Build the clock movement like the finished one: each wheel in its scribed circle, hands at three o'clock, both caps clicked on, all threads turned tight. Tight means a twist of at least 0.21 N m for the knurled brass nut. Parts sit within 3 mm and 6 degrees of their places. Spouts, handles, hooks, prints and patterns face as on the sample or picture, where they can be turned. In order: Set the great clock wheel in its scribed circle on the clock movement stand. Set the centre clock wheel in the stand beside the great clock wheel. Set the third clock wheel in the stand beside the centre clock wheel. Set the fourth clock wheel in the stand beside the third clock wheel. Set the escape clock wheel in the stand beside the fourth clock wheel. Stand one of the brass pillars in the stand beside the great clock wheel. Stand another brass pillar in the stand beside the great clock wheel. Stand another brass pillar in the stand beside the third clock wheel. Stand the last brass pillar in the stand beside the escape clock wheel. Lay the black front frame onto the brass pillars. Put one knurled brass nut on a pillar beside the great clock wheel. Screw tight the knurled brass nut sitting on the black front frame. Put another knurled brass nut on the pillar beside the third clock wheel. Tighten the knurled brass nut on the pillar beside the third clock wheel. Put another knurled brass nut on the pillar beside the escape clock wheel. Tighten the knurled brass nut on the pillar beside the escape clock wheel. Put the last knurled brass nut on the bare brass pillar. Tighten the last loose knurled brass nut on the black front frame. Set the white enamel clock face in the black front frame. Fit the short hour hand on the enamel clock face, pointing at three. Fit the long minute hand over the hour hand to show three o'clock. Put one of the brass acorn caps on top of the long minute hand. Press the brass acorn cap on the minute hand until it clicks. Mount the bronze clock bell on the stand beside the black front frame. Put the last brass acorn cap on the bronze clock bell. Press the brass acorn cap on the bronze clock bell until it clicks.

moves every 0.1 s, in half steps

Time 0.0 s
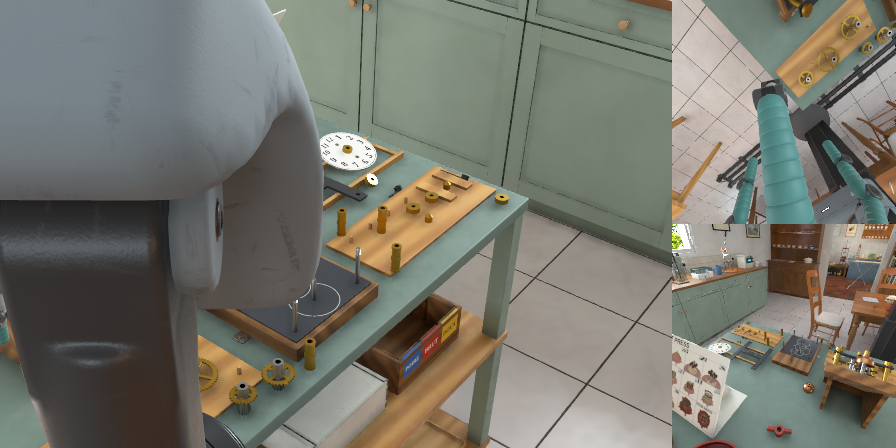C534 R400660437500600501561500579128e446587400

hold
B500498500
B500491500
B500482500
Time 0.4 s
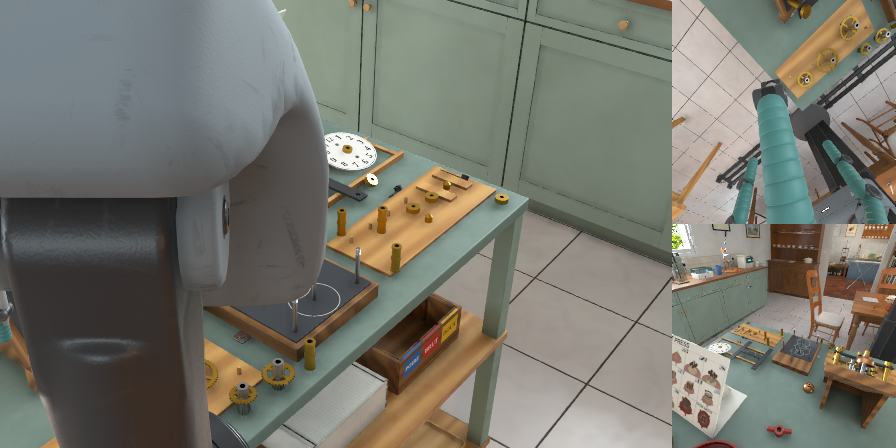C534 R401660439500600501561499579128e447587401

B500473500
B500466500
B500458500
B500451501
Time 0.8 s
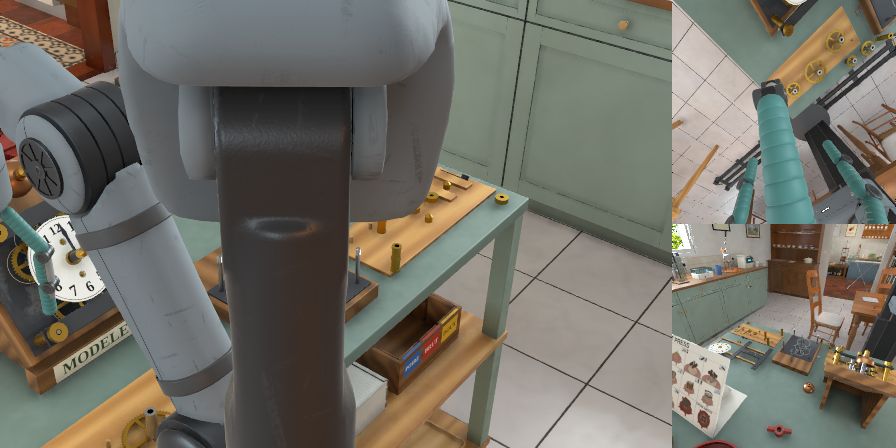C534 R411660452500600501561499579128e456587413

B500446501
B500441500
B500436500
B500434500
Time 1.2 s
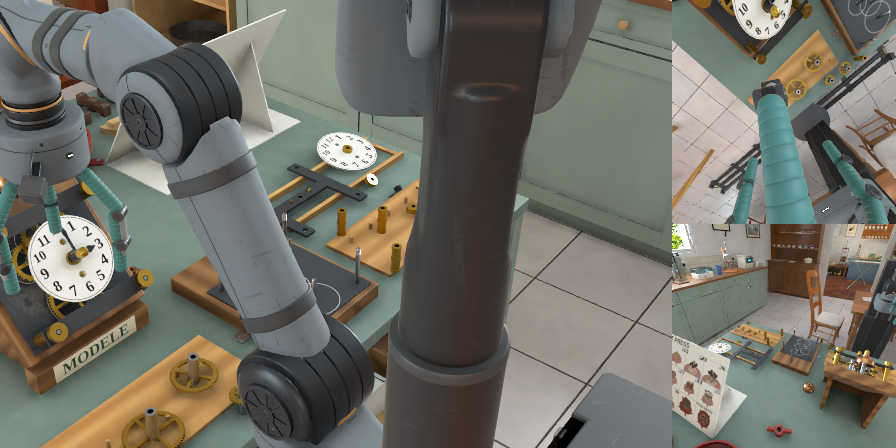C534 R427660473500600501561499579128e472587434

B499433500
B499431501
B500431501
B500434500
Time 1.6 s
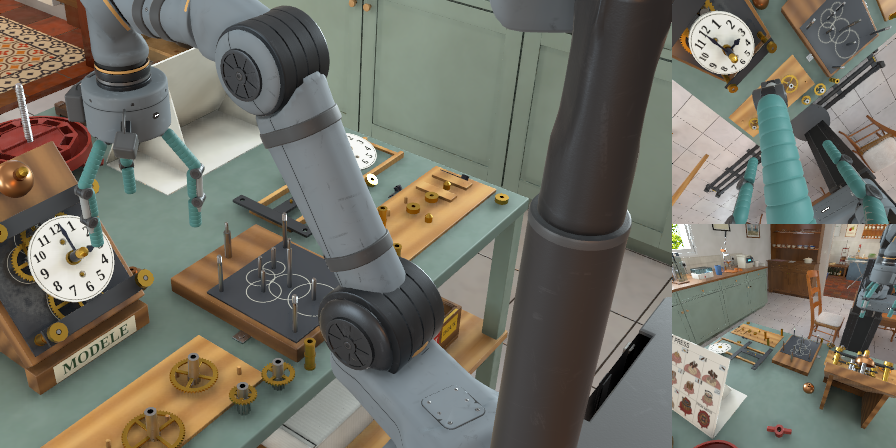C534 R446660498500600501561500579128e490587458

B500437500
B500441501
B500445501
B499451500
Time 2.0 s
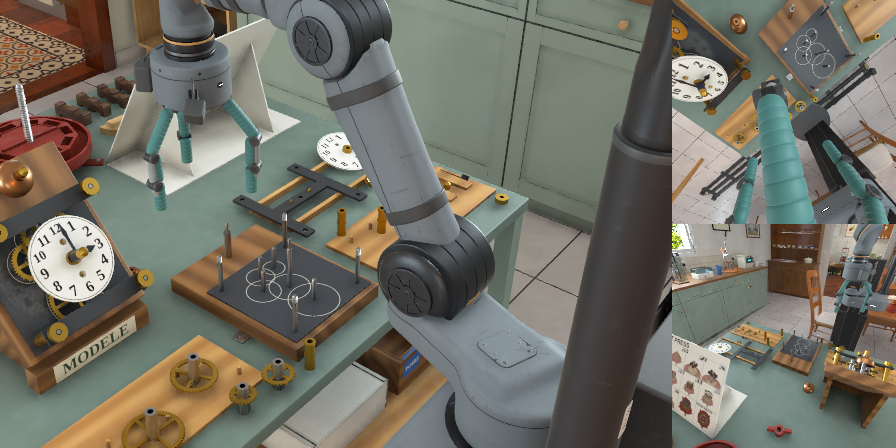C534 R462660518500600501561500580128e506587479

B499457500
B500466500
B500474500
B500481500
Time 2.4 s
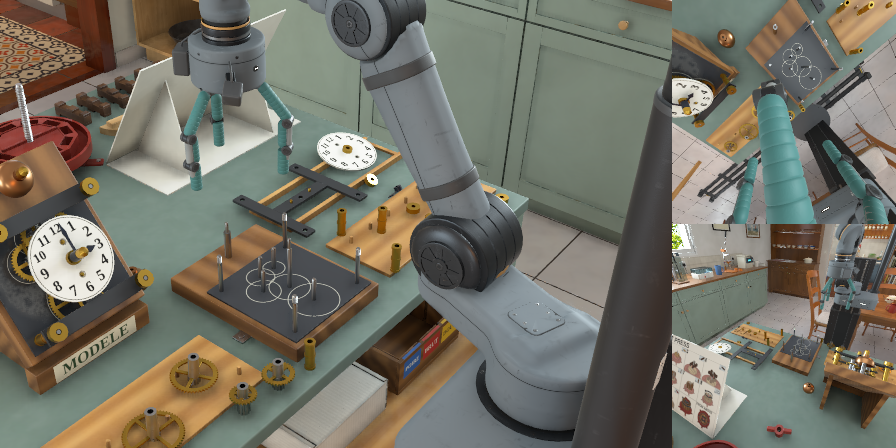C534 R470660529500600500561500580128e516587492

B500489500
hold
hold
hold
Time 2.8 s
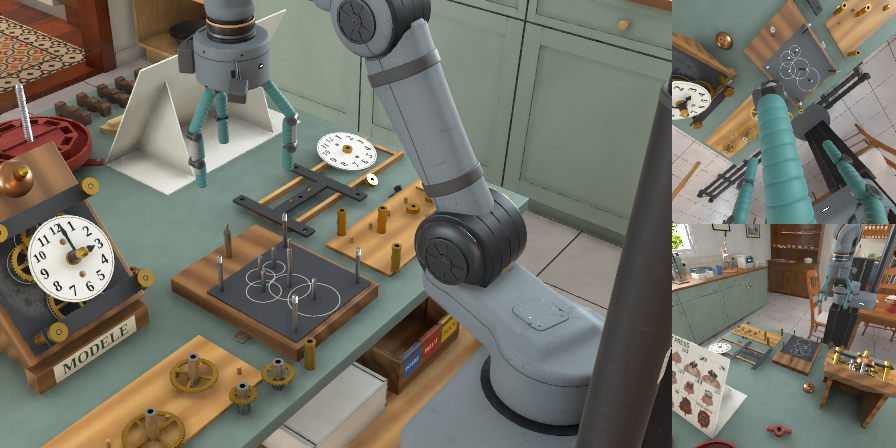C534 R471660530500600501561500580128e518587494

hold
hold
hold
hold
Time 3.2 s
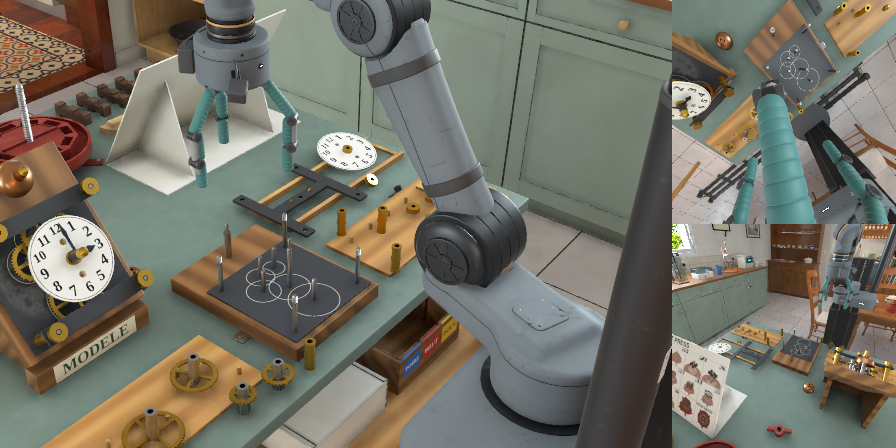C534 R471660530500600501561500580128e518587494

R498488496500498500460
R494476490500496500460
R486474469500490500460
R475482444500484500460
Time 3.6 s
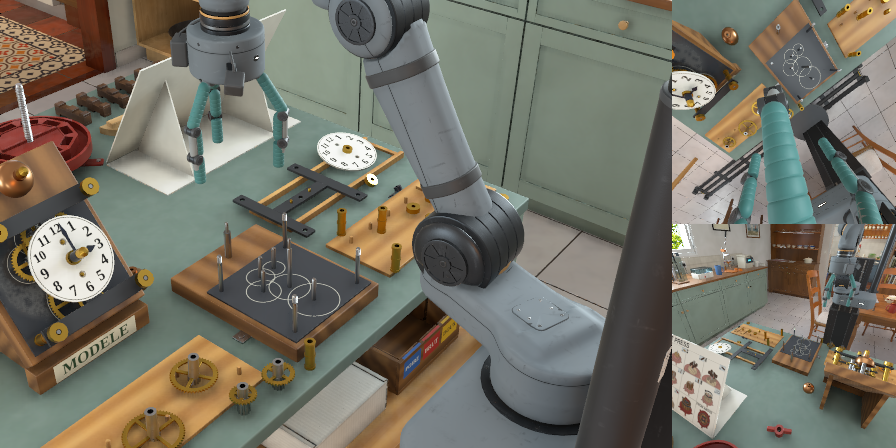C534 R469655526499600501556500583111e517586492

R466506424500476500460
R459532416501470498460
R460550418501468498460
R461562421498468499460
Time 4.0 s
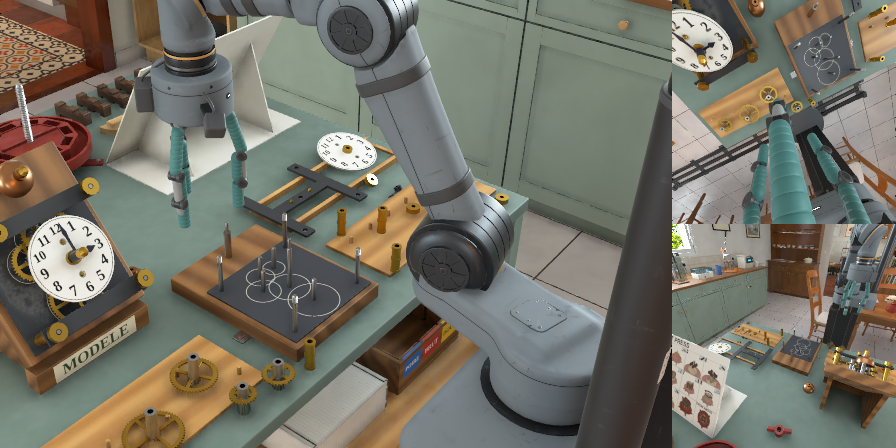C534 R460663507500600501536499593075e514585483

R463566425497470501460
R465566426499470502460
R464568428499470502468
R463570429500470500500
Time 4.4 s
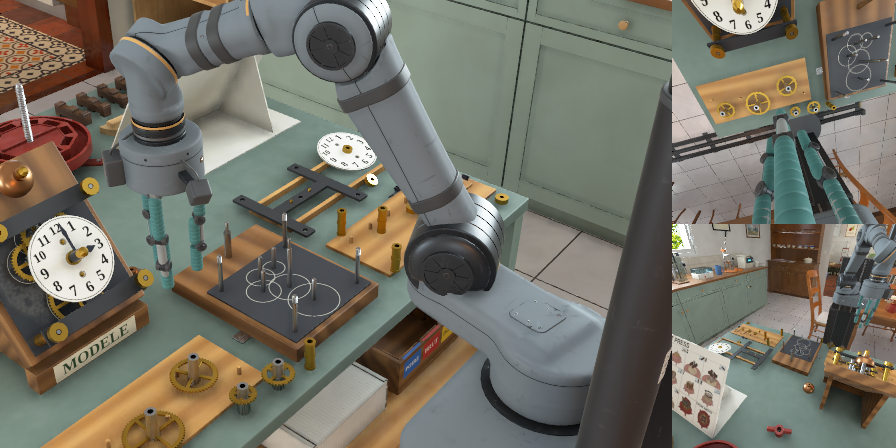C534 R452678491500600501513499599039e508587477

R463574432500470500500
R466576436499472502500
R472572449499478502500
R478566462499482502500
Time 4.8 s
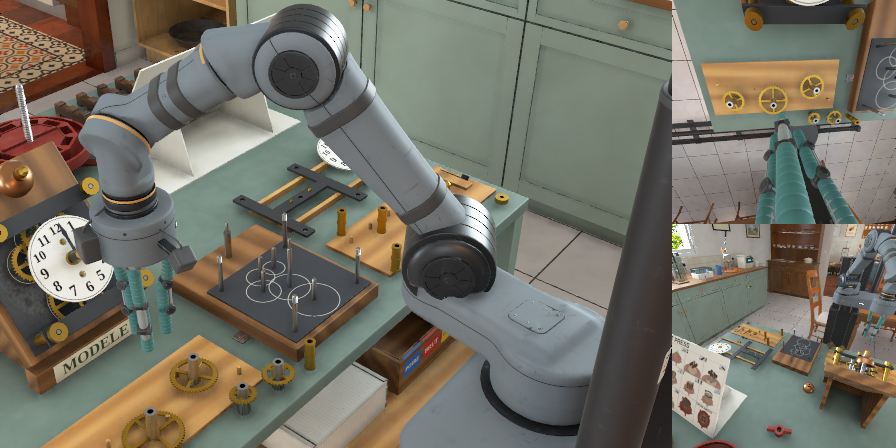C534 R445695478500600501493499600029e497592471

R487550478499490502500
R495534492499496502500
R501516498
R500504500
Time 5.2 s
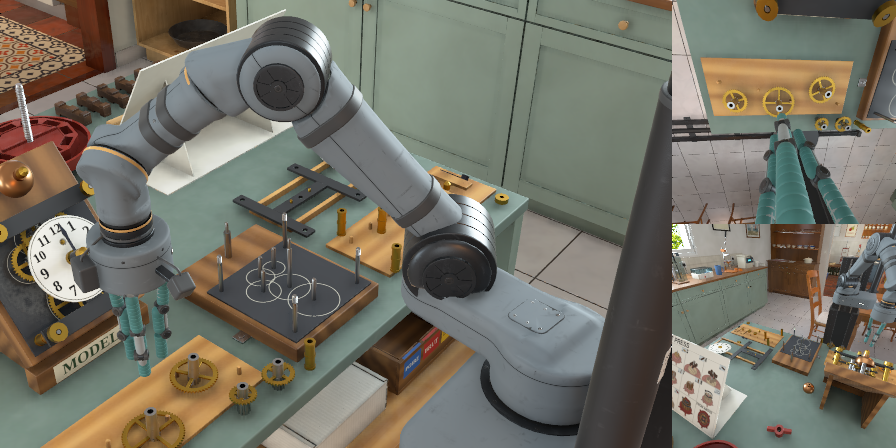C534 R444701476500600500490500600029e493595470

hold
hold
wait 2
R502504501
R500518500e502520504
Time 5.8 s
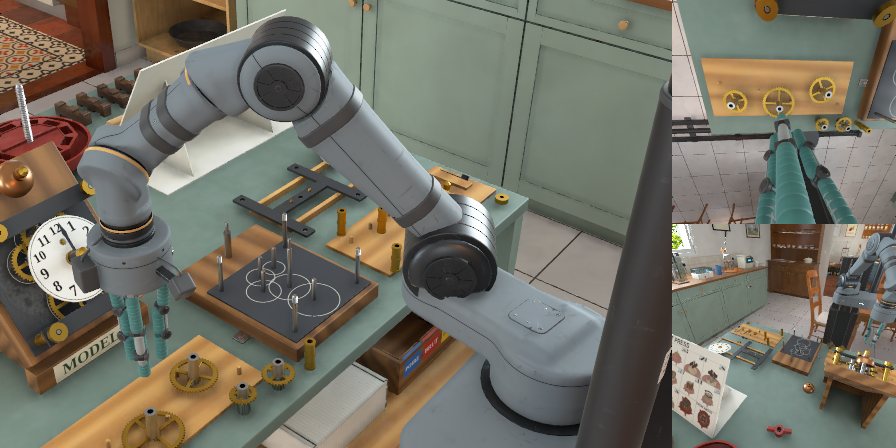C534 R444702476500600500490500600029e493595471

R500534500e501536503
R502546501e497542501
R498546499e498542499
R500546500e498544499
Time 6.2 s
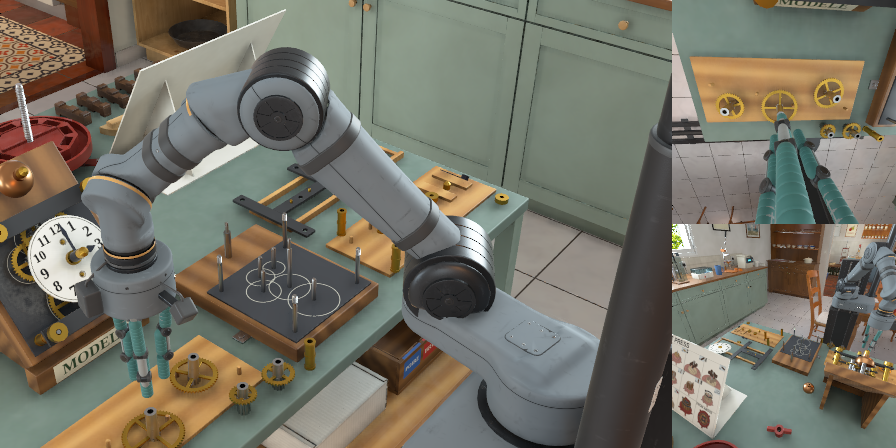C534 R444712476500600500490500599029e493604471

R500540500e502542501
R500526500e506536501
R502510501e505518499
hold
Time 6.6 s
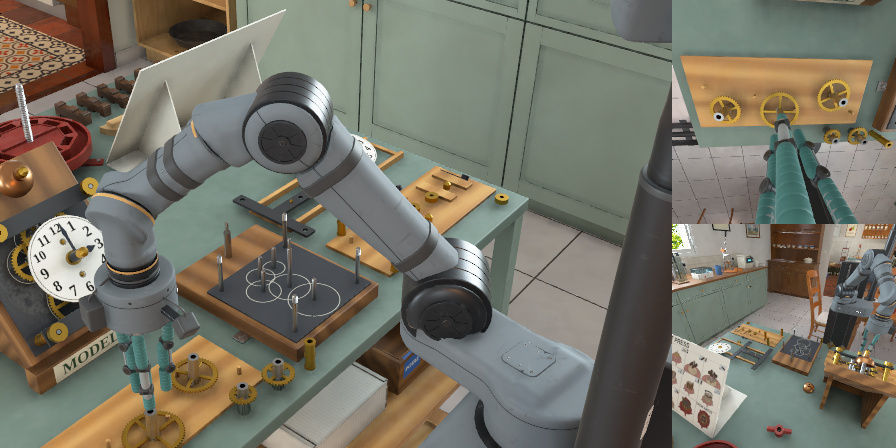C534 R444717476499600500490500600029e493611471

hold
R500502500
hold
R500504500
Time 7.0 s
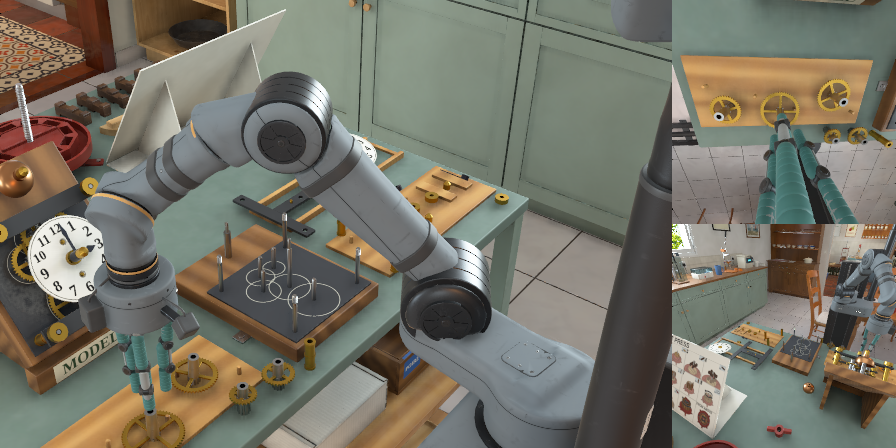C534 R444717476500600500490500600029e493611471

R498514499
R497528498
R497546498
R497554498
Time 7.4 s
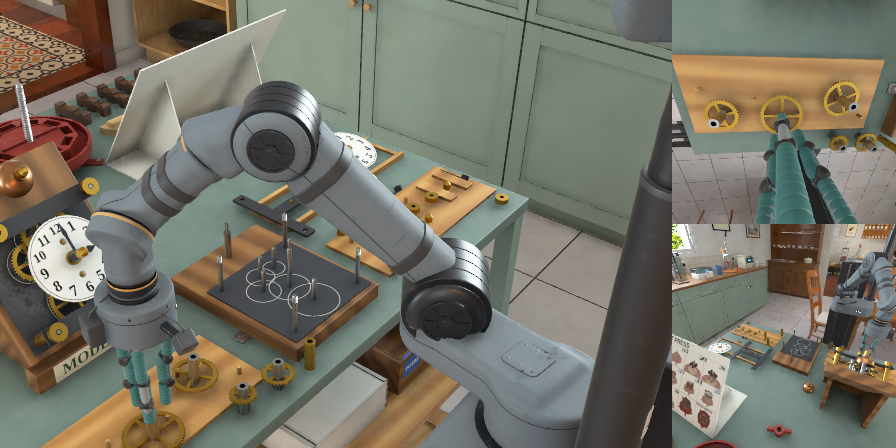C534 R443725475500600500490500600029e490614471

R497544501
R499530502
R500514500
hold
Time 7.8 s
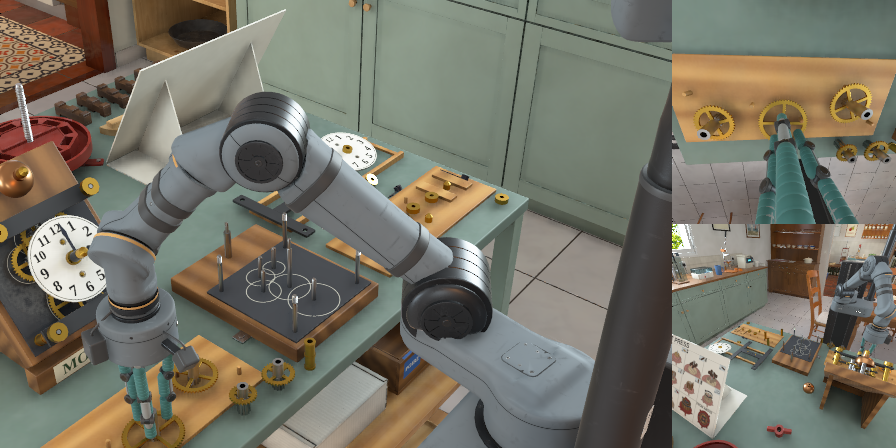C534 R443730475500600500490500600029e487617471

hold
R500500500500498500470
hold
hold
hold
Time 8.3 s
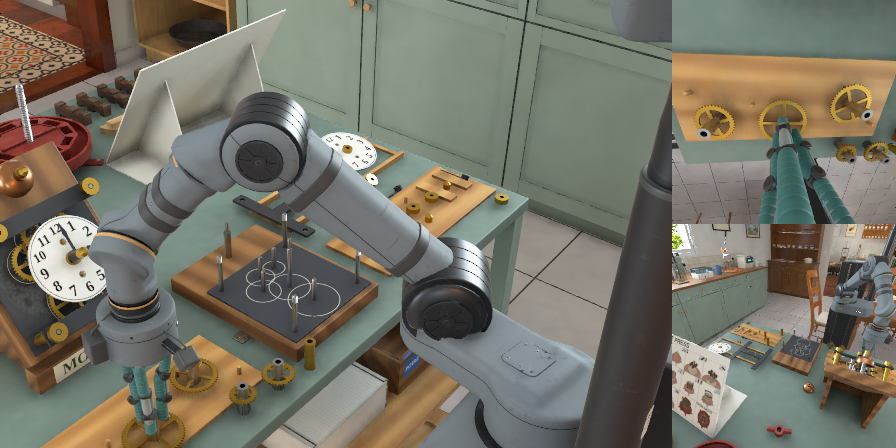C534 R443730475500600500489500599016e487617471

hold
hold
hold
hold
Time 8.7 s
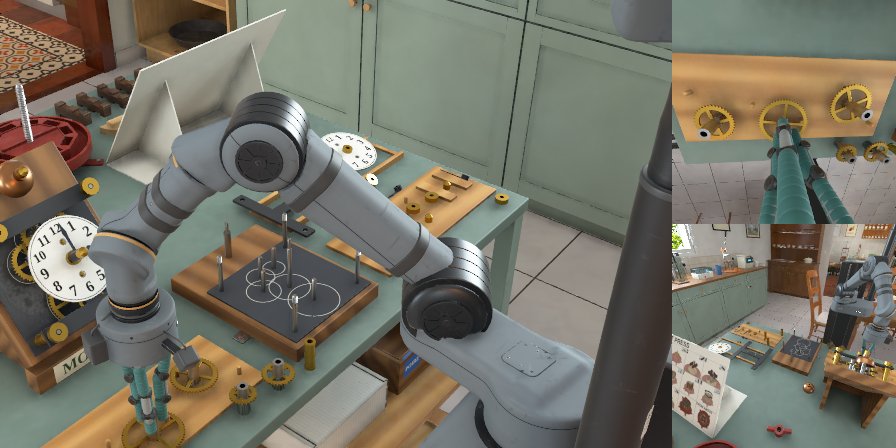C534 R443730475500600500489500599015e487617471

hold
hold
R502488501
R500474507
R504456528
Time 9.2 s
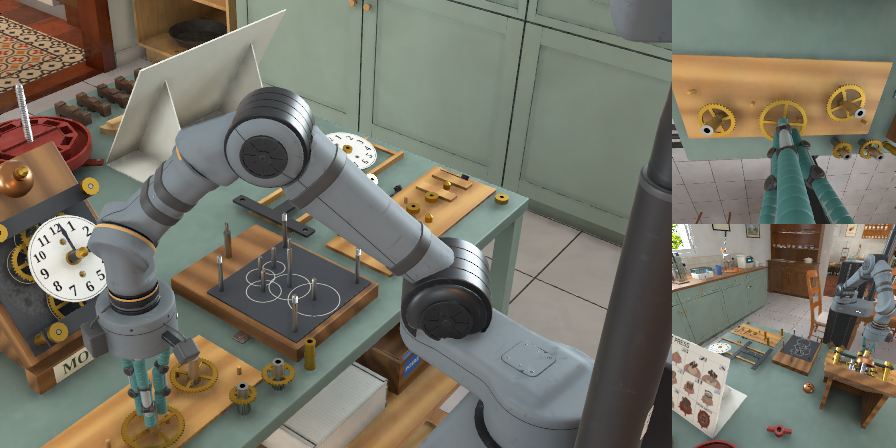C534 R443726477500600500489500599015e488616471

R508444549
R512438570
R517442582500498500500
R529450585
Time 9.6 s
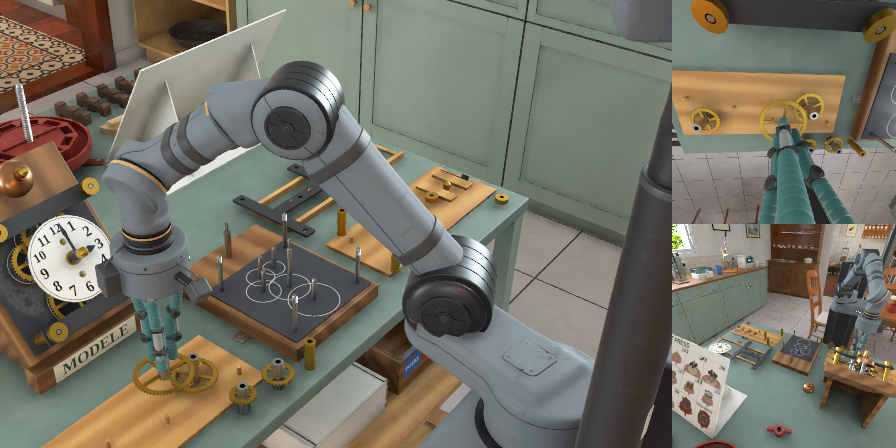C534 R447713493499600500488500599015e496611479

R543456584500498500500
R557464580
R566470576
R572476570
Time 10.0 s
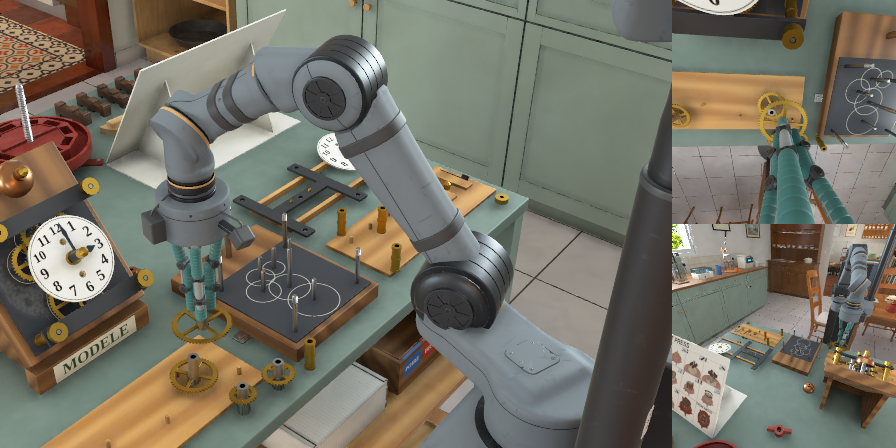C534 R460706510499600500488500599015e507607487

R579482567501498498500
R581484564
R581486564500498500500
R580490566
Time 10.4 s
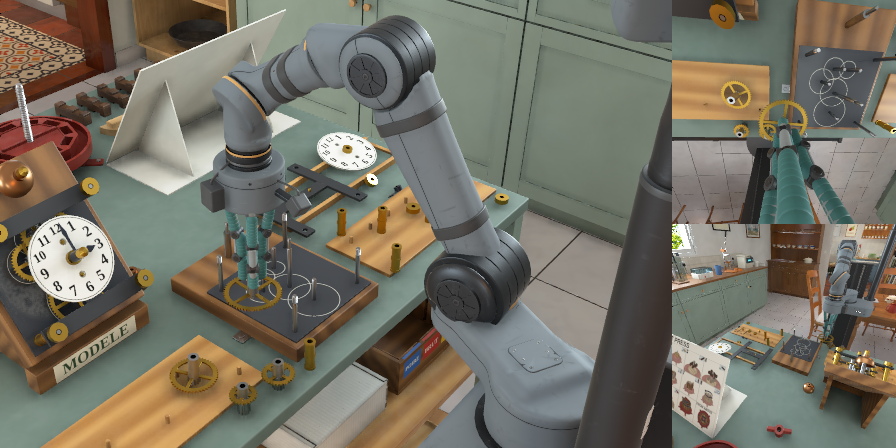C534 R478702525499600500486499599015e521603493

R580494568
R575500570499498497500
R568510573
R552526570
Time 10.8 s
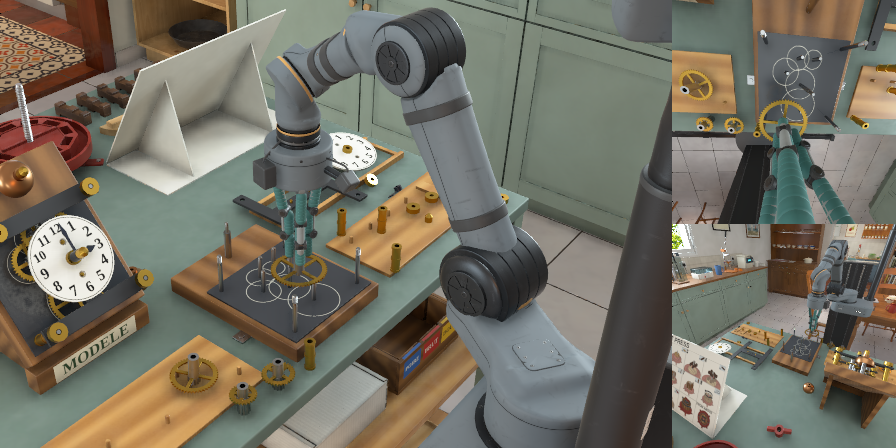C534 R494704541500600500485500599015e530603502

R533538561502500501500
R517538538
R507528516
R502514501
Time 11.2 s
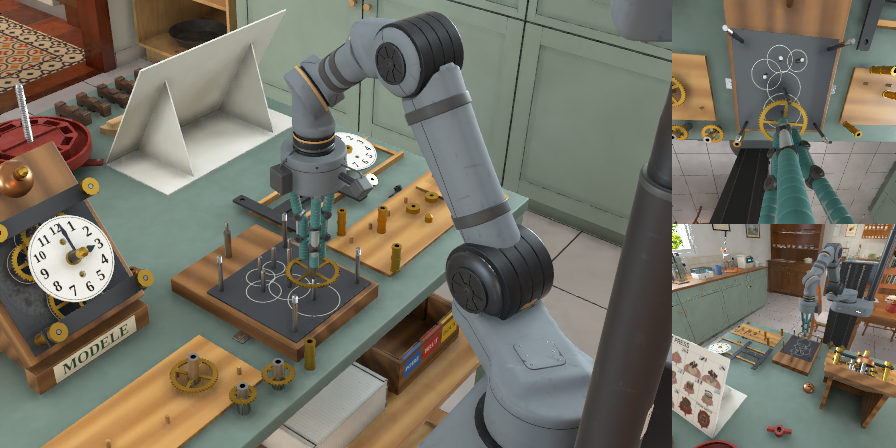C534 R498711548499600500485500599015e531607509

hold
hold
hold
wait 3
R502500501500494500500
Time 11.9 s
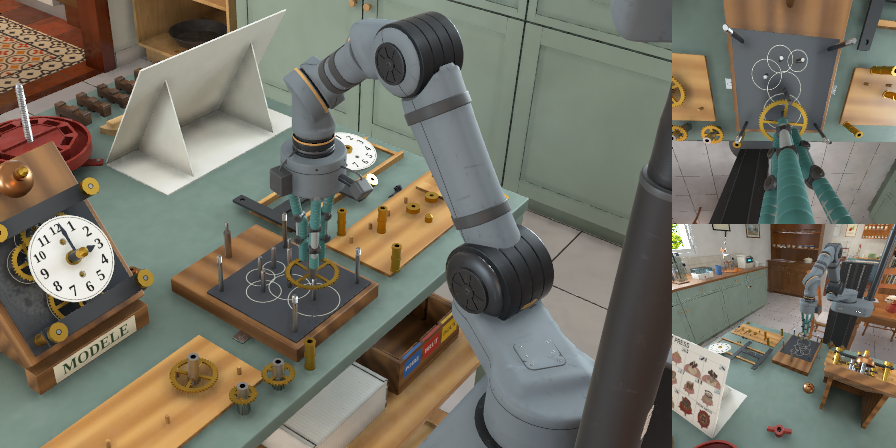C534 R498711548499600500485500599015e531607509

R504502500503486499500
R504502500504486500500
R502504501
R500506500
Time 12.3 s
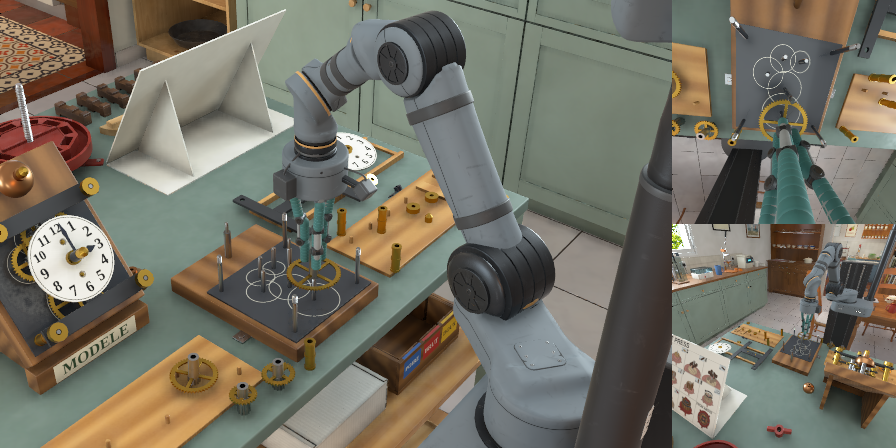C534 R498712548499600502477498597015e531606508

R500510500
R500510500
R500510500
R500510500
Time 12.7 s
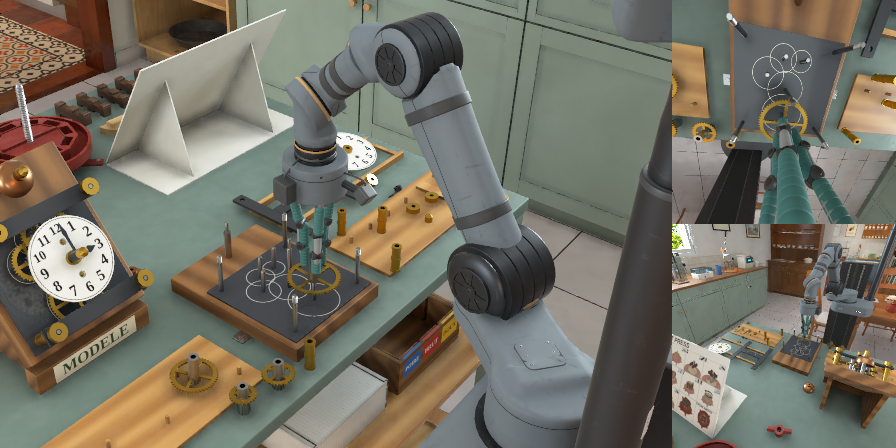C534 R498714548499600502477498597015e531607509

R500508500
hold
hold
R500506500
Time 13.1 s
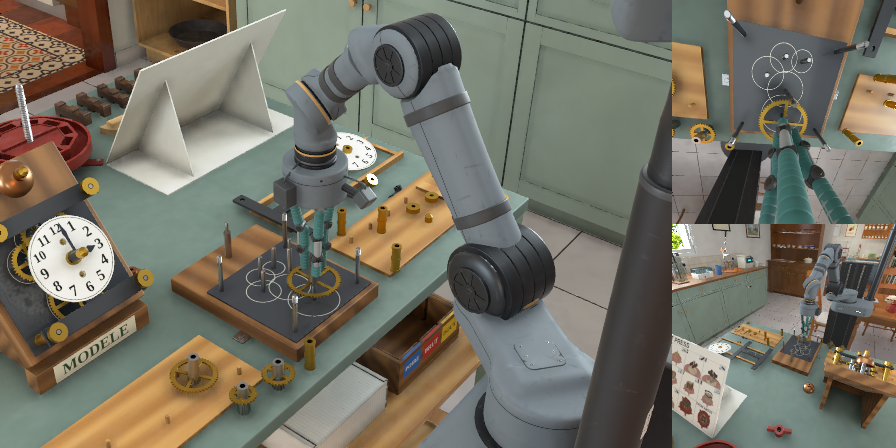C534 R498715548499600502477498597015e530608509

R500516500
R500528500
R500536500
R500532500
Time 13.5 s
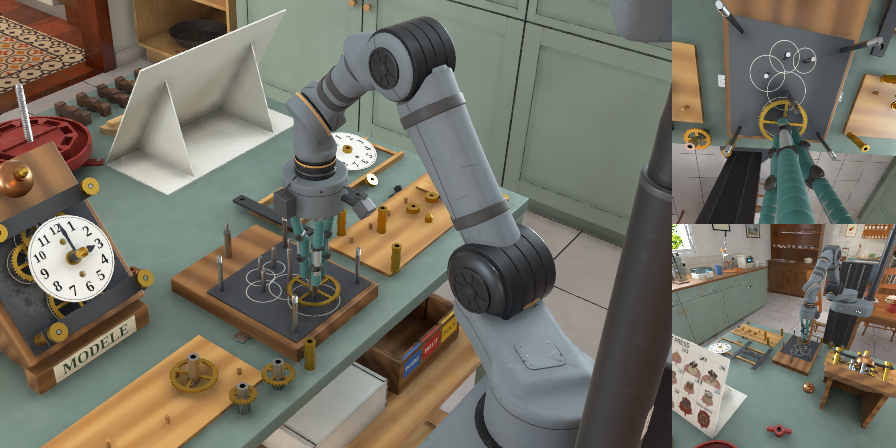C534 R498721548499600502477498597015e528610511

R500520500500500500512
R500508500
hold
hold
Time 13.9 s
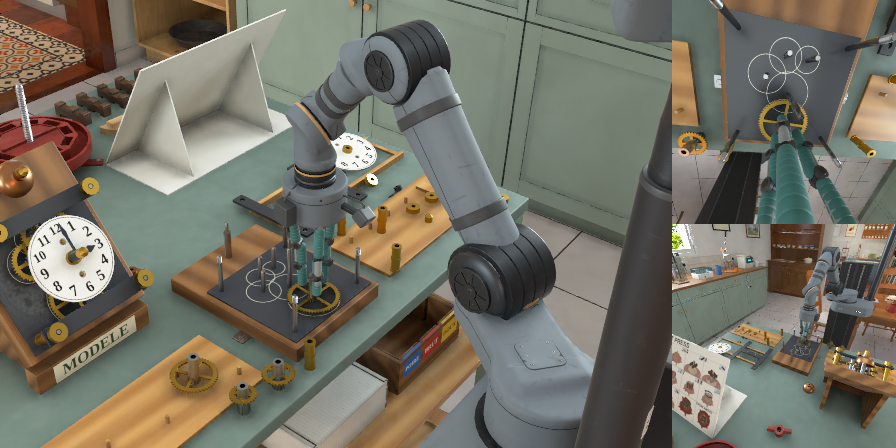C534 R498724548499600502477498597027e528611512

hold
hold
R500490500
R498476499
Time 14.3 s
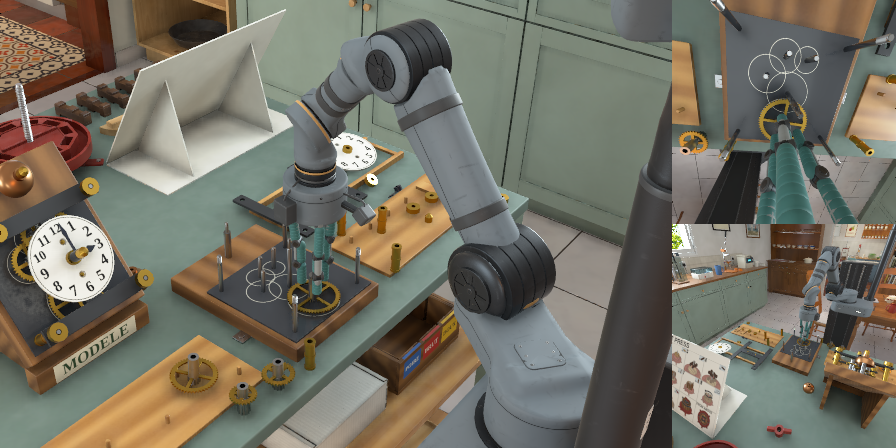C534 R498722548499600502477498597027e528611512

R496456495
R489444487500500500503
R471446467500502500500
R450454447498504499500
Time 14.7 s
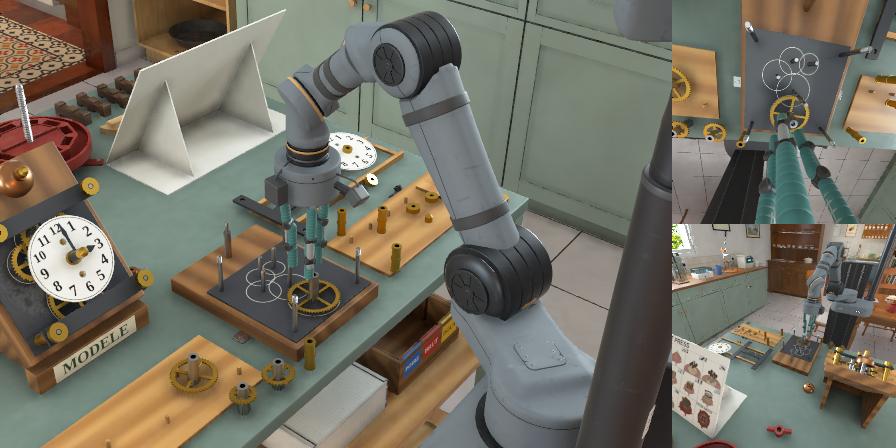C534 R494711542499600502478497598030e529606506

R436466435498506499500
R433476433500506500500
R432484430500506500500
R431492429498506499500
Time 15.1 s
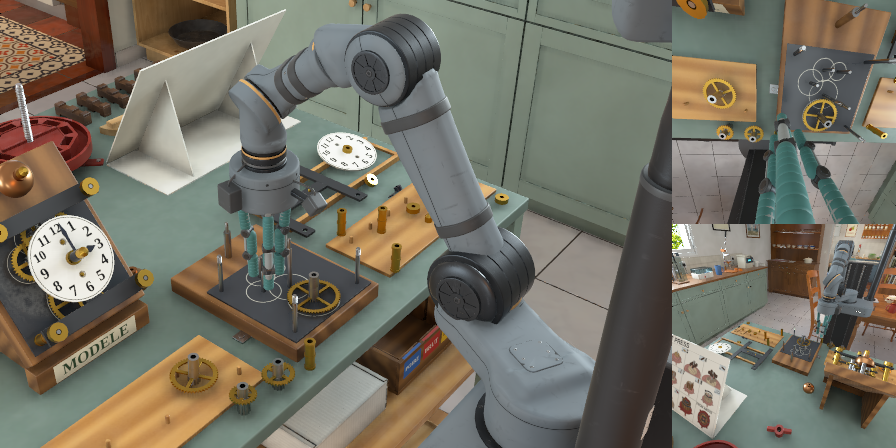C534 R479706527499600502483498598030e522603496

R430502431498506499500e458508473
R430508433497506501500
R432514434499506502500
R433522433
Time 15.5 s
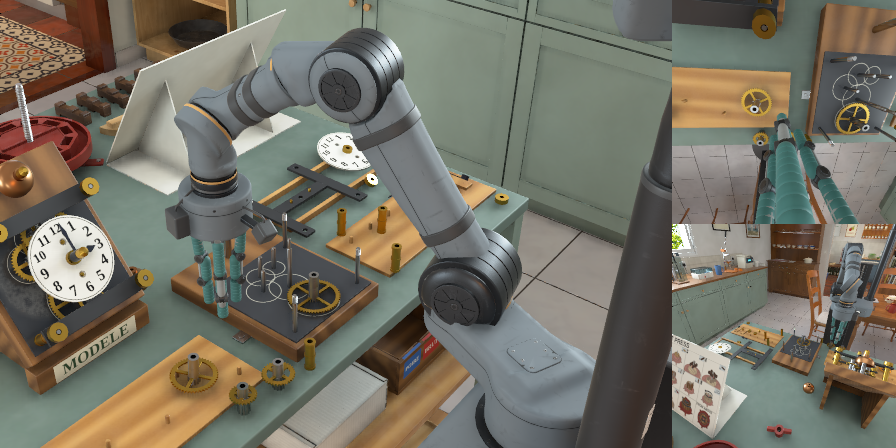C534 R463708512499600501487499599030e512606490

R441534442499504502500
R456540456499504502500
R477536477
R491526492
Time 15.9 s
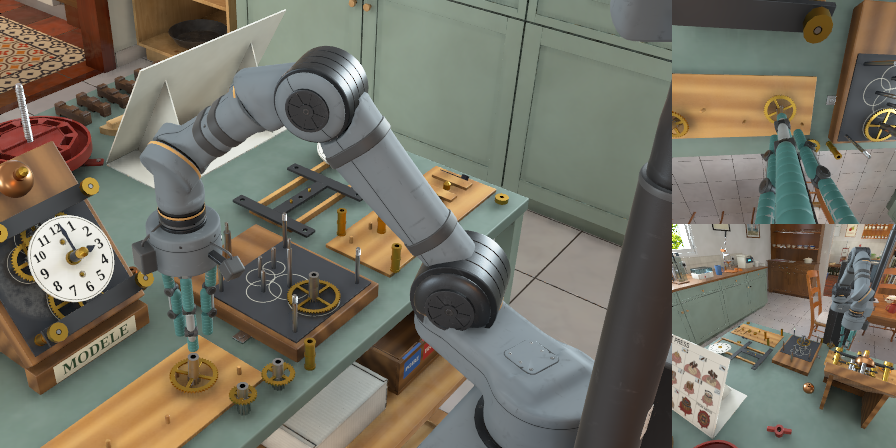C534 R455716504499600501489499599030e502610486

R498514499
R500504500
hold
hold
hold
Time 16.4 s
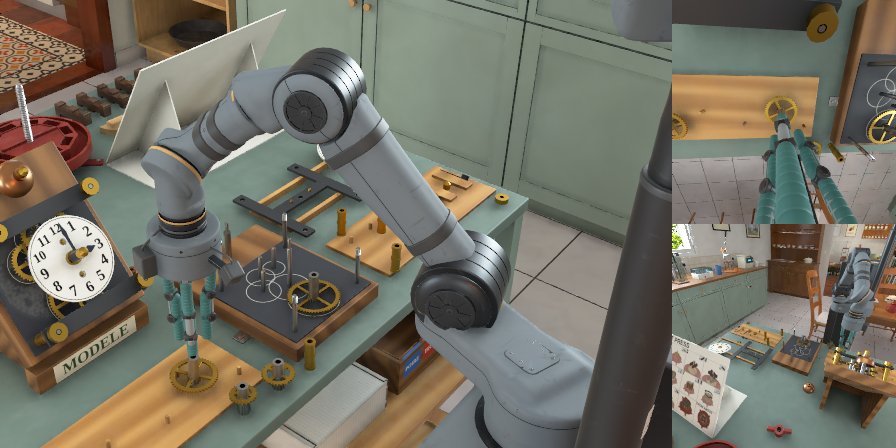C534 R455717504499600501489499599030e502610486

R500510500501502503500
R500524500501502505500
R498542499503500506500
R497552501
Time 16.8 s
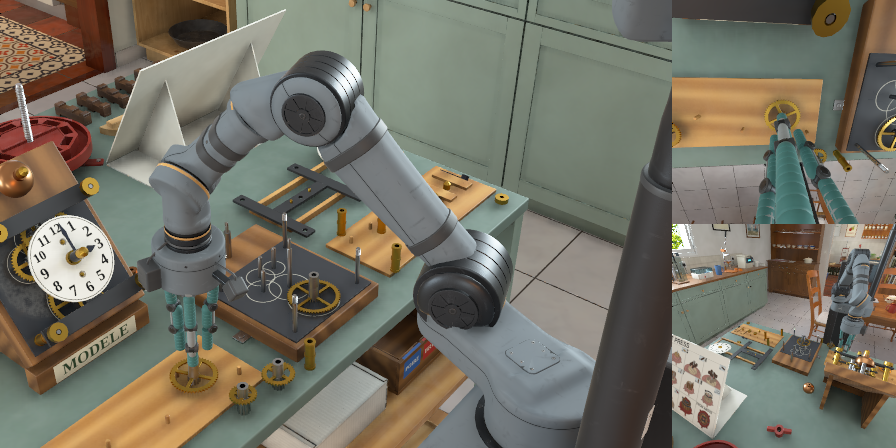C534 R454724504495600503490497599030e501611487

R497548501501500503500
R498534503
R499516502
hold
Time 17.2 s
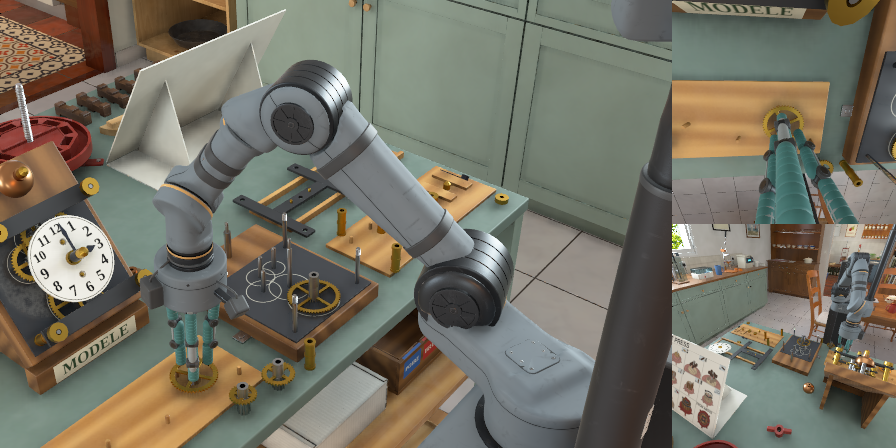C534 R454730504494600503490497599030e498615488

hold
R500500500500500500470
hold
hold
hold
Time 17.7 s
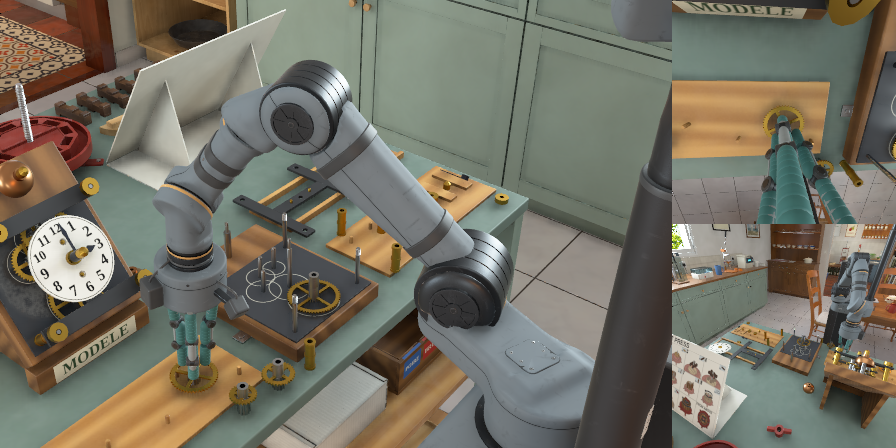C534 R454730504494600503490497599019e498615488

hold
hold
hold
hold
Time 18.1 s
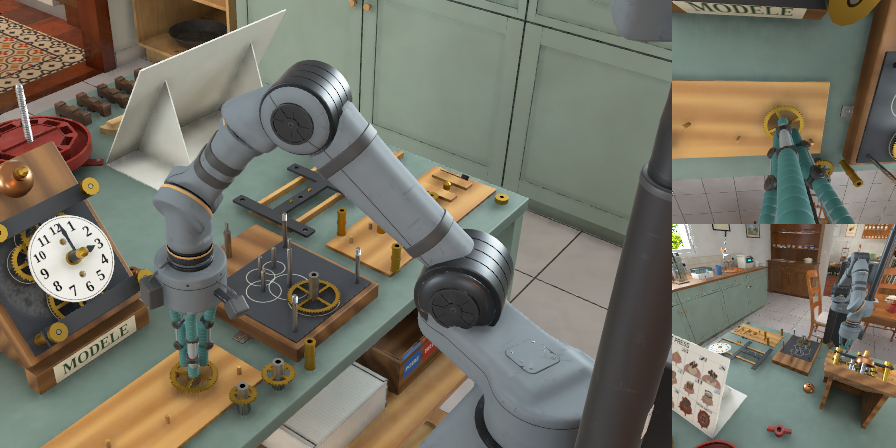C534 R454730504494600503490497599015e498615488

hold
hold
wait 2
R502488501
R503472502
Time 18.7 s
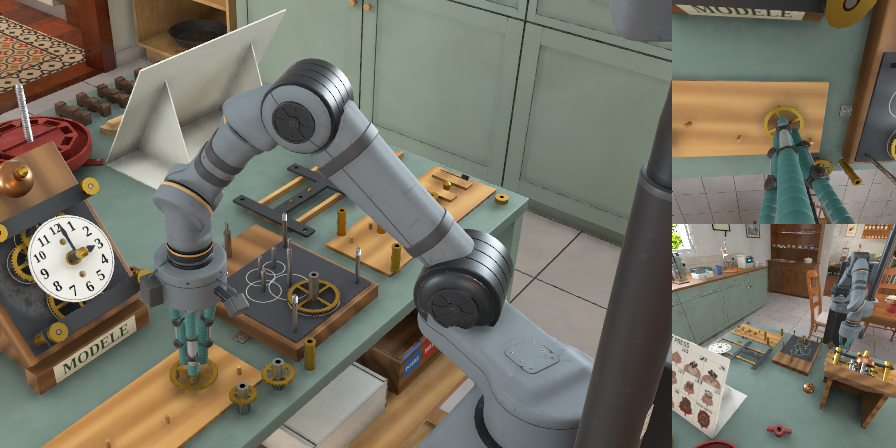C534 R454728504494600503490497599015e498614488

R511454516500504500500
R520438533500508500500
R530432548498512499500
R538432562497516498500
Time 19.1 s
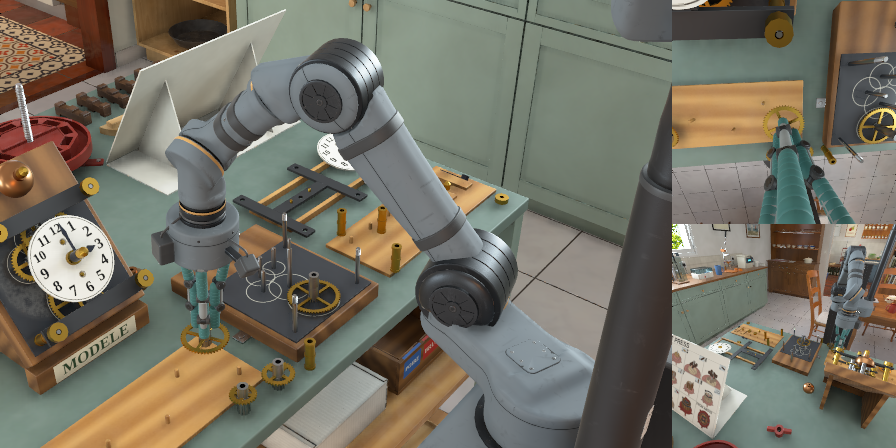C534 R459715512494600502497497600015e506609489

R541436568497516498500
R544438570499516497500
R546442571499516497500
R547444574499518497500
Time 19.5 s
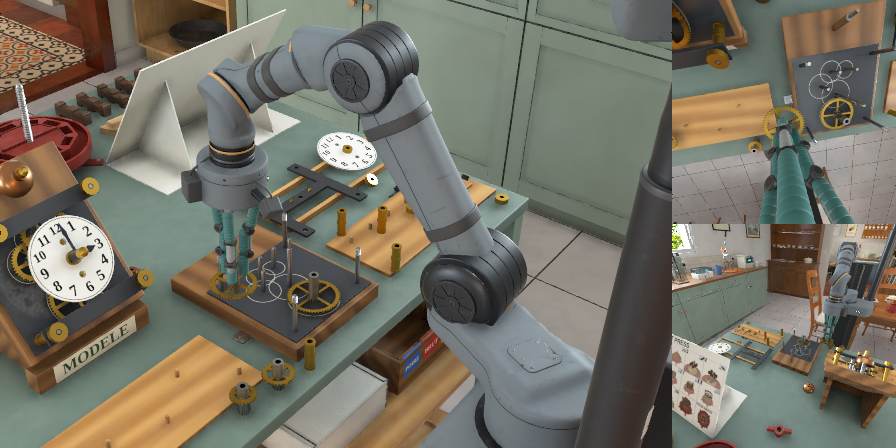C534 R470701528496600501510499600015e516605495

R547448574499518497500
R549452575499516497500
R549462578499516497500
R550474581499518497500
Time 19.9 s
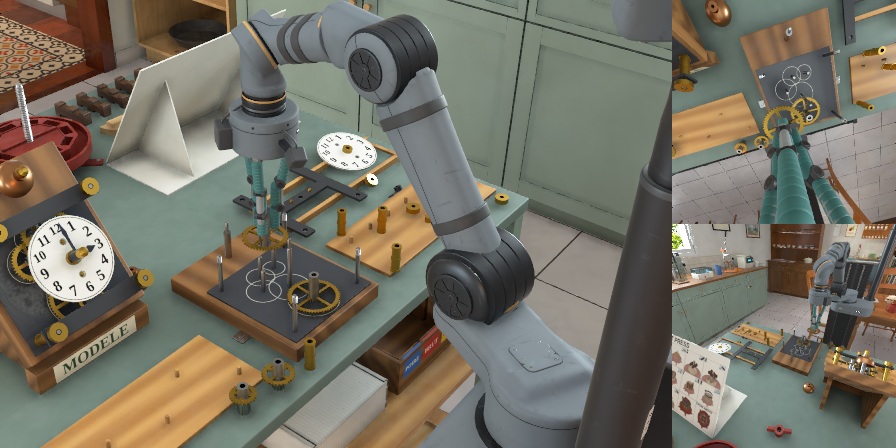C534 R481691545498600500523500597015e522606502

R545500573499516497500
R537522559500512500500
R521530536500506500500
R506524513
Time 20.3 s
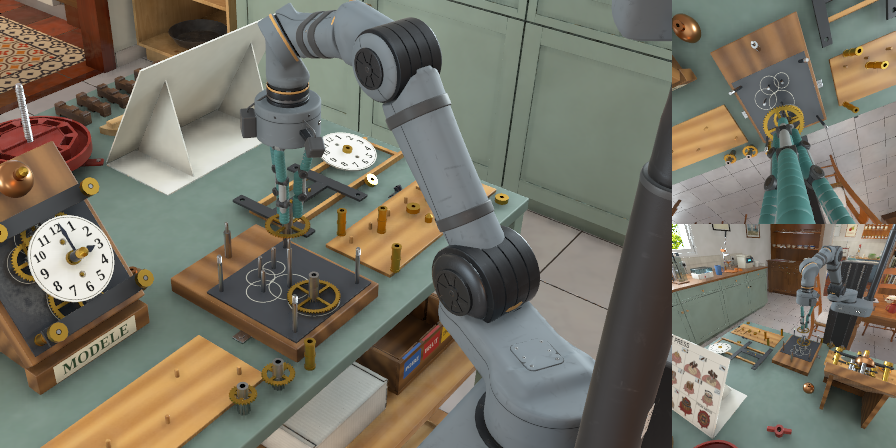C534 R488696556499600499530501595015e524610511

R499514502
hold
hold
hold
hold
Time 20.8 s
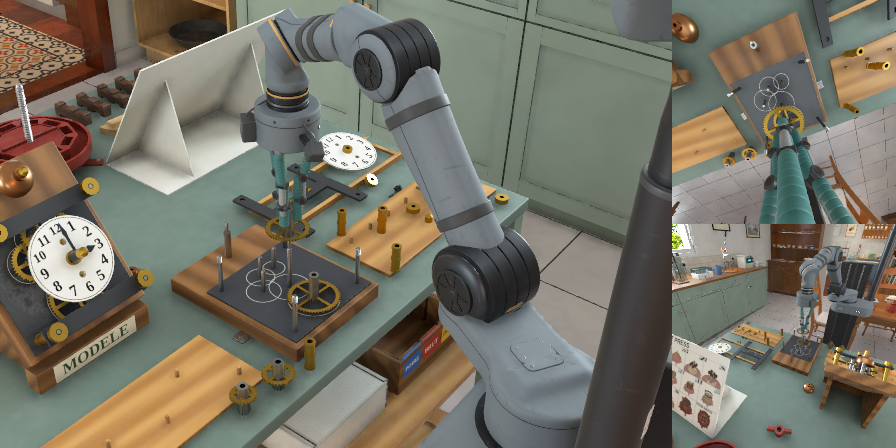C534 R487697556499600500530501595015e524610511

hold
hold
R502500501502500501500
R504500500503498502500
R504502500502496501500
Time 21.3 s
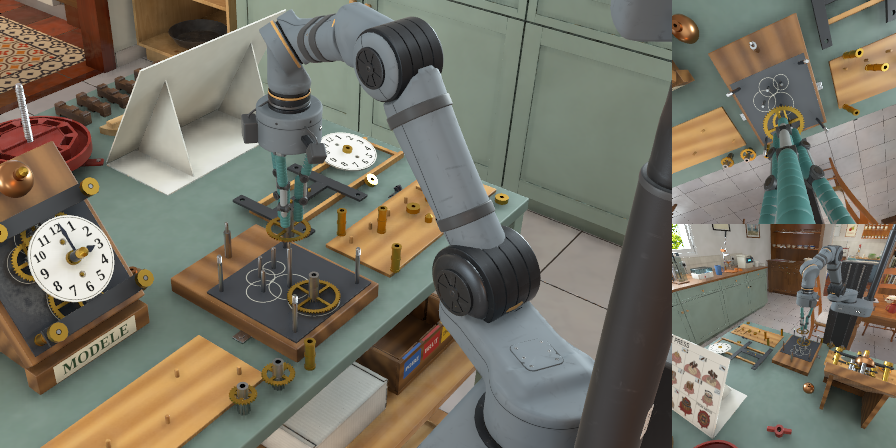C534 R488697556498600501529499596015e525609510

R502504501
R500506500
R500508500
R500510500
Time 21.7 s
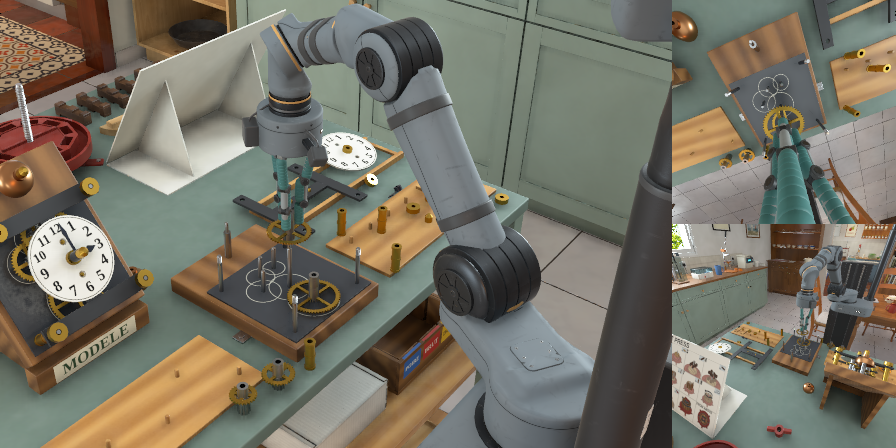C534 R488699556498600501528500596015e525609511

R500512500
R501512498
hold
R500500500
hold
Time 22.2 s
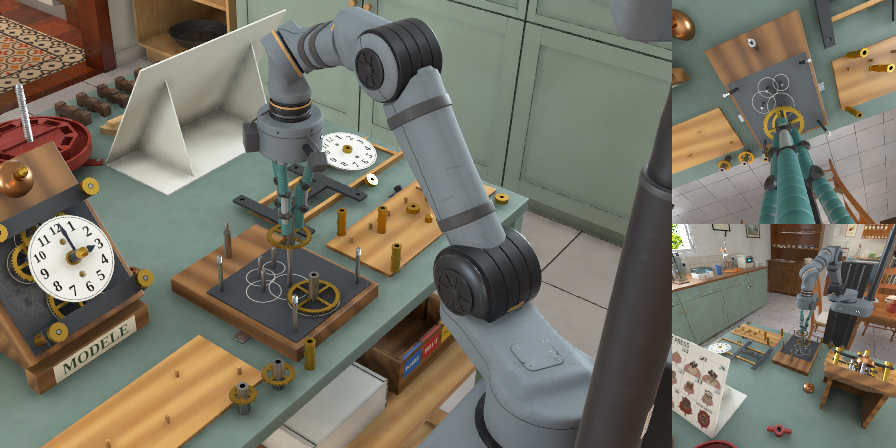C534 R488701556498600501528500596015e525610511

hold
R500508500
R500520500
R500536500
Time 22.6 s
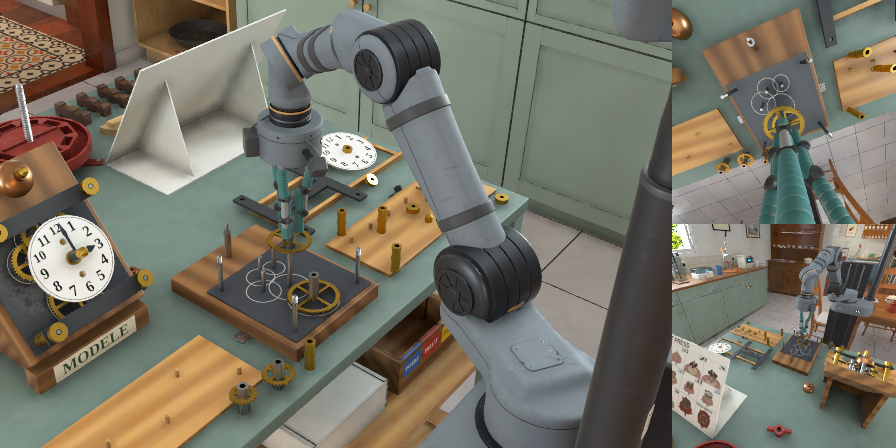C534 R488704556498600501528500596015e524610512

R500548500
R500554500
R500556500
R502554501
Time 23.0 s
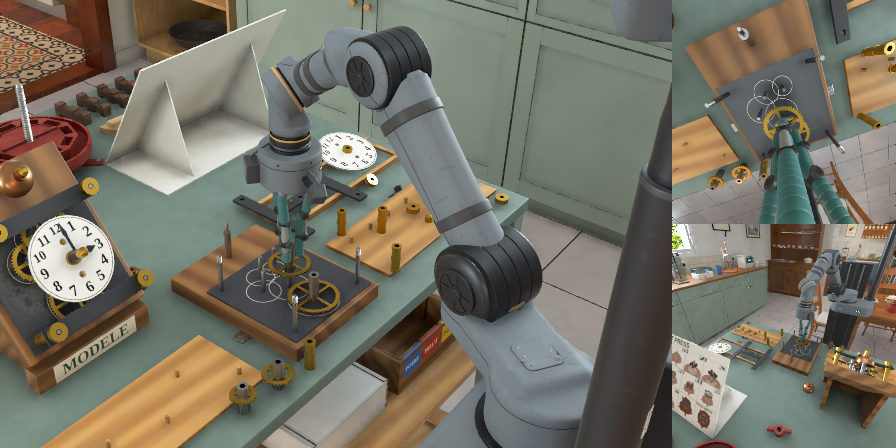C534 R488716556498600501528500596015e522614514

R502550501
R502538501
R502522501501500498512
R502510501
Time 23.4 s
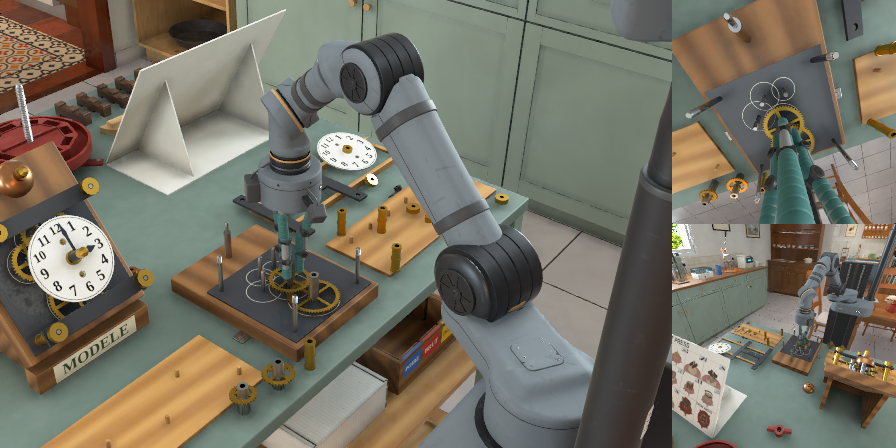C534 R488724556499600501528499596017e520617517

hold
R501500498
hold
hold
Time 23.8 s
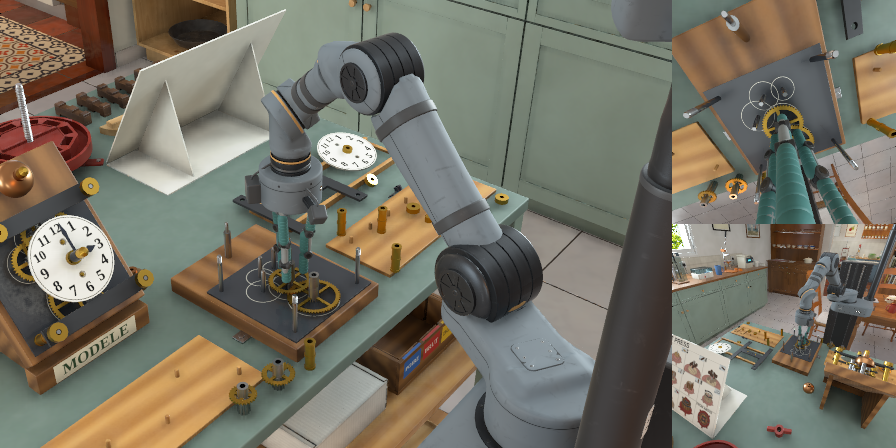C534 R488724556499600501528499596027e520617517

hold
hold
R499486502
R500470500500500500503
R501444498
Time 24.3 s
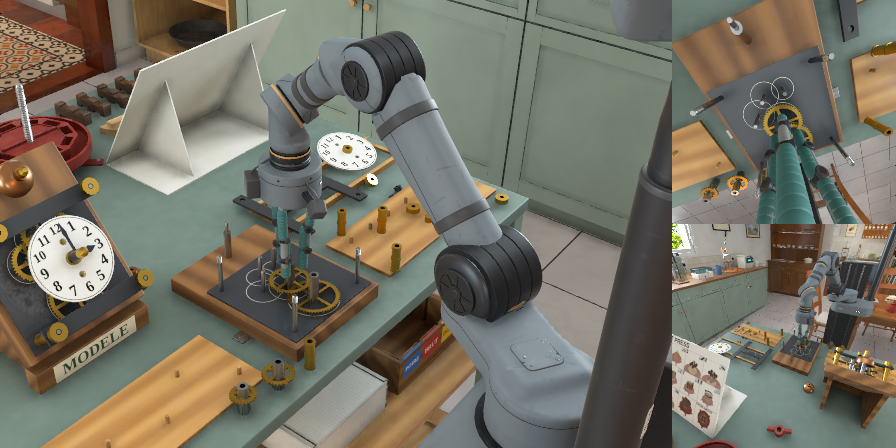C534 R488720556499600502528499596028e521616516

R500422496
R497406494
R492398486500498500500
R483400474500496500500
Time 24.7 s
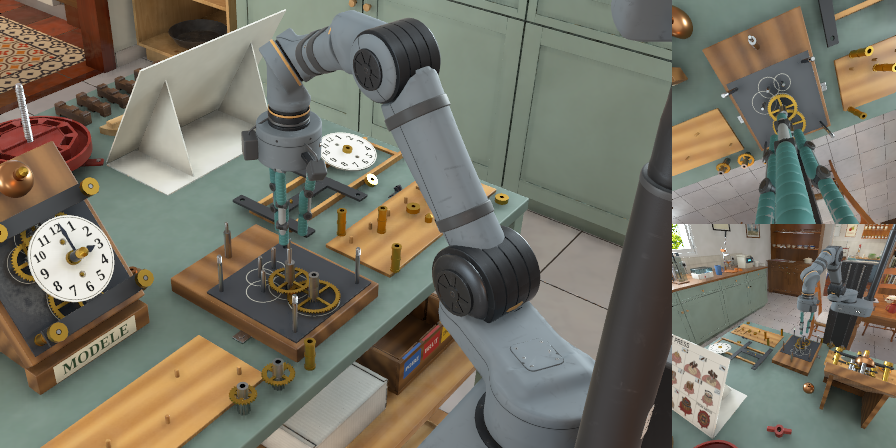C534 R487701554498600502528499596030e524609509

R473408459498496499500
R460436442498494499500
R448470427498492499500
R442502417499490497500
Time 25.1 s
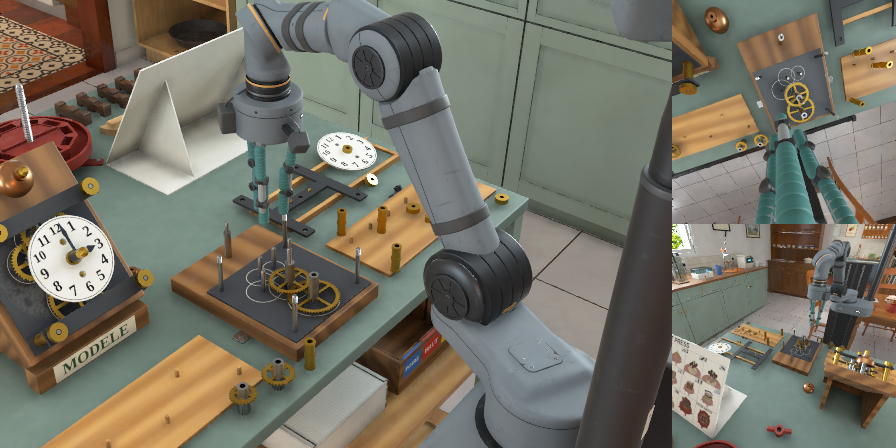C534 R479686542498600502523499597030e522604500

R441522414499490497500e472498465
R440528413500490500500
R445528416500490500500
R443526411498490499500
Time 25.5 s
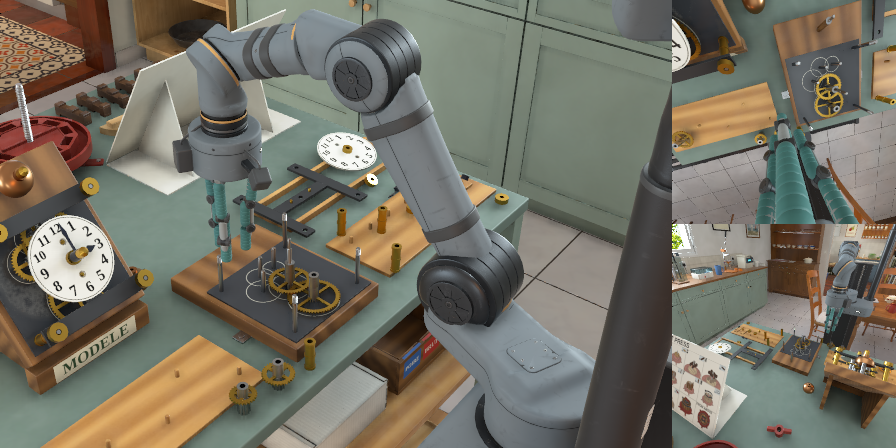C534 R466692523499600502516498599030e515604492

R443522411498490499500
R446518410500490500500
R449516409500490500500
R448514407499490502500
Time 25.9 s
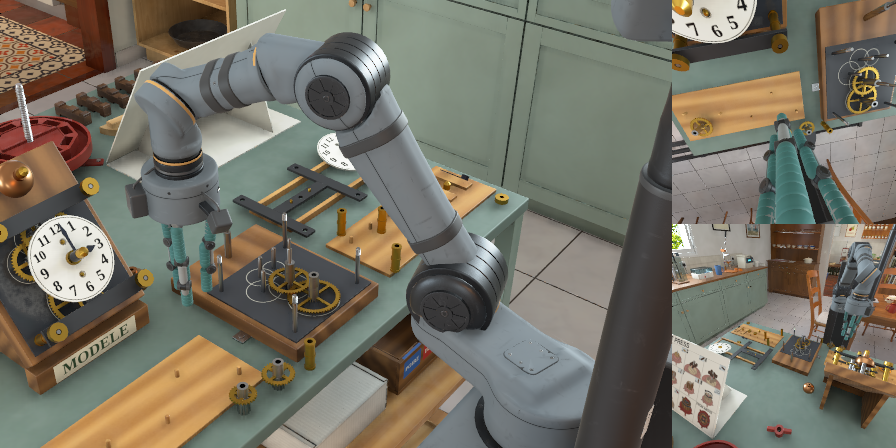C534 R454696503500600501508499600030e507605483

R448512407499490502500
R448514407500490500500
R449518409500490500500
R449524409498490499500
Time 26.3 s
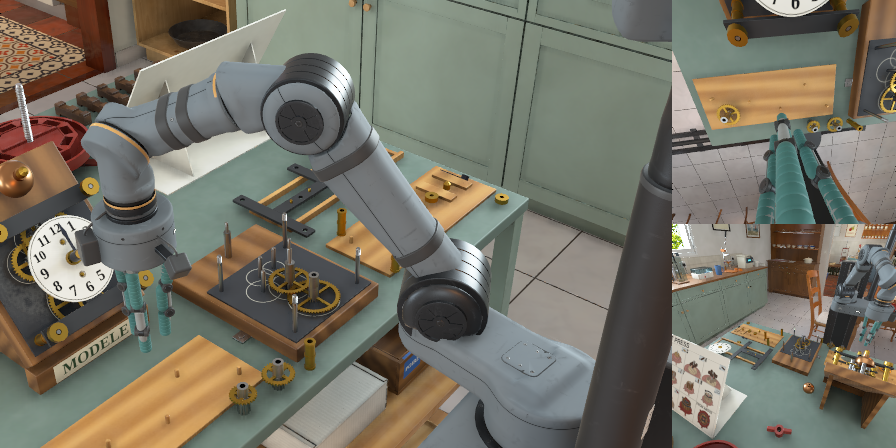C534 R442699482500600501500499600030e497607472

R447526413499490502500
R448534416499490502500
R448542418499492502500
R455548431500492500500
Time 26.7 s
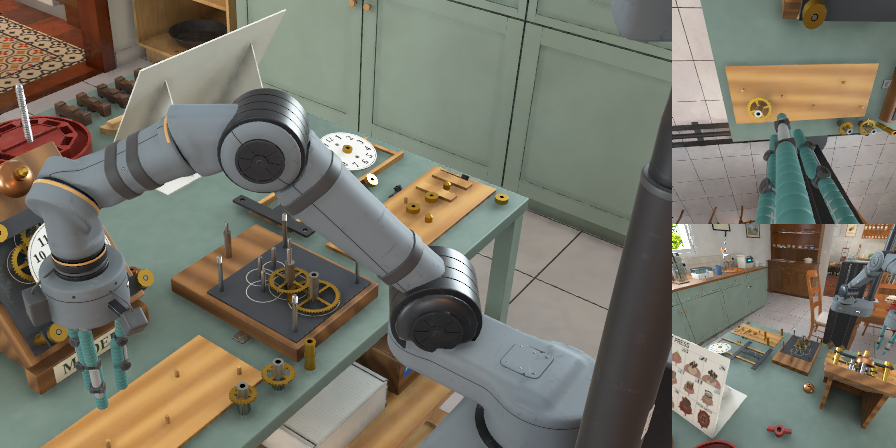C534 R430707463500600501493499600030e486613462

R464552446500494500500
R479544469499496502500
R491530488
R498514496
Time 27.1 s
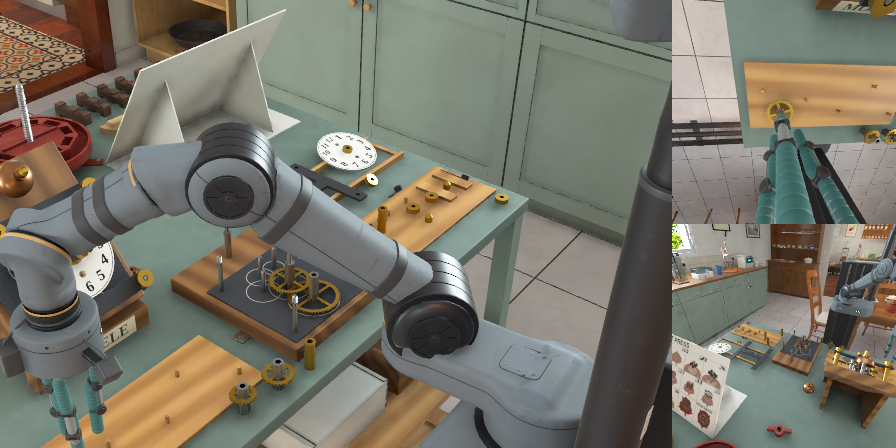C534 R425717455500600501490499599030e479620456

R500504500
hold
hold
hold
R499502502500496500500
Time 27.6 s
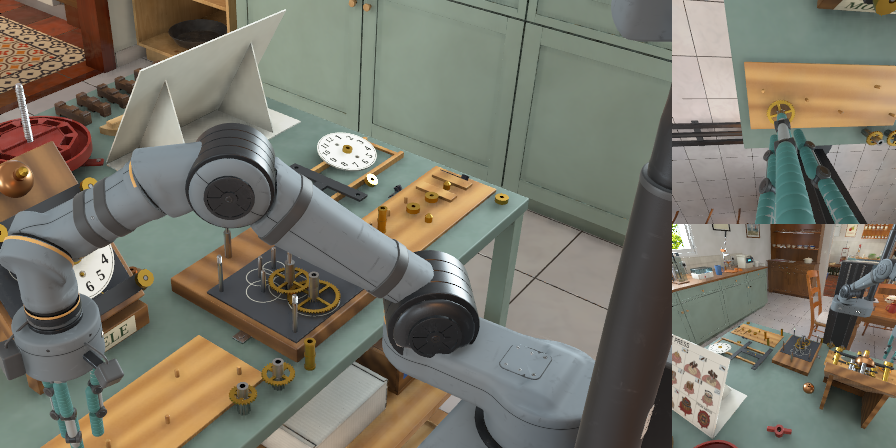C534 R425717455500600501490499599030e479620457

R499504502500490500500
R499506502500480500500
R498510499499472502500
R496518500499466502500
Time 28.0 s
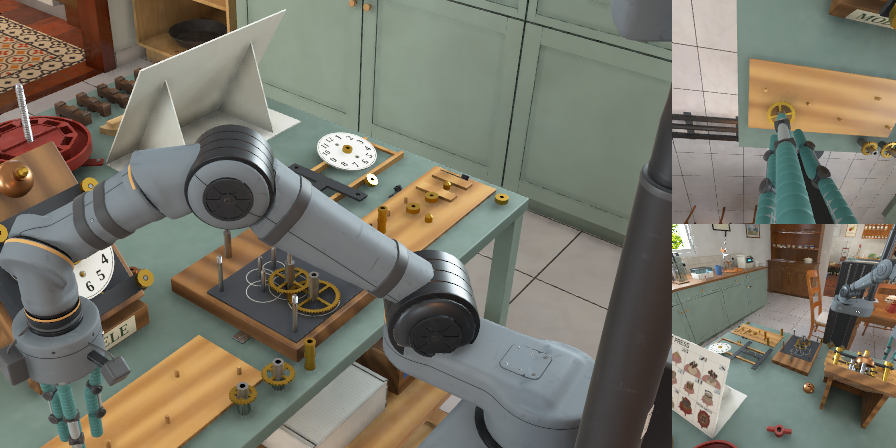C534 R425719455499600500476499597030e479620457

R496526500500464500500
R497536501500474500500
R497544501500486500500
R500540500
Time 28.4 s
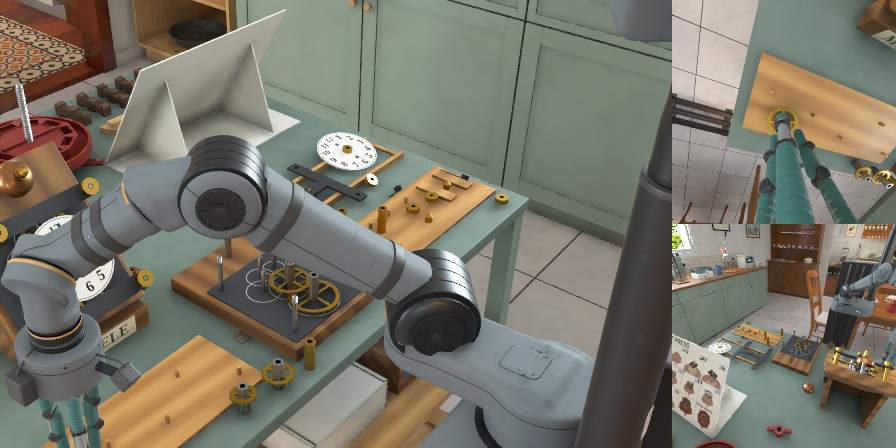C534 R424726455499600500457499590030e476624457

R500530500499500502470
R500516500499500502500
hold
hold
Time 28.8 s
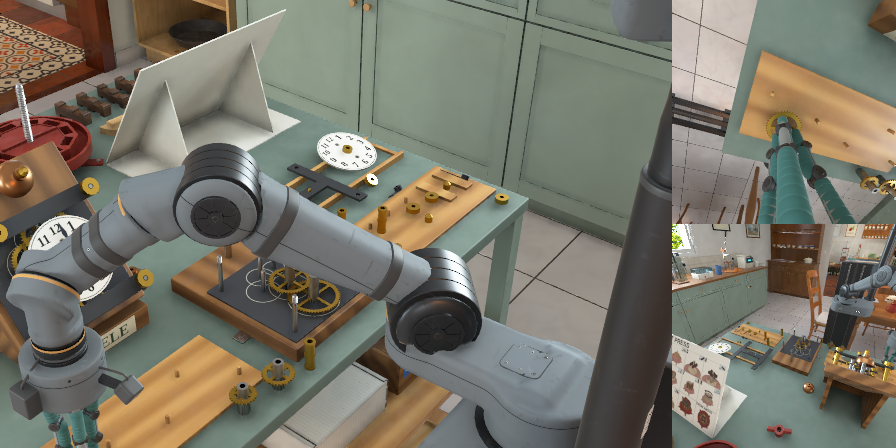C534 R424731455499600500456500590016e475626457

hold
hold
hold
hold
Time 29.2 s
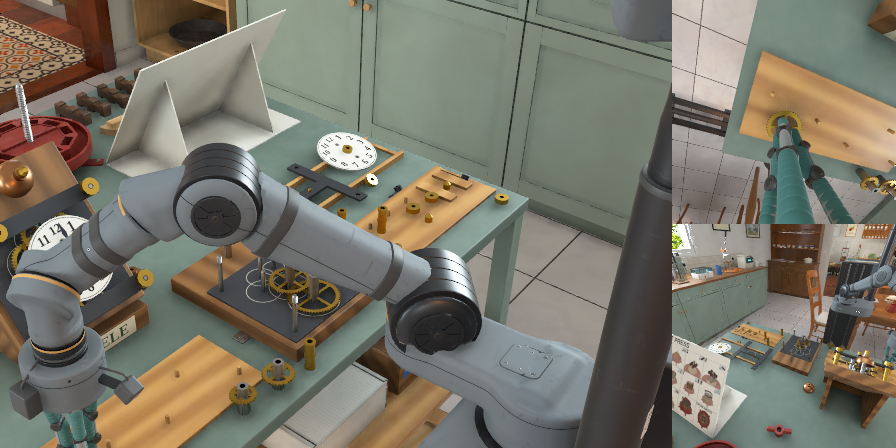C534 R424731455499600500456500590015e475626457

hold
hold
R502486501
R503472506
R514456527500502500500
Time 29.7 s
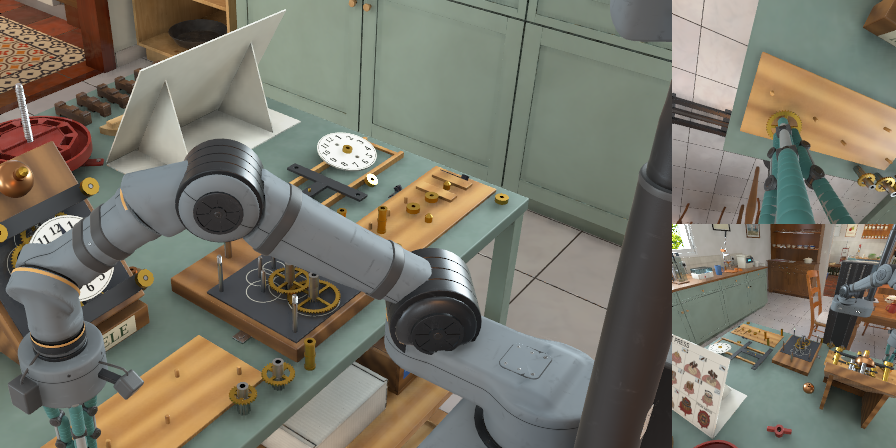C534 R424728456498600500456499590015e476624458

R525448552500504500500
R535450574498506499500
R542460585499508497500
R547466590501508498500
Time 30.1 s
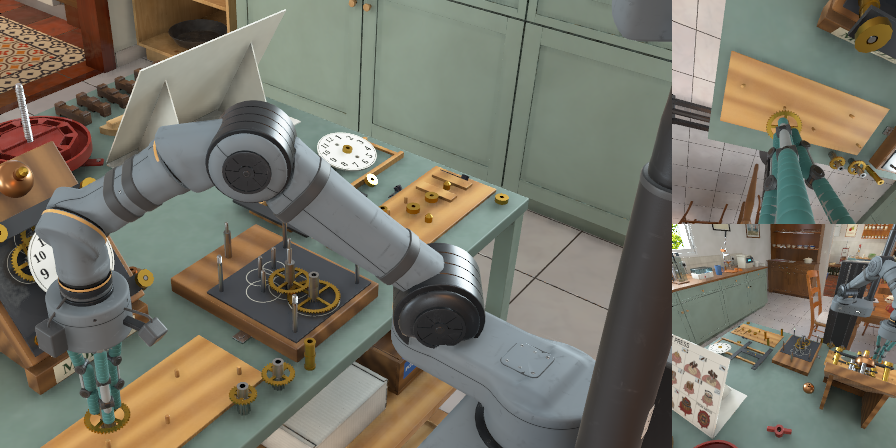C534 R431717471498600500460500592015e485617467

R548470591501506498500
R548472591500506500500
R546474592500508500500
R548476591499508497500
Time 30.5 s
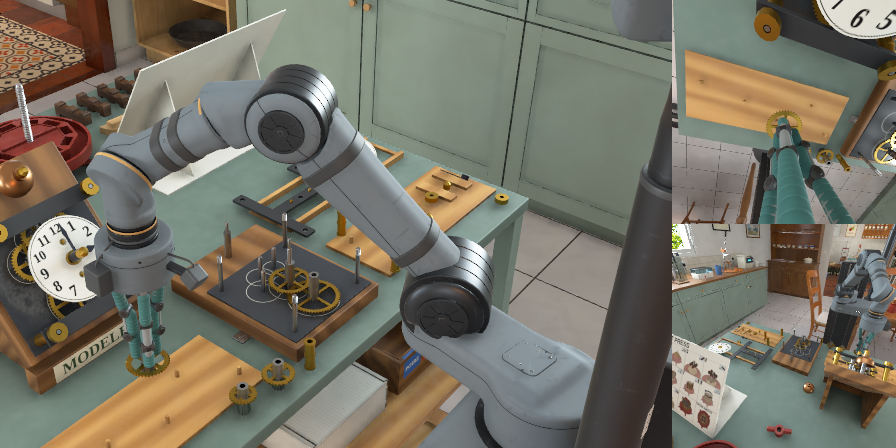C534 R442711491498600500465499594015e495611479

R550476592501508498500
R550476592500508500500
R551478591500508500500
R550480592501508498500
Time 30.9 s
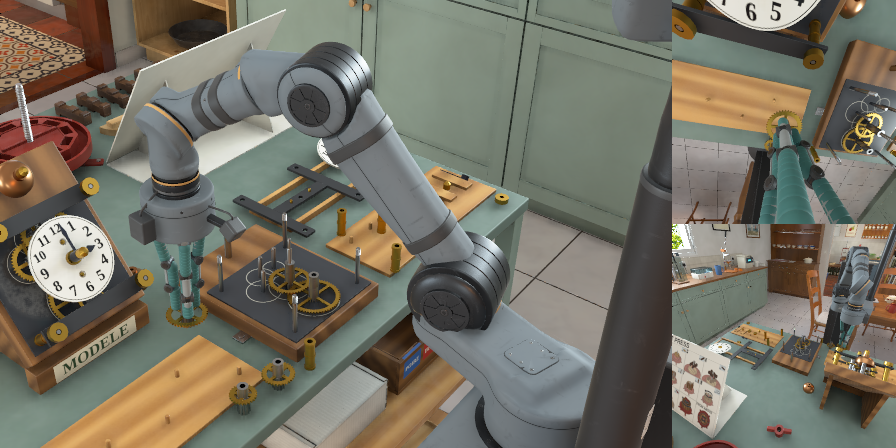C534 R454706512498600500471500596015e504609489

R548480591501506498500
R548486591500506500500
R552490596500508500500
R552498596500508500500
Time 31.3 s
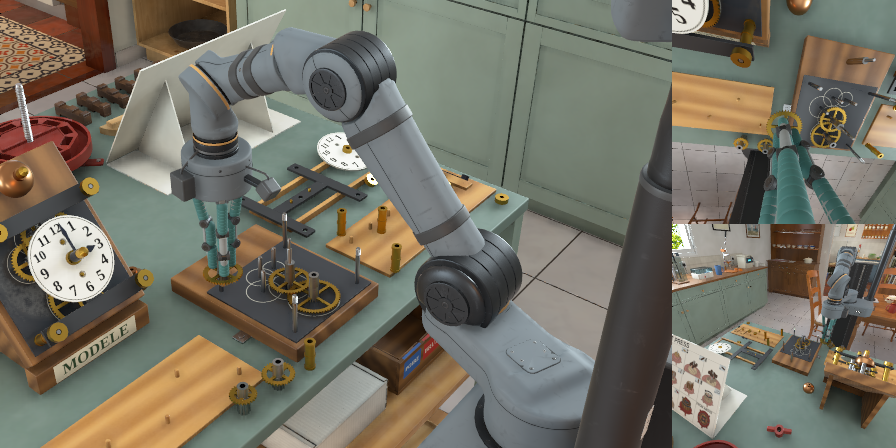C534 R465702533499600499476500597015e511610500

R548508591502508501500
R543524581503506499500
R535536567503504499500
R521538540
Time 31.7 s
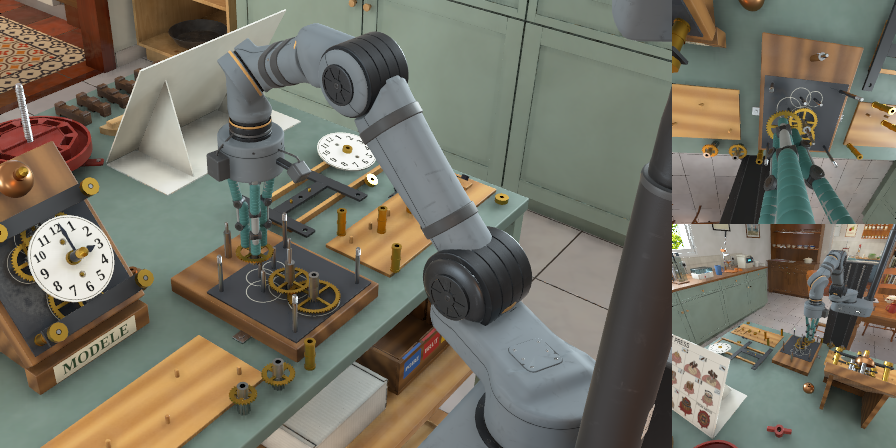C534 R475707551499600500481500598015e515615510

R510530515500502500500
R502514501
hold
hold
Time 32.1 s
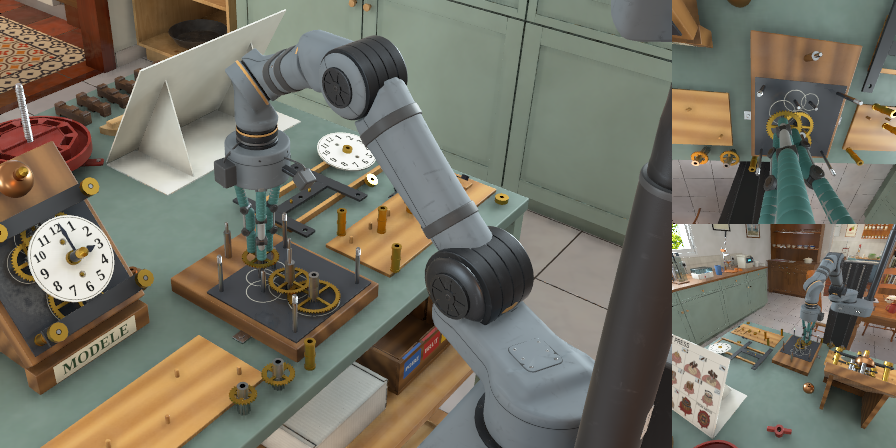C534 R476711553499600500482500598015e515617513

hold
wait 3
R503500499502500501500
R504502500
R504504500502500501500
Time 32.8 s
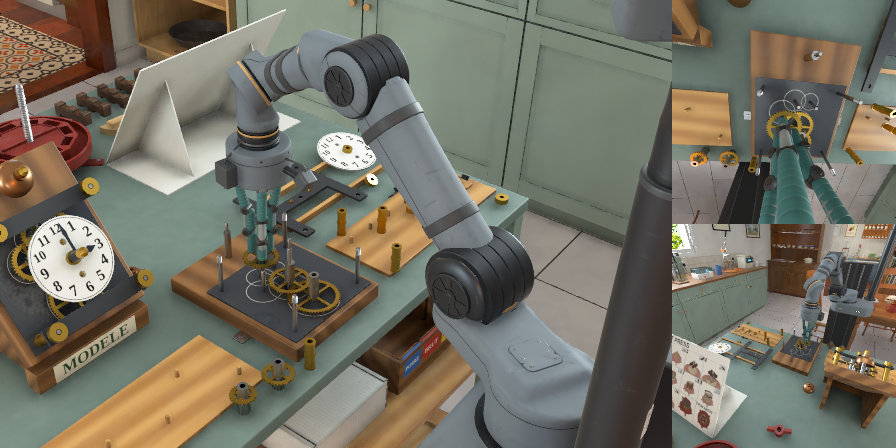C534 R476711553499600501481499598015e515616512

R504506500
R502508501
R500510500
R500510500
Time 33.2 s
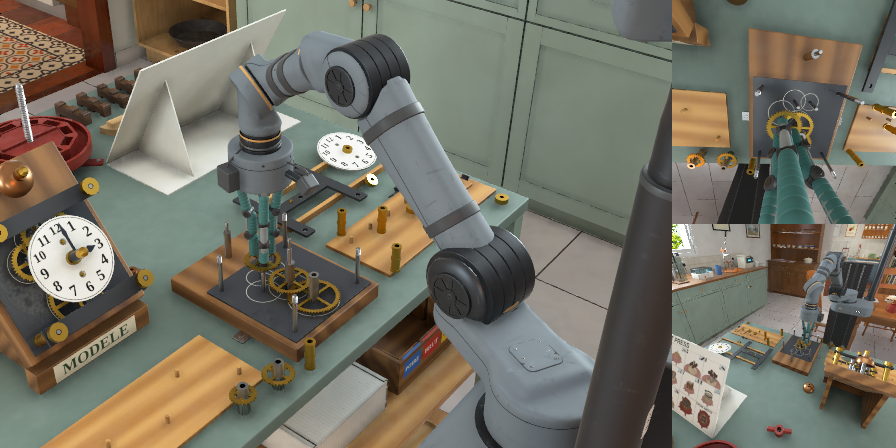C534 R477713553499600501482499598015e515616512

R501510498
R500510500
R500506500
R500502500
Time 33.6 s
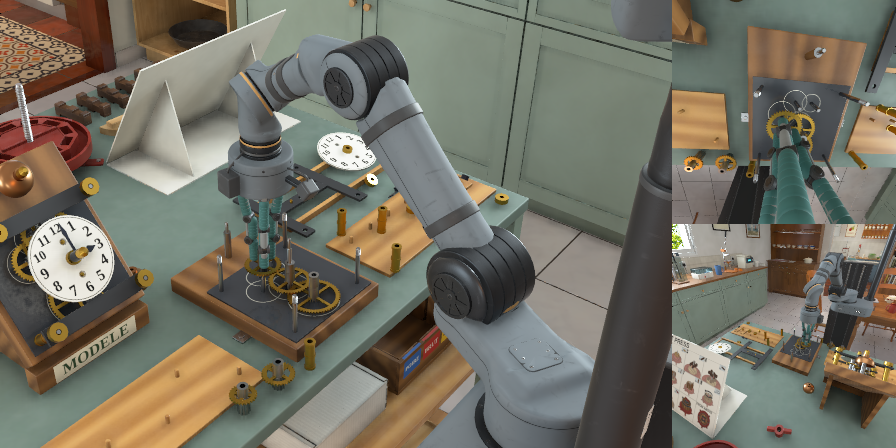C534 R477715553499600501482499598015e515617513

hold
hold
R500506500
R500516500
R500530500e501514510
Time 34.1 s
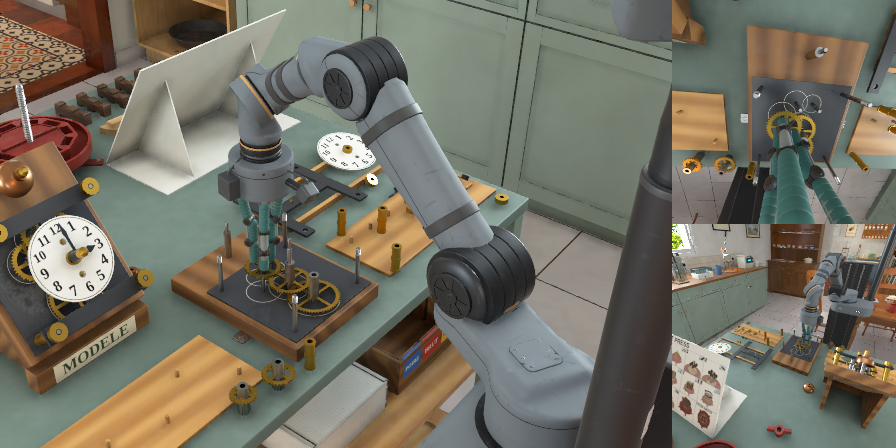C534 R477717553498600501482499598015e514617513

R500536500
R500532500
R500522500500500500512
R500510500
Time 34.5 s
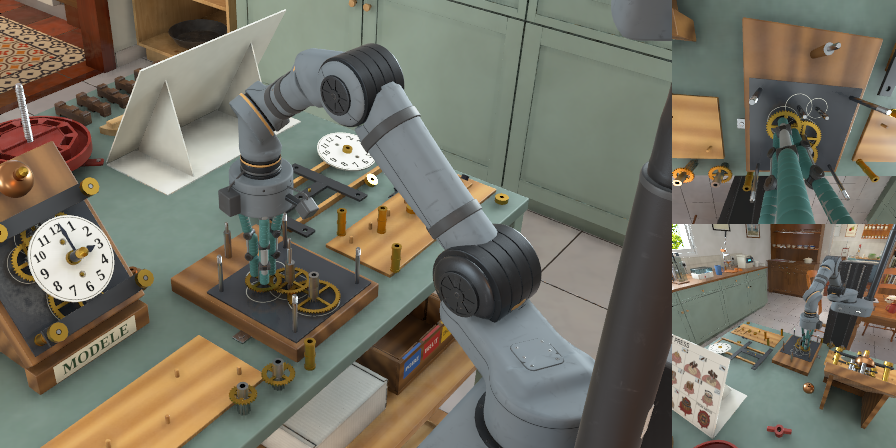C534 R477724552499600501482499598016e514621515

hold
hold
hold
hold
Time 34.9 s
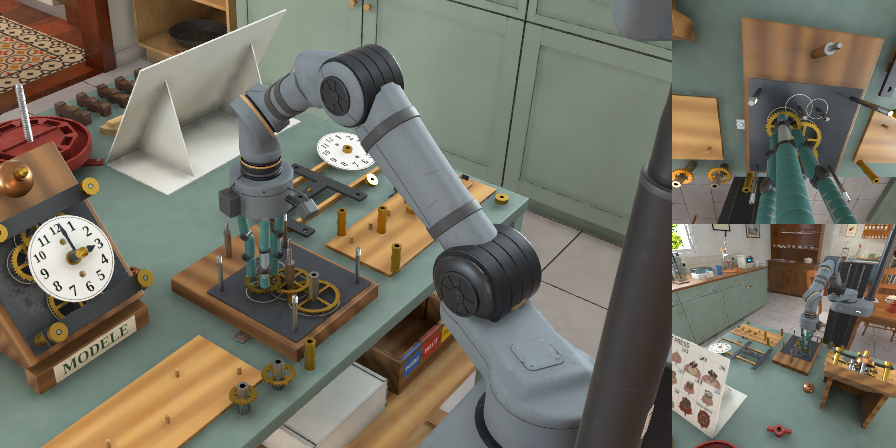C534 R477724553499600501481499598027e514621515

R500488500
R500472500
R501450498
R503430495500500500503
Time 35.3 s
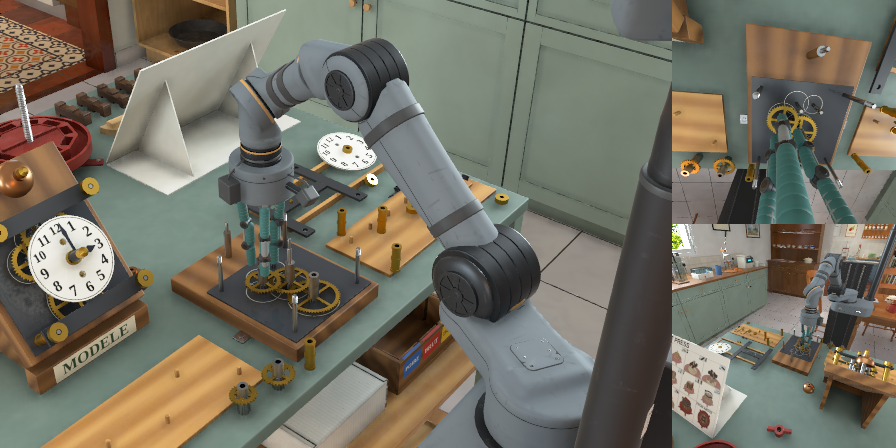C534 R477716552498600501482499598027e515618514

R503414488
R504412474500502500500
R509432454
R511460434498504499500
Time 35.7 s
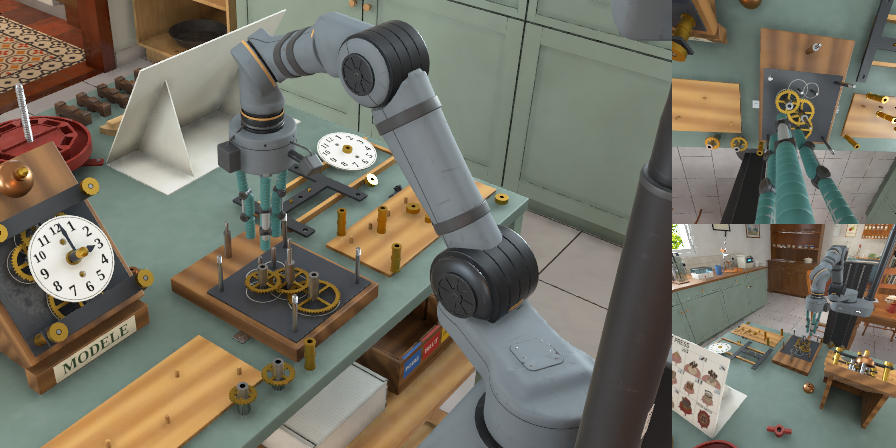C534 R479699545498600502483498598030e520609506

R514490418
R515514407499504497500
R516528405499504497500
R518532406497504498500
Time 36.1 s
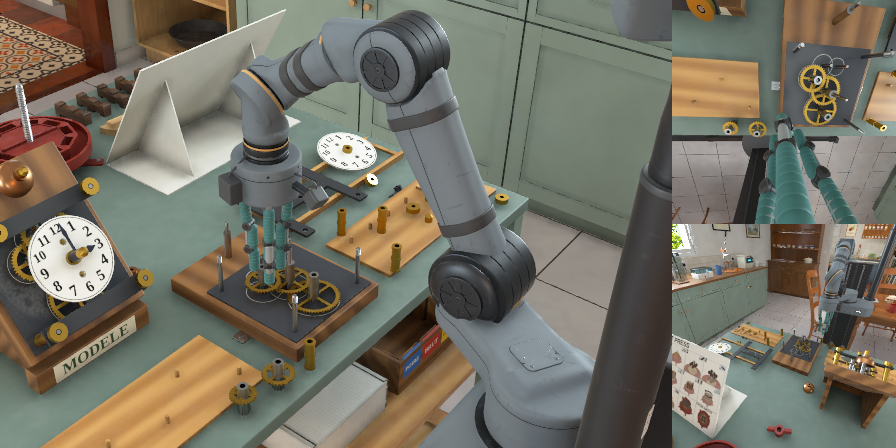C534 R482703525498600502486498599030e525601495

R520540412497506498500
R520550419
R518556430498504499500
R514552445
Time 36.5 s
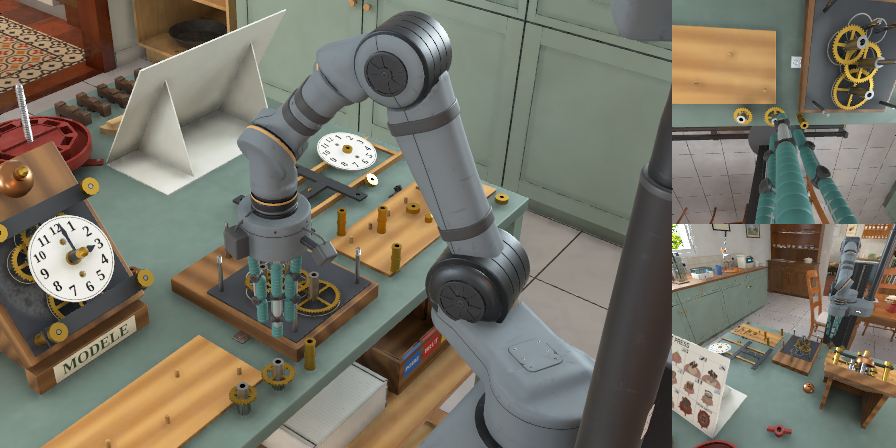C534 R486714508499600501489499599030e525599488

R508540467498502499500
R504526486
R502514497
hold
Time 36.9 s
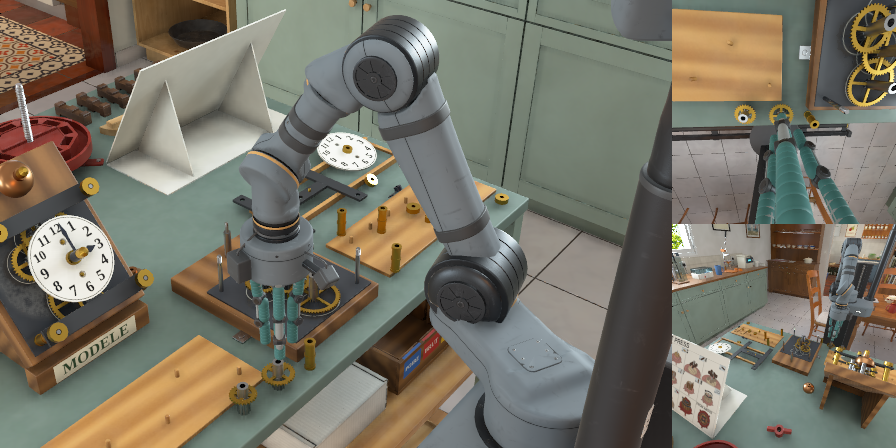C534 R486719505499600500490499599030e522600487

R500500500
hold
hold
R500500500500504500500
R500502500500510500500
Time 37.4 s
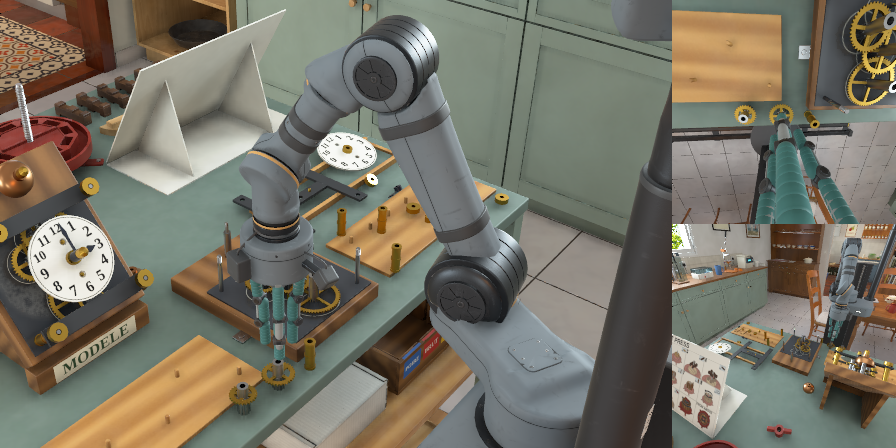C534 R486719504499600500492500600030e521600487

R500506500500518500500
R498510499500526500500
R498516499500532500500
R498524499500536500500
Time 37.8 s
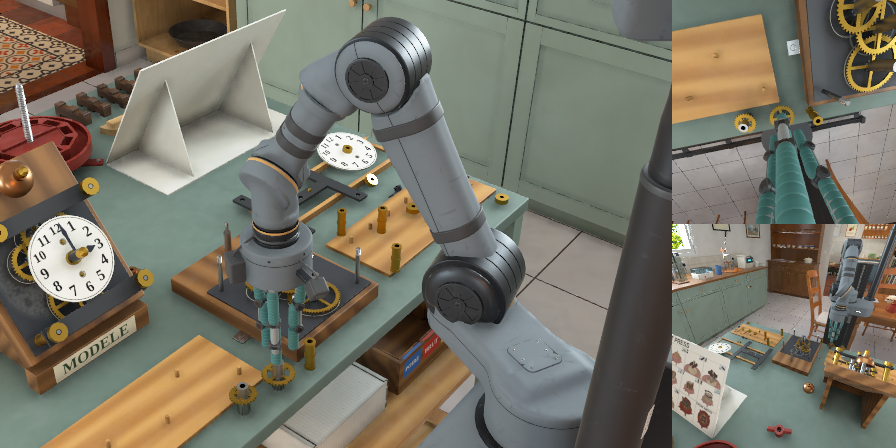C534 R486722504499600500513500599030e519601488

R497534501500528500500
R500542500500516500500
R500538500
R500528500500502500470
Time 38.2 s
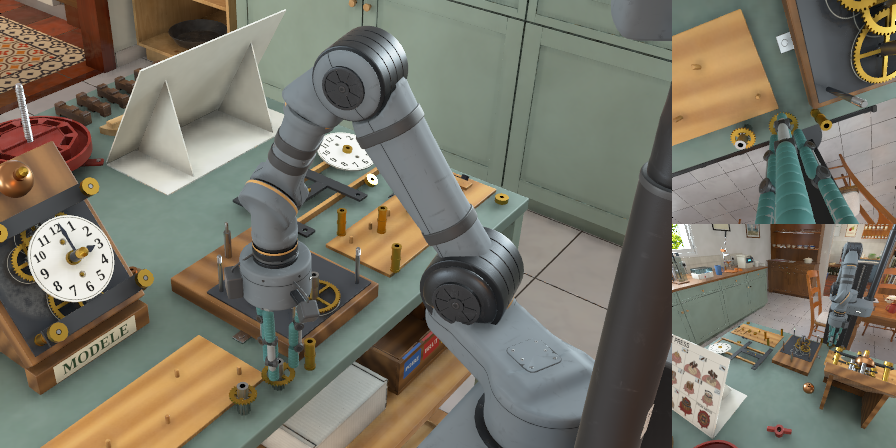C534 R486730504500600500524500597030e513605491

R500514500
hold
hold
hold
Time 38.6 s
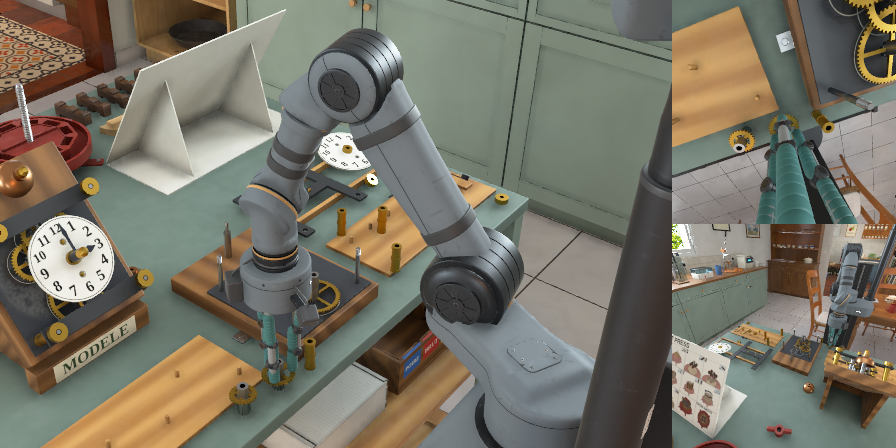C534 R486732504500600500525500597023e512606491

hold
hold
hold
hold
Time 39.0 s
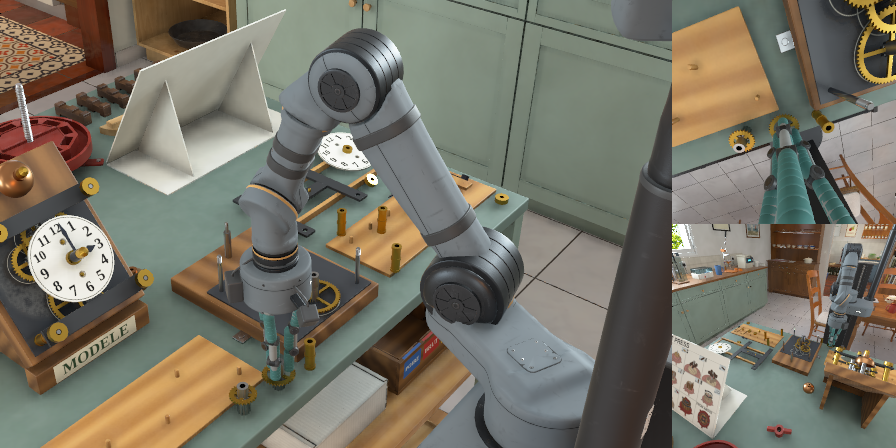C534 R486732504500600500525500597015e512606491

hold
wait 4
R499486502
R499472506
R493454524
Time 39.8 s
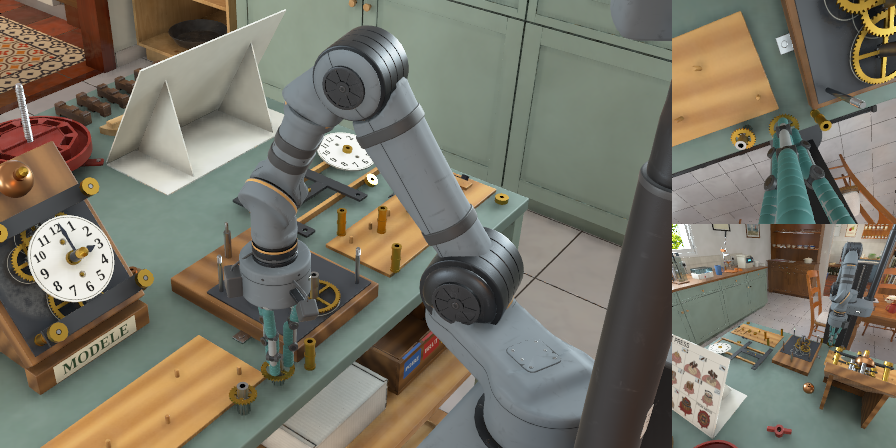C534 R486729505500600500525500597015e514605490

R484440546500498500500
R478438568
R475442583
R475446590
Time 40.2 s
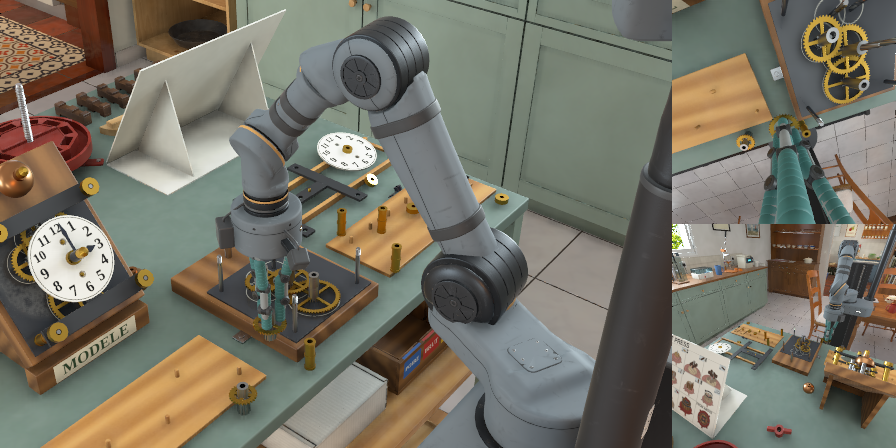C534 R481715518500600500524500597015e519603494

R477450593502498501500
R482456598
R483460599
R484470602500498500500
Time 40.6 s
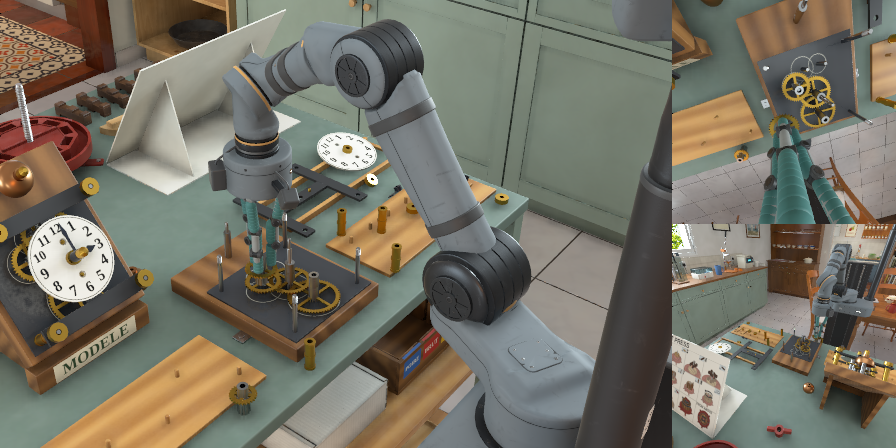C534 R477705540500600500523500597015e518608503

R484486602
R487510592
R490530576
R491536546
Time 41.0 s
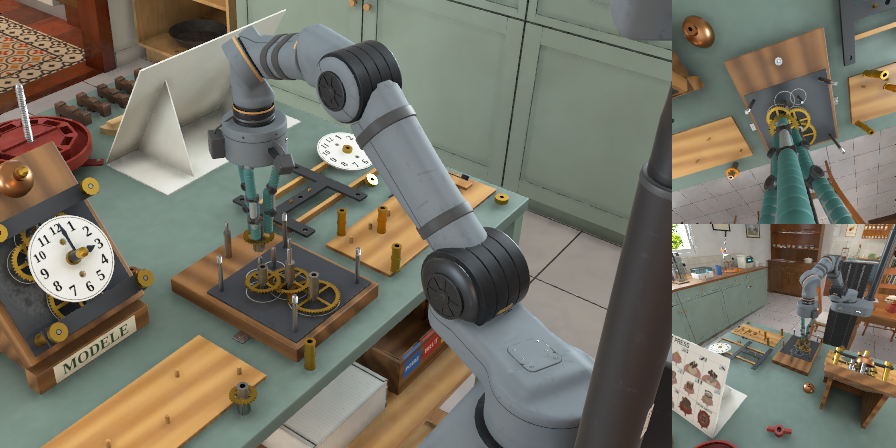C534 R475706560500600499522501597015e513621516

R494532518503498502500
R498516503
hold
R500500500
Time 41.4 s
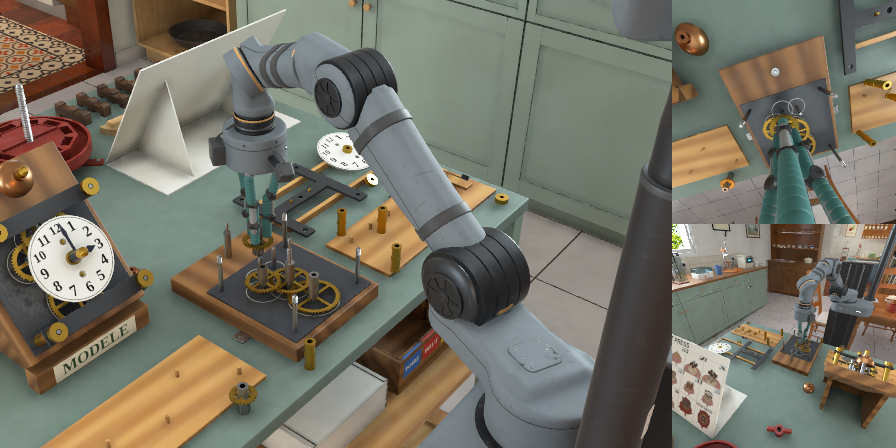C534 R474710562499600500521500598015e512623518

hold
hold
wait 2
R502500501
R503502502499500502500
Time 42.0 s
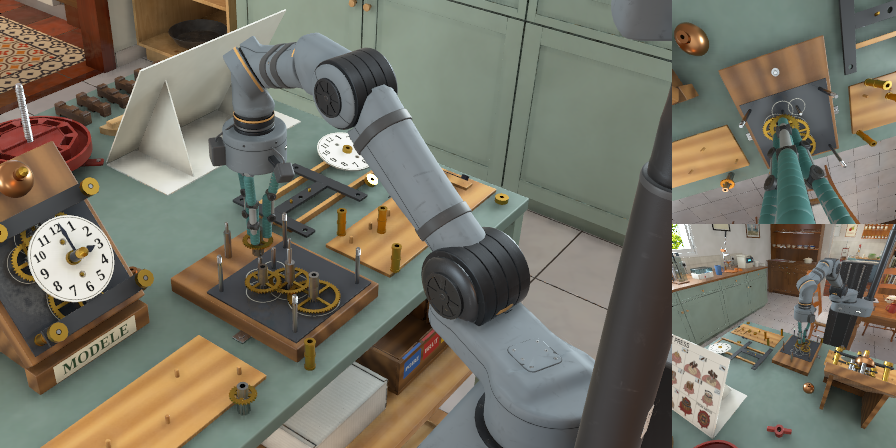C534 R474710562499600500521500598015e512623518

R503502502499498502500
R502504501
R500508500
R500510500
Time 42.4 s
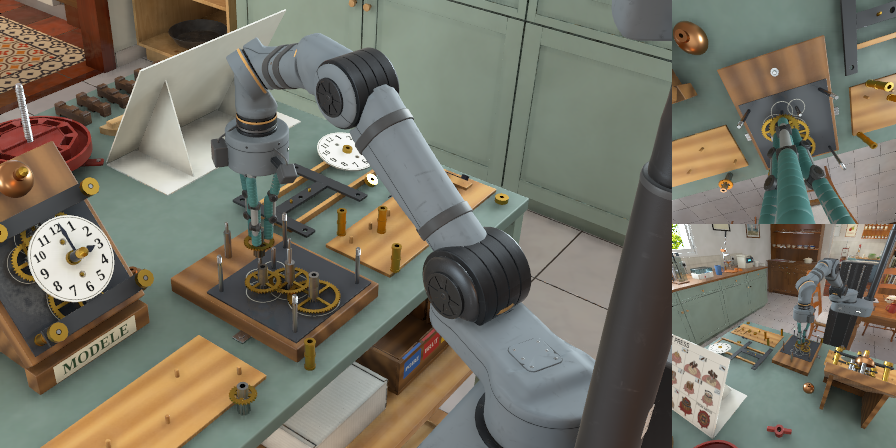C534 R475711562499600500520500598015e512623518

R500510500
R501510498
R499510497
R500506500
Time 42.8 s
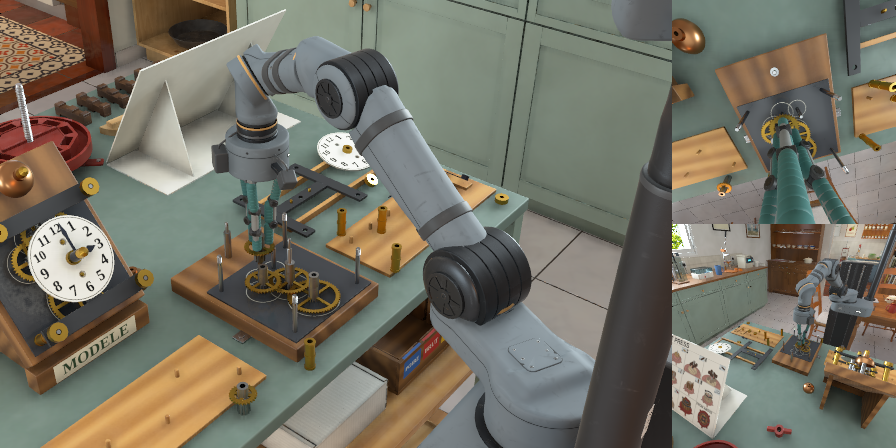C534 R475714562499600500520500598015e512624519

R500502500
hold
hold
R500508500
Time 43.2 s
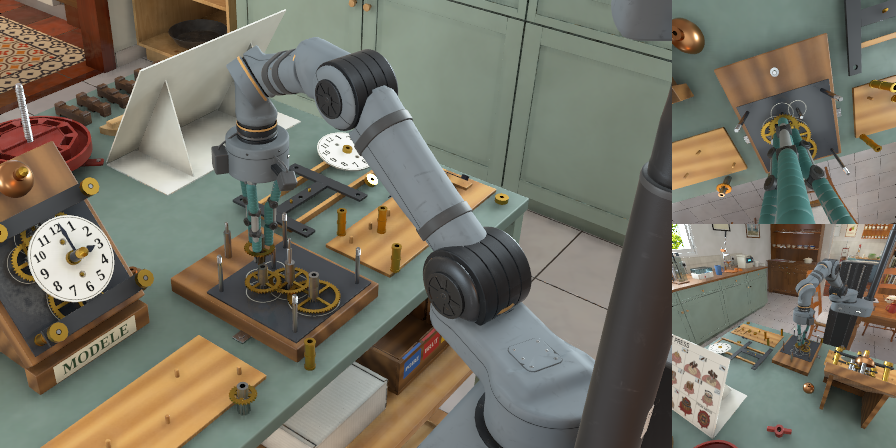C534 R475714562499600500520500598015e512624519

R500516500
R500528500
R500538500
R500532500
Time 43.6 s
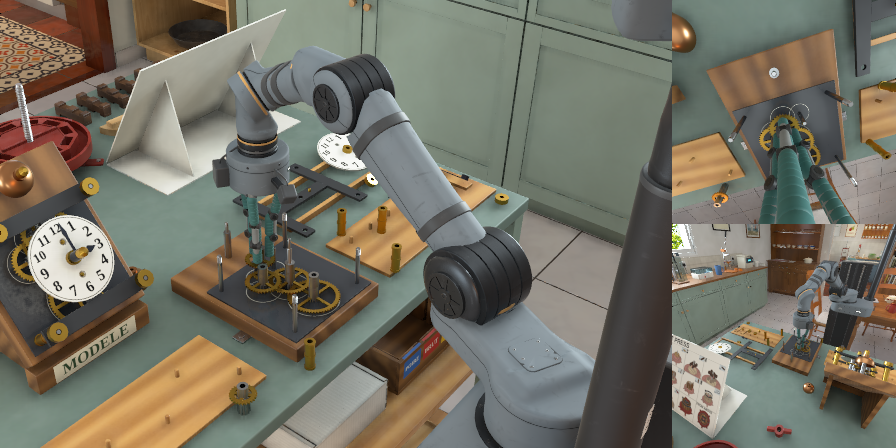C534 R475721562499600500520500598015e511626520

R500520500500500500512
R500510500
hold
hold
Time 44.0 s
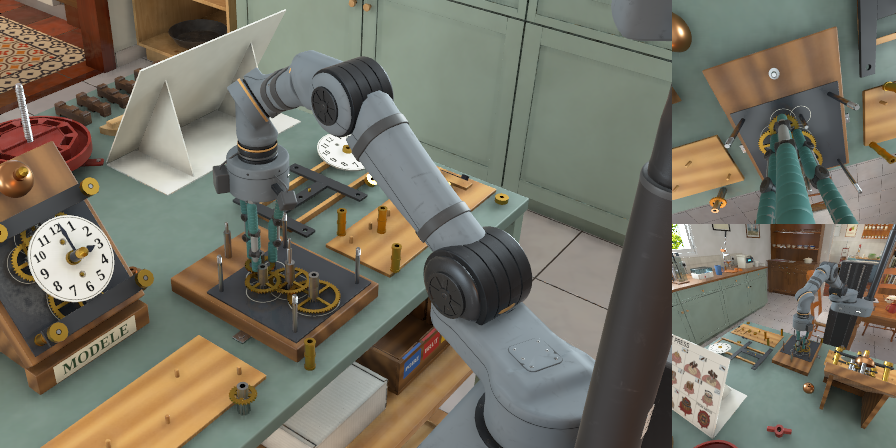C534 R475723562499600500521500598027e511627520

hold
hold
R500486500
R499470497500500500503
R500448488
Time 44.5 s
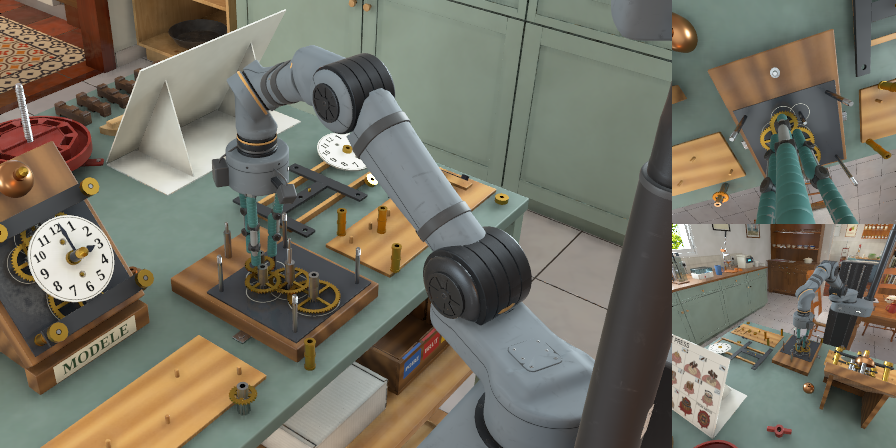C534 R475718562499600500521500598029e511626520

R499434474500498500500
R495442441500492500500
R492460412498488499500
R492476395499488497500
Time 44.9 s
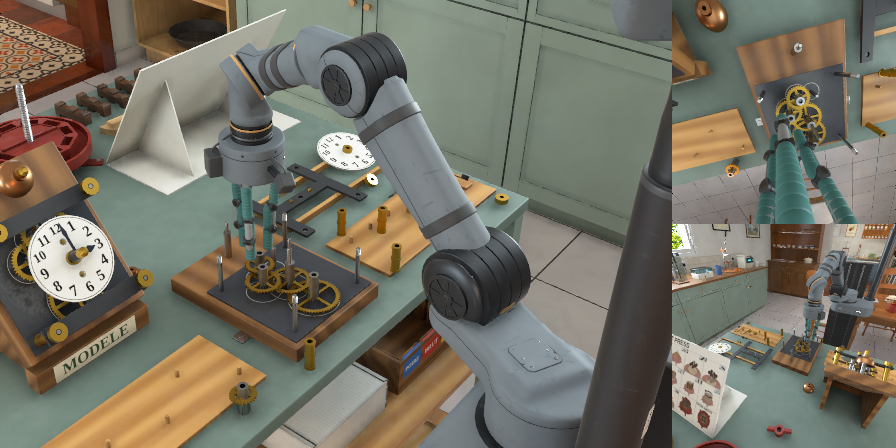C534 R474707547498600500514500599030e514615510

R494488392499486497500
R497494391498486499500
R500498393498488499500e516468445
R503506393499486497500
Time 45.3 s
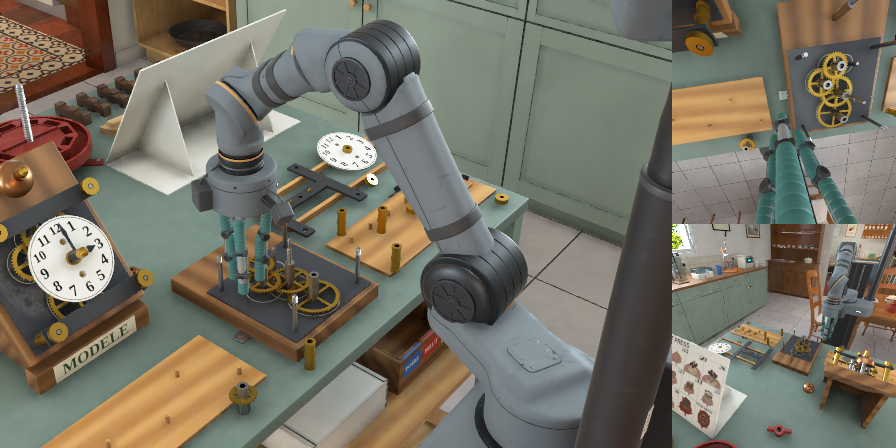C534 R473706523499600501504499600030e517605496

R506514392499486497500
R505520394498486499500
R505526396498488499500
R504534410498490499500
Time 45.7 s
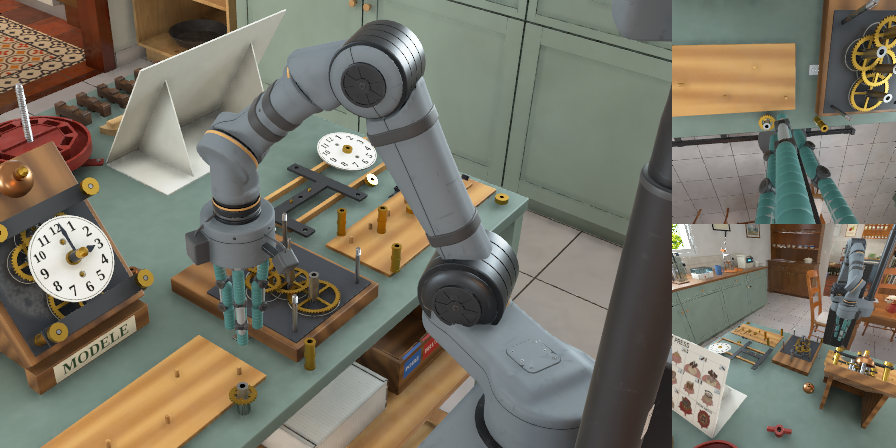C534 R474711500499600501494499600030e518601484

R504542426498490499500
R503540455
R501530482
R500516496
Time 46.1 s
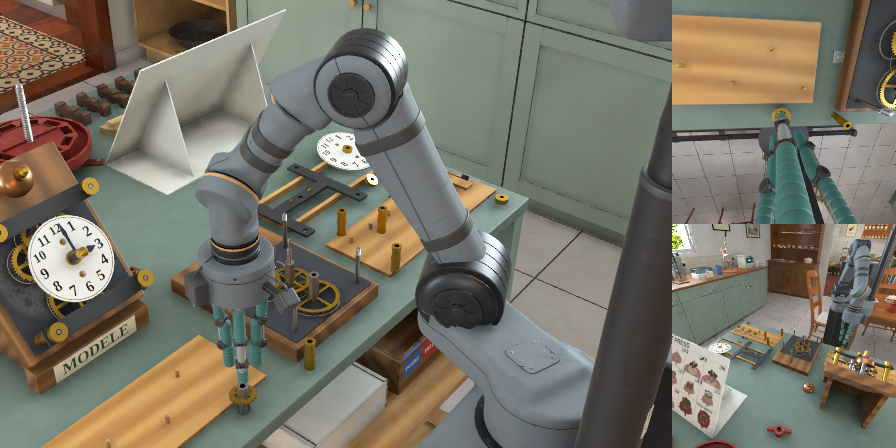C534 R474719491500600501490499600030e513602480

hold
hold
R500498500500498500500
hold
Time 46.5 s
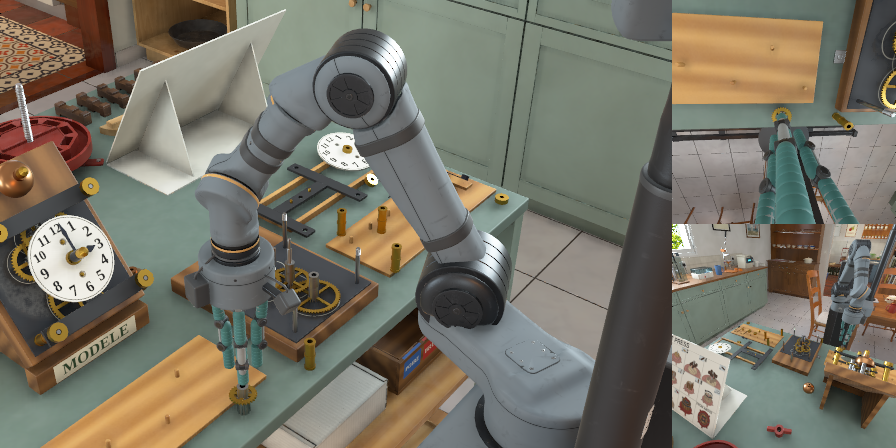C534 R474719491500600500490500599030e513602480

hold
R500488500
R503474499
R510454494500496500500
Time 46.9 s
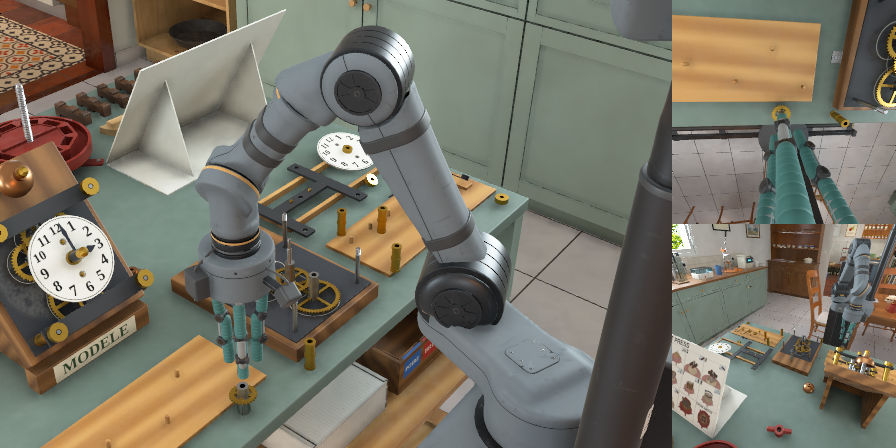C534 R475715491500600500489500599030e515601480

R522444487500488500500
R537460477500478500500
R544490473500470500500
R530526481498466499500
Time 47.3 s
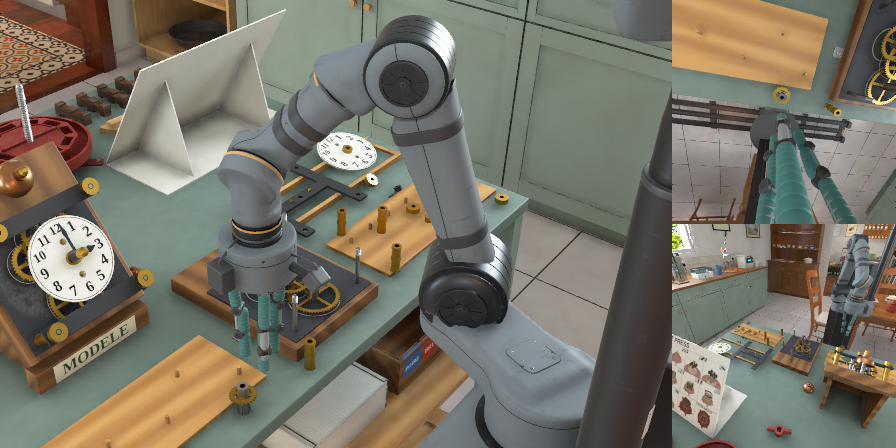C534 R482709486499600501471499596030e526596476

R508550495498464499500
R477554515498462499500
R454548526500462500500
R457550526500470500500
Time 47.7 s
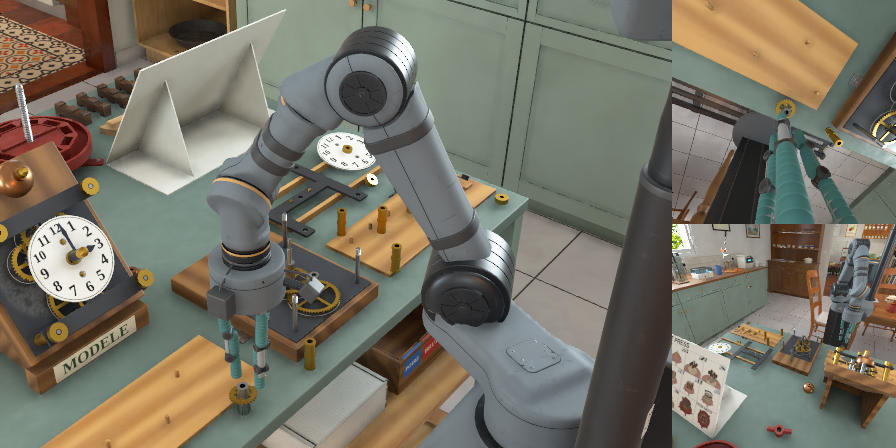C534 R476721489500600500445500584030e516601480

R471552518500482500500
R485542510
R496530502501498503470
R500516500
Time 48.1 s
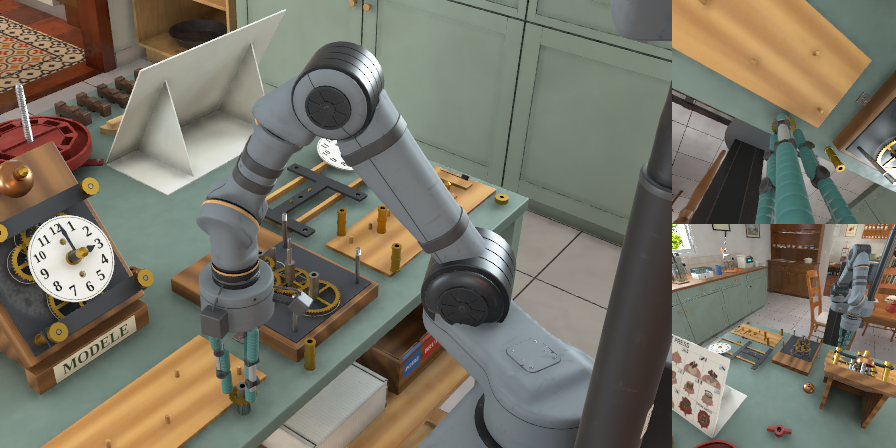C534 R474729491500600500441500580026e507607483

hold
hold
R500500500
hold
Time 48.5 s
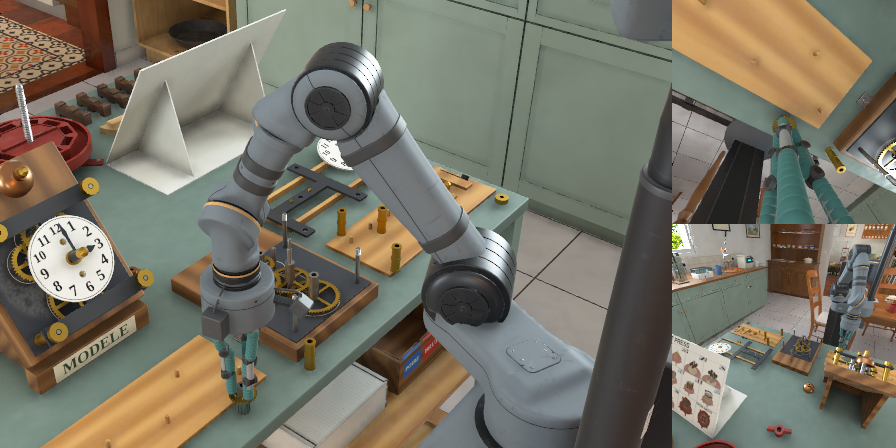C534 R474730491499600500441500580015e507607483

hold
hold
hold
hold
R500488500
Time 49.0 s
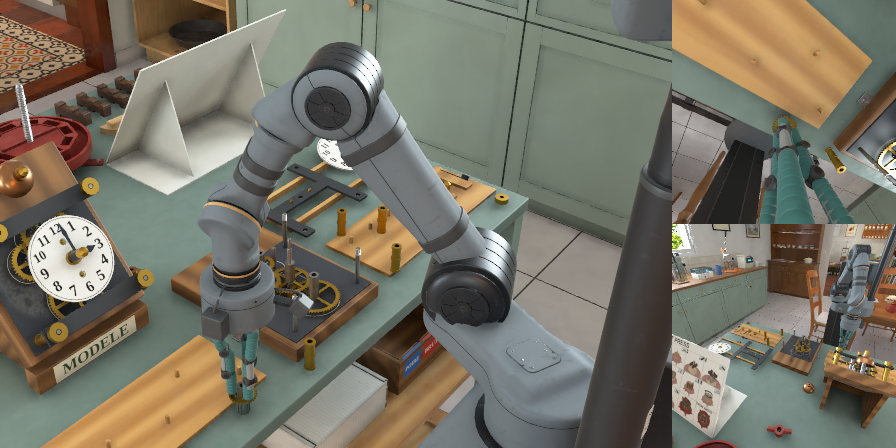C534 R474729491499600500441500581015e507607483

R500474504
R499460525500504500500
R496450546500510500500
R494450569500514500500
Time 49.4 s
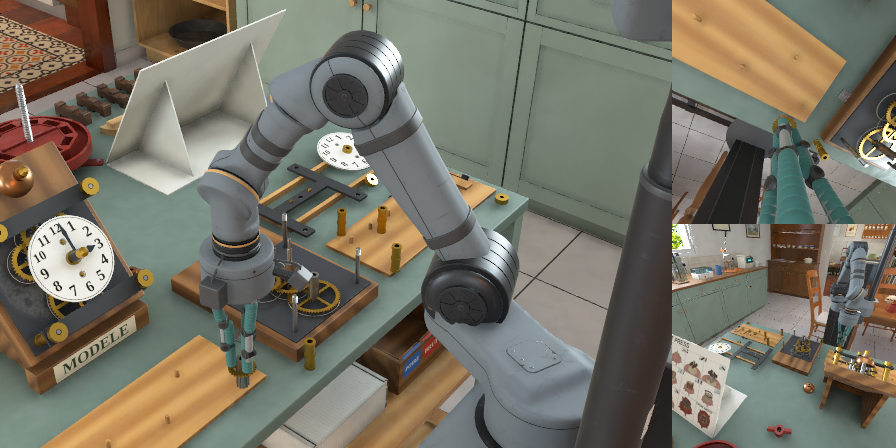C534 R473720498499600500445500583015e512604484

R494456585500516500500
R496460593500518500500
R500462595500518500500
R504464595502518501500
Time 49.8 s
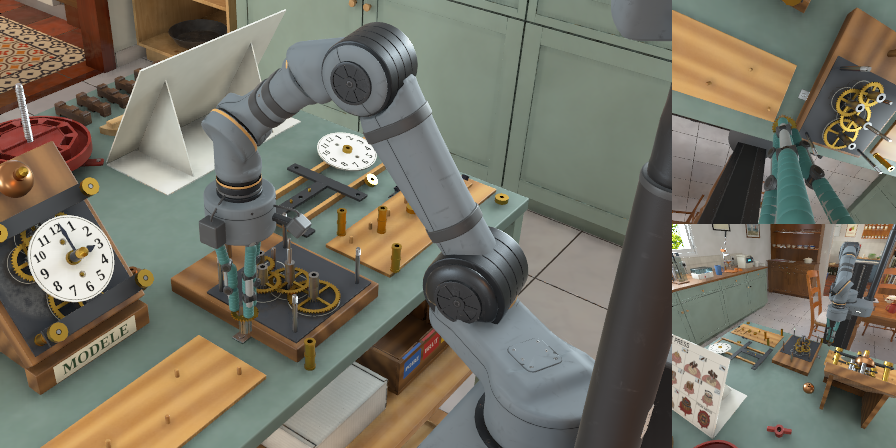C534 R473711519499600499457501590015e516605493

R508464593503518499500
R509464596502518501500
R511468595502518501500
R514472599500518500500
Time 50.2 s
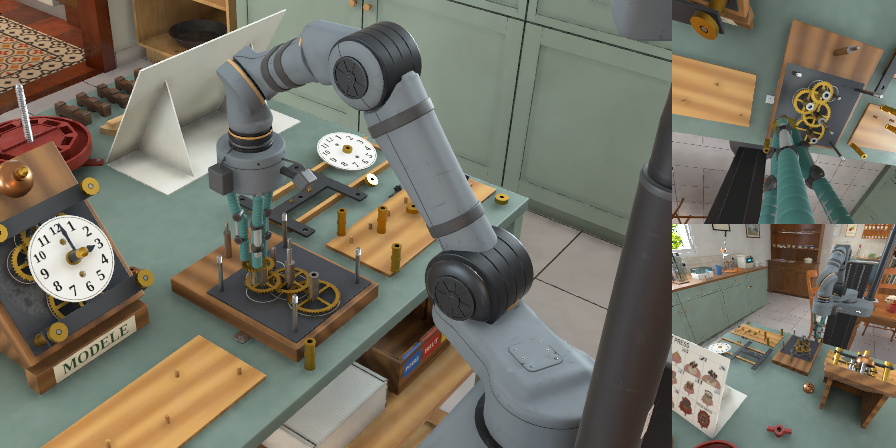C534 R476703540499600499470500595015e518608502

R514478599500518500500
R511490599502518501500
R511500599503518499500
R510516585503516499500
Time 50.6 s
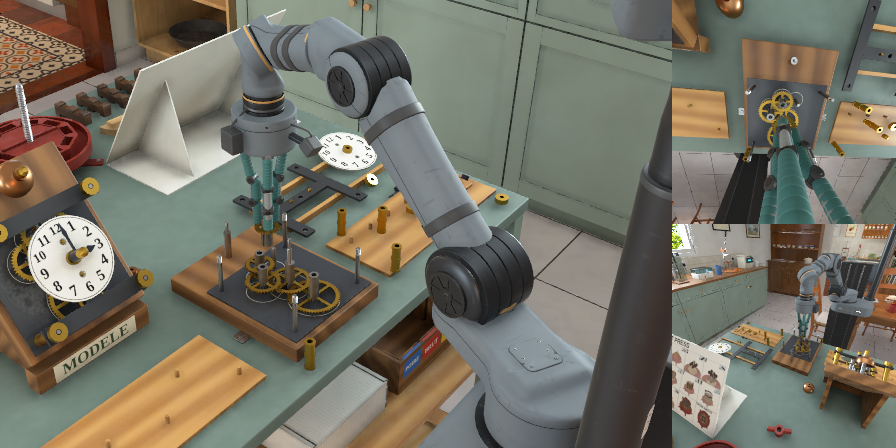C534 R479702562500600499483501599015e516618516

R507530567503512502500
R502532536503506502500
R499526513
R498512503
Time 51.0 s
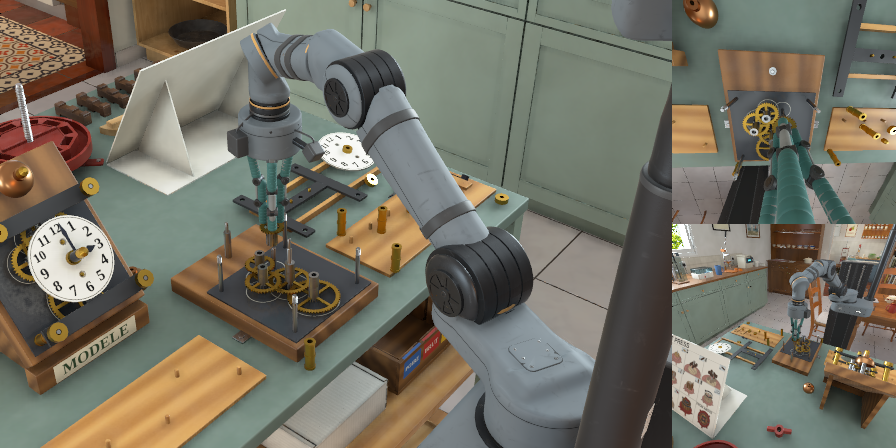C534 R480708569499600500487500599015e515625522

hold
hold
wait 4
R500500500500498500500
R503502499500494500500
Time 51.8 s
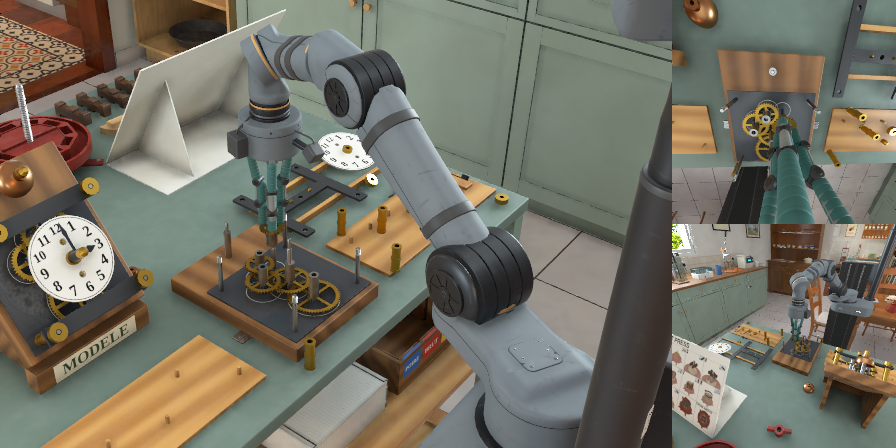C534 R480708569499600500487500599015e515625522

R504504500500494500500
R502504501500496500500
R500506500
R500510500
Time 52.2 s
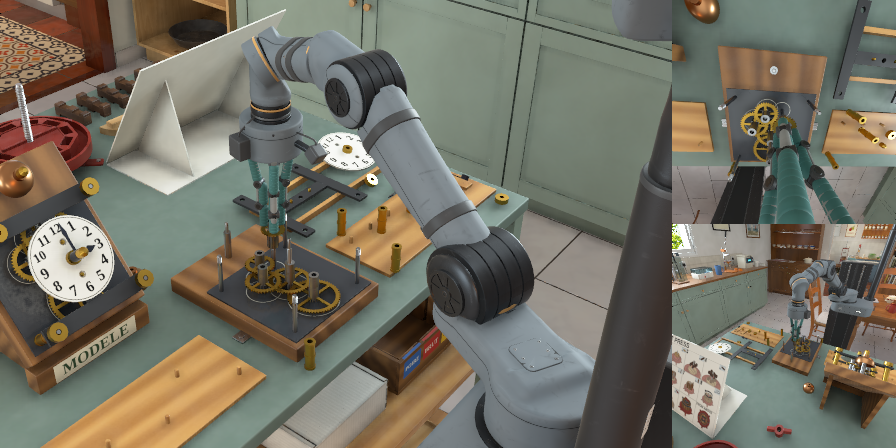C534 R480709569499600500483500599015e515625522

R500510500
R500510500
R500510500
R500508500
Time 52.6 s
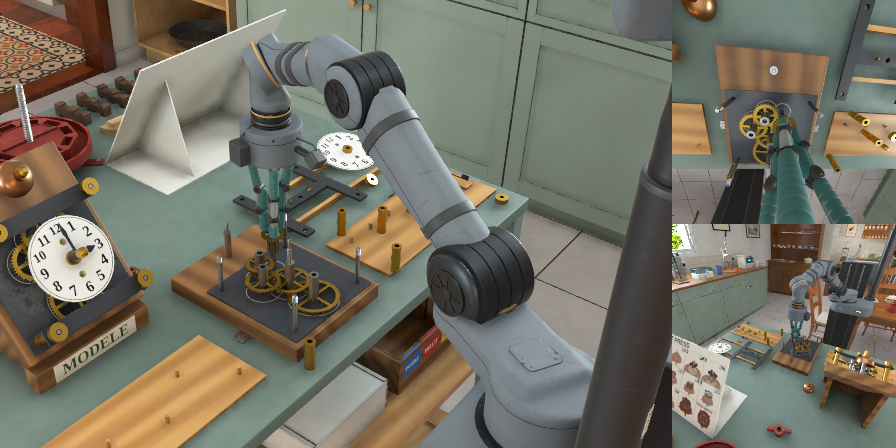C534 R480712569499600500483500599015e515626523

hold
hold
R500506500
R500516500
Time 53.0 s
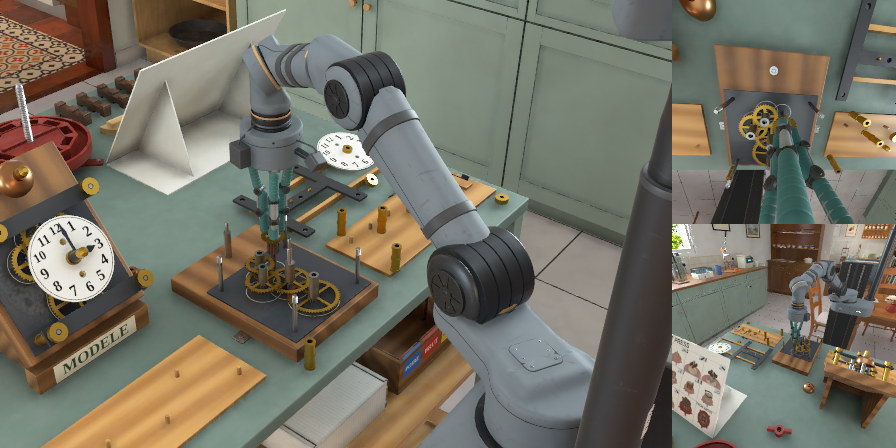C534 R480713569499600500484500599015e515626523

R500528500
R500536500
R500532500
R500520500500500500512
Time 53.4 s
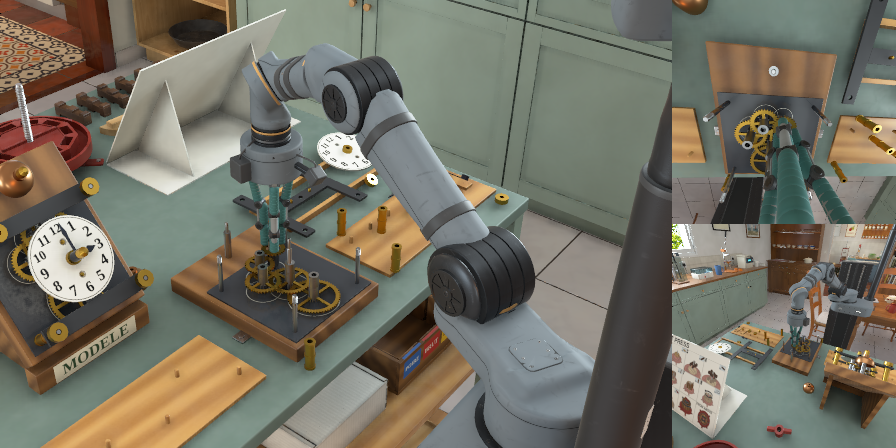C534 R480720569499600500484500599015e514628524

R500510500
hold
hold
hold
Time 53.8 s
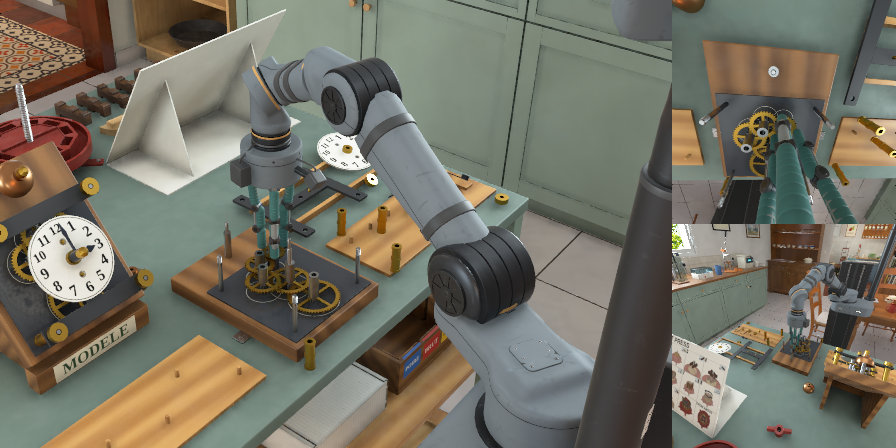C534 R480721569499600500484500599027e514629524

hold
R500488500
R503472499
R512454503
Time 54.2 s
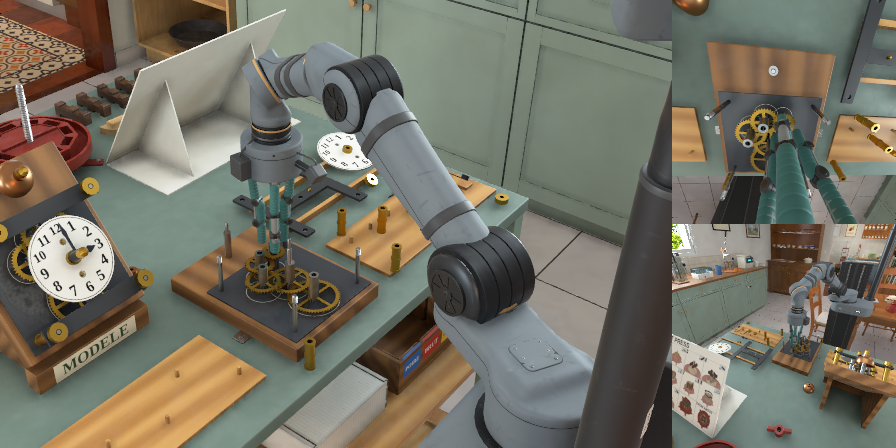C534 R481717569499600500483500599027e515628523

R525440508
R553446517500502500500
R578458525500504500500
R594476525498504499500
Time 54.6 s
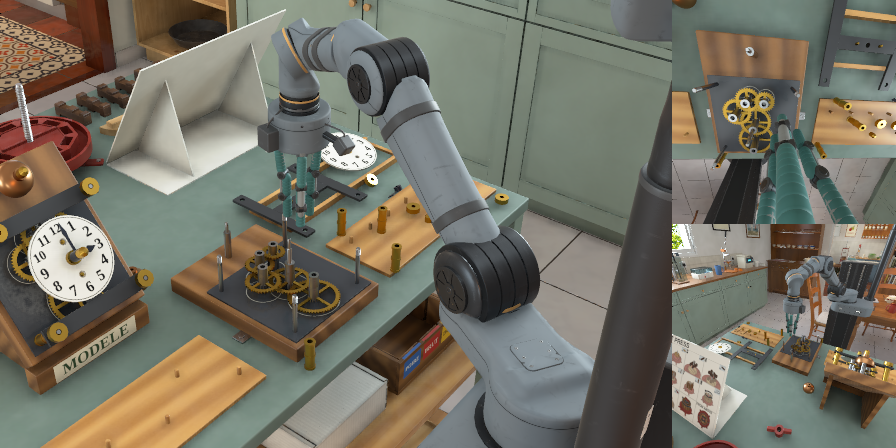C534 R494706573499600501485499599027e523621523

R599490521498504499500
R599500517
R601504513501502498500
R601512511501504498500
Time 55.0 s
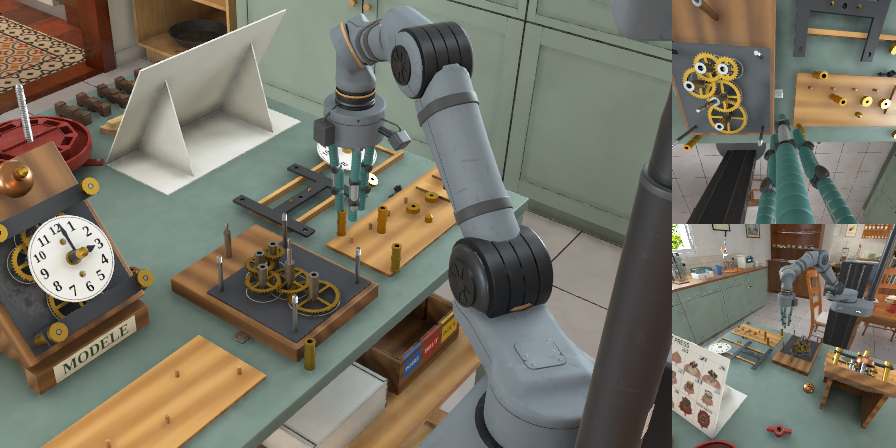C534 R516706577500600501487499599027e537615524

R597520509
R582532507498502499500
R564538505498504499500
R540536503
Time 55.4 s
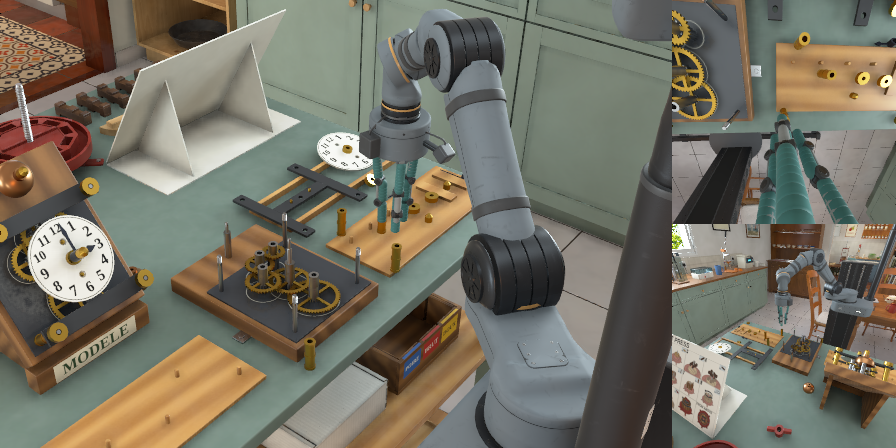C534 R533713578500600500490500599027e547614526

R516528500
R503514499
R500504500
R500500500
hold
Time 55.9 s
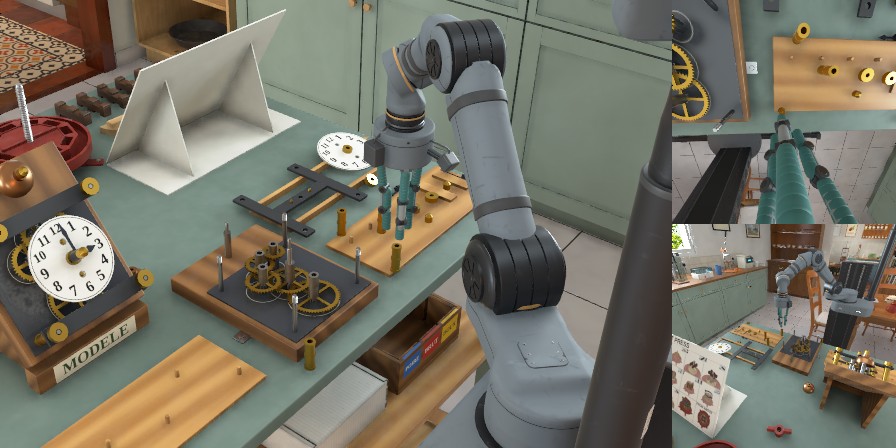C534 R534716578500600500490500600027e548615527

hold
R500512500
R503528499
R503544499
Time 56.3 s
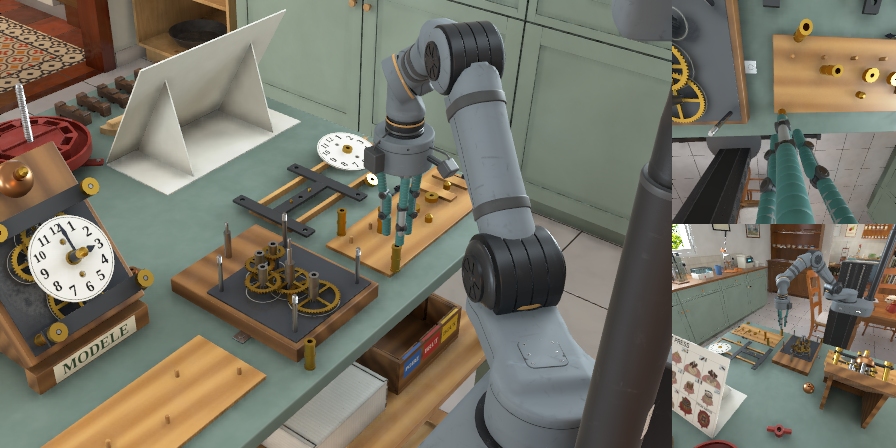C534 R535720578500600500490500599027e548616528

R502554501
R500548500
R500532500502498501500
R500516500
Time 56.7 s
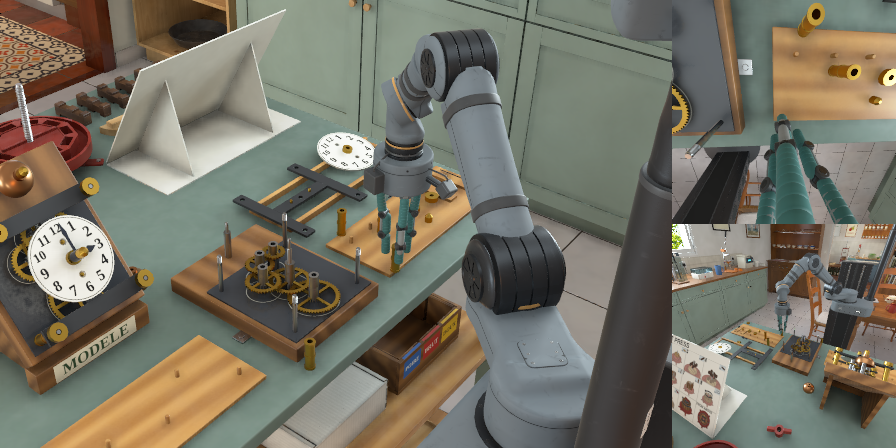C534 R535730578500600500489500599027e547620532

hold
hold
R500500500500500500473
hold
hold
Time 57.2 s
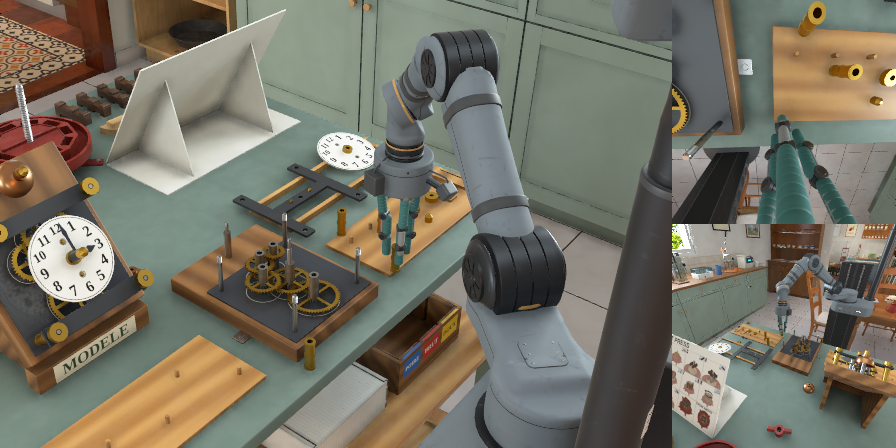C534 R535730578500600501489499599022e547620532

hold
hold
hold
hold
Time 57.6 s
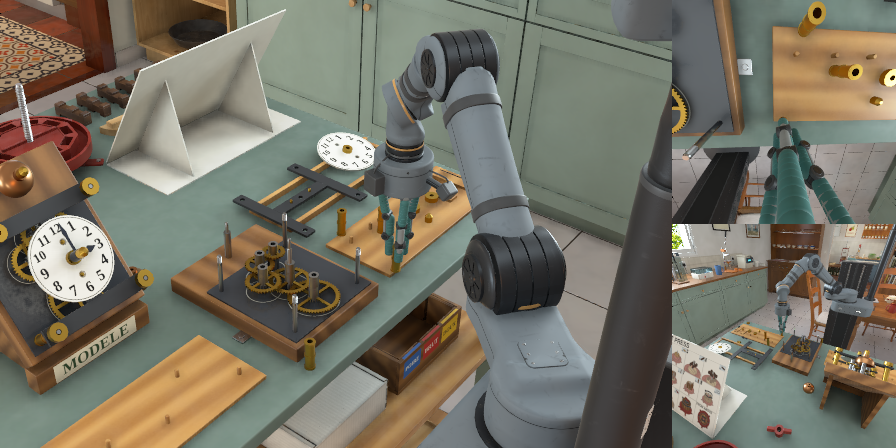C534 R535730578500600501489499599014e547620532

hold
hold
hold
R498490499
R496476500
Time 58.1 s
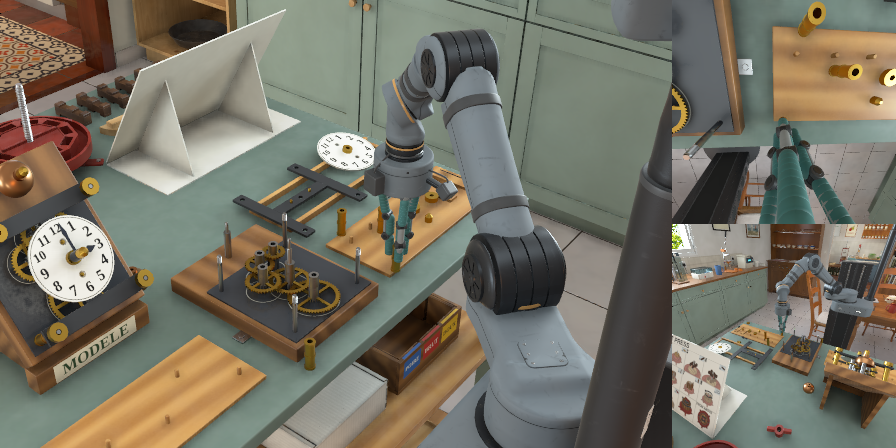C534 R535729578500600501489499599014e547620532

R486458501500502500500
R473442503
R458430501500502500500
R450424494498504499500
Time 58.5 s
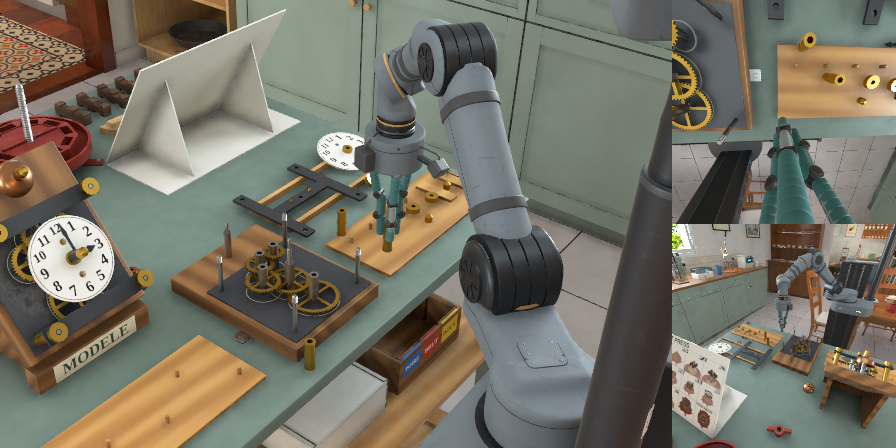C534 R529717578499600501491499600014e545616528

R451424480
R459426467500504500500
R468438448500504500500
R473454435e501462447
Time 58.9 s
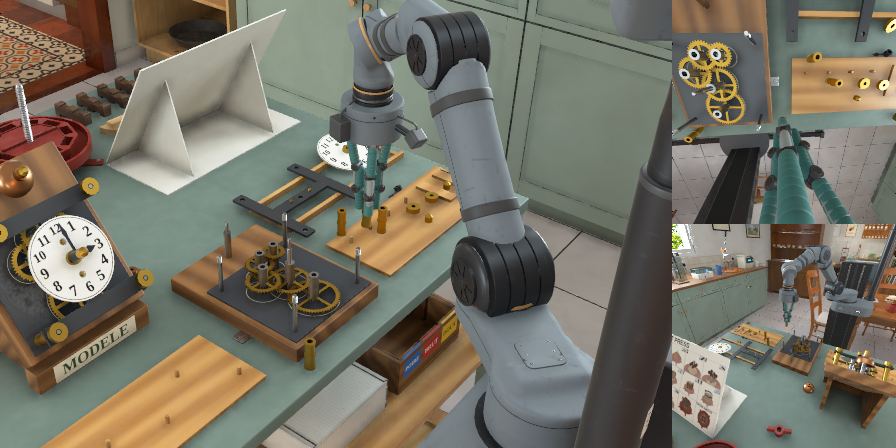C534 R520701571500600501494499600014e541609518

R484486437498502499500
R495514446498504499500
R498526468
R498522487
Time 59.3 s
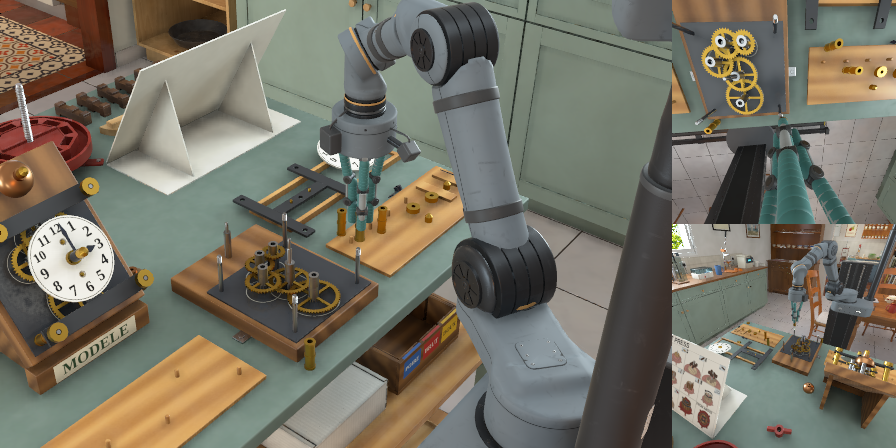C534 R517701560500600501496499600014e542604511

R501514498
hold
hold
hold
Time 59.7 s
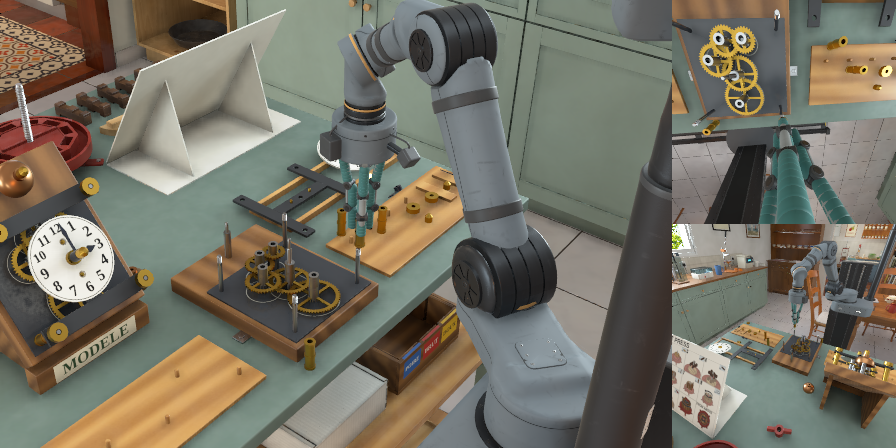C534 R517703560500600501496499600014e541604512

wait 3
R498498499
hold
R497498501
R497502501
R500508500
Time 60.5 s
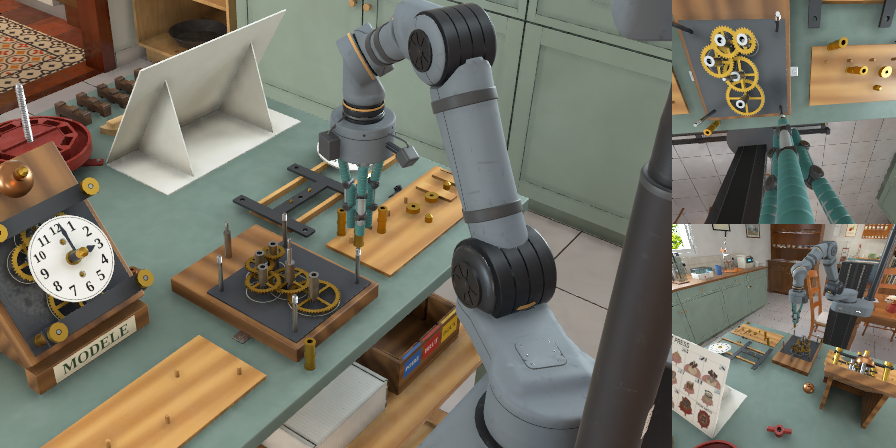C534 R517703560500600501496499600014e541605512

R500510500
R500510500
R500510500
R500510500
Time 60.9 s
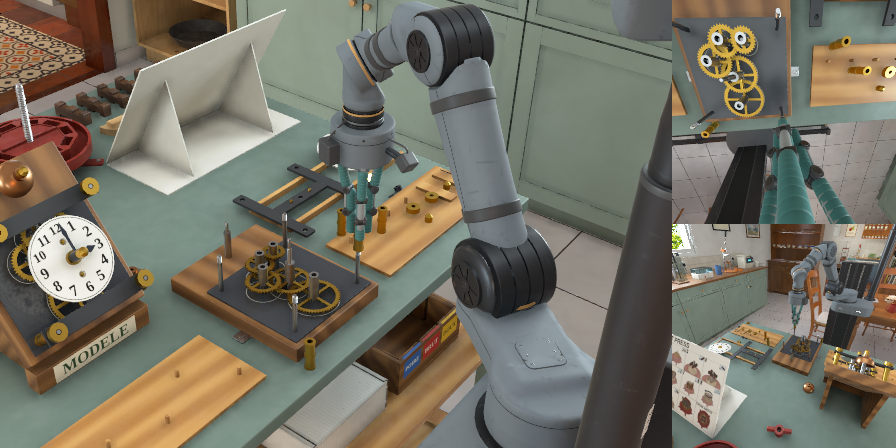C534 R517706560500600500496500600014e541605512

R500506500
hold
hold
R500508500
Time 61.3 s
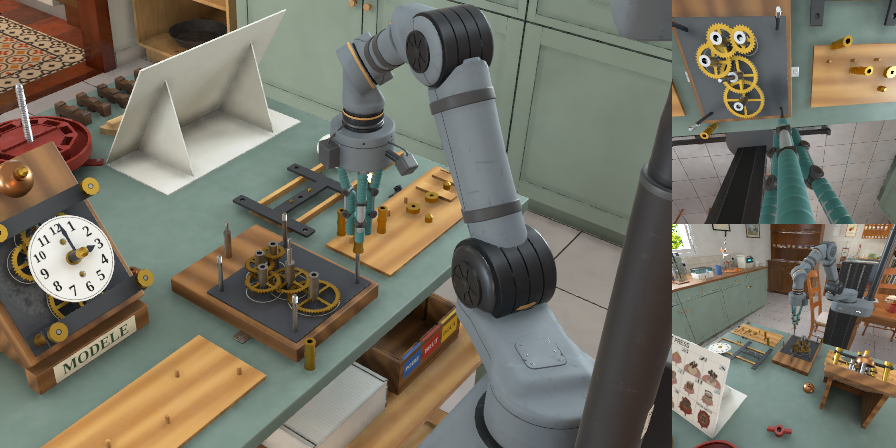C534 R517707560500600501496499600014e540605513

R500520500
R500534500
R500546500
R500550500
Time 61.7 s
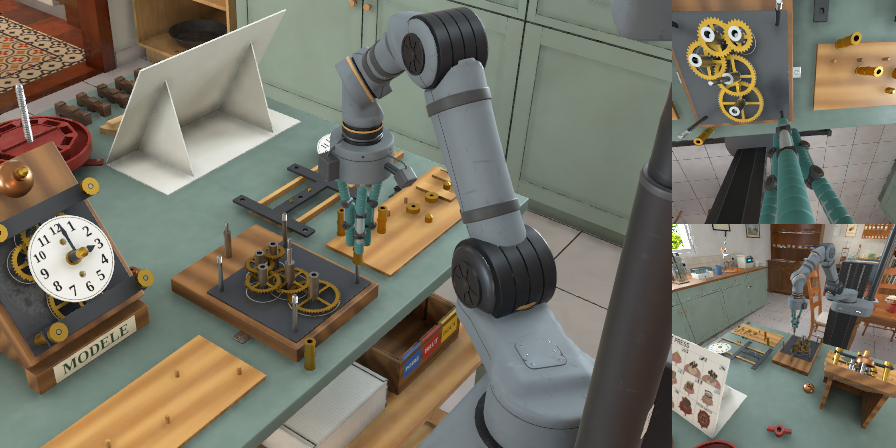C534 R517714560500600500496500600014e539608515

R503550499
R500538500
R500524500500500500512
R500510500
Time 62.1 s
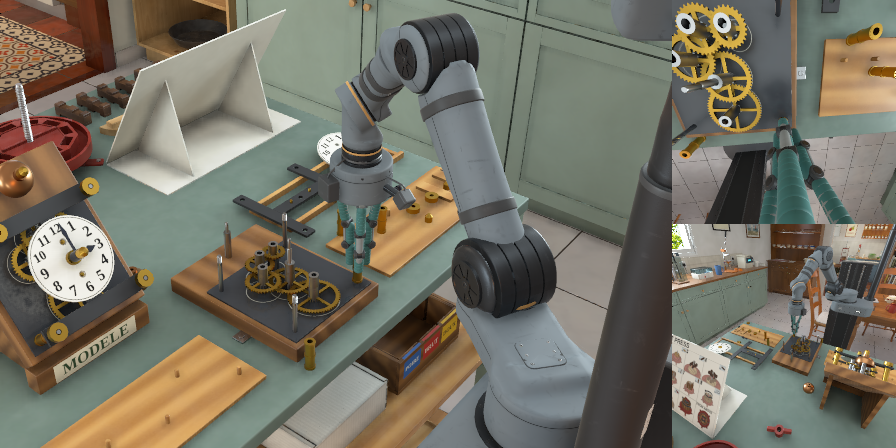C534 R517722560500600500496500600015e537611519

hold
hold
hold
hold
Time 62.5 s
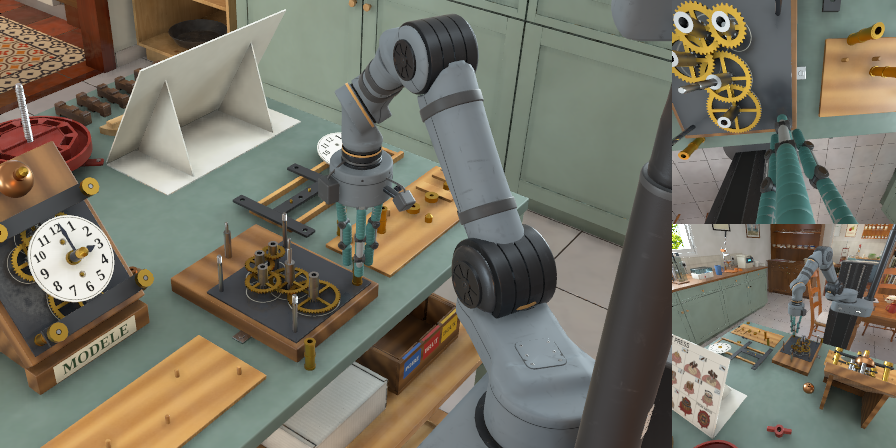C534 R517723560500600500496500600026e537611519

R500488500
R500472500
R501450498
R499430495500498500503
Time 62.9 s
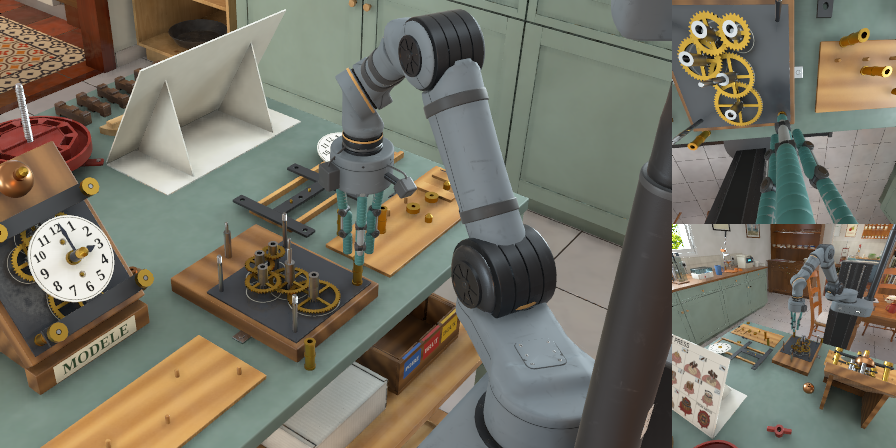C534 R517714559500600501495499600026e539608516

R493418484500492500500
R489420471500486500500
R483446450498478499500
R477476433498470499500
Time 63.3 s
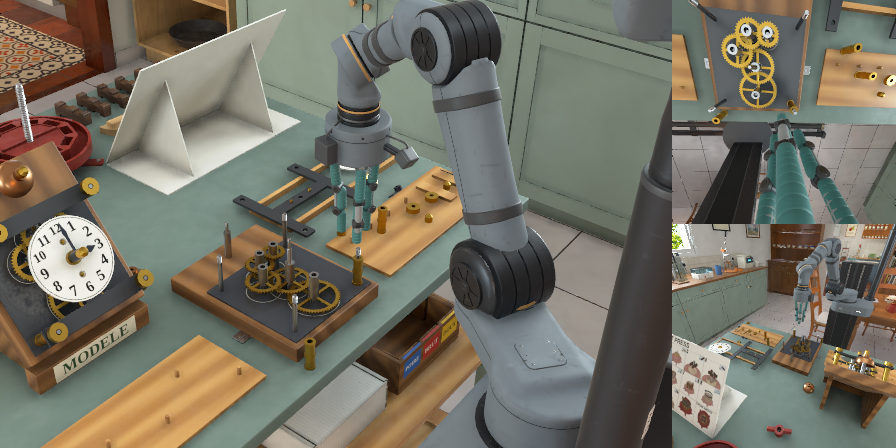C534 R514700551500600501482499598029e541602506

R469496419498462499500
R465510410498458499500
R463522409498456499500
R463532413498456499500
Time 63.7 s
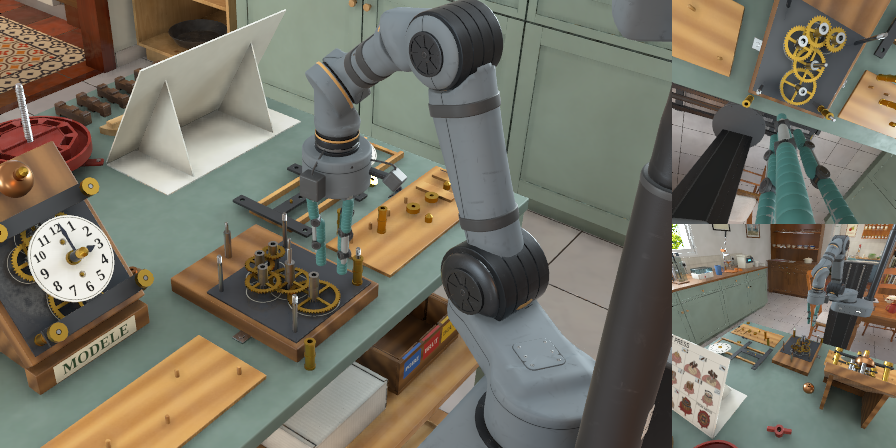C534 R506703532500600501452499587029e540598495

R465540421498460499500
R469546431498464499500
R474548445497470501500
R481544461499478502500
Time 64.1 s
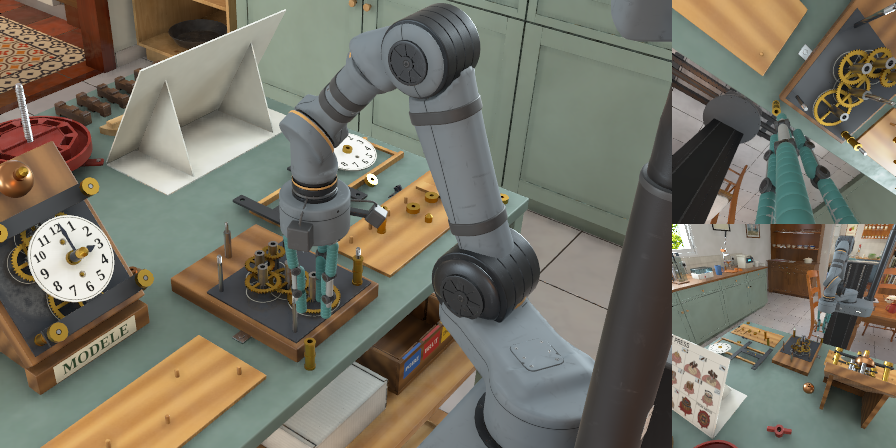C534 R499713518501600501431500572029e533598491

R492536479499488502500
R496526491
R499512497
R500502500500500500500
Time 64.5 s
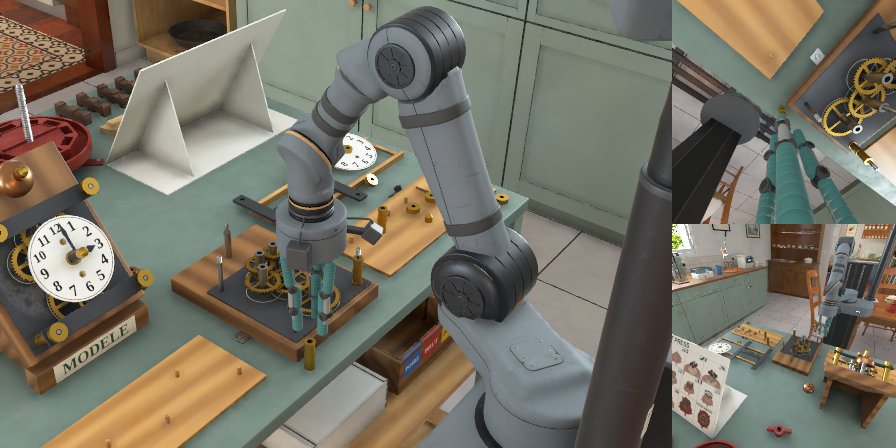C534 R498718516500600500428500570029e529599492

hold
R500500500
hold
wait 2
R499512502
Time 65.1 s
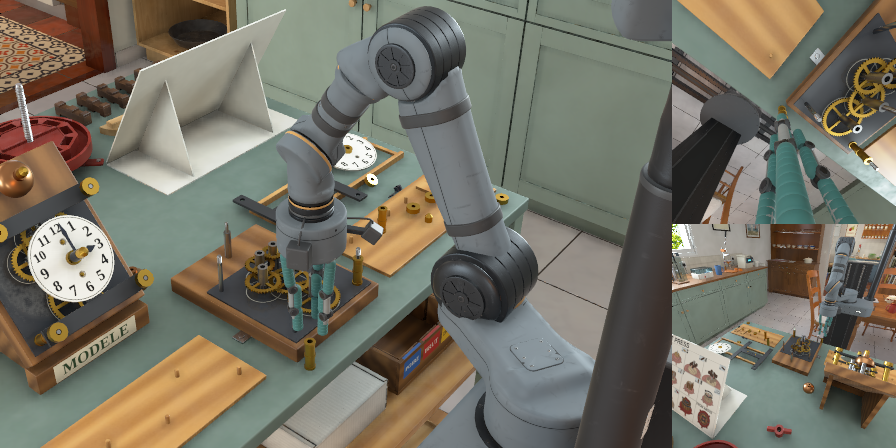C534 R498718516500600500428500570029e529599492

R496528502
R496546502
R497556501
R498548499
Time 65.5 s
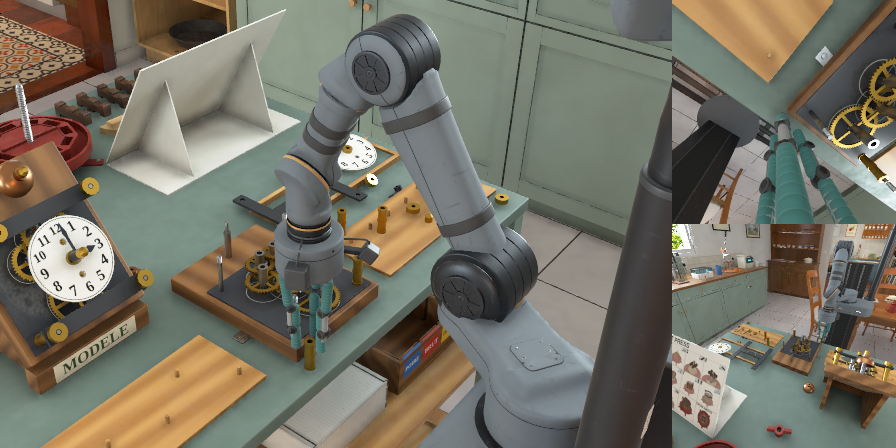C534 R498729516501600500428501570029e523604497

R500532500
R500516500
hold
hold
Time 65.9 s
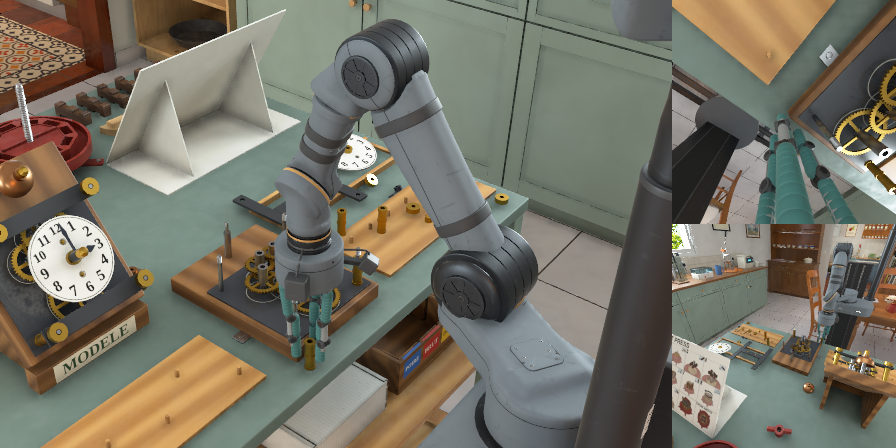C534 R498732516500600500428500570029e520606499

R500498500499498502471
hold
R500500500500500500500
hold
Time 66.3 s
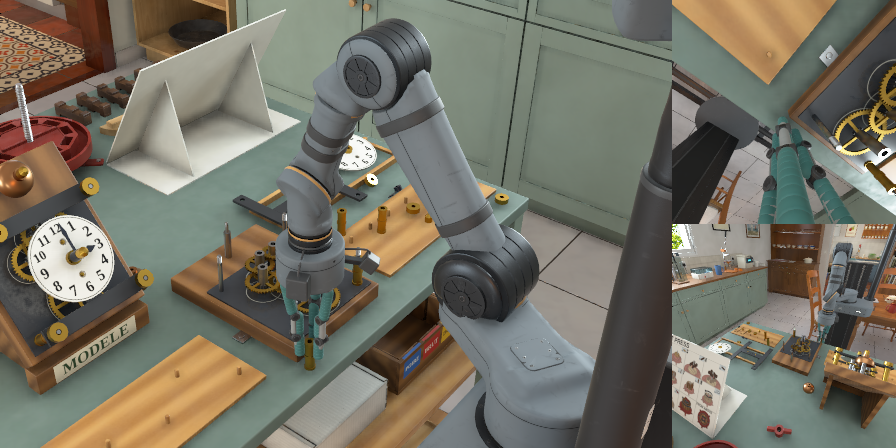C534 R498732516500600500428500569015e520606499

hold
hold
hold
hold
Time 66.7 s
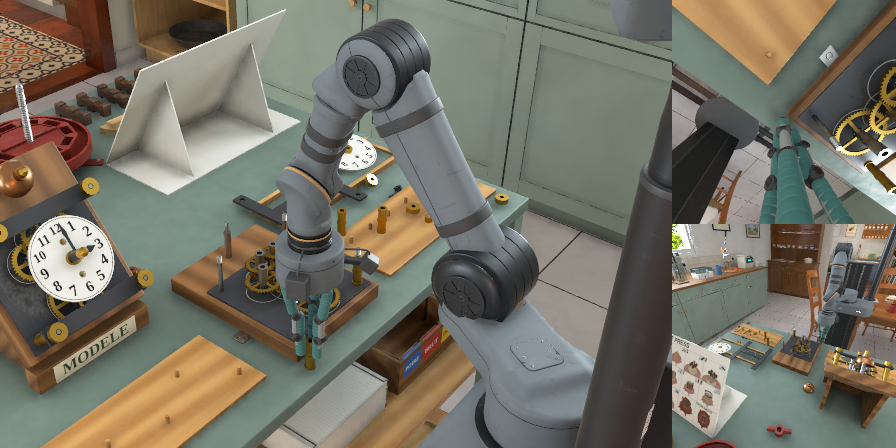C534 R498732516500600500428500569014e520606499

hold
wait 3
R500488500
R498474499500502500500
R492454498500508500500
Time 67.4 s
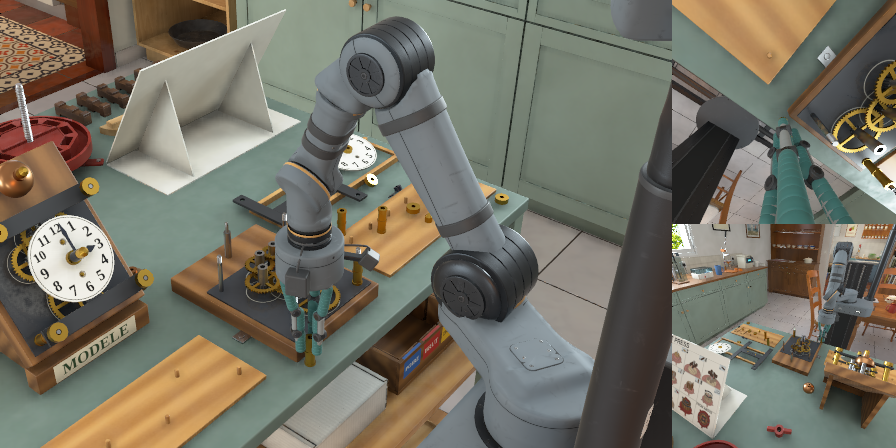C534 R497729516500600500428500570014e522604498

R483438497500514500500
R470428496500526500500
R460420497500536500500
R456416507500544500500
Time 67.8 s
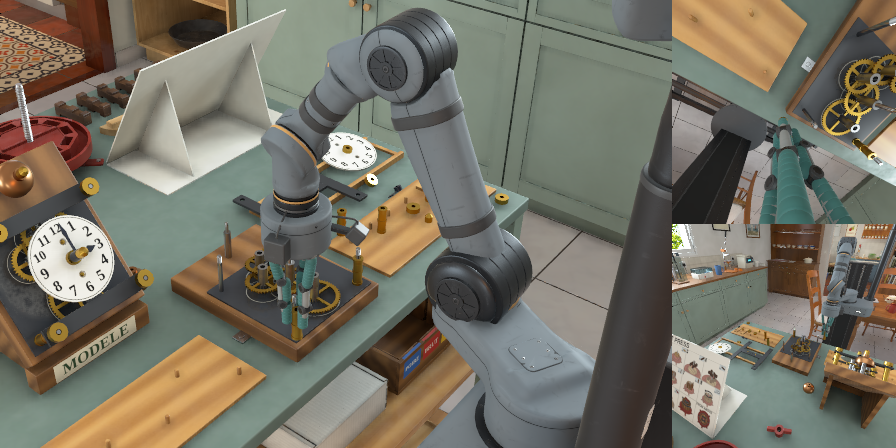C534 R491713515499600500443499582014e527599490

R460418521500546500500
R477434535498546499500
R499456546498542499500
R518486543500534500500
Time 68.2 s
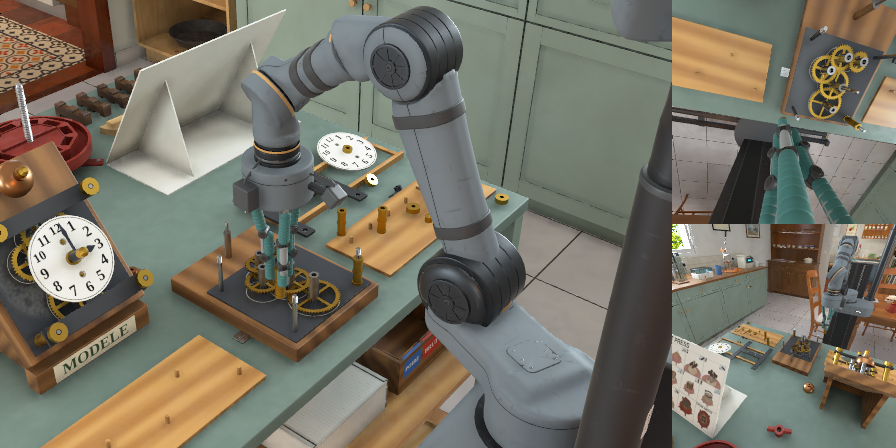C534 R487699522500600500473500596014e528598490

R530510536502526501500
R523524520502514501500
R509524508501506498500
R502514501501502498500
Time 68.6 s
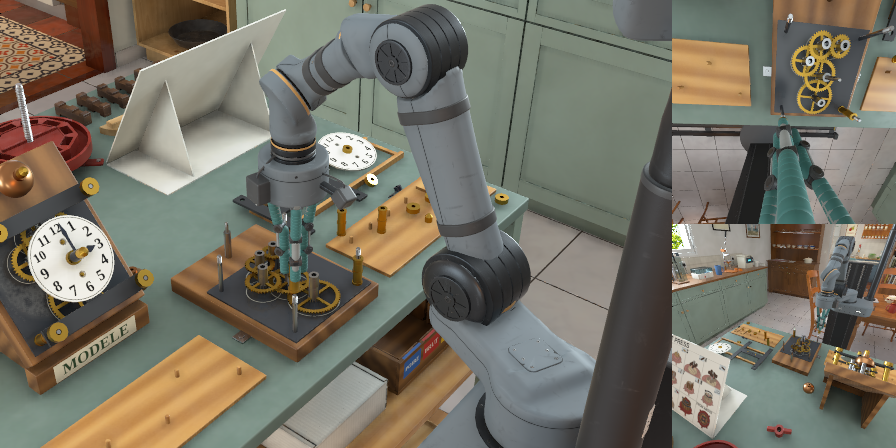C534 R491703527500600500486500599014e529599493

R500504500
hold
hold
hold
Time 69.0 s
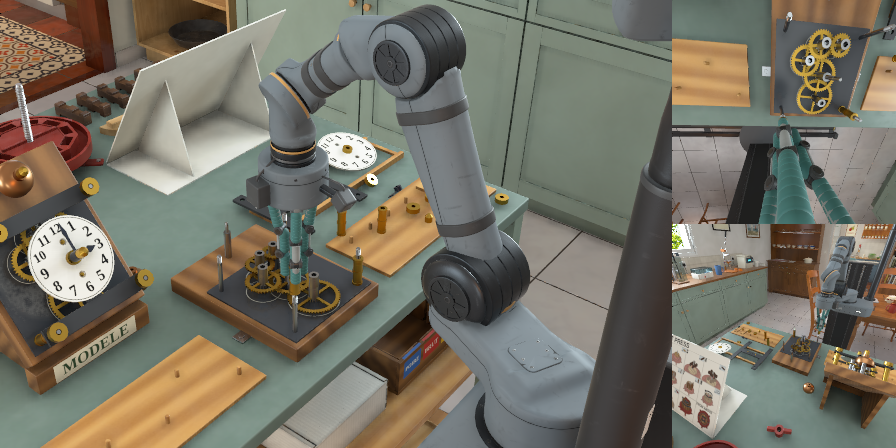C534 R491703527500600500486500599014e529599493

hold
hold
R499502502
R499504502
R500508500
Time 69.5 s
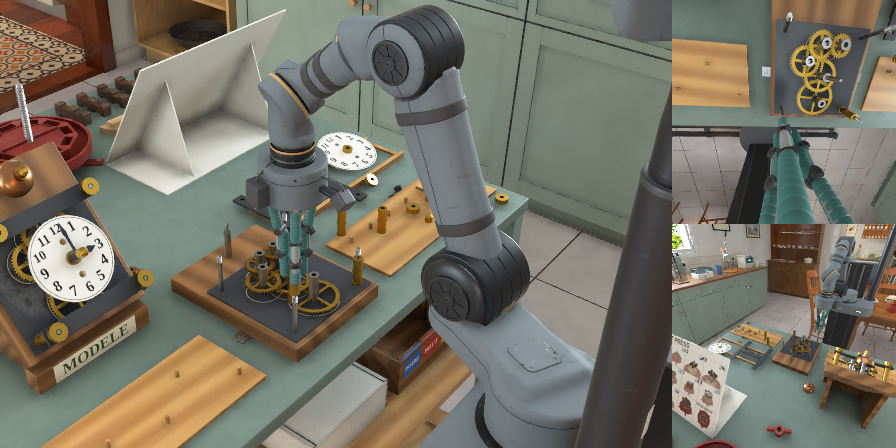C534 R491704527500600500485500599014e528599493

R500510500
R500510500
R500510500
R500510500
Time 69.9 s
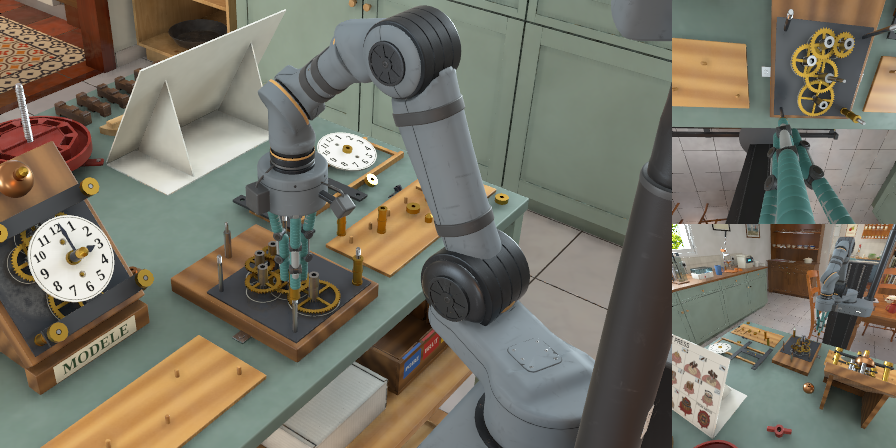C534 R491706527500600500485500599014e528600494

R500506500
hold
hold
R500508500
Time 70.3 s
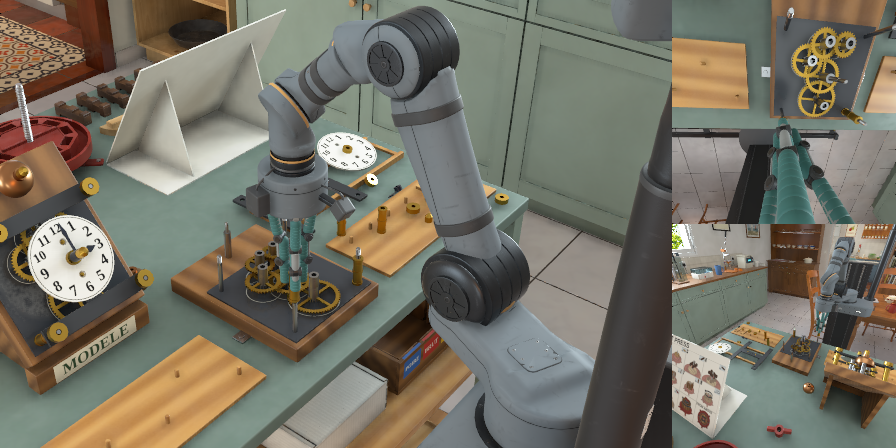C534 R491707527500600500486500599014e527600494

R500520500
R500536500
R500546500
R502550501
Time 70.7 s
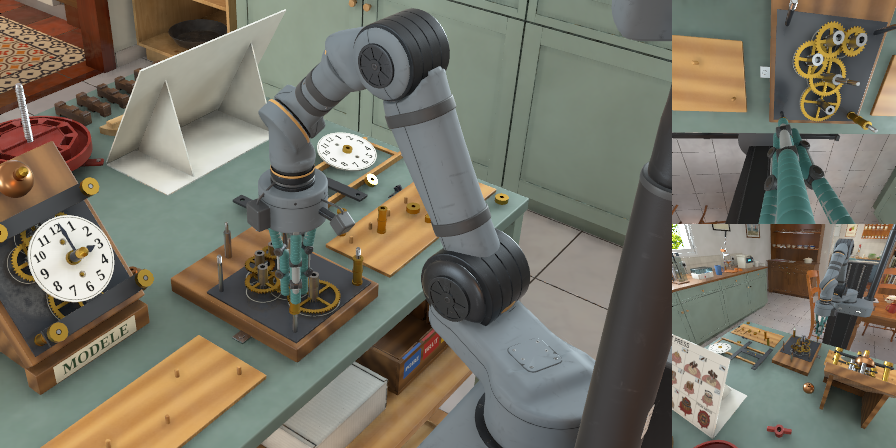C534 R491714527500600500486500599014e524602497

R500550500
R500538500
R500524500500500500512
hold
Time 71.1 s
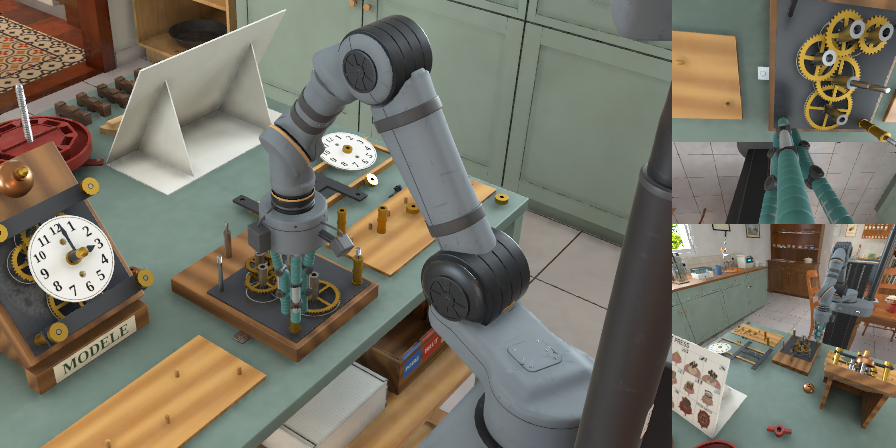C534 R491723527500600500485500599014e520605500

hold
hold
hold
hold
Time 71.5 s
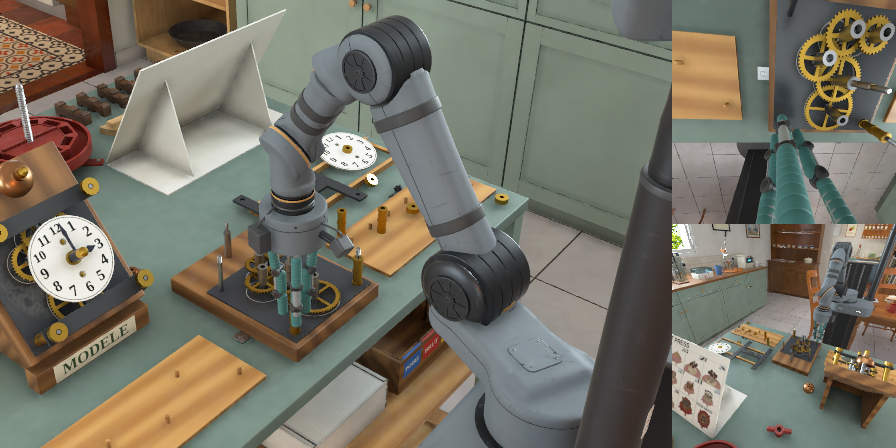C534 R491723527500600500486500599026e520605500

R500492500
R500480500
R500462500
R501448498
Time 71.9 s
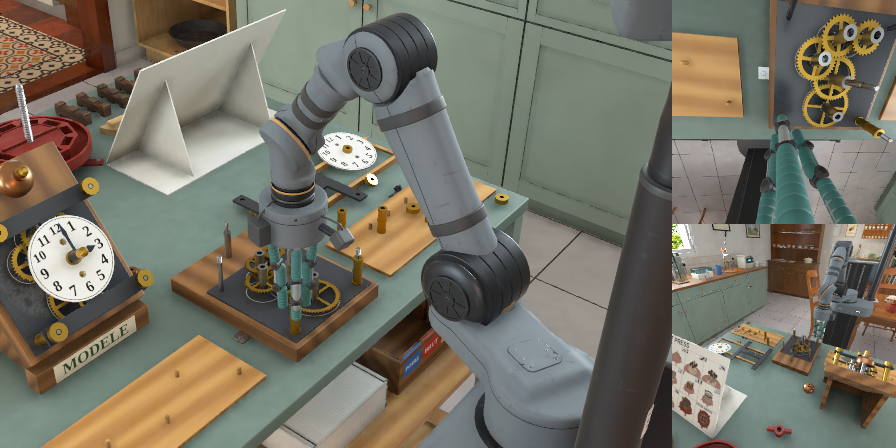C534 R491719527500600500485500599026e522603498

R501442498
R500444500
R498460499
R497476501
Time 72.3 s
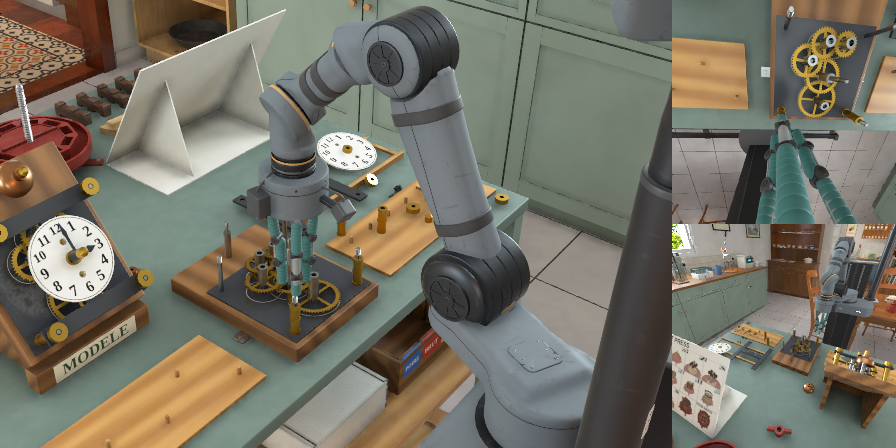C534 R491707527500600500486499599026e527600494

R499490502
hold
hold
R500500500
hold
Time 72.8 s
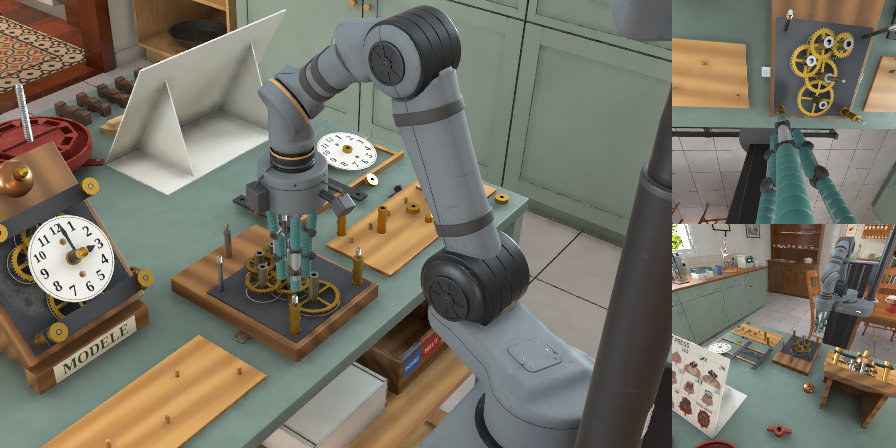C534 R491706527500600500486500599026e528600494

B500493500
B500480500
B500465500
B500453500
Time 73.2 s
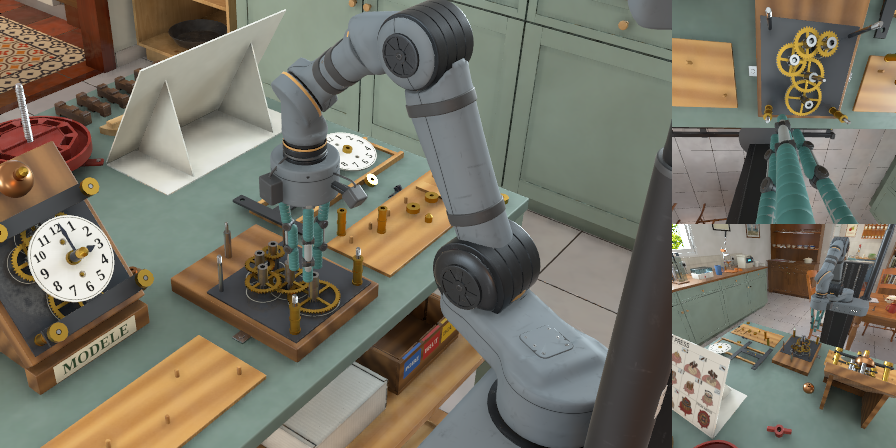C534 R497705535500600501485499599026e532600500

B500445500
B499442500
B499442500
B500445500
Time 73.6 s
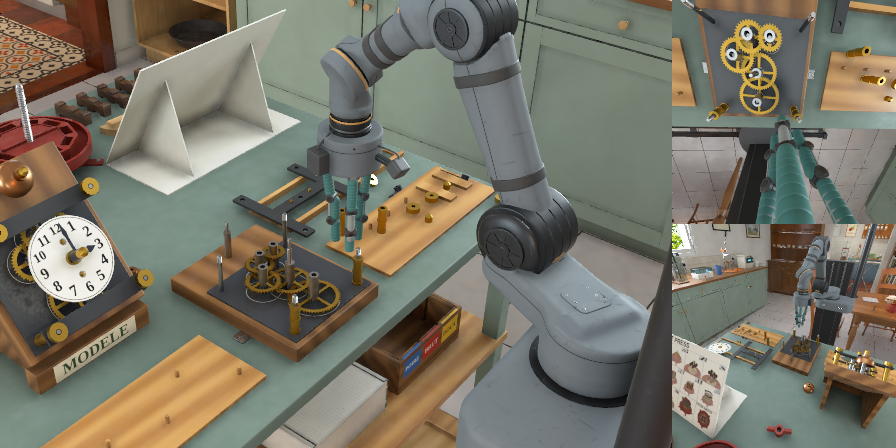C534 R514705556500600500486500599026e548600520

B500453500
B500465500
B500478500
hold
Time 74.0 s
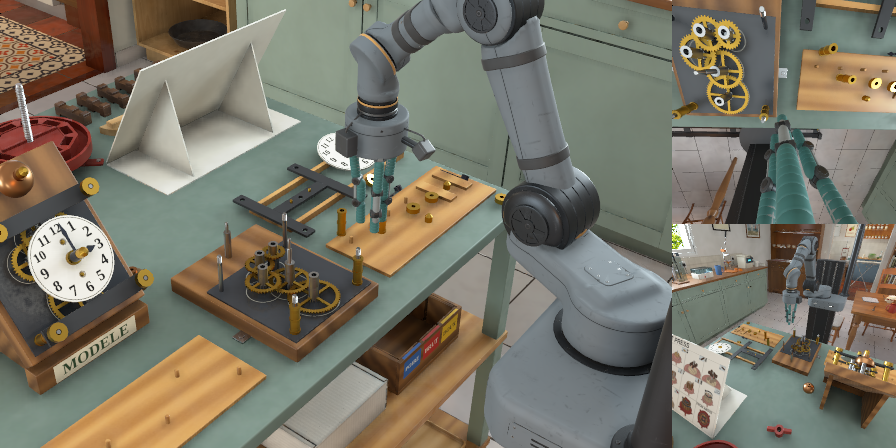C534 R522706568500600500486500599026e558600533

hold
hold
hold
hold
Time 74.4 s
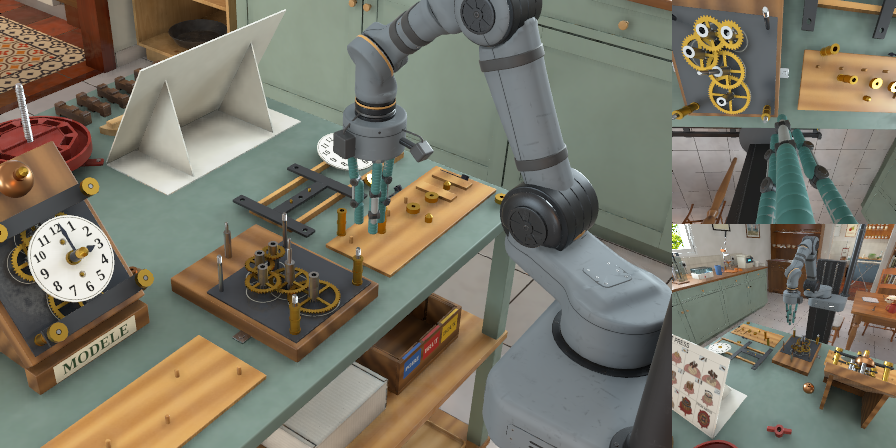C534 R521706567500600500485500599026e558600533

R502500501
hold
hold
R501490503500500500503
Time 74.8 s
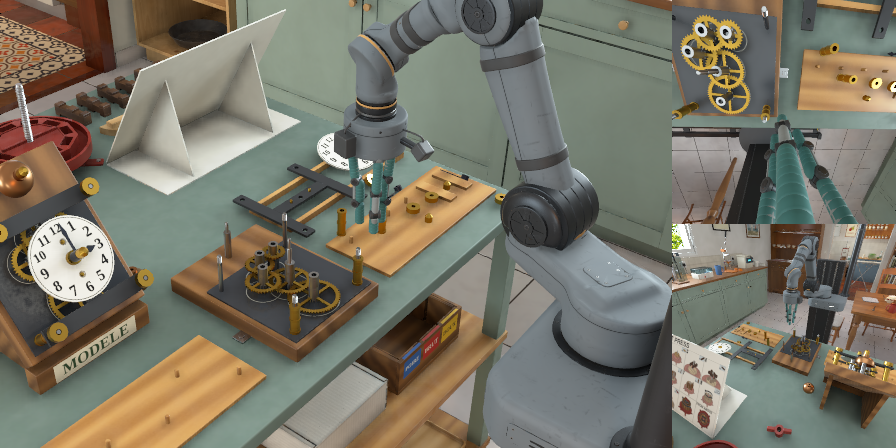C534 R522705567500600500485500599026e558600533

R502480508
R504470528
R507468551500502500500
R510482573
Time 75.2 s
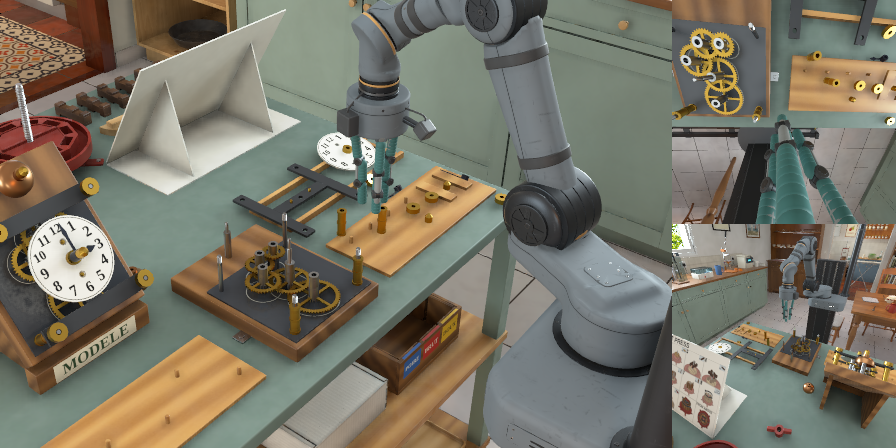C534 R523699575500600500486500599027e560600535

R514500587500502500500
R513516591500504500500
R514528590
R514538587502502501500
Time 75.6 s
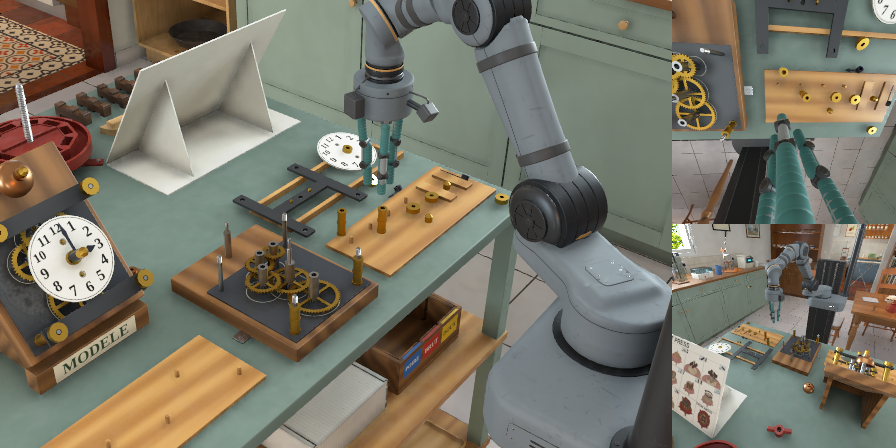C534 R526703595501600499488501599029e558607548

R515544581
R514550566502502501500
R508550549
R503540530503502502500
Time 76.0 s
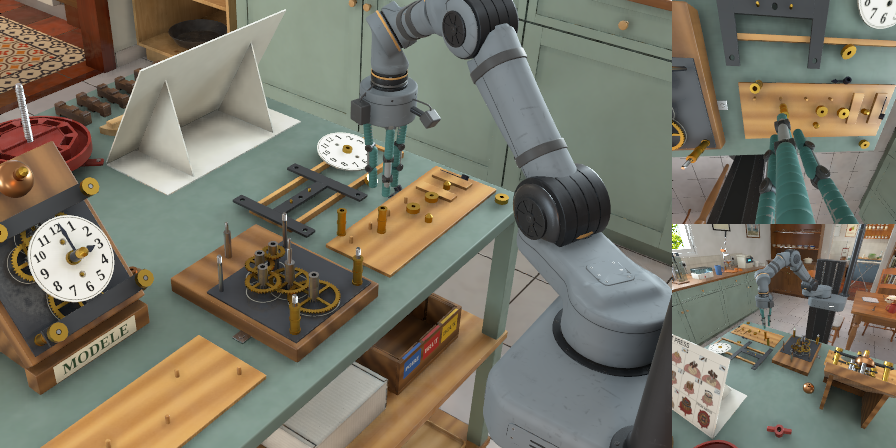C534 R529714608500600499489501599029e557617561

R500526512
R502512501
R500504500
hold
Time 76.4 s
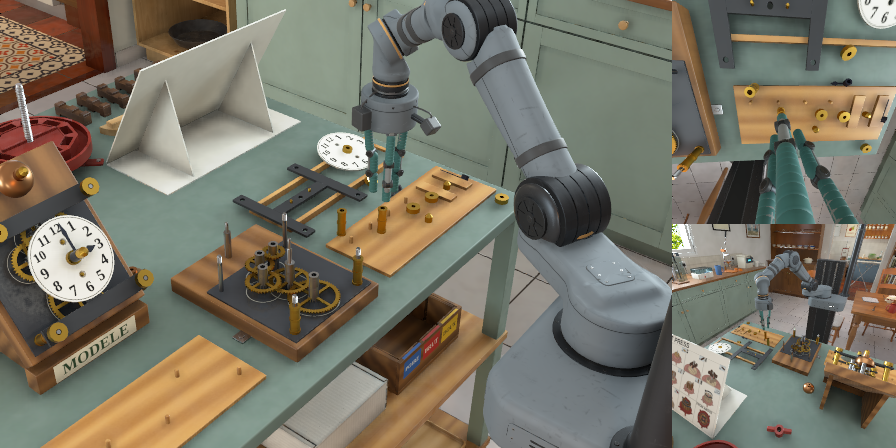C534 R529716609500600500490500599029e557618562

hold
hold
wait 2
R498512499
R499528497
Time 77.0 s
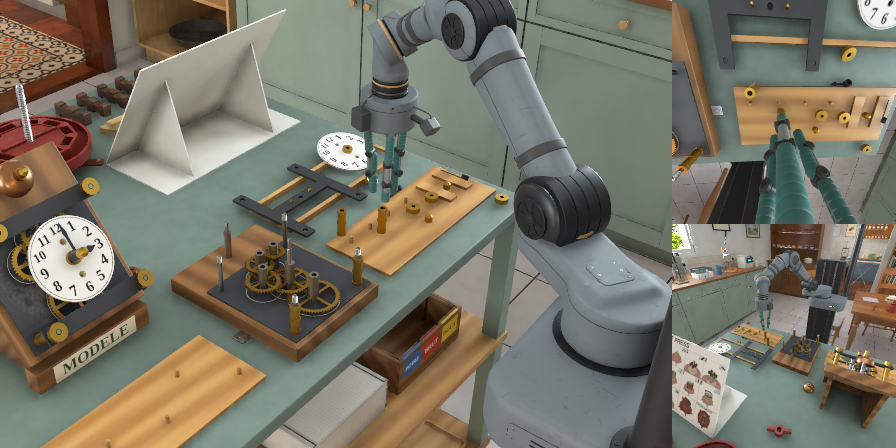C534 R529717609500600501490499599029e556618562

R499544497
R500554500
R500548500
R501534498
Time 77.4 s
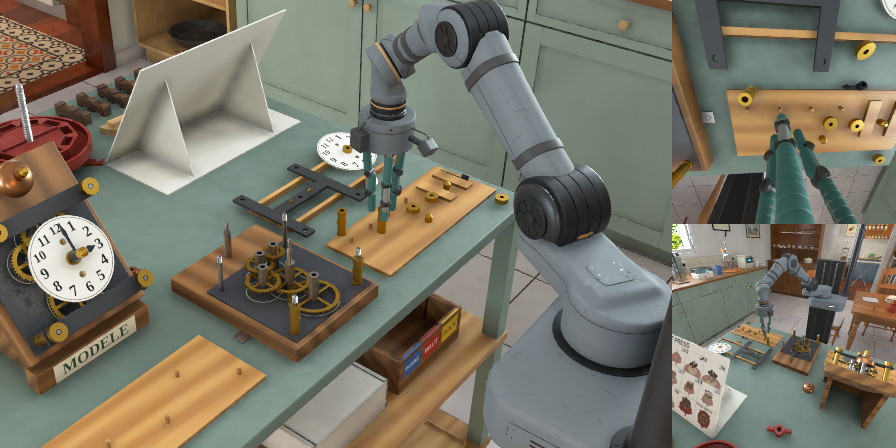C534 R529728608500600500490500599029e555623565

R501516498
R500504500500500500500
hold
R500498500500500500471
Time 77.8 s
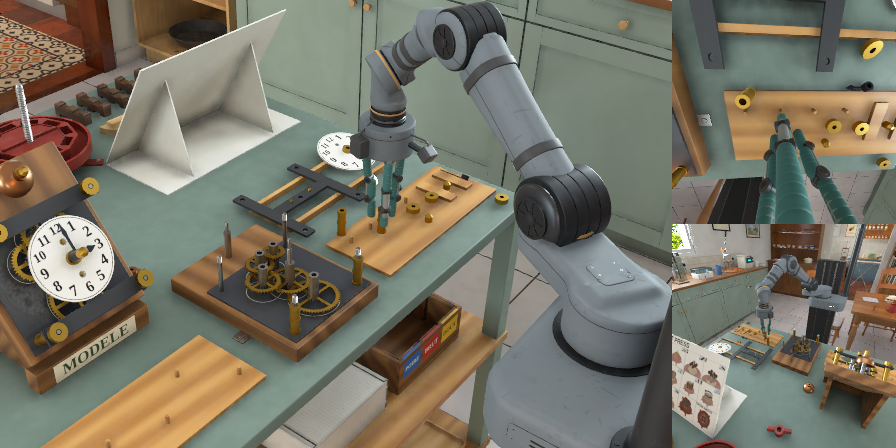C534 R529730608500600500490500599029e554624565

hold
R500500500
hold
hold
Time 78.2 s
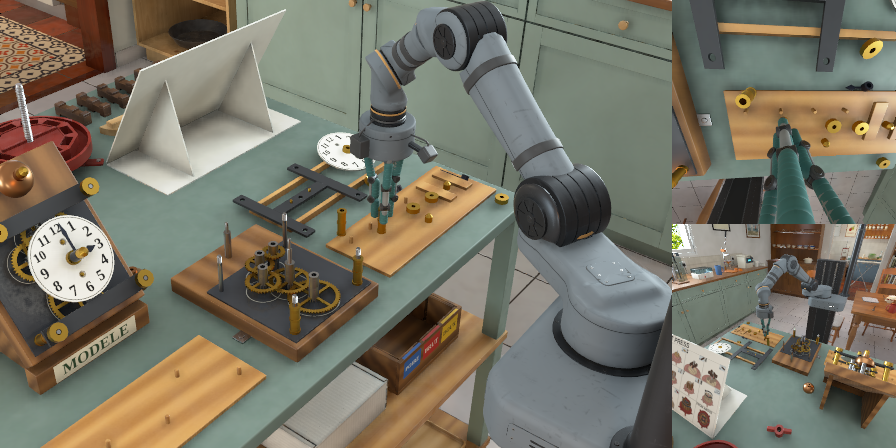C534 R529730608500600500490500599015e554624565

hold
hold
hold
hold
hold
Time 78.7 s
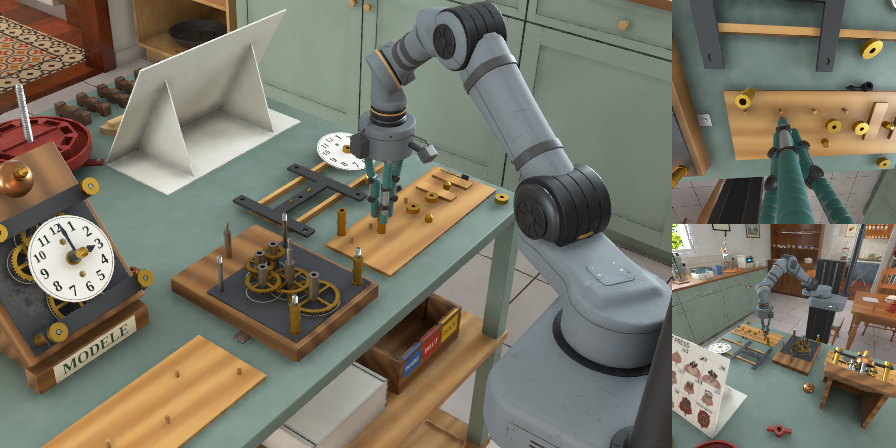C534 R529730608500600500490500599014e554624565

hold
hold
R500488500
R497474498
R483456485
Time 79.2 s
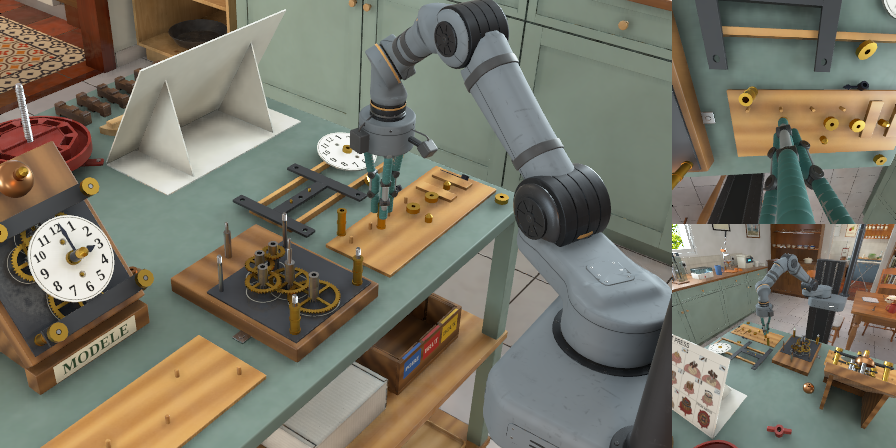C534 R528726608500600500490500600014e555622565

R465444472
R447444457
R434448447498502499500
R430454442
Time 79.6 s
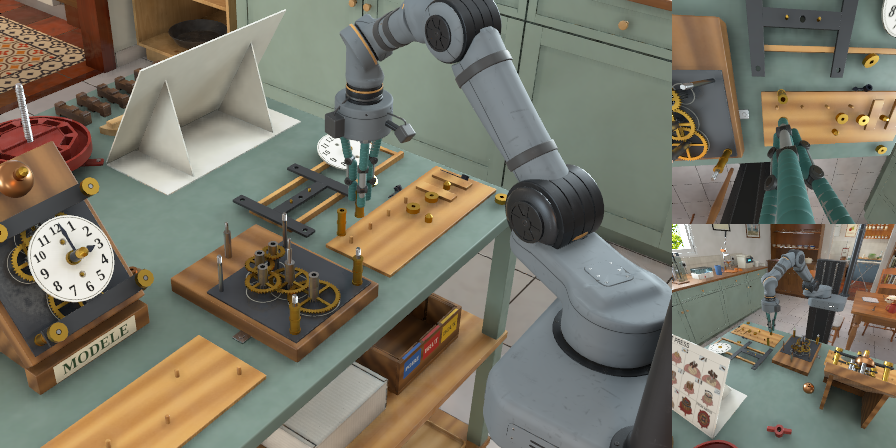C534 R516714598500600500491500600014e550616556

R428458441500502500500
R426460440500502500500
R424460439500502500500
R427464438
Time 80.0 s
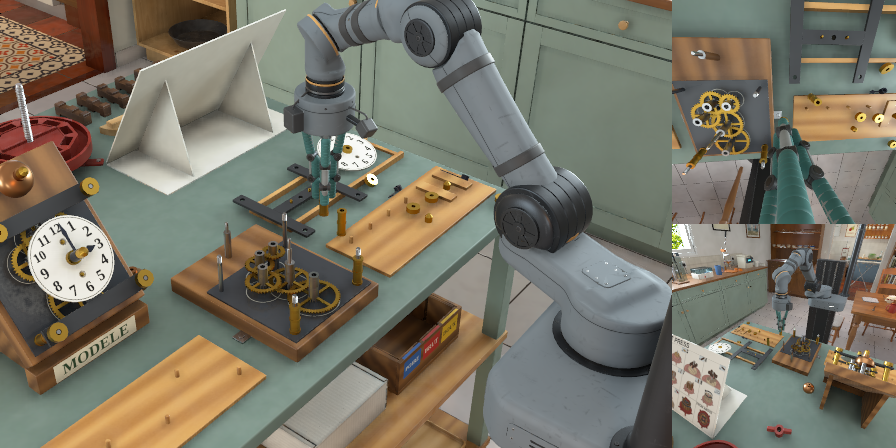C534 R499705585500600501492499600014e541614547

R427466438500502500500
R425468437
R423470438
R423476438500502500500
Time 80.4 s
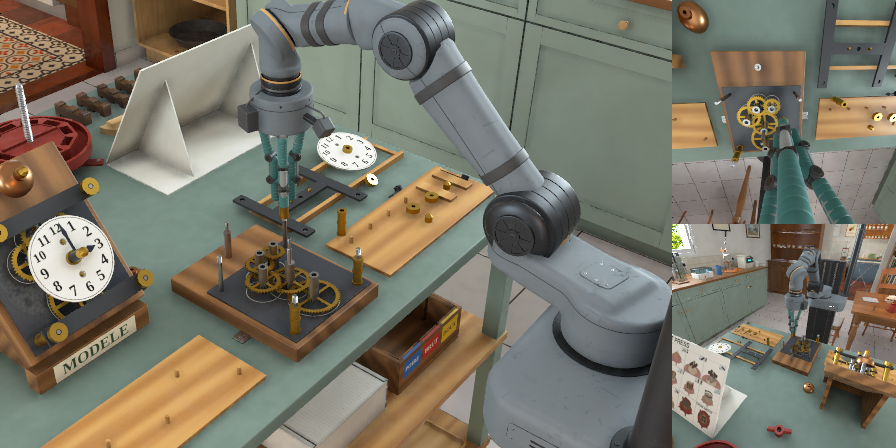C534 R482698571500600501493499600014e532614538

R423482438
R421490437499502502500
R421500437499502502500
R432516446
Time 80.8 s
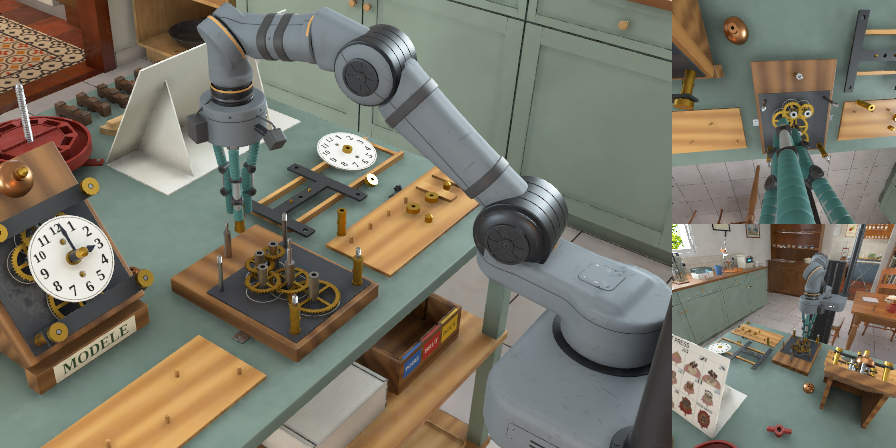C534 R465697557500600500495500600014e519620530

R445530456
R469532477
R488526493
R500514500499502502500
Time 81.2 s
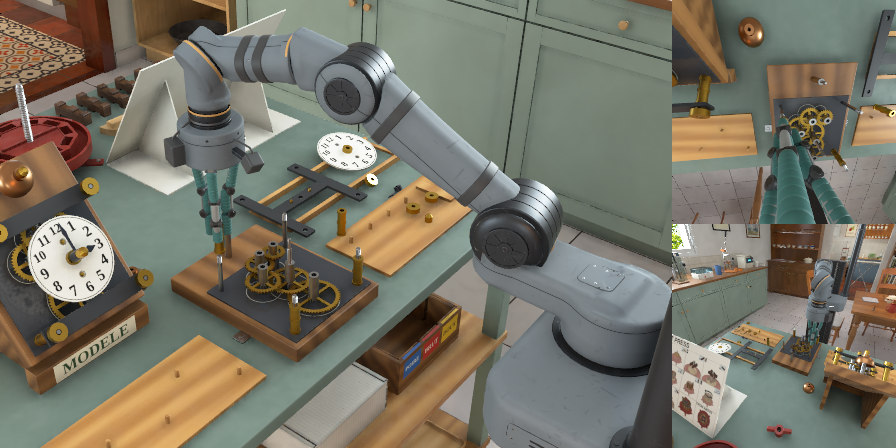C534 R459703552500600500495500600014e513625527

R502504501
hold
hold
hold
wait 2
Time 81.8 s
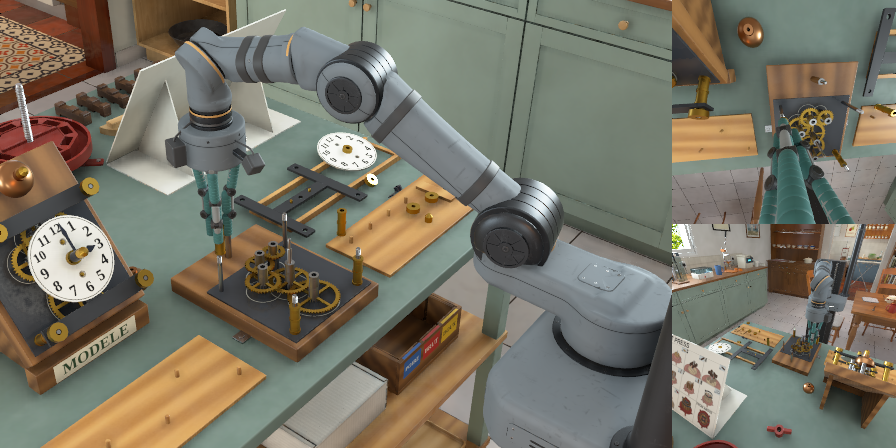C534 R459703552500600500496500600014e513625527

R497500501
R495500501
R496502500
R497504501
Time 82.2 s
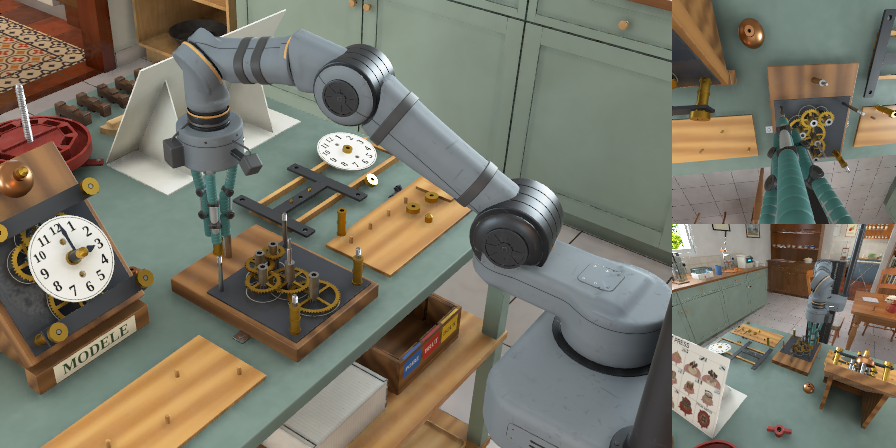C534 R458704552500600500496500600014e512626527

R500506500
R502510501
R500510500
R500510500
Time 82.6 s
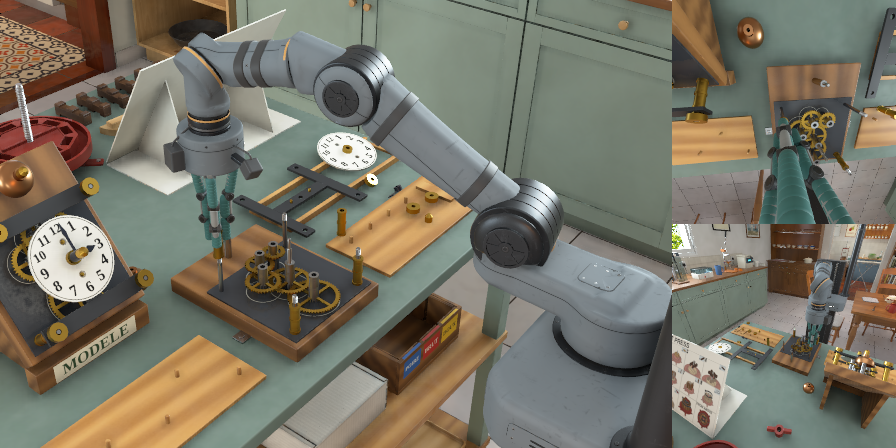C534 R458706552500600500496500600014e512627527

R500510500
R500508500
hold
hold
hold
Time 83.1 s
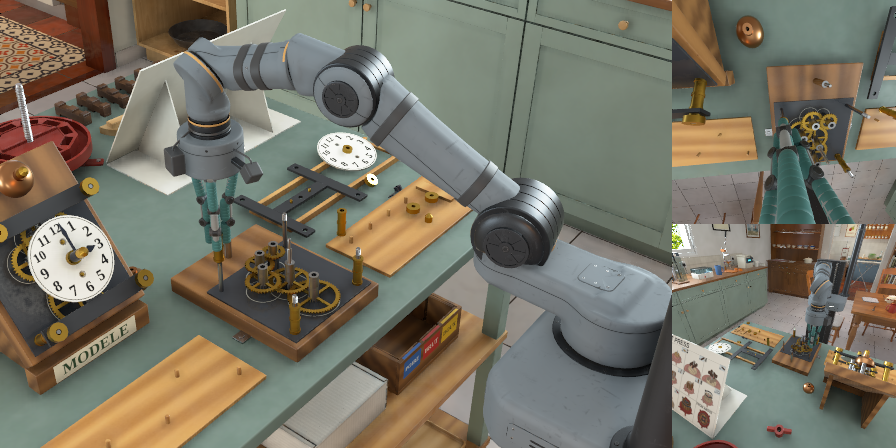C534 R458707552500600500496500600014e512627528

R500508500
R500518500
R500534500
R500552500
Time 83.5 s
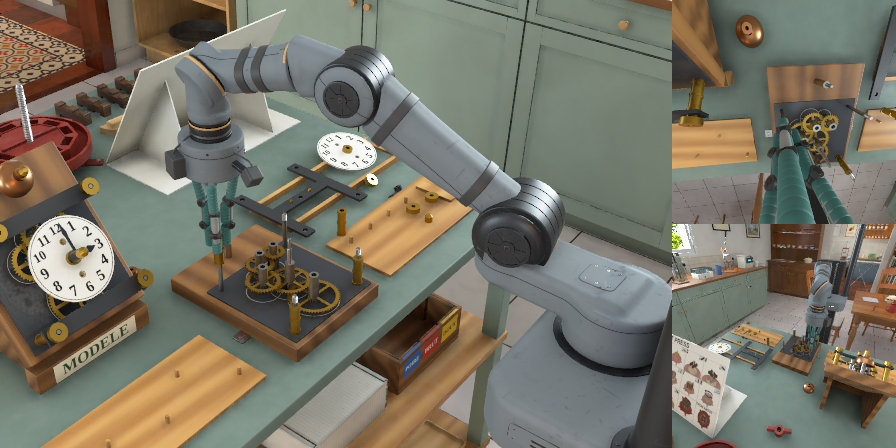C534 R459708552499600501496499600014e512627528

R500574500
R496576502
R500538500
R500518500502498504512
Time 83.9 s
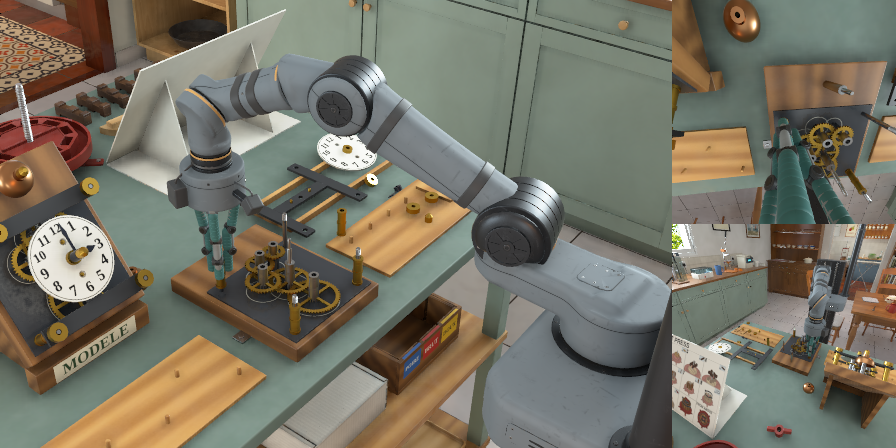C534 R459722552500600500496500600014e510631529

hold
hold
hold
hold
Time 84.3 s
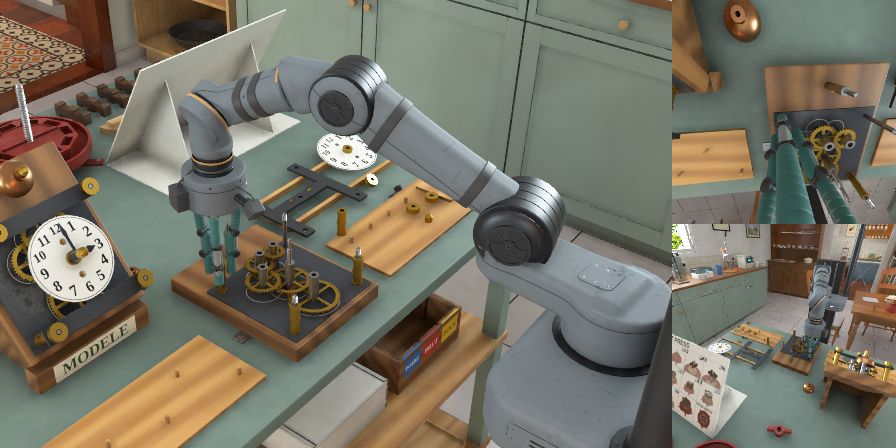C534 R459723552499600501495499600026e510631529

hold
hold
R500488500
R500470500500500500503
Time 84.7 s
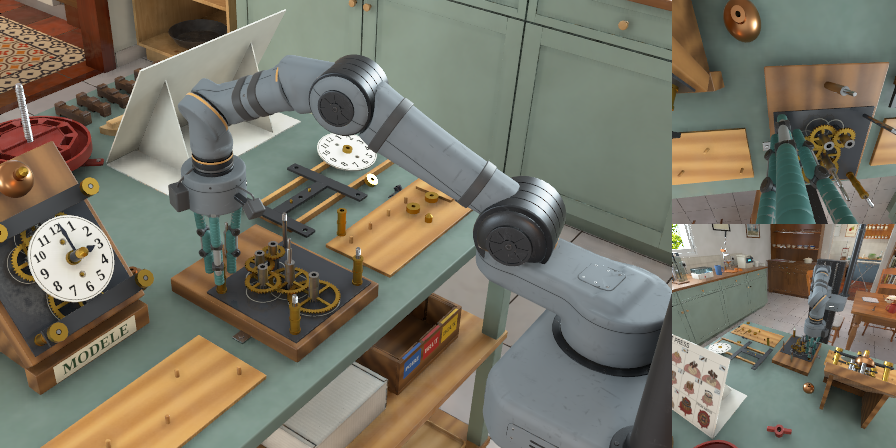C534 R459722552499600501495499600026e511630529

R502444501
R506424506
R519416518
R535424532498500499500
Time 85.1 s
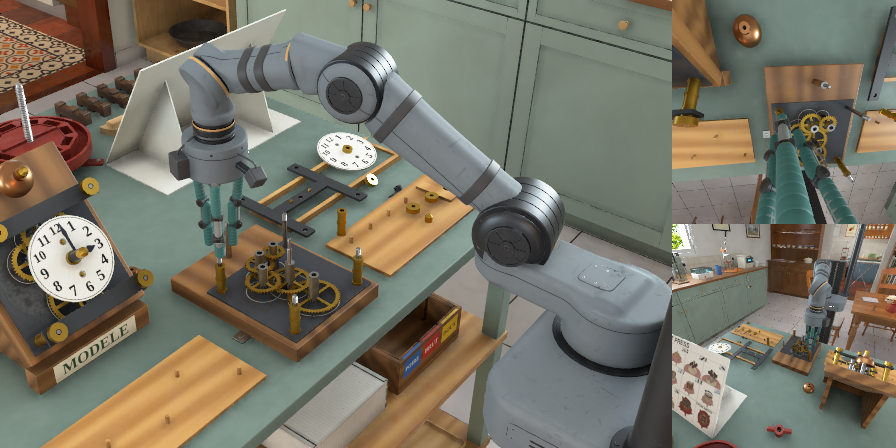C534 R460707554499600501495499600029e514625528

R555450553
R569482568498498499500
R574500579
R574506579501498498500
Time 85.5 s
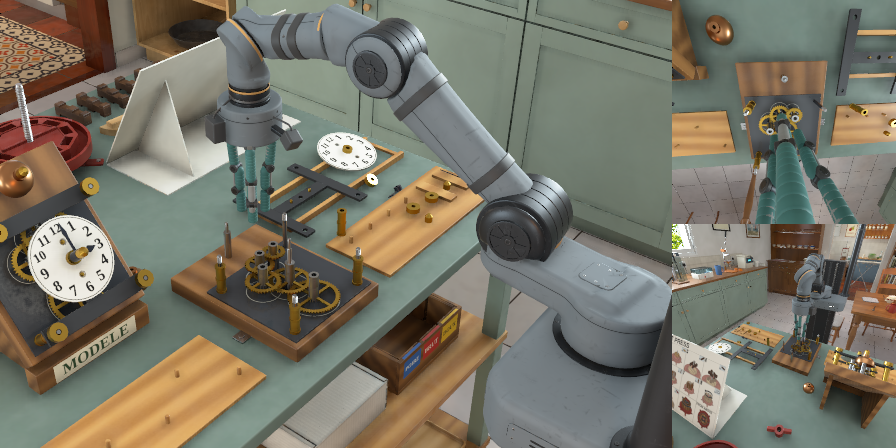C534 R474700568499600500494500600029e524619536

R572510579501496498500
R568510577
R569512580
R571516581500498500500
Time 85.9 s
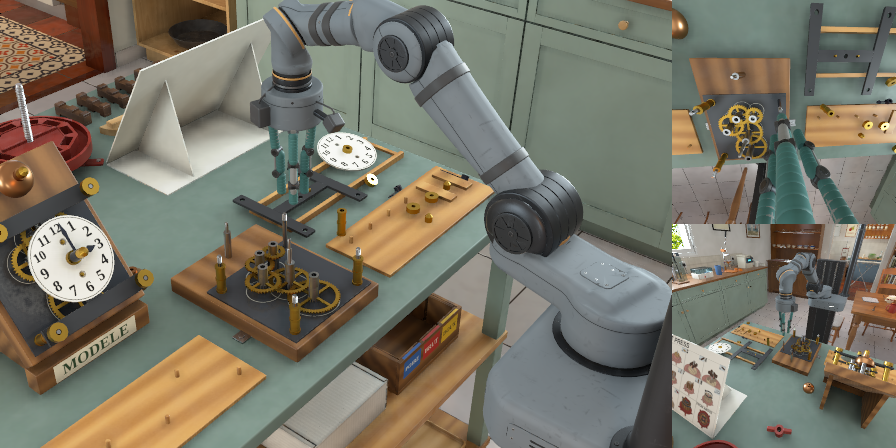C534 R490703585500600500492500600029e533619546

R568524577
R568532573500498500500
R560542563500498500500
R549546550
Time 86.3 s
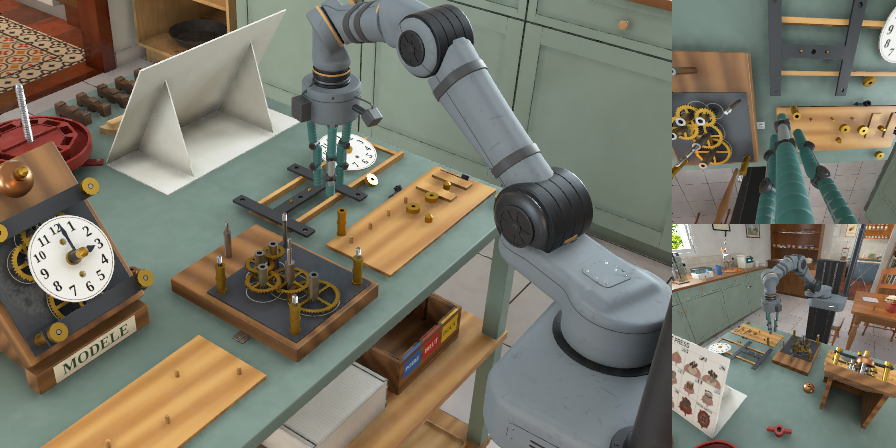C534 R505710601499600500490500600029e541623557

R529540529
R512530512
R502516504
hold
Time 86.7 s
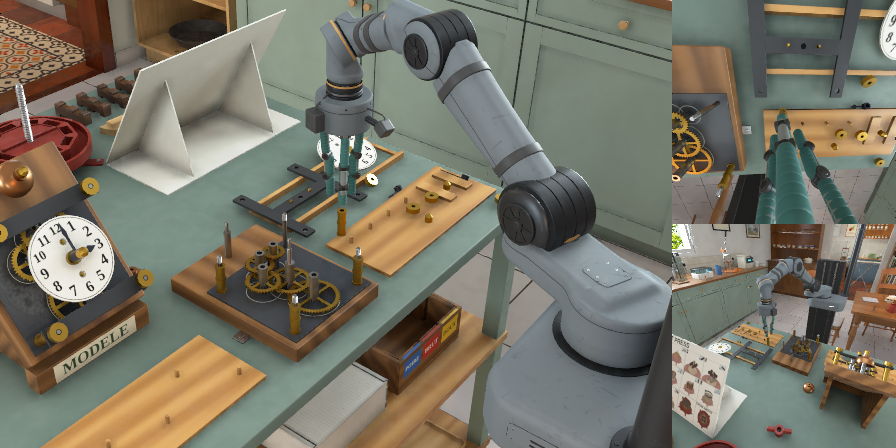C534 R509717606499600500490500600029e543625560

hold
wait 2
R498500499
hold
R498500499
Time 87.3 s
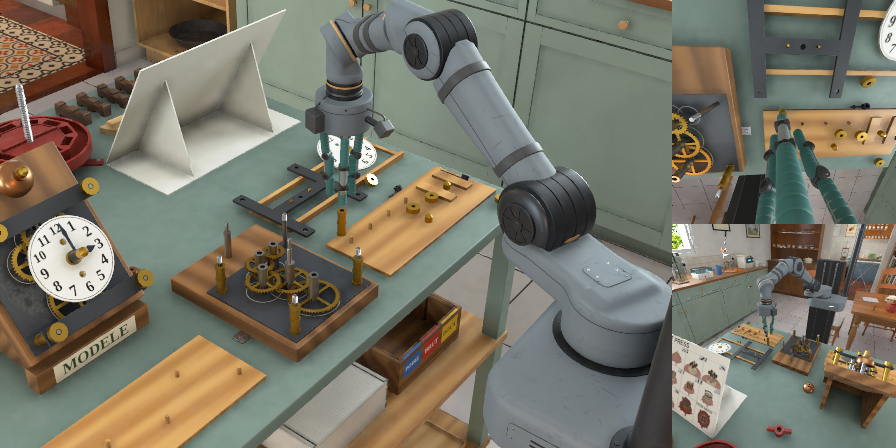C534 R509716606499600500490500600029e543625560

R498500499
hold
hold
R500512500500498500500
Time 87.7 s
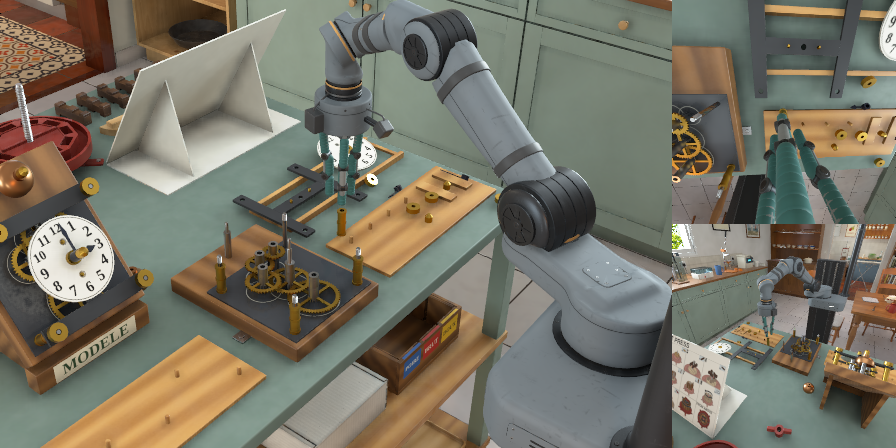C534 R509717606499600500490500600029e543625560

R503526499
R504544500
R502554501
R500548500
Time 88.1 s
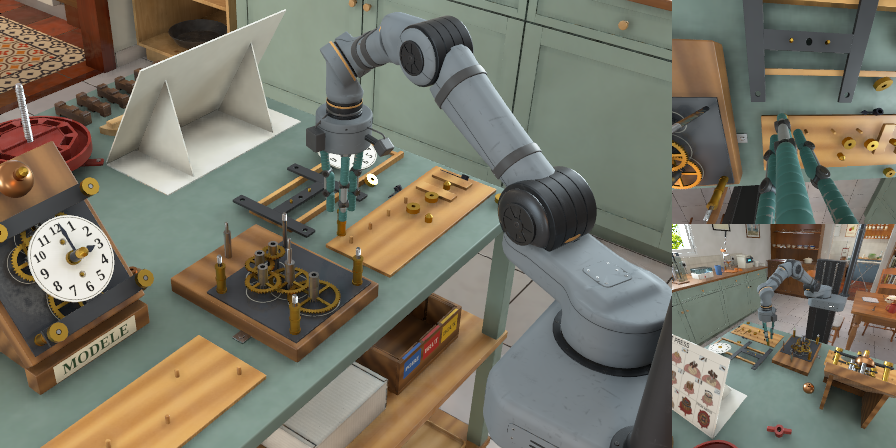C534 R509727605500600500489500599029e542628562

R500532500
R500516500
hold
hold
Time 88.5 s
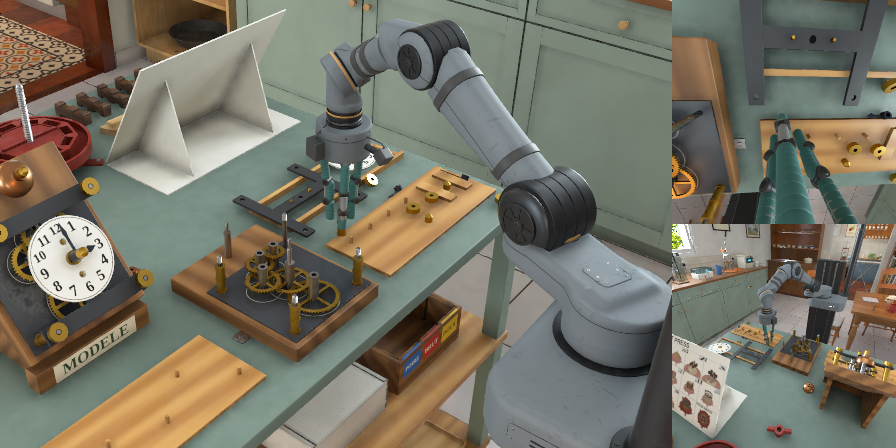C534 R509730605499600500489500599029e541630563

R500500500501500498471
hold
hold
hold
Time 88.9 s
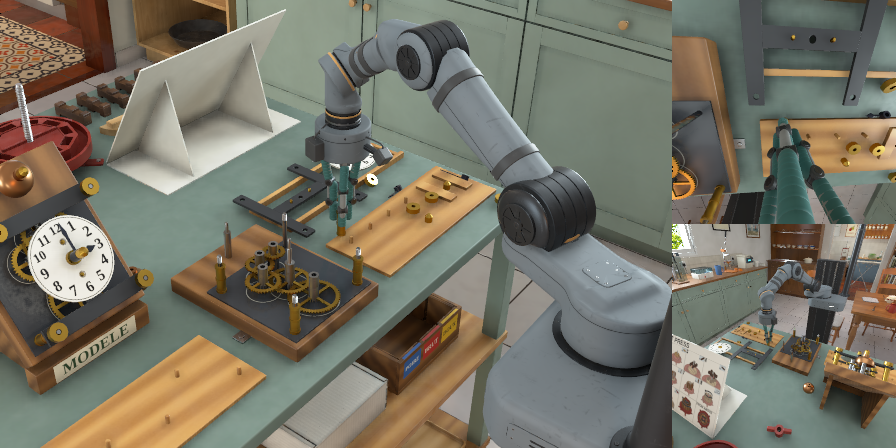C534 R509730605500600500489500599015e541630563

hold
hold
hold
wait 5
R502500501
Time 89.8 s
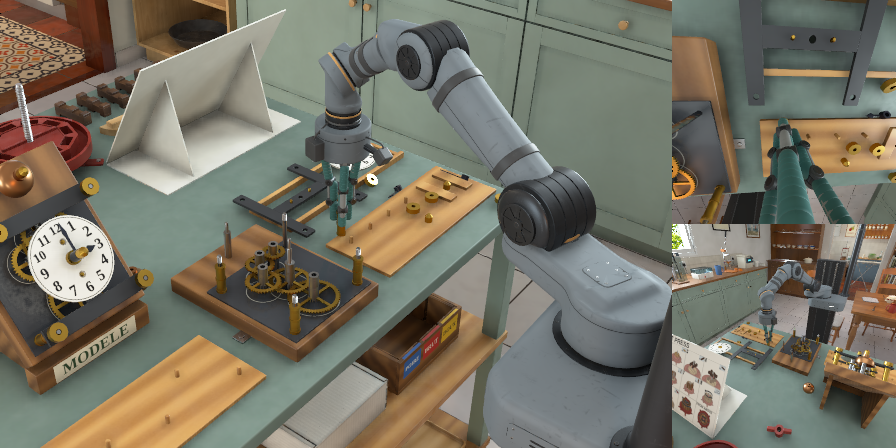C534 R509730605500600500489500599014e541630563

hold
hold
hold
R500488500
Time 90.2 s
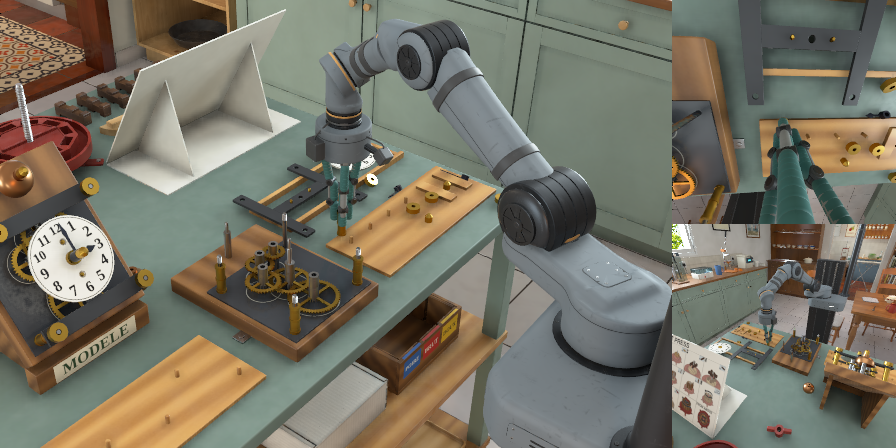C534 R510730606500600500490500599014e541630563

R499474497
R491454492
R481438484500502500500
R470426476
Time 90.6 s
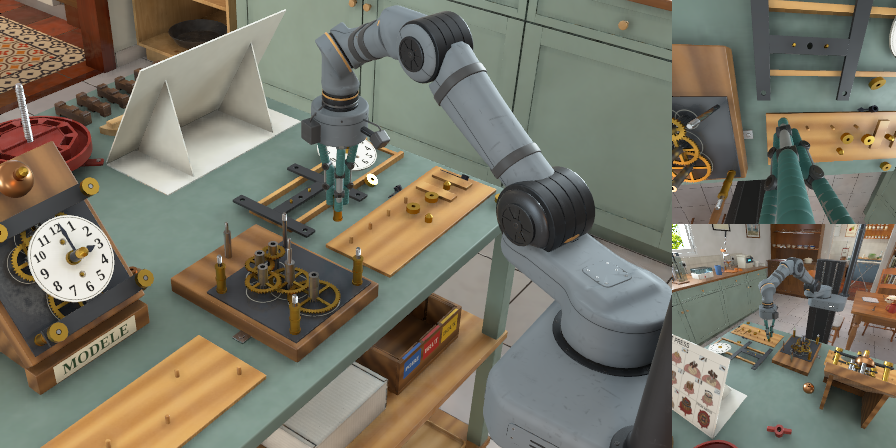C534 R507718603500600501490499600014e541626560

R459422467498504499500
R453424461498504499500
R450430459
R444440453500504500500
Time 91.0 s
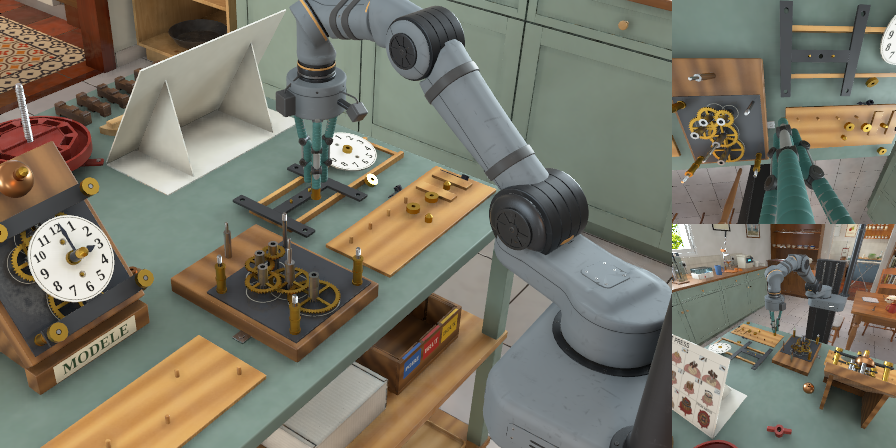C534 R496702595500600500493499600014e537621552

R442458449
R442488452500504500500
R452516460
R472528477
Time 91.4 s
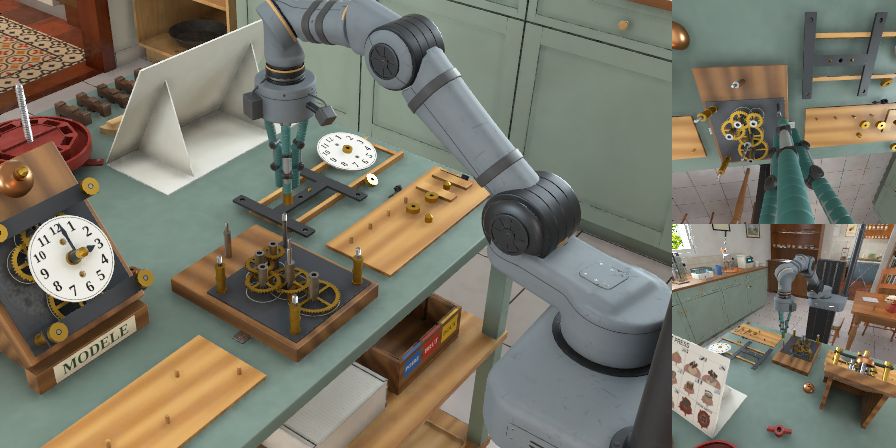C534 R485701585500600501495499600014e529622546

R491524492
R498512499
hold
R500500500
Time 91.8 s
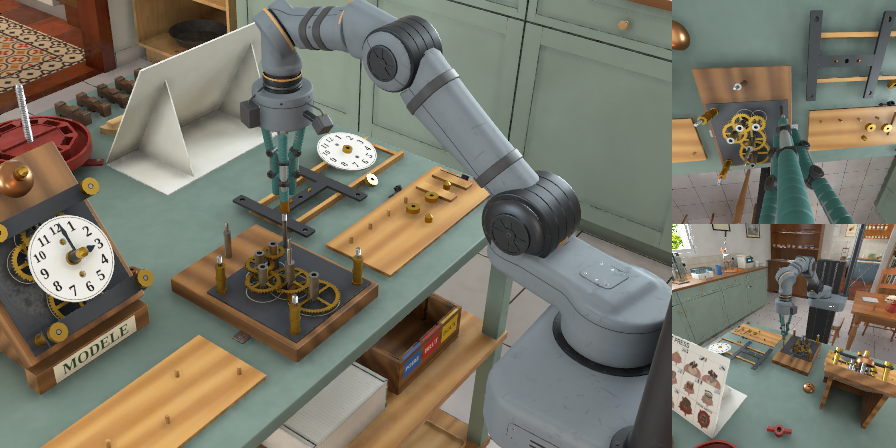C534 R484703584500600500495500600014e529623546

hold
hold
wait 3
R502500501
R501500503
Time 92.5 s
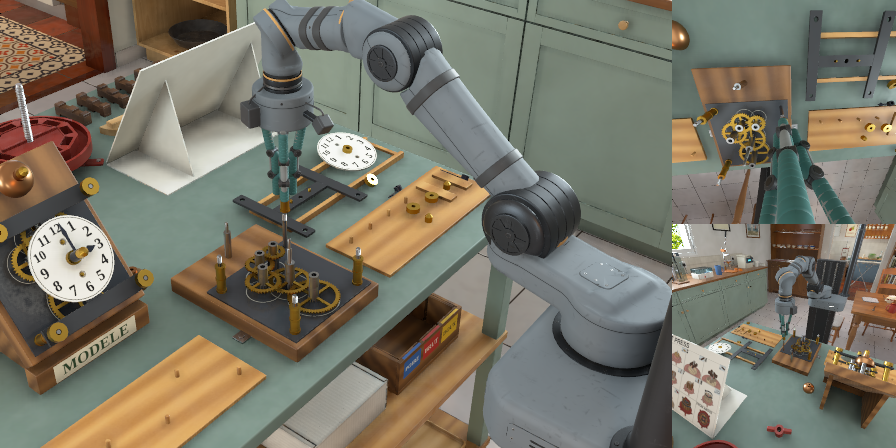C534 R484703585500600500495500600014e529623546

R501502503
R500506500
R500508500
R500510500
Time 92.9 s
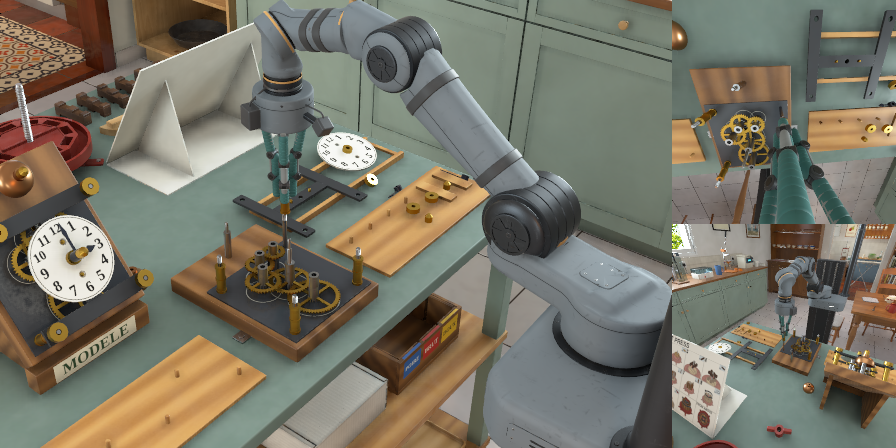C534 R484705585500600501495499600014e529623546

R500512500
R500512500
R500514500
R498500499
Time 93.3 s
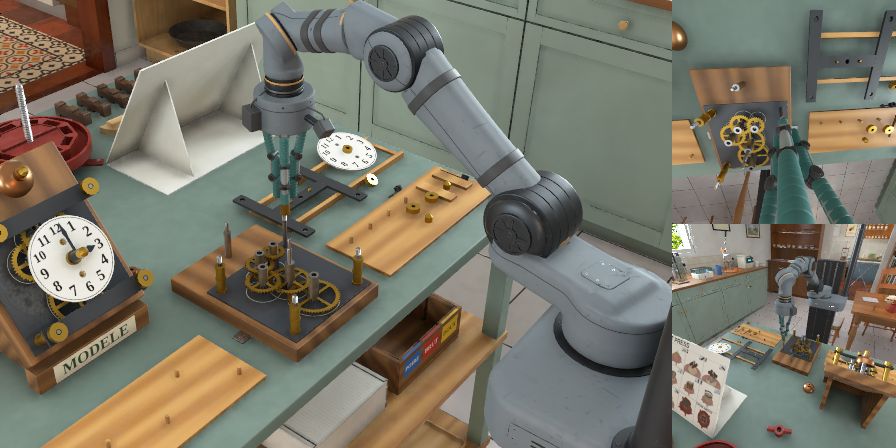C534 R484705585499600501495499600014e529623546

hold
hold
R502500501
hold
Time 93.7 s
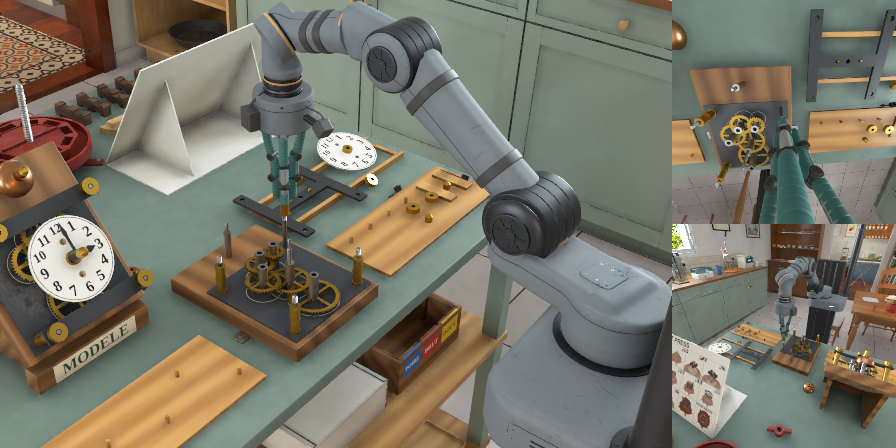C534 R484705585499600500495500600014e528623546

hold
R500498500
R500496500
R499500497
R499506497
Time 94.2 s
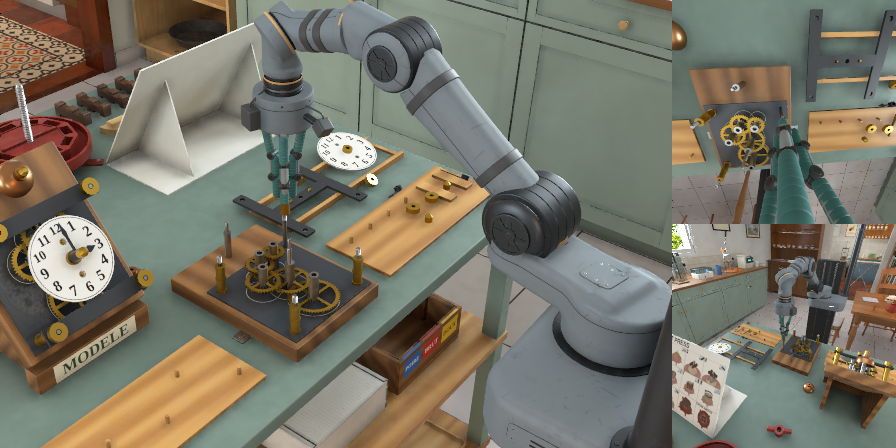C534 R484705585500600500495499600014e529623546

R500510500
R500510500
R500508500
hold
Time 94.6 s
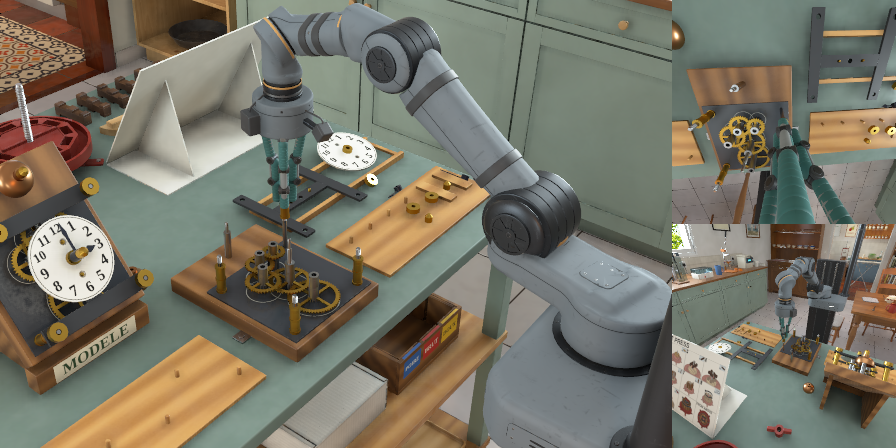C534 R484707585500600500495500600014e528624546

hold
R500506500
R500518500
R500534500
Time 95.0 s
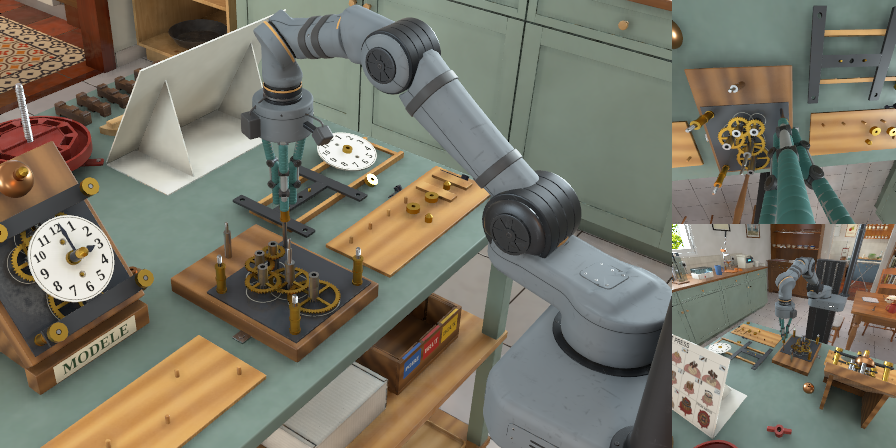C534 R484709585500600501495499600014e528624547

R500550500
R500574500
R500578500
R503540499
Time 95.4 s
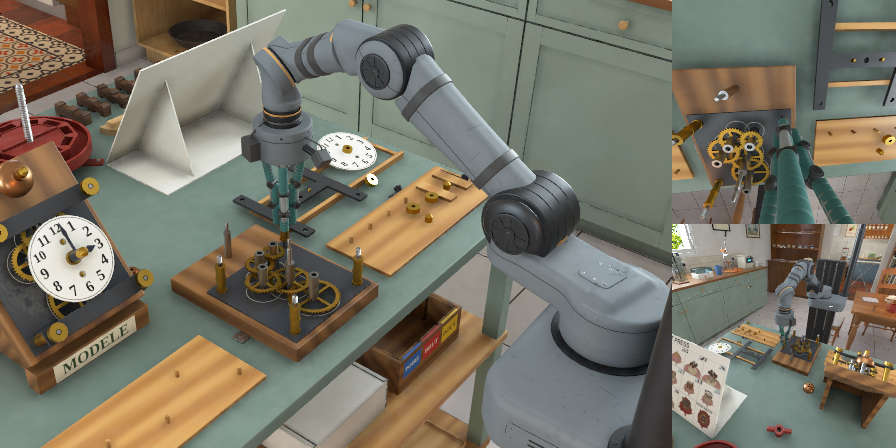C534 R484721585500600500495500600014e527627548

R503516499502502501512
R500508500
R500506500
hold
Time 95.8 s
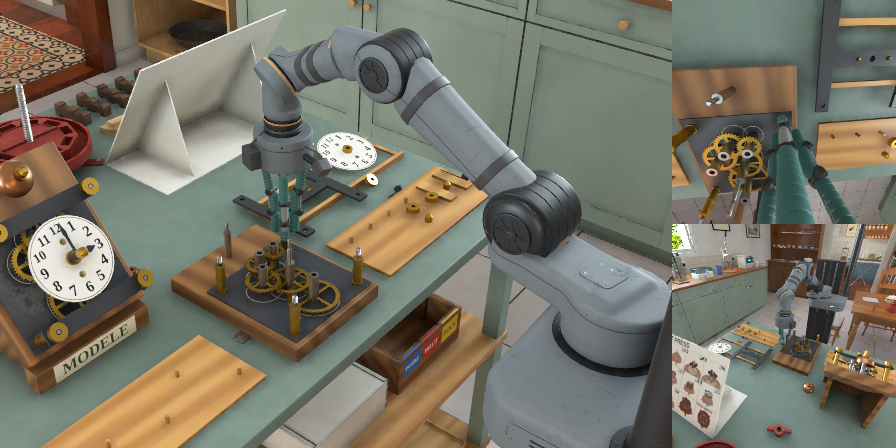C534 R484723585500600501496499600026e526628548

hold
hold
hold
R500488500
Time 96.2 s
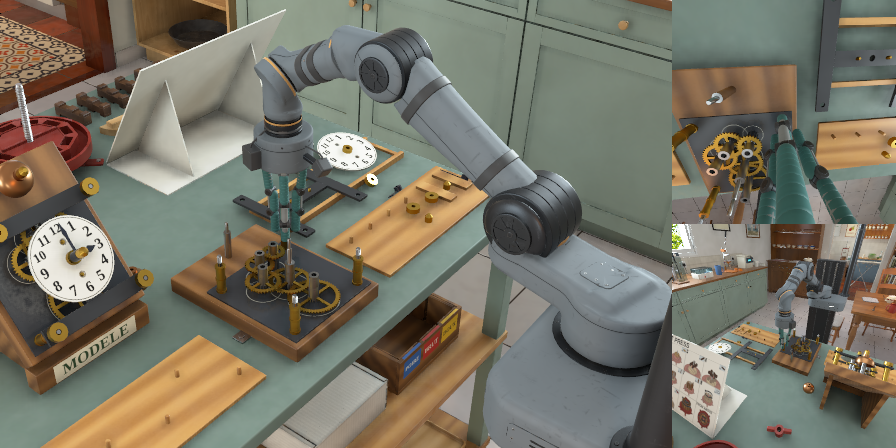C534 R484723585500600501496499600026e526628548

R502470501500500500528
R503444506502500501500
R505430519503502502500
R513442549507506504500
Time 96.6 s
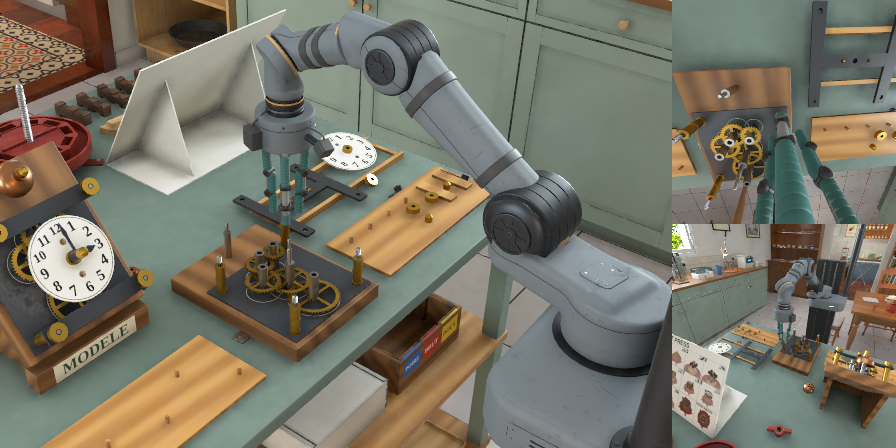C534 R485712587499600502497498600040e529624547

R519468581510508506500
R517502601512510507500
R511530604514512508500
R506546601514512511500
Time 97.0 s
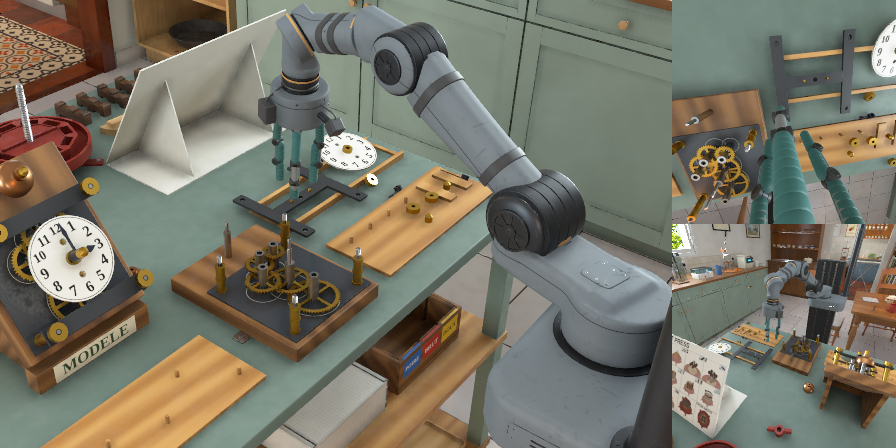C534 R488711607494599511504489599054e532630555

R506554596516512512500
R507560583514510511500
R504560565511508509500
R501550542
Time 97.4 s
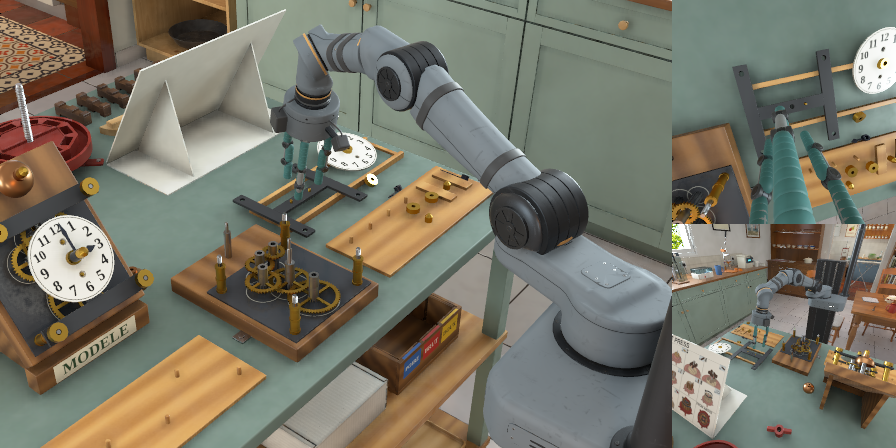C534 R490723624489597520513481597054e534640563

R497534521505502503500
R497516510
hold
hold
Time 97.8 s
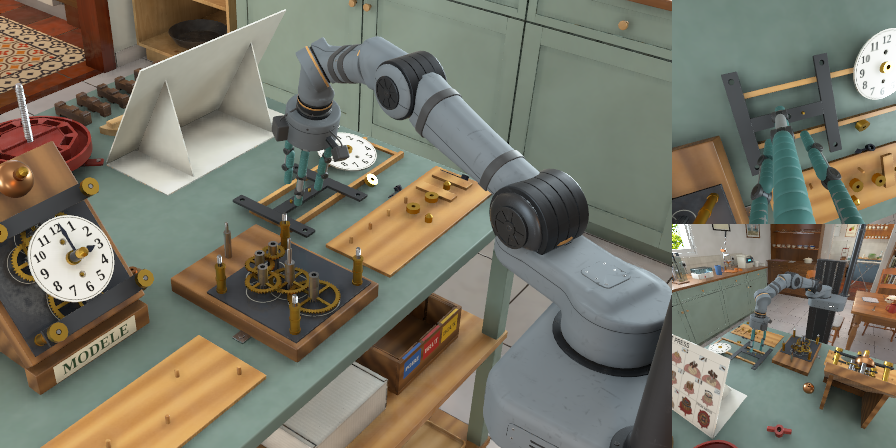C534 R490728627488597523514479597054e534644565

hold
hold
R499508502
R498518503
R496530507
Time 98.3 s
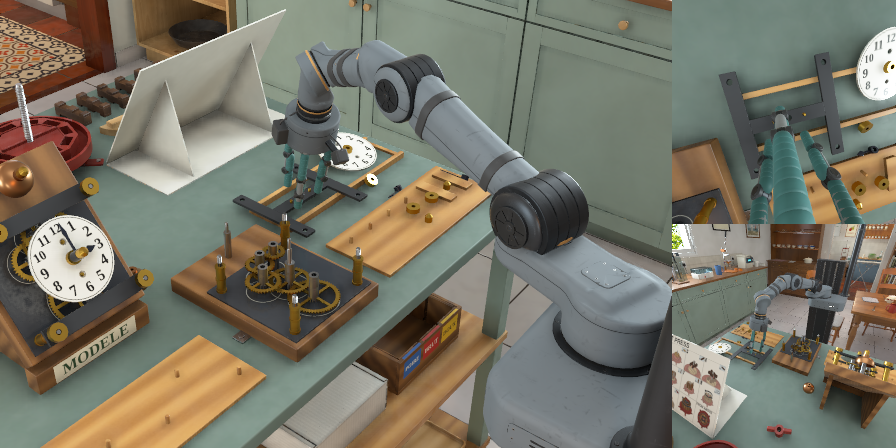C534 R490731628488597523514479597054e534645565

R493534508502500501500
R496530507
R497520505
hold
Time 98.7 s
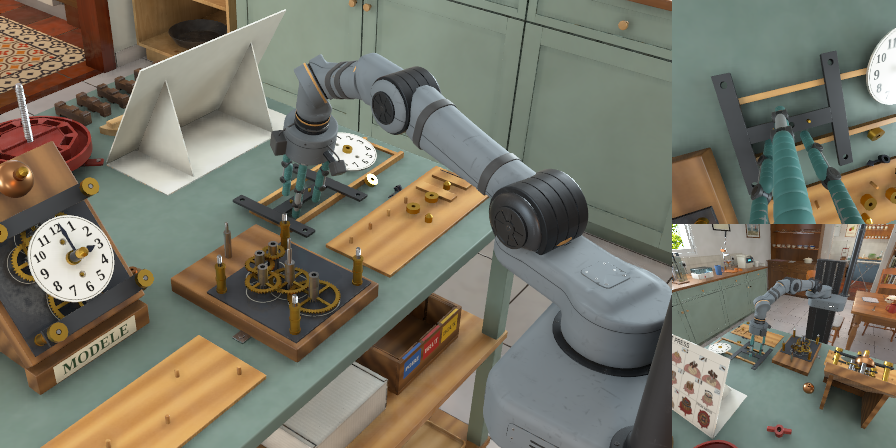C534 R489736629487596523514479597054e533651566

hold
R500500500500500500460
R500500500500500500460
R500500500500500500460
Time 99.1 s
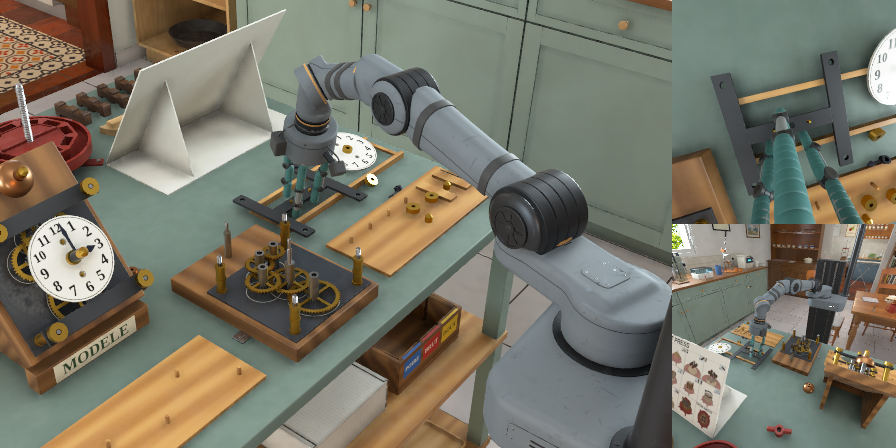C534 R489736629487596523514479597044e533651566

R500500500500500500460
R500500500500500500460
hold
R500500500
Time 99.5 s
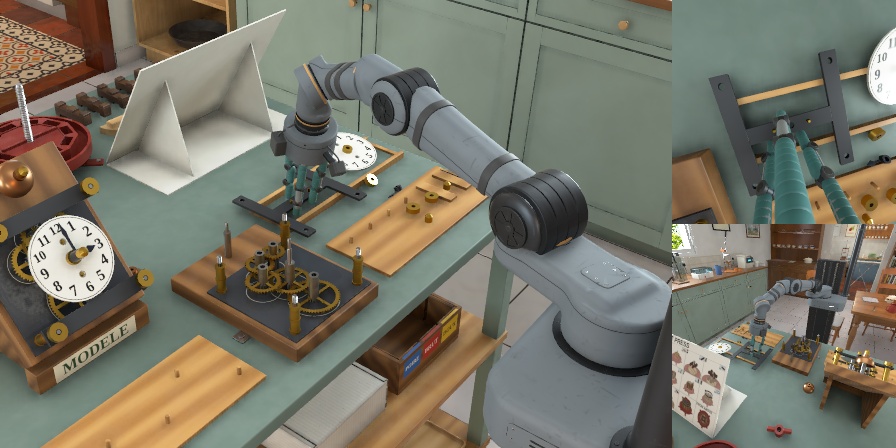C534 R489736629487596523515479597039e533651566

hold
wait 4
R500488500
R499474497500496500500
R499452490500490500500
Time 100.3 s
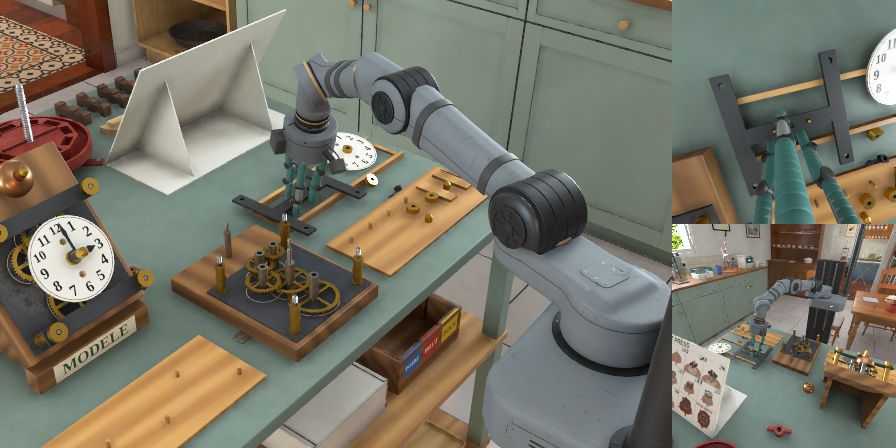C534 R489735629487597522513479597039e533650566

R500440477499484497500
R497430461499474497500
R494428448498464496500
R496428435497454494500
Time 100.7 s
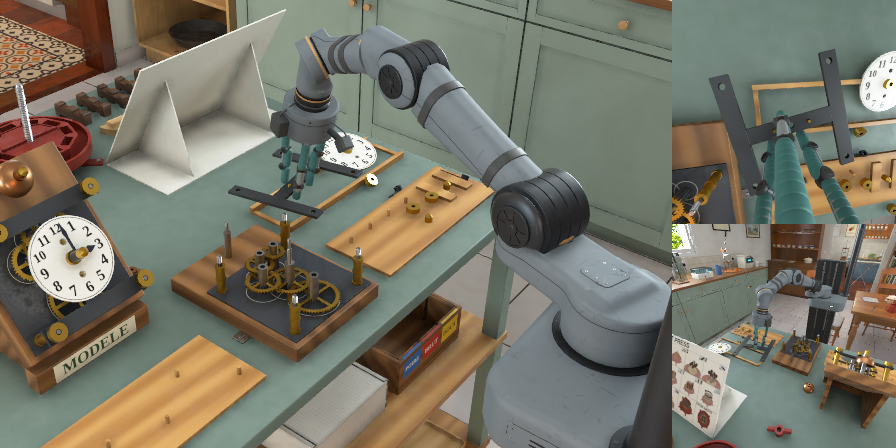C534 R488721621485597519493480598039e535636562

R498432425495448492500
R499436416496446495500
R500440409497444498500
R504446407497444498500
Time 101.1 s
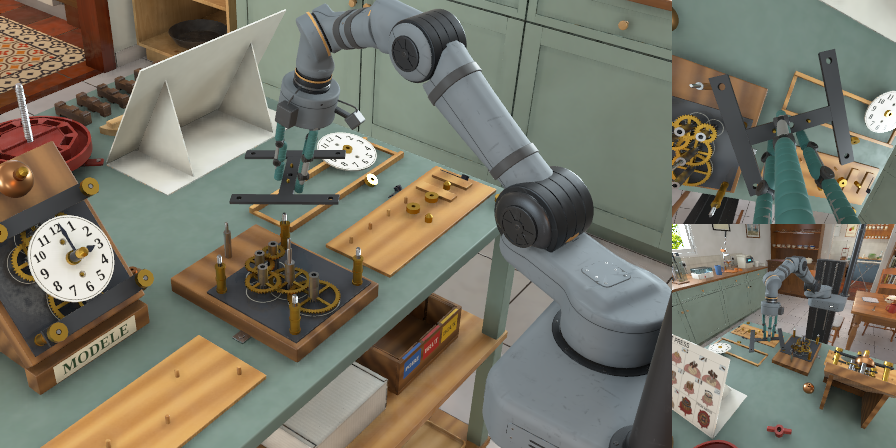C534 R487707603483598510453483587039e539622554

R506454404497444498500
R507462402496442500500
R509466398496442502500
R512472398496444502500
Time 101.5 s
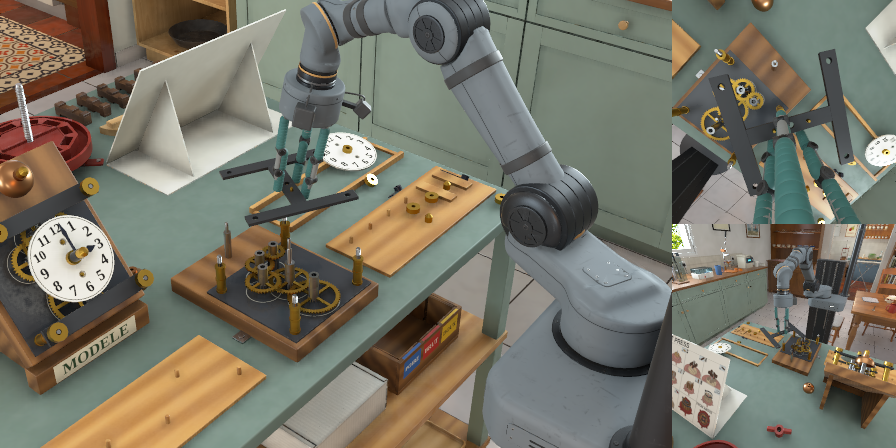C534 R488699582481598500421484559039e545610544

R512480400497446505500
R512494409497450505500
R513506419497456505500
R510516436498466503500
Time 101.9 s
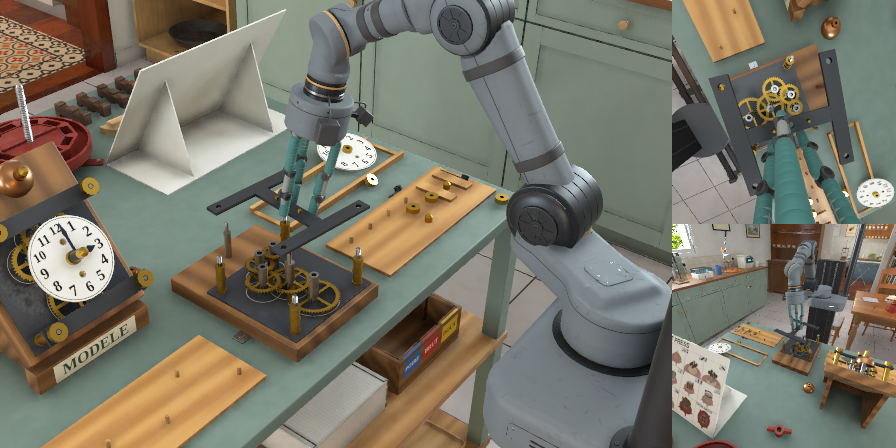C534 R491698562479597491405482525039e551604537

R508524456498476503500
R505526475498488503500
R503522490499496502500
R502510497
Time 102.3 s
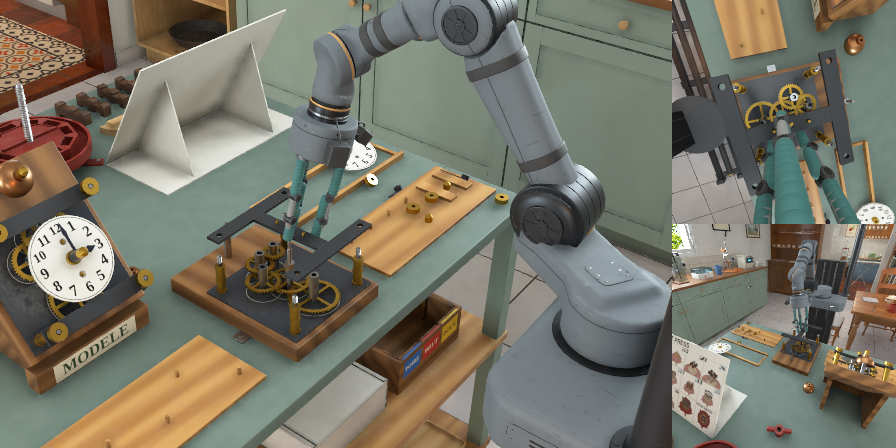C534 R492704556478597488403480514039e551604536

hold
hold
hold
hold
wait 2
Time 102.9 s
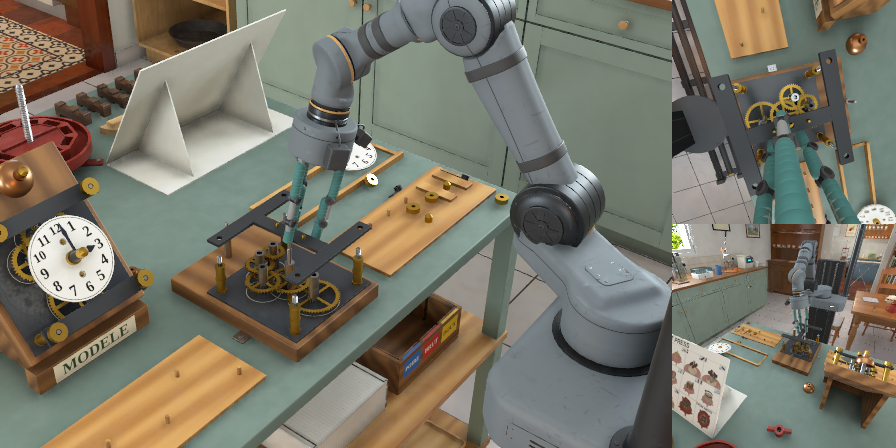C534 R492705556479597488403480514039e551604536

R499496502501500503500
R496498502501504503500
R498500503501504503500
R499502502
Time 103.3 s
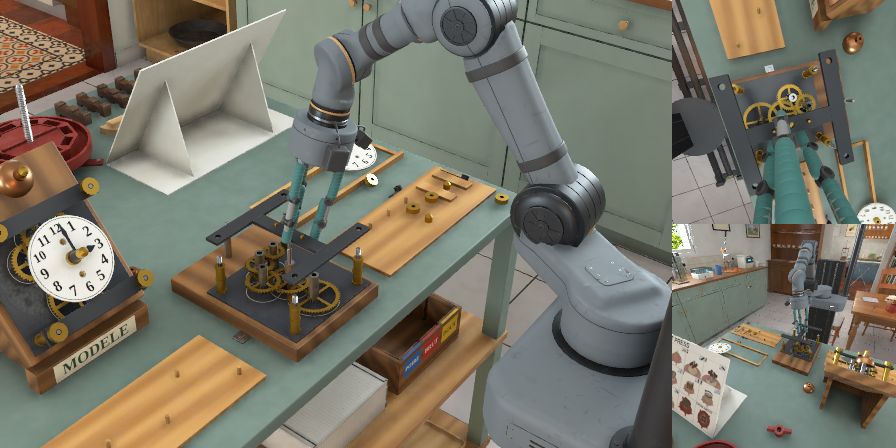C534 R491705556477597489403479515039e551604536

R500504500
R500506500
R500508500
R502508501
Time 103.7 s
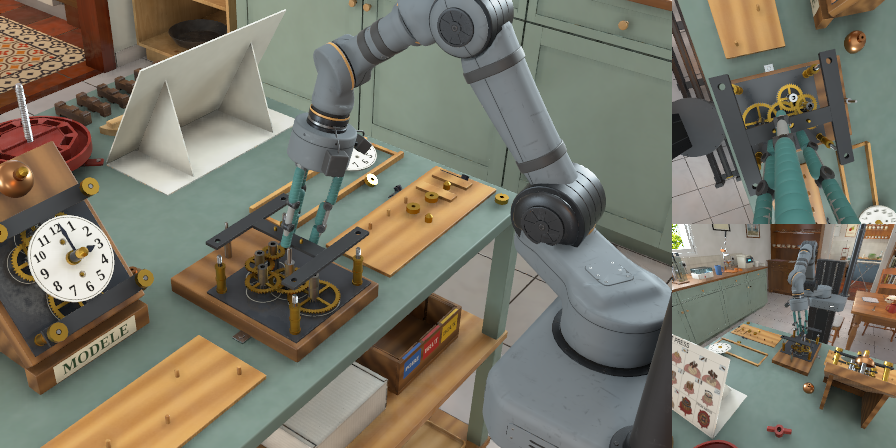C534 R491708556477597489403479515039e550605536

R503506499
R501506498
R500508500
R500508500
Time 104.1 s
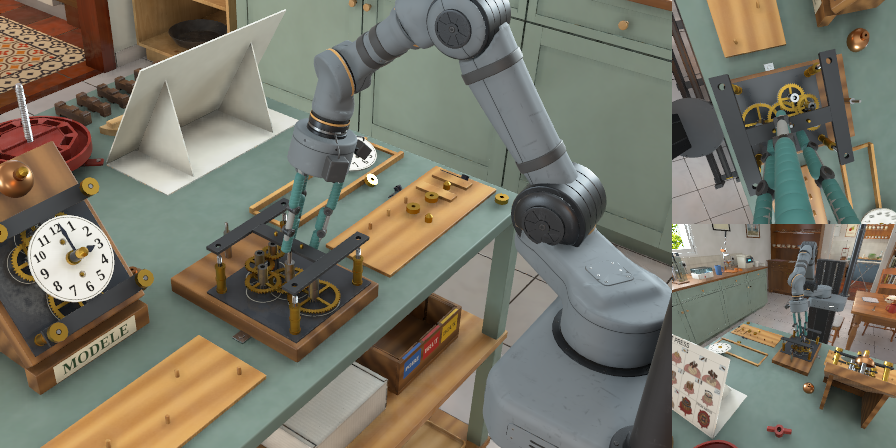C534 R491710556477597489403479515039e549606537

R502508501
R502506501
R501506498
R500508500
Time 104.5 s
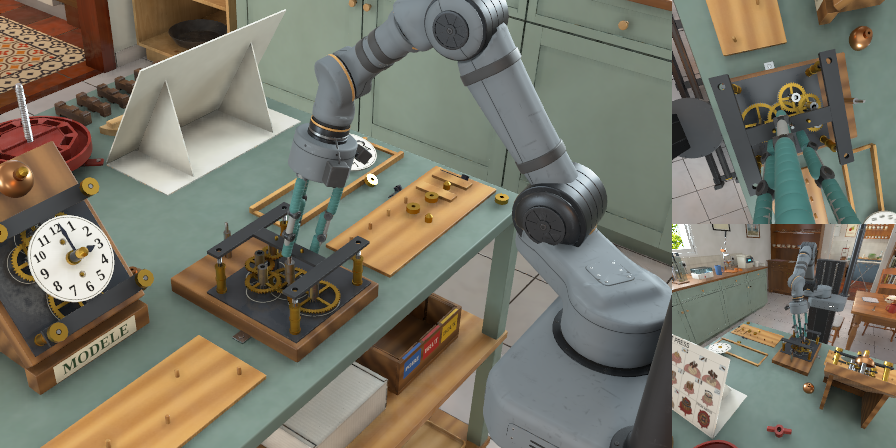C534 R491712556477597489404479515039e549607538

R500510500
R500508500
R500506500
R500506500
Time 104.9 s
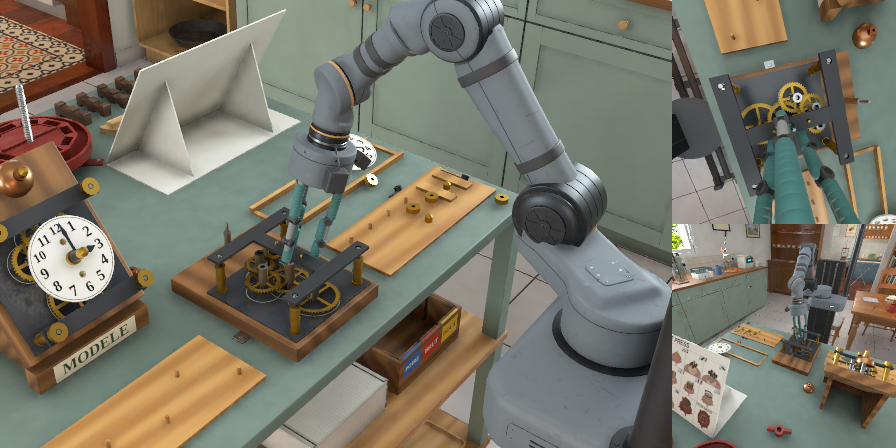C534 R491715556477597489403479515039e548608538

R500508500
R500508500
R502508501
R502508501
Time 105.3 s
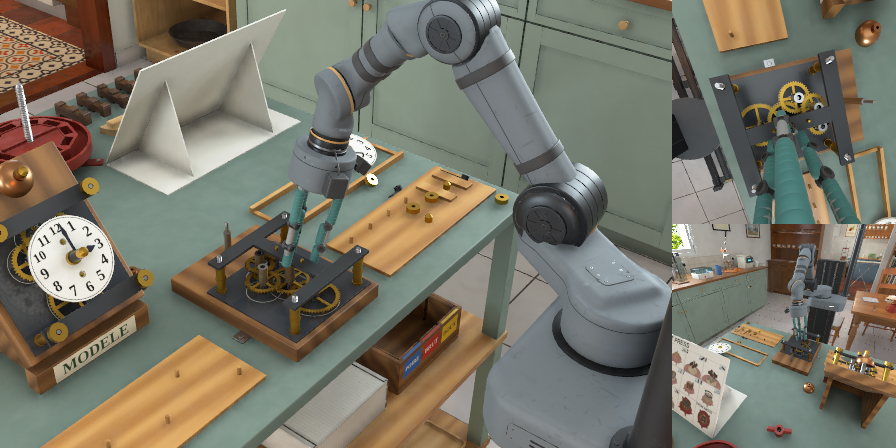C534 R491717556477597489404479515039e547609539

R500506500
R500498500
hold
hold
hold
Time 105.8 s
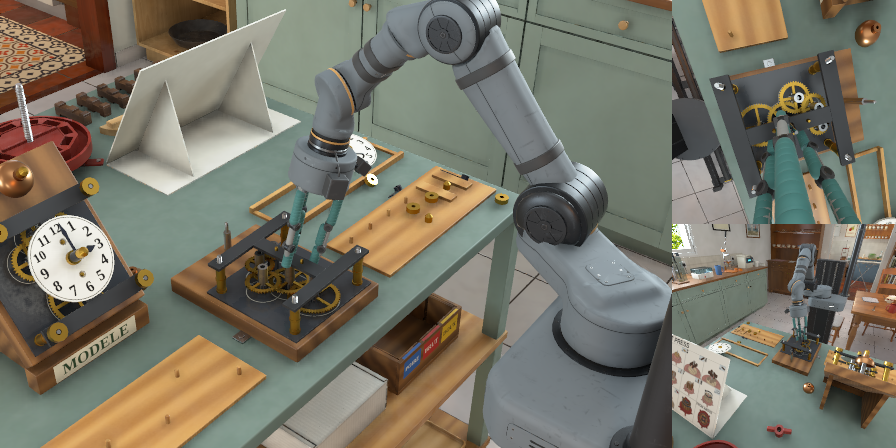C534 R491717556477597489404478515039e547609539

hold
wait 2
R500500500500500500512
hold
hold
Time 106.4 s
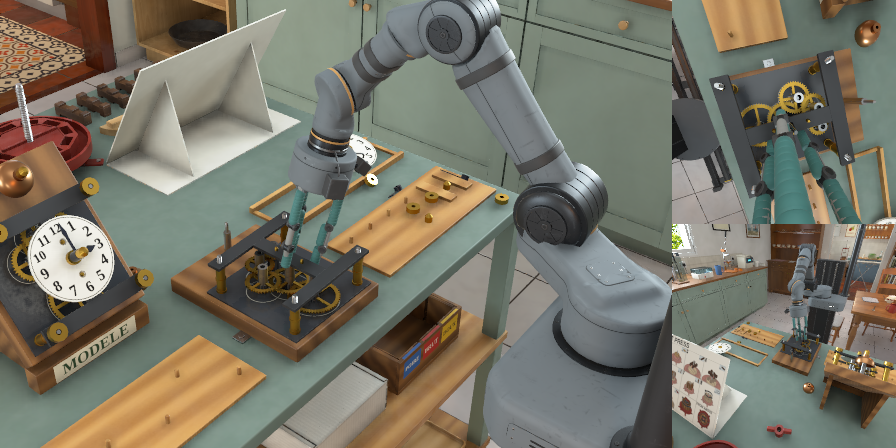C534 R491717556477597489404478515046e547609539

hold
hold
hold
R503488502
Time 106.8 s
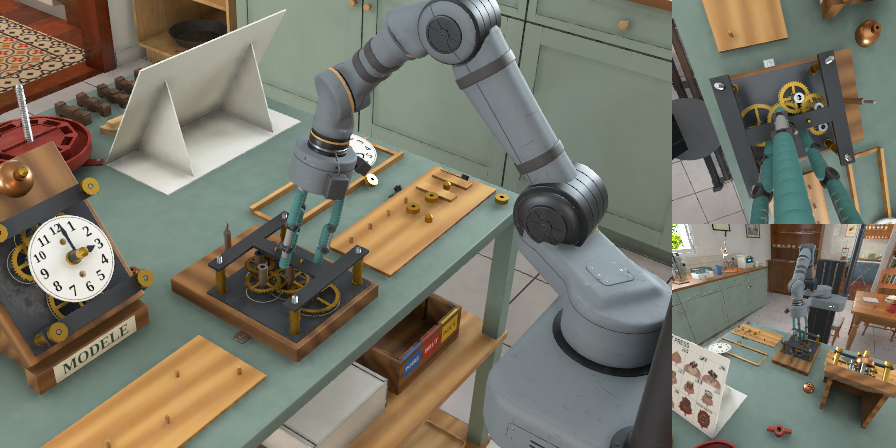C534 R491717556477597489404479515051e547609539

R507472504500500500490
R516450509500502500500
R522430513499504497500
R531418523498506496500
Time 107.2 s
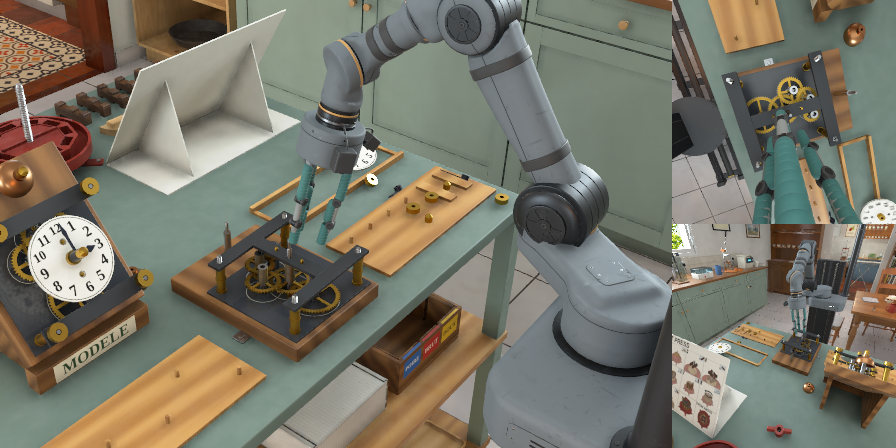C534 R495704559477597489404479518041e553604537

R539418532498512496500
R551436547497522494500
R560464559496530491500
R563498567495538488500
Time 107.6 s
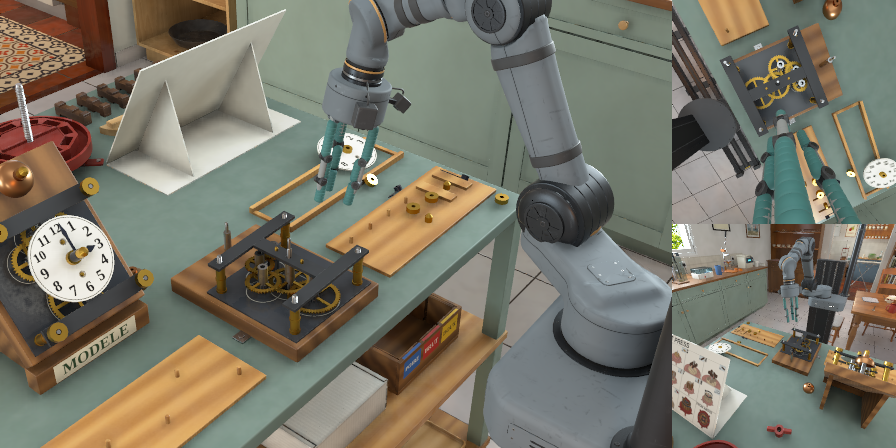C534 R507693570480598491408484536041e562601537

R563524574494542487500
R561536578495544488500
R559536581498544487500
R558534583498546487500
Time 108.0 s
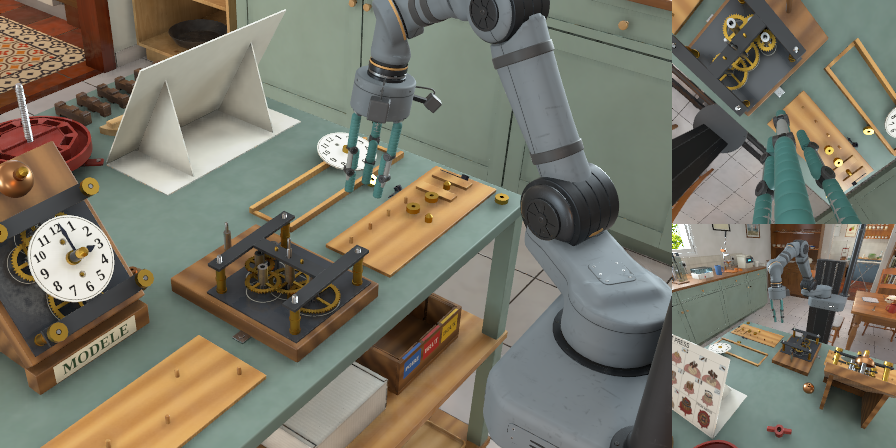C534 R521700587487599493424494565041e563605547

R552532584500546488500
R551534586502546489500
R550536585502546489500
R550540585502546489500
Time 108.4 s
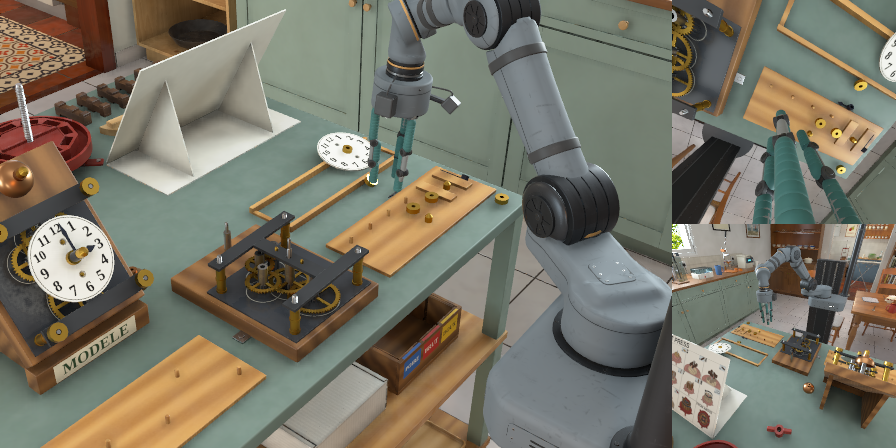C534 R532708606493600496452500588041e564612559

R548544584503544490500
R545546578505542491500
R541548568505538491500
R532548556504532493500
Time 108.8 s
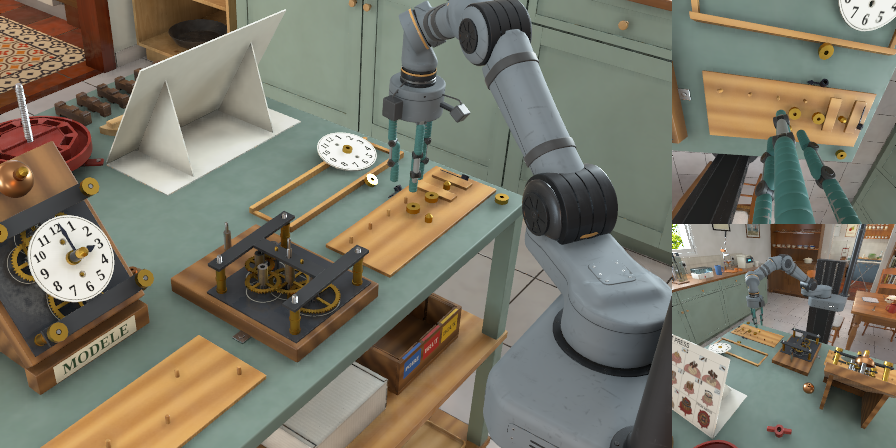C534 R542719622499600498481501598041e564624570

R520546542505522496500
R511538525504512498500
R504526509503506499500
R501512503
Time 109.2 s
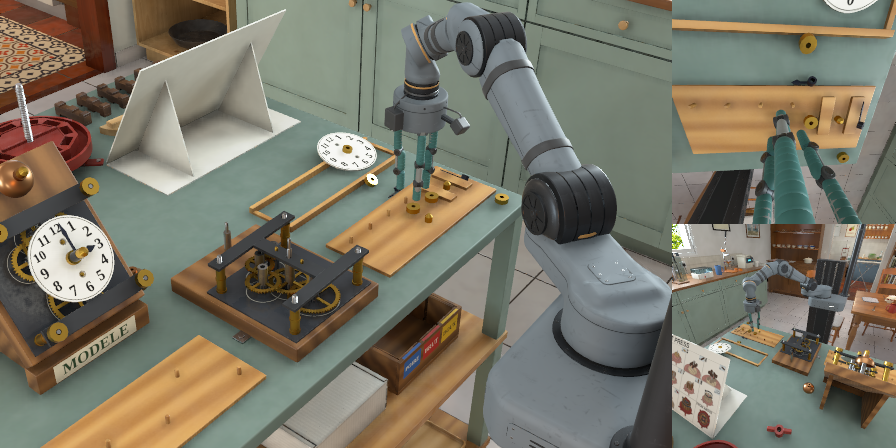C534 R545726626500600500490500600041e564631575

R499504502
hold
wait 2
R499508497
R501520498
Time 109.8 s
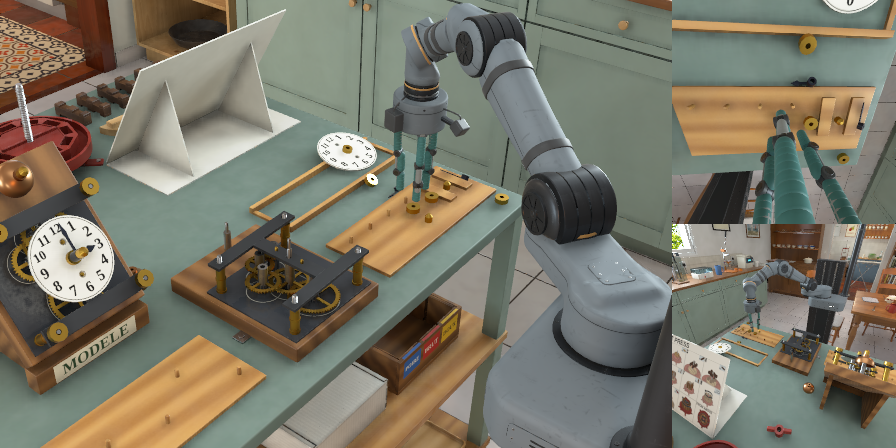C534 R545727626500600500490500600041e564631575

R501534498
R503544499502498501500
R503538499
R501524498
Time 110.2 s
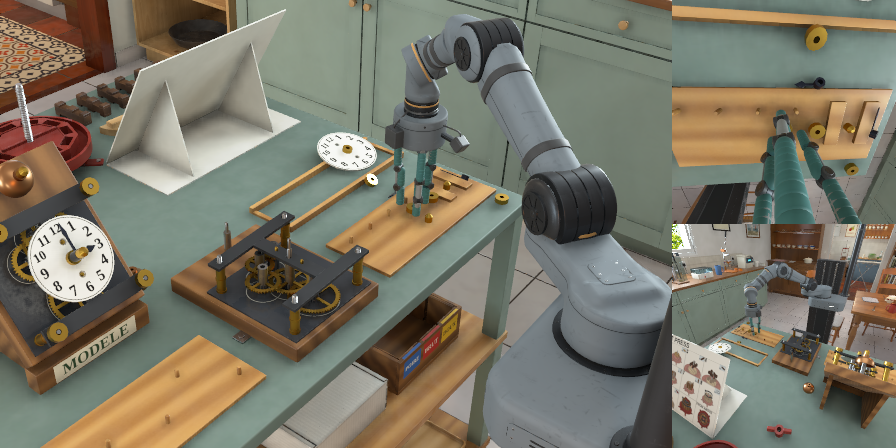C534 R545735626500600501489499599041e564634577

R500510500
hold
hold
R500500500500500500460
hold
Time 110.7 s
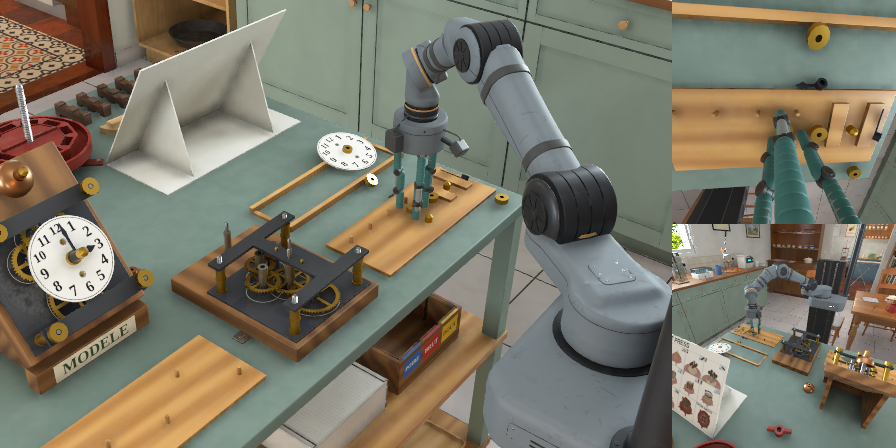C534 R545736626500600501489499599041e564635577

hold
hold
hold
hold
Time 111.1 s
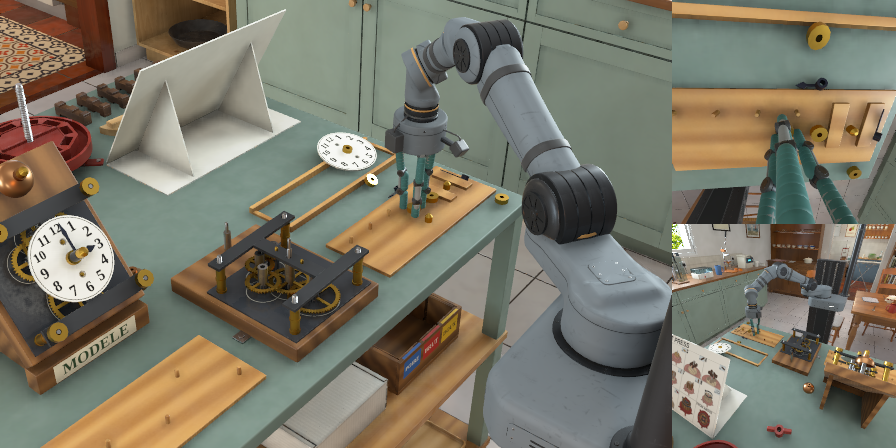C534 R545737626500600501489499599026e564635577

hold
hold
hold
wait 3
R498488499
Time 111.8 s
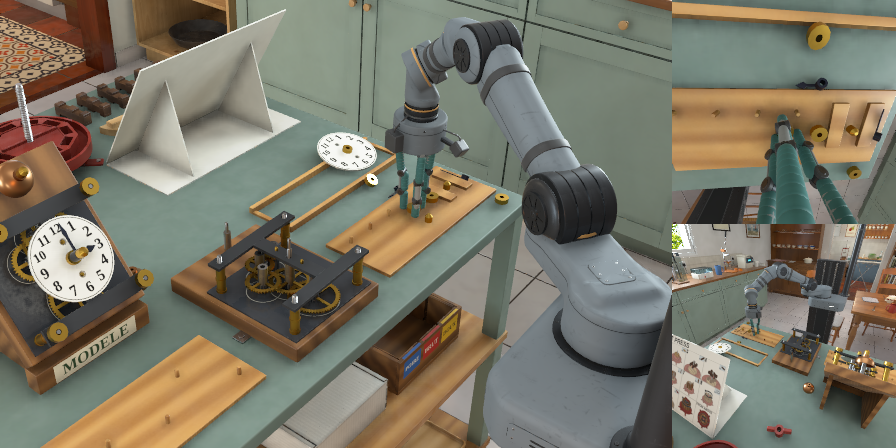C534 R545737626500600501489499599025e564635577

R496474495500498500500
R488460481500488500500
R476452465498478499500
R464452446498468499500
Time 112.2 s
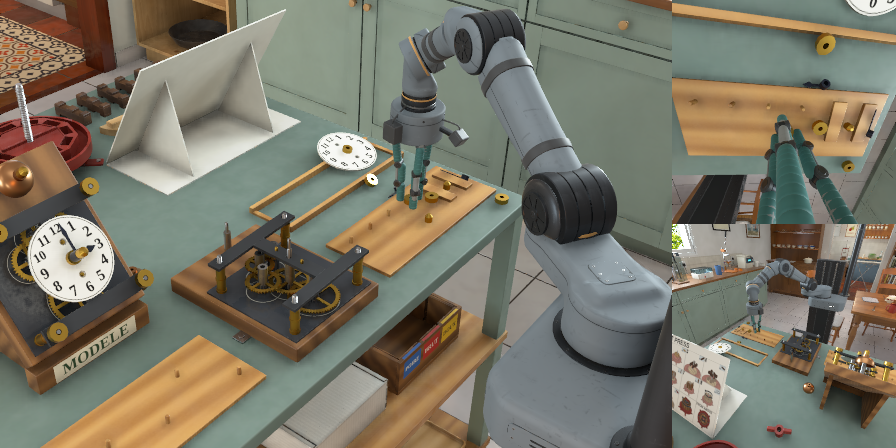C534 R542728622500600501481499598025e563628573

R454456433498460499500
R446458422500454500500
R445462416498450499500
R443464415498450499500
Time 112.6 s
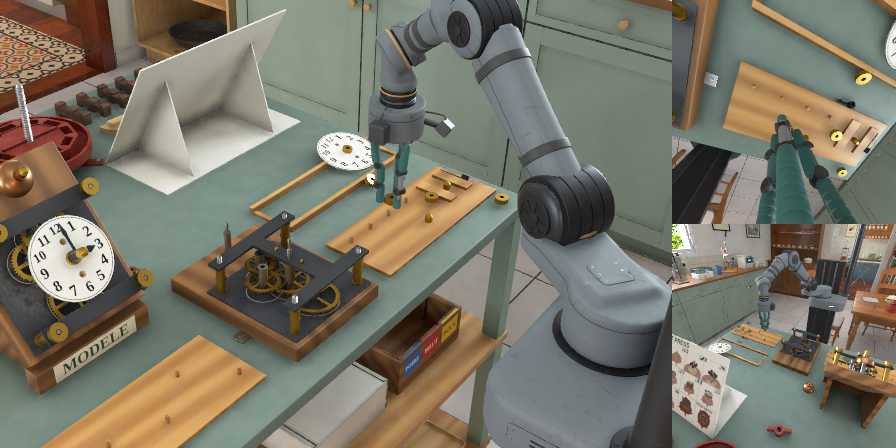C534 R531719606500600502449499586025e558616561

R441466414498450499500
R442468417498450499500
R440468416498448499500
R439470415498448499500
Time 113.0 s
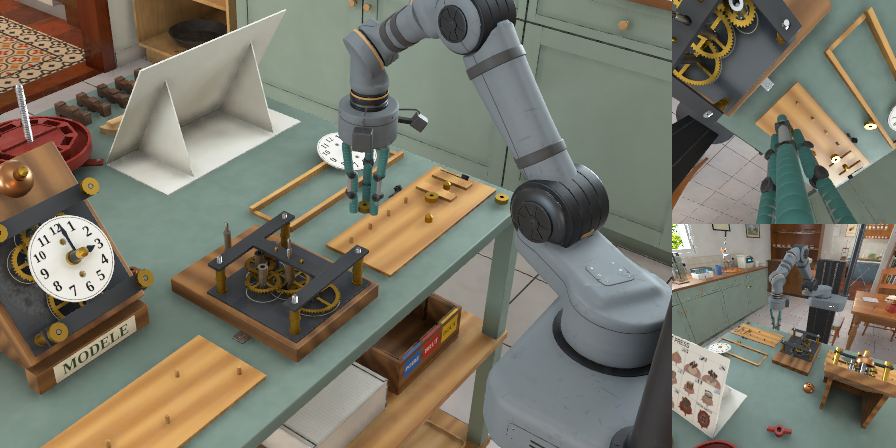C534 R518712587500600502420499559025e553609548

R440472413498450499500
R443474415498450499500
R445474412497448501500
R449478409497450501500
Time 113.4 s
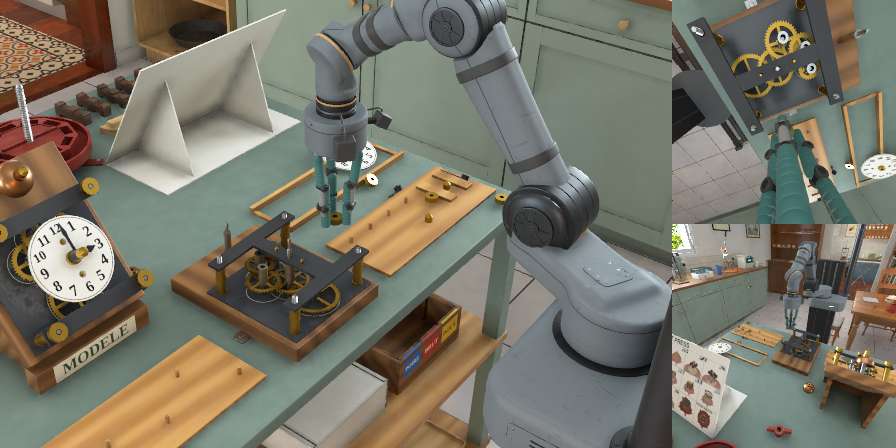C534 R505706568500600501403500523025e547605536

R454482405500450500500
R460486402500448500500
R468490397498448499500
R477498401498452499500
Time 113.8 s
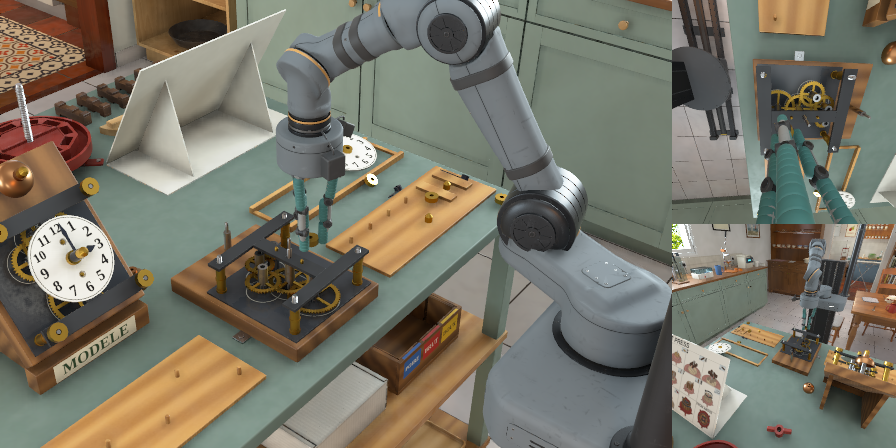C534 R495702546500600501401500484025e544602525

R482506408498456499500
R486518425497464501500
R490528446497474501500
R496530472500484500500
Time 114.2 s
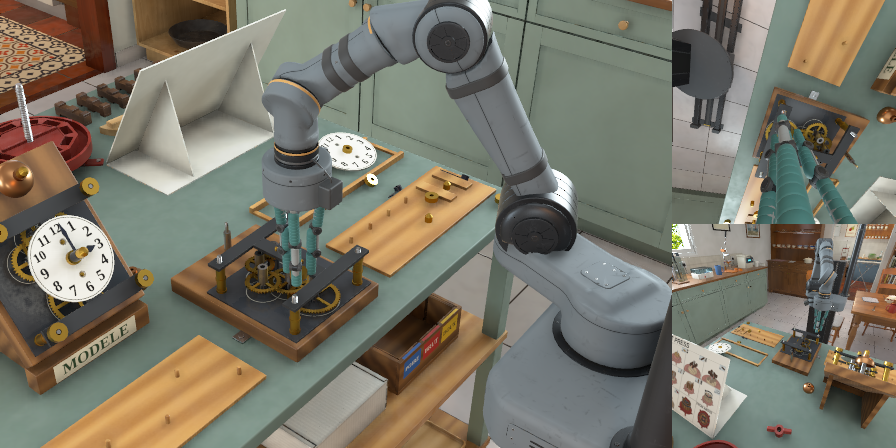C534 R492706529500600501410500457025e541602517

R497526489
R500516496
hold
hold
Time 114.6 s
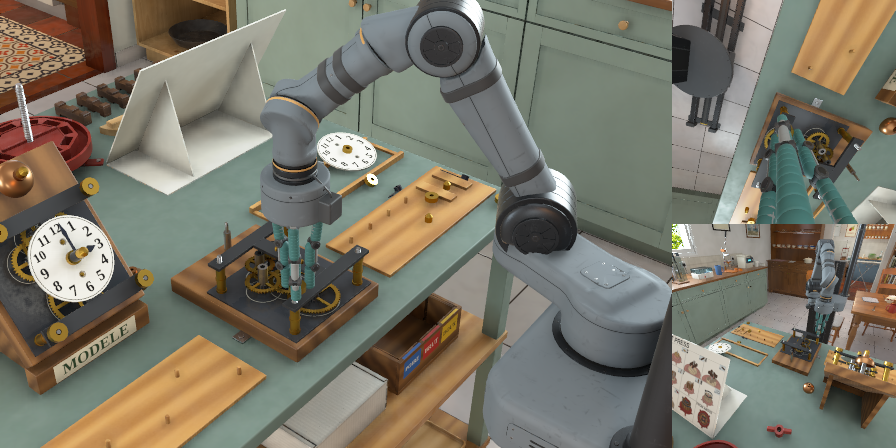C534 R492710527500600501411500454025e540603517

hold
R499500502
hold
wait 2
R498500499
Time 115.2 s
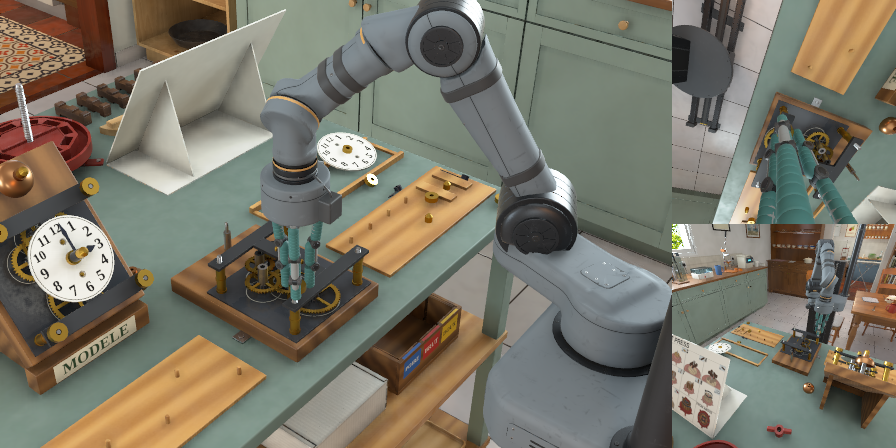C534 R492710527500600501411500454025e540603517

R494498499
R491498499503500499500
R495502501
R498508499
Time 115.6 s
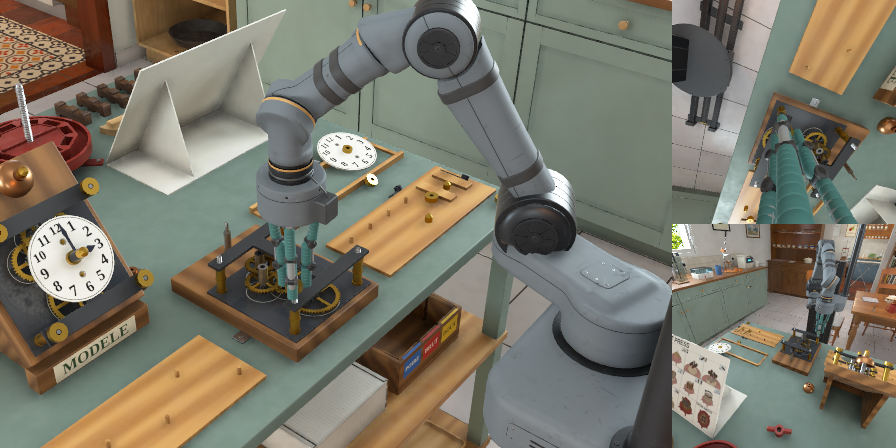C534 R491710527500600502411501454025e538603516

R500510500
R500510500
R500510500
R500512500
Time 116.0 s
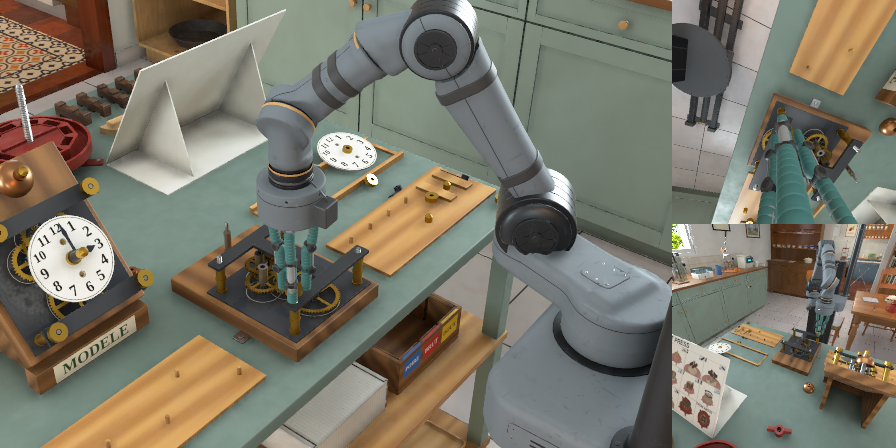C534 R491712527500600502411501454025e538604517

R500500500
hold
hold
hold
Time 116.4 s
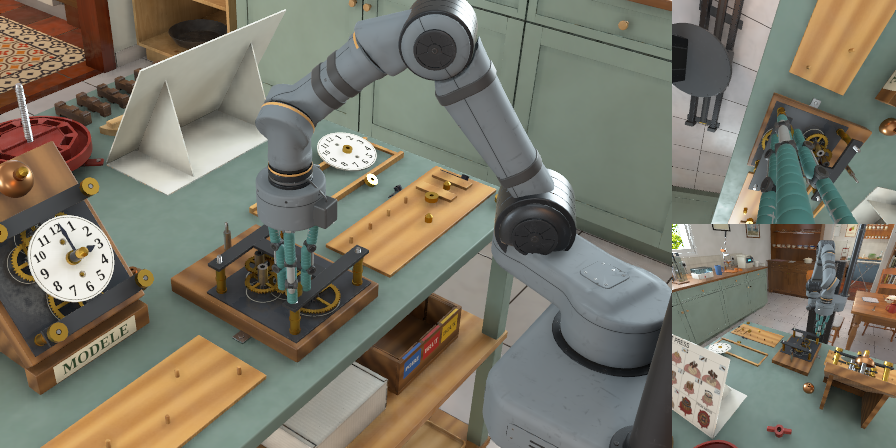C534 R490712527500600502411501454025e538604516

hold
hold
hold
R501498498502500501500
R501498498504500500500
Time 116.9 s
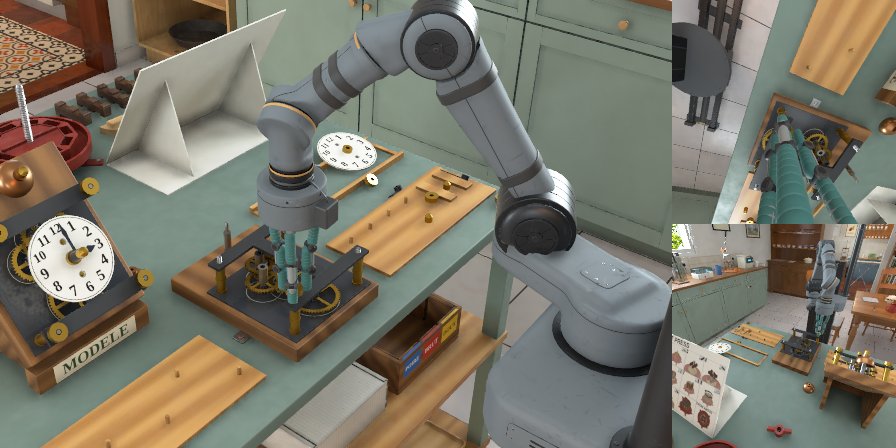C534 R491711527500600503411501455025e538604516

R501500498
R501506498
R500510500
R502512501
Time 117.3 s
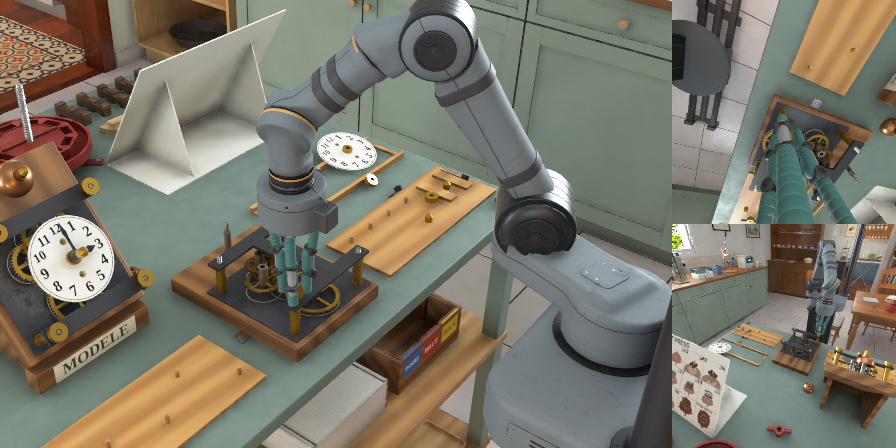C534 R491713527500600504411502454025e537604516

R500510500
R500506500
hold
hold
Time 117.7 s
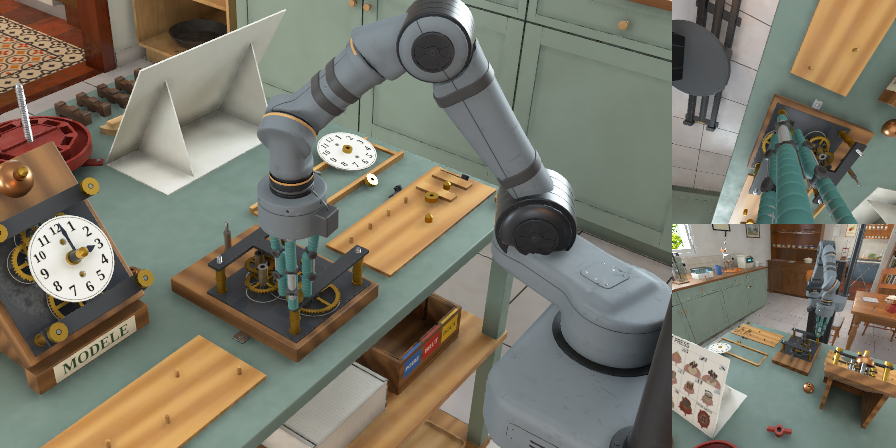C534 R491714527500600504411502454025e537604516

R499500502501504498500
R499500502500526500500
R499500502501554503500
R499500502501578503500
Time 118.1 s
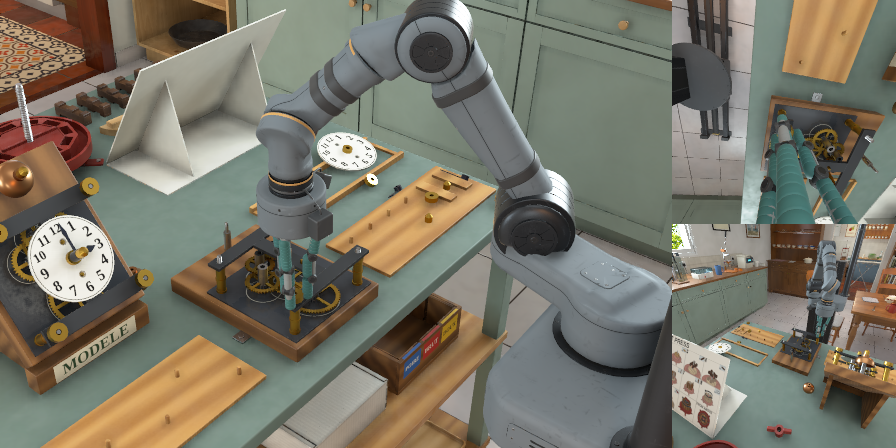C534 R491714527501600504402501482025e536604516

R499500502502596504500
R499500502502602504500
R501500503502604504500
R502500501502606504500
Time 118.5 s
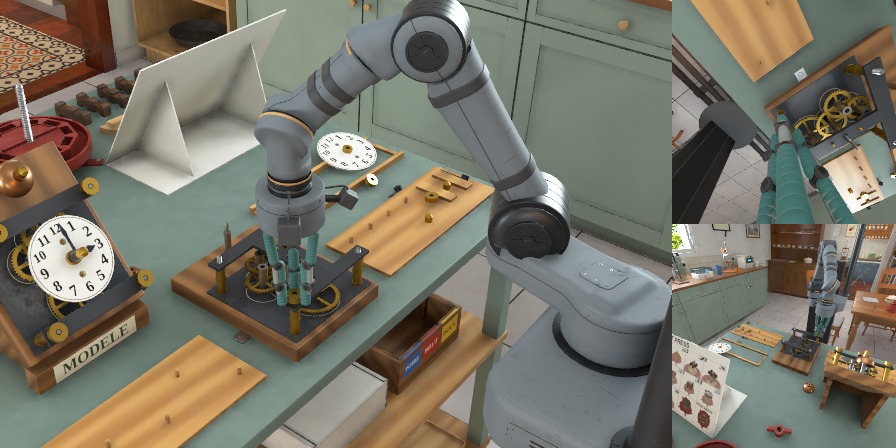C534 R491714527501600504417499556025e535604515

R502500501503604506500
R500500500503606506500
R500500500502604504500
R500500500502604504500
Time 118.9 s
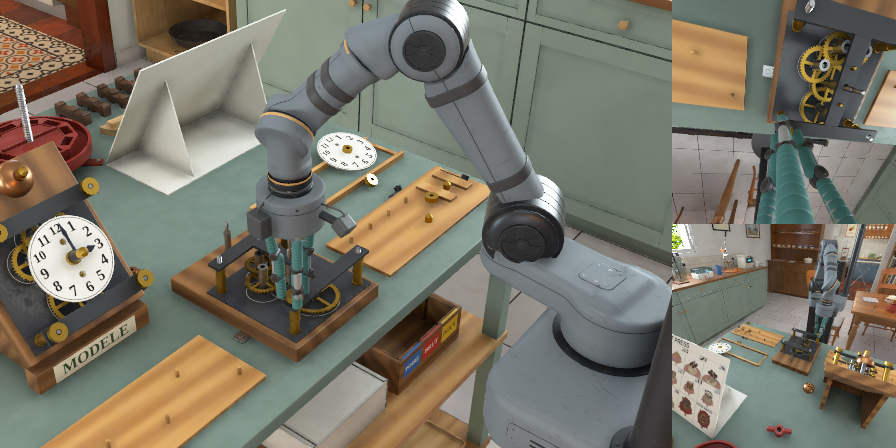C534 R491714527501600504483496599025e534603514

R500500500501604505500
R500500500501606505500
R500500500502604504500
R500500500502604504500
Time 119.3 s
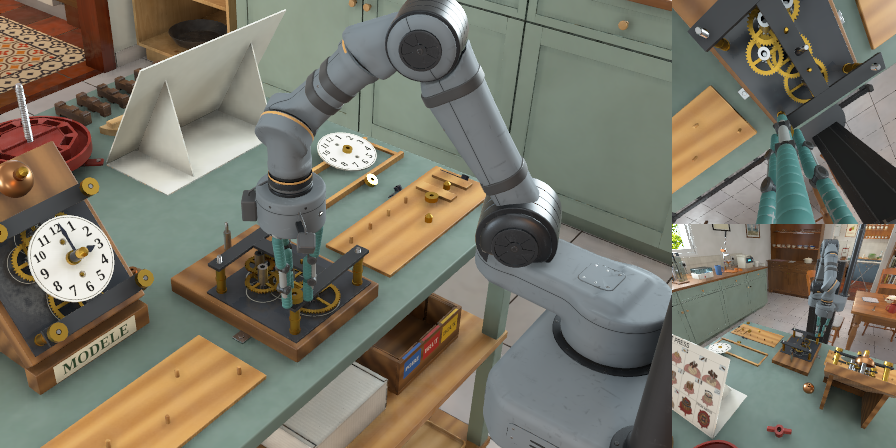C534 R491714527501600503560497580025e534603513

R498500499504604505500
R498500499504604505500
R498500499502604504500
R498500499502604504500
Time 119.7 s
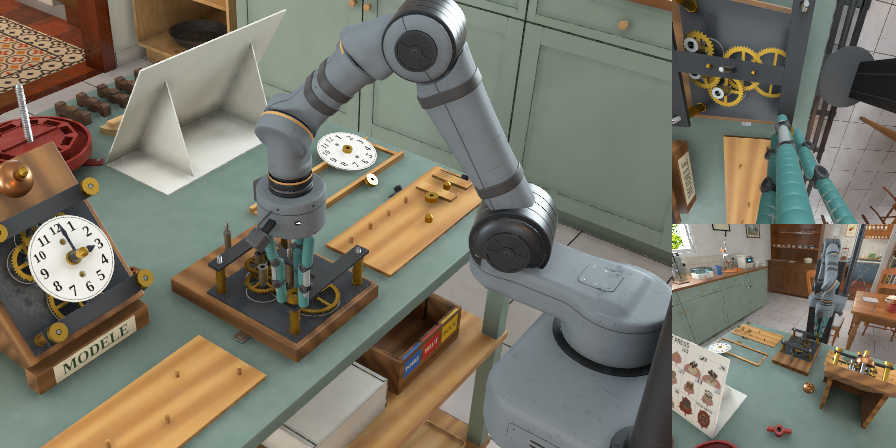C534 R491714527501600503599498513025e533602511

R498500499504604505500
R498500499504604505500
R498498499502604504500
R498500499502606504500
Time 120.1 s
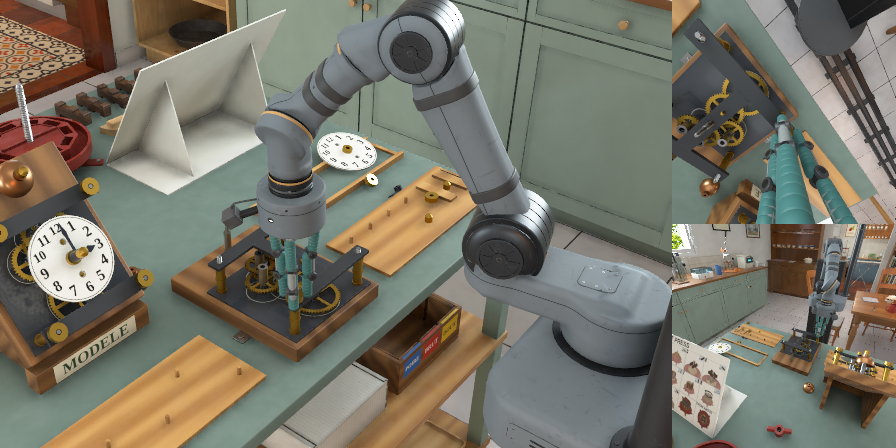C534 R491714527501600503578501438025e532602509

R498500499504604505500
R497500501503604506500
R497500501501600505500
R497500501502588504500
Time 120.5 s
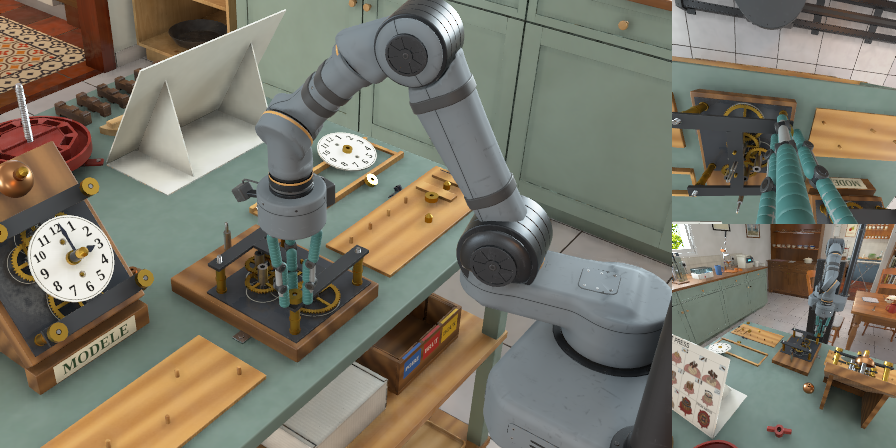C534 R491714527501600503512503401025e531602506

R497500501502568504500
R497500501502538504500
hold
hold
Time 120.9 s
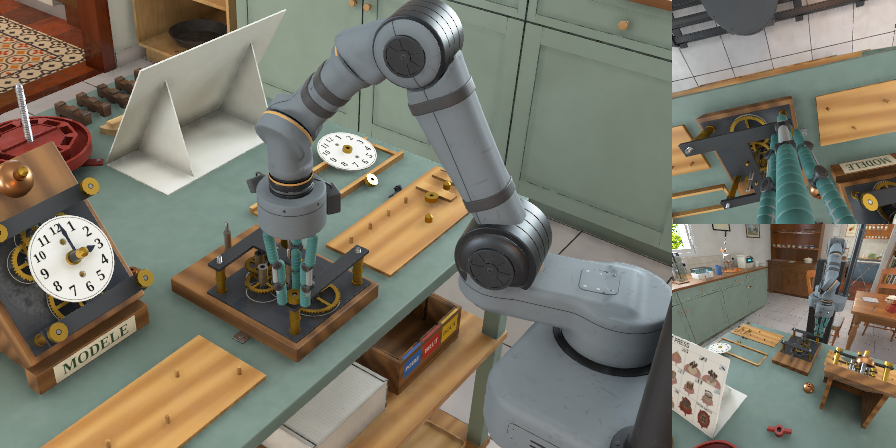C534 R491714527501600504488504401025e530602505

R497498501500470500510
R497498501501440498500
R497498501501416498500
R502498501499398497500
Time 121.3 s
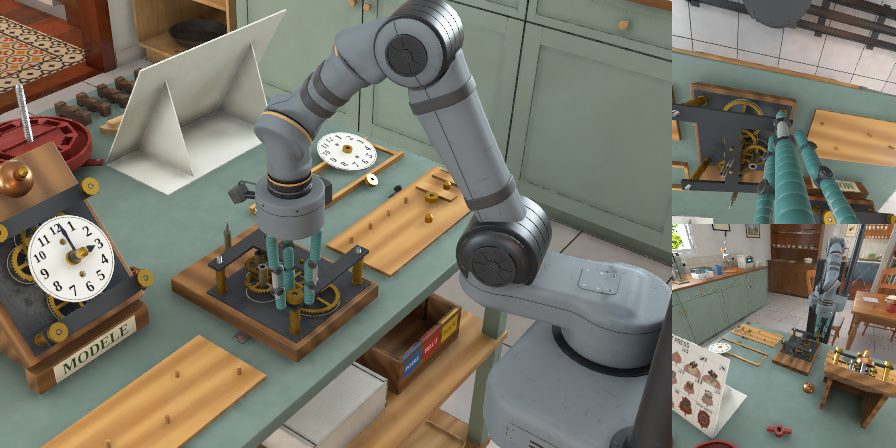C534 R490714527501600504537504407035e531601506

R503498502498392496500
R502500501499392495500
R500500500499392495500
R500500500498390496500
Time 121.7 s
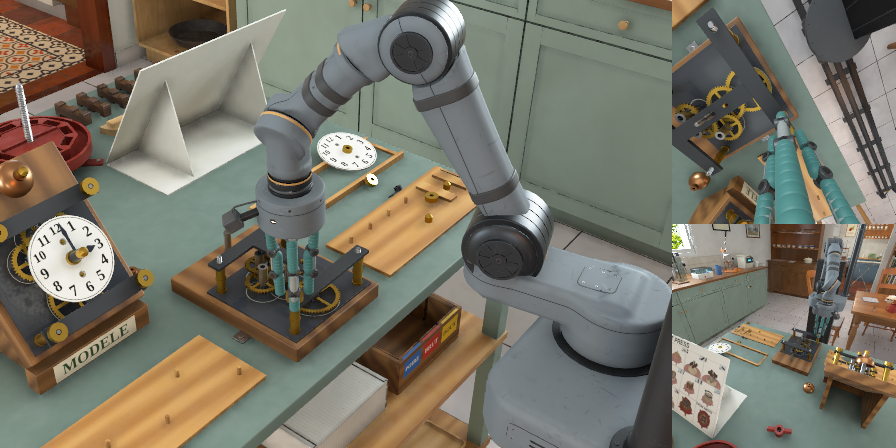C534 R491714527501600504594500465035e532601508

R500500500498390496500
R500500500498392496500
R498500499498392496500
R500500500498392496500
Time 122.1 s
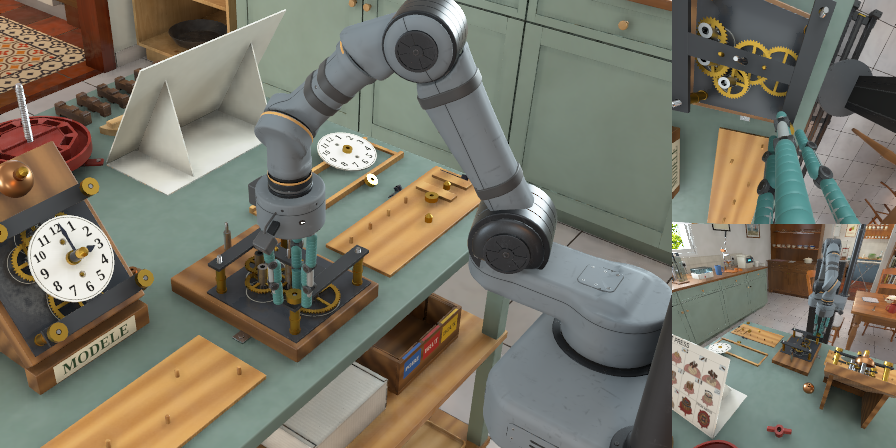C534 R491714527501600504589497546035e533602510

R502500501498392496500
R502500501498392496500
R500500500498392496500
R498500499498392496500
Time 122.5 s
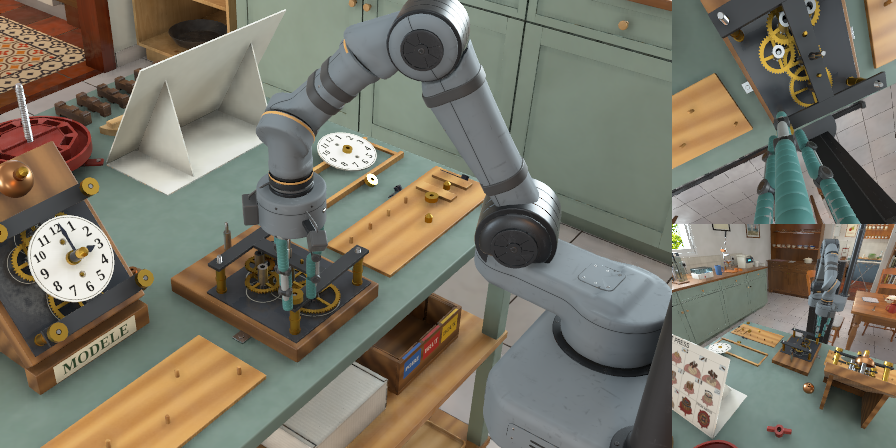C534 R491714527500600504526496597035e534602512

R500500500500390496500
R500500500500390496500
R500500500498392496500
R500500500498392496500
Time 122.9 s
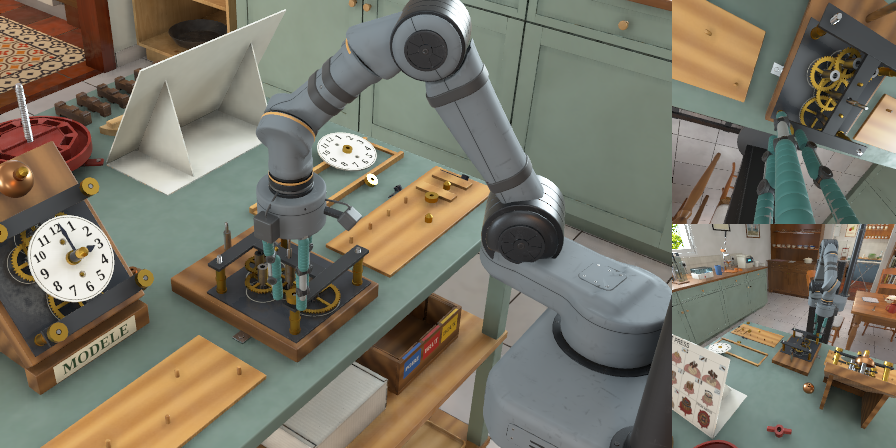C534 R491714527500600504445497583035e535603513

R500500500499392495500
R500500500499396495500
R500502500499410497500
R500502500499434497480
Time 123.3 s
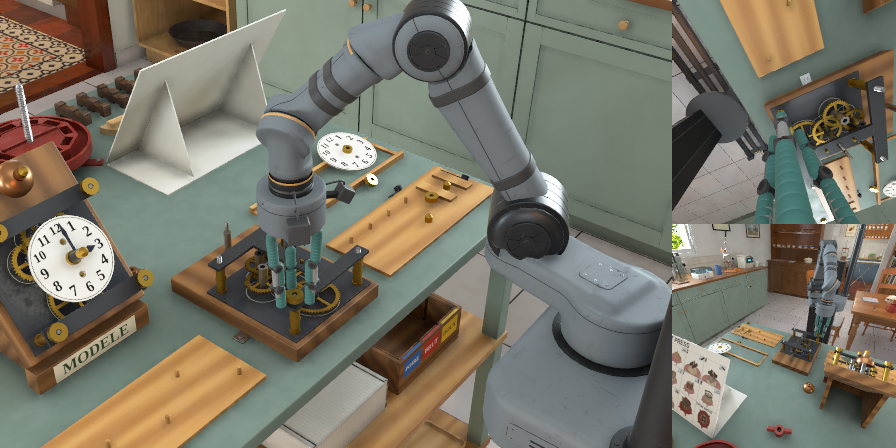C534 R491714527500600504403499526035e536603514

R500500500500490500500
R500500500501544503500
R500500500501580503500
R498500499501600503500
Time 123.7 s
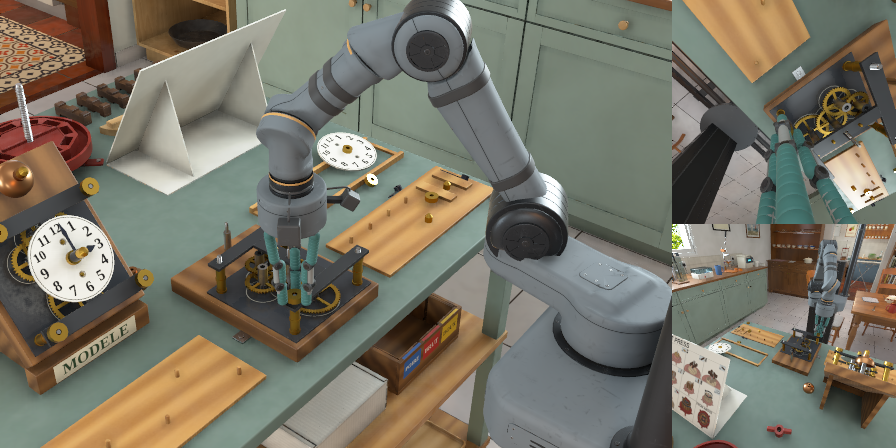C534 R491714527501600504420498560026e535603514

R498500499500608504500
R498500499501610505500
R498500499501608505500
R498500499501608505500
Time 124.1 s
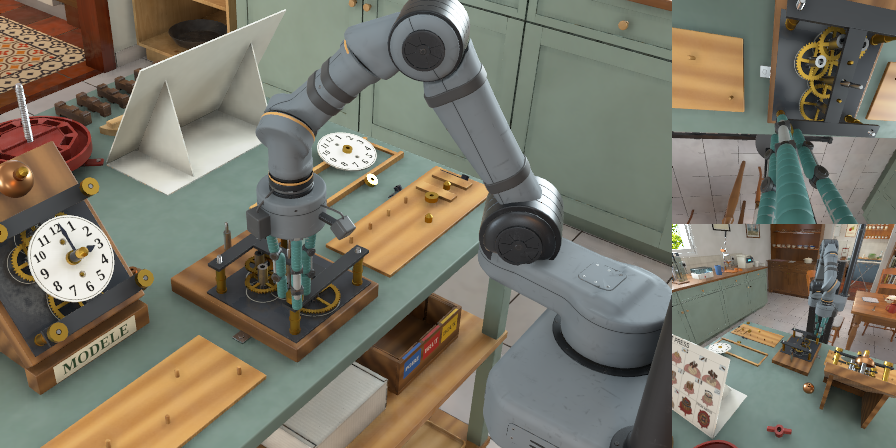C534 R491714527501600504490496599025e534603513

R497500501502608504500
R497500501502610504500e501498498
R497500501503610506500
R497500501503608506500
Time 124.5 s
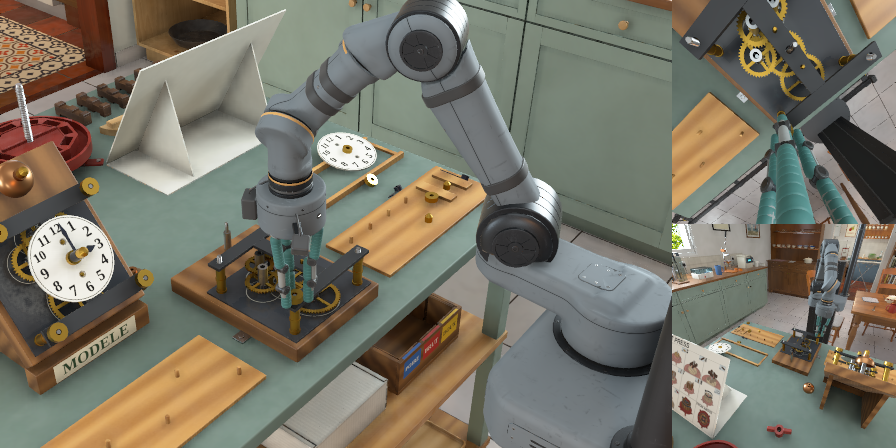C534 R491714527501600504568497573025e534602512

R497500501503608506500
R497500501502608504500
R499500502502610504500
R499500502503610506500
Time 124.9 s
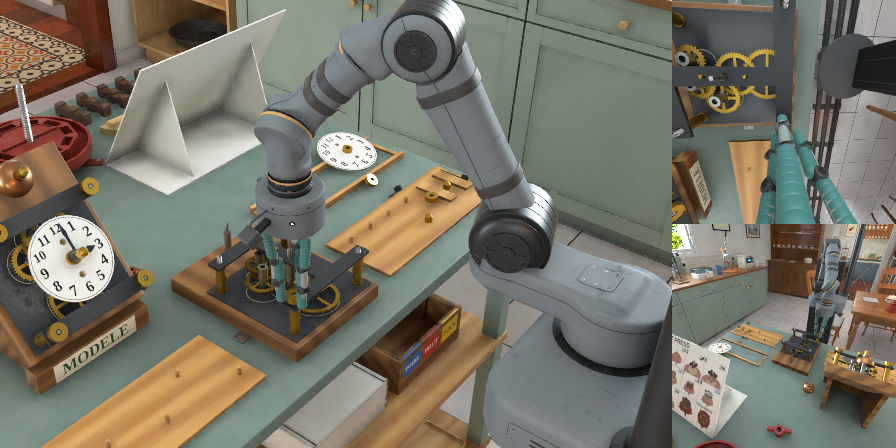C534 R491714527501600503600499499025e532602511

R499500502503608506500
R499500502502608504500
R499500502502610504500
R499500502504610505500
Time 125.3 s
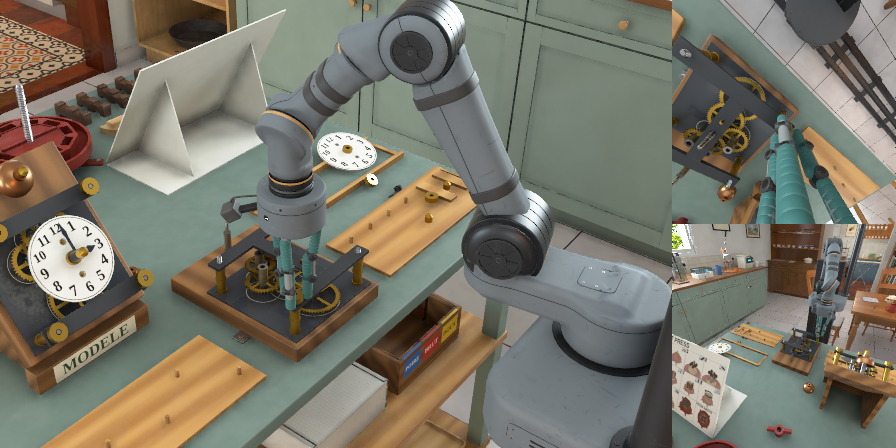C534 R491714527500600503566502425025e532601509

R500500500502608504500
R500500500502604504500
R500500500502590504500
R500500500501570503500
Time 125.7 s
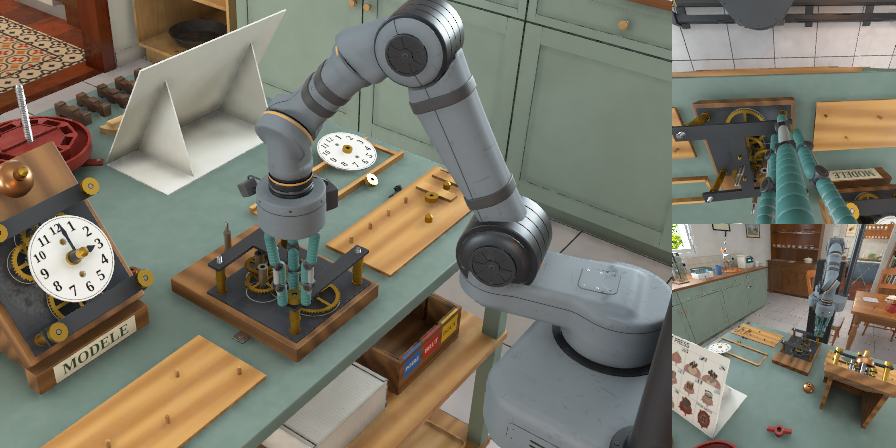C534 R491714527501600504499504400025e531601506

R500500500502538501500
R500500500502512501500
hold
hold
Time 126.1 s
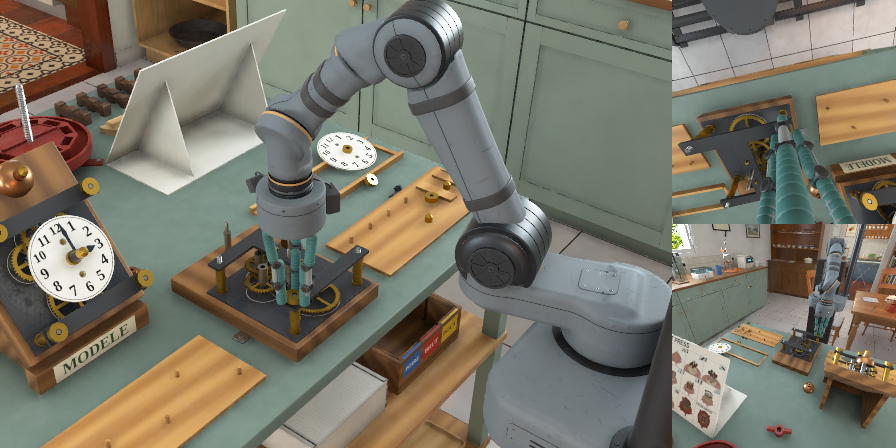C534 R491714527501600504488504401025e530601505

R500498500500472500510
R500498500499440497500
R500498500499416497500
R500500500499400497500
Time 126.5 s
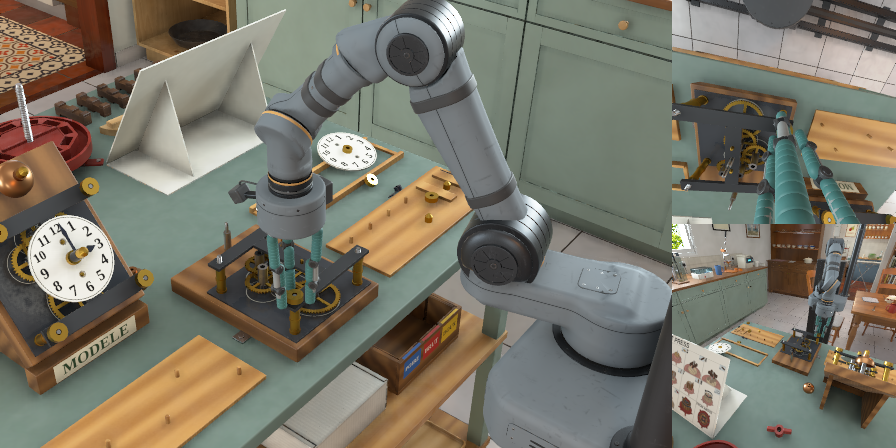C534 R491714527501600504537504407035e531601506

R500500500499394497500
R500500500498390496500
R500500500499390495500
R500500500499392495500
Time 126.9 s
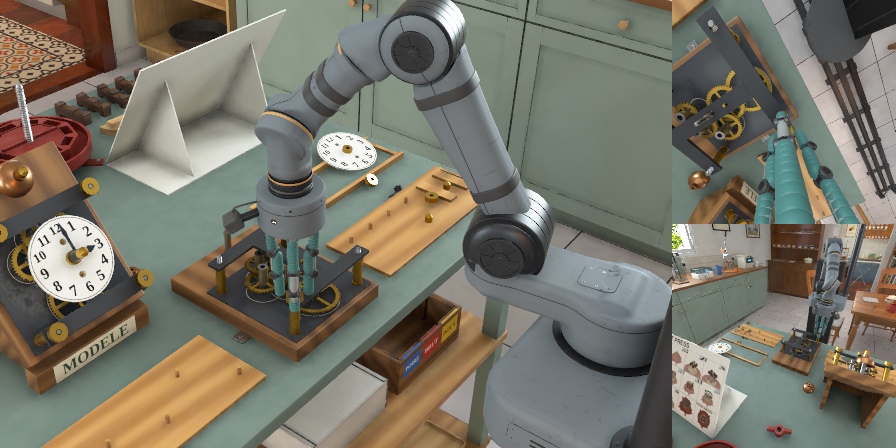C534 R491714527501600505594501465035e532601508

R500498500498392496500
R500500500498392496500
R500500500498392496500
R500500500498390496500
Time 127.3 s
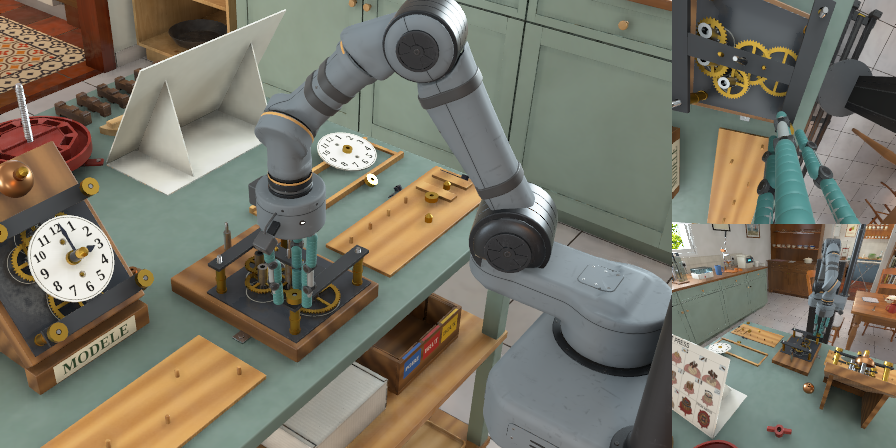C534 R491714527501600504589497546035e533602510

R500500500498392496500
R502500501498392496500
R502500501498392496500
R500500500498392496500
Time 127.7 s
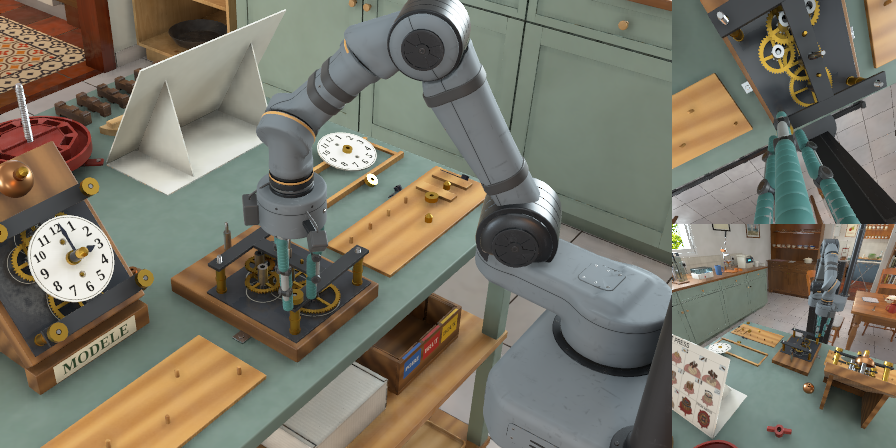C534 R491714527500600504526496597035e534602512

R498500499500390496500
R500500500500390496500
R500500500498392496500
R499502502498392496500
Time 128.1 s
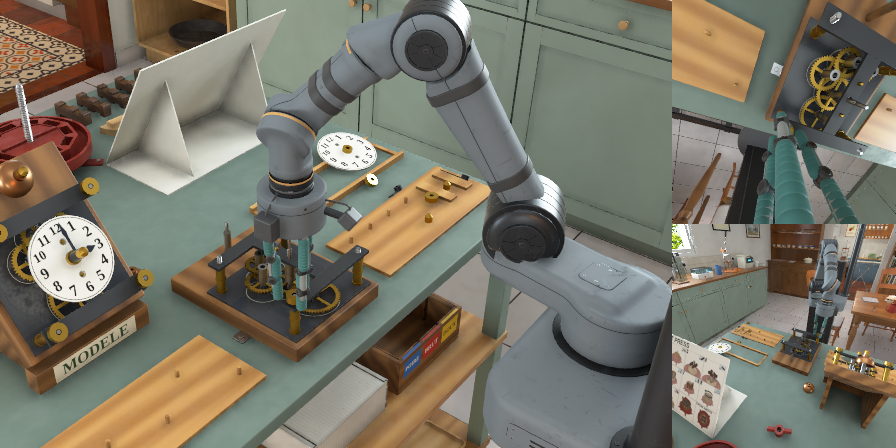C534 R491714527500600504445497584035e535603514

R499502502499390495500
R500500500499394495500
R501500498499410497500
R500500500498436499480
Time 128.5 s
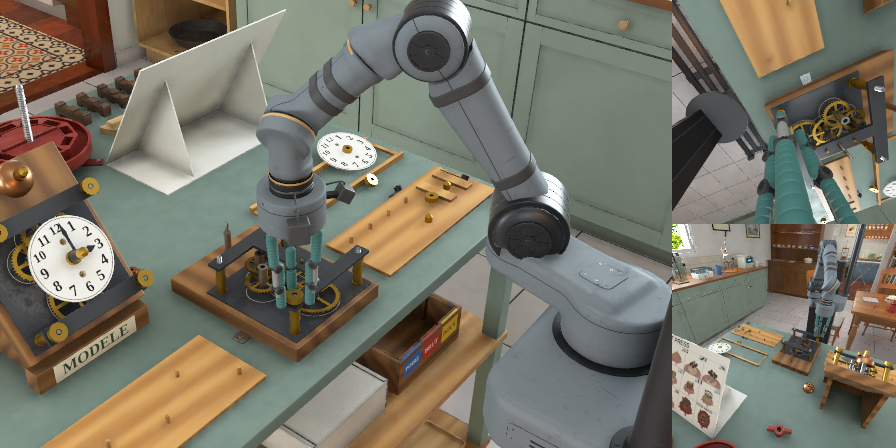C534 R491714527500600504403499526035e536603515

R500500500500490500500
R500502500502544501500
R500502500501580503500
R499500502500602504500
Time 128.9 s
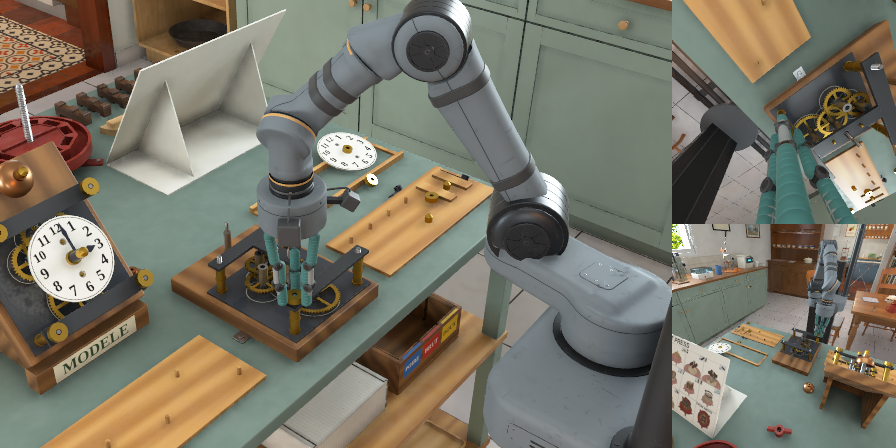C534 R491714527501600504420498559026e535603514

R499500502501608505500
R499500502502610504500
R499500502502608504500
R499500502501608505500
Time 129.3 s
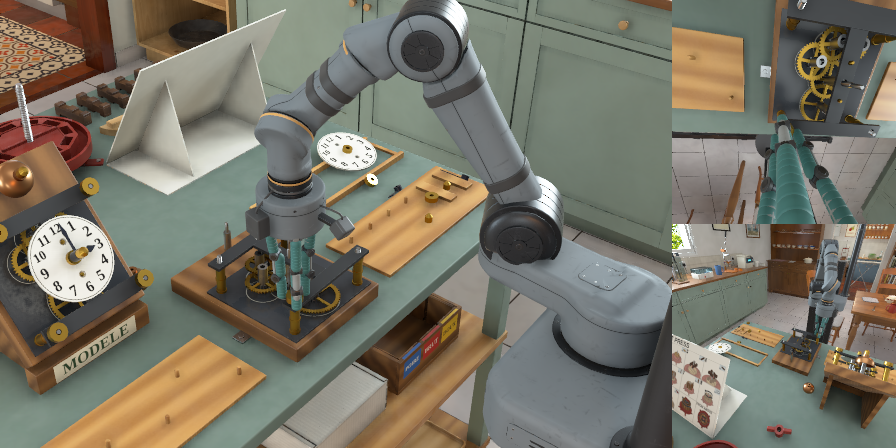C534 R491714527501600504491496599025e534603513

R499500502503608506500
R499500502502608504500
R499500502502610504500
R499500502504608505500e502498497
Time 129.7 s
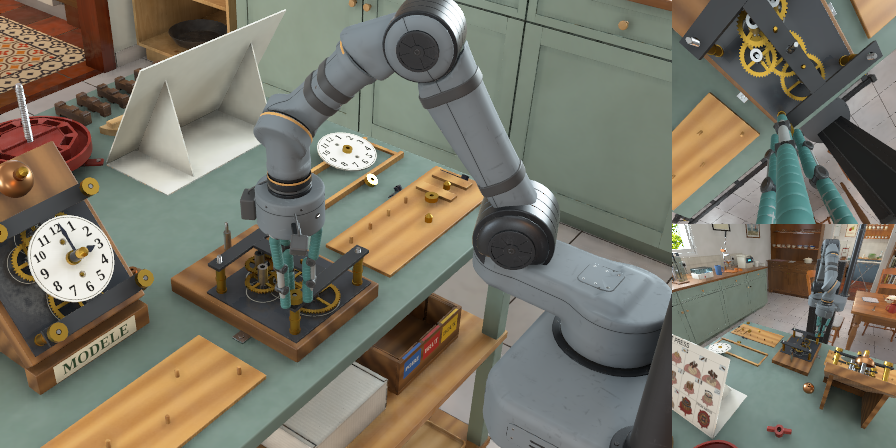C534 R491714527501600504568496573025e533602512

R499500502503608506500
R502500501501608505500
R500500500502608504500
R500500500502608504500
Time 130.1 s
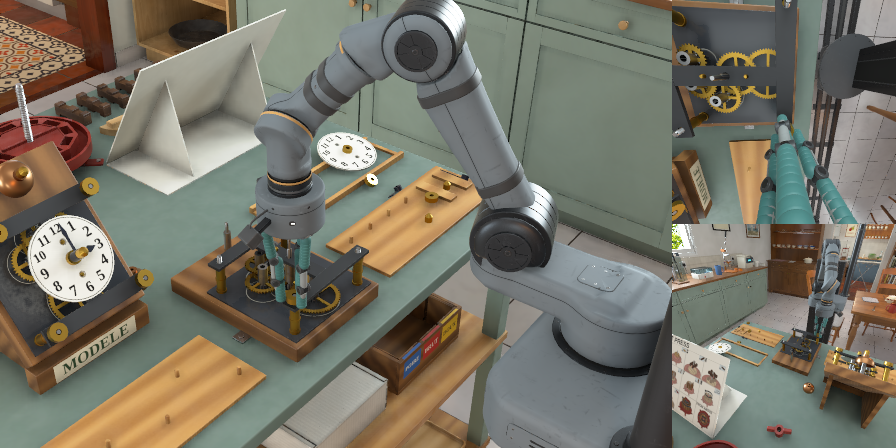C534 R491714527501600503600499499025e533602511

R500500500504608505500
R500500500504608505500
R500500500502610504500
R500500500502610504500
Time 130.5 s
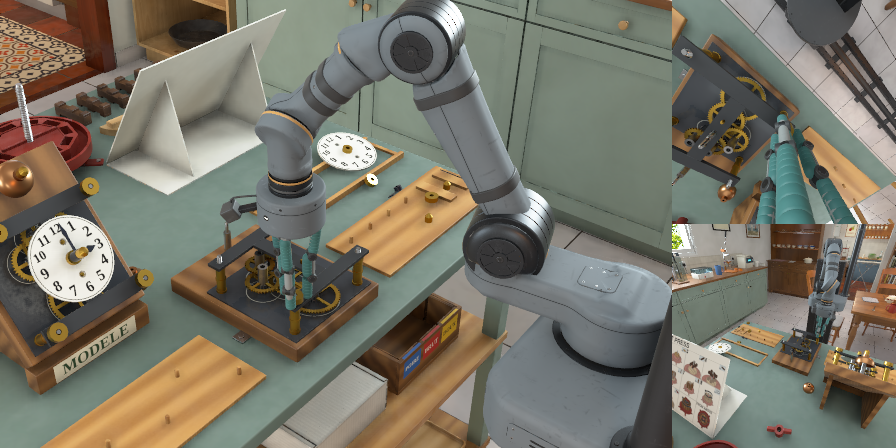C534 R491714527501600503567502425025e532602509

R500500500502608504500
R501500498502606504500
R498500499502592504500
R498500499502570504500
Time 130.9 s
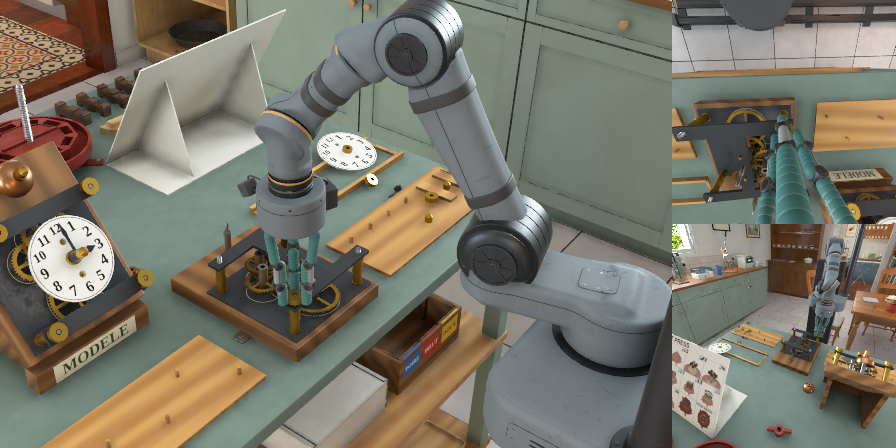C534 R491714527501600504499504400025e531602507

R498500499501538503500
R498500499502512501500
hold
hold
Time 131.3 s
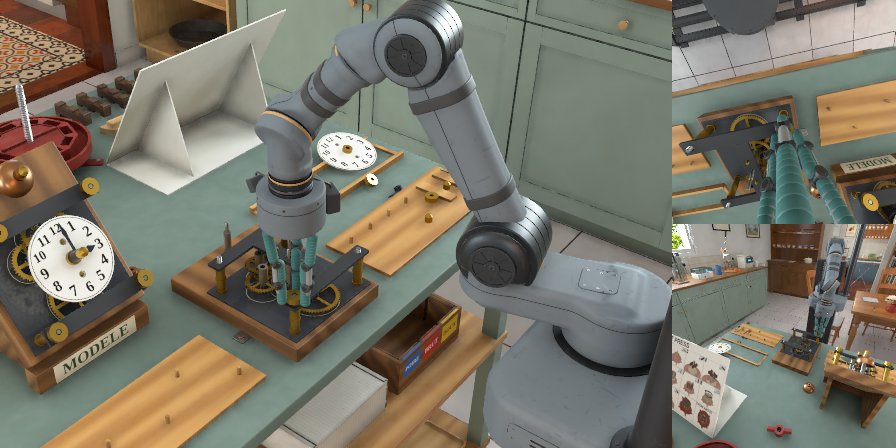C534 R491714527501600504488504401025e530602506

R498500499500474500510
R498500499500444500500
R498500499499420497500
R500500500499404495500
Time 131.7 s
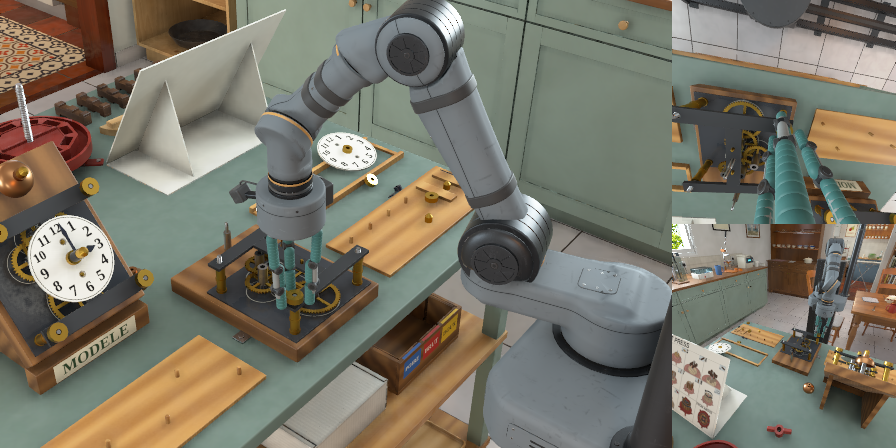C534 R491714527501600504535504406035e531601507

R502498501498400496500
R502498501499400497500
R500500500499398497500
R500500500498396496500
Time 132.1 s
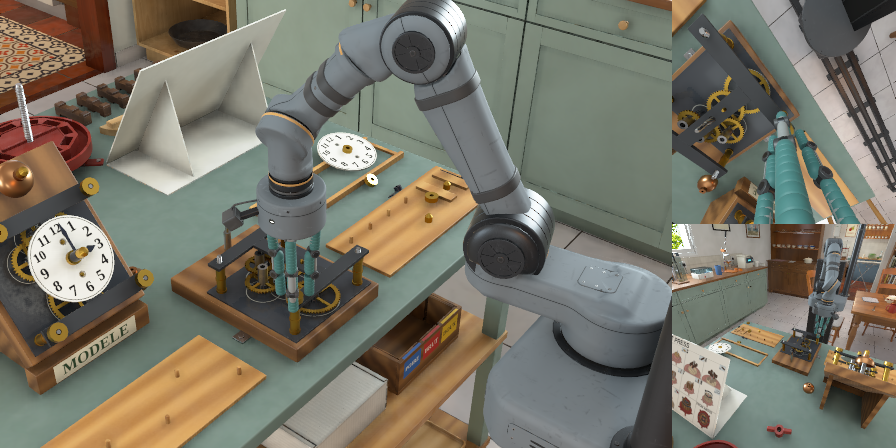C534 R491714527500600505591502458035e532601508

R500500500498396496500
R500500500498398496500
R500500500498398496500
R500500500498398496500
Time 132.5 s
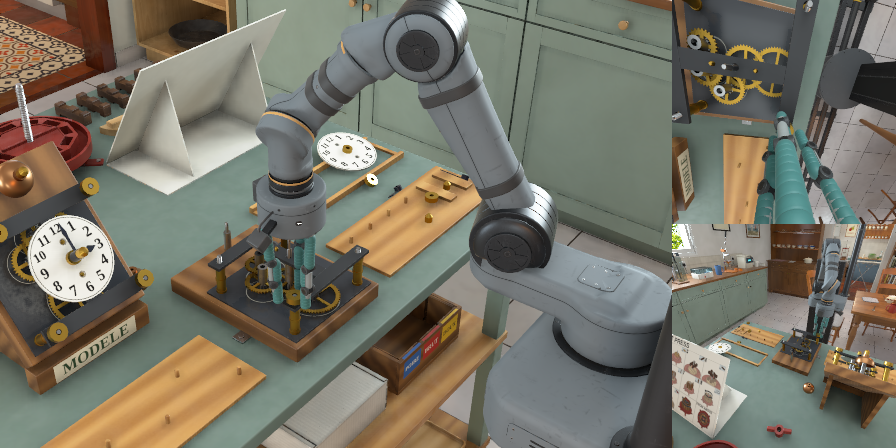C534 R491714527500600504594498535035e533602511

R500500500500398496500
R500500500500400496500
R500500500498398496500
R500500500498398496500
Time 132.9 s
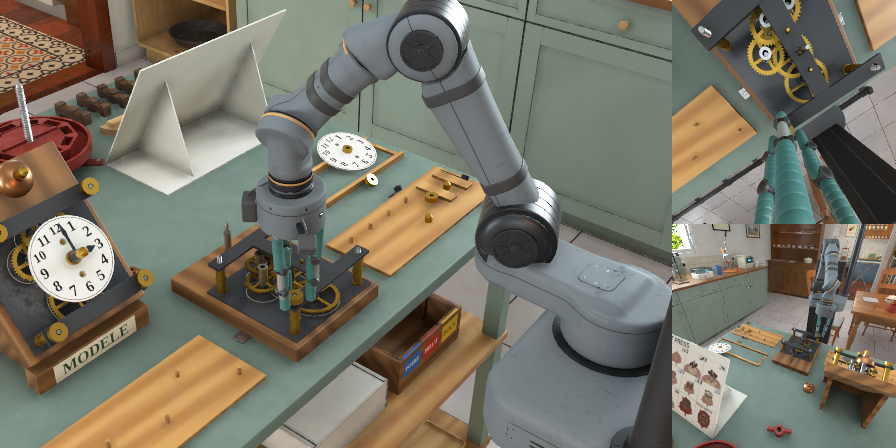C534 R491714527500600504542496591035e534602512

R500500500498398496500
R500500500499398495500
R500500500499398495500
R499500502498398496500
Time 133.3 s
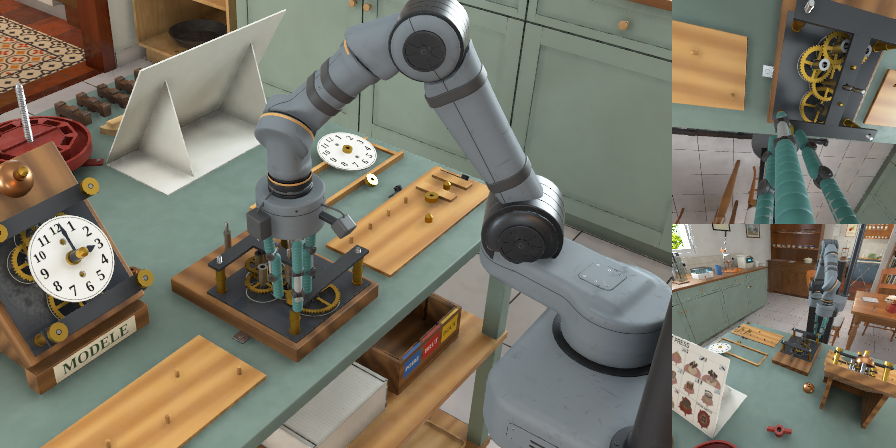C534 R491714527501600504465496594035e534603513

R502500501498398496500
R501502498499398497500
R500502500499398497500
R500500500499398495500
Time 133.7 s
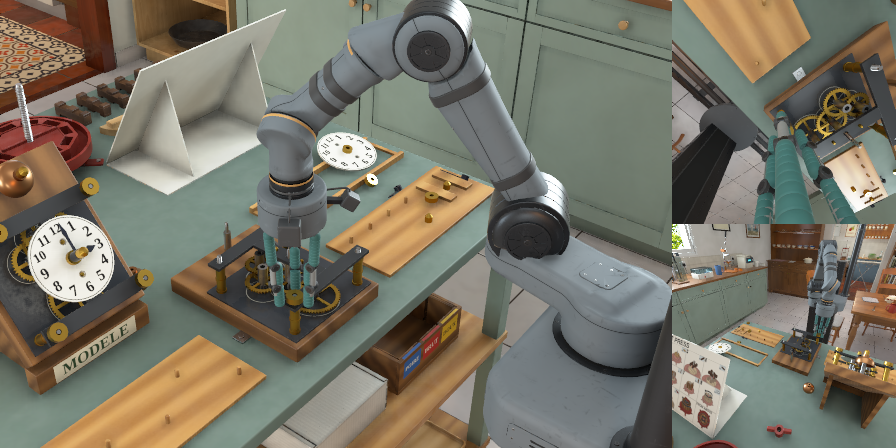C534 R491714527500600504409499542035e536603514

R499500502499398495500
R500500500498398496500
R500500500499398497500
R500500500499402497500
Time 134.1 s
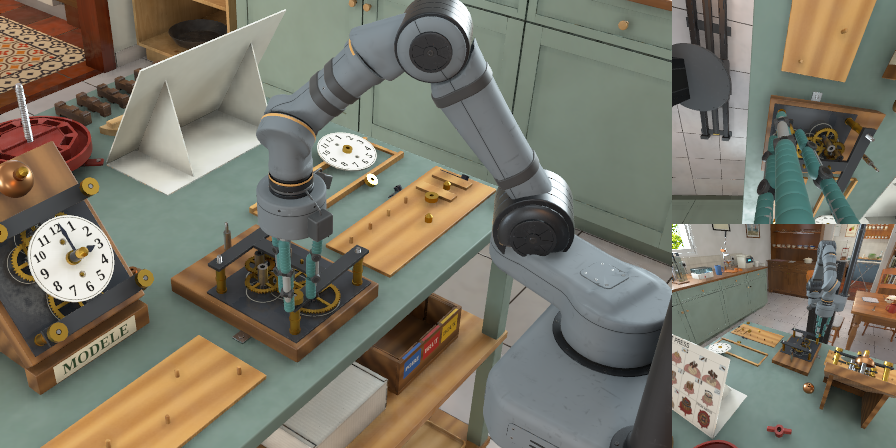C534 R491714527500600504406502466035e536604515

R500502500499416497500
R500502500499434497500
R500500500499464497500
hold
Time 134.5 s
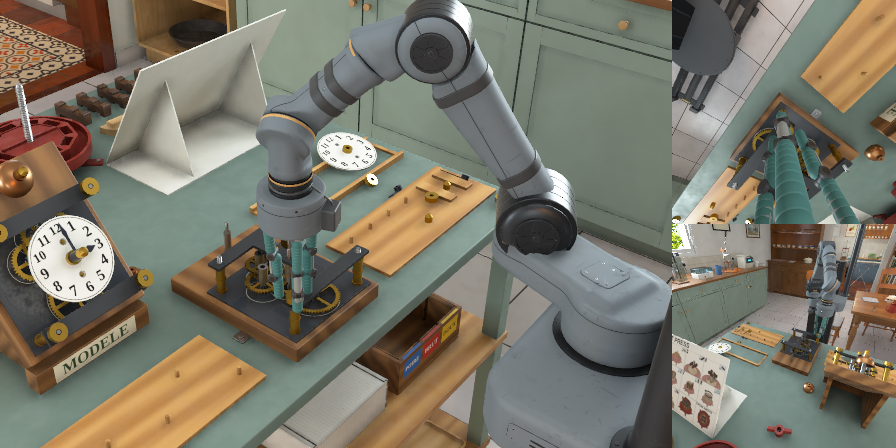C534 R491714527501600504427503432035e536605516

hold
R500500500501528503480
R500500500501558503500
R500500500501582503500
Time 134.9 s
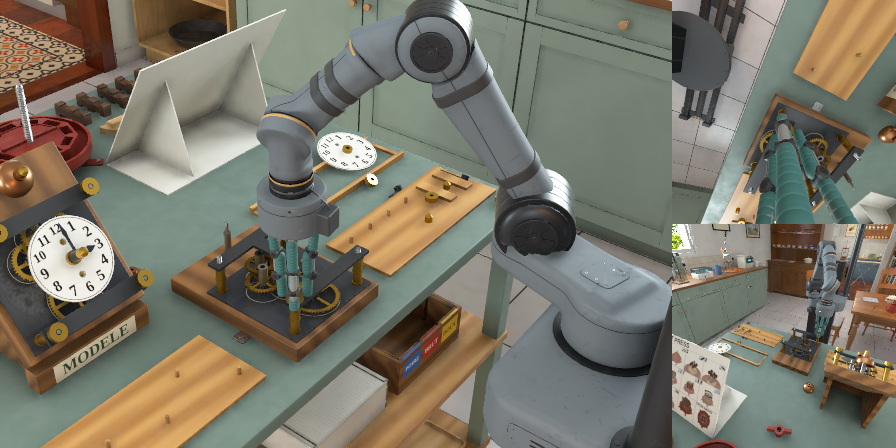C534 R491714527501600504410502456027e536604516

R500500500501600503500
R499500502502608504500
R499500502501608505500
R499500502501606505500
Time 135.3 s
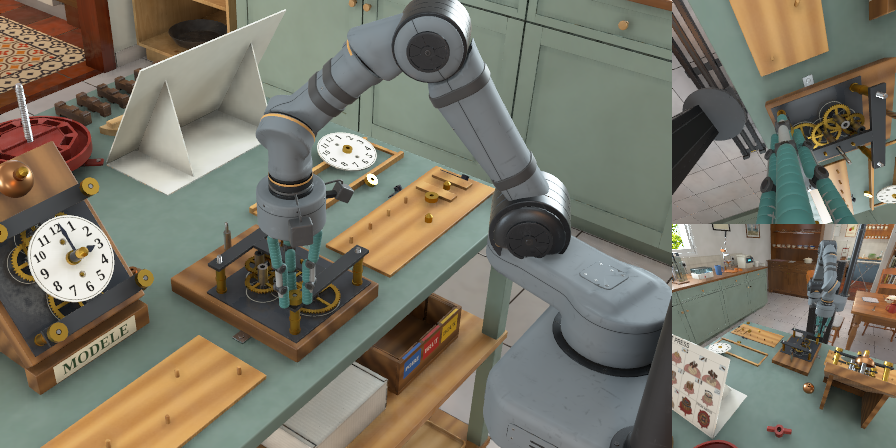C534 R491715527500600504406499535025e535604515

R501500503502608504500
R502500501502610504500
R502500501501608505500
R502500501501608505500
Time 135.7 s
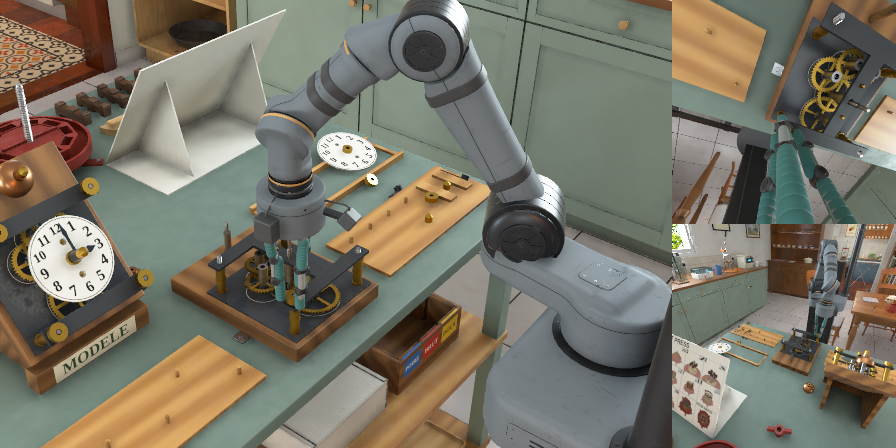C534 R491715527500600504462497592025e535603514

R500500500502608504500
R500500500502610504500
R500500500502604504500
R500500500498476499500
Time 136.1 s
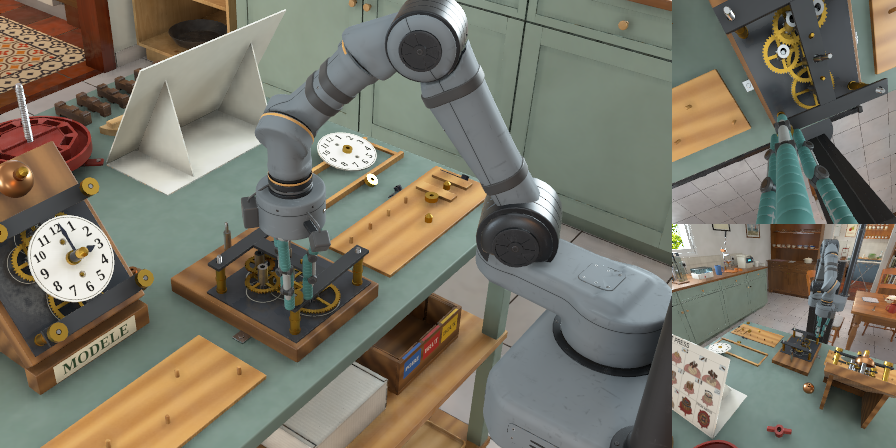C534 R491715527501600504528496596025e533603513

R500500500499436497500
R500500500
hold
hold
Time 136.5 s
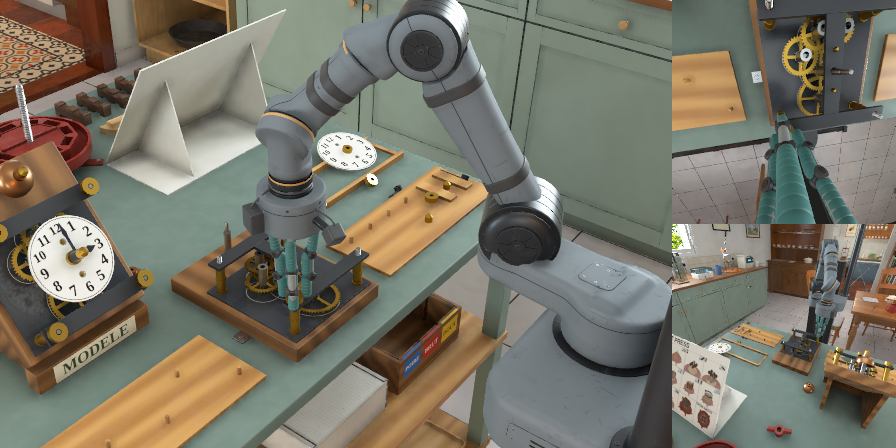C534 R491715527501600504502496600025e534603513

R500500500500516500500
R500500500502528501500
R500500500502520501500
hold
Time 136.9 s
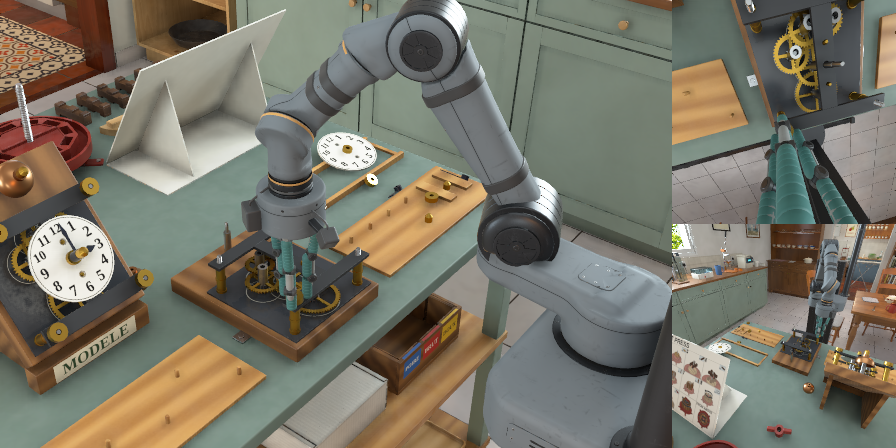C534 R491715527501600504516496599025e534603513

R500500500500502500500
hold
hold
R500500500502522501500
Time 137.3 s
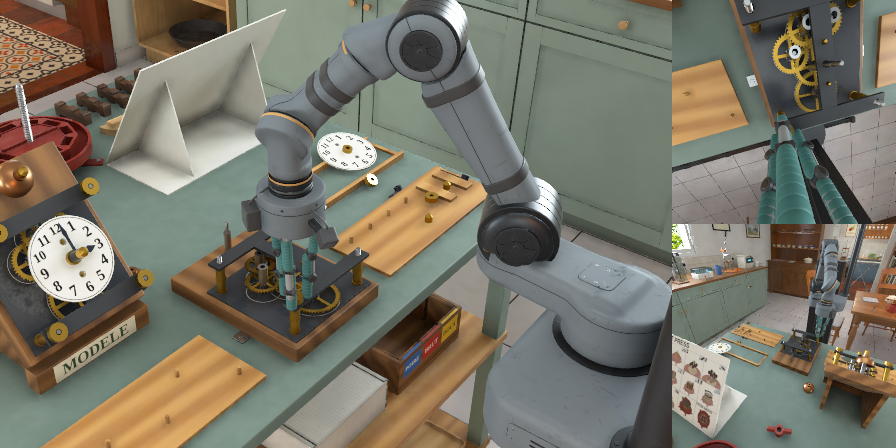C534 R491715527501600504519496598025e534603513

R500500500502548501500
R500500500501568503500
R500500500502582504500
R498500499502586504500
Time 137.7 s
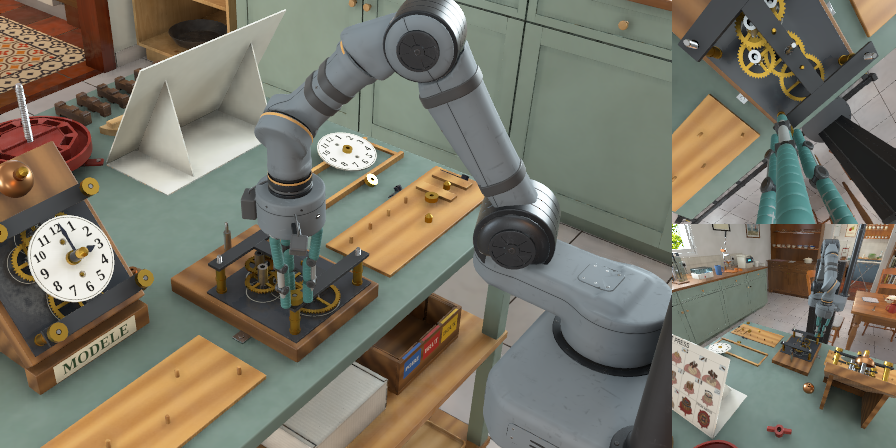C534 R491715527501600503567497574025e533602512

R498500499502586504500
R498500499502588504500
R498500499502590504500
R498500499502588504500
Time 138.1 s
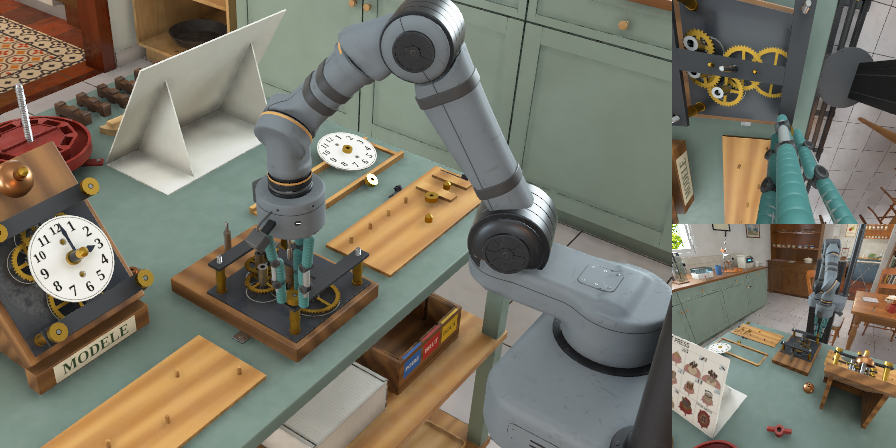C534 R491715527502600503599498515025e532602511

R498500499504586505500
R498500499502574504500
R498500499503560502500
R498500499502554501500
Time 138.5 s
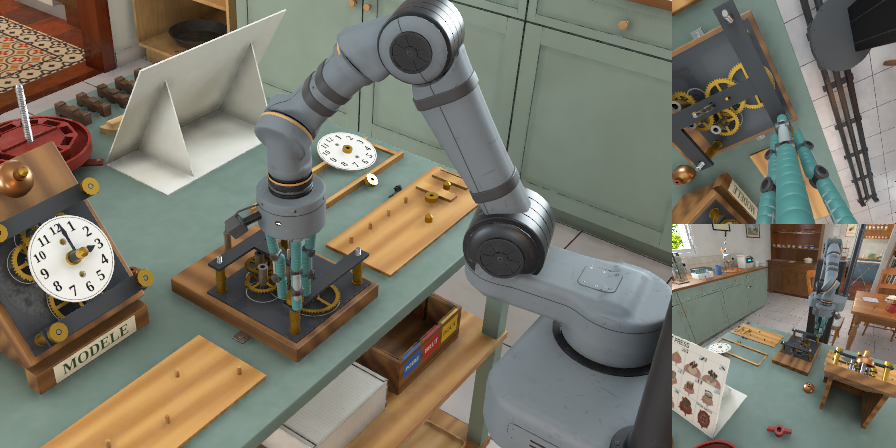C534 R491715527501600503593500463025e531602509

R497500501501554503500
R497500501502552504500
R497500501502552504500
R497500501502552504500
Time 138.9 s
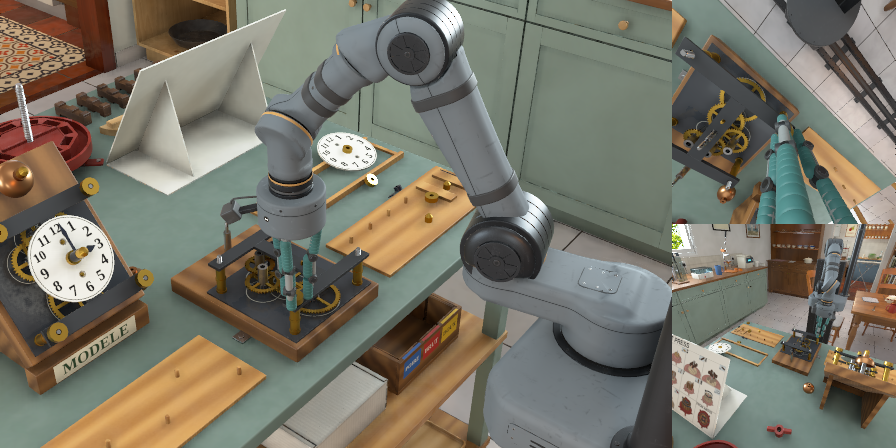C534 R491715527501600503570502429025e531602508

R497500501502554501500
R497500501501554503500
R497500501502552504500
R500500500500490500500
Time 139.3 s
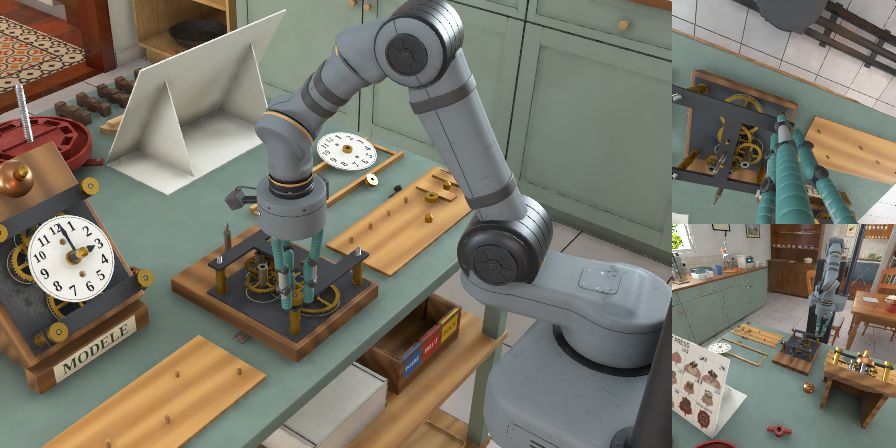C534 R491715527501600504543503410025e531602507

R500500500499468497500
hold
hold
hold
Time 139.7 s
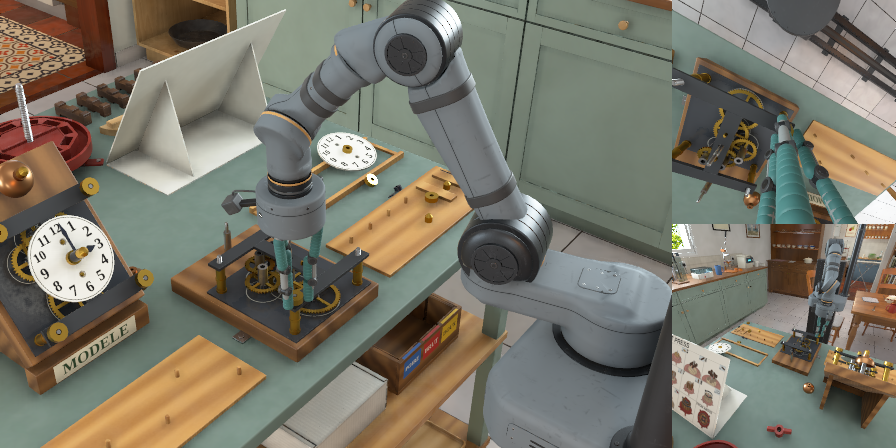C534 R491715527502600503554502416025e530602507

R500500500500514500500
R500500500500528500500
R500500500502524501500
hold
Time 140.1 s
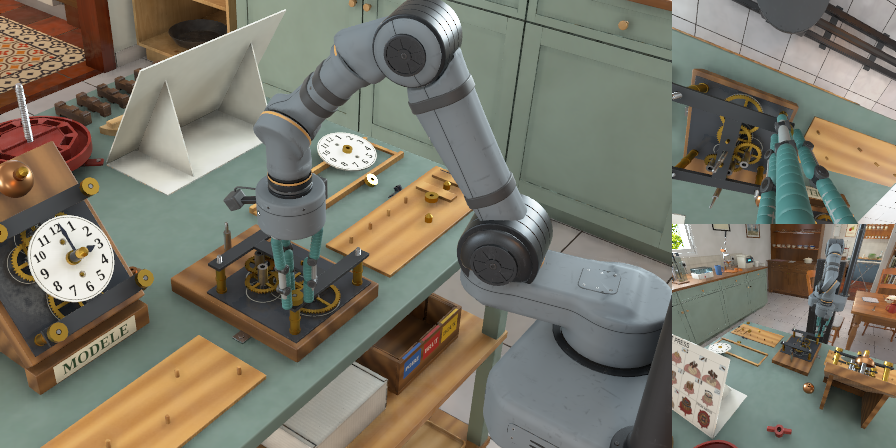C534 R491715527502600503544502410025e530602507

hold
hold
R500500500500502500500
R500500500500488500510
R500500500498462499500
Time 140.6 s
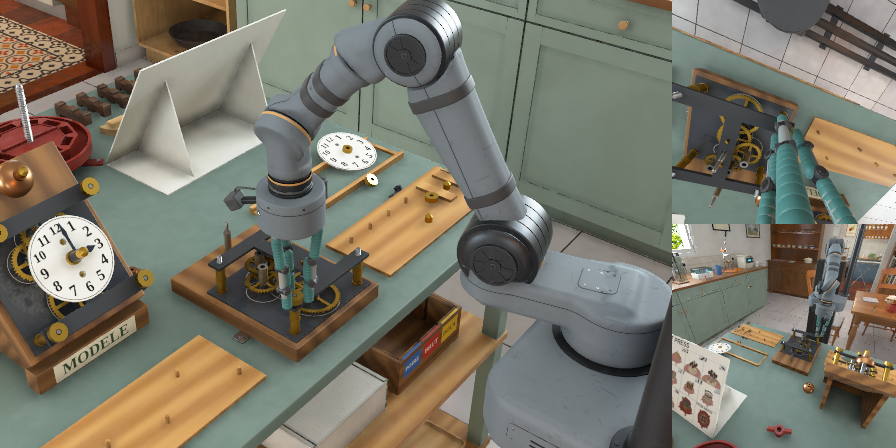C534 R491715527502600503547502412026e530602507

R500500500498434499500
R500500500499412497500
R500498500498400496500
R498498499498394496500
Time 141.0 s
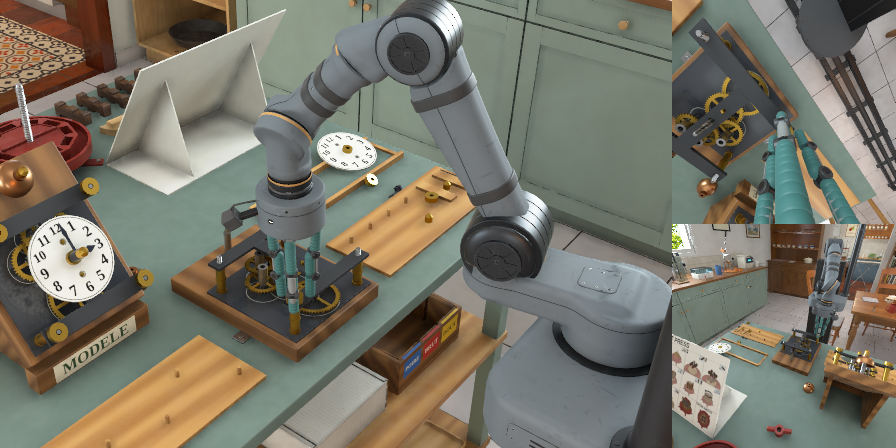C534 R491714527502600503590500456036e531602508

R500500500497396498500
R502500501497396498500
R502500501498394496500
R500500500498396496500
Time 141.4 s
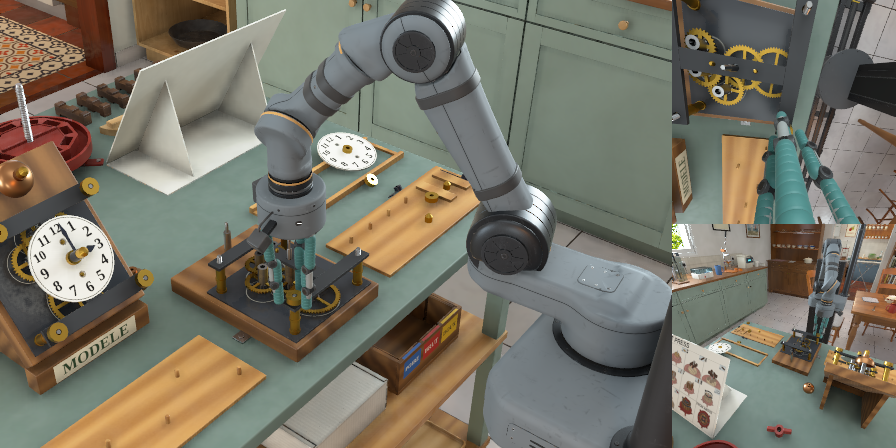C534 R491714527502600504594497535036e532602510

R498502499498396496500
R500502500497394498500
R500500500497406498500
R500500500498424496500
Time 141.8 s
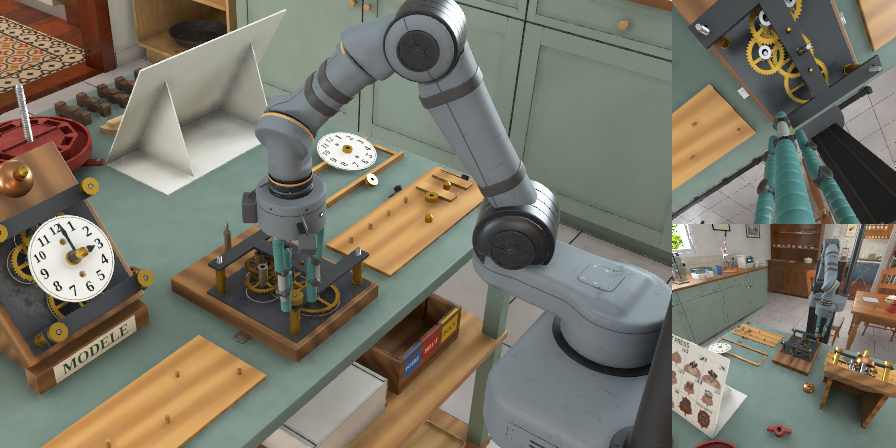C534 R491715527501600503542496590036e533602512

R500500500499448497500
R500500500498476499500
hold
hold
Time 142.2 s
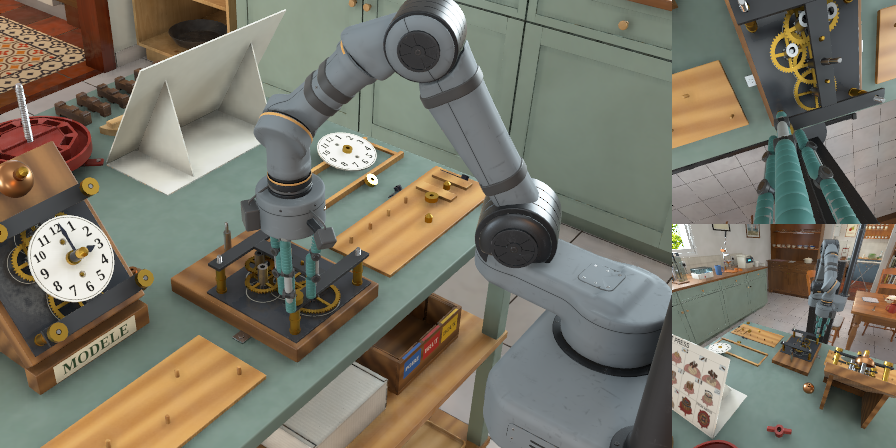C534 R491715527502600503520497598036e533603513

R500502500502522501480
R500502500502544501500
R500500500501562503500
R500500500501574503500
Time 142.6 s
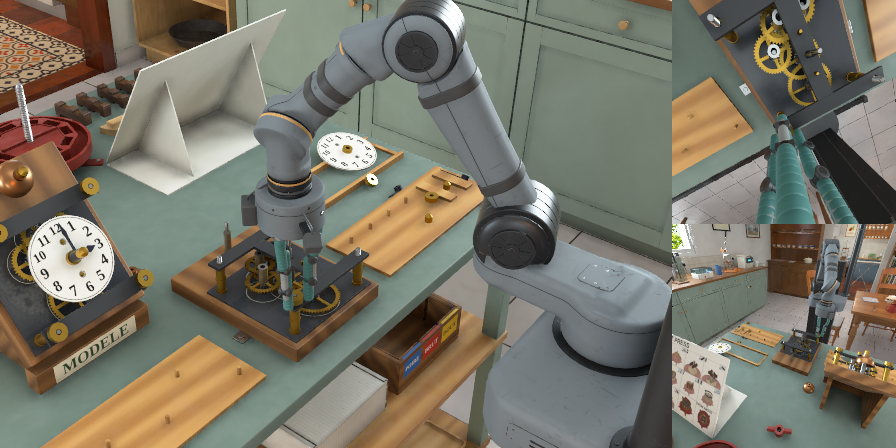C534 R491715527501600503547496588027e533603512

R501500498502574501500
R500500500500476500500
hold
hold
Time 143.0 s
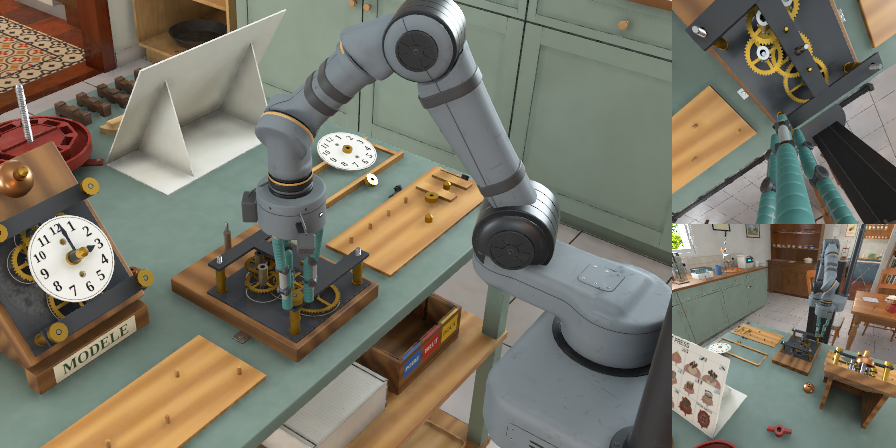C534 R491715527501600503551497586026e533602512

hold
hold
R500500500502516501500
R500500500502528501500
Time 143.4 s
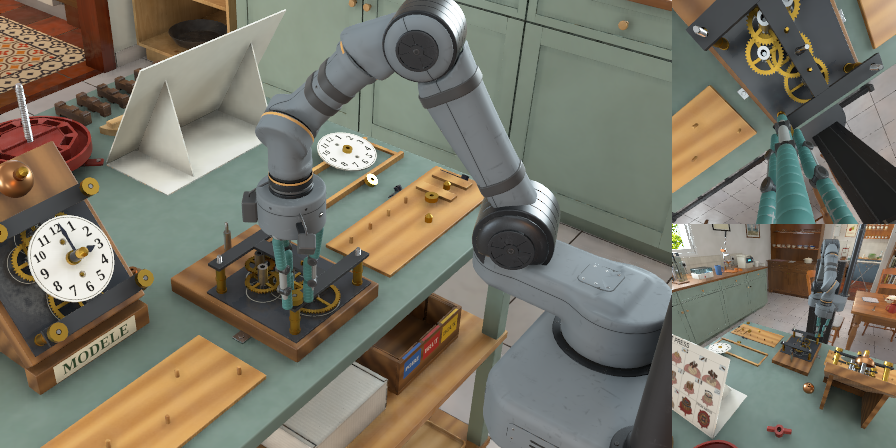C534 R491715527501600503553497585025e533602512

R500500500500524500500
hold
hold
R499498502502504501512
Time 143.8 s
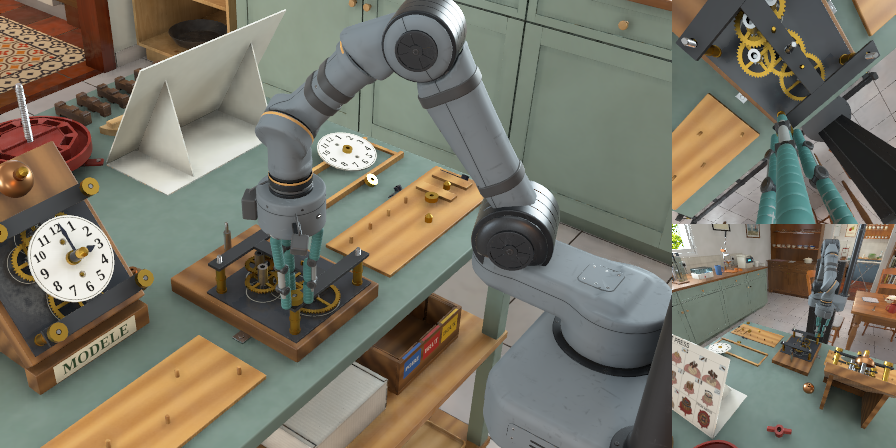C534 R491715527501600502561497579025e533602512

hold
hold
hold
hold
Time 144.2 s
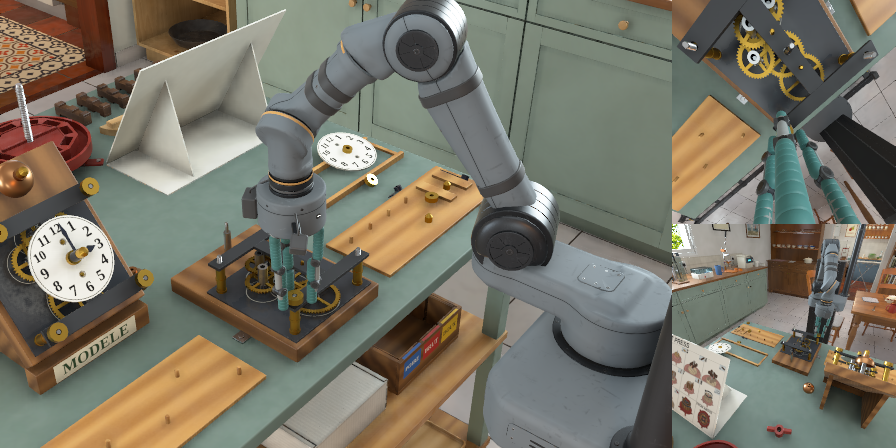C534 R491715527501600503562497578038e533602512

hold
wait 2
R500488500
R502474501500500500503
R510462515500498500500
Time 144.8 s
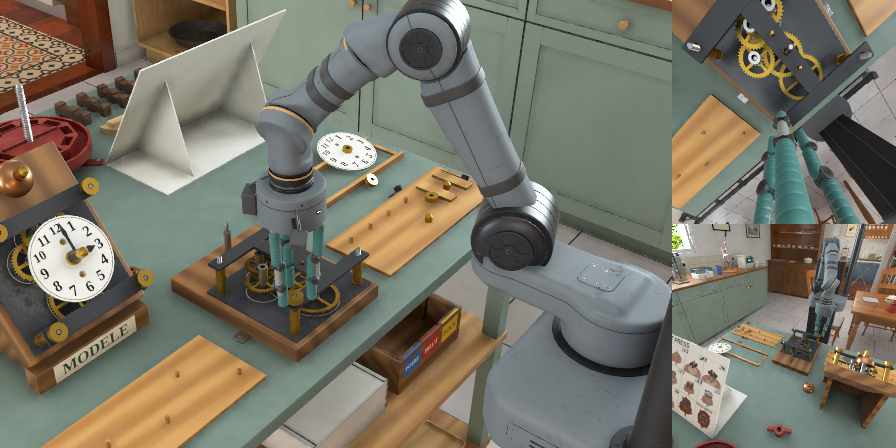C534 R491712527501600503562497578038e535601511

R522454534498494499500
R535462558498488499500
R547478579498484499500
R552492589498482499500
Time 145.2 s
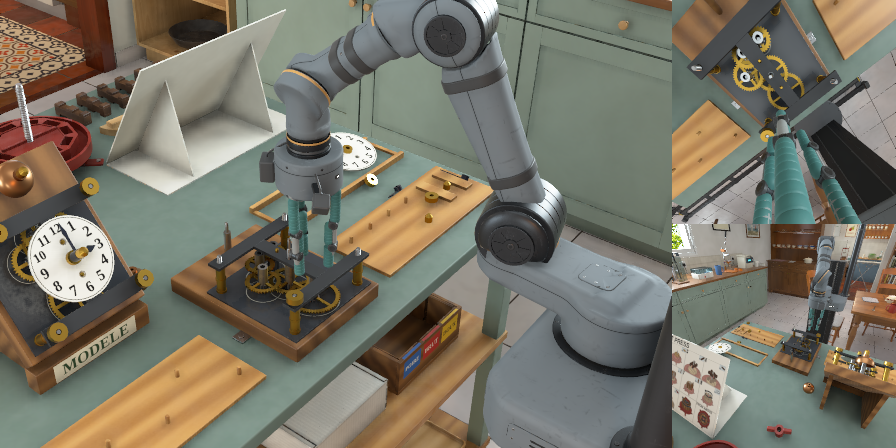C534 R498704539501600502555497583041e543599517

R552500589500482500500
R552502589501482498500
R552504589501482498500
R551508591500482500500
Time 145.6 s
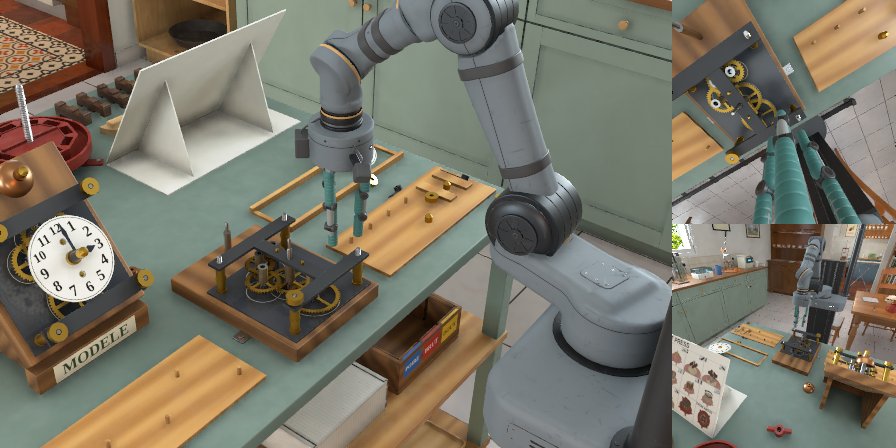C534 R510704559501600502543497590041e550600527

R551510591500482500500
R551512591500482500500
R550514588500482500500
R549516590500482500500
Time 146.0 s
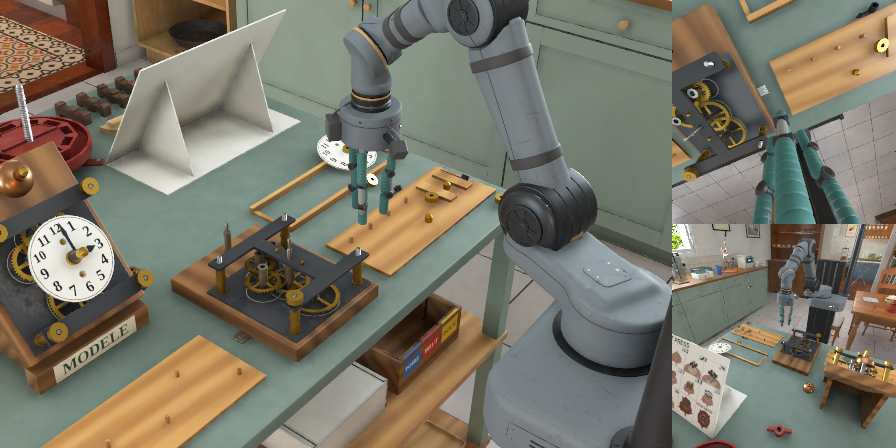C534 R522707579501600501530498595041e555603540

R549516590500482500500
R548516588500482500500
R549516590502482501500
R549516590502482501500
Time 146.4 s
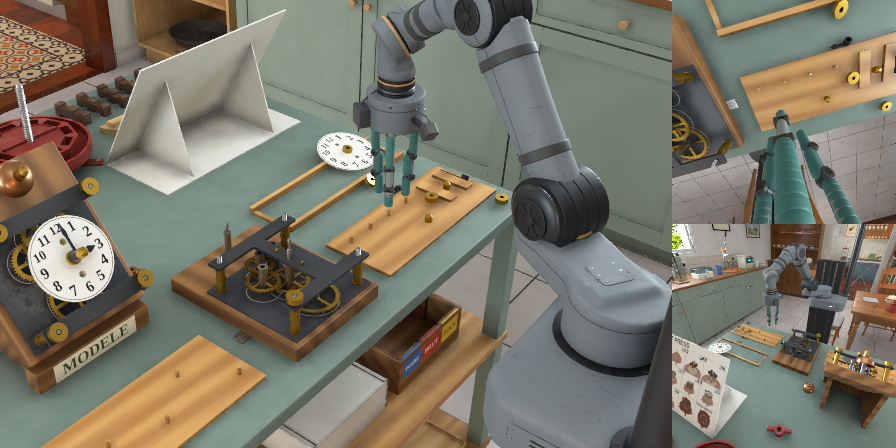C534 R533711599501600501516499599041e560609554

R549516590502482501500
R549516590500482500500
R549516590500482500500
R549522590502482501500
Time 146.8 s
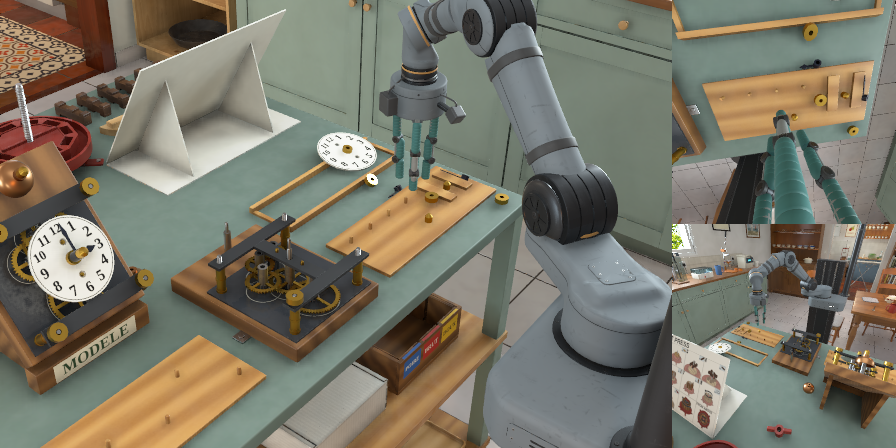C534 R544714618501600500503500600041e565620568

R548528584502484501500
R541536573502486501500
R531542558502488501500
R516538535
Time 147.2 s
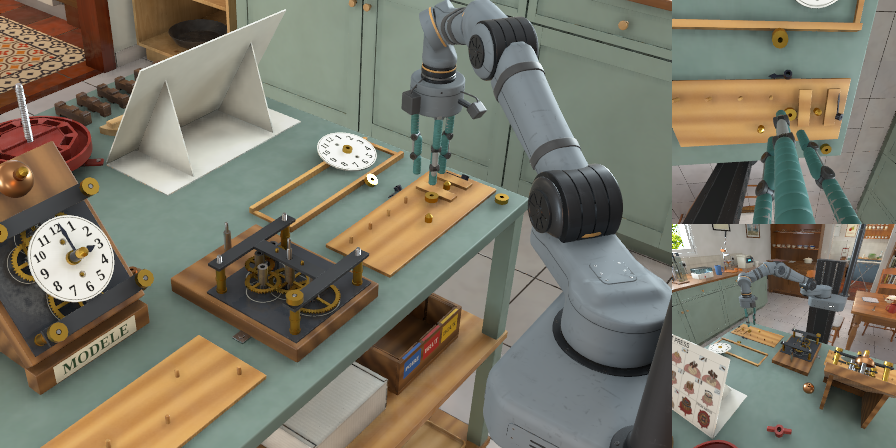C534 R554722634500600499491501600041e570636579

R505528515503498499500
R500514504
hold
R499498502502500501500
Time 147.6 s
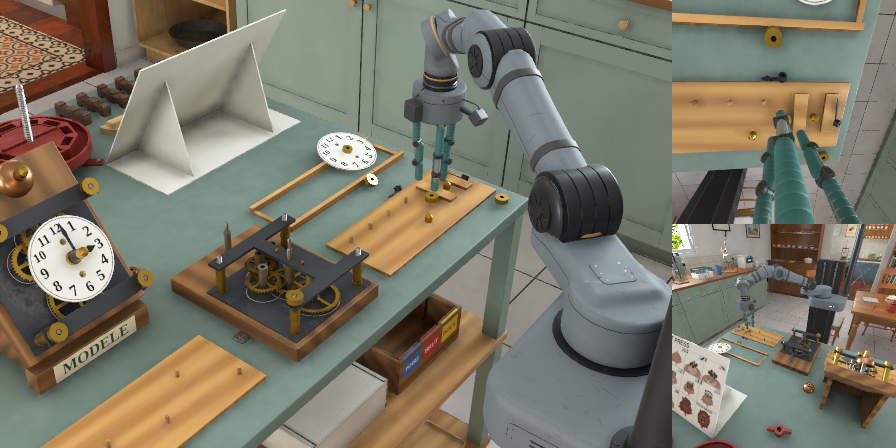C534 R555726636501600500490500600040e570639581

R499498502
hold
hold
R500508500
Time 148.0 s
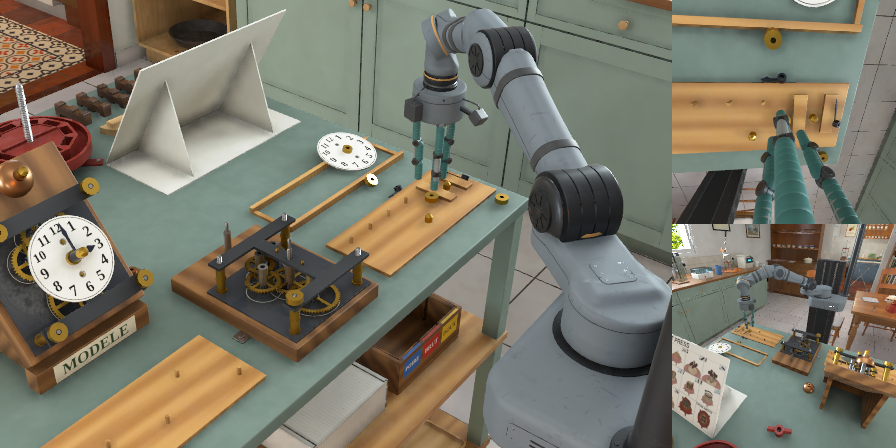C534 R554726636500600501490499600041e570638581

R502518501
R503530502
R506538501
R503532502
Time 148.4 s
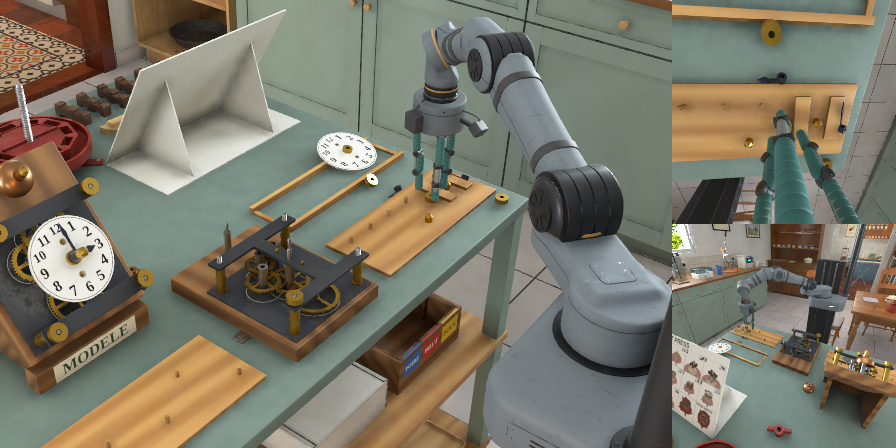C534 R555733636501600500490500600041e570641582

R502520501
R500510500
hold
hold
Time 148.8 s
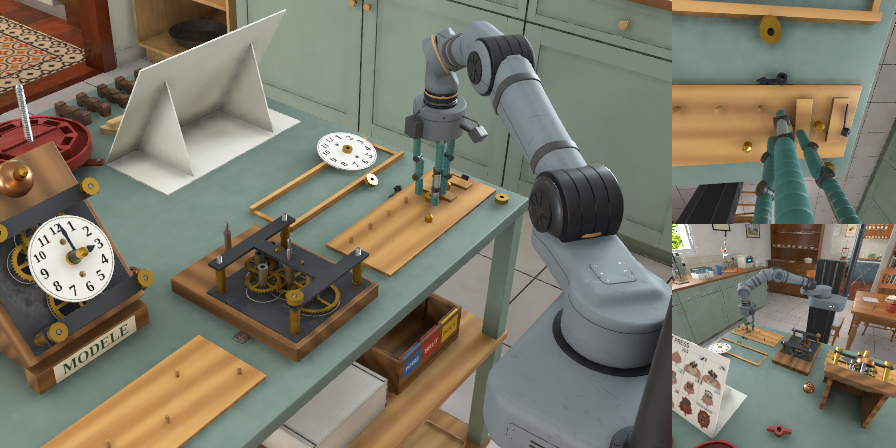C534 R555735636500600501490499600040e570642582

R500500500502500501460
hold
hold
hold
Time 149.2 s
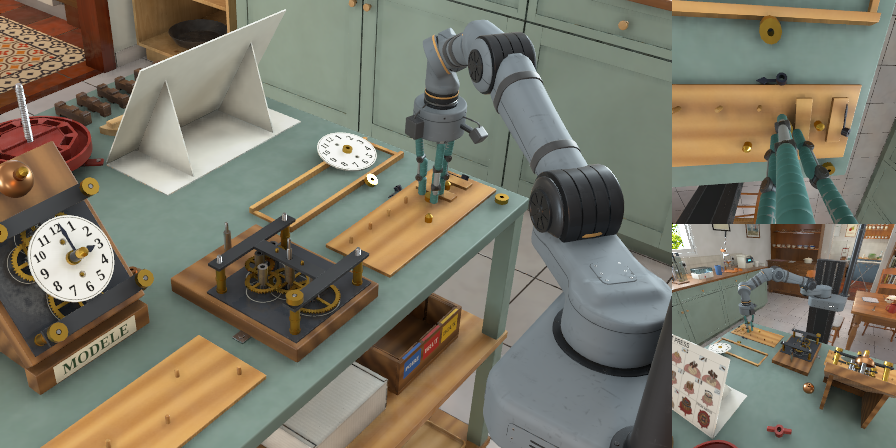C534 R555735636500600501490499600026e571641582

hold
hold
hold
hold
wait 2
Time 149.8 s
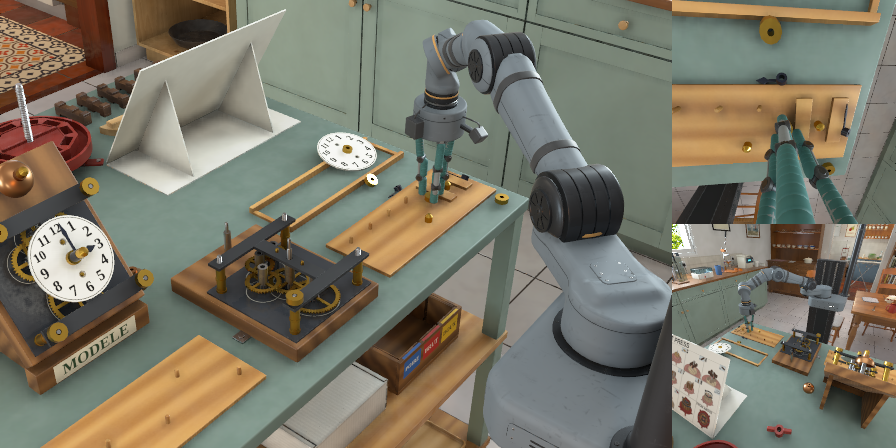C534 R555735636500600501490499600025e571641582

R500488500
R497472498500498500500
R485456486500490500500
R470448473498482499500
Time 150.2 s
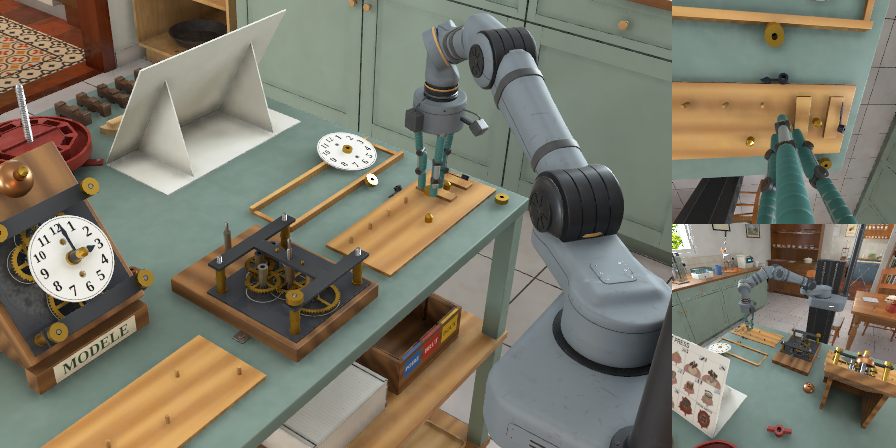C534 R554729635500600502487498599025e570637580

R451448457498472499500
R434456443498464499500
R426462433500460500500
R422466431500456500500
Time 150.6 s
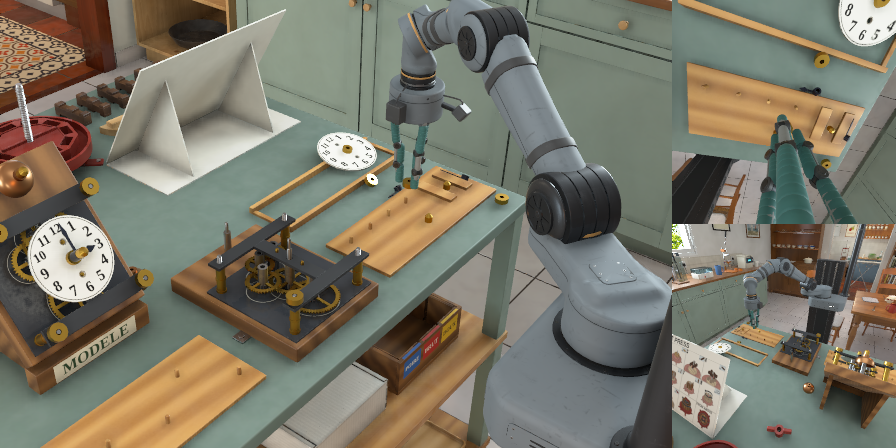C534 R540719624500600502462498593025e563626571

R424470432498456499500
R424472432498458499500
R422474431498456499500
R421472430498456499500
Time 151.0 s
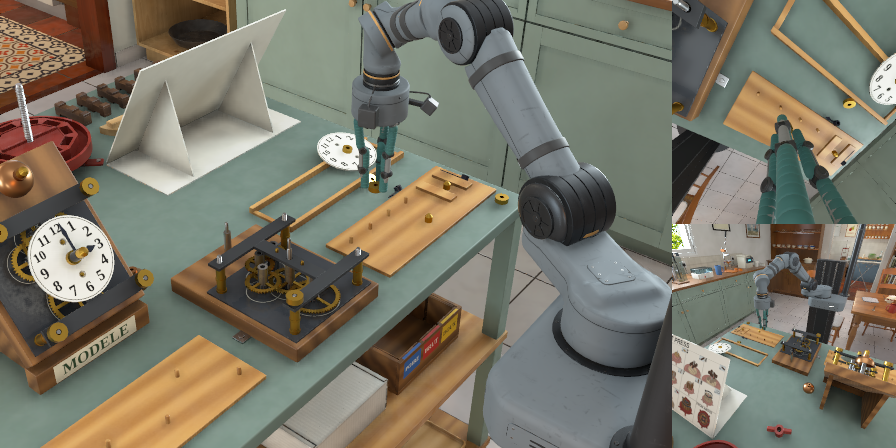C534 R523713609500600502433499574025e554619561

R422474431498456499500
R422476431499458502500
R422476431499458502500
R422478431500456500500
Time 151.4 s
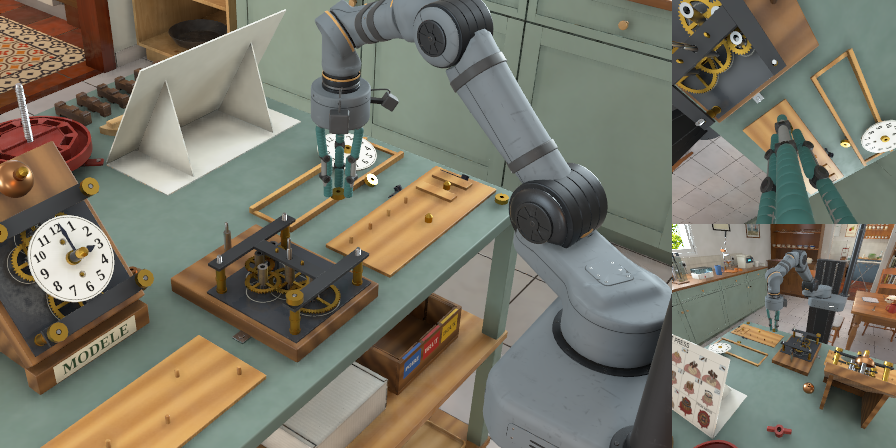C534 R506707593499600501413499549025e545616552

R419480429500456500500
R420482427500456500500
R422484428500456500500
R421484430500456500500
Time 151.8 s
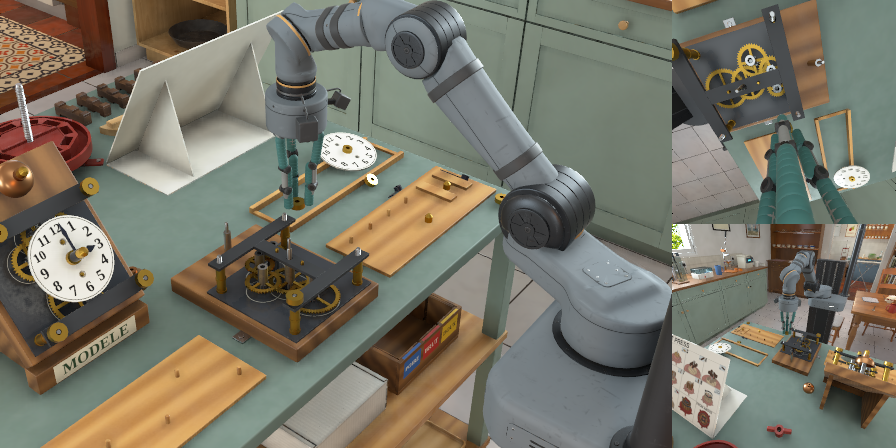C534 R488703577500600501401499516025e535617543

R419486429500456500500
R421490430500458500500
R424496432500458500500
R428504437499460502500
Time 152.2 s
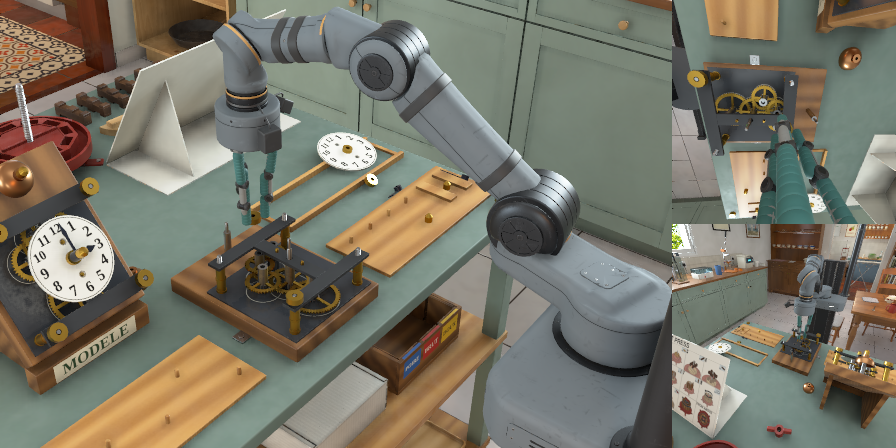C534 R470700562500600501402500482025e522621534

R441518447499468502500
R456530460500476500500
R474532478500486500500
R488528493
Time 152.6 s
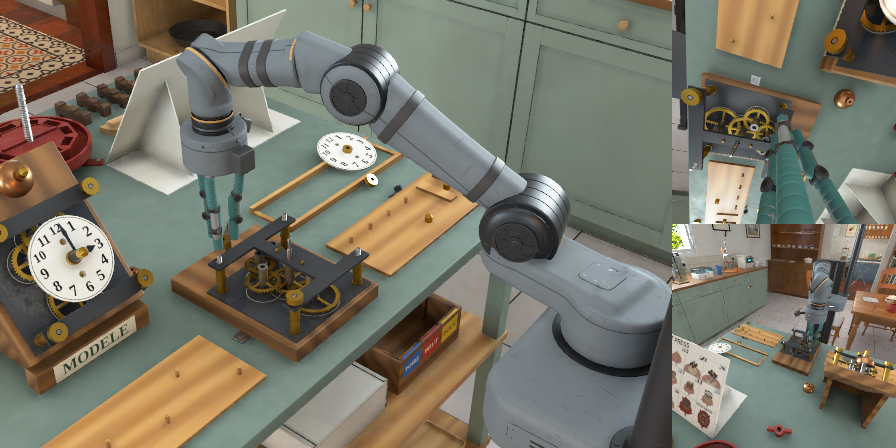C534 R460706552500600501407501464025e514627529

R497516501
R502504501499500502500
hold
hold
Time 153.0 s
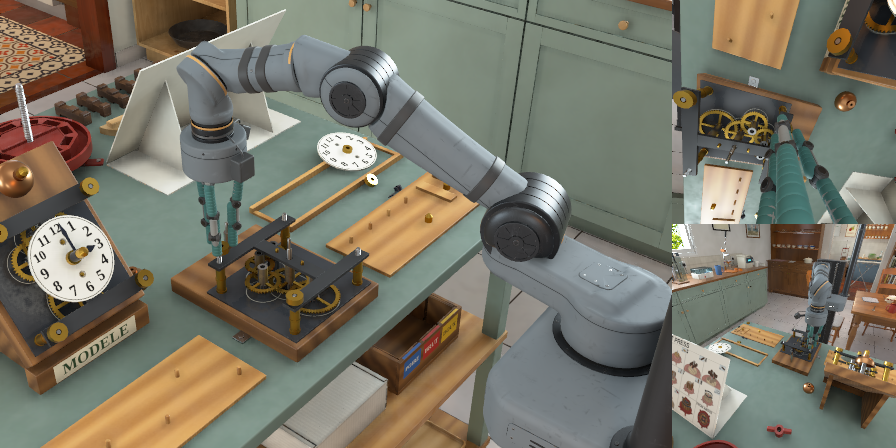C534 R460708552499600501407500463025e514628529

hold
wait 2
R497500501
R493500500
R493502500
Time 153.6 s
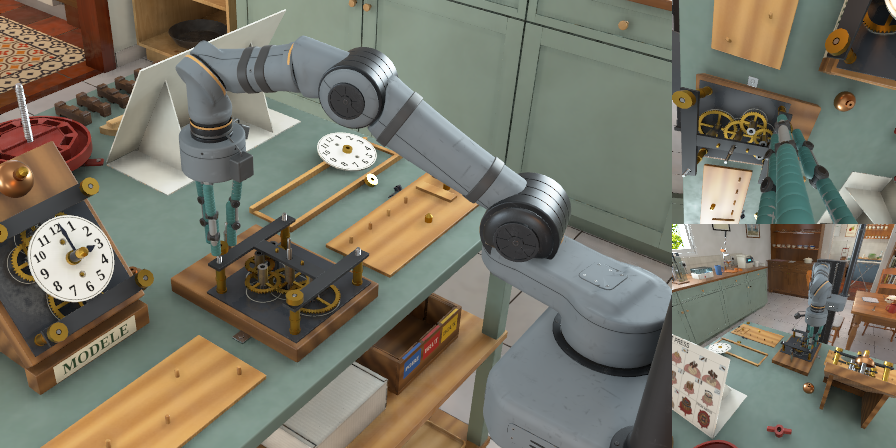C534 R459708552500600500407500463025e513628529

R496506500
R497508501
R500510500
R500510500
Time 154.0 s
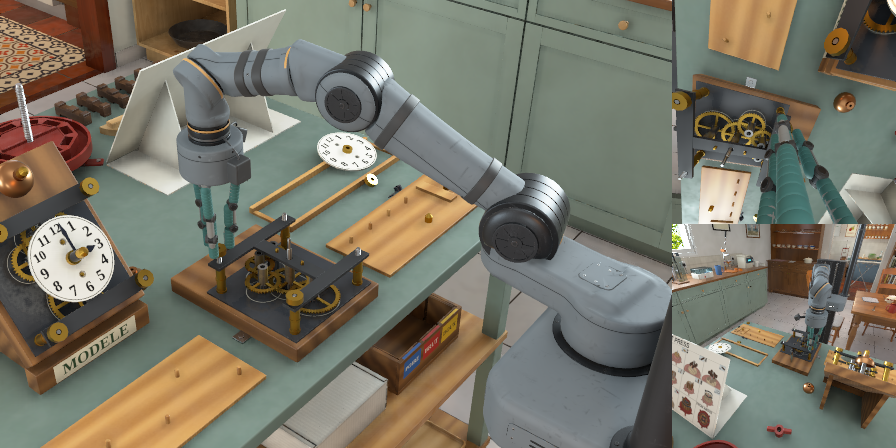C534 R458710553500600501407500463025e513630529

R500512500
R500516500
R500500500
hold
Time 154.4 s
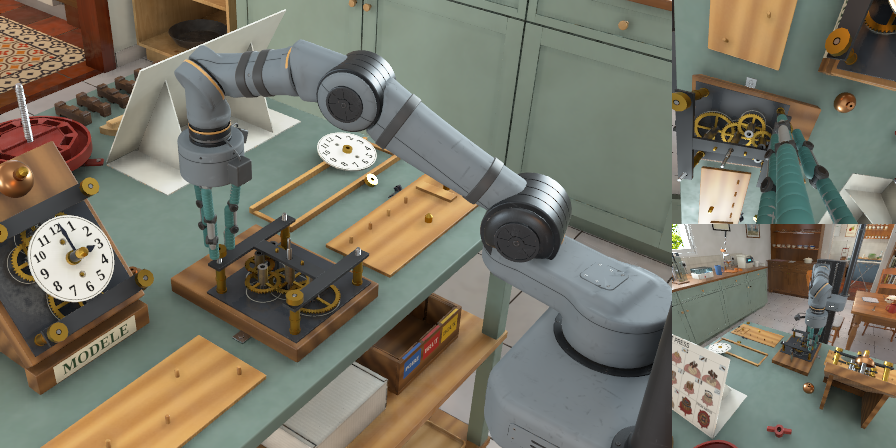C534 R458710552499600501407500464025e513630529

hold
R500500500
hold
hold
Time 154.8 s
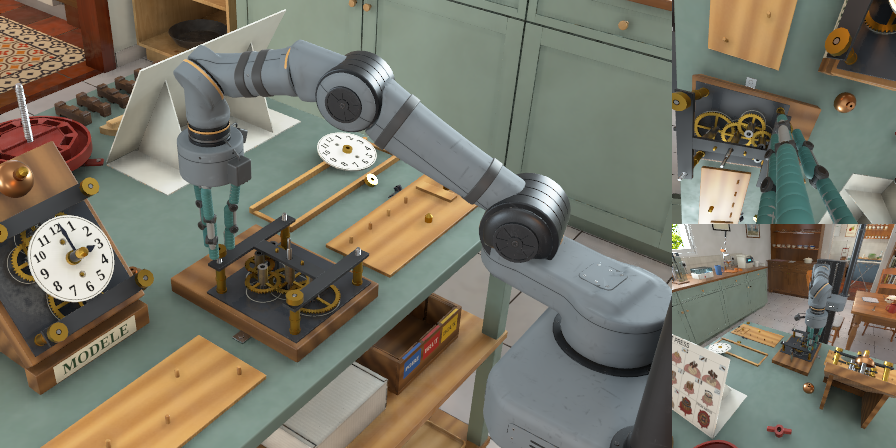C534 R458710552500600501407500463025e513630529

hold
R502498501
hold
R500502500499500502500
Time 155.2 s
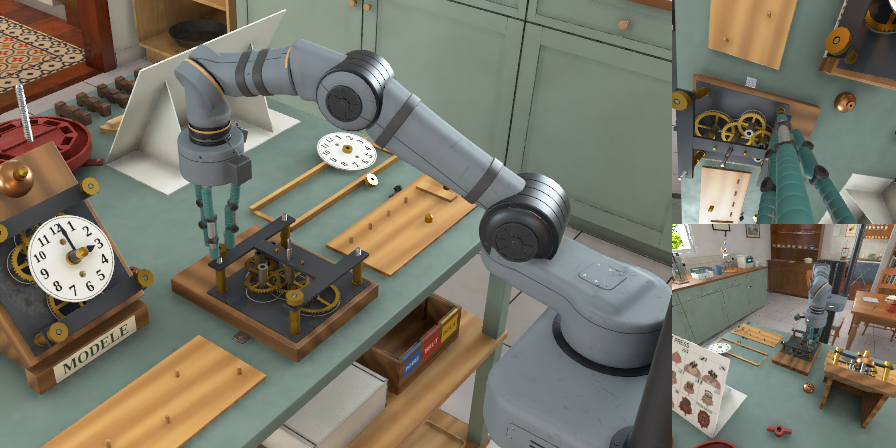C534 R458710553499600500407500463025e513629530

R500508500
R500512500
R500512500
R500510500
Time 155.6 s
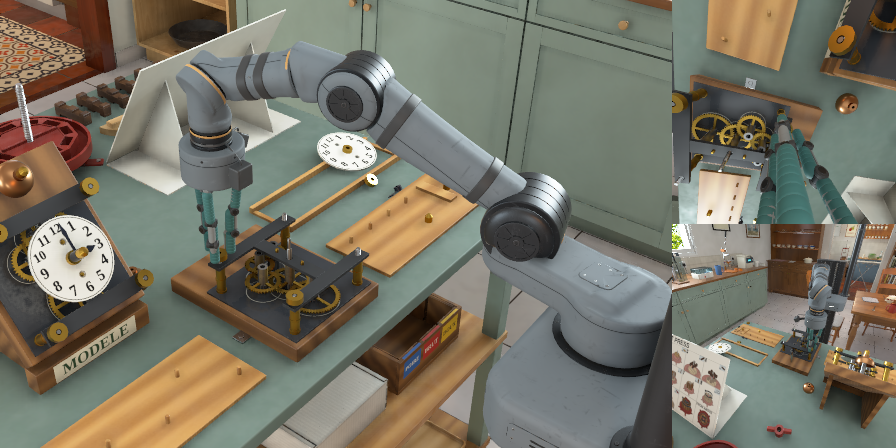C534 R458712552499600500407499463025e513630530

R500506500
hold
hold
R499502502500526500500
R499502502500556500500
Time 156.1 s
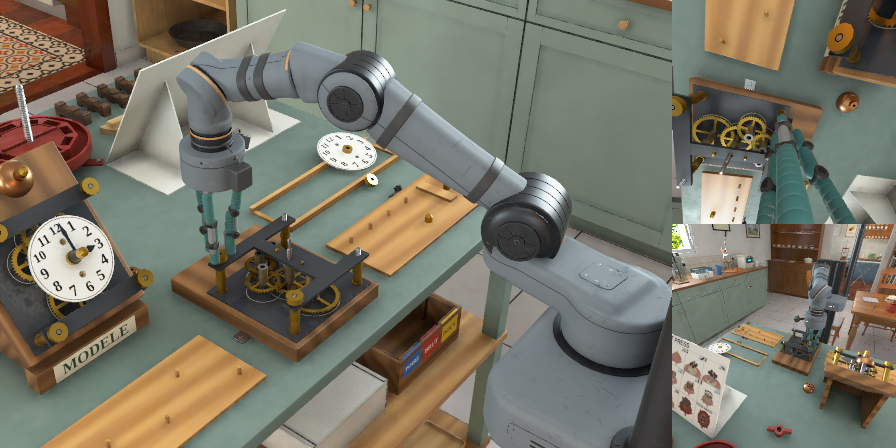C534 R459712552499600500404499471025e513630530

R499502502500580500500
R499502502500596500500
R499502502500602500500
R499502502500604500500
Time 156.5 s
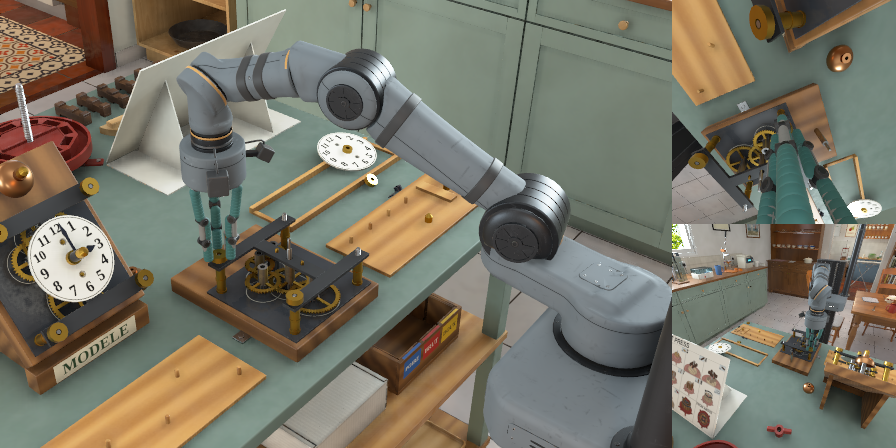C534 R459712552499600501408499538025e513629529

R499502502498604499500
R497502501498604499500
R497502501500604500500
R497502501500604500500
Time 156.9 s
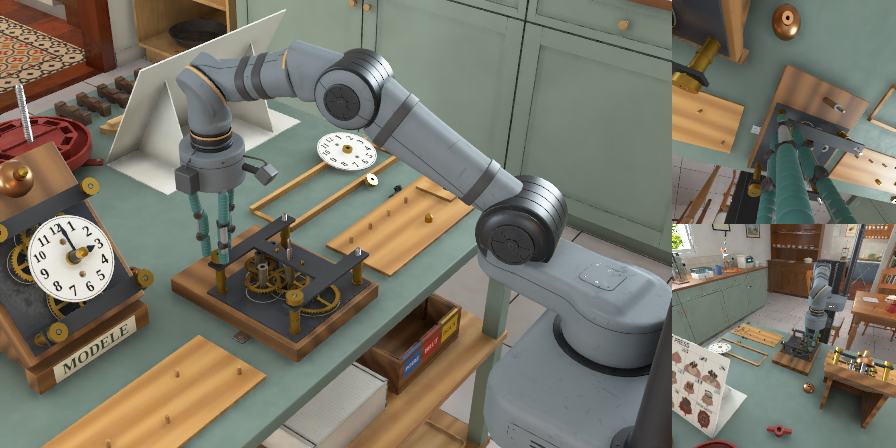C534 R459712552499600500463499593025e512628529

R497502501499604502500
R497502501500604500500
R496502502500604500500
R496502502500604500500
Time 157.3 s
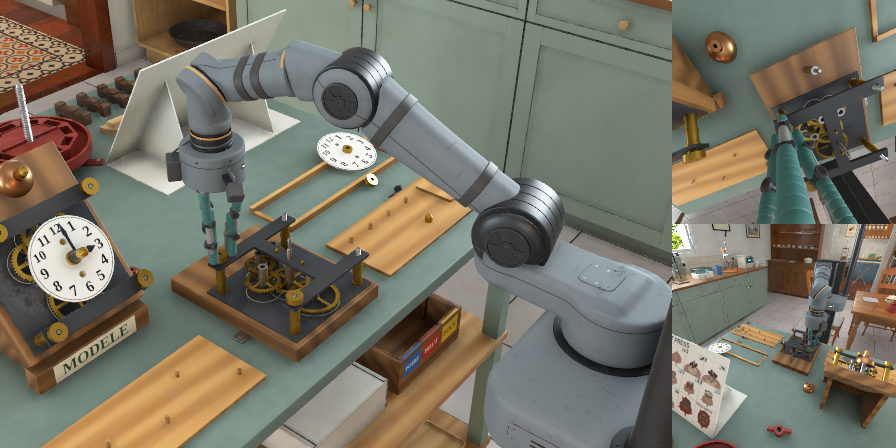C534 R459712552500600500541500591025e511628528

R496502502500604500500e502500501
R496502502500602500500
R496502502499602502500
R496502502502604501500
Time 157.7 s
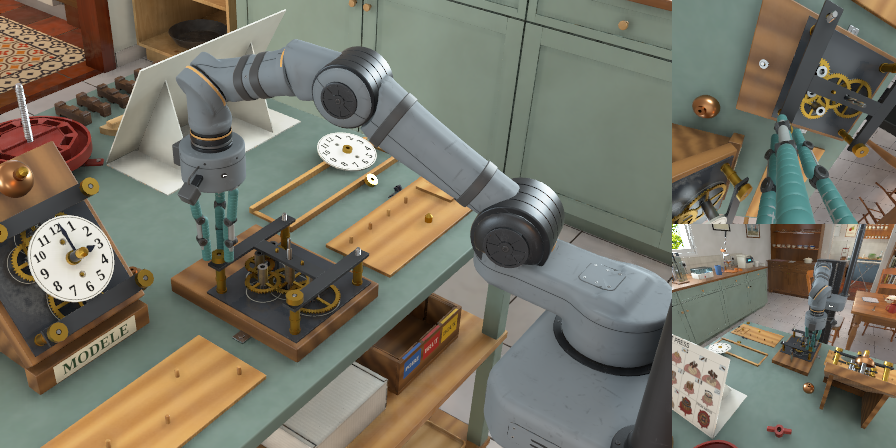C534 R459713552499600500594501534025e511627528

R498502503500604500500
R498502503500606500500
R498502503500604500500
R498502503500604500500
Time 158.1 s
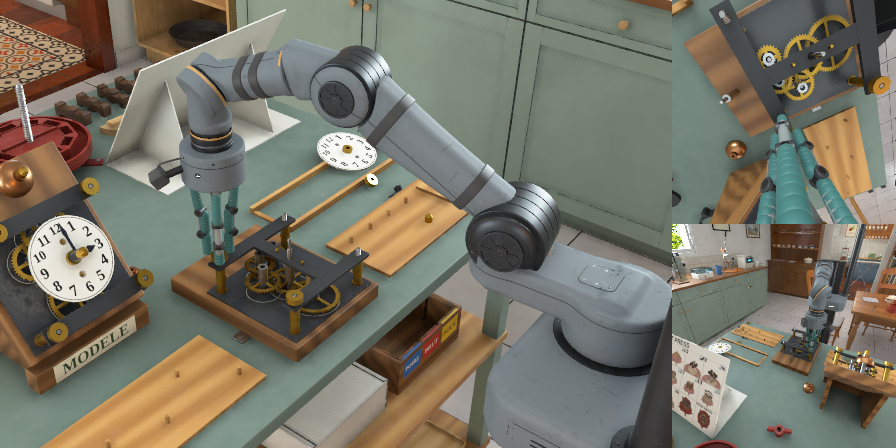C534 R459713552499600500590501456025e511626526

R498502503500604500500
R498502503500604500500
R498502503500604500500
R498502503500604500500
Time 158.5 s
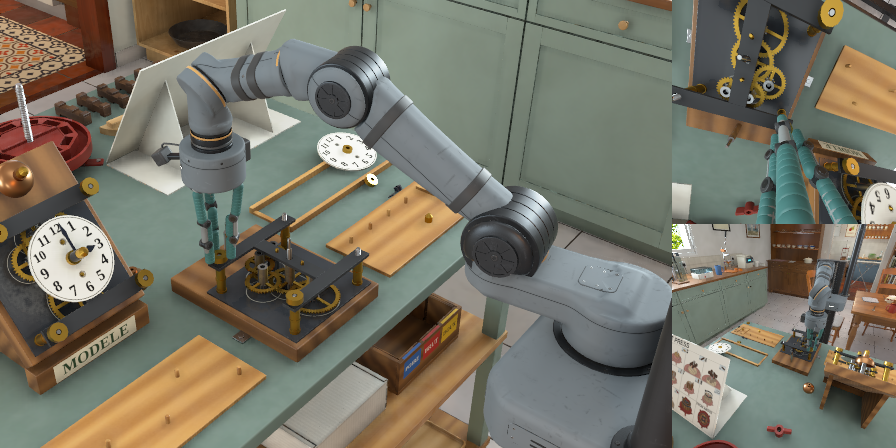C534 R459713552499600500532501405025e510626525

R498502503500604500500
R498502503500602500500
R499502502500588500500
R499502502500568500500
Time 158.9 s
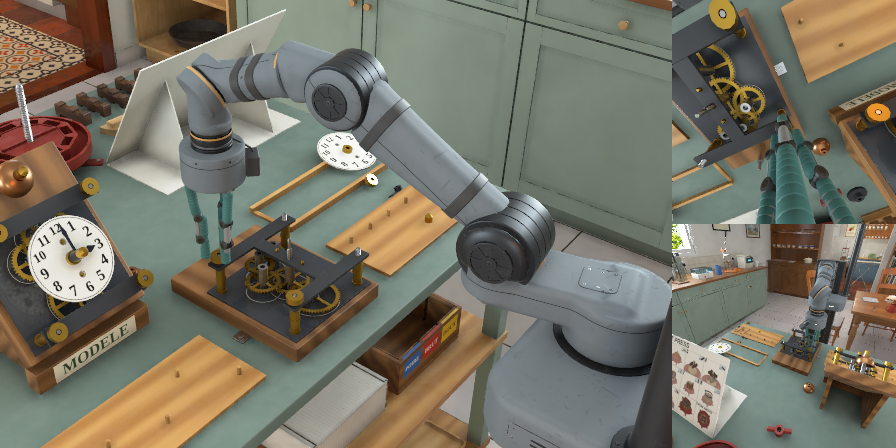C534 R459713552499600501460500409025e509626523

R499502502498536499500
hold
R499502502500502500500
hold
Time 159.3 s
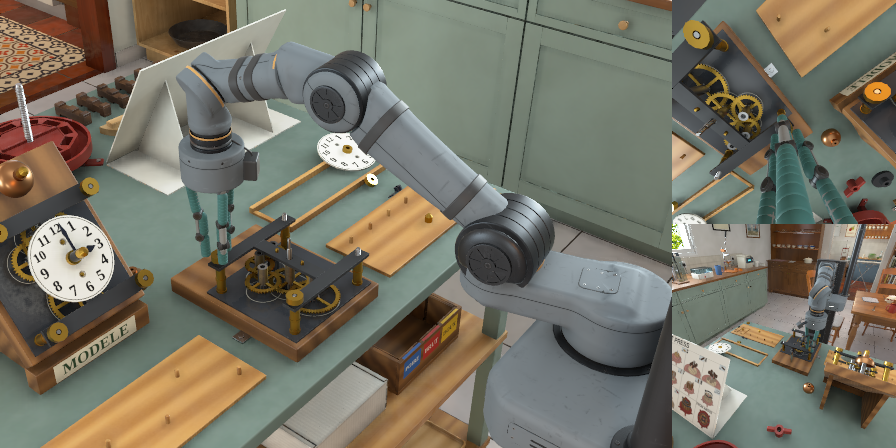C534 R459713552499600500445500417025e509627523

hold
R499502502500472500510
R499502502500440500500
R499502502502414501500
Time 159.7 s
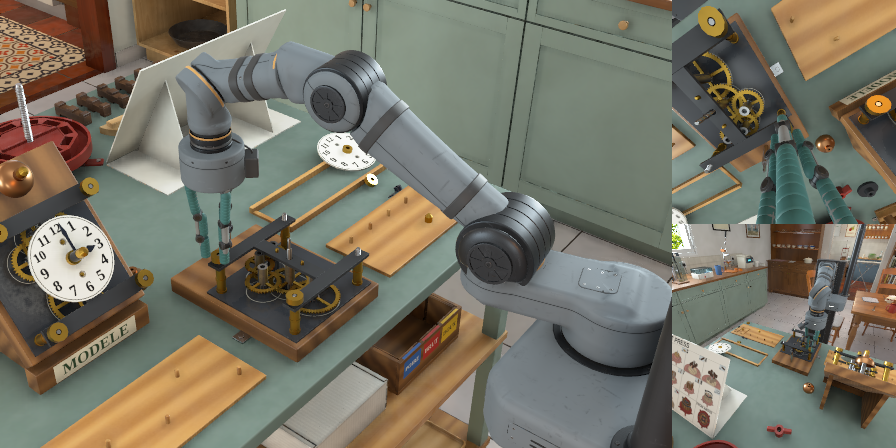C534 R458713552499600500464500407025e509627523

R499502502502398501500
R499502502500392500500
R499502502500390500500
R500500500500392500500
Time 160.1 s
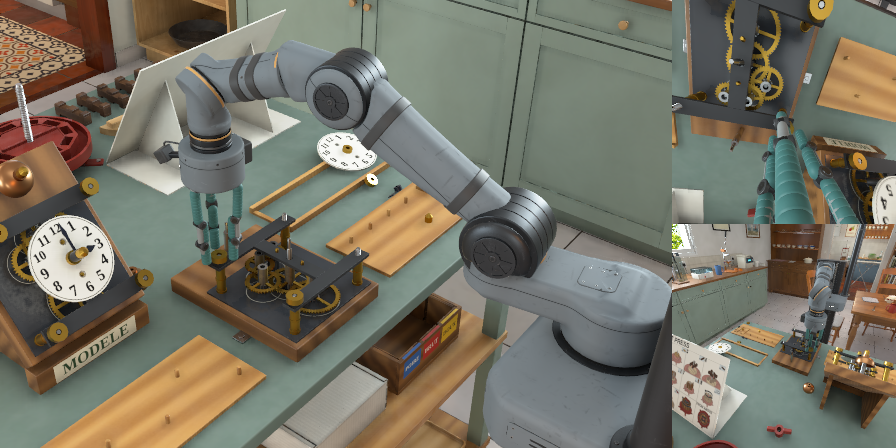C534 R458713553499600501542501409035e510626525

R501500498500392500500
R500500500500392500500
R500502500500390500500
R500502500500390500500
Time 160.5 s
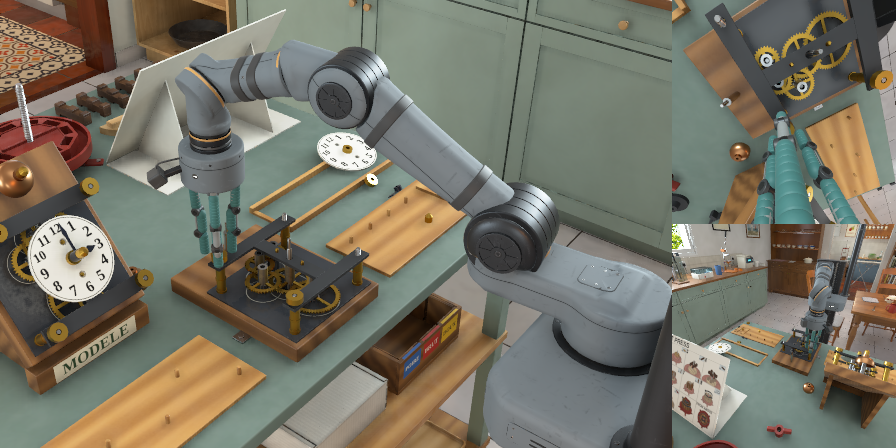C534 R458713553499600501596501471035e510627526

R500502500499392502500
R500500500499392502500
R500500500500390500500
R500500500500390500500
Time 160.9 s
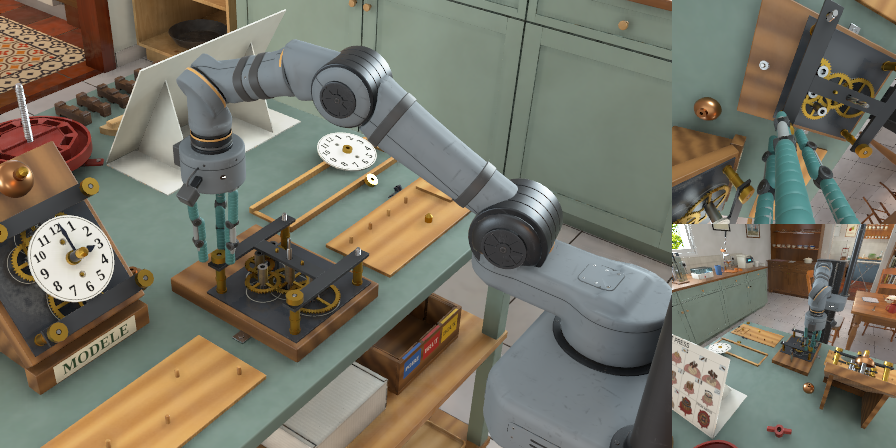C534 R458713552499600500586501551035e511627527

R500502500500392500500
R500502500500392500500
R500500500502392501500
R500500500500392500500
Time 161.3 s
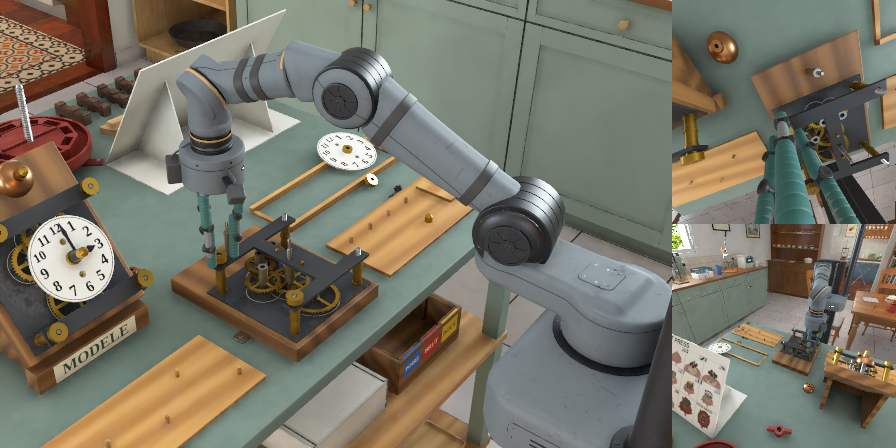C534 R458714553499600501520500598035e512628528

R500502500500390500500
R500504500500390500500
R501502498500394500500
R502502501500410500500
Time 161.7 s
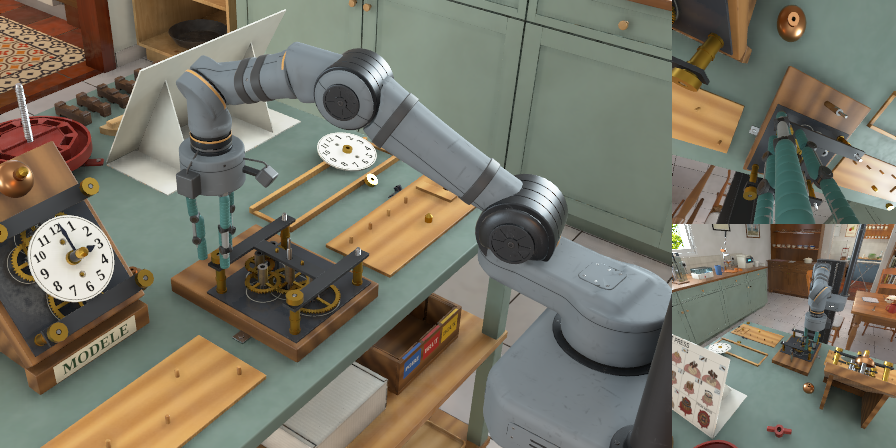C534 R458714552499600500441499581035e512629529

R500502500500436500480
R498502499500490500500
R500500500500542500500
R500500500500580500500
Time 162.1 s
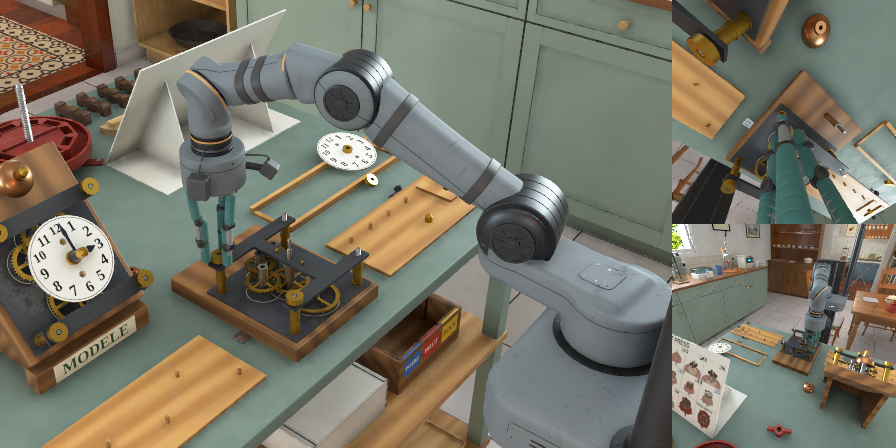C534 R459714552499600500432499573026e512629529

R499498502500602500500e500502500
R499498502500608500500
R499498502500610500500
R499498502500608500500
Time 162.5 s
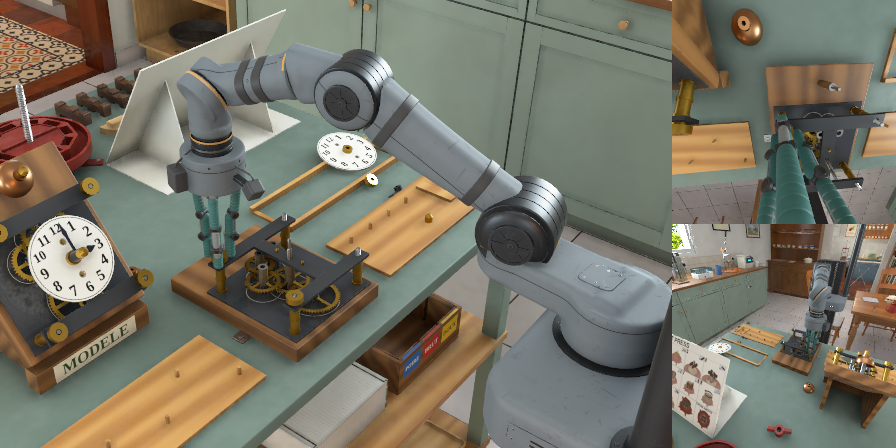C534 R459714552499600500506500600025e512629529

R499498502500608500500
R497498501500610500500
R497498501500608500500
R497498501500610500500
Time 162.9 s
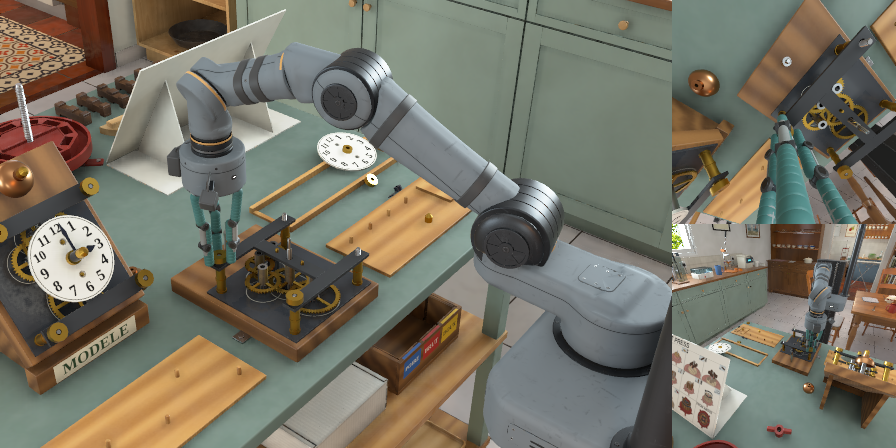C534 R459714552499600501578500563025e511628528

R496498502499610502500
R496498502499610502500
R496498502500608500500
R496498502500608500500
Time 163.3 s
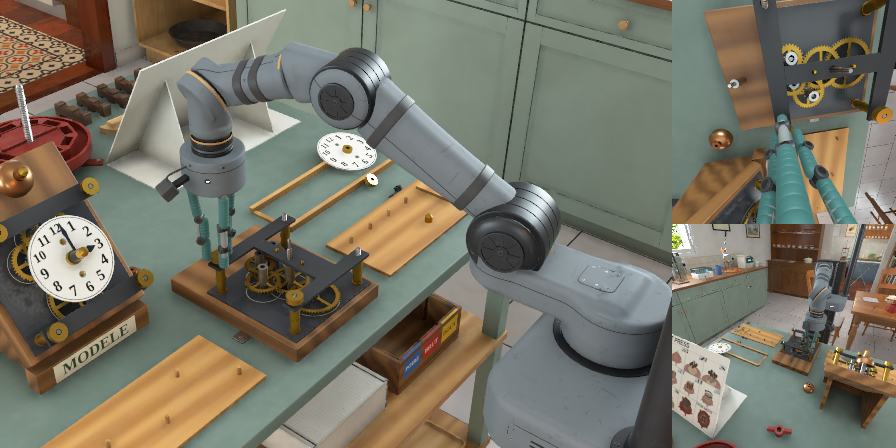C534 R459714552499600500599501484025e510627527

R496498502500610500500
R496498502500608500500
R496498502500608500500
R498498503502608501500e501496498
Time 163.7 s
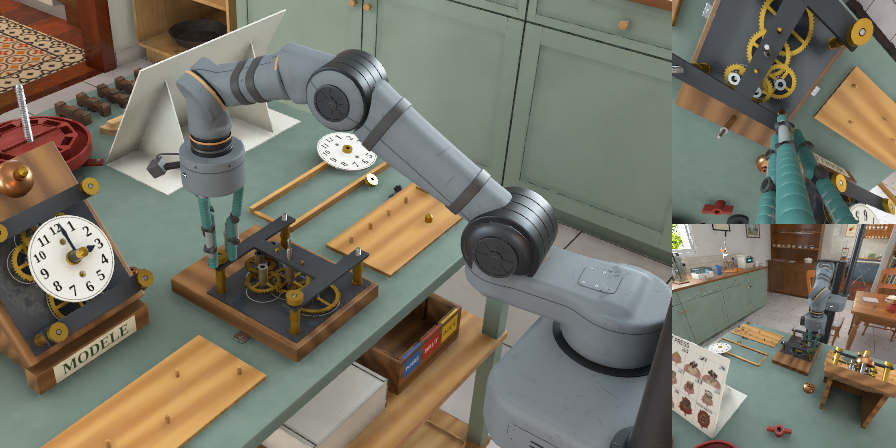C534 R459715552500600500555500417025e510627525

R498498503502610501500
R498498503500610500500
R498498503500606500500
R498498503500590500500
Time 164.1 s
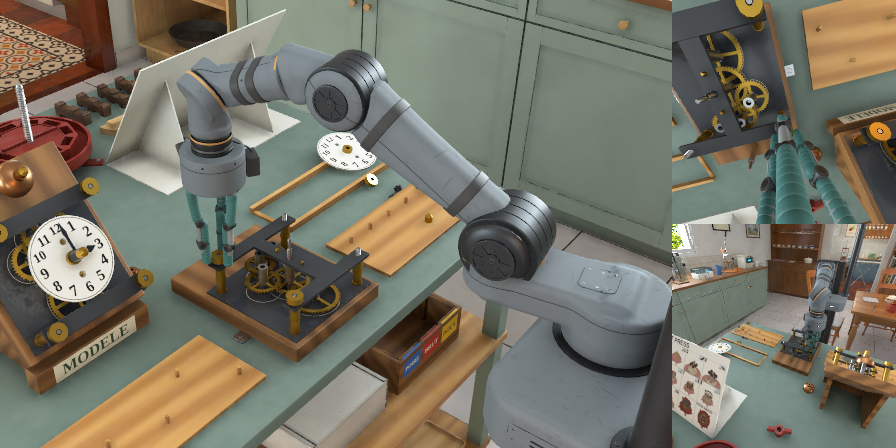C534 R459715552499600500476500403025e509627524

R498498503500570500500
R498498503500538500500
hold
R498498503500502500500
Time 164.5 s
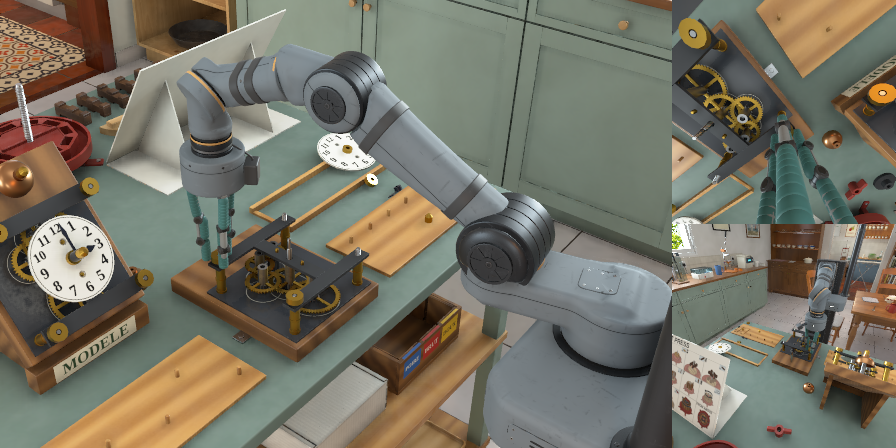C534 R459715552499600500445500416025e509627524

hold
R500500500
hold
hold
hold
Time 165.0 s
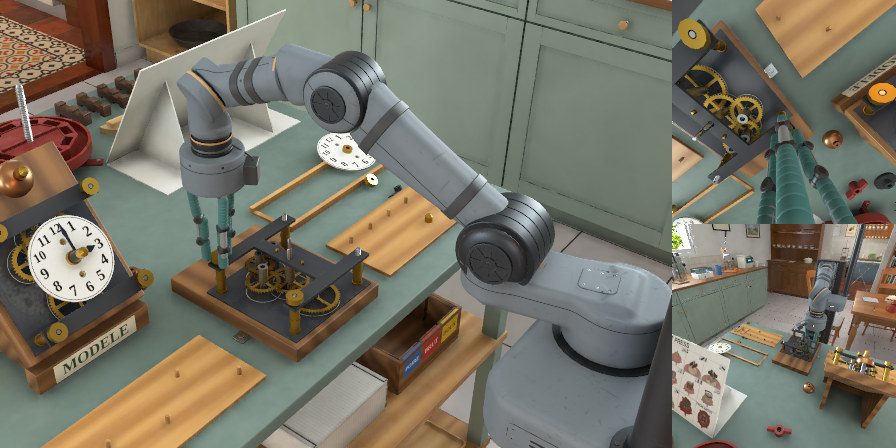C534 R459715552499600500445500417025e509627523

R499500502502472501510
R498498503502440501500
R498498503500416500500
R501498503500400500500
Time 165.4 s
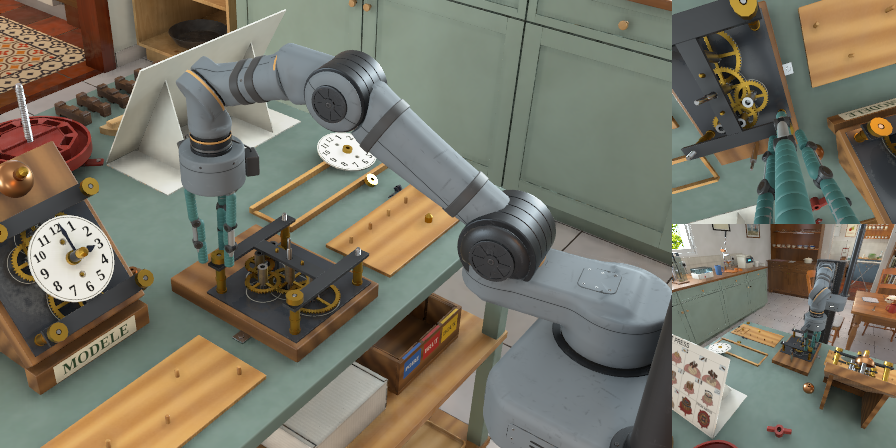C534 R458714553499600500491500400035e509627524

R500500500500392500500
R501498498500390500500
R500500500500390500500
R500500500500392500500
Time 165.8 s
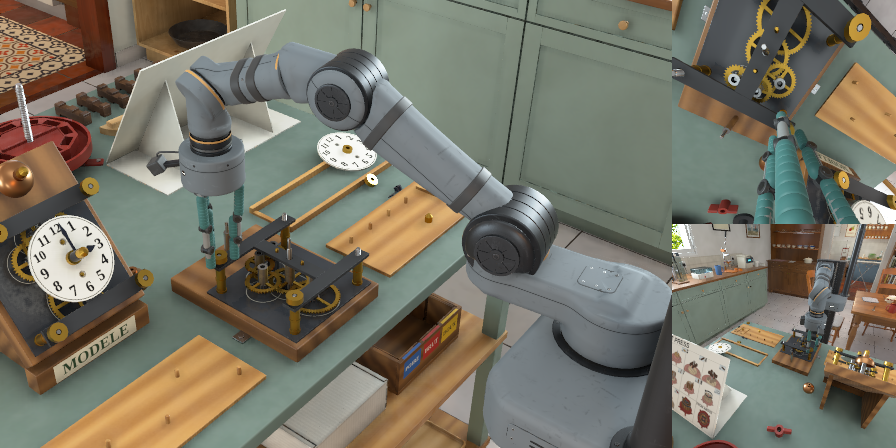C534 R458714553500600501568501427035e510627526

R500500500500392500500
R500500500499390502500
R500500500499390502500
R500500500502392501500
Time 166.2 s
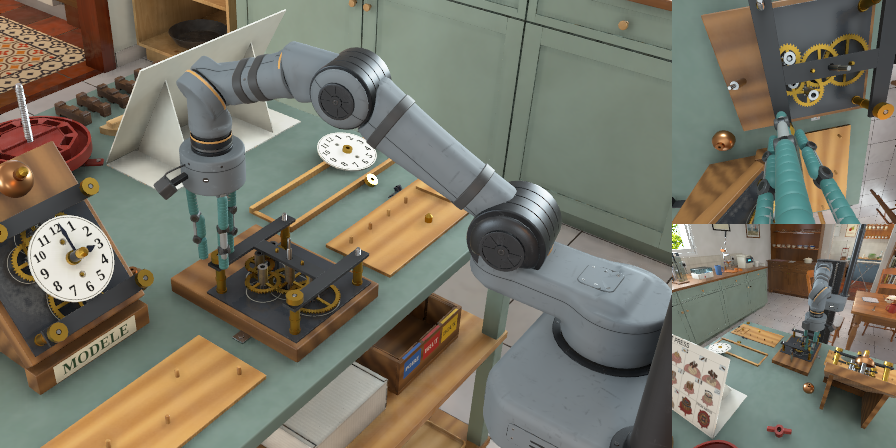C534 R458714553499600500600501502035e511627527

R500500500502390501500
R500500500500392500500
R500500500500392500500
R500500500500390500500
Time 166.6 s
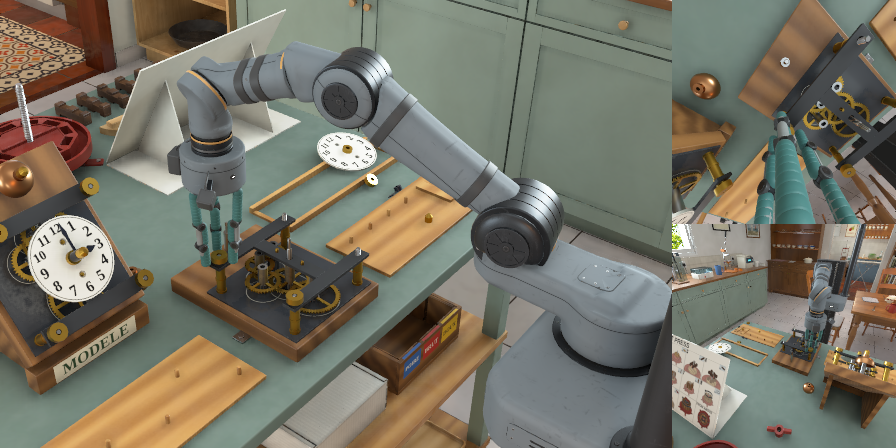C534 R458714553499600501566500575035e512628528

R500500500500392500500
R500500500500392500500
R500500500500390500500
R500500500501392498500
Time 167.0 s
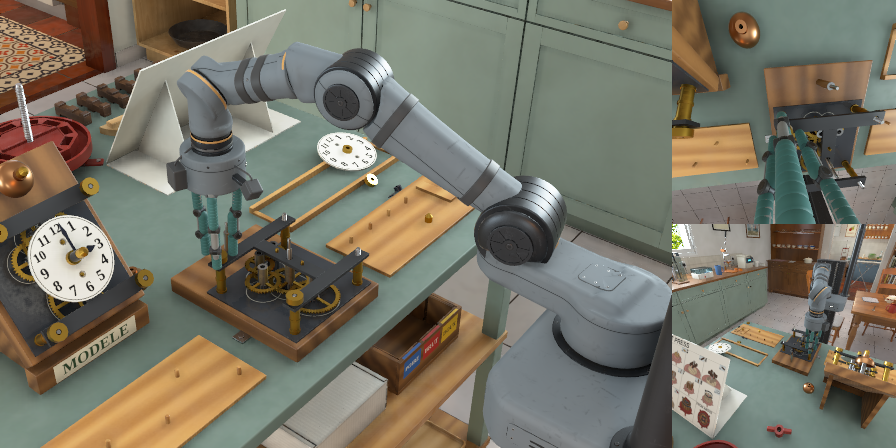C534 R458714553499600500489500599035e512628529

R500502500501392498500
R500502500500394500500
R502502501500408500500
R500500500500434500480
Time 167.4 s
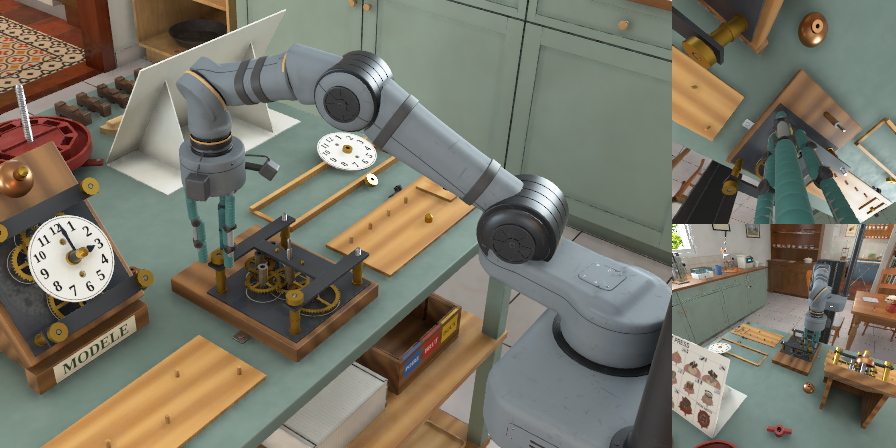C534 R459714553499600500425499566035e512629529

R500500500500490500500
R500500500500544500500
R500500500500580500500
R497500501500602500500
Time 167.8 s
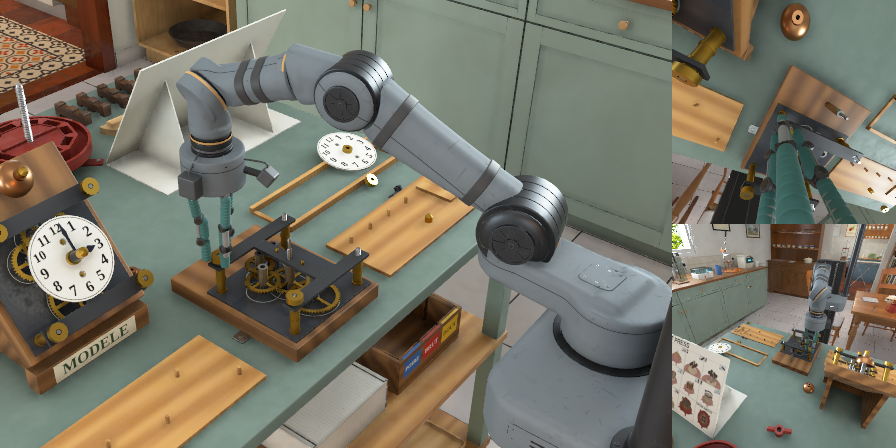C534 R459715552500600500455500589026e512629529

R497500501500608500500
R496500502500610500500
R496500502500610500500e503500499
R496500502502610501500
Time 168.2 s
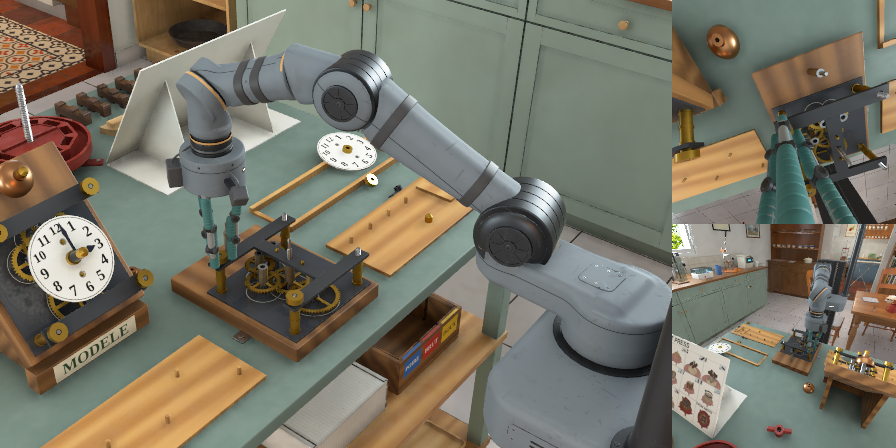C534 R459715552500600500535500594025e512629529

R496500502502610501500
R496500502500610500500
R498500503500610500500
R498500503502610501500
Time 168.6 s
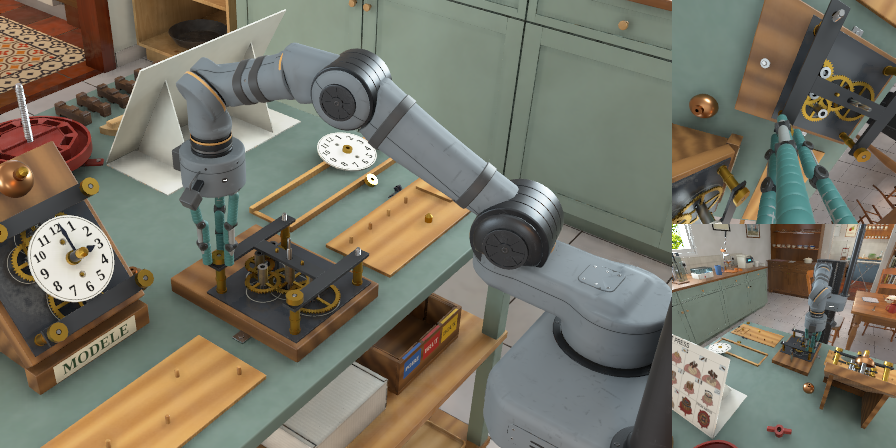C534 R459715552499600500593501536025e511628528

R498500503502610501500
R498500503500610500500
R498500503500610500500
R498500503500610500500
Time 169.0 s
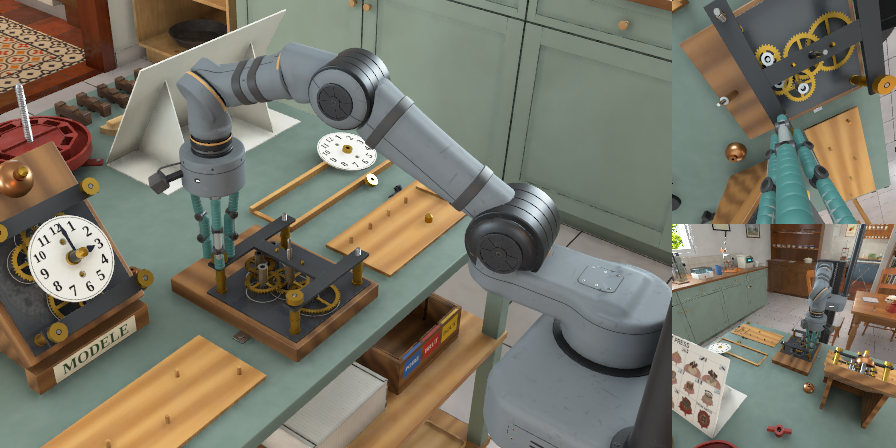C534 R459715552499600500589501455025e510627526

R498500503500610500500
R498500503500608500500
R498500503500608500500
R498500503500610500500
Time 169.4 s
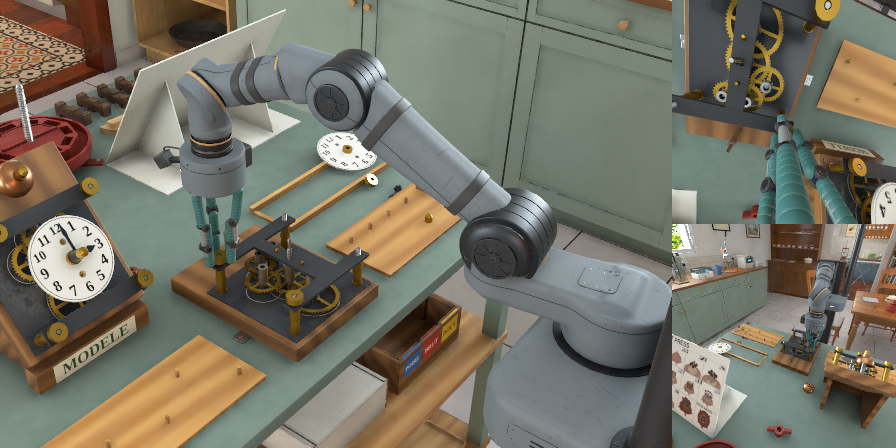C534 R459715552499600500526500404025e510627525

R498500503500608500500
R498500503500606500500
R499500502500590500500
R499500502500570500500e501500503
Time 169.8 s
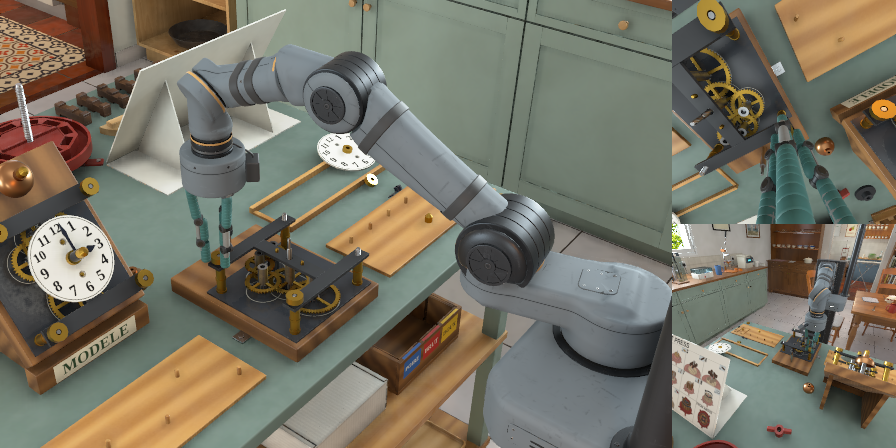C534 R459715552499600501455500411025e509627523

R499500502500540500500
hold
hold
hold
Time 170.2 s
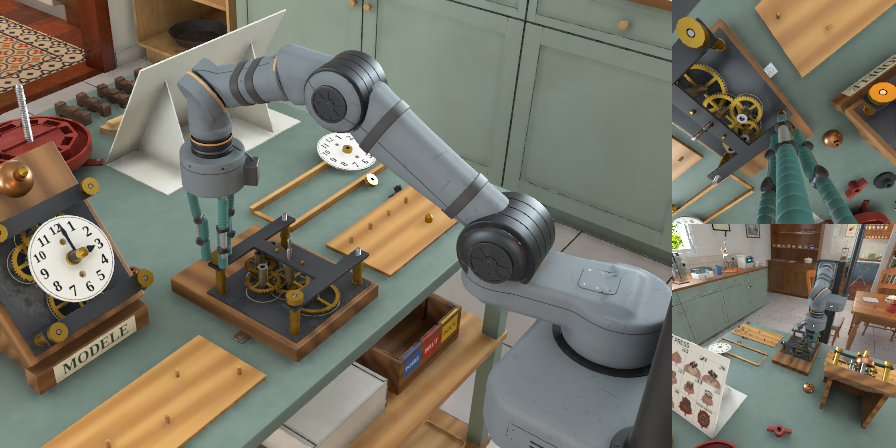C534 R459715552499600501445500417025e509627524

R499498502500472500510
R499498502500442500500
R501498503500418500500
R500500500500402500500
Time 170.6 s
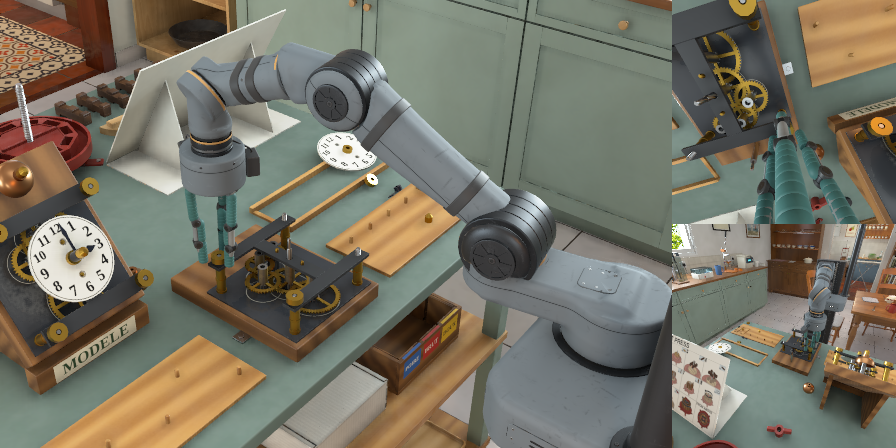C534 R458714553499600501490500401035e510627525

R500500500500396500500
R501500498500392500500
R500500500500394500500
R500500500500394500500
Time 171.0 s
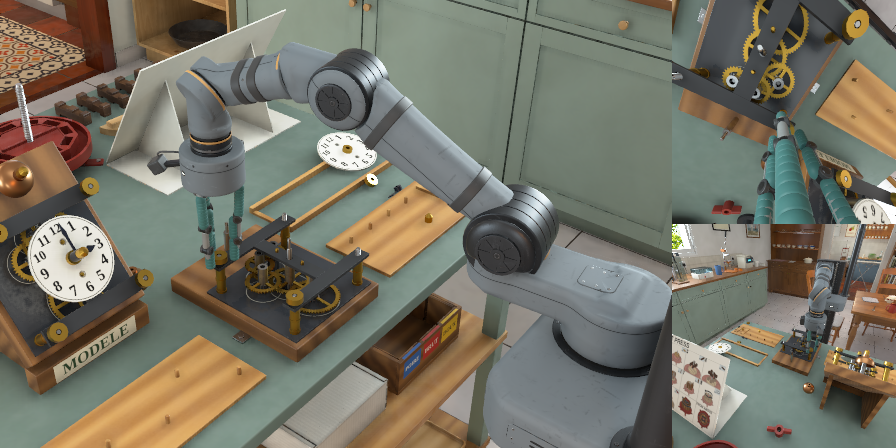C534 R458714553499600500565501424035e510627526

R500500500500396500500
R500500500500394500500
R500500500500394500500
R500500500499394502500
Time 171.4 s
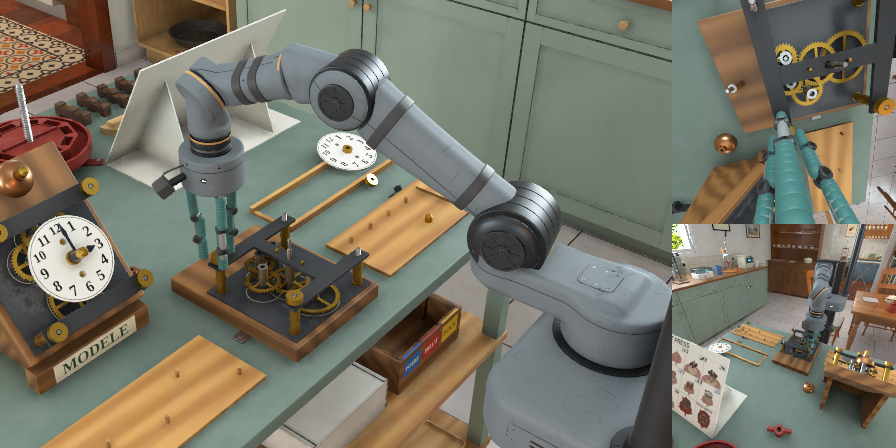C534 R458714553499600501600501495035e511628527

R500500500499394502500
R500500500502392501500
R500500500502394501500
R500500500500396500500
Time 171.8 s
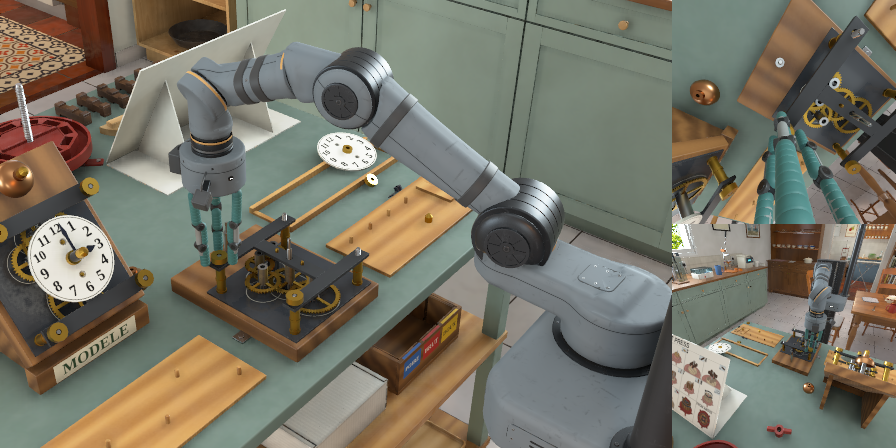C534 R458714553499600501572501569035e512628528

R500500500500394500500
R500500500500394500500
R500500500500394500500
R500500500501394498500
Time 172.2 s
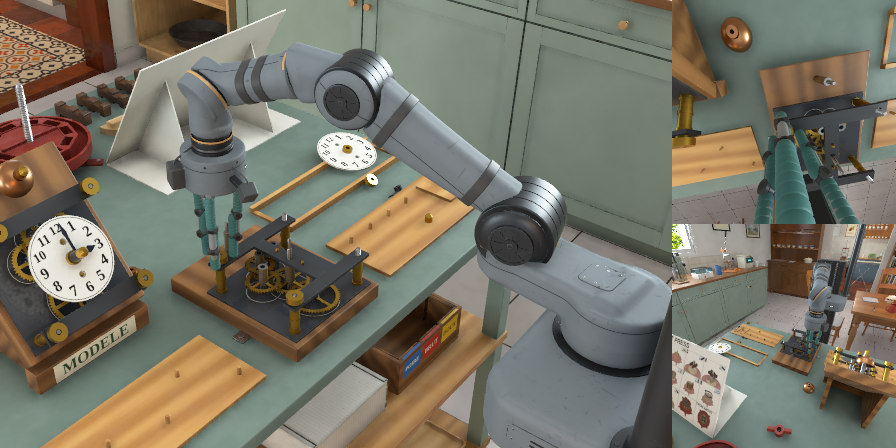C534 R458714553499600500498500600035e512629529

R500500500501394498500
R500500500500396500500
R500500500500394500500
R500500500500394500500
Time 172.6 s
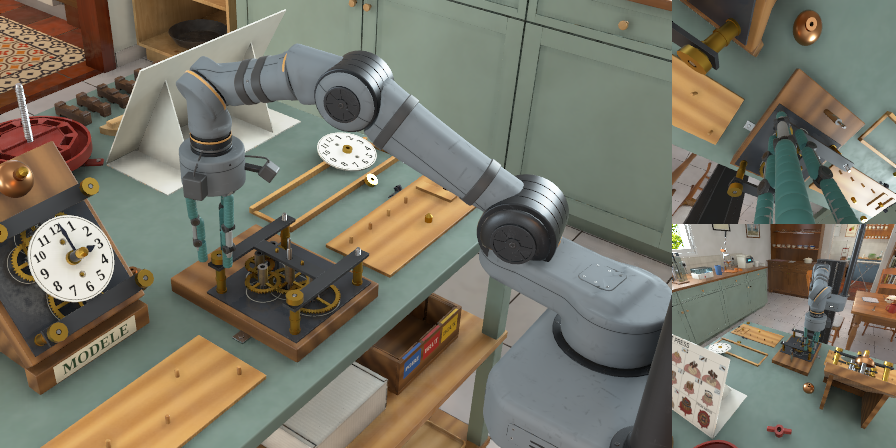C534 R458714552499600500427499568035e512629529

R500502500500394500500
R500502500500396500500
R500500500502412501500
R500500500502432501500
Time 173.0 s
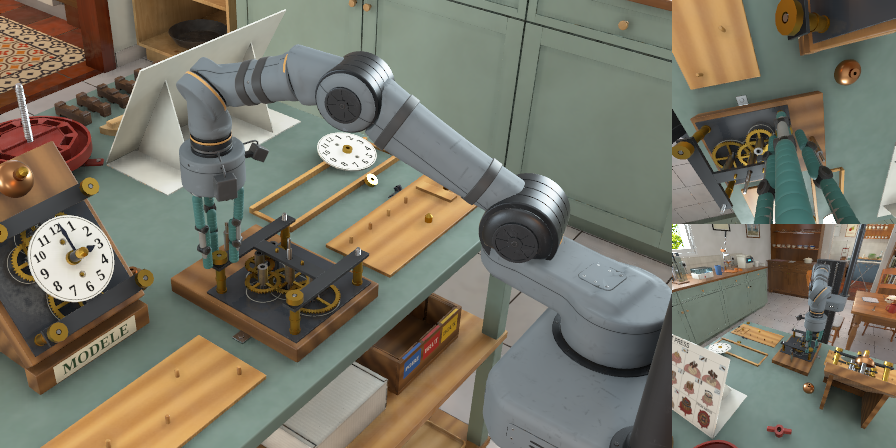C534 R458715553499600501400499503035e513630530

R500500500500462500500
hold
hold
hold
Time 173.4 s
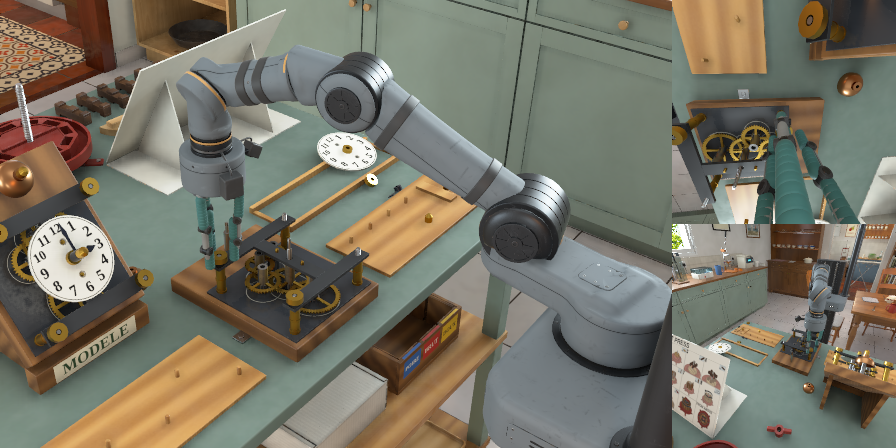C534 R458715553499600500400499492035e513630530

R500500500500526500480
R500500500500552500500
R500500500500574500500
R500500500500590500500
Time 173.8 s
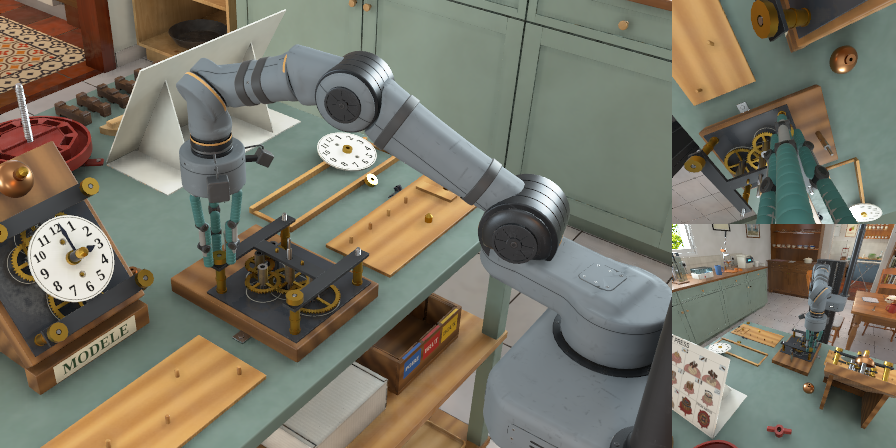C534 R459715552499600500407499536026e512630529

R498500503500598500500
R498500503500598500500
R498500503500598500500e503502502
R499500502500598500500
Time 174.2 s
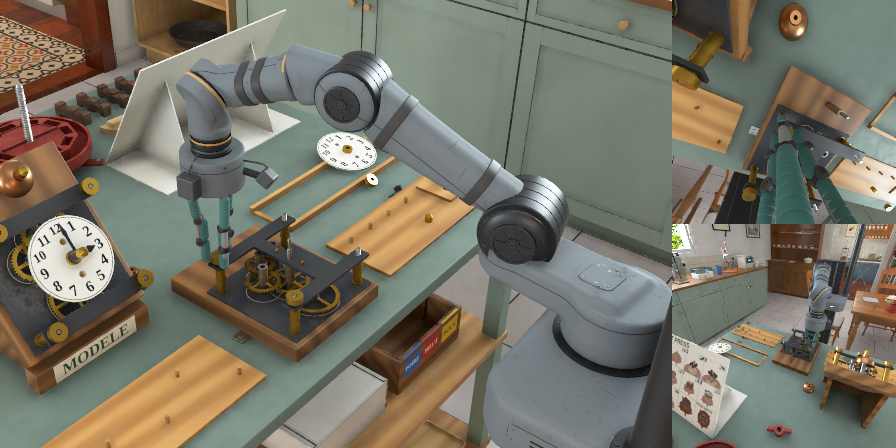C534 R458715552499600500457499590025e512629529

R499500502500598500500
R499500502500600500500
R499500502500600500500
R499500502500598500500
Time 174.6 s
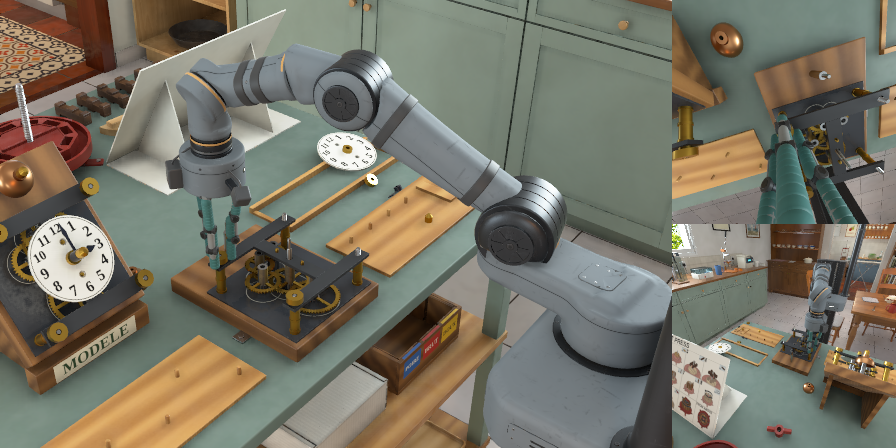C534 R459715552499600501530500595025e512629529

R499500502500598500500
R499500502499598502500
R499500502499600502500
R499500502500600500500
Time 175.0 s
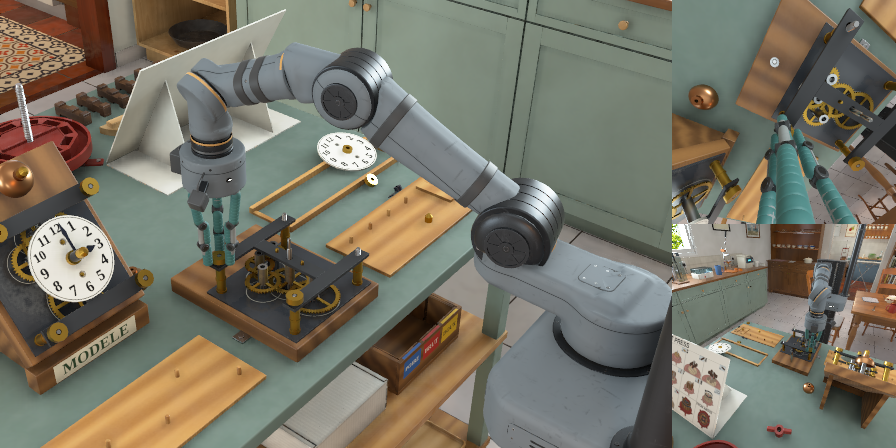C534 R459715552499600501587501548025e511628528

R499500502500598500500
R499500502500596500500
R497500501499598502500
R497500501499594502500
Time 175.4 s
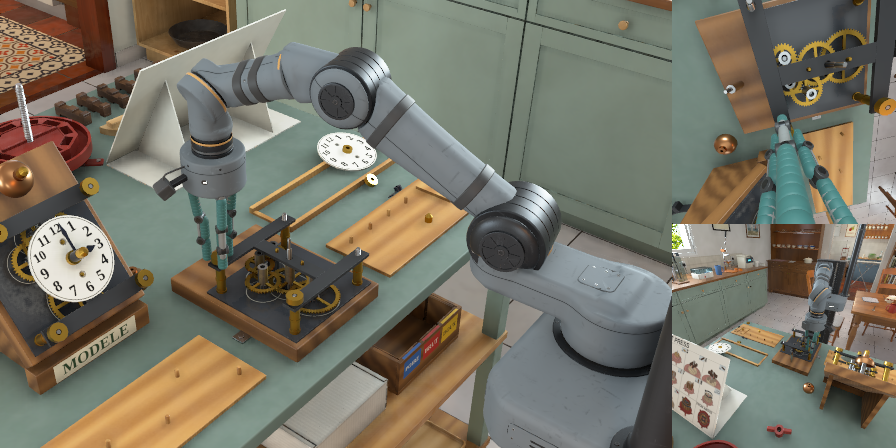C534 R459715552499600501597501476025e511627527

R497500501500580500500
R496500502500568500500
R496500502499562502500
R496500502499558502500
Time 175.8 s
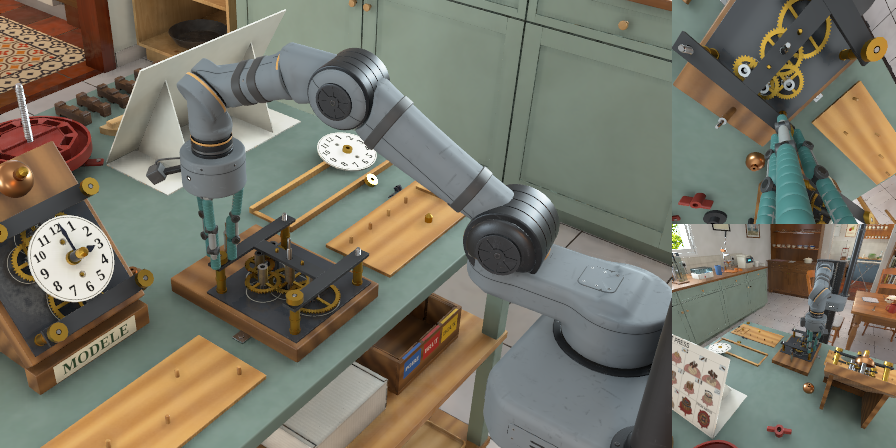C534 R459715552499600500572501431025e510627526

R496500502500558500500
R496500502500558500500
R496500502500556500500
R496500502500556500500
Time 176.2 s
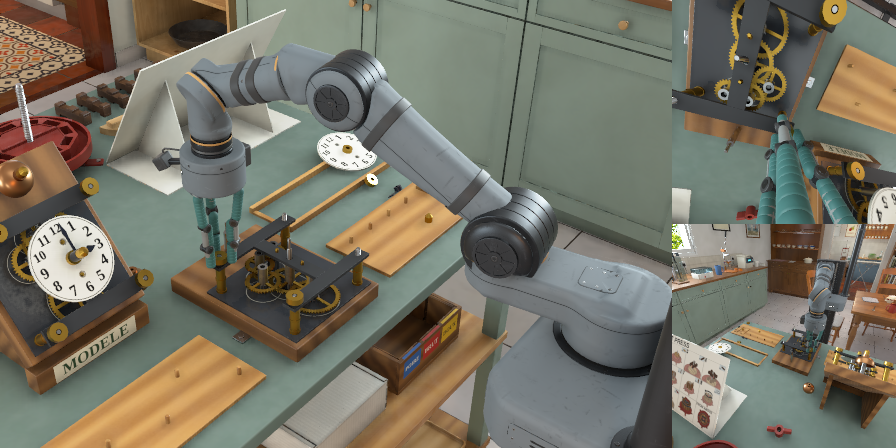C534 R459715552500600500535500406025e510627525

R496500502502558501500
R496500502502560501500
R496500502500558500500
R496500502500556500500
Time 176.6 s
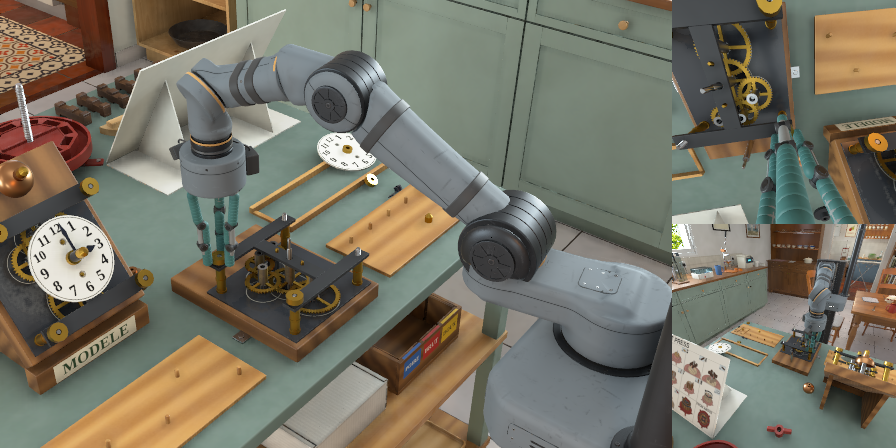C534 R459715552500600500492500400025e509627524

R499502502500490500500
hold
hold
hold
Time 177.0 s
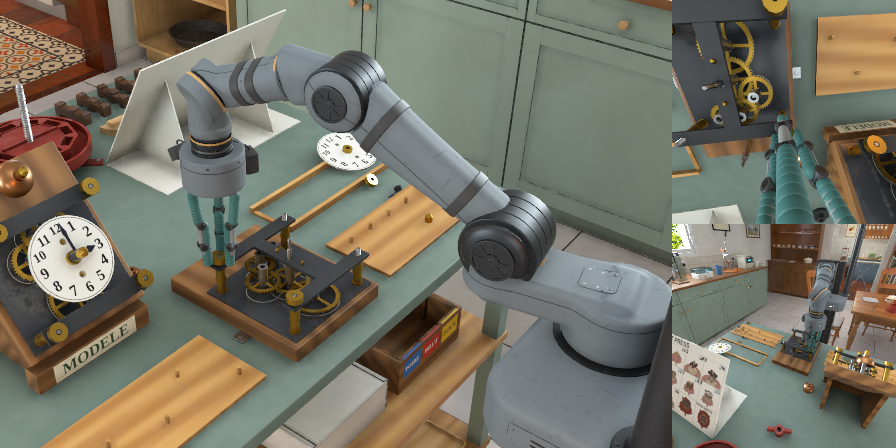C534 R459715552500600500501500400025e509627524

hold
R500500500500514500500
R500500500500528500500
R500500500500524500500
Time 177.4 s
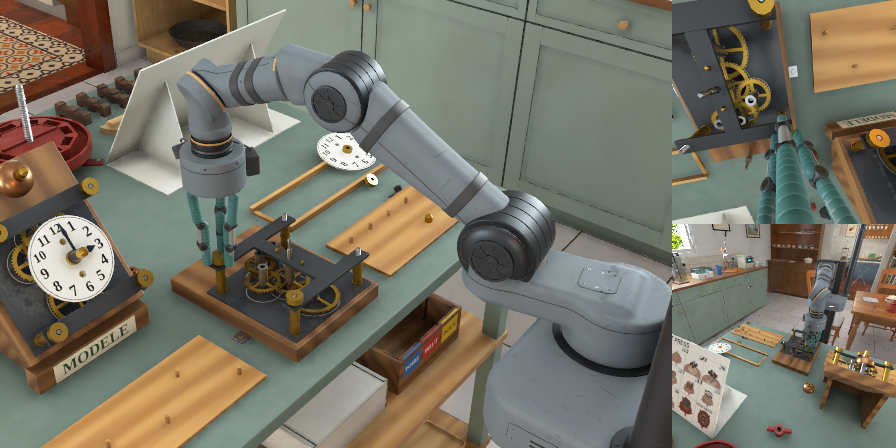C534 R459715552500600500490500400025e509627524

hold
hold
R499500502500502500512
hold
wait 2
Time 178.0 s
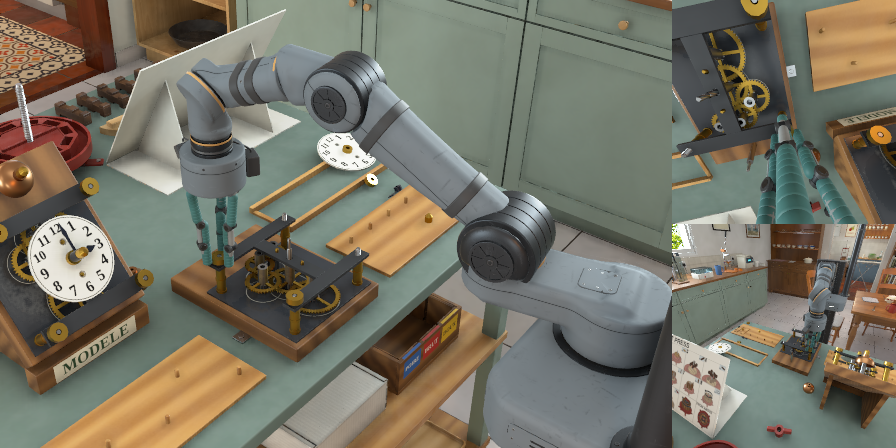C534 R459715552500600500488500401025e509627524

hold
hold
hold
hold
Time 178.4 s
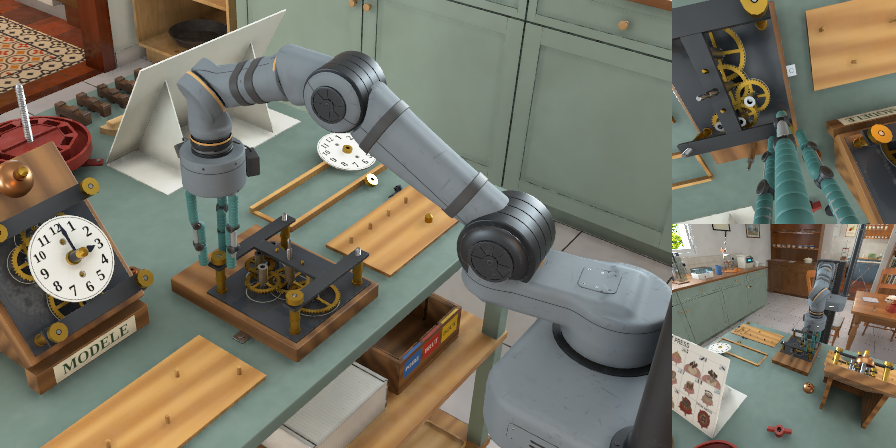C534 R459715552500600500488500401037e509627524

hold
hold
R500486500
R502472501500498500503
R509462512502488501500
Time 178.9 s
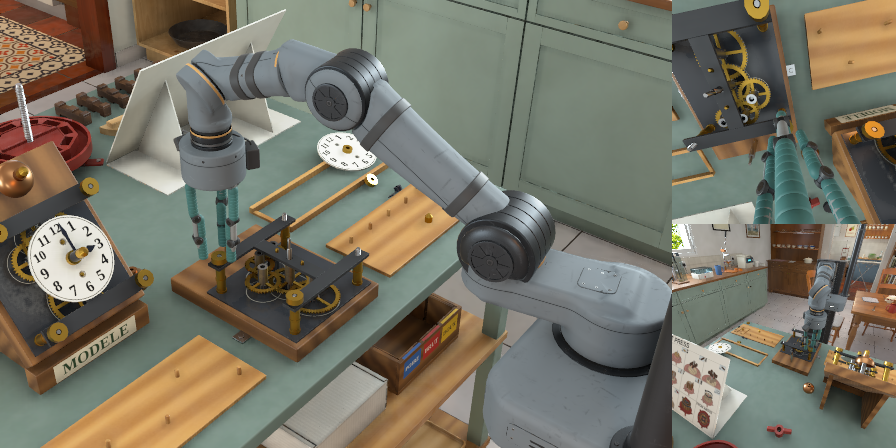C534 R459711553499600500489500401040e510626524

R518460525502478504500
R528466540502464504500
R538478550504452505500
R543490560506442506500
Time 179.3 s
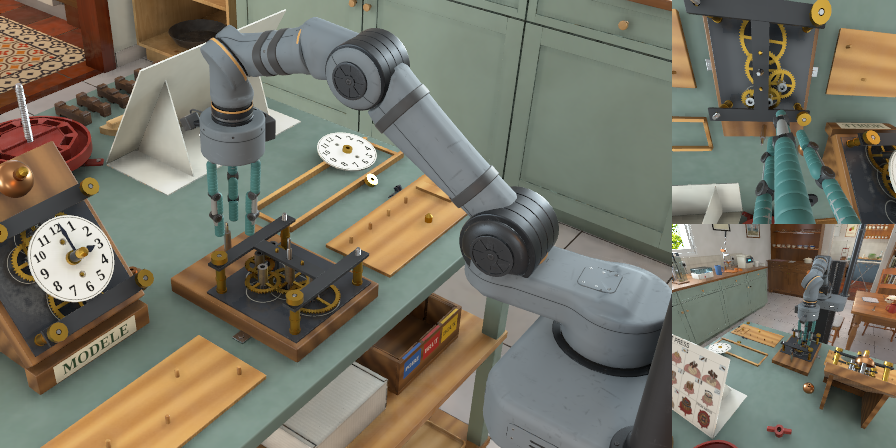C534 R466705562495600503520504402040e516620527

R547496565506438506500
R549500566508436507500
R547502565510436506500
R548504563511436504500
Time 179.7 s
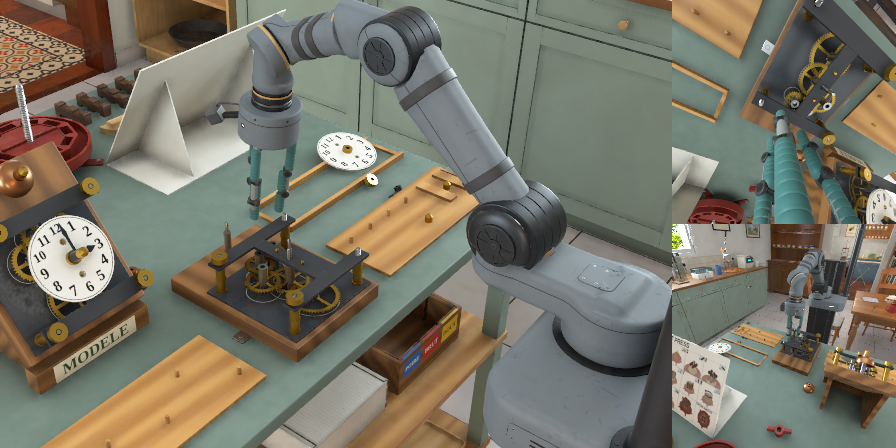C534 R477705577489599506564512424040e527615535

R548506563511436504500
R550508564511438504500
R550508564512438503500
R550508564514436504500
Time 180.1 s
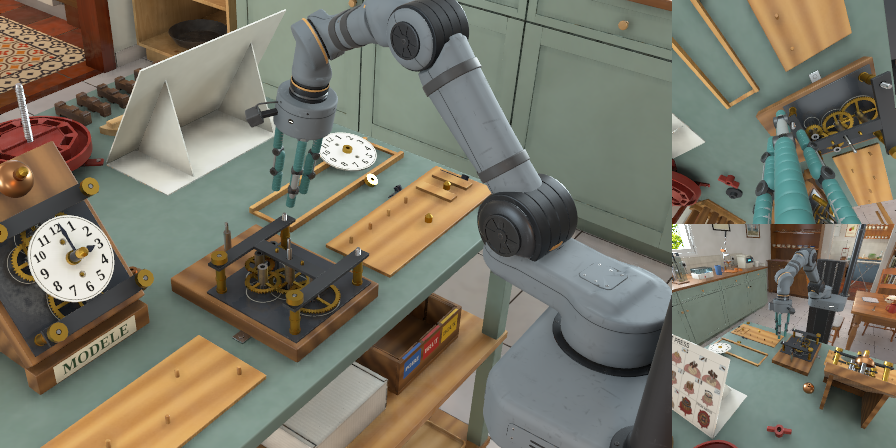C534 R488706591483598509591519464040e537613543

R548510563517436503500
R550512564517438503500
R548512563518438501500
R548512563518438501500
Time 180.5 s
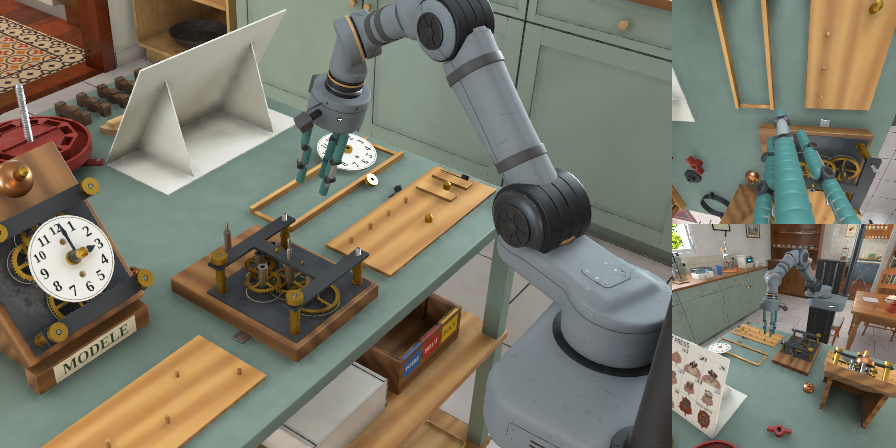C534 R499709605477597512597522513040e547614551

R549514562518438501500
R550514564521438501500
R547514565523438500500
R547516562523440500500
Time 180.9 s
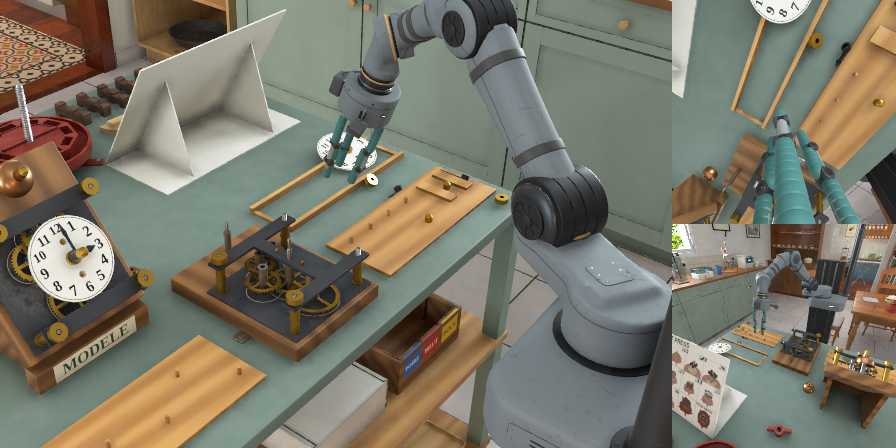C534 R510712619471595515580515558040e556617561

R546518564523440500500
R546518564524440498500
R546518564526440499500
R545520566528440500500
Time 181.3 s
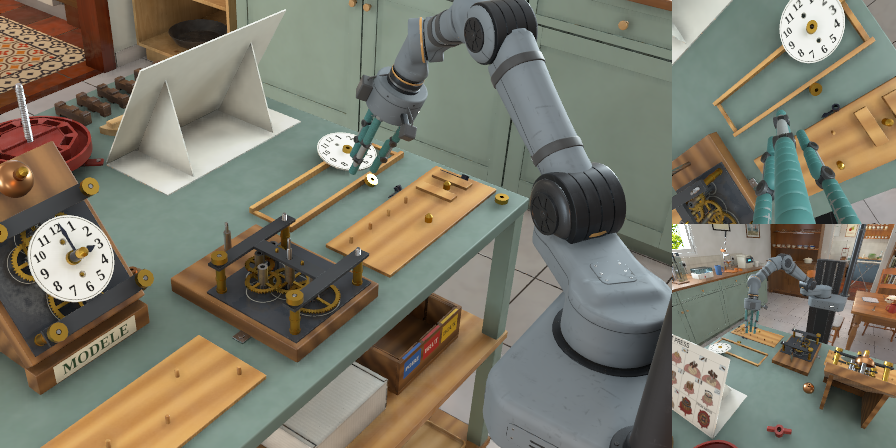C534 R520716634465592518545500589040e566623570

R543524565527442497500
R538528562527446497500
R529530557525452496500
R521530547523462497500
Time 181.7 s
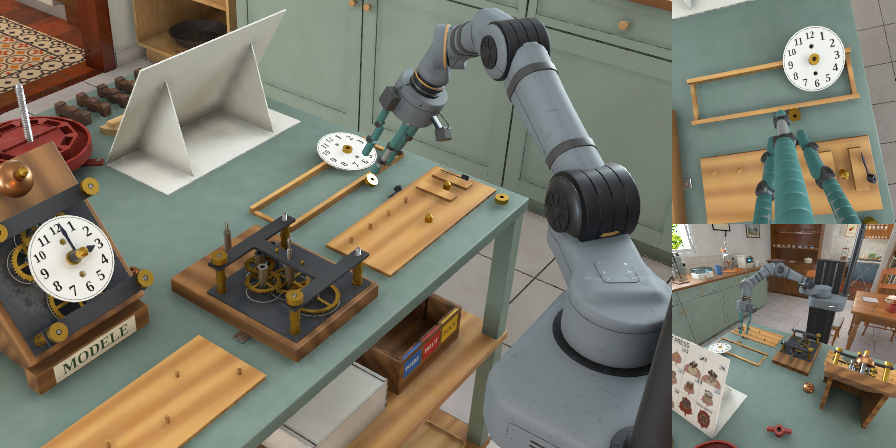C534 R528723647460589520507481598040e574634579

R513532538517470499500
R503530527510482499500
R495524516505492499500
R494512506
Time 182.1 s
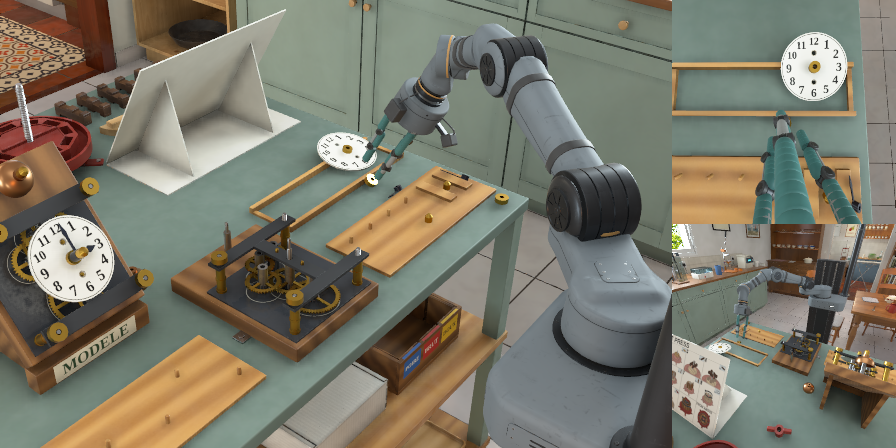C534 R529729652459589521495475597040e576643583

R499502502502500501500
hold
hold
hold
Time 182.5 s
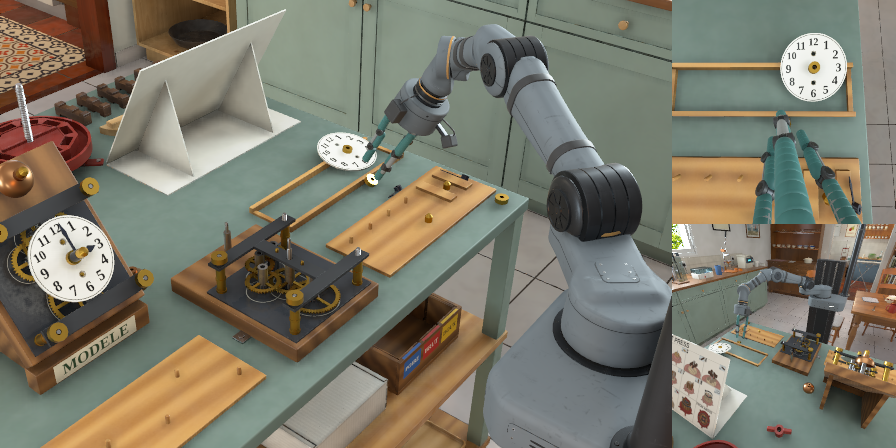C534 R529729652458588521495474597040e576643583

R498504499502500504500
R500510500504500509500
R501520503507500516500
R497530505508500518500
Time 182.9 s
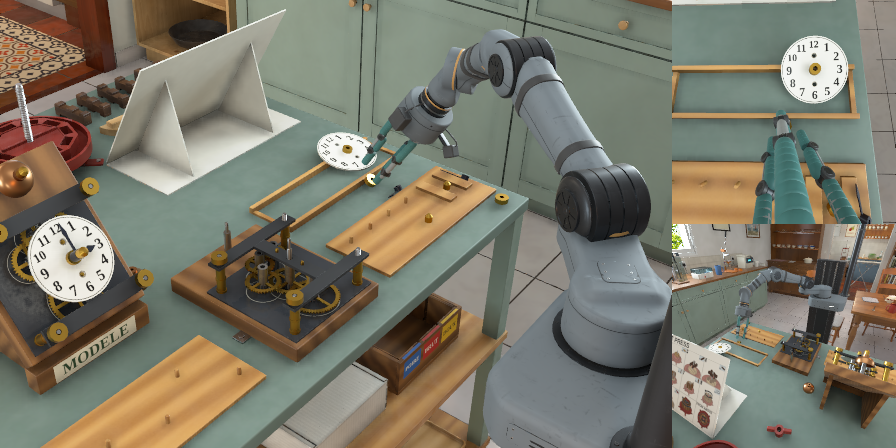C534 R528732652451584525498470595040e579643583

R491532507506500513500
R487526506504500505460
R492516502
hold
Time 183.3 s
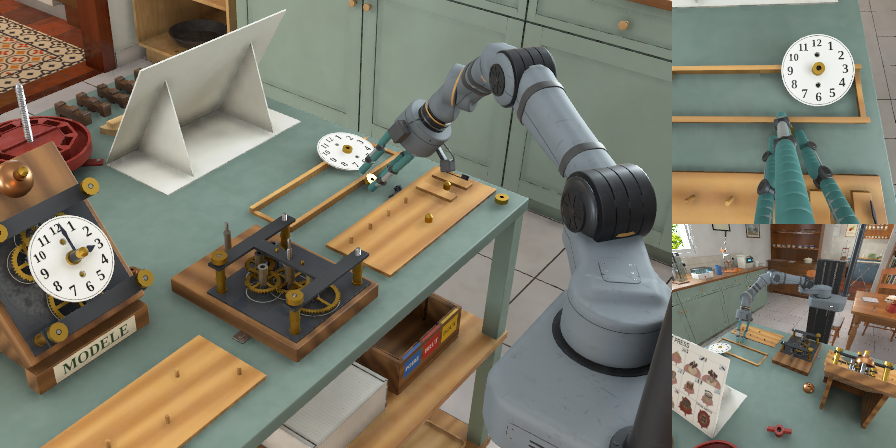C534 R527737653448581527499468595031e580648584

R504502500
R503502499
hold
hold
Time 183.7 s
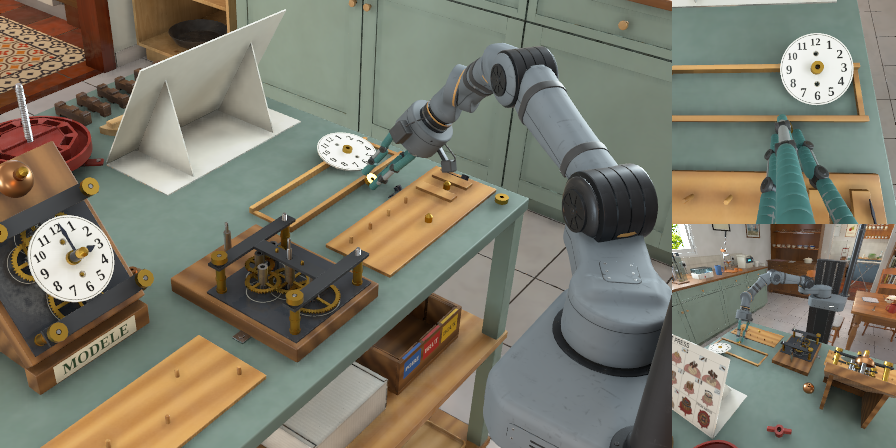C534 R527737653448581527499468595025e581648584

R504488498
R503474495
R496458486503494495500
R485448475504486489500
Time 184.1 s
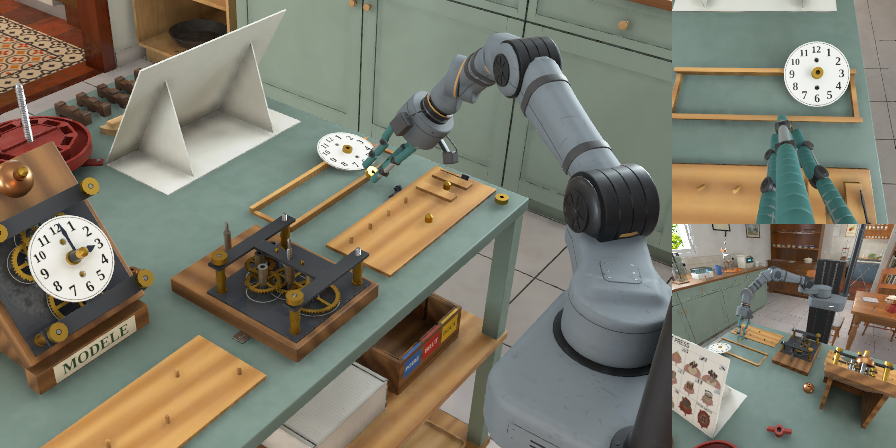C534 R527730651449582526495466594025e581643582

R473444459507476483500
R466446443510468478500
R459450432512460472500
R452450423512454468500
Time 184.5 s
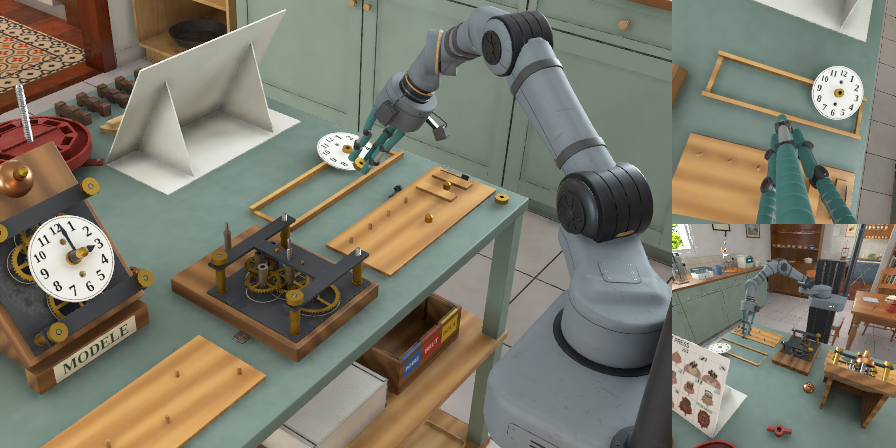C534 R519718638458588522465462586025e574630575

R448454418511452469500
R448456416508450470500
R449456417507448469500
R447458417506448471500
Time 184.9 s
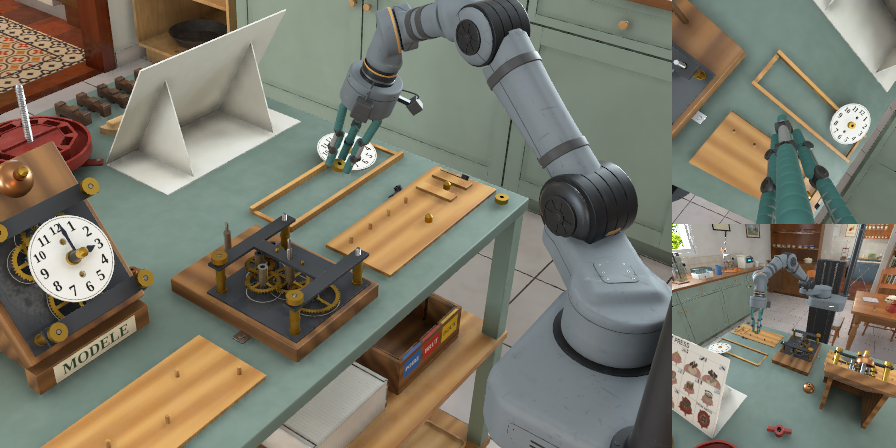C534 R507708620472595515428469562025e562621564

R447462417505448473500
R446466415502446473500
R445474412499444474500
R443484411498446476500
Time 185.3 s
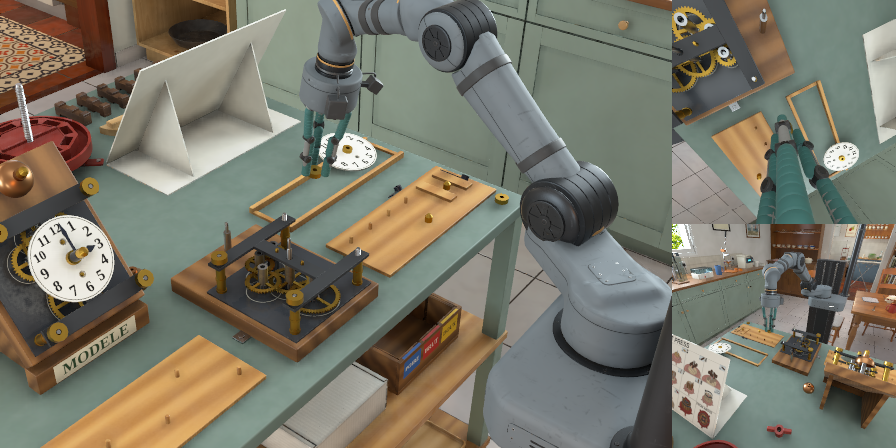C534 R495702601486599507405485527025e549619556

R447496417496450479500
R455508427494456483500
R466520443494466487500
R475528460496476491500
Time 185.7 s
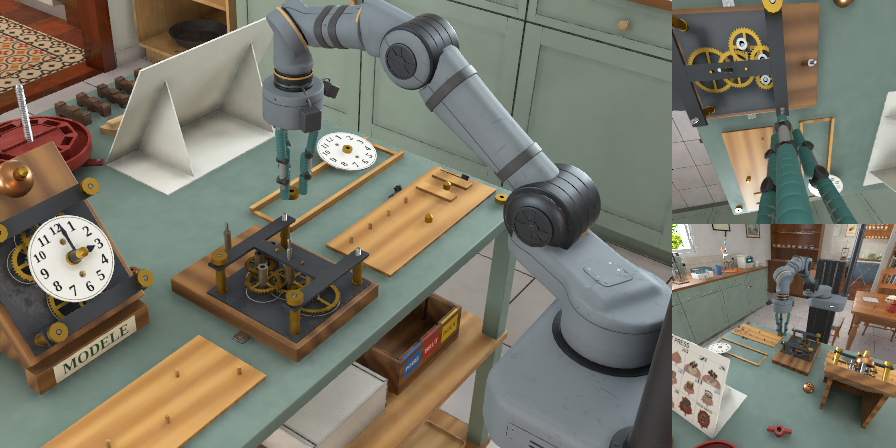C534 R486704587498600501400498498025e535623550

R485530477499486495500
R493526491499494497500
R498516496
hold
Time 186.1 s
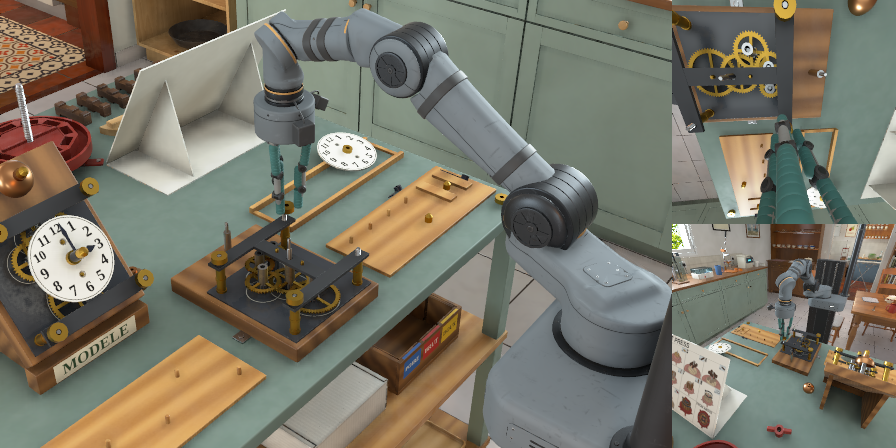C534 R485709585500600501400500493025e531626549

hold
hold
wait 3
R499500502
R495500504497500501500
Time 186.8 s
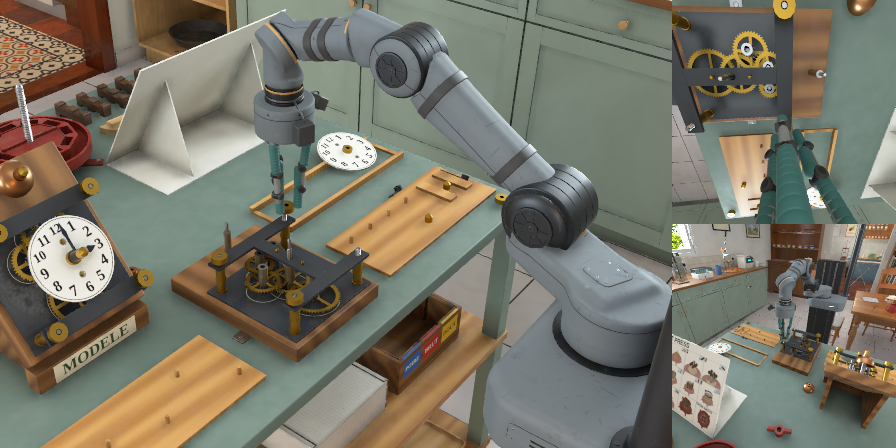C534 R484709585500600500400500493025e531626549

R492502505
R496508502
R499510502
R500510500
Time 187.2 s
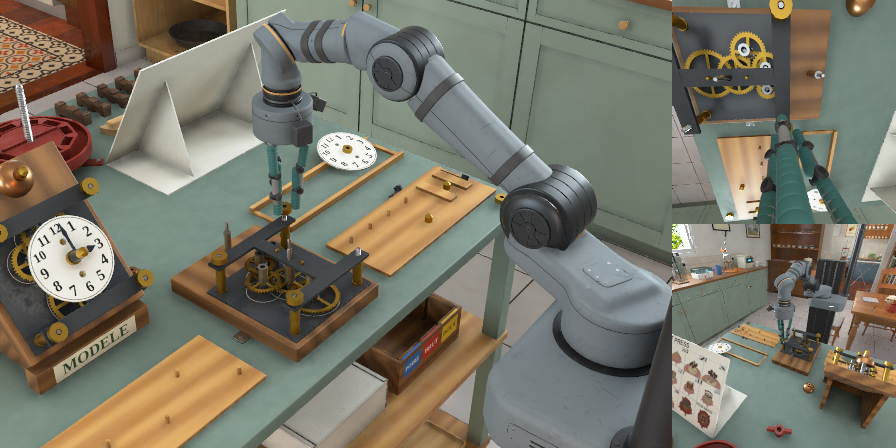C534 R484710585499600500400499493025e530628550

R500514500
R499502502
hold
hold
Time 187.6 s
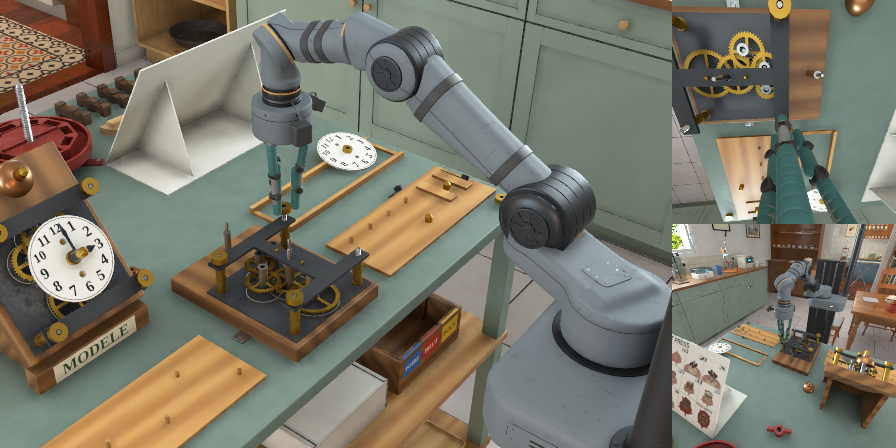C534 R483710585499600500400499493025e530628550

hold
hold
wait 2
R503498499501500498500
R504498498
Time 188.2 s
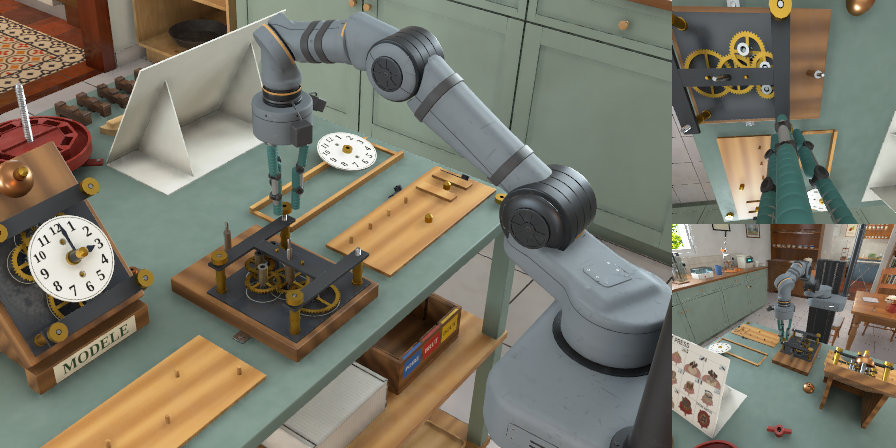C534 R484710585500600500400500493025e530628550

R502500497499500497500
R501506498
R499510502
R499514502
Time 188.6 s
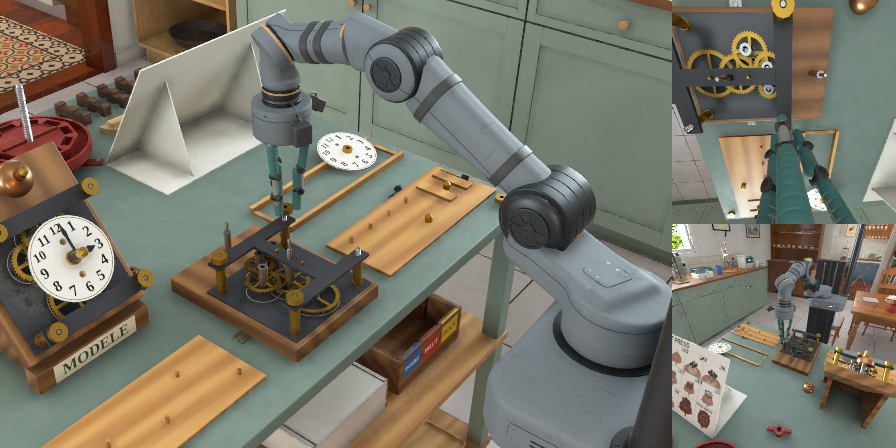C534 R484710585501600499400501493025e530629550

R499500502
hold
hold
R501500498
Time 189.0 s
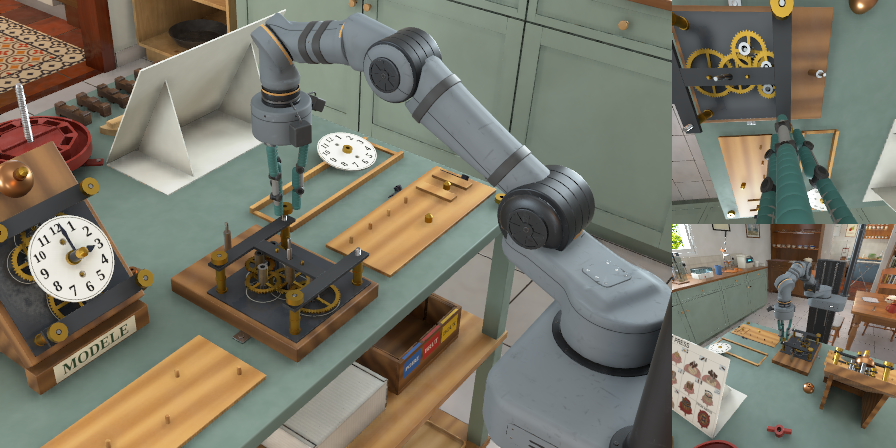C534 R484710585501600499400501493025e529629550

hold
hold
hold
R498498499
R497498498501500498500
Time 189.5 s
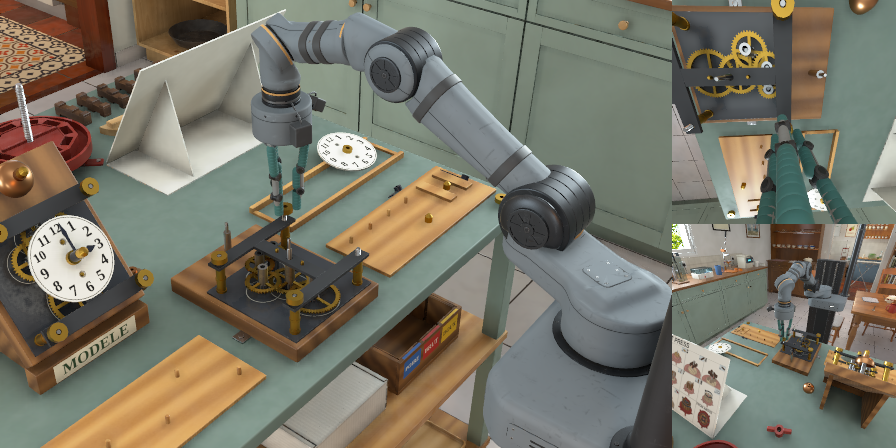C534 R484710585501600499400501493025e530629550

R497500498
R498506499
R500510500
R500512500
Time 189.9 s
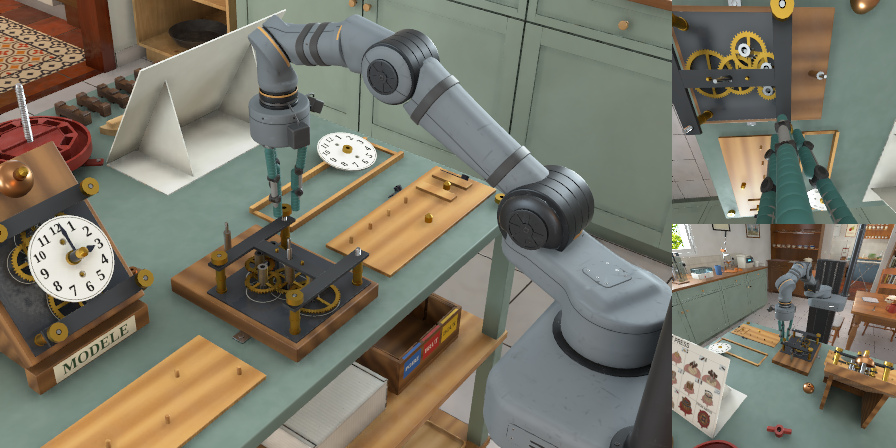C534 R484711585502600500400502493025e529629550

R500512500
R500508500
hold
hold
hold
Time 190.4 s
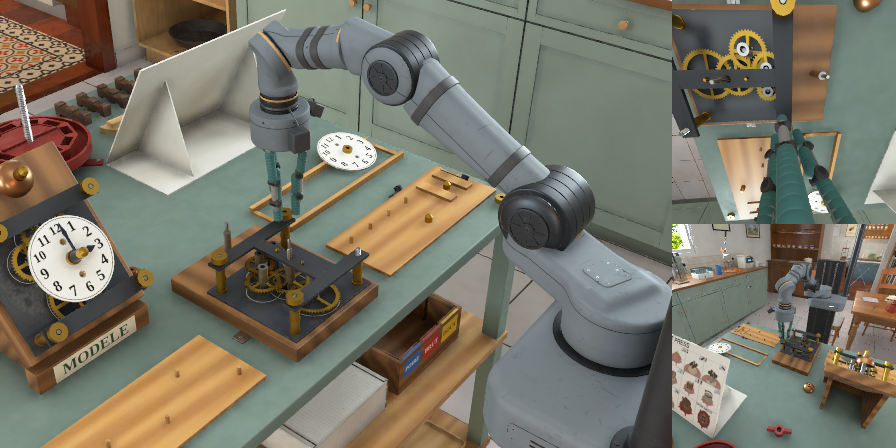C534 R484713585502600500400502493025e529630550

R500500500500526500500
R500500500503554499500
R500500500503578499500
R500500500503594499500
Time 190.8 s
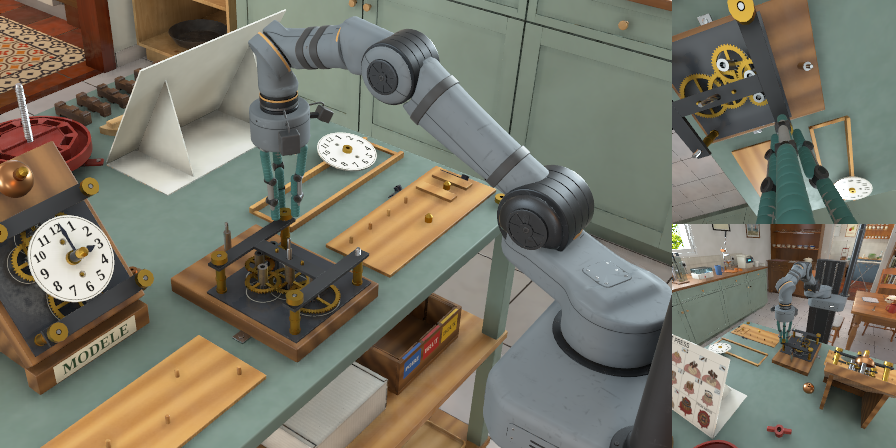C534 R484713585502600500405502530025e529629549

R500500500503602499500
R500500500503604499500
R500500500503602499500
R500500500503602499500
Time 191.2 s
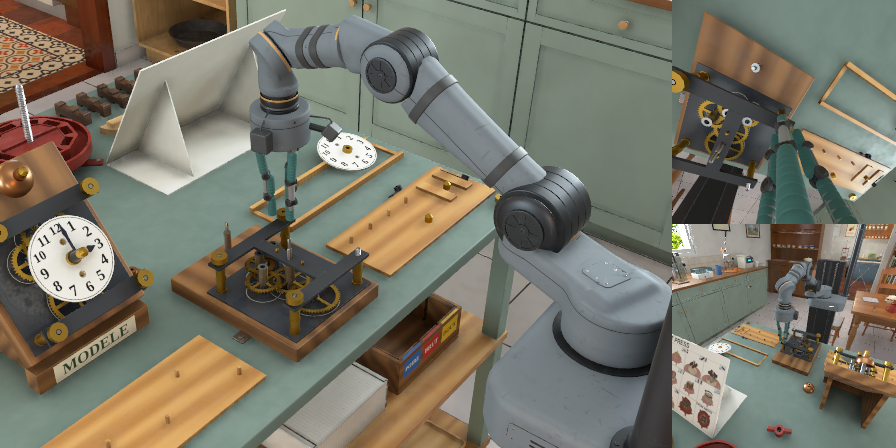C534 R484713585502600500453501589025e528628549

R498500499503602499500
R498500499504604498500
R498500499503602499500
R498500499503604499500e502502501
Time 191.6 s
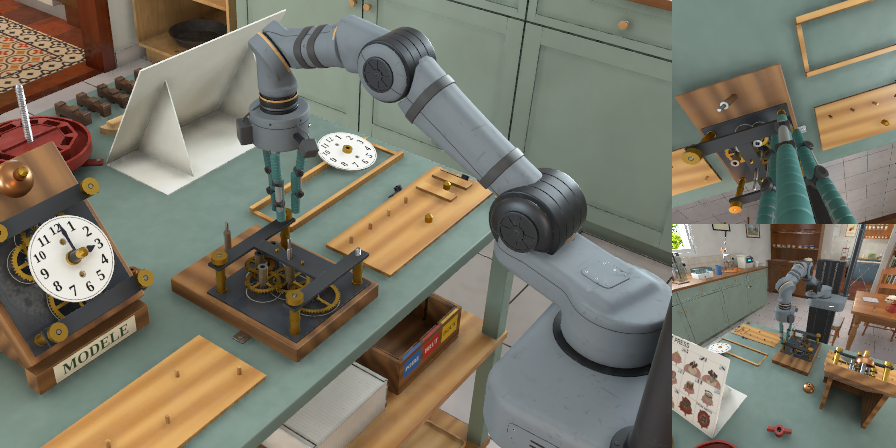C534 R484713585502600500530499596025e527628548

R498500499503604499500
R498500499503604499500
R498500499503604499500
R498500499504602500500
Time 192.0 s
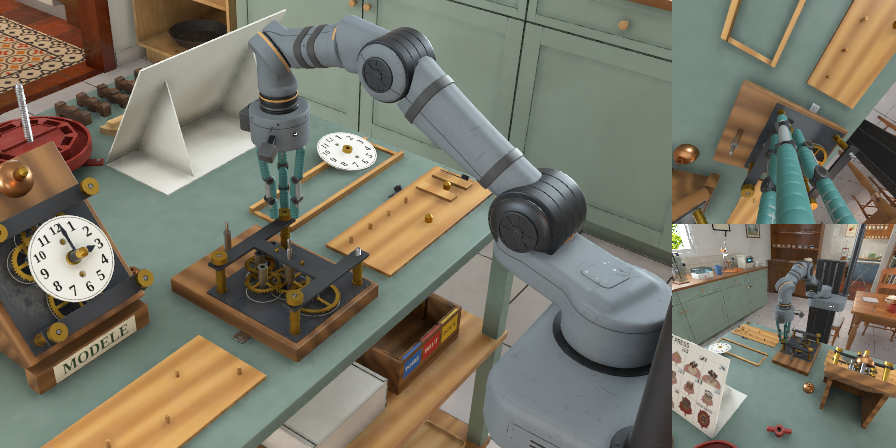C534 R484713585502600500589498545025e527628548

R498500499504602500500
R498502499503604499500
R498502499503604499500
R498502499503602499500
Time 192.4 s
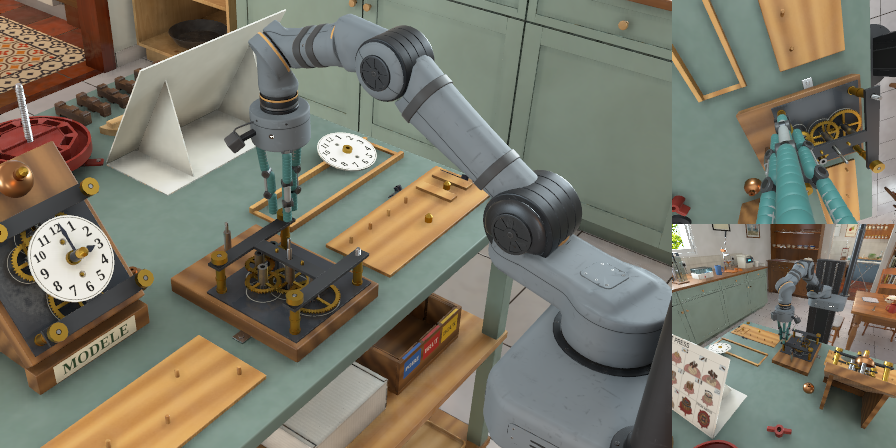C534 R484713585502600500595498468025e526627547

R498502499503602499500
R497502501503602499500
R497502501503604499500
R497502501504604498500
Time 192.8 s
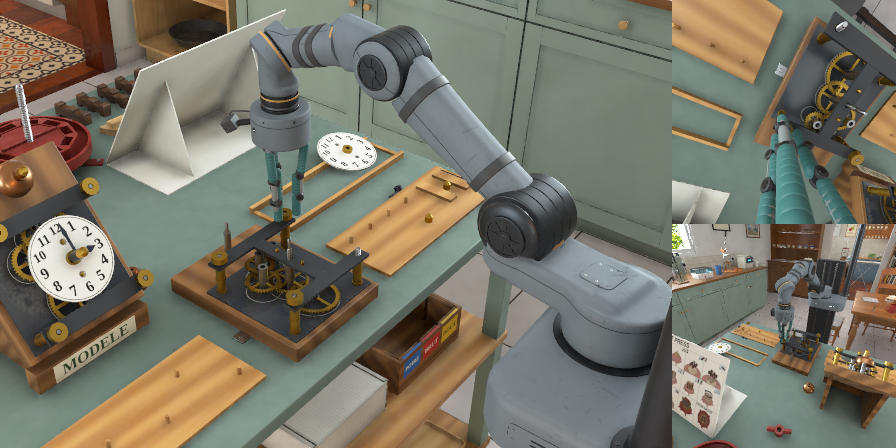C534 R484713585502600499544499410025e525627547

R497502501504604498500
R497500501505602499500
R497500501504602500500
R497500501503600499500
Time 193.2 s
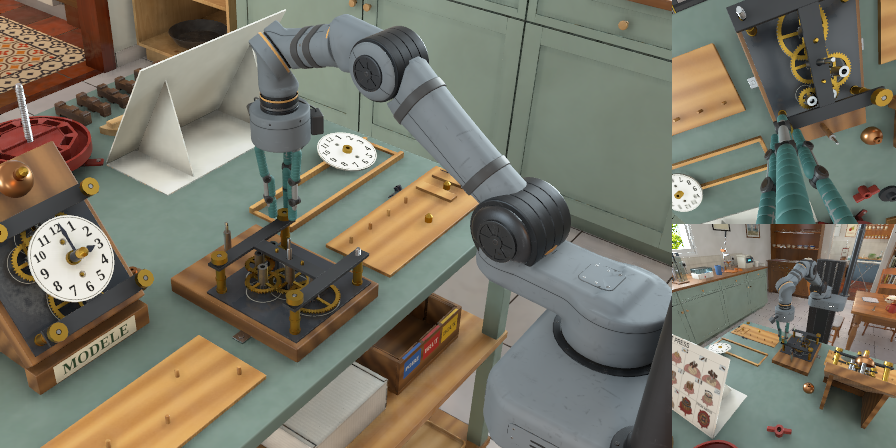C534 R484713585502600500467501406025e524626545

R497500501503584499500
R497500501503566499500
R497500501503536499500
hold
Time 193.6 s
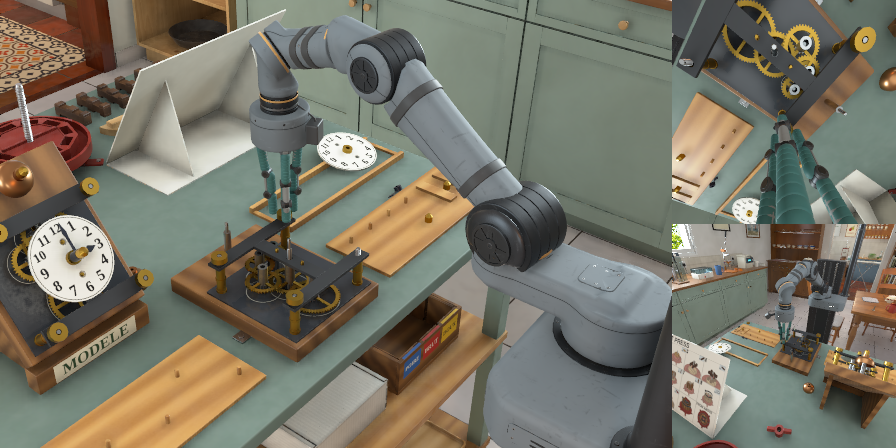C534 R484713585502600500426502433025e523627544

hold
R499500502500472500510
R499500502497442501500
R499500502497416501500
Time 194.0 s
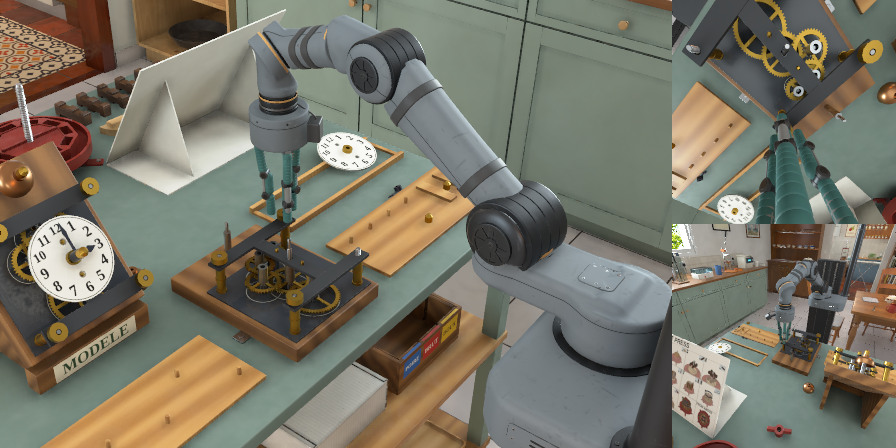C534 R483713585502600500442501419032e523627544

R502502501497400501500
R503500499497392501500
R500500500497392501500
R500500500497392501500
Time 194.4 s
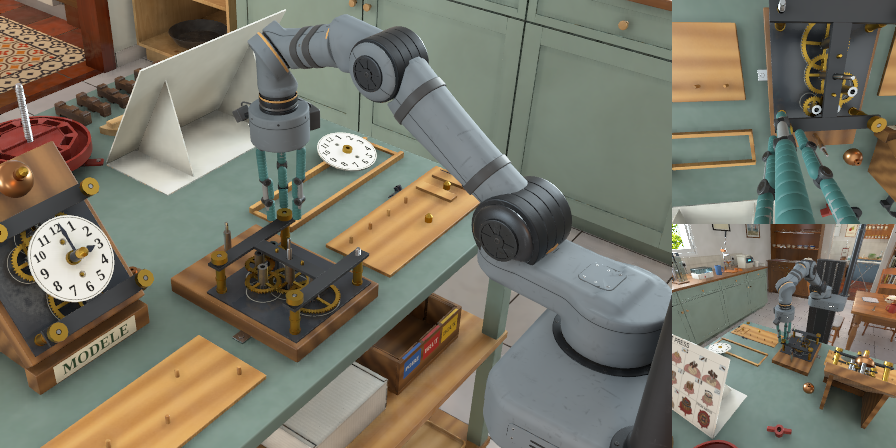C534 R484713585502600500517500401035e524627546

R500502500497390501500
R500502500496390502500
R500500500496390502500
R502500501497390501500
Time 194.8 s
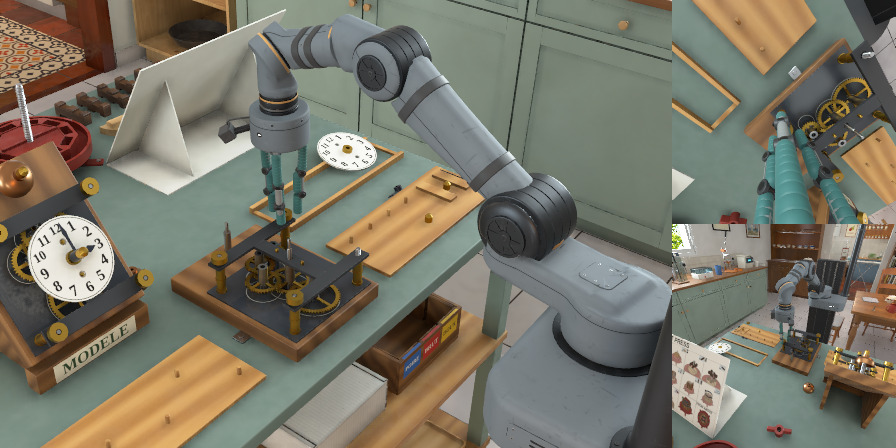C534 R484713585502600500585498447035e525627547

R500502500497392501500e508506510
R500502500497392501500
R501500503497392501500
R500500500497392501500
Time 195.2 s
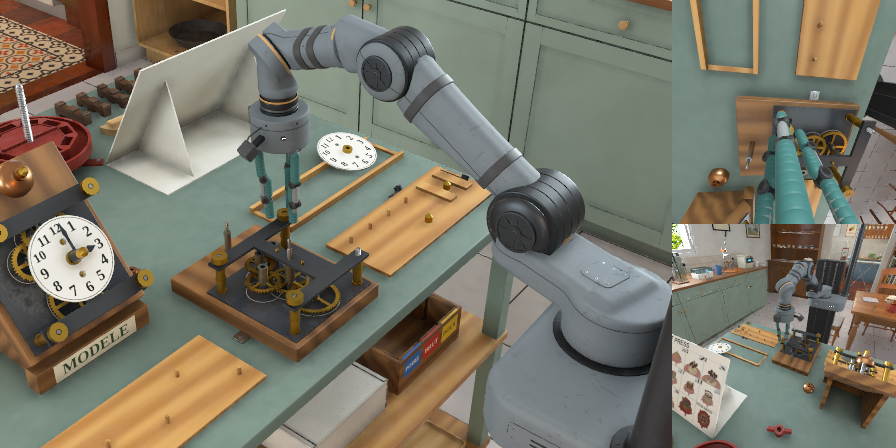C534 R484713585502600500596498528035e527628548

R498500499497392501500
R500500500497392501500
R500502500496390500500
R500502500496392500500
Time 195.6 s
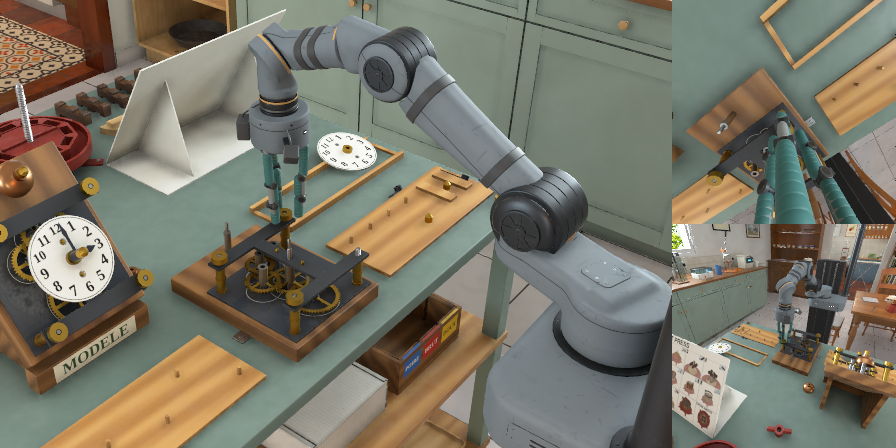C534 R484714585502600500544499590035e527628549

R500502500497392501500
R500502500497390501500
R500502500497394501500
R500502500497408501500
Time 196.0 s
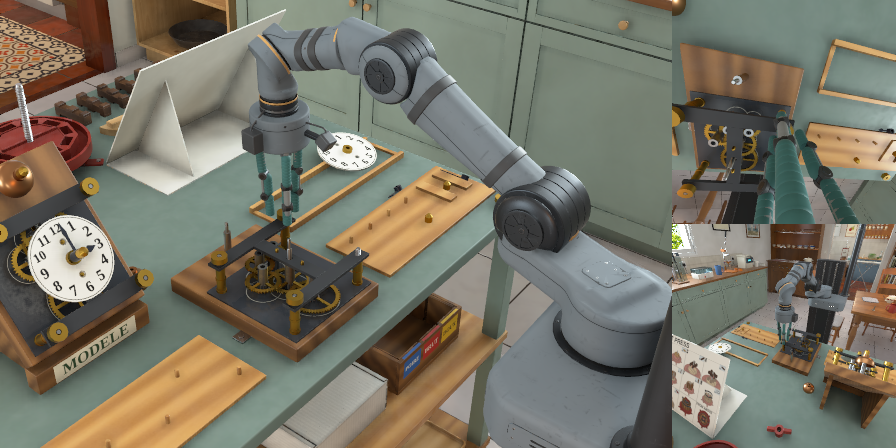C534 R484714585502600500463501593035e528629549

R500502500497436501480
R500500500500490500500
R500500500501544498500
R500500500503582499500
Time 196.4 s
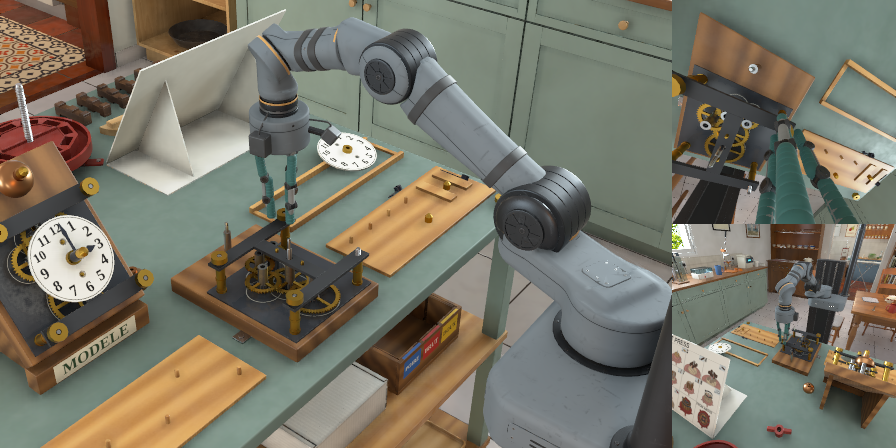C534 R484714585502600500453501588027e527629549

R498500499503602499500
R498500499503608499500e502504501
R498500499503610499500
R498500499503610499500
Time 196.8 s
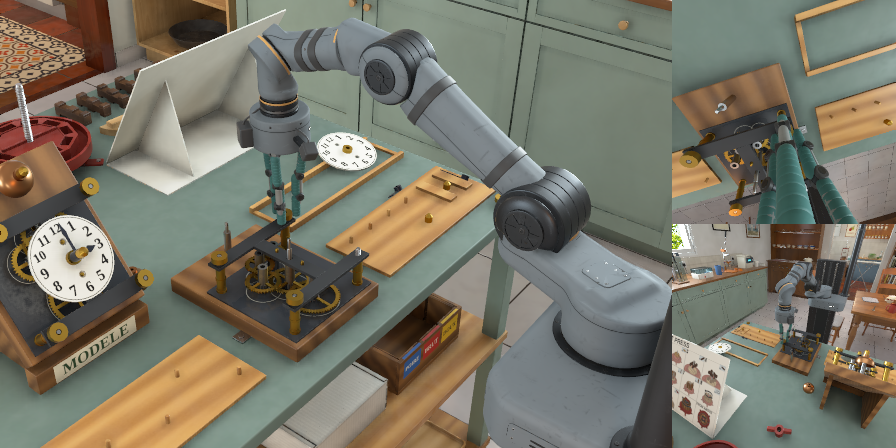C534 R484714585502600500531500595025e528629549

R498500499503608499500
R497500501504608500500
R497500501504608500500
R497500501503610499500
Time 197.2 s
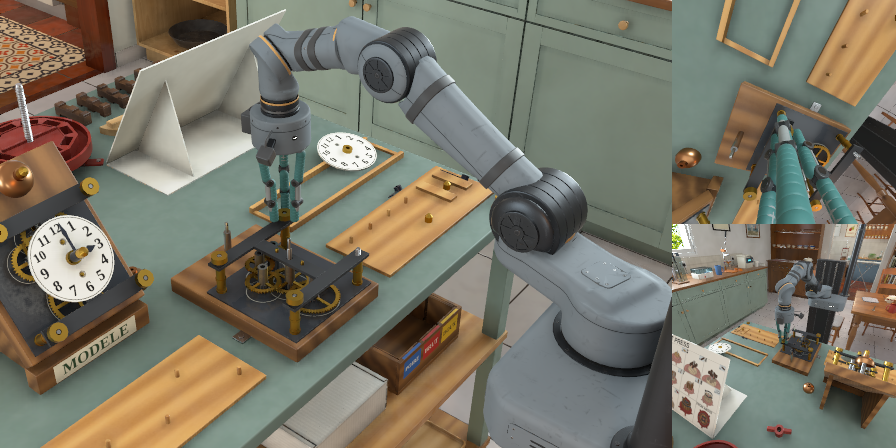C534 R484714585502600499591499541025e527628549

R497500501504610498500
R497500501504610498500
R497500501505608499500
R499500502505610499500
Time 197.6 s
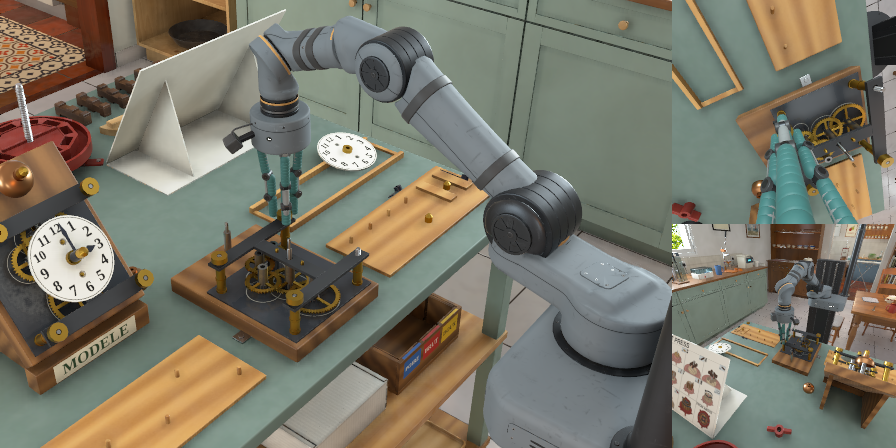C534 R484714585502600499591498460025e526628548

R499500502504608498500
R499500502504608498500
R499500502504610498500
R500500500504610498500
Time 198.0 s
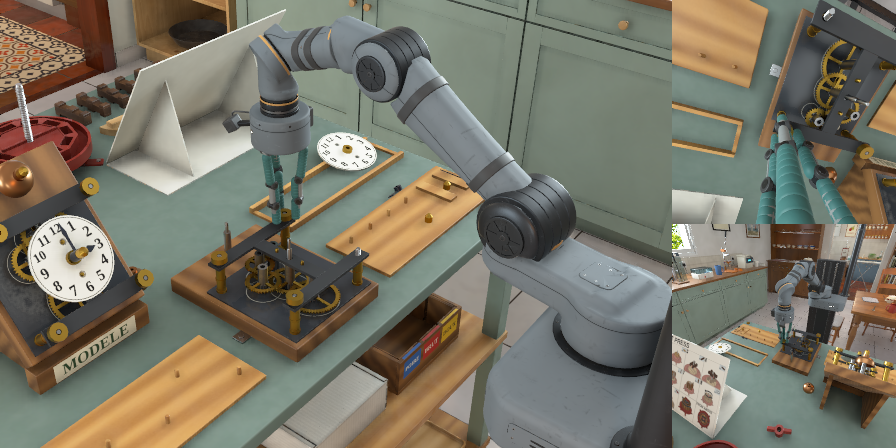C534 R484714585502600499531499405025e525627547

R500500500504608498500
R500500500504608498500
R500500500504606498500
R500500500504590498500
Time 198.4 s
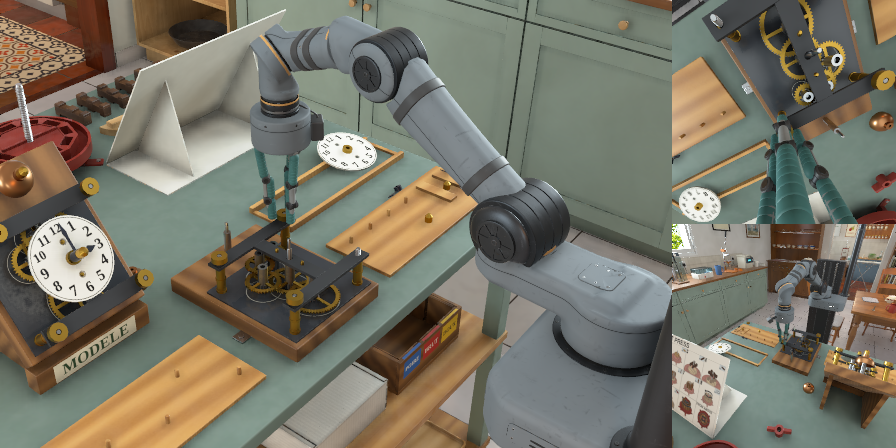C534 R484714585501600500451500413025e524627545

R500500500502570497500
R500500500501540498500e501502503
hold
hold
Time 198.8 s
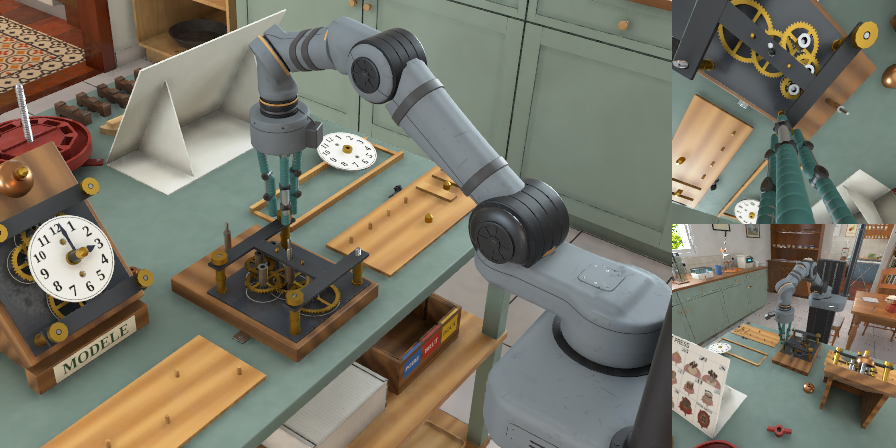C534 R484714585502600500425501433025e524627545

hold
R500500500500472500510
R500500500500440500500
R500498500497416501500
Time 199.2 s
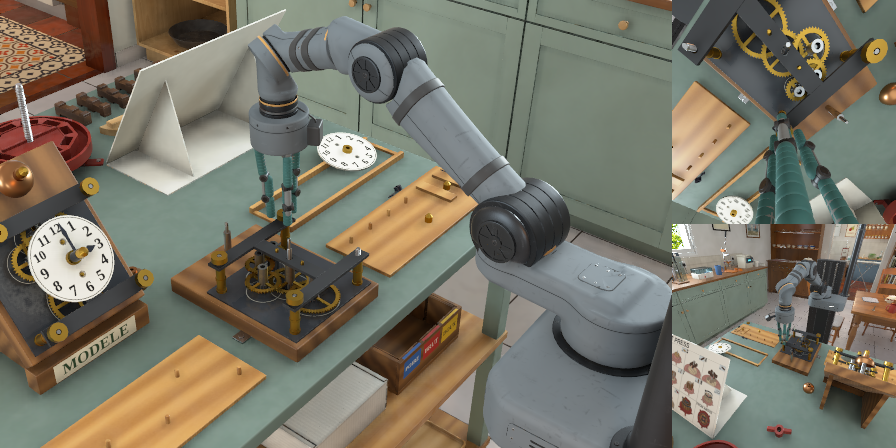C534 R484714585502600500442502418034e524627545

R500498500497402501500
R500500500497392501500
R501500498497390501500
R500500500497392501500
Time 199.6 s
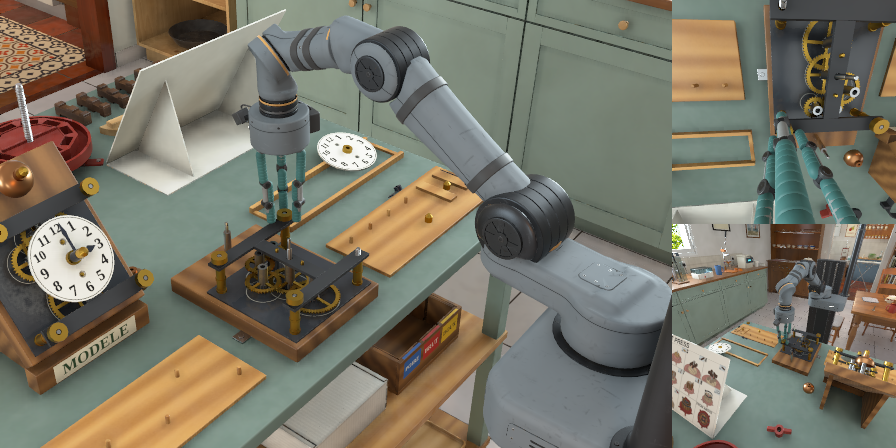C534 R484714585502600500518500402035e525627546

R500500500497392501500
R502500501497392501500
R500500500497390501500
R500500500497392501500
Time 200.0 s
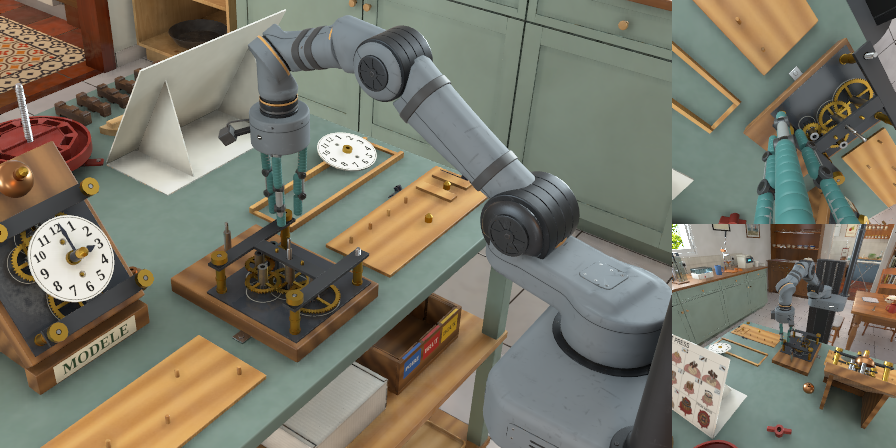C534 R484714585502600500585498448035e526627547

R500500500497392501500
R500500500497392501500
R500500500496394500500
R500500500496390500500
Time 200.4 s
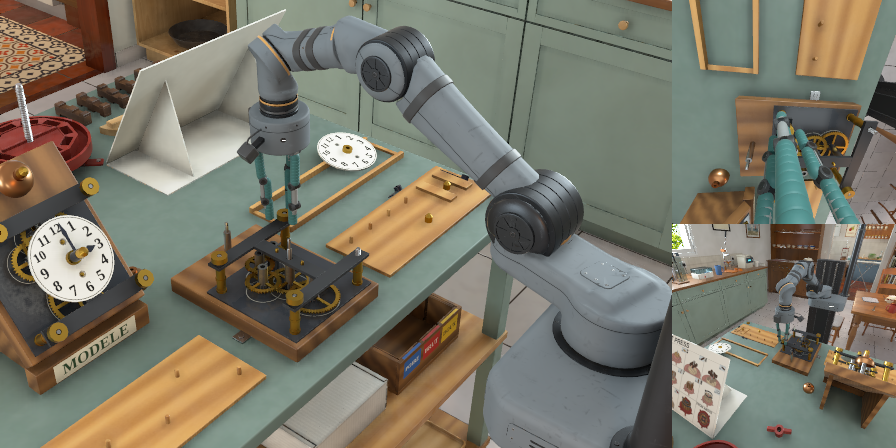C534 R484714585502600500596498527035e526628548

R500500500497390501500
R500500500497392501500
R500500500497390501500
R500500500497392501500
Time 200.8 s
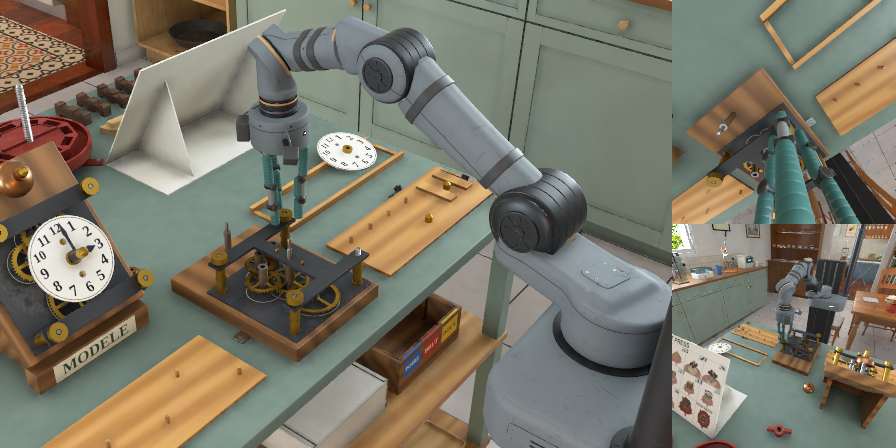C534 R484714585502600500544499590035e527628548

R500500500497390501500
R500500500497390501500
R500502500496396500500
R500502500497410501500
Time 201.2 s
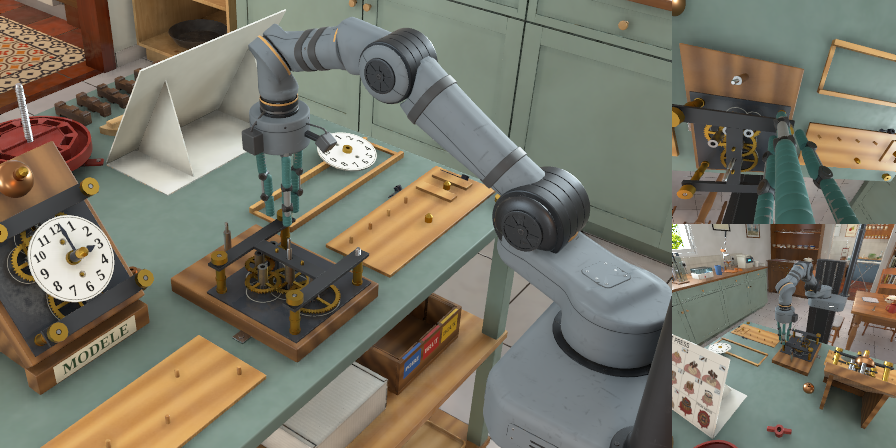C534 R484714585502600500464501593035e528629549

R500502500497434501480
R501500498500490500500
R500500500503544499500
R498500499503580499500e502504501
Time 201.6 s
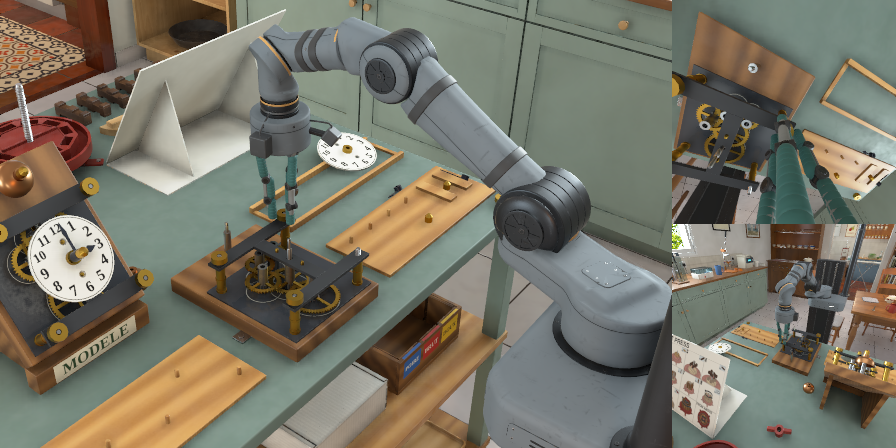C534 R484715585502600500453501588026e528629549

R497500501503600499500
R499500502503608499500
R497500501503610499500
R497500501503610499500
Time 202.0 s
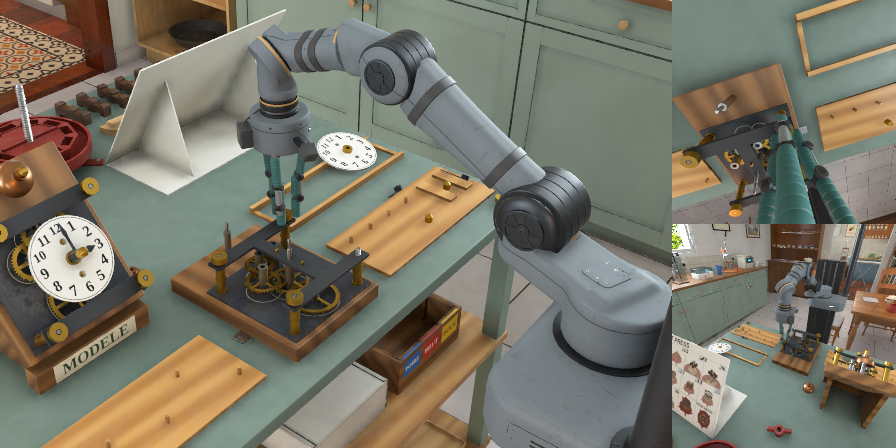C534 R484715585502600500532500595025e528629549

R499500502503608499500
R499500502504608500500
R499500502505608499500
R499500502504610498500
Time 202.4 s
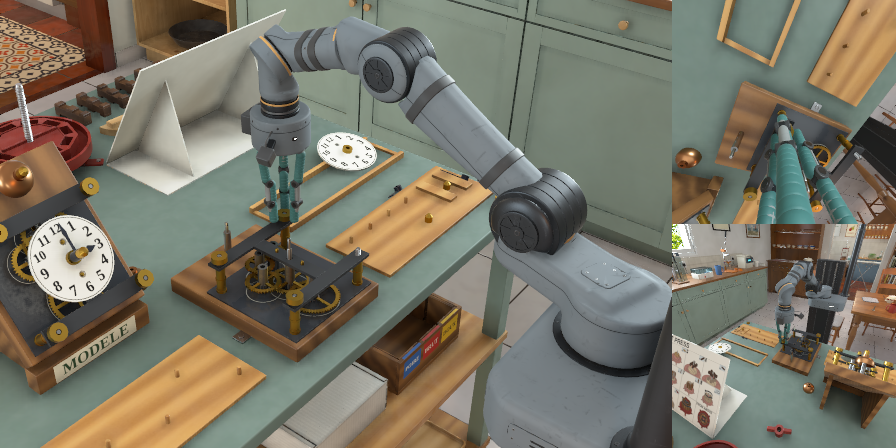C534 R484715585502600500591499541025e527628549

R500500500504610498500
R500500500503608499500
R500500500503610499500
R500500500504610498500
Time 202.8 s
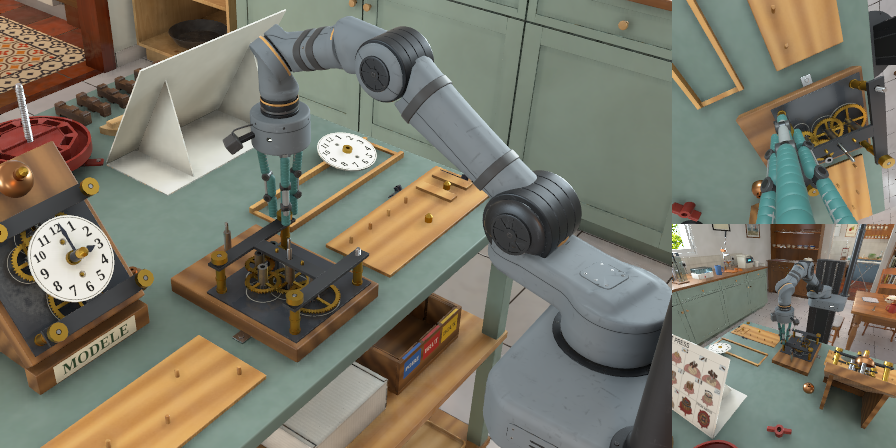C534 R484715585502600499591498459025e526628548

R500500500504608498500
R500500500504608498500
R500500500504610498500
R500500500504608498500
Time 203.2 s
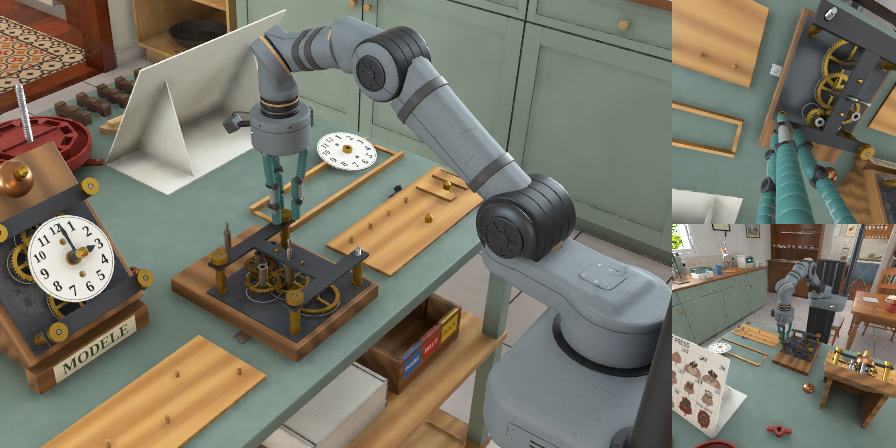C534 R484715585502600499531499405025e525627547

R500500500504608498500e498500499
R498500499504610498500
R498500499503608499500
R498500499503590499500
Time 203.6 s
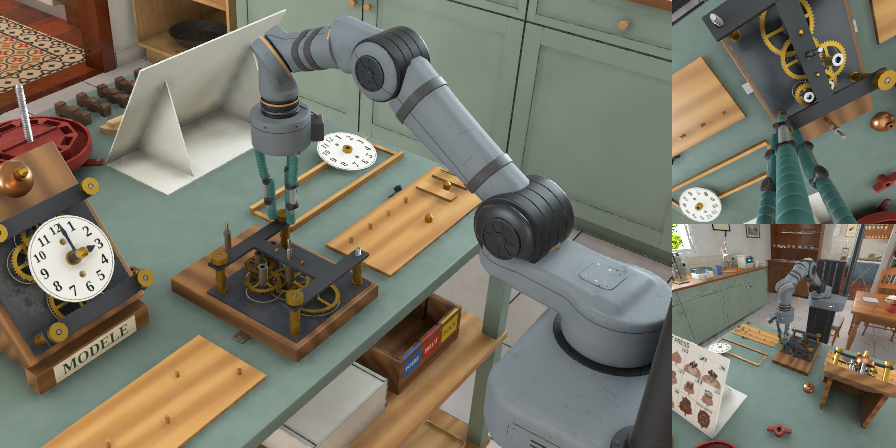C534 R484715585501600500451500413025e524627546

R498500499501570498500
R498500499501538498500
R498500499501512498500
hold
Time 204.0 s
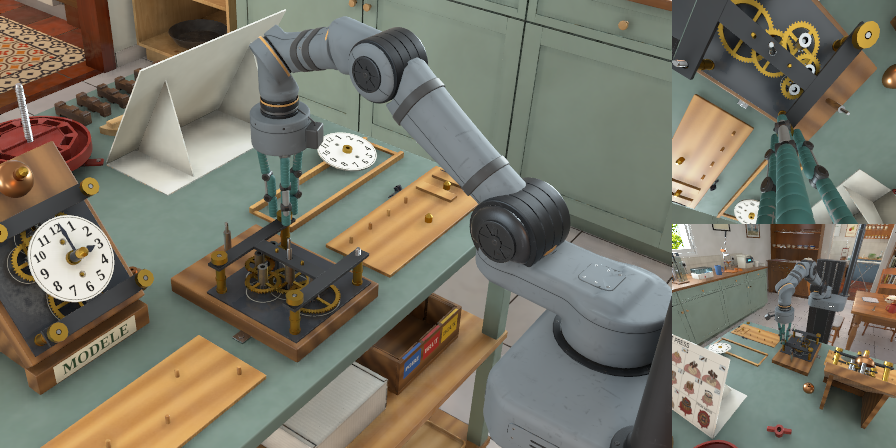C534 R484715585502600500425501433025e524627545

hold
R498498499500472500510
R498498499498440499500
R498498499497416501500
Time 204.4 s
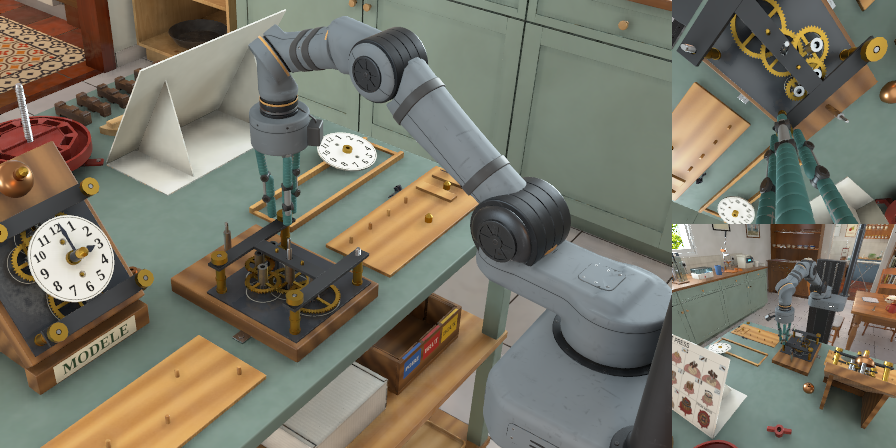C534 R484714585502600500441501419030e524627545

R500500500497400501500
R502500501497394501500
R502500501497394501500
R502500501497394501500
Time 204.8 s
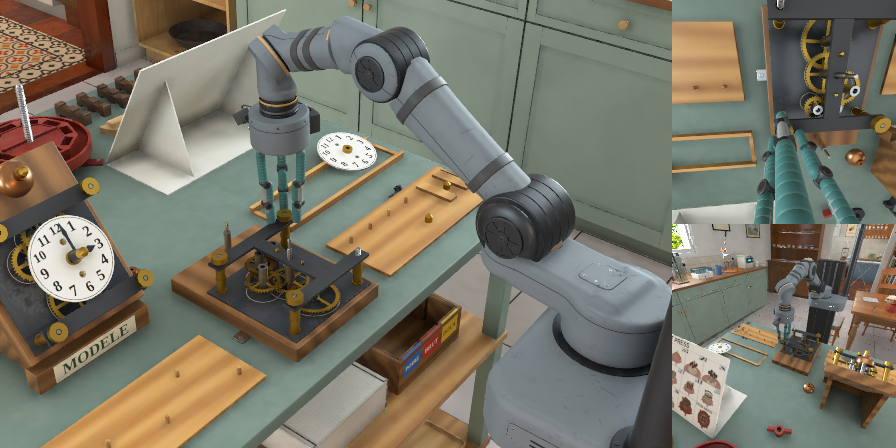C534 R484715585502600500516500401035e525627547

R500498500497394501500
R500500500497392501500
R500500500497392501500
R500500500497394501500
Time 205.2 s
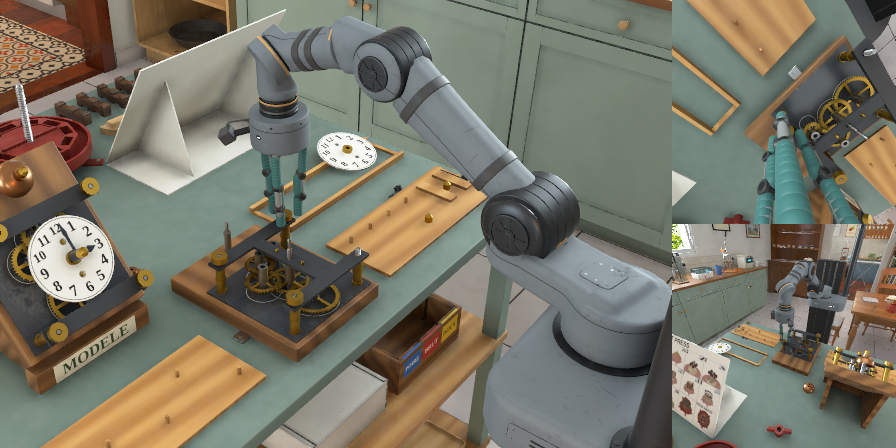C534 R484714585502600500583498445035e526627547

R500500500497396501500
R500500500496394502500
R500500500497392501500
R500500500497394501500
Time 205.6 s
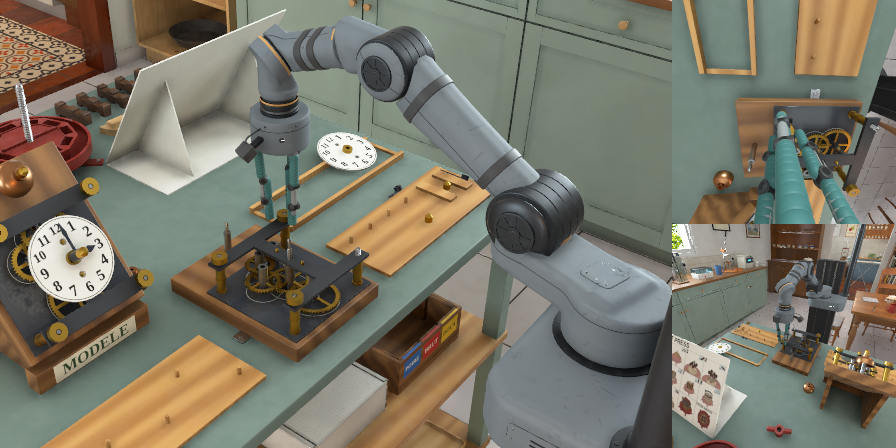C534 R484714585502600500597498522035e527628548

R500500500496392500500
R500500500497392501500
R500500500497394501500
R501500498497394501500
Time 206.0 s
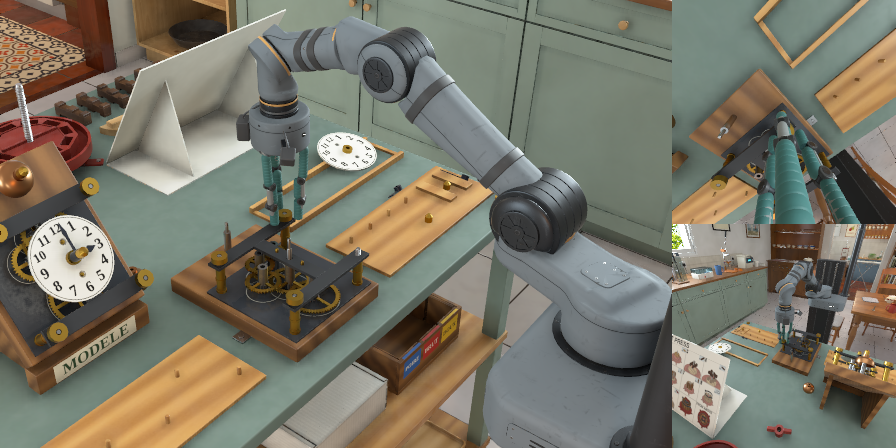C534 R484714585502600500550499587035e527628549

R500500500497394501500
R500500500497394501500
R502500501497394501500
R500502500497392501500
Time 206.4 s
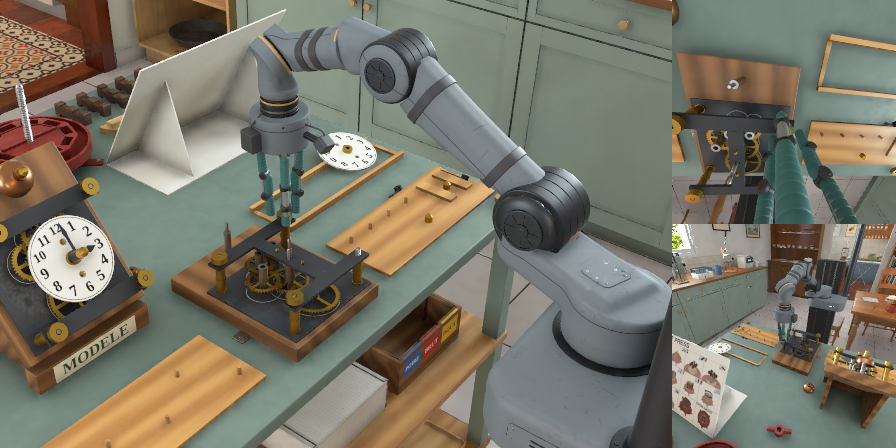C534 R484714585502600500471500596035e528629549

R498502499497394501500
R500500500498394499500
R502500501498396499500
R500500500497412501500
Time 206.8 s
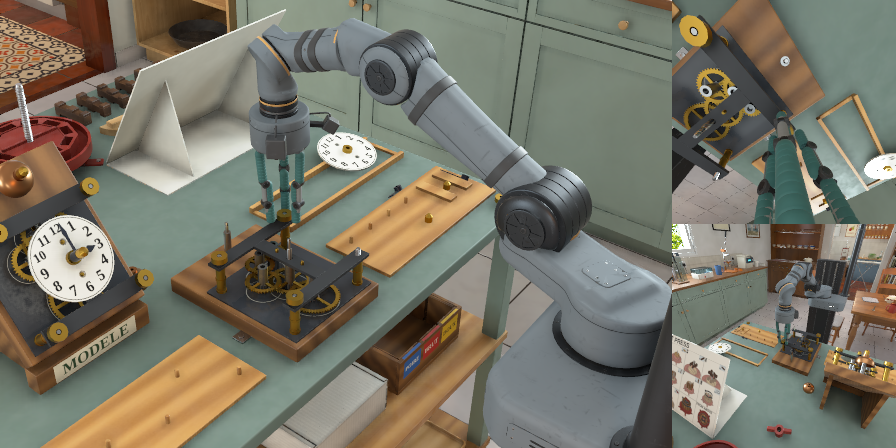C534 R484715585502600500411502545035e528630549

R500502500497432501500
R500500500500462500500
R498500499500486500500
hold
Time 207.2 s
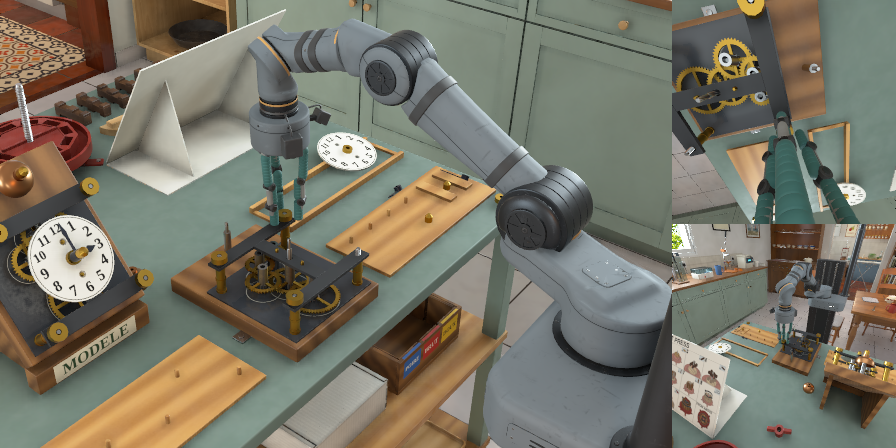C534 R484715585502600500401502513035e528630550

hold
R500500500500528500480e505504503
R500500500502556501500
R502500501503576499500
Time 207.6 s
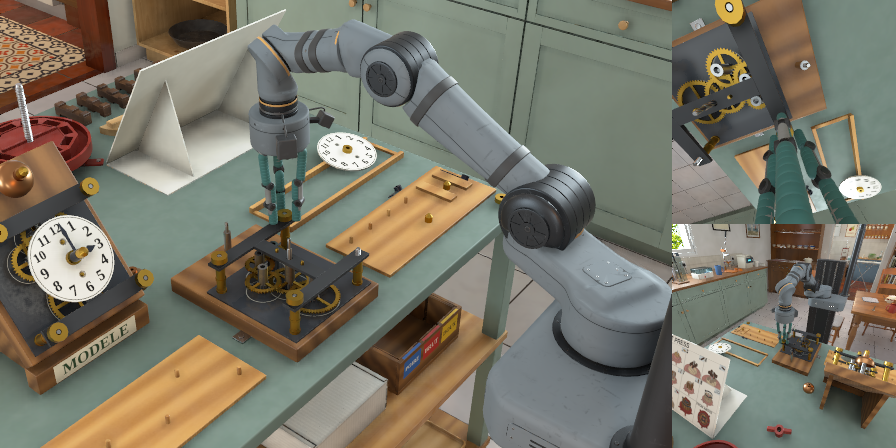C534 R484715585502600500406502533028e529630550

R500500500503590499500
R500500500503598499500
R500500500503598499500
R500500500501600498500
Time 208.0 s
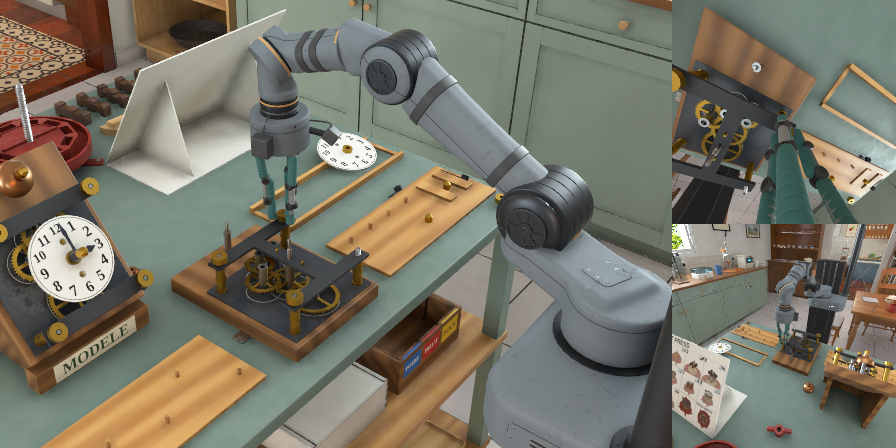C534 R484715585502600500451501587025e528629549

R500500500503602499500
R500500500503598499500
R500500500503598499500
R501500498503600499500
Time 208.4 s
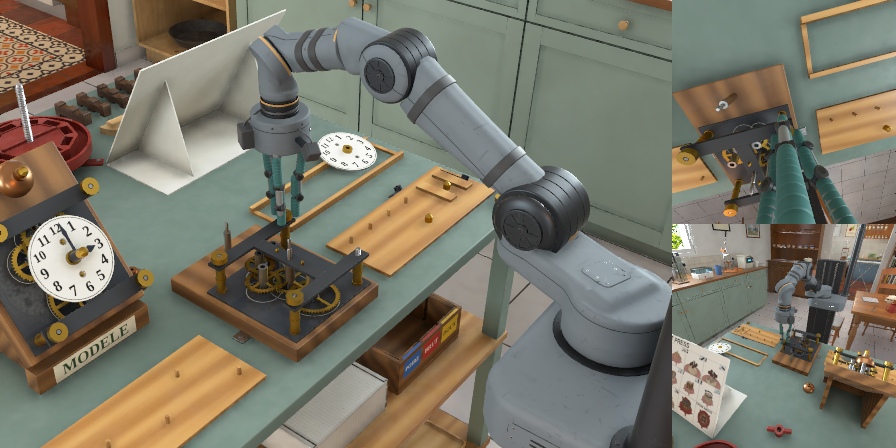C534 R484715585502600500525500597025e528629549

R501500498503600499500
R499500497501598498500e498504499
R499500497502598497500
R499500497504600498500
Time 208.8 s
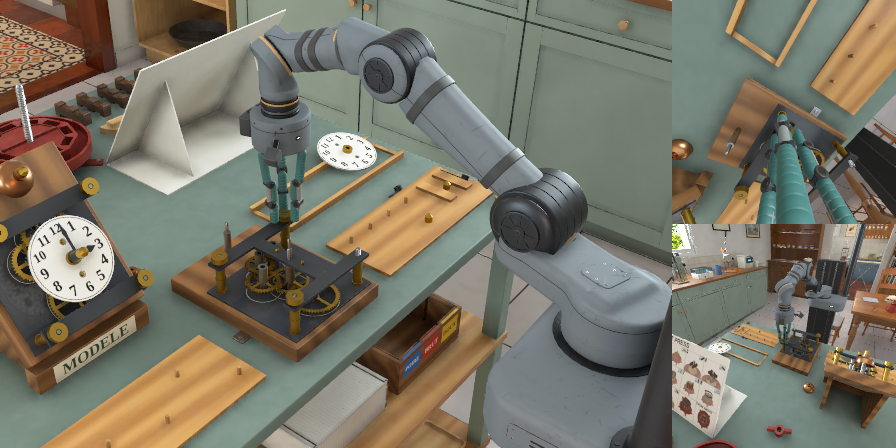C534 R484715585502600500585499552025e527629549

R498500499503600499500
R498500499503598499500
R498500499503600499500
R498500499503600499500
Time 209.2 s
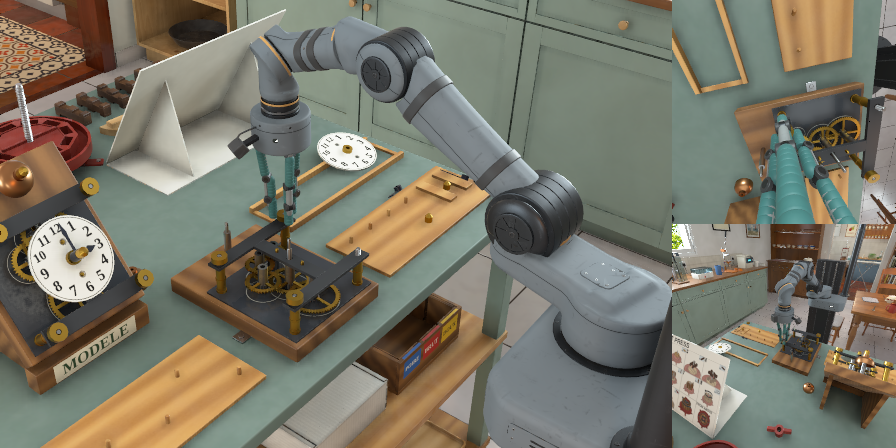C534 R484715585502600499598498478025e526628548

R498500499504596498500
R498500499504582498500
R498500499503568499500
R498500499503560499500
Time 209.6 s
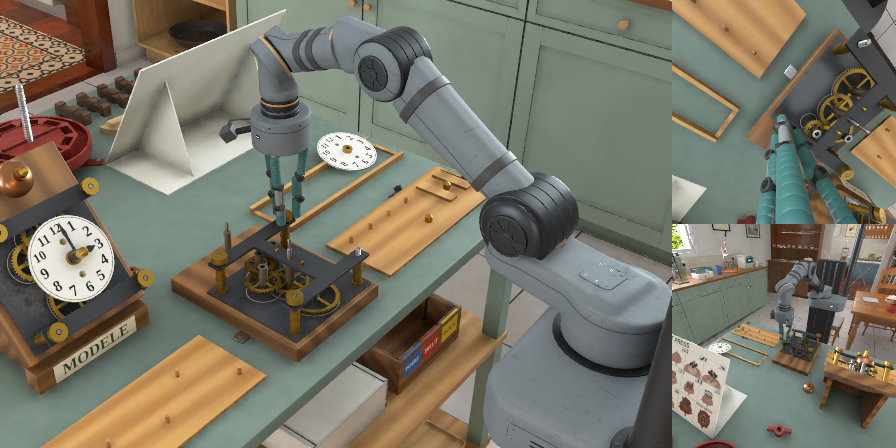C534 R484715585502600500566499425025e526627547

R498500499503558499500
R497500501503558499500e501502503
R497500501501560498500
R497500501501560498500
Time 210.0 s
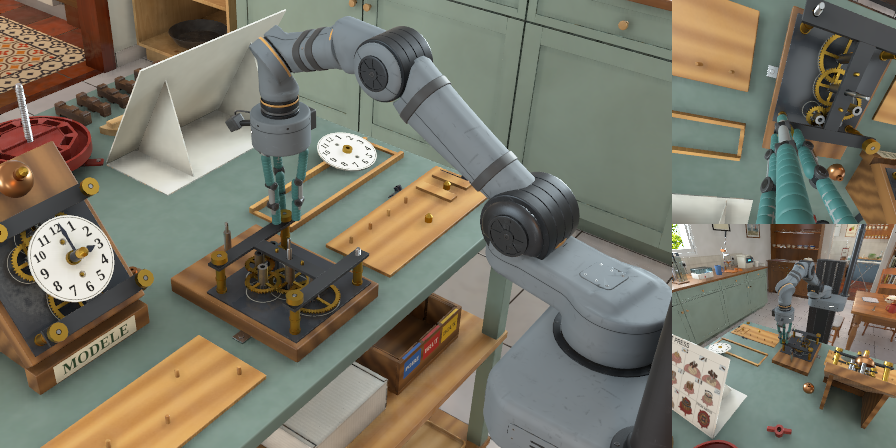C534 R484715585502600500527499404025e525627547

R498500499500494500500
hold
hold
hold
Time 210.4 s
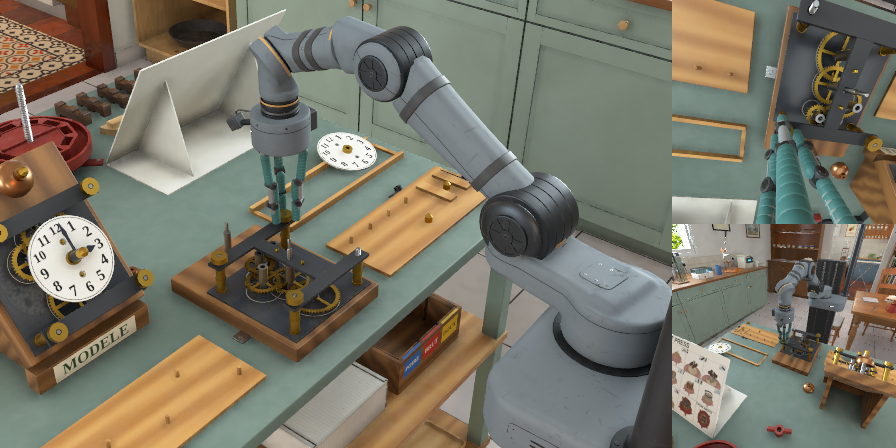C534 R484715585502600500529499404025e526627547

hold
R498500499500514500500
R498500499500528500500
R498500499500522500500
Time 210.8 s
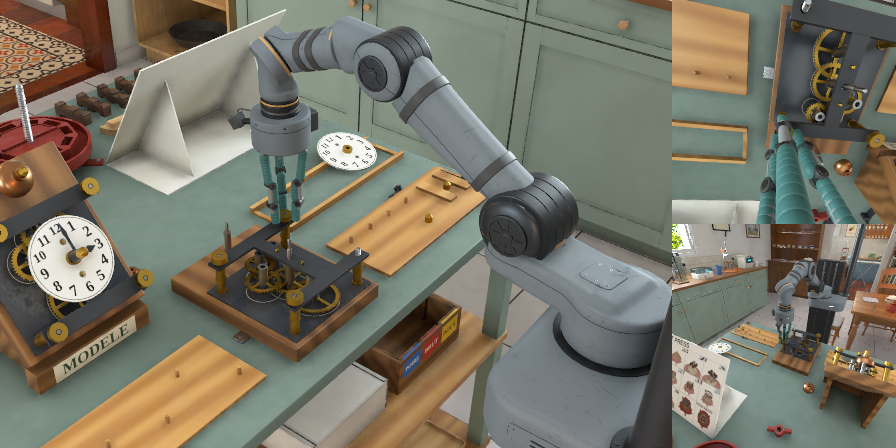C534 R484715585502600500520499402025e525627547

hold
R498500499500506500500
R498500499500504500500
hold
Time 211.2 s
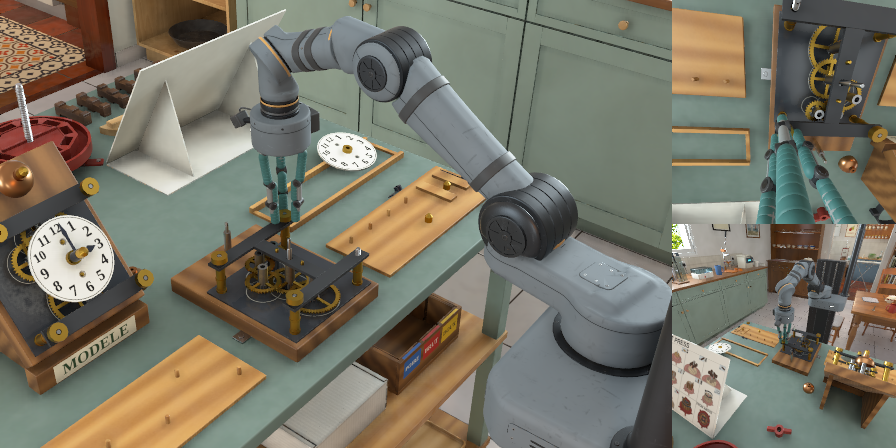C534 R484715585502600500516499401025e525627547

R500500500500502500512
hold
hold
hold
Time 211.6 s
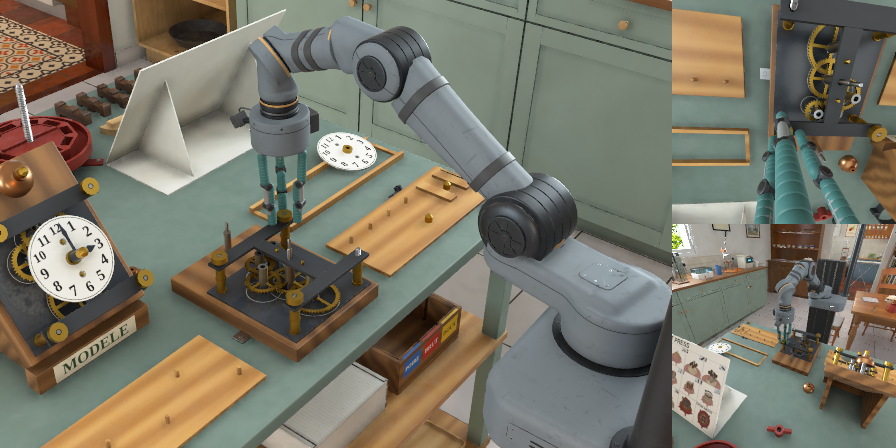C534 R484715584502600500516499401037e525627547

R501500503
hold
hold
hold
R500500500500500500462
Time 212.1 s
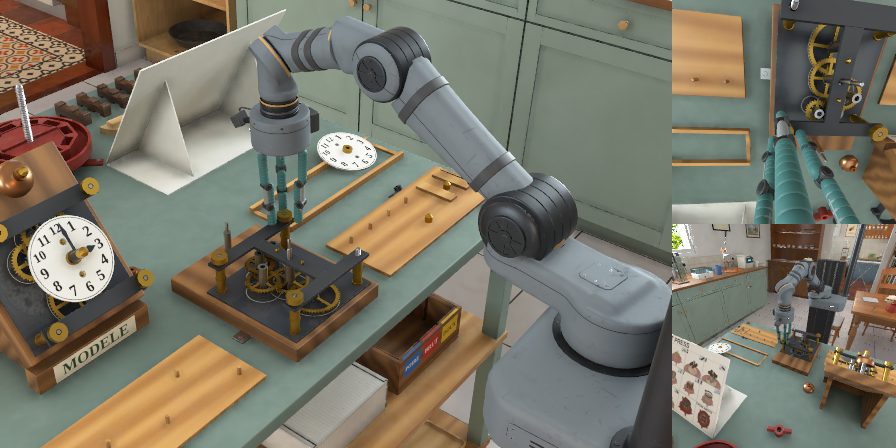C534 R484715585502600500515499401037e525627547

hold
hold
hold
hold
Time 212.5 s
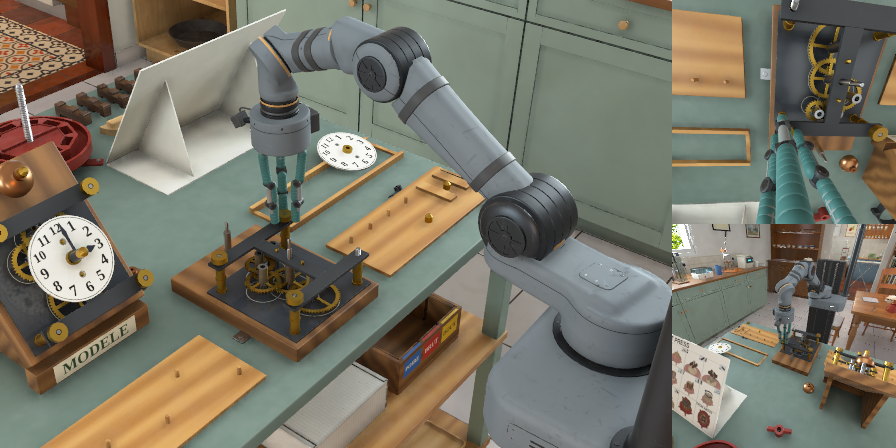C534 R484715585502600500515499401026e525627547

hold
hold
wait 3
R500500500500506500500
R500500500500520500500
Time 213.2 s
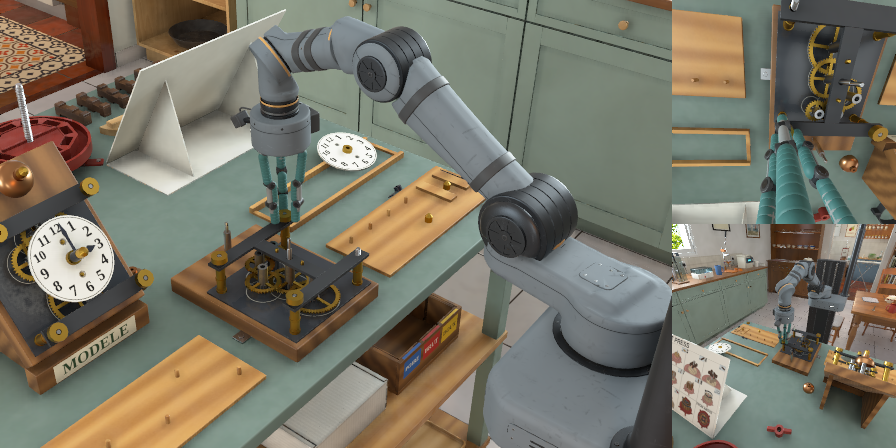C534 R484715585502600500515499401025e525627547

R500500500500532500500
R500500500500496500500
hold
hold
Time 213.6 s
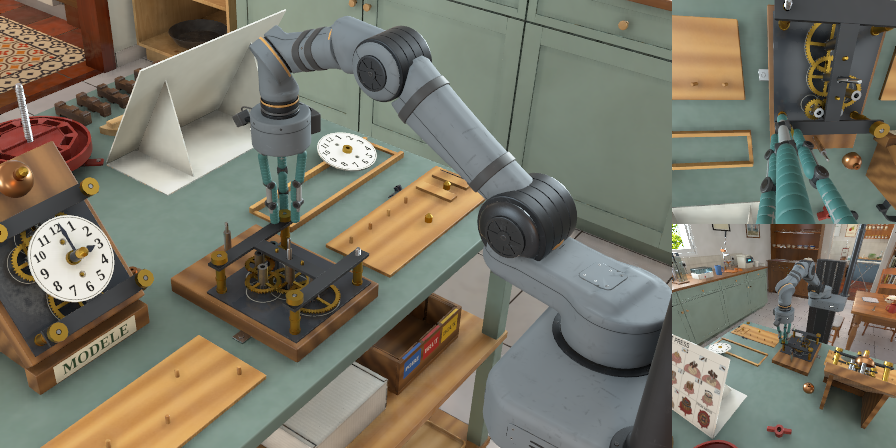C534 R484715585502600500511499401025e525627547

hold
hold
R500500500500514500500
R500500500500526500500
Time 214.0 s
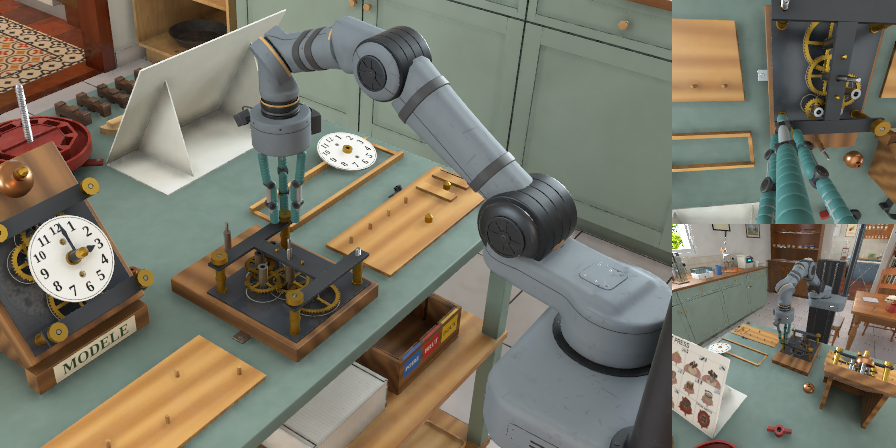C534 R484715585502600500506499400025e525627547

R500500500500522500500
hold
hold
R500500500501504498512
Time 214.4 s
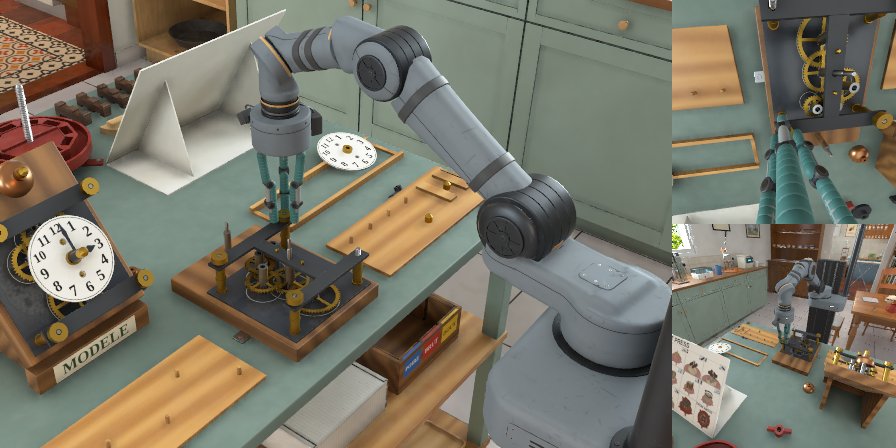C534 R484715585502600500500500400025e525627547

hold
hold
hold
hold
hold
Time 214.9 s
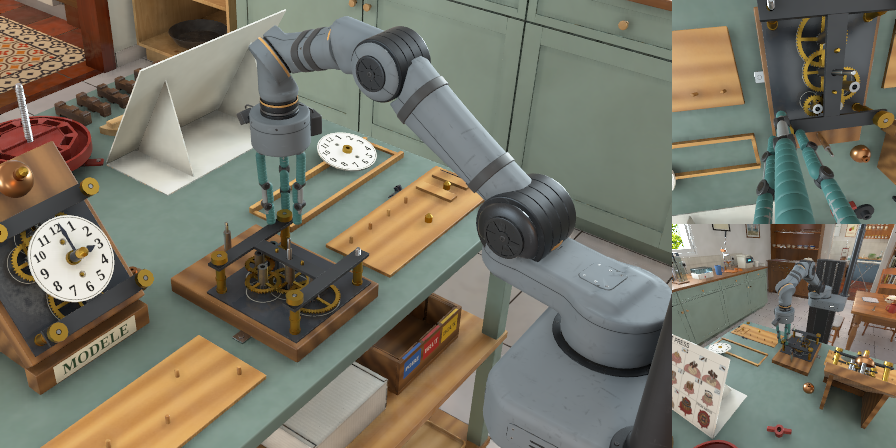C534 R484715585502600500499500400037e525627547

R500486500
R502472501500498500503
R510464506499488502500
R522462513497476501500
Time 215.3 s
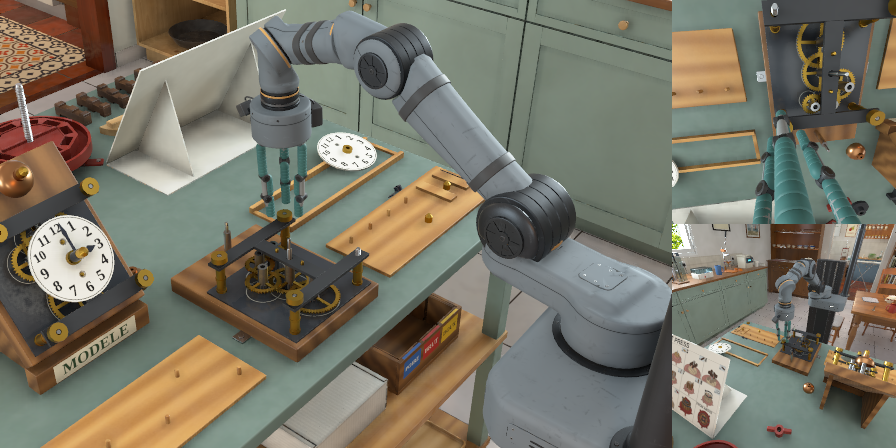C534 R485710585502600500503500400040e526625546

R535468519498462499500
R546478525500450500500
R554486527499442502500
R557492529497440501500
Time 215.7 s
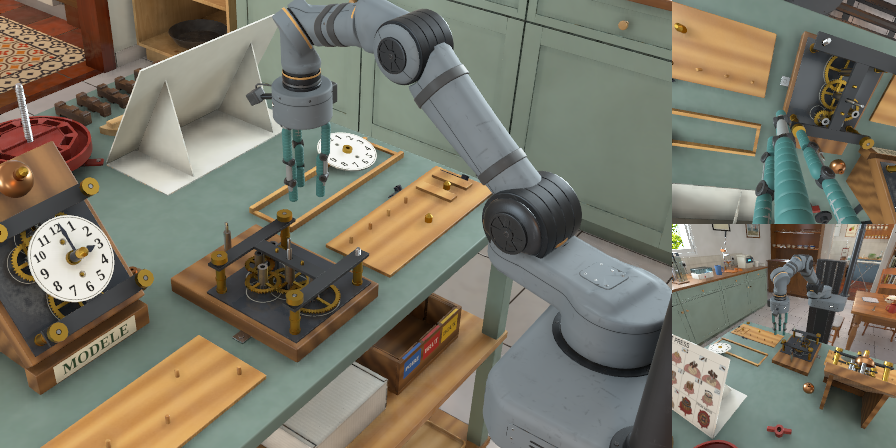C534 R494704590502600500538500407040e534620549

R559496530497436501500
R557500529497436501500
R558500527499436502500
R559502530500436500500
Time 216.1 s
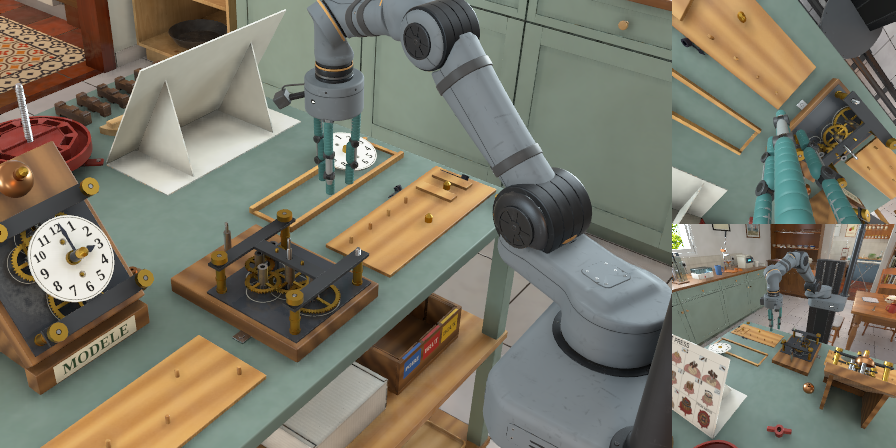C534 R507704597501600500577499436040e543617553

R559504530500436500500
R557504529497436501500
R559506530497436501500
R559506530499436502500
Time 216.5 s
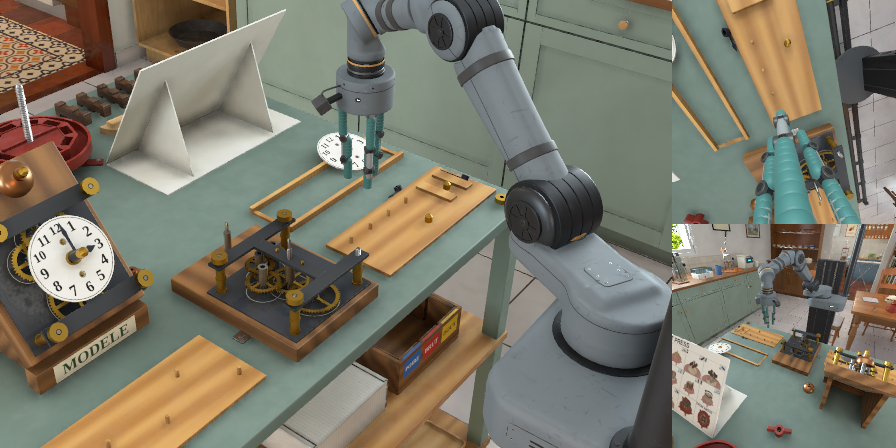C534 R520705603501600500598499480040e552616557

R557506529500436500500
R557508529500436500500
R557510529500436500500
R559508530499436502500
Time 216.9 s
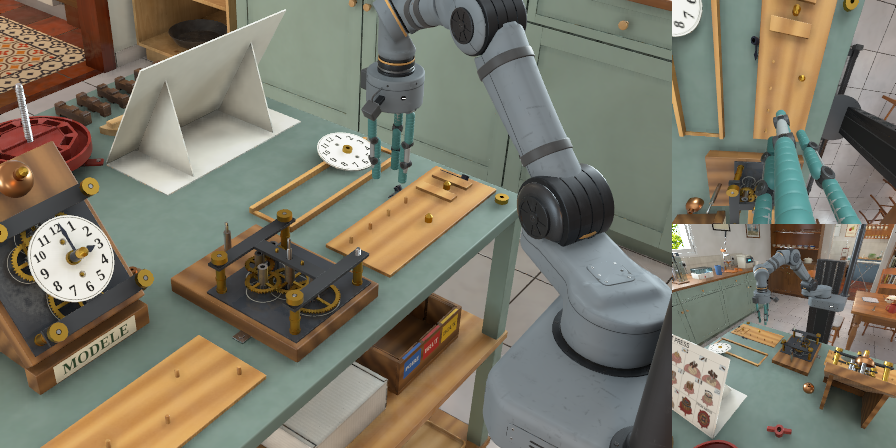C534 R534707610501600500596499529041e561615561

R557508529499436502500
R557510529500438500500
R557512529500436500500
R557512529500436500500
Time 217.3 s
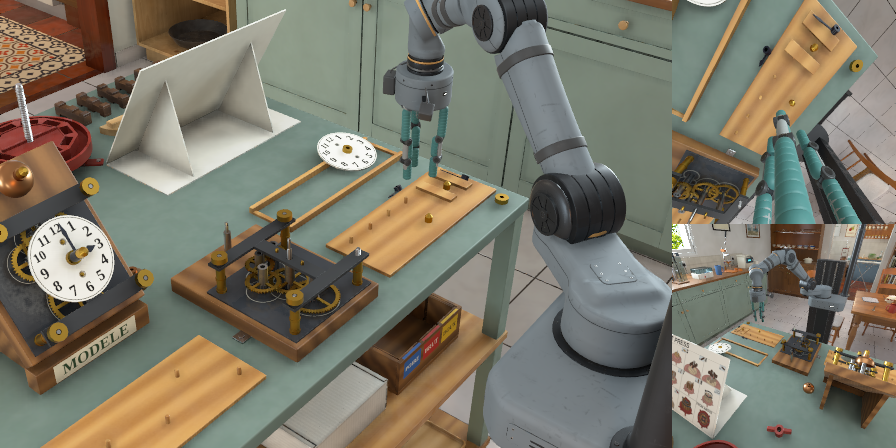C534 R546709616501600500571499571040e569617565

R557510529500436500500
R557510529500436500500
R557512529500436500500
R557514529500436500500
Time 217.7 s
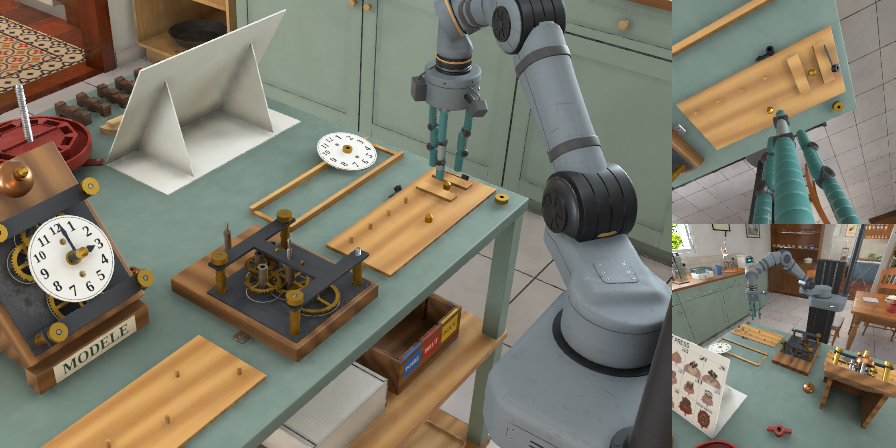C534 R559712623500600500528500596040e577619570

R557514529500436500500
R554514530500436500500
R554516530500436500500
R557518529500436500500
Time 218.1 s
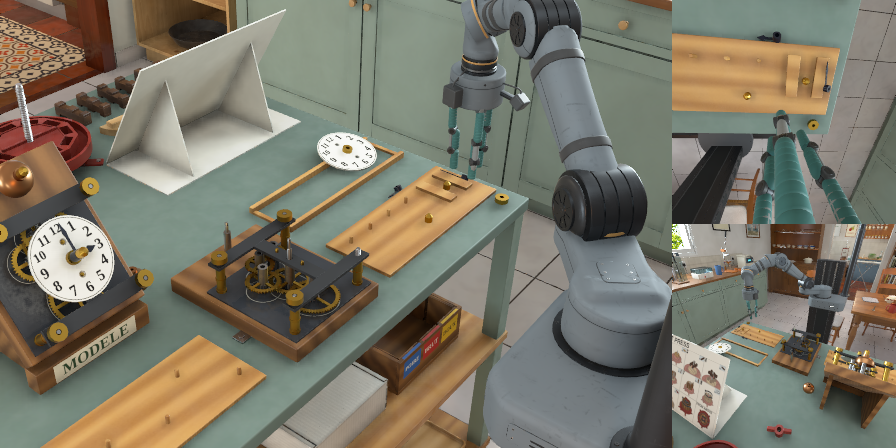C534 R572715629501600500479500598040e585624575

R555520528502436501500
R554522530502436501500
R551526528500440500500
R546530525500446500500
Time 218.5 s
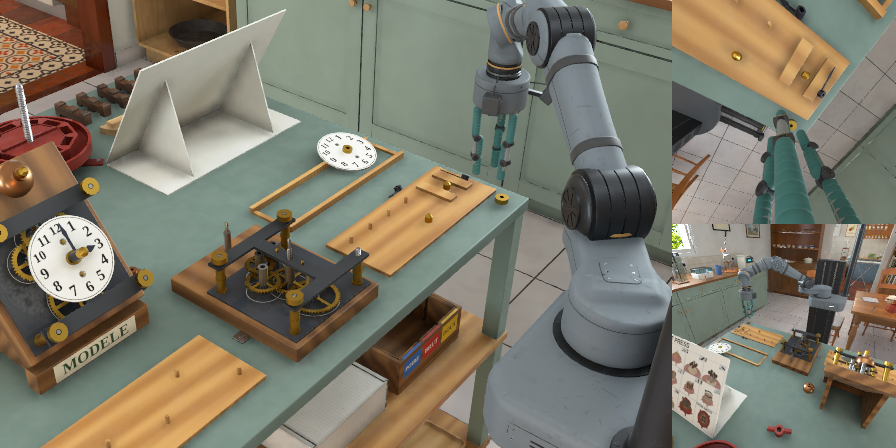C534 R584720635500600500437500577040e592630579

R537532520502456501500
R529530515502466501500
R517528510500478500500
R506524506500490500500
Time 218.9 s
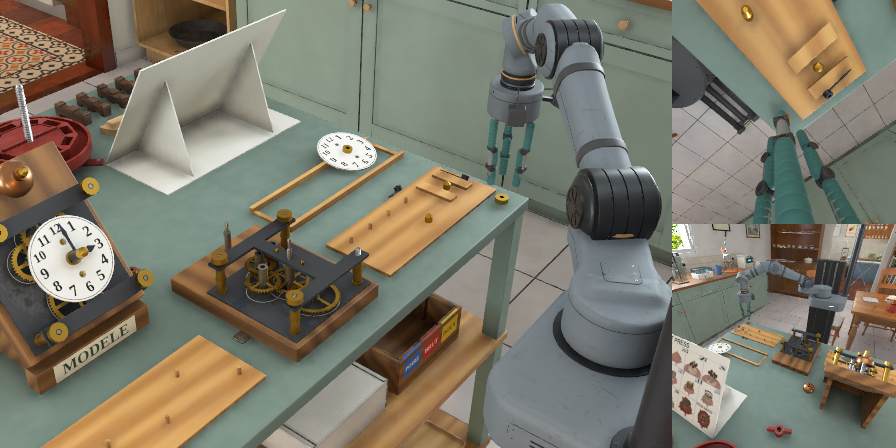C534 R591727639500600500418500558040e596636583

R501514503
hold
hold
hold
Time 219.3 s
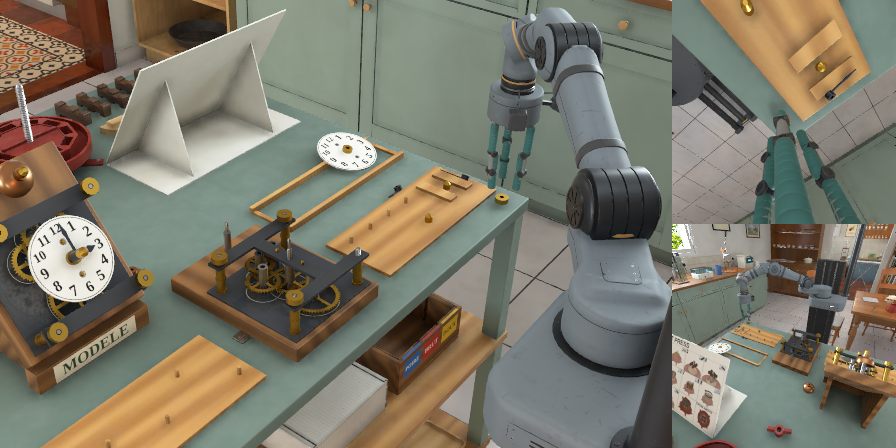C534 R591728639500600500418500557040e596637583

hold
R500508500
R503518499
R503534499501500498500
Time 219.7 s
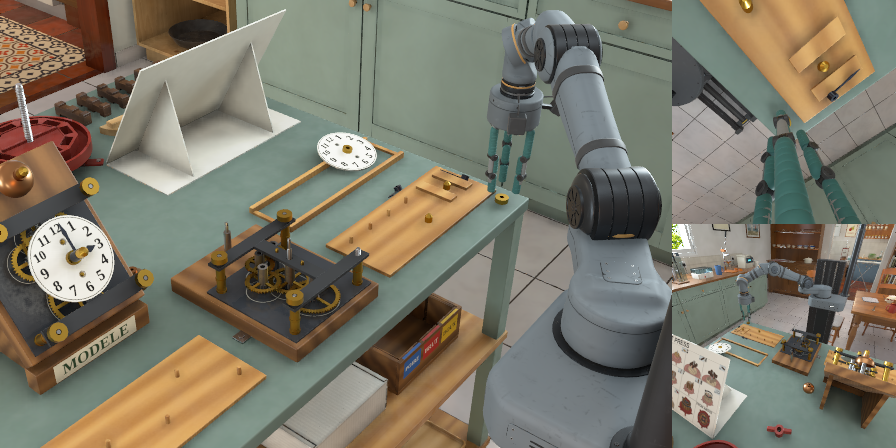C534 R591731639500600500418500557040e596638583

R502542501
R501536503
R502524501
R500510500
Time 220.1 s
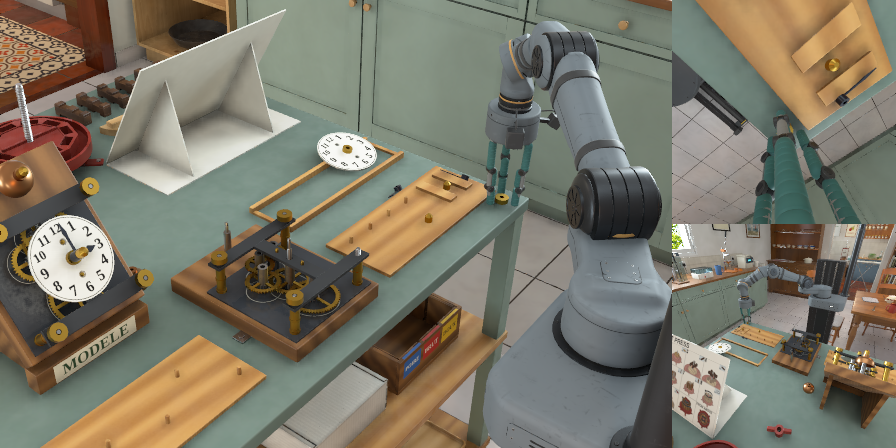C534 R591738639501600500418500557040e596641585

R500504500
hold
R500500500500498500460
hold
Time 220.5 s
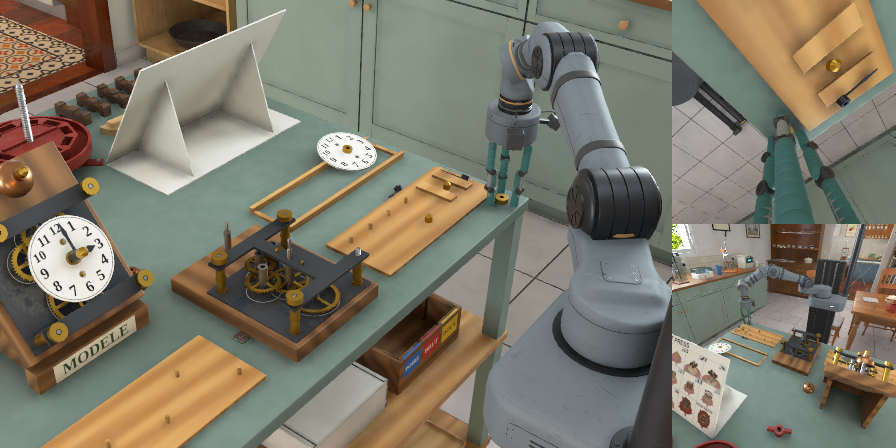C534 R591739639501600501417500556036e596641585

hold
hold
hold
hold
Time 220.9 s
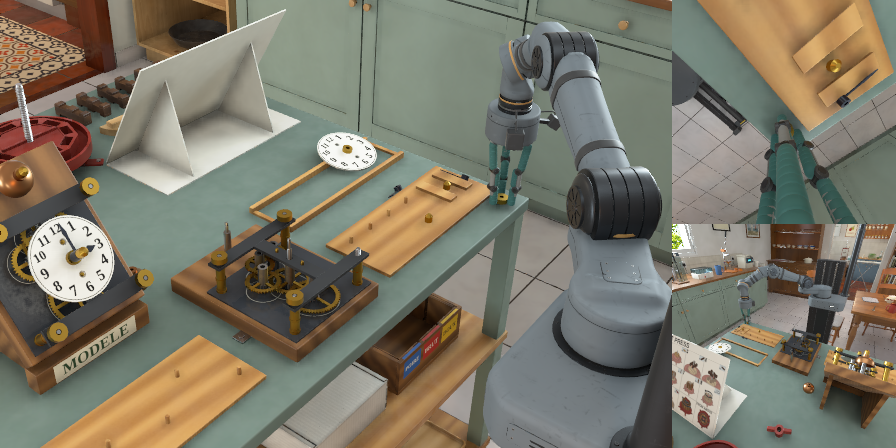C534 R591739639501600501417500556025e596641585

hold
hold
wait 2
R500488500
R496472500
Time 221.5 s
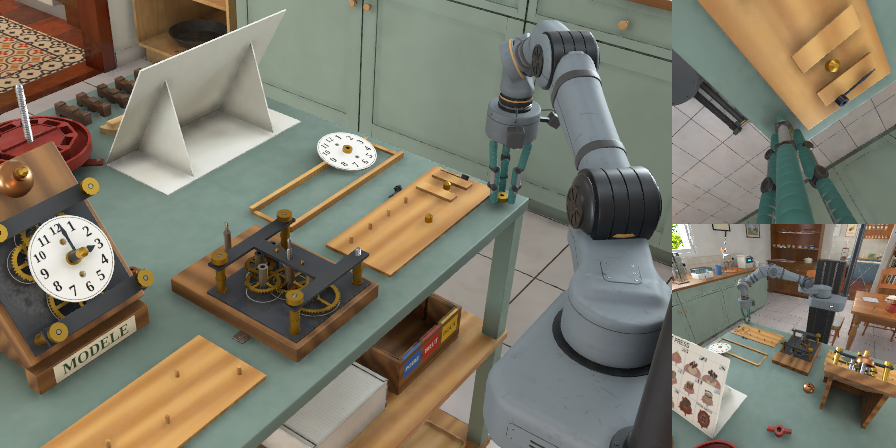C534 R591737639501600501417500556025e596641585

R478456494500496500500
R455444490500492500500
R430444484500486500500e465472481
R413452479498482499500
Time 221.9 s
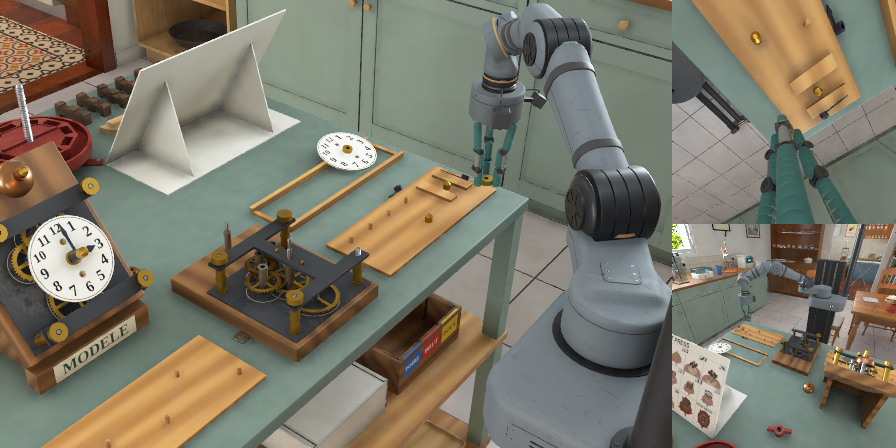C534 R580725637500600501413500549025e591634581

R410460472498482499500
R405462465500480500500
R411466454500480500500
R416468446500480500500
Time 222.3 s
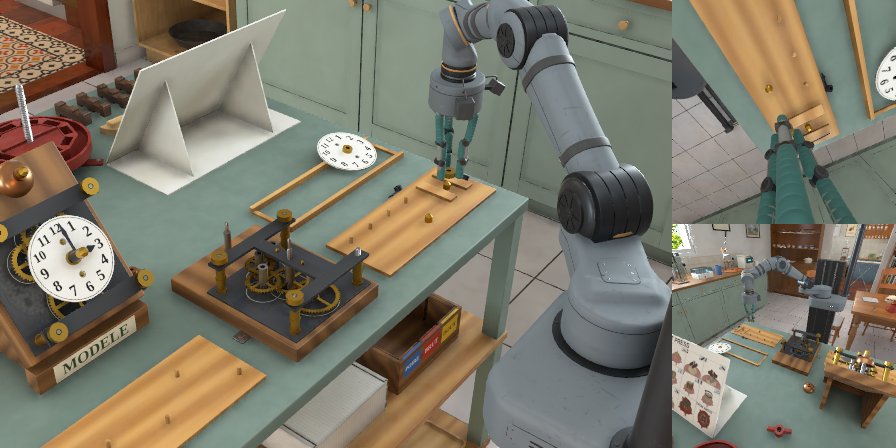C534 R559717628501600501406500535025e580628575

R420470439497480501500
R423472434497482501500
R426474429498482499500
R429474423500480500500
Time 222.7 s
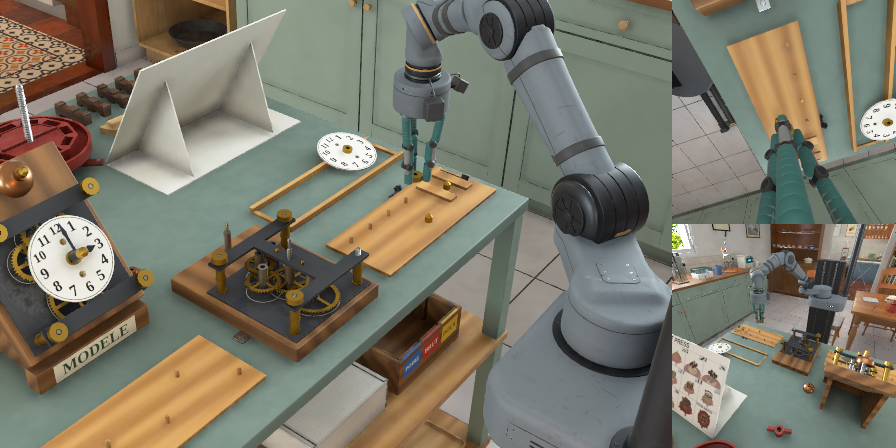C534 R542711613501600501402501521025e571619565

R434476424500480500500
R437478418497482501500
R440480416498482499500
R447480413498480499500e485478451
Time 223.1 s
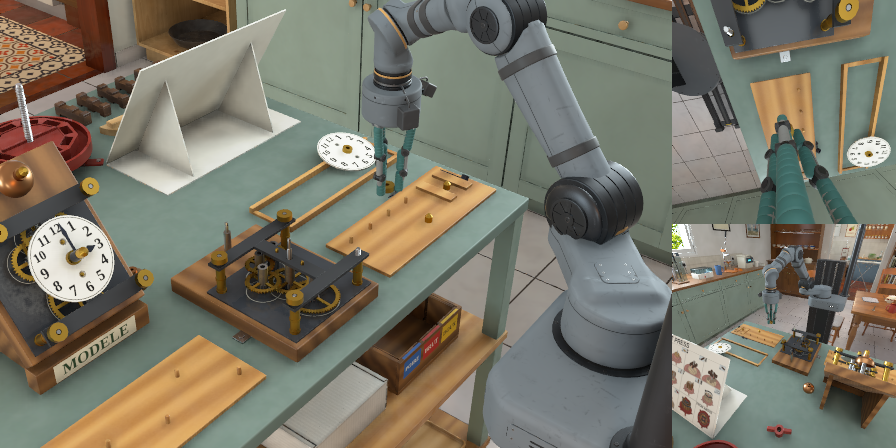C534 R528706595501600502400501506025e565612554

R454482405498480499500
R465484403497480501500
R470490401497480501500
R476498402498482499500
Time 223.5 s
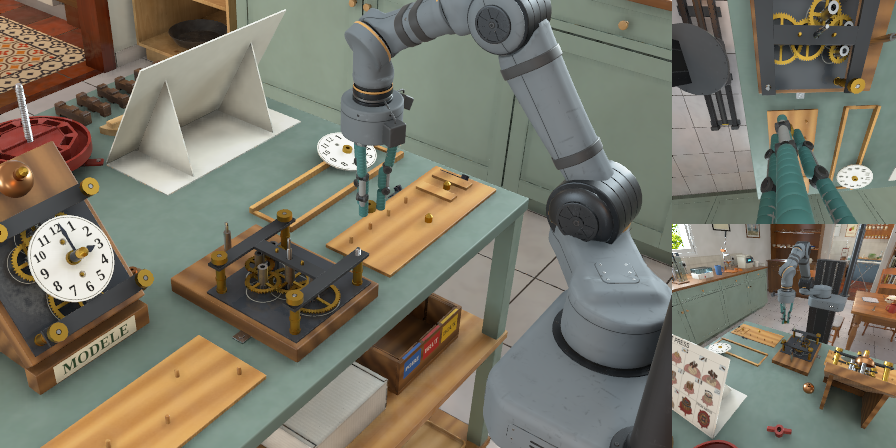C534 R520703573500600502400500491025e563606542

R482512413498484499500
R486524429498488499500
R492530458498492499500
R497528485
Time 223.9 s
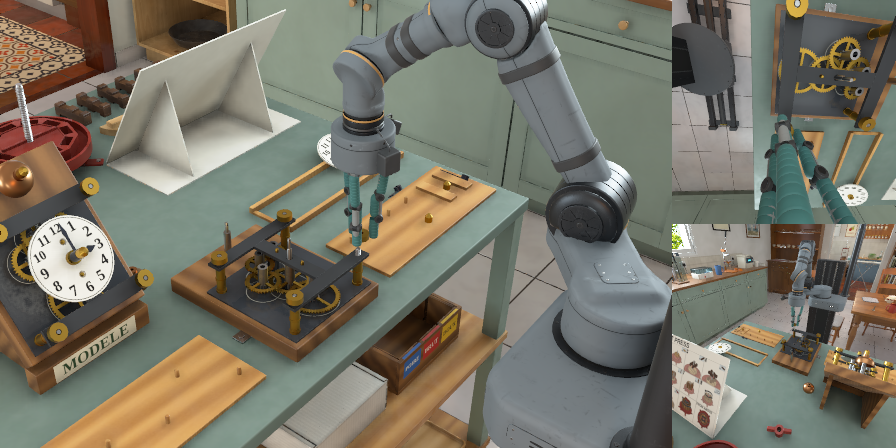C534 R517709560501600501402501483025e561605535

R499516497
hold
hold
R500500500
hold
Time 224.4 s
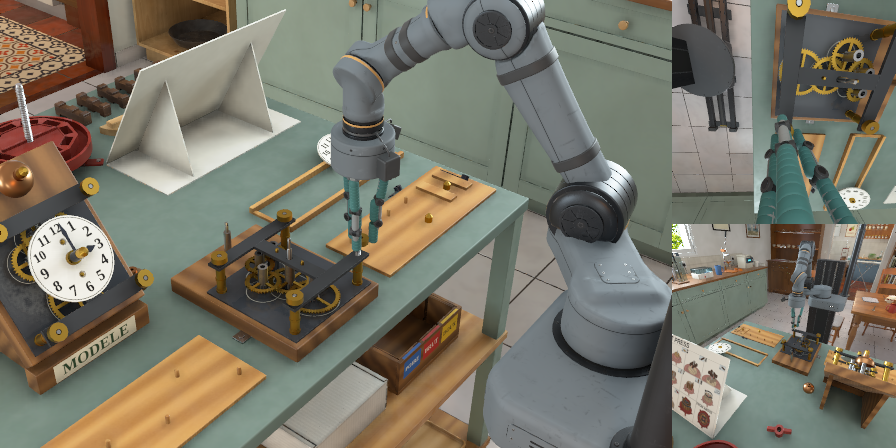C534 R517710560501600501401501483025e561605536

hold
hold
R497500501
R493502500
R493504500
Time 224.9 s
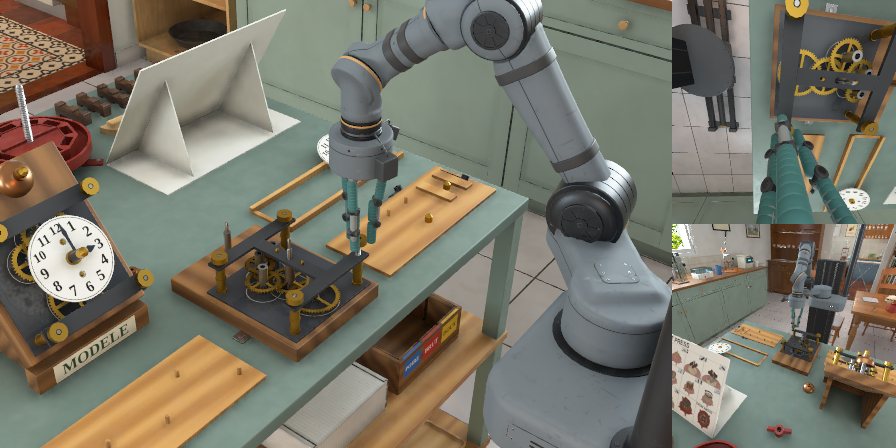C534 R516710560501600501401501483025e560605536

R496506500
R500508500
R500510500
R500512500
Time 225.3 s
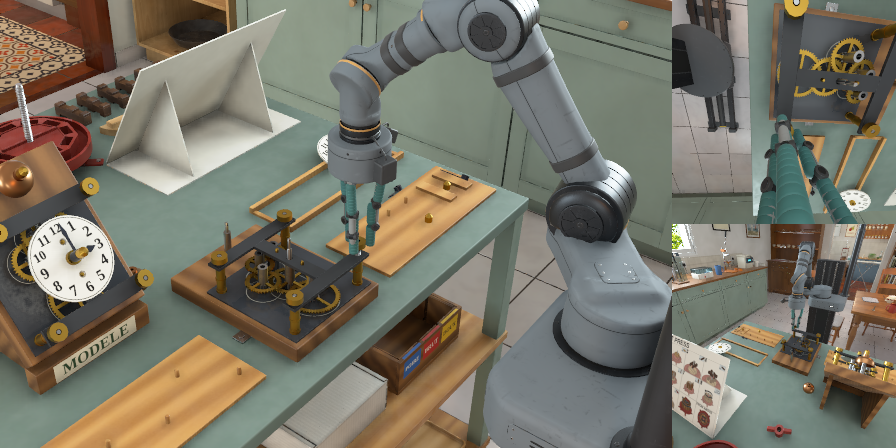C534 R516712560501600501401501483025e559606536

R500500500
hold
hold
hold
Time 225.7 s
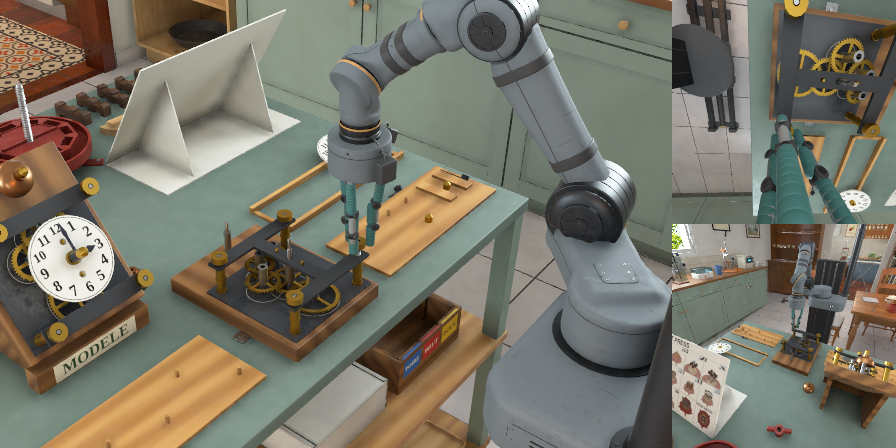C534 R516712560501600501401501483025e559606536

hold
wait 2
R500498500501500503500
hold
R501502498
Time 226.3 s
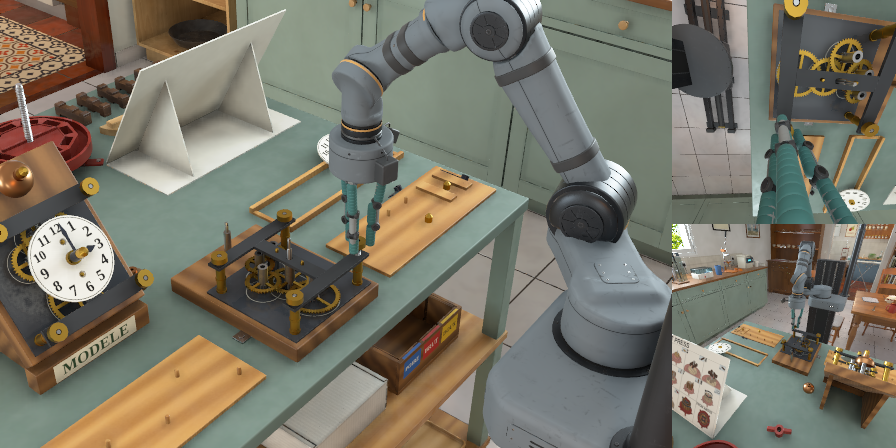C534 R516711560500600501401500483025e560606536

R500508500
R500510500
R500510500
R500510500
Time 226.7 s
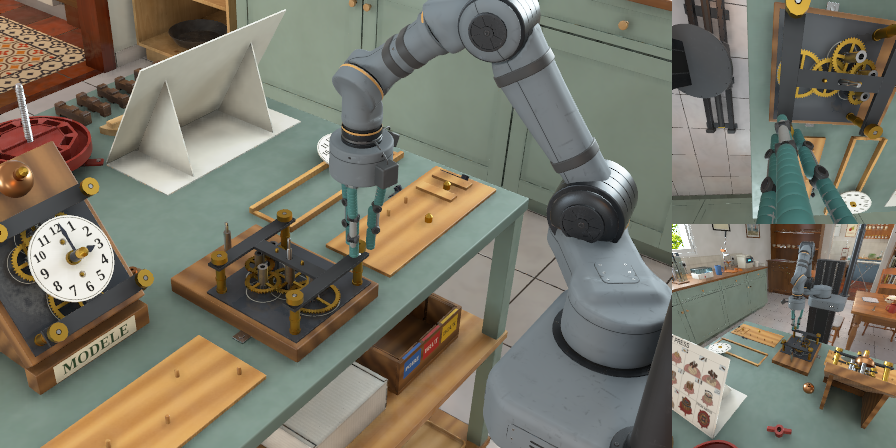C534 R516713560500600501401500483025e559606536

R500510500
hold
R499504502
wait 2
R500500500
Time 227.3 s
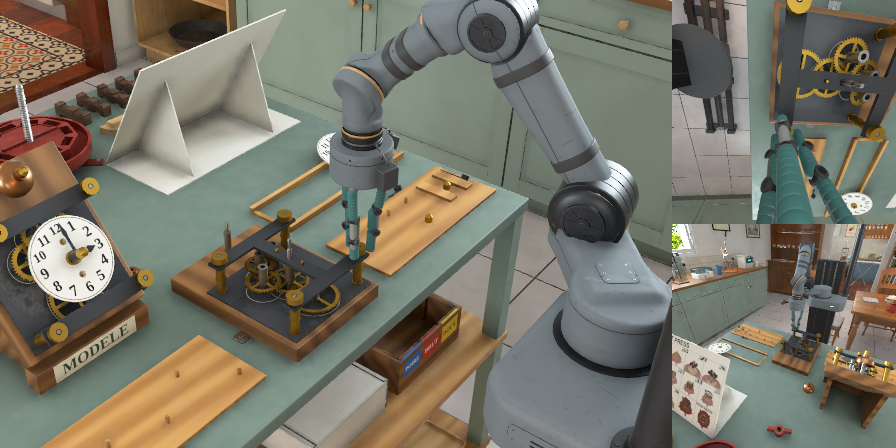C534 R516714560500600501401500483025e559607537

hold
hold
hold
R499502502500528500500
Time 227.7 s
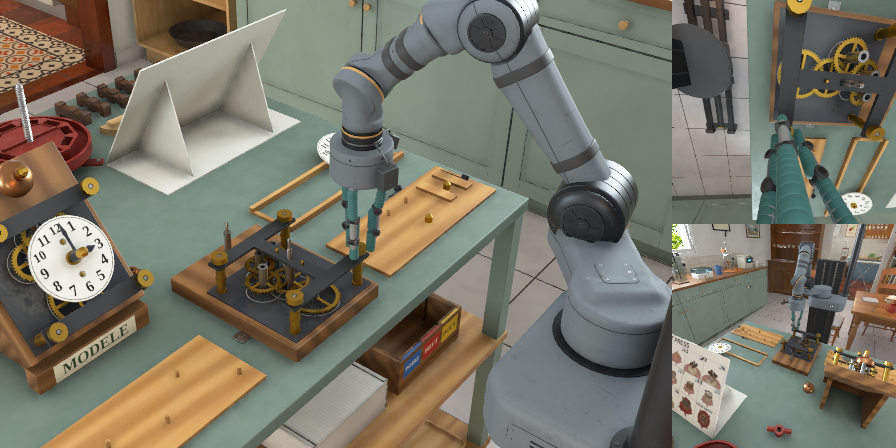C534 R516714560500600501401500486025e559607536

R499504502500558500500
R499504502502580501500
R499504502502598501500
R499504502502606501500
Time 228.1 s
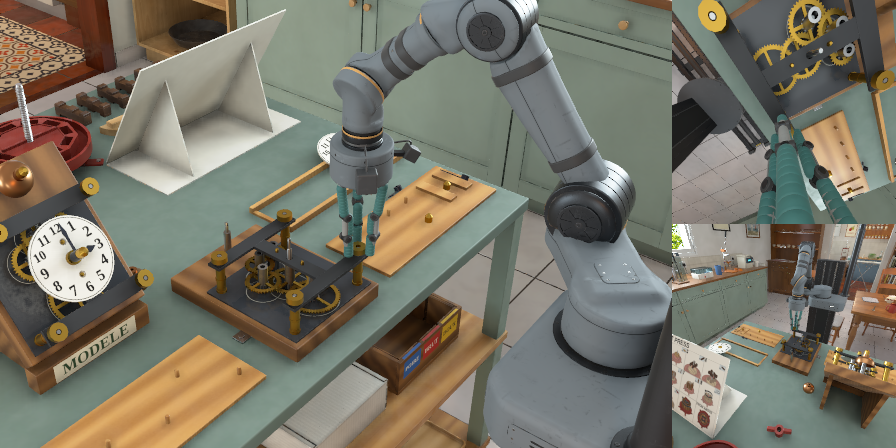C534 R516714560500600501413499549025e559606536

R499504502500606500500
R499504502500606500500
R499504502502608501500
R499504502502606501500
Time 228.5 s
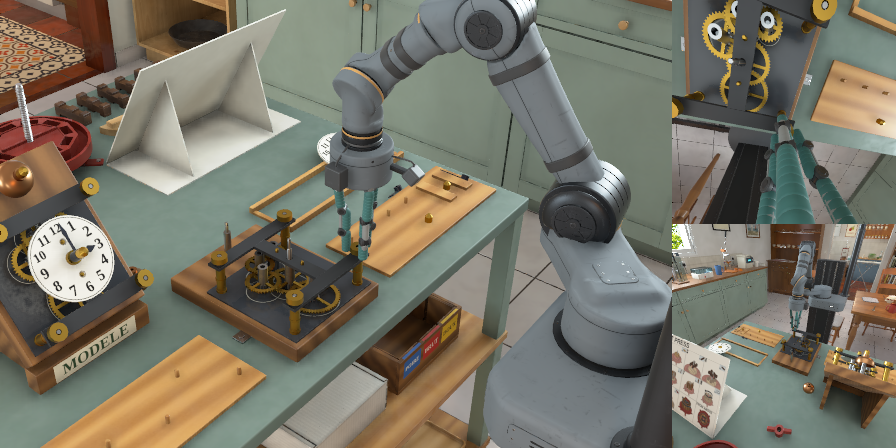C534 R516714559500600501475499597025e558605536

R498504503502606501500
R498504503502608501500
R498504503502606501500e501504503
R498504503502606501500
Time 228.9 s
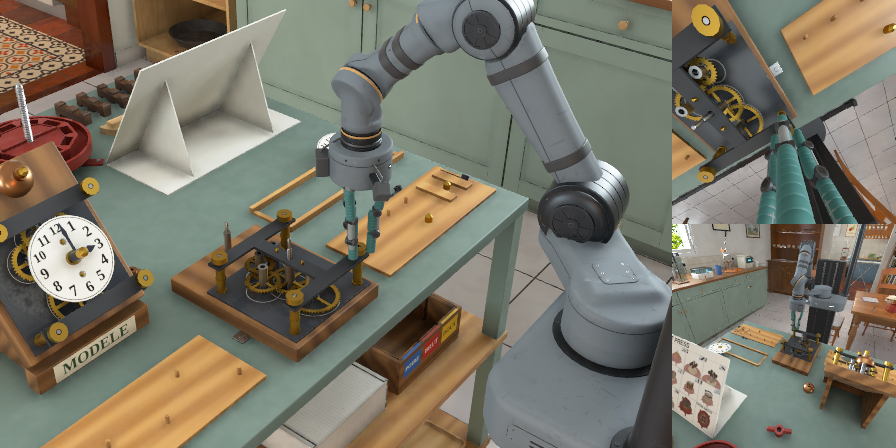C534 R516714559500600501553499585025e557605536

R498504503502606501500
R498504503502608501500
R498504503502608501500
R498504503502606501500
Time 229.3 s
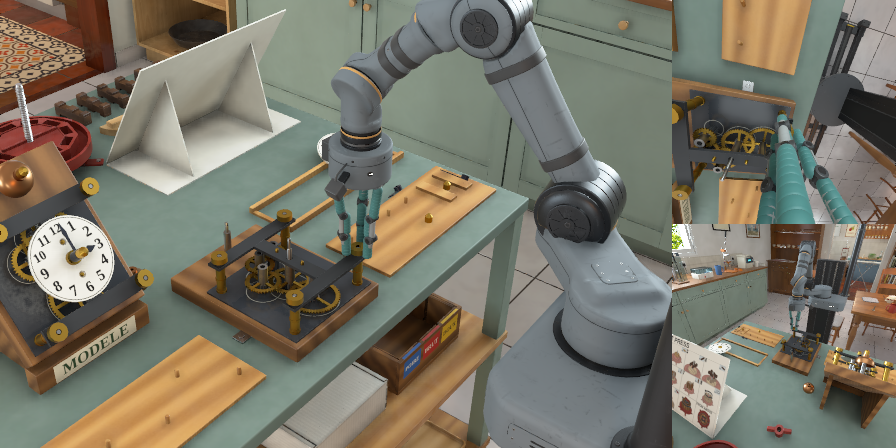C534 R516714559501600500598499520025e556605536

R500504504503606502500
R501504503503606502500
R501504503502608501500
R501504503502608501500
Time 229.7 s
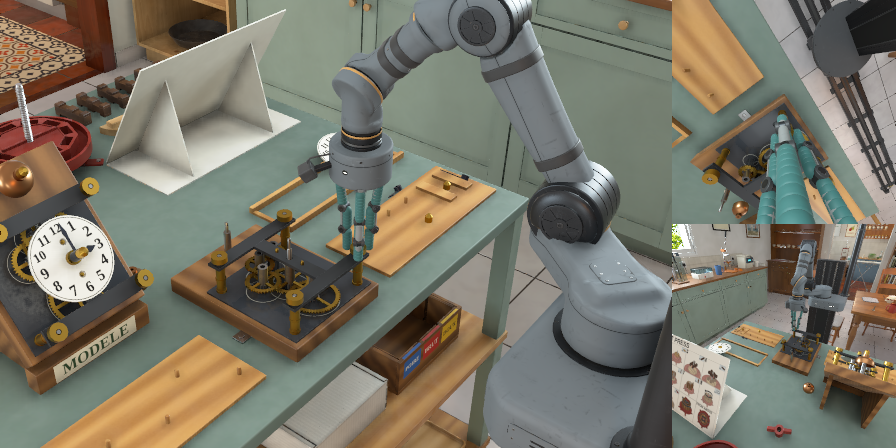C534 R516714559500600501581501442025e556604535

R501504503502606501500
R501504503502606501500
R501504503502608501500
R501504503502606501500e498502499
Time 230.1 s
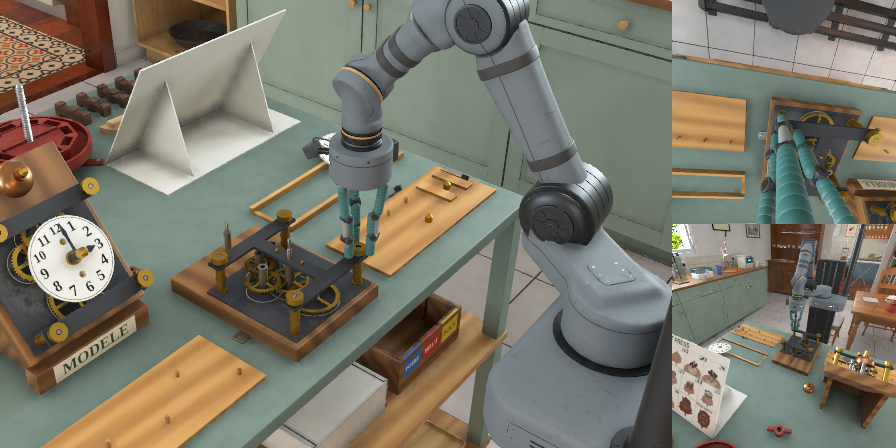C534 R516714560500600501514501401025e555603535

R501504503502602501500
R501504503502590501500
R499504502500570500500
R499504502500538500500
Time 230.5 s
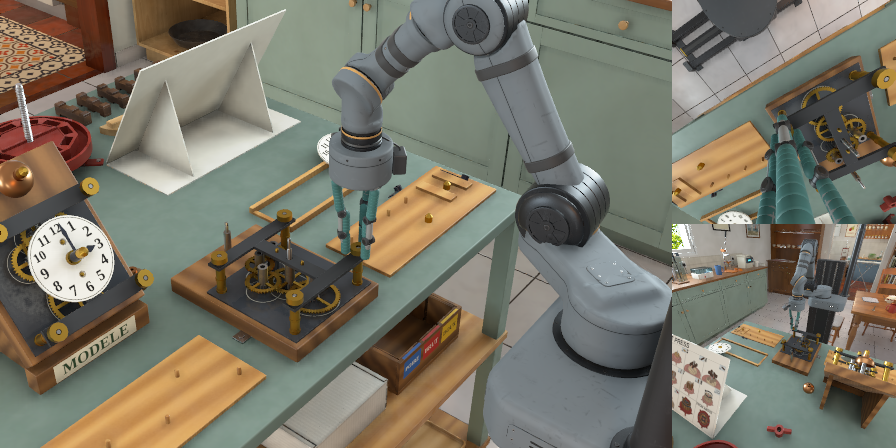C534 R516714560500600501456501410025e554603535

hold
R499504502501502498500
hold
hold
R500500500500500500500
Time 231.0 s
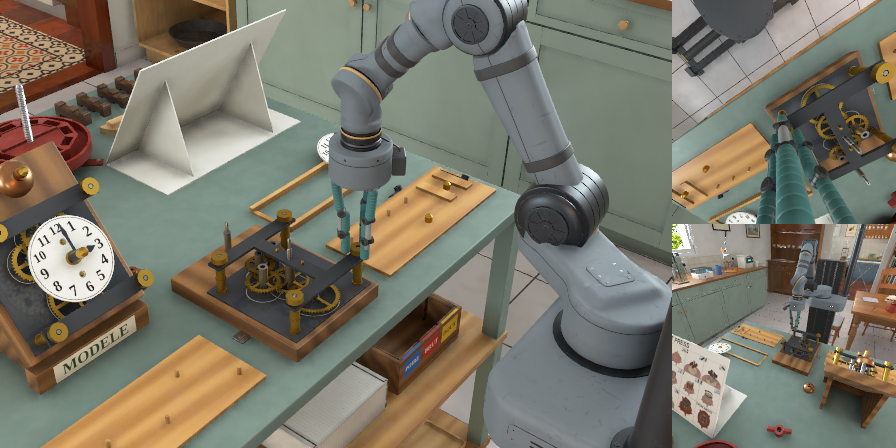C534 R516714560500600501454501411025e554603534

hold
hold
hold
R499502502500472500510
R499502502500442500500
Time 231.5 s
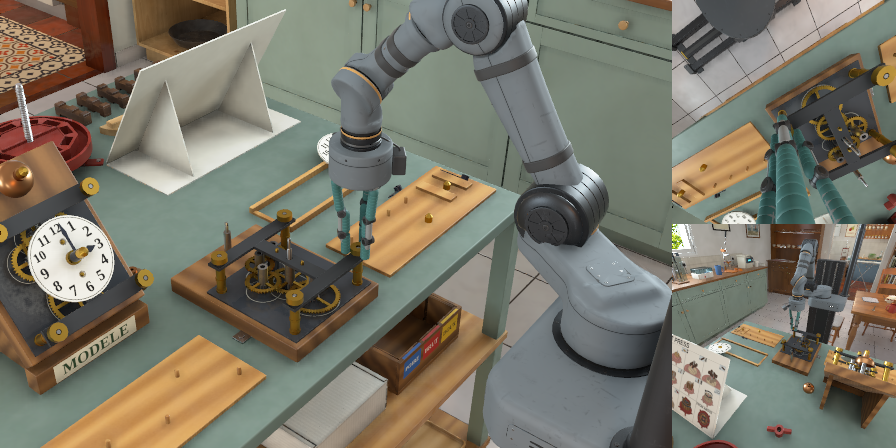C534 R516715560500600501461501408026e554603534

R499502502500416500500
R502500501500400500500
R503498499500394500500
R500498500498392499500
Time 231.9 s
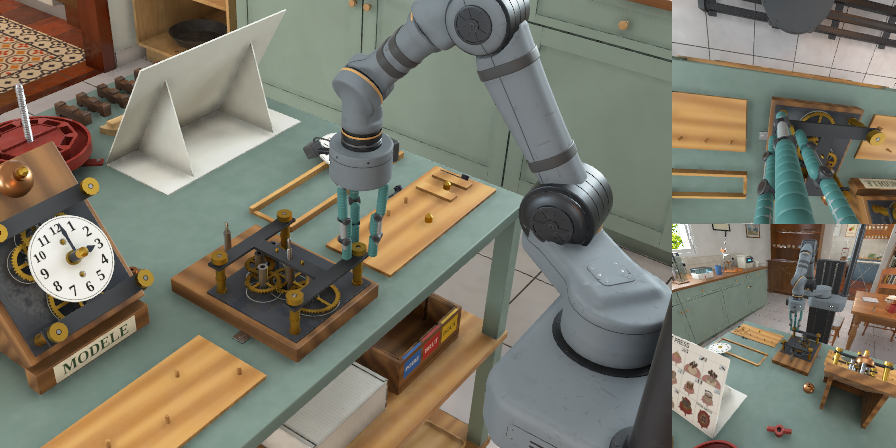C534 R516715560500600502532502405035e555603535

R500500500499392497500
R500500500498390499500
R500498500498390499500
R500498500500390500500
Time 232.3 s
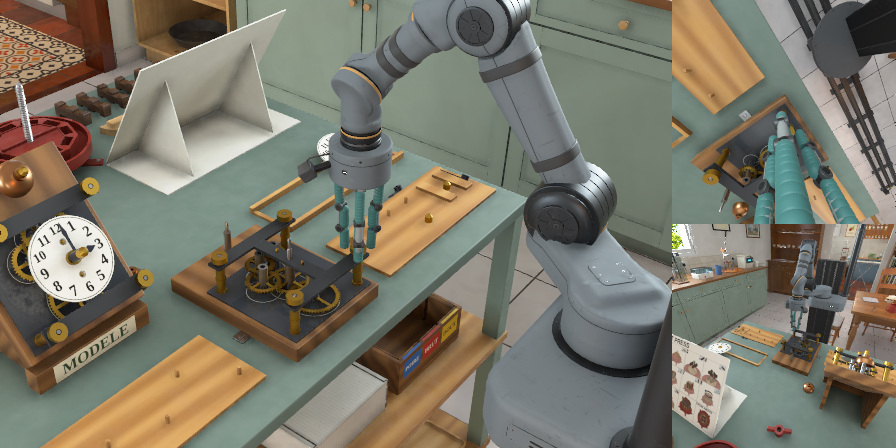C534 R516714560501600501592500461035e556604535

R498500499500392500500
R500500500498392499500
R500500500498390499500
R500500500498392499500
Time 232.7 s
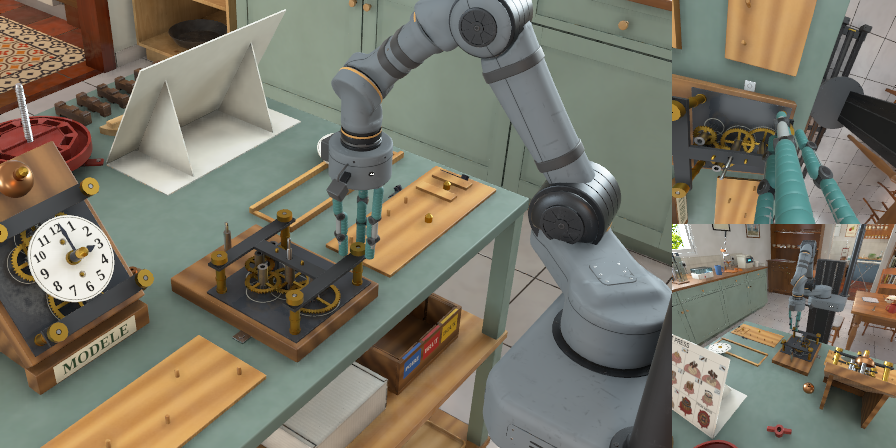C534 R516714560500600502591499542035e556604535

R500500500498392499500
R500500500498390499500
R500500500498392499500e510506503
R500500500500392500500
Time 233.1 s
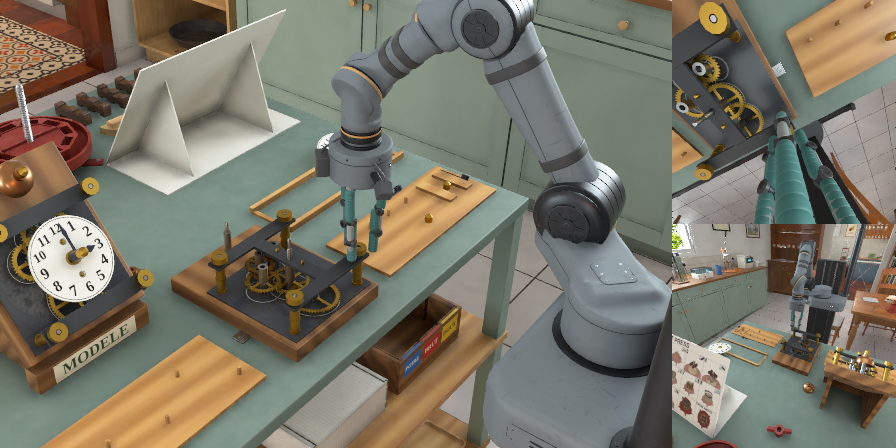C534 R516714560500600501530499595035e557605536

R502500501500390500500
R500500500499392497500
R500500500499392497500
R500500500498394499500
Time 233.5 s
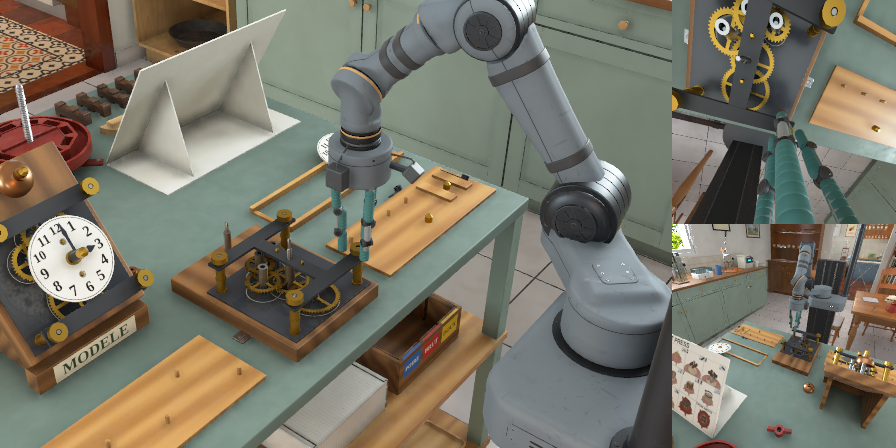C534 R516714560500600501449499586035e558606536

R500500500500410500500
R500502500500436500480
R500502500500488500500
R500500500500544500500
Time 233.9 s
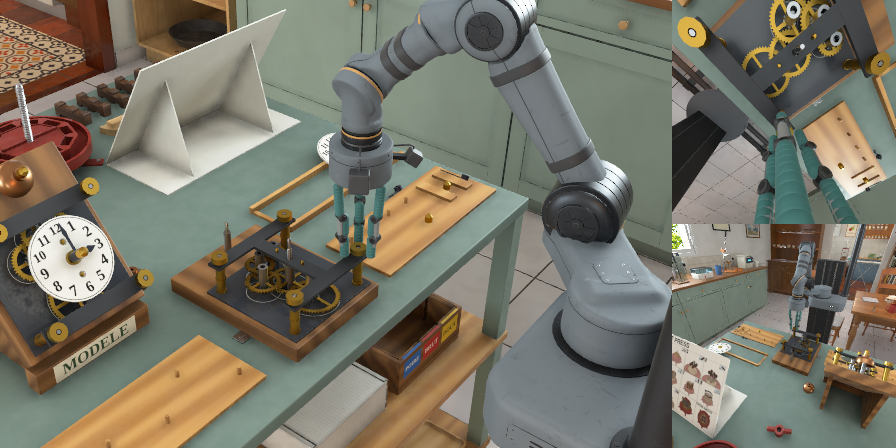C534 R516714560500600502418499557032e558606536

R500500500500582500500
R499500502502600501500
R501500503502608501500
R501500503502610501500
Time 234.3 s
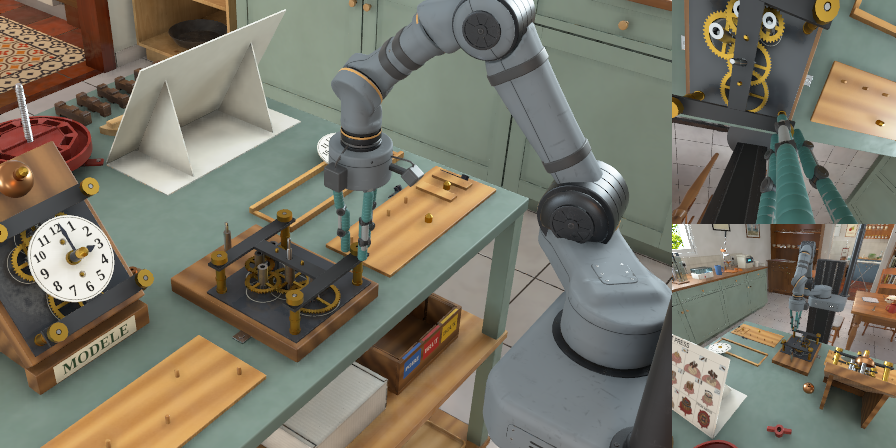C534 R516714559500600501474499597025e557605536

R501500503502610501500e502502501
R501500503502610501500
R501500503502608501500
R501500503502608501500
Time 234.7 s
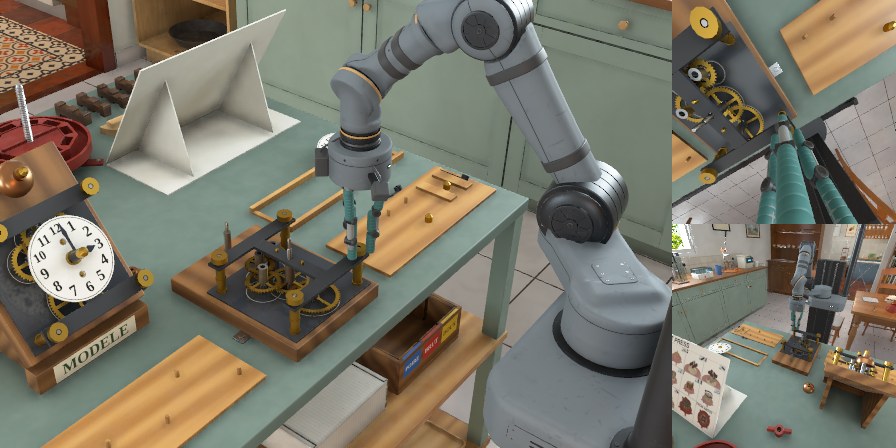C534 R516714560501600501555499584025e557606536

R499500502503610502500
R499500502503608502500
R499500502502610501500
R499500502502610501500
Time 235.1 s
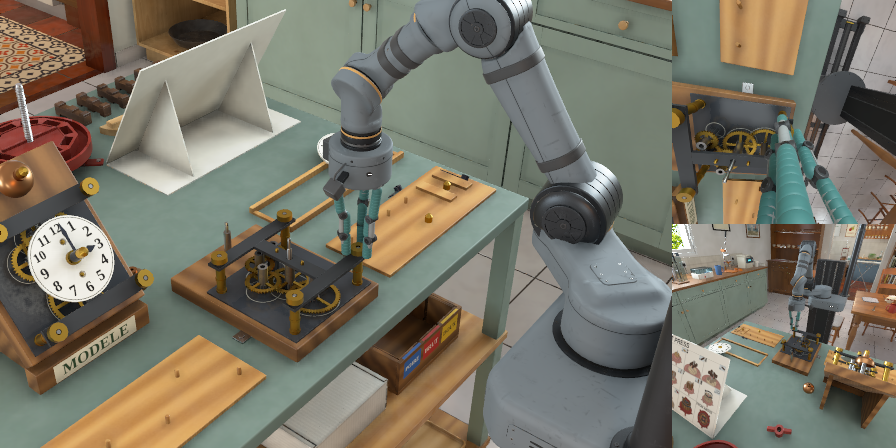C534 R516714560500600501599499515025e556605536

R499500502502610501500
R499500502503608502500
R499500502504608500500e502498497
R499500502503608499500
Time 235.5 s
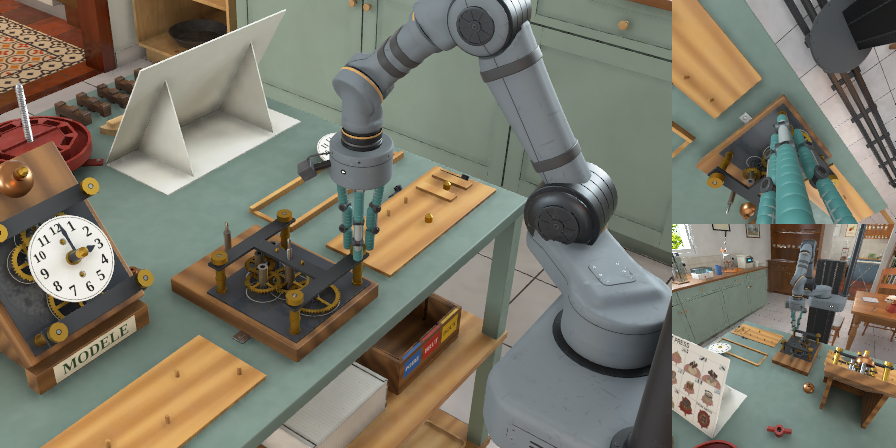C534 R516714560500600501577500437025e556604535

R499500502502608501500
R499500502502608501500
R499500502502610501500
R499500502503606502500
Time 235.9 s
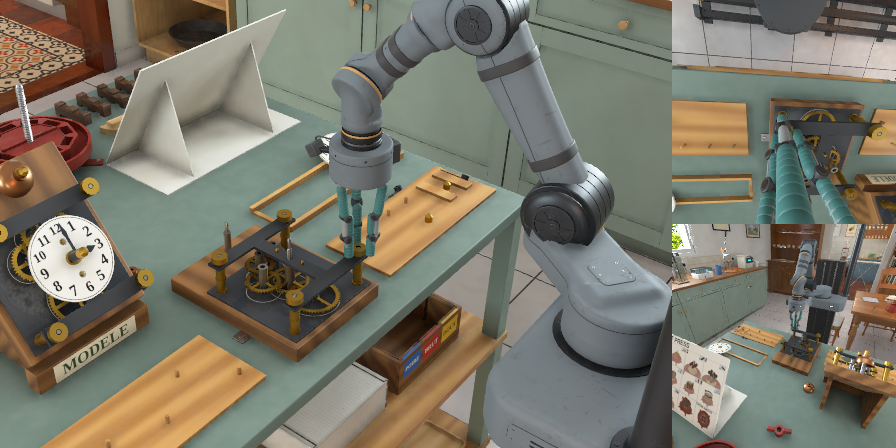C534 R516715560500600500505500400025e555604535

R499500502503590502500
R499500502502570501500
R498500503500538500500
hold
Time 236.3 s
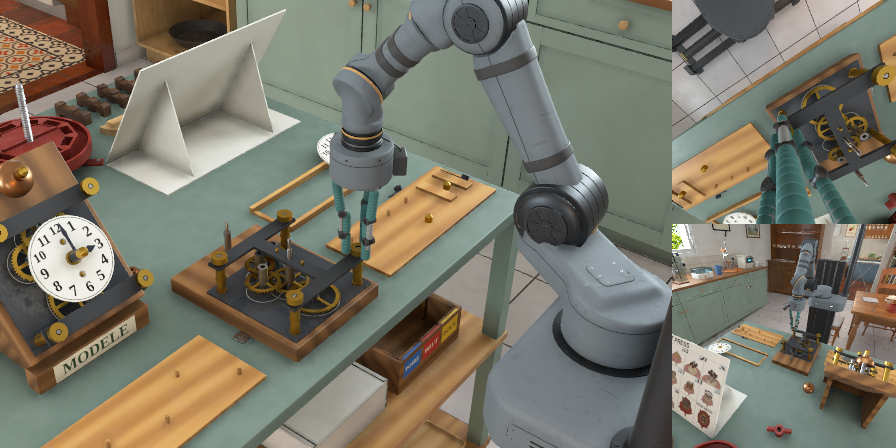C534 R516715559500600501454501411025e554603534

hold
R499500502500500500500
hold
hold
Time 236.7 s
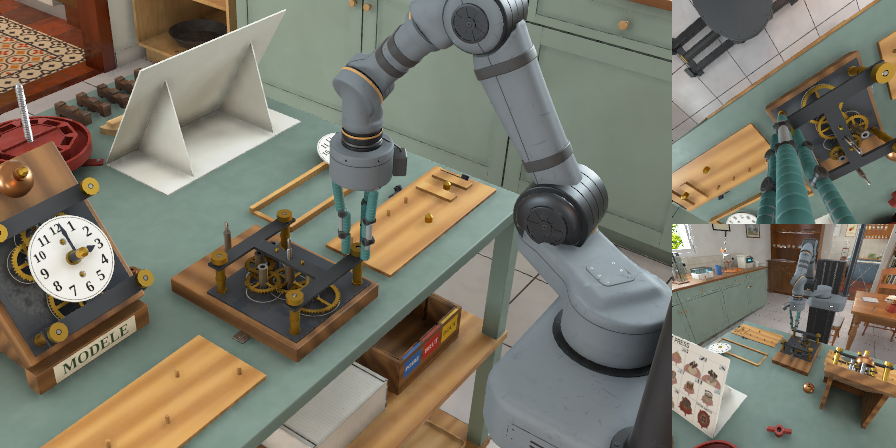C534 R516715559500600501453501412025e554603534

hold
R500500500500500500500
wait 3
R500500500500494500510
R499500502500470500500
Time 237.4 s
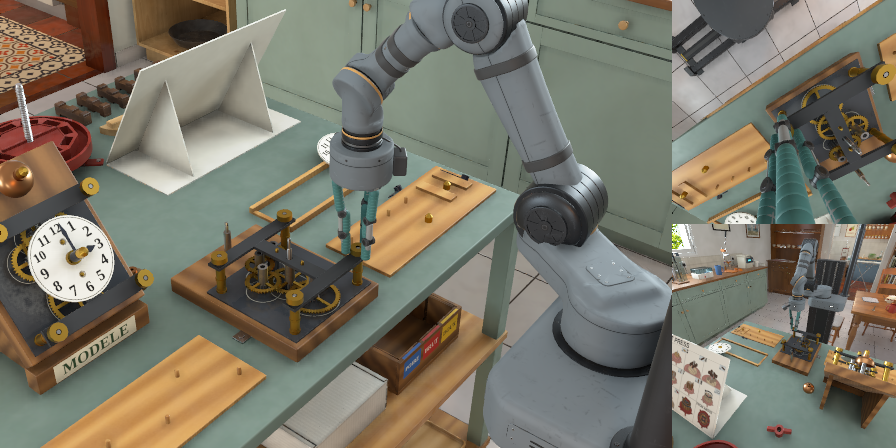C534 R516715560500600501458501409029e554603534

R498498503500442500500
R499498502501418498500
R500500500500400500500
R501500498498394499500
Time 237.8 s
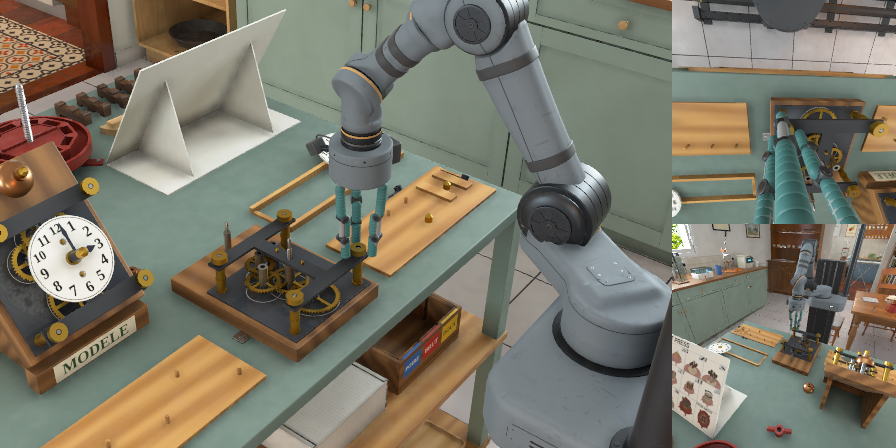C534 R516714560500600501522501402035e555603535

R500500500498392499500
R500500500500390500500
R500500500500392500500
R500498500498392499500
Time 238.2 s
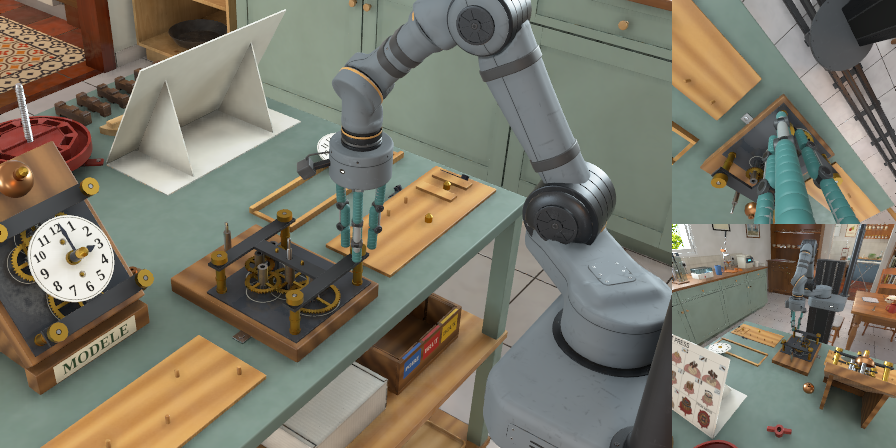C534 R516714560500600502587501451035e556604535

R500500500498390499500
R500500500498392499500
R500500500500392500500
R500500500500392500500
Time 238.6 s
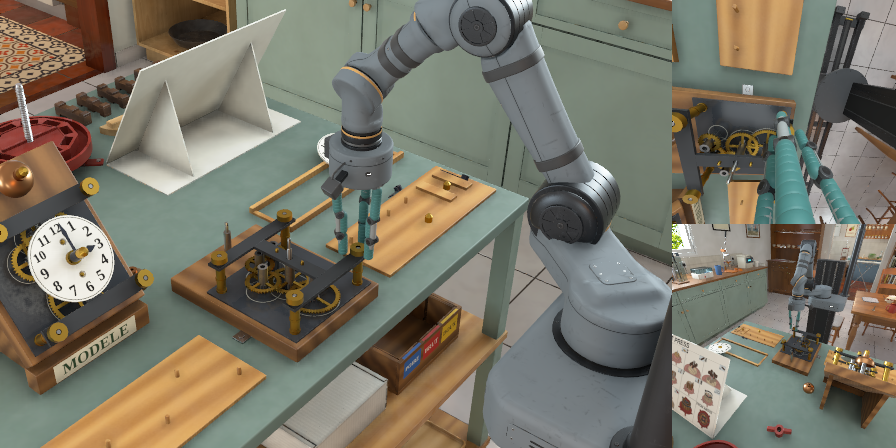C534 R516714560500600502595500532035e556604535

R500500500498390499500
R500500500499390497500
R500500500499392497500
R500500500498392499500
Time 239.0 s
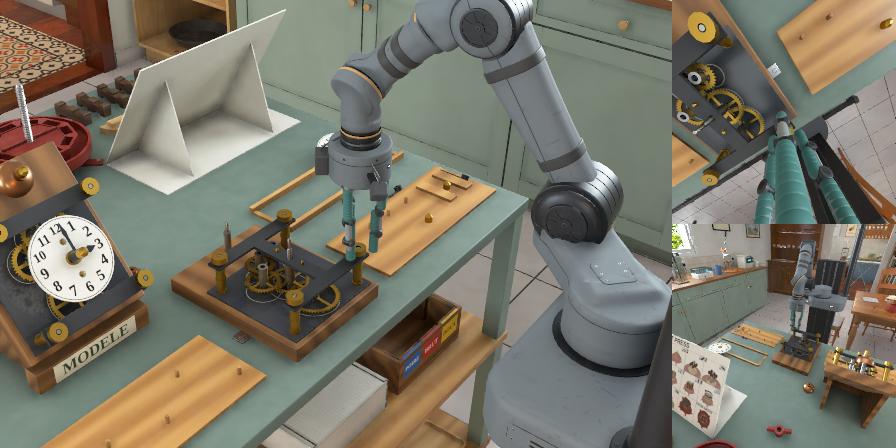C534 R516714560501600502540498592035e557605536

R500500500498392499500e509508505
R500500500500392500500
R502502501500392500500
R500502500498390499500
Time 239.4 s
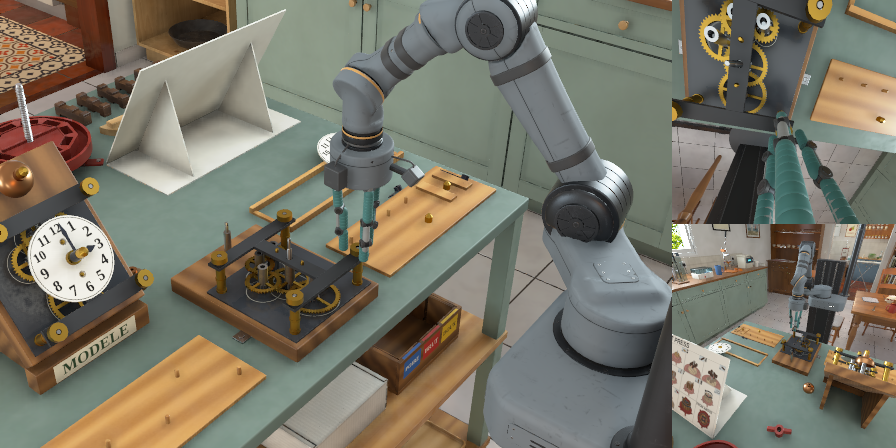C534 R516714560500600502459498591035e558606536

R498502499498396499500
R500500500498410499500
R500500500500434500481
R500500500500488500500
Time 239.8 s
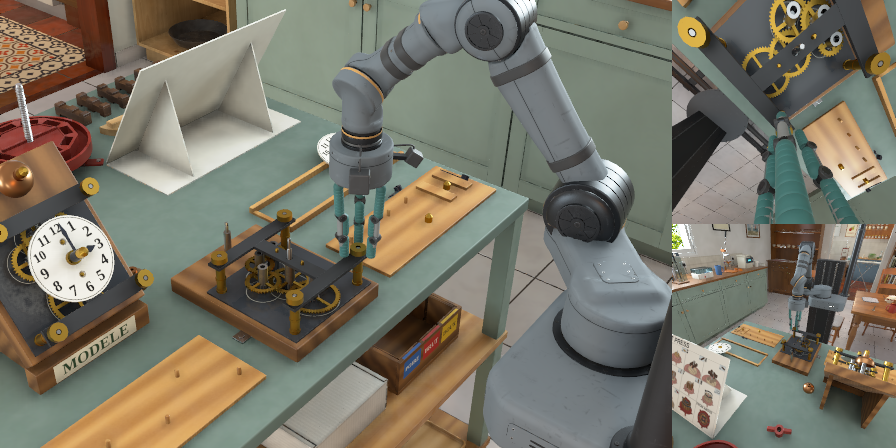C534 R516714560500600501416499554033e558606536

R500500500500544500500
R500500500500582500500
R499500502502600501500
R499500502502608501500
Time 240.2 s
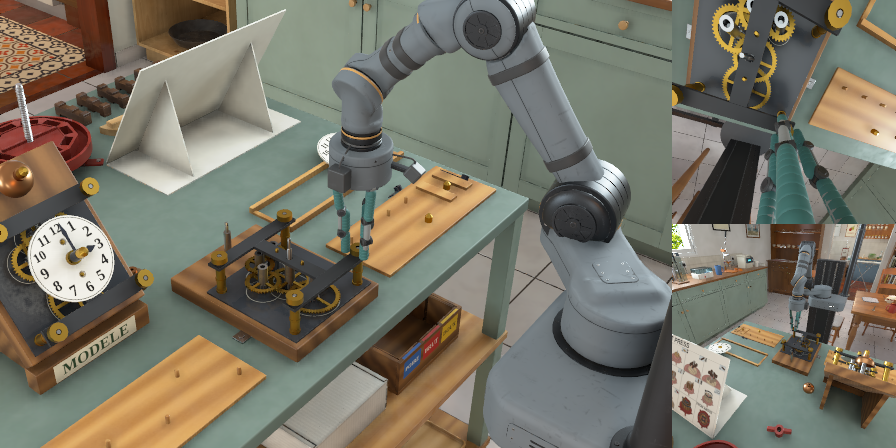C534 R516714560500600501465499594025e558605536

R499500502502610501500
R499500502502610501500
R499500502502610501500
R499500502502608501500e503502499
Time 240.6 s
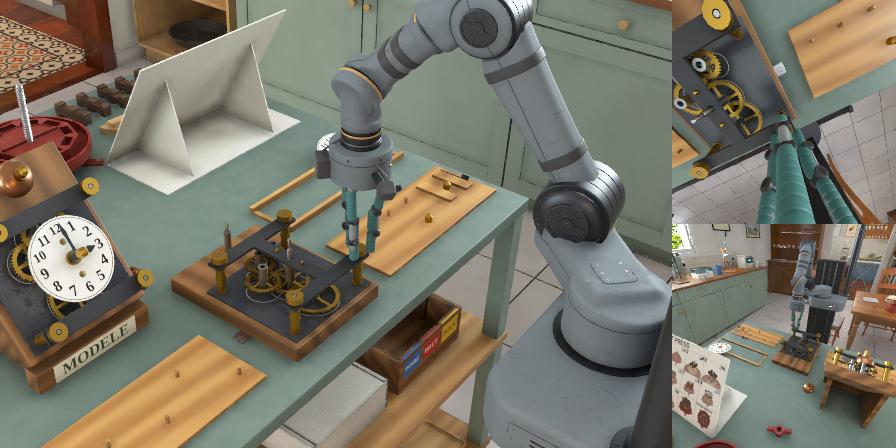C534 R516715560501600501546499589025e556605536

R499500502502608501500
R499500502502608501500
R499500502503608502500
R499500502503610502500
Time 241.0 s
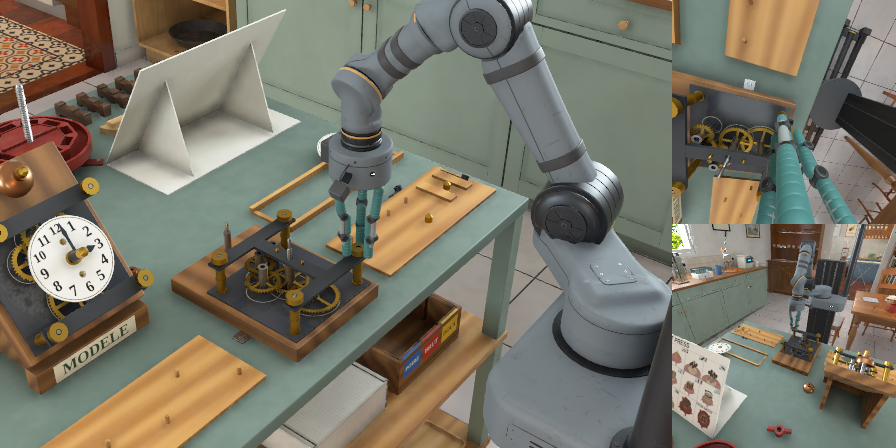C534 R516715560501600501597499526025e556605536

R499500502502608501500
R499500502502608501500
R499500502502610501500
R499500502503610502500
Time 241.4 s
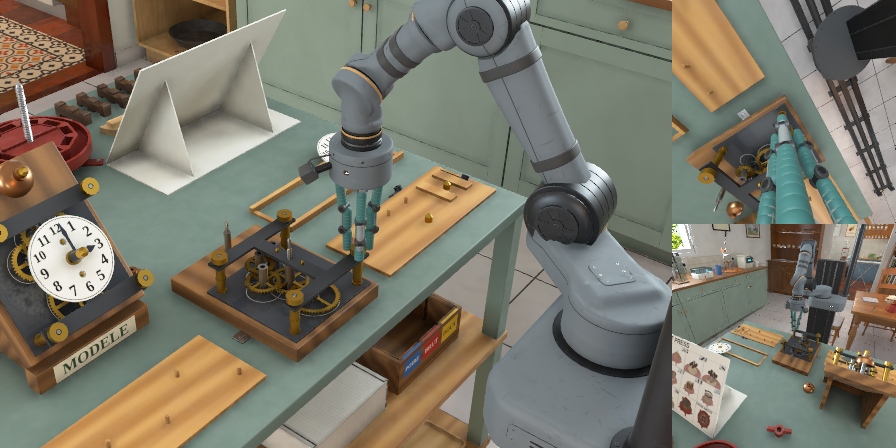C534 R516715559500600500583500445025e555604535

R499500502503610502500
R498500503502608501500e498500499
R498500503502608501500
R498500503502608501500
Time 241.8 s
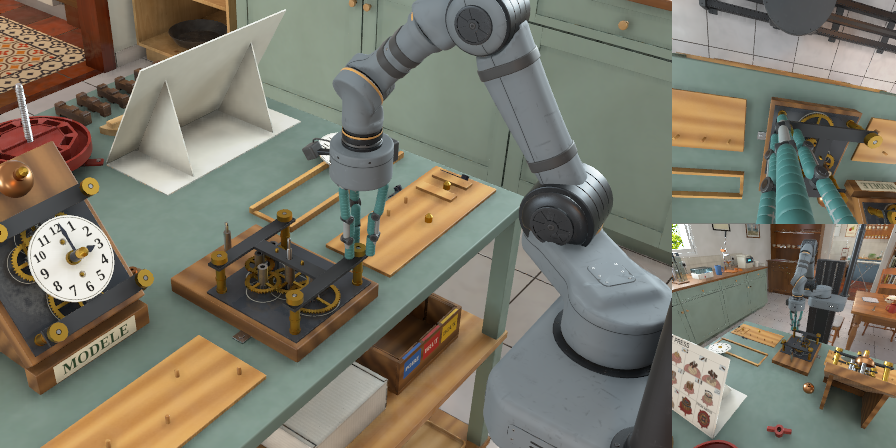C534 R516715559500600501516501401025e555604535

R498500503502606501500
R498500503502590501500
R498500503502570501500
R498500503502538501500
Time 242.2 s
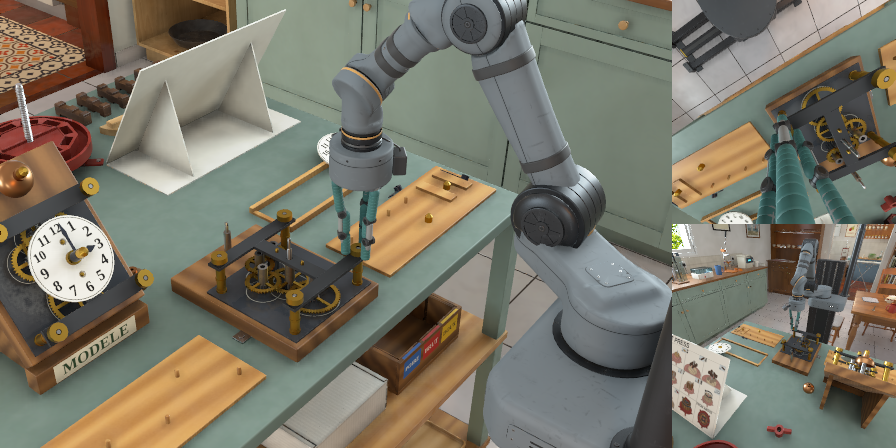C534 R516715559500600501456501410025e554603534

hold
hold
R500500500500500500500
hold
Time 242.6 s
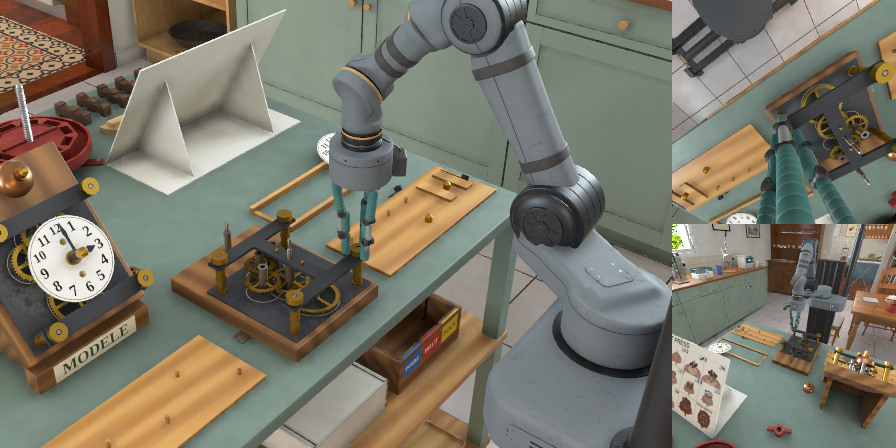C534 R516715559500600501453501412025e553603534

hold
hold
R499500502500472500510
R501500503501442498500
R501500503501420498500
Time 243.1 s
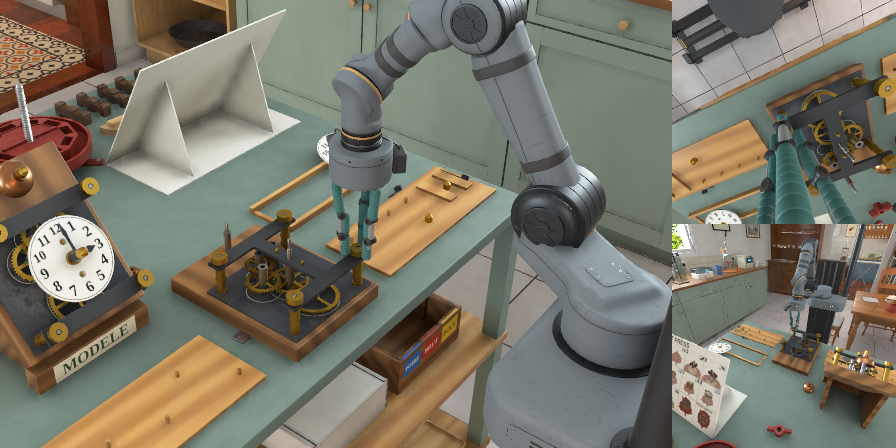C534 R516715560500600501473501404030e554603534

R499500502500404500500
R500498500498396499500
R500498500498396499500
R498500499500396500500
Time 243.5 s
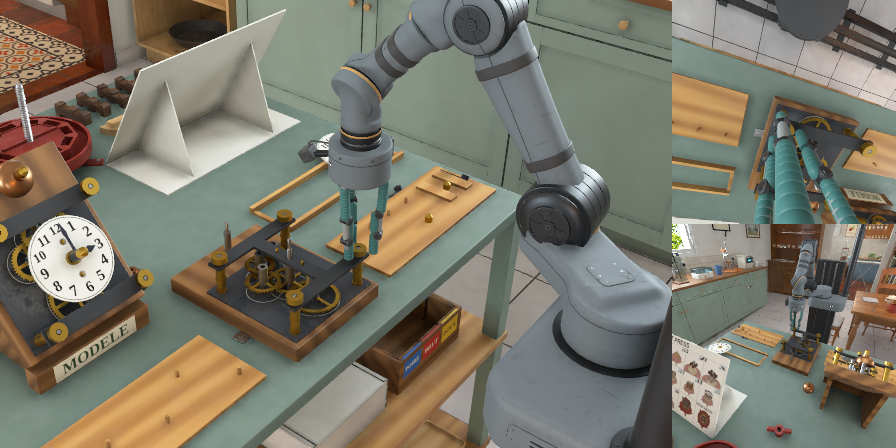C534 R516714560500600501547501412035e554603534

R501500498498396499500
R503500499498396499500
R500500500498396499500
R499500502498398499500
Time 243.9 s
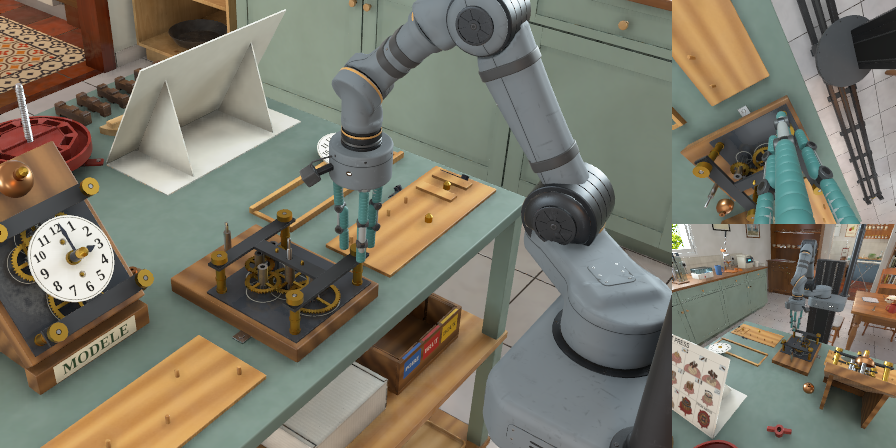C534 R516714560500600501596500472035e555604535

R500500500498396499500
R500500500500396500500
R500500500500396500500
R500500500498396499500
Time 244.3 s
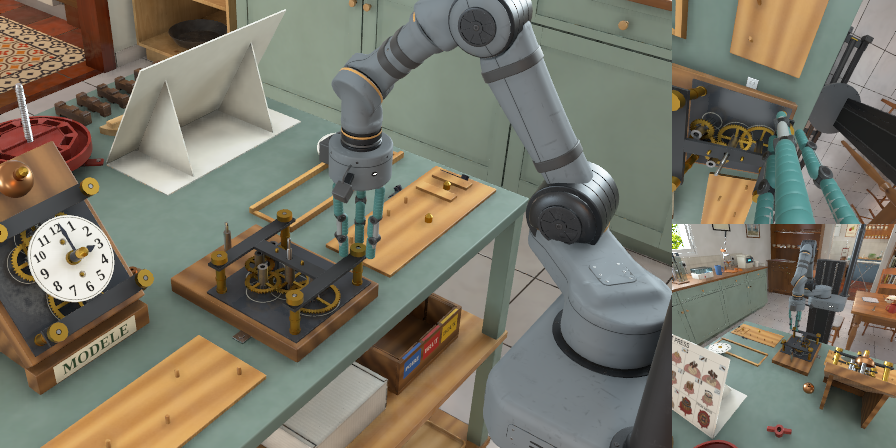C534 R516714560500600502587499550035e556604535

R500500500498396499500
R500500500498396499500
R500500500498396499500
R500500500500396500500e507508504
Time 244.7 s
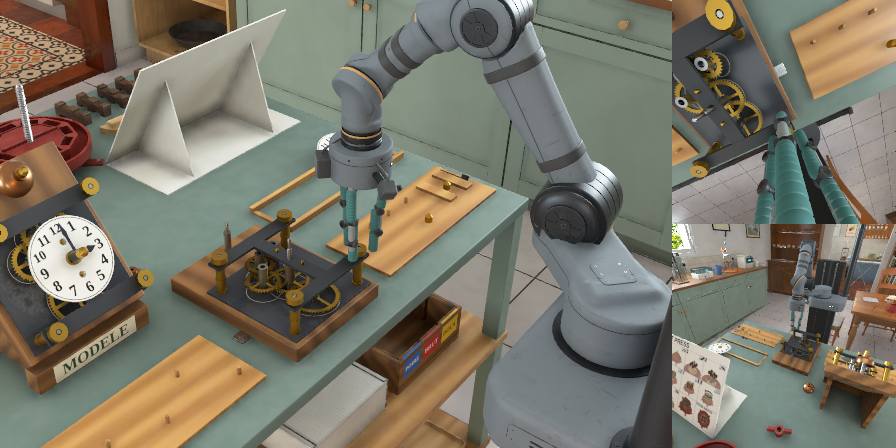C534 R516714560500600501525499597035e557605536

R500500500500396500500
R502500501498396499500
R500500500499396497500
R498500499501394498500
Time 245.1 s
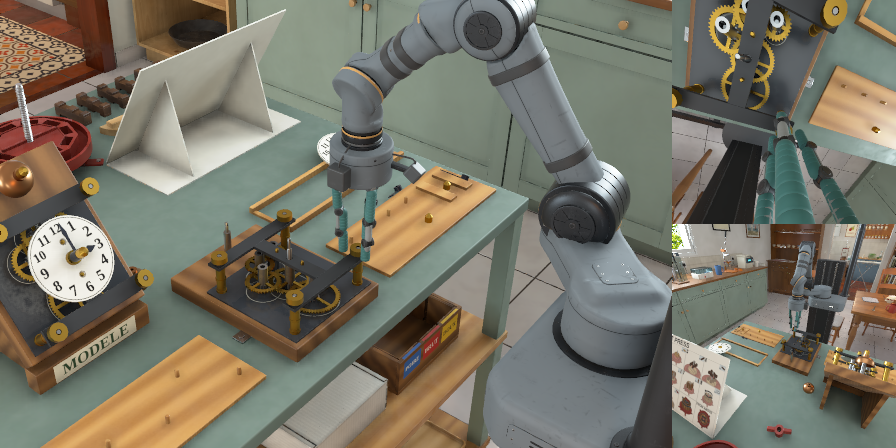C534 R516714560500600501448499586035e558606536

R498500499500394500500
R500500500498398499500
R501502503498396499500
R500502500498396499500
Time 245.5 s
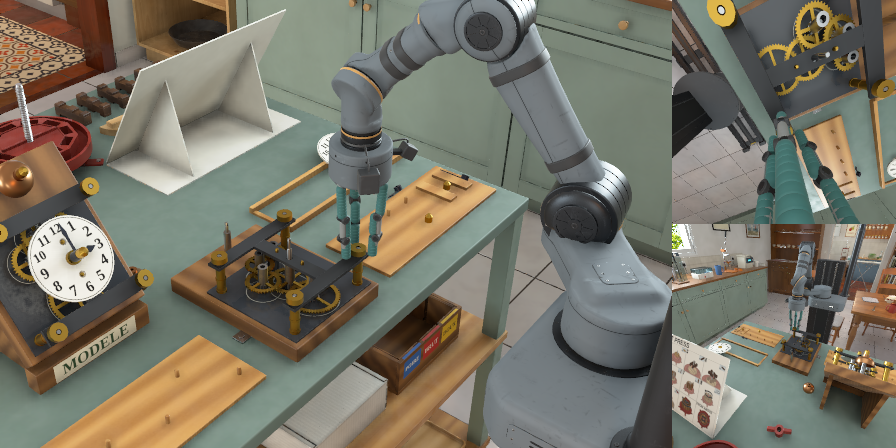C534 R516714560500600501403500523035e558606536

R501500498500398500500
R500500500500412500500
R500502500501434498500
R500502500501464498500
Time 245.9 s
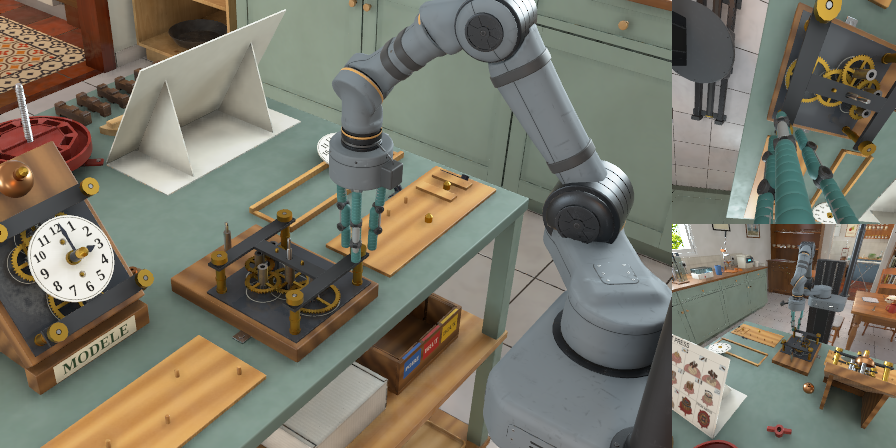C534 R516715560500600501409501459035e558606536

hold
hold
hold
R500500500500528500480
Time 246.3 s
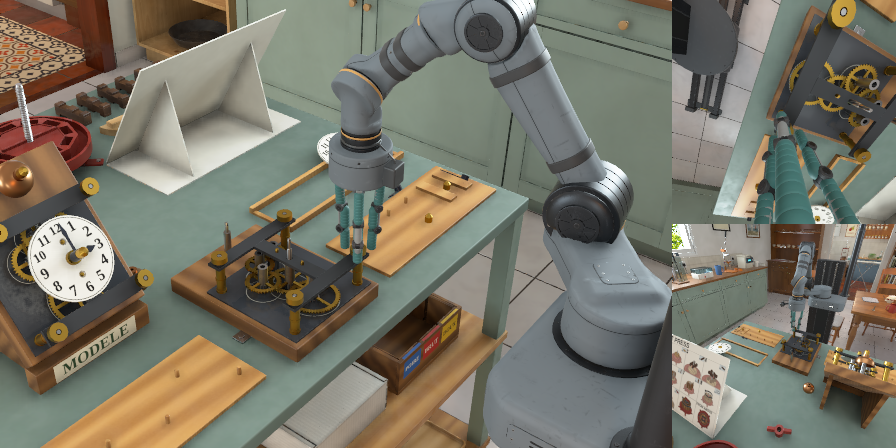C534 R516715560500600502411501454035e558606536

R500500500499558502500
R500500500499582502500
R500500500502598501500
R499500502502604501500e502502501
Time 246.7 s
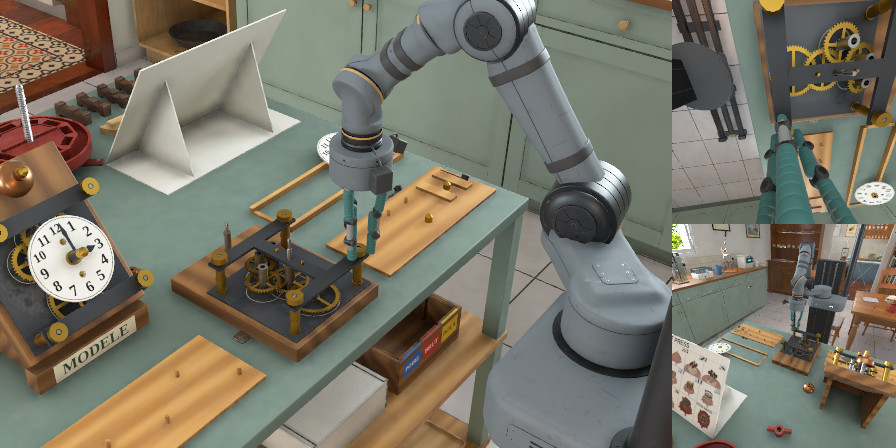C534 R516715560500600502401500511026e558606536

R499500502500606500500
R499500502500608500500
R499500502502608501500
R499500502502606501500
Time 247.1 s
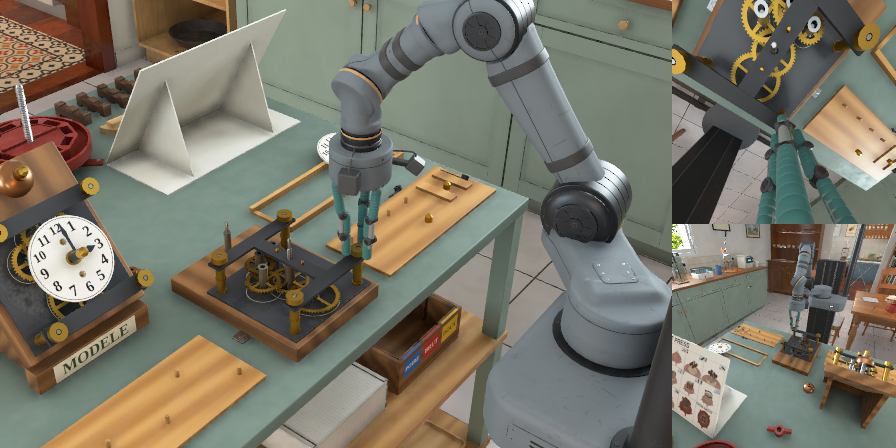C534 R516715560501600501440499580025e557606536

R499500502502606501500
R499500502502606501500
R499500502502606501500
R499500502503606502500
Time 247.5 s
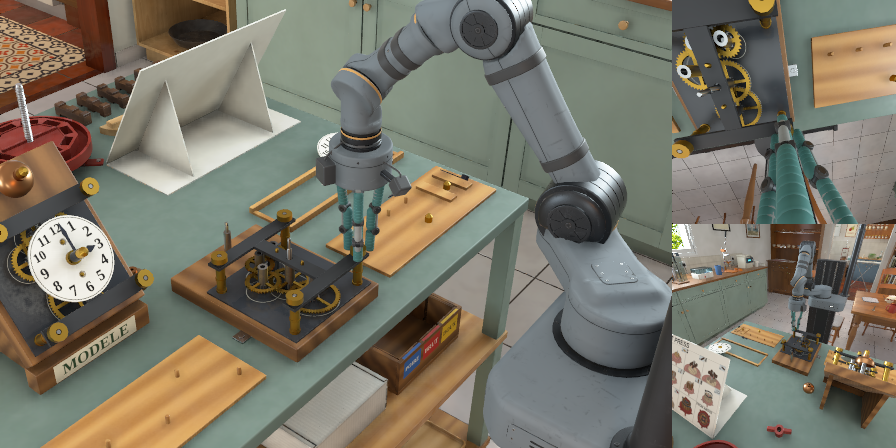C534 R516715560501600501517499599025e557605536

R499500502503606502500
R498500503502606501500
R498500503502604501500e503502499
R498500503502608501500
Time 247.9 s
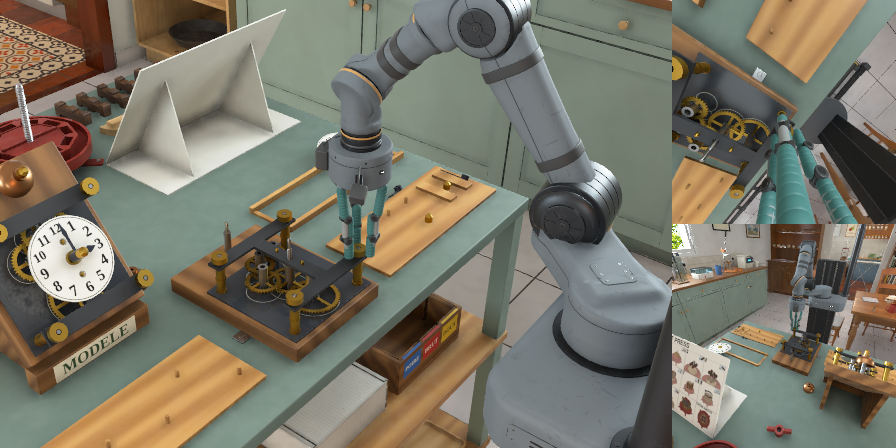C534 R516715559501600501583499556025e556605536

R498500503503608502500
R498500503503608502500
R498500503503604502500
R498500503502586501500
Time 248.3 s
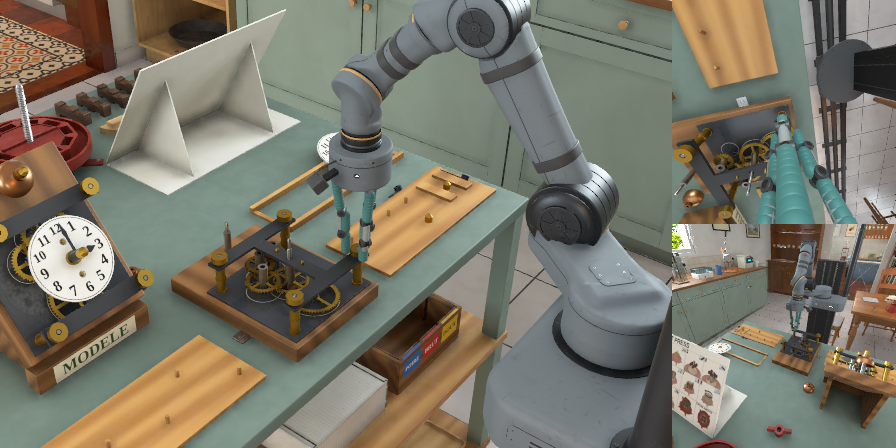C534 R516715559500600501598500478025e555605535

R500500504502568501500
R500500504502560501500
R500500504502560501500
R501500503502558501500
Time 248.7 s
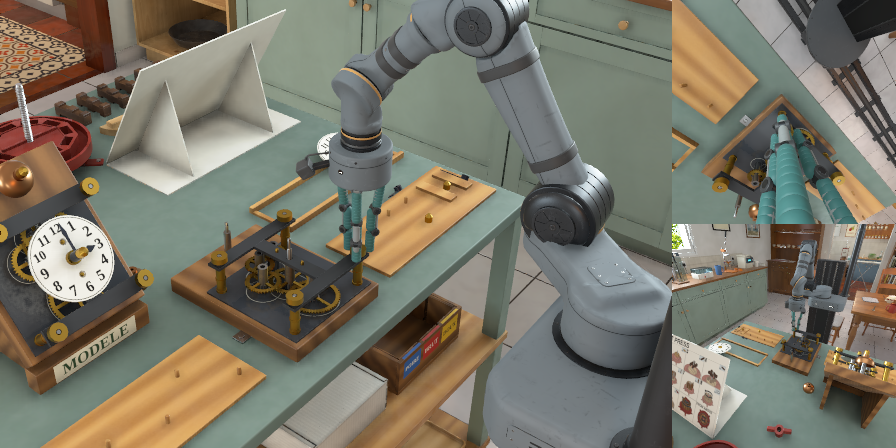C534 R516715559500600500575500434025e555604535

R501500503503558499500
R501500503503558499500
R501500503503558499500
R501500503502560501500
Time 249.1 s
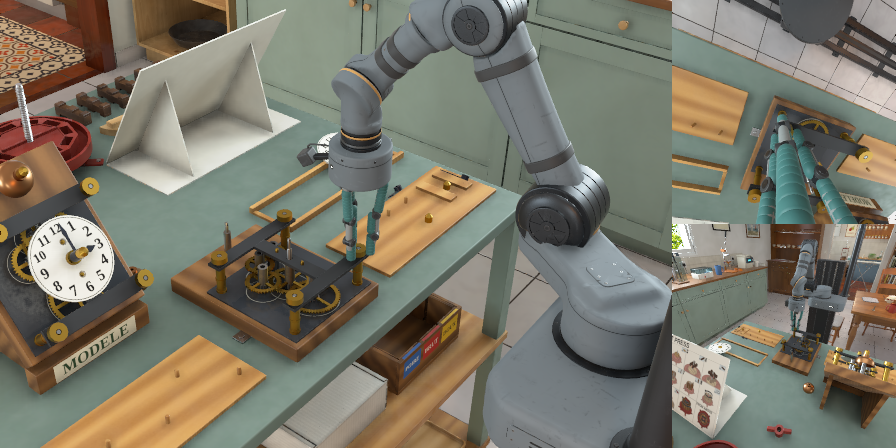C534 R516715559500600501540500408025e554604535

R501500503502558501500
R500500500500484500500
hold
hold
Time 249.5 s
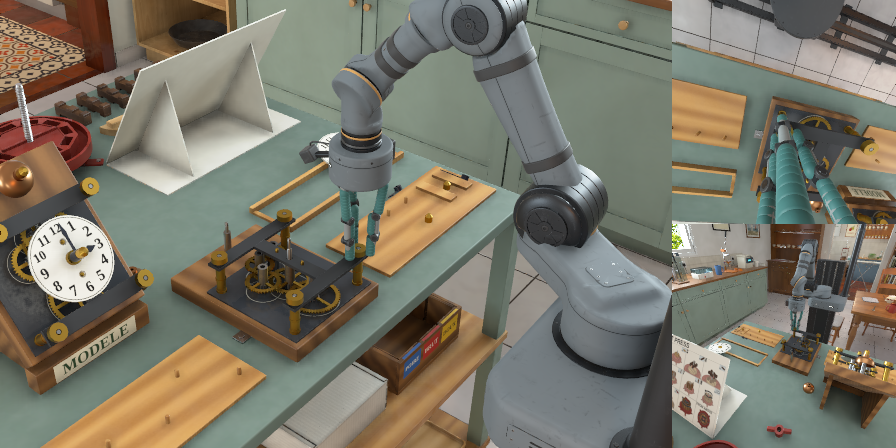C534 R516715559500600501535501406025e554603534

hold
hold
R499500502500514500500
R499500502500528500500
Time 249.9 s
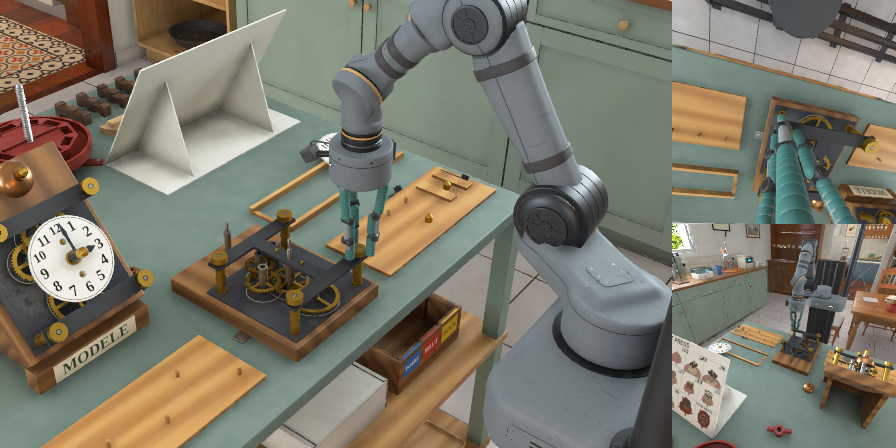C534 R516715559500600500530500405025e554603534

R499500502500522500500
hold
hold
R500500500500504500512
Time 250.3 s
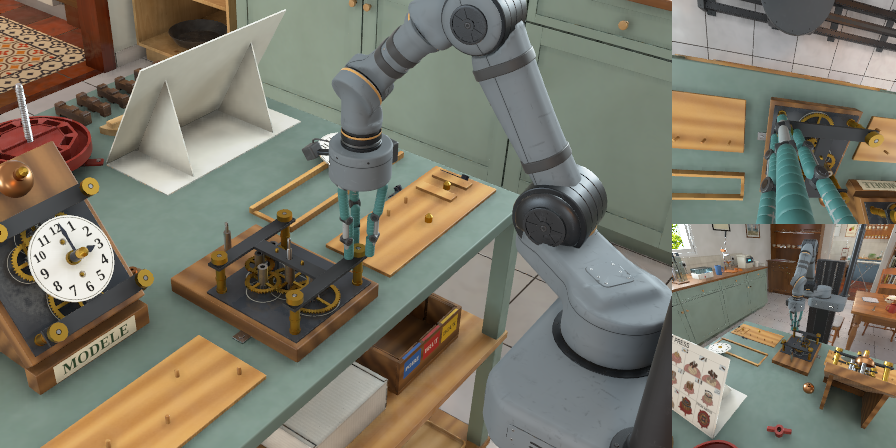C534 R516715559500600500524500403025e554603534

hold
hold
hold
hold
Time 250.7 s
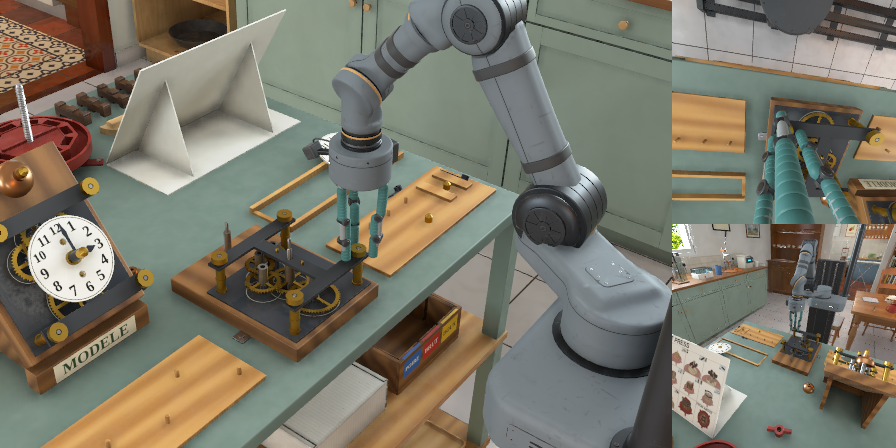C534 R516715559500600500523500403037e554603534

hold
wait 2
R500490500
R500480500
R500464500
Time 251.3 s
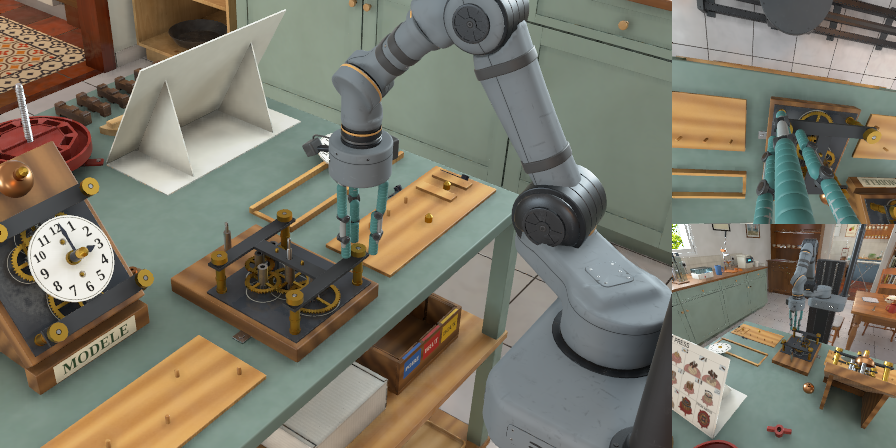C534 R516713559500600500522500403037e555603534

R500456500
R500462500
R500476500
R500488500
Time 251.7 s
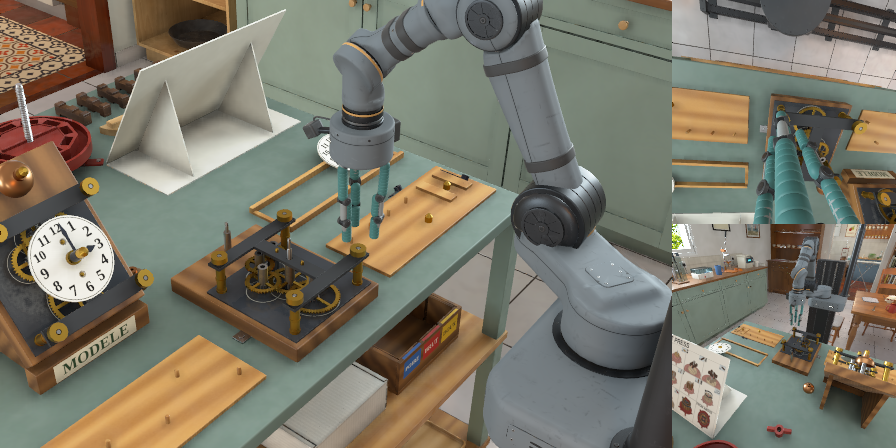C534 R516705559500600501523501403037e558600531

hold
hold
hold
B500495500
B500486500
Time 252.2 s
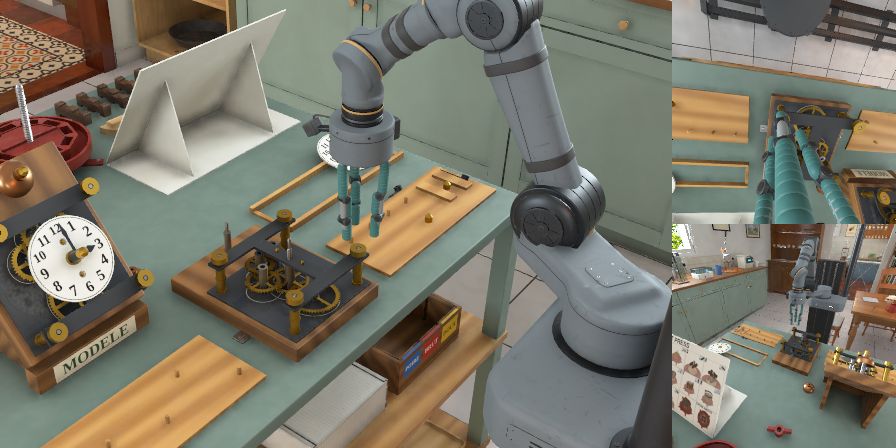C534 R516704560500600501523501403037e559600532

B500476500
B500467500
B499459500
B499451500
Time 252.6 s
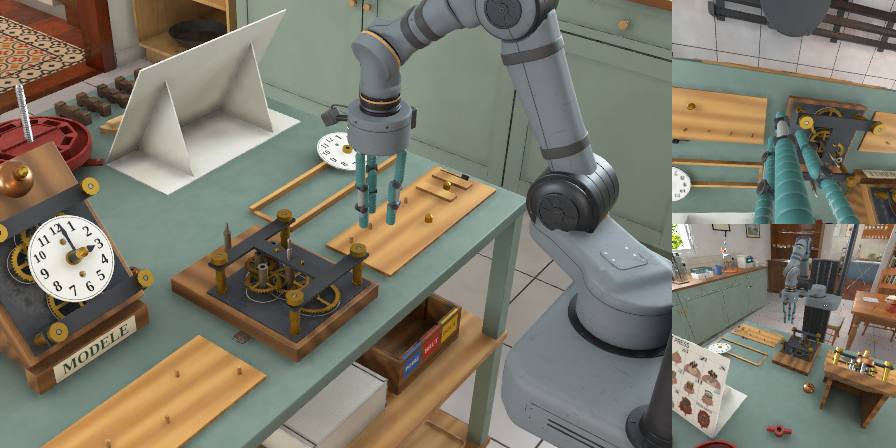C534 R525704571500600501523500403037e567600542

B500444500
B500439500
B500436499
B500435499
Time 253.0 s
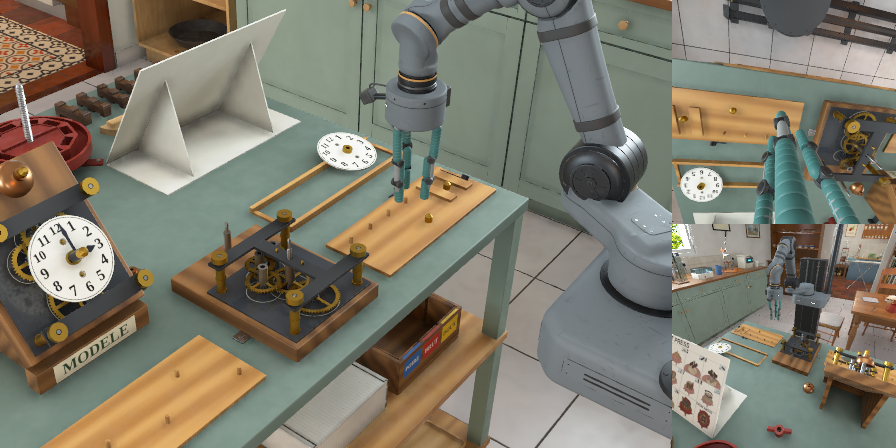C534 R541704592500600500522500403037e583600564

B499433500
B499433500
B500435500
B500439500
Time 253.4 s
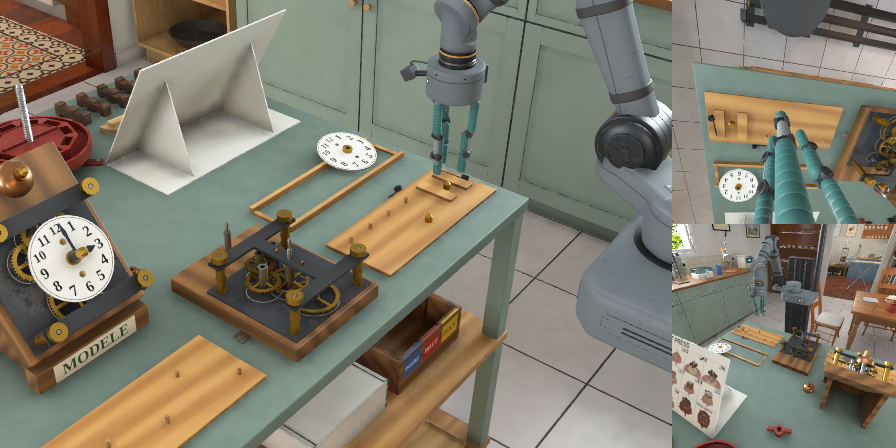C534 R559704616500600500522500403037e601600587

B500445500
B500450500
B500457500
B500465500
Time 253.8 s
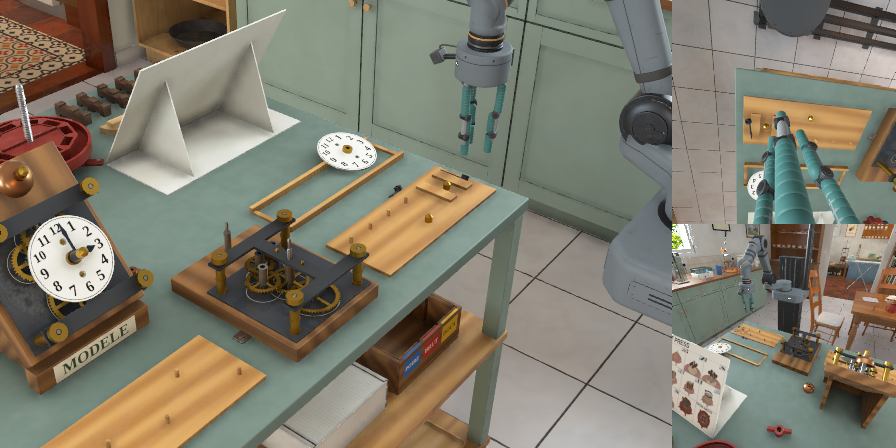C534 R573704634500600500522500403037e615600605

B499474500
B500484500
hold
hold
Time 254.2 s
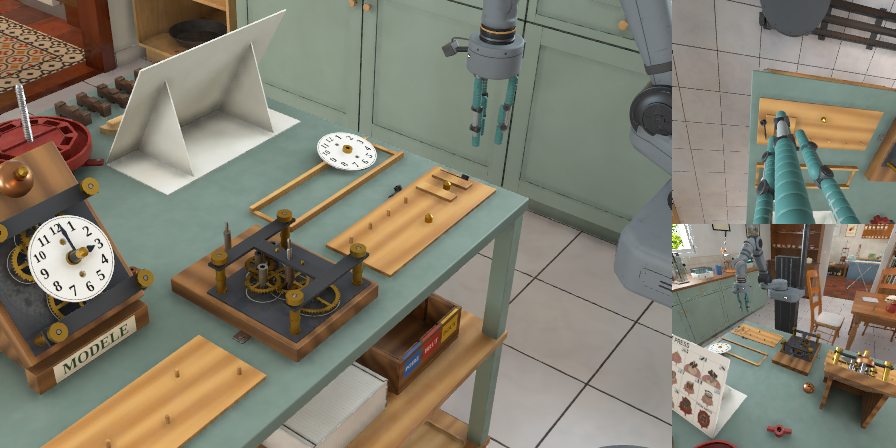C534 R578704640500600500522500403037e620600612

hold
hold
hold
hold
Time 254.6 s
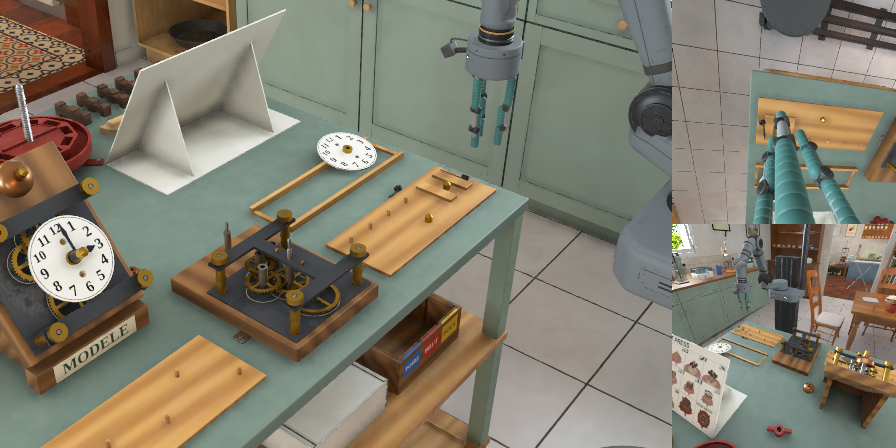C534 R578704640500600500522500403037e619600611

hold
hold
R499490502500498500505
R495482504500494500500
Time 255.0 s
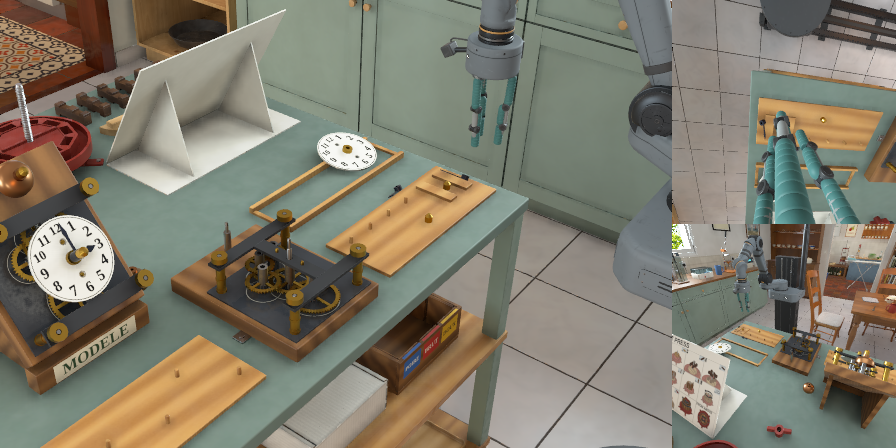C534 R577704640500600500523500403038e620600611

R486478508501484503500
R478478513502474504500
R472480520504462505500
R464486525504452505500
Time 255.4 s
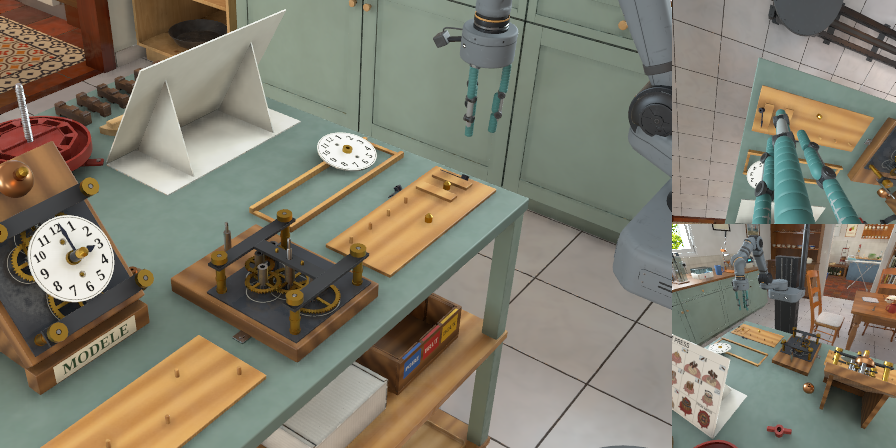C534 R573699643497600502541503409042e619600611

R459492527504446505500
R455498529506442506500
R455502529508438507500
R457506530509438508500
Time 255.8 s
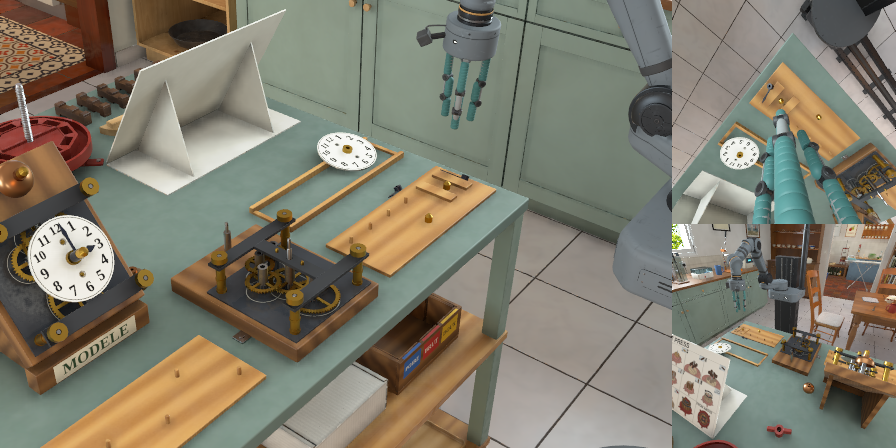C534 R564698649493600504576508436042e615604615

R457510530510440506500
R455512529510440506500
R456514527510440506500
R458514528513442505500
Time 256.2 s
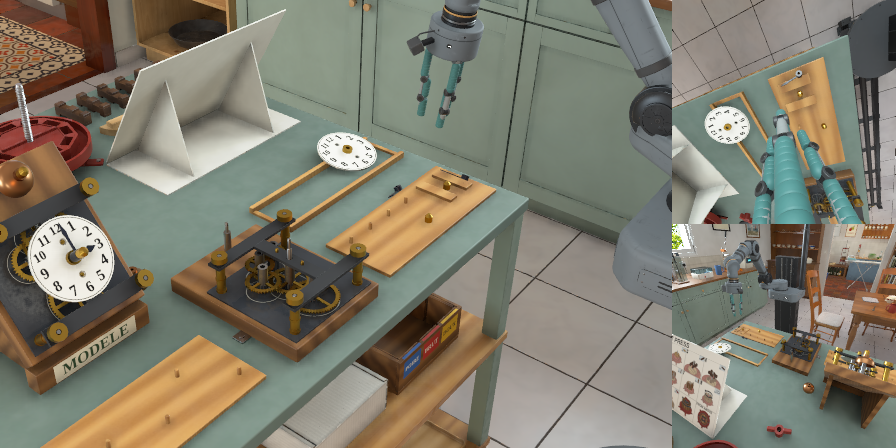C534 R554701655487599507596515478042e610608619

R457516530514440504500
R458518528514440504500
R458520528516442505500
R458520528516442505500
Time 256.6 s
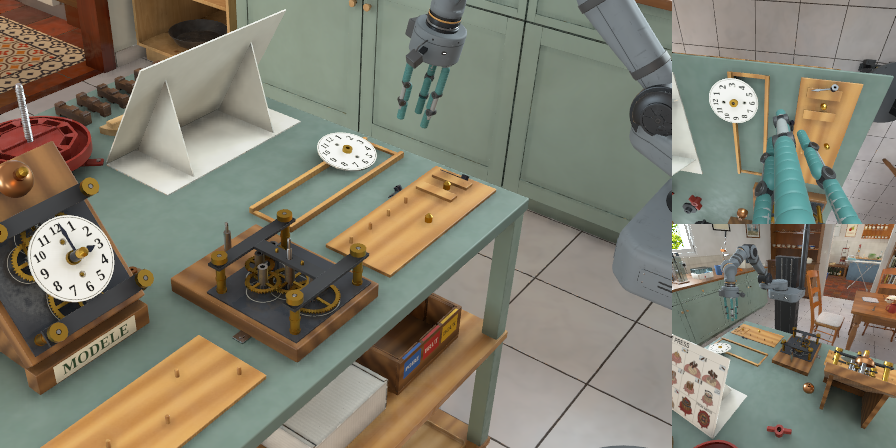C534 R544705662481598510596517524042e605613623

R458520528517440503500
R457520530518442501500
R455520529520442502500
R456520527520442502500
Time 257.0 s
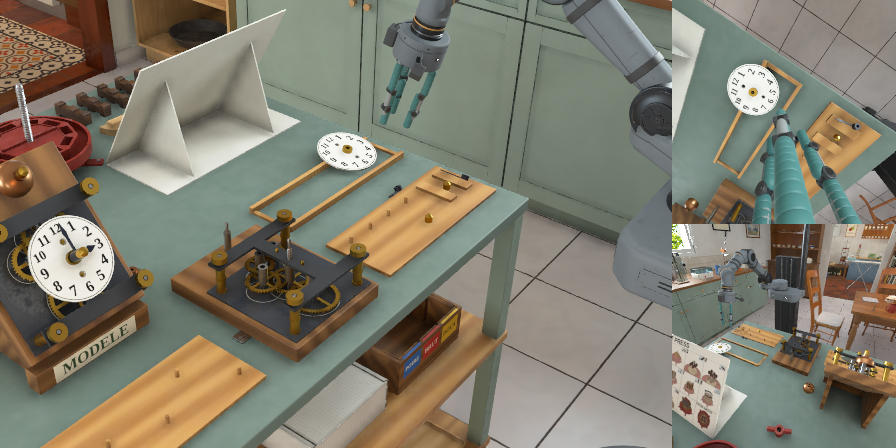C534 R535709668475596513575511565042e599620627

R458520528521442501500
R458520528521442501500
R456522527522442502500
R459522527523444500500
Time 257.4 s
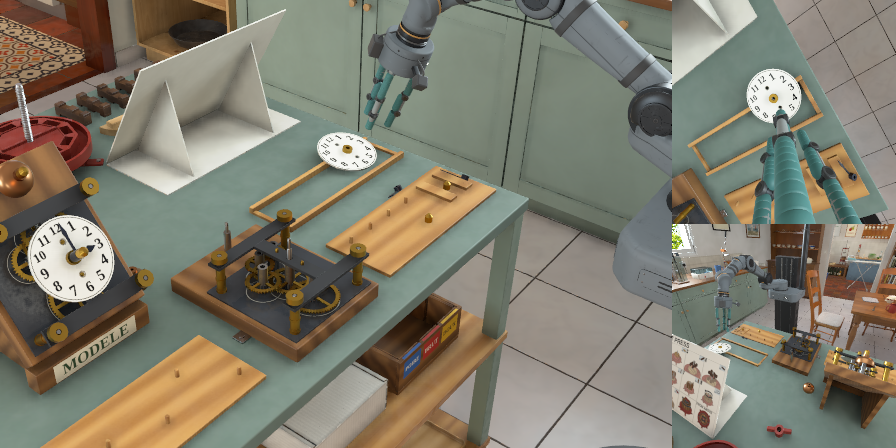C534 R525714674469594515539498592042e594629630

R460524525523448500500
R462526524522452499500
R469528521517464499500
R472528516513474501500
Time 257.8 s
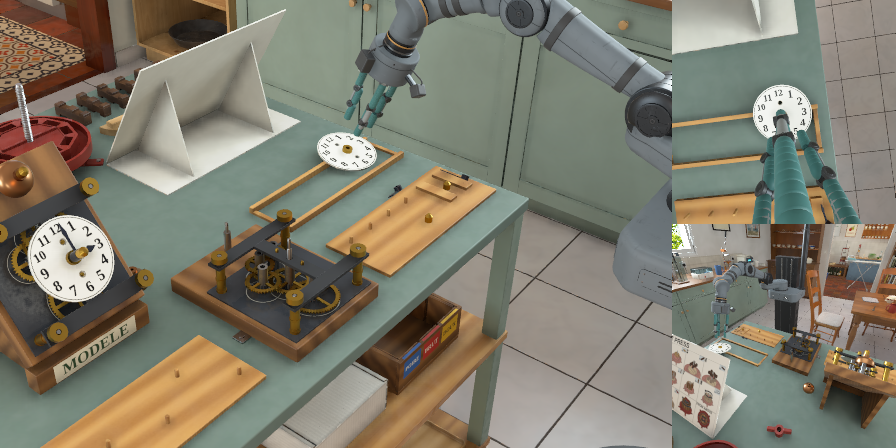C534 R517720680465592518505483598042e589638633

R480526511508484502500
R486520508504492500500
R492510505
hold
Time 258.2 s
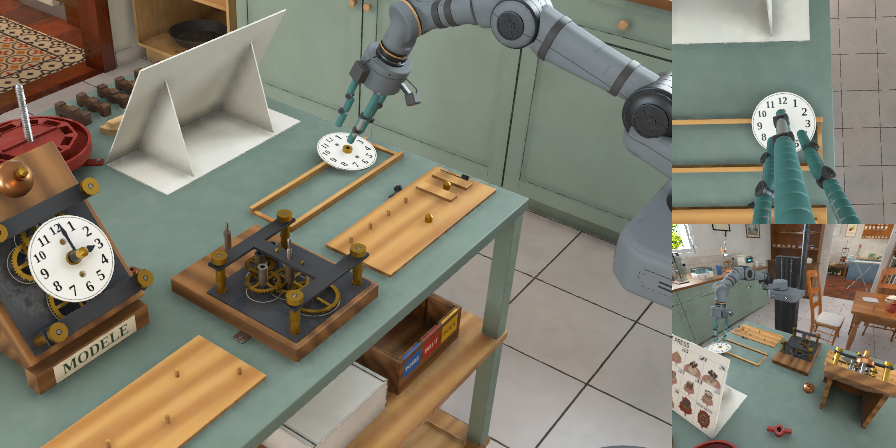C534 R514724681463591518496479598042e587643634

R502500501
hold
hold
hold
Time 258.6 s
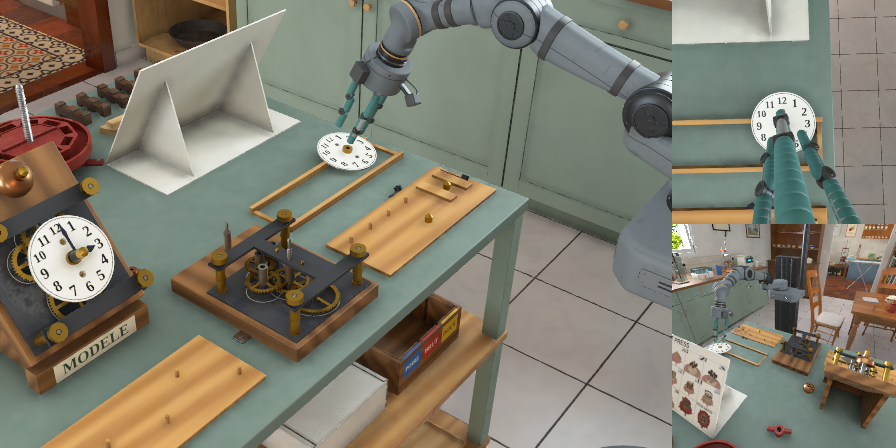C534 R514724681463591519497479598042e587643634

R497506501
R495514501
R492526502
R489532503
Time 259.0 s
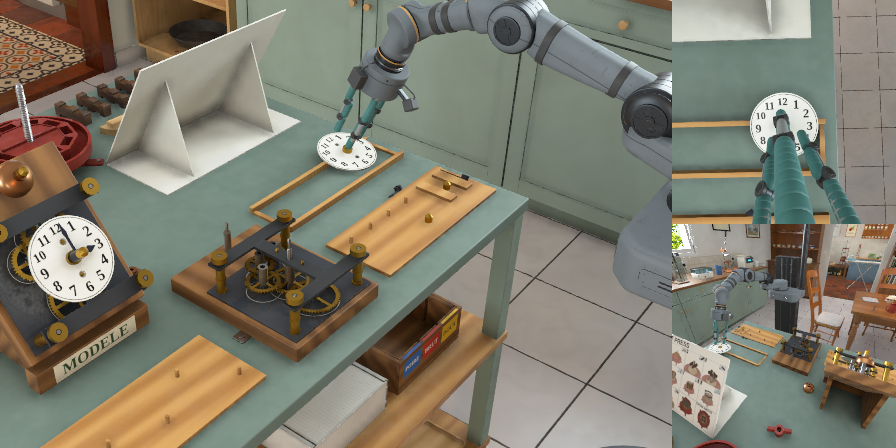C534 R513728682463591518497479598042e586645634

R488526505499500502500
R492518505
R496508502
hold
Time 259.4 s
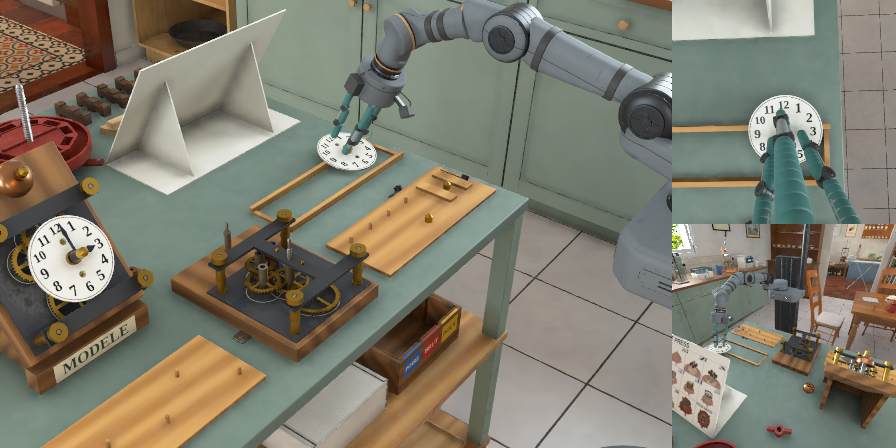C534 R511732683463591518497480598042e584650635

hold
hold
R500502500
R500506500
R500510500
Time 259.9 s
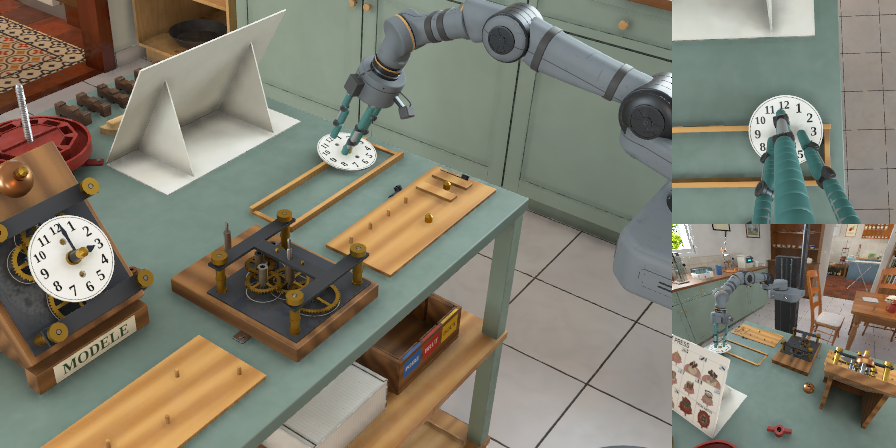C534 R511732682463591518497479598042e584650635

R500510500
R500508500
R500500500
hold
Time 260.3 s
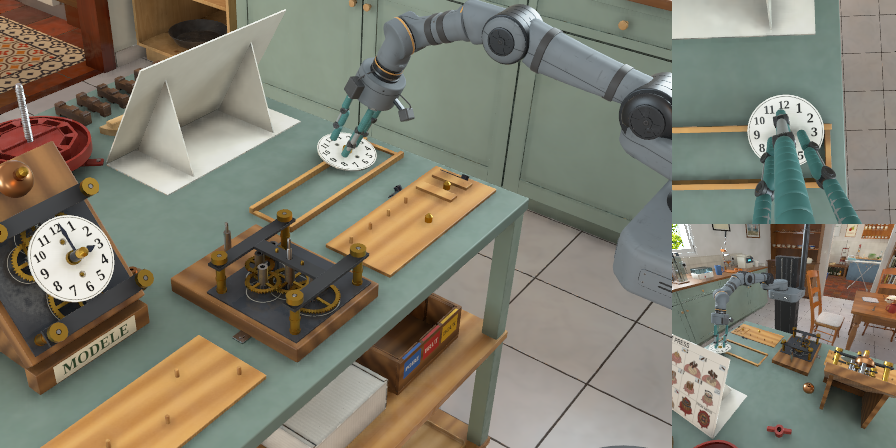C534 R511733682463591518497479598042e584651635

hold
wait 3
R500500500500500500460
R500500500500500500460
R500500500500500500460
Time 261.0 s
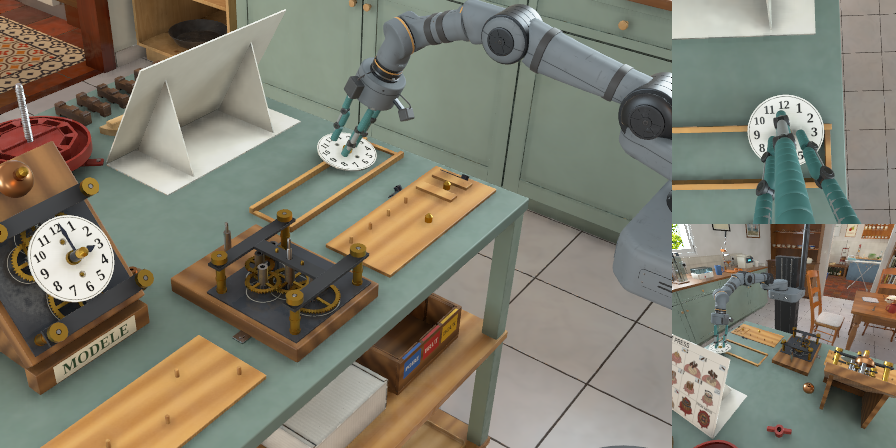C534 R511733682463591518497479598036e584651635

R500500500500500500461
hold
hold
hold
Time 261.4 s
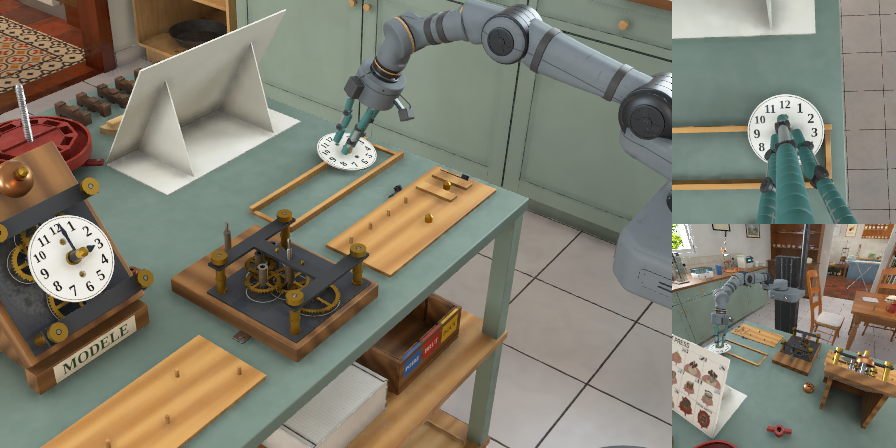C534 R511733683463591518497479598026e584651635

hold
R501494498
R501484498
R500468500
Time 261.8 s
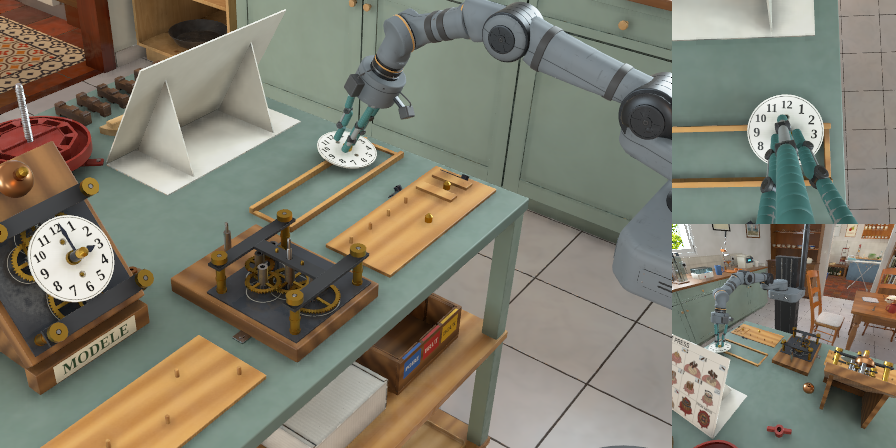C534 R511731682463591518497479598025e584649634

R500460500
R500464500
R500478500
R500488500
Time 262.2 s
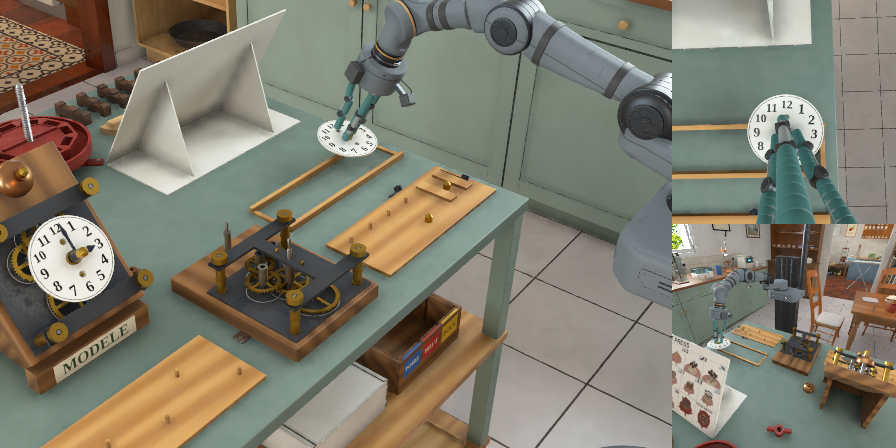C534 R511725682463591518497480598025e585646634

hold
hold
hold
B500504500
B500516500
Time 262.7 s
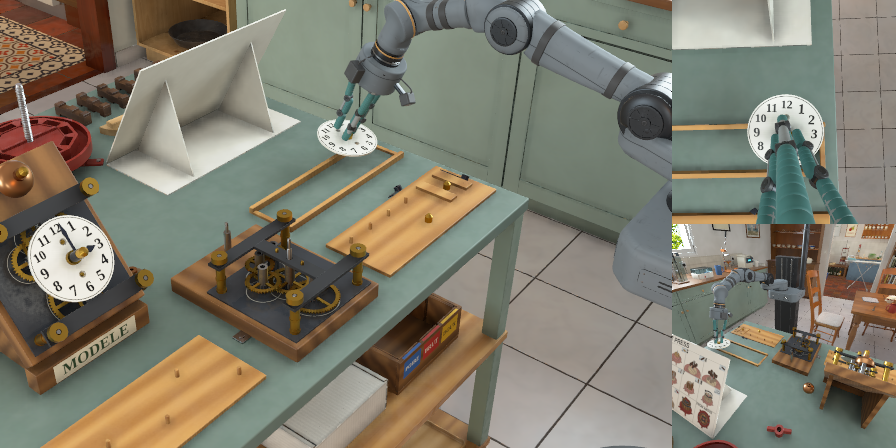C534 R511724682463591518497480598025e584646633

B500532501
R496498495503500499500 B500545501
B500551501
B500549501
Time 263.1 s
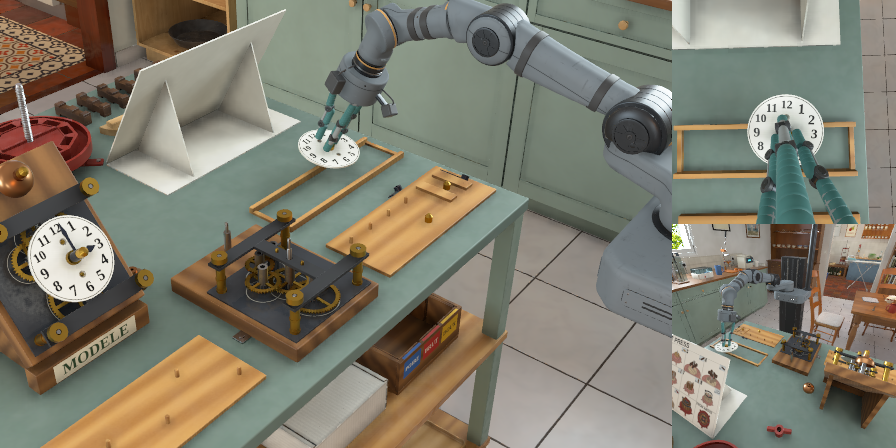C534 R500724667463591519497479598025e573645619

R503500502 B500542501
B500529501
B500512500
R504498505
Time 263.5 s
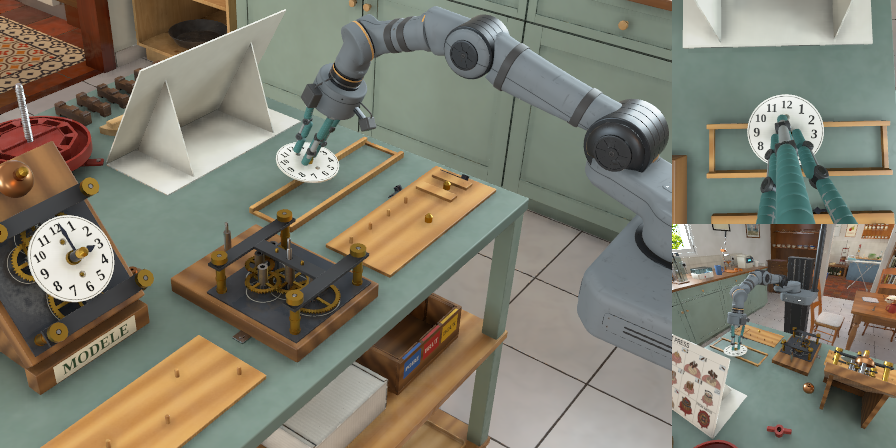C534 R491725655463591519496478598025e565645607

hold
hold
hold
hold
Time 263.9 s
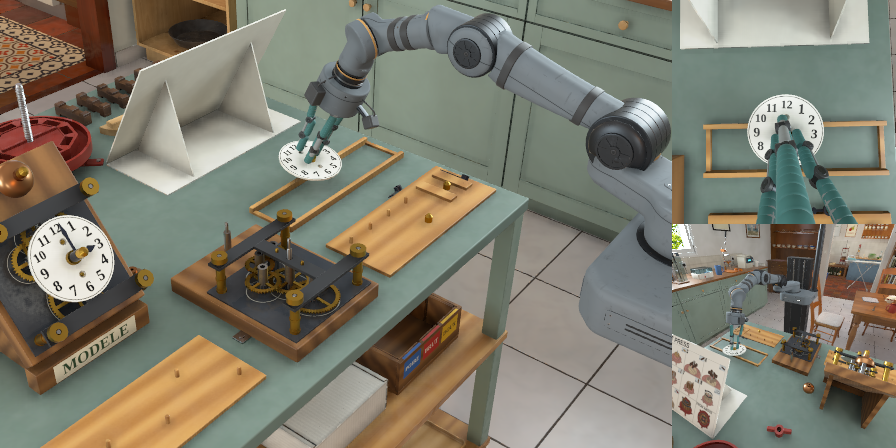C534 R492724657463591518497479598025e566645609

hold
hold
R500486496
R498472487
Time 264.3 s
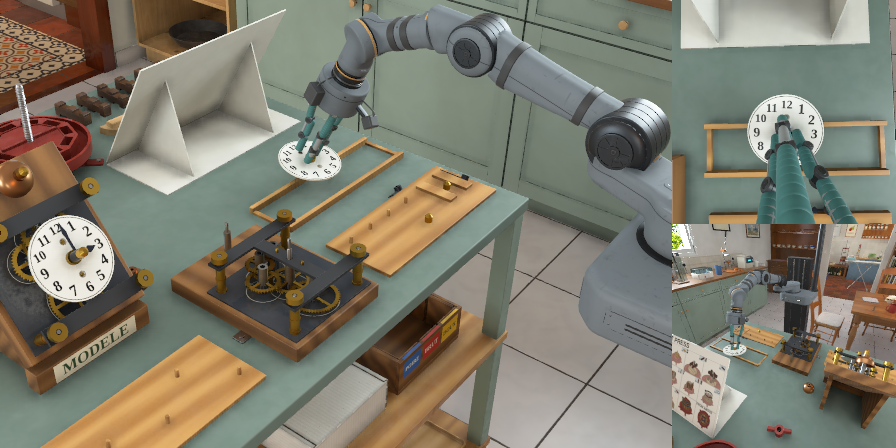C534 R492724657463591518497479598025e566645608

R498454464499500497500
R496446440498500496500
R493446417496500495500
R494452404496502495500
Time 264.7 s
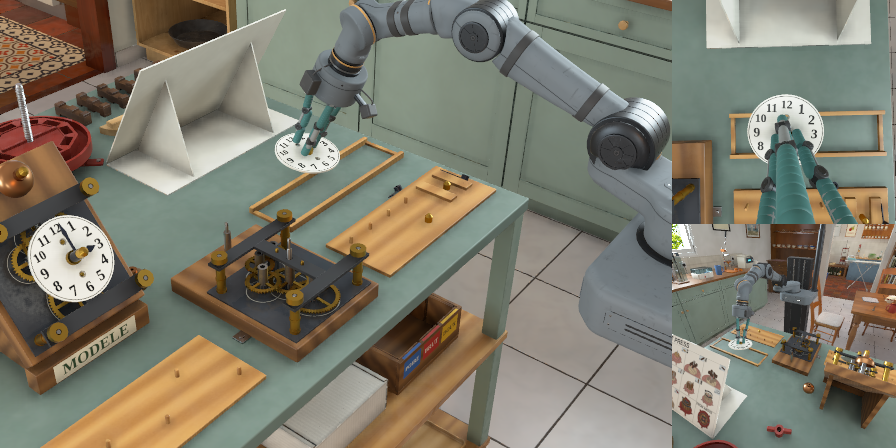C534 R491713644464592517496480598025e566634601

R494458396497502494500
R493462394495500492500
R492464395494500494500
R492464395496500495500
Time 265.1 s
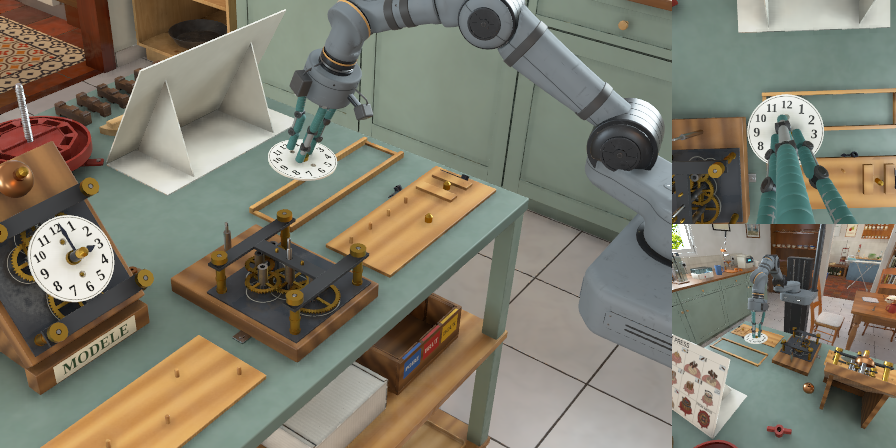C534 R489704621468594515497483599025e566623588

R492466395496500495500
R492468395494502494500
R493470394495502492500
R493474394497500494500
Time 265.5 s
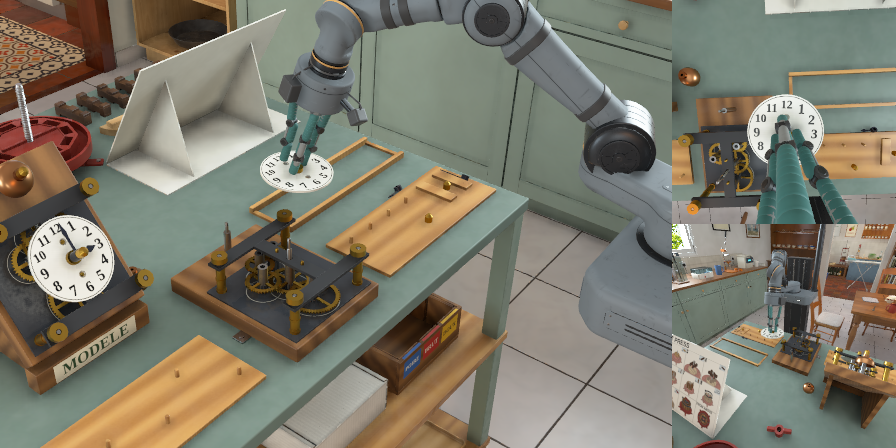C534 R487697598472595512497487599025e565617576

R494480392496500495500
R497488391496500495500
R497494391496500495500
R496500393497502494500e487504448
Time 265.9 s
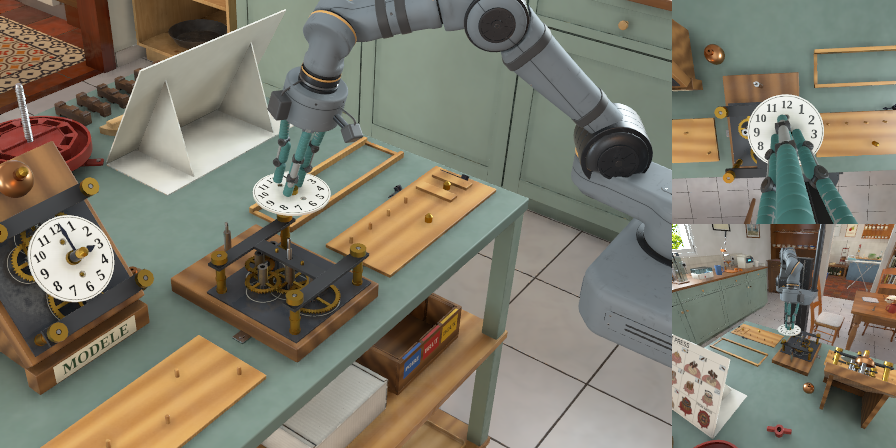C534 R486694574475596510497489599025e562615564

R497516403497502494500
R498530417
R500532453498500499500
R501528482
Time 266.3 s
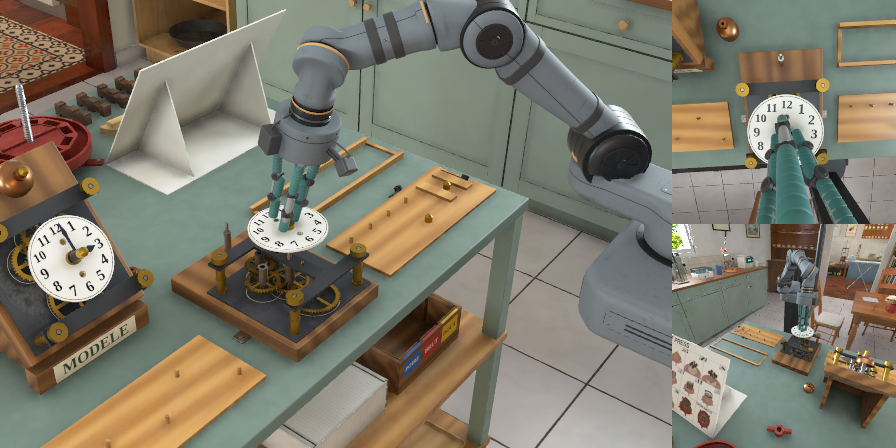C534 R485699556479597509497490600025e559617555

R501516498
hold
hold
hold
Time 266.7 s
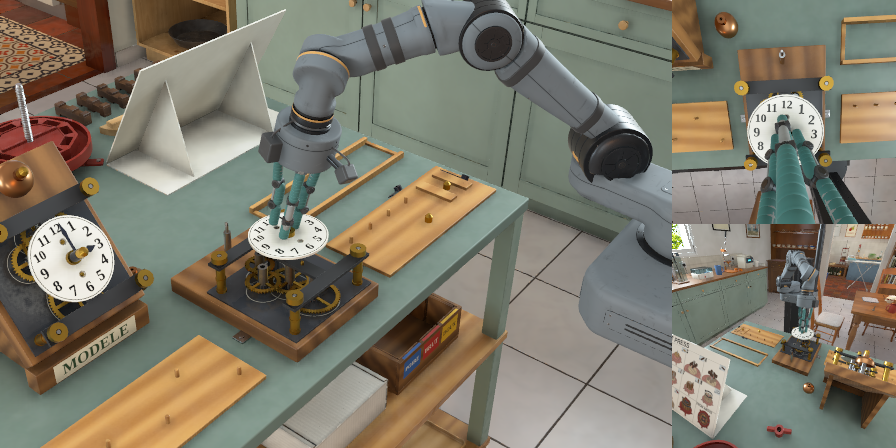C534 R485702556479597508497491600025e559618555

hold
hold
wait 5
R502498501500494500500
R501500503502484501500
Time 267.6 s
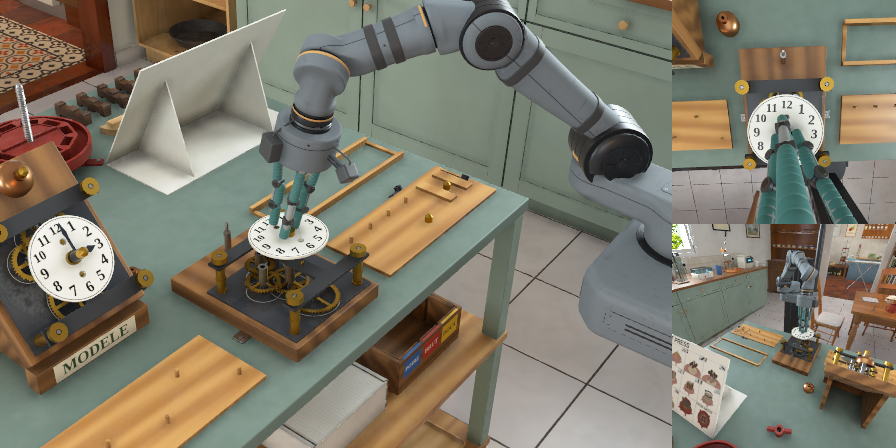C534 R485702556478597508494491599025e559617555

R501502503502484501500
R502502501
R500506500500498500500
R500508500
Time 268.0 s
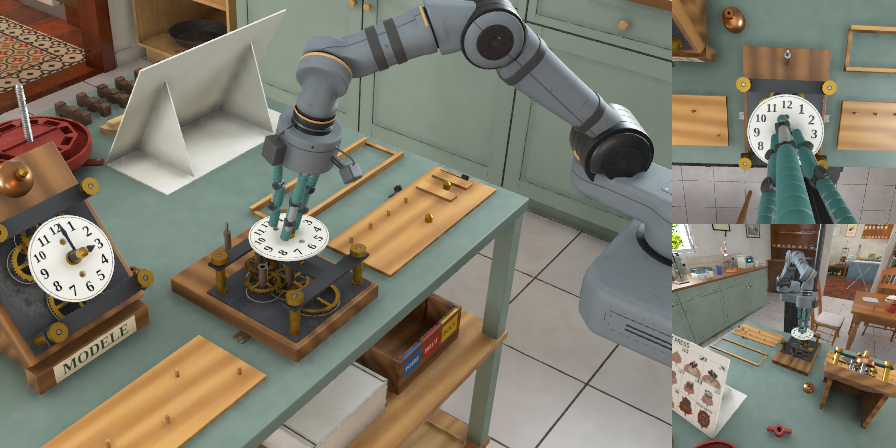C534 R486703557477597507488490599025e559617556

R502510501
R502510501
R500510500
R501510498
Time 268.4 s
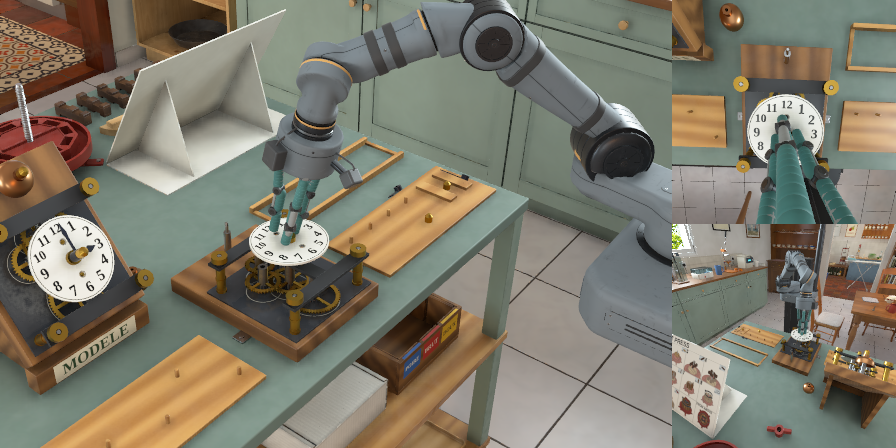C534 R486705557477597507488490599025e559618556

R501510498
R500510500
R500510500
R500510500
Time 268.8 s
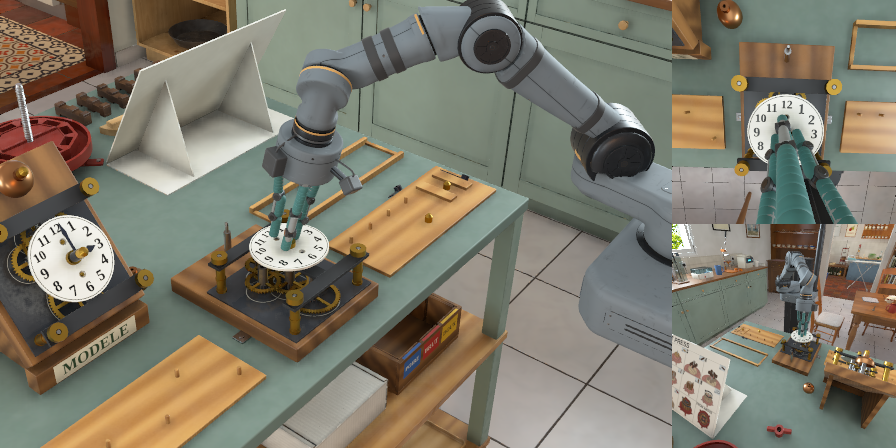C534 R486708557478597507488490599025e559619556

R500510500
R500510500
R502510501
R502510501
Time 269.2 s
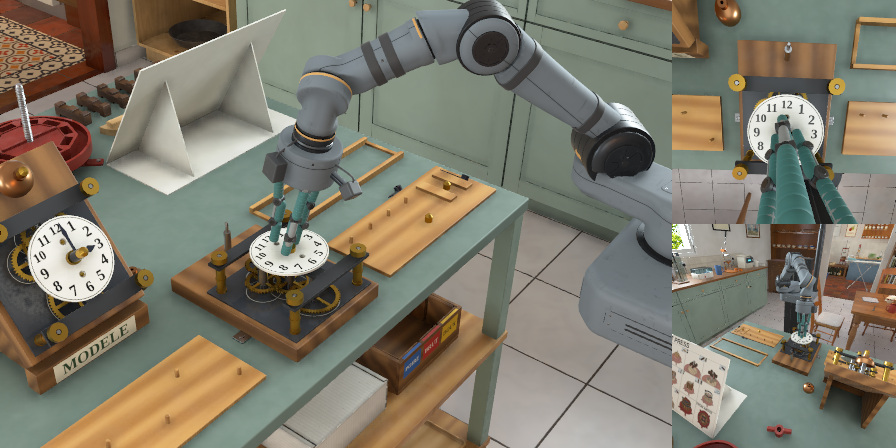C534 R486710557477597507488490599025e558620556

R500510500
R500510500
R500510500
R500510500
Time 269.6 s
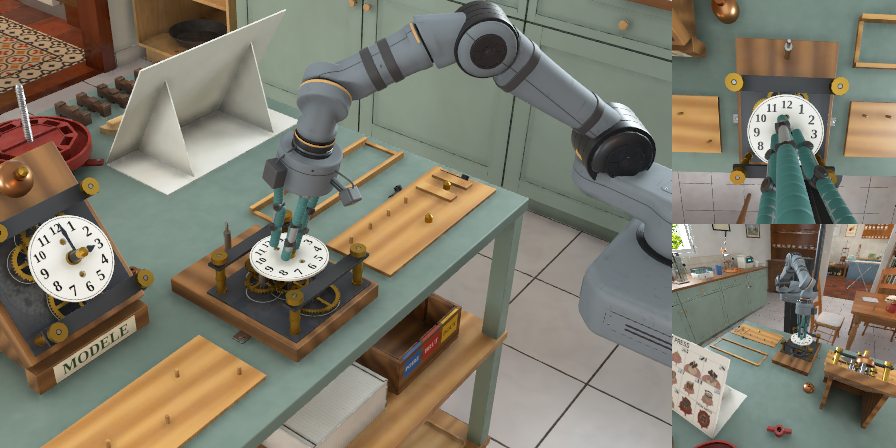C534 R486713557478597507488490599025e558621556

R500508500
hold
R502502501
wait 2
R500502500500500500513
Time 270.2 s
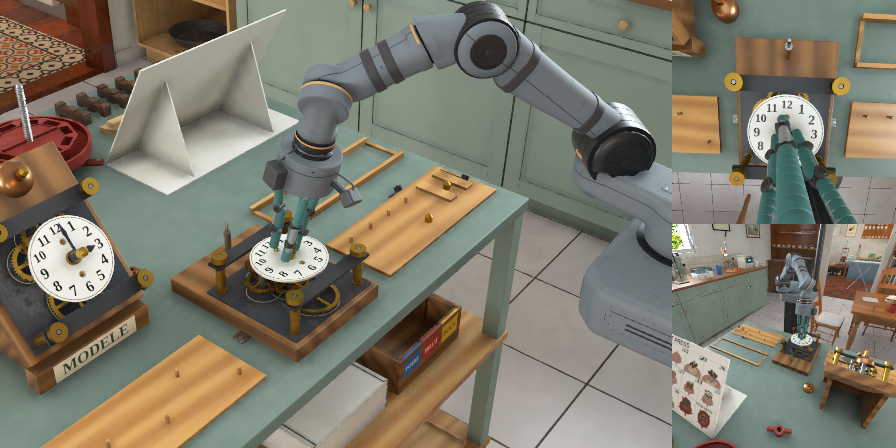C534 R486713557477597507488490599025e558621556

R500500500
hold
hold
hold
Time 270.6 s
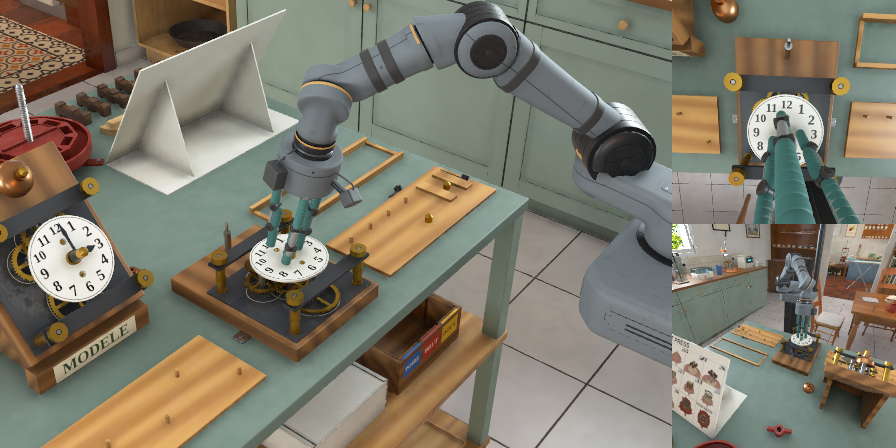C534 R486713557477597507488490599038e558621556

hold
hold
R503488499
R507474500500500500497
R513452501
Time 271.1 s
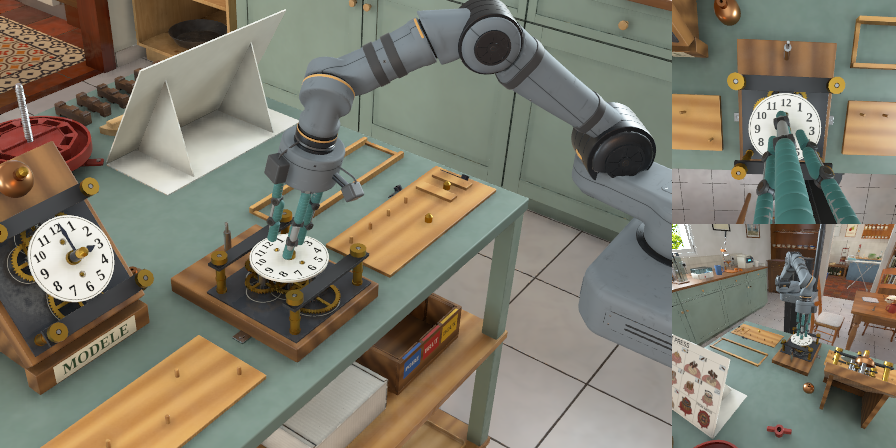C534 R487709557477597507488490599036e559620556

R521438508499500497500
R531442530498502496500
R540458554496506495500
R548482577495508492500
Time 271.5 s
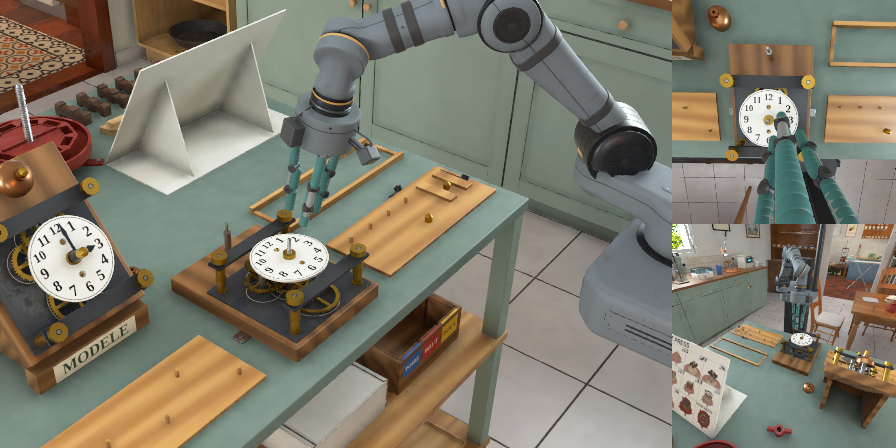C534 R494698565479598506491492599035e566613560

R548502588495506492500
R542514590495506492500
R541516592498508492500
R542518590498508492500
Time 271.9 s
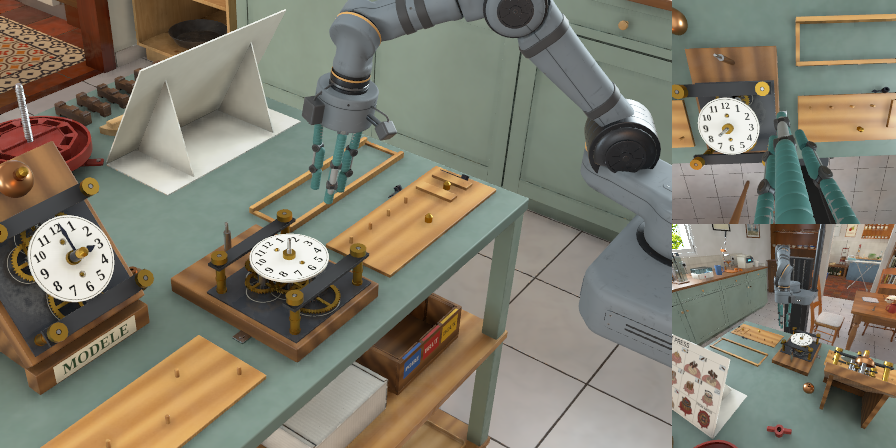C534 R504701585485599504496496600035e571612572

R541518592495506492500
R540518593495506492500
R540520593497508494500
R540522589498508492500
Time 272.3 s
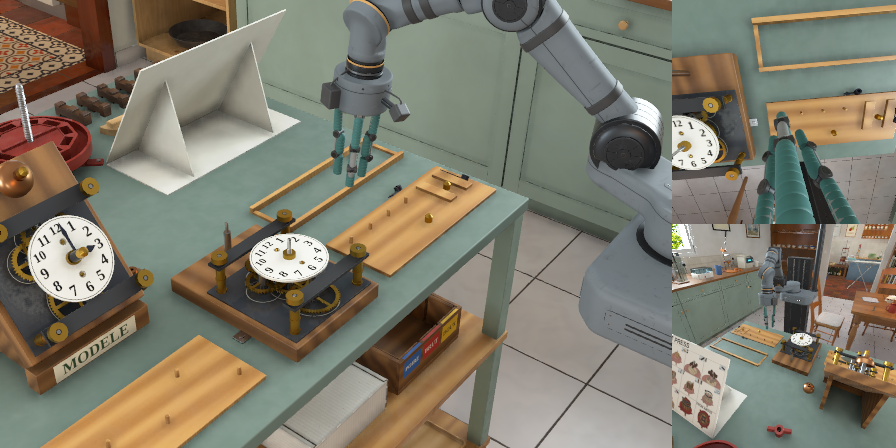C534 R514705606491600501501499600035e573614584

R538520590498506492500e505528554
R538524590498506492500
R541526592497508494500
R541528587497508494500
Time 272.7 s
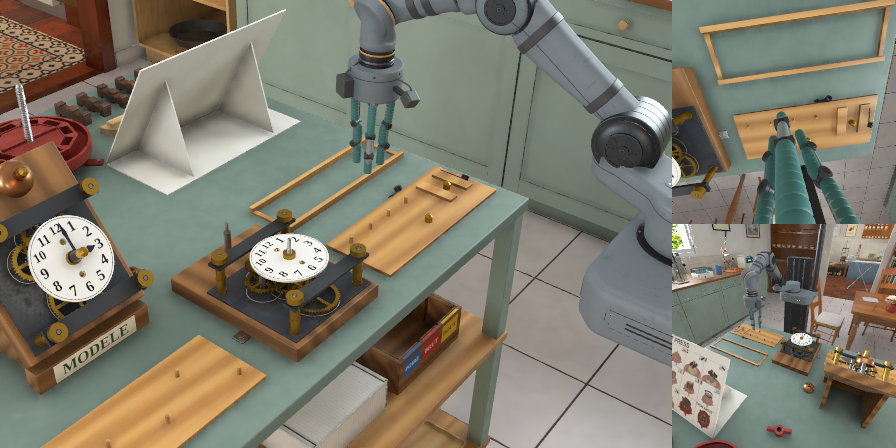C534 R523711626497600498506502600035e574621596

R542532585498506492500
R542536583500506493500
R541542580500508493500
R538546566499506495500
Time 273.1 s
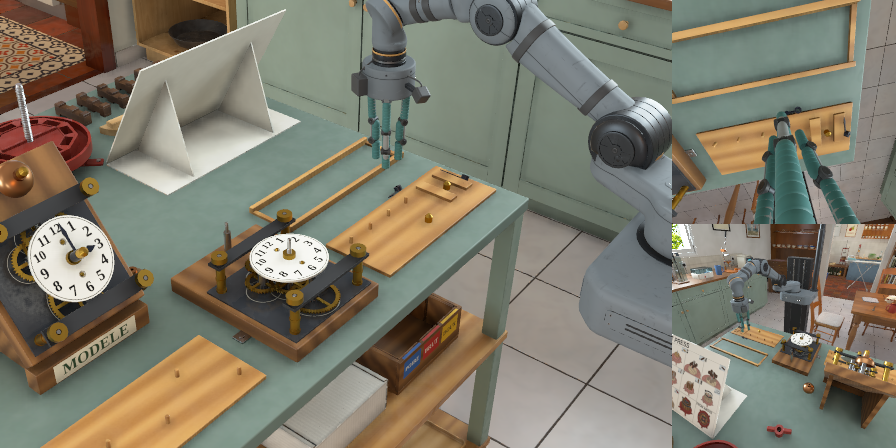C534 R532719644503600496511503599035e574630608

R528548551500504496500
R517540531
R507528511
R502514504500502500500
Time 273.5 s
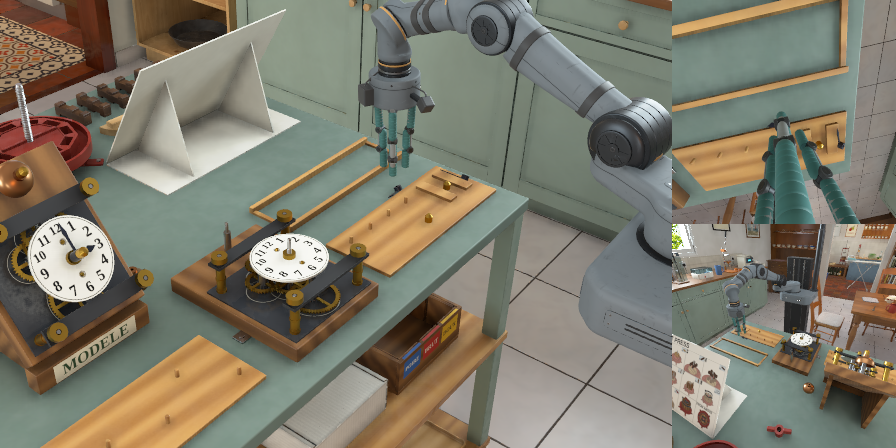C534 R536727649504600496513503599035e574637613

hold
hold
hold
hold
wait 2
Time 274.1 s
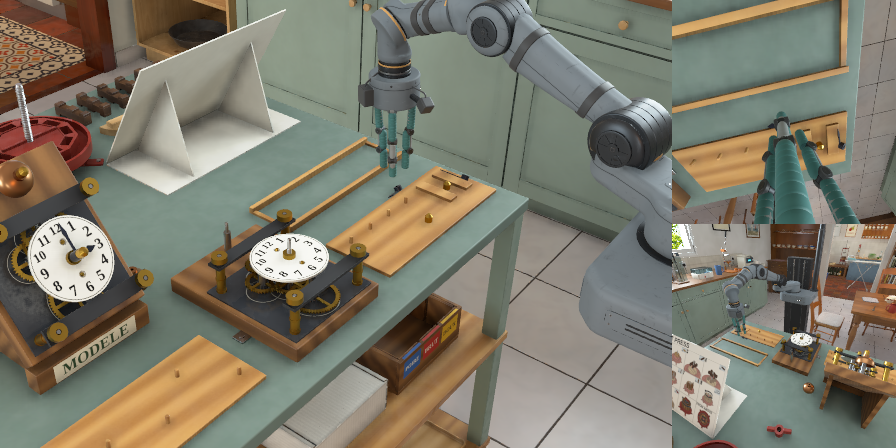C534 R536727649504600496514503599035e574638613

R499506502499500497500
R499514502499500495500
R499530502497500494500
R499540502496500495500
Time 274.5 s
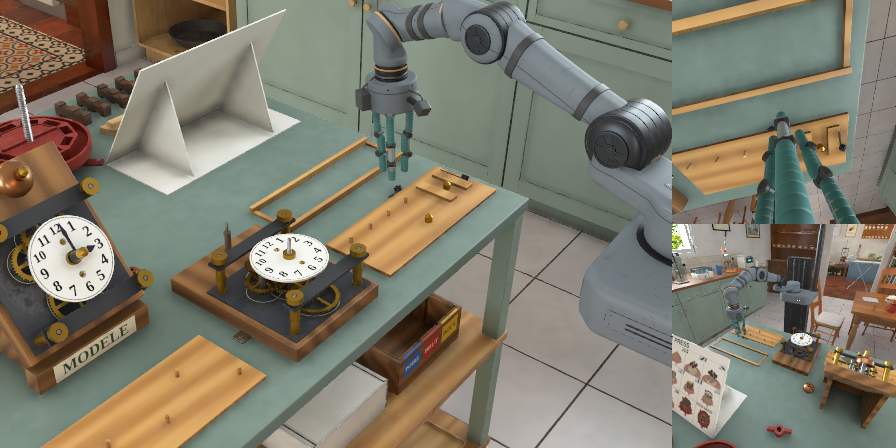C534 R535731650507600494514505599035e571643614

R501536503498500496500
R502524501
R500512500
hold
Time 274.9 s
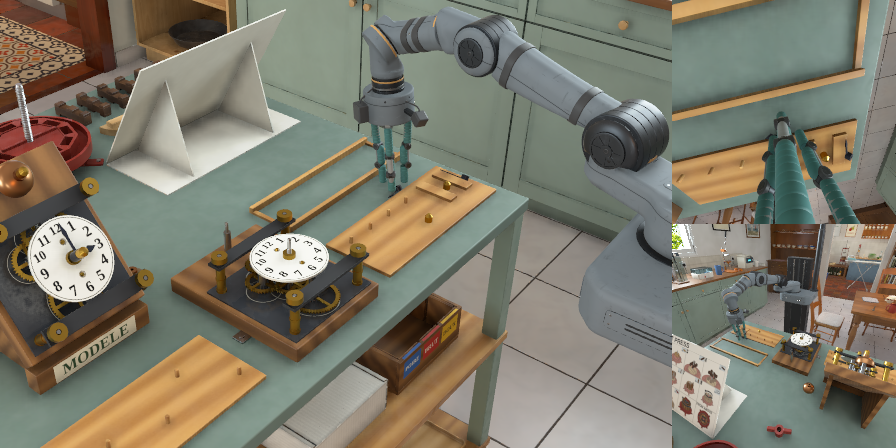C534 R536736650509599493514506599035e570648615

hold
hold
R500502500
R500508500
R500512500
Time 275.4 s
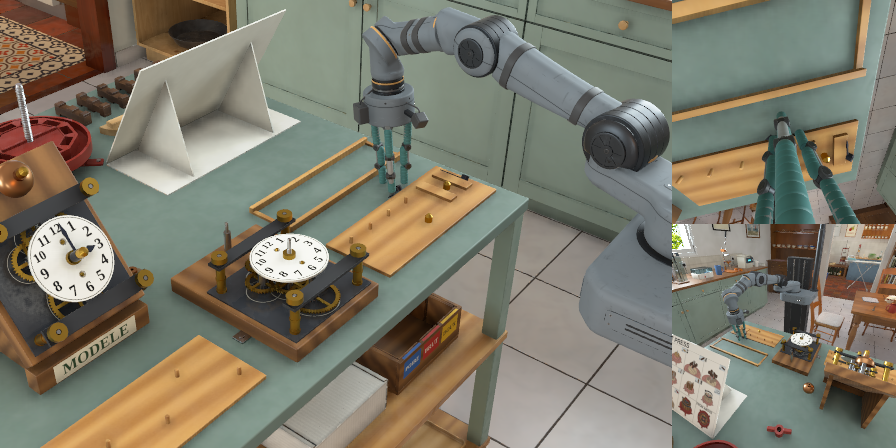C534 R536737650509599493514505599035e569649615

R500508500
R500504500
R500500500
hold
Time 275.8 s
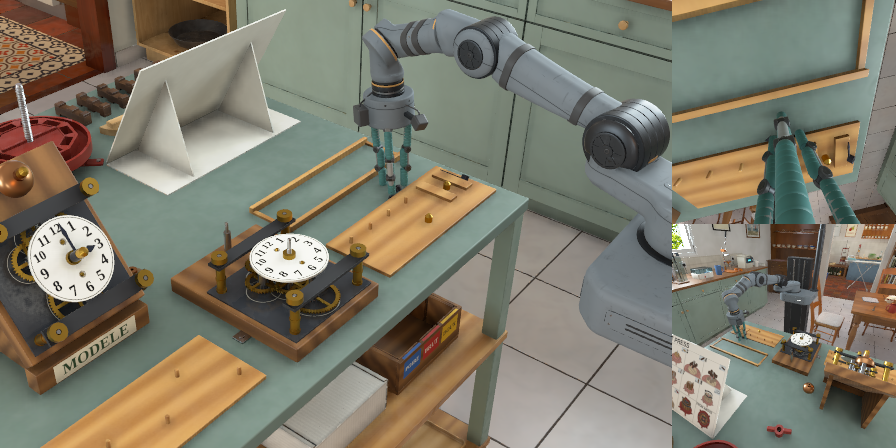C534 R536738650509599493514505599035e569649615

hold
hold
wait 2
R502498501500500500483
R503498499
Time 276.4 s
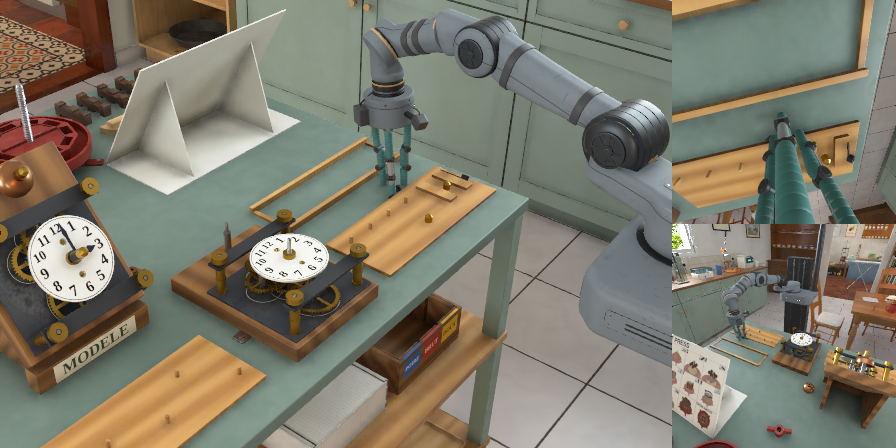C534 R536738650509599493514505599030e570649615

R503496499
R502496497
hold
hold
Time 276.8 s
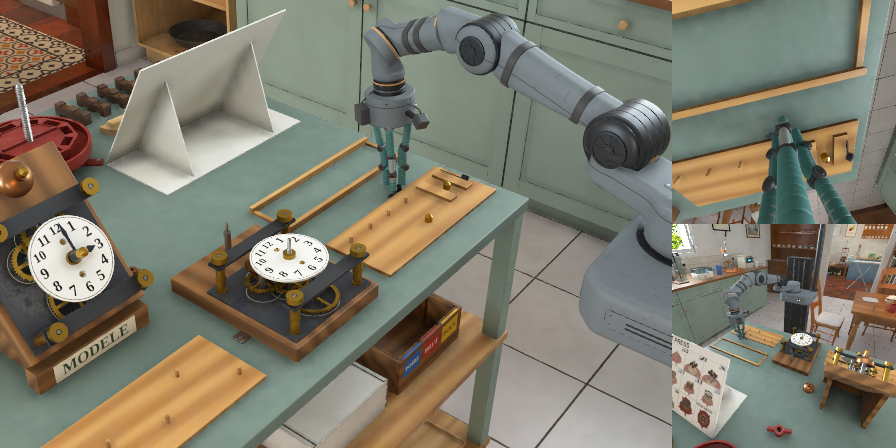C534 R536737650509599493514505599020e570647615

hold
R501500498500502500494
hold
hold
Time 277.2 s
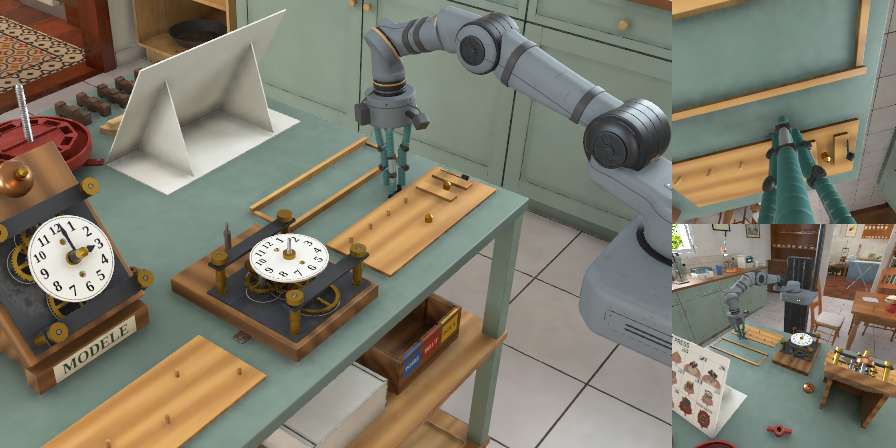C534 R536737650509599494515505599020e570647615

hold
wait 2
R500488500
R498472496
R497458482506508501500
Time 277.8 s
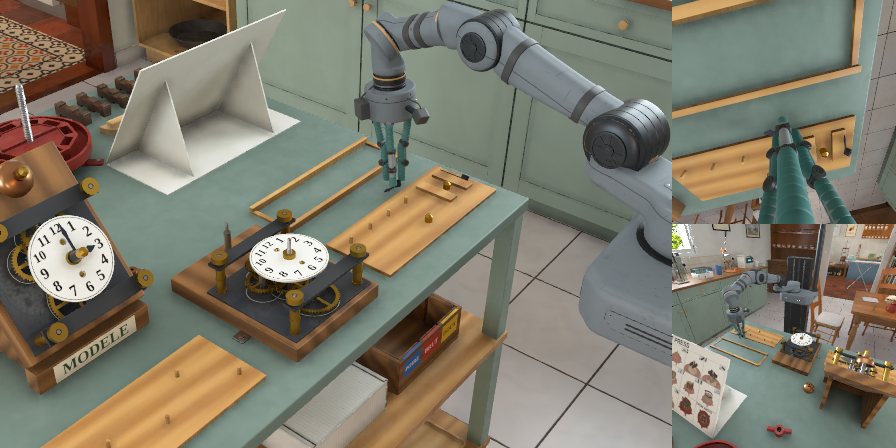C534 R536733649509599494515505599019e570645615

R496454460512518503500
R493454438519526504500
R492462419523534504500
R489472405525540508500
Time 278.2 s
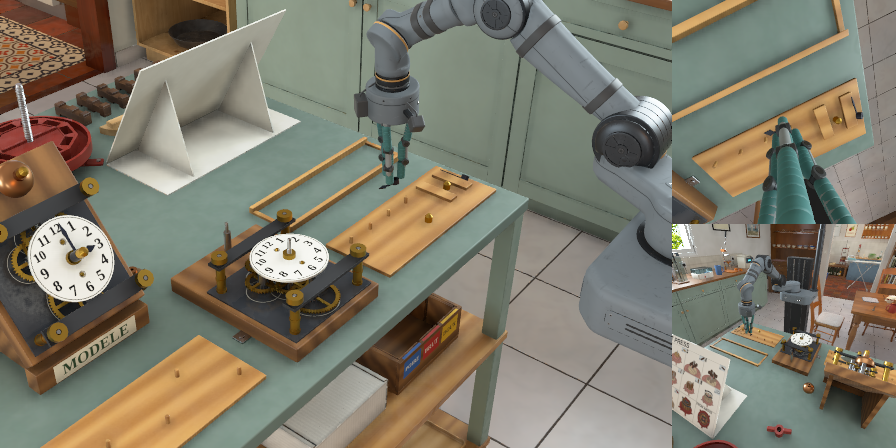C534 R533724634504600509537490592019e574625602

R488482398524542510500
R490494394525542513500
R489504396524542514500
R490510399523540516500e492488419
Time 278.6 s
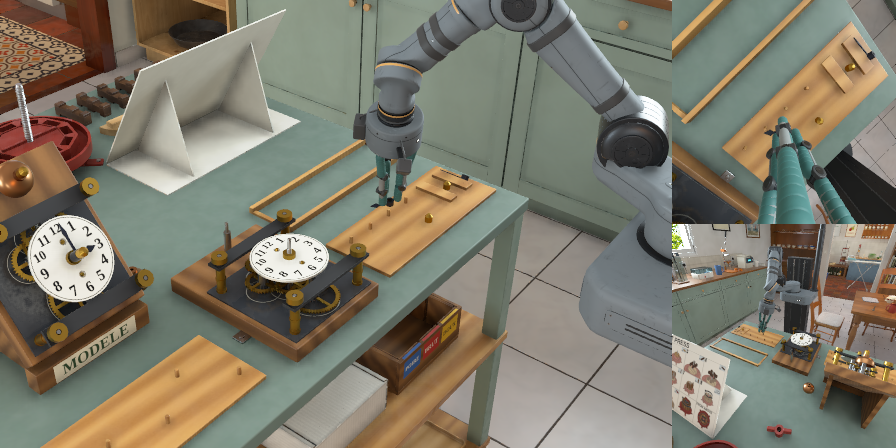C534 R530723611499596527564480574019e575614582

R492518407522538518500e489502424
R495526425517532515500
R496530444512524512500
R499532467505514508500
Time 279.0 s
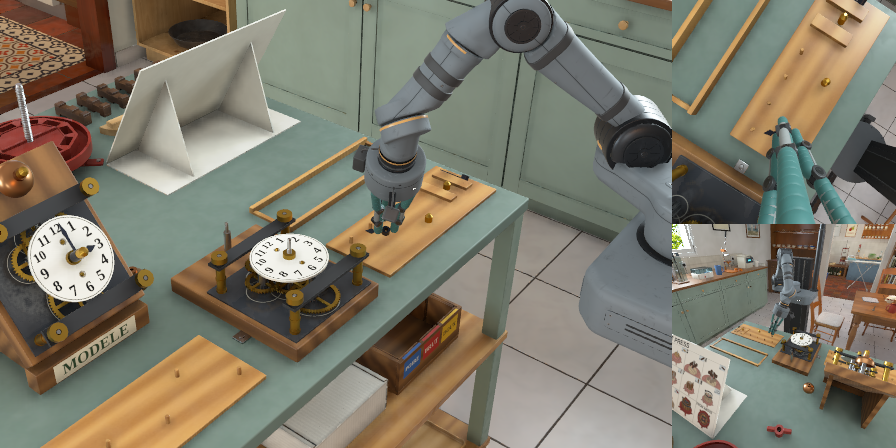C534 R529729595496592539580479557019e571616568

R499528486502506504500
R500516496501504503500
hold
hold
hold
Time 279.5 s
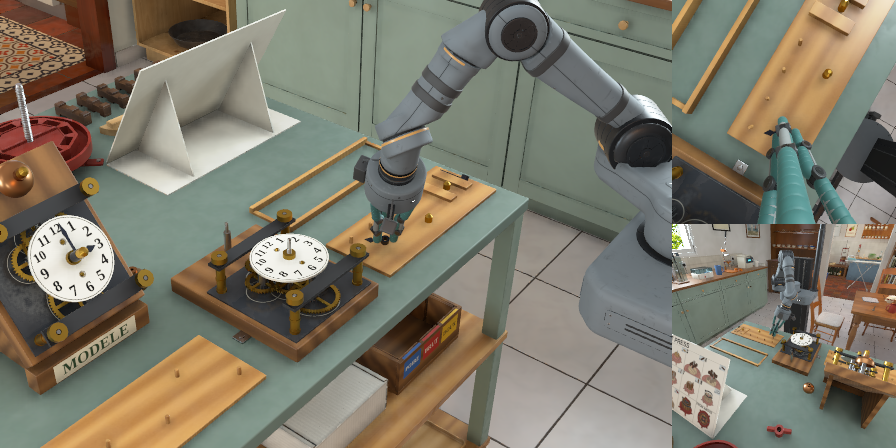C534 R529732594495592540581480555019e570618566

hold
R500502500496500500500
R500502500489500498500
R499504502480500498500
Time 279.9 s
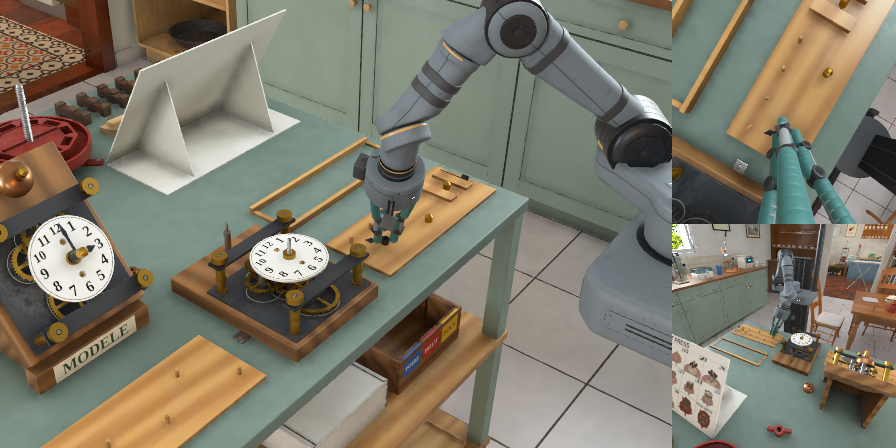C534 R529732594496594535581483556019e570618568

R497504501472500497500
R496504500466500499500
R494504499468498500500
R496502500477498500500
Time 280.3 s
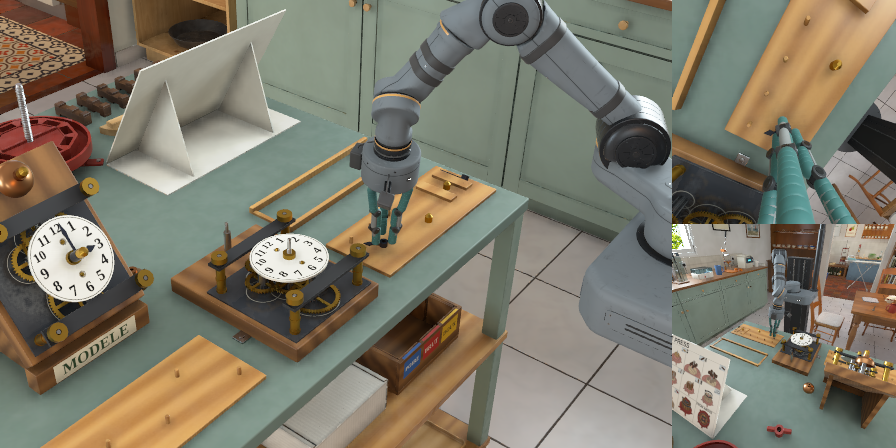C534 R528733595497599513581495559019e570617577

R497502501487500499500
R500500500494500499500
hold
hold
hold
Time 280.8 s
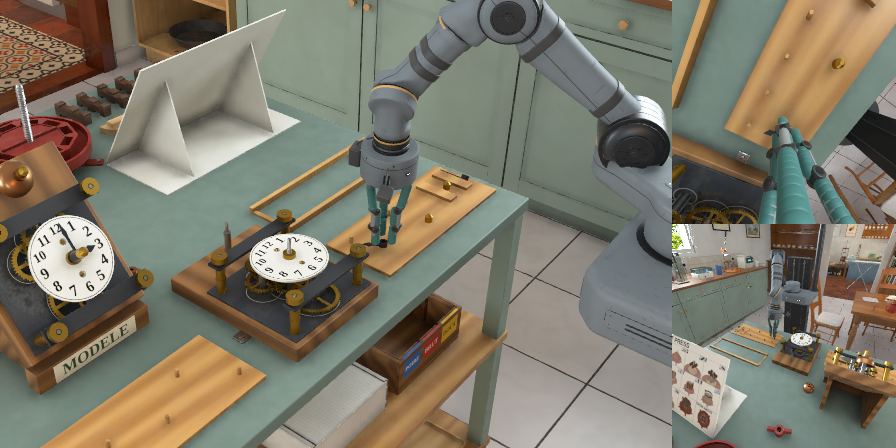C534 R528733594498600509581497559019e570618579

R500504500
R500508500
R500510500
R500512500
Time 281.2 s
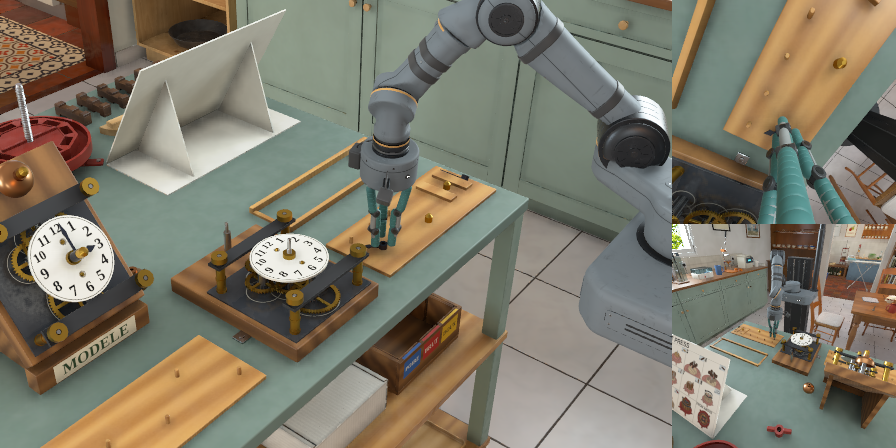C534 R528734595498600509581497559019e570618579

R500512500
R499510502
R500500500
hold
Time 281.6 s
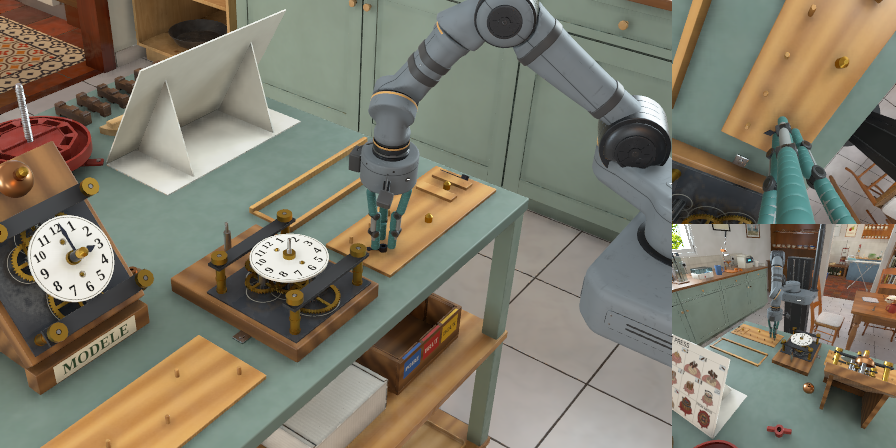C534 R528736594498600509581497559019e569619579

hold
hold
hold
hold
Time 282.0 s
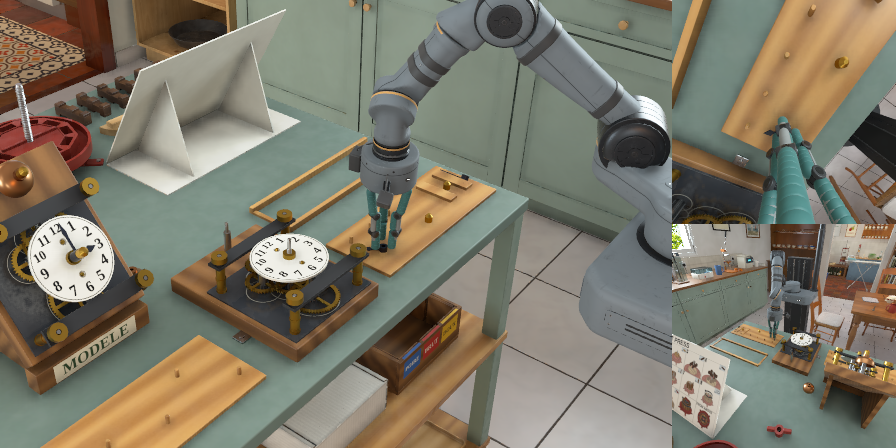C534 R528736594498600509581497559019e569619579

R499498502499500502516
R499496502
hold
hold
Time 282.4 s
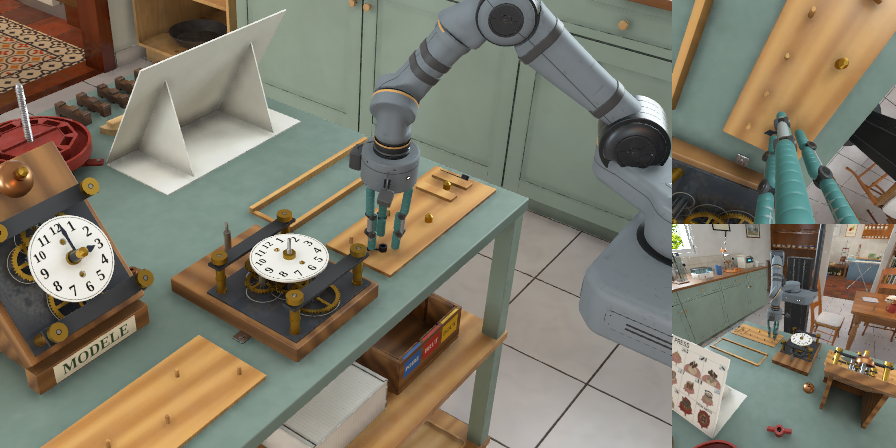C534 R528735595497600508581498559035e570619580

hold
hold
hold
R499488497
R500474496500502500495
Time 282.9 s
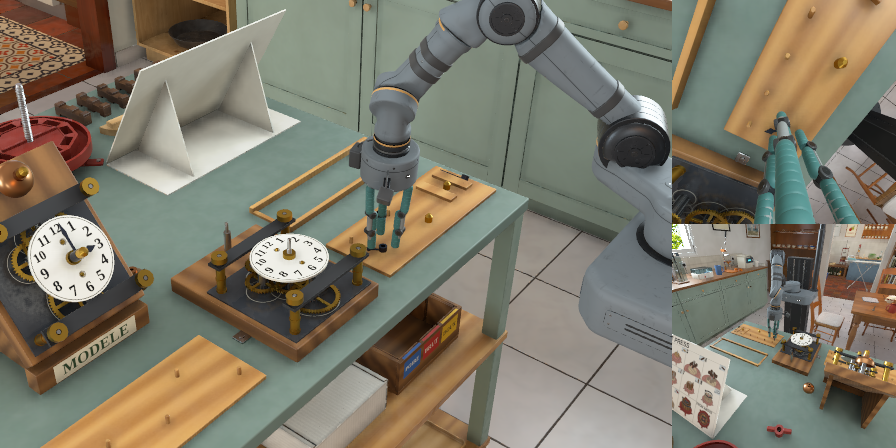C534 R528733594497600508581498559035e570618579

R504458493500506500500
R509450489500512500500
R516456481497526501500
R522468474496538502500
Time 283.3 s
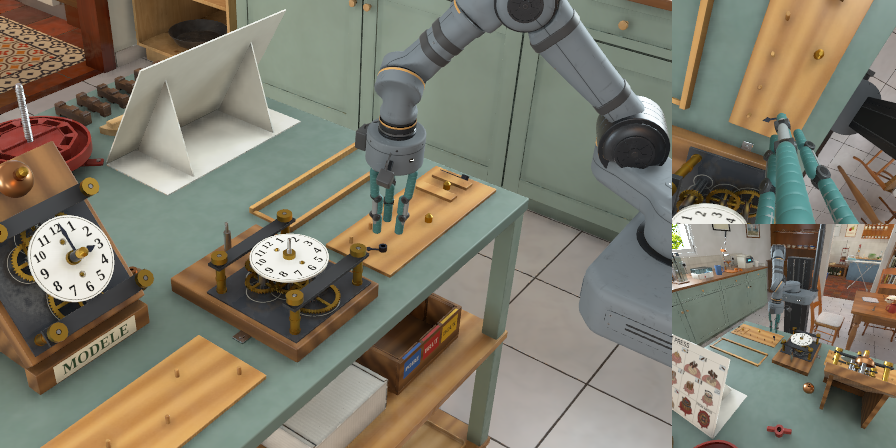C534 R530724591497600508589499546030e576612577

R525474469496550502500
R528476468495558501500
R523474472495562501500
R515470479495562501500
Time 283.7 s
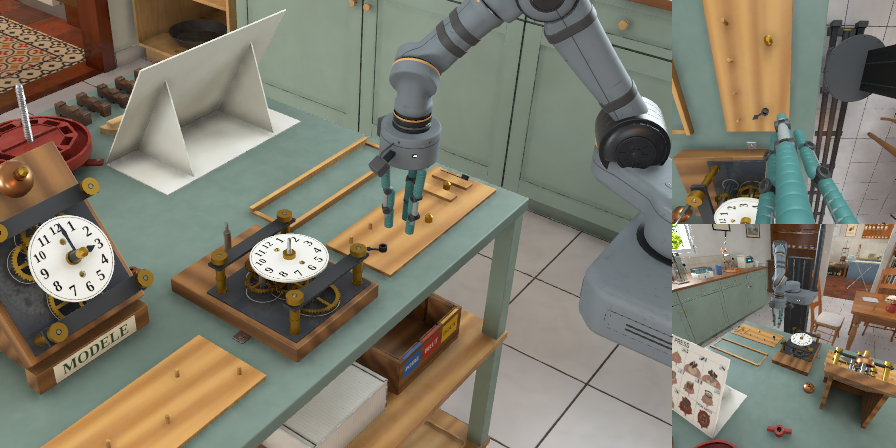C534 R536718585497600505600502503030e582607574

R502464492495562501500
R490464506495560501500
R479476520495562501500
R474494529496560500500
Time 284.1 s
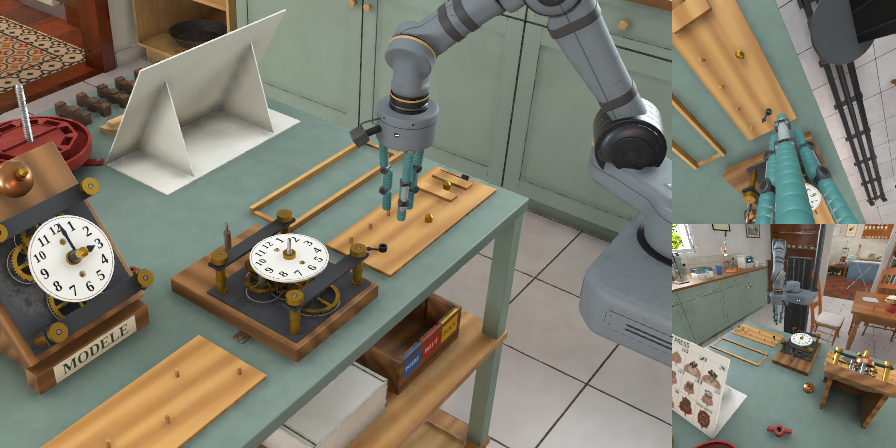C534 R533711587498600502590503457030e584605575

R473518530496554500500
R473538530496546500500
R481558521497532501500
R488568512499518502500
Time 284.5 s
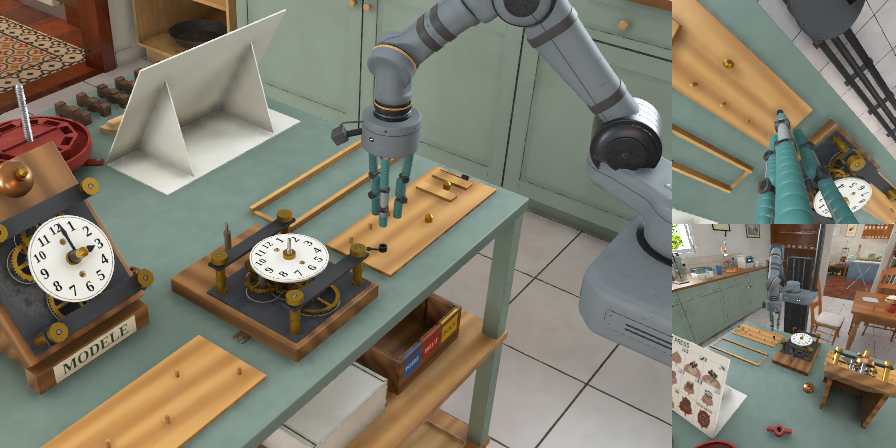C534 R528721592499600499573500431030e575611579

R497556505
R501536503502502501500
R500516500
hold
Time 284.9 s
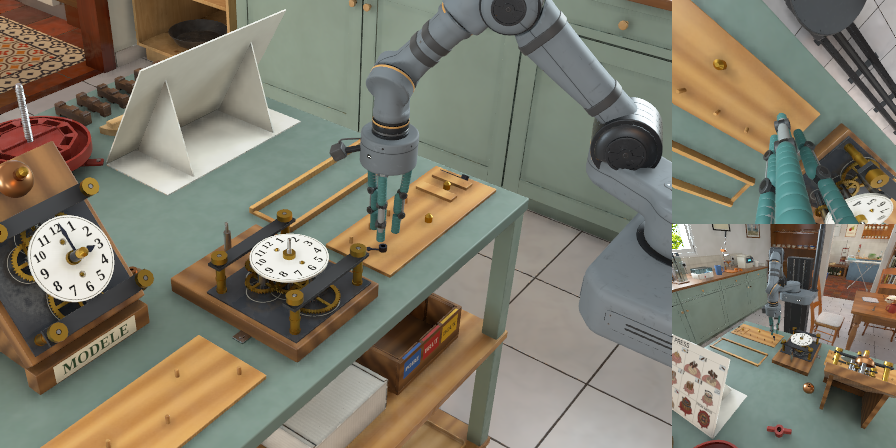C534 R528728593498600500571501430030e571615581

hold
hold
hold
R500502500500502500500
R500504500500506500500
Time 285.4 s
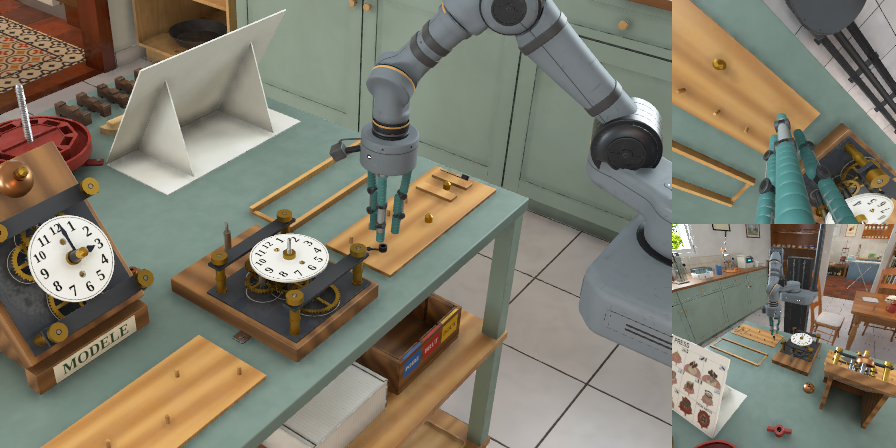C534 R528728593498600500570501429030e571615581

R500510500501512498500
R500518500501518498500
R498526499502520501500
R498530499502516501500
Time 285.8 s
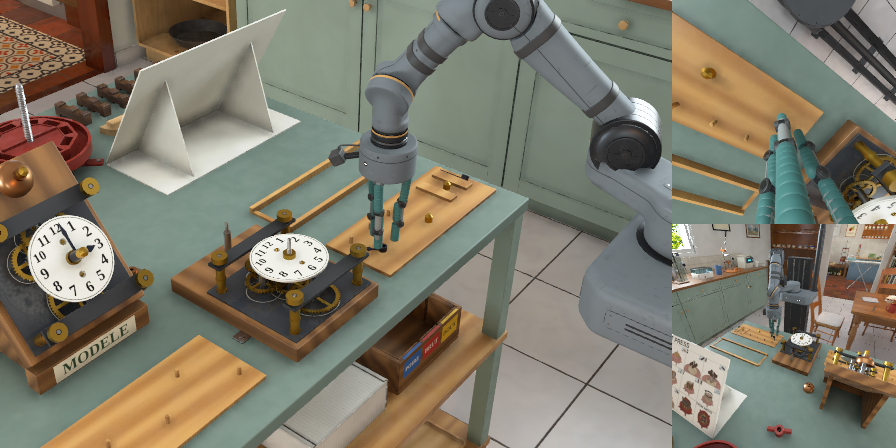C534 R528733593498600501561502421030e569616581

R501528498500508500500
R500520500500504500500
R502510501
R500502500
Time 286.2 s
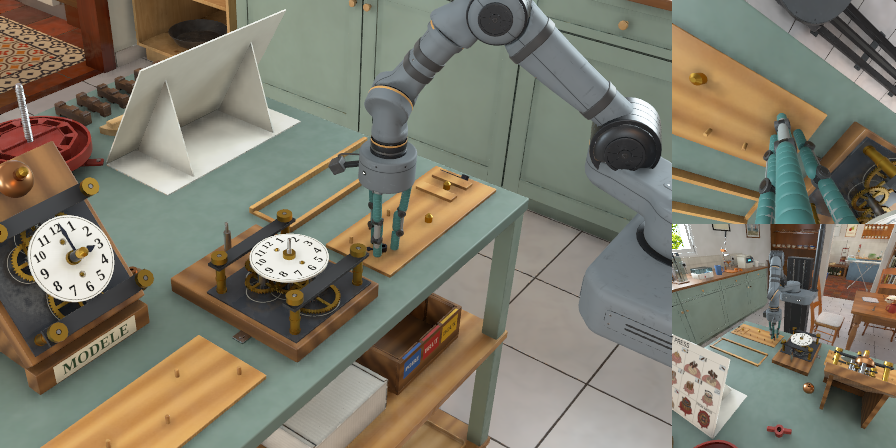C534 R528737593499600501558501419030e567619581

hold
R499500502500498500470
hold
R500500500
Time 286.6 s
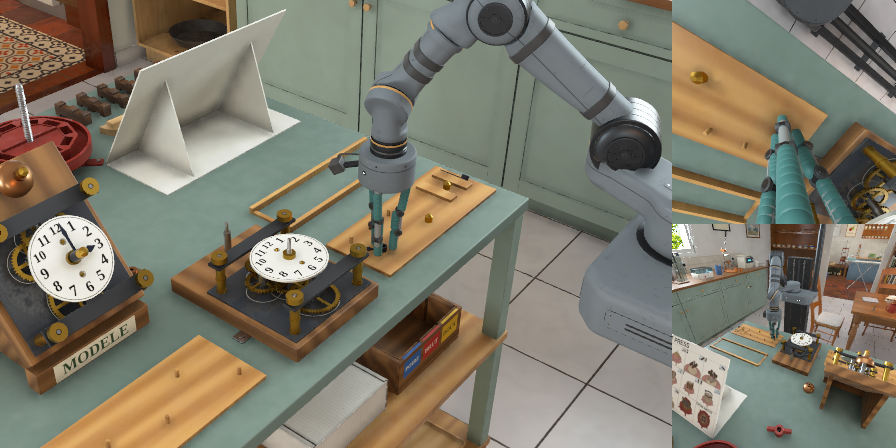C534 R528737593499600501559501419021e567619581

hold
hold
hold
hold
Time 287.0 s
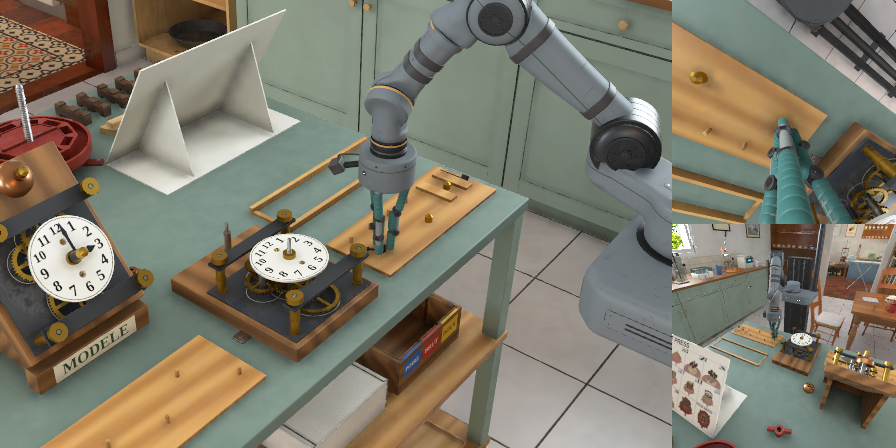C534 R528737593499600501559501419014e567619581

hold
hold
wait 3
R500490500
R498478499500496500500
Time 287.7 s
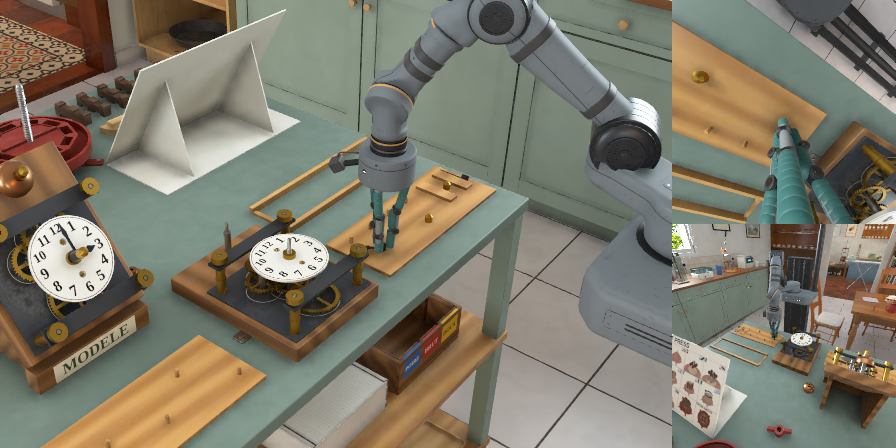C534 R528735593499600501559502420014e567618581

R495470497500484500500
R490468494500472500500
R486468489501458498500
R482470487501448498500
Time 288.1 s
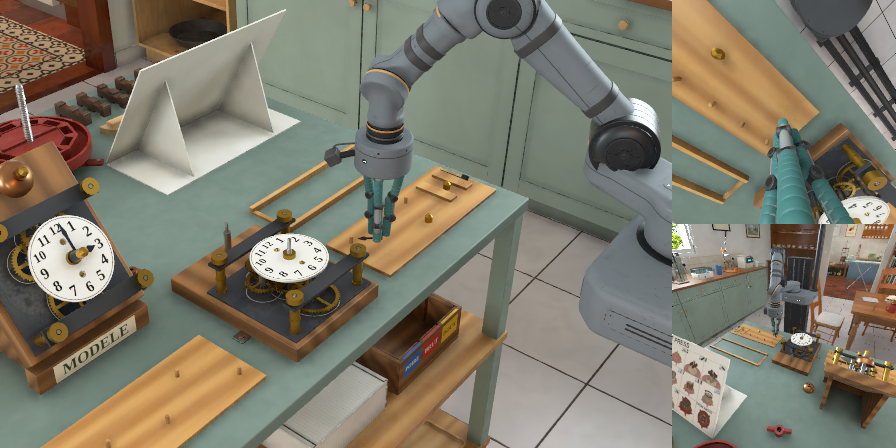C534 R525728591499600501578502438014e569615579

R480470486500442500500
R479472485500440500500
R479474485500436500500e498502492
R479474485500436500500e500502493
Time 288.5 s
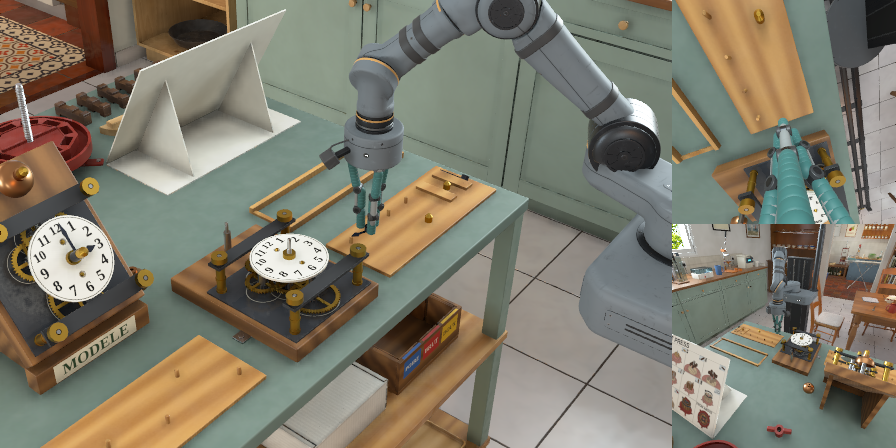C534 R520722588499600501598502480014e569614577

R479476485500438500500e496500491
R480476483500438500500e494500490
R480476483501436498500
R478478482501436498500
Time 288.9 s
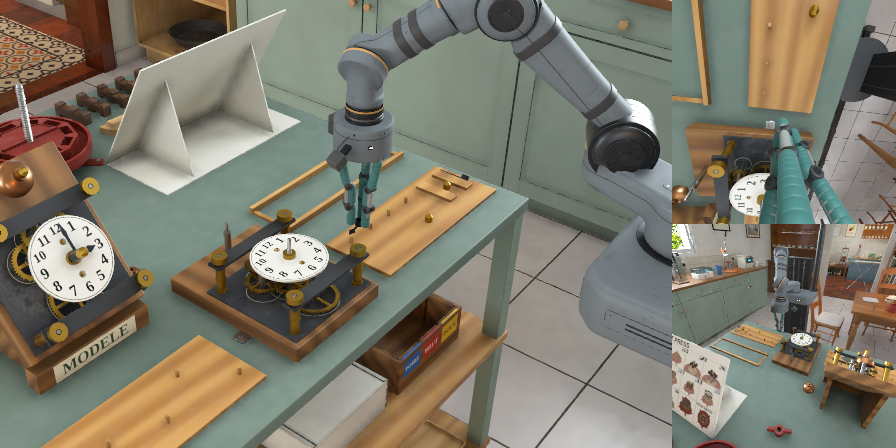C534 R516716584499600501596501529014e568614574

R478478482500438500500
R480478483500438500500
R481476482500436500500
R479478481500436500500
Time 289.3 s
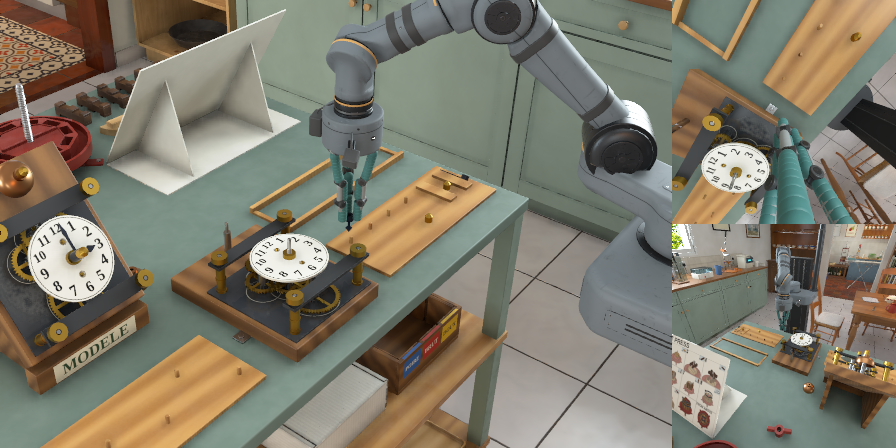C534 R511711580498600501571500570014e566614571

R479478481500438500500
R479478481501436498500
R479478481501436498500
R479480481500438500500
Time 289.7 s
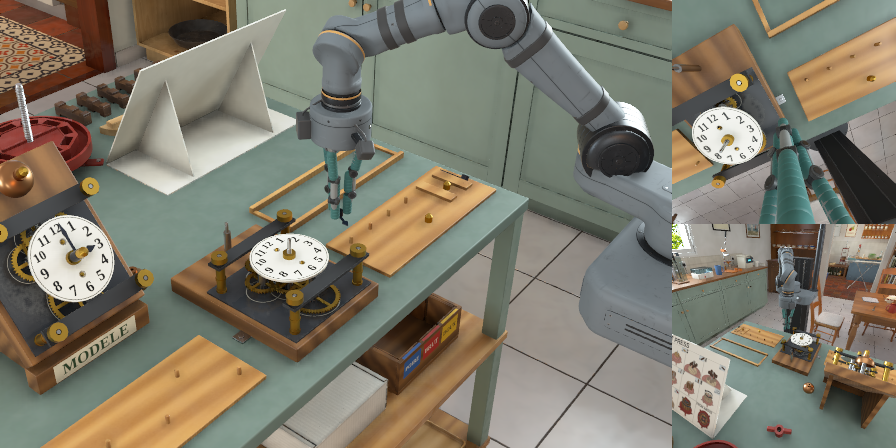C534 R507706576499600501530499595014e564615568

R480480479500438500500
R480480479500436500500
R479480481500436500500
R479482481500438500500
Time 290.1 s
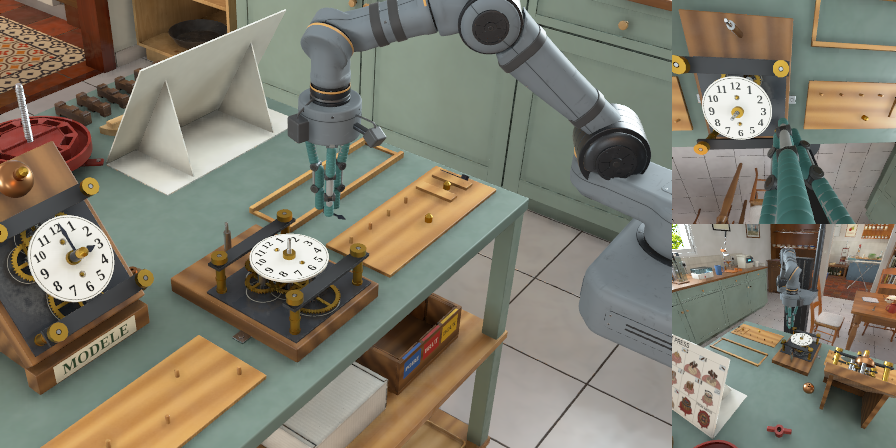C534 R502701571499600501482499598014e561616565

R478482478500438500500
R478484478503436499500
R478486478503436499500
R478488478500436500500
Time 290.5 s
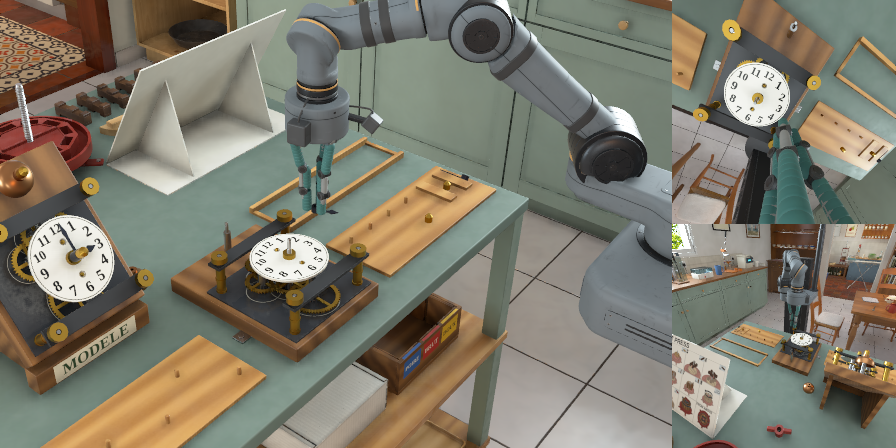C534 R497698566499600501438498578014e557617562

R478490478500438500500
R477492477500436500500
R475498476500436500500
R475502476500438500500
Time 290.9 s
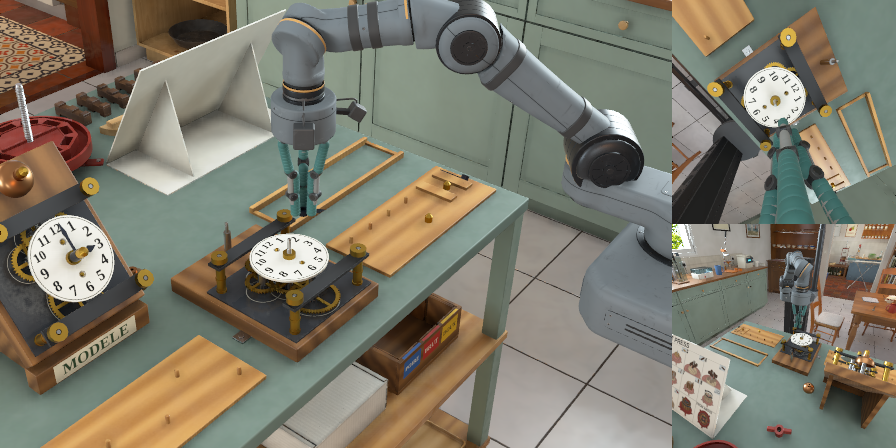C534 R492697561499600501409499541014e552620558

R475506476500440500500
R477510477502444501500
R482516483502454501500
R487520487500464500500
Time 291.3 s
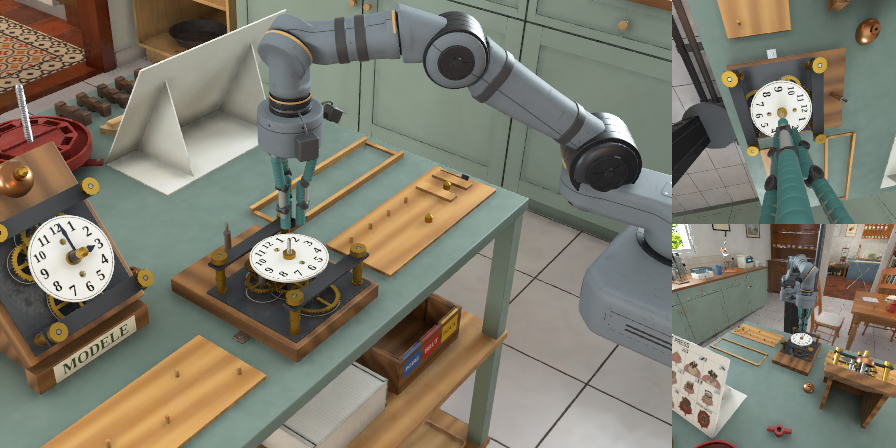C534 R488699557499600501400499503014e548624554

R491522492500478500500
R496522495
R498512499499498502500
hold
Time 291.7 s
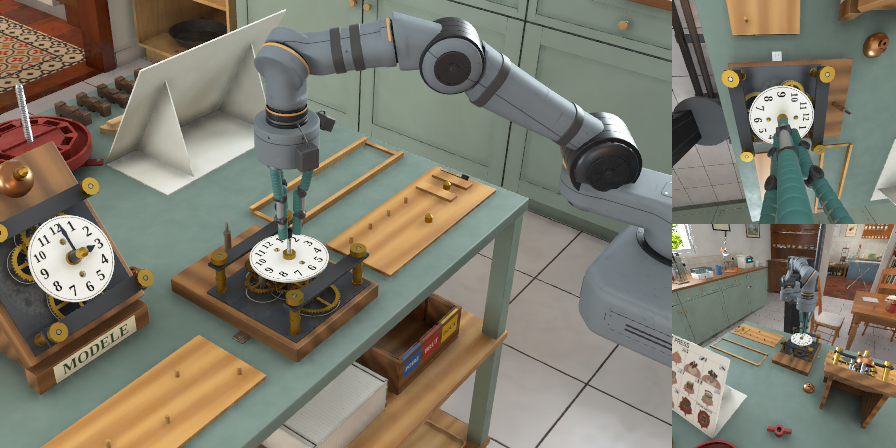C534 R487703556498600501400499495014e546626554

R500500500500500500500
hold
R500500500
hold
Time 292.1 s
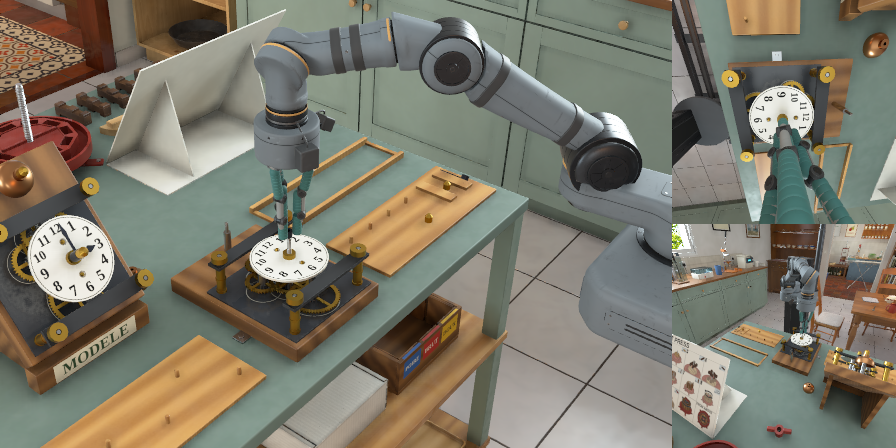C534 R487703556499600501400499495014e546626554

hold
hold
hold
R502500501500498500500
R502500504498496499500
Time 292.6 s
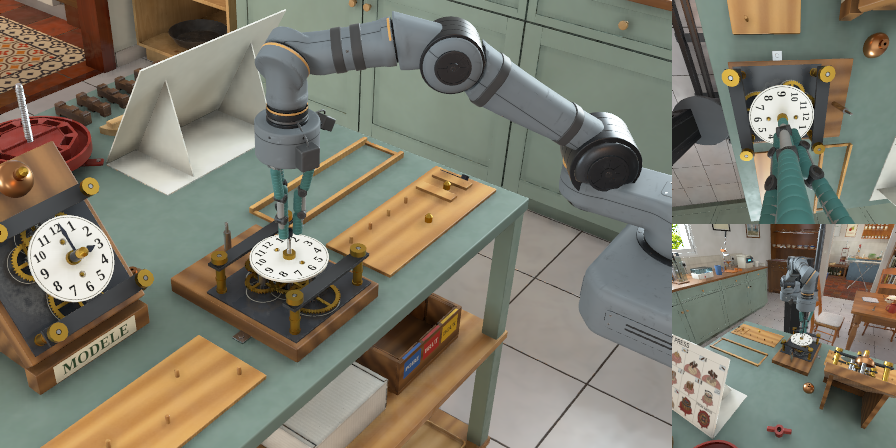C534 R487703556499600501400499494014e547626554

R502500504498496499500
R501504503
R500508500
R500510500
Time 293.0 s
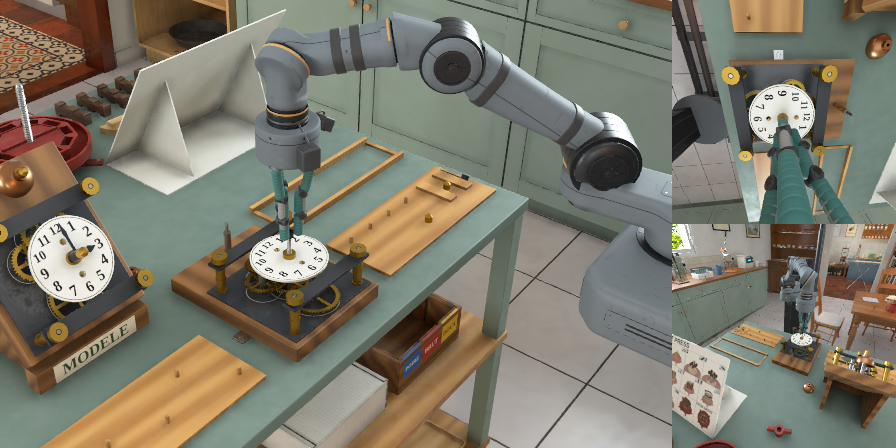C534 R487704556499600500400499493014e546627554

R500510500
R500512500
R500512500
R499514502
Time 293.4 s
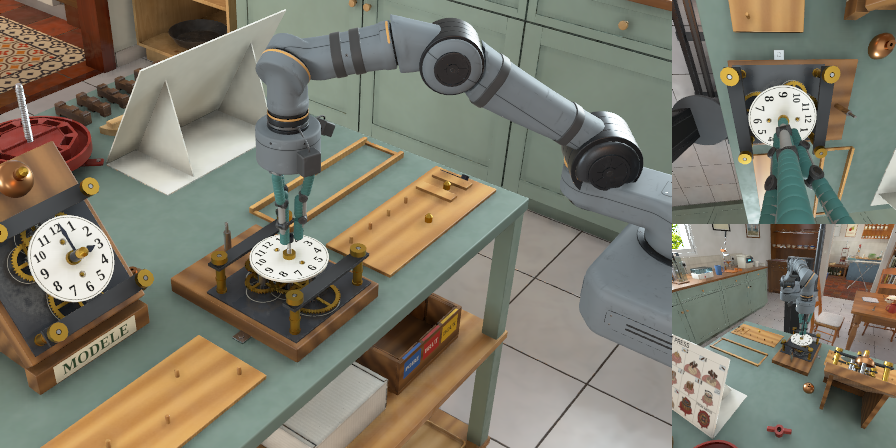C534 R487706556499600500400499493014e546627555

R499516502
R499516502
R501514503
R501514503
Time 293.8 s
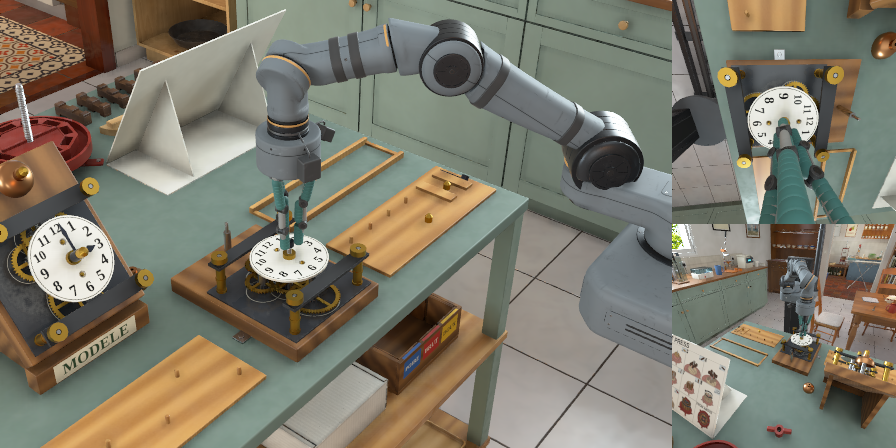C534 R487709556499600500400499493014e546628555

R500516504
R500516504
R499516502
R499514502
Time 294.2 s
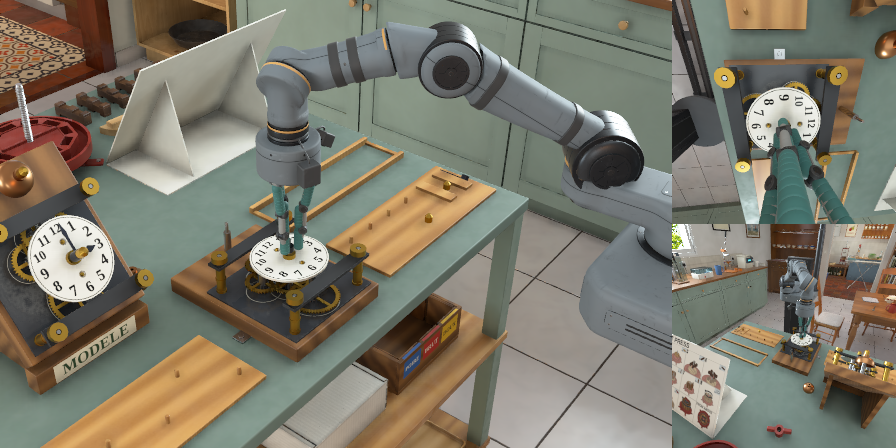C534 R487711556499600500400499493014e546629555

hold
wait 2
R500500500
hold
hold
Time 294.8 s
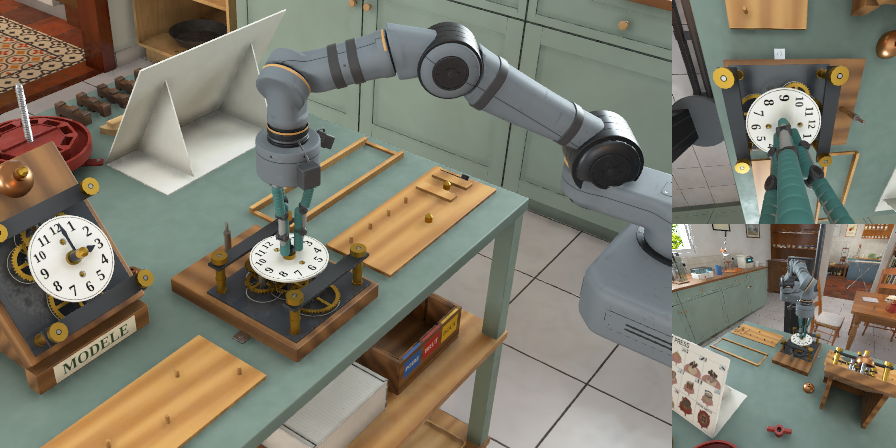C534 R487712556499600500400499493014e546629555

hold
R499500502500500500510
R499502502500500500509
hold
R501502503
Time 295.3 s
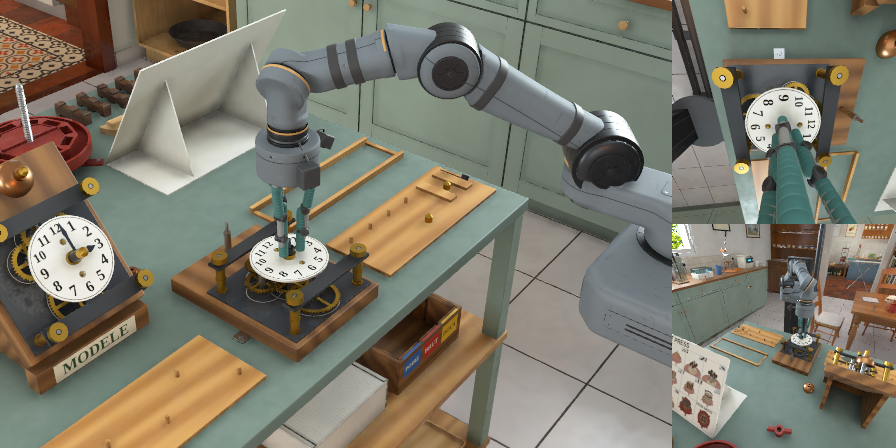C534 R487712556499600500400499493023e546629555

R502500501501500498540
R500498500500500500540
R498496499500500500540
R500498500500500500535
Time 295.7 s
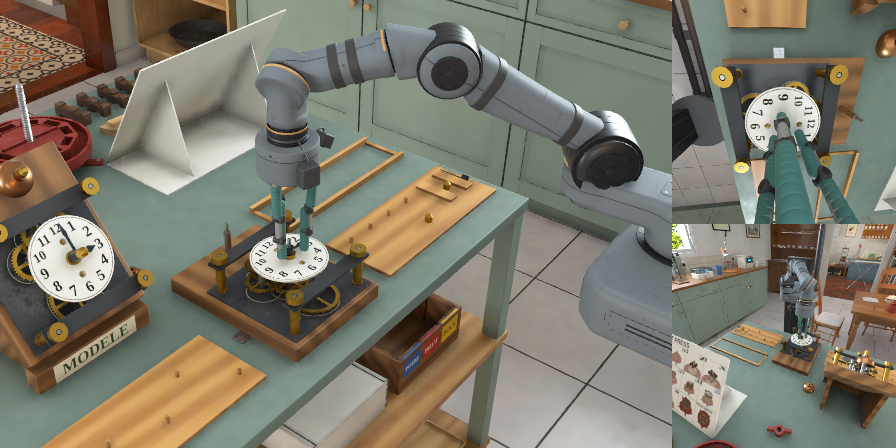C534 R487711556499600500400500493038e546629555

hold
hold
hold
hold
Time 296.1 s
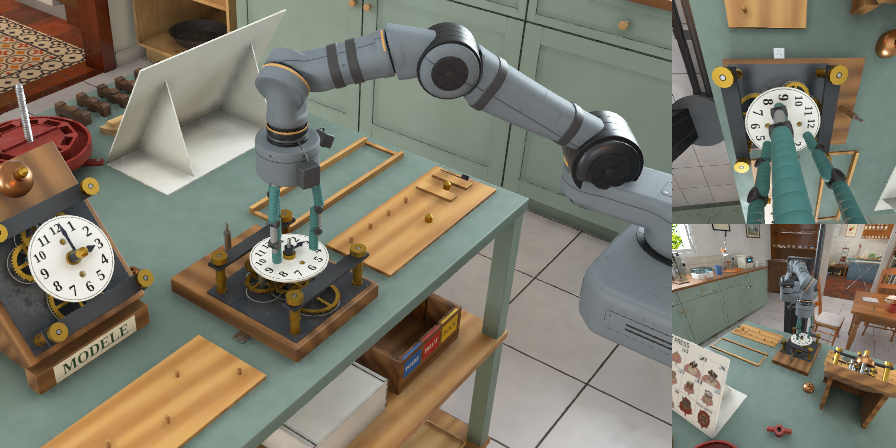C534 R487711556499600500400499493065e546629555

hold
R500488500
R503474502500502500470
R512462514499508502500
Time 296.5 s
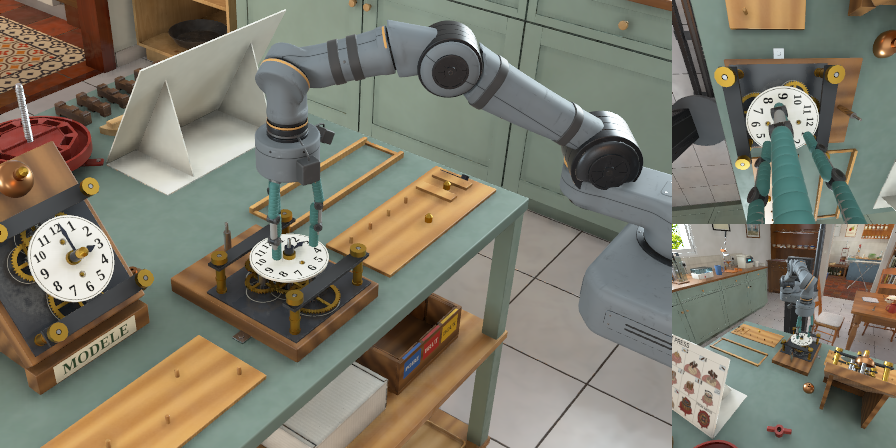C534 R487709556499600500400499494065e546628555

R523456528496516502500
R540462547494526503500
R552476561491536504500
R561488573489542503500
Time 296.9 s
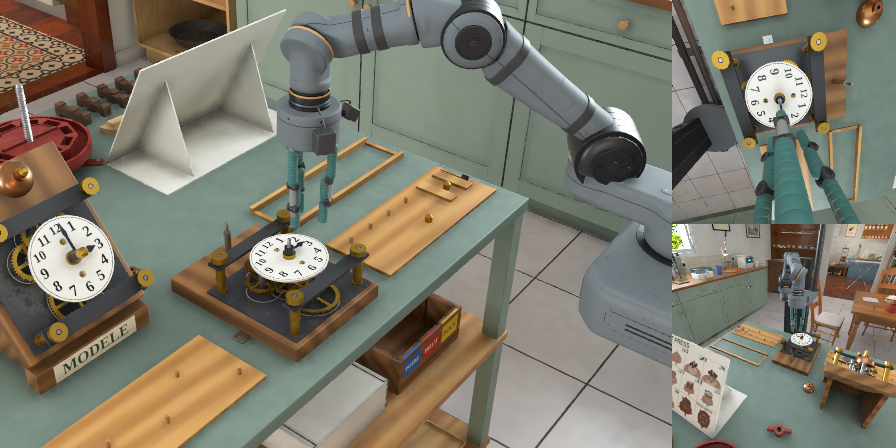C534 R495701566496600497401496513036e556619563

R566494576486544504500
R566498576486546504500
R566500576487546502500
R567502575486544501500
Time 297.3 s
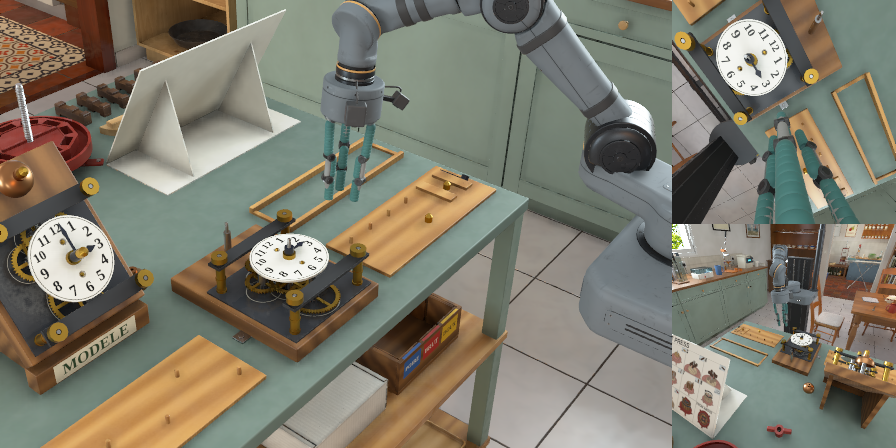C534 R510700583490599489412496547035e572611577

R567504575484544500500
R567504575485546498500
R569502576485546498500
R569504576483544497500
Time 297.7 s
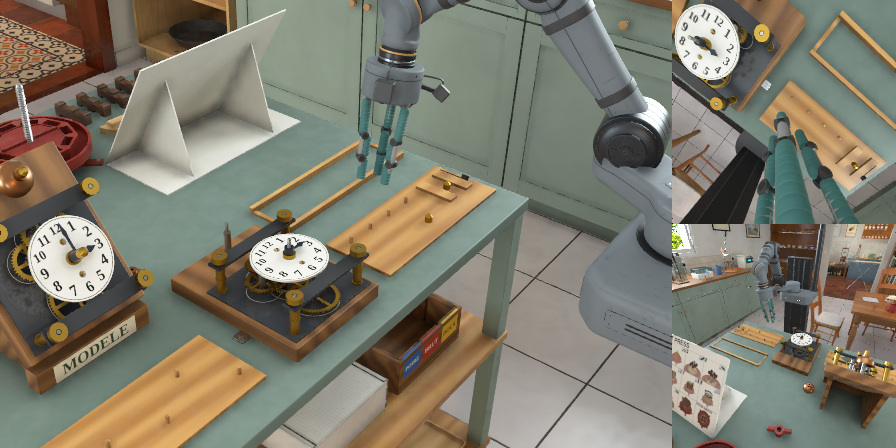C534 R526701600485597482434504575035e586608588

R569504576483544497500
R569506576481544496500
R567506575481544496500
R566508574482542494500
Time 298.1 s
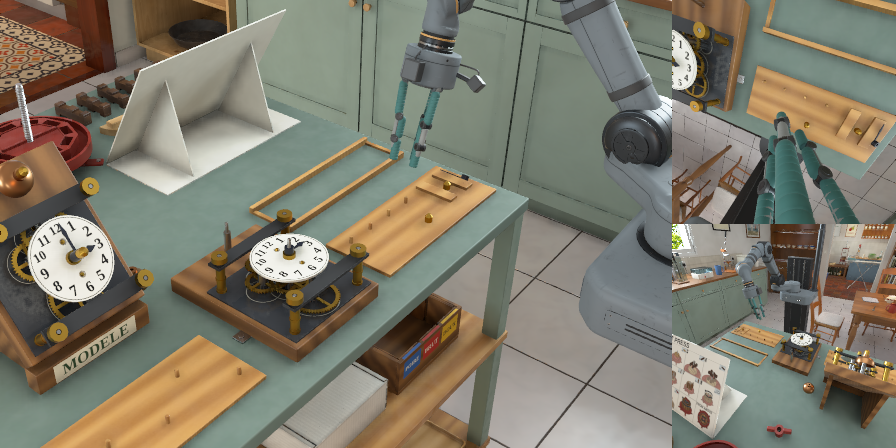C534 R541702617479594474463517591035e596608600

R567510575481542493500
R565514575479544492500
R565518578479544492500
R563522579479542492500
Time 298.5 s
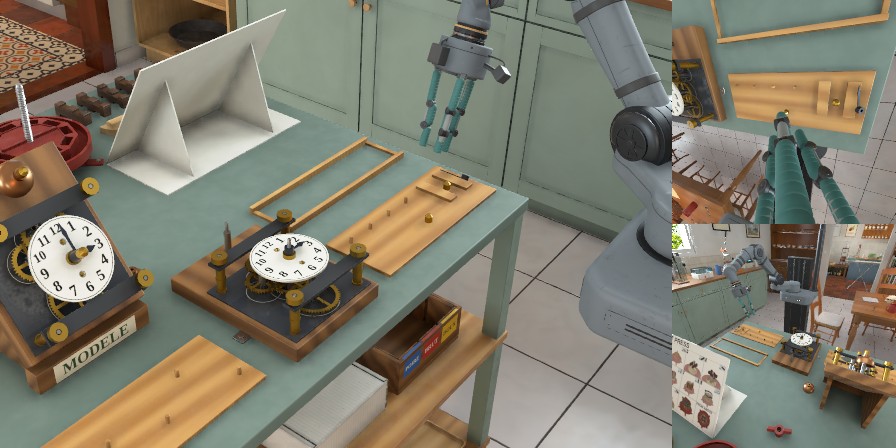C534 R556705633474591467496533594035e605614613

R561526578479542492500
R556532577478542490500
R553538575477540489500
R547544570478538490500
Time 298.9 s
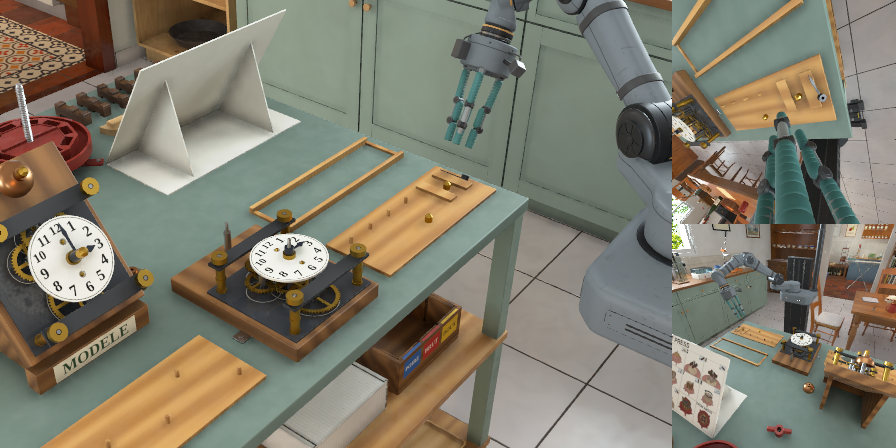C534 R569712650470586460527548583035e612627629

R541548564480536491500
R529544550484528491500
R517540533490520494500
R505534515495512497500
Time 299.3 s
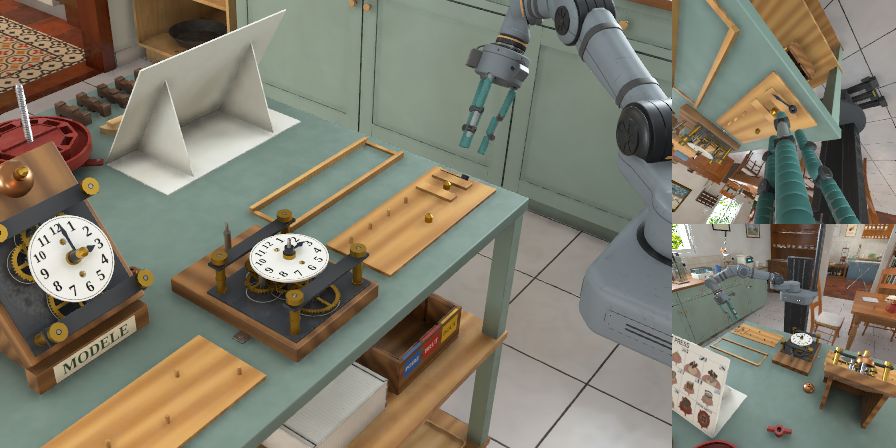C534 R576722661466583456548556568035e616646639

R501526503498506496500
hold
R497504501
R499500502502500501500
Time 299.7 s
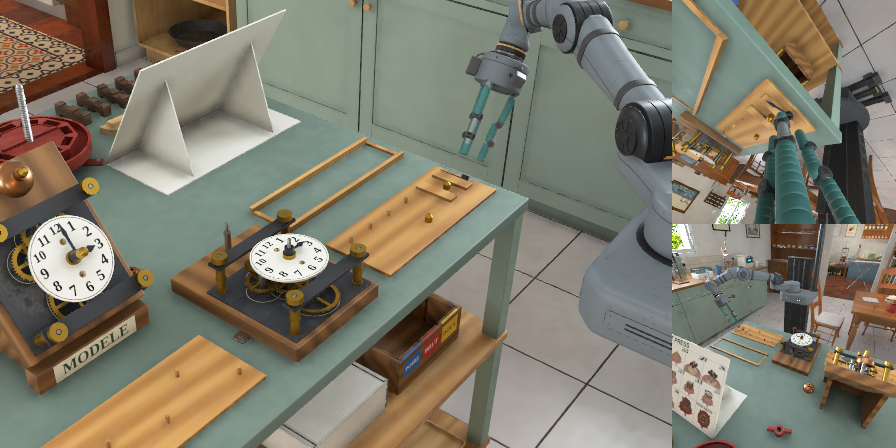C534 R576725662466583455550556565035e616648640

R500500500
hold
hold
R502490504
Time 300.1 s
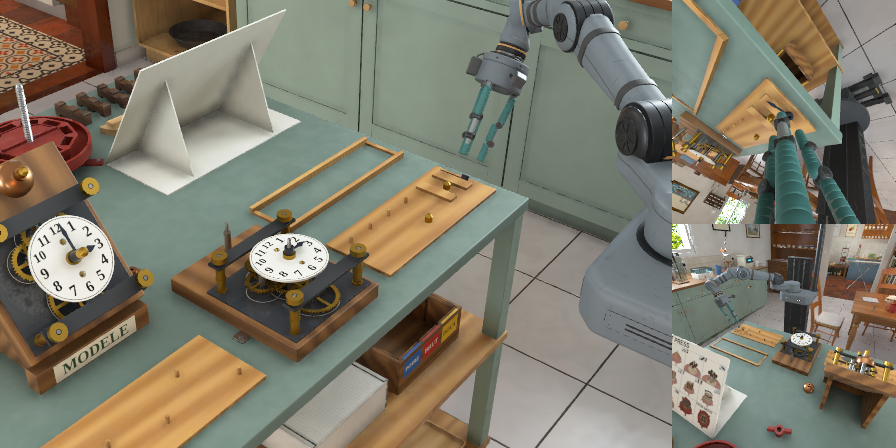C534 R576725662465583456550556566035e616648640

R506480506504500498500
R508474502512500491500
R504474493518500485500
R494484483526500480500
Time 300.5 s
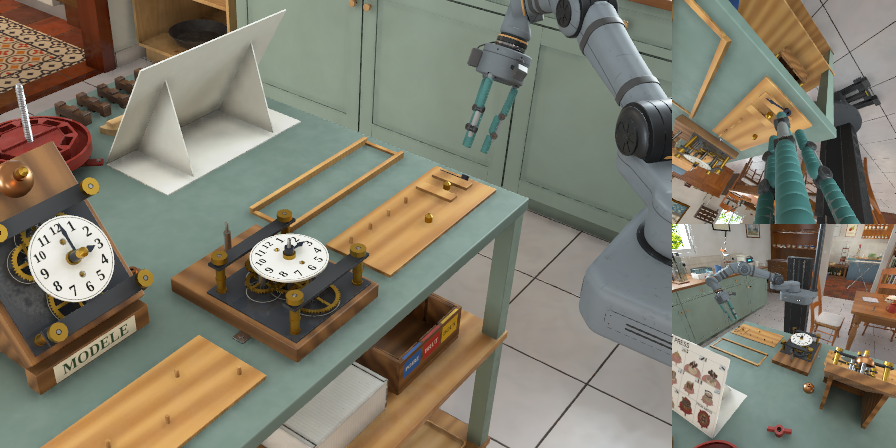C534 R578720662470588463553548570035e615637636

R488502477530500476500
R485524477527500479500
R489544484518500485500
R492554490510500492500e482504494
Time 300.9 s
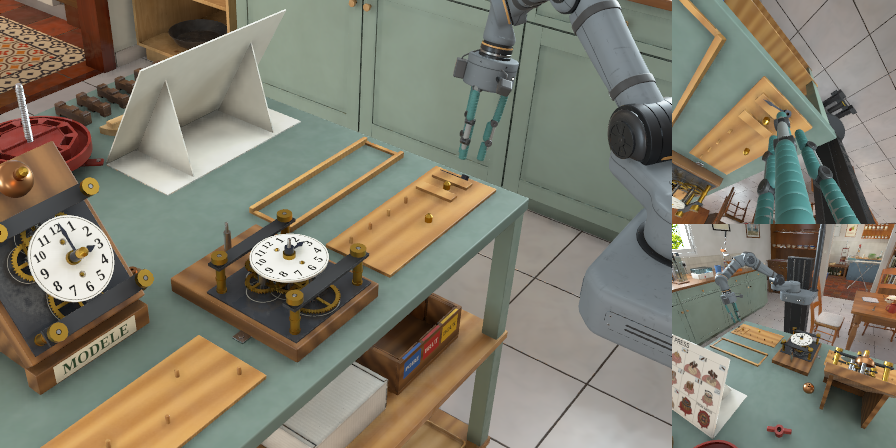C534 R575725657483597481559526576035e607624625

R493552491
R495542492
R495530492
R498514496
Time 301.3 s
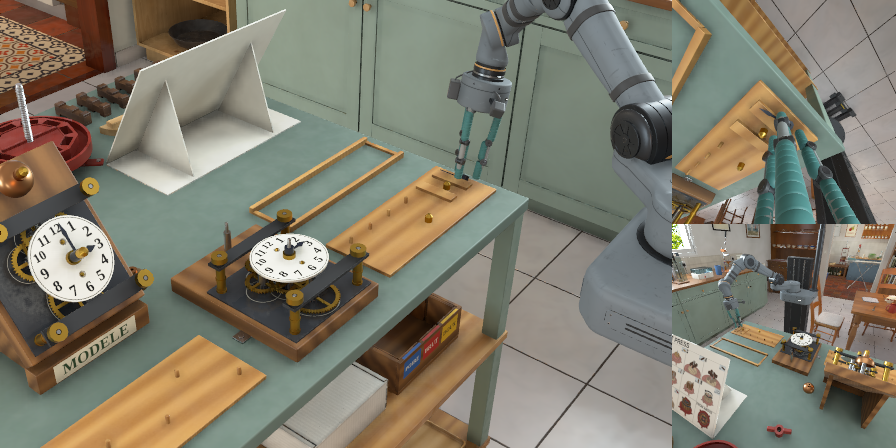C534 R573734656485597482559524577035e605627627

hold
hold
R500500500
R500502500
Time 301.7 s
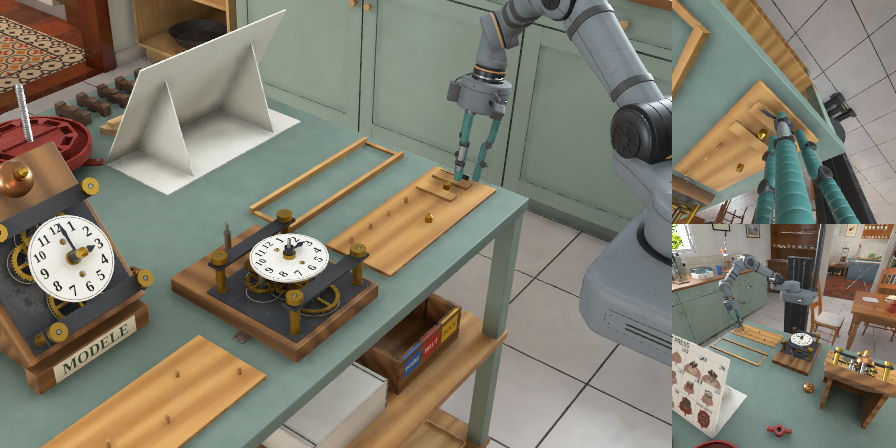C534 R573735656485597482559524577035e605627627

R500506500
R500510500
R500510500
R501500498
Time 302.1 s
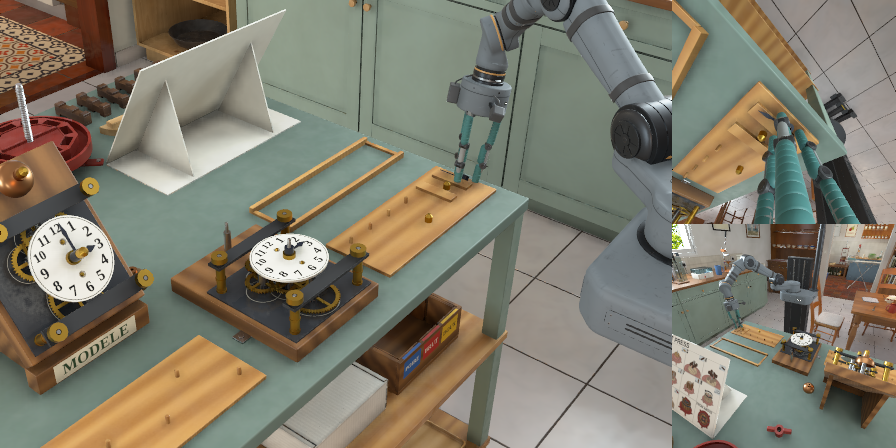C534 R573736656485597482559524577035e605628627

R500494500
hold
hold
hold
hold
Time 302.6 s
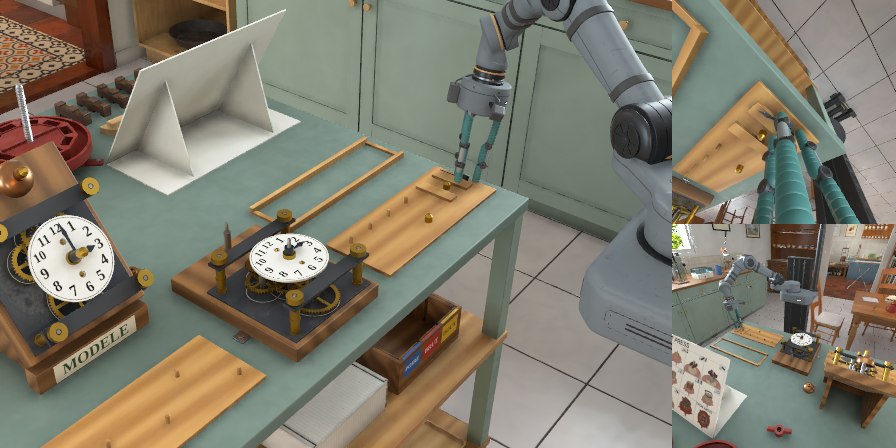C534 R573735656485597482559524577035e605628627

R500502500500500500483
hold
hold
R500502500
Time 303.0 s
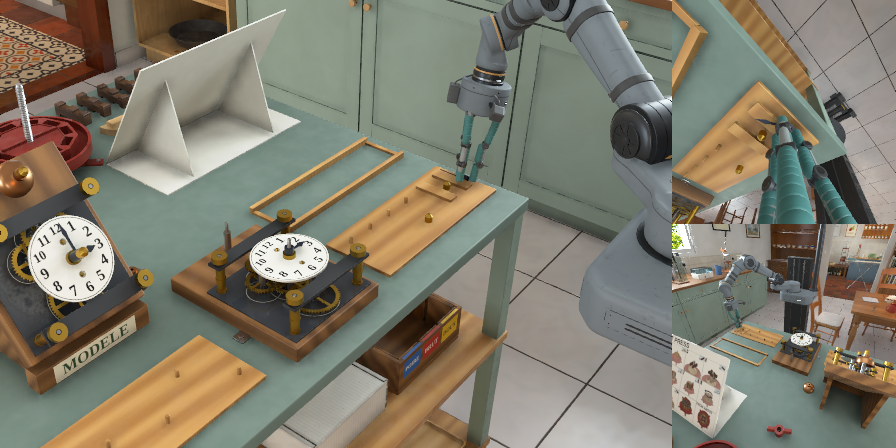C534 R573736656485597482559524577019e605628627

hold
hold
hold
R500502500501498498495
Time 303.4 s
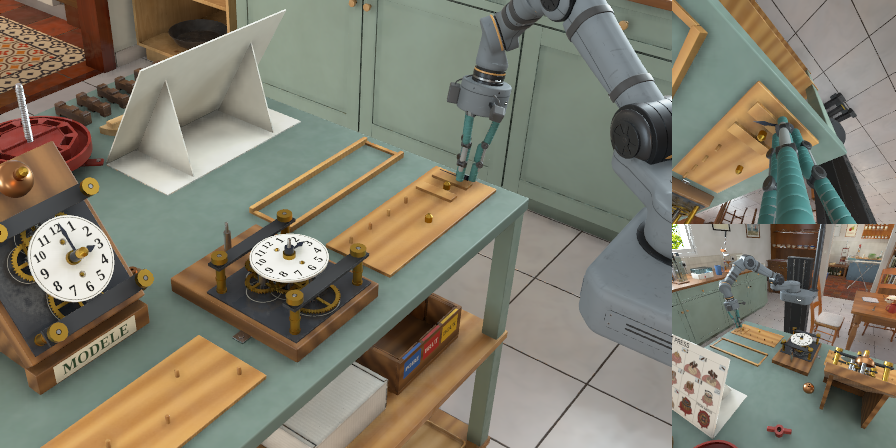C534 R573736656485597482559524577019e605628627

hold
R498500499500500500500
hold
hold
R498500499500500500506
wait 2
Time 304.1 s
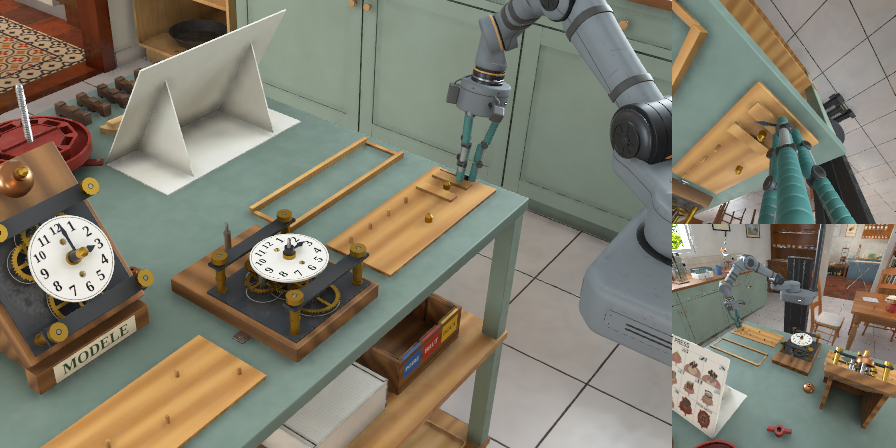C534 R573736656485597482559523577019e605628627

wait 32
R500502500
hold
hold
hold
hold
hold
hold
hold
hold
hold
hold
hold
R500488500
R496474495
R484456476
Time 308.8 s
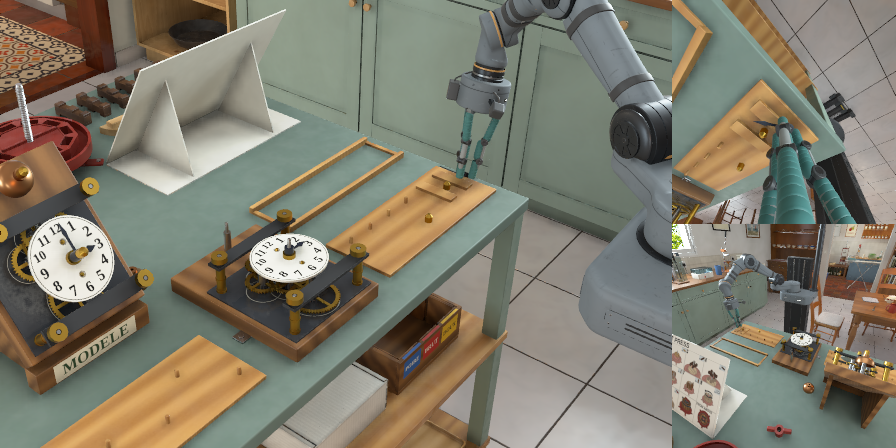C534 R573733655485597482559523577019e605626626

R468448456
R450454436
R439466422
R434480419
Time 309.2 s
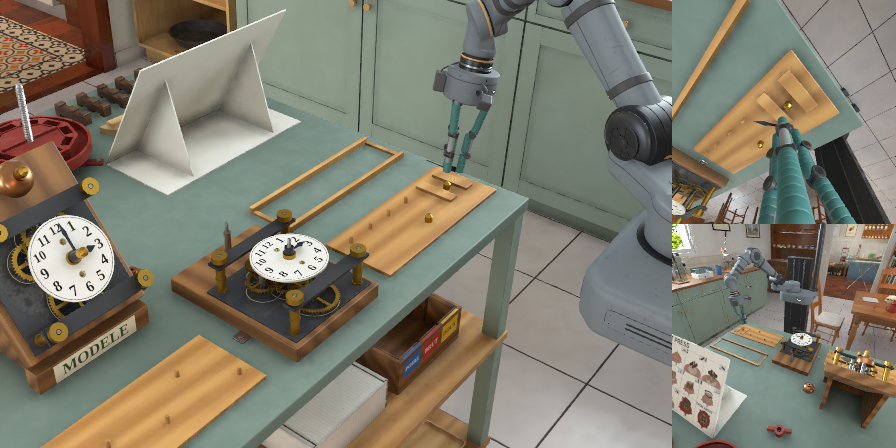C534 R563723642485597483559523577019e600617615

R434492419
R435502413
R442506410
R446510410
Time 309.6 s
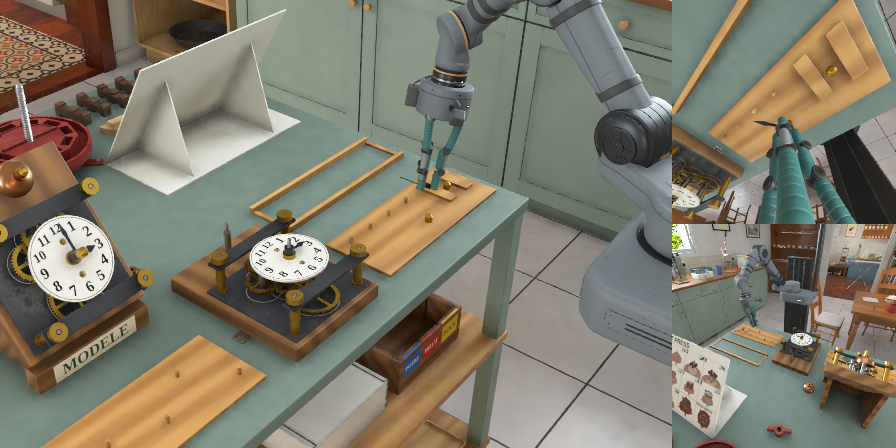C534 R548723623485597483559523577019e591612604

R452518409
R459532420
R466542436
R480540463
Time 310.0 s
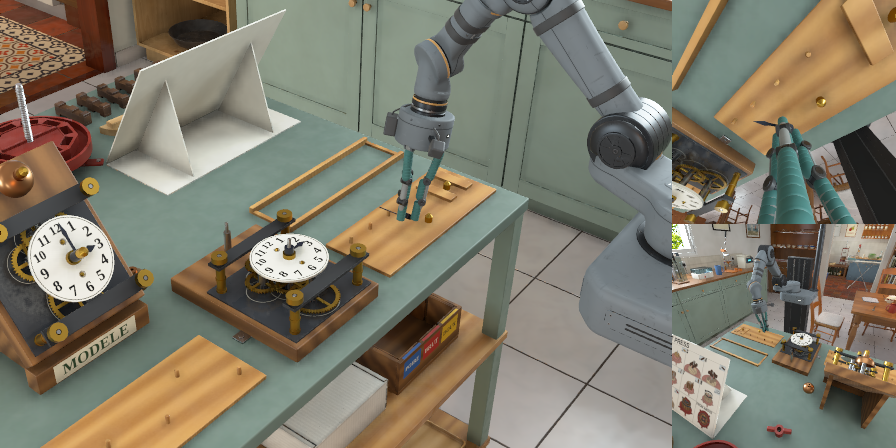C534 R539730605485597482559523577019e581613596

R493530484
R499514497
R502504501
hold
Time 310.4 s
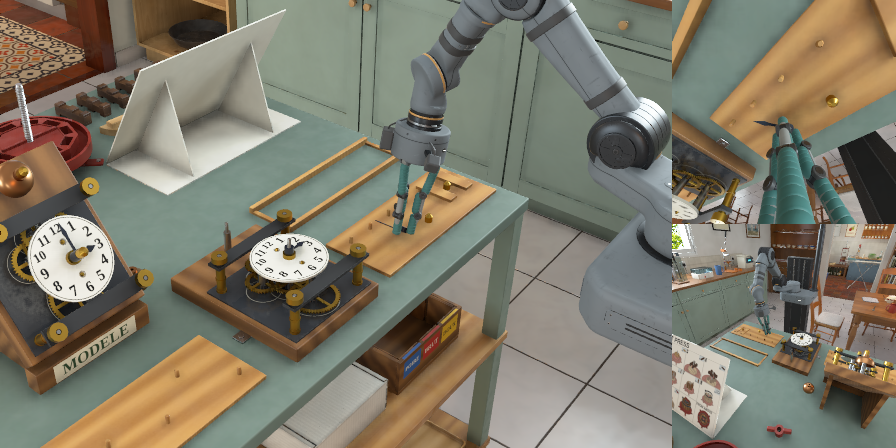C534 R538734603485597482559523577019e579615596

hold
hold
R500500500505500496500
R500502500510500492500
R498504499518500485500
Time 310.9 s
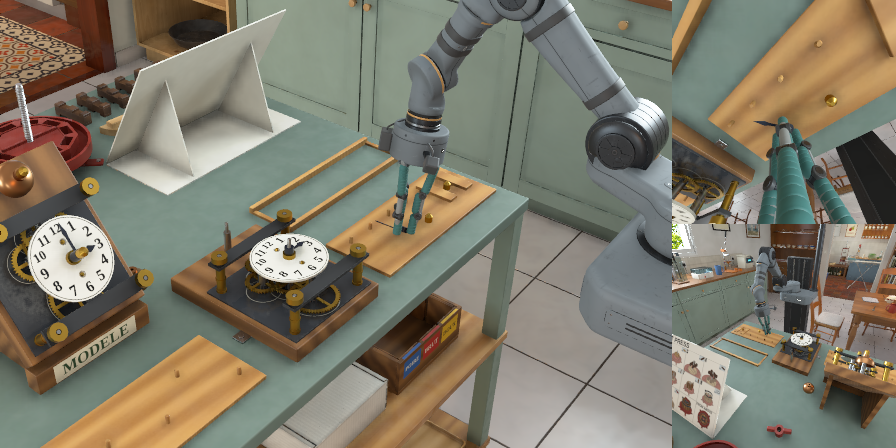C534 R538734603488598485560519578019e577615594

R498504499526500480500
R498502499534500474500
R497502501541500471500
R495502501540500472500
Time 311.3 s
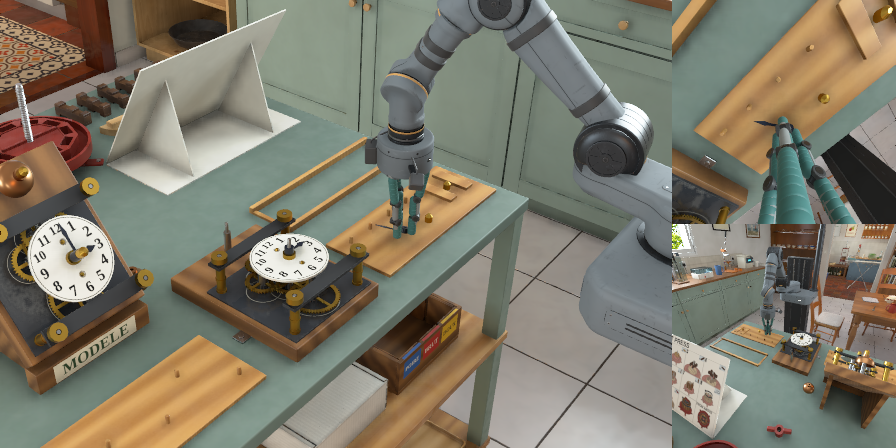C534 R538735603505600508561491579019e567615582

R495500501533500475500
R498498503524500484500
R498500503515500490500
R499500502
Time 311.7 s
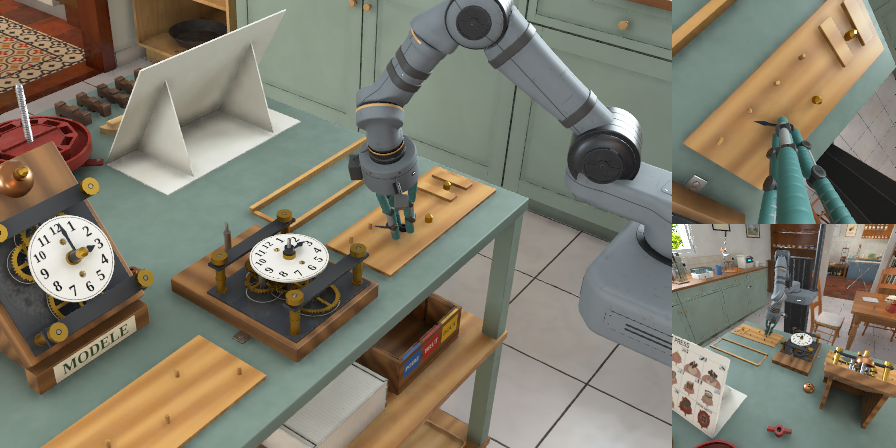C534 R537735603518595525558469575018e558618574

hold
hold
R500502500
R500508500
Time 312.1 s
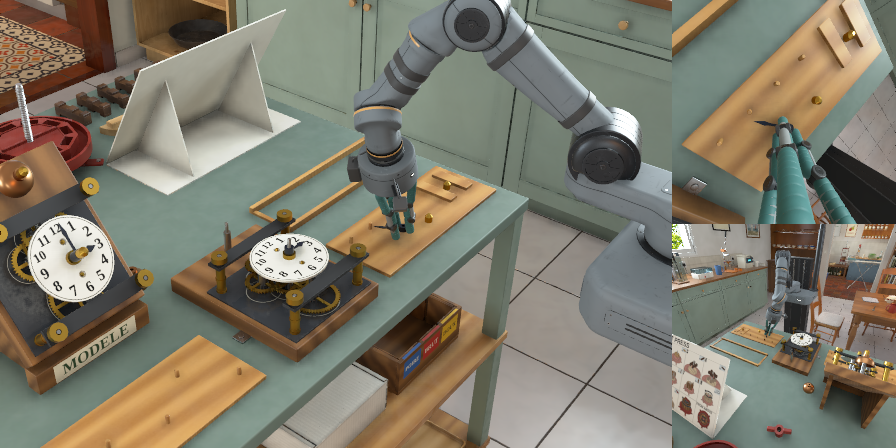C534 R537735603519595526558468575018e558618573

R500510500
R500510500
R500500500
hold
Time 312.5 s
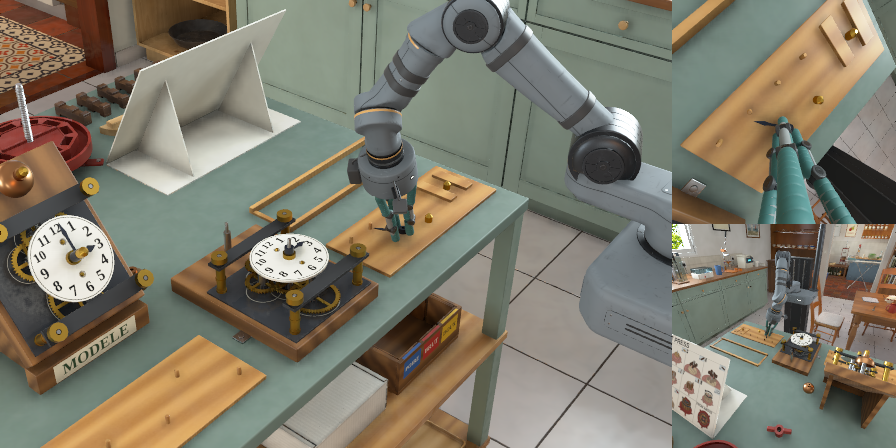C534 R537736603518595526558468575018e557619573

hold
hold
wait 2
R500496500500502500517
R500494500
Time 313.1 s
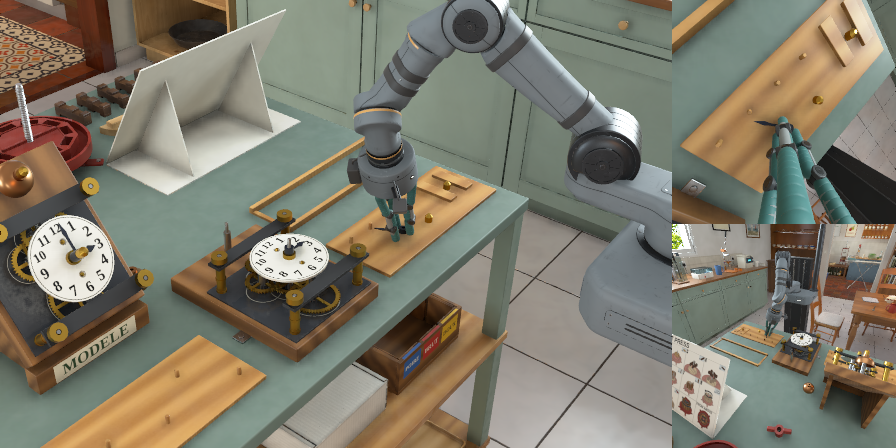C534 R537736603519595526558468575021e557619573

R500494500
hold
hold
hold
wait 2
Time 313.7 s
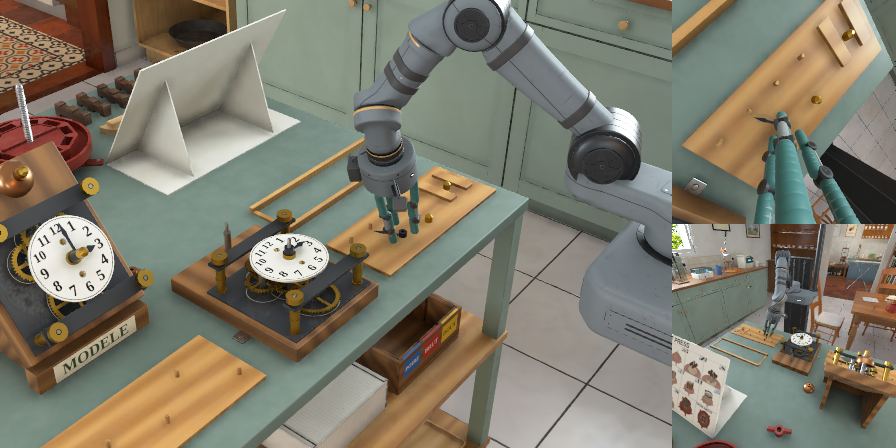C534 R537735603519595526559468575036e558618573

R499490497
R497478494
R493460489500496500500
R489448487497492501494
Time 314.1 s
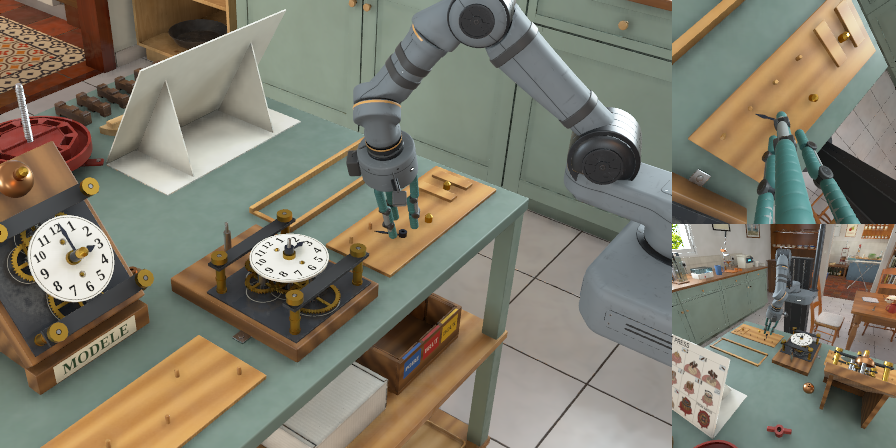C534 R536730602518595526558468575036e560615572

R493454491489484503500
R500468500482472503500
R507480509476462505500
R510488511473456507500
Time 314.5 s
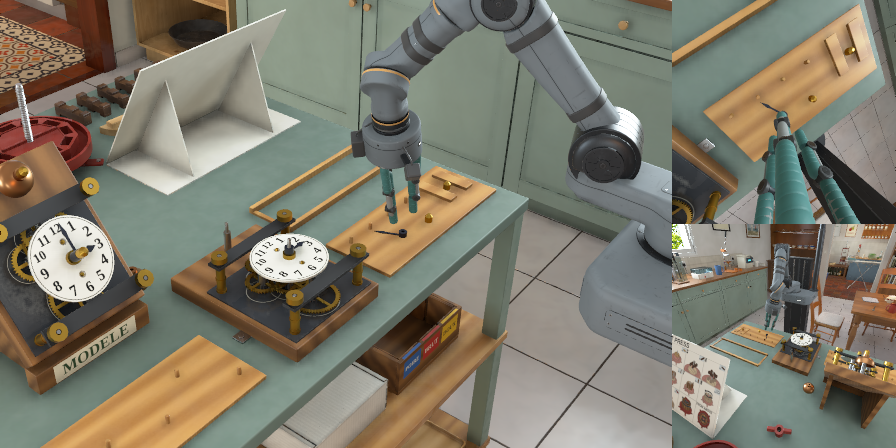C534 R536722601511598517542479589033e568609574

R512496512476456509500
R509504512480460511500
R507518509483468509500
R505526508487476506500
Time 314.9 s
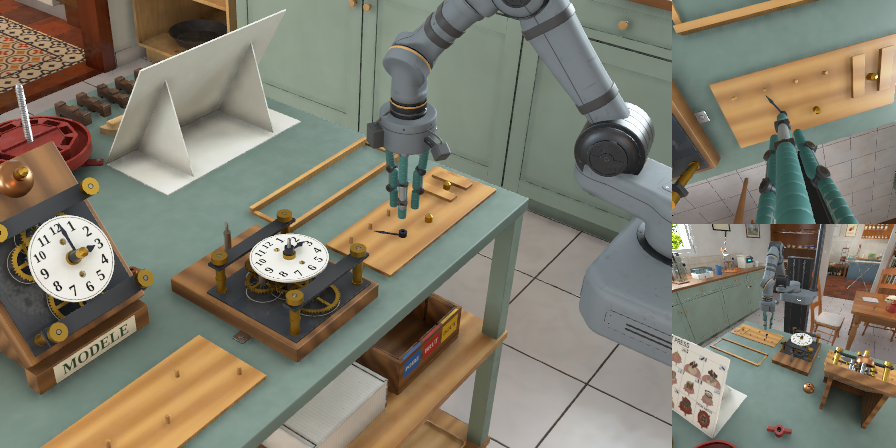C534 R538723604501600504514496599030e575608582

R503528502494486503500
R502524501498494503500
R501514498499498502500
hold
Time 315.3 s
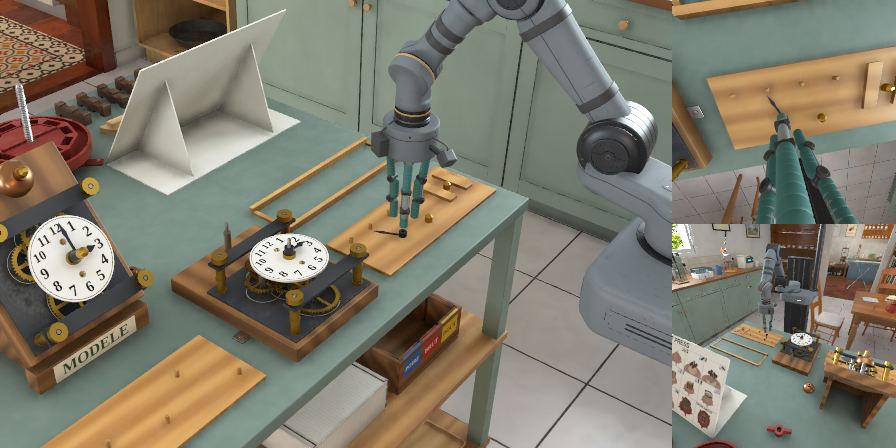C534 R538728604499600501507499600030e574610585

hold
hold
hold
R500488500
R500474500500502500500
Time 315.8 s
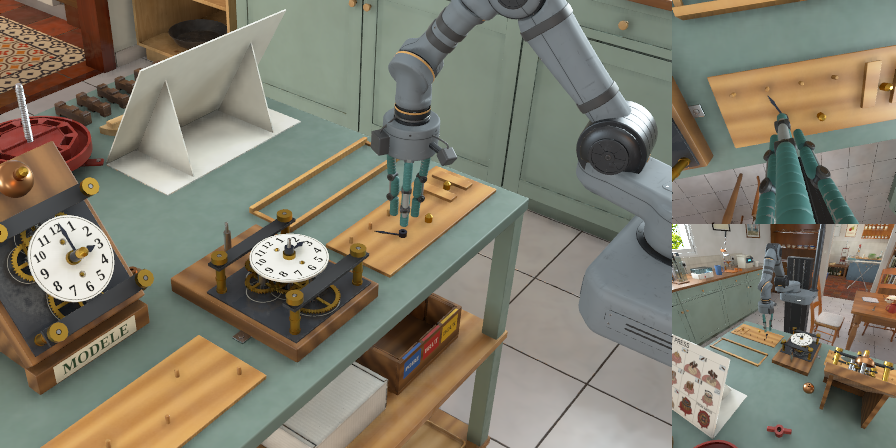C534 R538726604499600501508499600029e575610585

R506458497500508500500
R514448492500516500500
R524458486500530500500
R533476483498542499500
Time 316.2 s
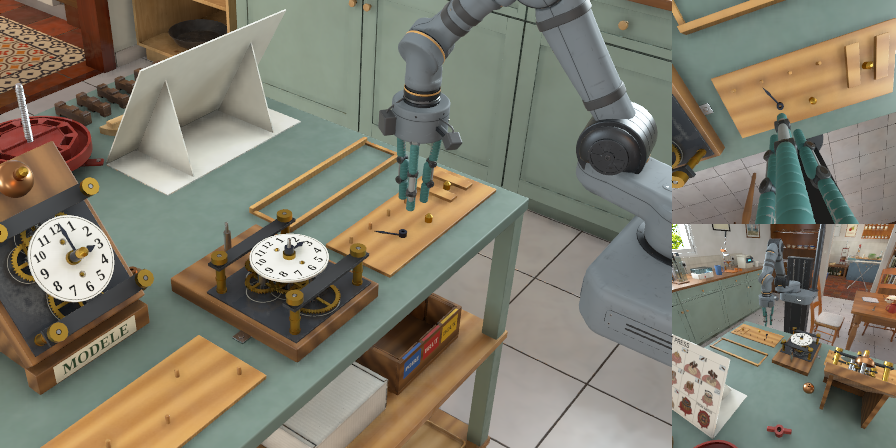C534 R542717602498600501525500597030e582604581

R535498484499550497500
R531514486499556497500
R518530492498558499500
R504542500500560500500
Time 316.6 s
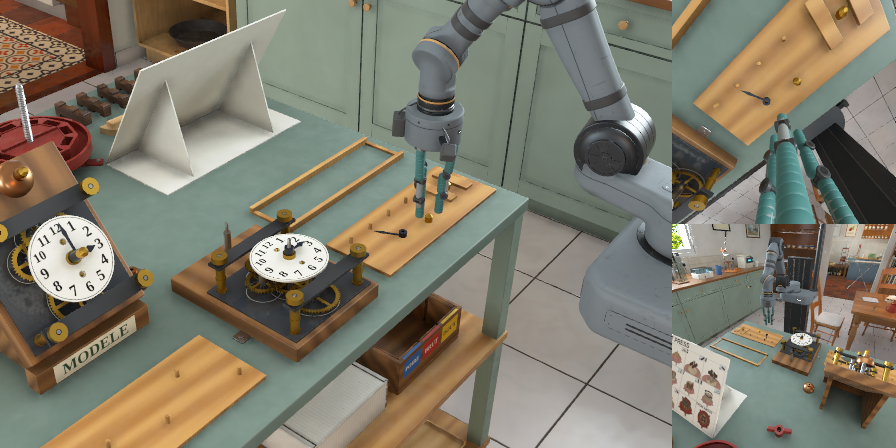C534 R548721600499600500563500577029e583603580

R488542509500560500500
R475534515500558500500
R468528518500554500500
R465526519500548500500
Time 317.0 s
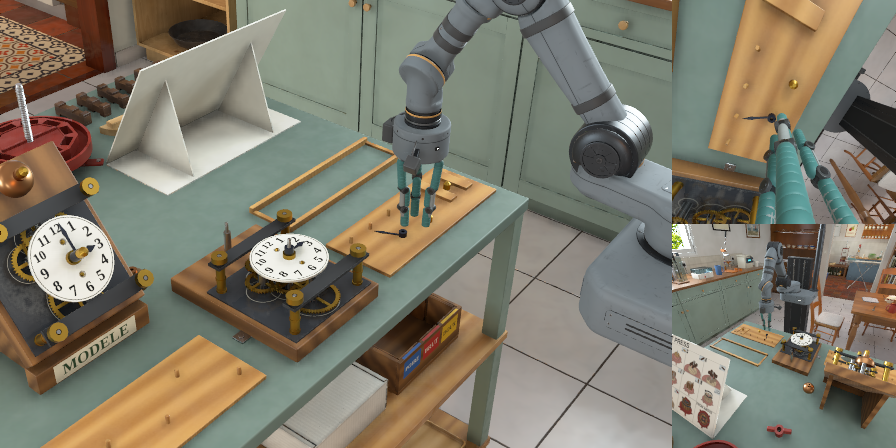C534 R542728603500600500590500544030e575608583

R470530515500538500500
R480532511500526500500
R490530506502514501500
R496526502502504501470
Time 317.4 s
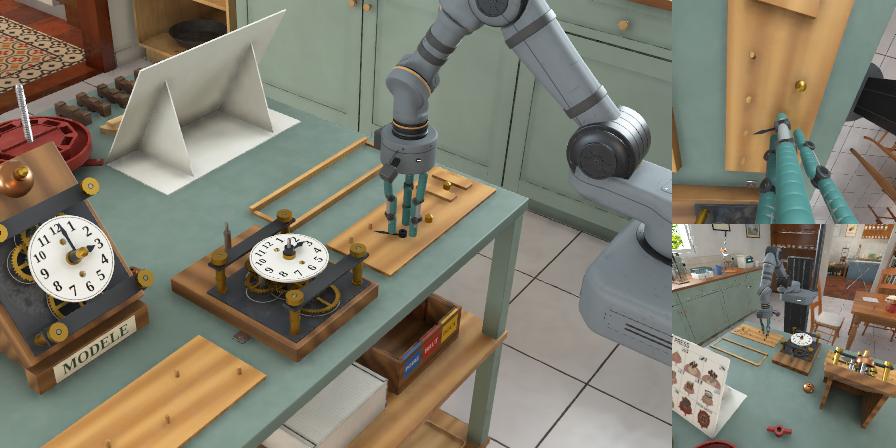C534 R538735605500600500596500528030e569614586

R500514500
R500504500
hold
hold
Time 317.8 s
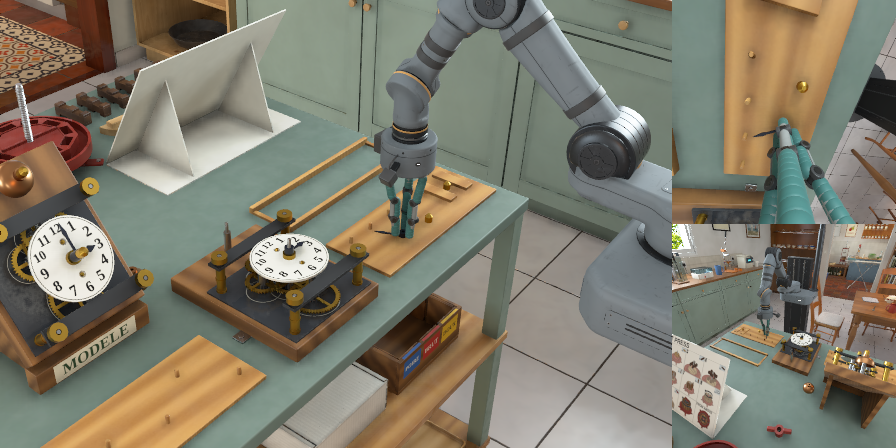C534 R538736605500600500596500528015e568615587

hold
hold
hold
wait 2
R500488500
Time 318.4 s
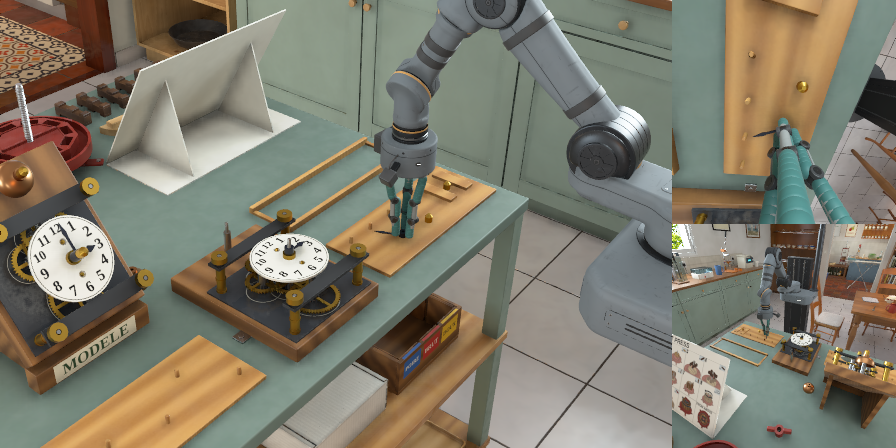C534 R538736605500600500596500528014e568615586

R497474498
R486456489500504500500
R471442478500506500500
R455438466500510500500
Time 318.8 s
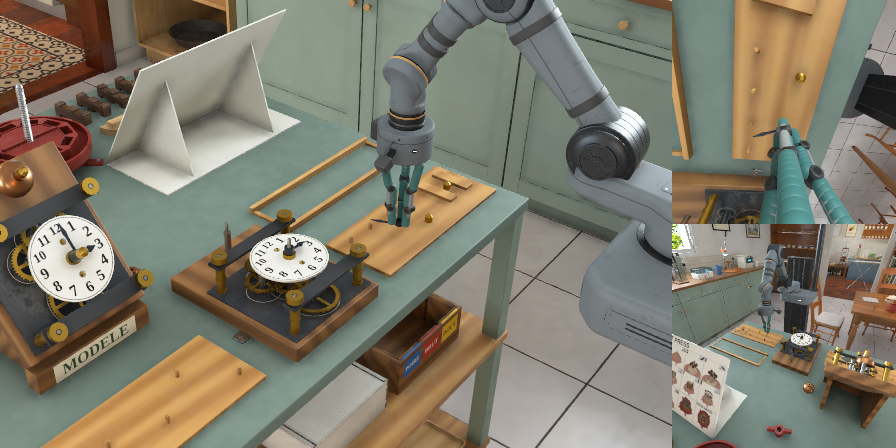C534 R535727603499600500597501526014e571610582

R442440457500512500500
R434444450498514499500
R433446444498514499500
R434448443500514500500
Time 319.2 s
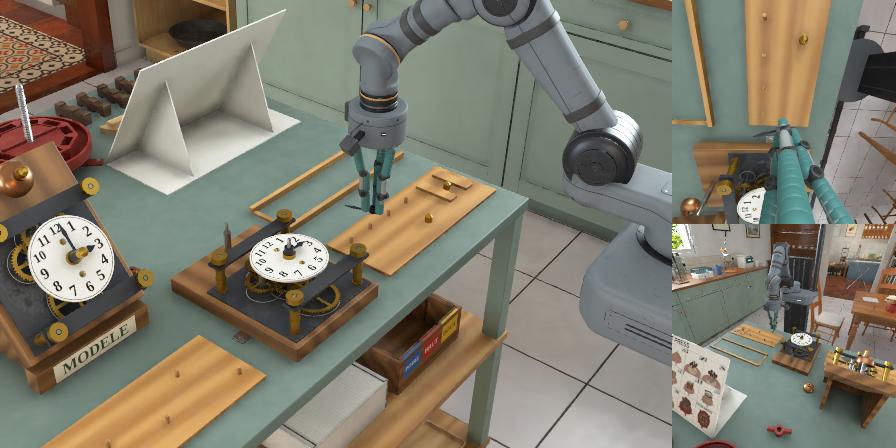C534 R521714592500600500599500516014e567608572

R438450440500514500500
R439452438500514500500
R440452437500514500500
R439454434500516500500
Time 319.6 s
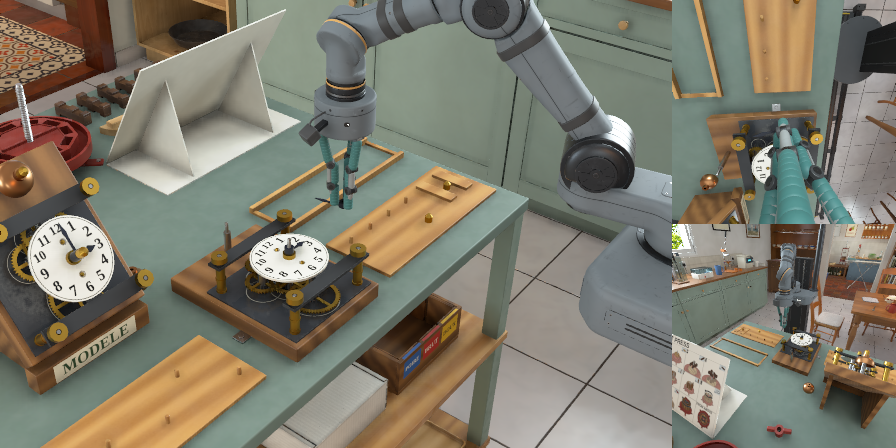C534 R508703578500600500600500504014e561610563

R438462431500516500500
R435474429499514502500
R435490429499514502500
R443510439500512500500
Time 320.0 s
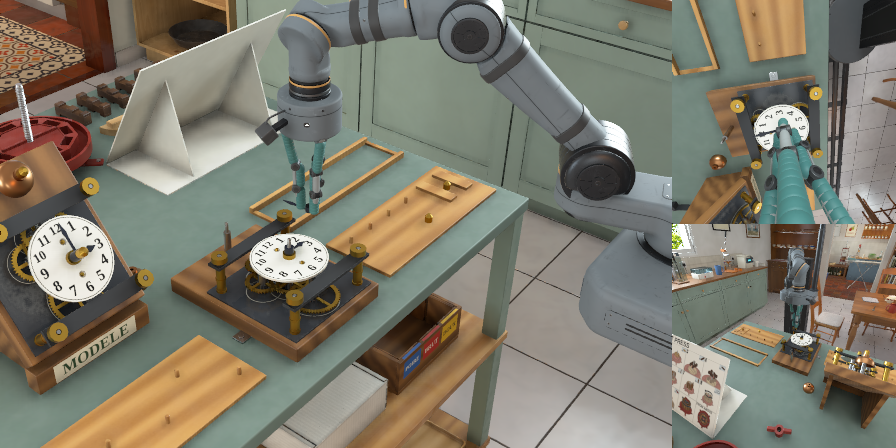C534 R494697563500600500600500493014e552616554

R454528452502510501500
R472532472
R490526489499502502500
hold
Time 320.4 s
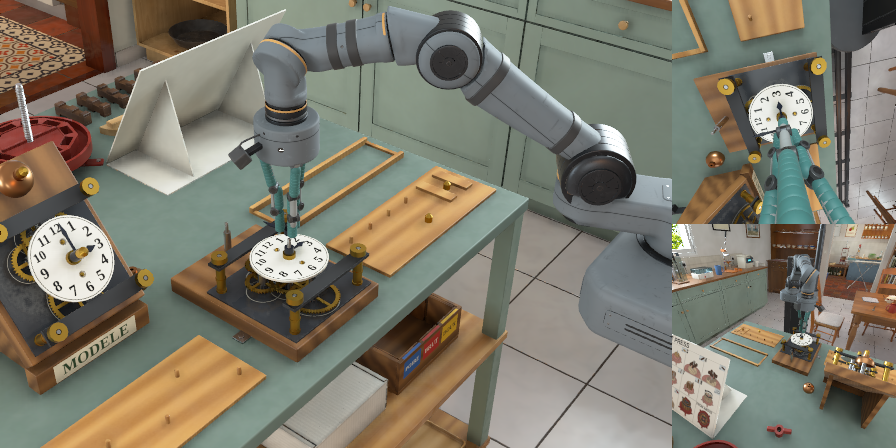C534 R487703556500600500599500488014e545622549

R501502503
hold
hold
hold
R500500500
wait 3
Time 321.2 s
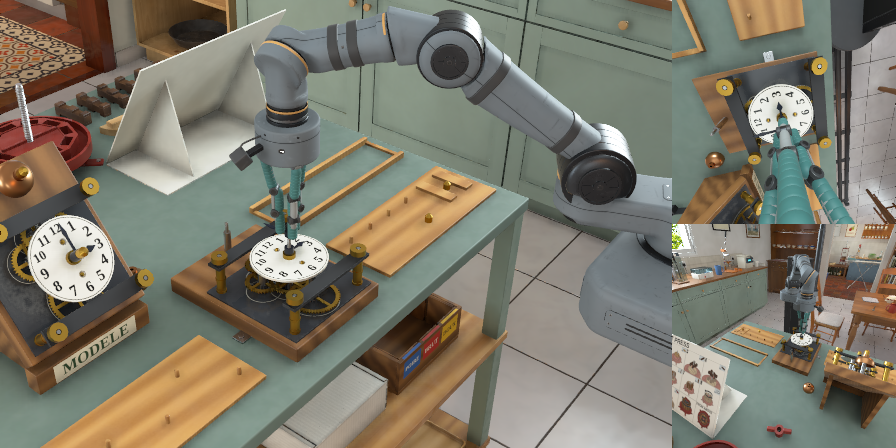C534 R487703556500600500599500488014e546622549

R497500501502504501500
hold
R499504502
R499508502
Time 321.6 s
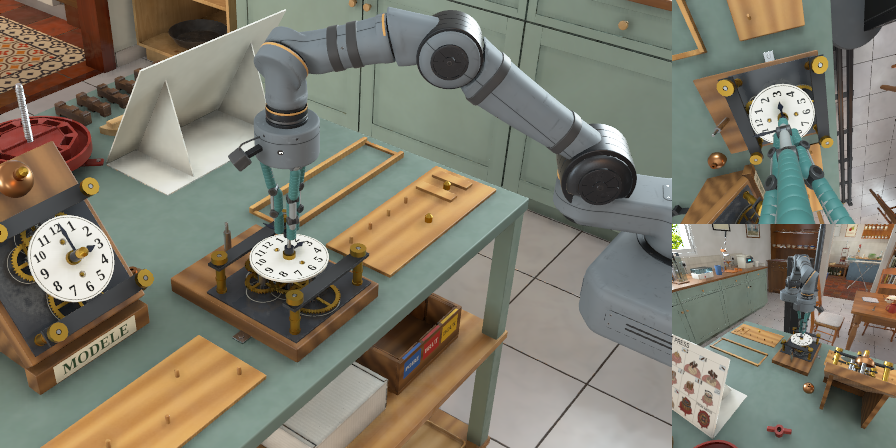C534 R487704556499600501599501486014e546622549

R500510500
R501510498
R500510500
R500510500
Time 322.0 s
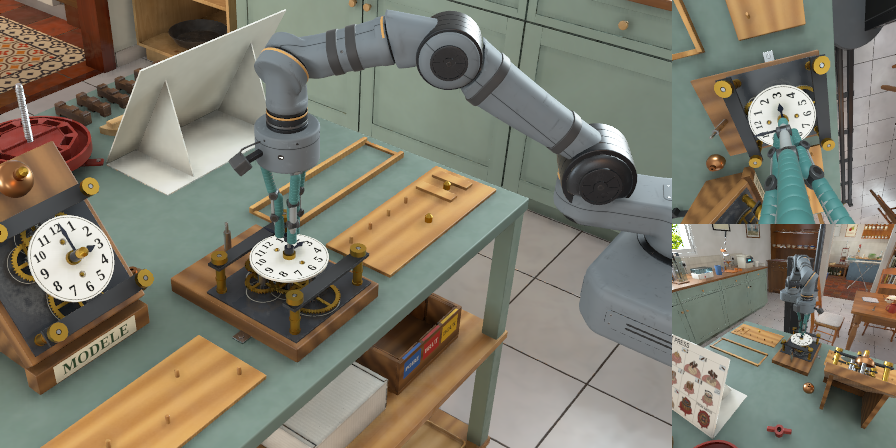C534 R487706556499600501599501486014e545622549

R500514500
R498516499
R497516501
R497516501
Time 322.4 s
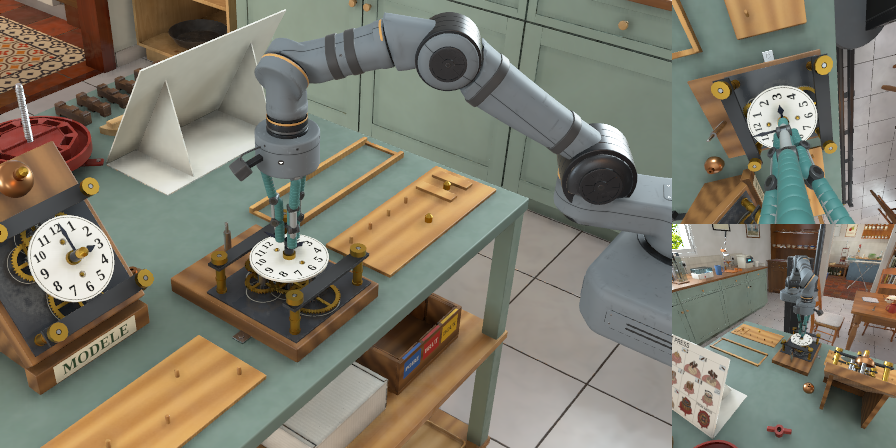C534 R487708556499600501599501486014e545623549

R500514500
hold
hold
R497504501500500500510
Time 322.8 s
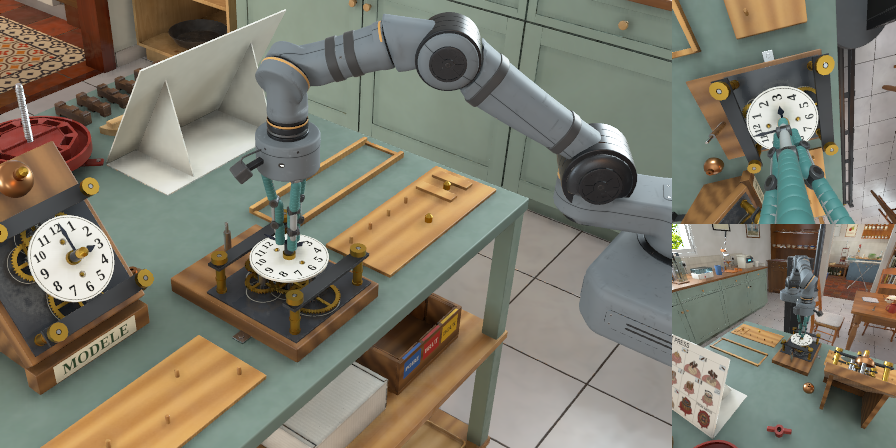C534 R487709556499600501599501486014e545623549

R497504501500500500509
hold
hold
R501498498500500500540
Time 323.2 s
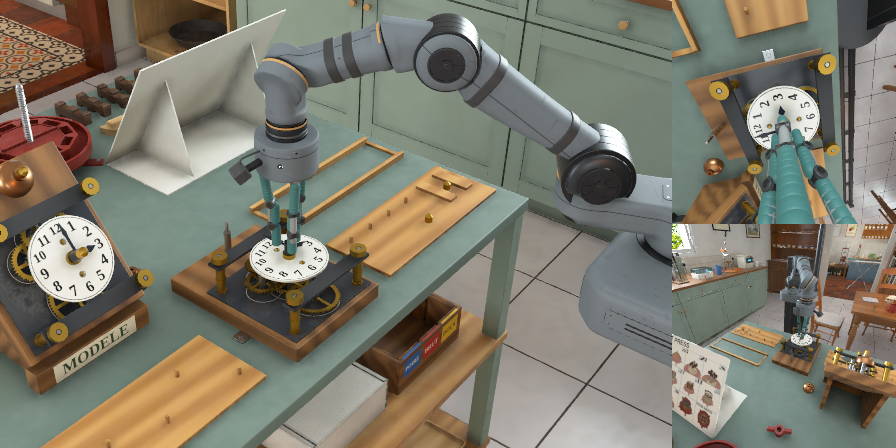C534 R487709556499600501599501486023e545623549

R501496498500500500540
R500496500500500500540
R500498500500500500535
hold
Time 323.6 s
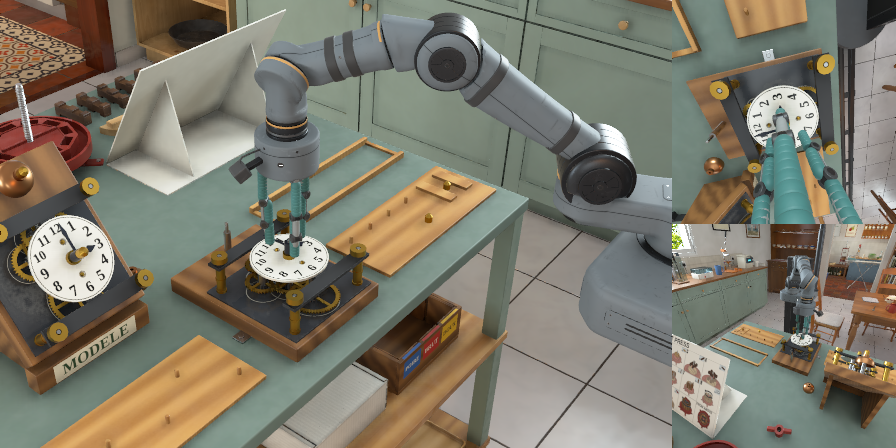C534 R487709556499600501599501486051e545623549

hold
hold
hold
hold
R500502500500500500465
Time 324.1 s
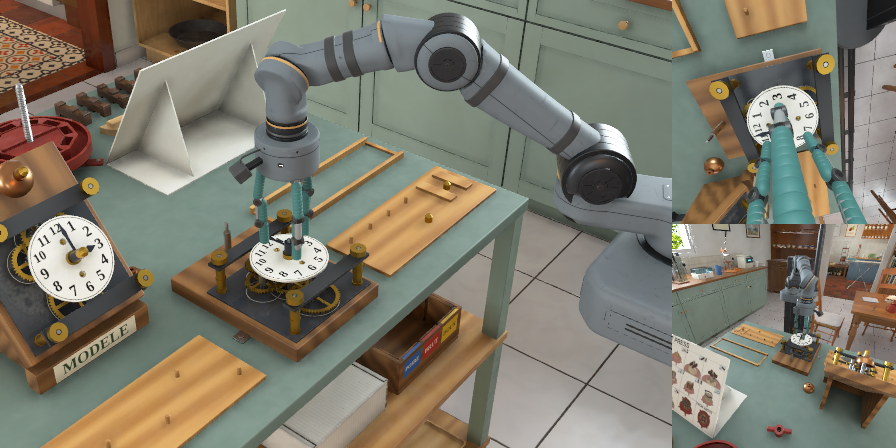C534 R487709556499600501599501486065e545623549

R500504500500500500460
R500504500500500500460
R500502500500500500460
R502500501500500500460
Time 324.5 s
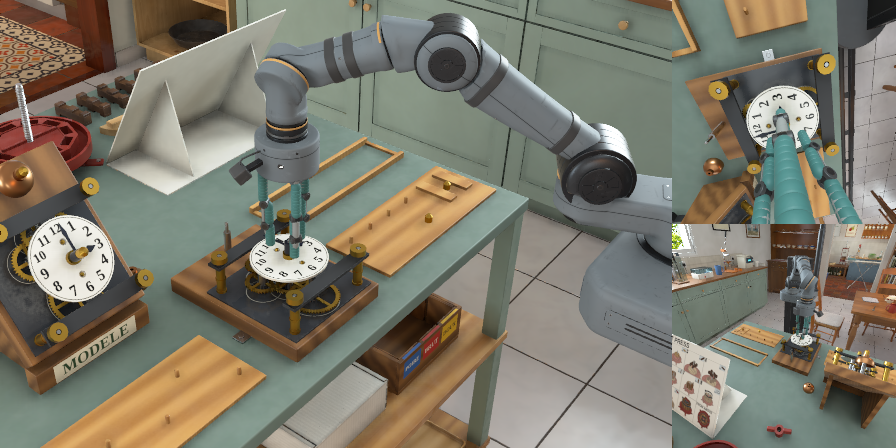C534 R487709556499600501599501486040e545623549

R500500500500500500460
R499500502500500500464
hold
R500500500
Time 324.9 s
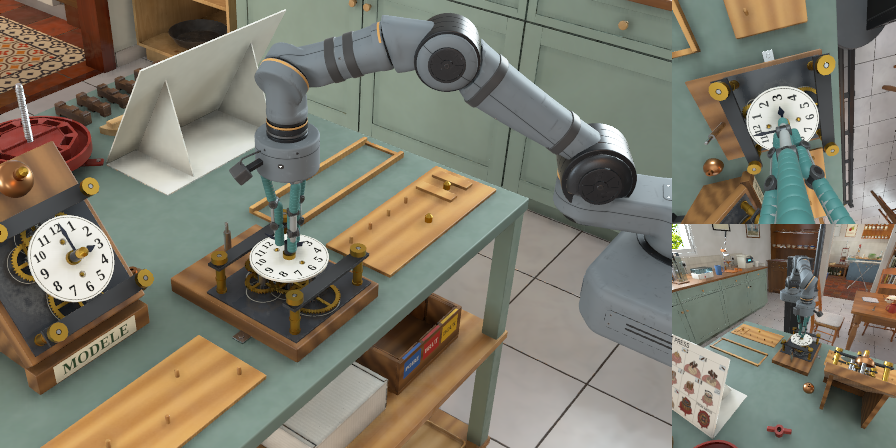C534 R487709556499600501599501486015e545623549

hold
hold
hold
R498500499499504502500
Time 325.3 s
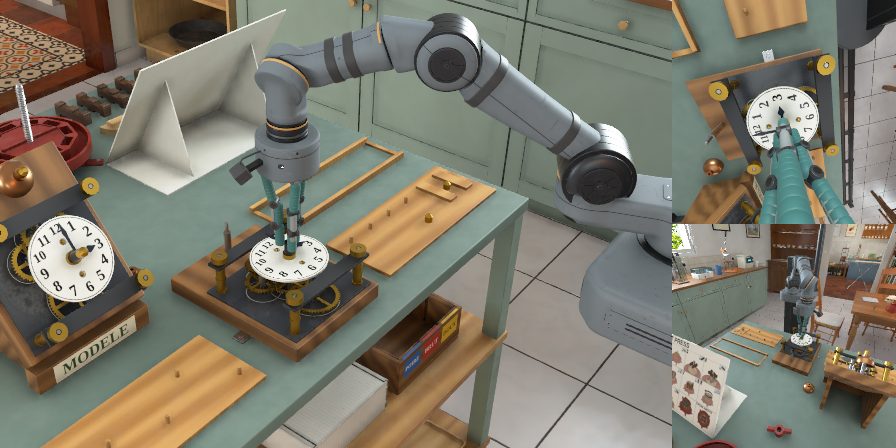C534 R487709556499600501599501486014e545623549

R498500499499510502500
R500500500500512500500
R498500499500510500500
hold
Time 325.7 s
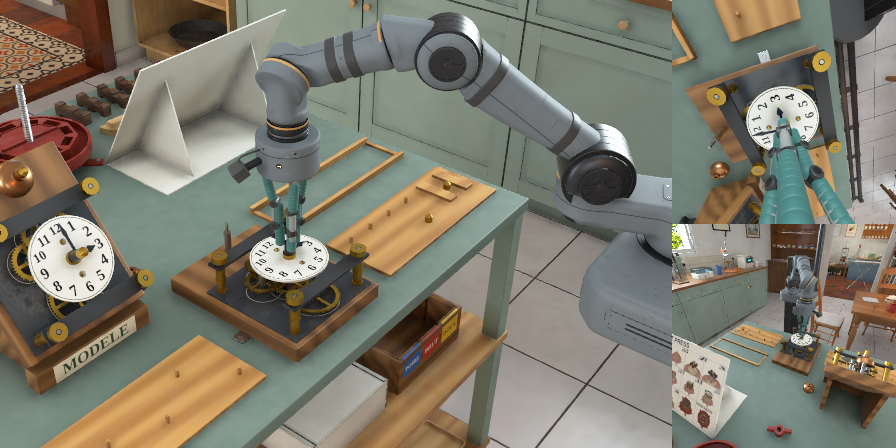C534 R487709556499600500598501478014e545623549

R498500499500502500510
R498500499500500500509
hold
R502500501
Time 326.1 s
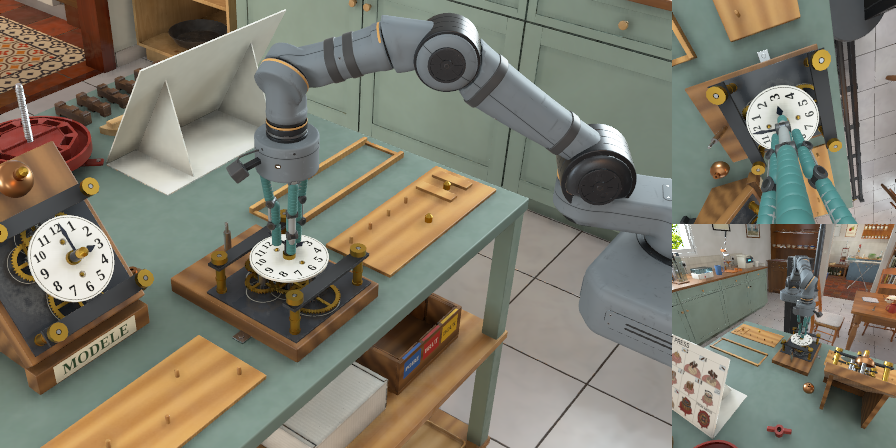C534 R487709556499600500598501478023e545623549

R501498503500500500540
R499496502500500500540
R500496500500500500540
R501498498500500500535
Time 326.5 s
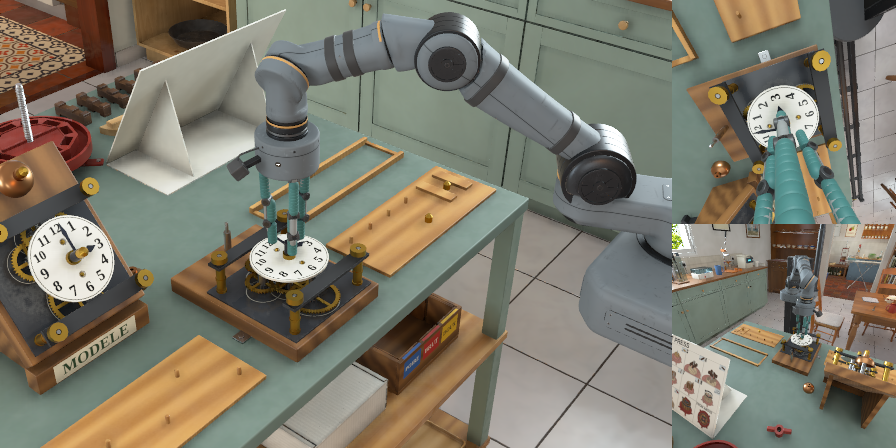C534 R487709556499600500598501478042e545623549

hold
R500500500
hold
hold
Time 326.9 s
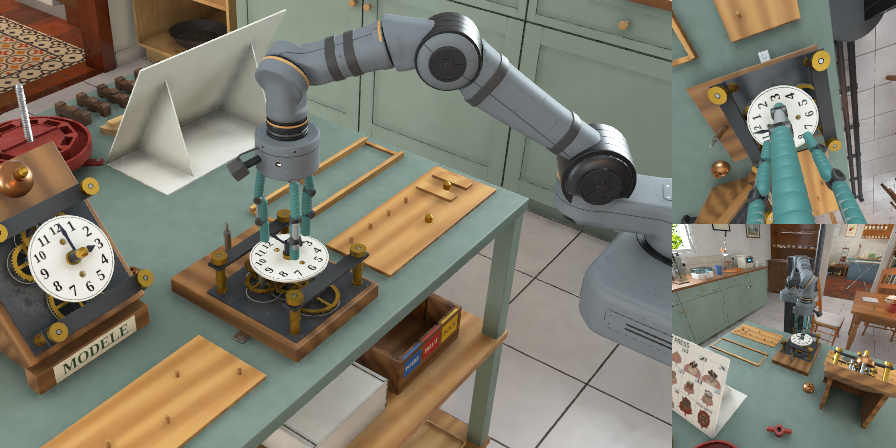C534 R487709556499600500598501478065e545623549

hold
R500502500500500500465
R500506500500500500460
R500504500500500500460
R500502500500500500460
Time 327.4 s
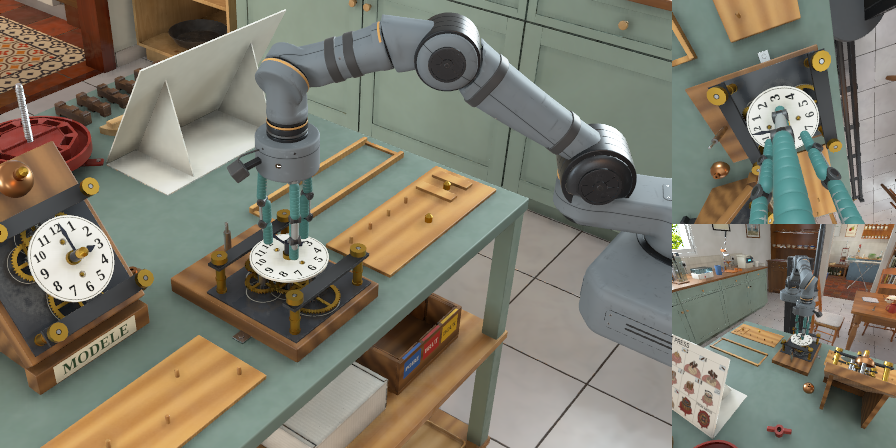C534 R487709556499600500598501478050e545623549

R500500500500500500460
R500500500500500500460
R500500500500500500467
hold
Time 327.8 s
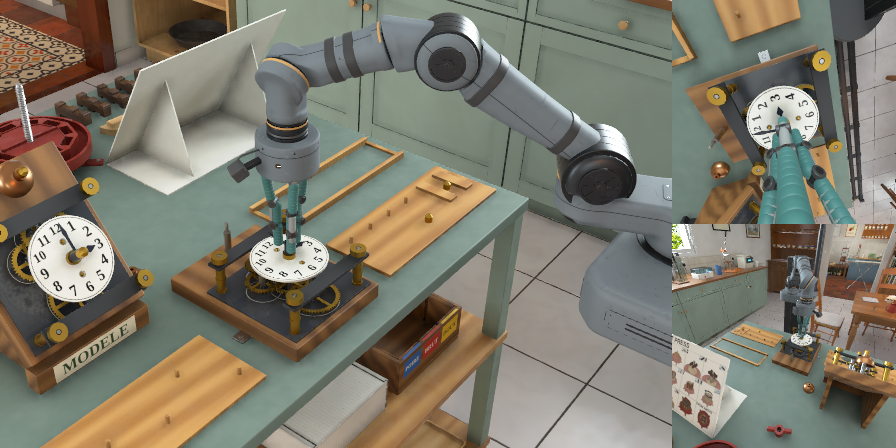C534 R487709556499600500598501478015e545623549

hold
hold
hold
hold
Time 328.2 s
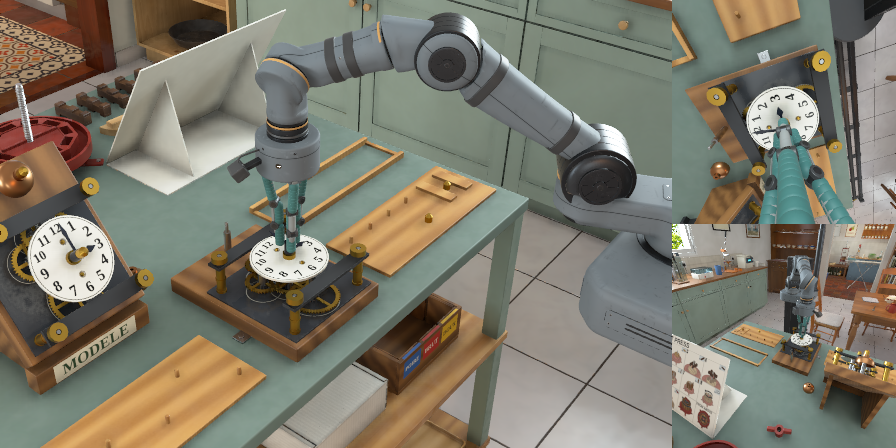C534 R487709556499600500598501478014e545623549

R500498500500496500500
R500498500500492500500
R500498500500488500500
R500498500500484500500
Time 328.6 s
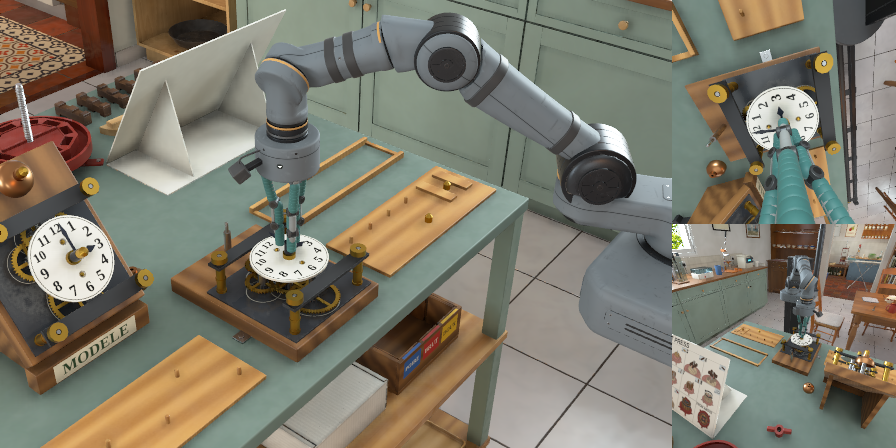C534 R487709556499600500599501483014e545623549

R500500500500484500500
R500500500500488500500
hold
R500500500500500500510
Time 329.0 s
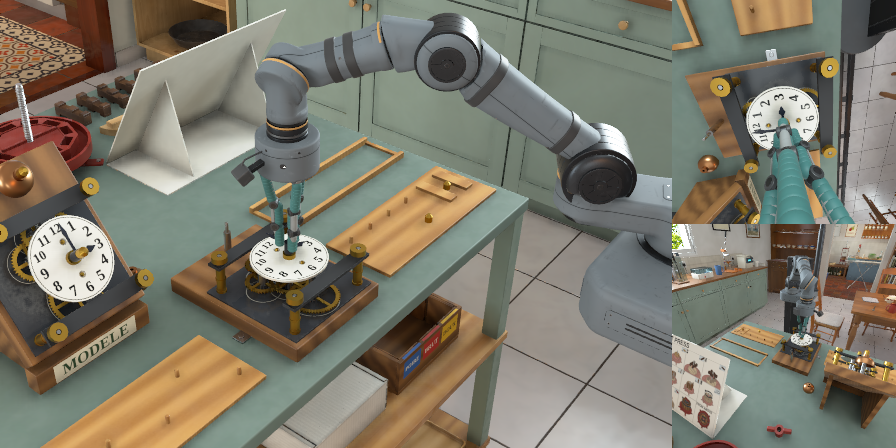C534 R487709556499600500600501492014e545623549

R500498500500500500509
hold
hold
R500500500500500500540
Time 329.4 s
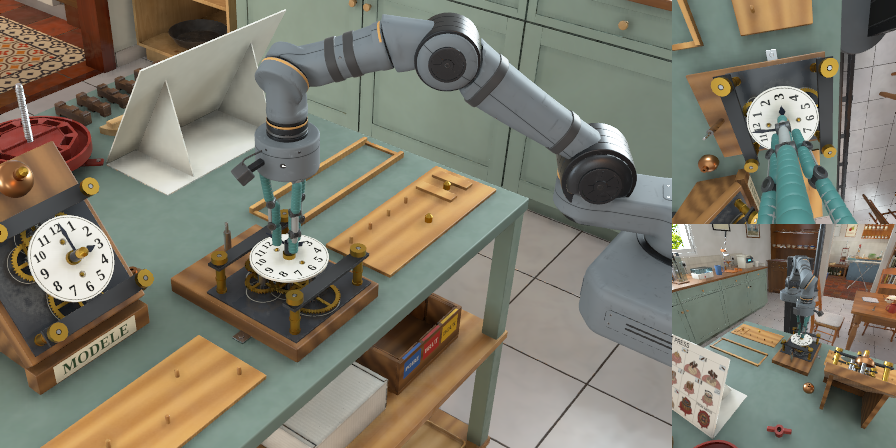C534 R487709556499600500600501492023e545623549

R500498500500500500540
R500496500500500500540
hold
hold
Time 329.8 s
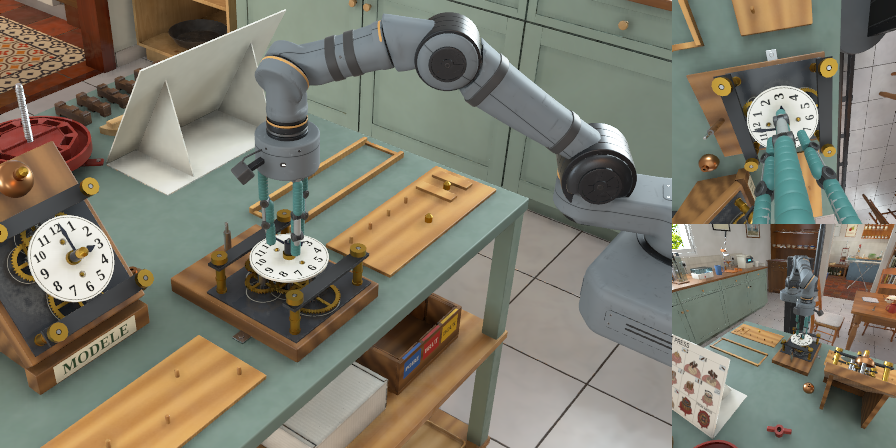C534 R487709556499600500600501492047e545623549

hold
hold
hold
hold
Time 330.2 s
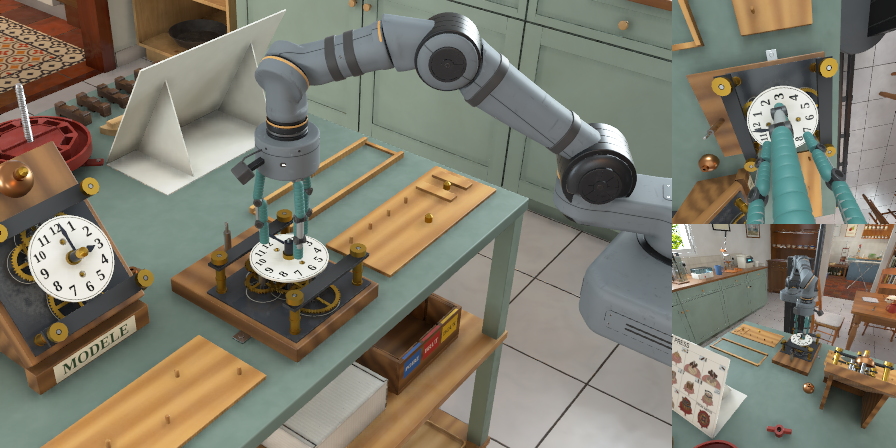C534 R487709556499600500600501492064e545623549

R500488500
R500474500500500500460
R504450500500498500460
R510434499500494500460
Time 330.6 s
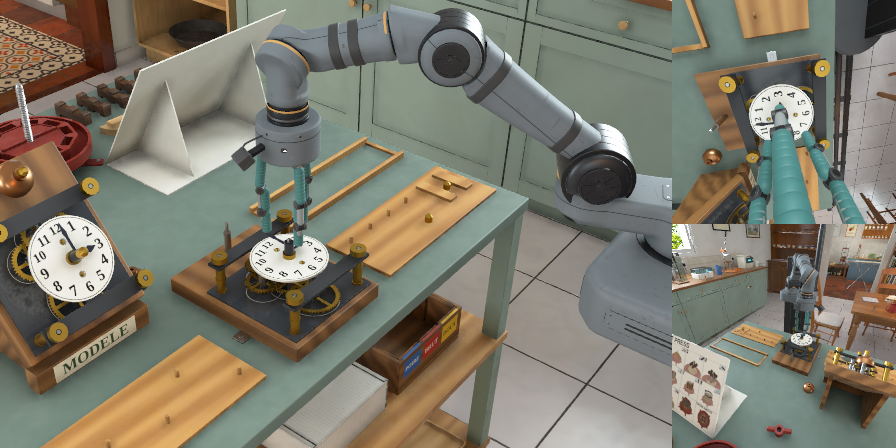C534 R487700556499600500600501493055e546621549

R525438501500484500460
R538452502500472500460
R541478513500462500460
R532504524501456498467
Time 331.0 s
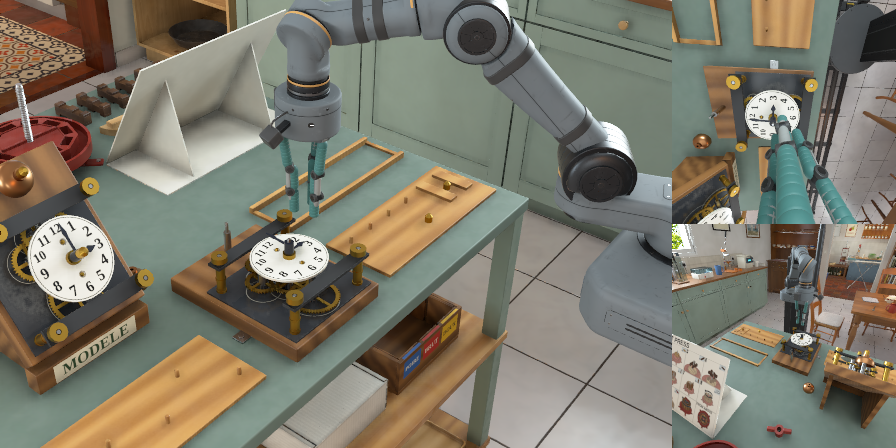C534 R495692558498600501599502517020e554613550

R506526534501452498500
R477538540498450499500
R455538534498452499500
R448534525500456500500
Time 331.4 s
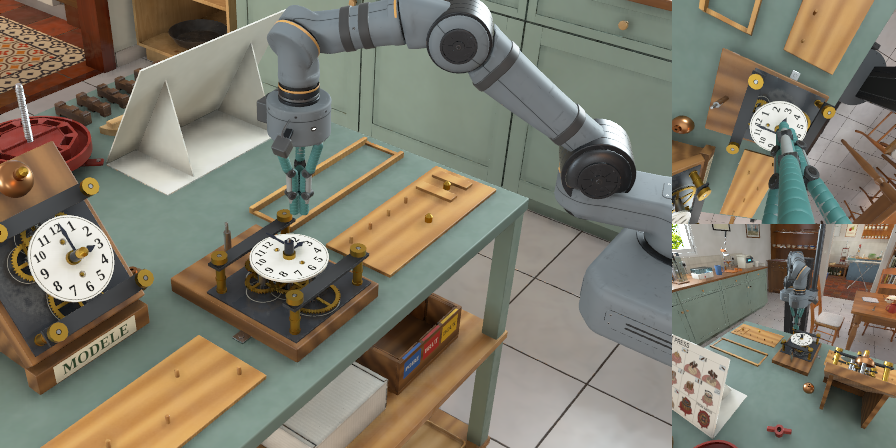C534 R490700565499600500586501552002e550619555

R454532515502464501500
R465532512502472501500
R479530508501484503500
R488524505499494502500
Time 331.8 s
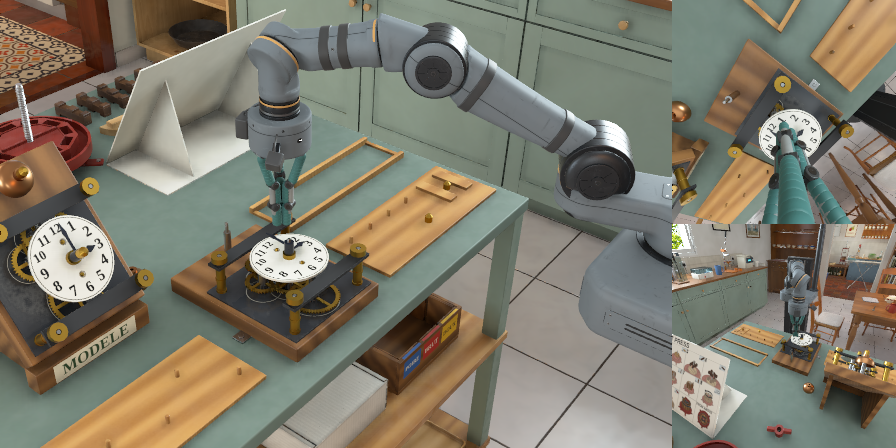C534 R483707568499600500575500566002e542630557

R496512502
hold
hold
hold
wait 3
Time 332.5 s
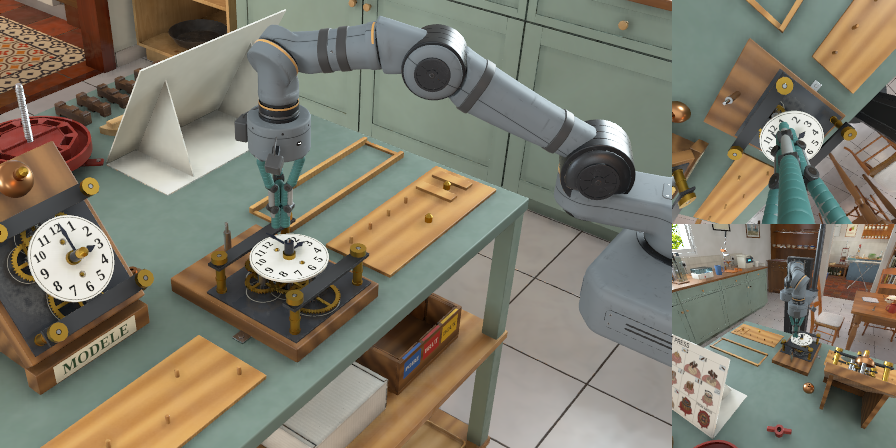C534 R483708568499600500575501566002e542631557

R501502498
R501506498
R500510500
R500512500
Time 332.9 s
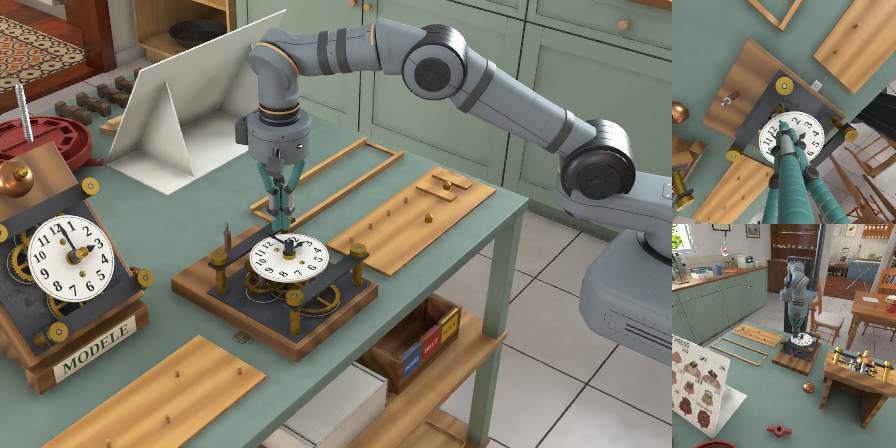C534 R483709568499600500575501566002e542631557

R500512500
R502510501
R498508499500492500500
R492504498500482500500
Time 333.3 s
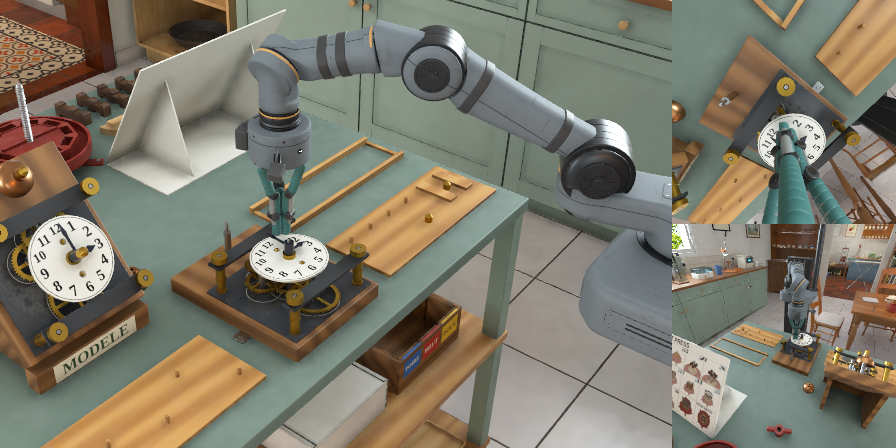C534 R483711568499600500572501569002e542631557

R490502497500476500500
R491500495500476500500
R493498496500482500500
hold
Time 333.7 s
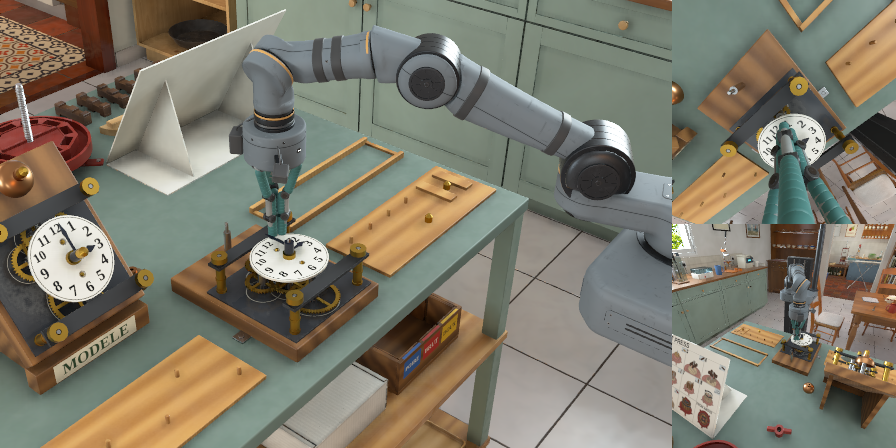C534 R481711567499600500561501579002e540634557

hold
hold
R502496501
R502488504500500500540
R502472504500500500540
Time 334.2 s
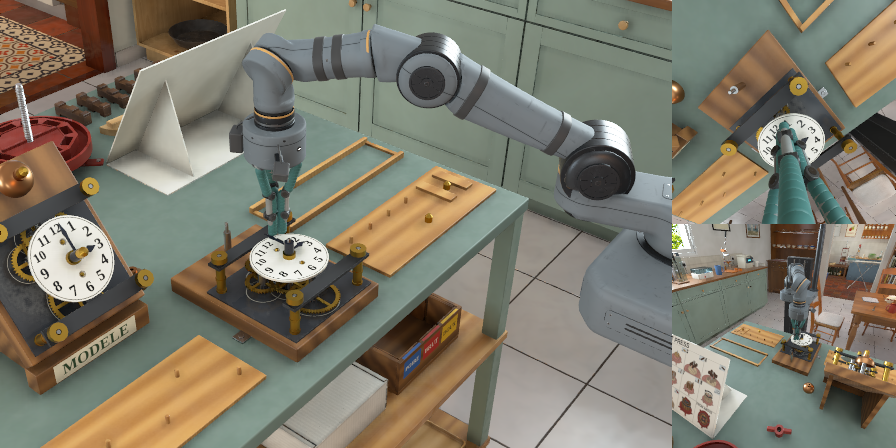C534 R481710567499600500561501579002e540633557

R502460501500500500540
R501466498500500500540
R500478500500500500540
R500490500500500500540
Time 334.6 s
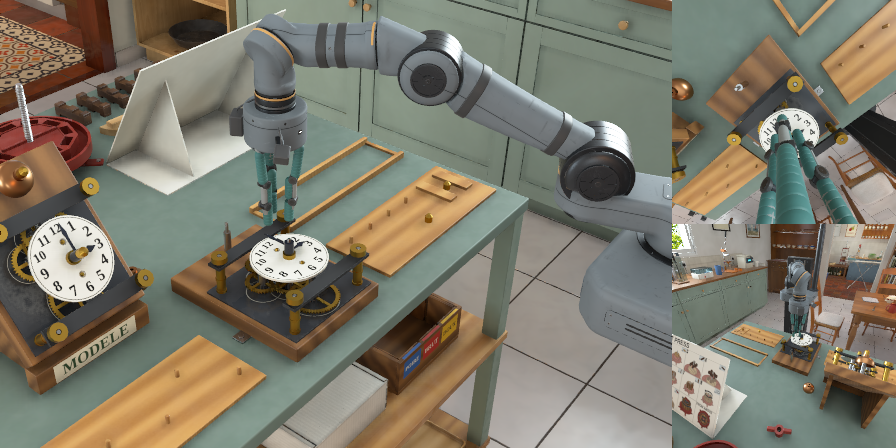C534 R481703567498600500561501579031e540633556

R502498501501500498534
hold
hold
hold
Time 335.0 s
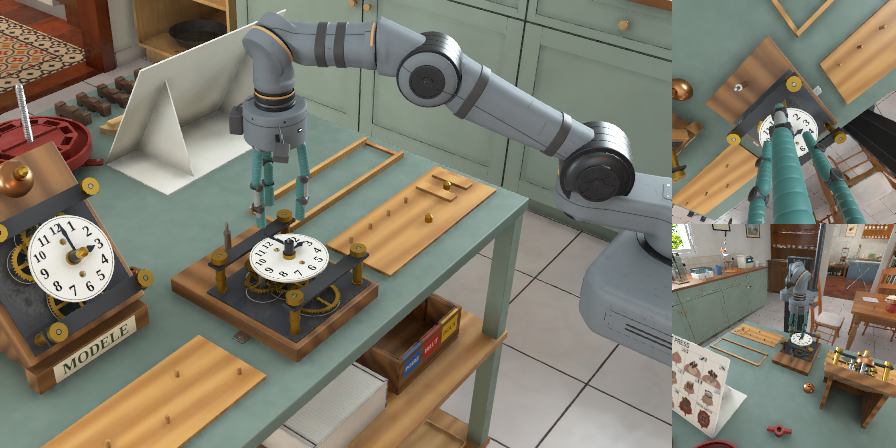C534 R482703567499600500561500579065e540633556

hold
hold
R502490504500500500470
R509480508500498500500
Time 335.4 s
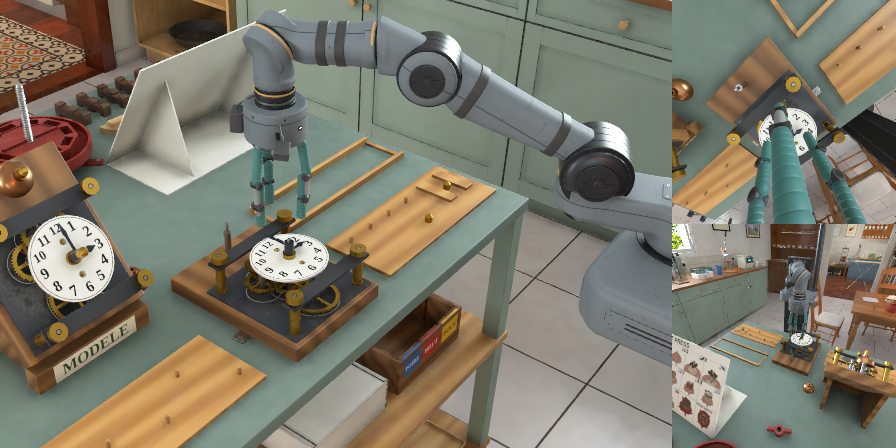C534 R482701568499600501561500580063e540633556

R528472523497494501500
R547472539497490501500
R563476558497486501500
R574484564498482499500
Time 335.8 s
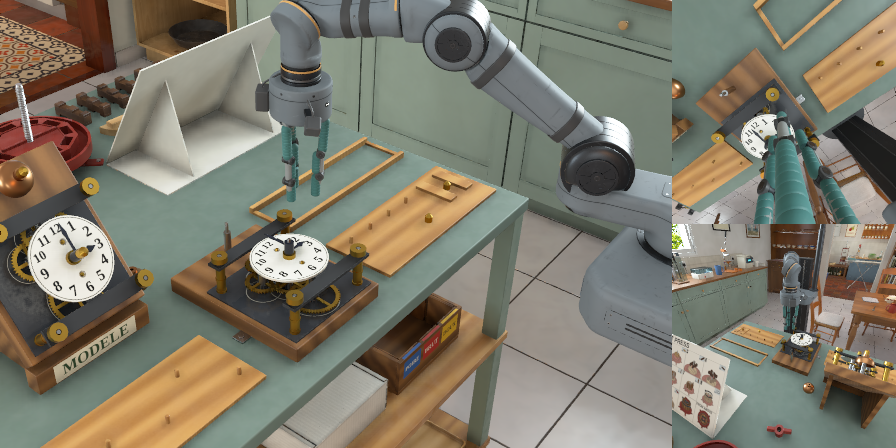C534 R493696578498600499553502585035e549621562

R576494568497482498500
R576502568496482500500
R574508571496482500500
R574512571497482498500
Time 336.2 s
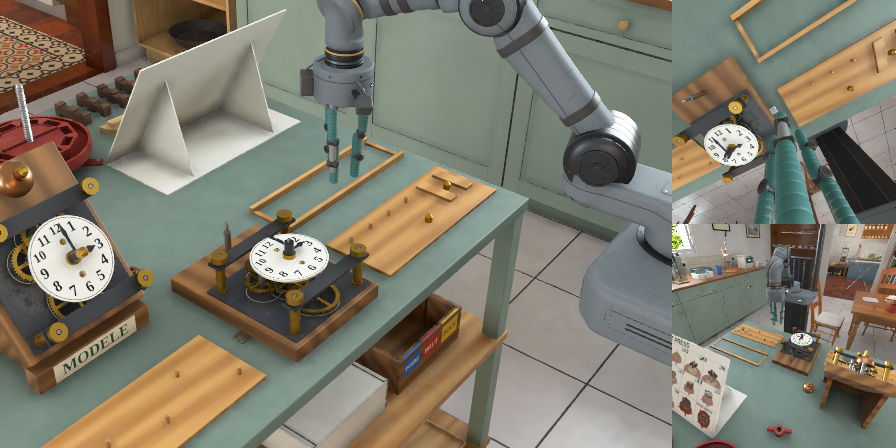C534 R510696593499600496540504591035e563612572

R571516572498482499500
R567520572497482501500
R568520573497482501500
R568522573497482498500
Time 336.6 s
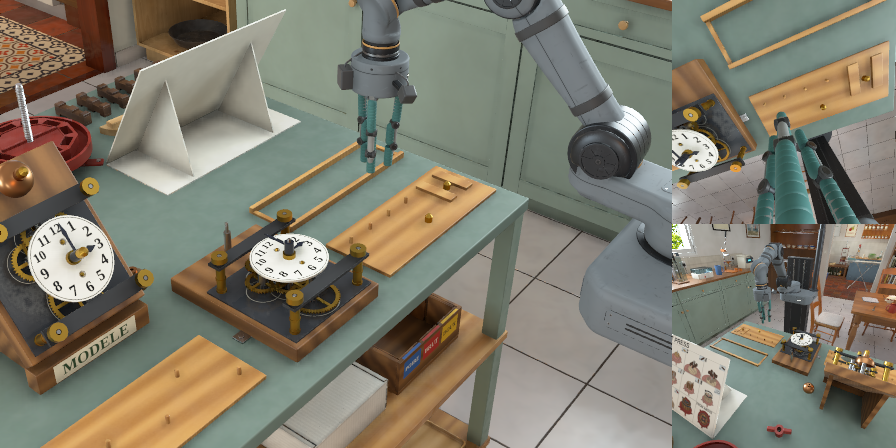C534 R525701609499600494527506596035e573609583

R566524574497482498500
R566526574497482501500
R567526572497482501500
R568526573497482501500
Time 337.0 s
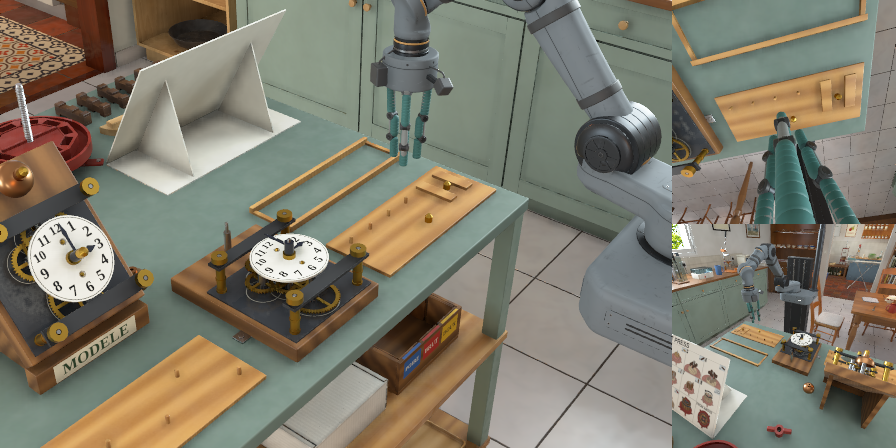C534 R540707625500600491513509599035e580611594

R567530572497482501500
R568532570497482501500
R564536568498482503500
R562540564498482503500
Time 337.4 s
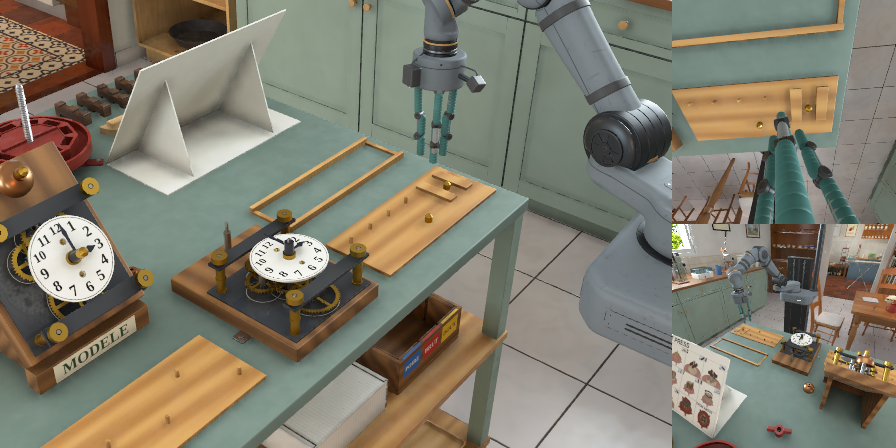C534 R555714641500599489499511599035e588614606

R555546553499486502500
R542550539500490500500
R525542521500494500500
R509528508500496500500
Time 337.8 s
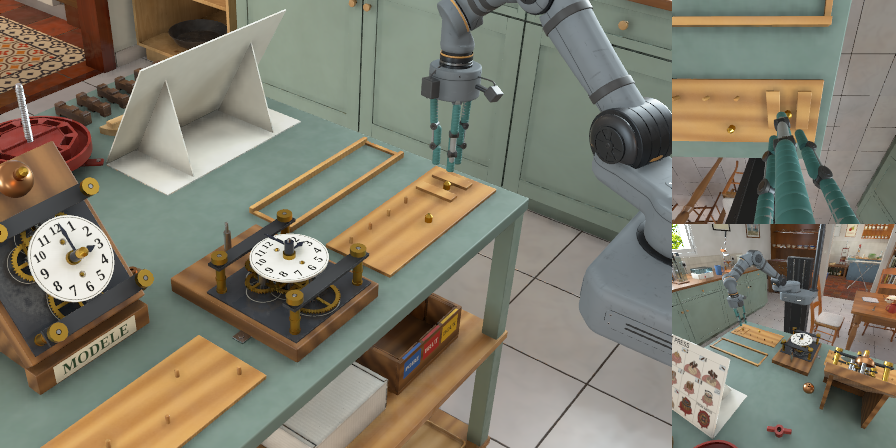C534 R563724648500599488491512599035e591620615

R502514501
hold
hold
hold
hold
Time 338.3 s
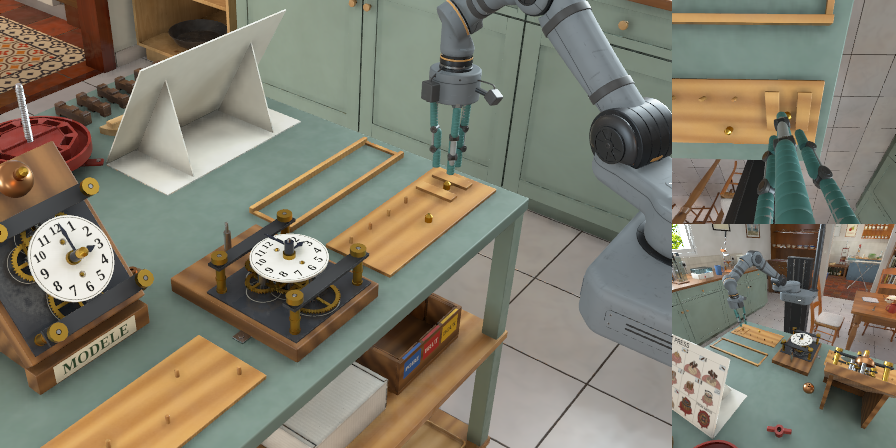C534 R563725648500599488491512599035e591621615

R503508499
R504516498
R503530495501502498500
R503538495
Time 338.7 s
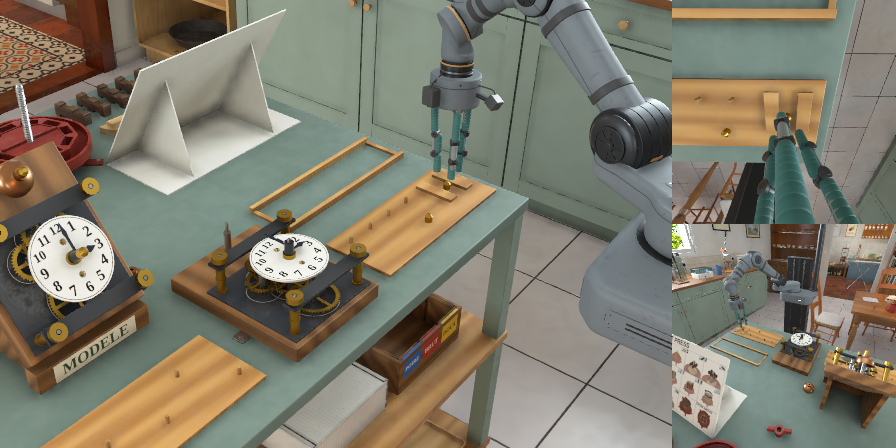C534 R564729648501599488492512599035e590622616

R500532496
R501520498
R501510498
R500502500502500501500
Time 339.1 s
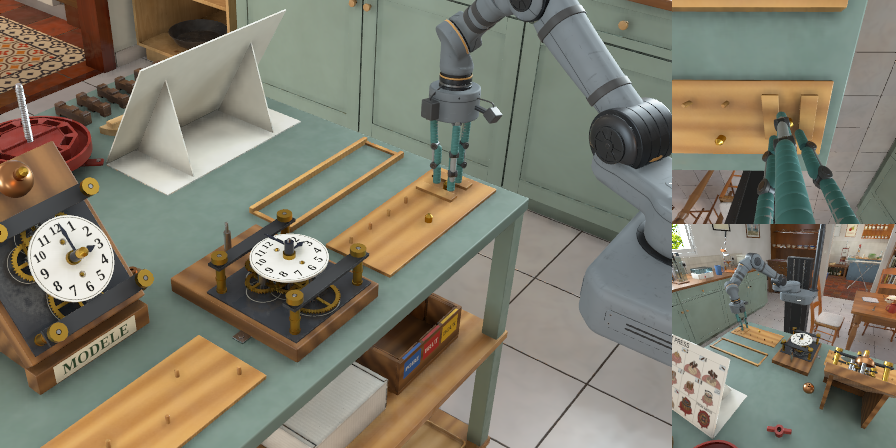C534 R564734647501599488492512599035e589624617

hold
hold
R500502500
R500506500
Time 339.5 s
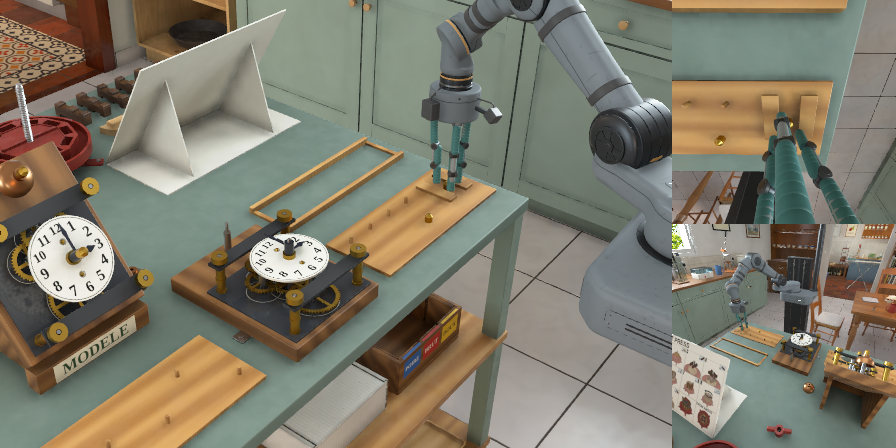C534 R564734647501599489492511599035e589624617

R500508500
R500510500
R500508500
R500500500
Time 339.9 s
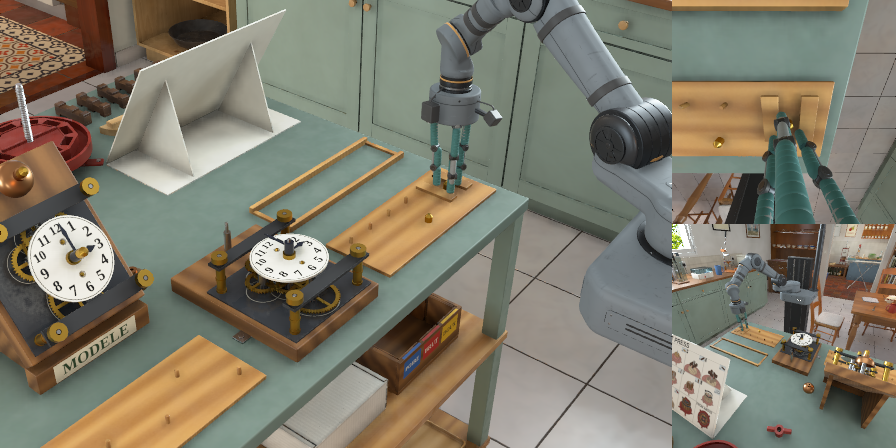C534 R564735647501599489492511599034e589625617

hold
hold
hold
hold
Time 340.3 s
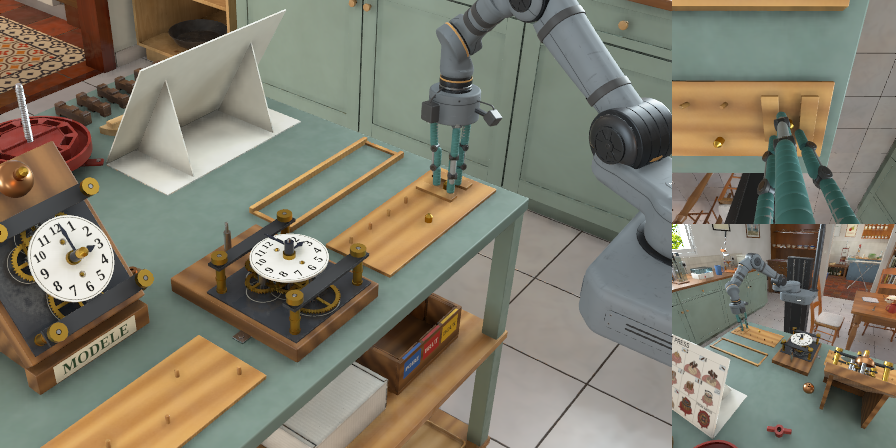C534 R564735647501599489492511599035e589624617

hold
R500500500500500500482
hold
R500502500
hold
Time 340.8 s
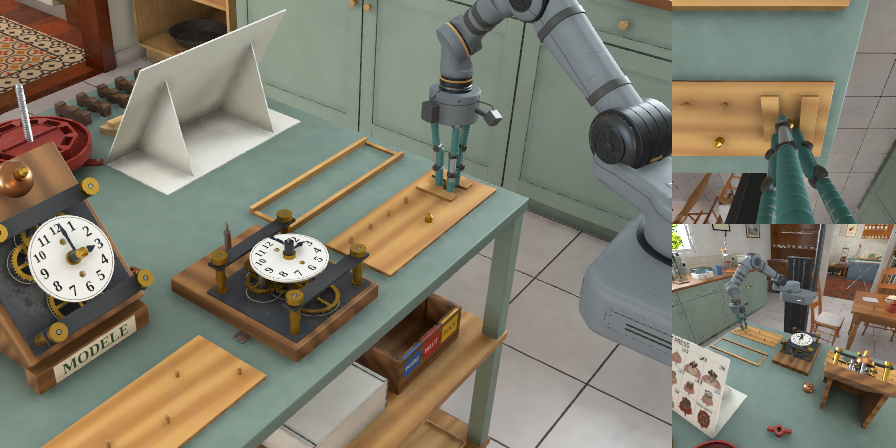C534 R564735647501599489492511599020e589625617

hold
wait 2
R498500499500500500495
hold
hold
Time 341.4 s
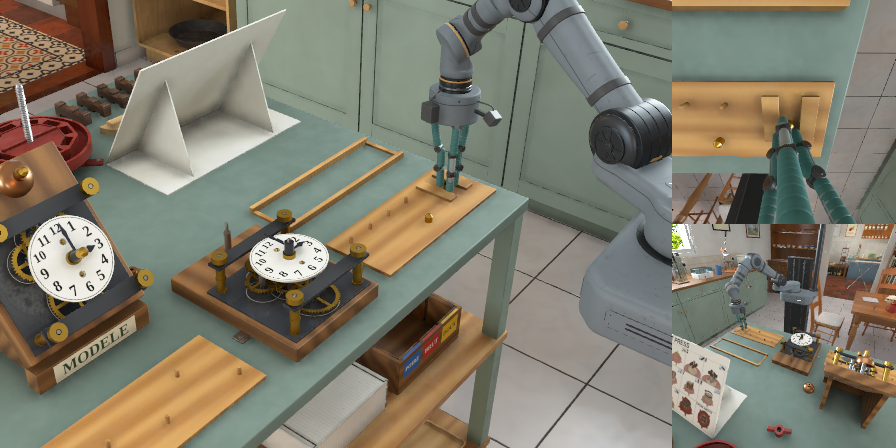C534 R564735647501599489492511599018e589625617

hold
R502500501500500500505
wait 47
R500492500
R500482500
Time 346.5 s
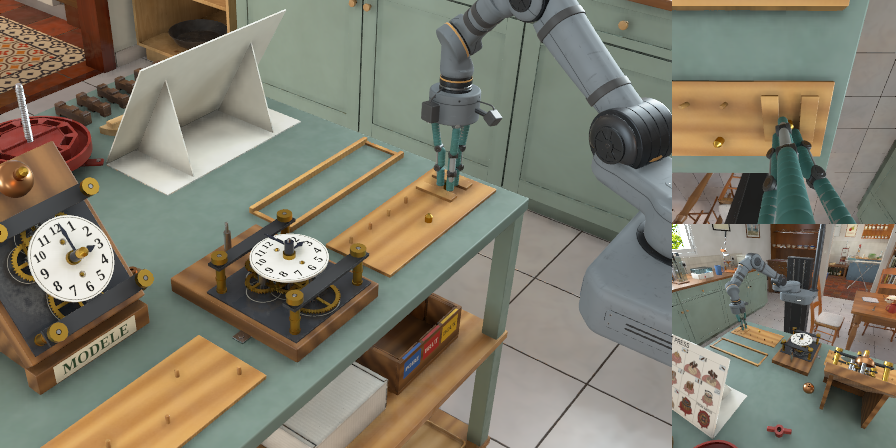C534 R564735647501599489492511599018e589624617

R500468500
R500458500
R500464500
R500476500
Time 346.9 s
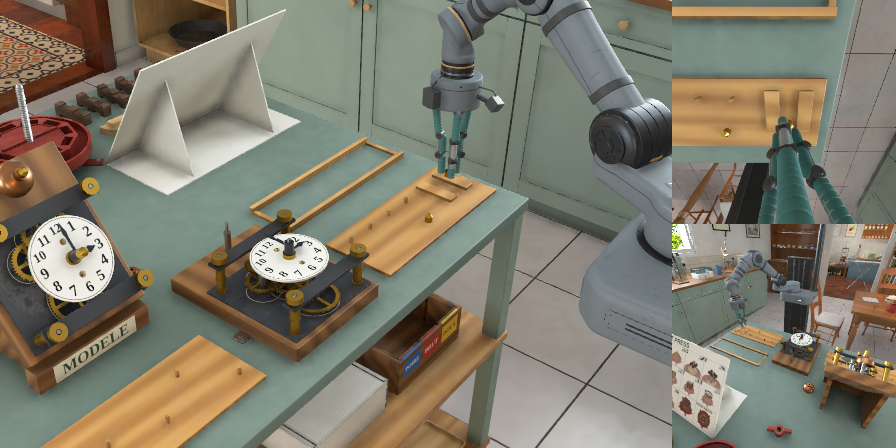C534 R564727647500599489492511599018e591620615

hold
hold
hold
hold
hold
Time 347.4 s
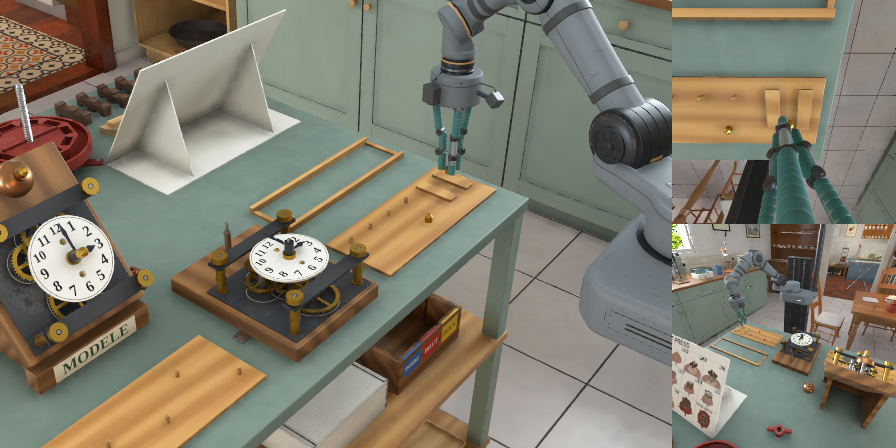C534 R564726647501599489492511599018e591620614

B500506500
B501516500
R498498496 B501528500
B500538500
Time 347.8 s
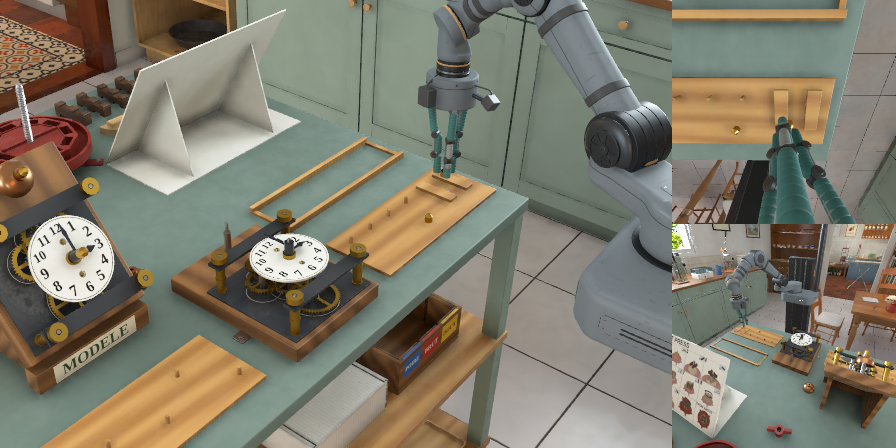C534 R560726642500599489492511599018e587620609

B500547499
B500554499
B501560500
B501563500
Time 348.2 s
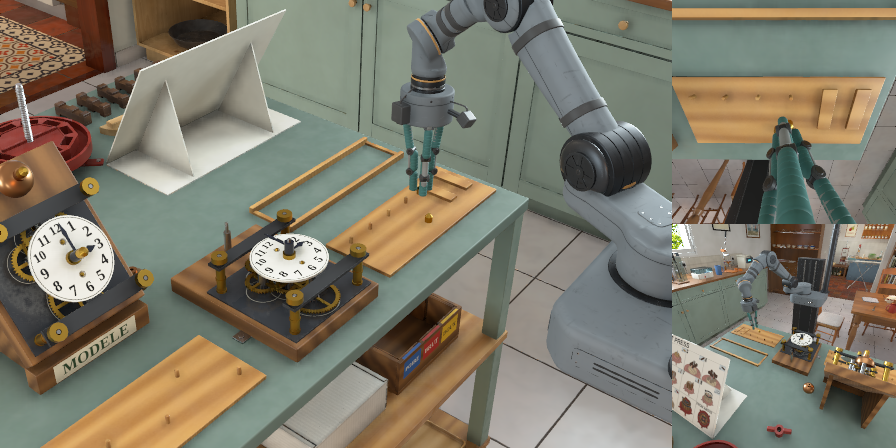C534 R546726623500599489492511599018e573620591

B500565499
B500565499
B500561500
B501557500
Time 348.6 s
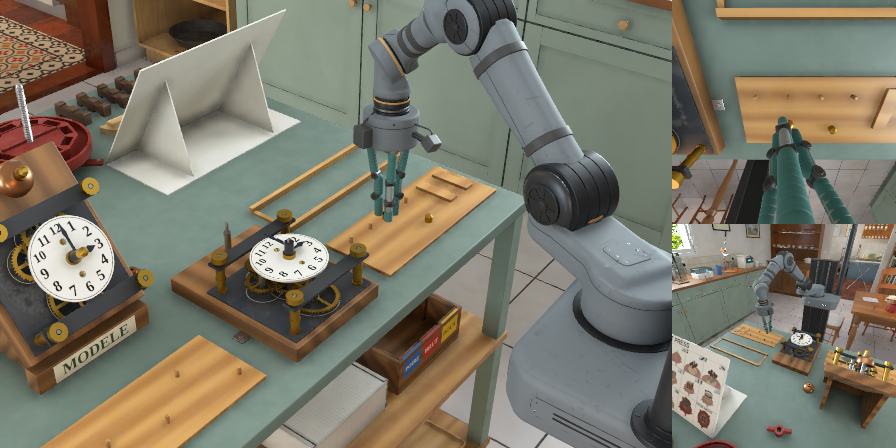C534 R529725601501599489492511599018e556620568

B501551499
B500543499
B500534500
B500523500
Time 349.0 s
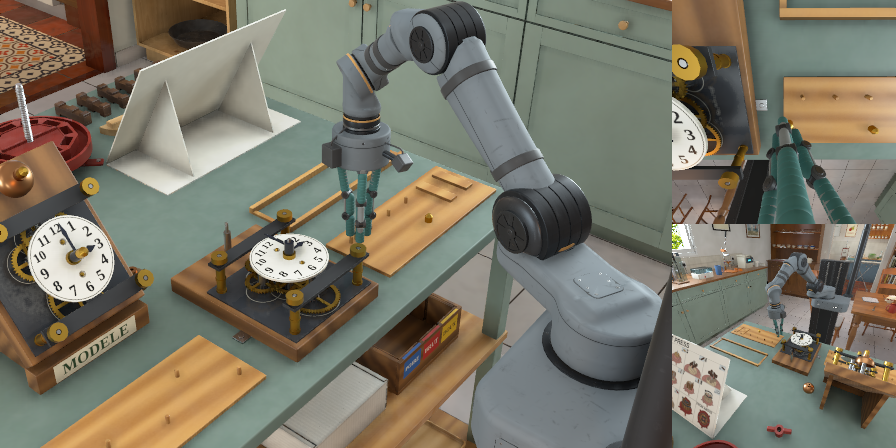C534 R516725585501599489492511599018e544620552

B500511500
hold
hold
hold
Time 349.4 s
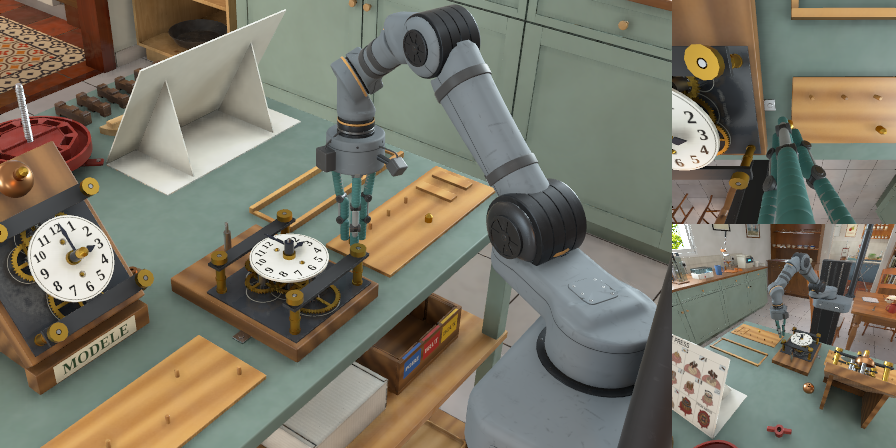C534 R515726583501599489492511599018e542620550

hold
hold
hold
hold
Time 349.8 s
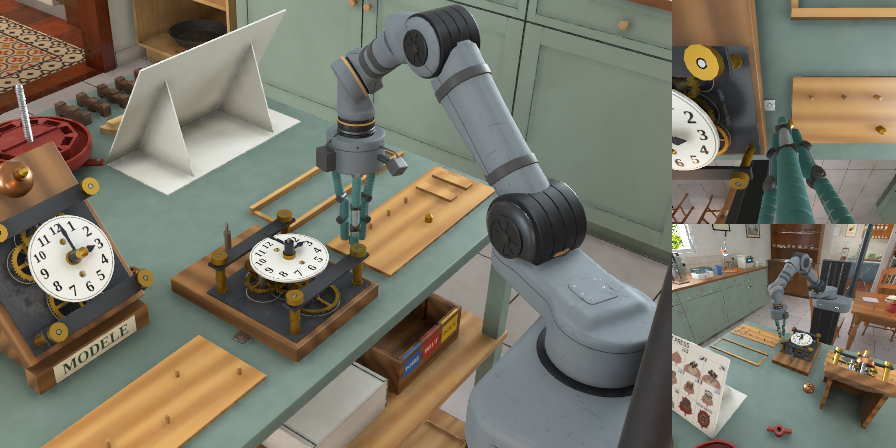C534 R515726583501599489492511599018e542620550

R498488499
R496474495
R488454486
R479436473
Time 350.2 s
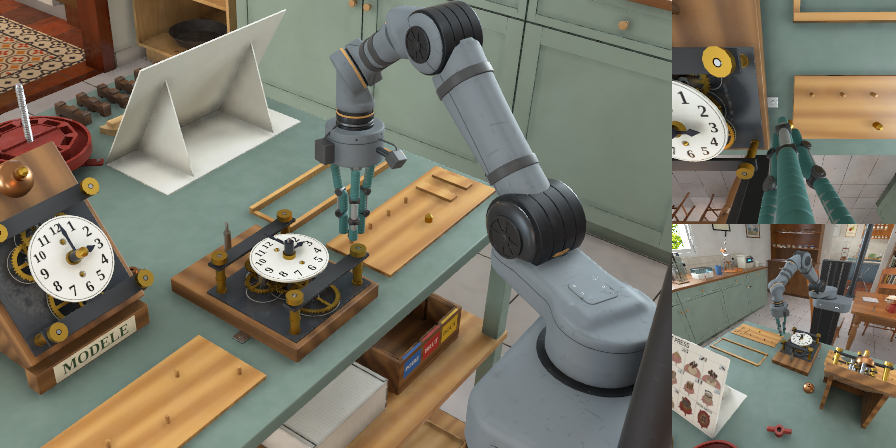C534 R514720582500599489492511599018e543617548

R468428460
R455428450
R449432444
R447440441
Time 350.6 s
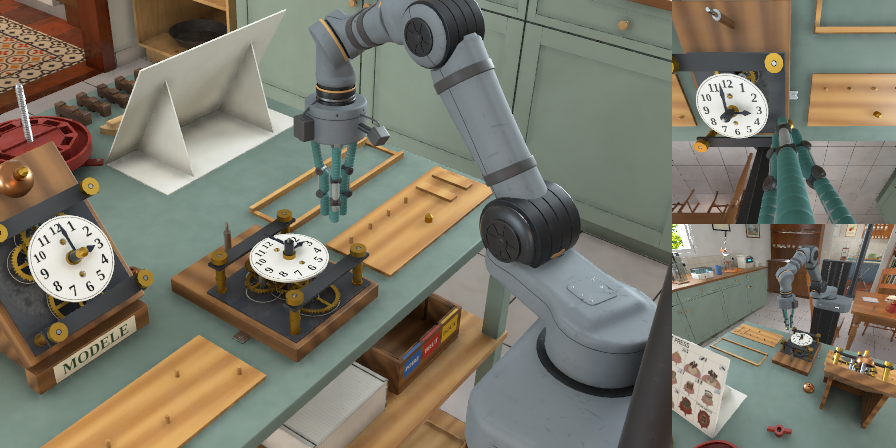C534 R505704571500599490492510599018e541610538

R443450436498498499500
R439466434
R442494440
R452518451
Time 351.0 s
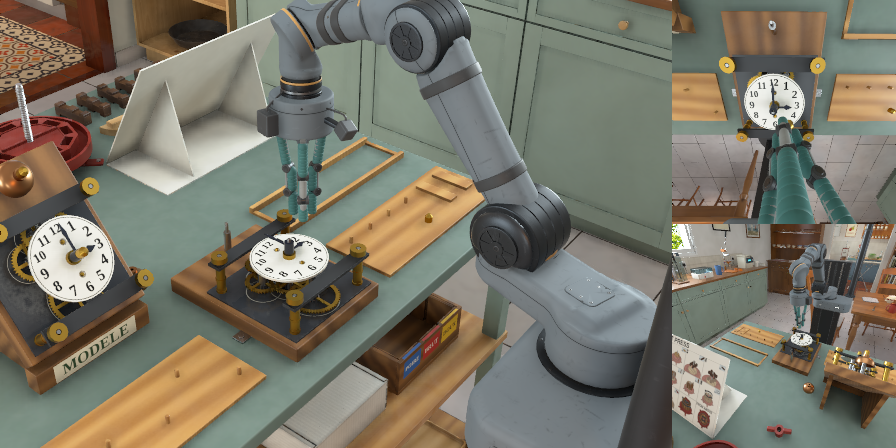C534 R492697558501599489492511599018e534608529

R471528471
R490526489
R500516500
R502504501
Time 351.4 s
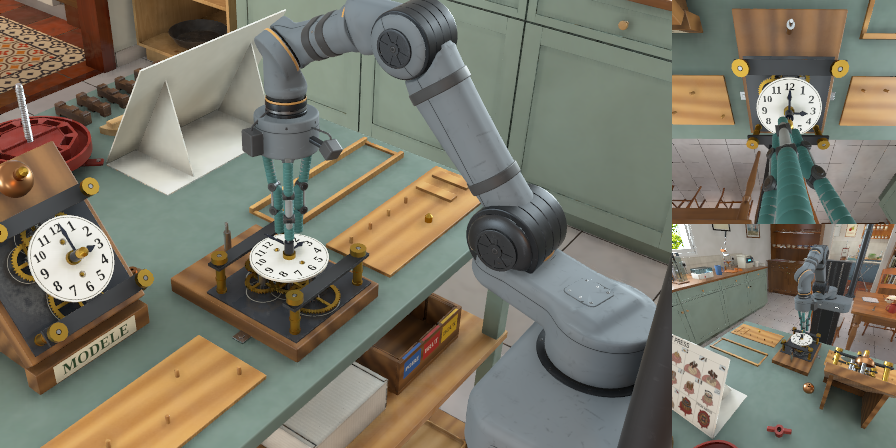C534 R488702554501599489492511599018e531609528

hold
hold
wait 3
R499500502
R500502504
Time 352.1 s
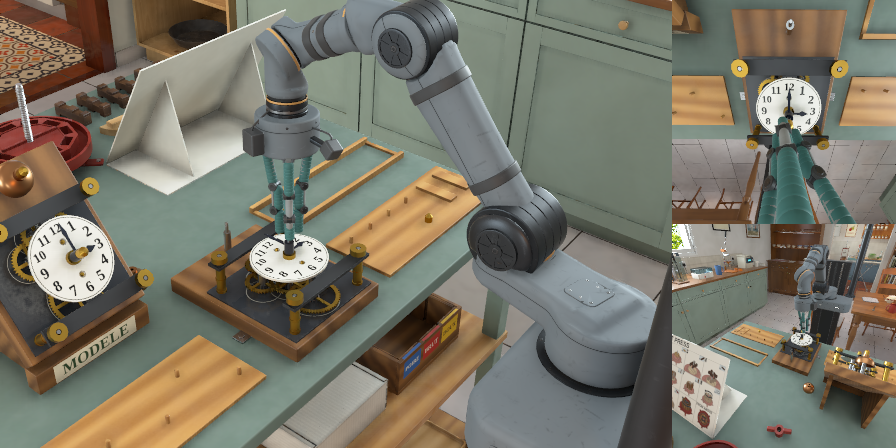C534 R488702554501599489492511599018e531609528

R500504504
R501506503
R500508500
R501510498
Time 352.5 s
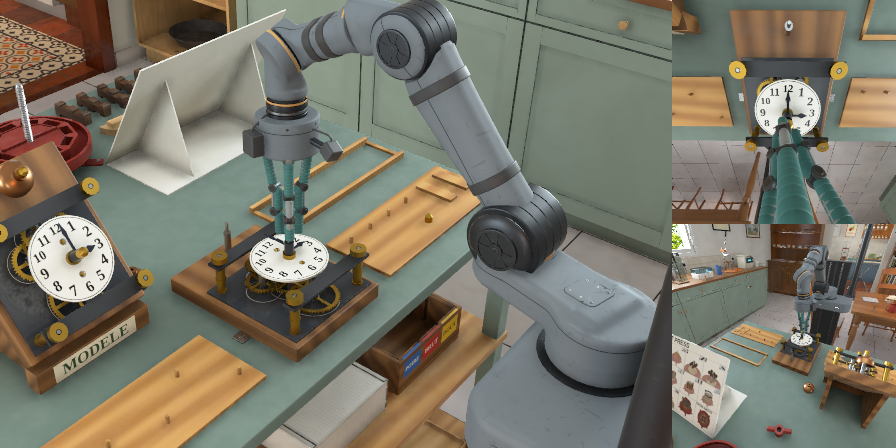C534 R488703554501599489492511599018e531610528

R500510500
R500510500
R500512500
hold
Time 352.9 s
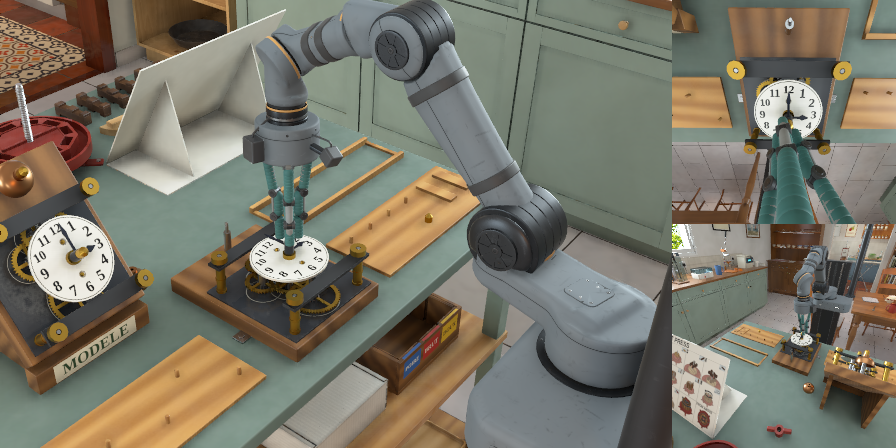C534 R488705554501599489492511599018e530610528

R500500500
hold
hold
hold
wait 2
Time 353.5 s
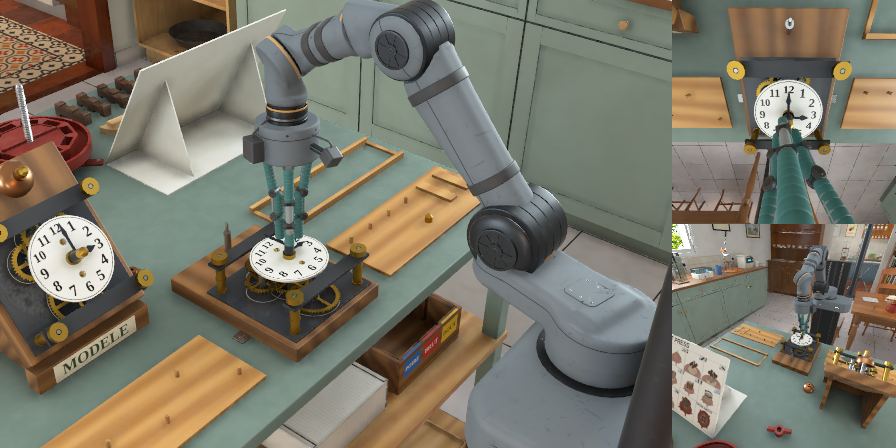C534 R488705554501599489492511599018e530610528

R500500500500500500510
R501500503500500500507
hold
R500500500
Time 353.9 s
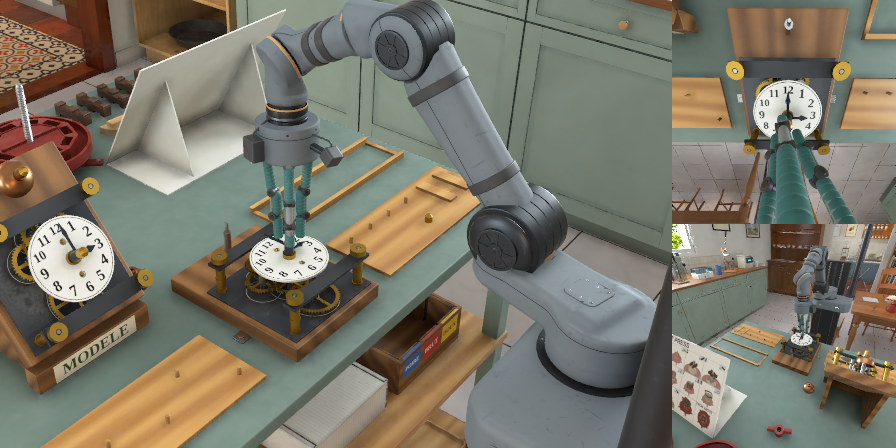C534 R488705555501599489492511599025e530610529

hold
R500492500
R500484500502500501500
R500484504509500501500
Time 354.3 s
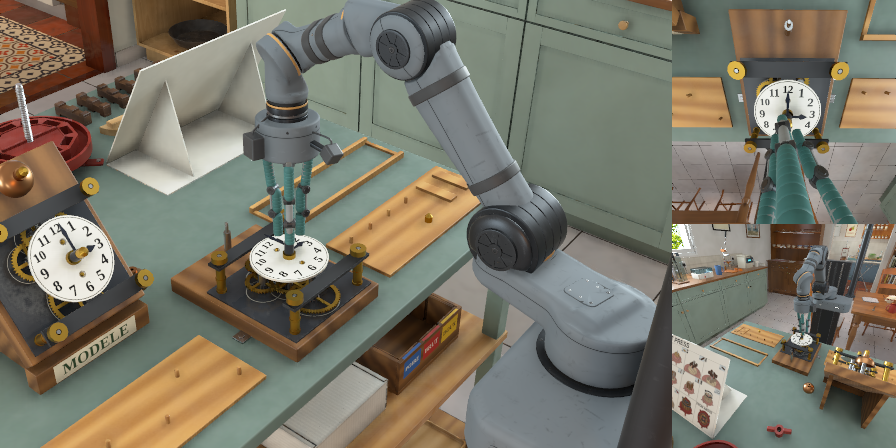C534 R488703555500599489492511599025e531610528

R499490509518500501500
R499498509516500500500
R501504503509500501500
R502506501
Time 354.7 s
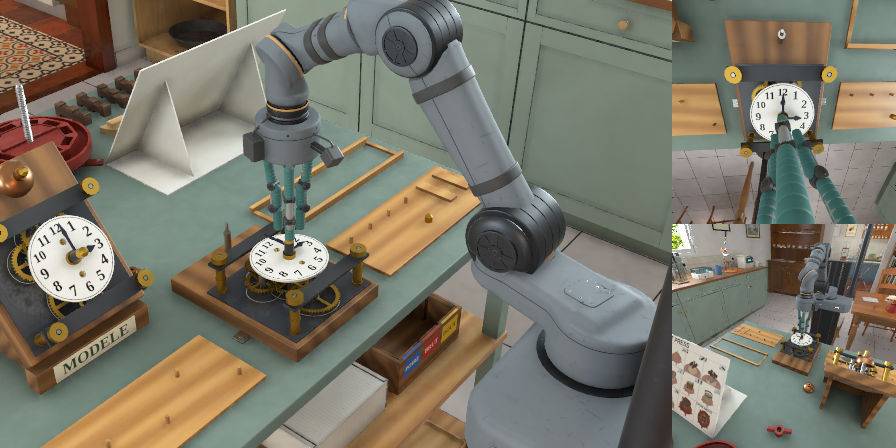C534 R488703556500600499492500600025e532607524

hold
R500500500
R500500500500500500475
hold
hold
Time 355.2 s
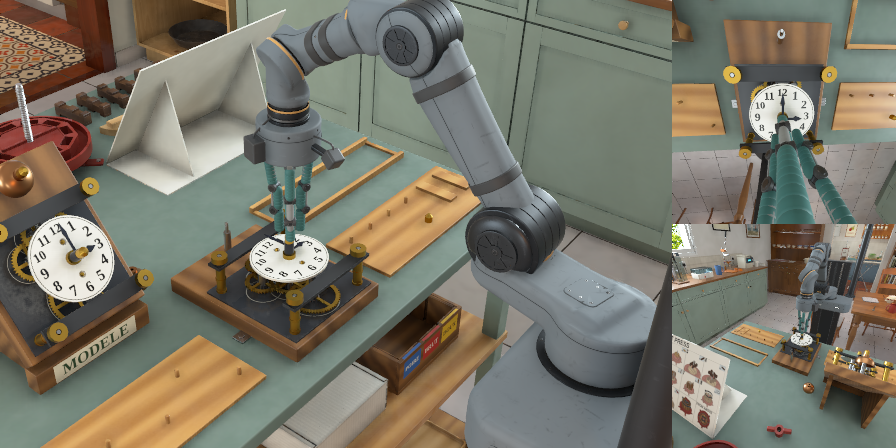C534 R488703556500600500492500600021e532607524

hold
hold
hold
hold
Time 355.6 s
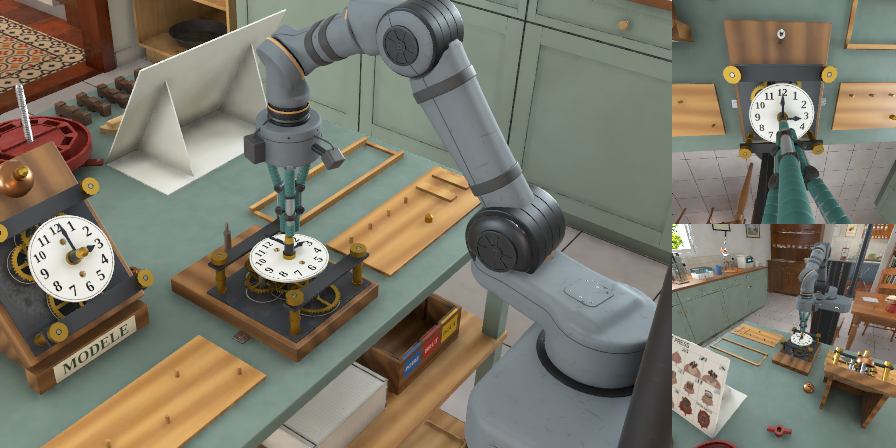C534 R488703556500600500492500600002e532607524

hold
R500502500
R500506500
R500510500
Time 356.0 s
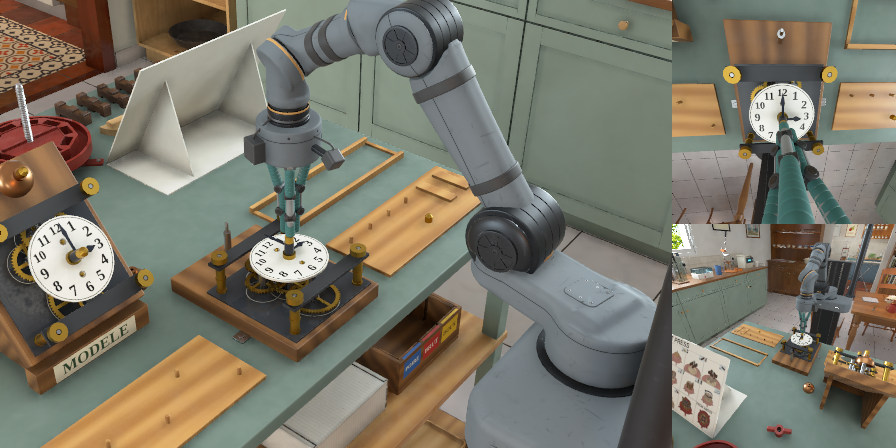C534 R488704556500600500492500600002e532607524

R500512500
R500514500
R500518500
R500522500
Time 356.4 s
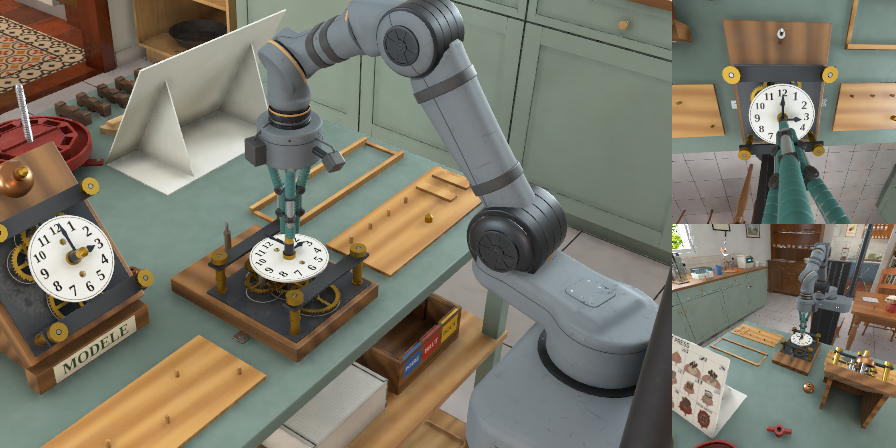C534 R488704556499600500492499600002e532607524

R498528499
R498532499499500497500
R499536502
R499540502
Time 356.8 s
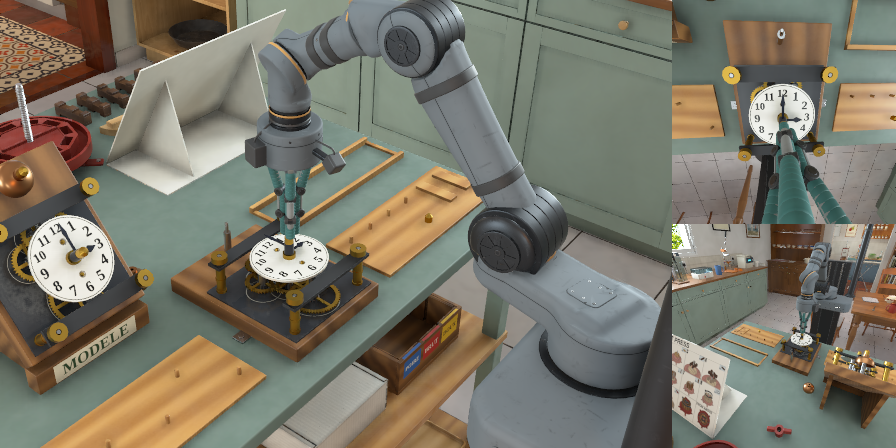C534 R488704556498600501492499600002e532607524

R495504504498500499500
R496504502
hold
hold
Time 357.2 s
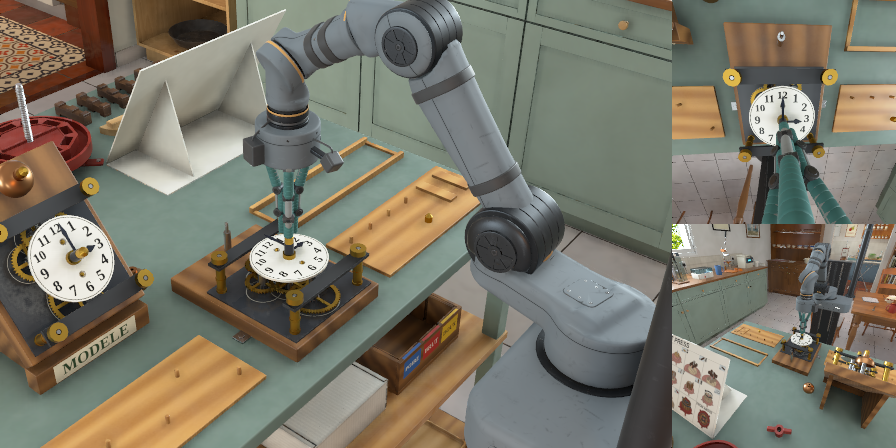C534 R487704556499600501492499600002e532607524

R501506498
hold
R501504498499500497509
R502496497
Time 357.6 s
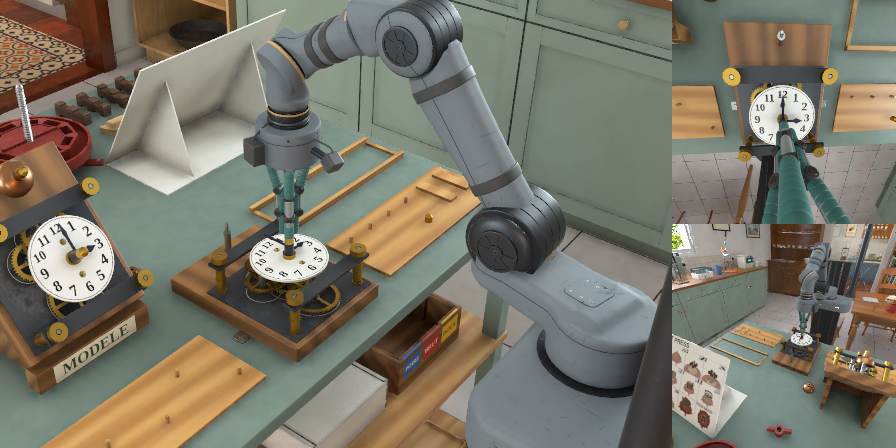C534 R487704556499600501492499600003e532607524

R501484498498500499540
R492468502499506502540
R481458505500514504540
R463464508502526508540
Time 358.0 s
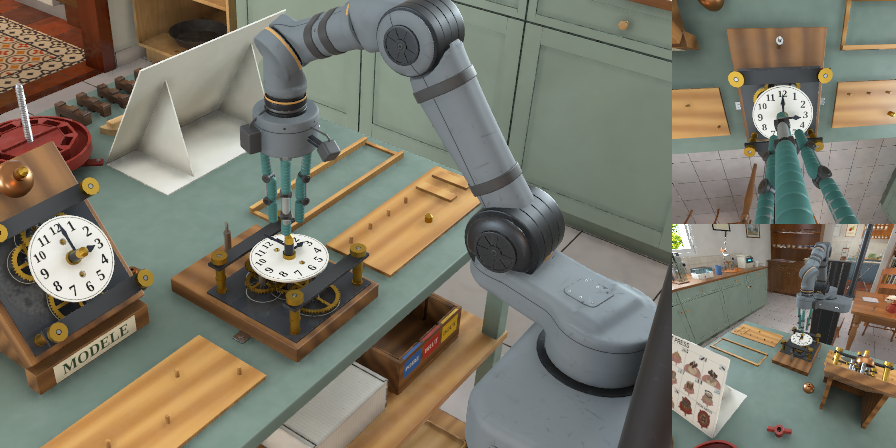C534 R486698556498600500497500600038e532606523

R448478513501540510540
R438494519500550512534
R429508521500554516500
R427518522499556518500
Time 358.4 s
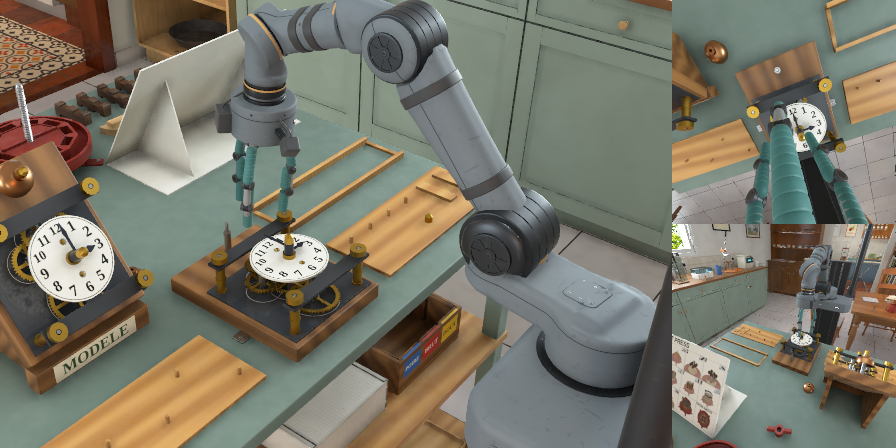C534 R472696560489599503532501595074e527610524

R426524524498558520500
R427530522495558520500
R428532520492558521500
R428536516492558521500
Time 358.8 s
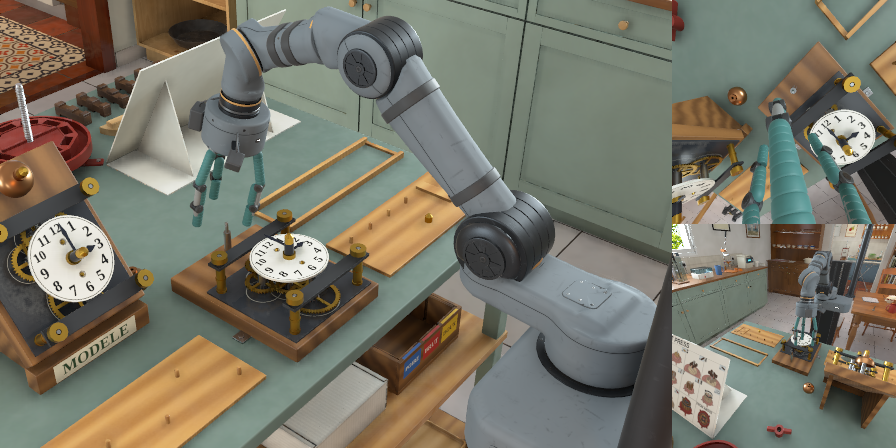C534 R457702565478597505569512571081e519616526

R428540511491558523500
R430542505490556522500
R432544502487556522500
R431546499484554523500
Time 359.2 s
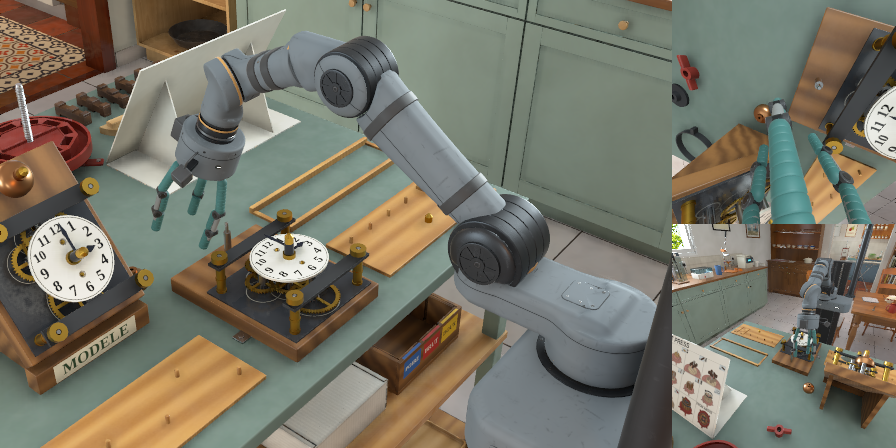C534 R441711566466594509589529534081e512624526

R432548497484554523500
R437546497484550523500
R442542496485544521500
R452538499485536517500
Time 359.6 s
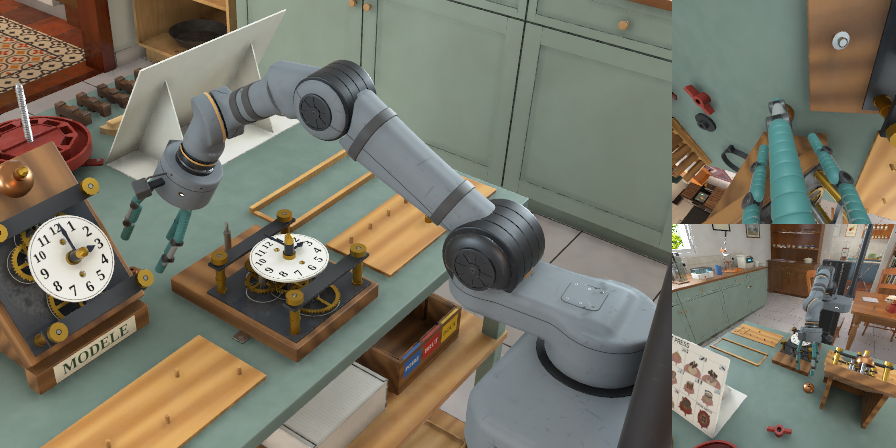C534 R427721565455589512589546494081e505632526

R461534500490526513500
R471528502495516509500
R481520500497510505500
R490512501
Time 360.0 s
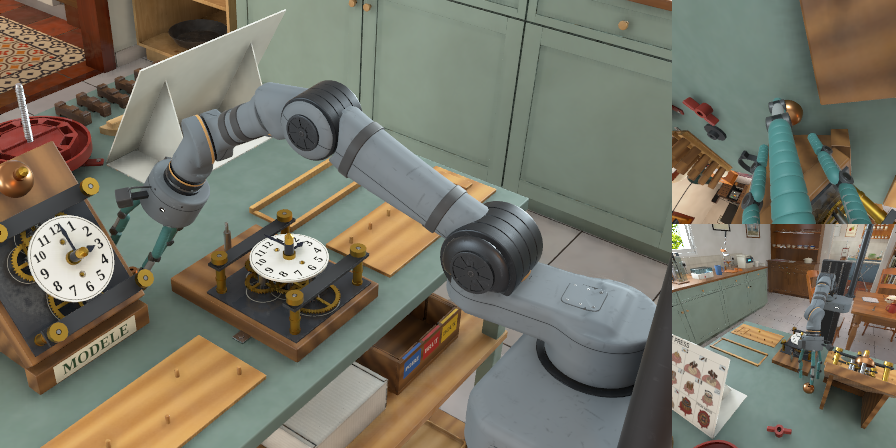C534 R421727565451586513584551478081e501639525

hold
hold
hold
hold
R495504501500500504500
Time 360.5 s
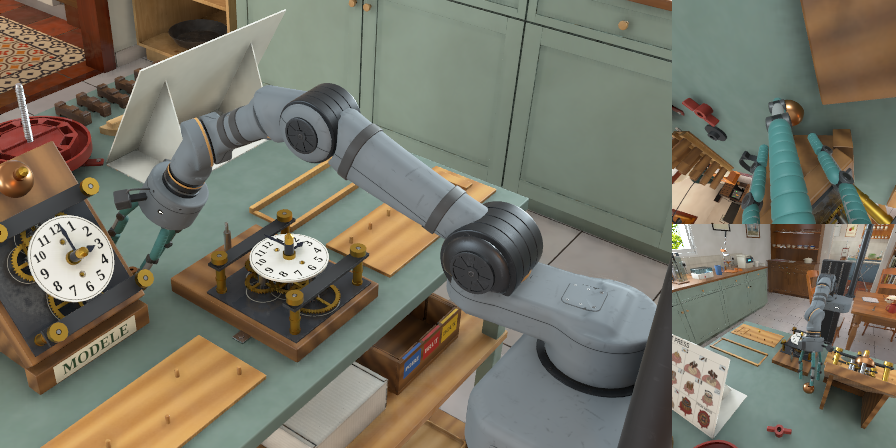C534 R420728565451586513583551478081e501640525

R491512504500500507500
R484524507502500508500
R476532509502500508500
R477530507501500505500
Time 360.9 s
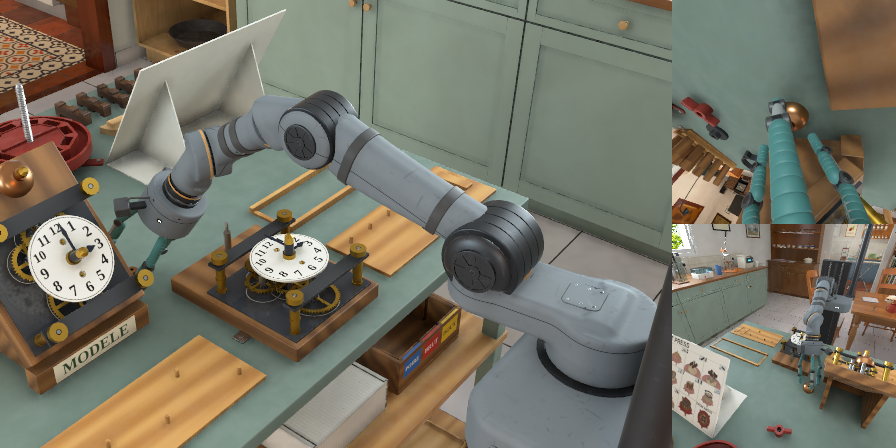C534 R417733567446583514580556479081e500644527

R484522504
R493510500
hold
hold
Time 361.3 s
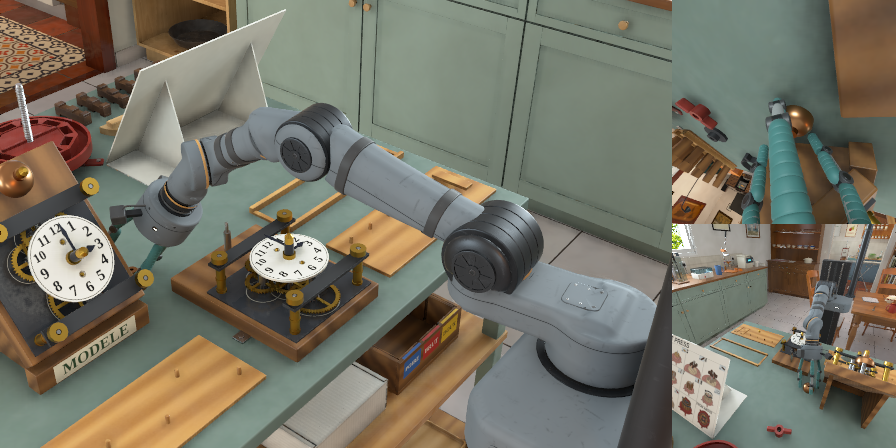C534 R415735567445582514580557479081e499648527

hold
R500502500
R500508500
R499512502
R500500500
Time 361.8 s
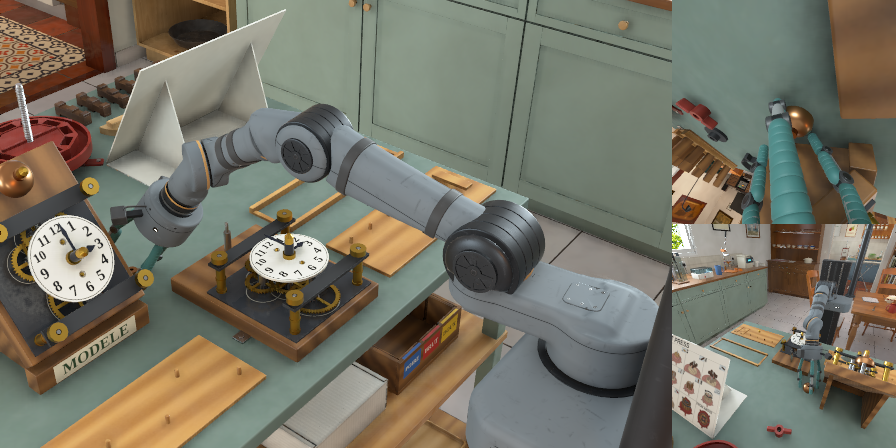C534 R415736567445582515580557479081e499649527

hold
hold
hold
hold
hold
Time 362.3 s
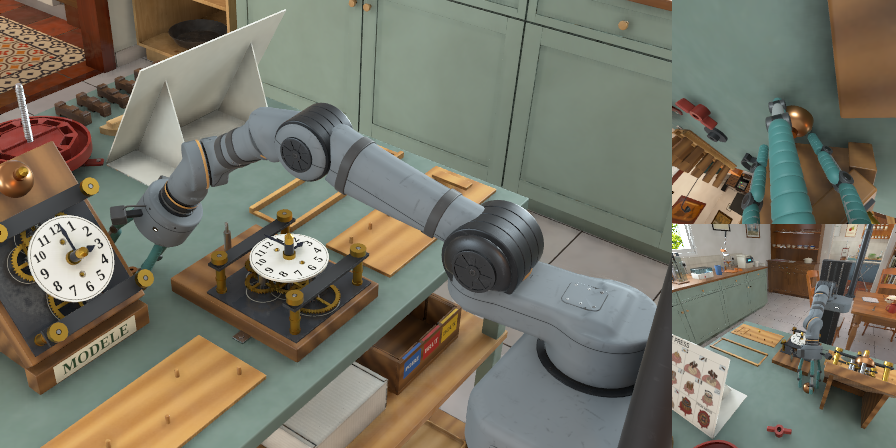C534 R415736567445582515580557479081e499648527

R497500501500500500460
R497500501500500500460
R500502500500500500460
R500500500502500501460
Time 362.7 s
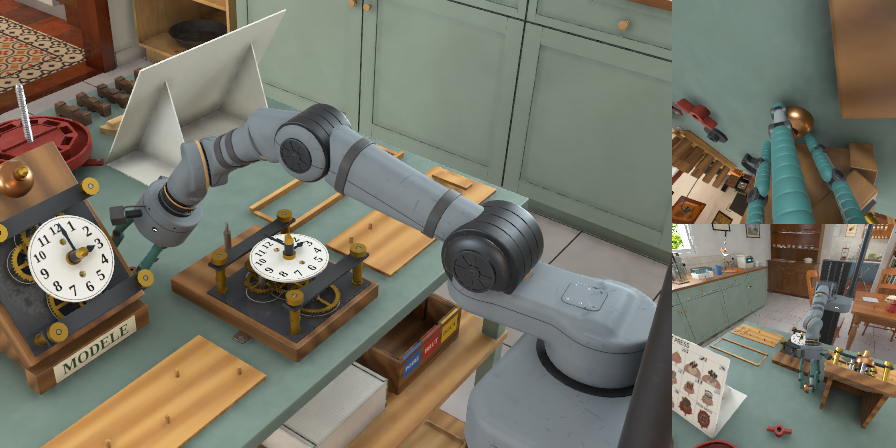C534 R415736567445582515580557479065e499648527

R500500500502500501460
R500500500500500500460
R500500500500500500460
R500500500500500500500
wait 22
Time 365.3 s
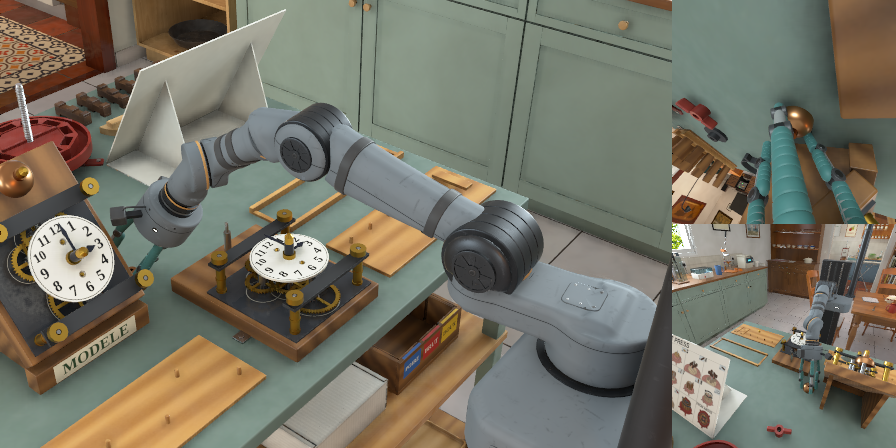C534 R415736567445582515580557479064e499648527

R501488498
R508476495500498500500
R524462484499492497500
R540454472500486496500
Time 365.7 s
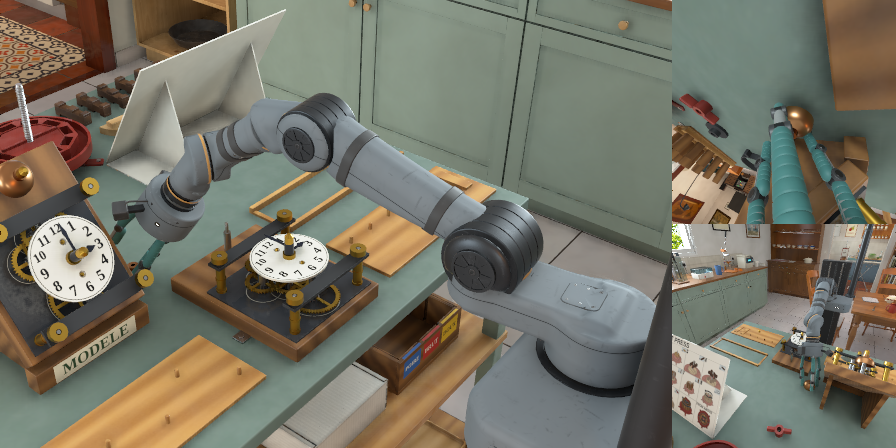C534 R417731566445583514580556481064e501642526

R557448459499480495500
R569444450499476495500
R575444444499474495500
R576446443497472494500
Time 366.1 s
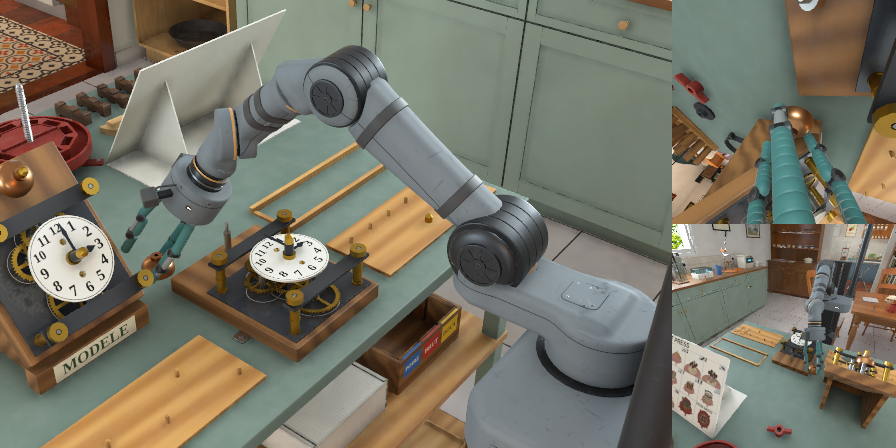C534 R431719555446584506584554495064e511623524

R576448443497472494500
R577450444499472495500
R576450443498472496500
R578450439498470496500
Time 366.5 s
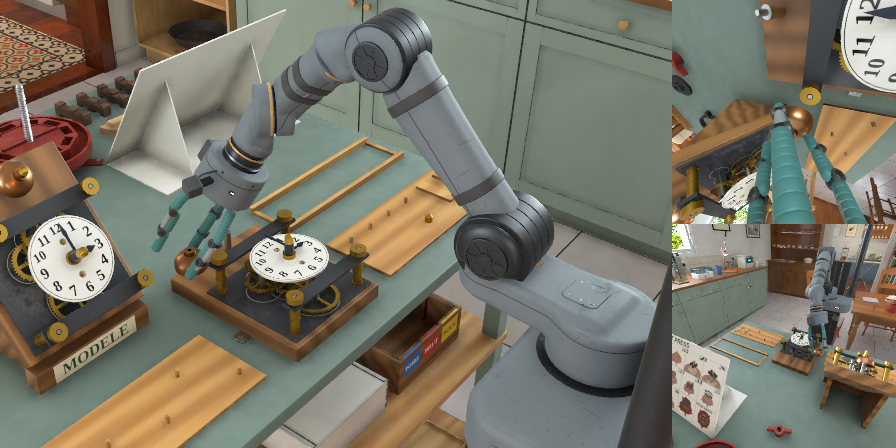C534 R447708543449586495585551512064e524609521

R575454435498468496500
R573458432497468498500
R566466427496466500500
R555476426496464500500
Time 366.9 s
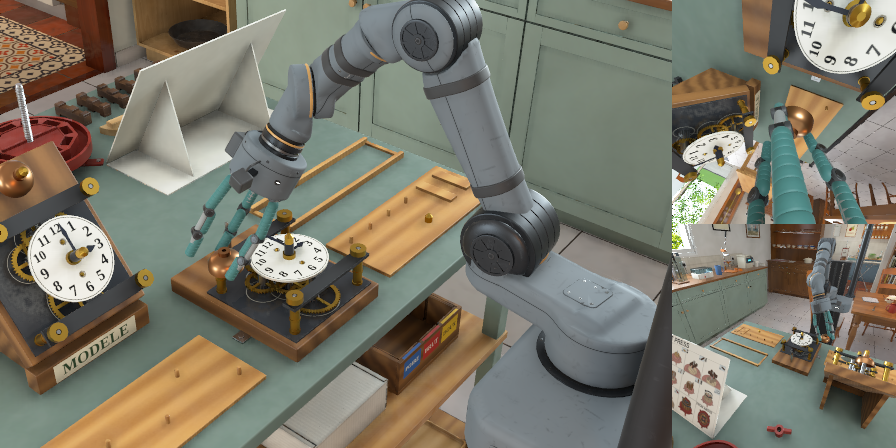C534 R463699528452586482580551532064e538600515

R528500428496468502500
R502522434496472502500
R479540434496474502500
R465546433495476504500
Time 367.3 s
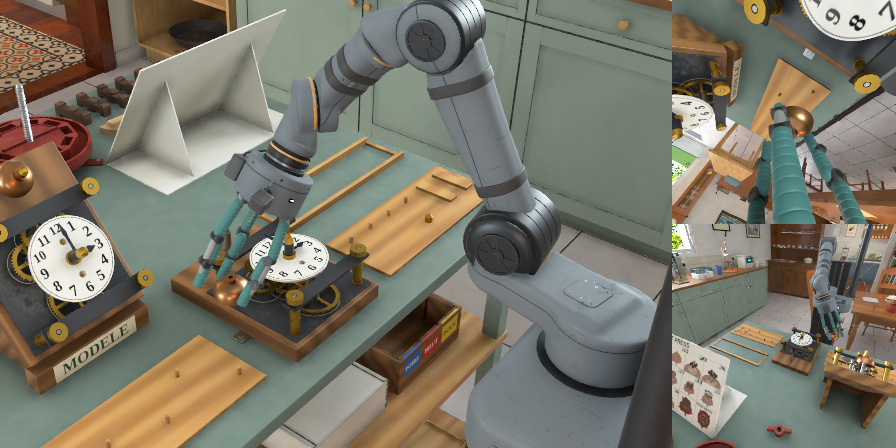C534 R465702513456585470570553548064e536601514

R464538439497480505500
R471532450500484504500
R481550465501490503500
R487574478499494502500
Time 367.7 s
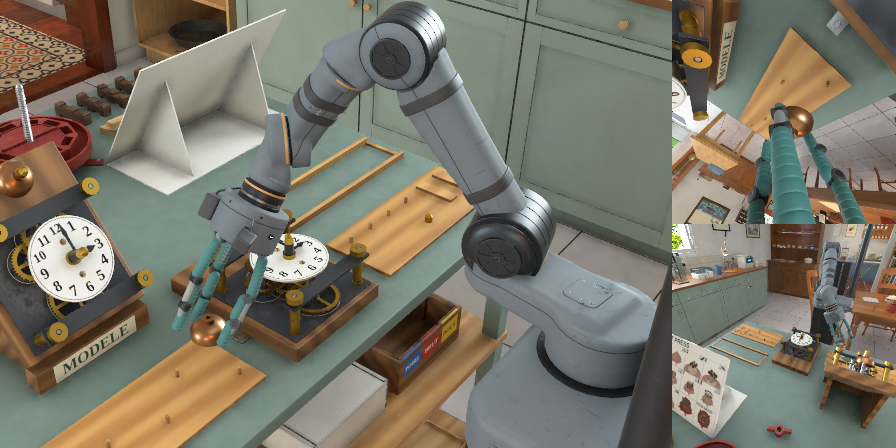C534 R458712502458583463562556555064e525607514

R492586490
R497580498499500502500
R500558500
R502536501
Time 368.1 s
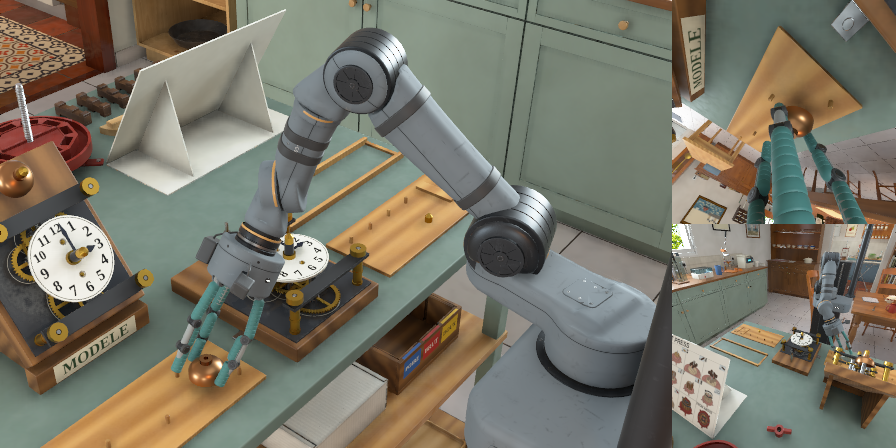C534 R457729500458582462561557556064e515617517

R502516501
hold
hold
hold
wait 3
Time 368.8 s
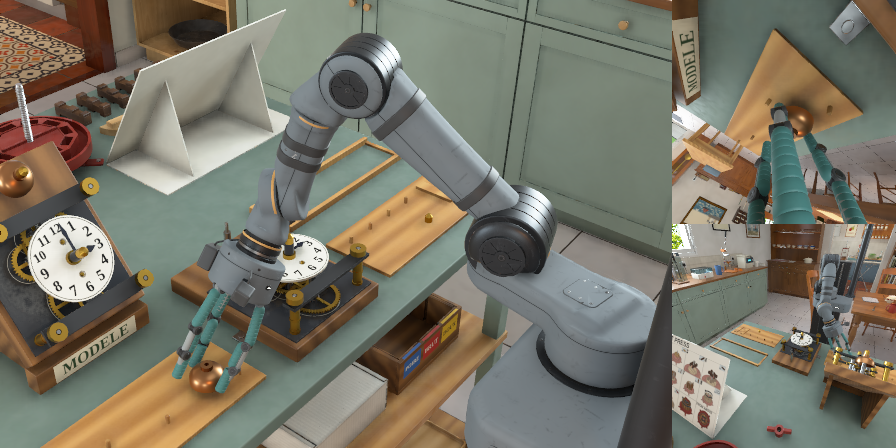C534 R457731500458582462561557556064e514618518

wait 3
R500500500
R499504502502500501500
R501508503
R502510501
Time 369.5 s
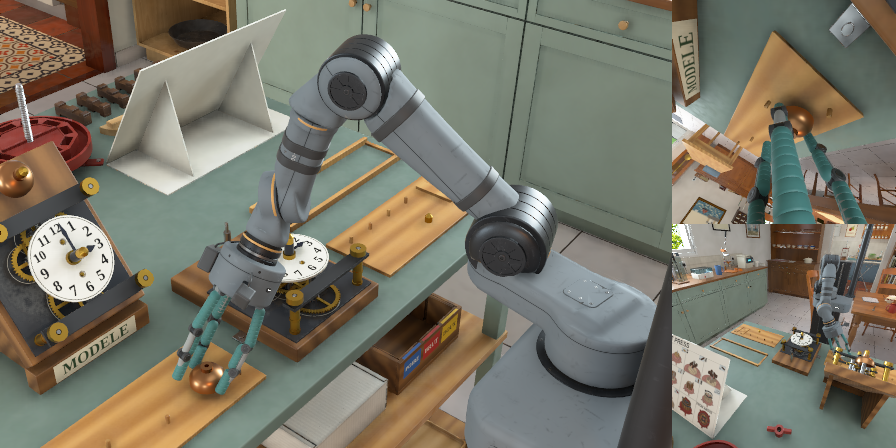C534 R457733500458583463561556556064e514619518

R500510500
R500510500
R500510500
R500510500
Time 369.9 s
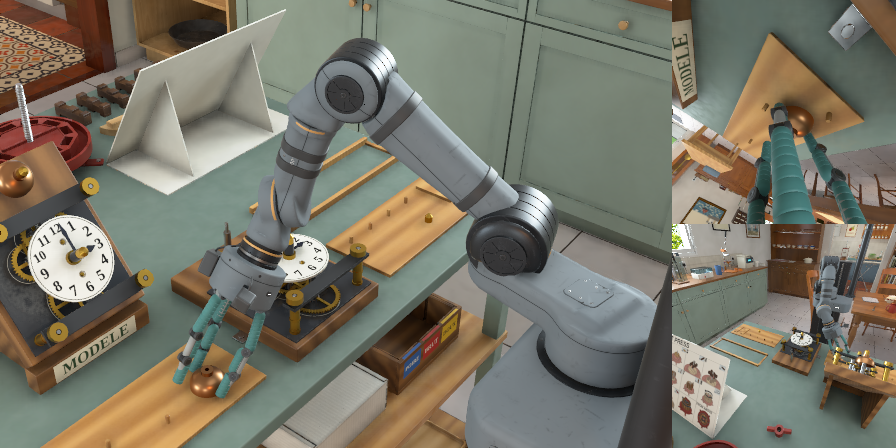C534 R457734500458582462561557556064e513620518

R500500500
hold
hold
hold
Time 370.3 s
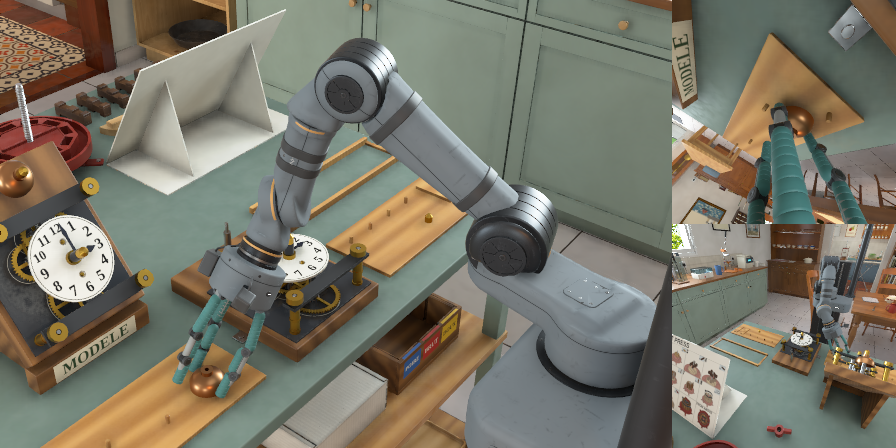C534 R457734500458583463561556556064e513620518

hold
hold
R500500500500500500516
hold
hold
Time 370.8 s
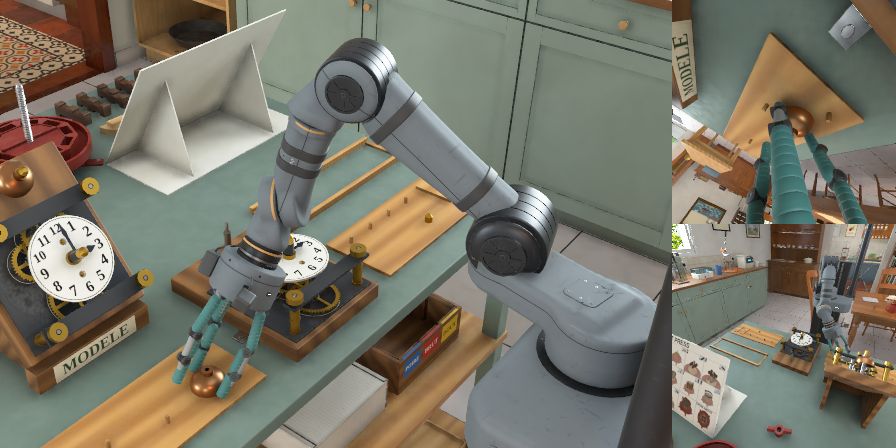C534 R457734500458583463561556556071e513620518

hold
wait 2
R500500500
hold
hold
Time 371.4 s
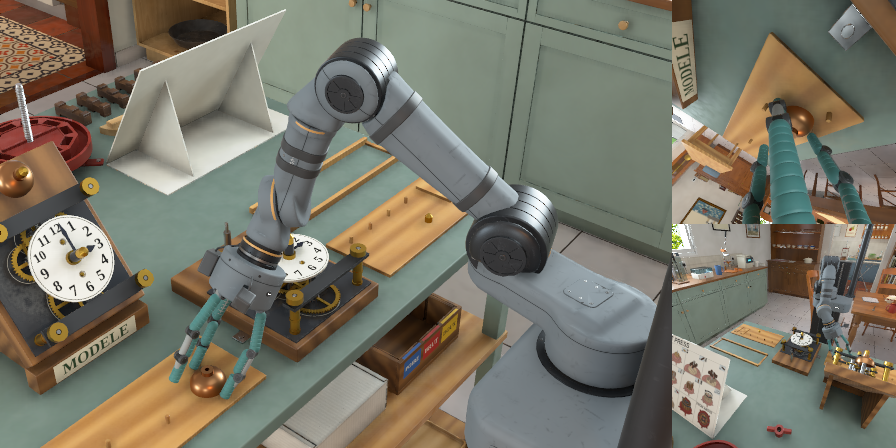C534 R457734500458583463561556556080e513620518

R505492503
R511480509
R519460518
R527444525503498499488
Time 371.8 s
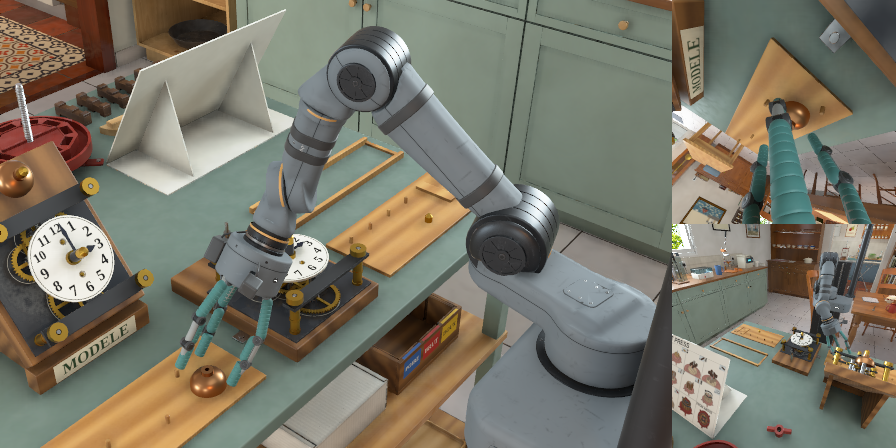C534 R460728503458583463561556556080e517616519

R530438524509492496500
R527442518518484492500
R515458506530476488500
R500472496537470485500
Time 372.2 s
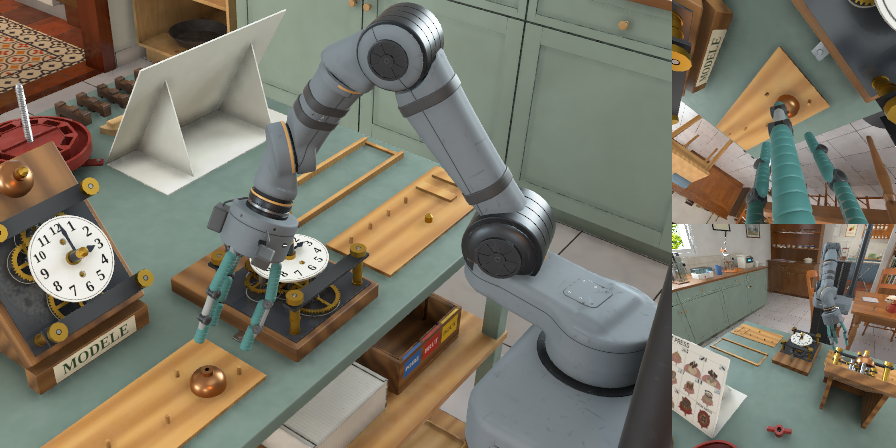C534 R465716506467590473554542573068e525606513

R489484487541466482500
R484492484543464479500
R483502485538466478500
R487514487533468480500
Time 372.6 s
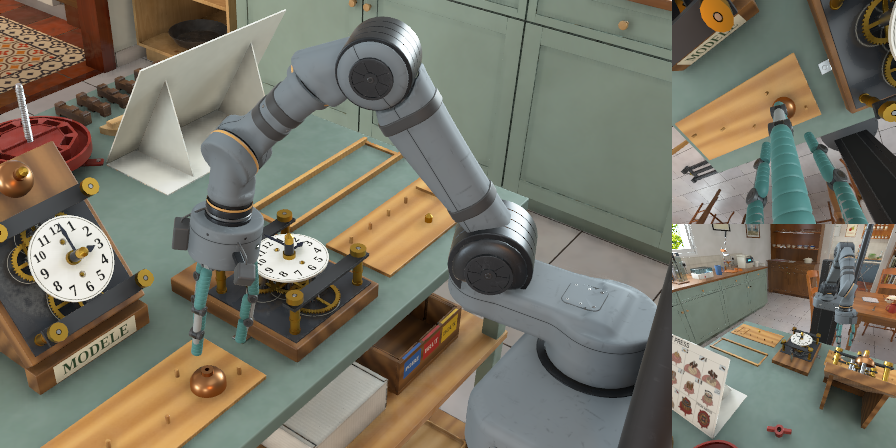C534 R462715503486599494536511593068e519605498

R489524491526474483500
R491530495520482486500
R495530497510490492500
R499524497504494498500
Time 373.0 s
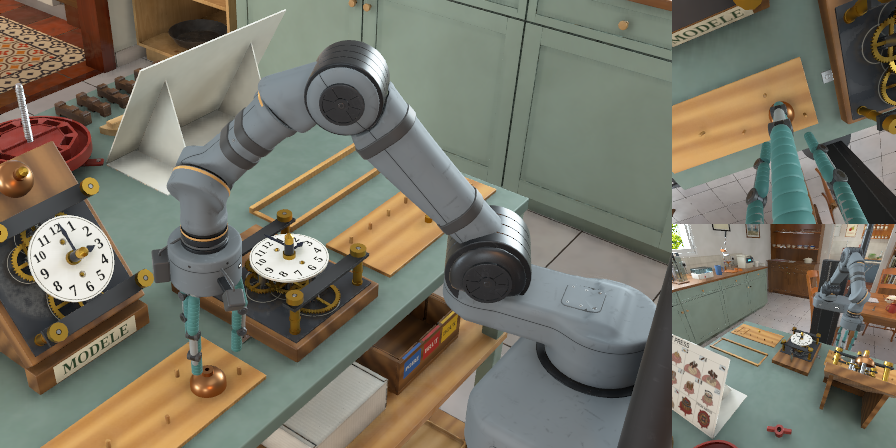C534 R460721502495600504525497597068e510610492

R500512500
R500502500500500500500
hold
R500500500
hold
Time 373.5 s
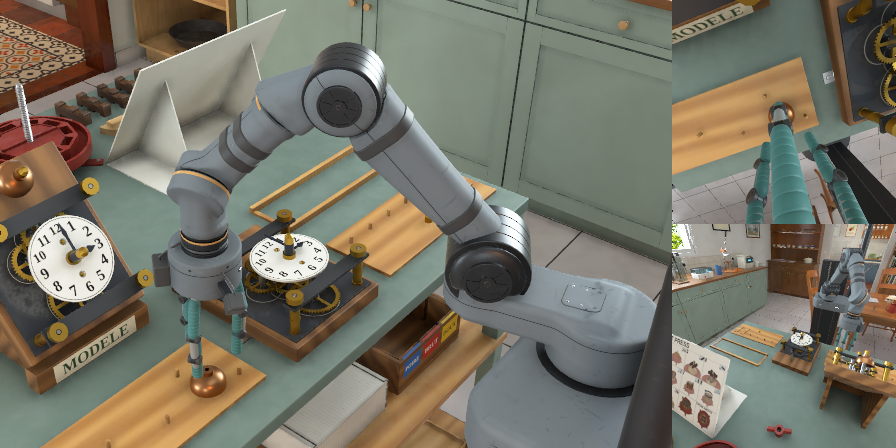C534 R460722502495600504525497597068e509611492

hold
R500506500502500501500
R498514499502500504500
R499528497503500506500
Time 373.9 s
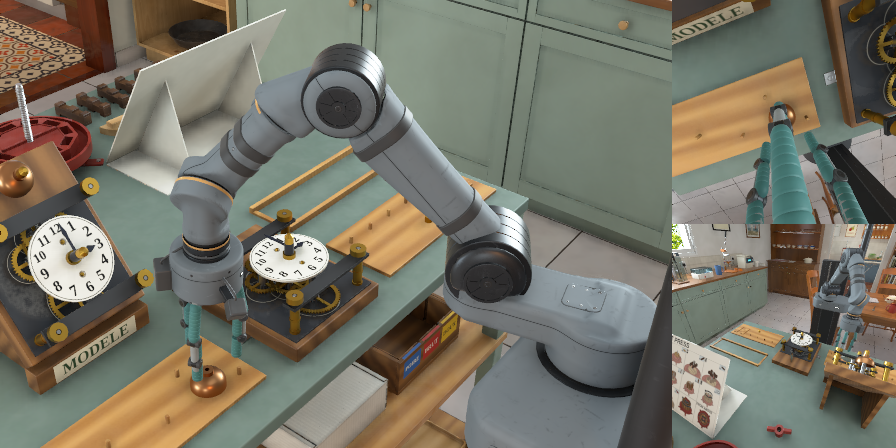C534 R460724502493600505525496597068e508611491

R500540500505500508500
R499546502
R497544501
R496534502
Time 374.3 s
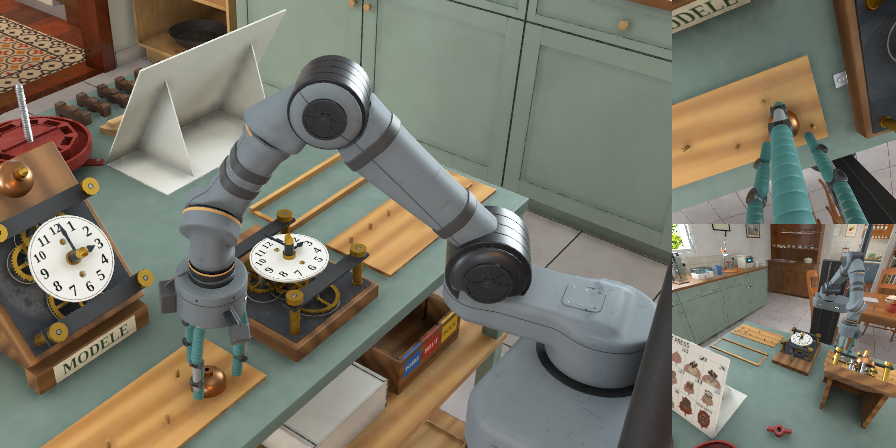C534 R460734502491599507525495597068e504615491

R497522501
R499510502
hold
hold
R500500500500500500460
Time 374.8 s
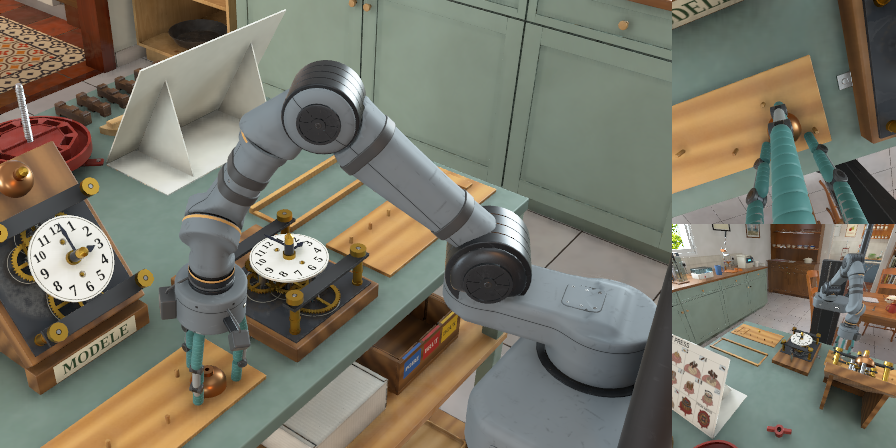C534 R459736502490599507525495597068e503617492

R500500500500500500460
R500500500500500500460
R500500500500500500460
R500500500500500500460
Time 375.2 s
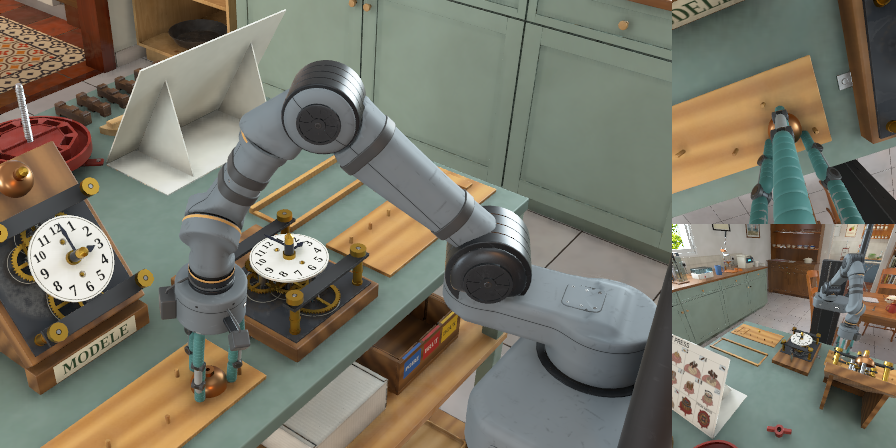C534 R459736502490599507525495597054e503617492

R500500500500500500490
R500500500500500500490
R500500500500500500490
hold
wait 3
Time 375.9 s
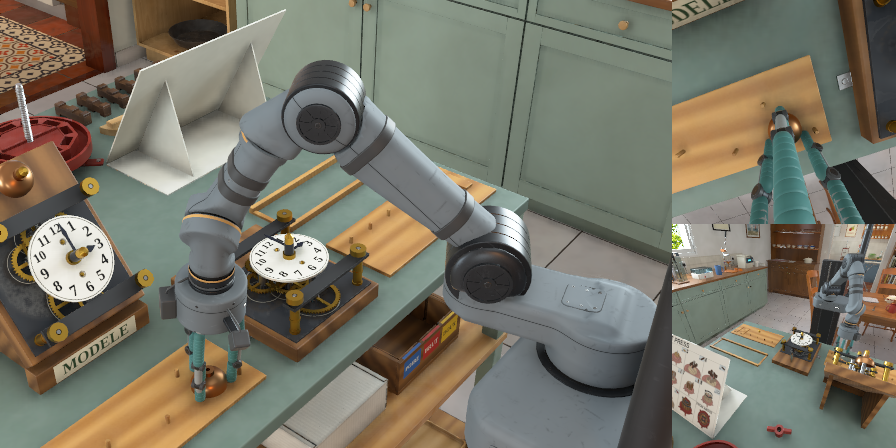C534 R459736502490599507525496597053e503617492

R500486500
R500470504
R498450522500496500500
R497436545500494500500
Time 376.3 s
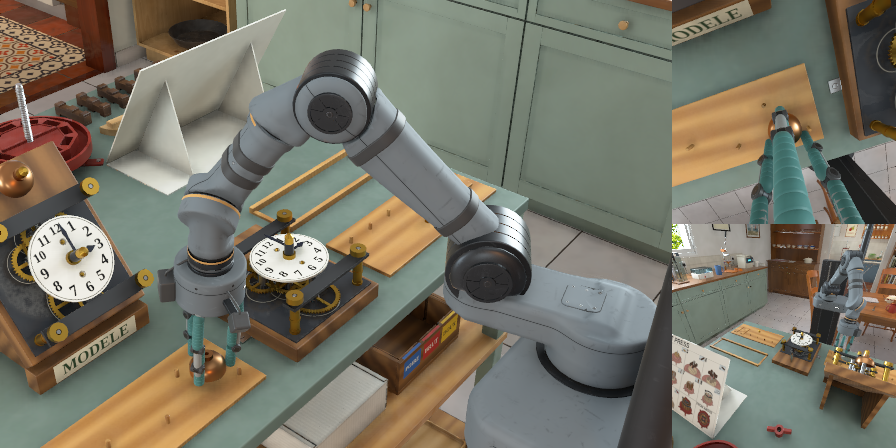C534 R459728505490599507523495597053e506613493

R499434569500492500500
R499440585500490500500
R498448594498490499500
R499452597498490499500
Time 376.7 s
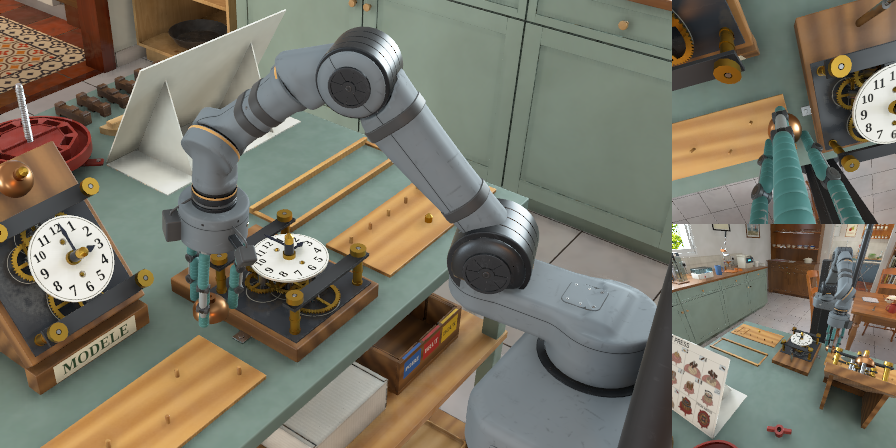C534 R459715525490599506516496599053e513610503

R500454598500488500500
R502456599502488501500
R504460600502490501500
R503464602500490500500
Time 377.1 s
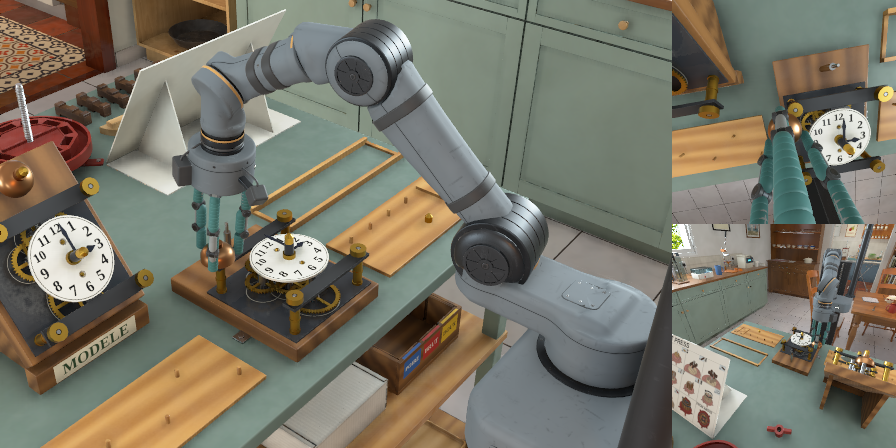C534 R460705547490599505507496600053e516613515

R501472605500488500500
R498482606502488501500
R493500603502490501500
R491518594502490501500
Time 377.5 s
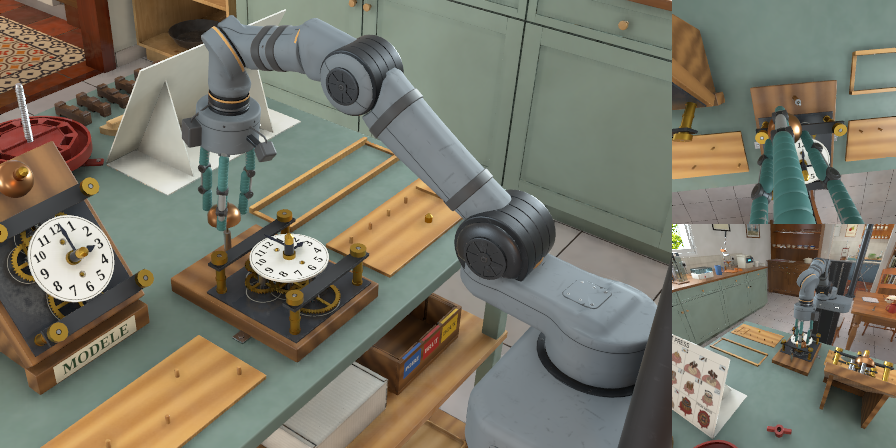C534 R460704569491599503499496600053e514624530

R491540571502492501500
R492552544
R495546520
R497532505
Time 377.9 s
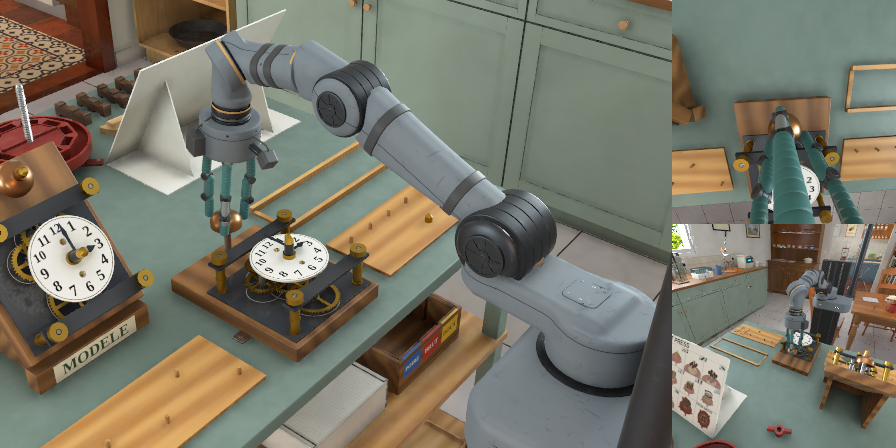C534 R459714578490599504496496600053e512636538

R497516498
R498504499
hold
hold
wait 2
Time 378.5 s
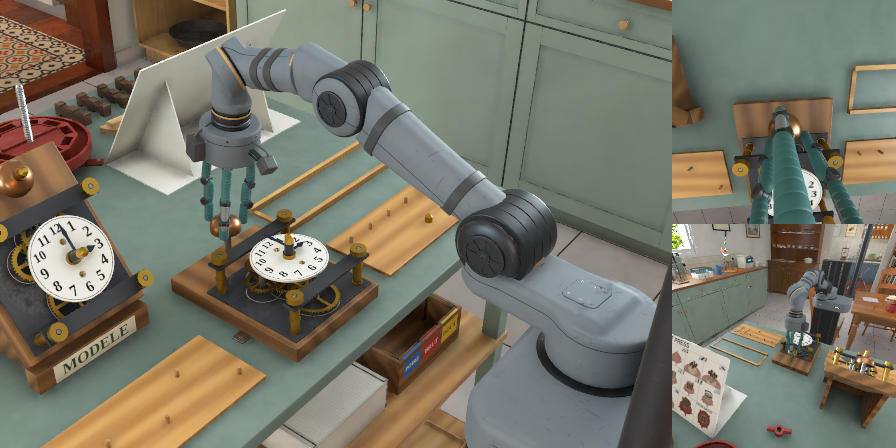C534 R459715578490599504496496600053e511636537

R500498500500498500500
hold
R500500500
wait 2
R502498501
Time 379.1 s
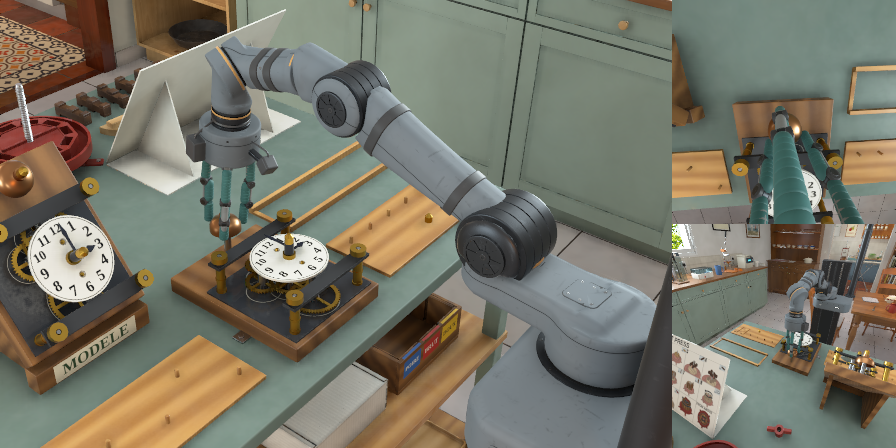C534 R459715578490599504496496600053e511636537

R505498503
R505502503
R502504501
R500508500
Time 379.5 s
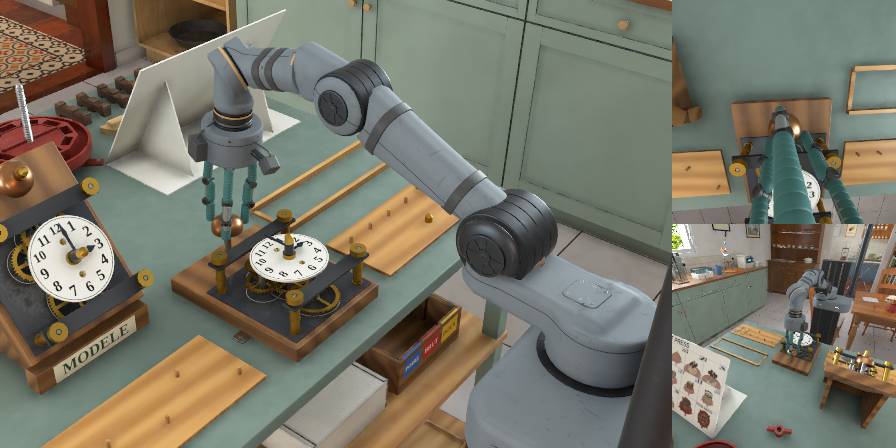C534 R459716578490599504496496600053e512636538

R498510499
R501510498
R501510498
R500510500499502502500
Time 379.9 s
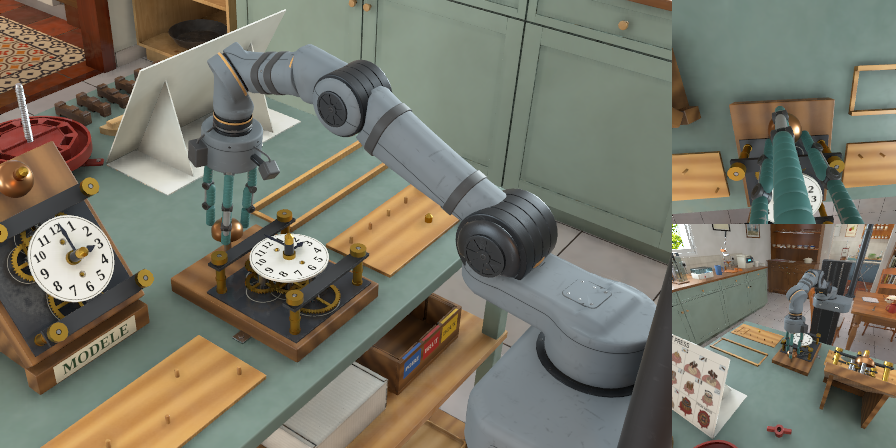C534 R459718578490599504495496600053e512636538

R500510500
R500510500500500500500
R500510500
R500512500
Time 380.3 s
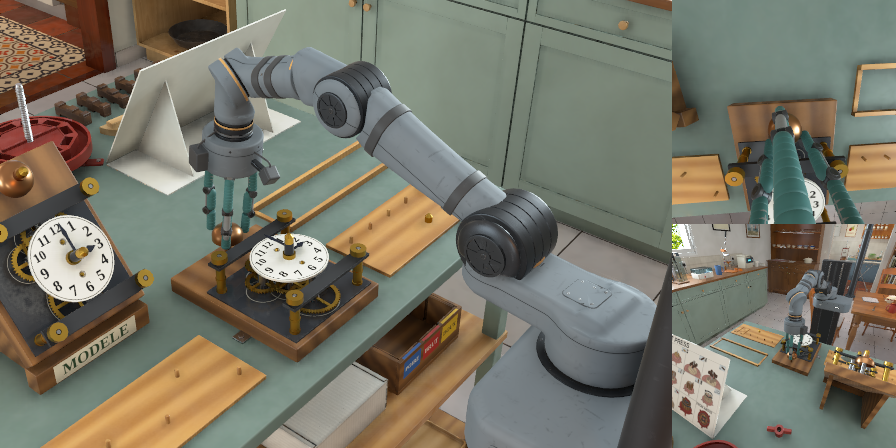C534 R459721578490599504496496600053e512637538

R500510500
R502506501
hold
hold
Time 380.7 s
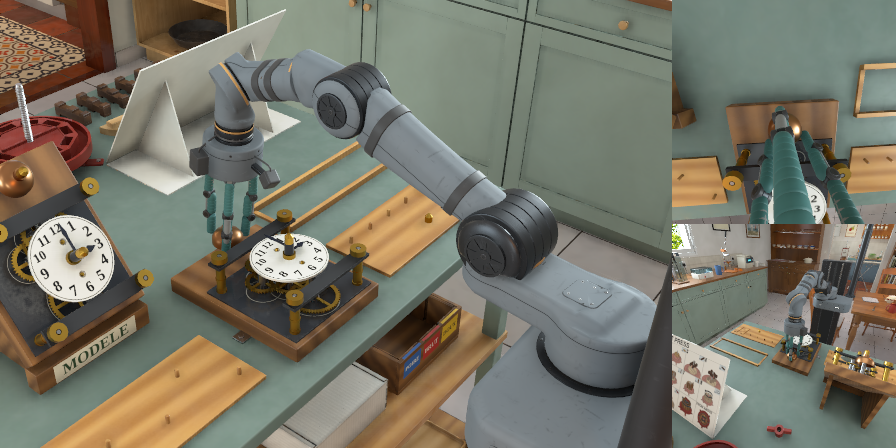C534 R459722578489599504496496600053e512637538

R500500500500500500513
hold
hold
hold
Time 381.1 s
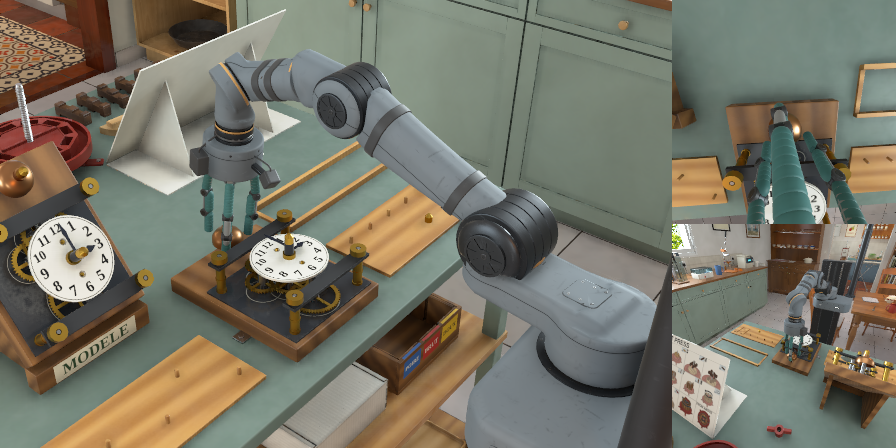C534 R459722578489599504496496600066e512637538

hold
hold
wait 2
R500488500
R504472500500500500463
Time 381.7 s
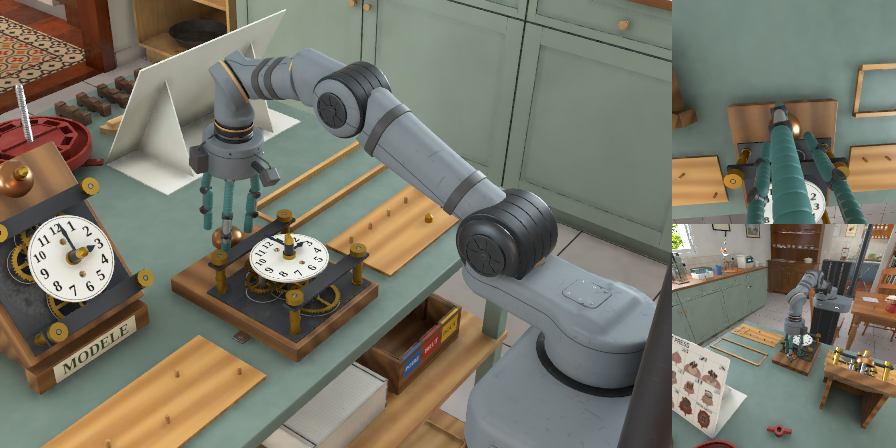C534 R459720578489599504496496600066e512637538

R513454501
R525440505
R551444516499498497500
R576460529
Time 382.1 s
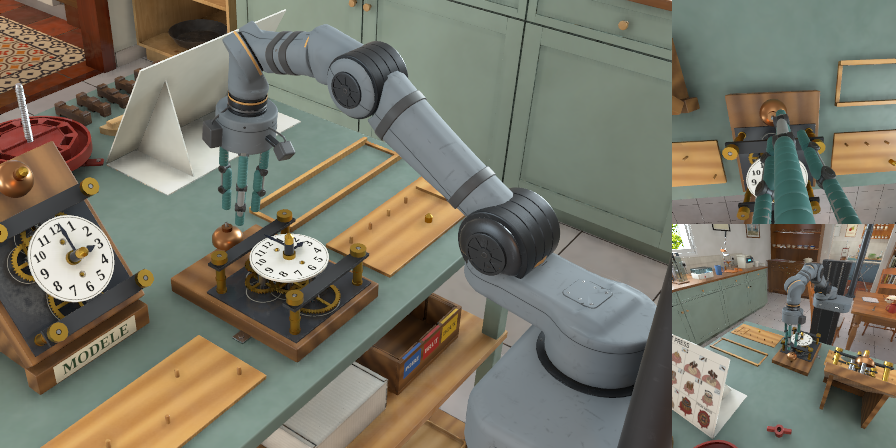C534 R468709581490599504495495600037e517629538

R589478538498498496500
R594492542
R594500542498498496500
R596502543
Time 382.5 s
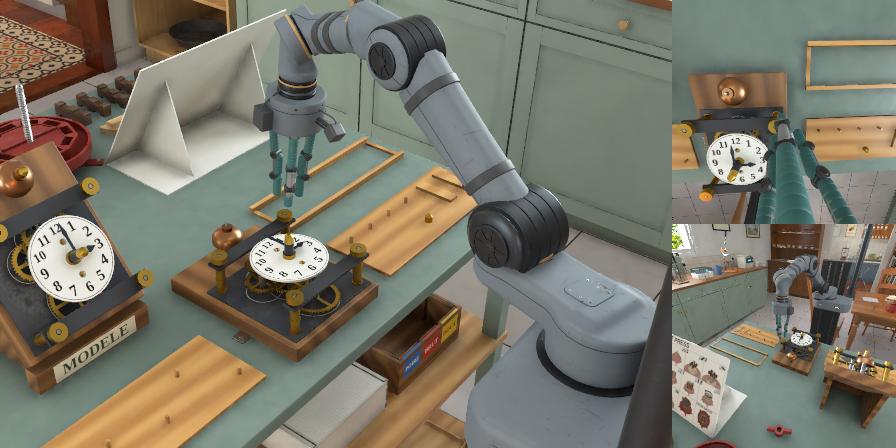C534 R488707590492600503494497600029e530621543

R596502545500498496500
R595504544499498495500
R593508543
R593510543499498497500
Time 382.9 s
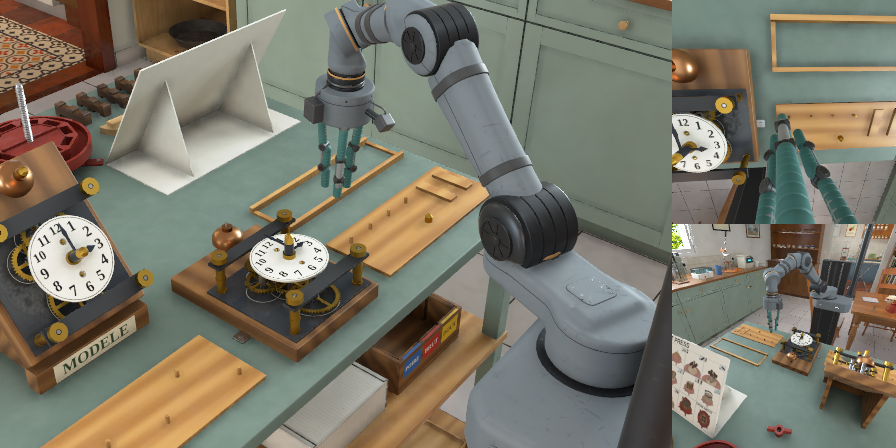C534 R510708600494600502492498600029e541618549

R595510544500498496500
R593512543499498495500
R591518542
R593522543499498497500
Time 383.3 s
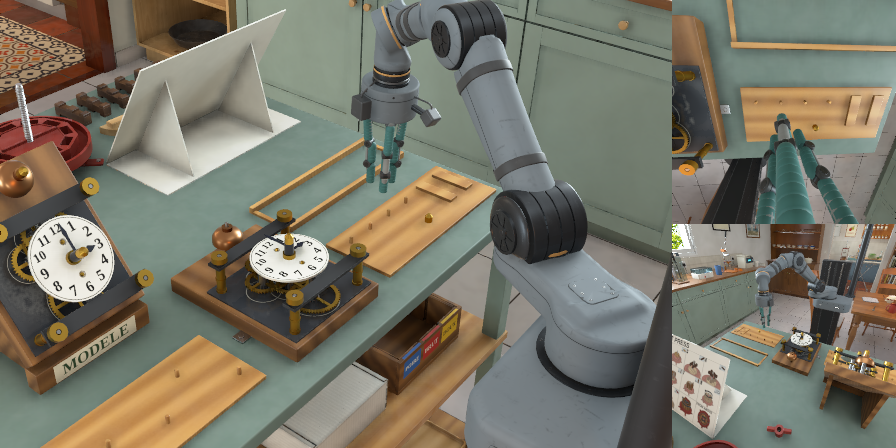C534 R530712609497600501491499600029e553619556

R592528540499498497500
R589536538499498497500
R575544535499498497500
R560548528
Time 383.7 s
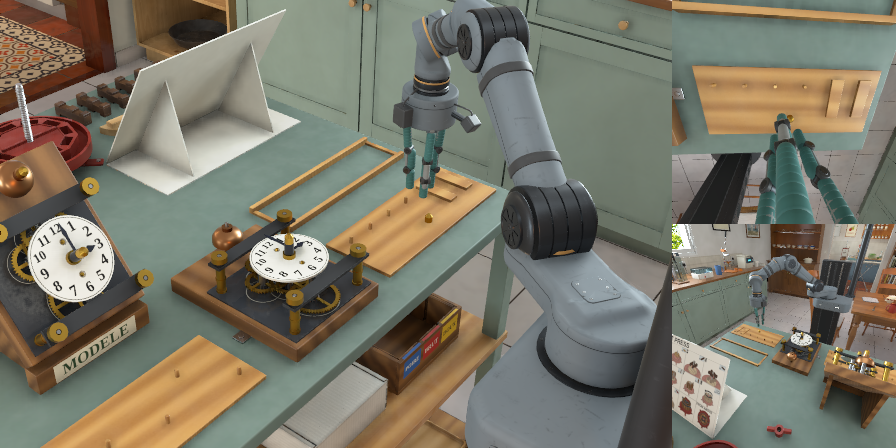C534 R549720617499600500489500599029e563624563

R535540516501500498500
R513528505
R502514501
hold
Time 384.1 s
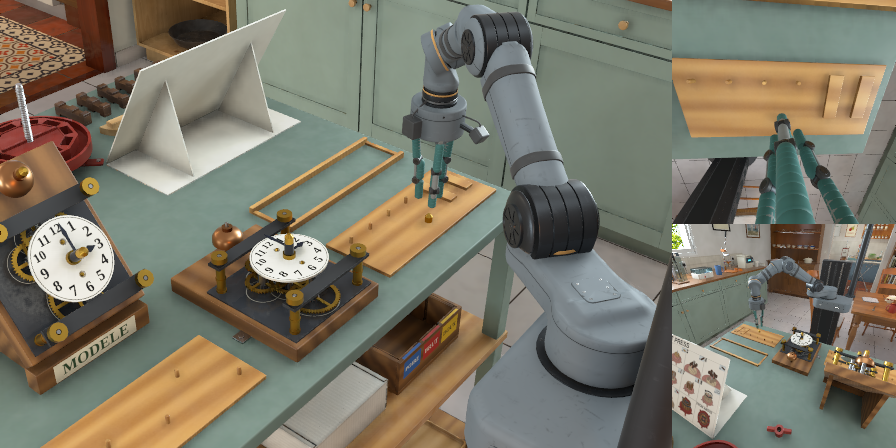C534 R552725619499600500489500599029e565627566

hold
hold
R498500499
hold
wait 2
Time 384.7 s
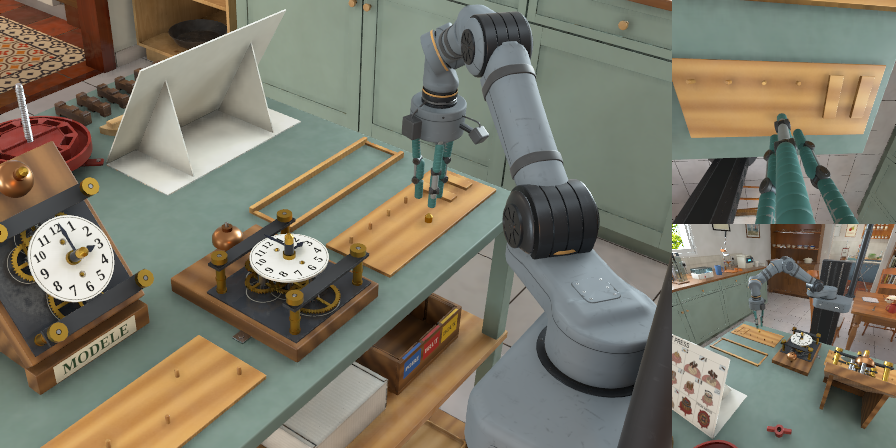C534 R552725618499600500489499599029e565627566

R501510498
R501522498
R501538498499500497500
R501546498
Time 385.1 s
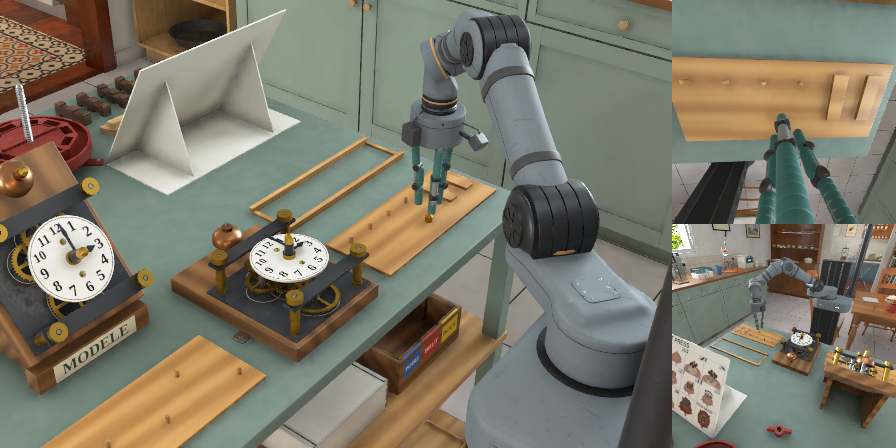C534 R552730618500600500489500599029e564629567

R500540500
R502526501
R500512500
hold
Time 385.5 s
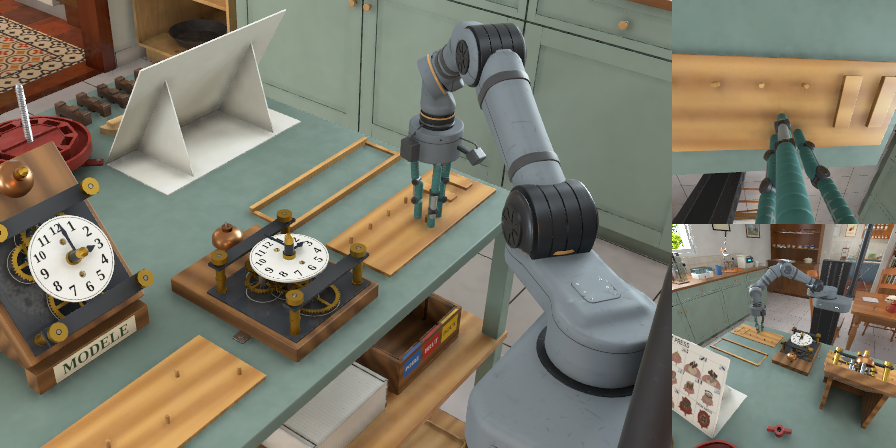C534 R552737618501600500489500599029e564632569

hold
R500500500500500500471
hold
hold
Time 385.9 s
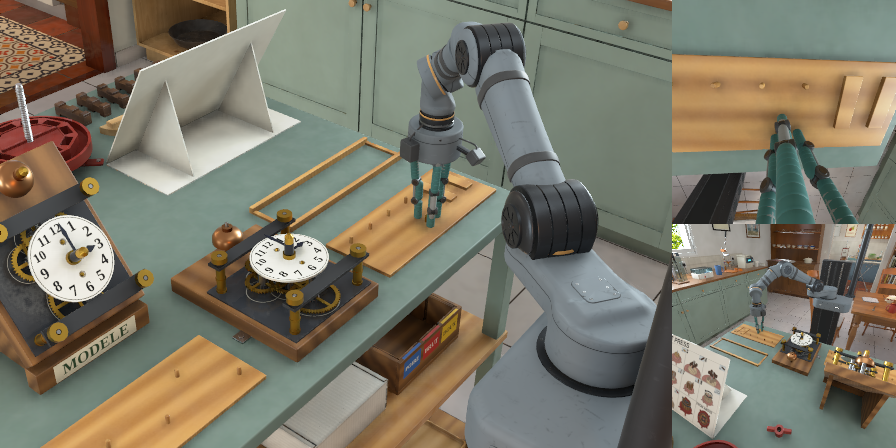C534 R552737618501600500489500599024e563632569

hold
hold
hold
hold
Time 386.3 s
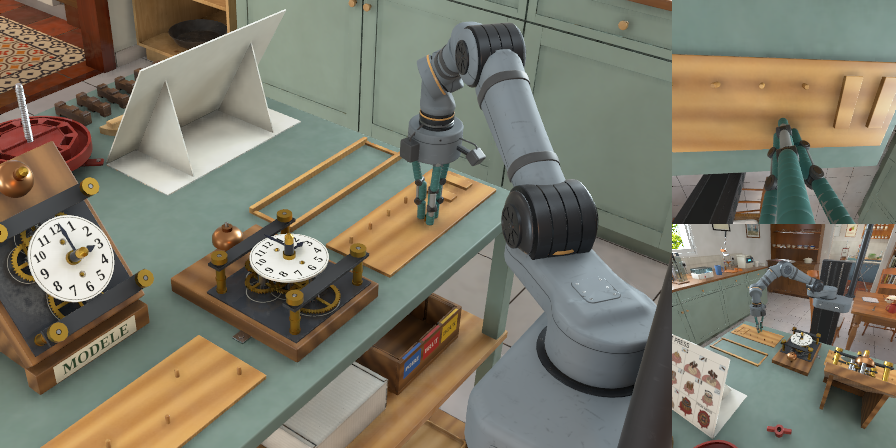C534 R552737618501600500489500599014e564632569

hold
hold
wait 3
R500488500
R495476497
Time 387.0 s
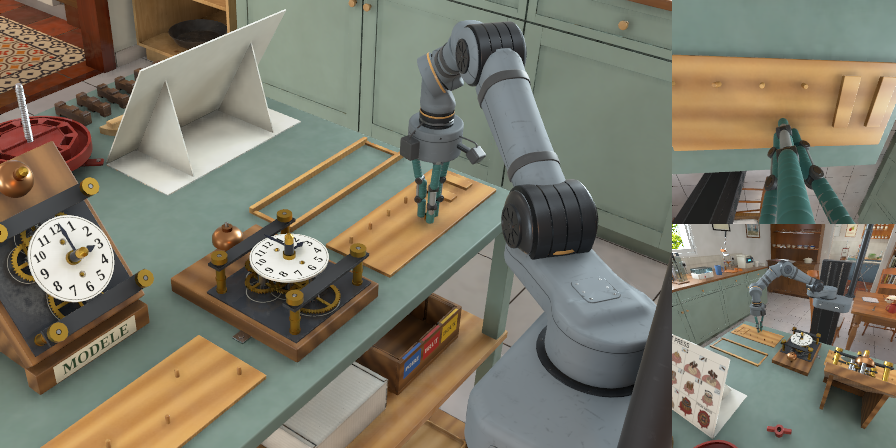C534 R552735618501600500489500599013e564632568

R476460490
R455450482502502501500
R434448475502502501500
R421454469
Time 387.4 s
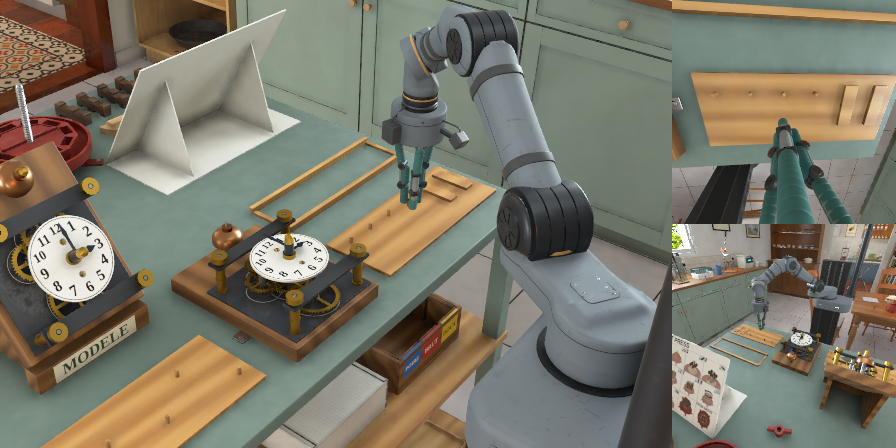C534 R541724614499600501490498599013e559625563

R414460468501500503500
R413462467501502503500
R412462464501502503500
R413464463501502503500
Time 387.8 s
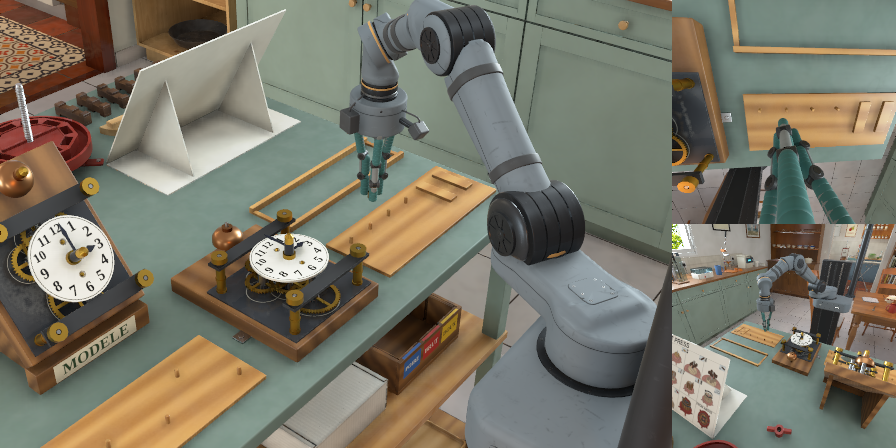C534 R521716606498600502491497600013e549622556

R415466459501502503500
R416466457
R417466456502502501500
R416470453502502504500
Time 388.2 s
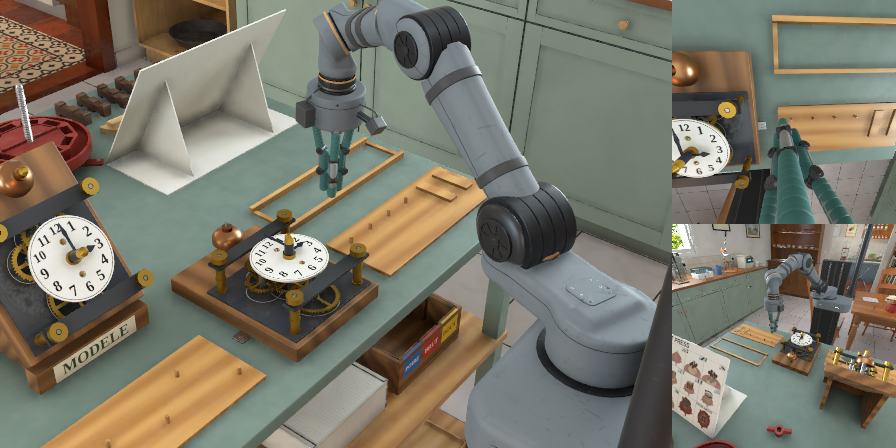C534 R502708596496600504493496600013e539619548

R415474452
R413478455501502503500
R411486459502502501500
R408494460502502501500
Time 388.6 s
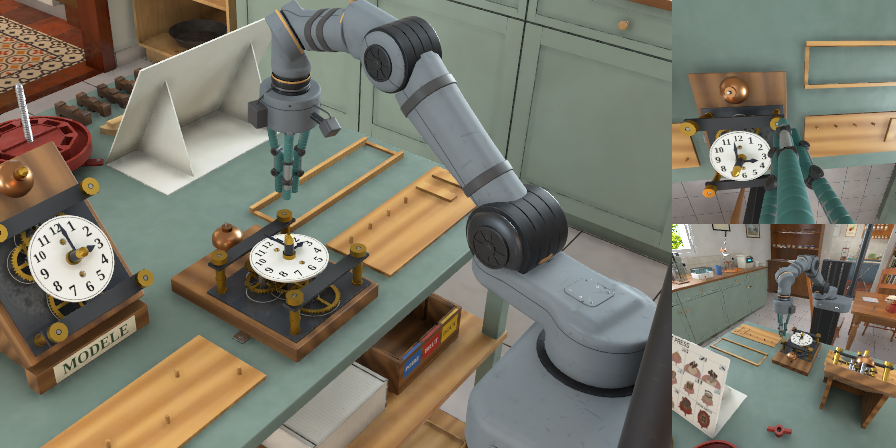C534 R482704587495600505494495600013e528621541

R405500460502502504500
R406508466
R419518473502500504500
R433528476
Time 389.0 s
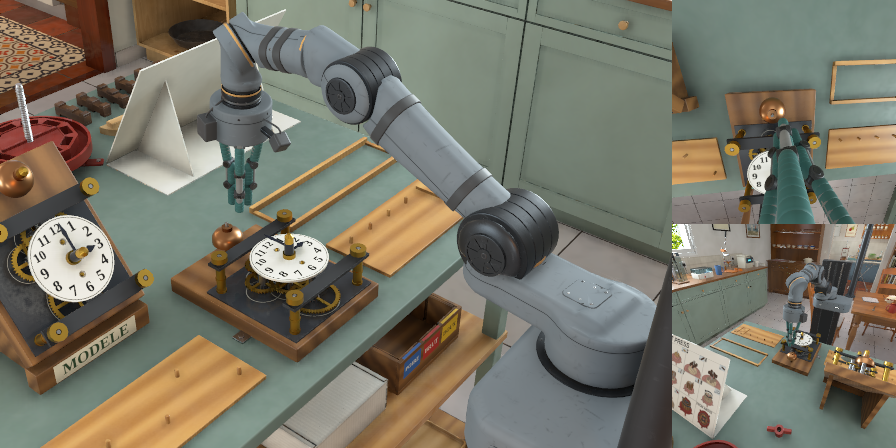C534 R463707579494600506495494600013e515631537

R457528486
R481524496
R497514501
hold
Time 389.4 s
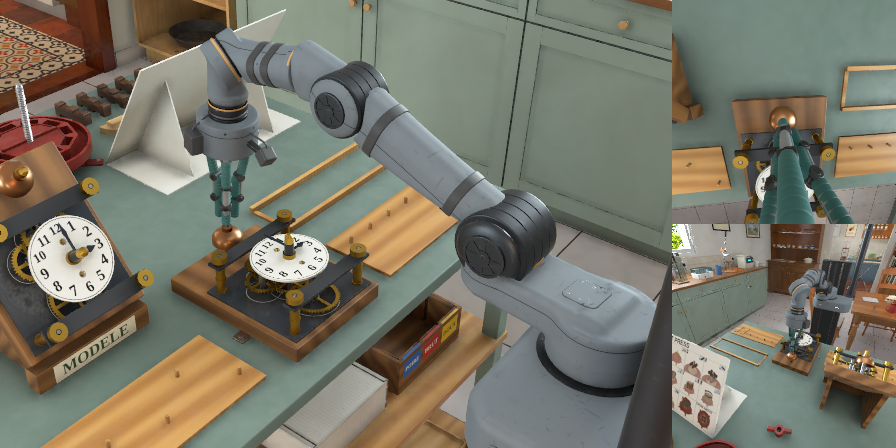C534 R459711578493600506495493600014e511636536

hold
hold
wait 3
R499502502
R499506502502502501500
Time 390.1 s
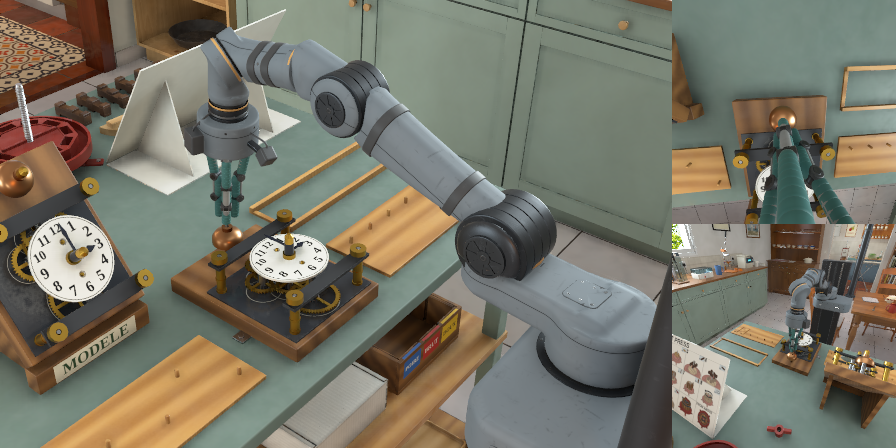C534 R459711578493600506495493600014e511636536

R499508502
R500508500
R500512500
R498512499
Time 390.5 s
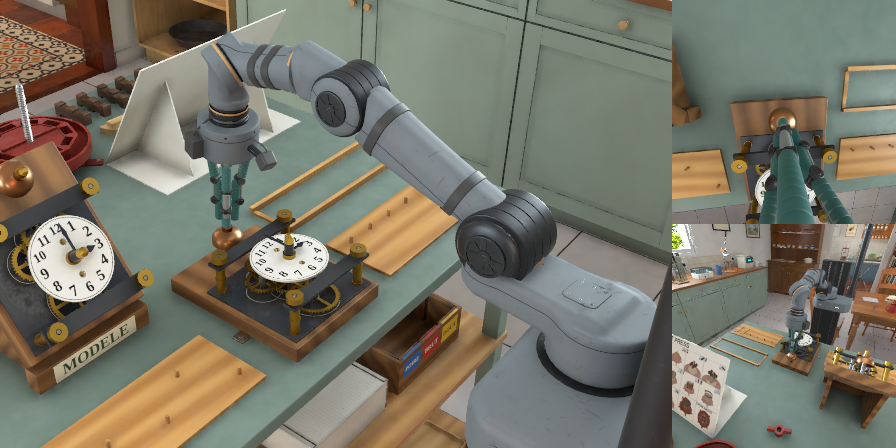C534 R459713578492599507496493600014e511636536

R500510500
R500506500
hold
hold
R500500500
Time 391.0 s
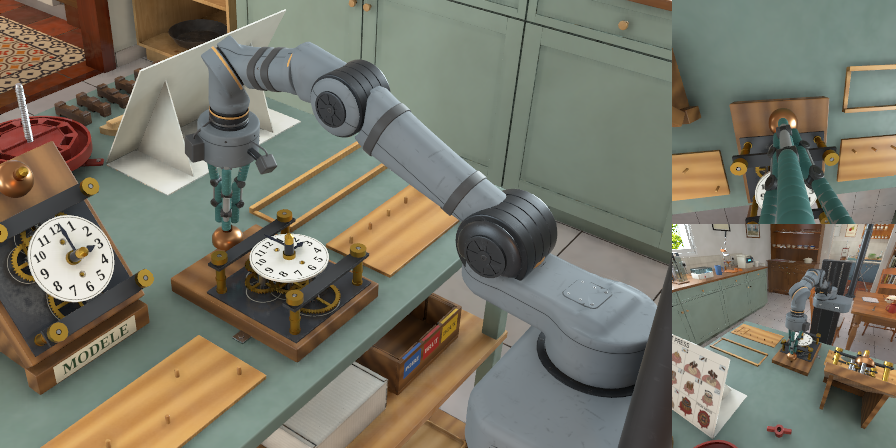C534 R459714578492599507496493600014e511636536

hold
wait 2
R500502500500500500510
R500502500500500500507
hold
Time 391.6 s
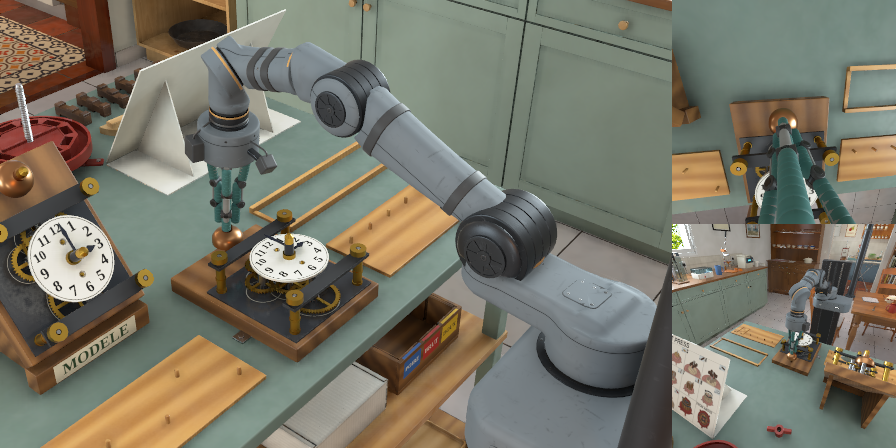C534 R459714578492599507496493600020e511636536

hold
R500496500
R500492500
R501486498
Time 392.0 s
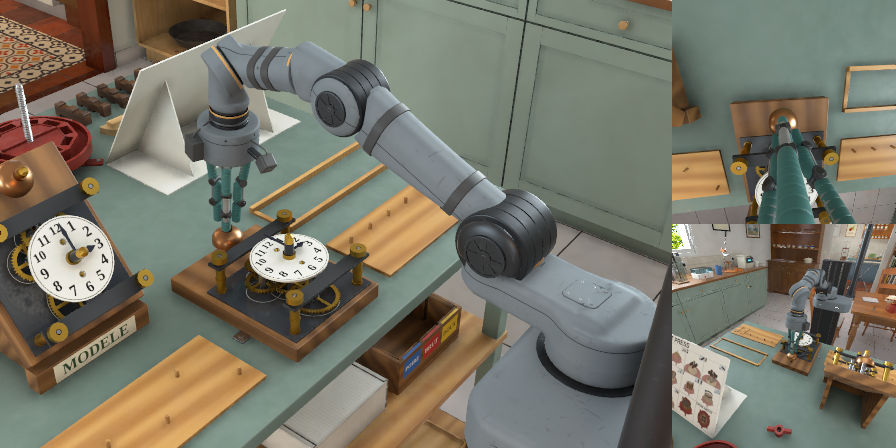C534 R459714578492599507496493600021e511635536

R501482498
R501484498
hold
R500498500
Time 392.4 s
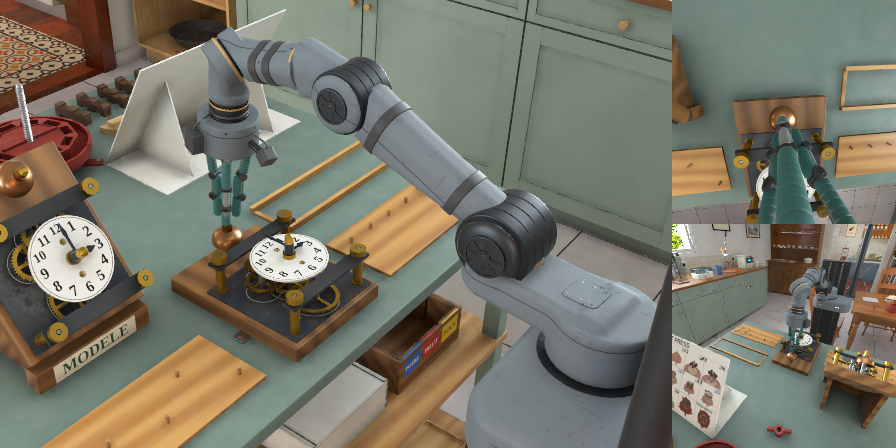C534 R459711578492599507496493600021e511634536

R500500500500500500479
hold
hold
hold
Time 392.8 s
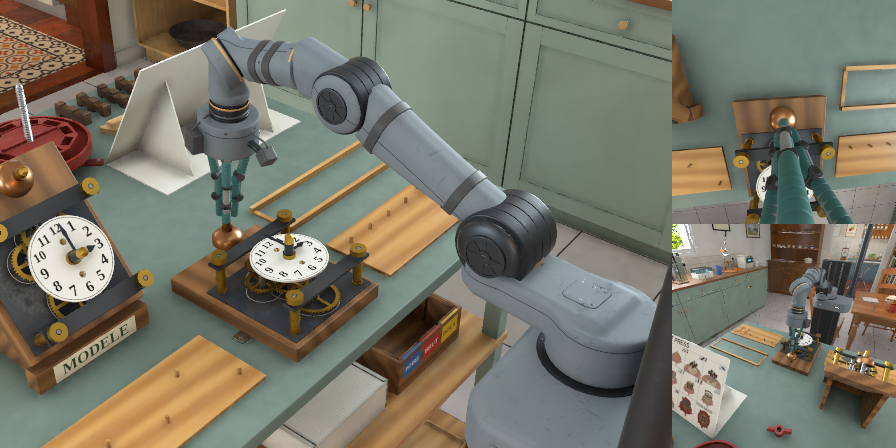C534 R459711578492599507496493600007e511634536

hold
hold
hold
hold
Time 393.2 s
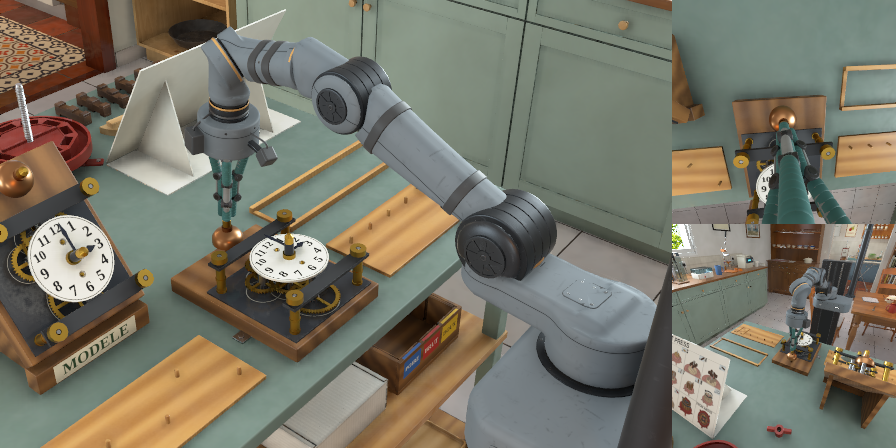C534 R459711578492599507496493600002e511634536

hold
R500504500
R500510500
R500512500
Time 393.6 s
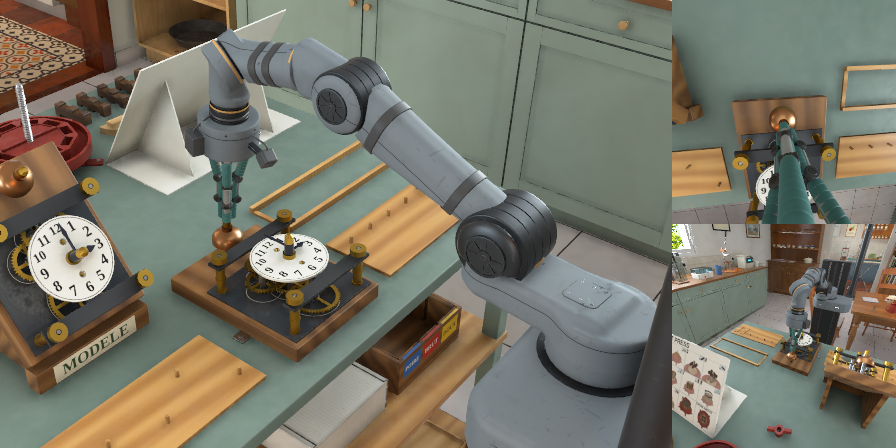C534 R460711578492599507496492600002e511634536

R500512500
R500516500
R500522500
R500526500
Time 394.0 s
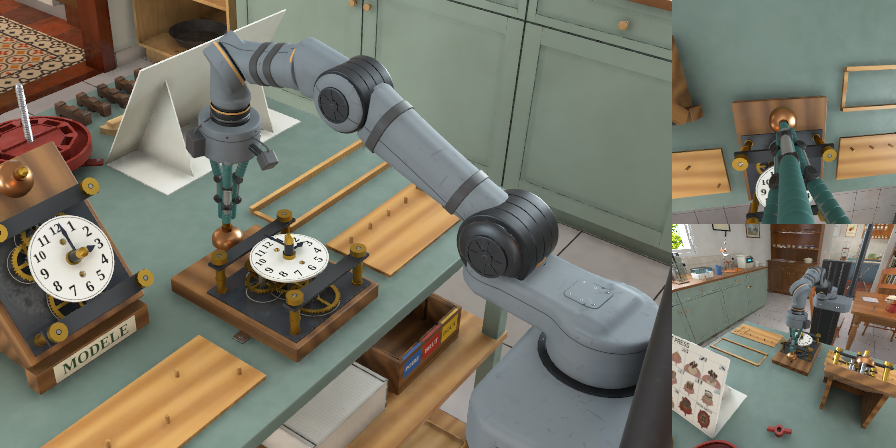C534 R459712578491599508496492600002e512634536

R500530500
R500534500
R500538500
R500542500
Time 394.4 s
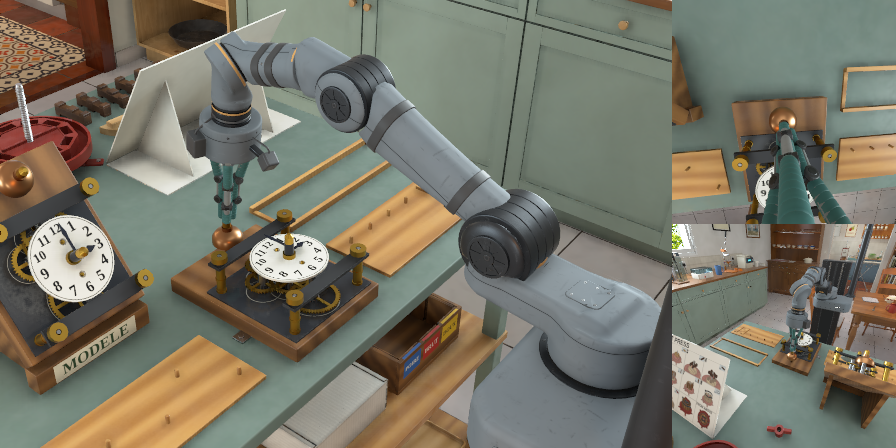C534 R459712578490599509496491600002e512634536

R500546500
R500550500
R494508506498500499500
hold
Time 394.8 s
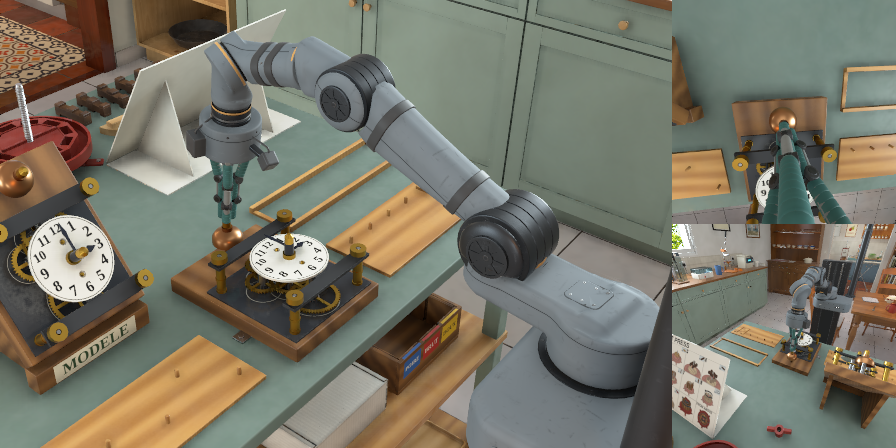C534 R459712578490599508496491600002e512633536

R495508504
hold
hold
hold
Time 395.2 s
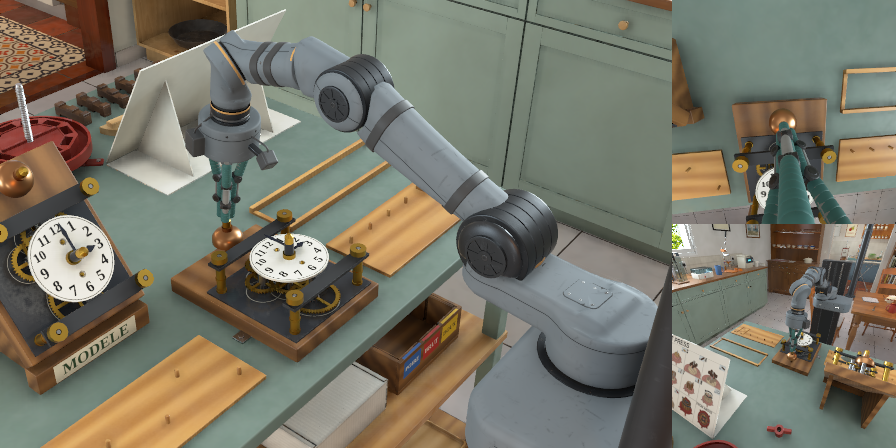C534 R459712578490599508496491600002e512633536

R501496498500500500510
R503482495500500500540
R515460483499500497540
R532446465498500496540
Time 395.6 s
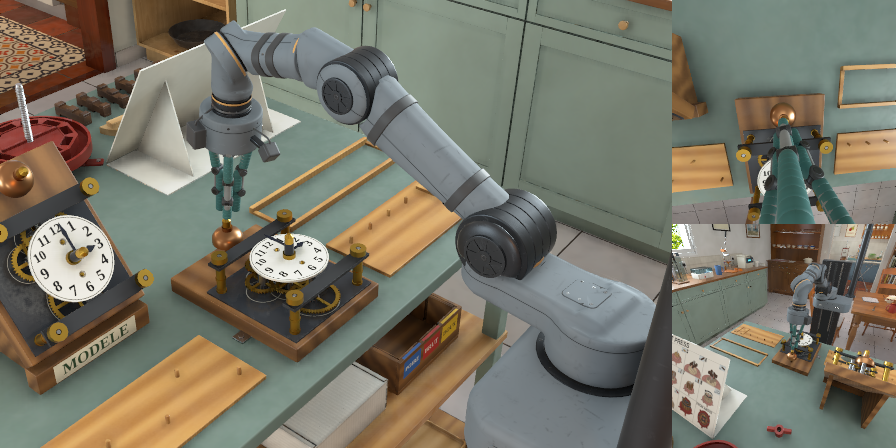C534 R461706576491599508496492600018e513630534

R549450445498500496540
R560458433496500495540
R561456432494500494538
R555450442493500491500
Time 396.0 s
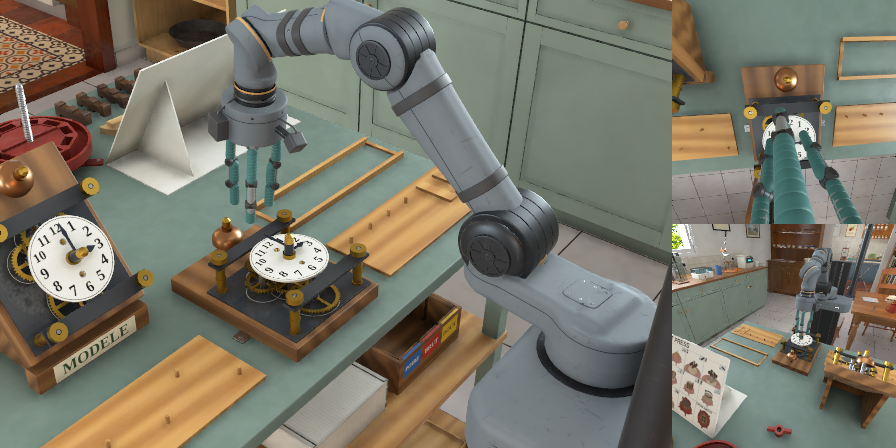C534 R473695562494600505496494600054e524612525

R536444470493500491500
R515444502495500492500
R493468531494500494500
R479496543494500494500
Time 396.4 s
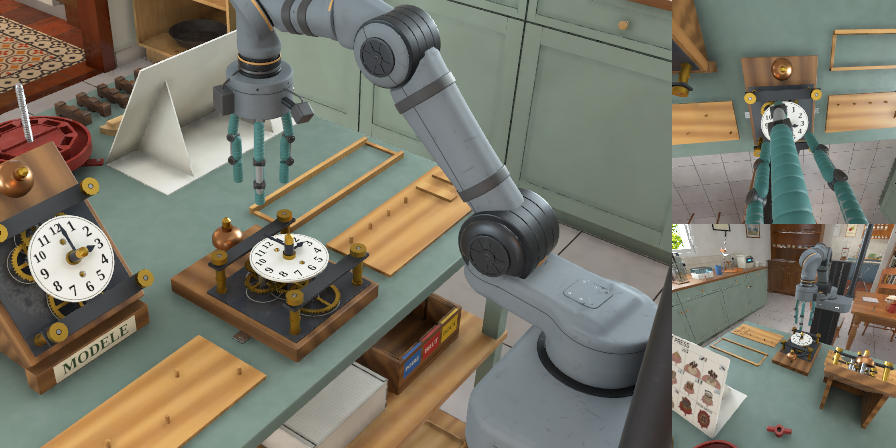C534 R476686563498600502495498600069e525611525

R480516534
R488524516
R497514505
hold
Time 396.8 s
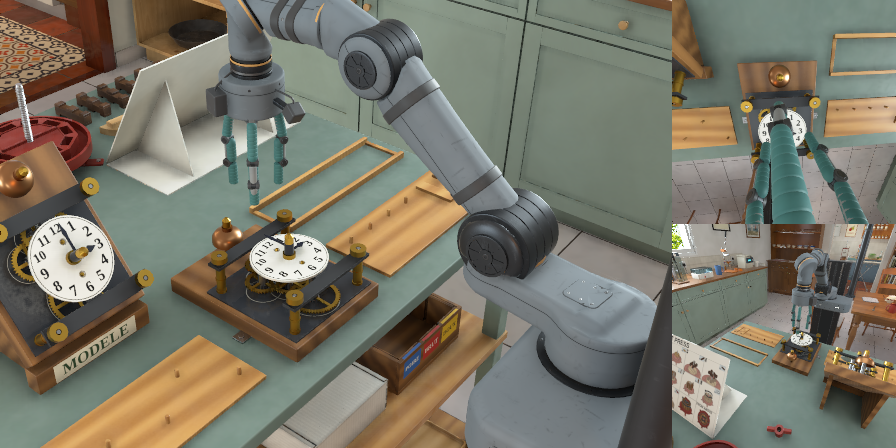C534 R474689567499600501495499600070e520618530

hold
R499502502
hold
hold
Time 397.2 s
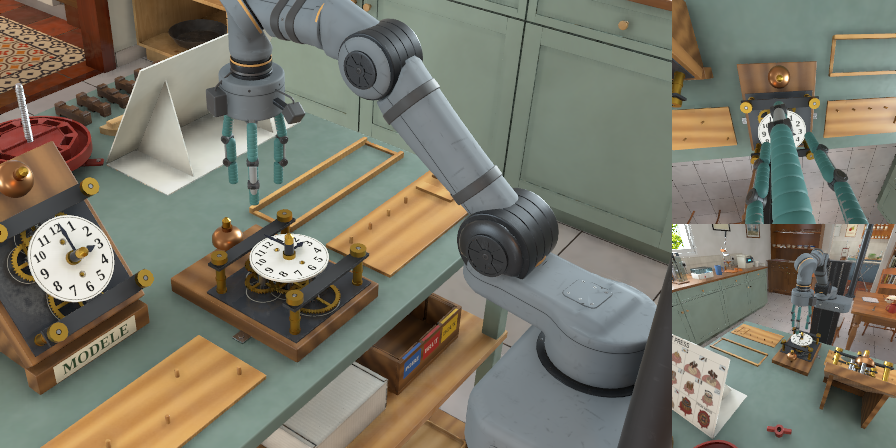C534 R473689567499600501495499600070e520618530

hold
hold
hold
hold
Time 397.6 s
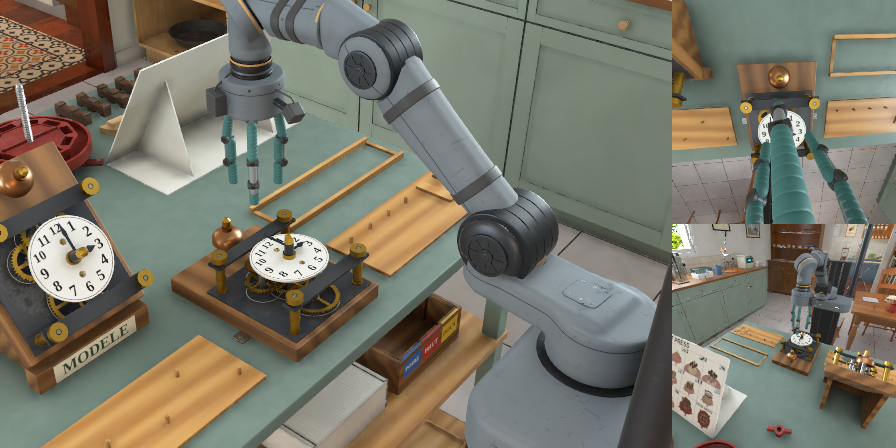C534 R473689567499600501495499600070e520618530

done
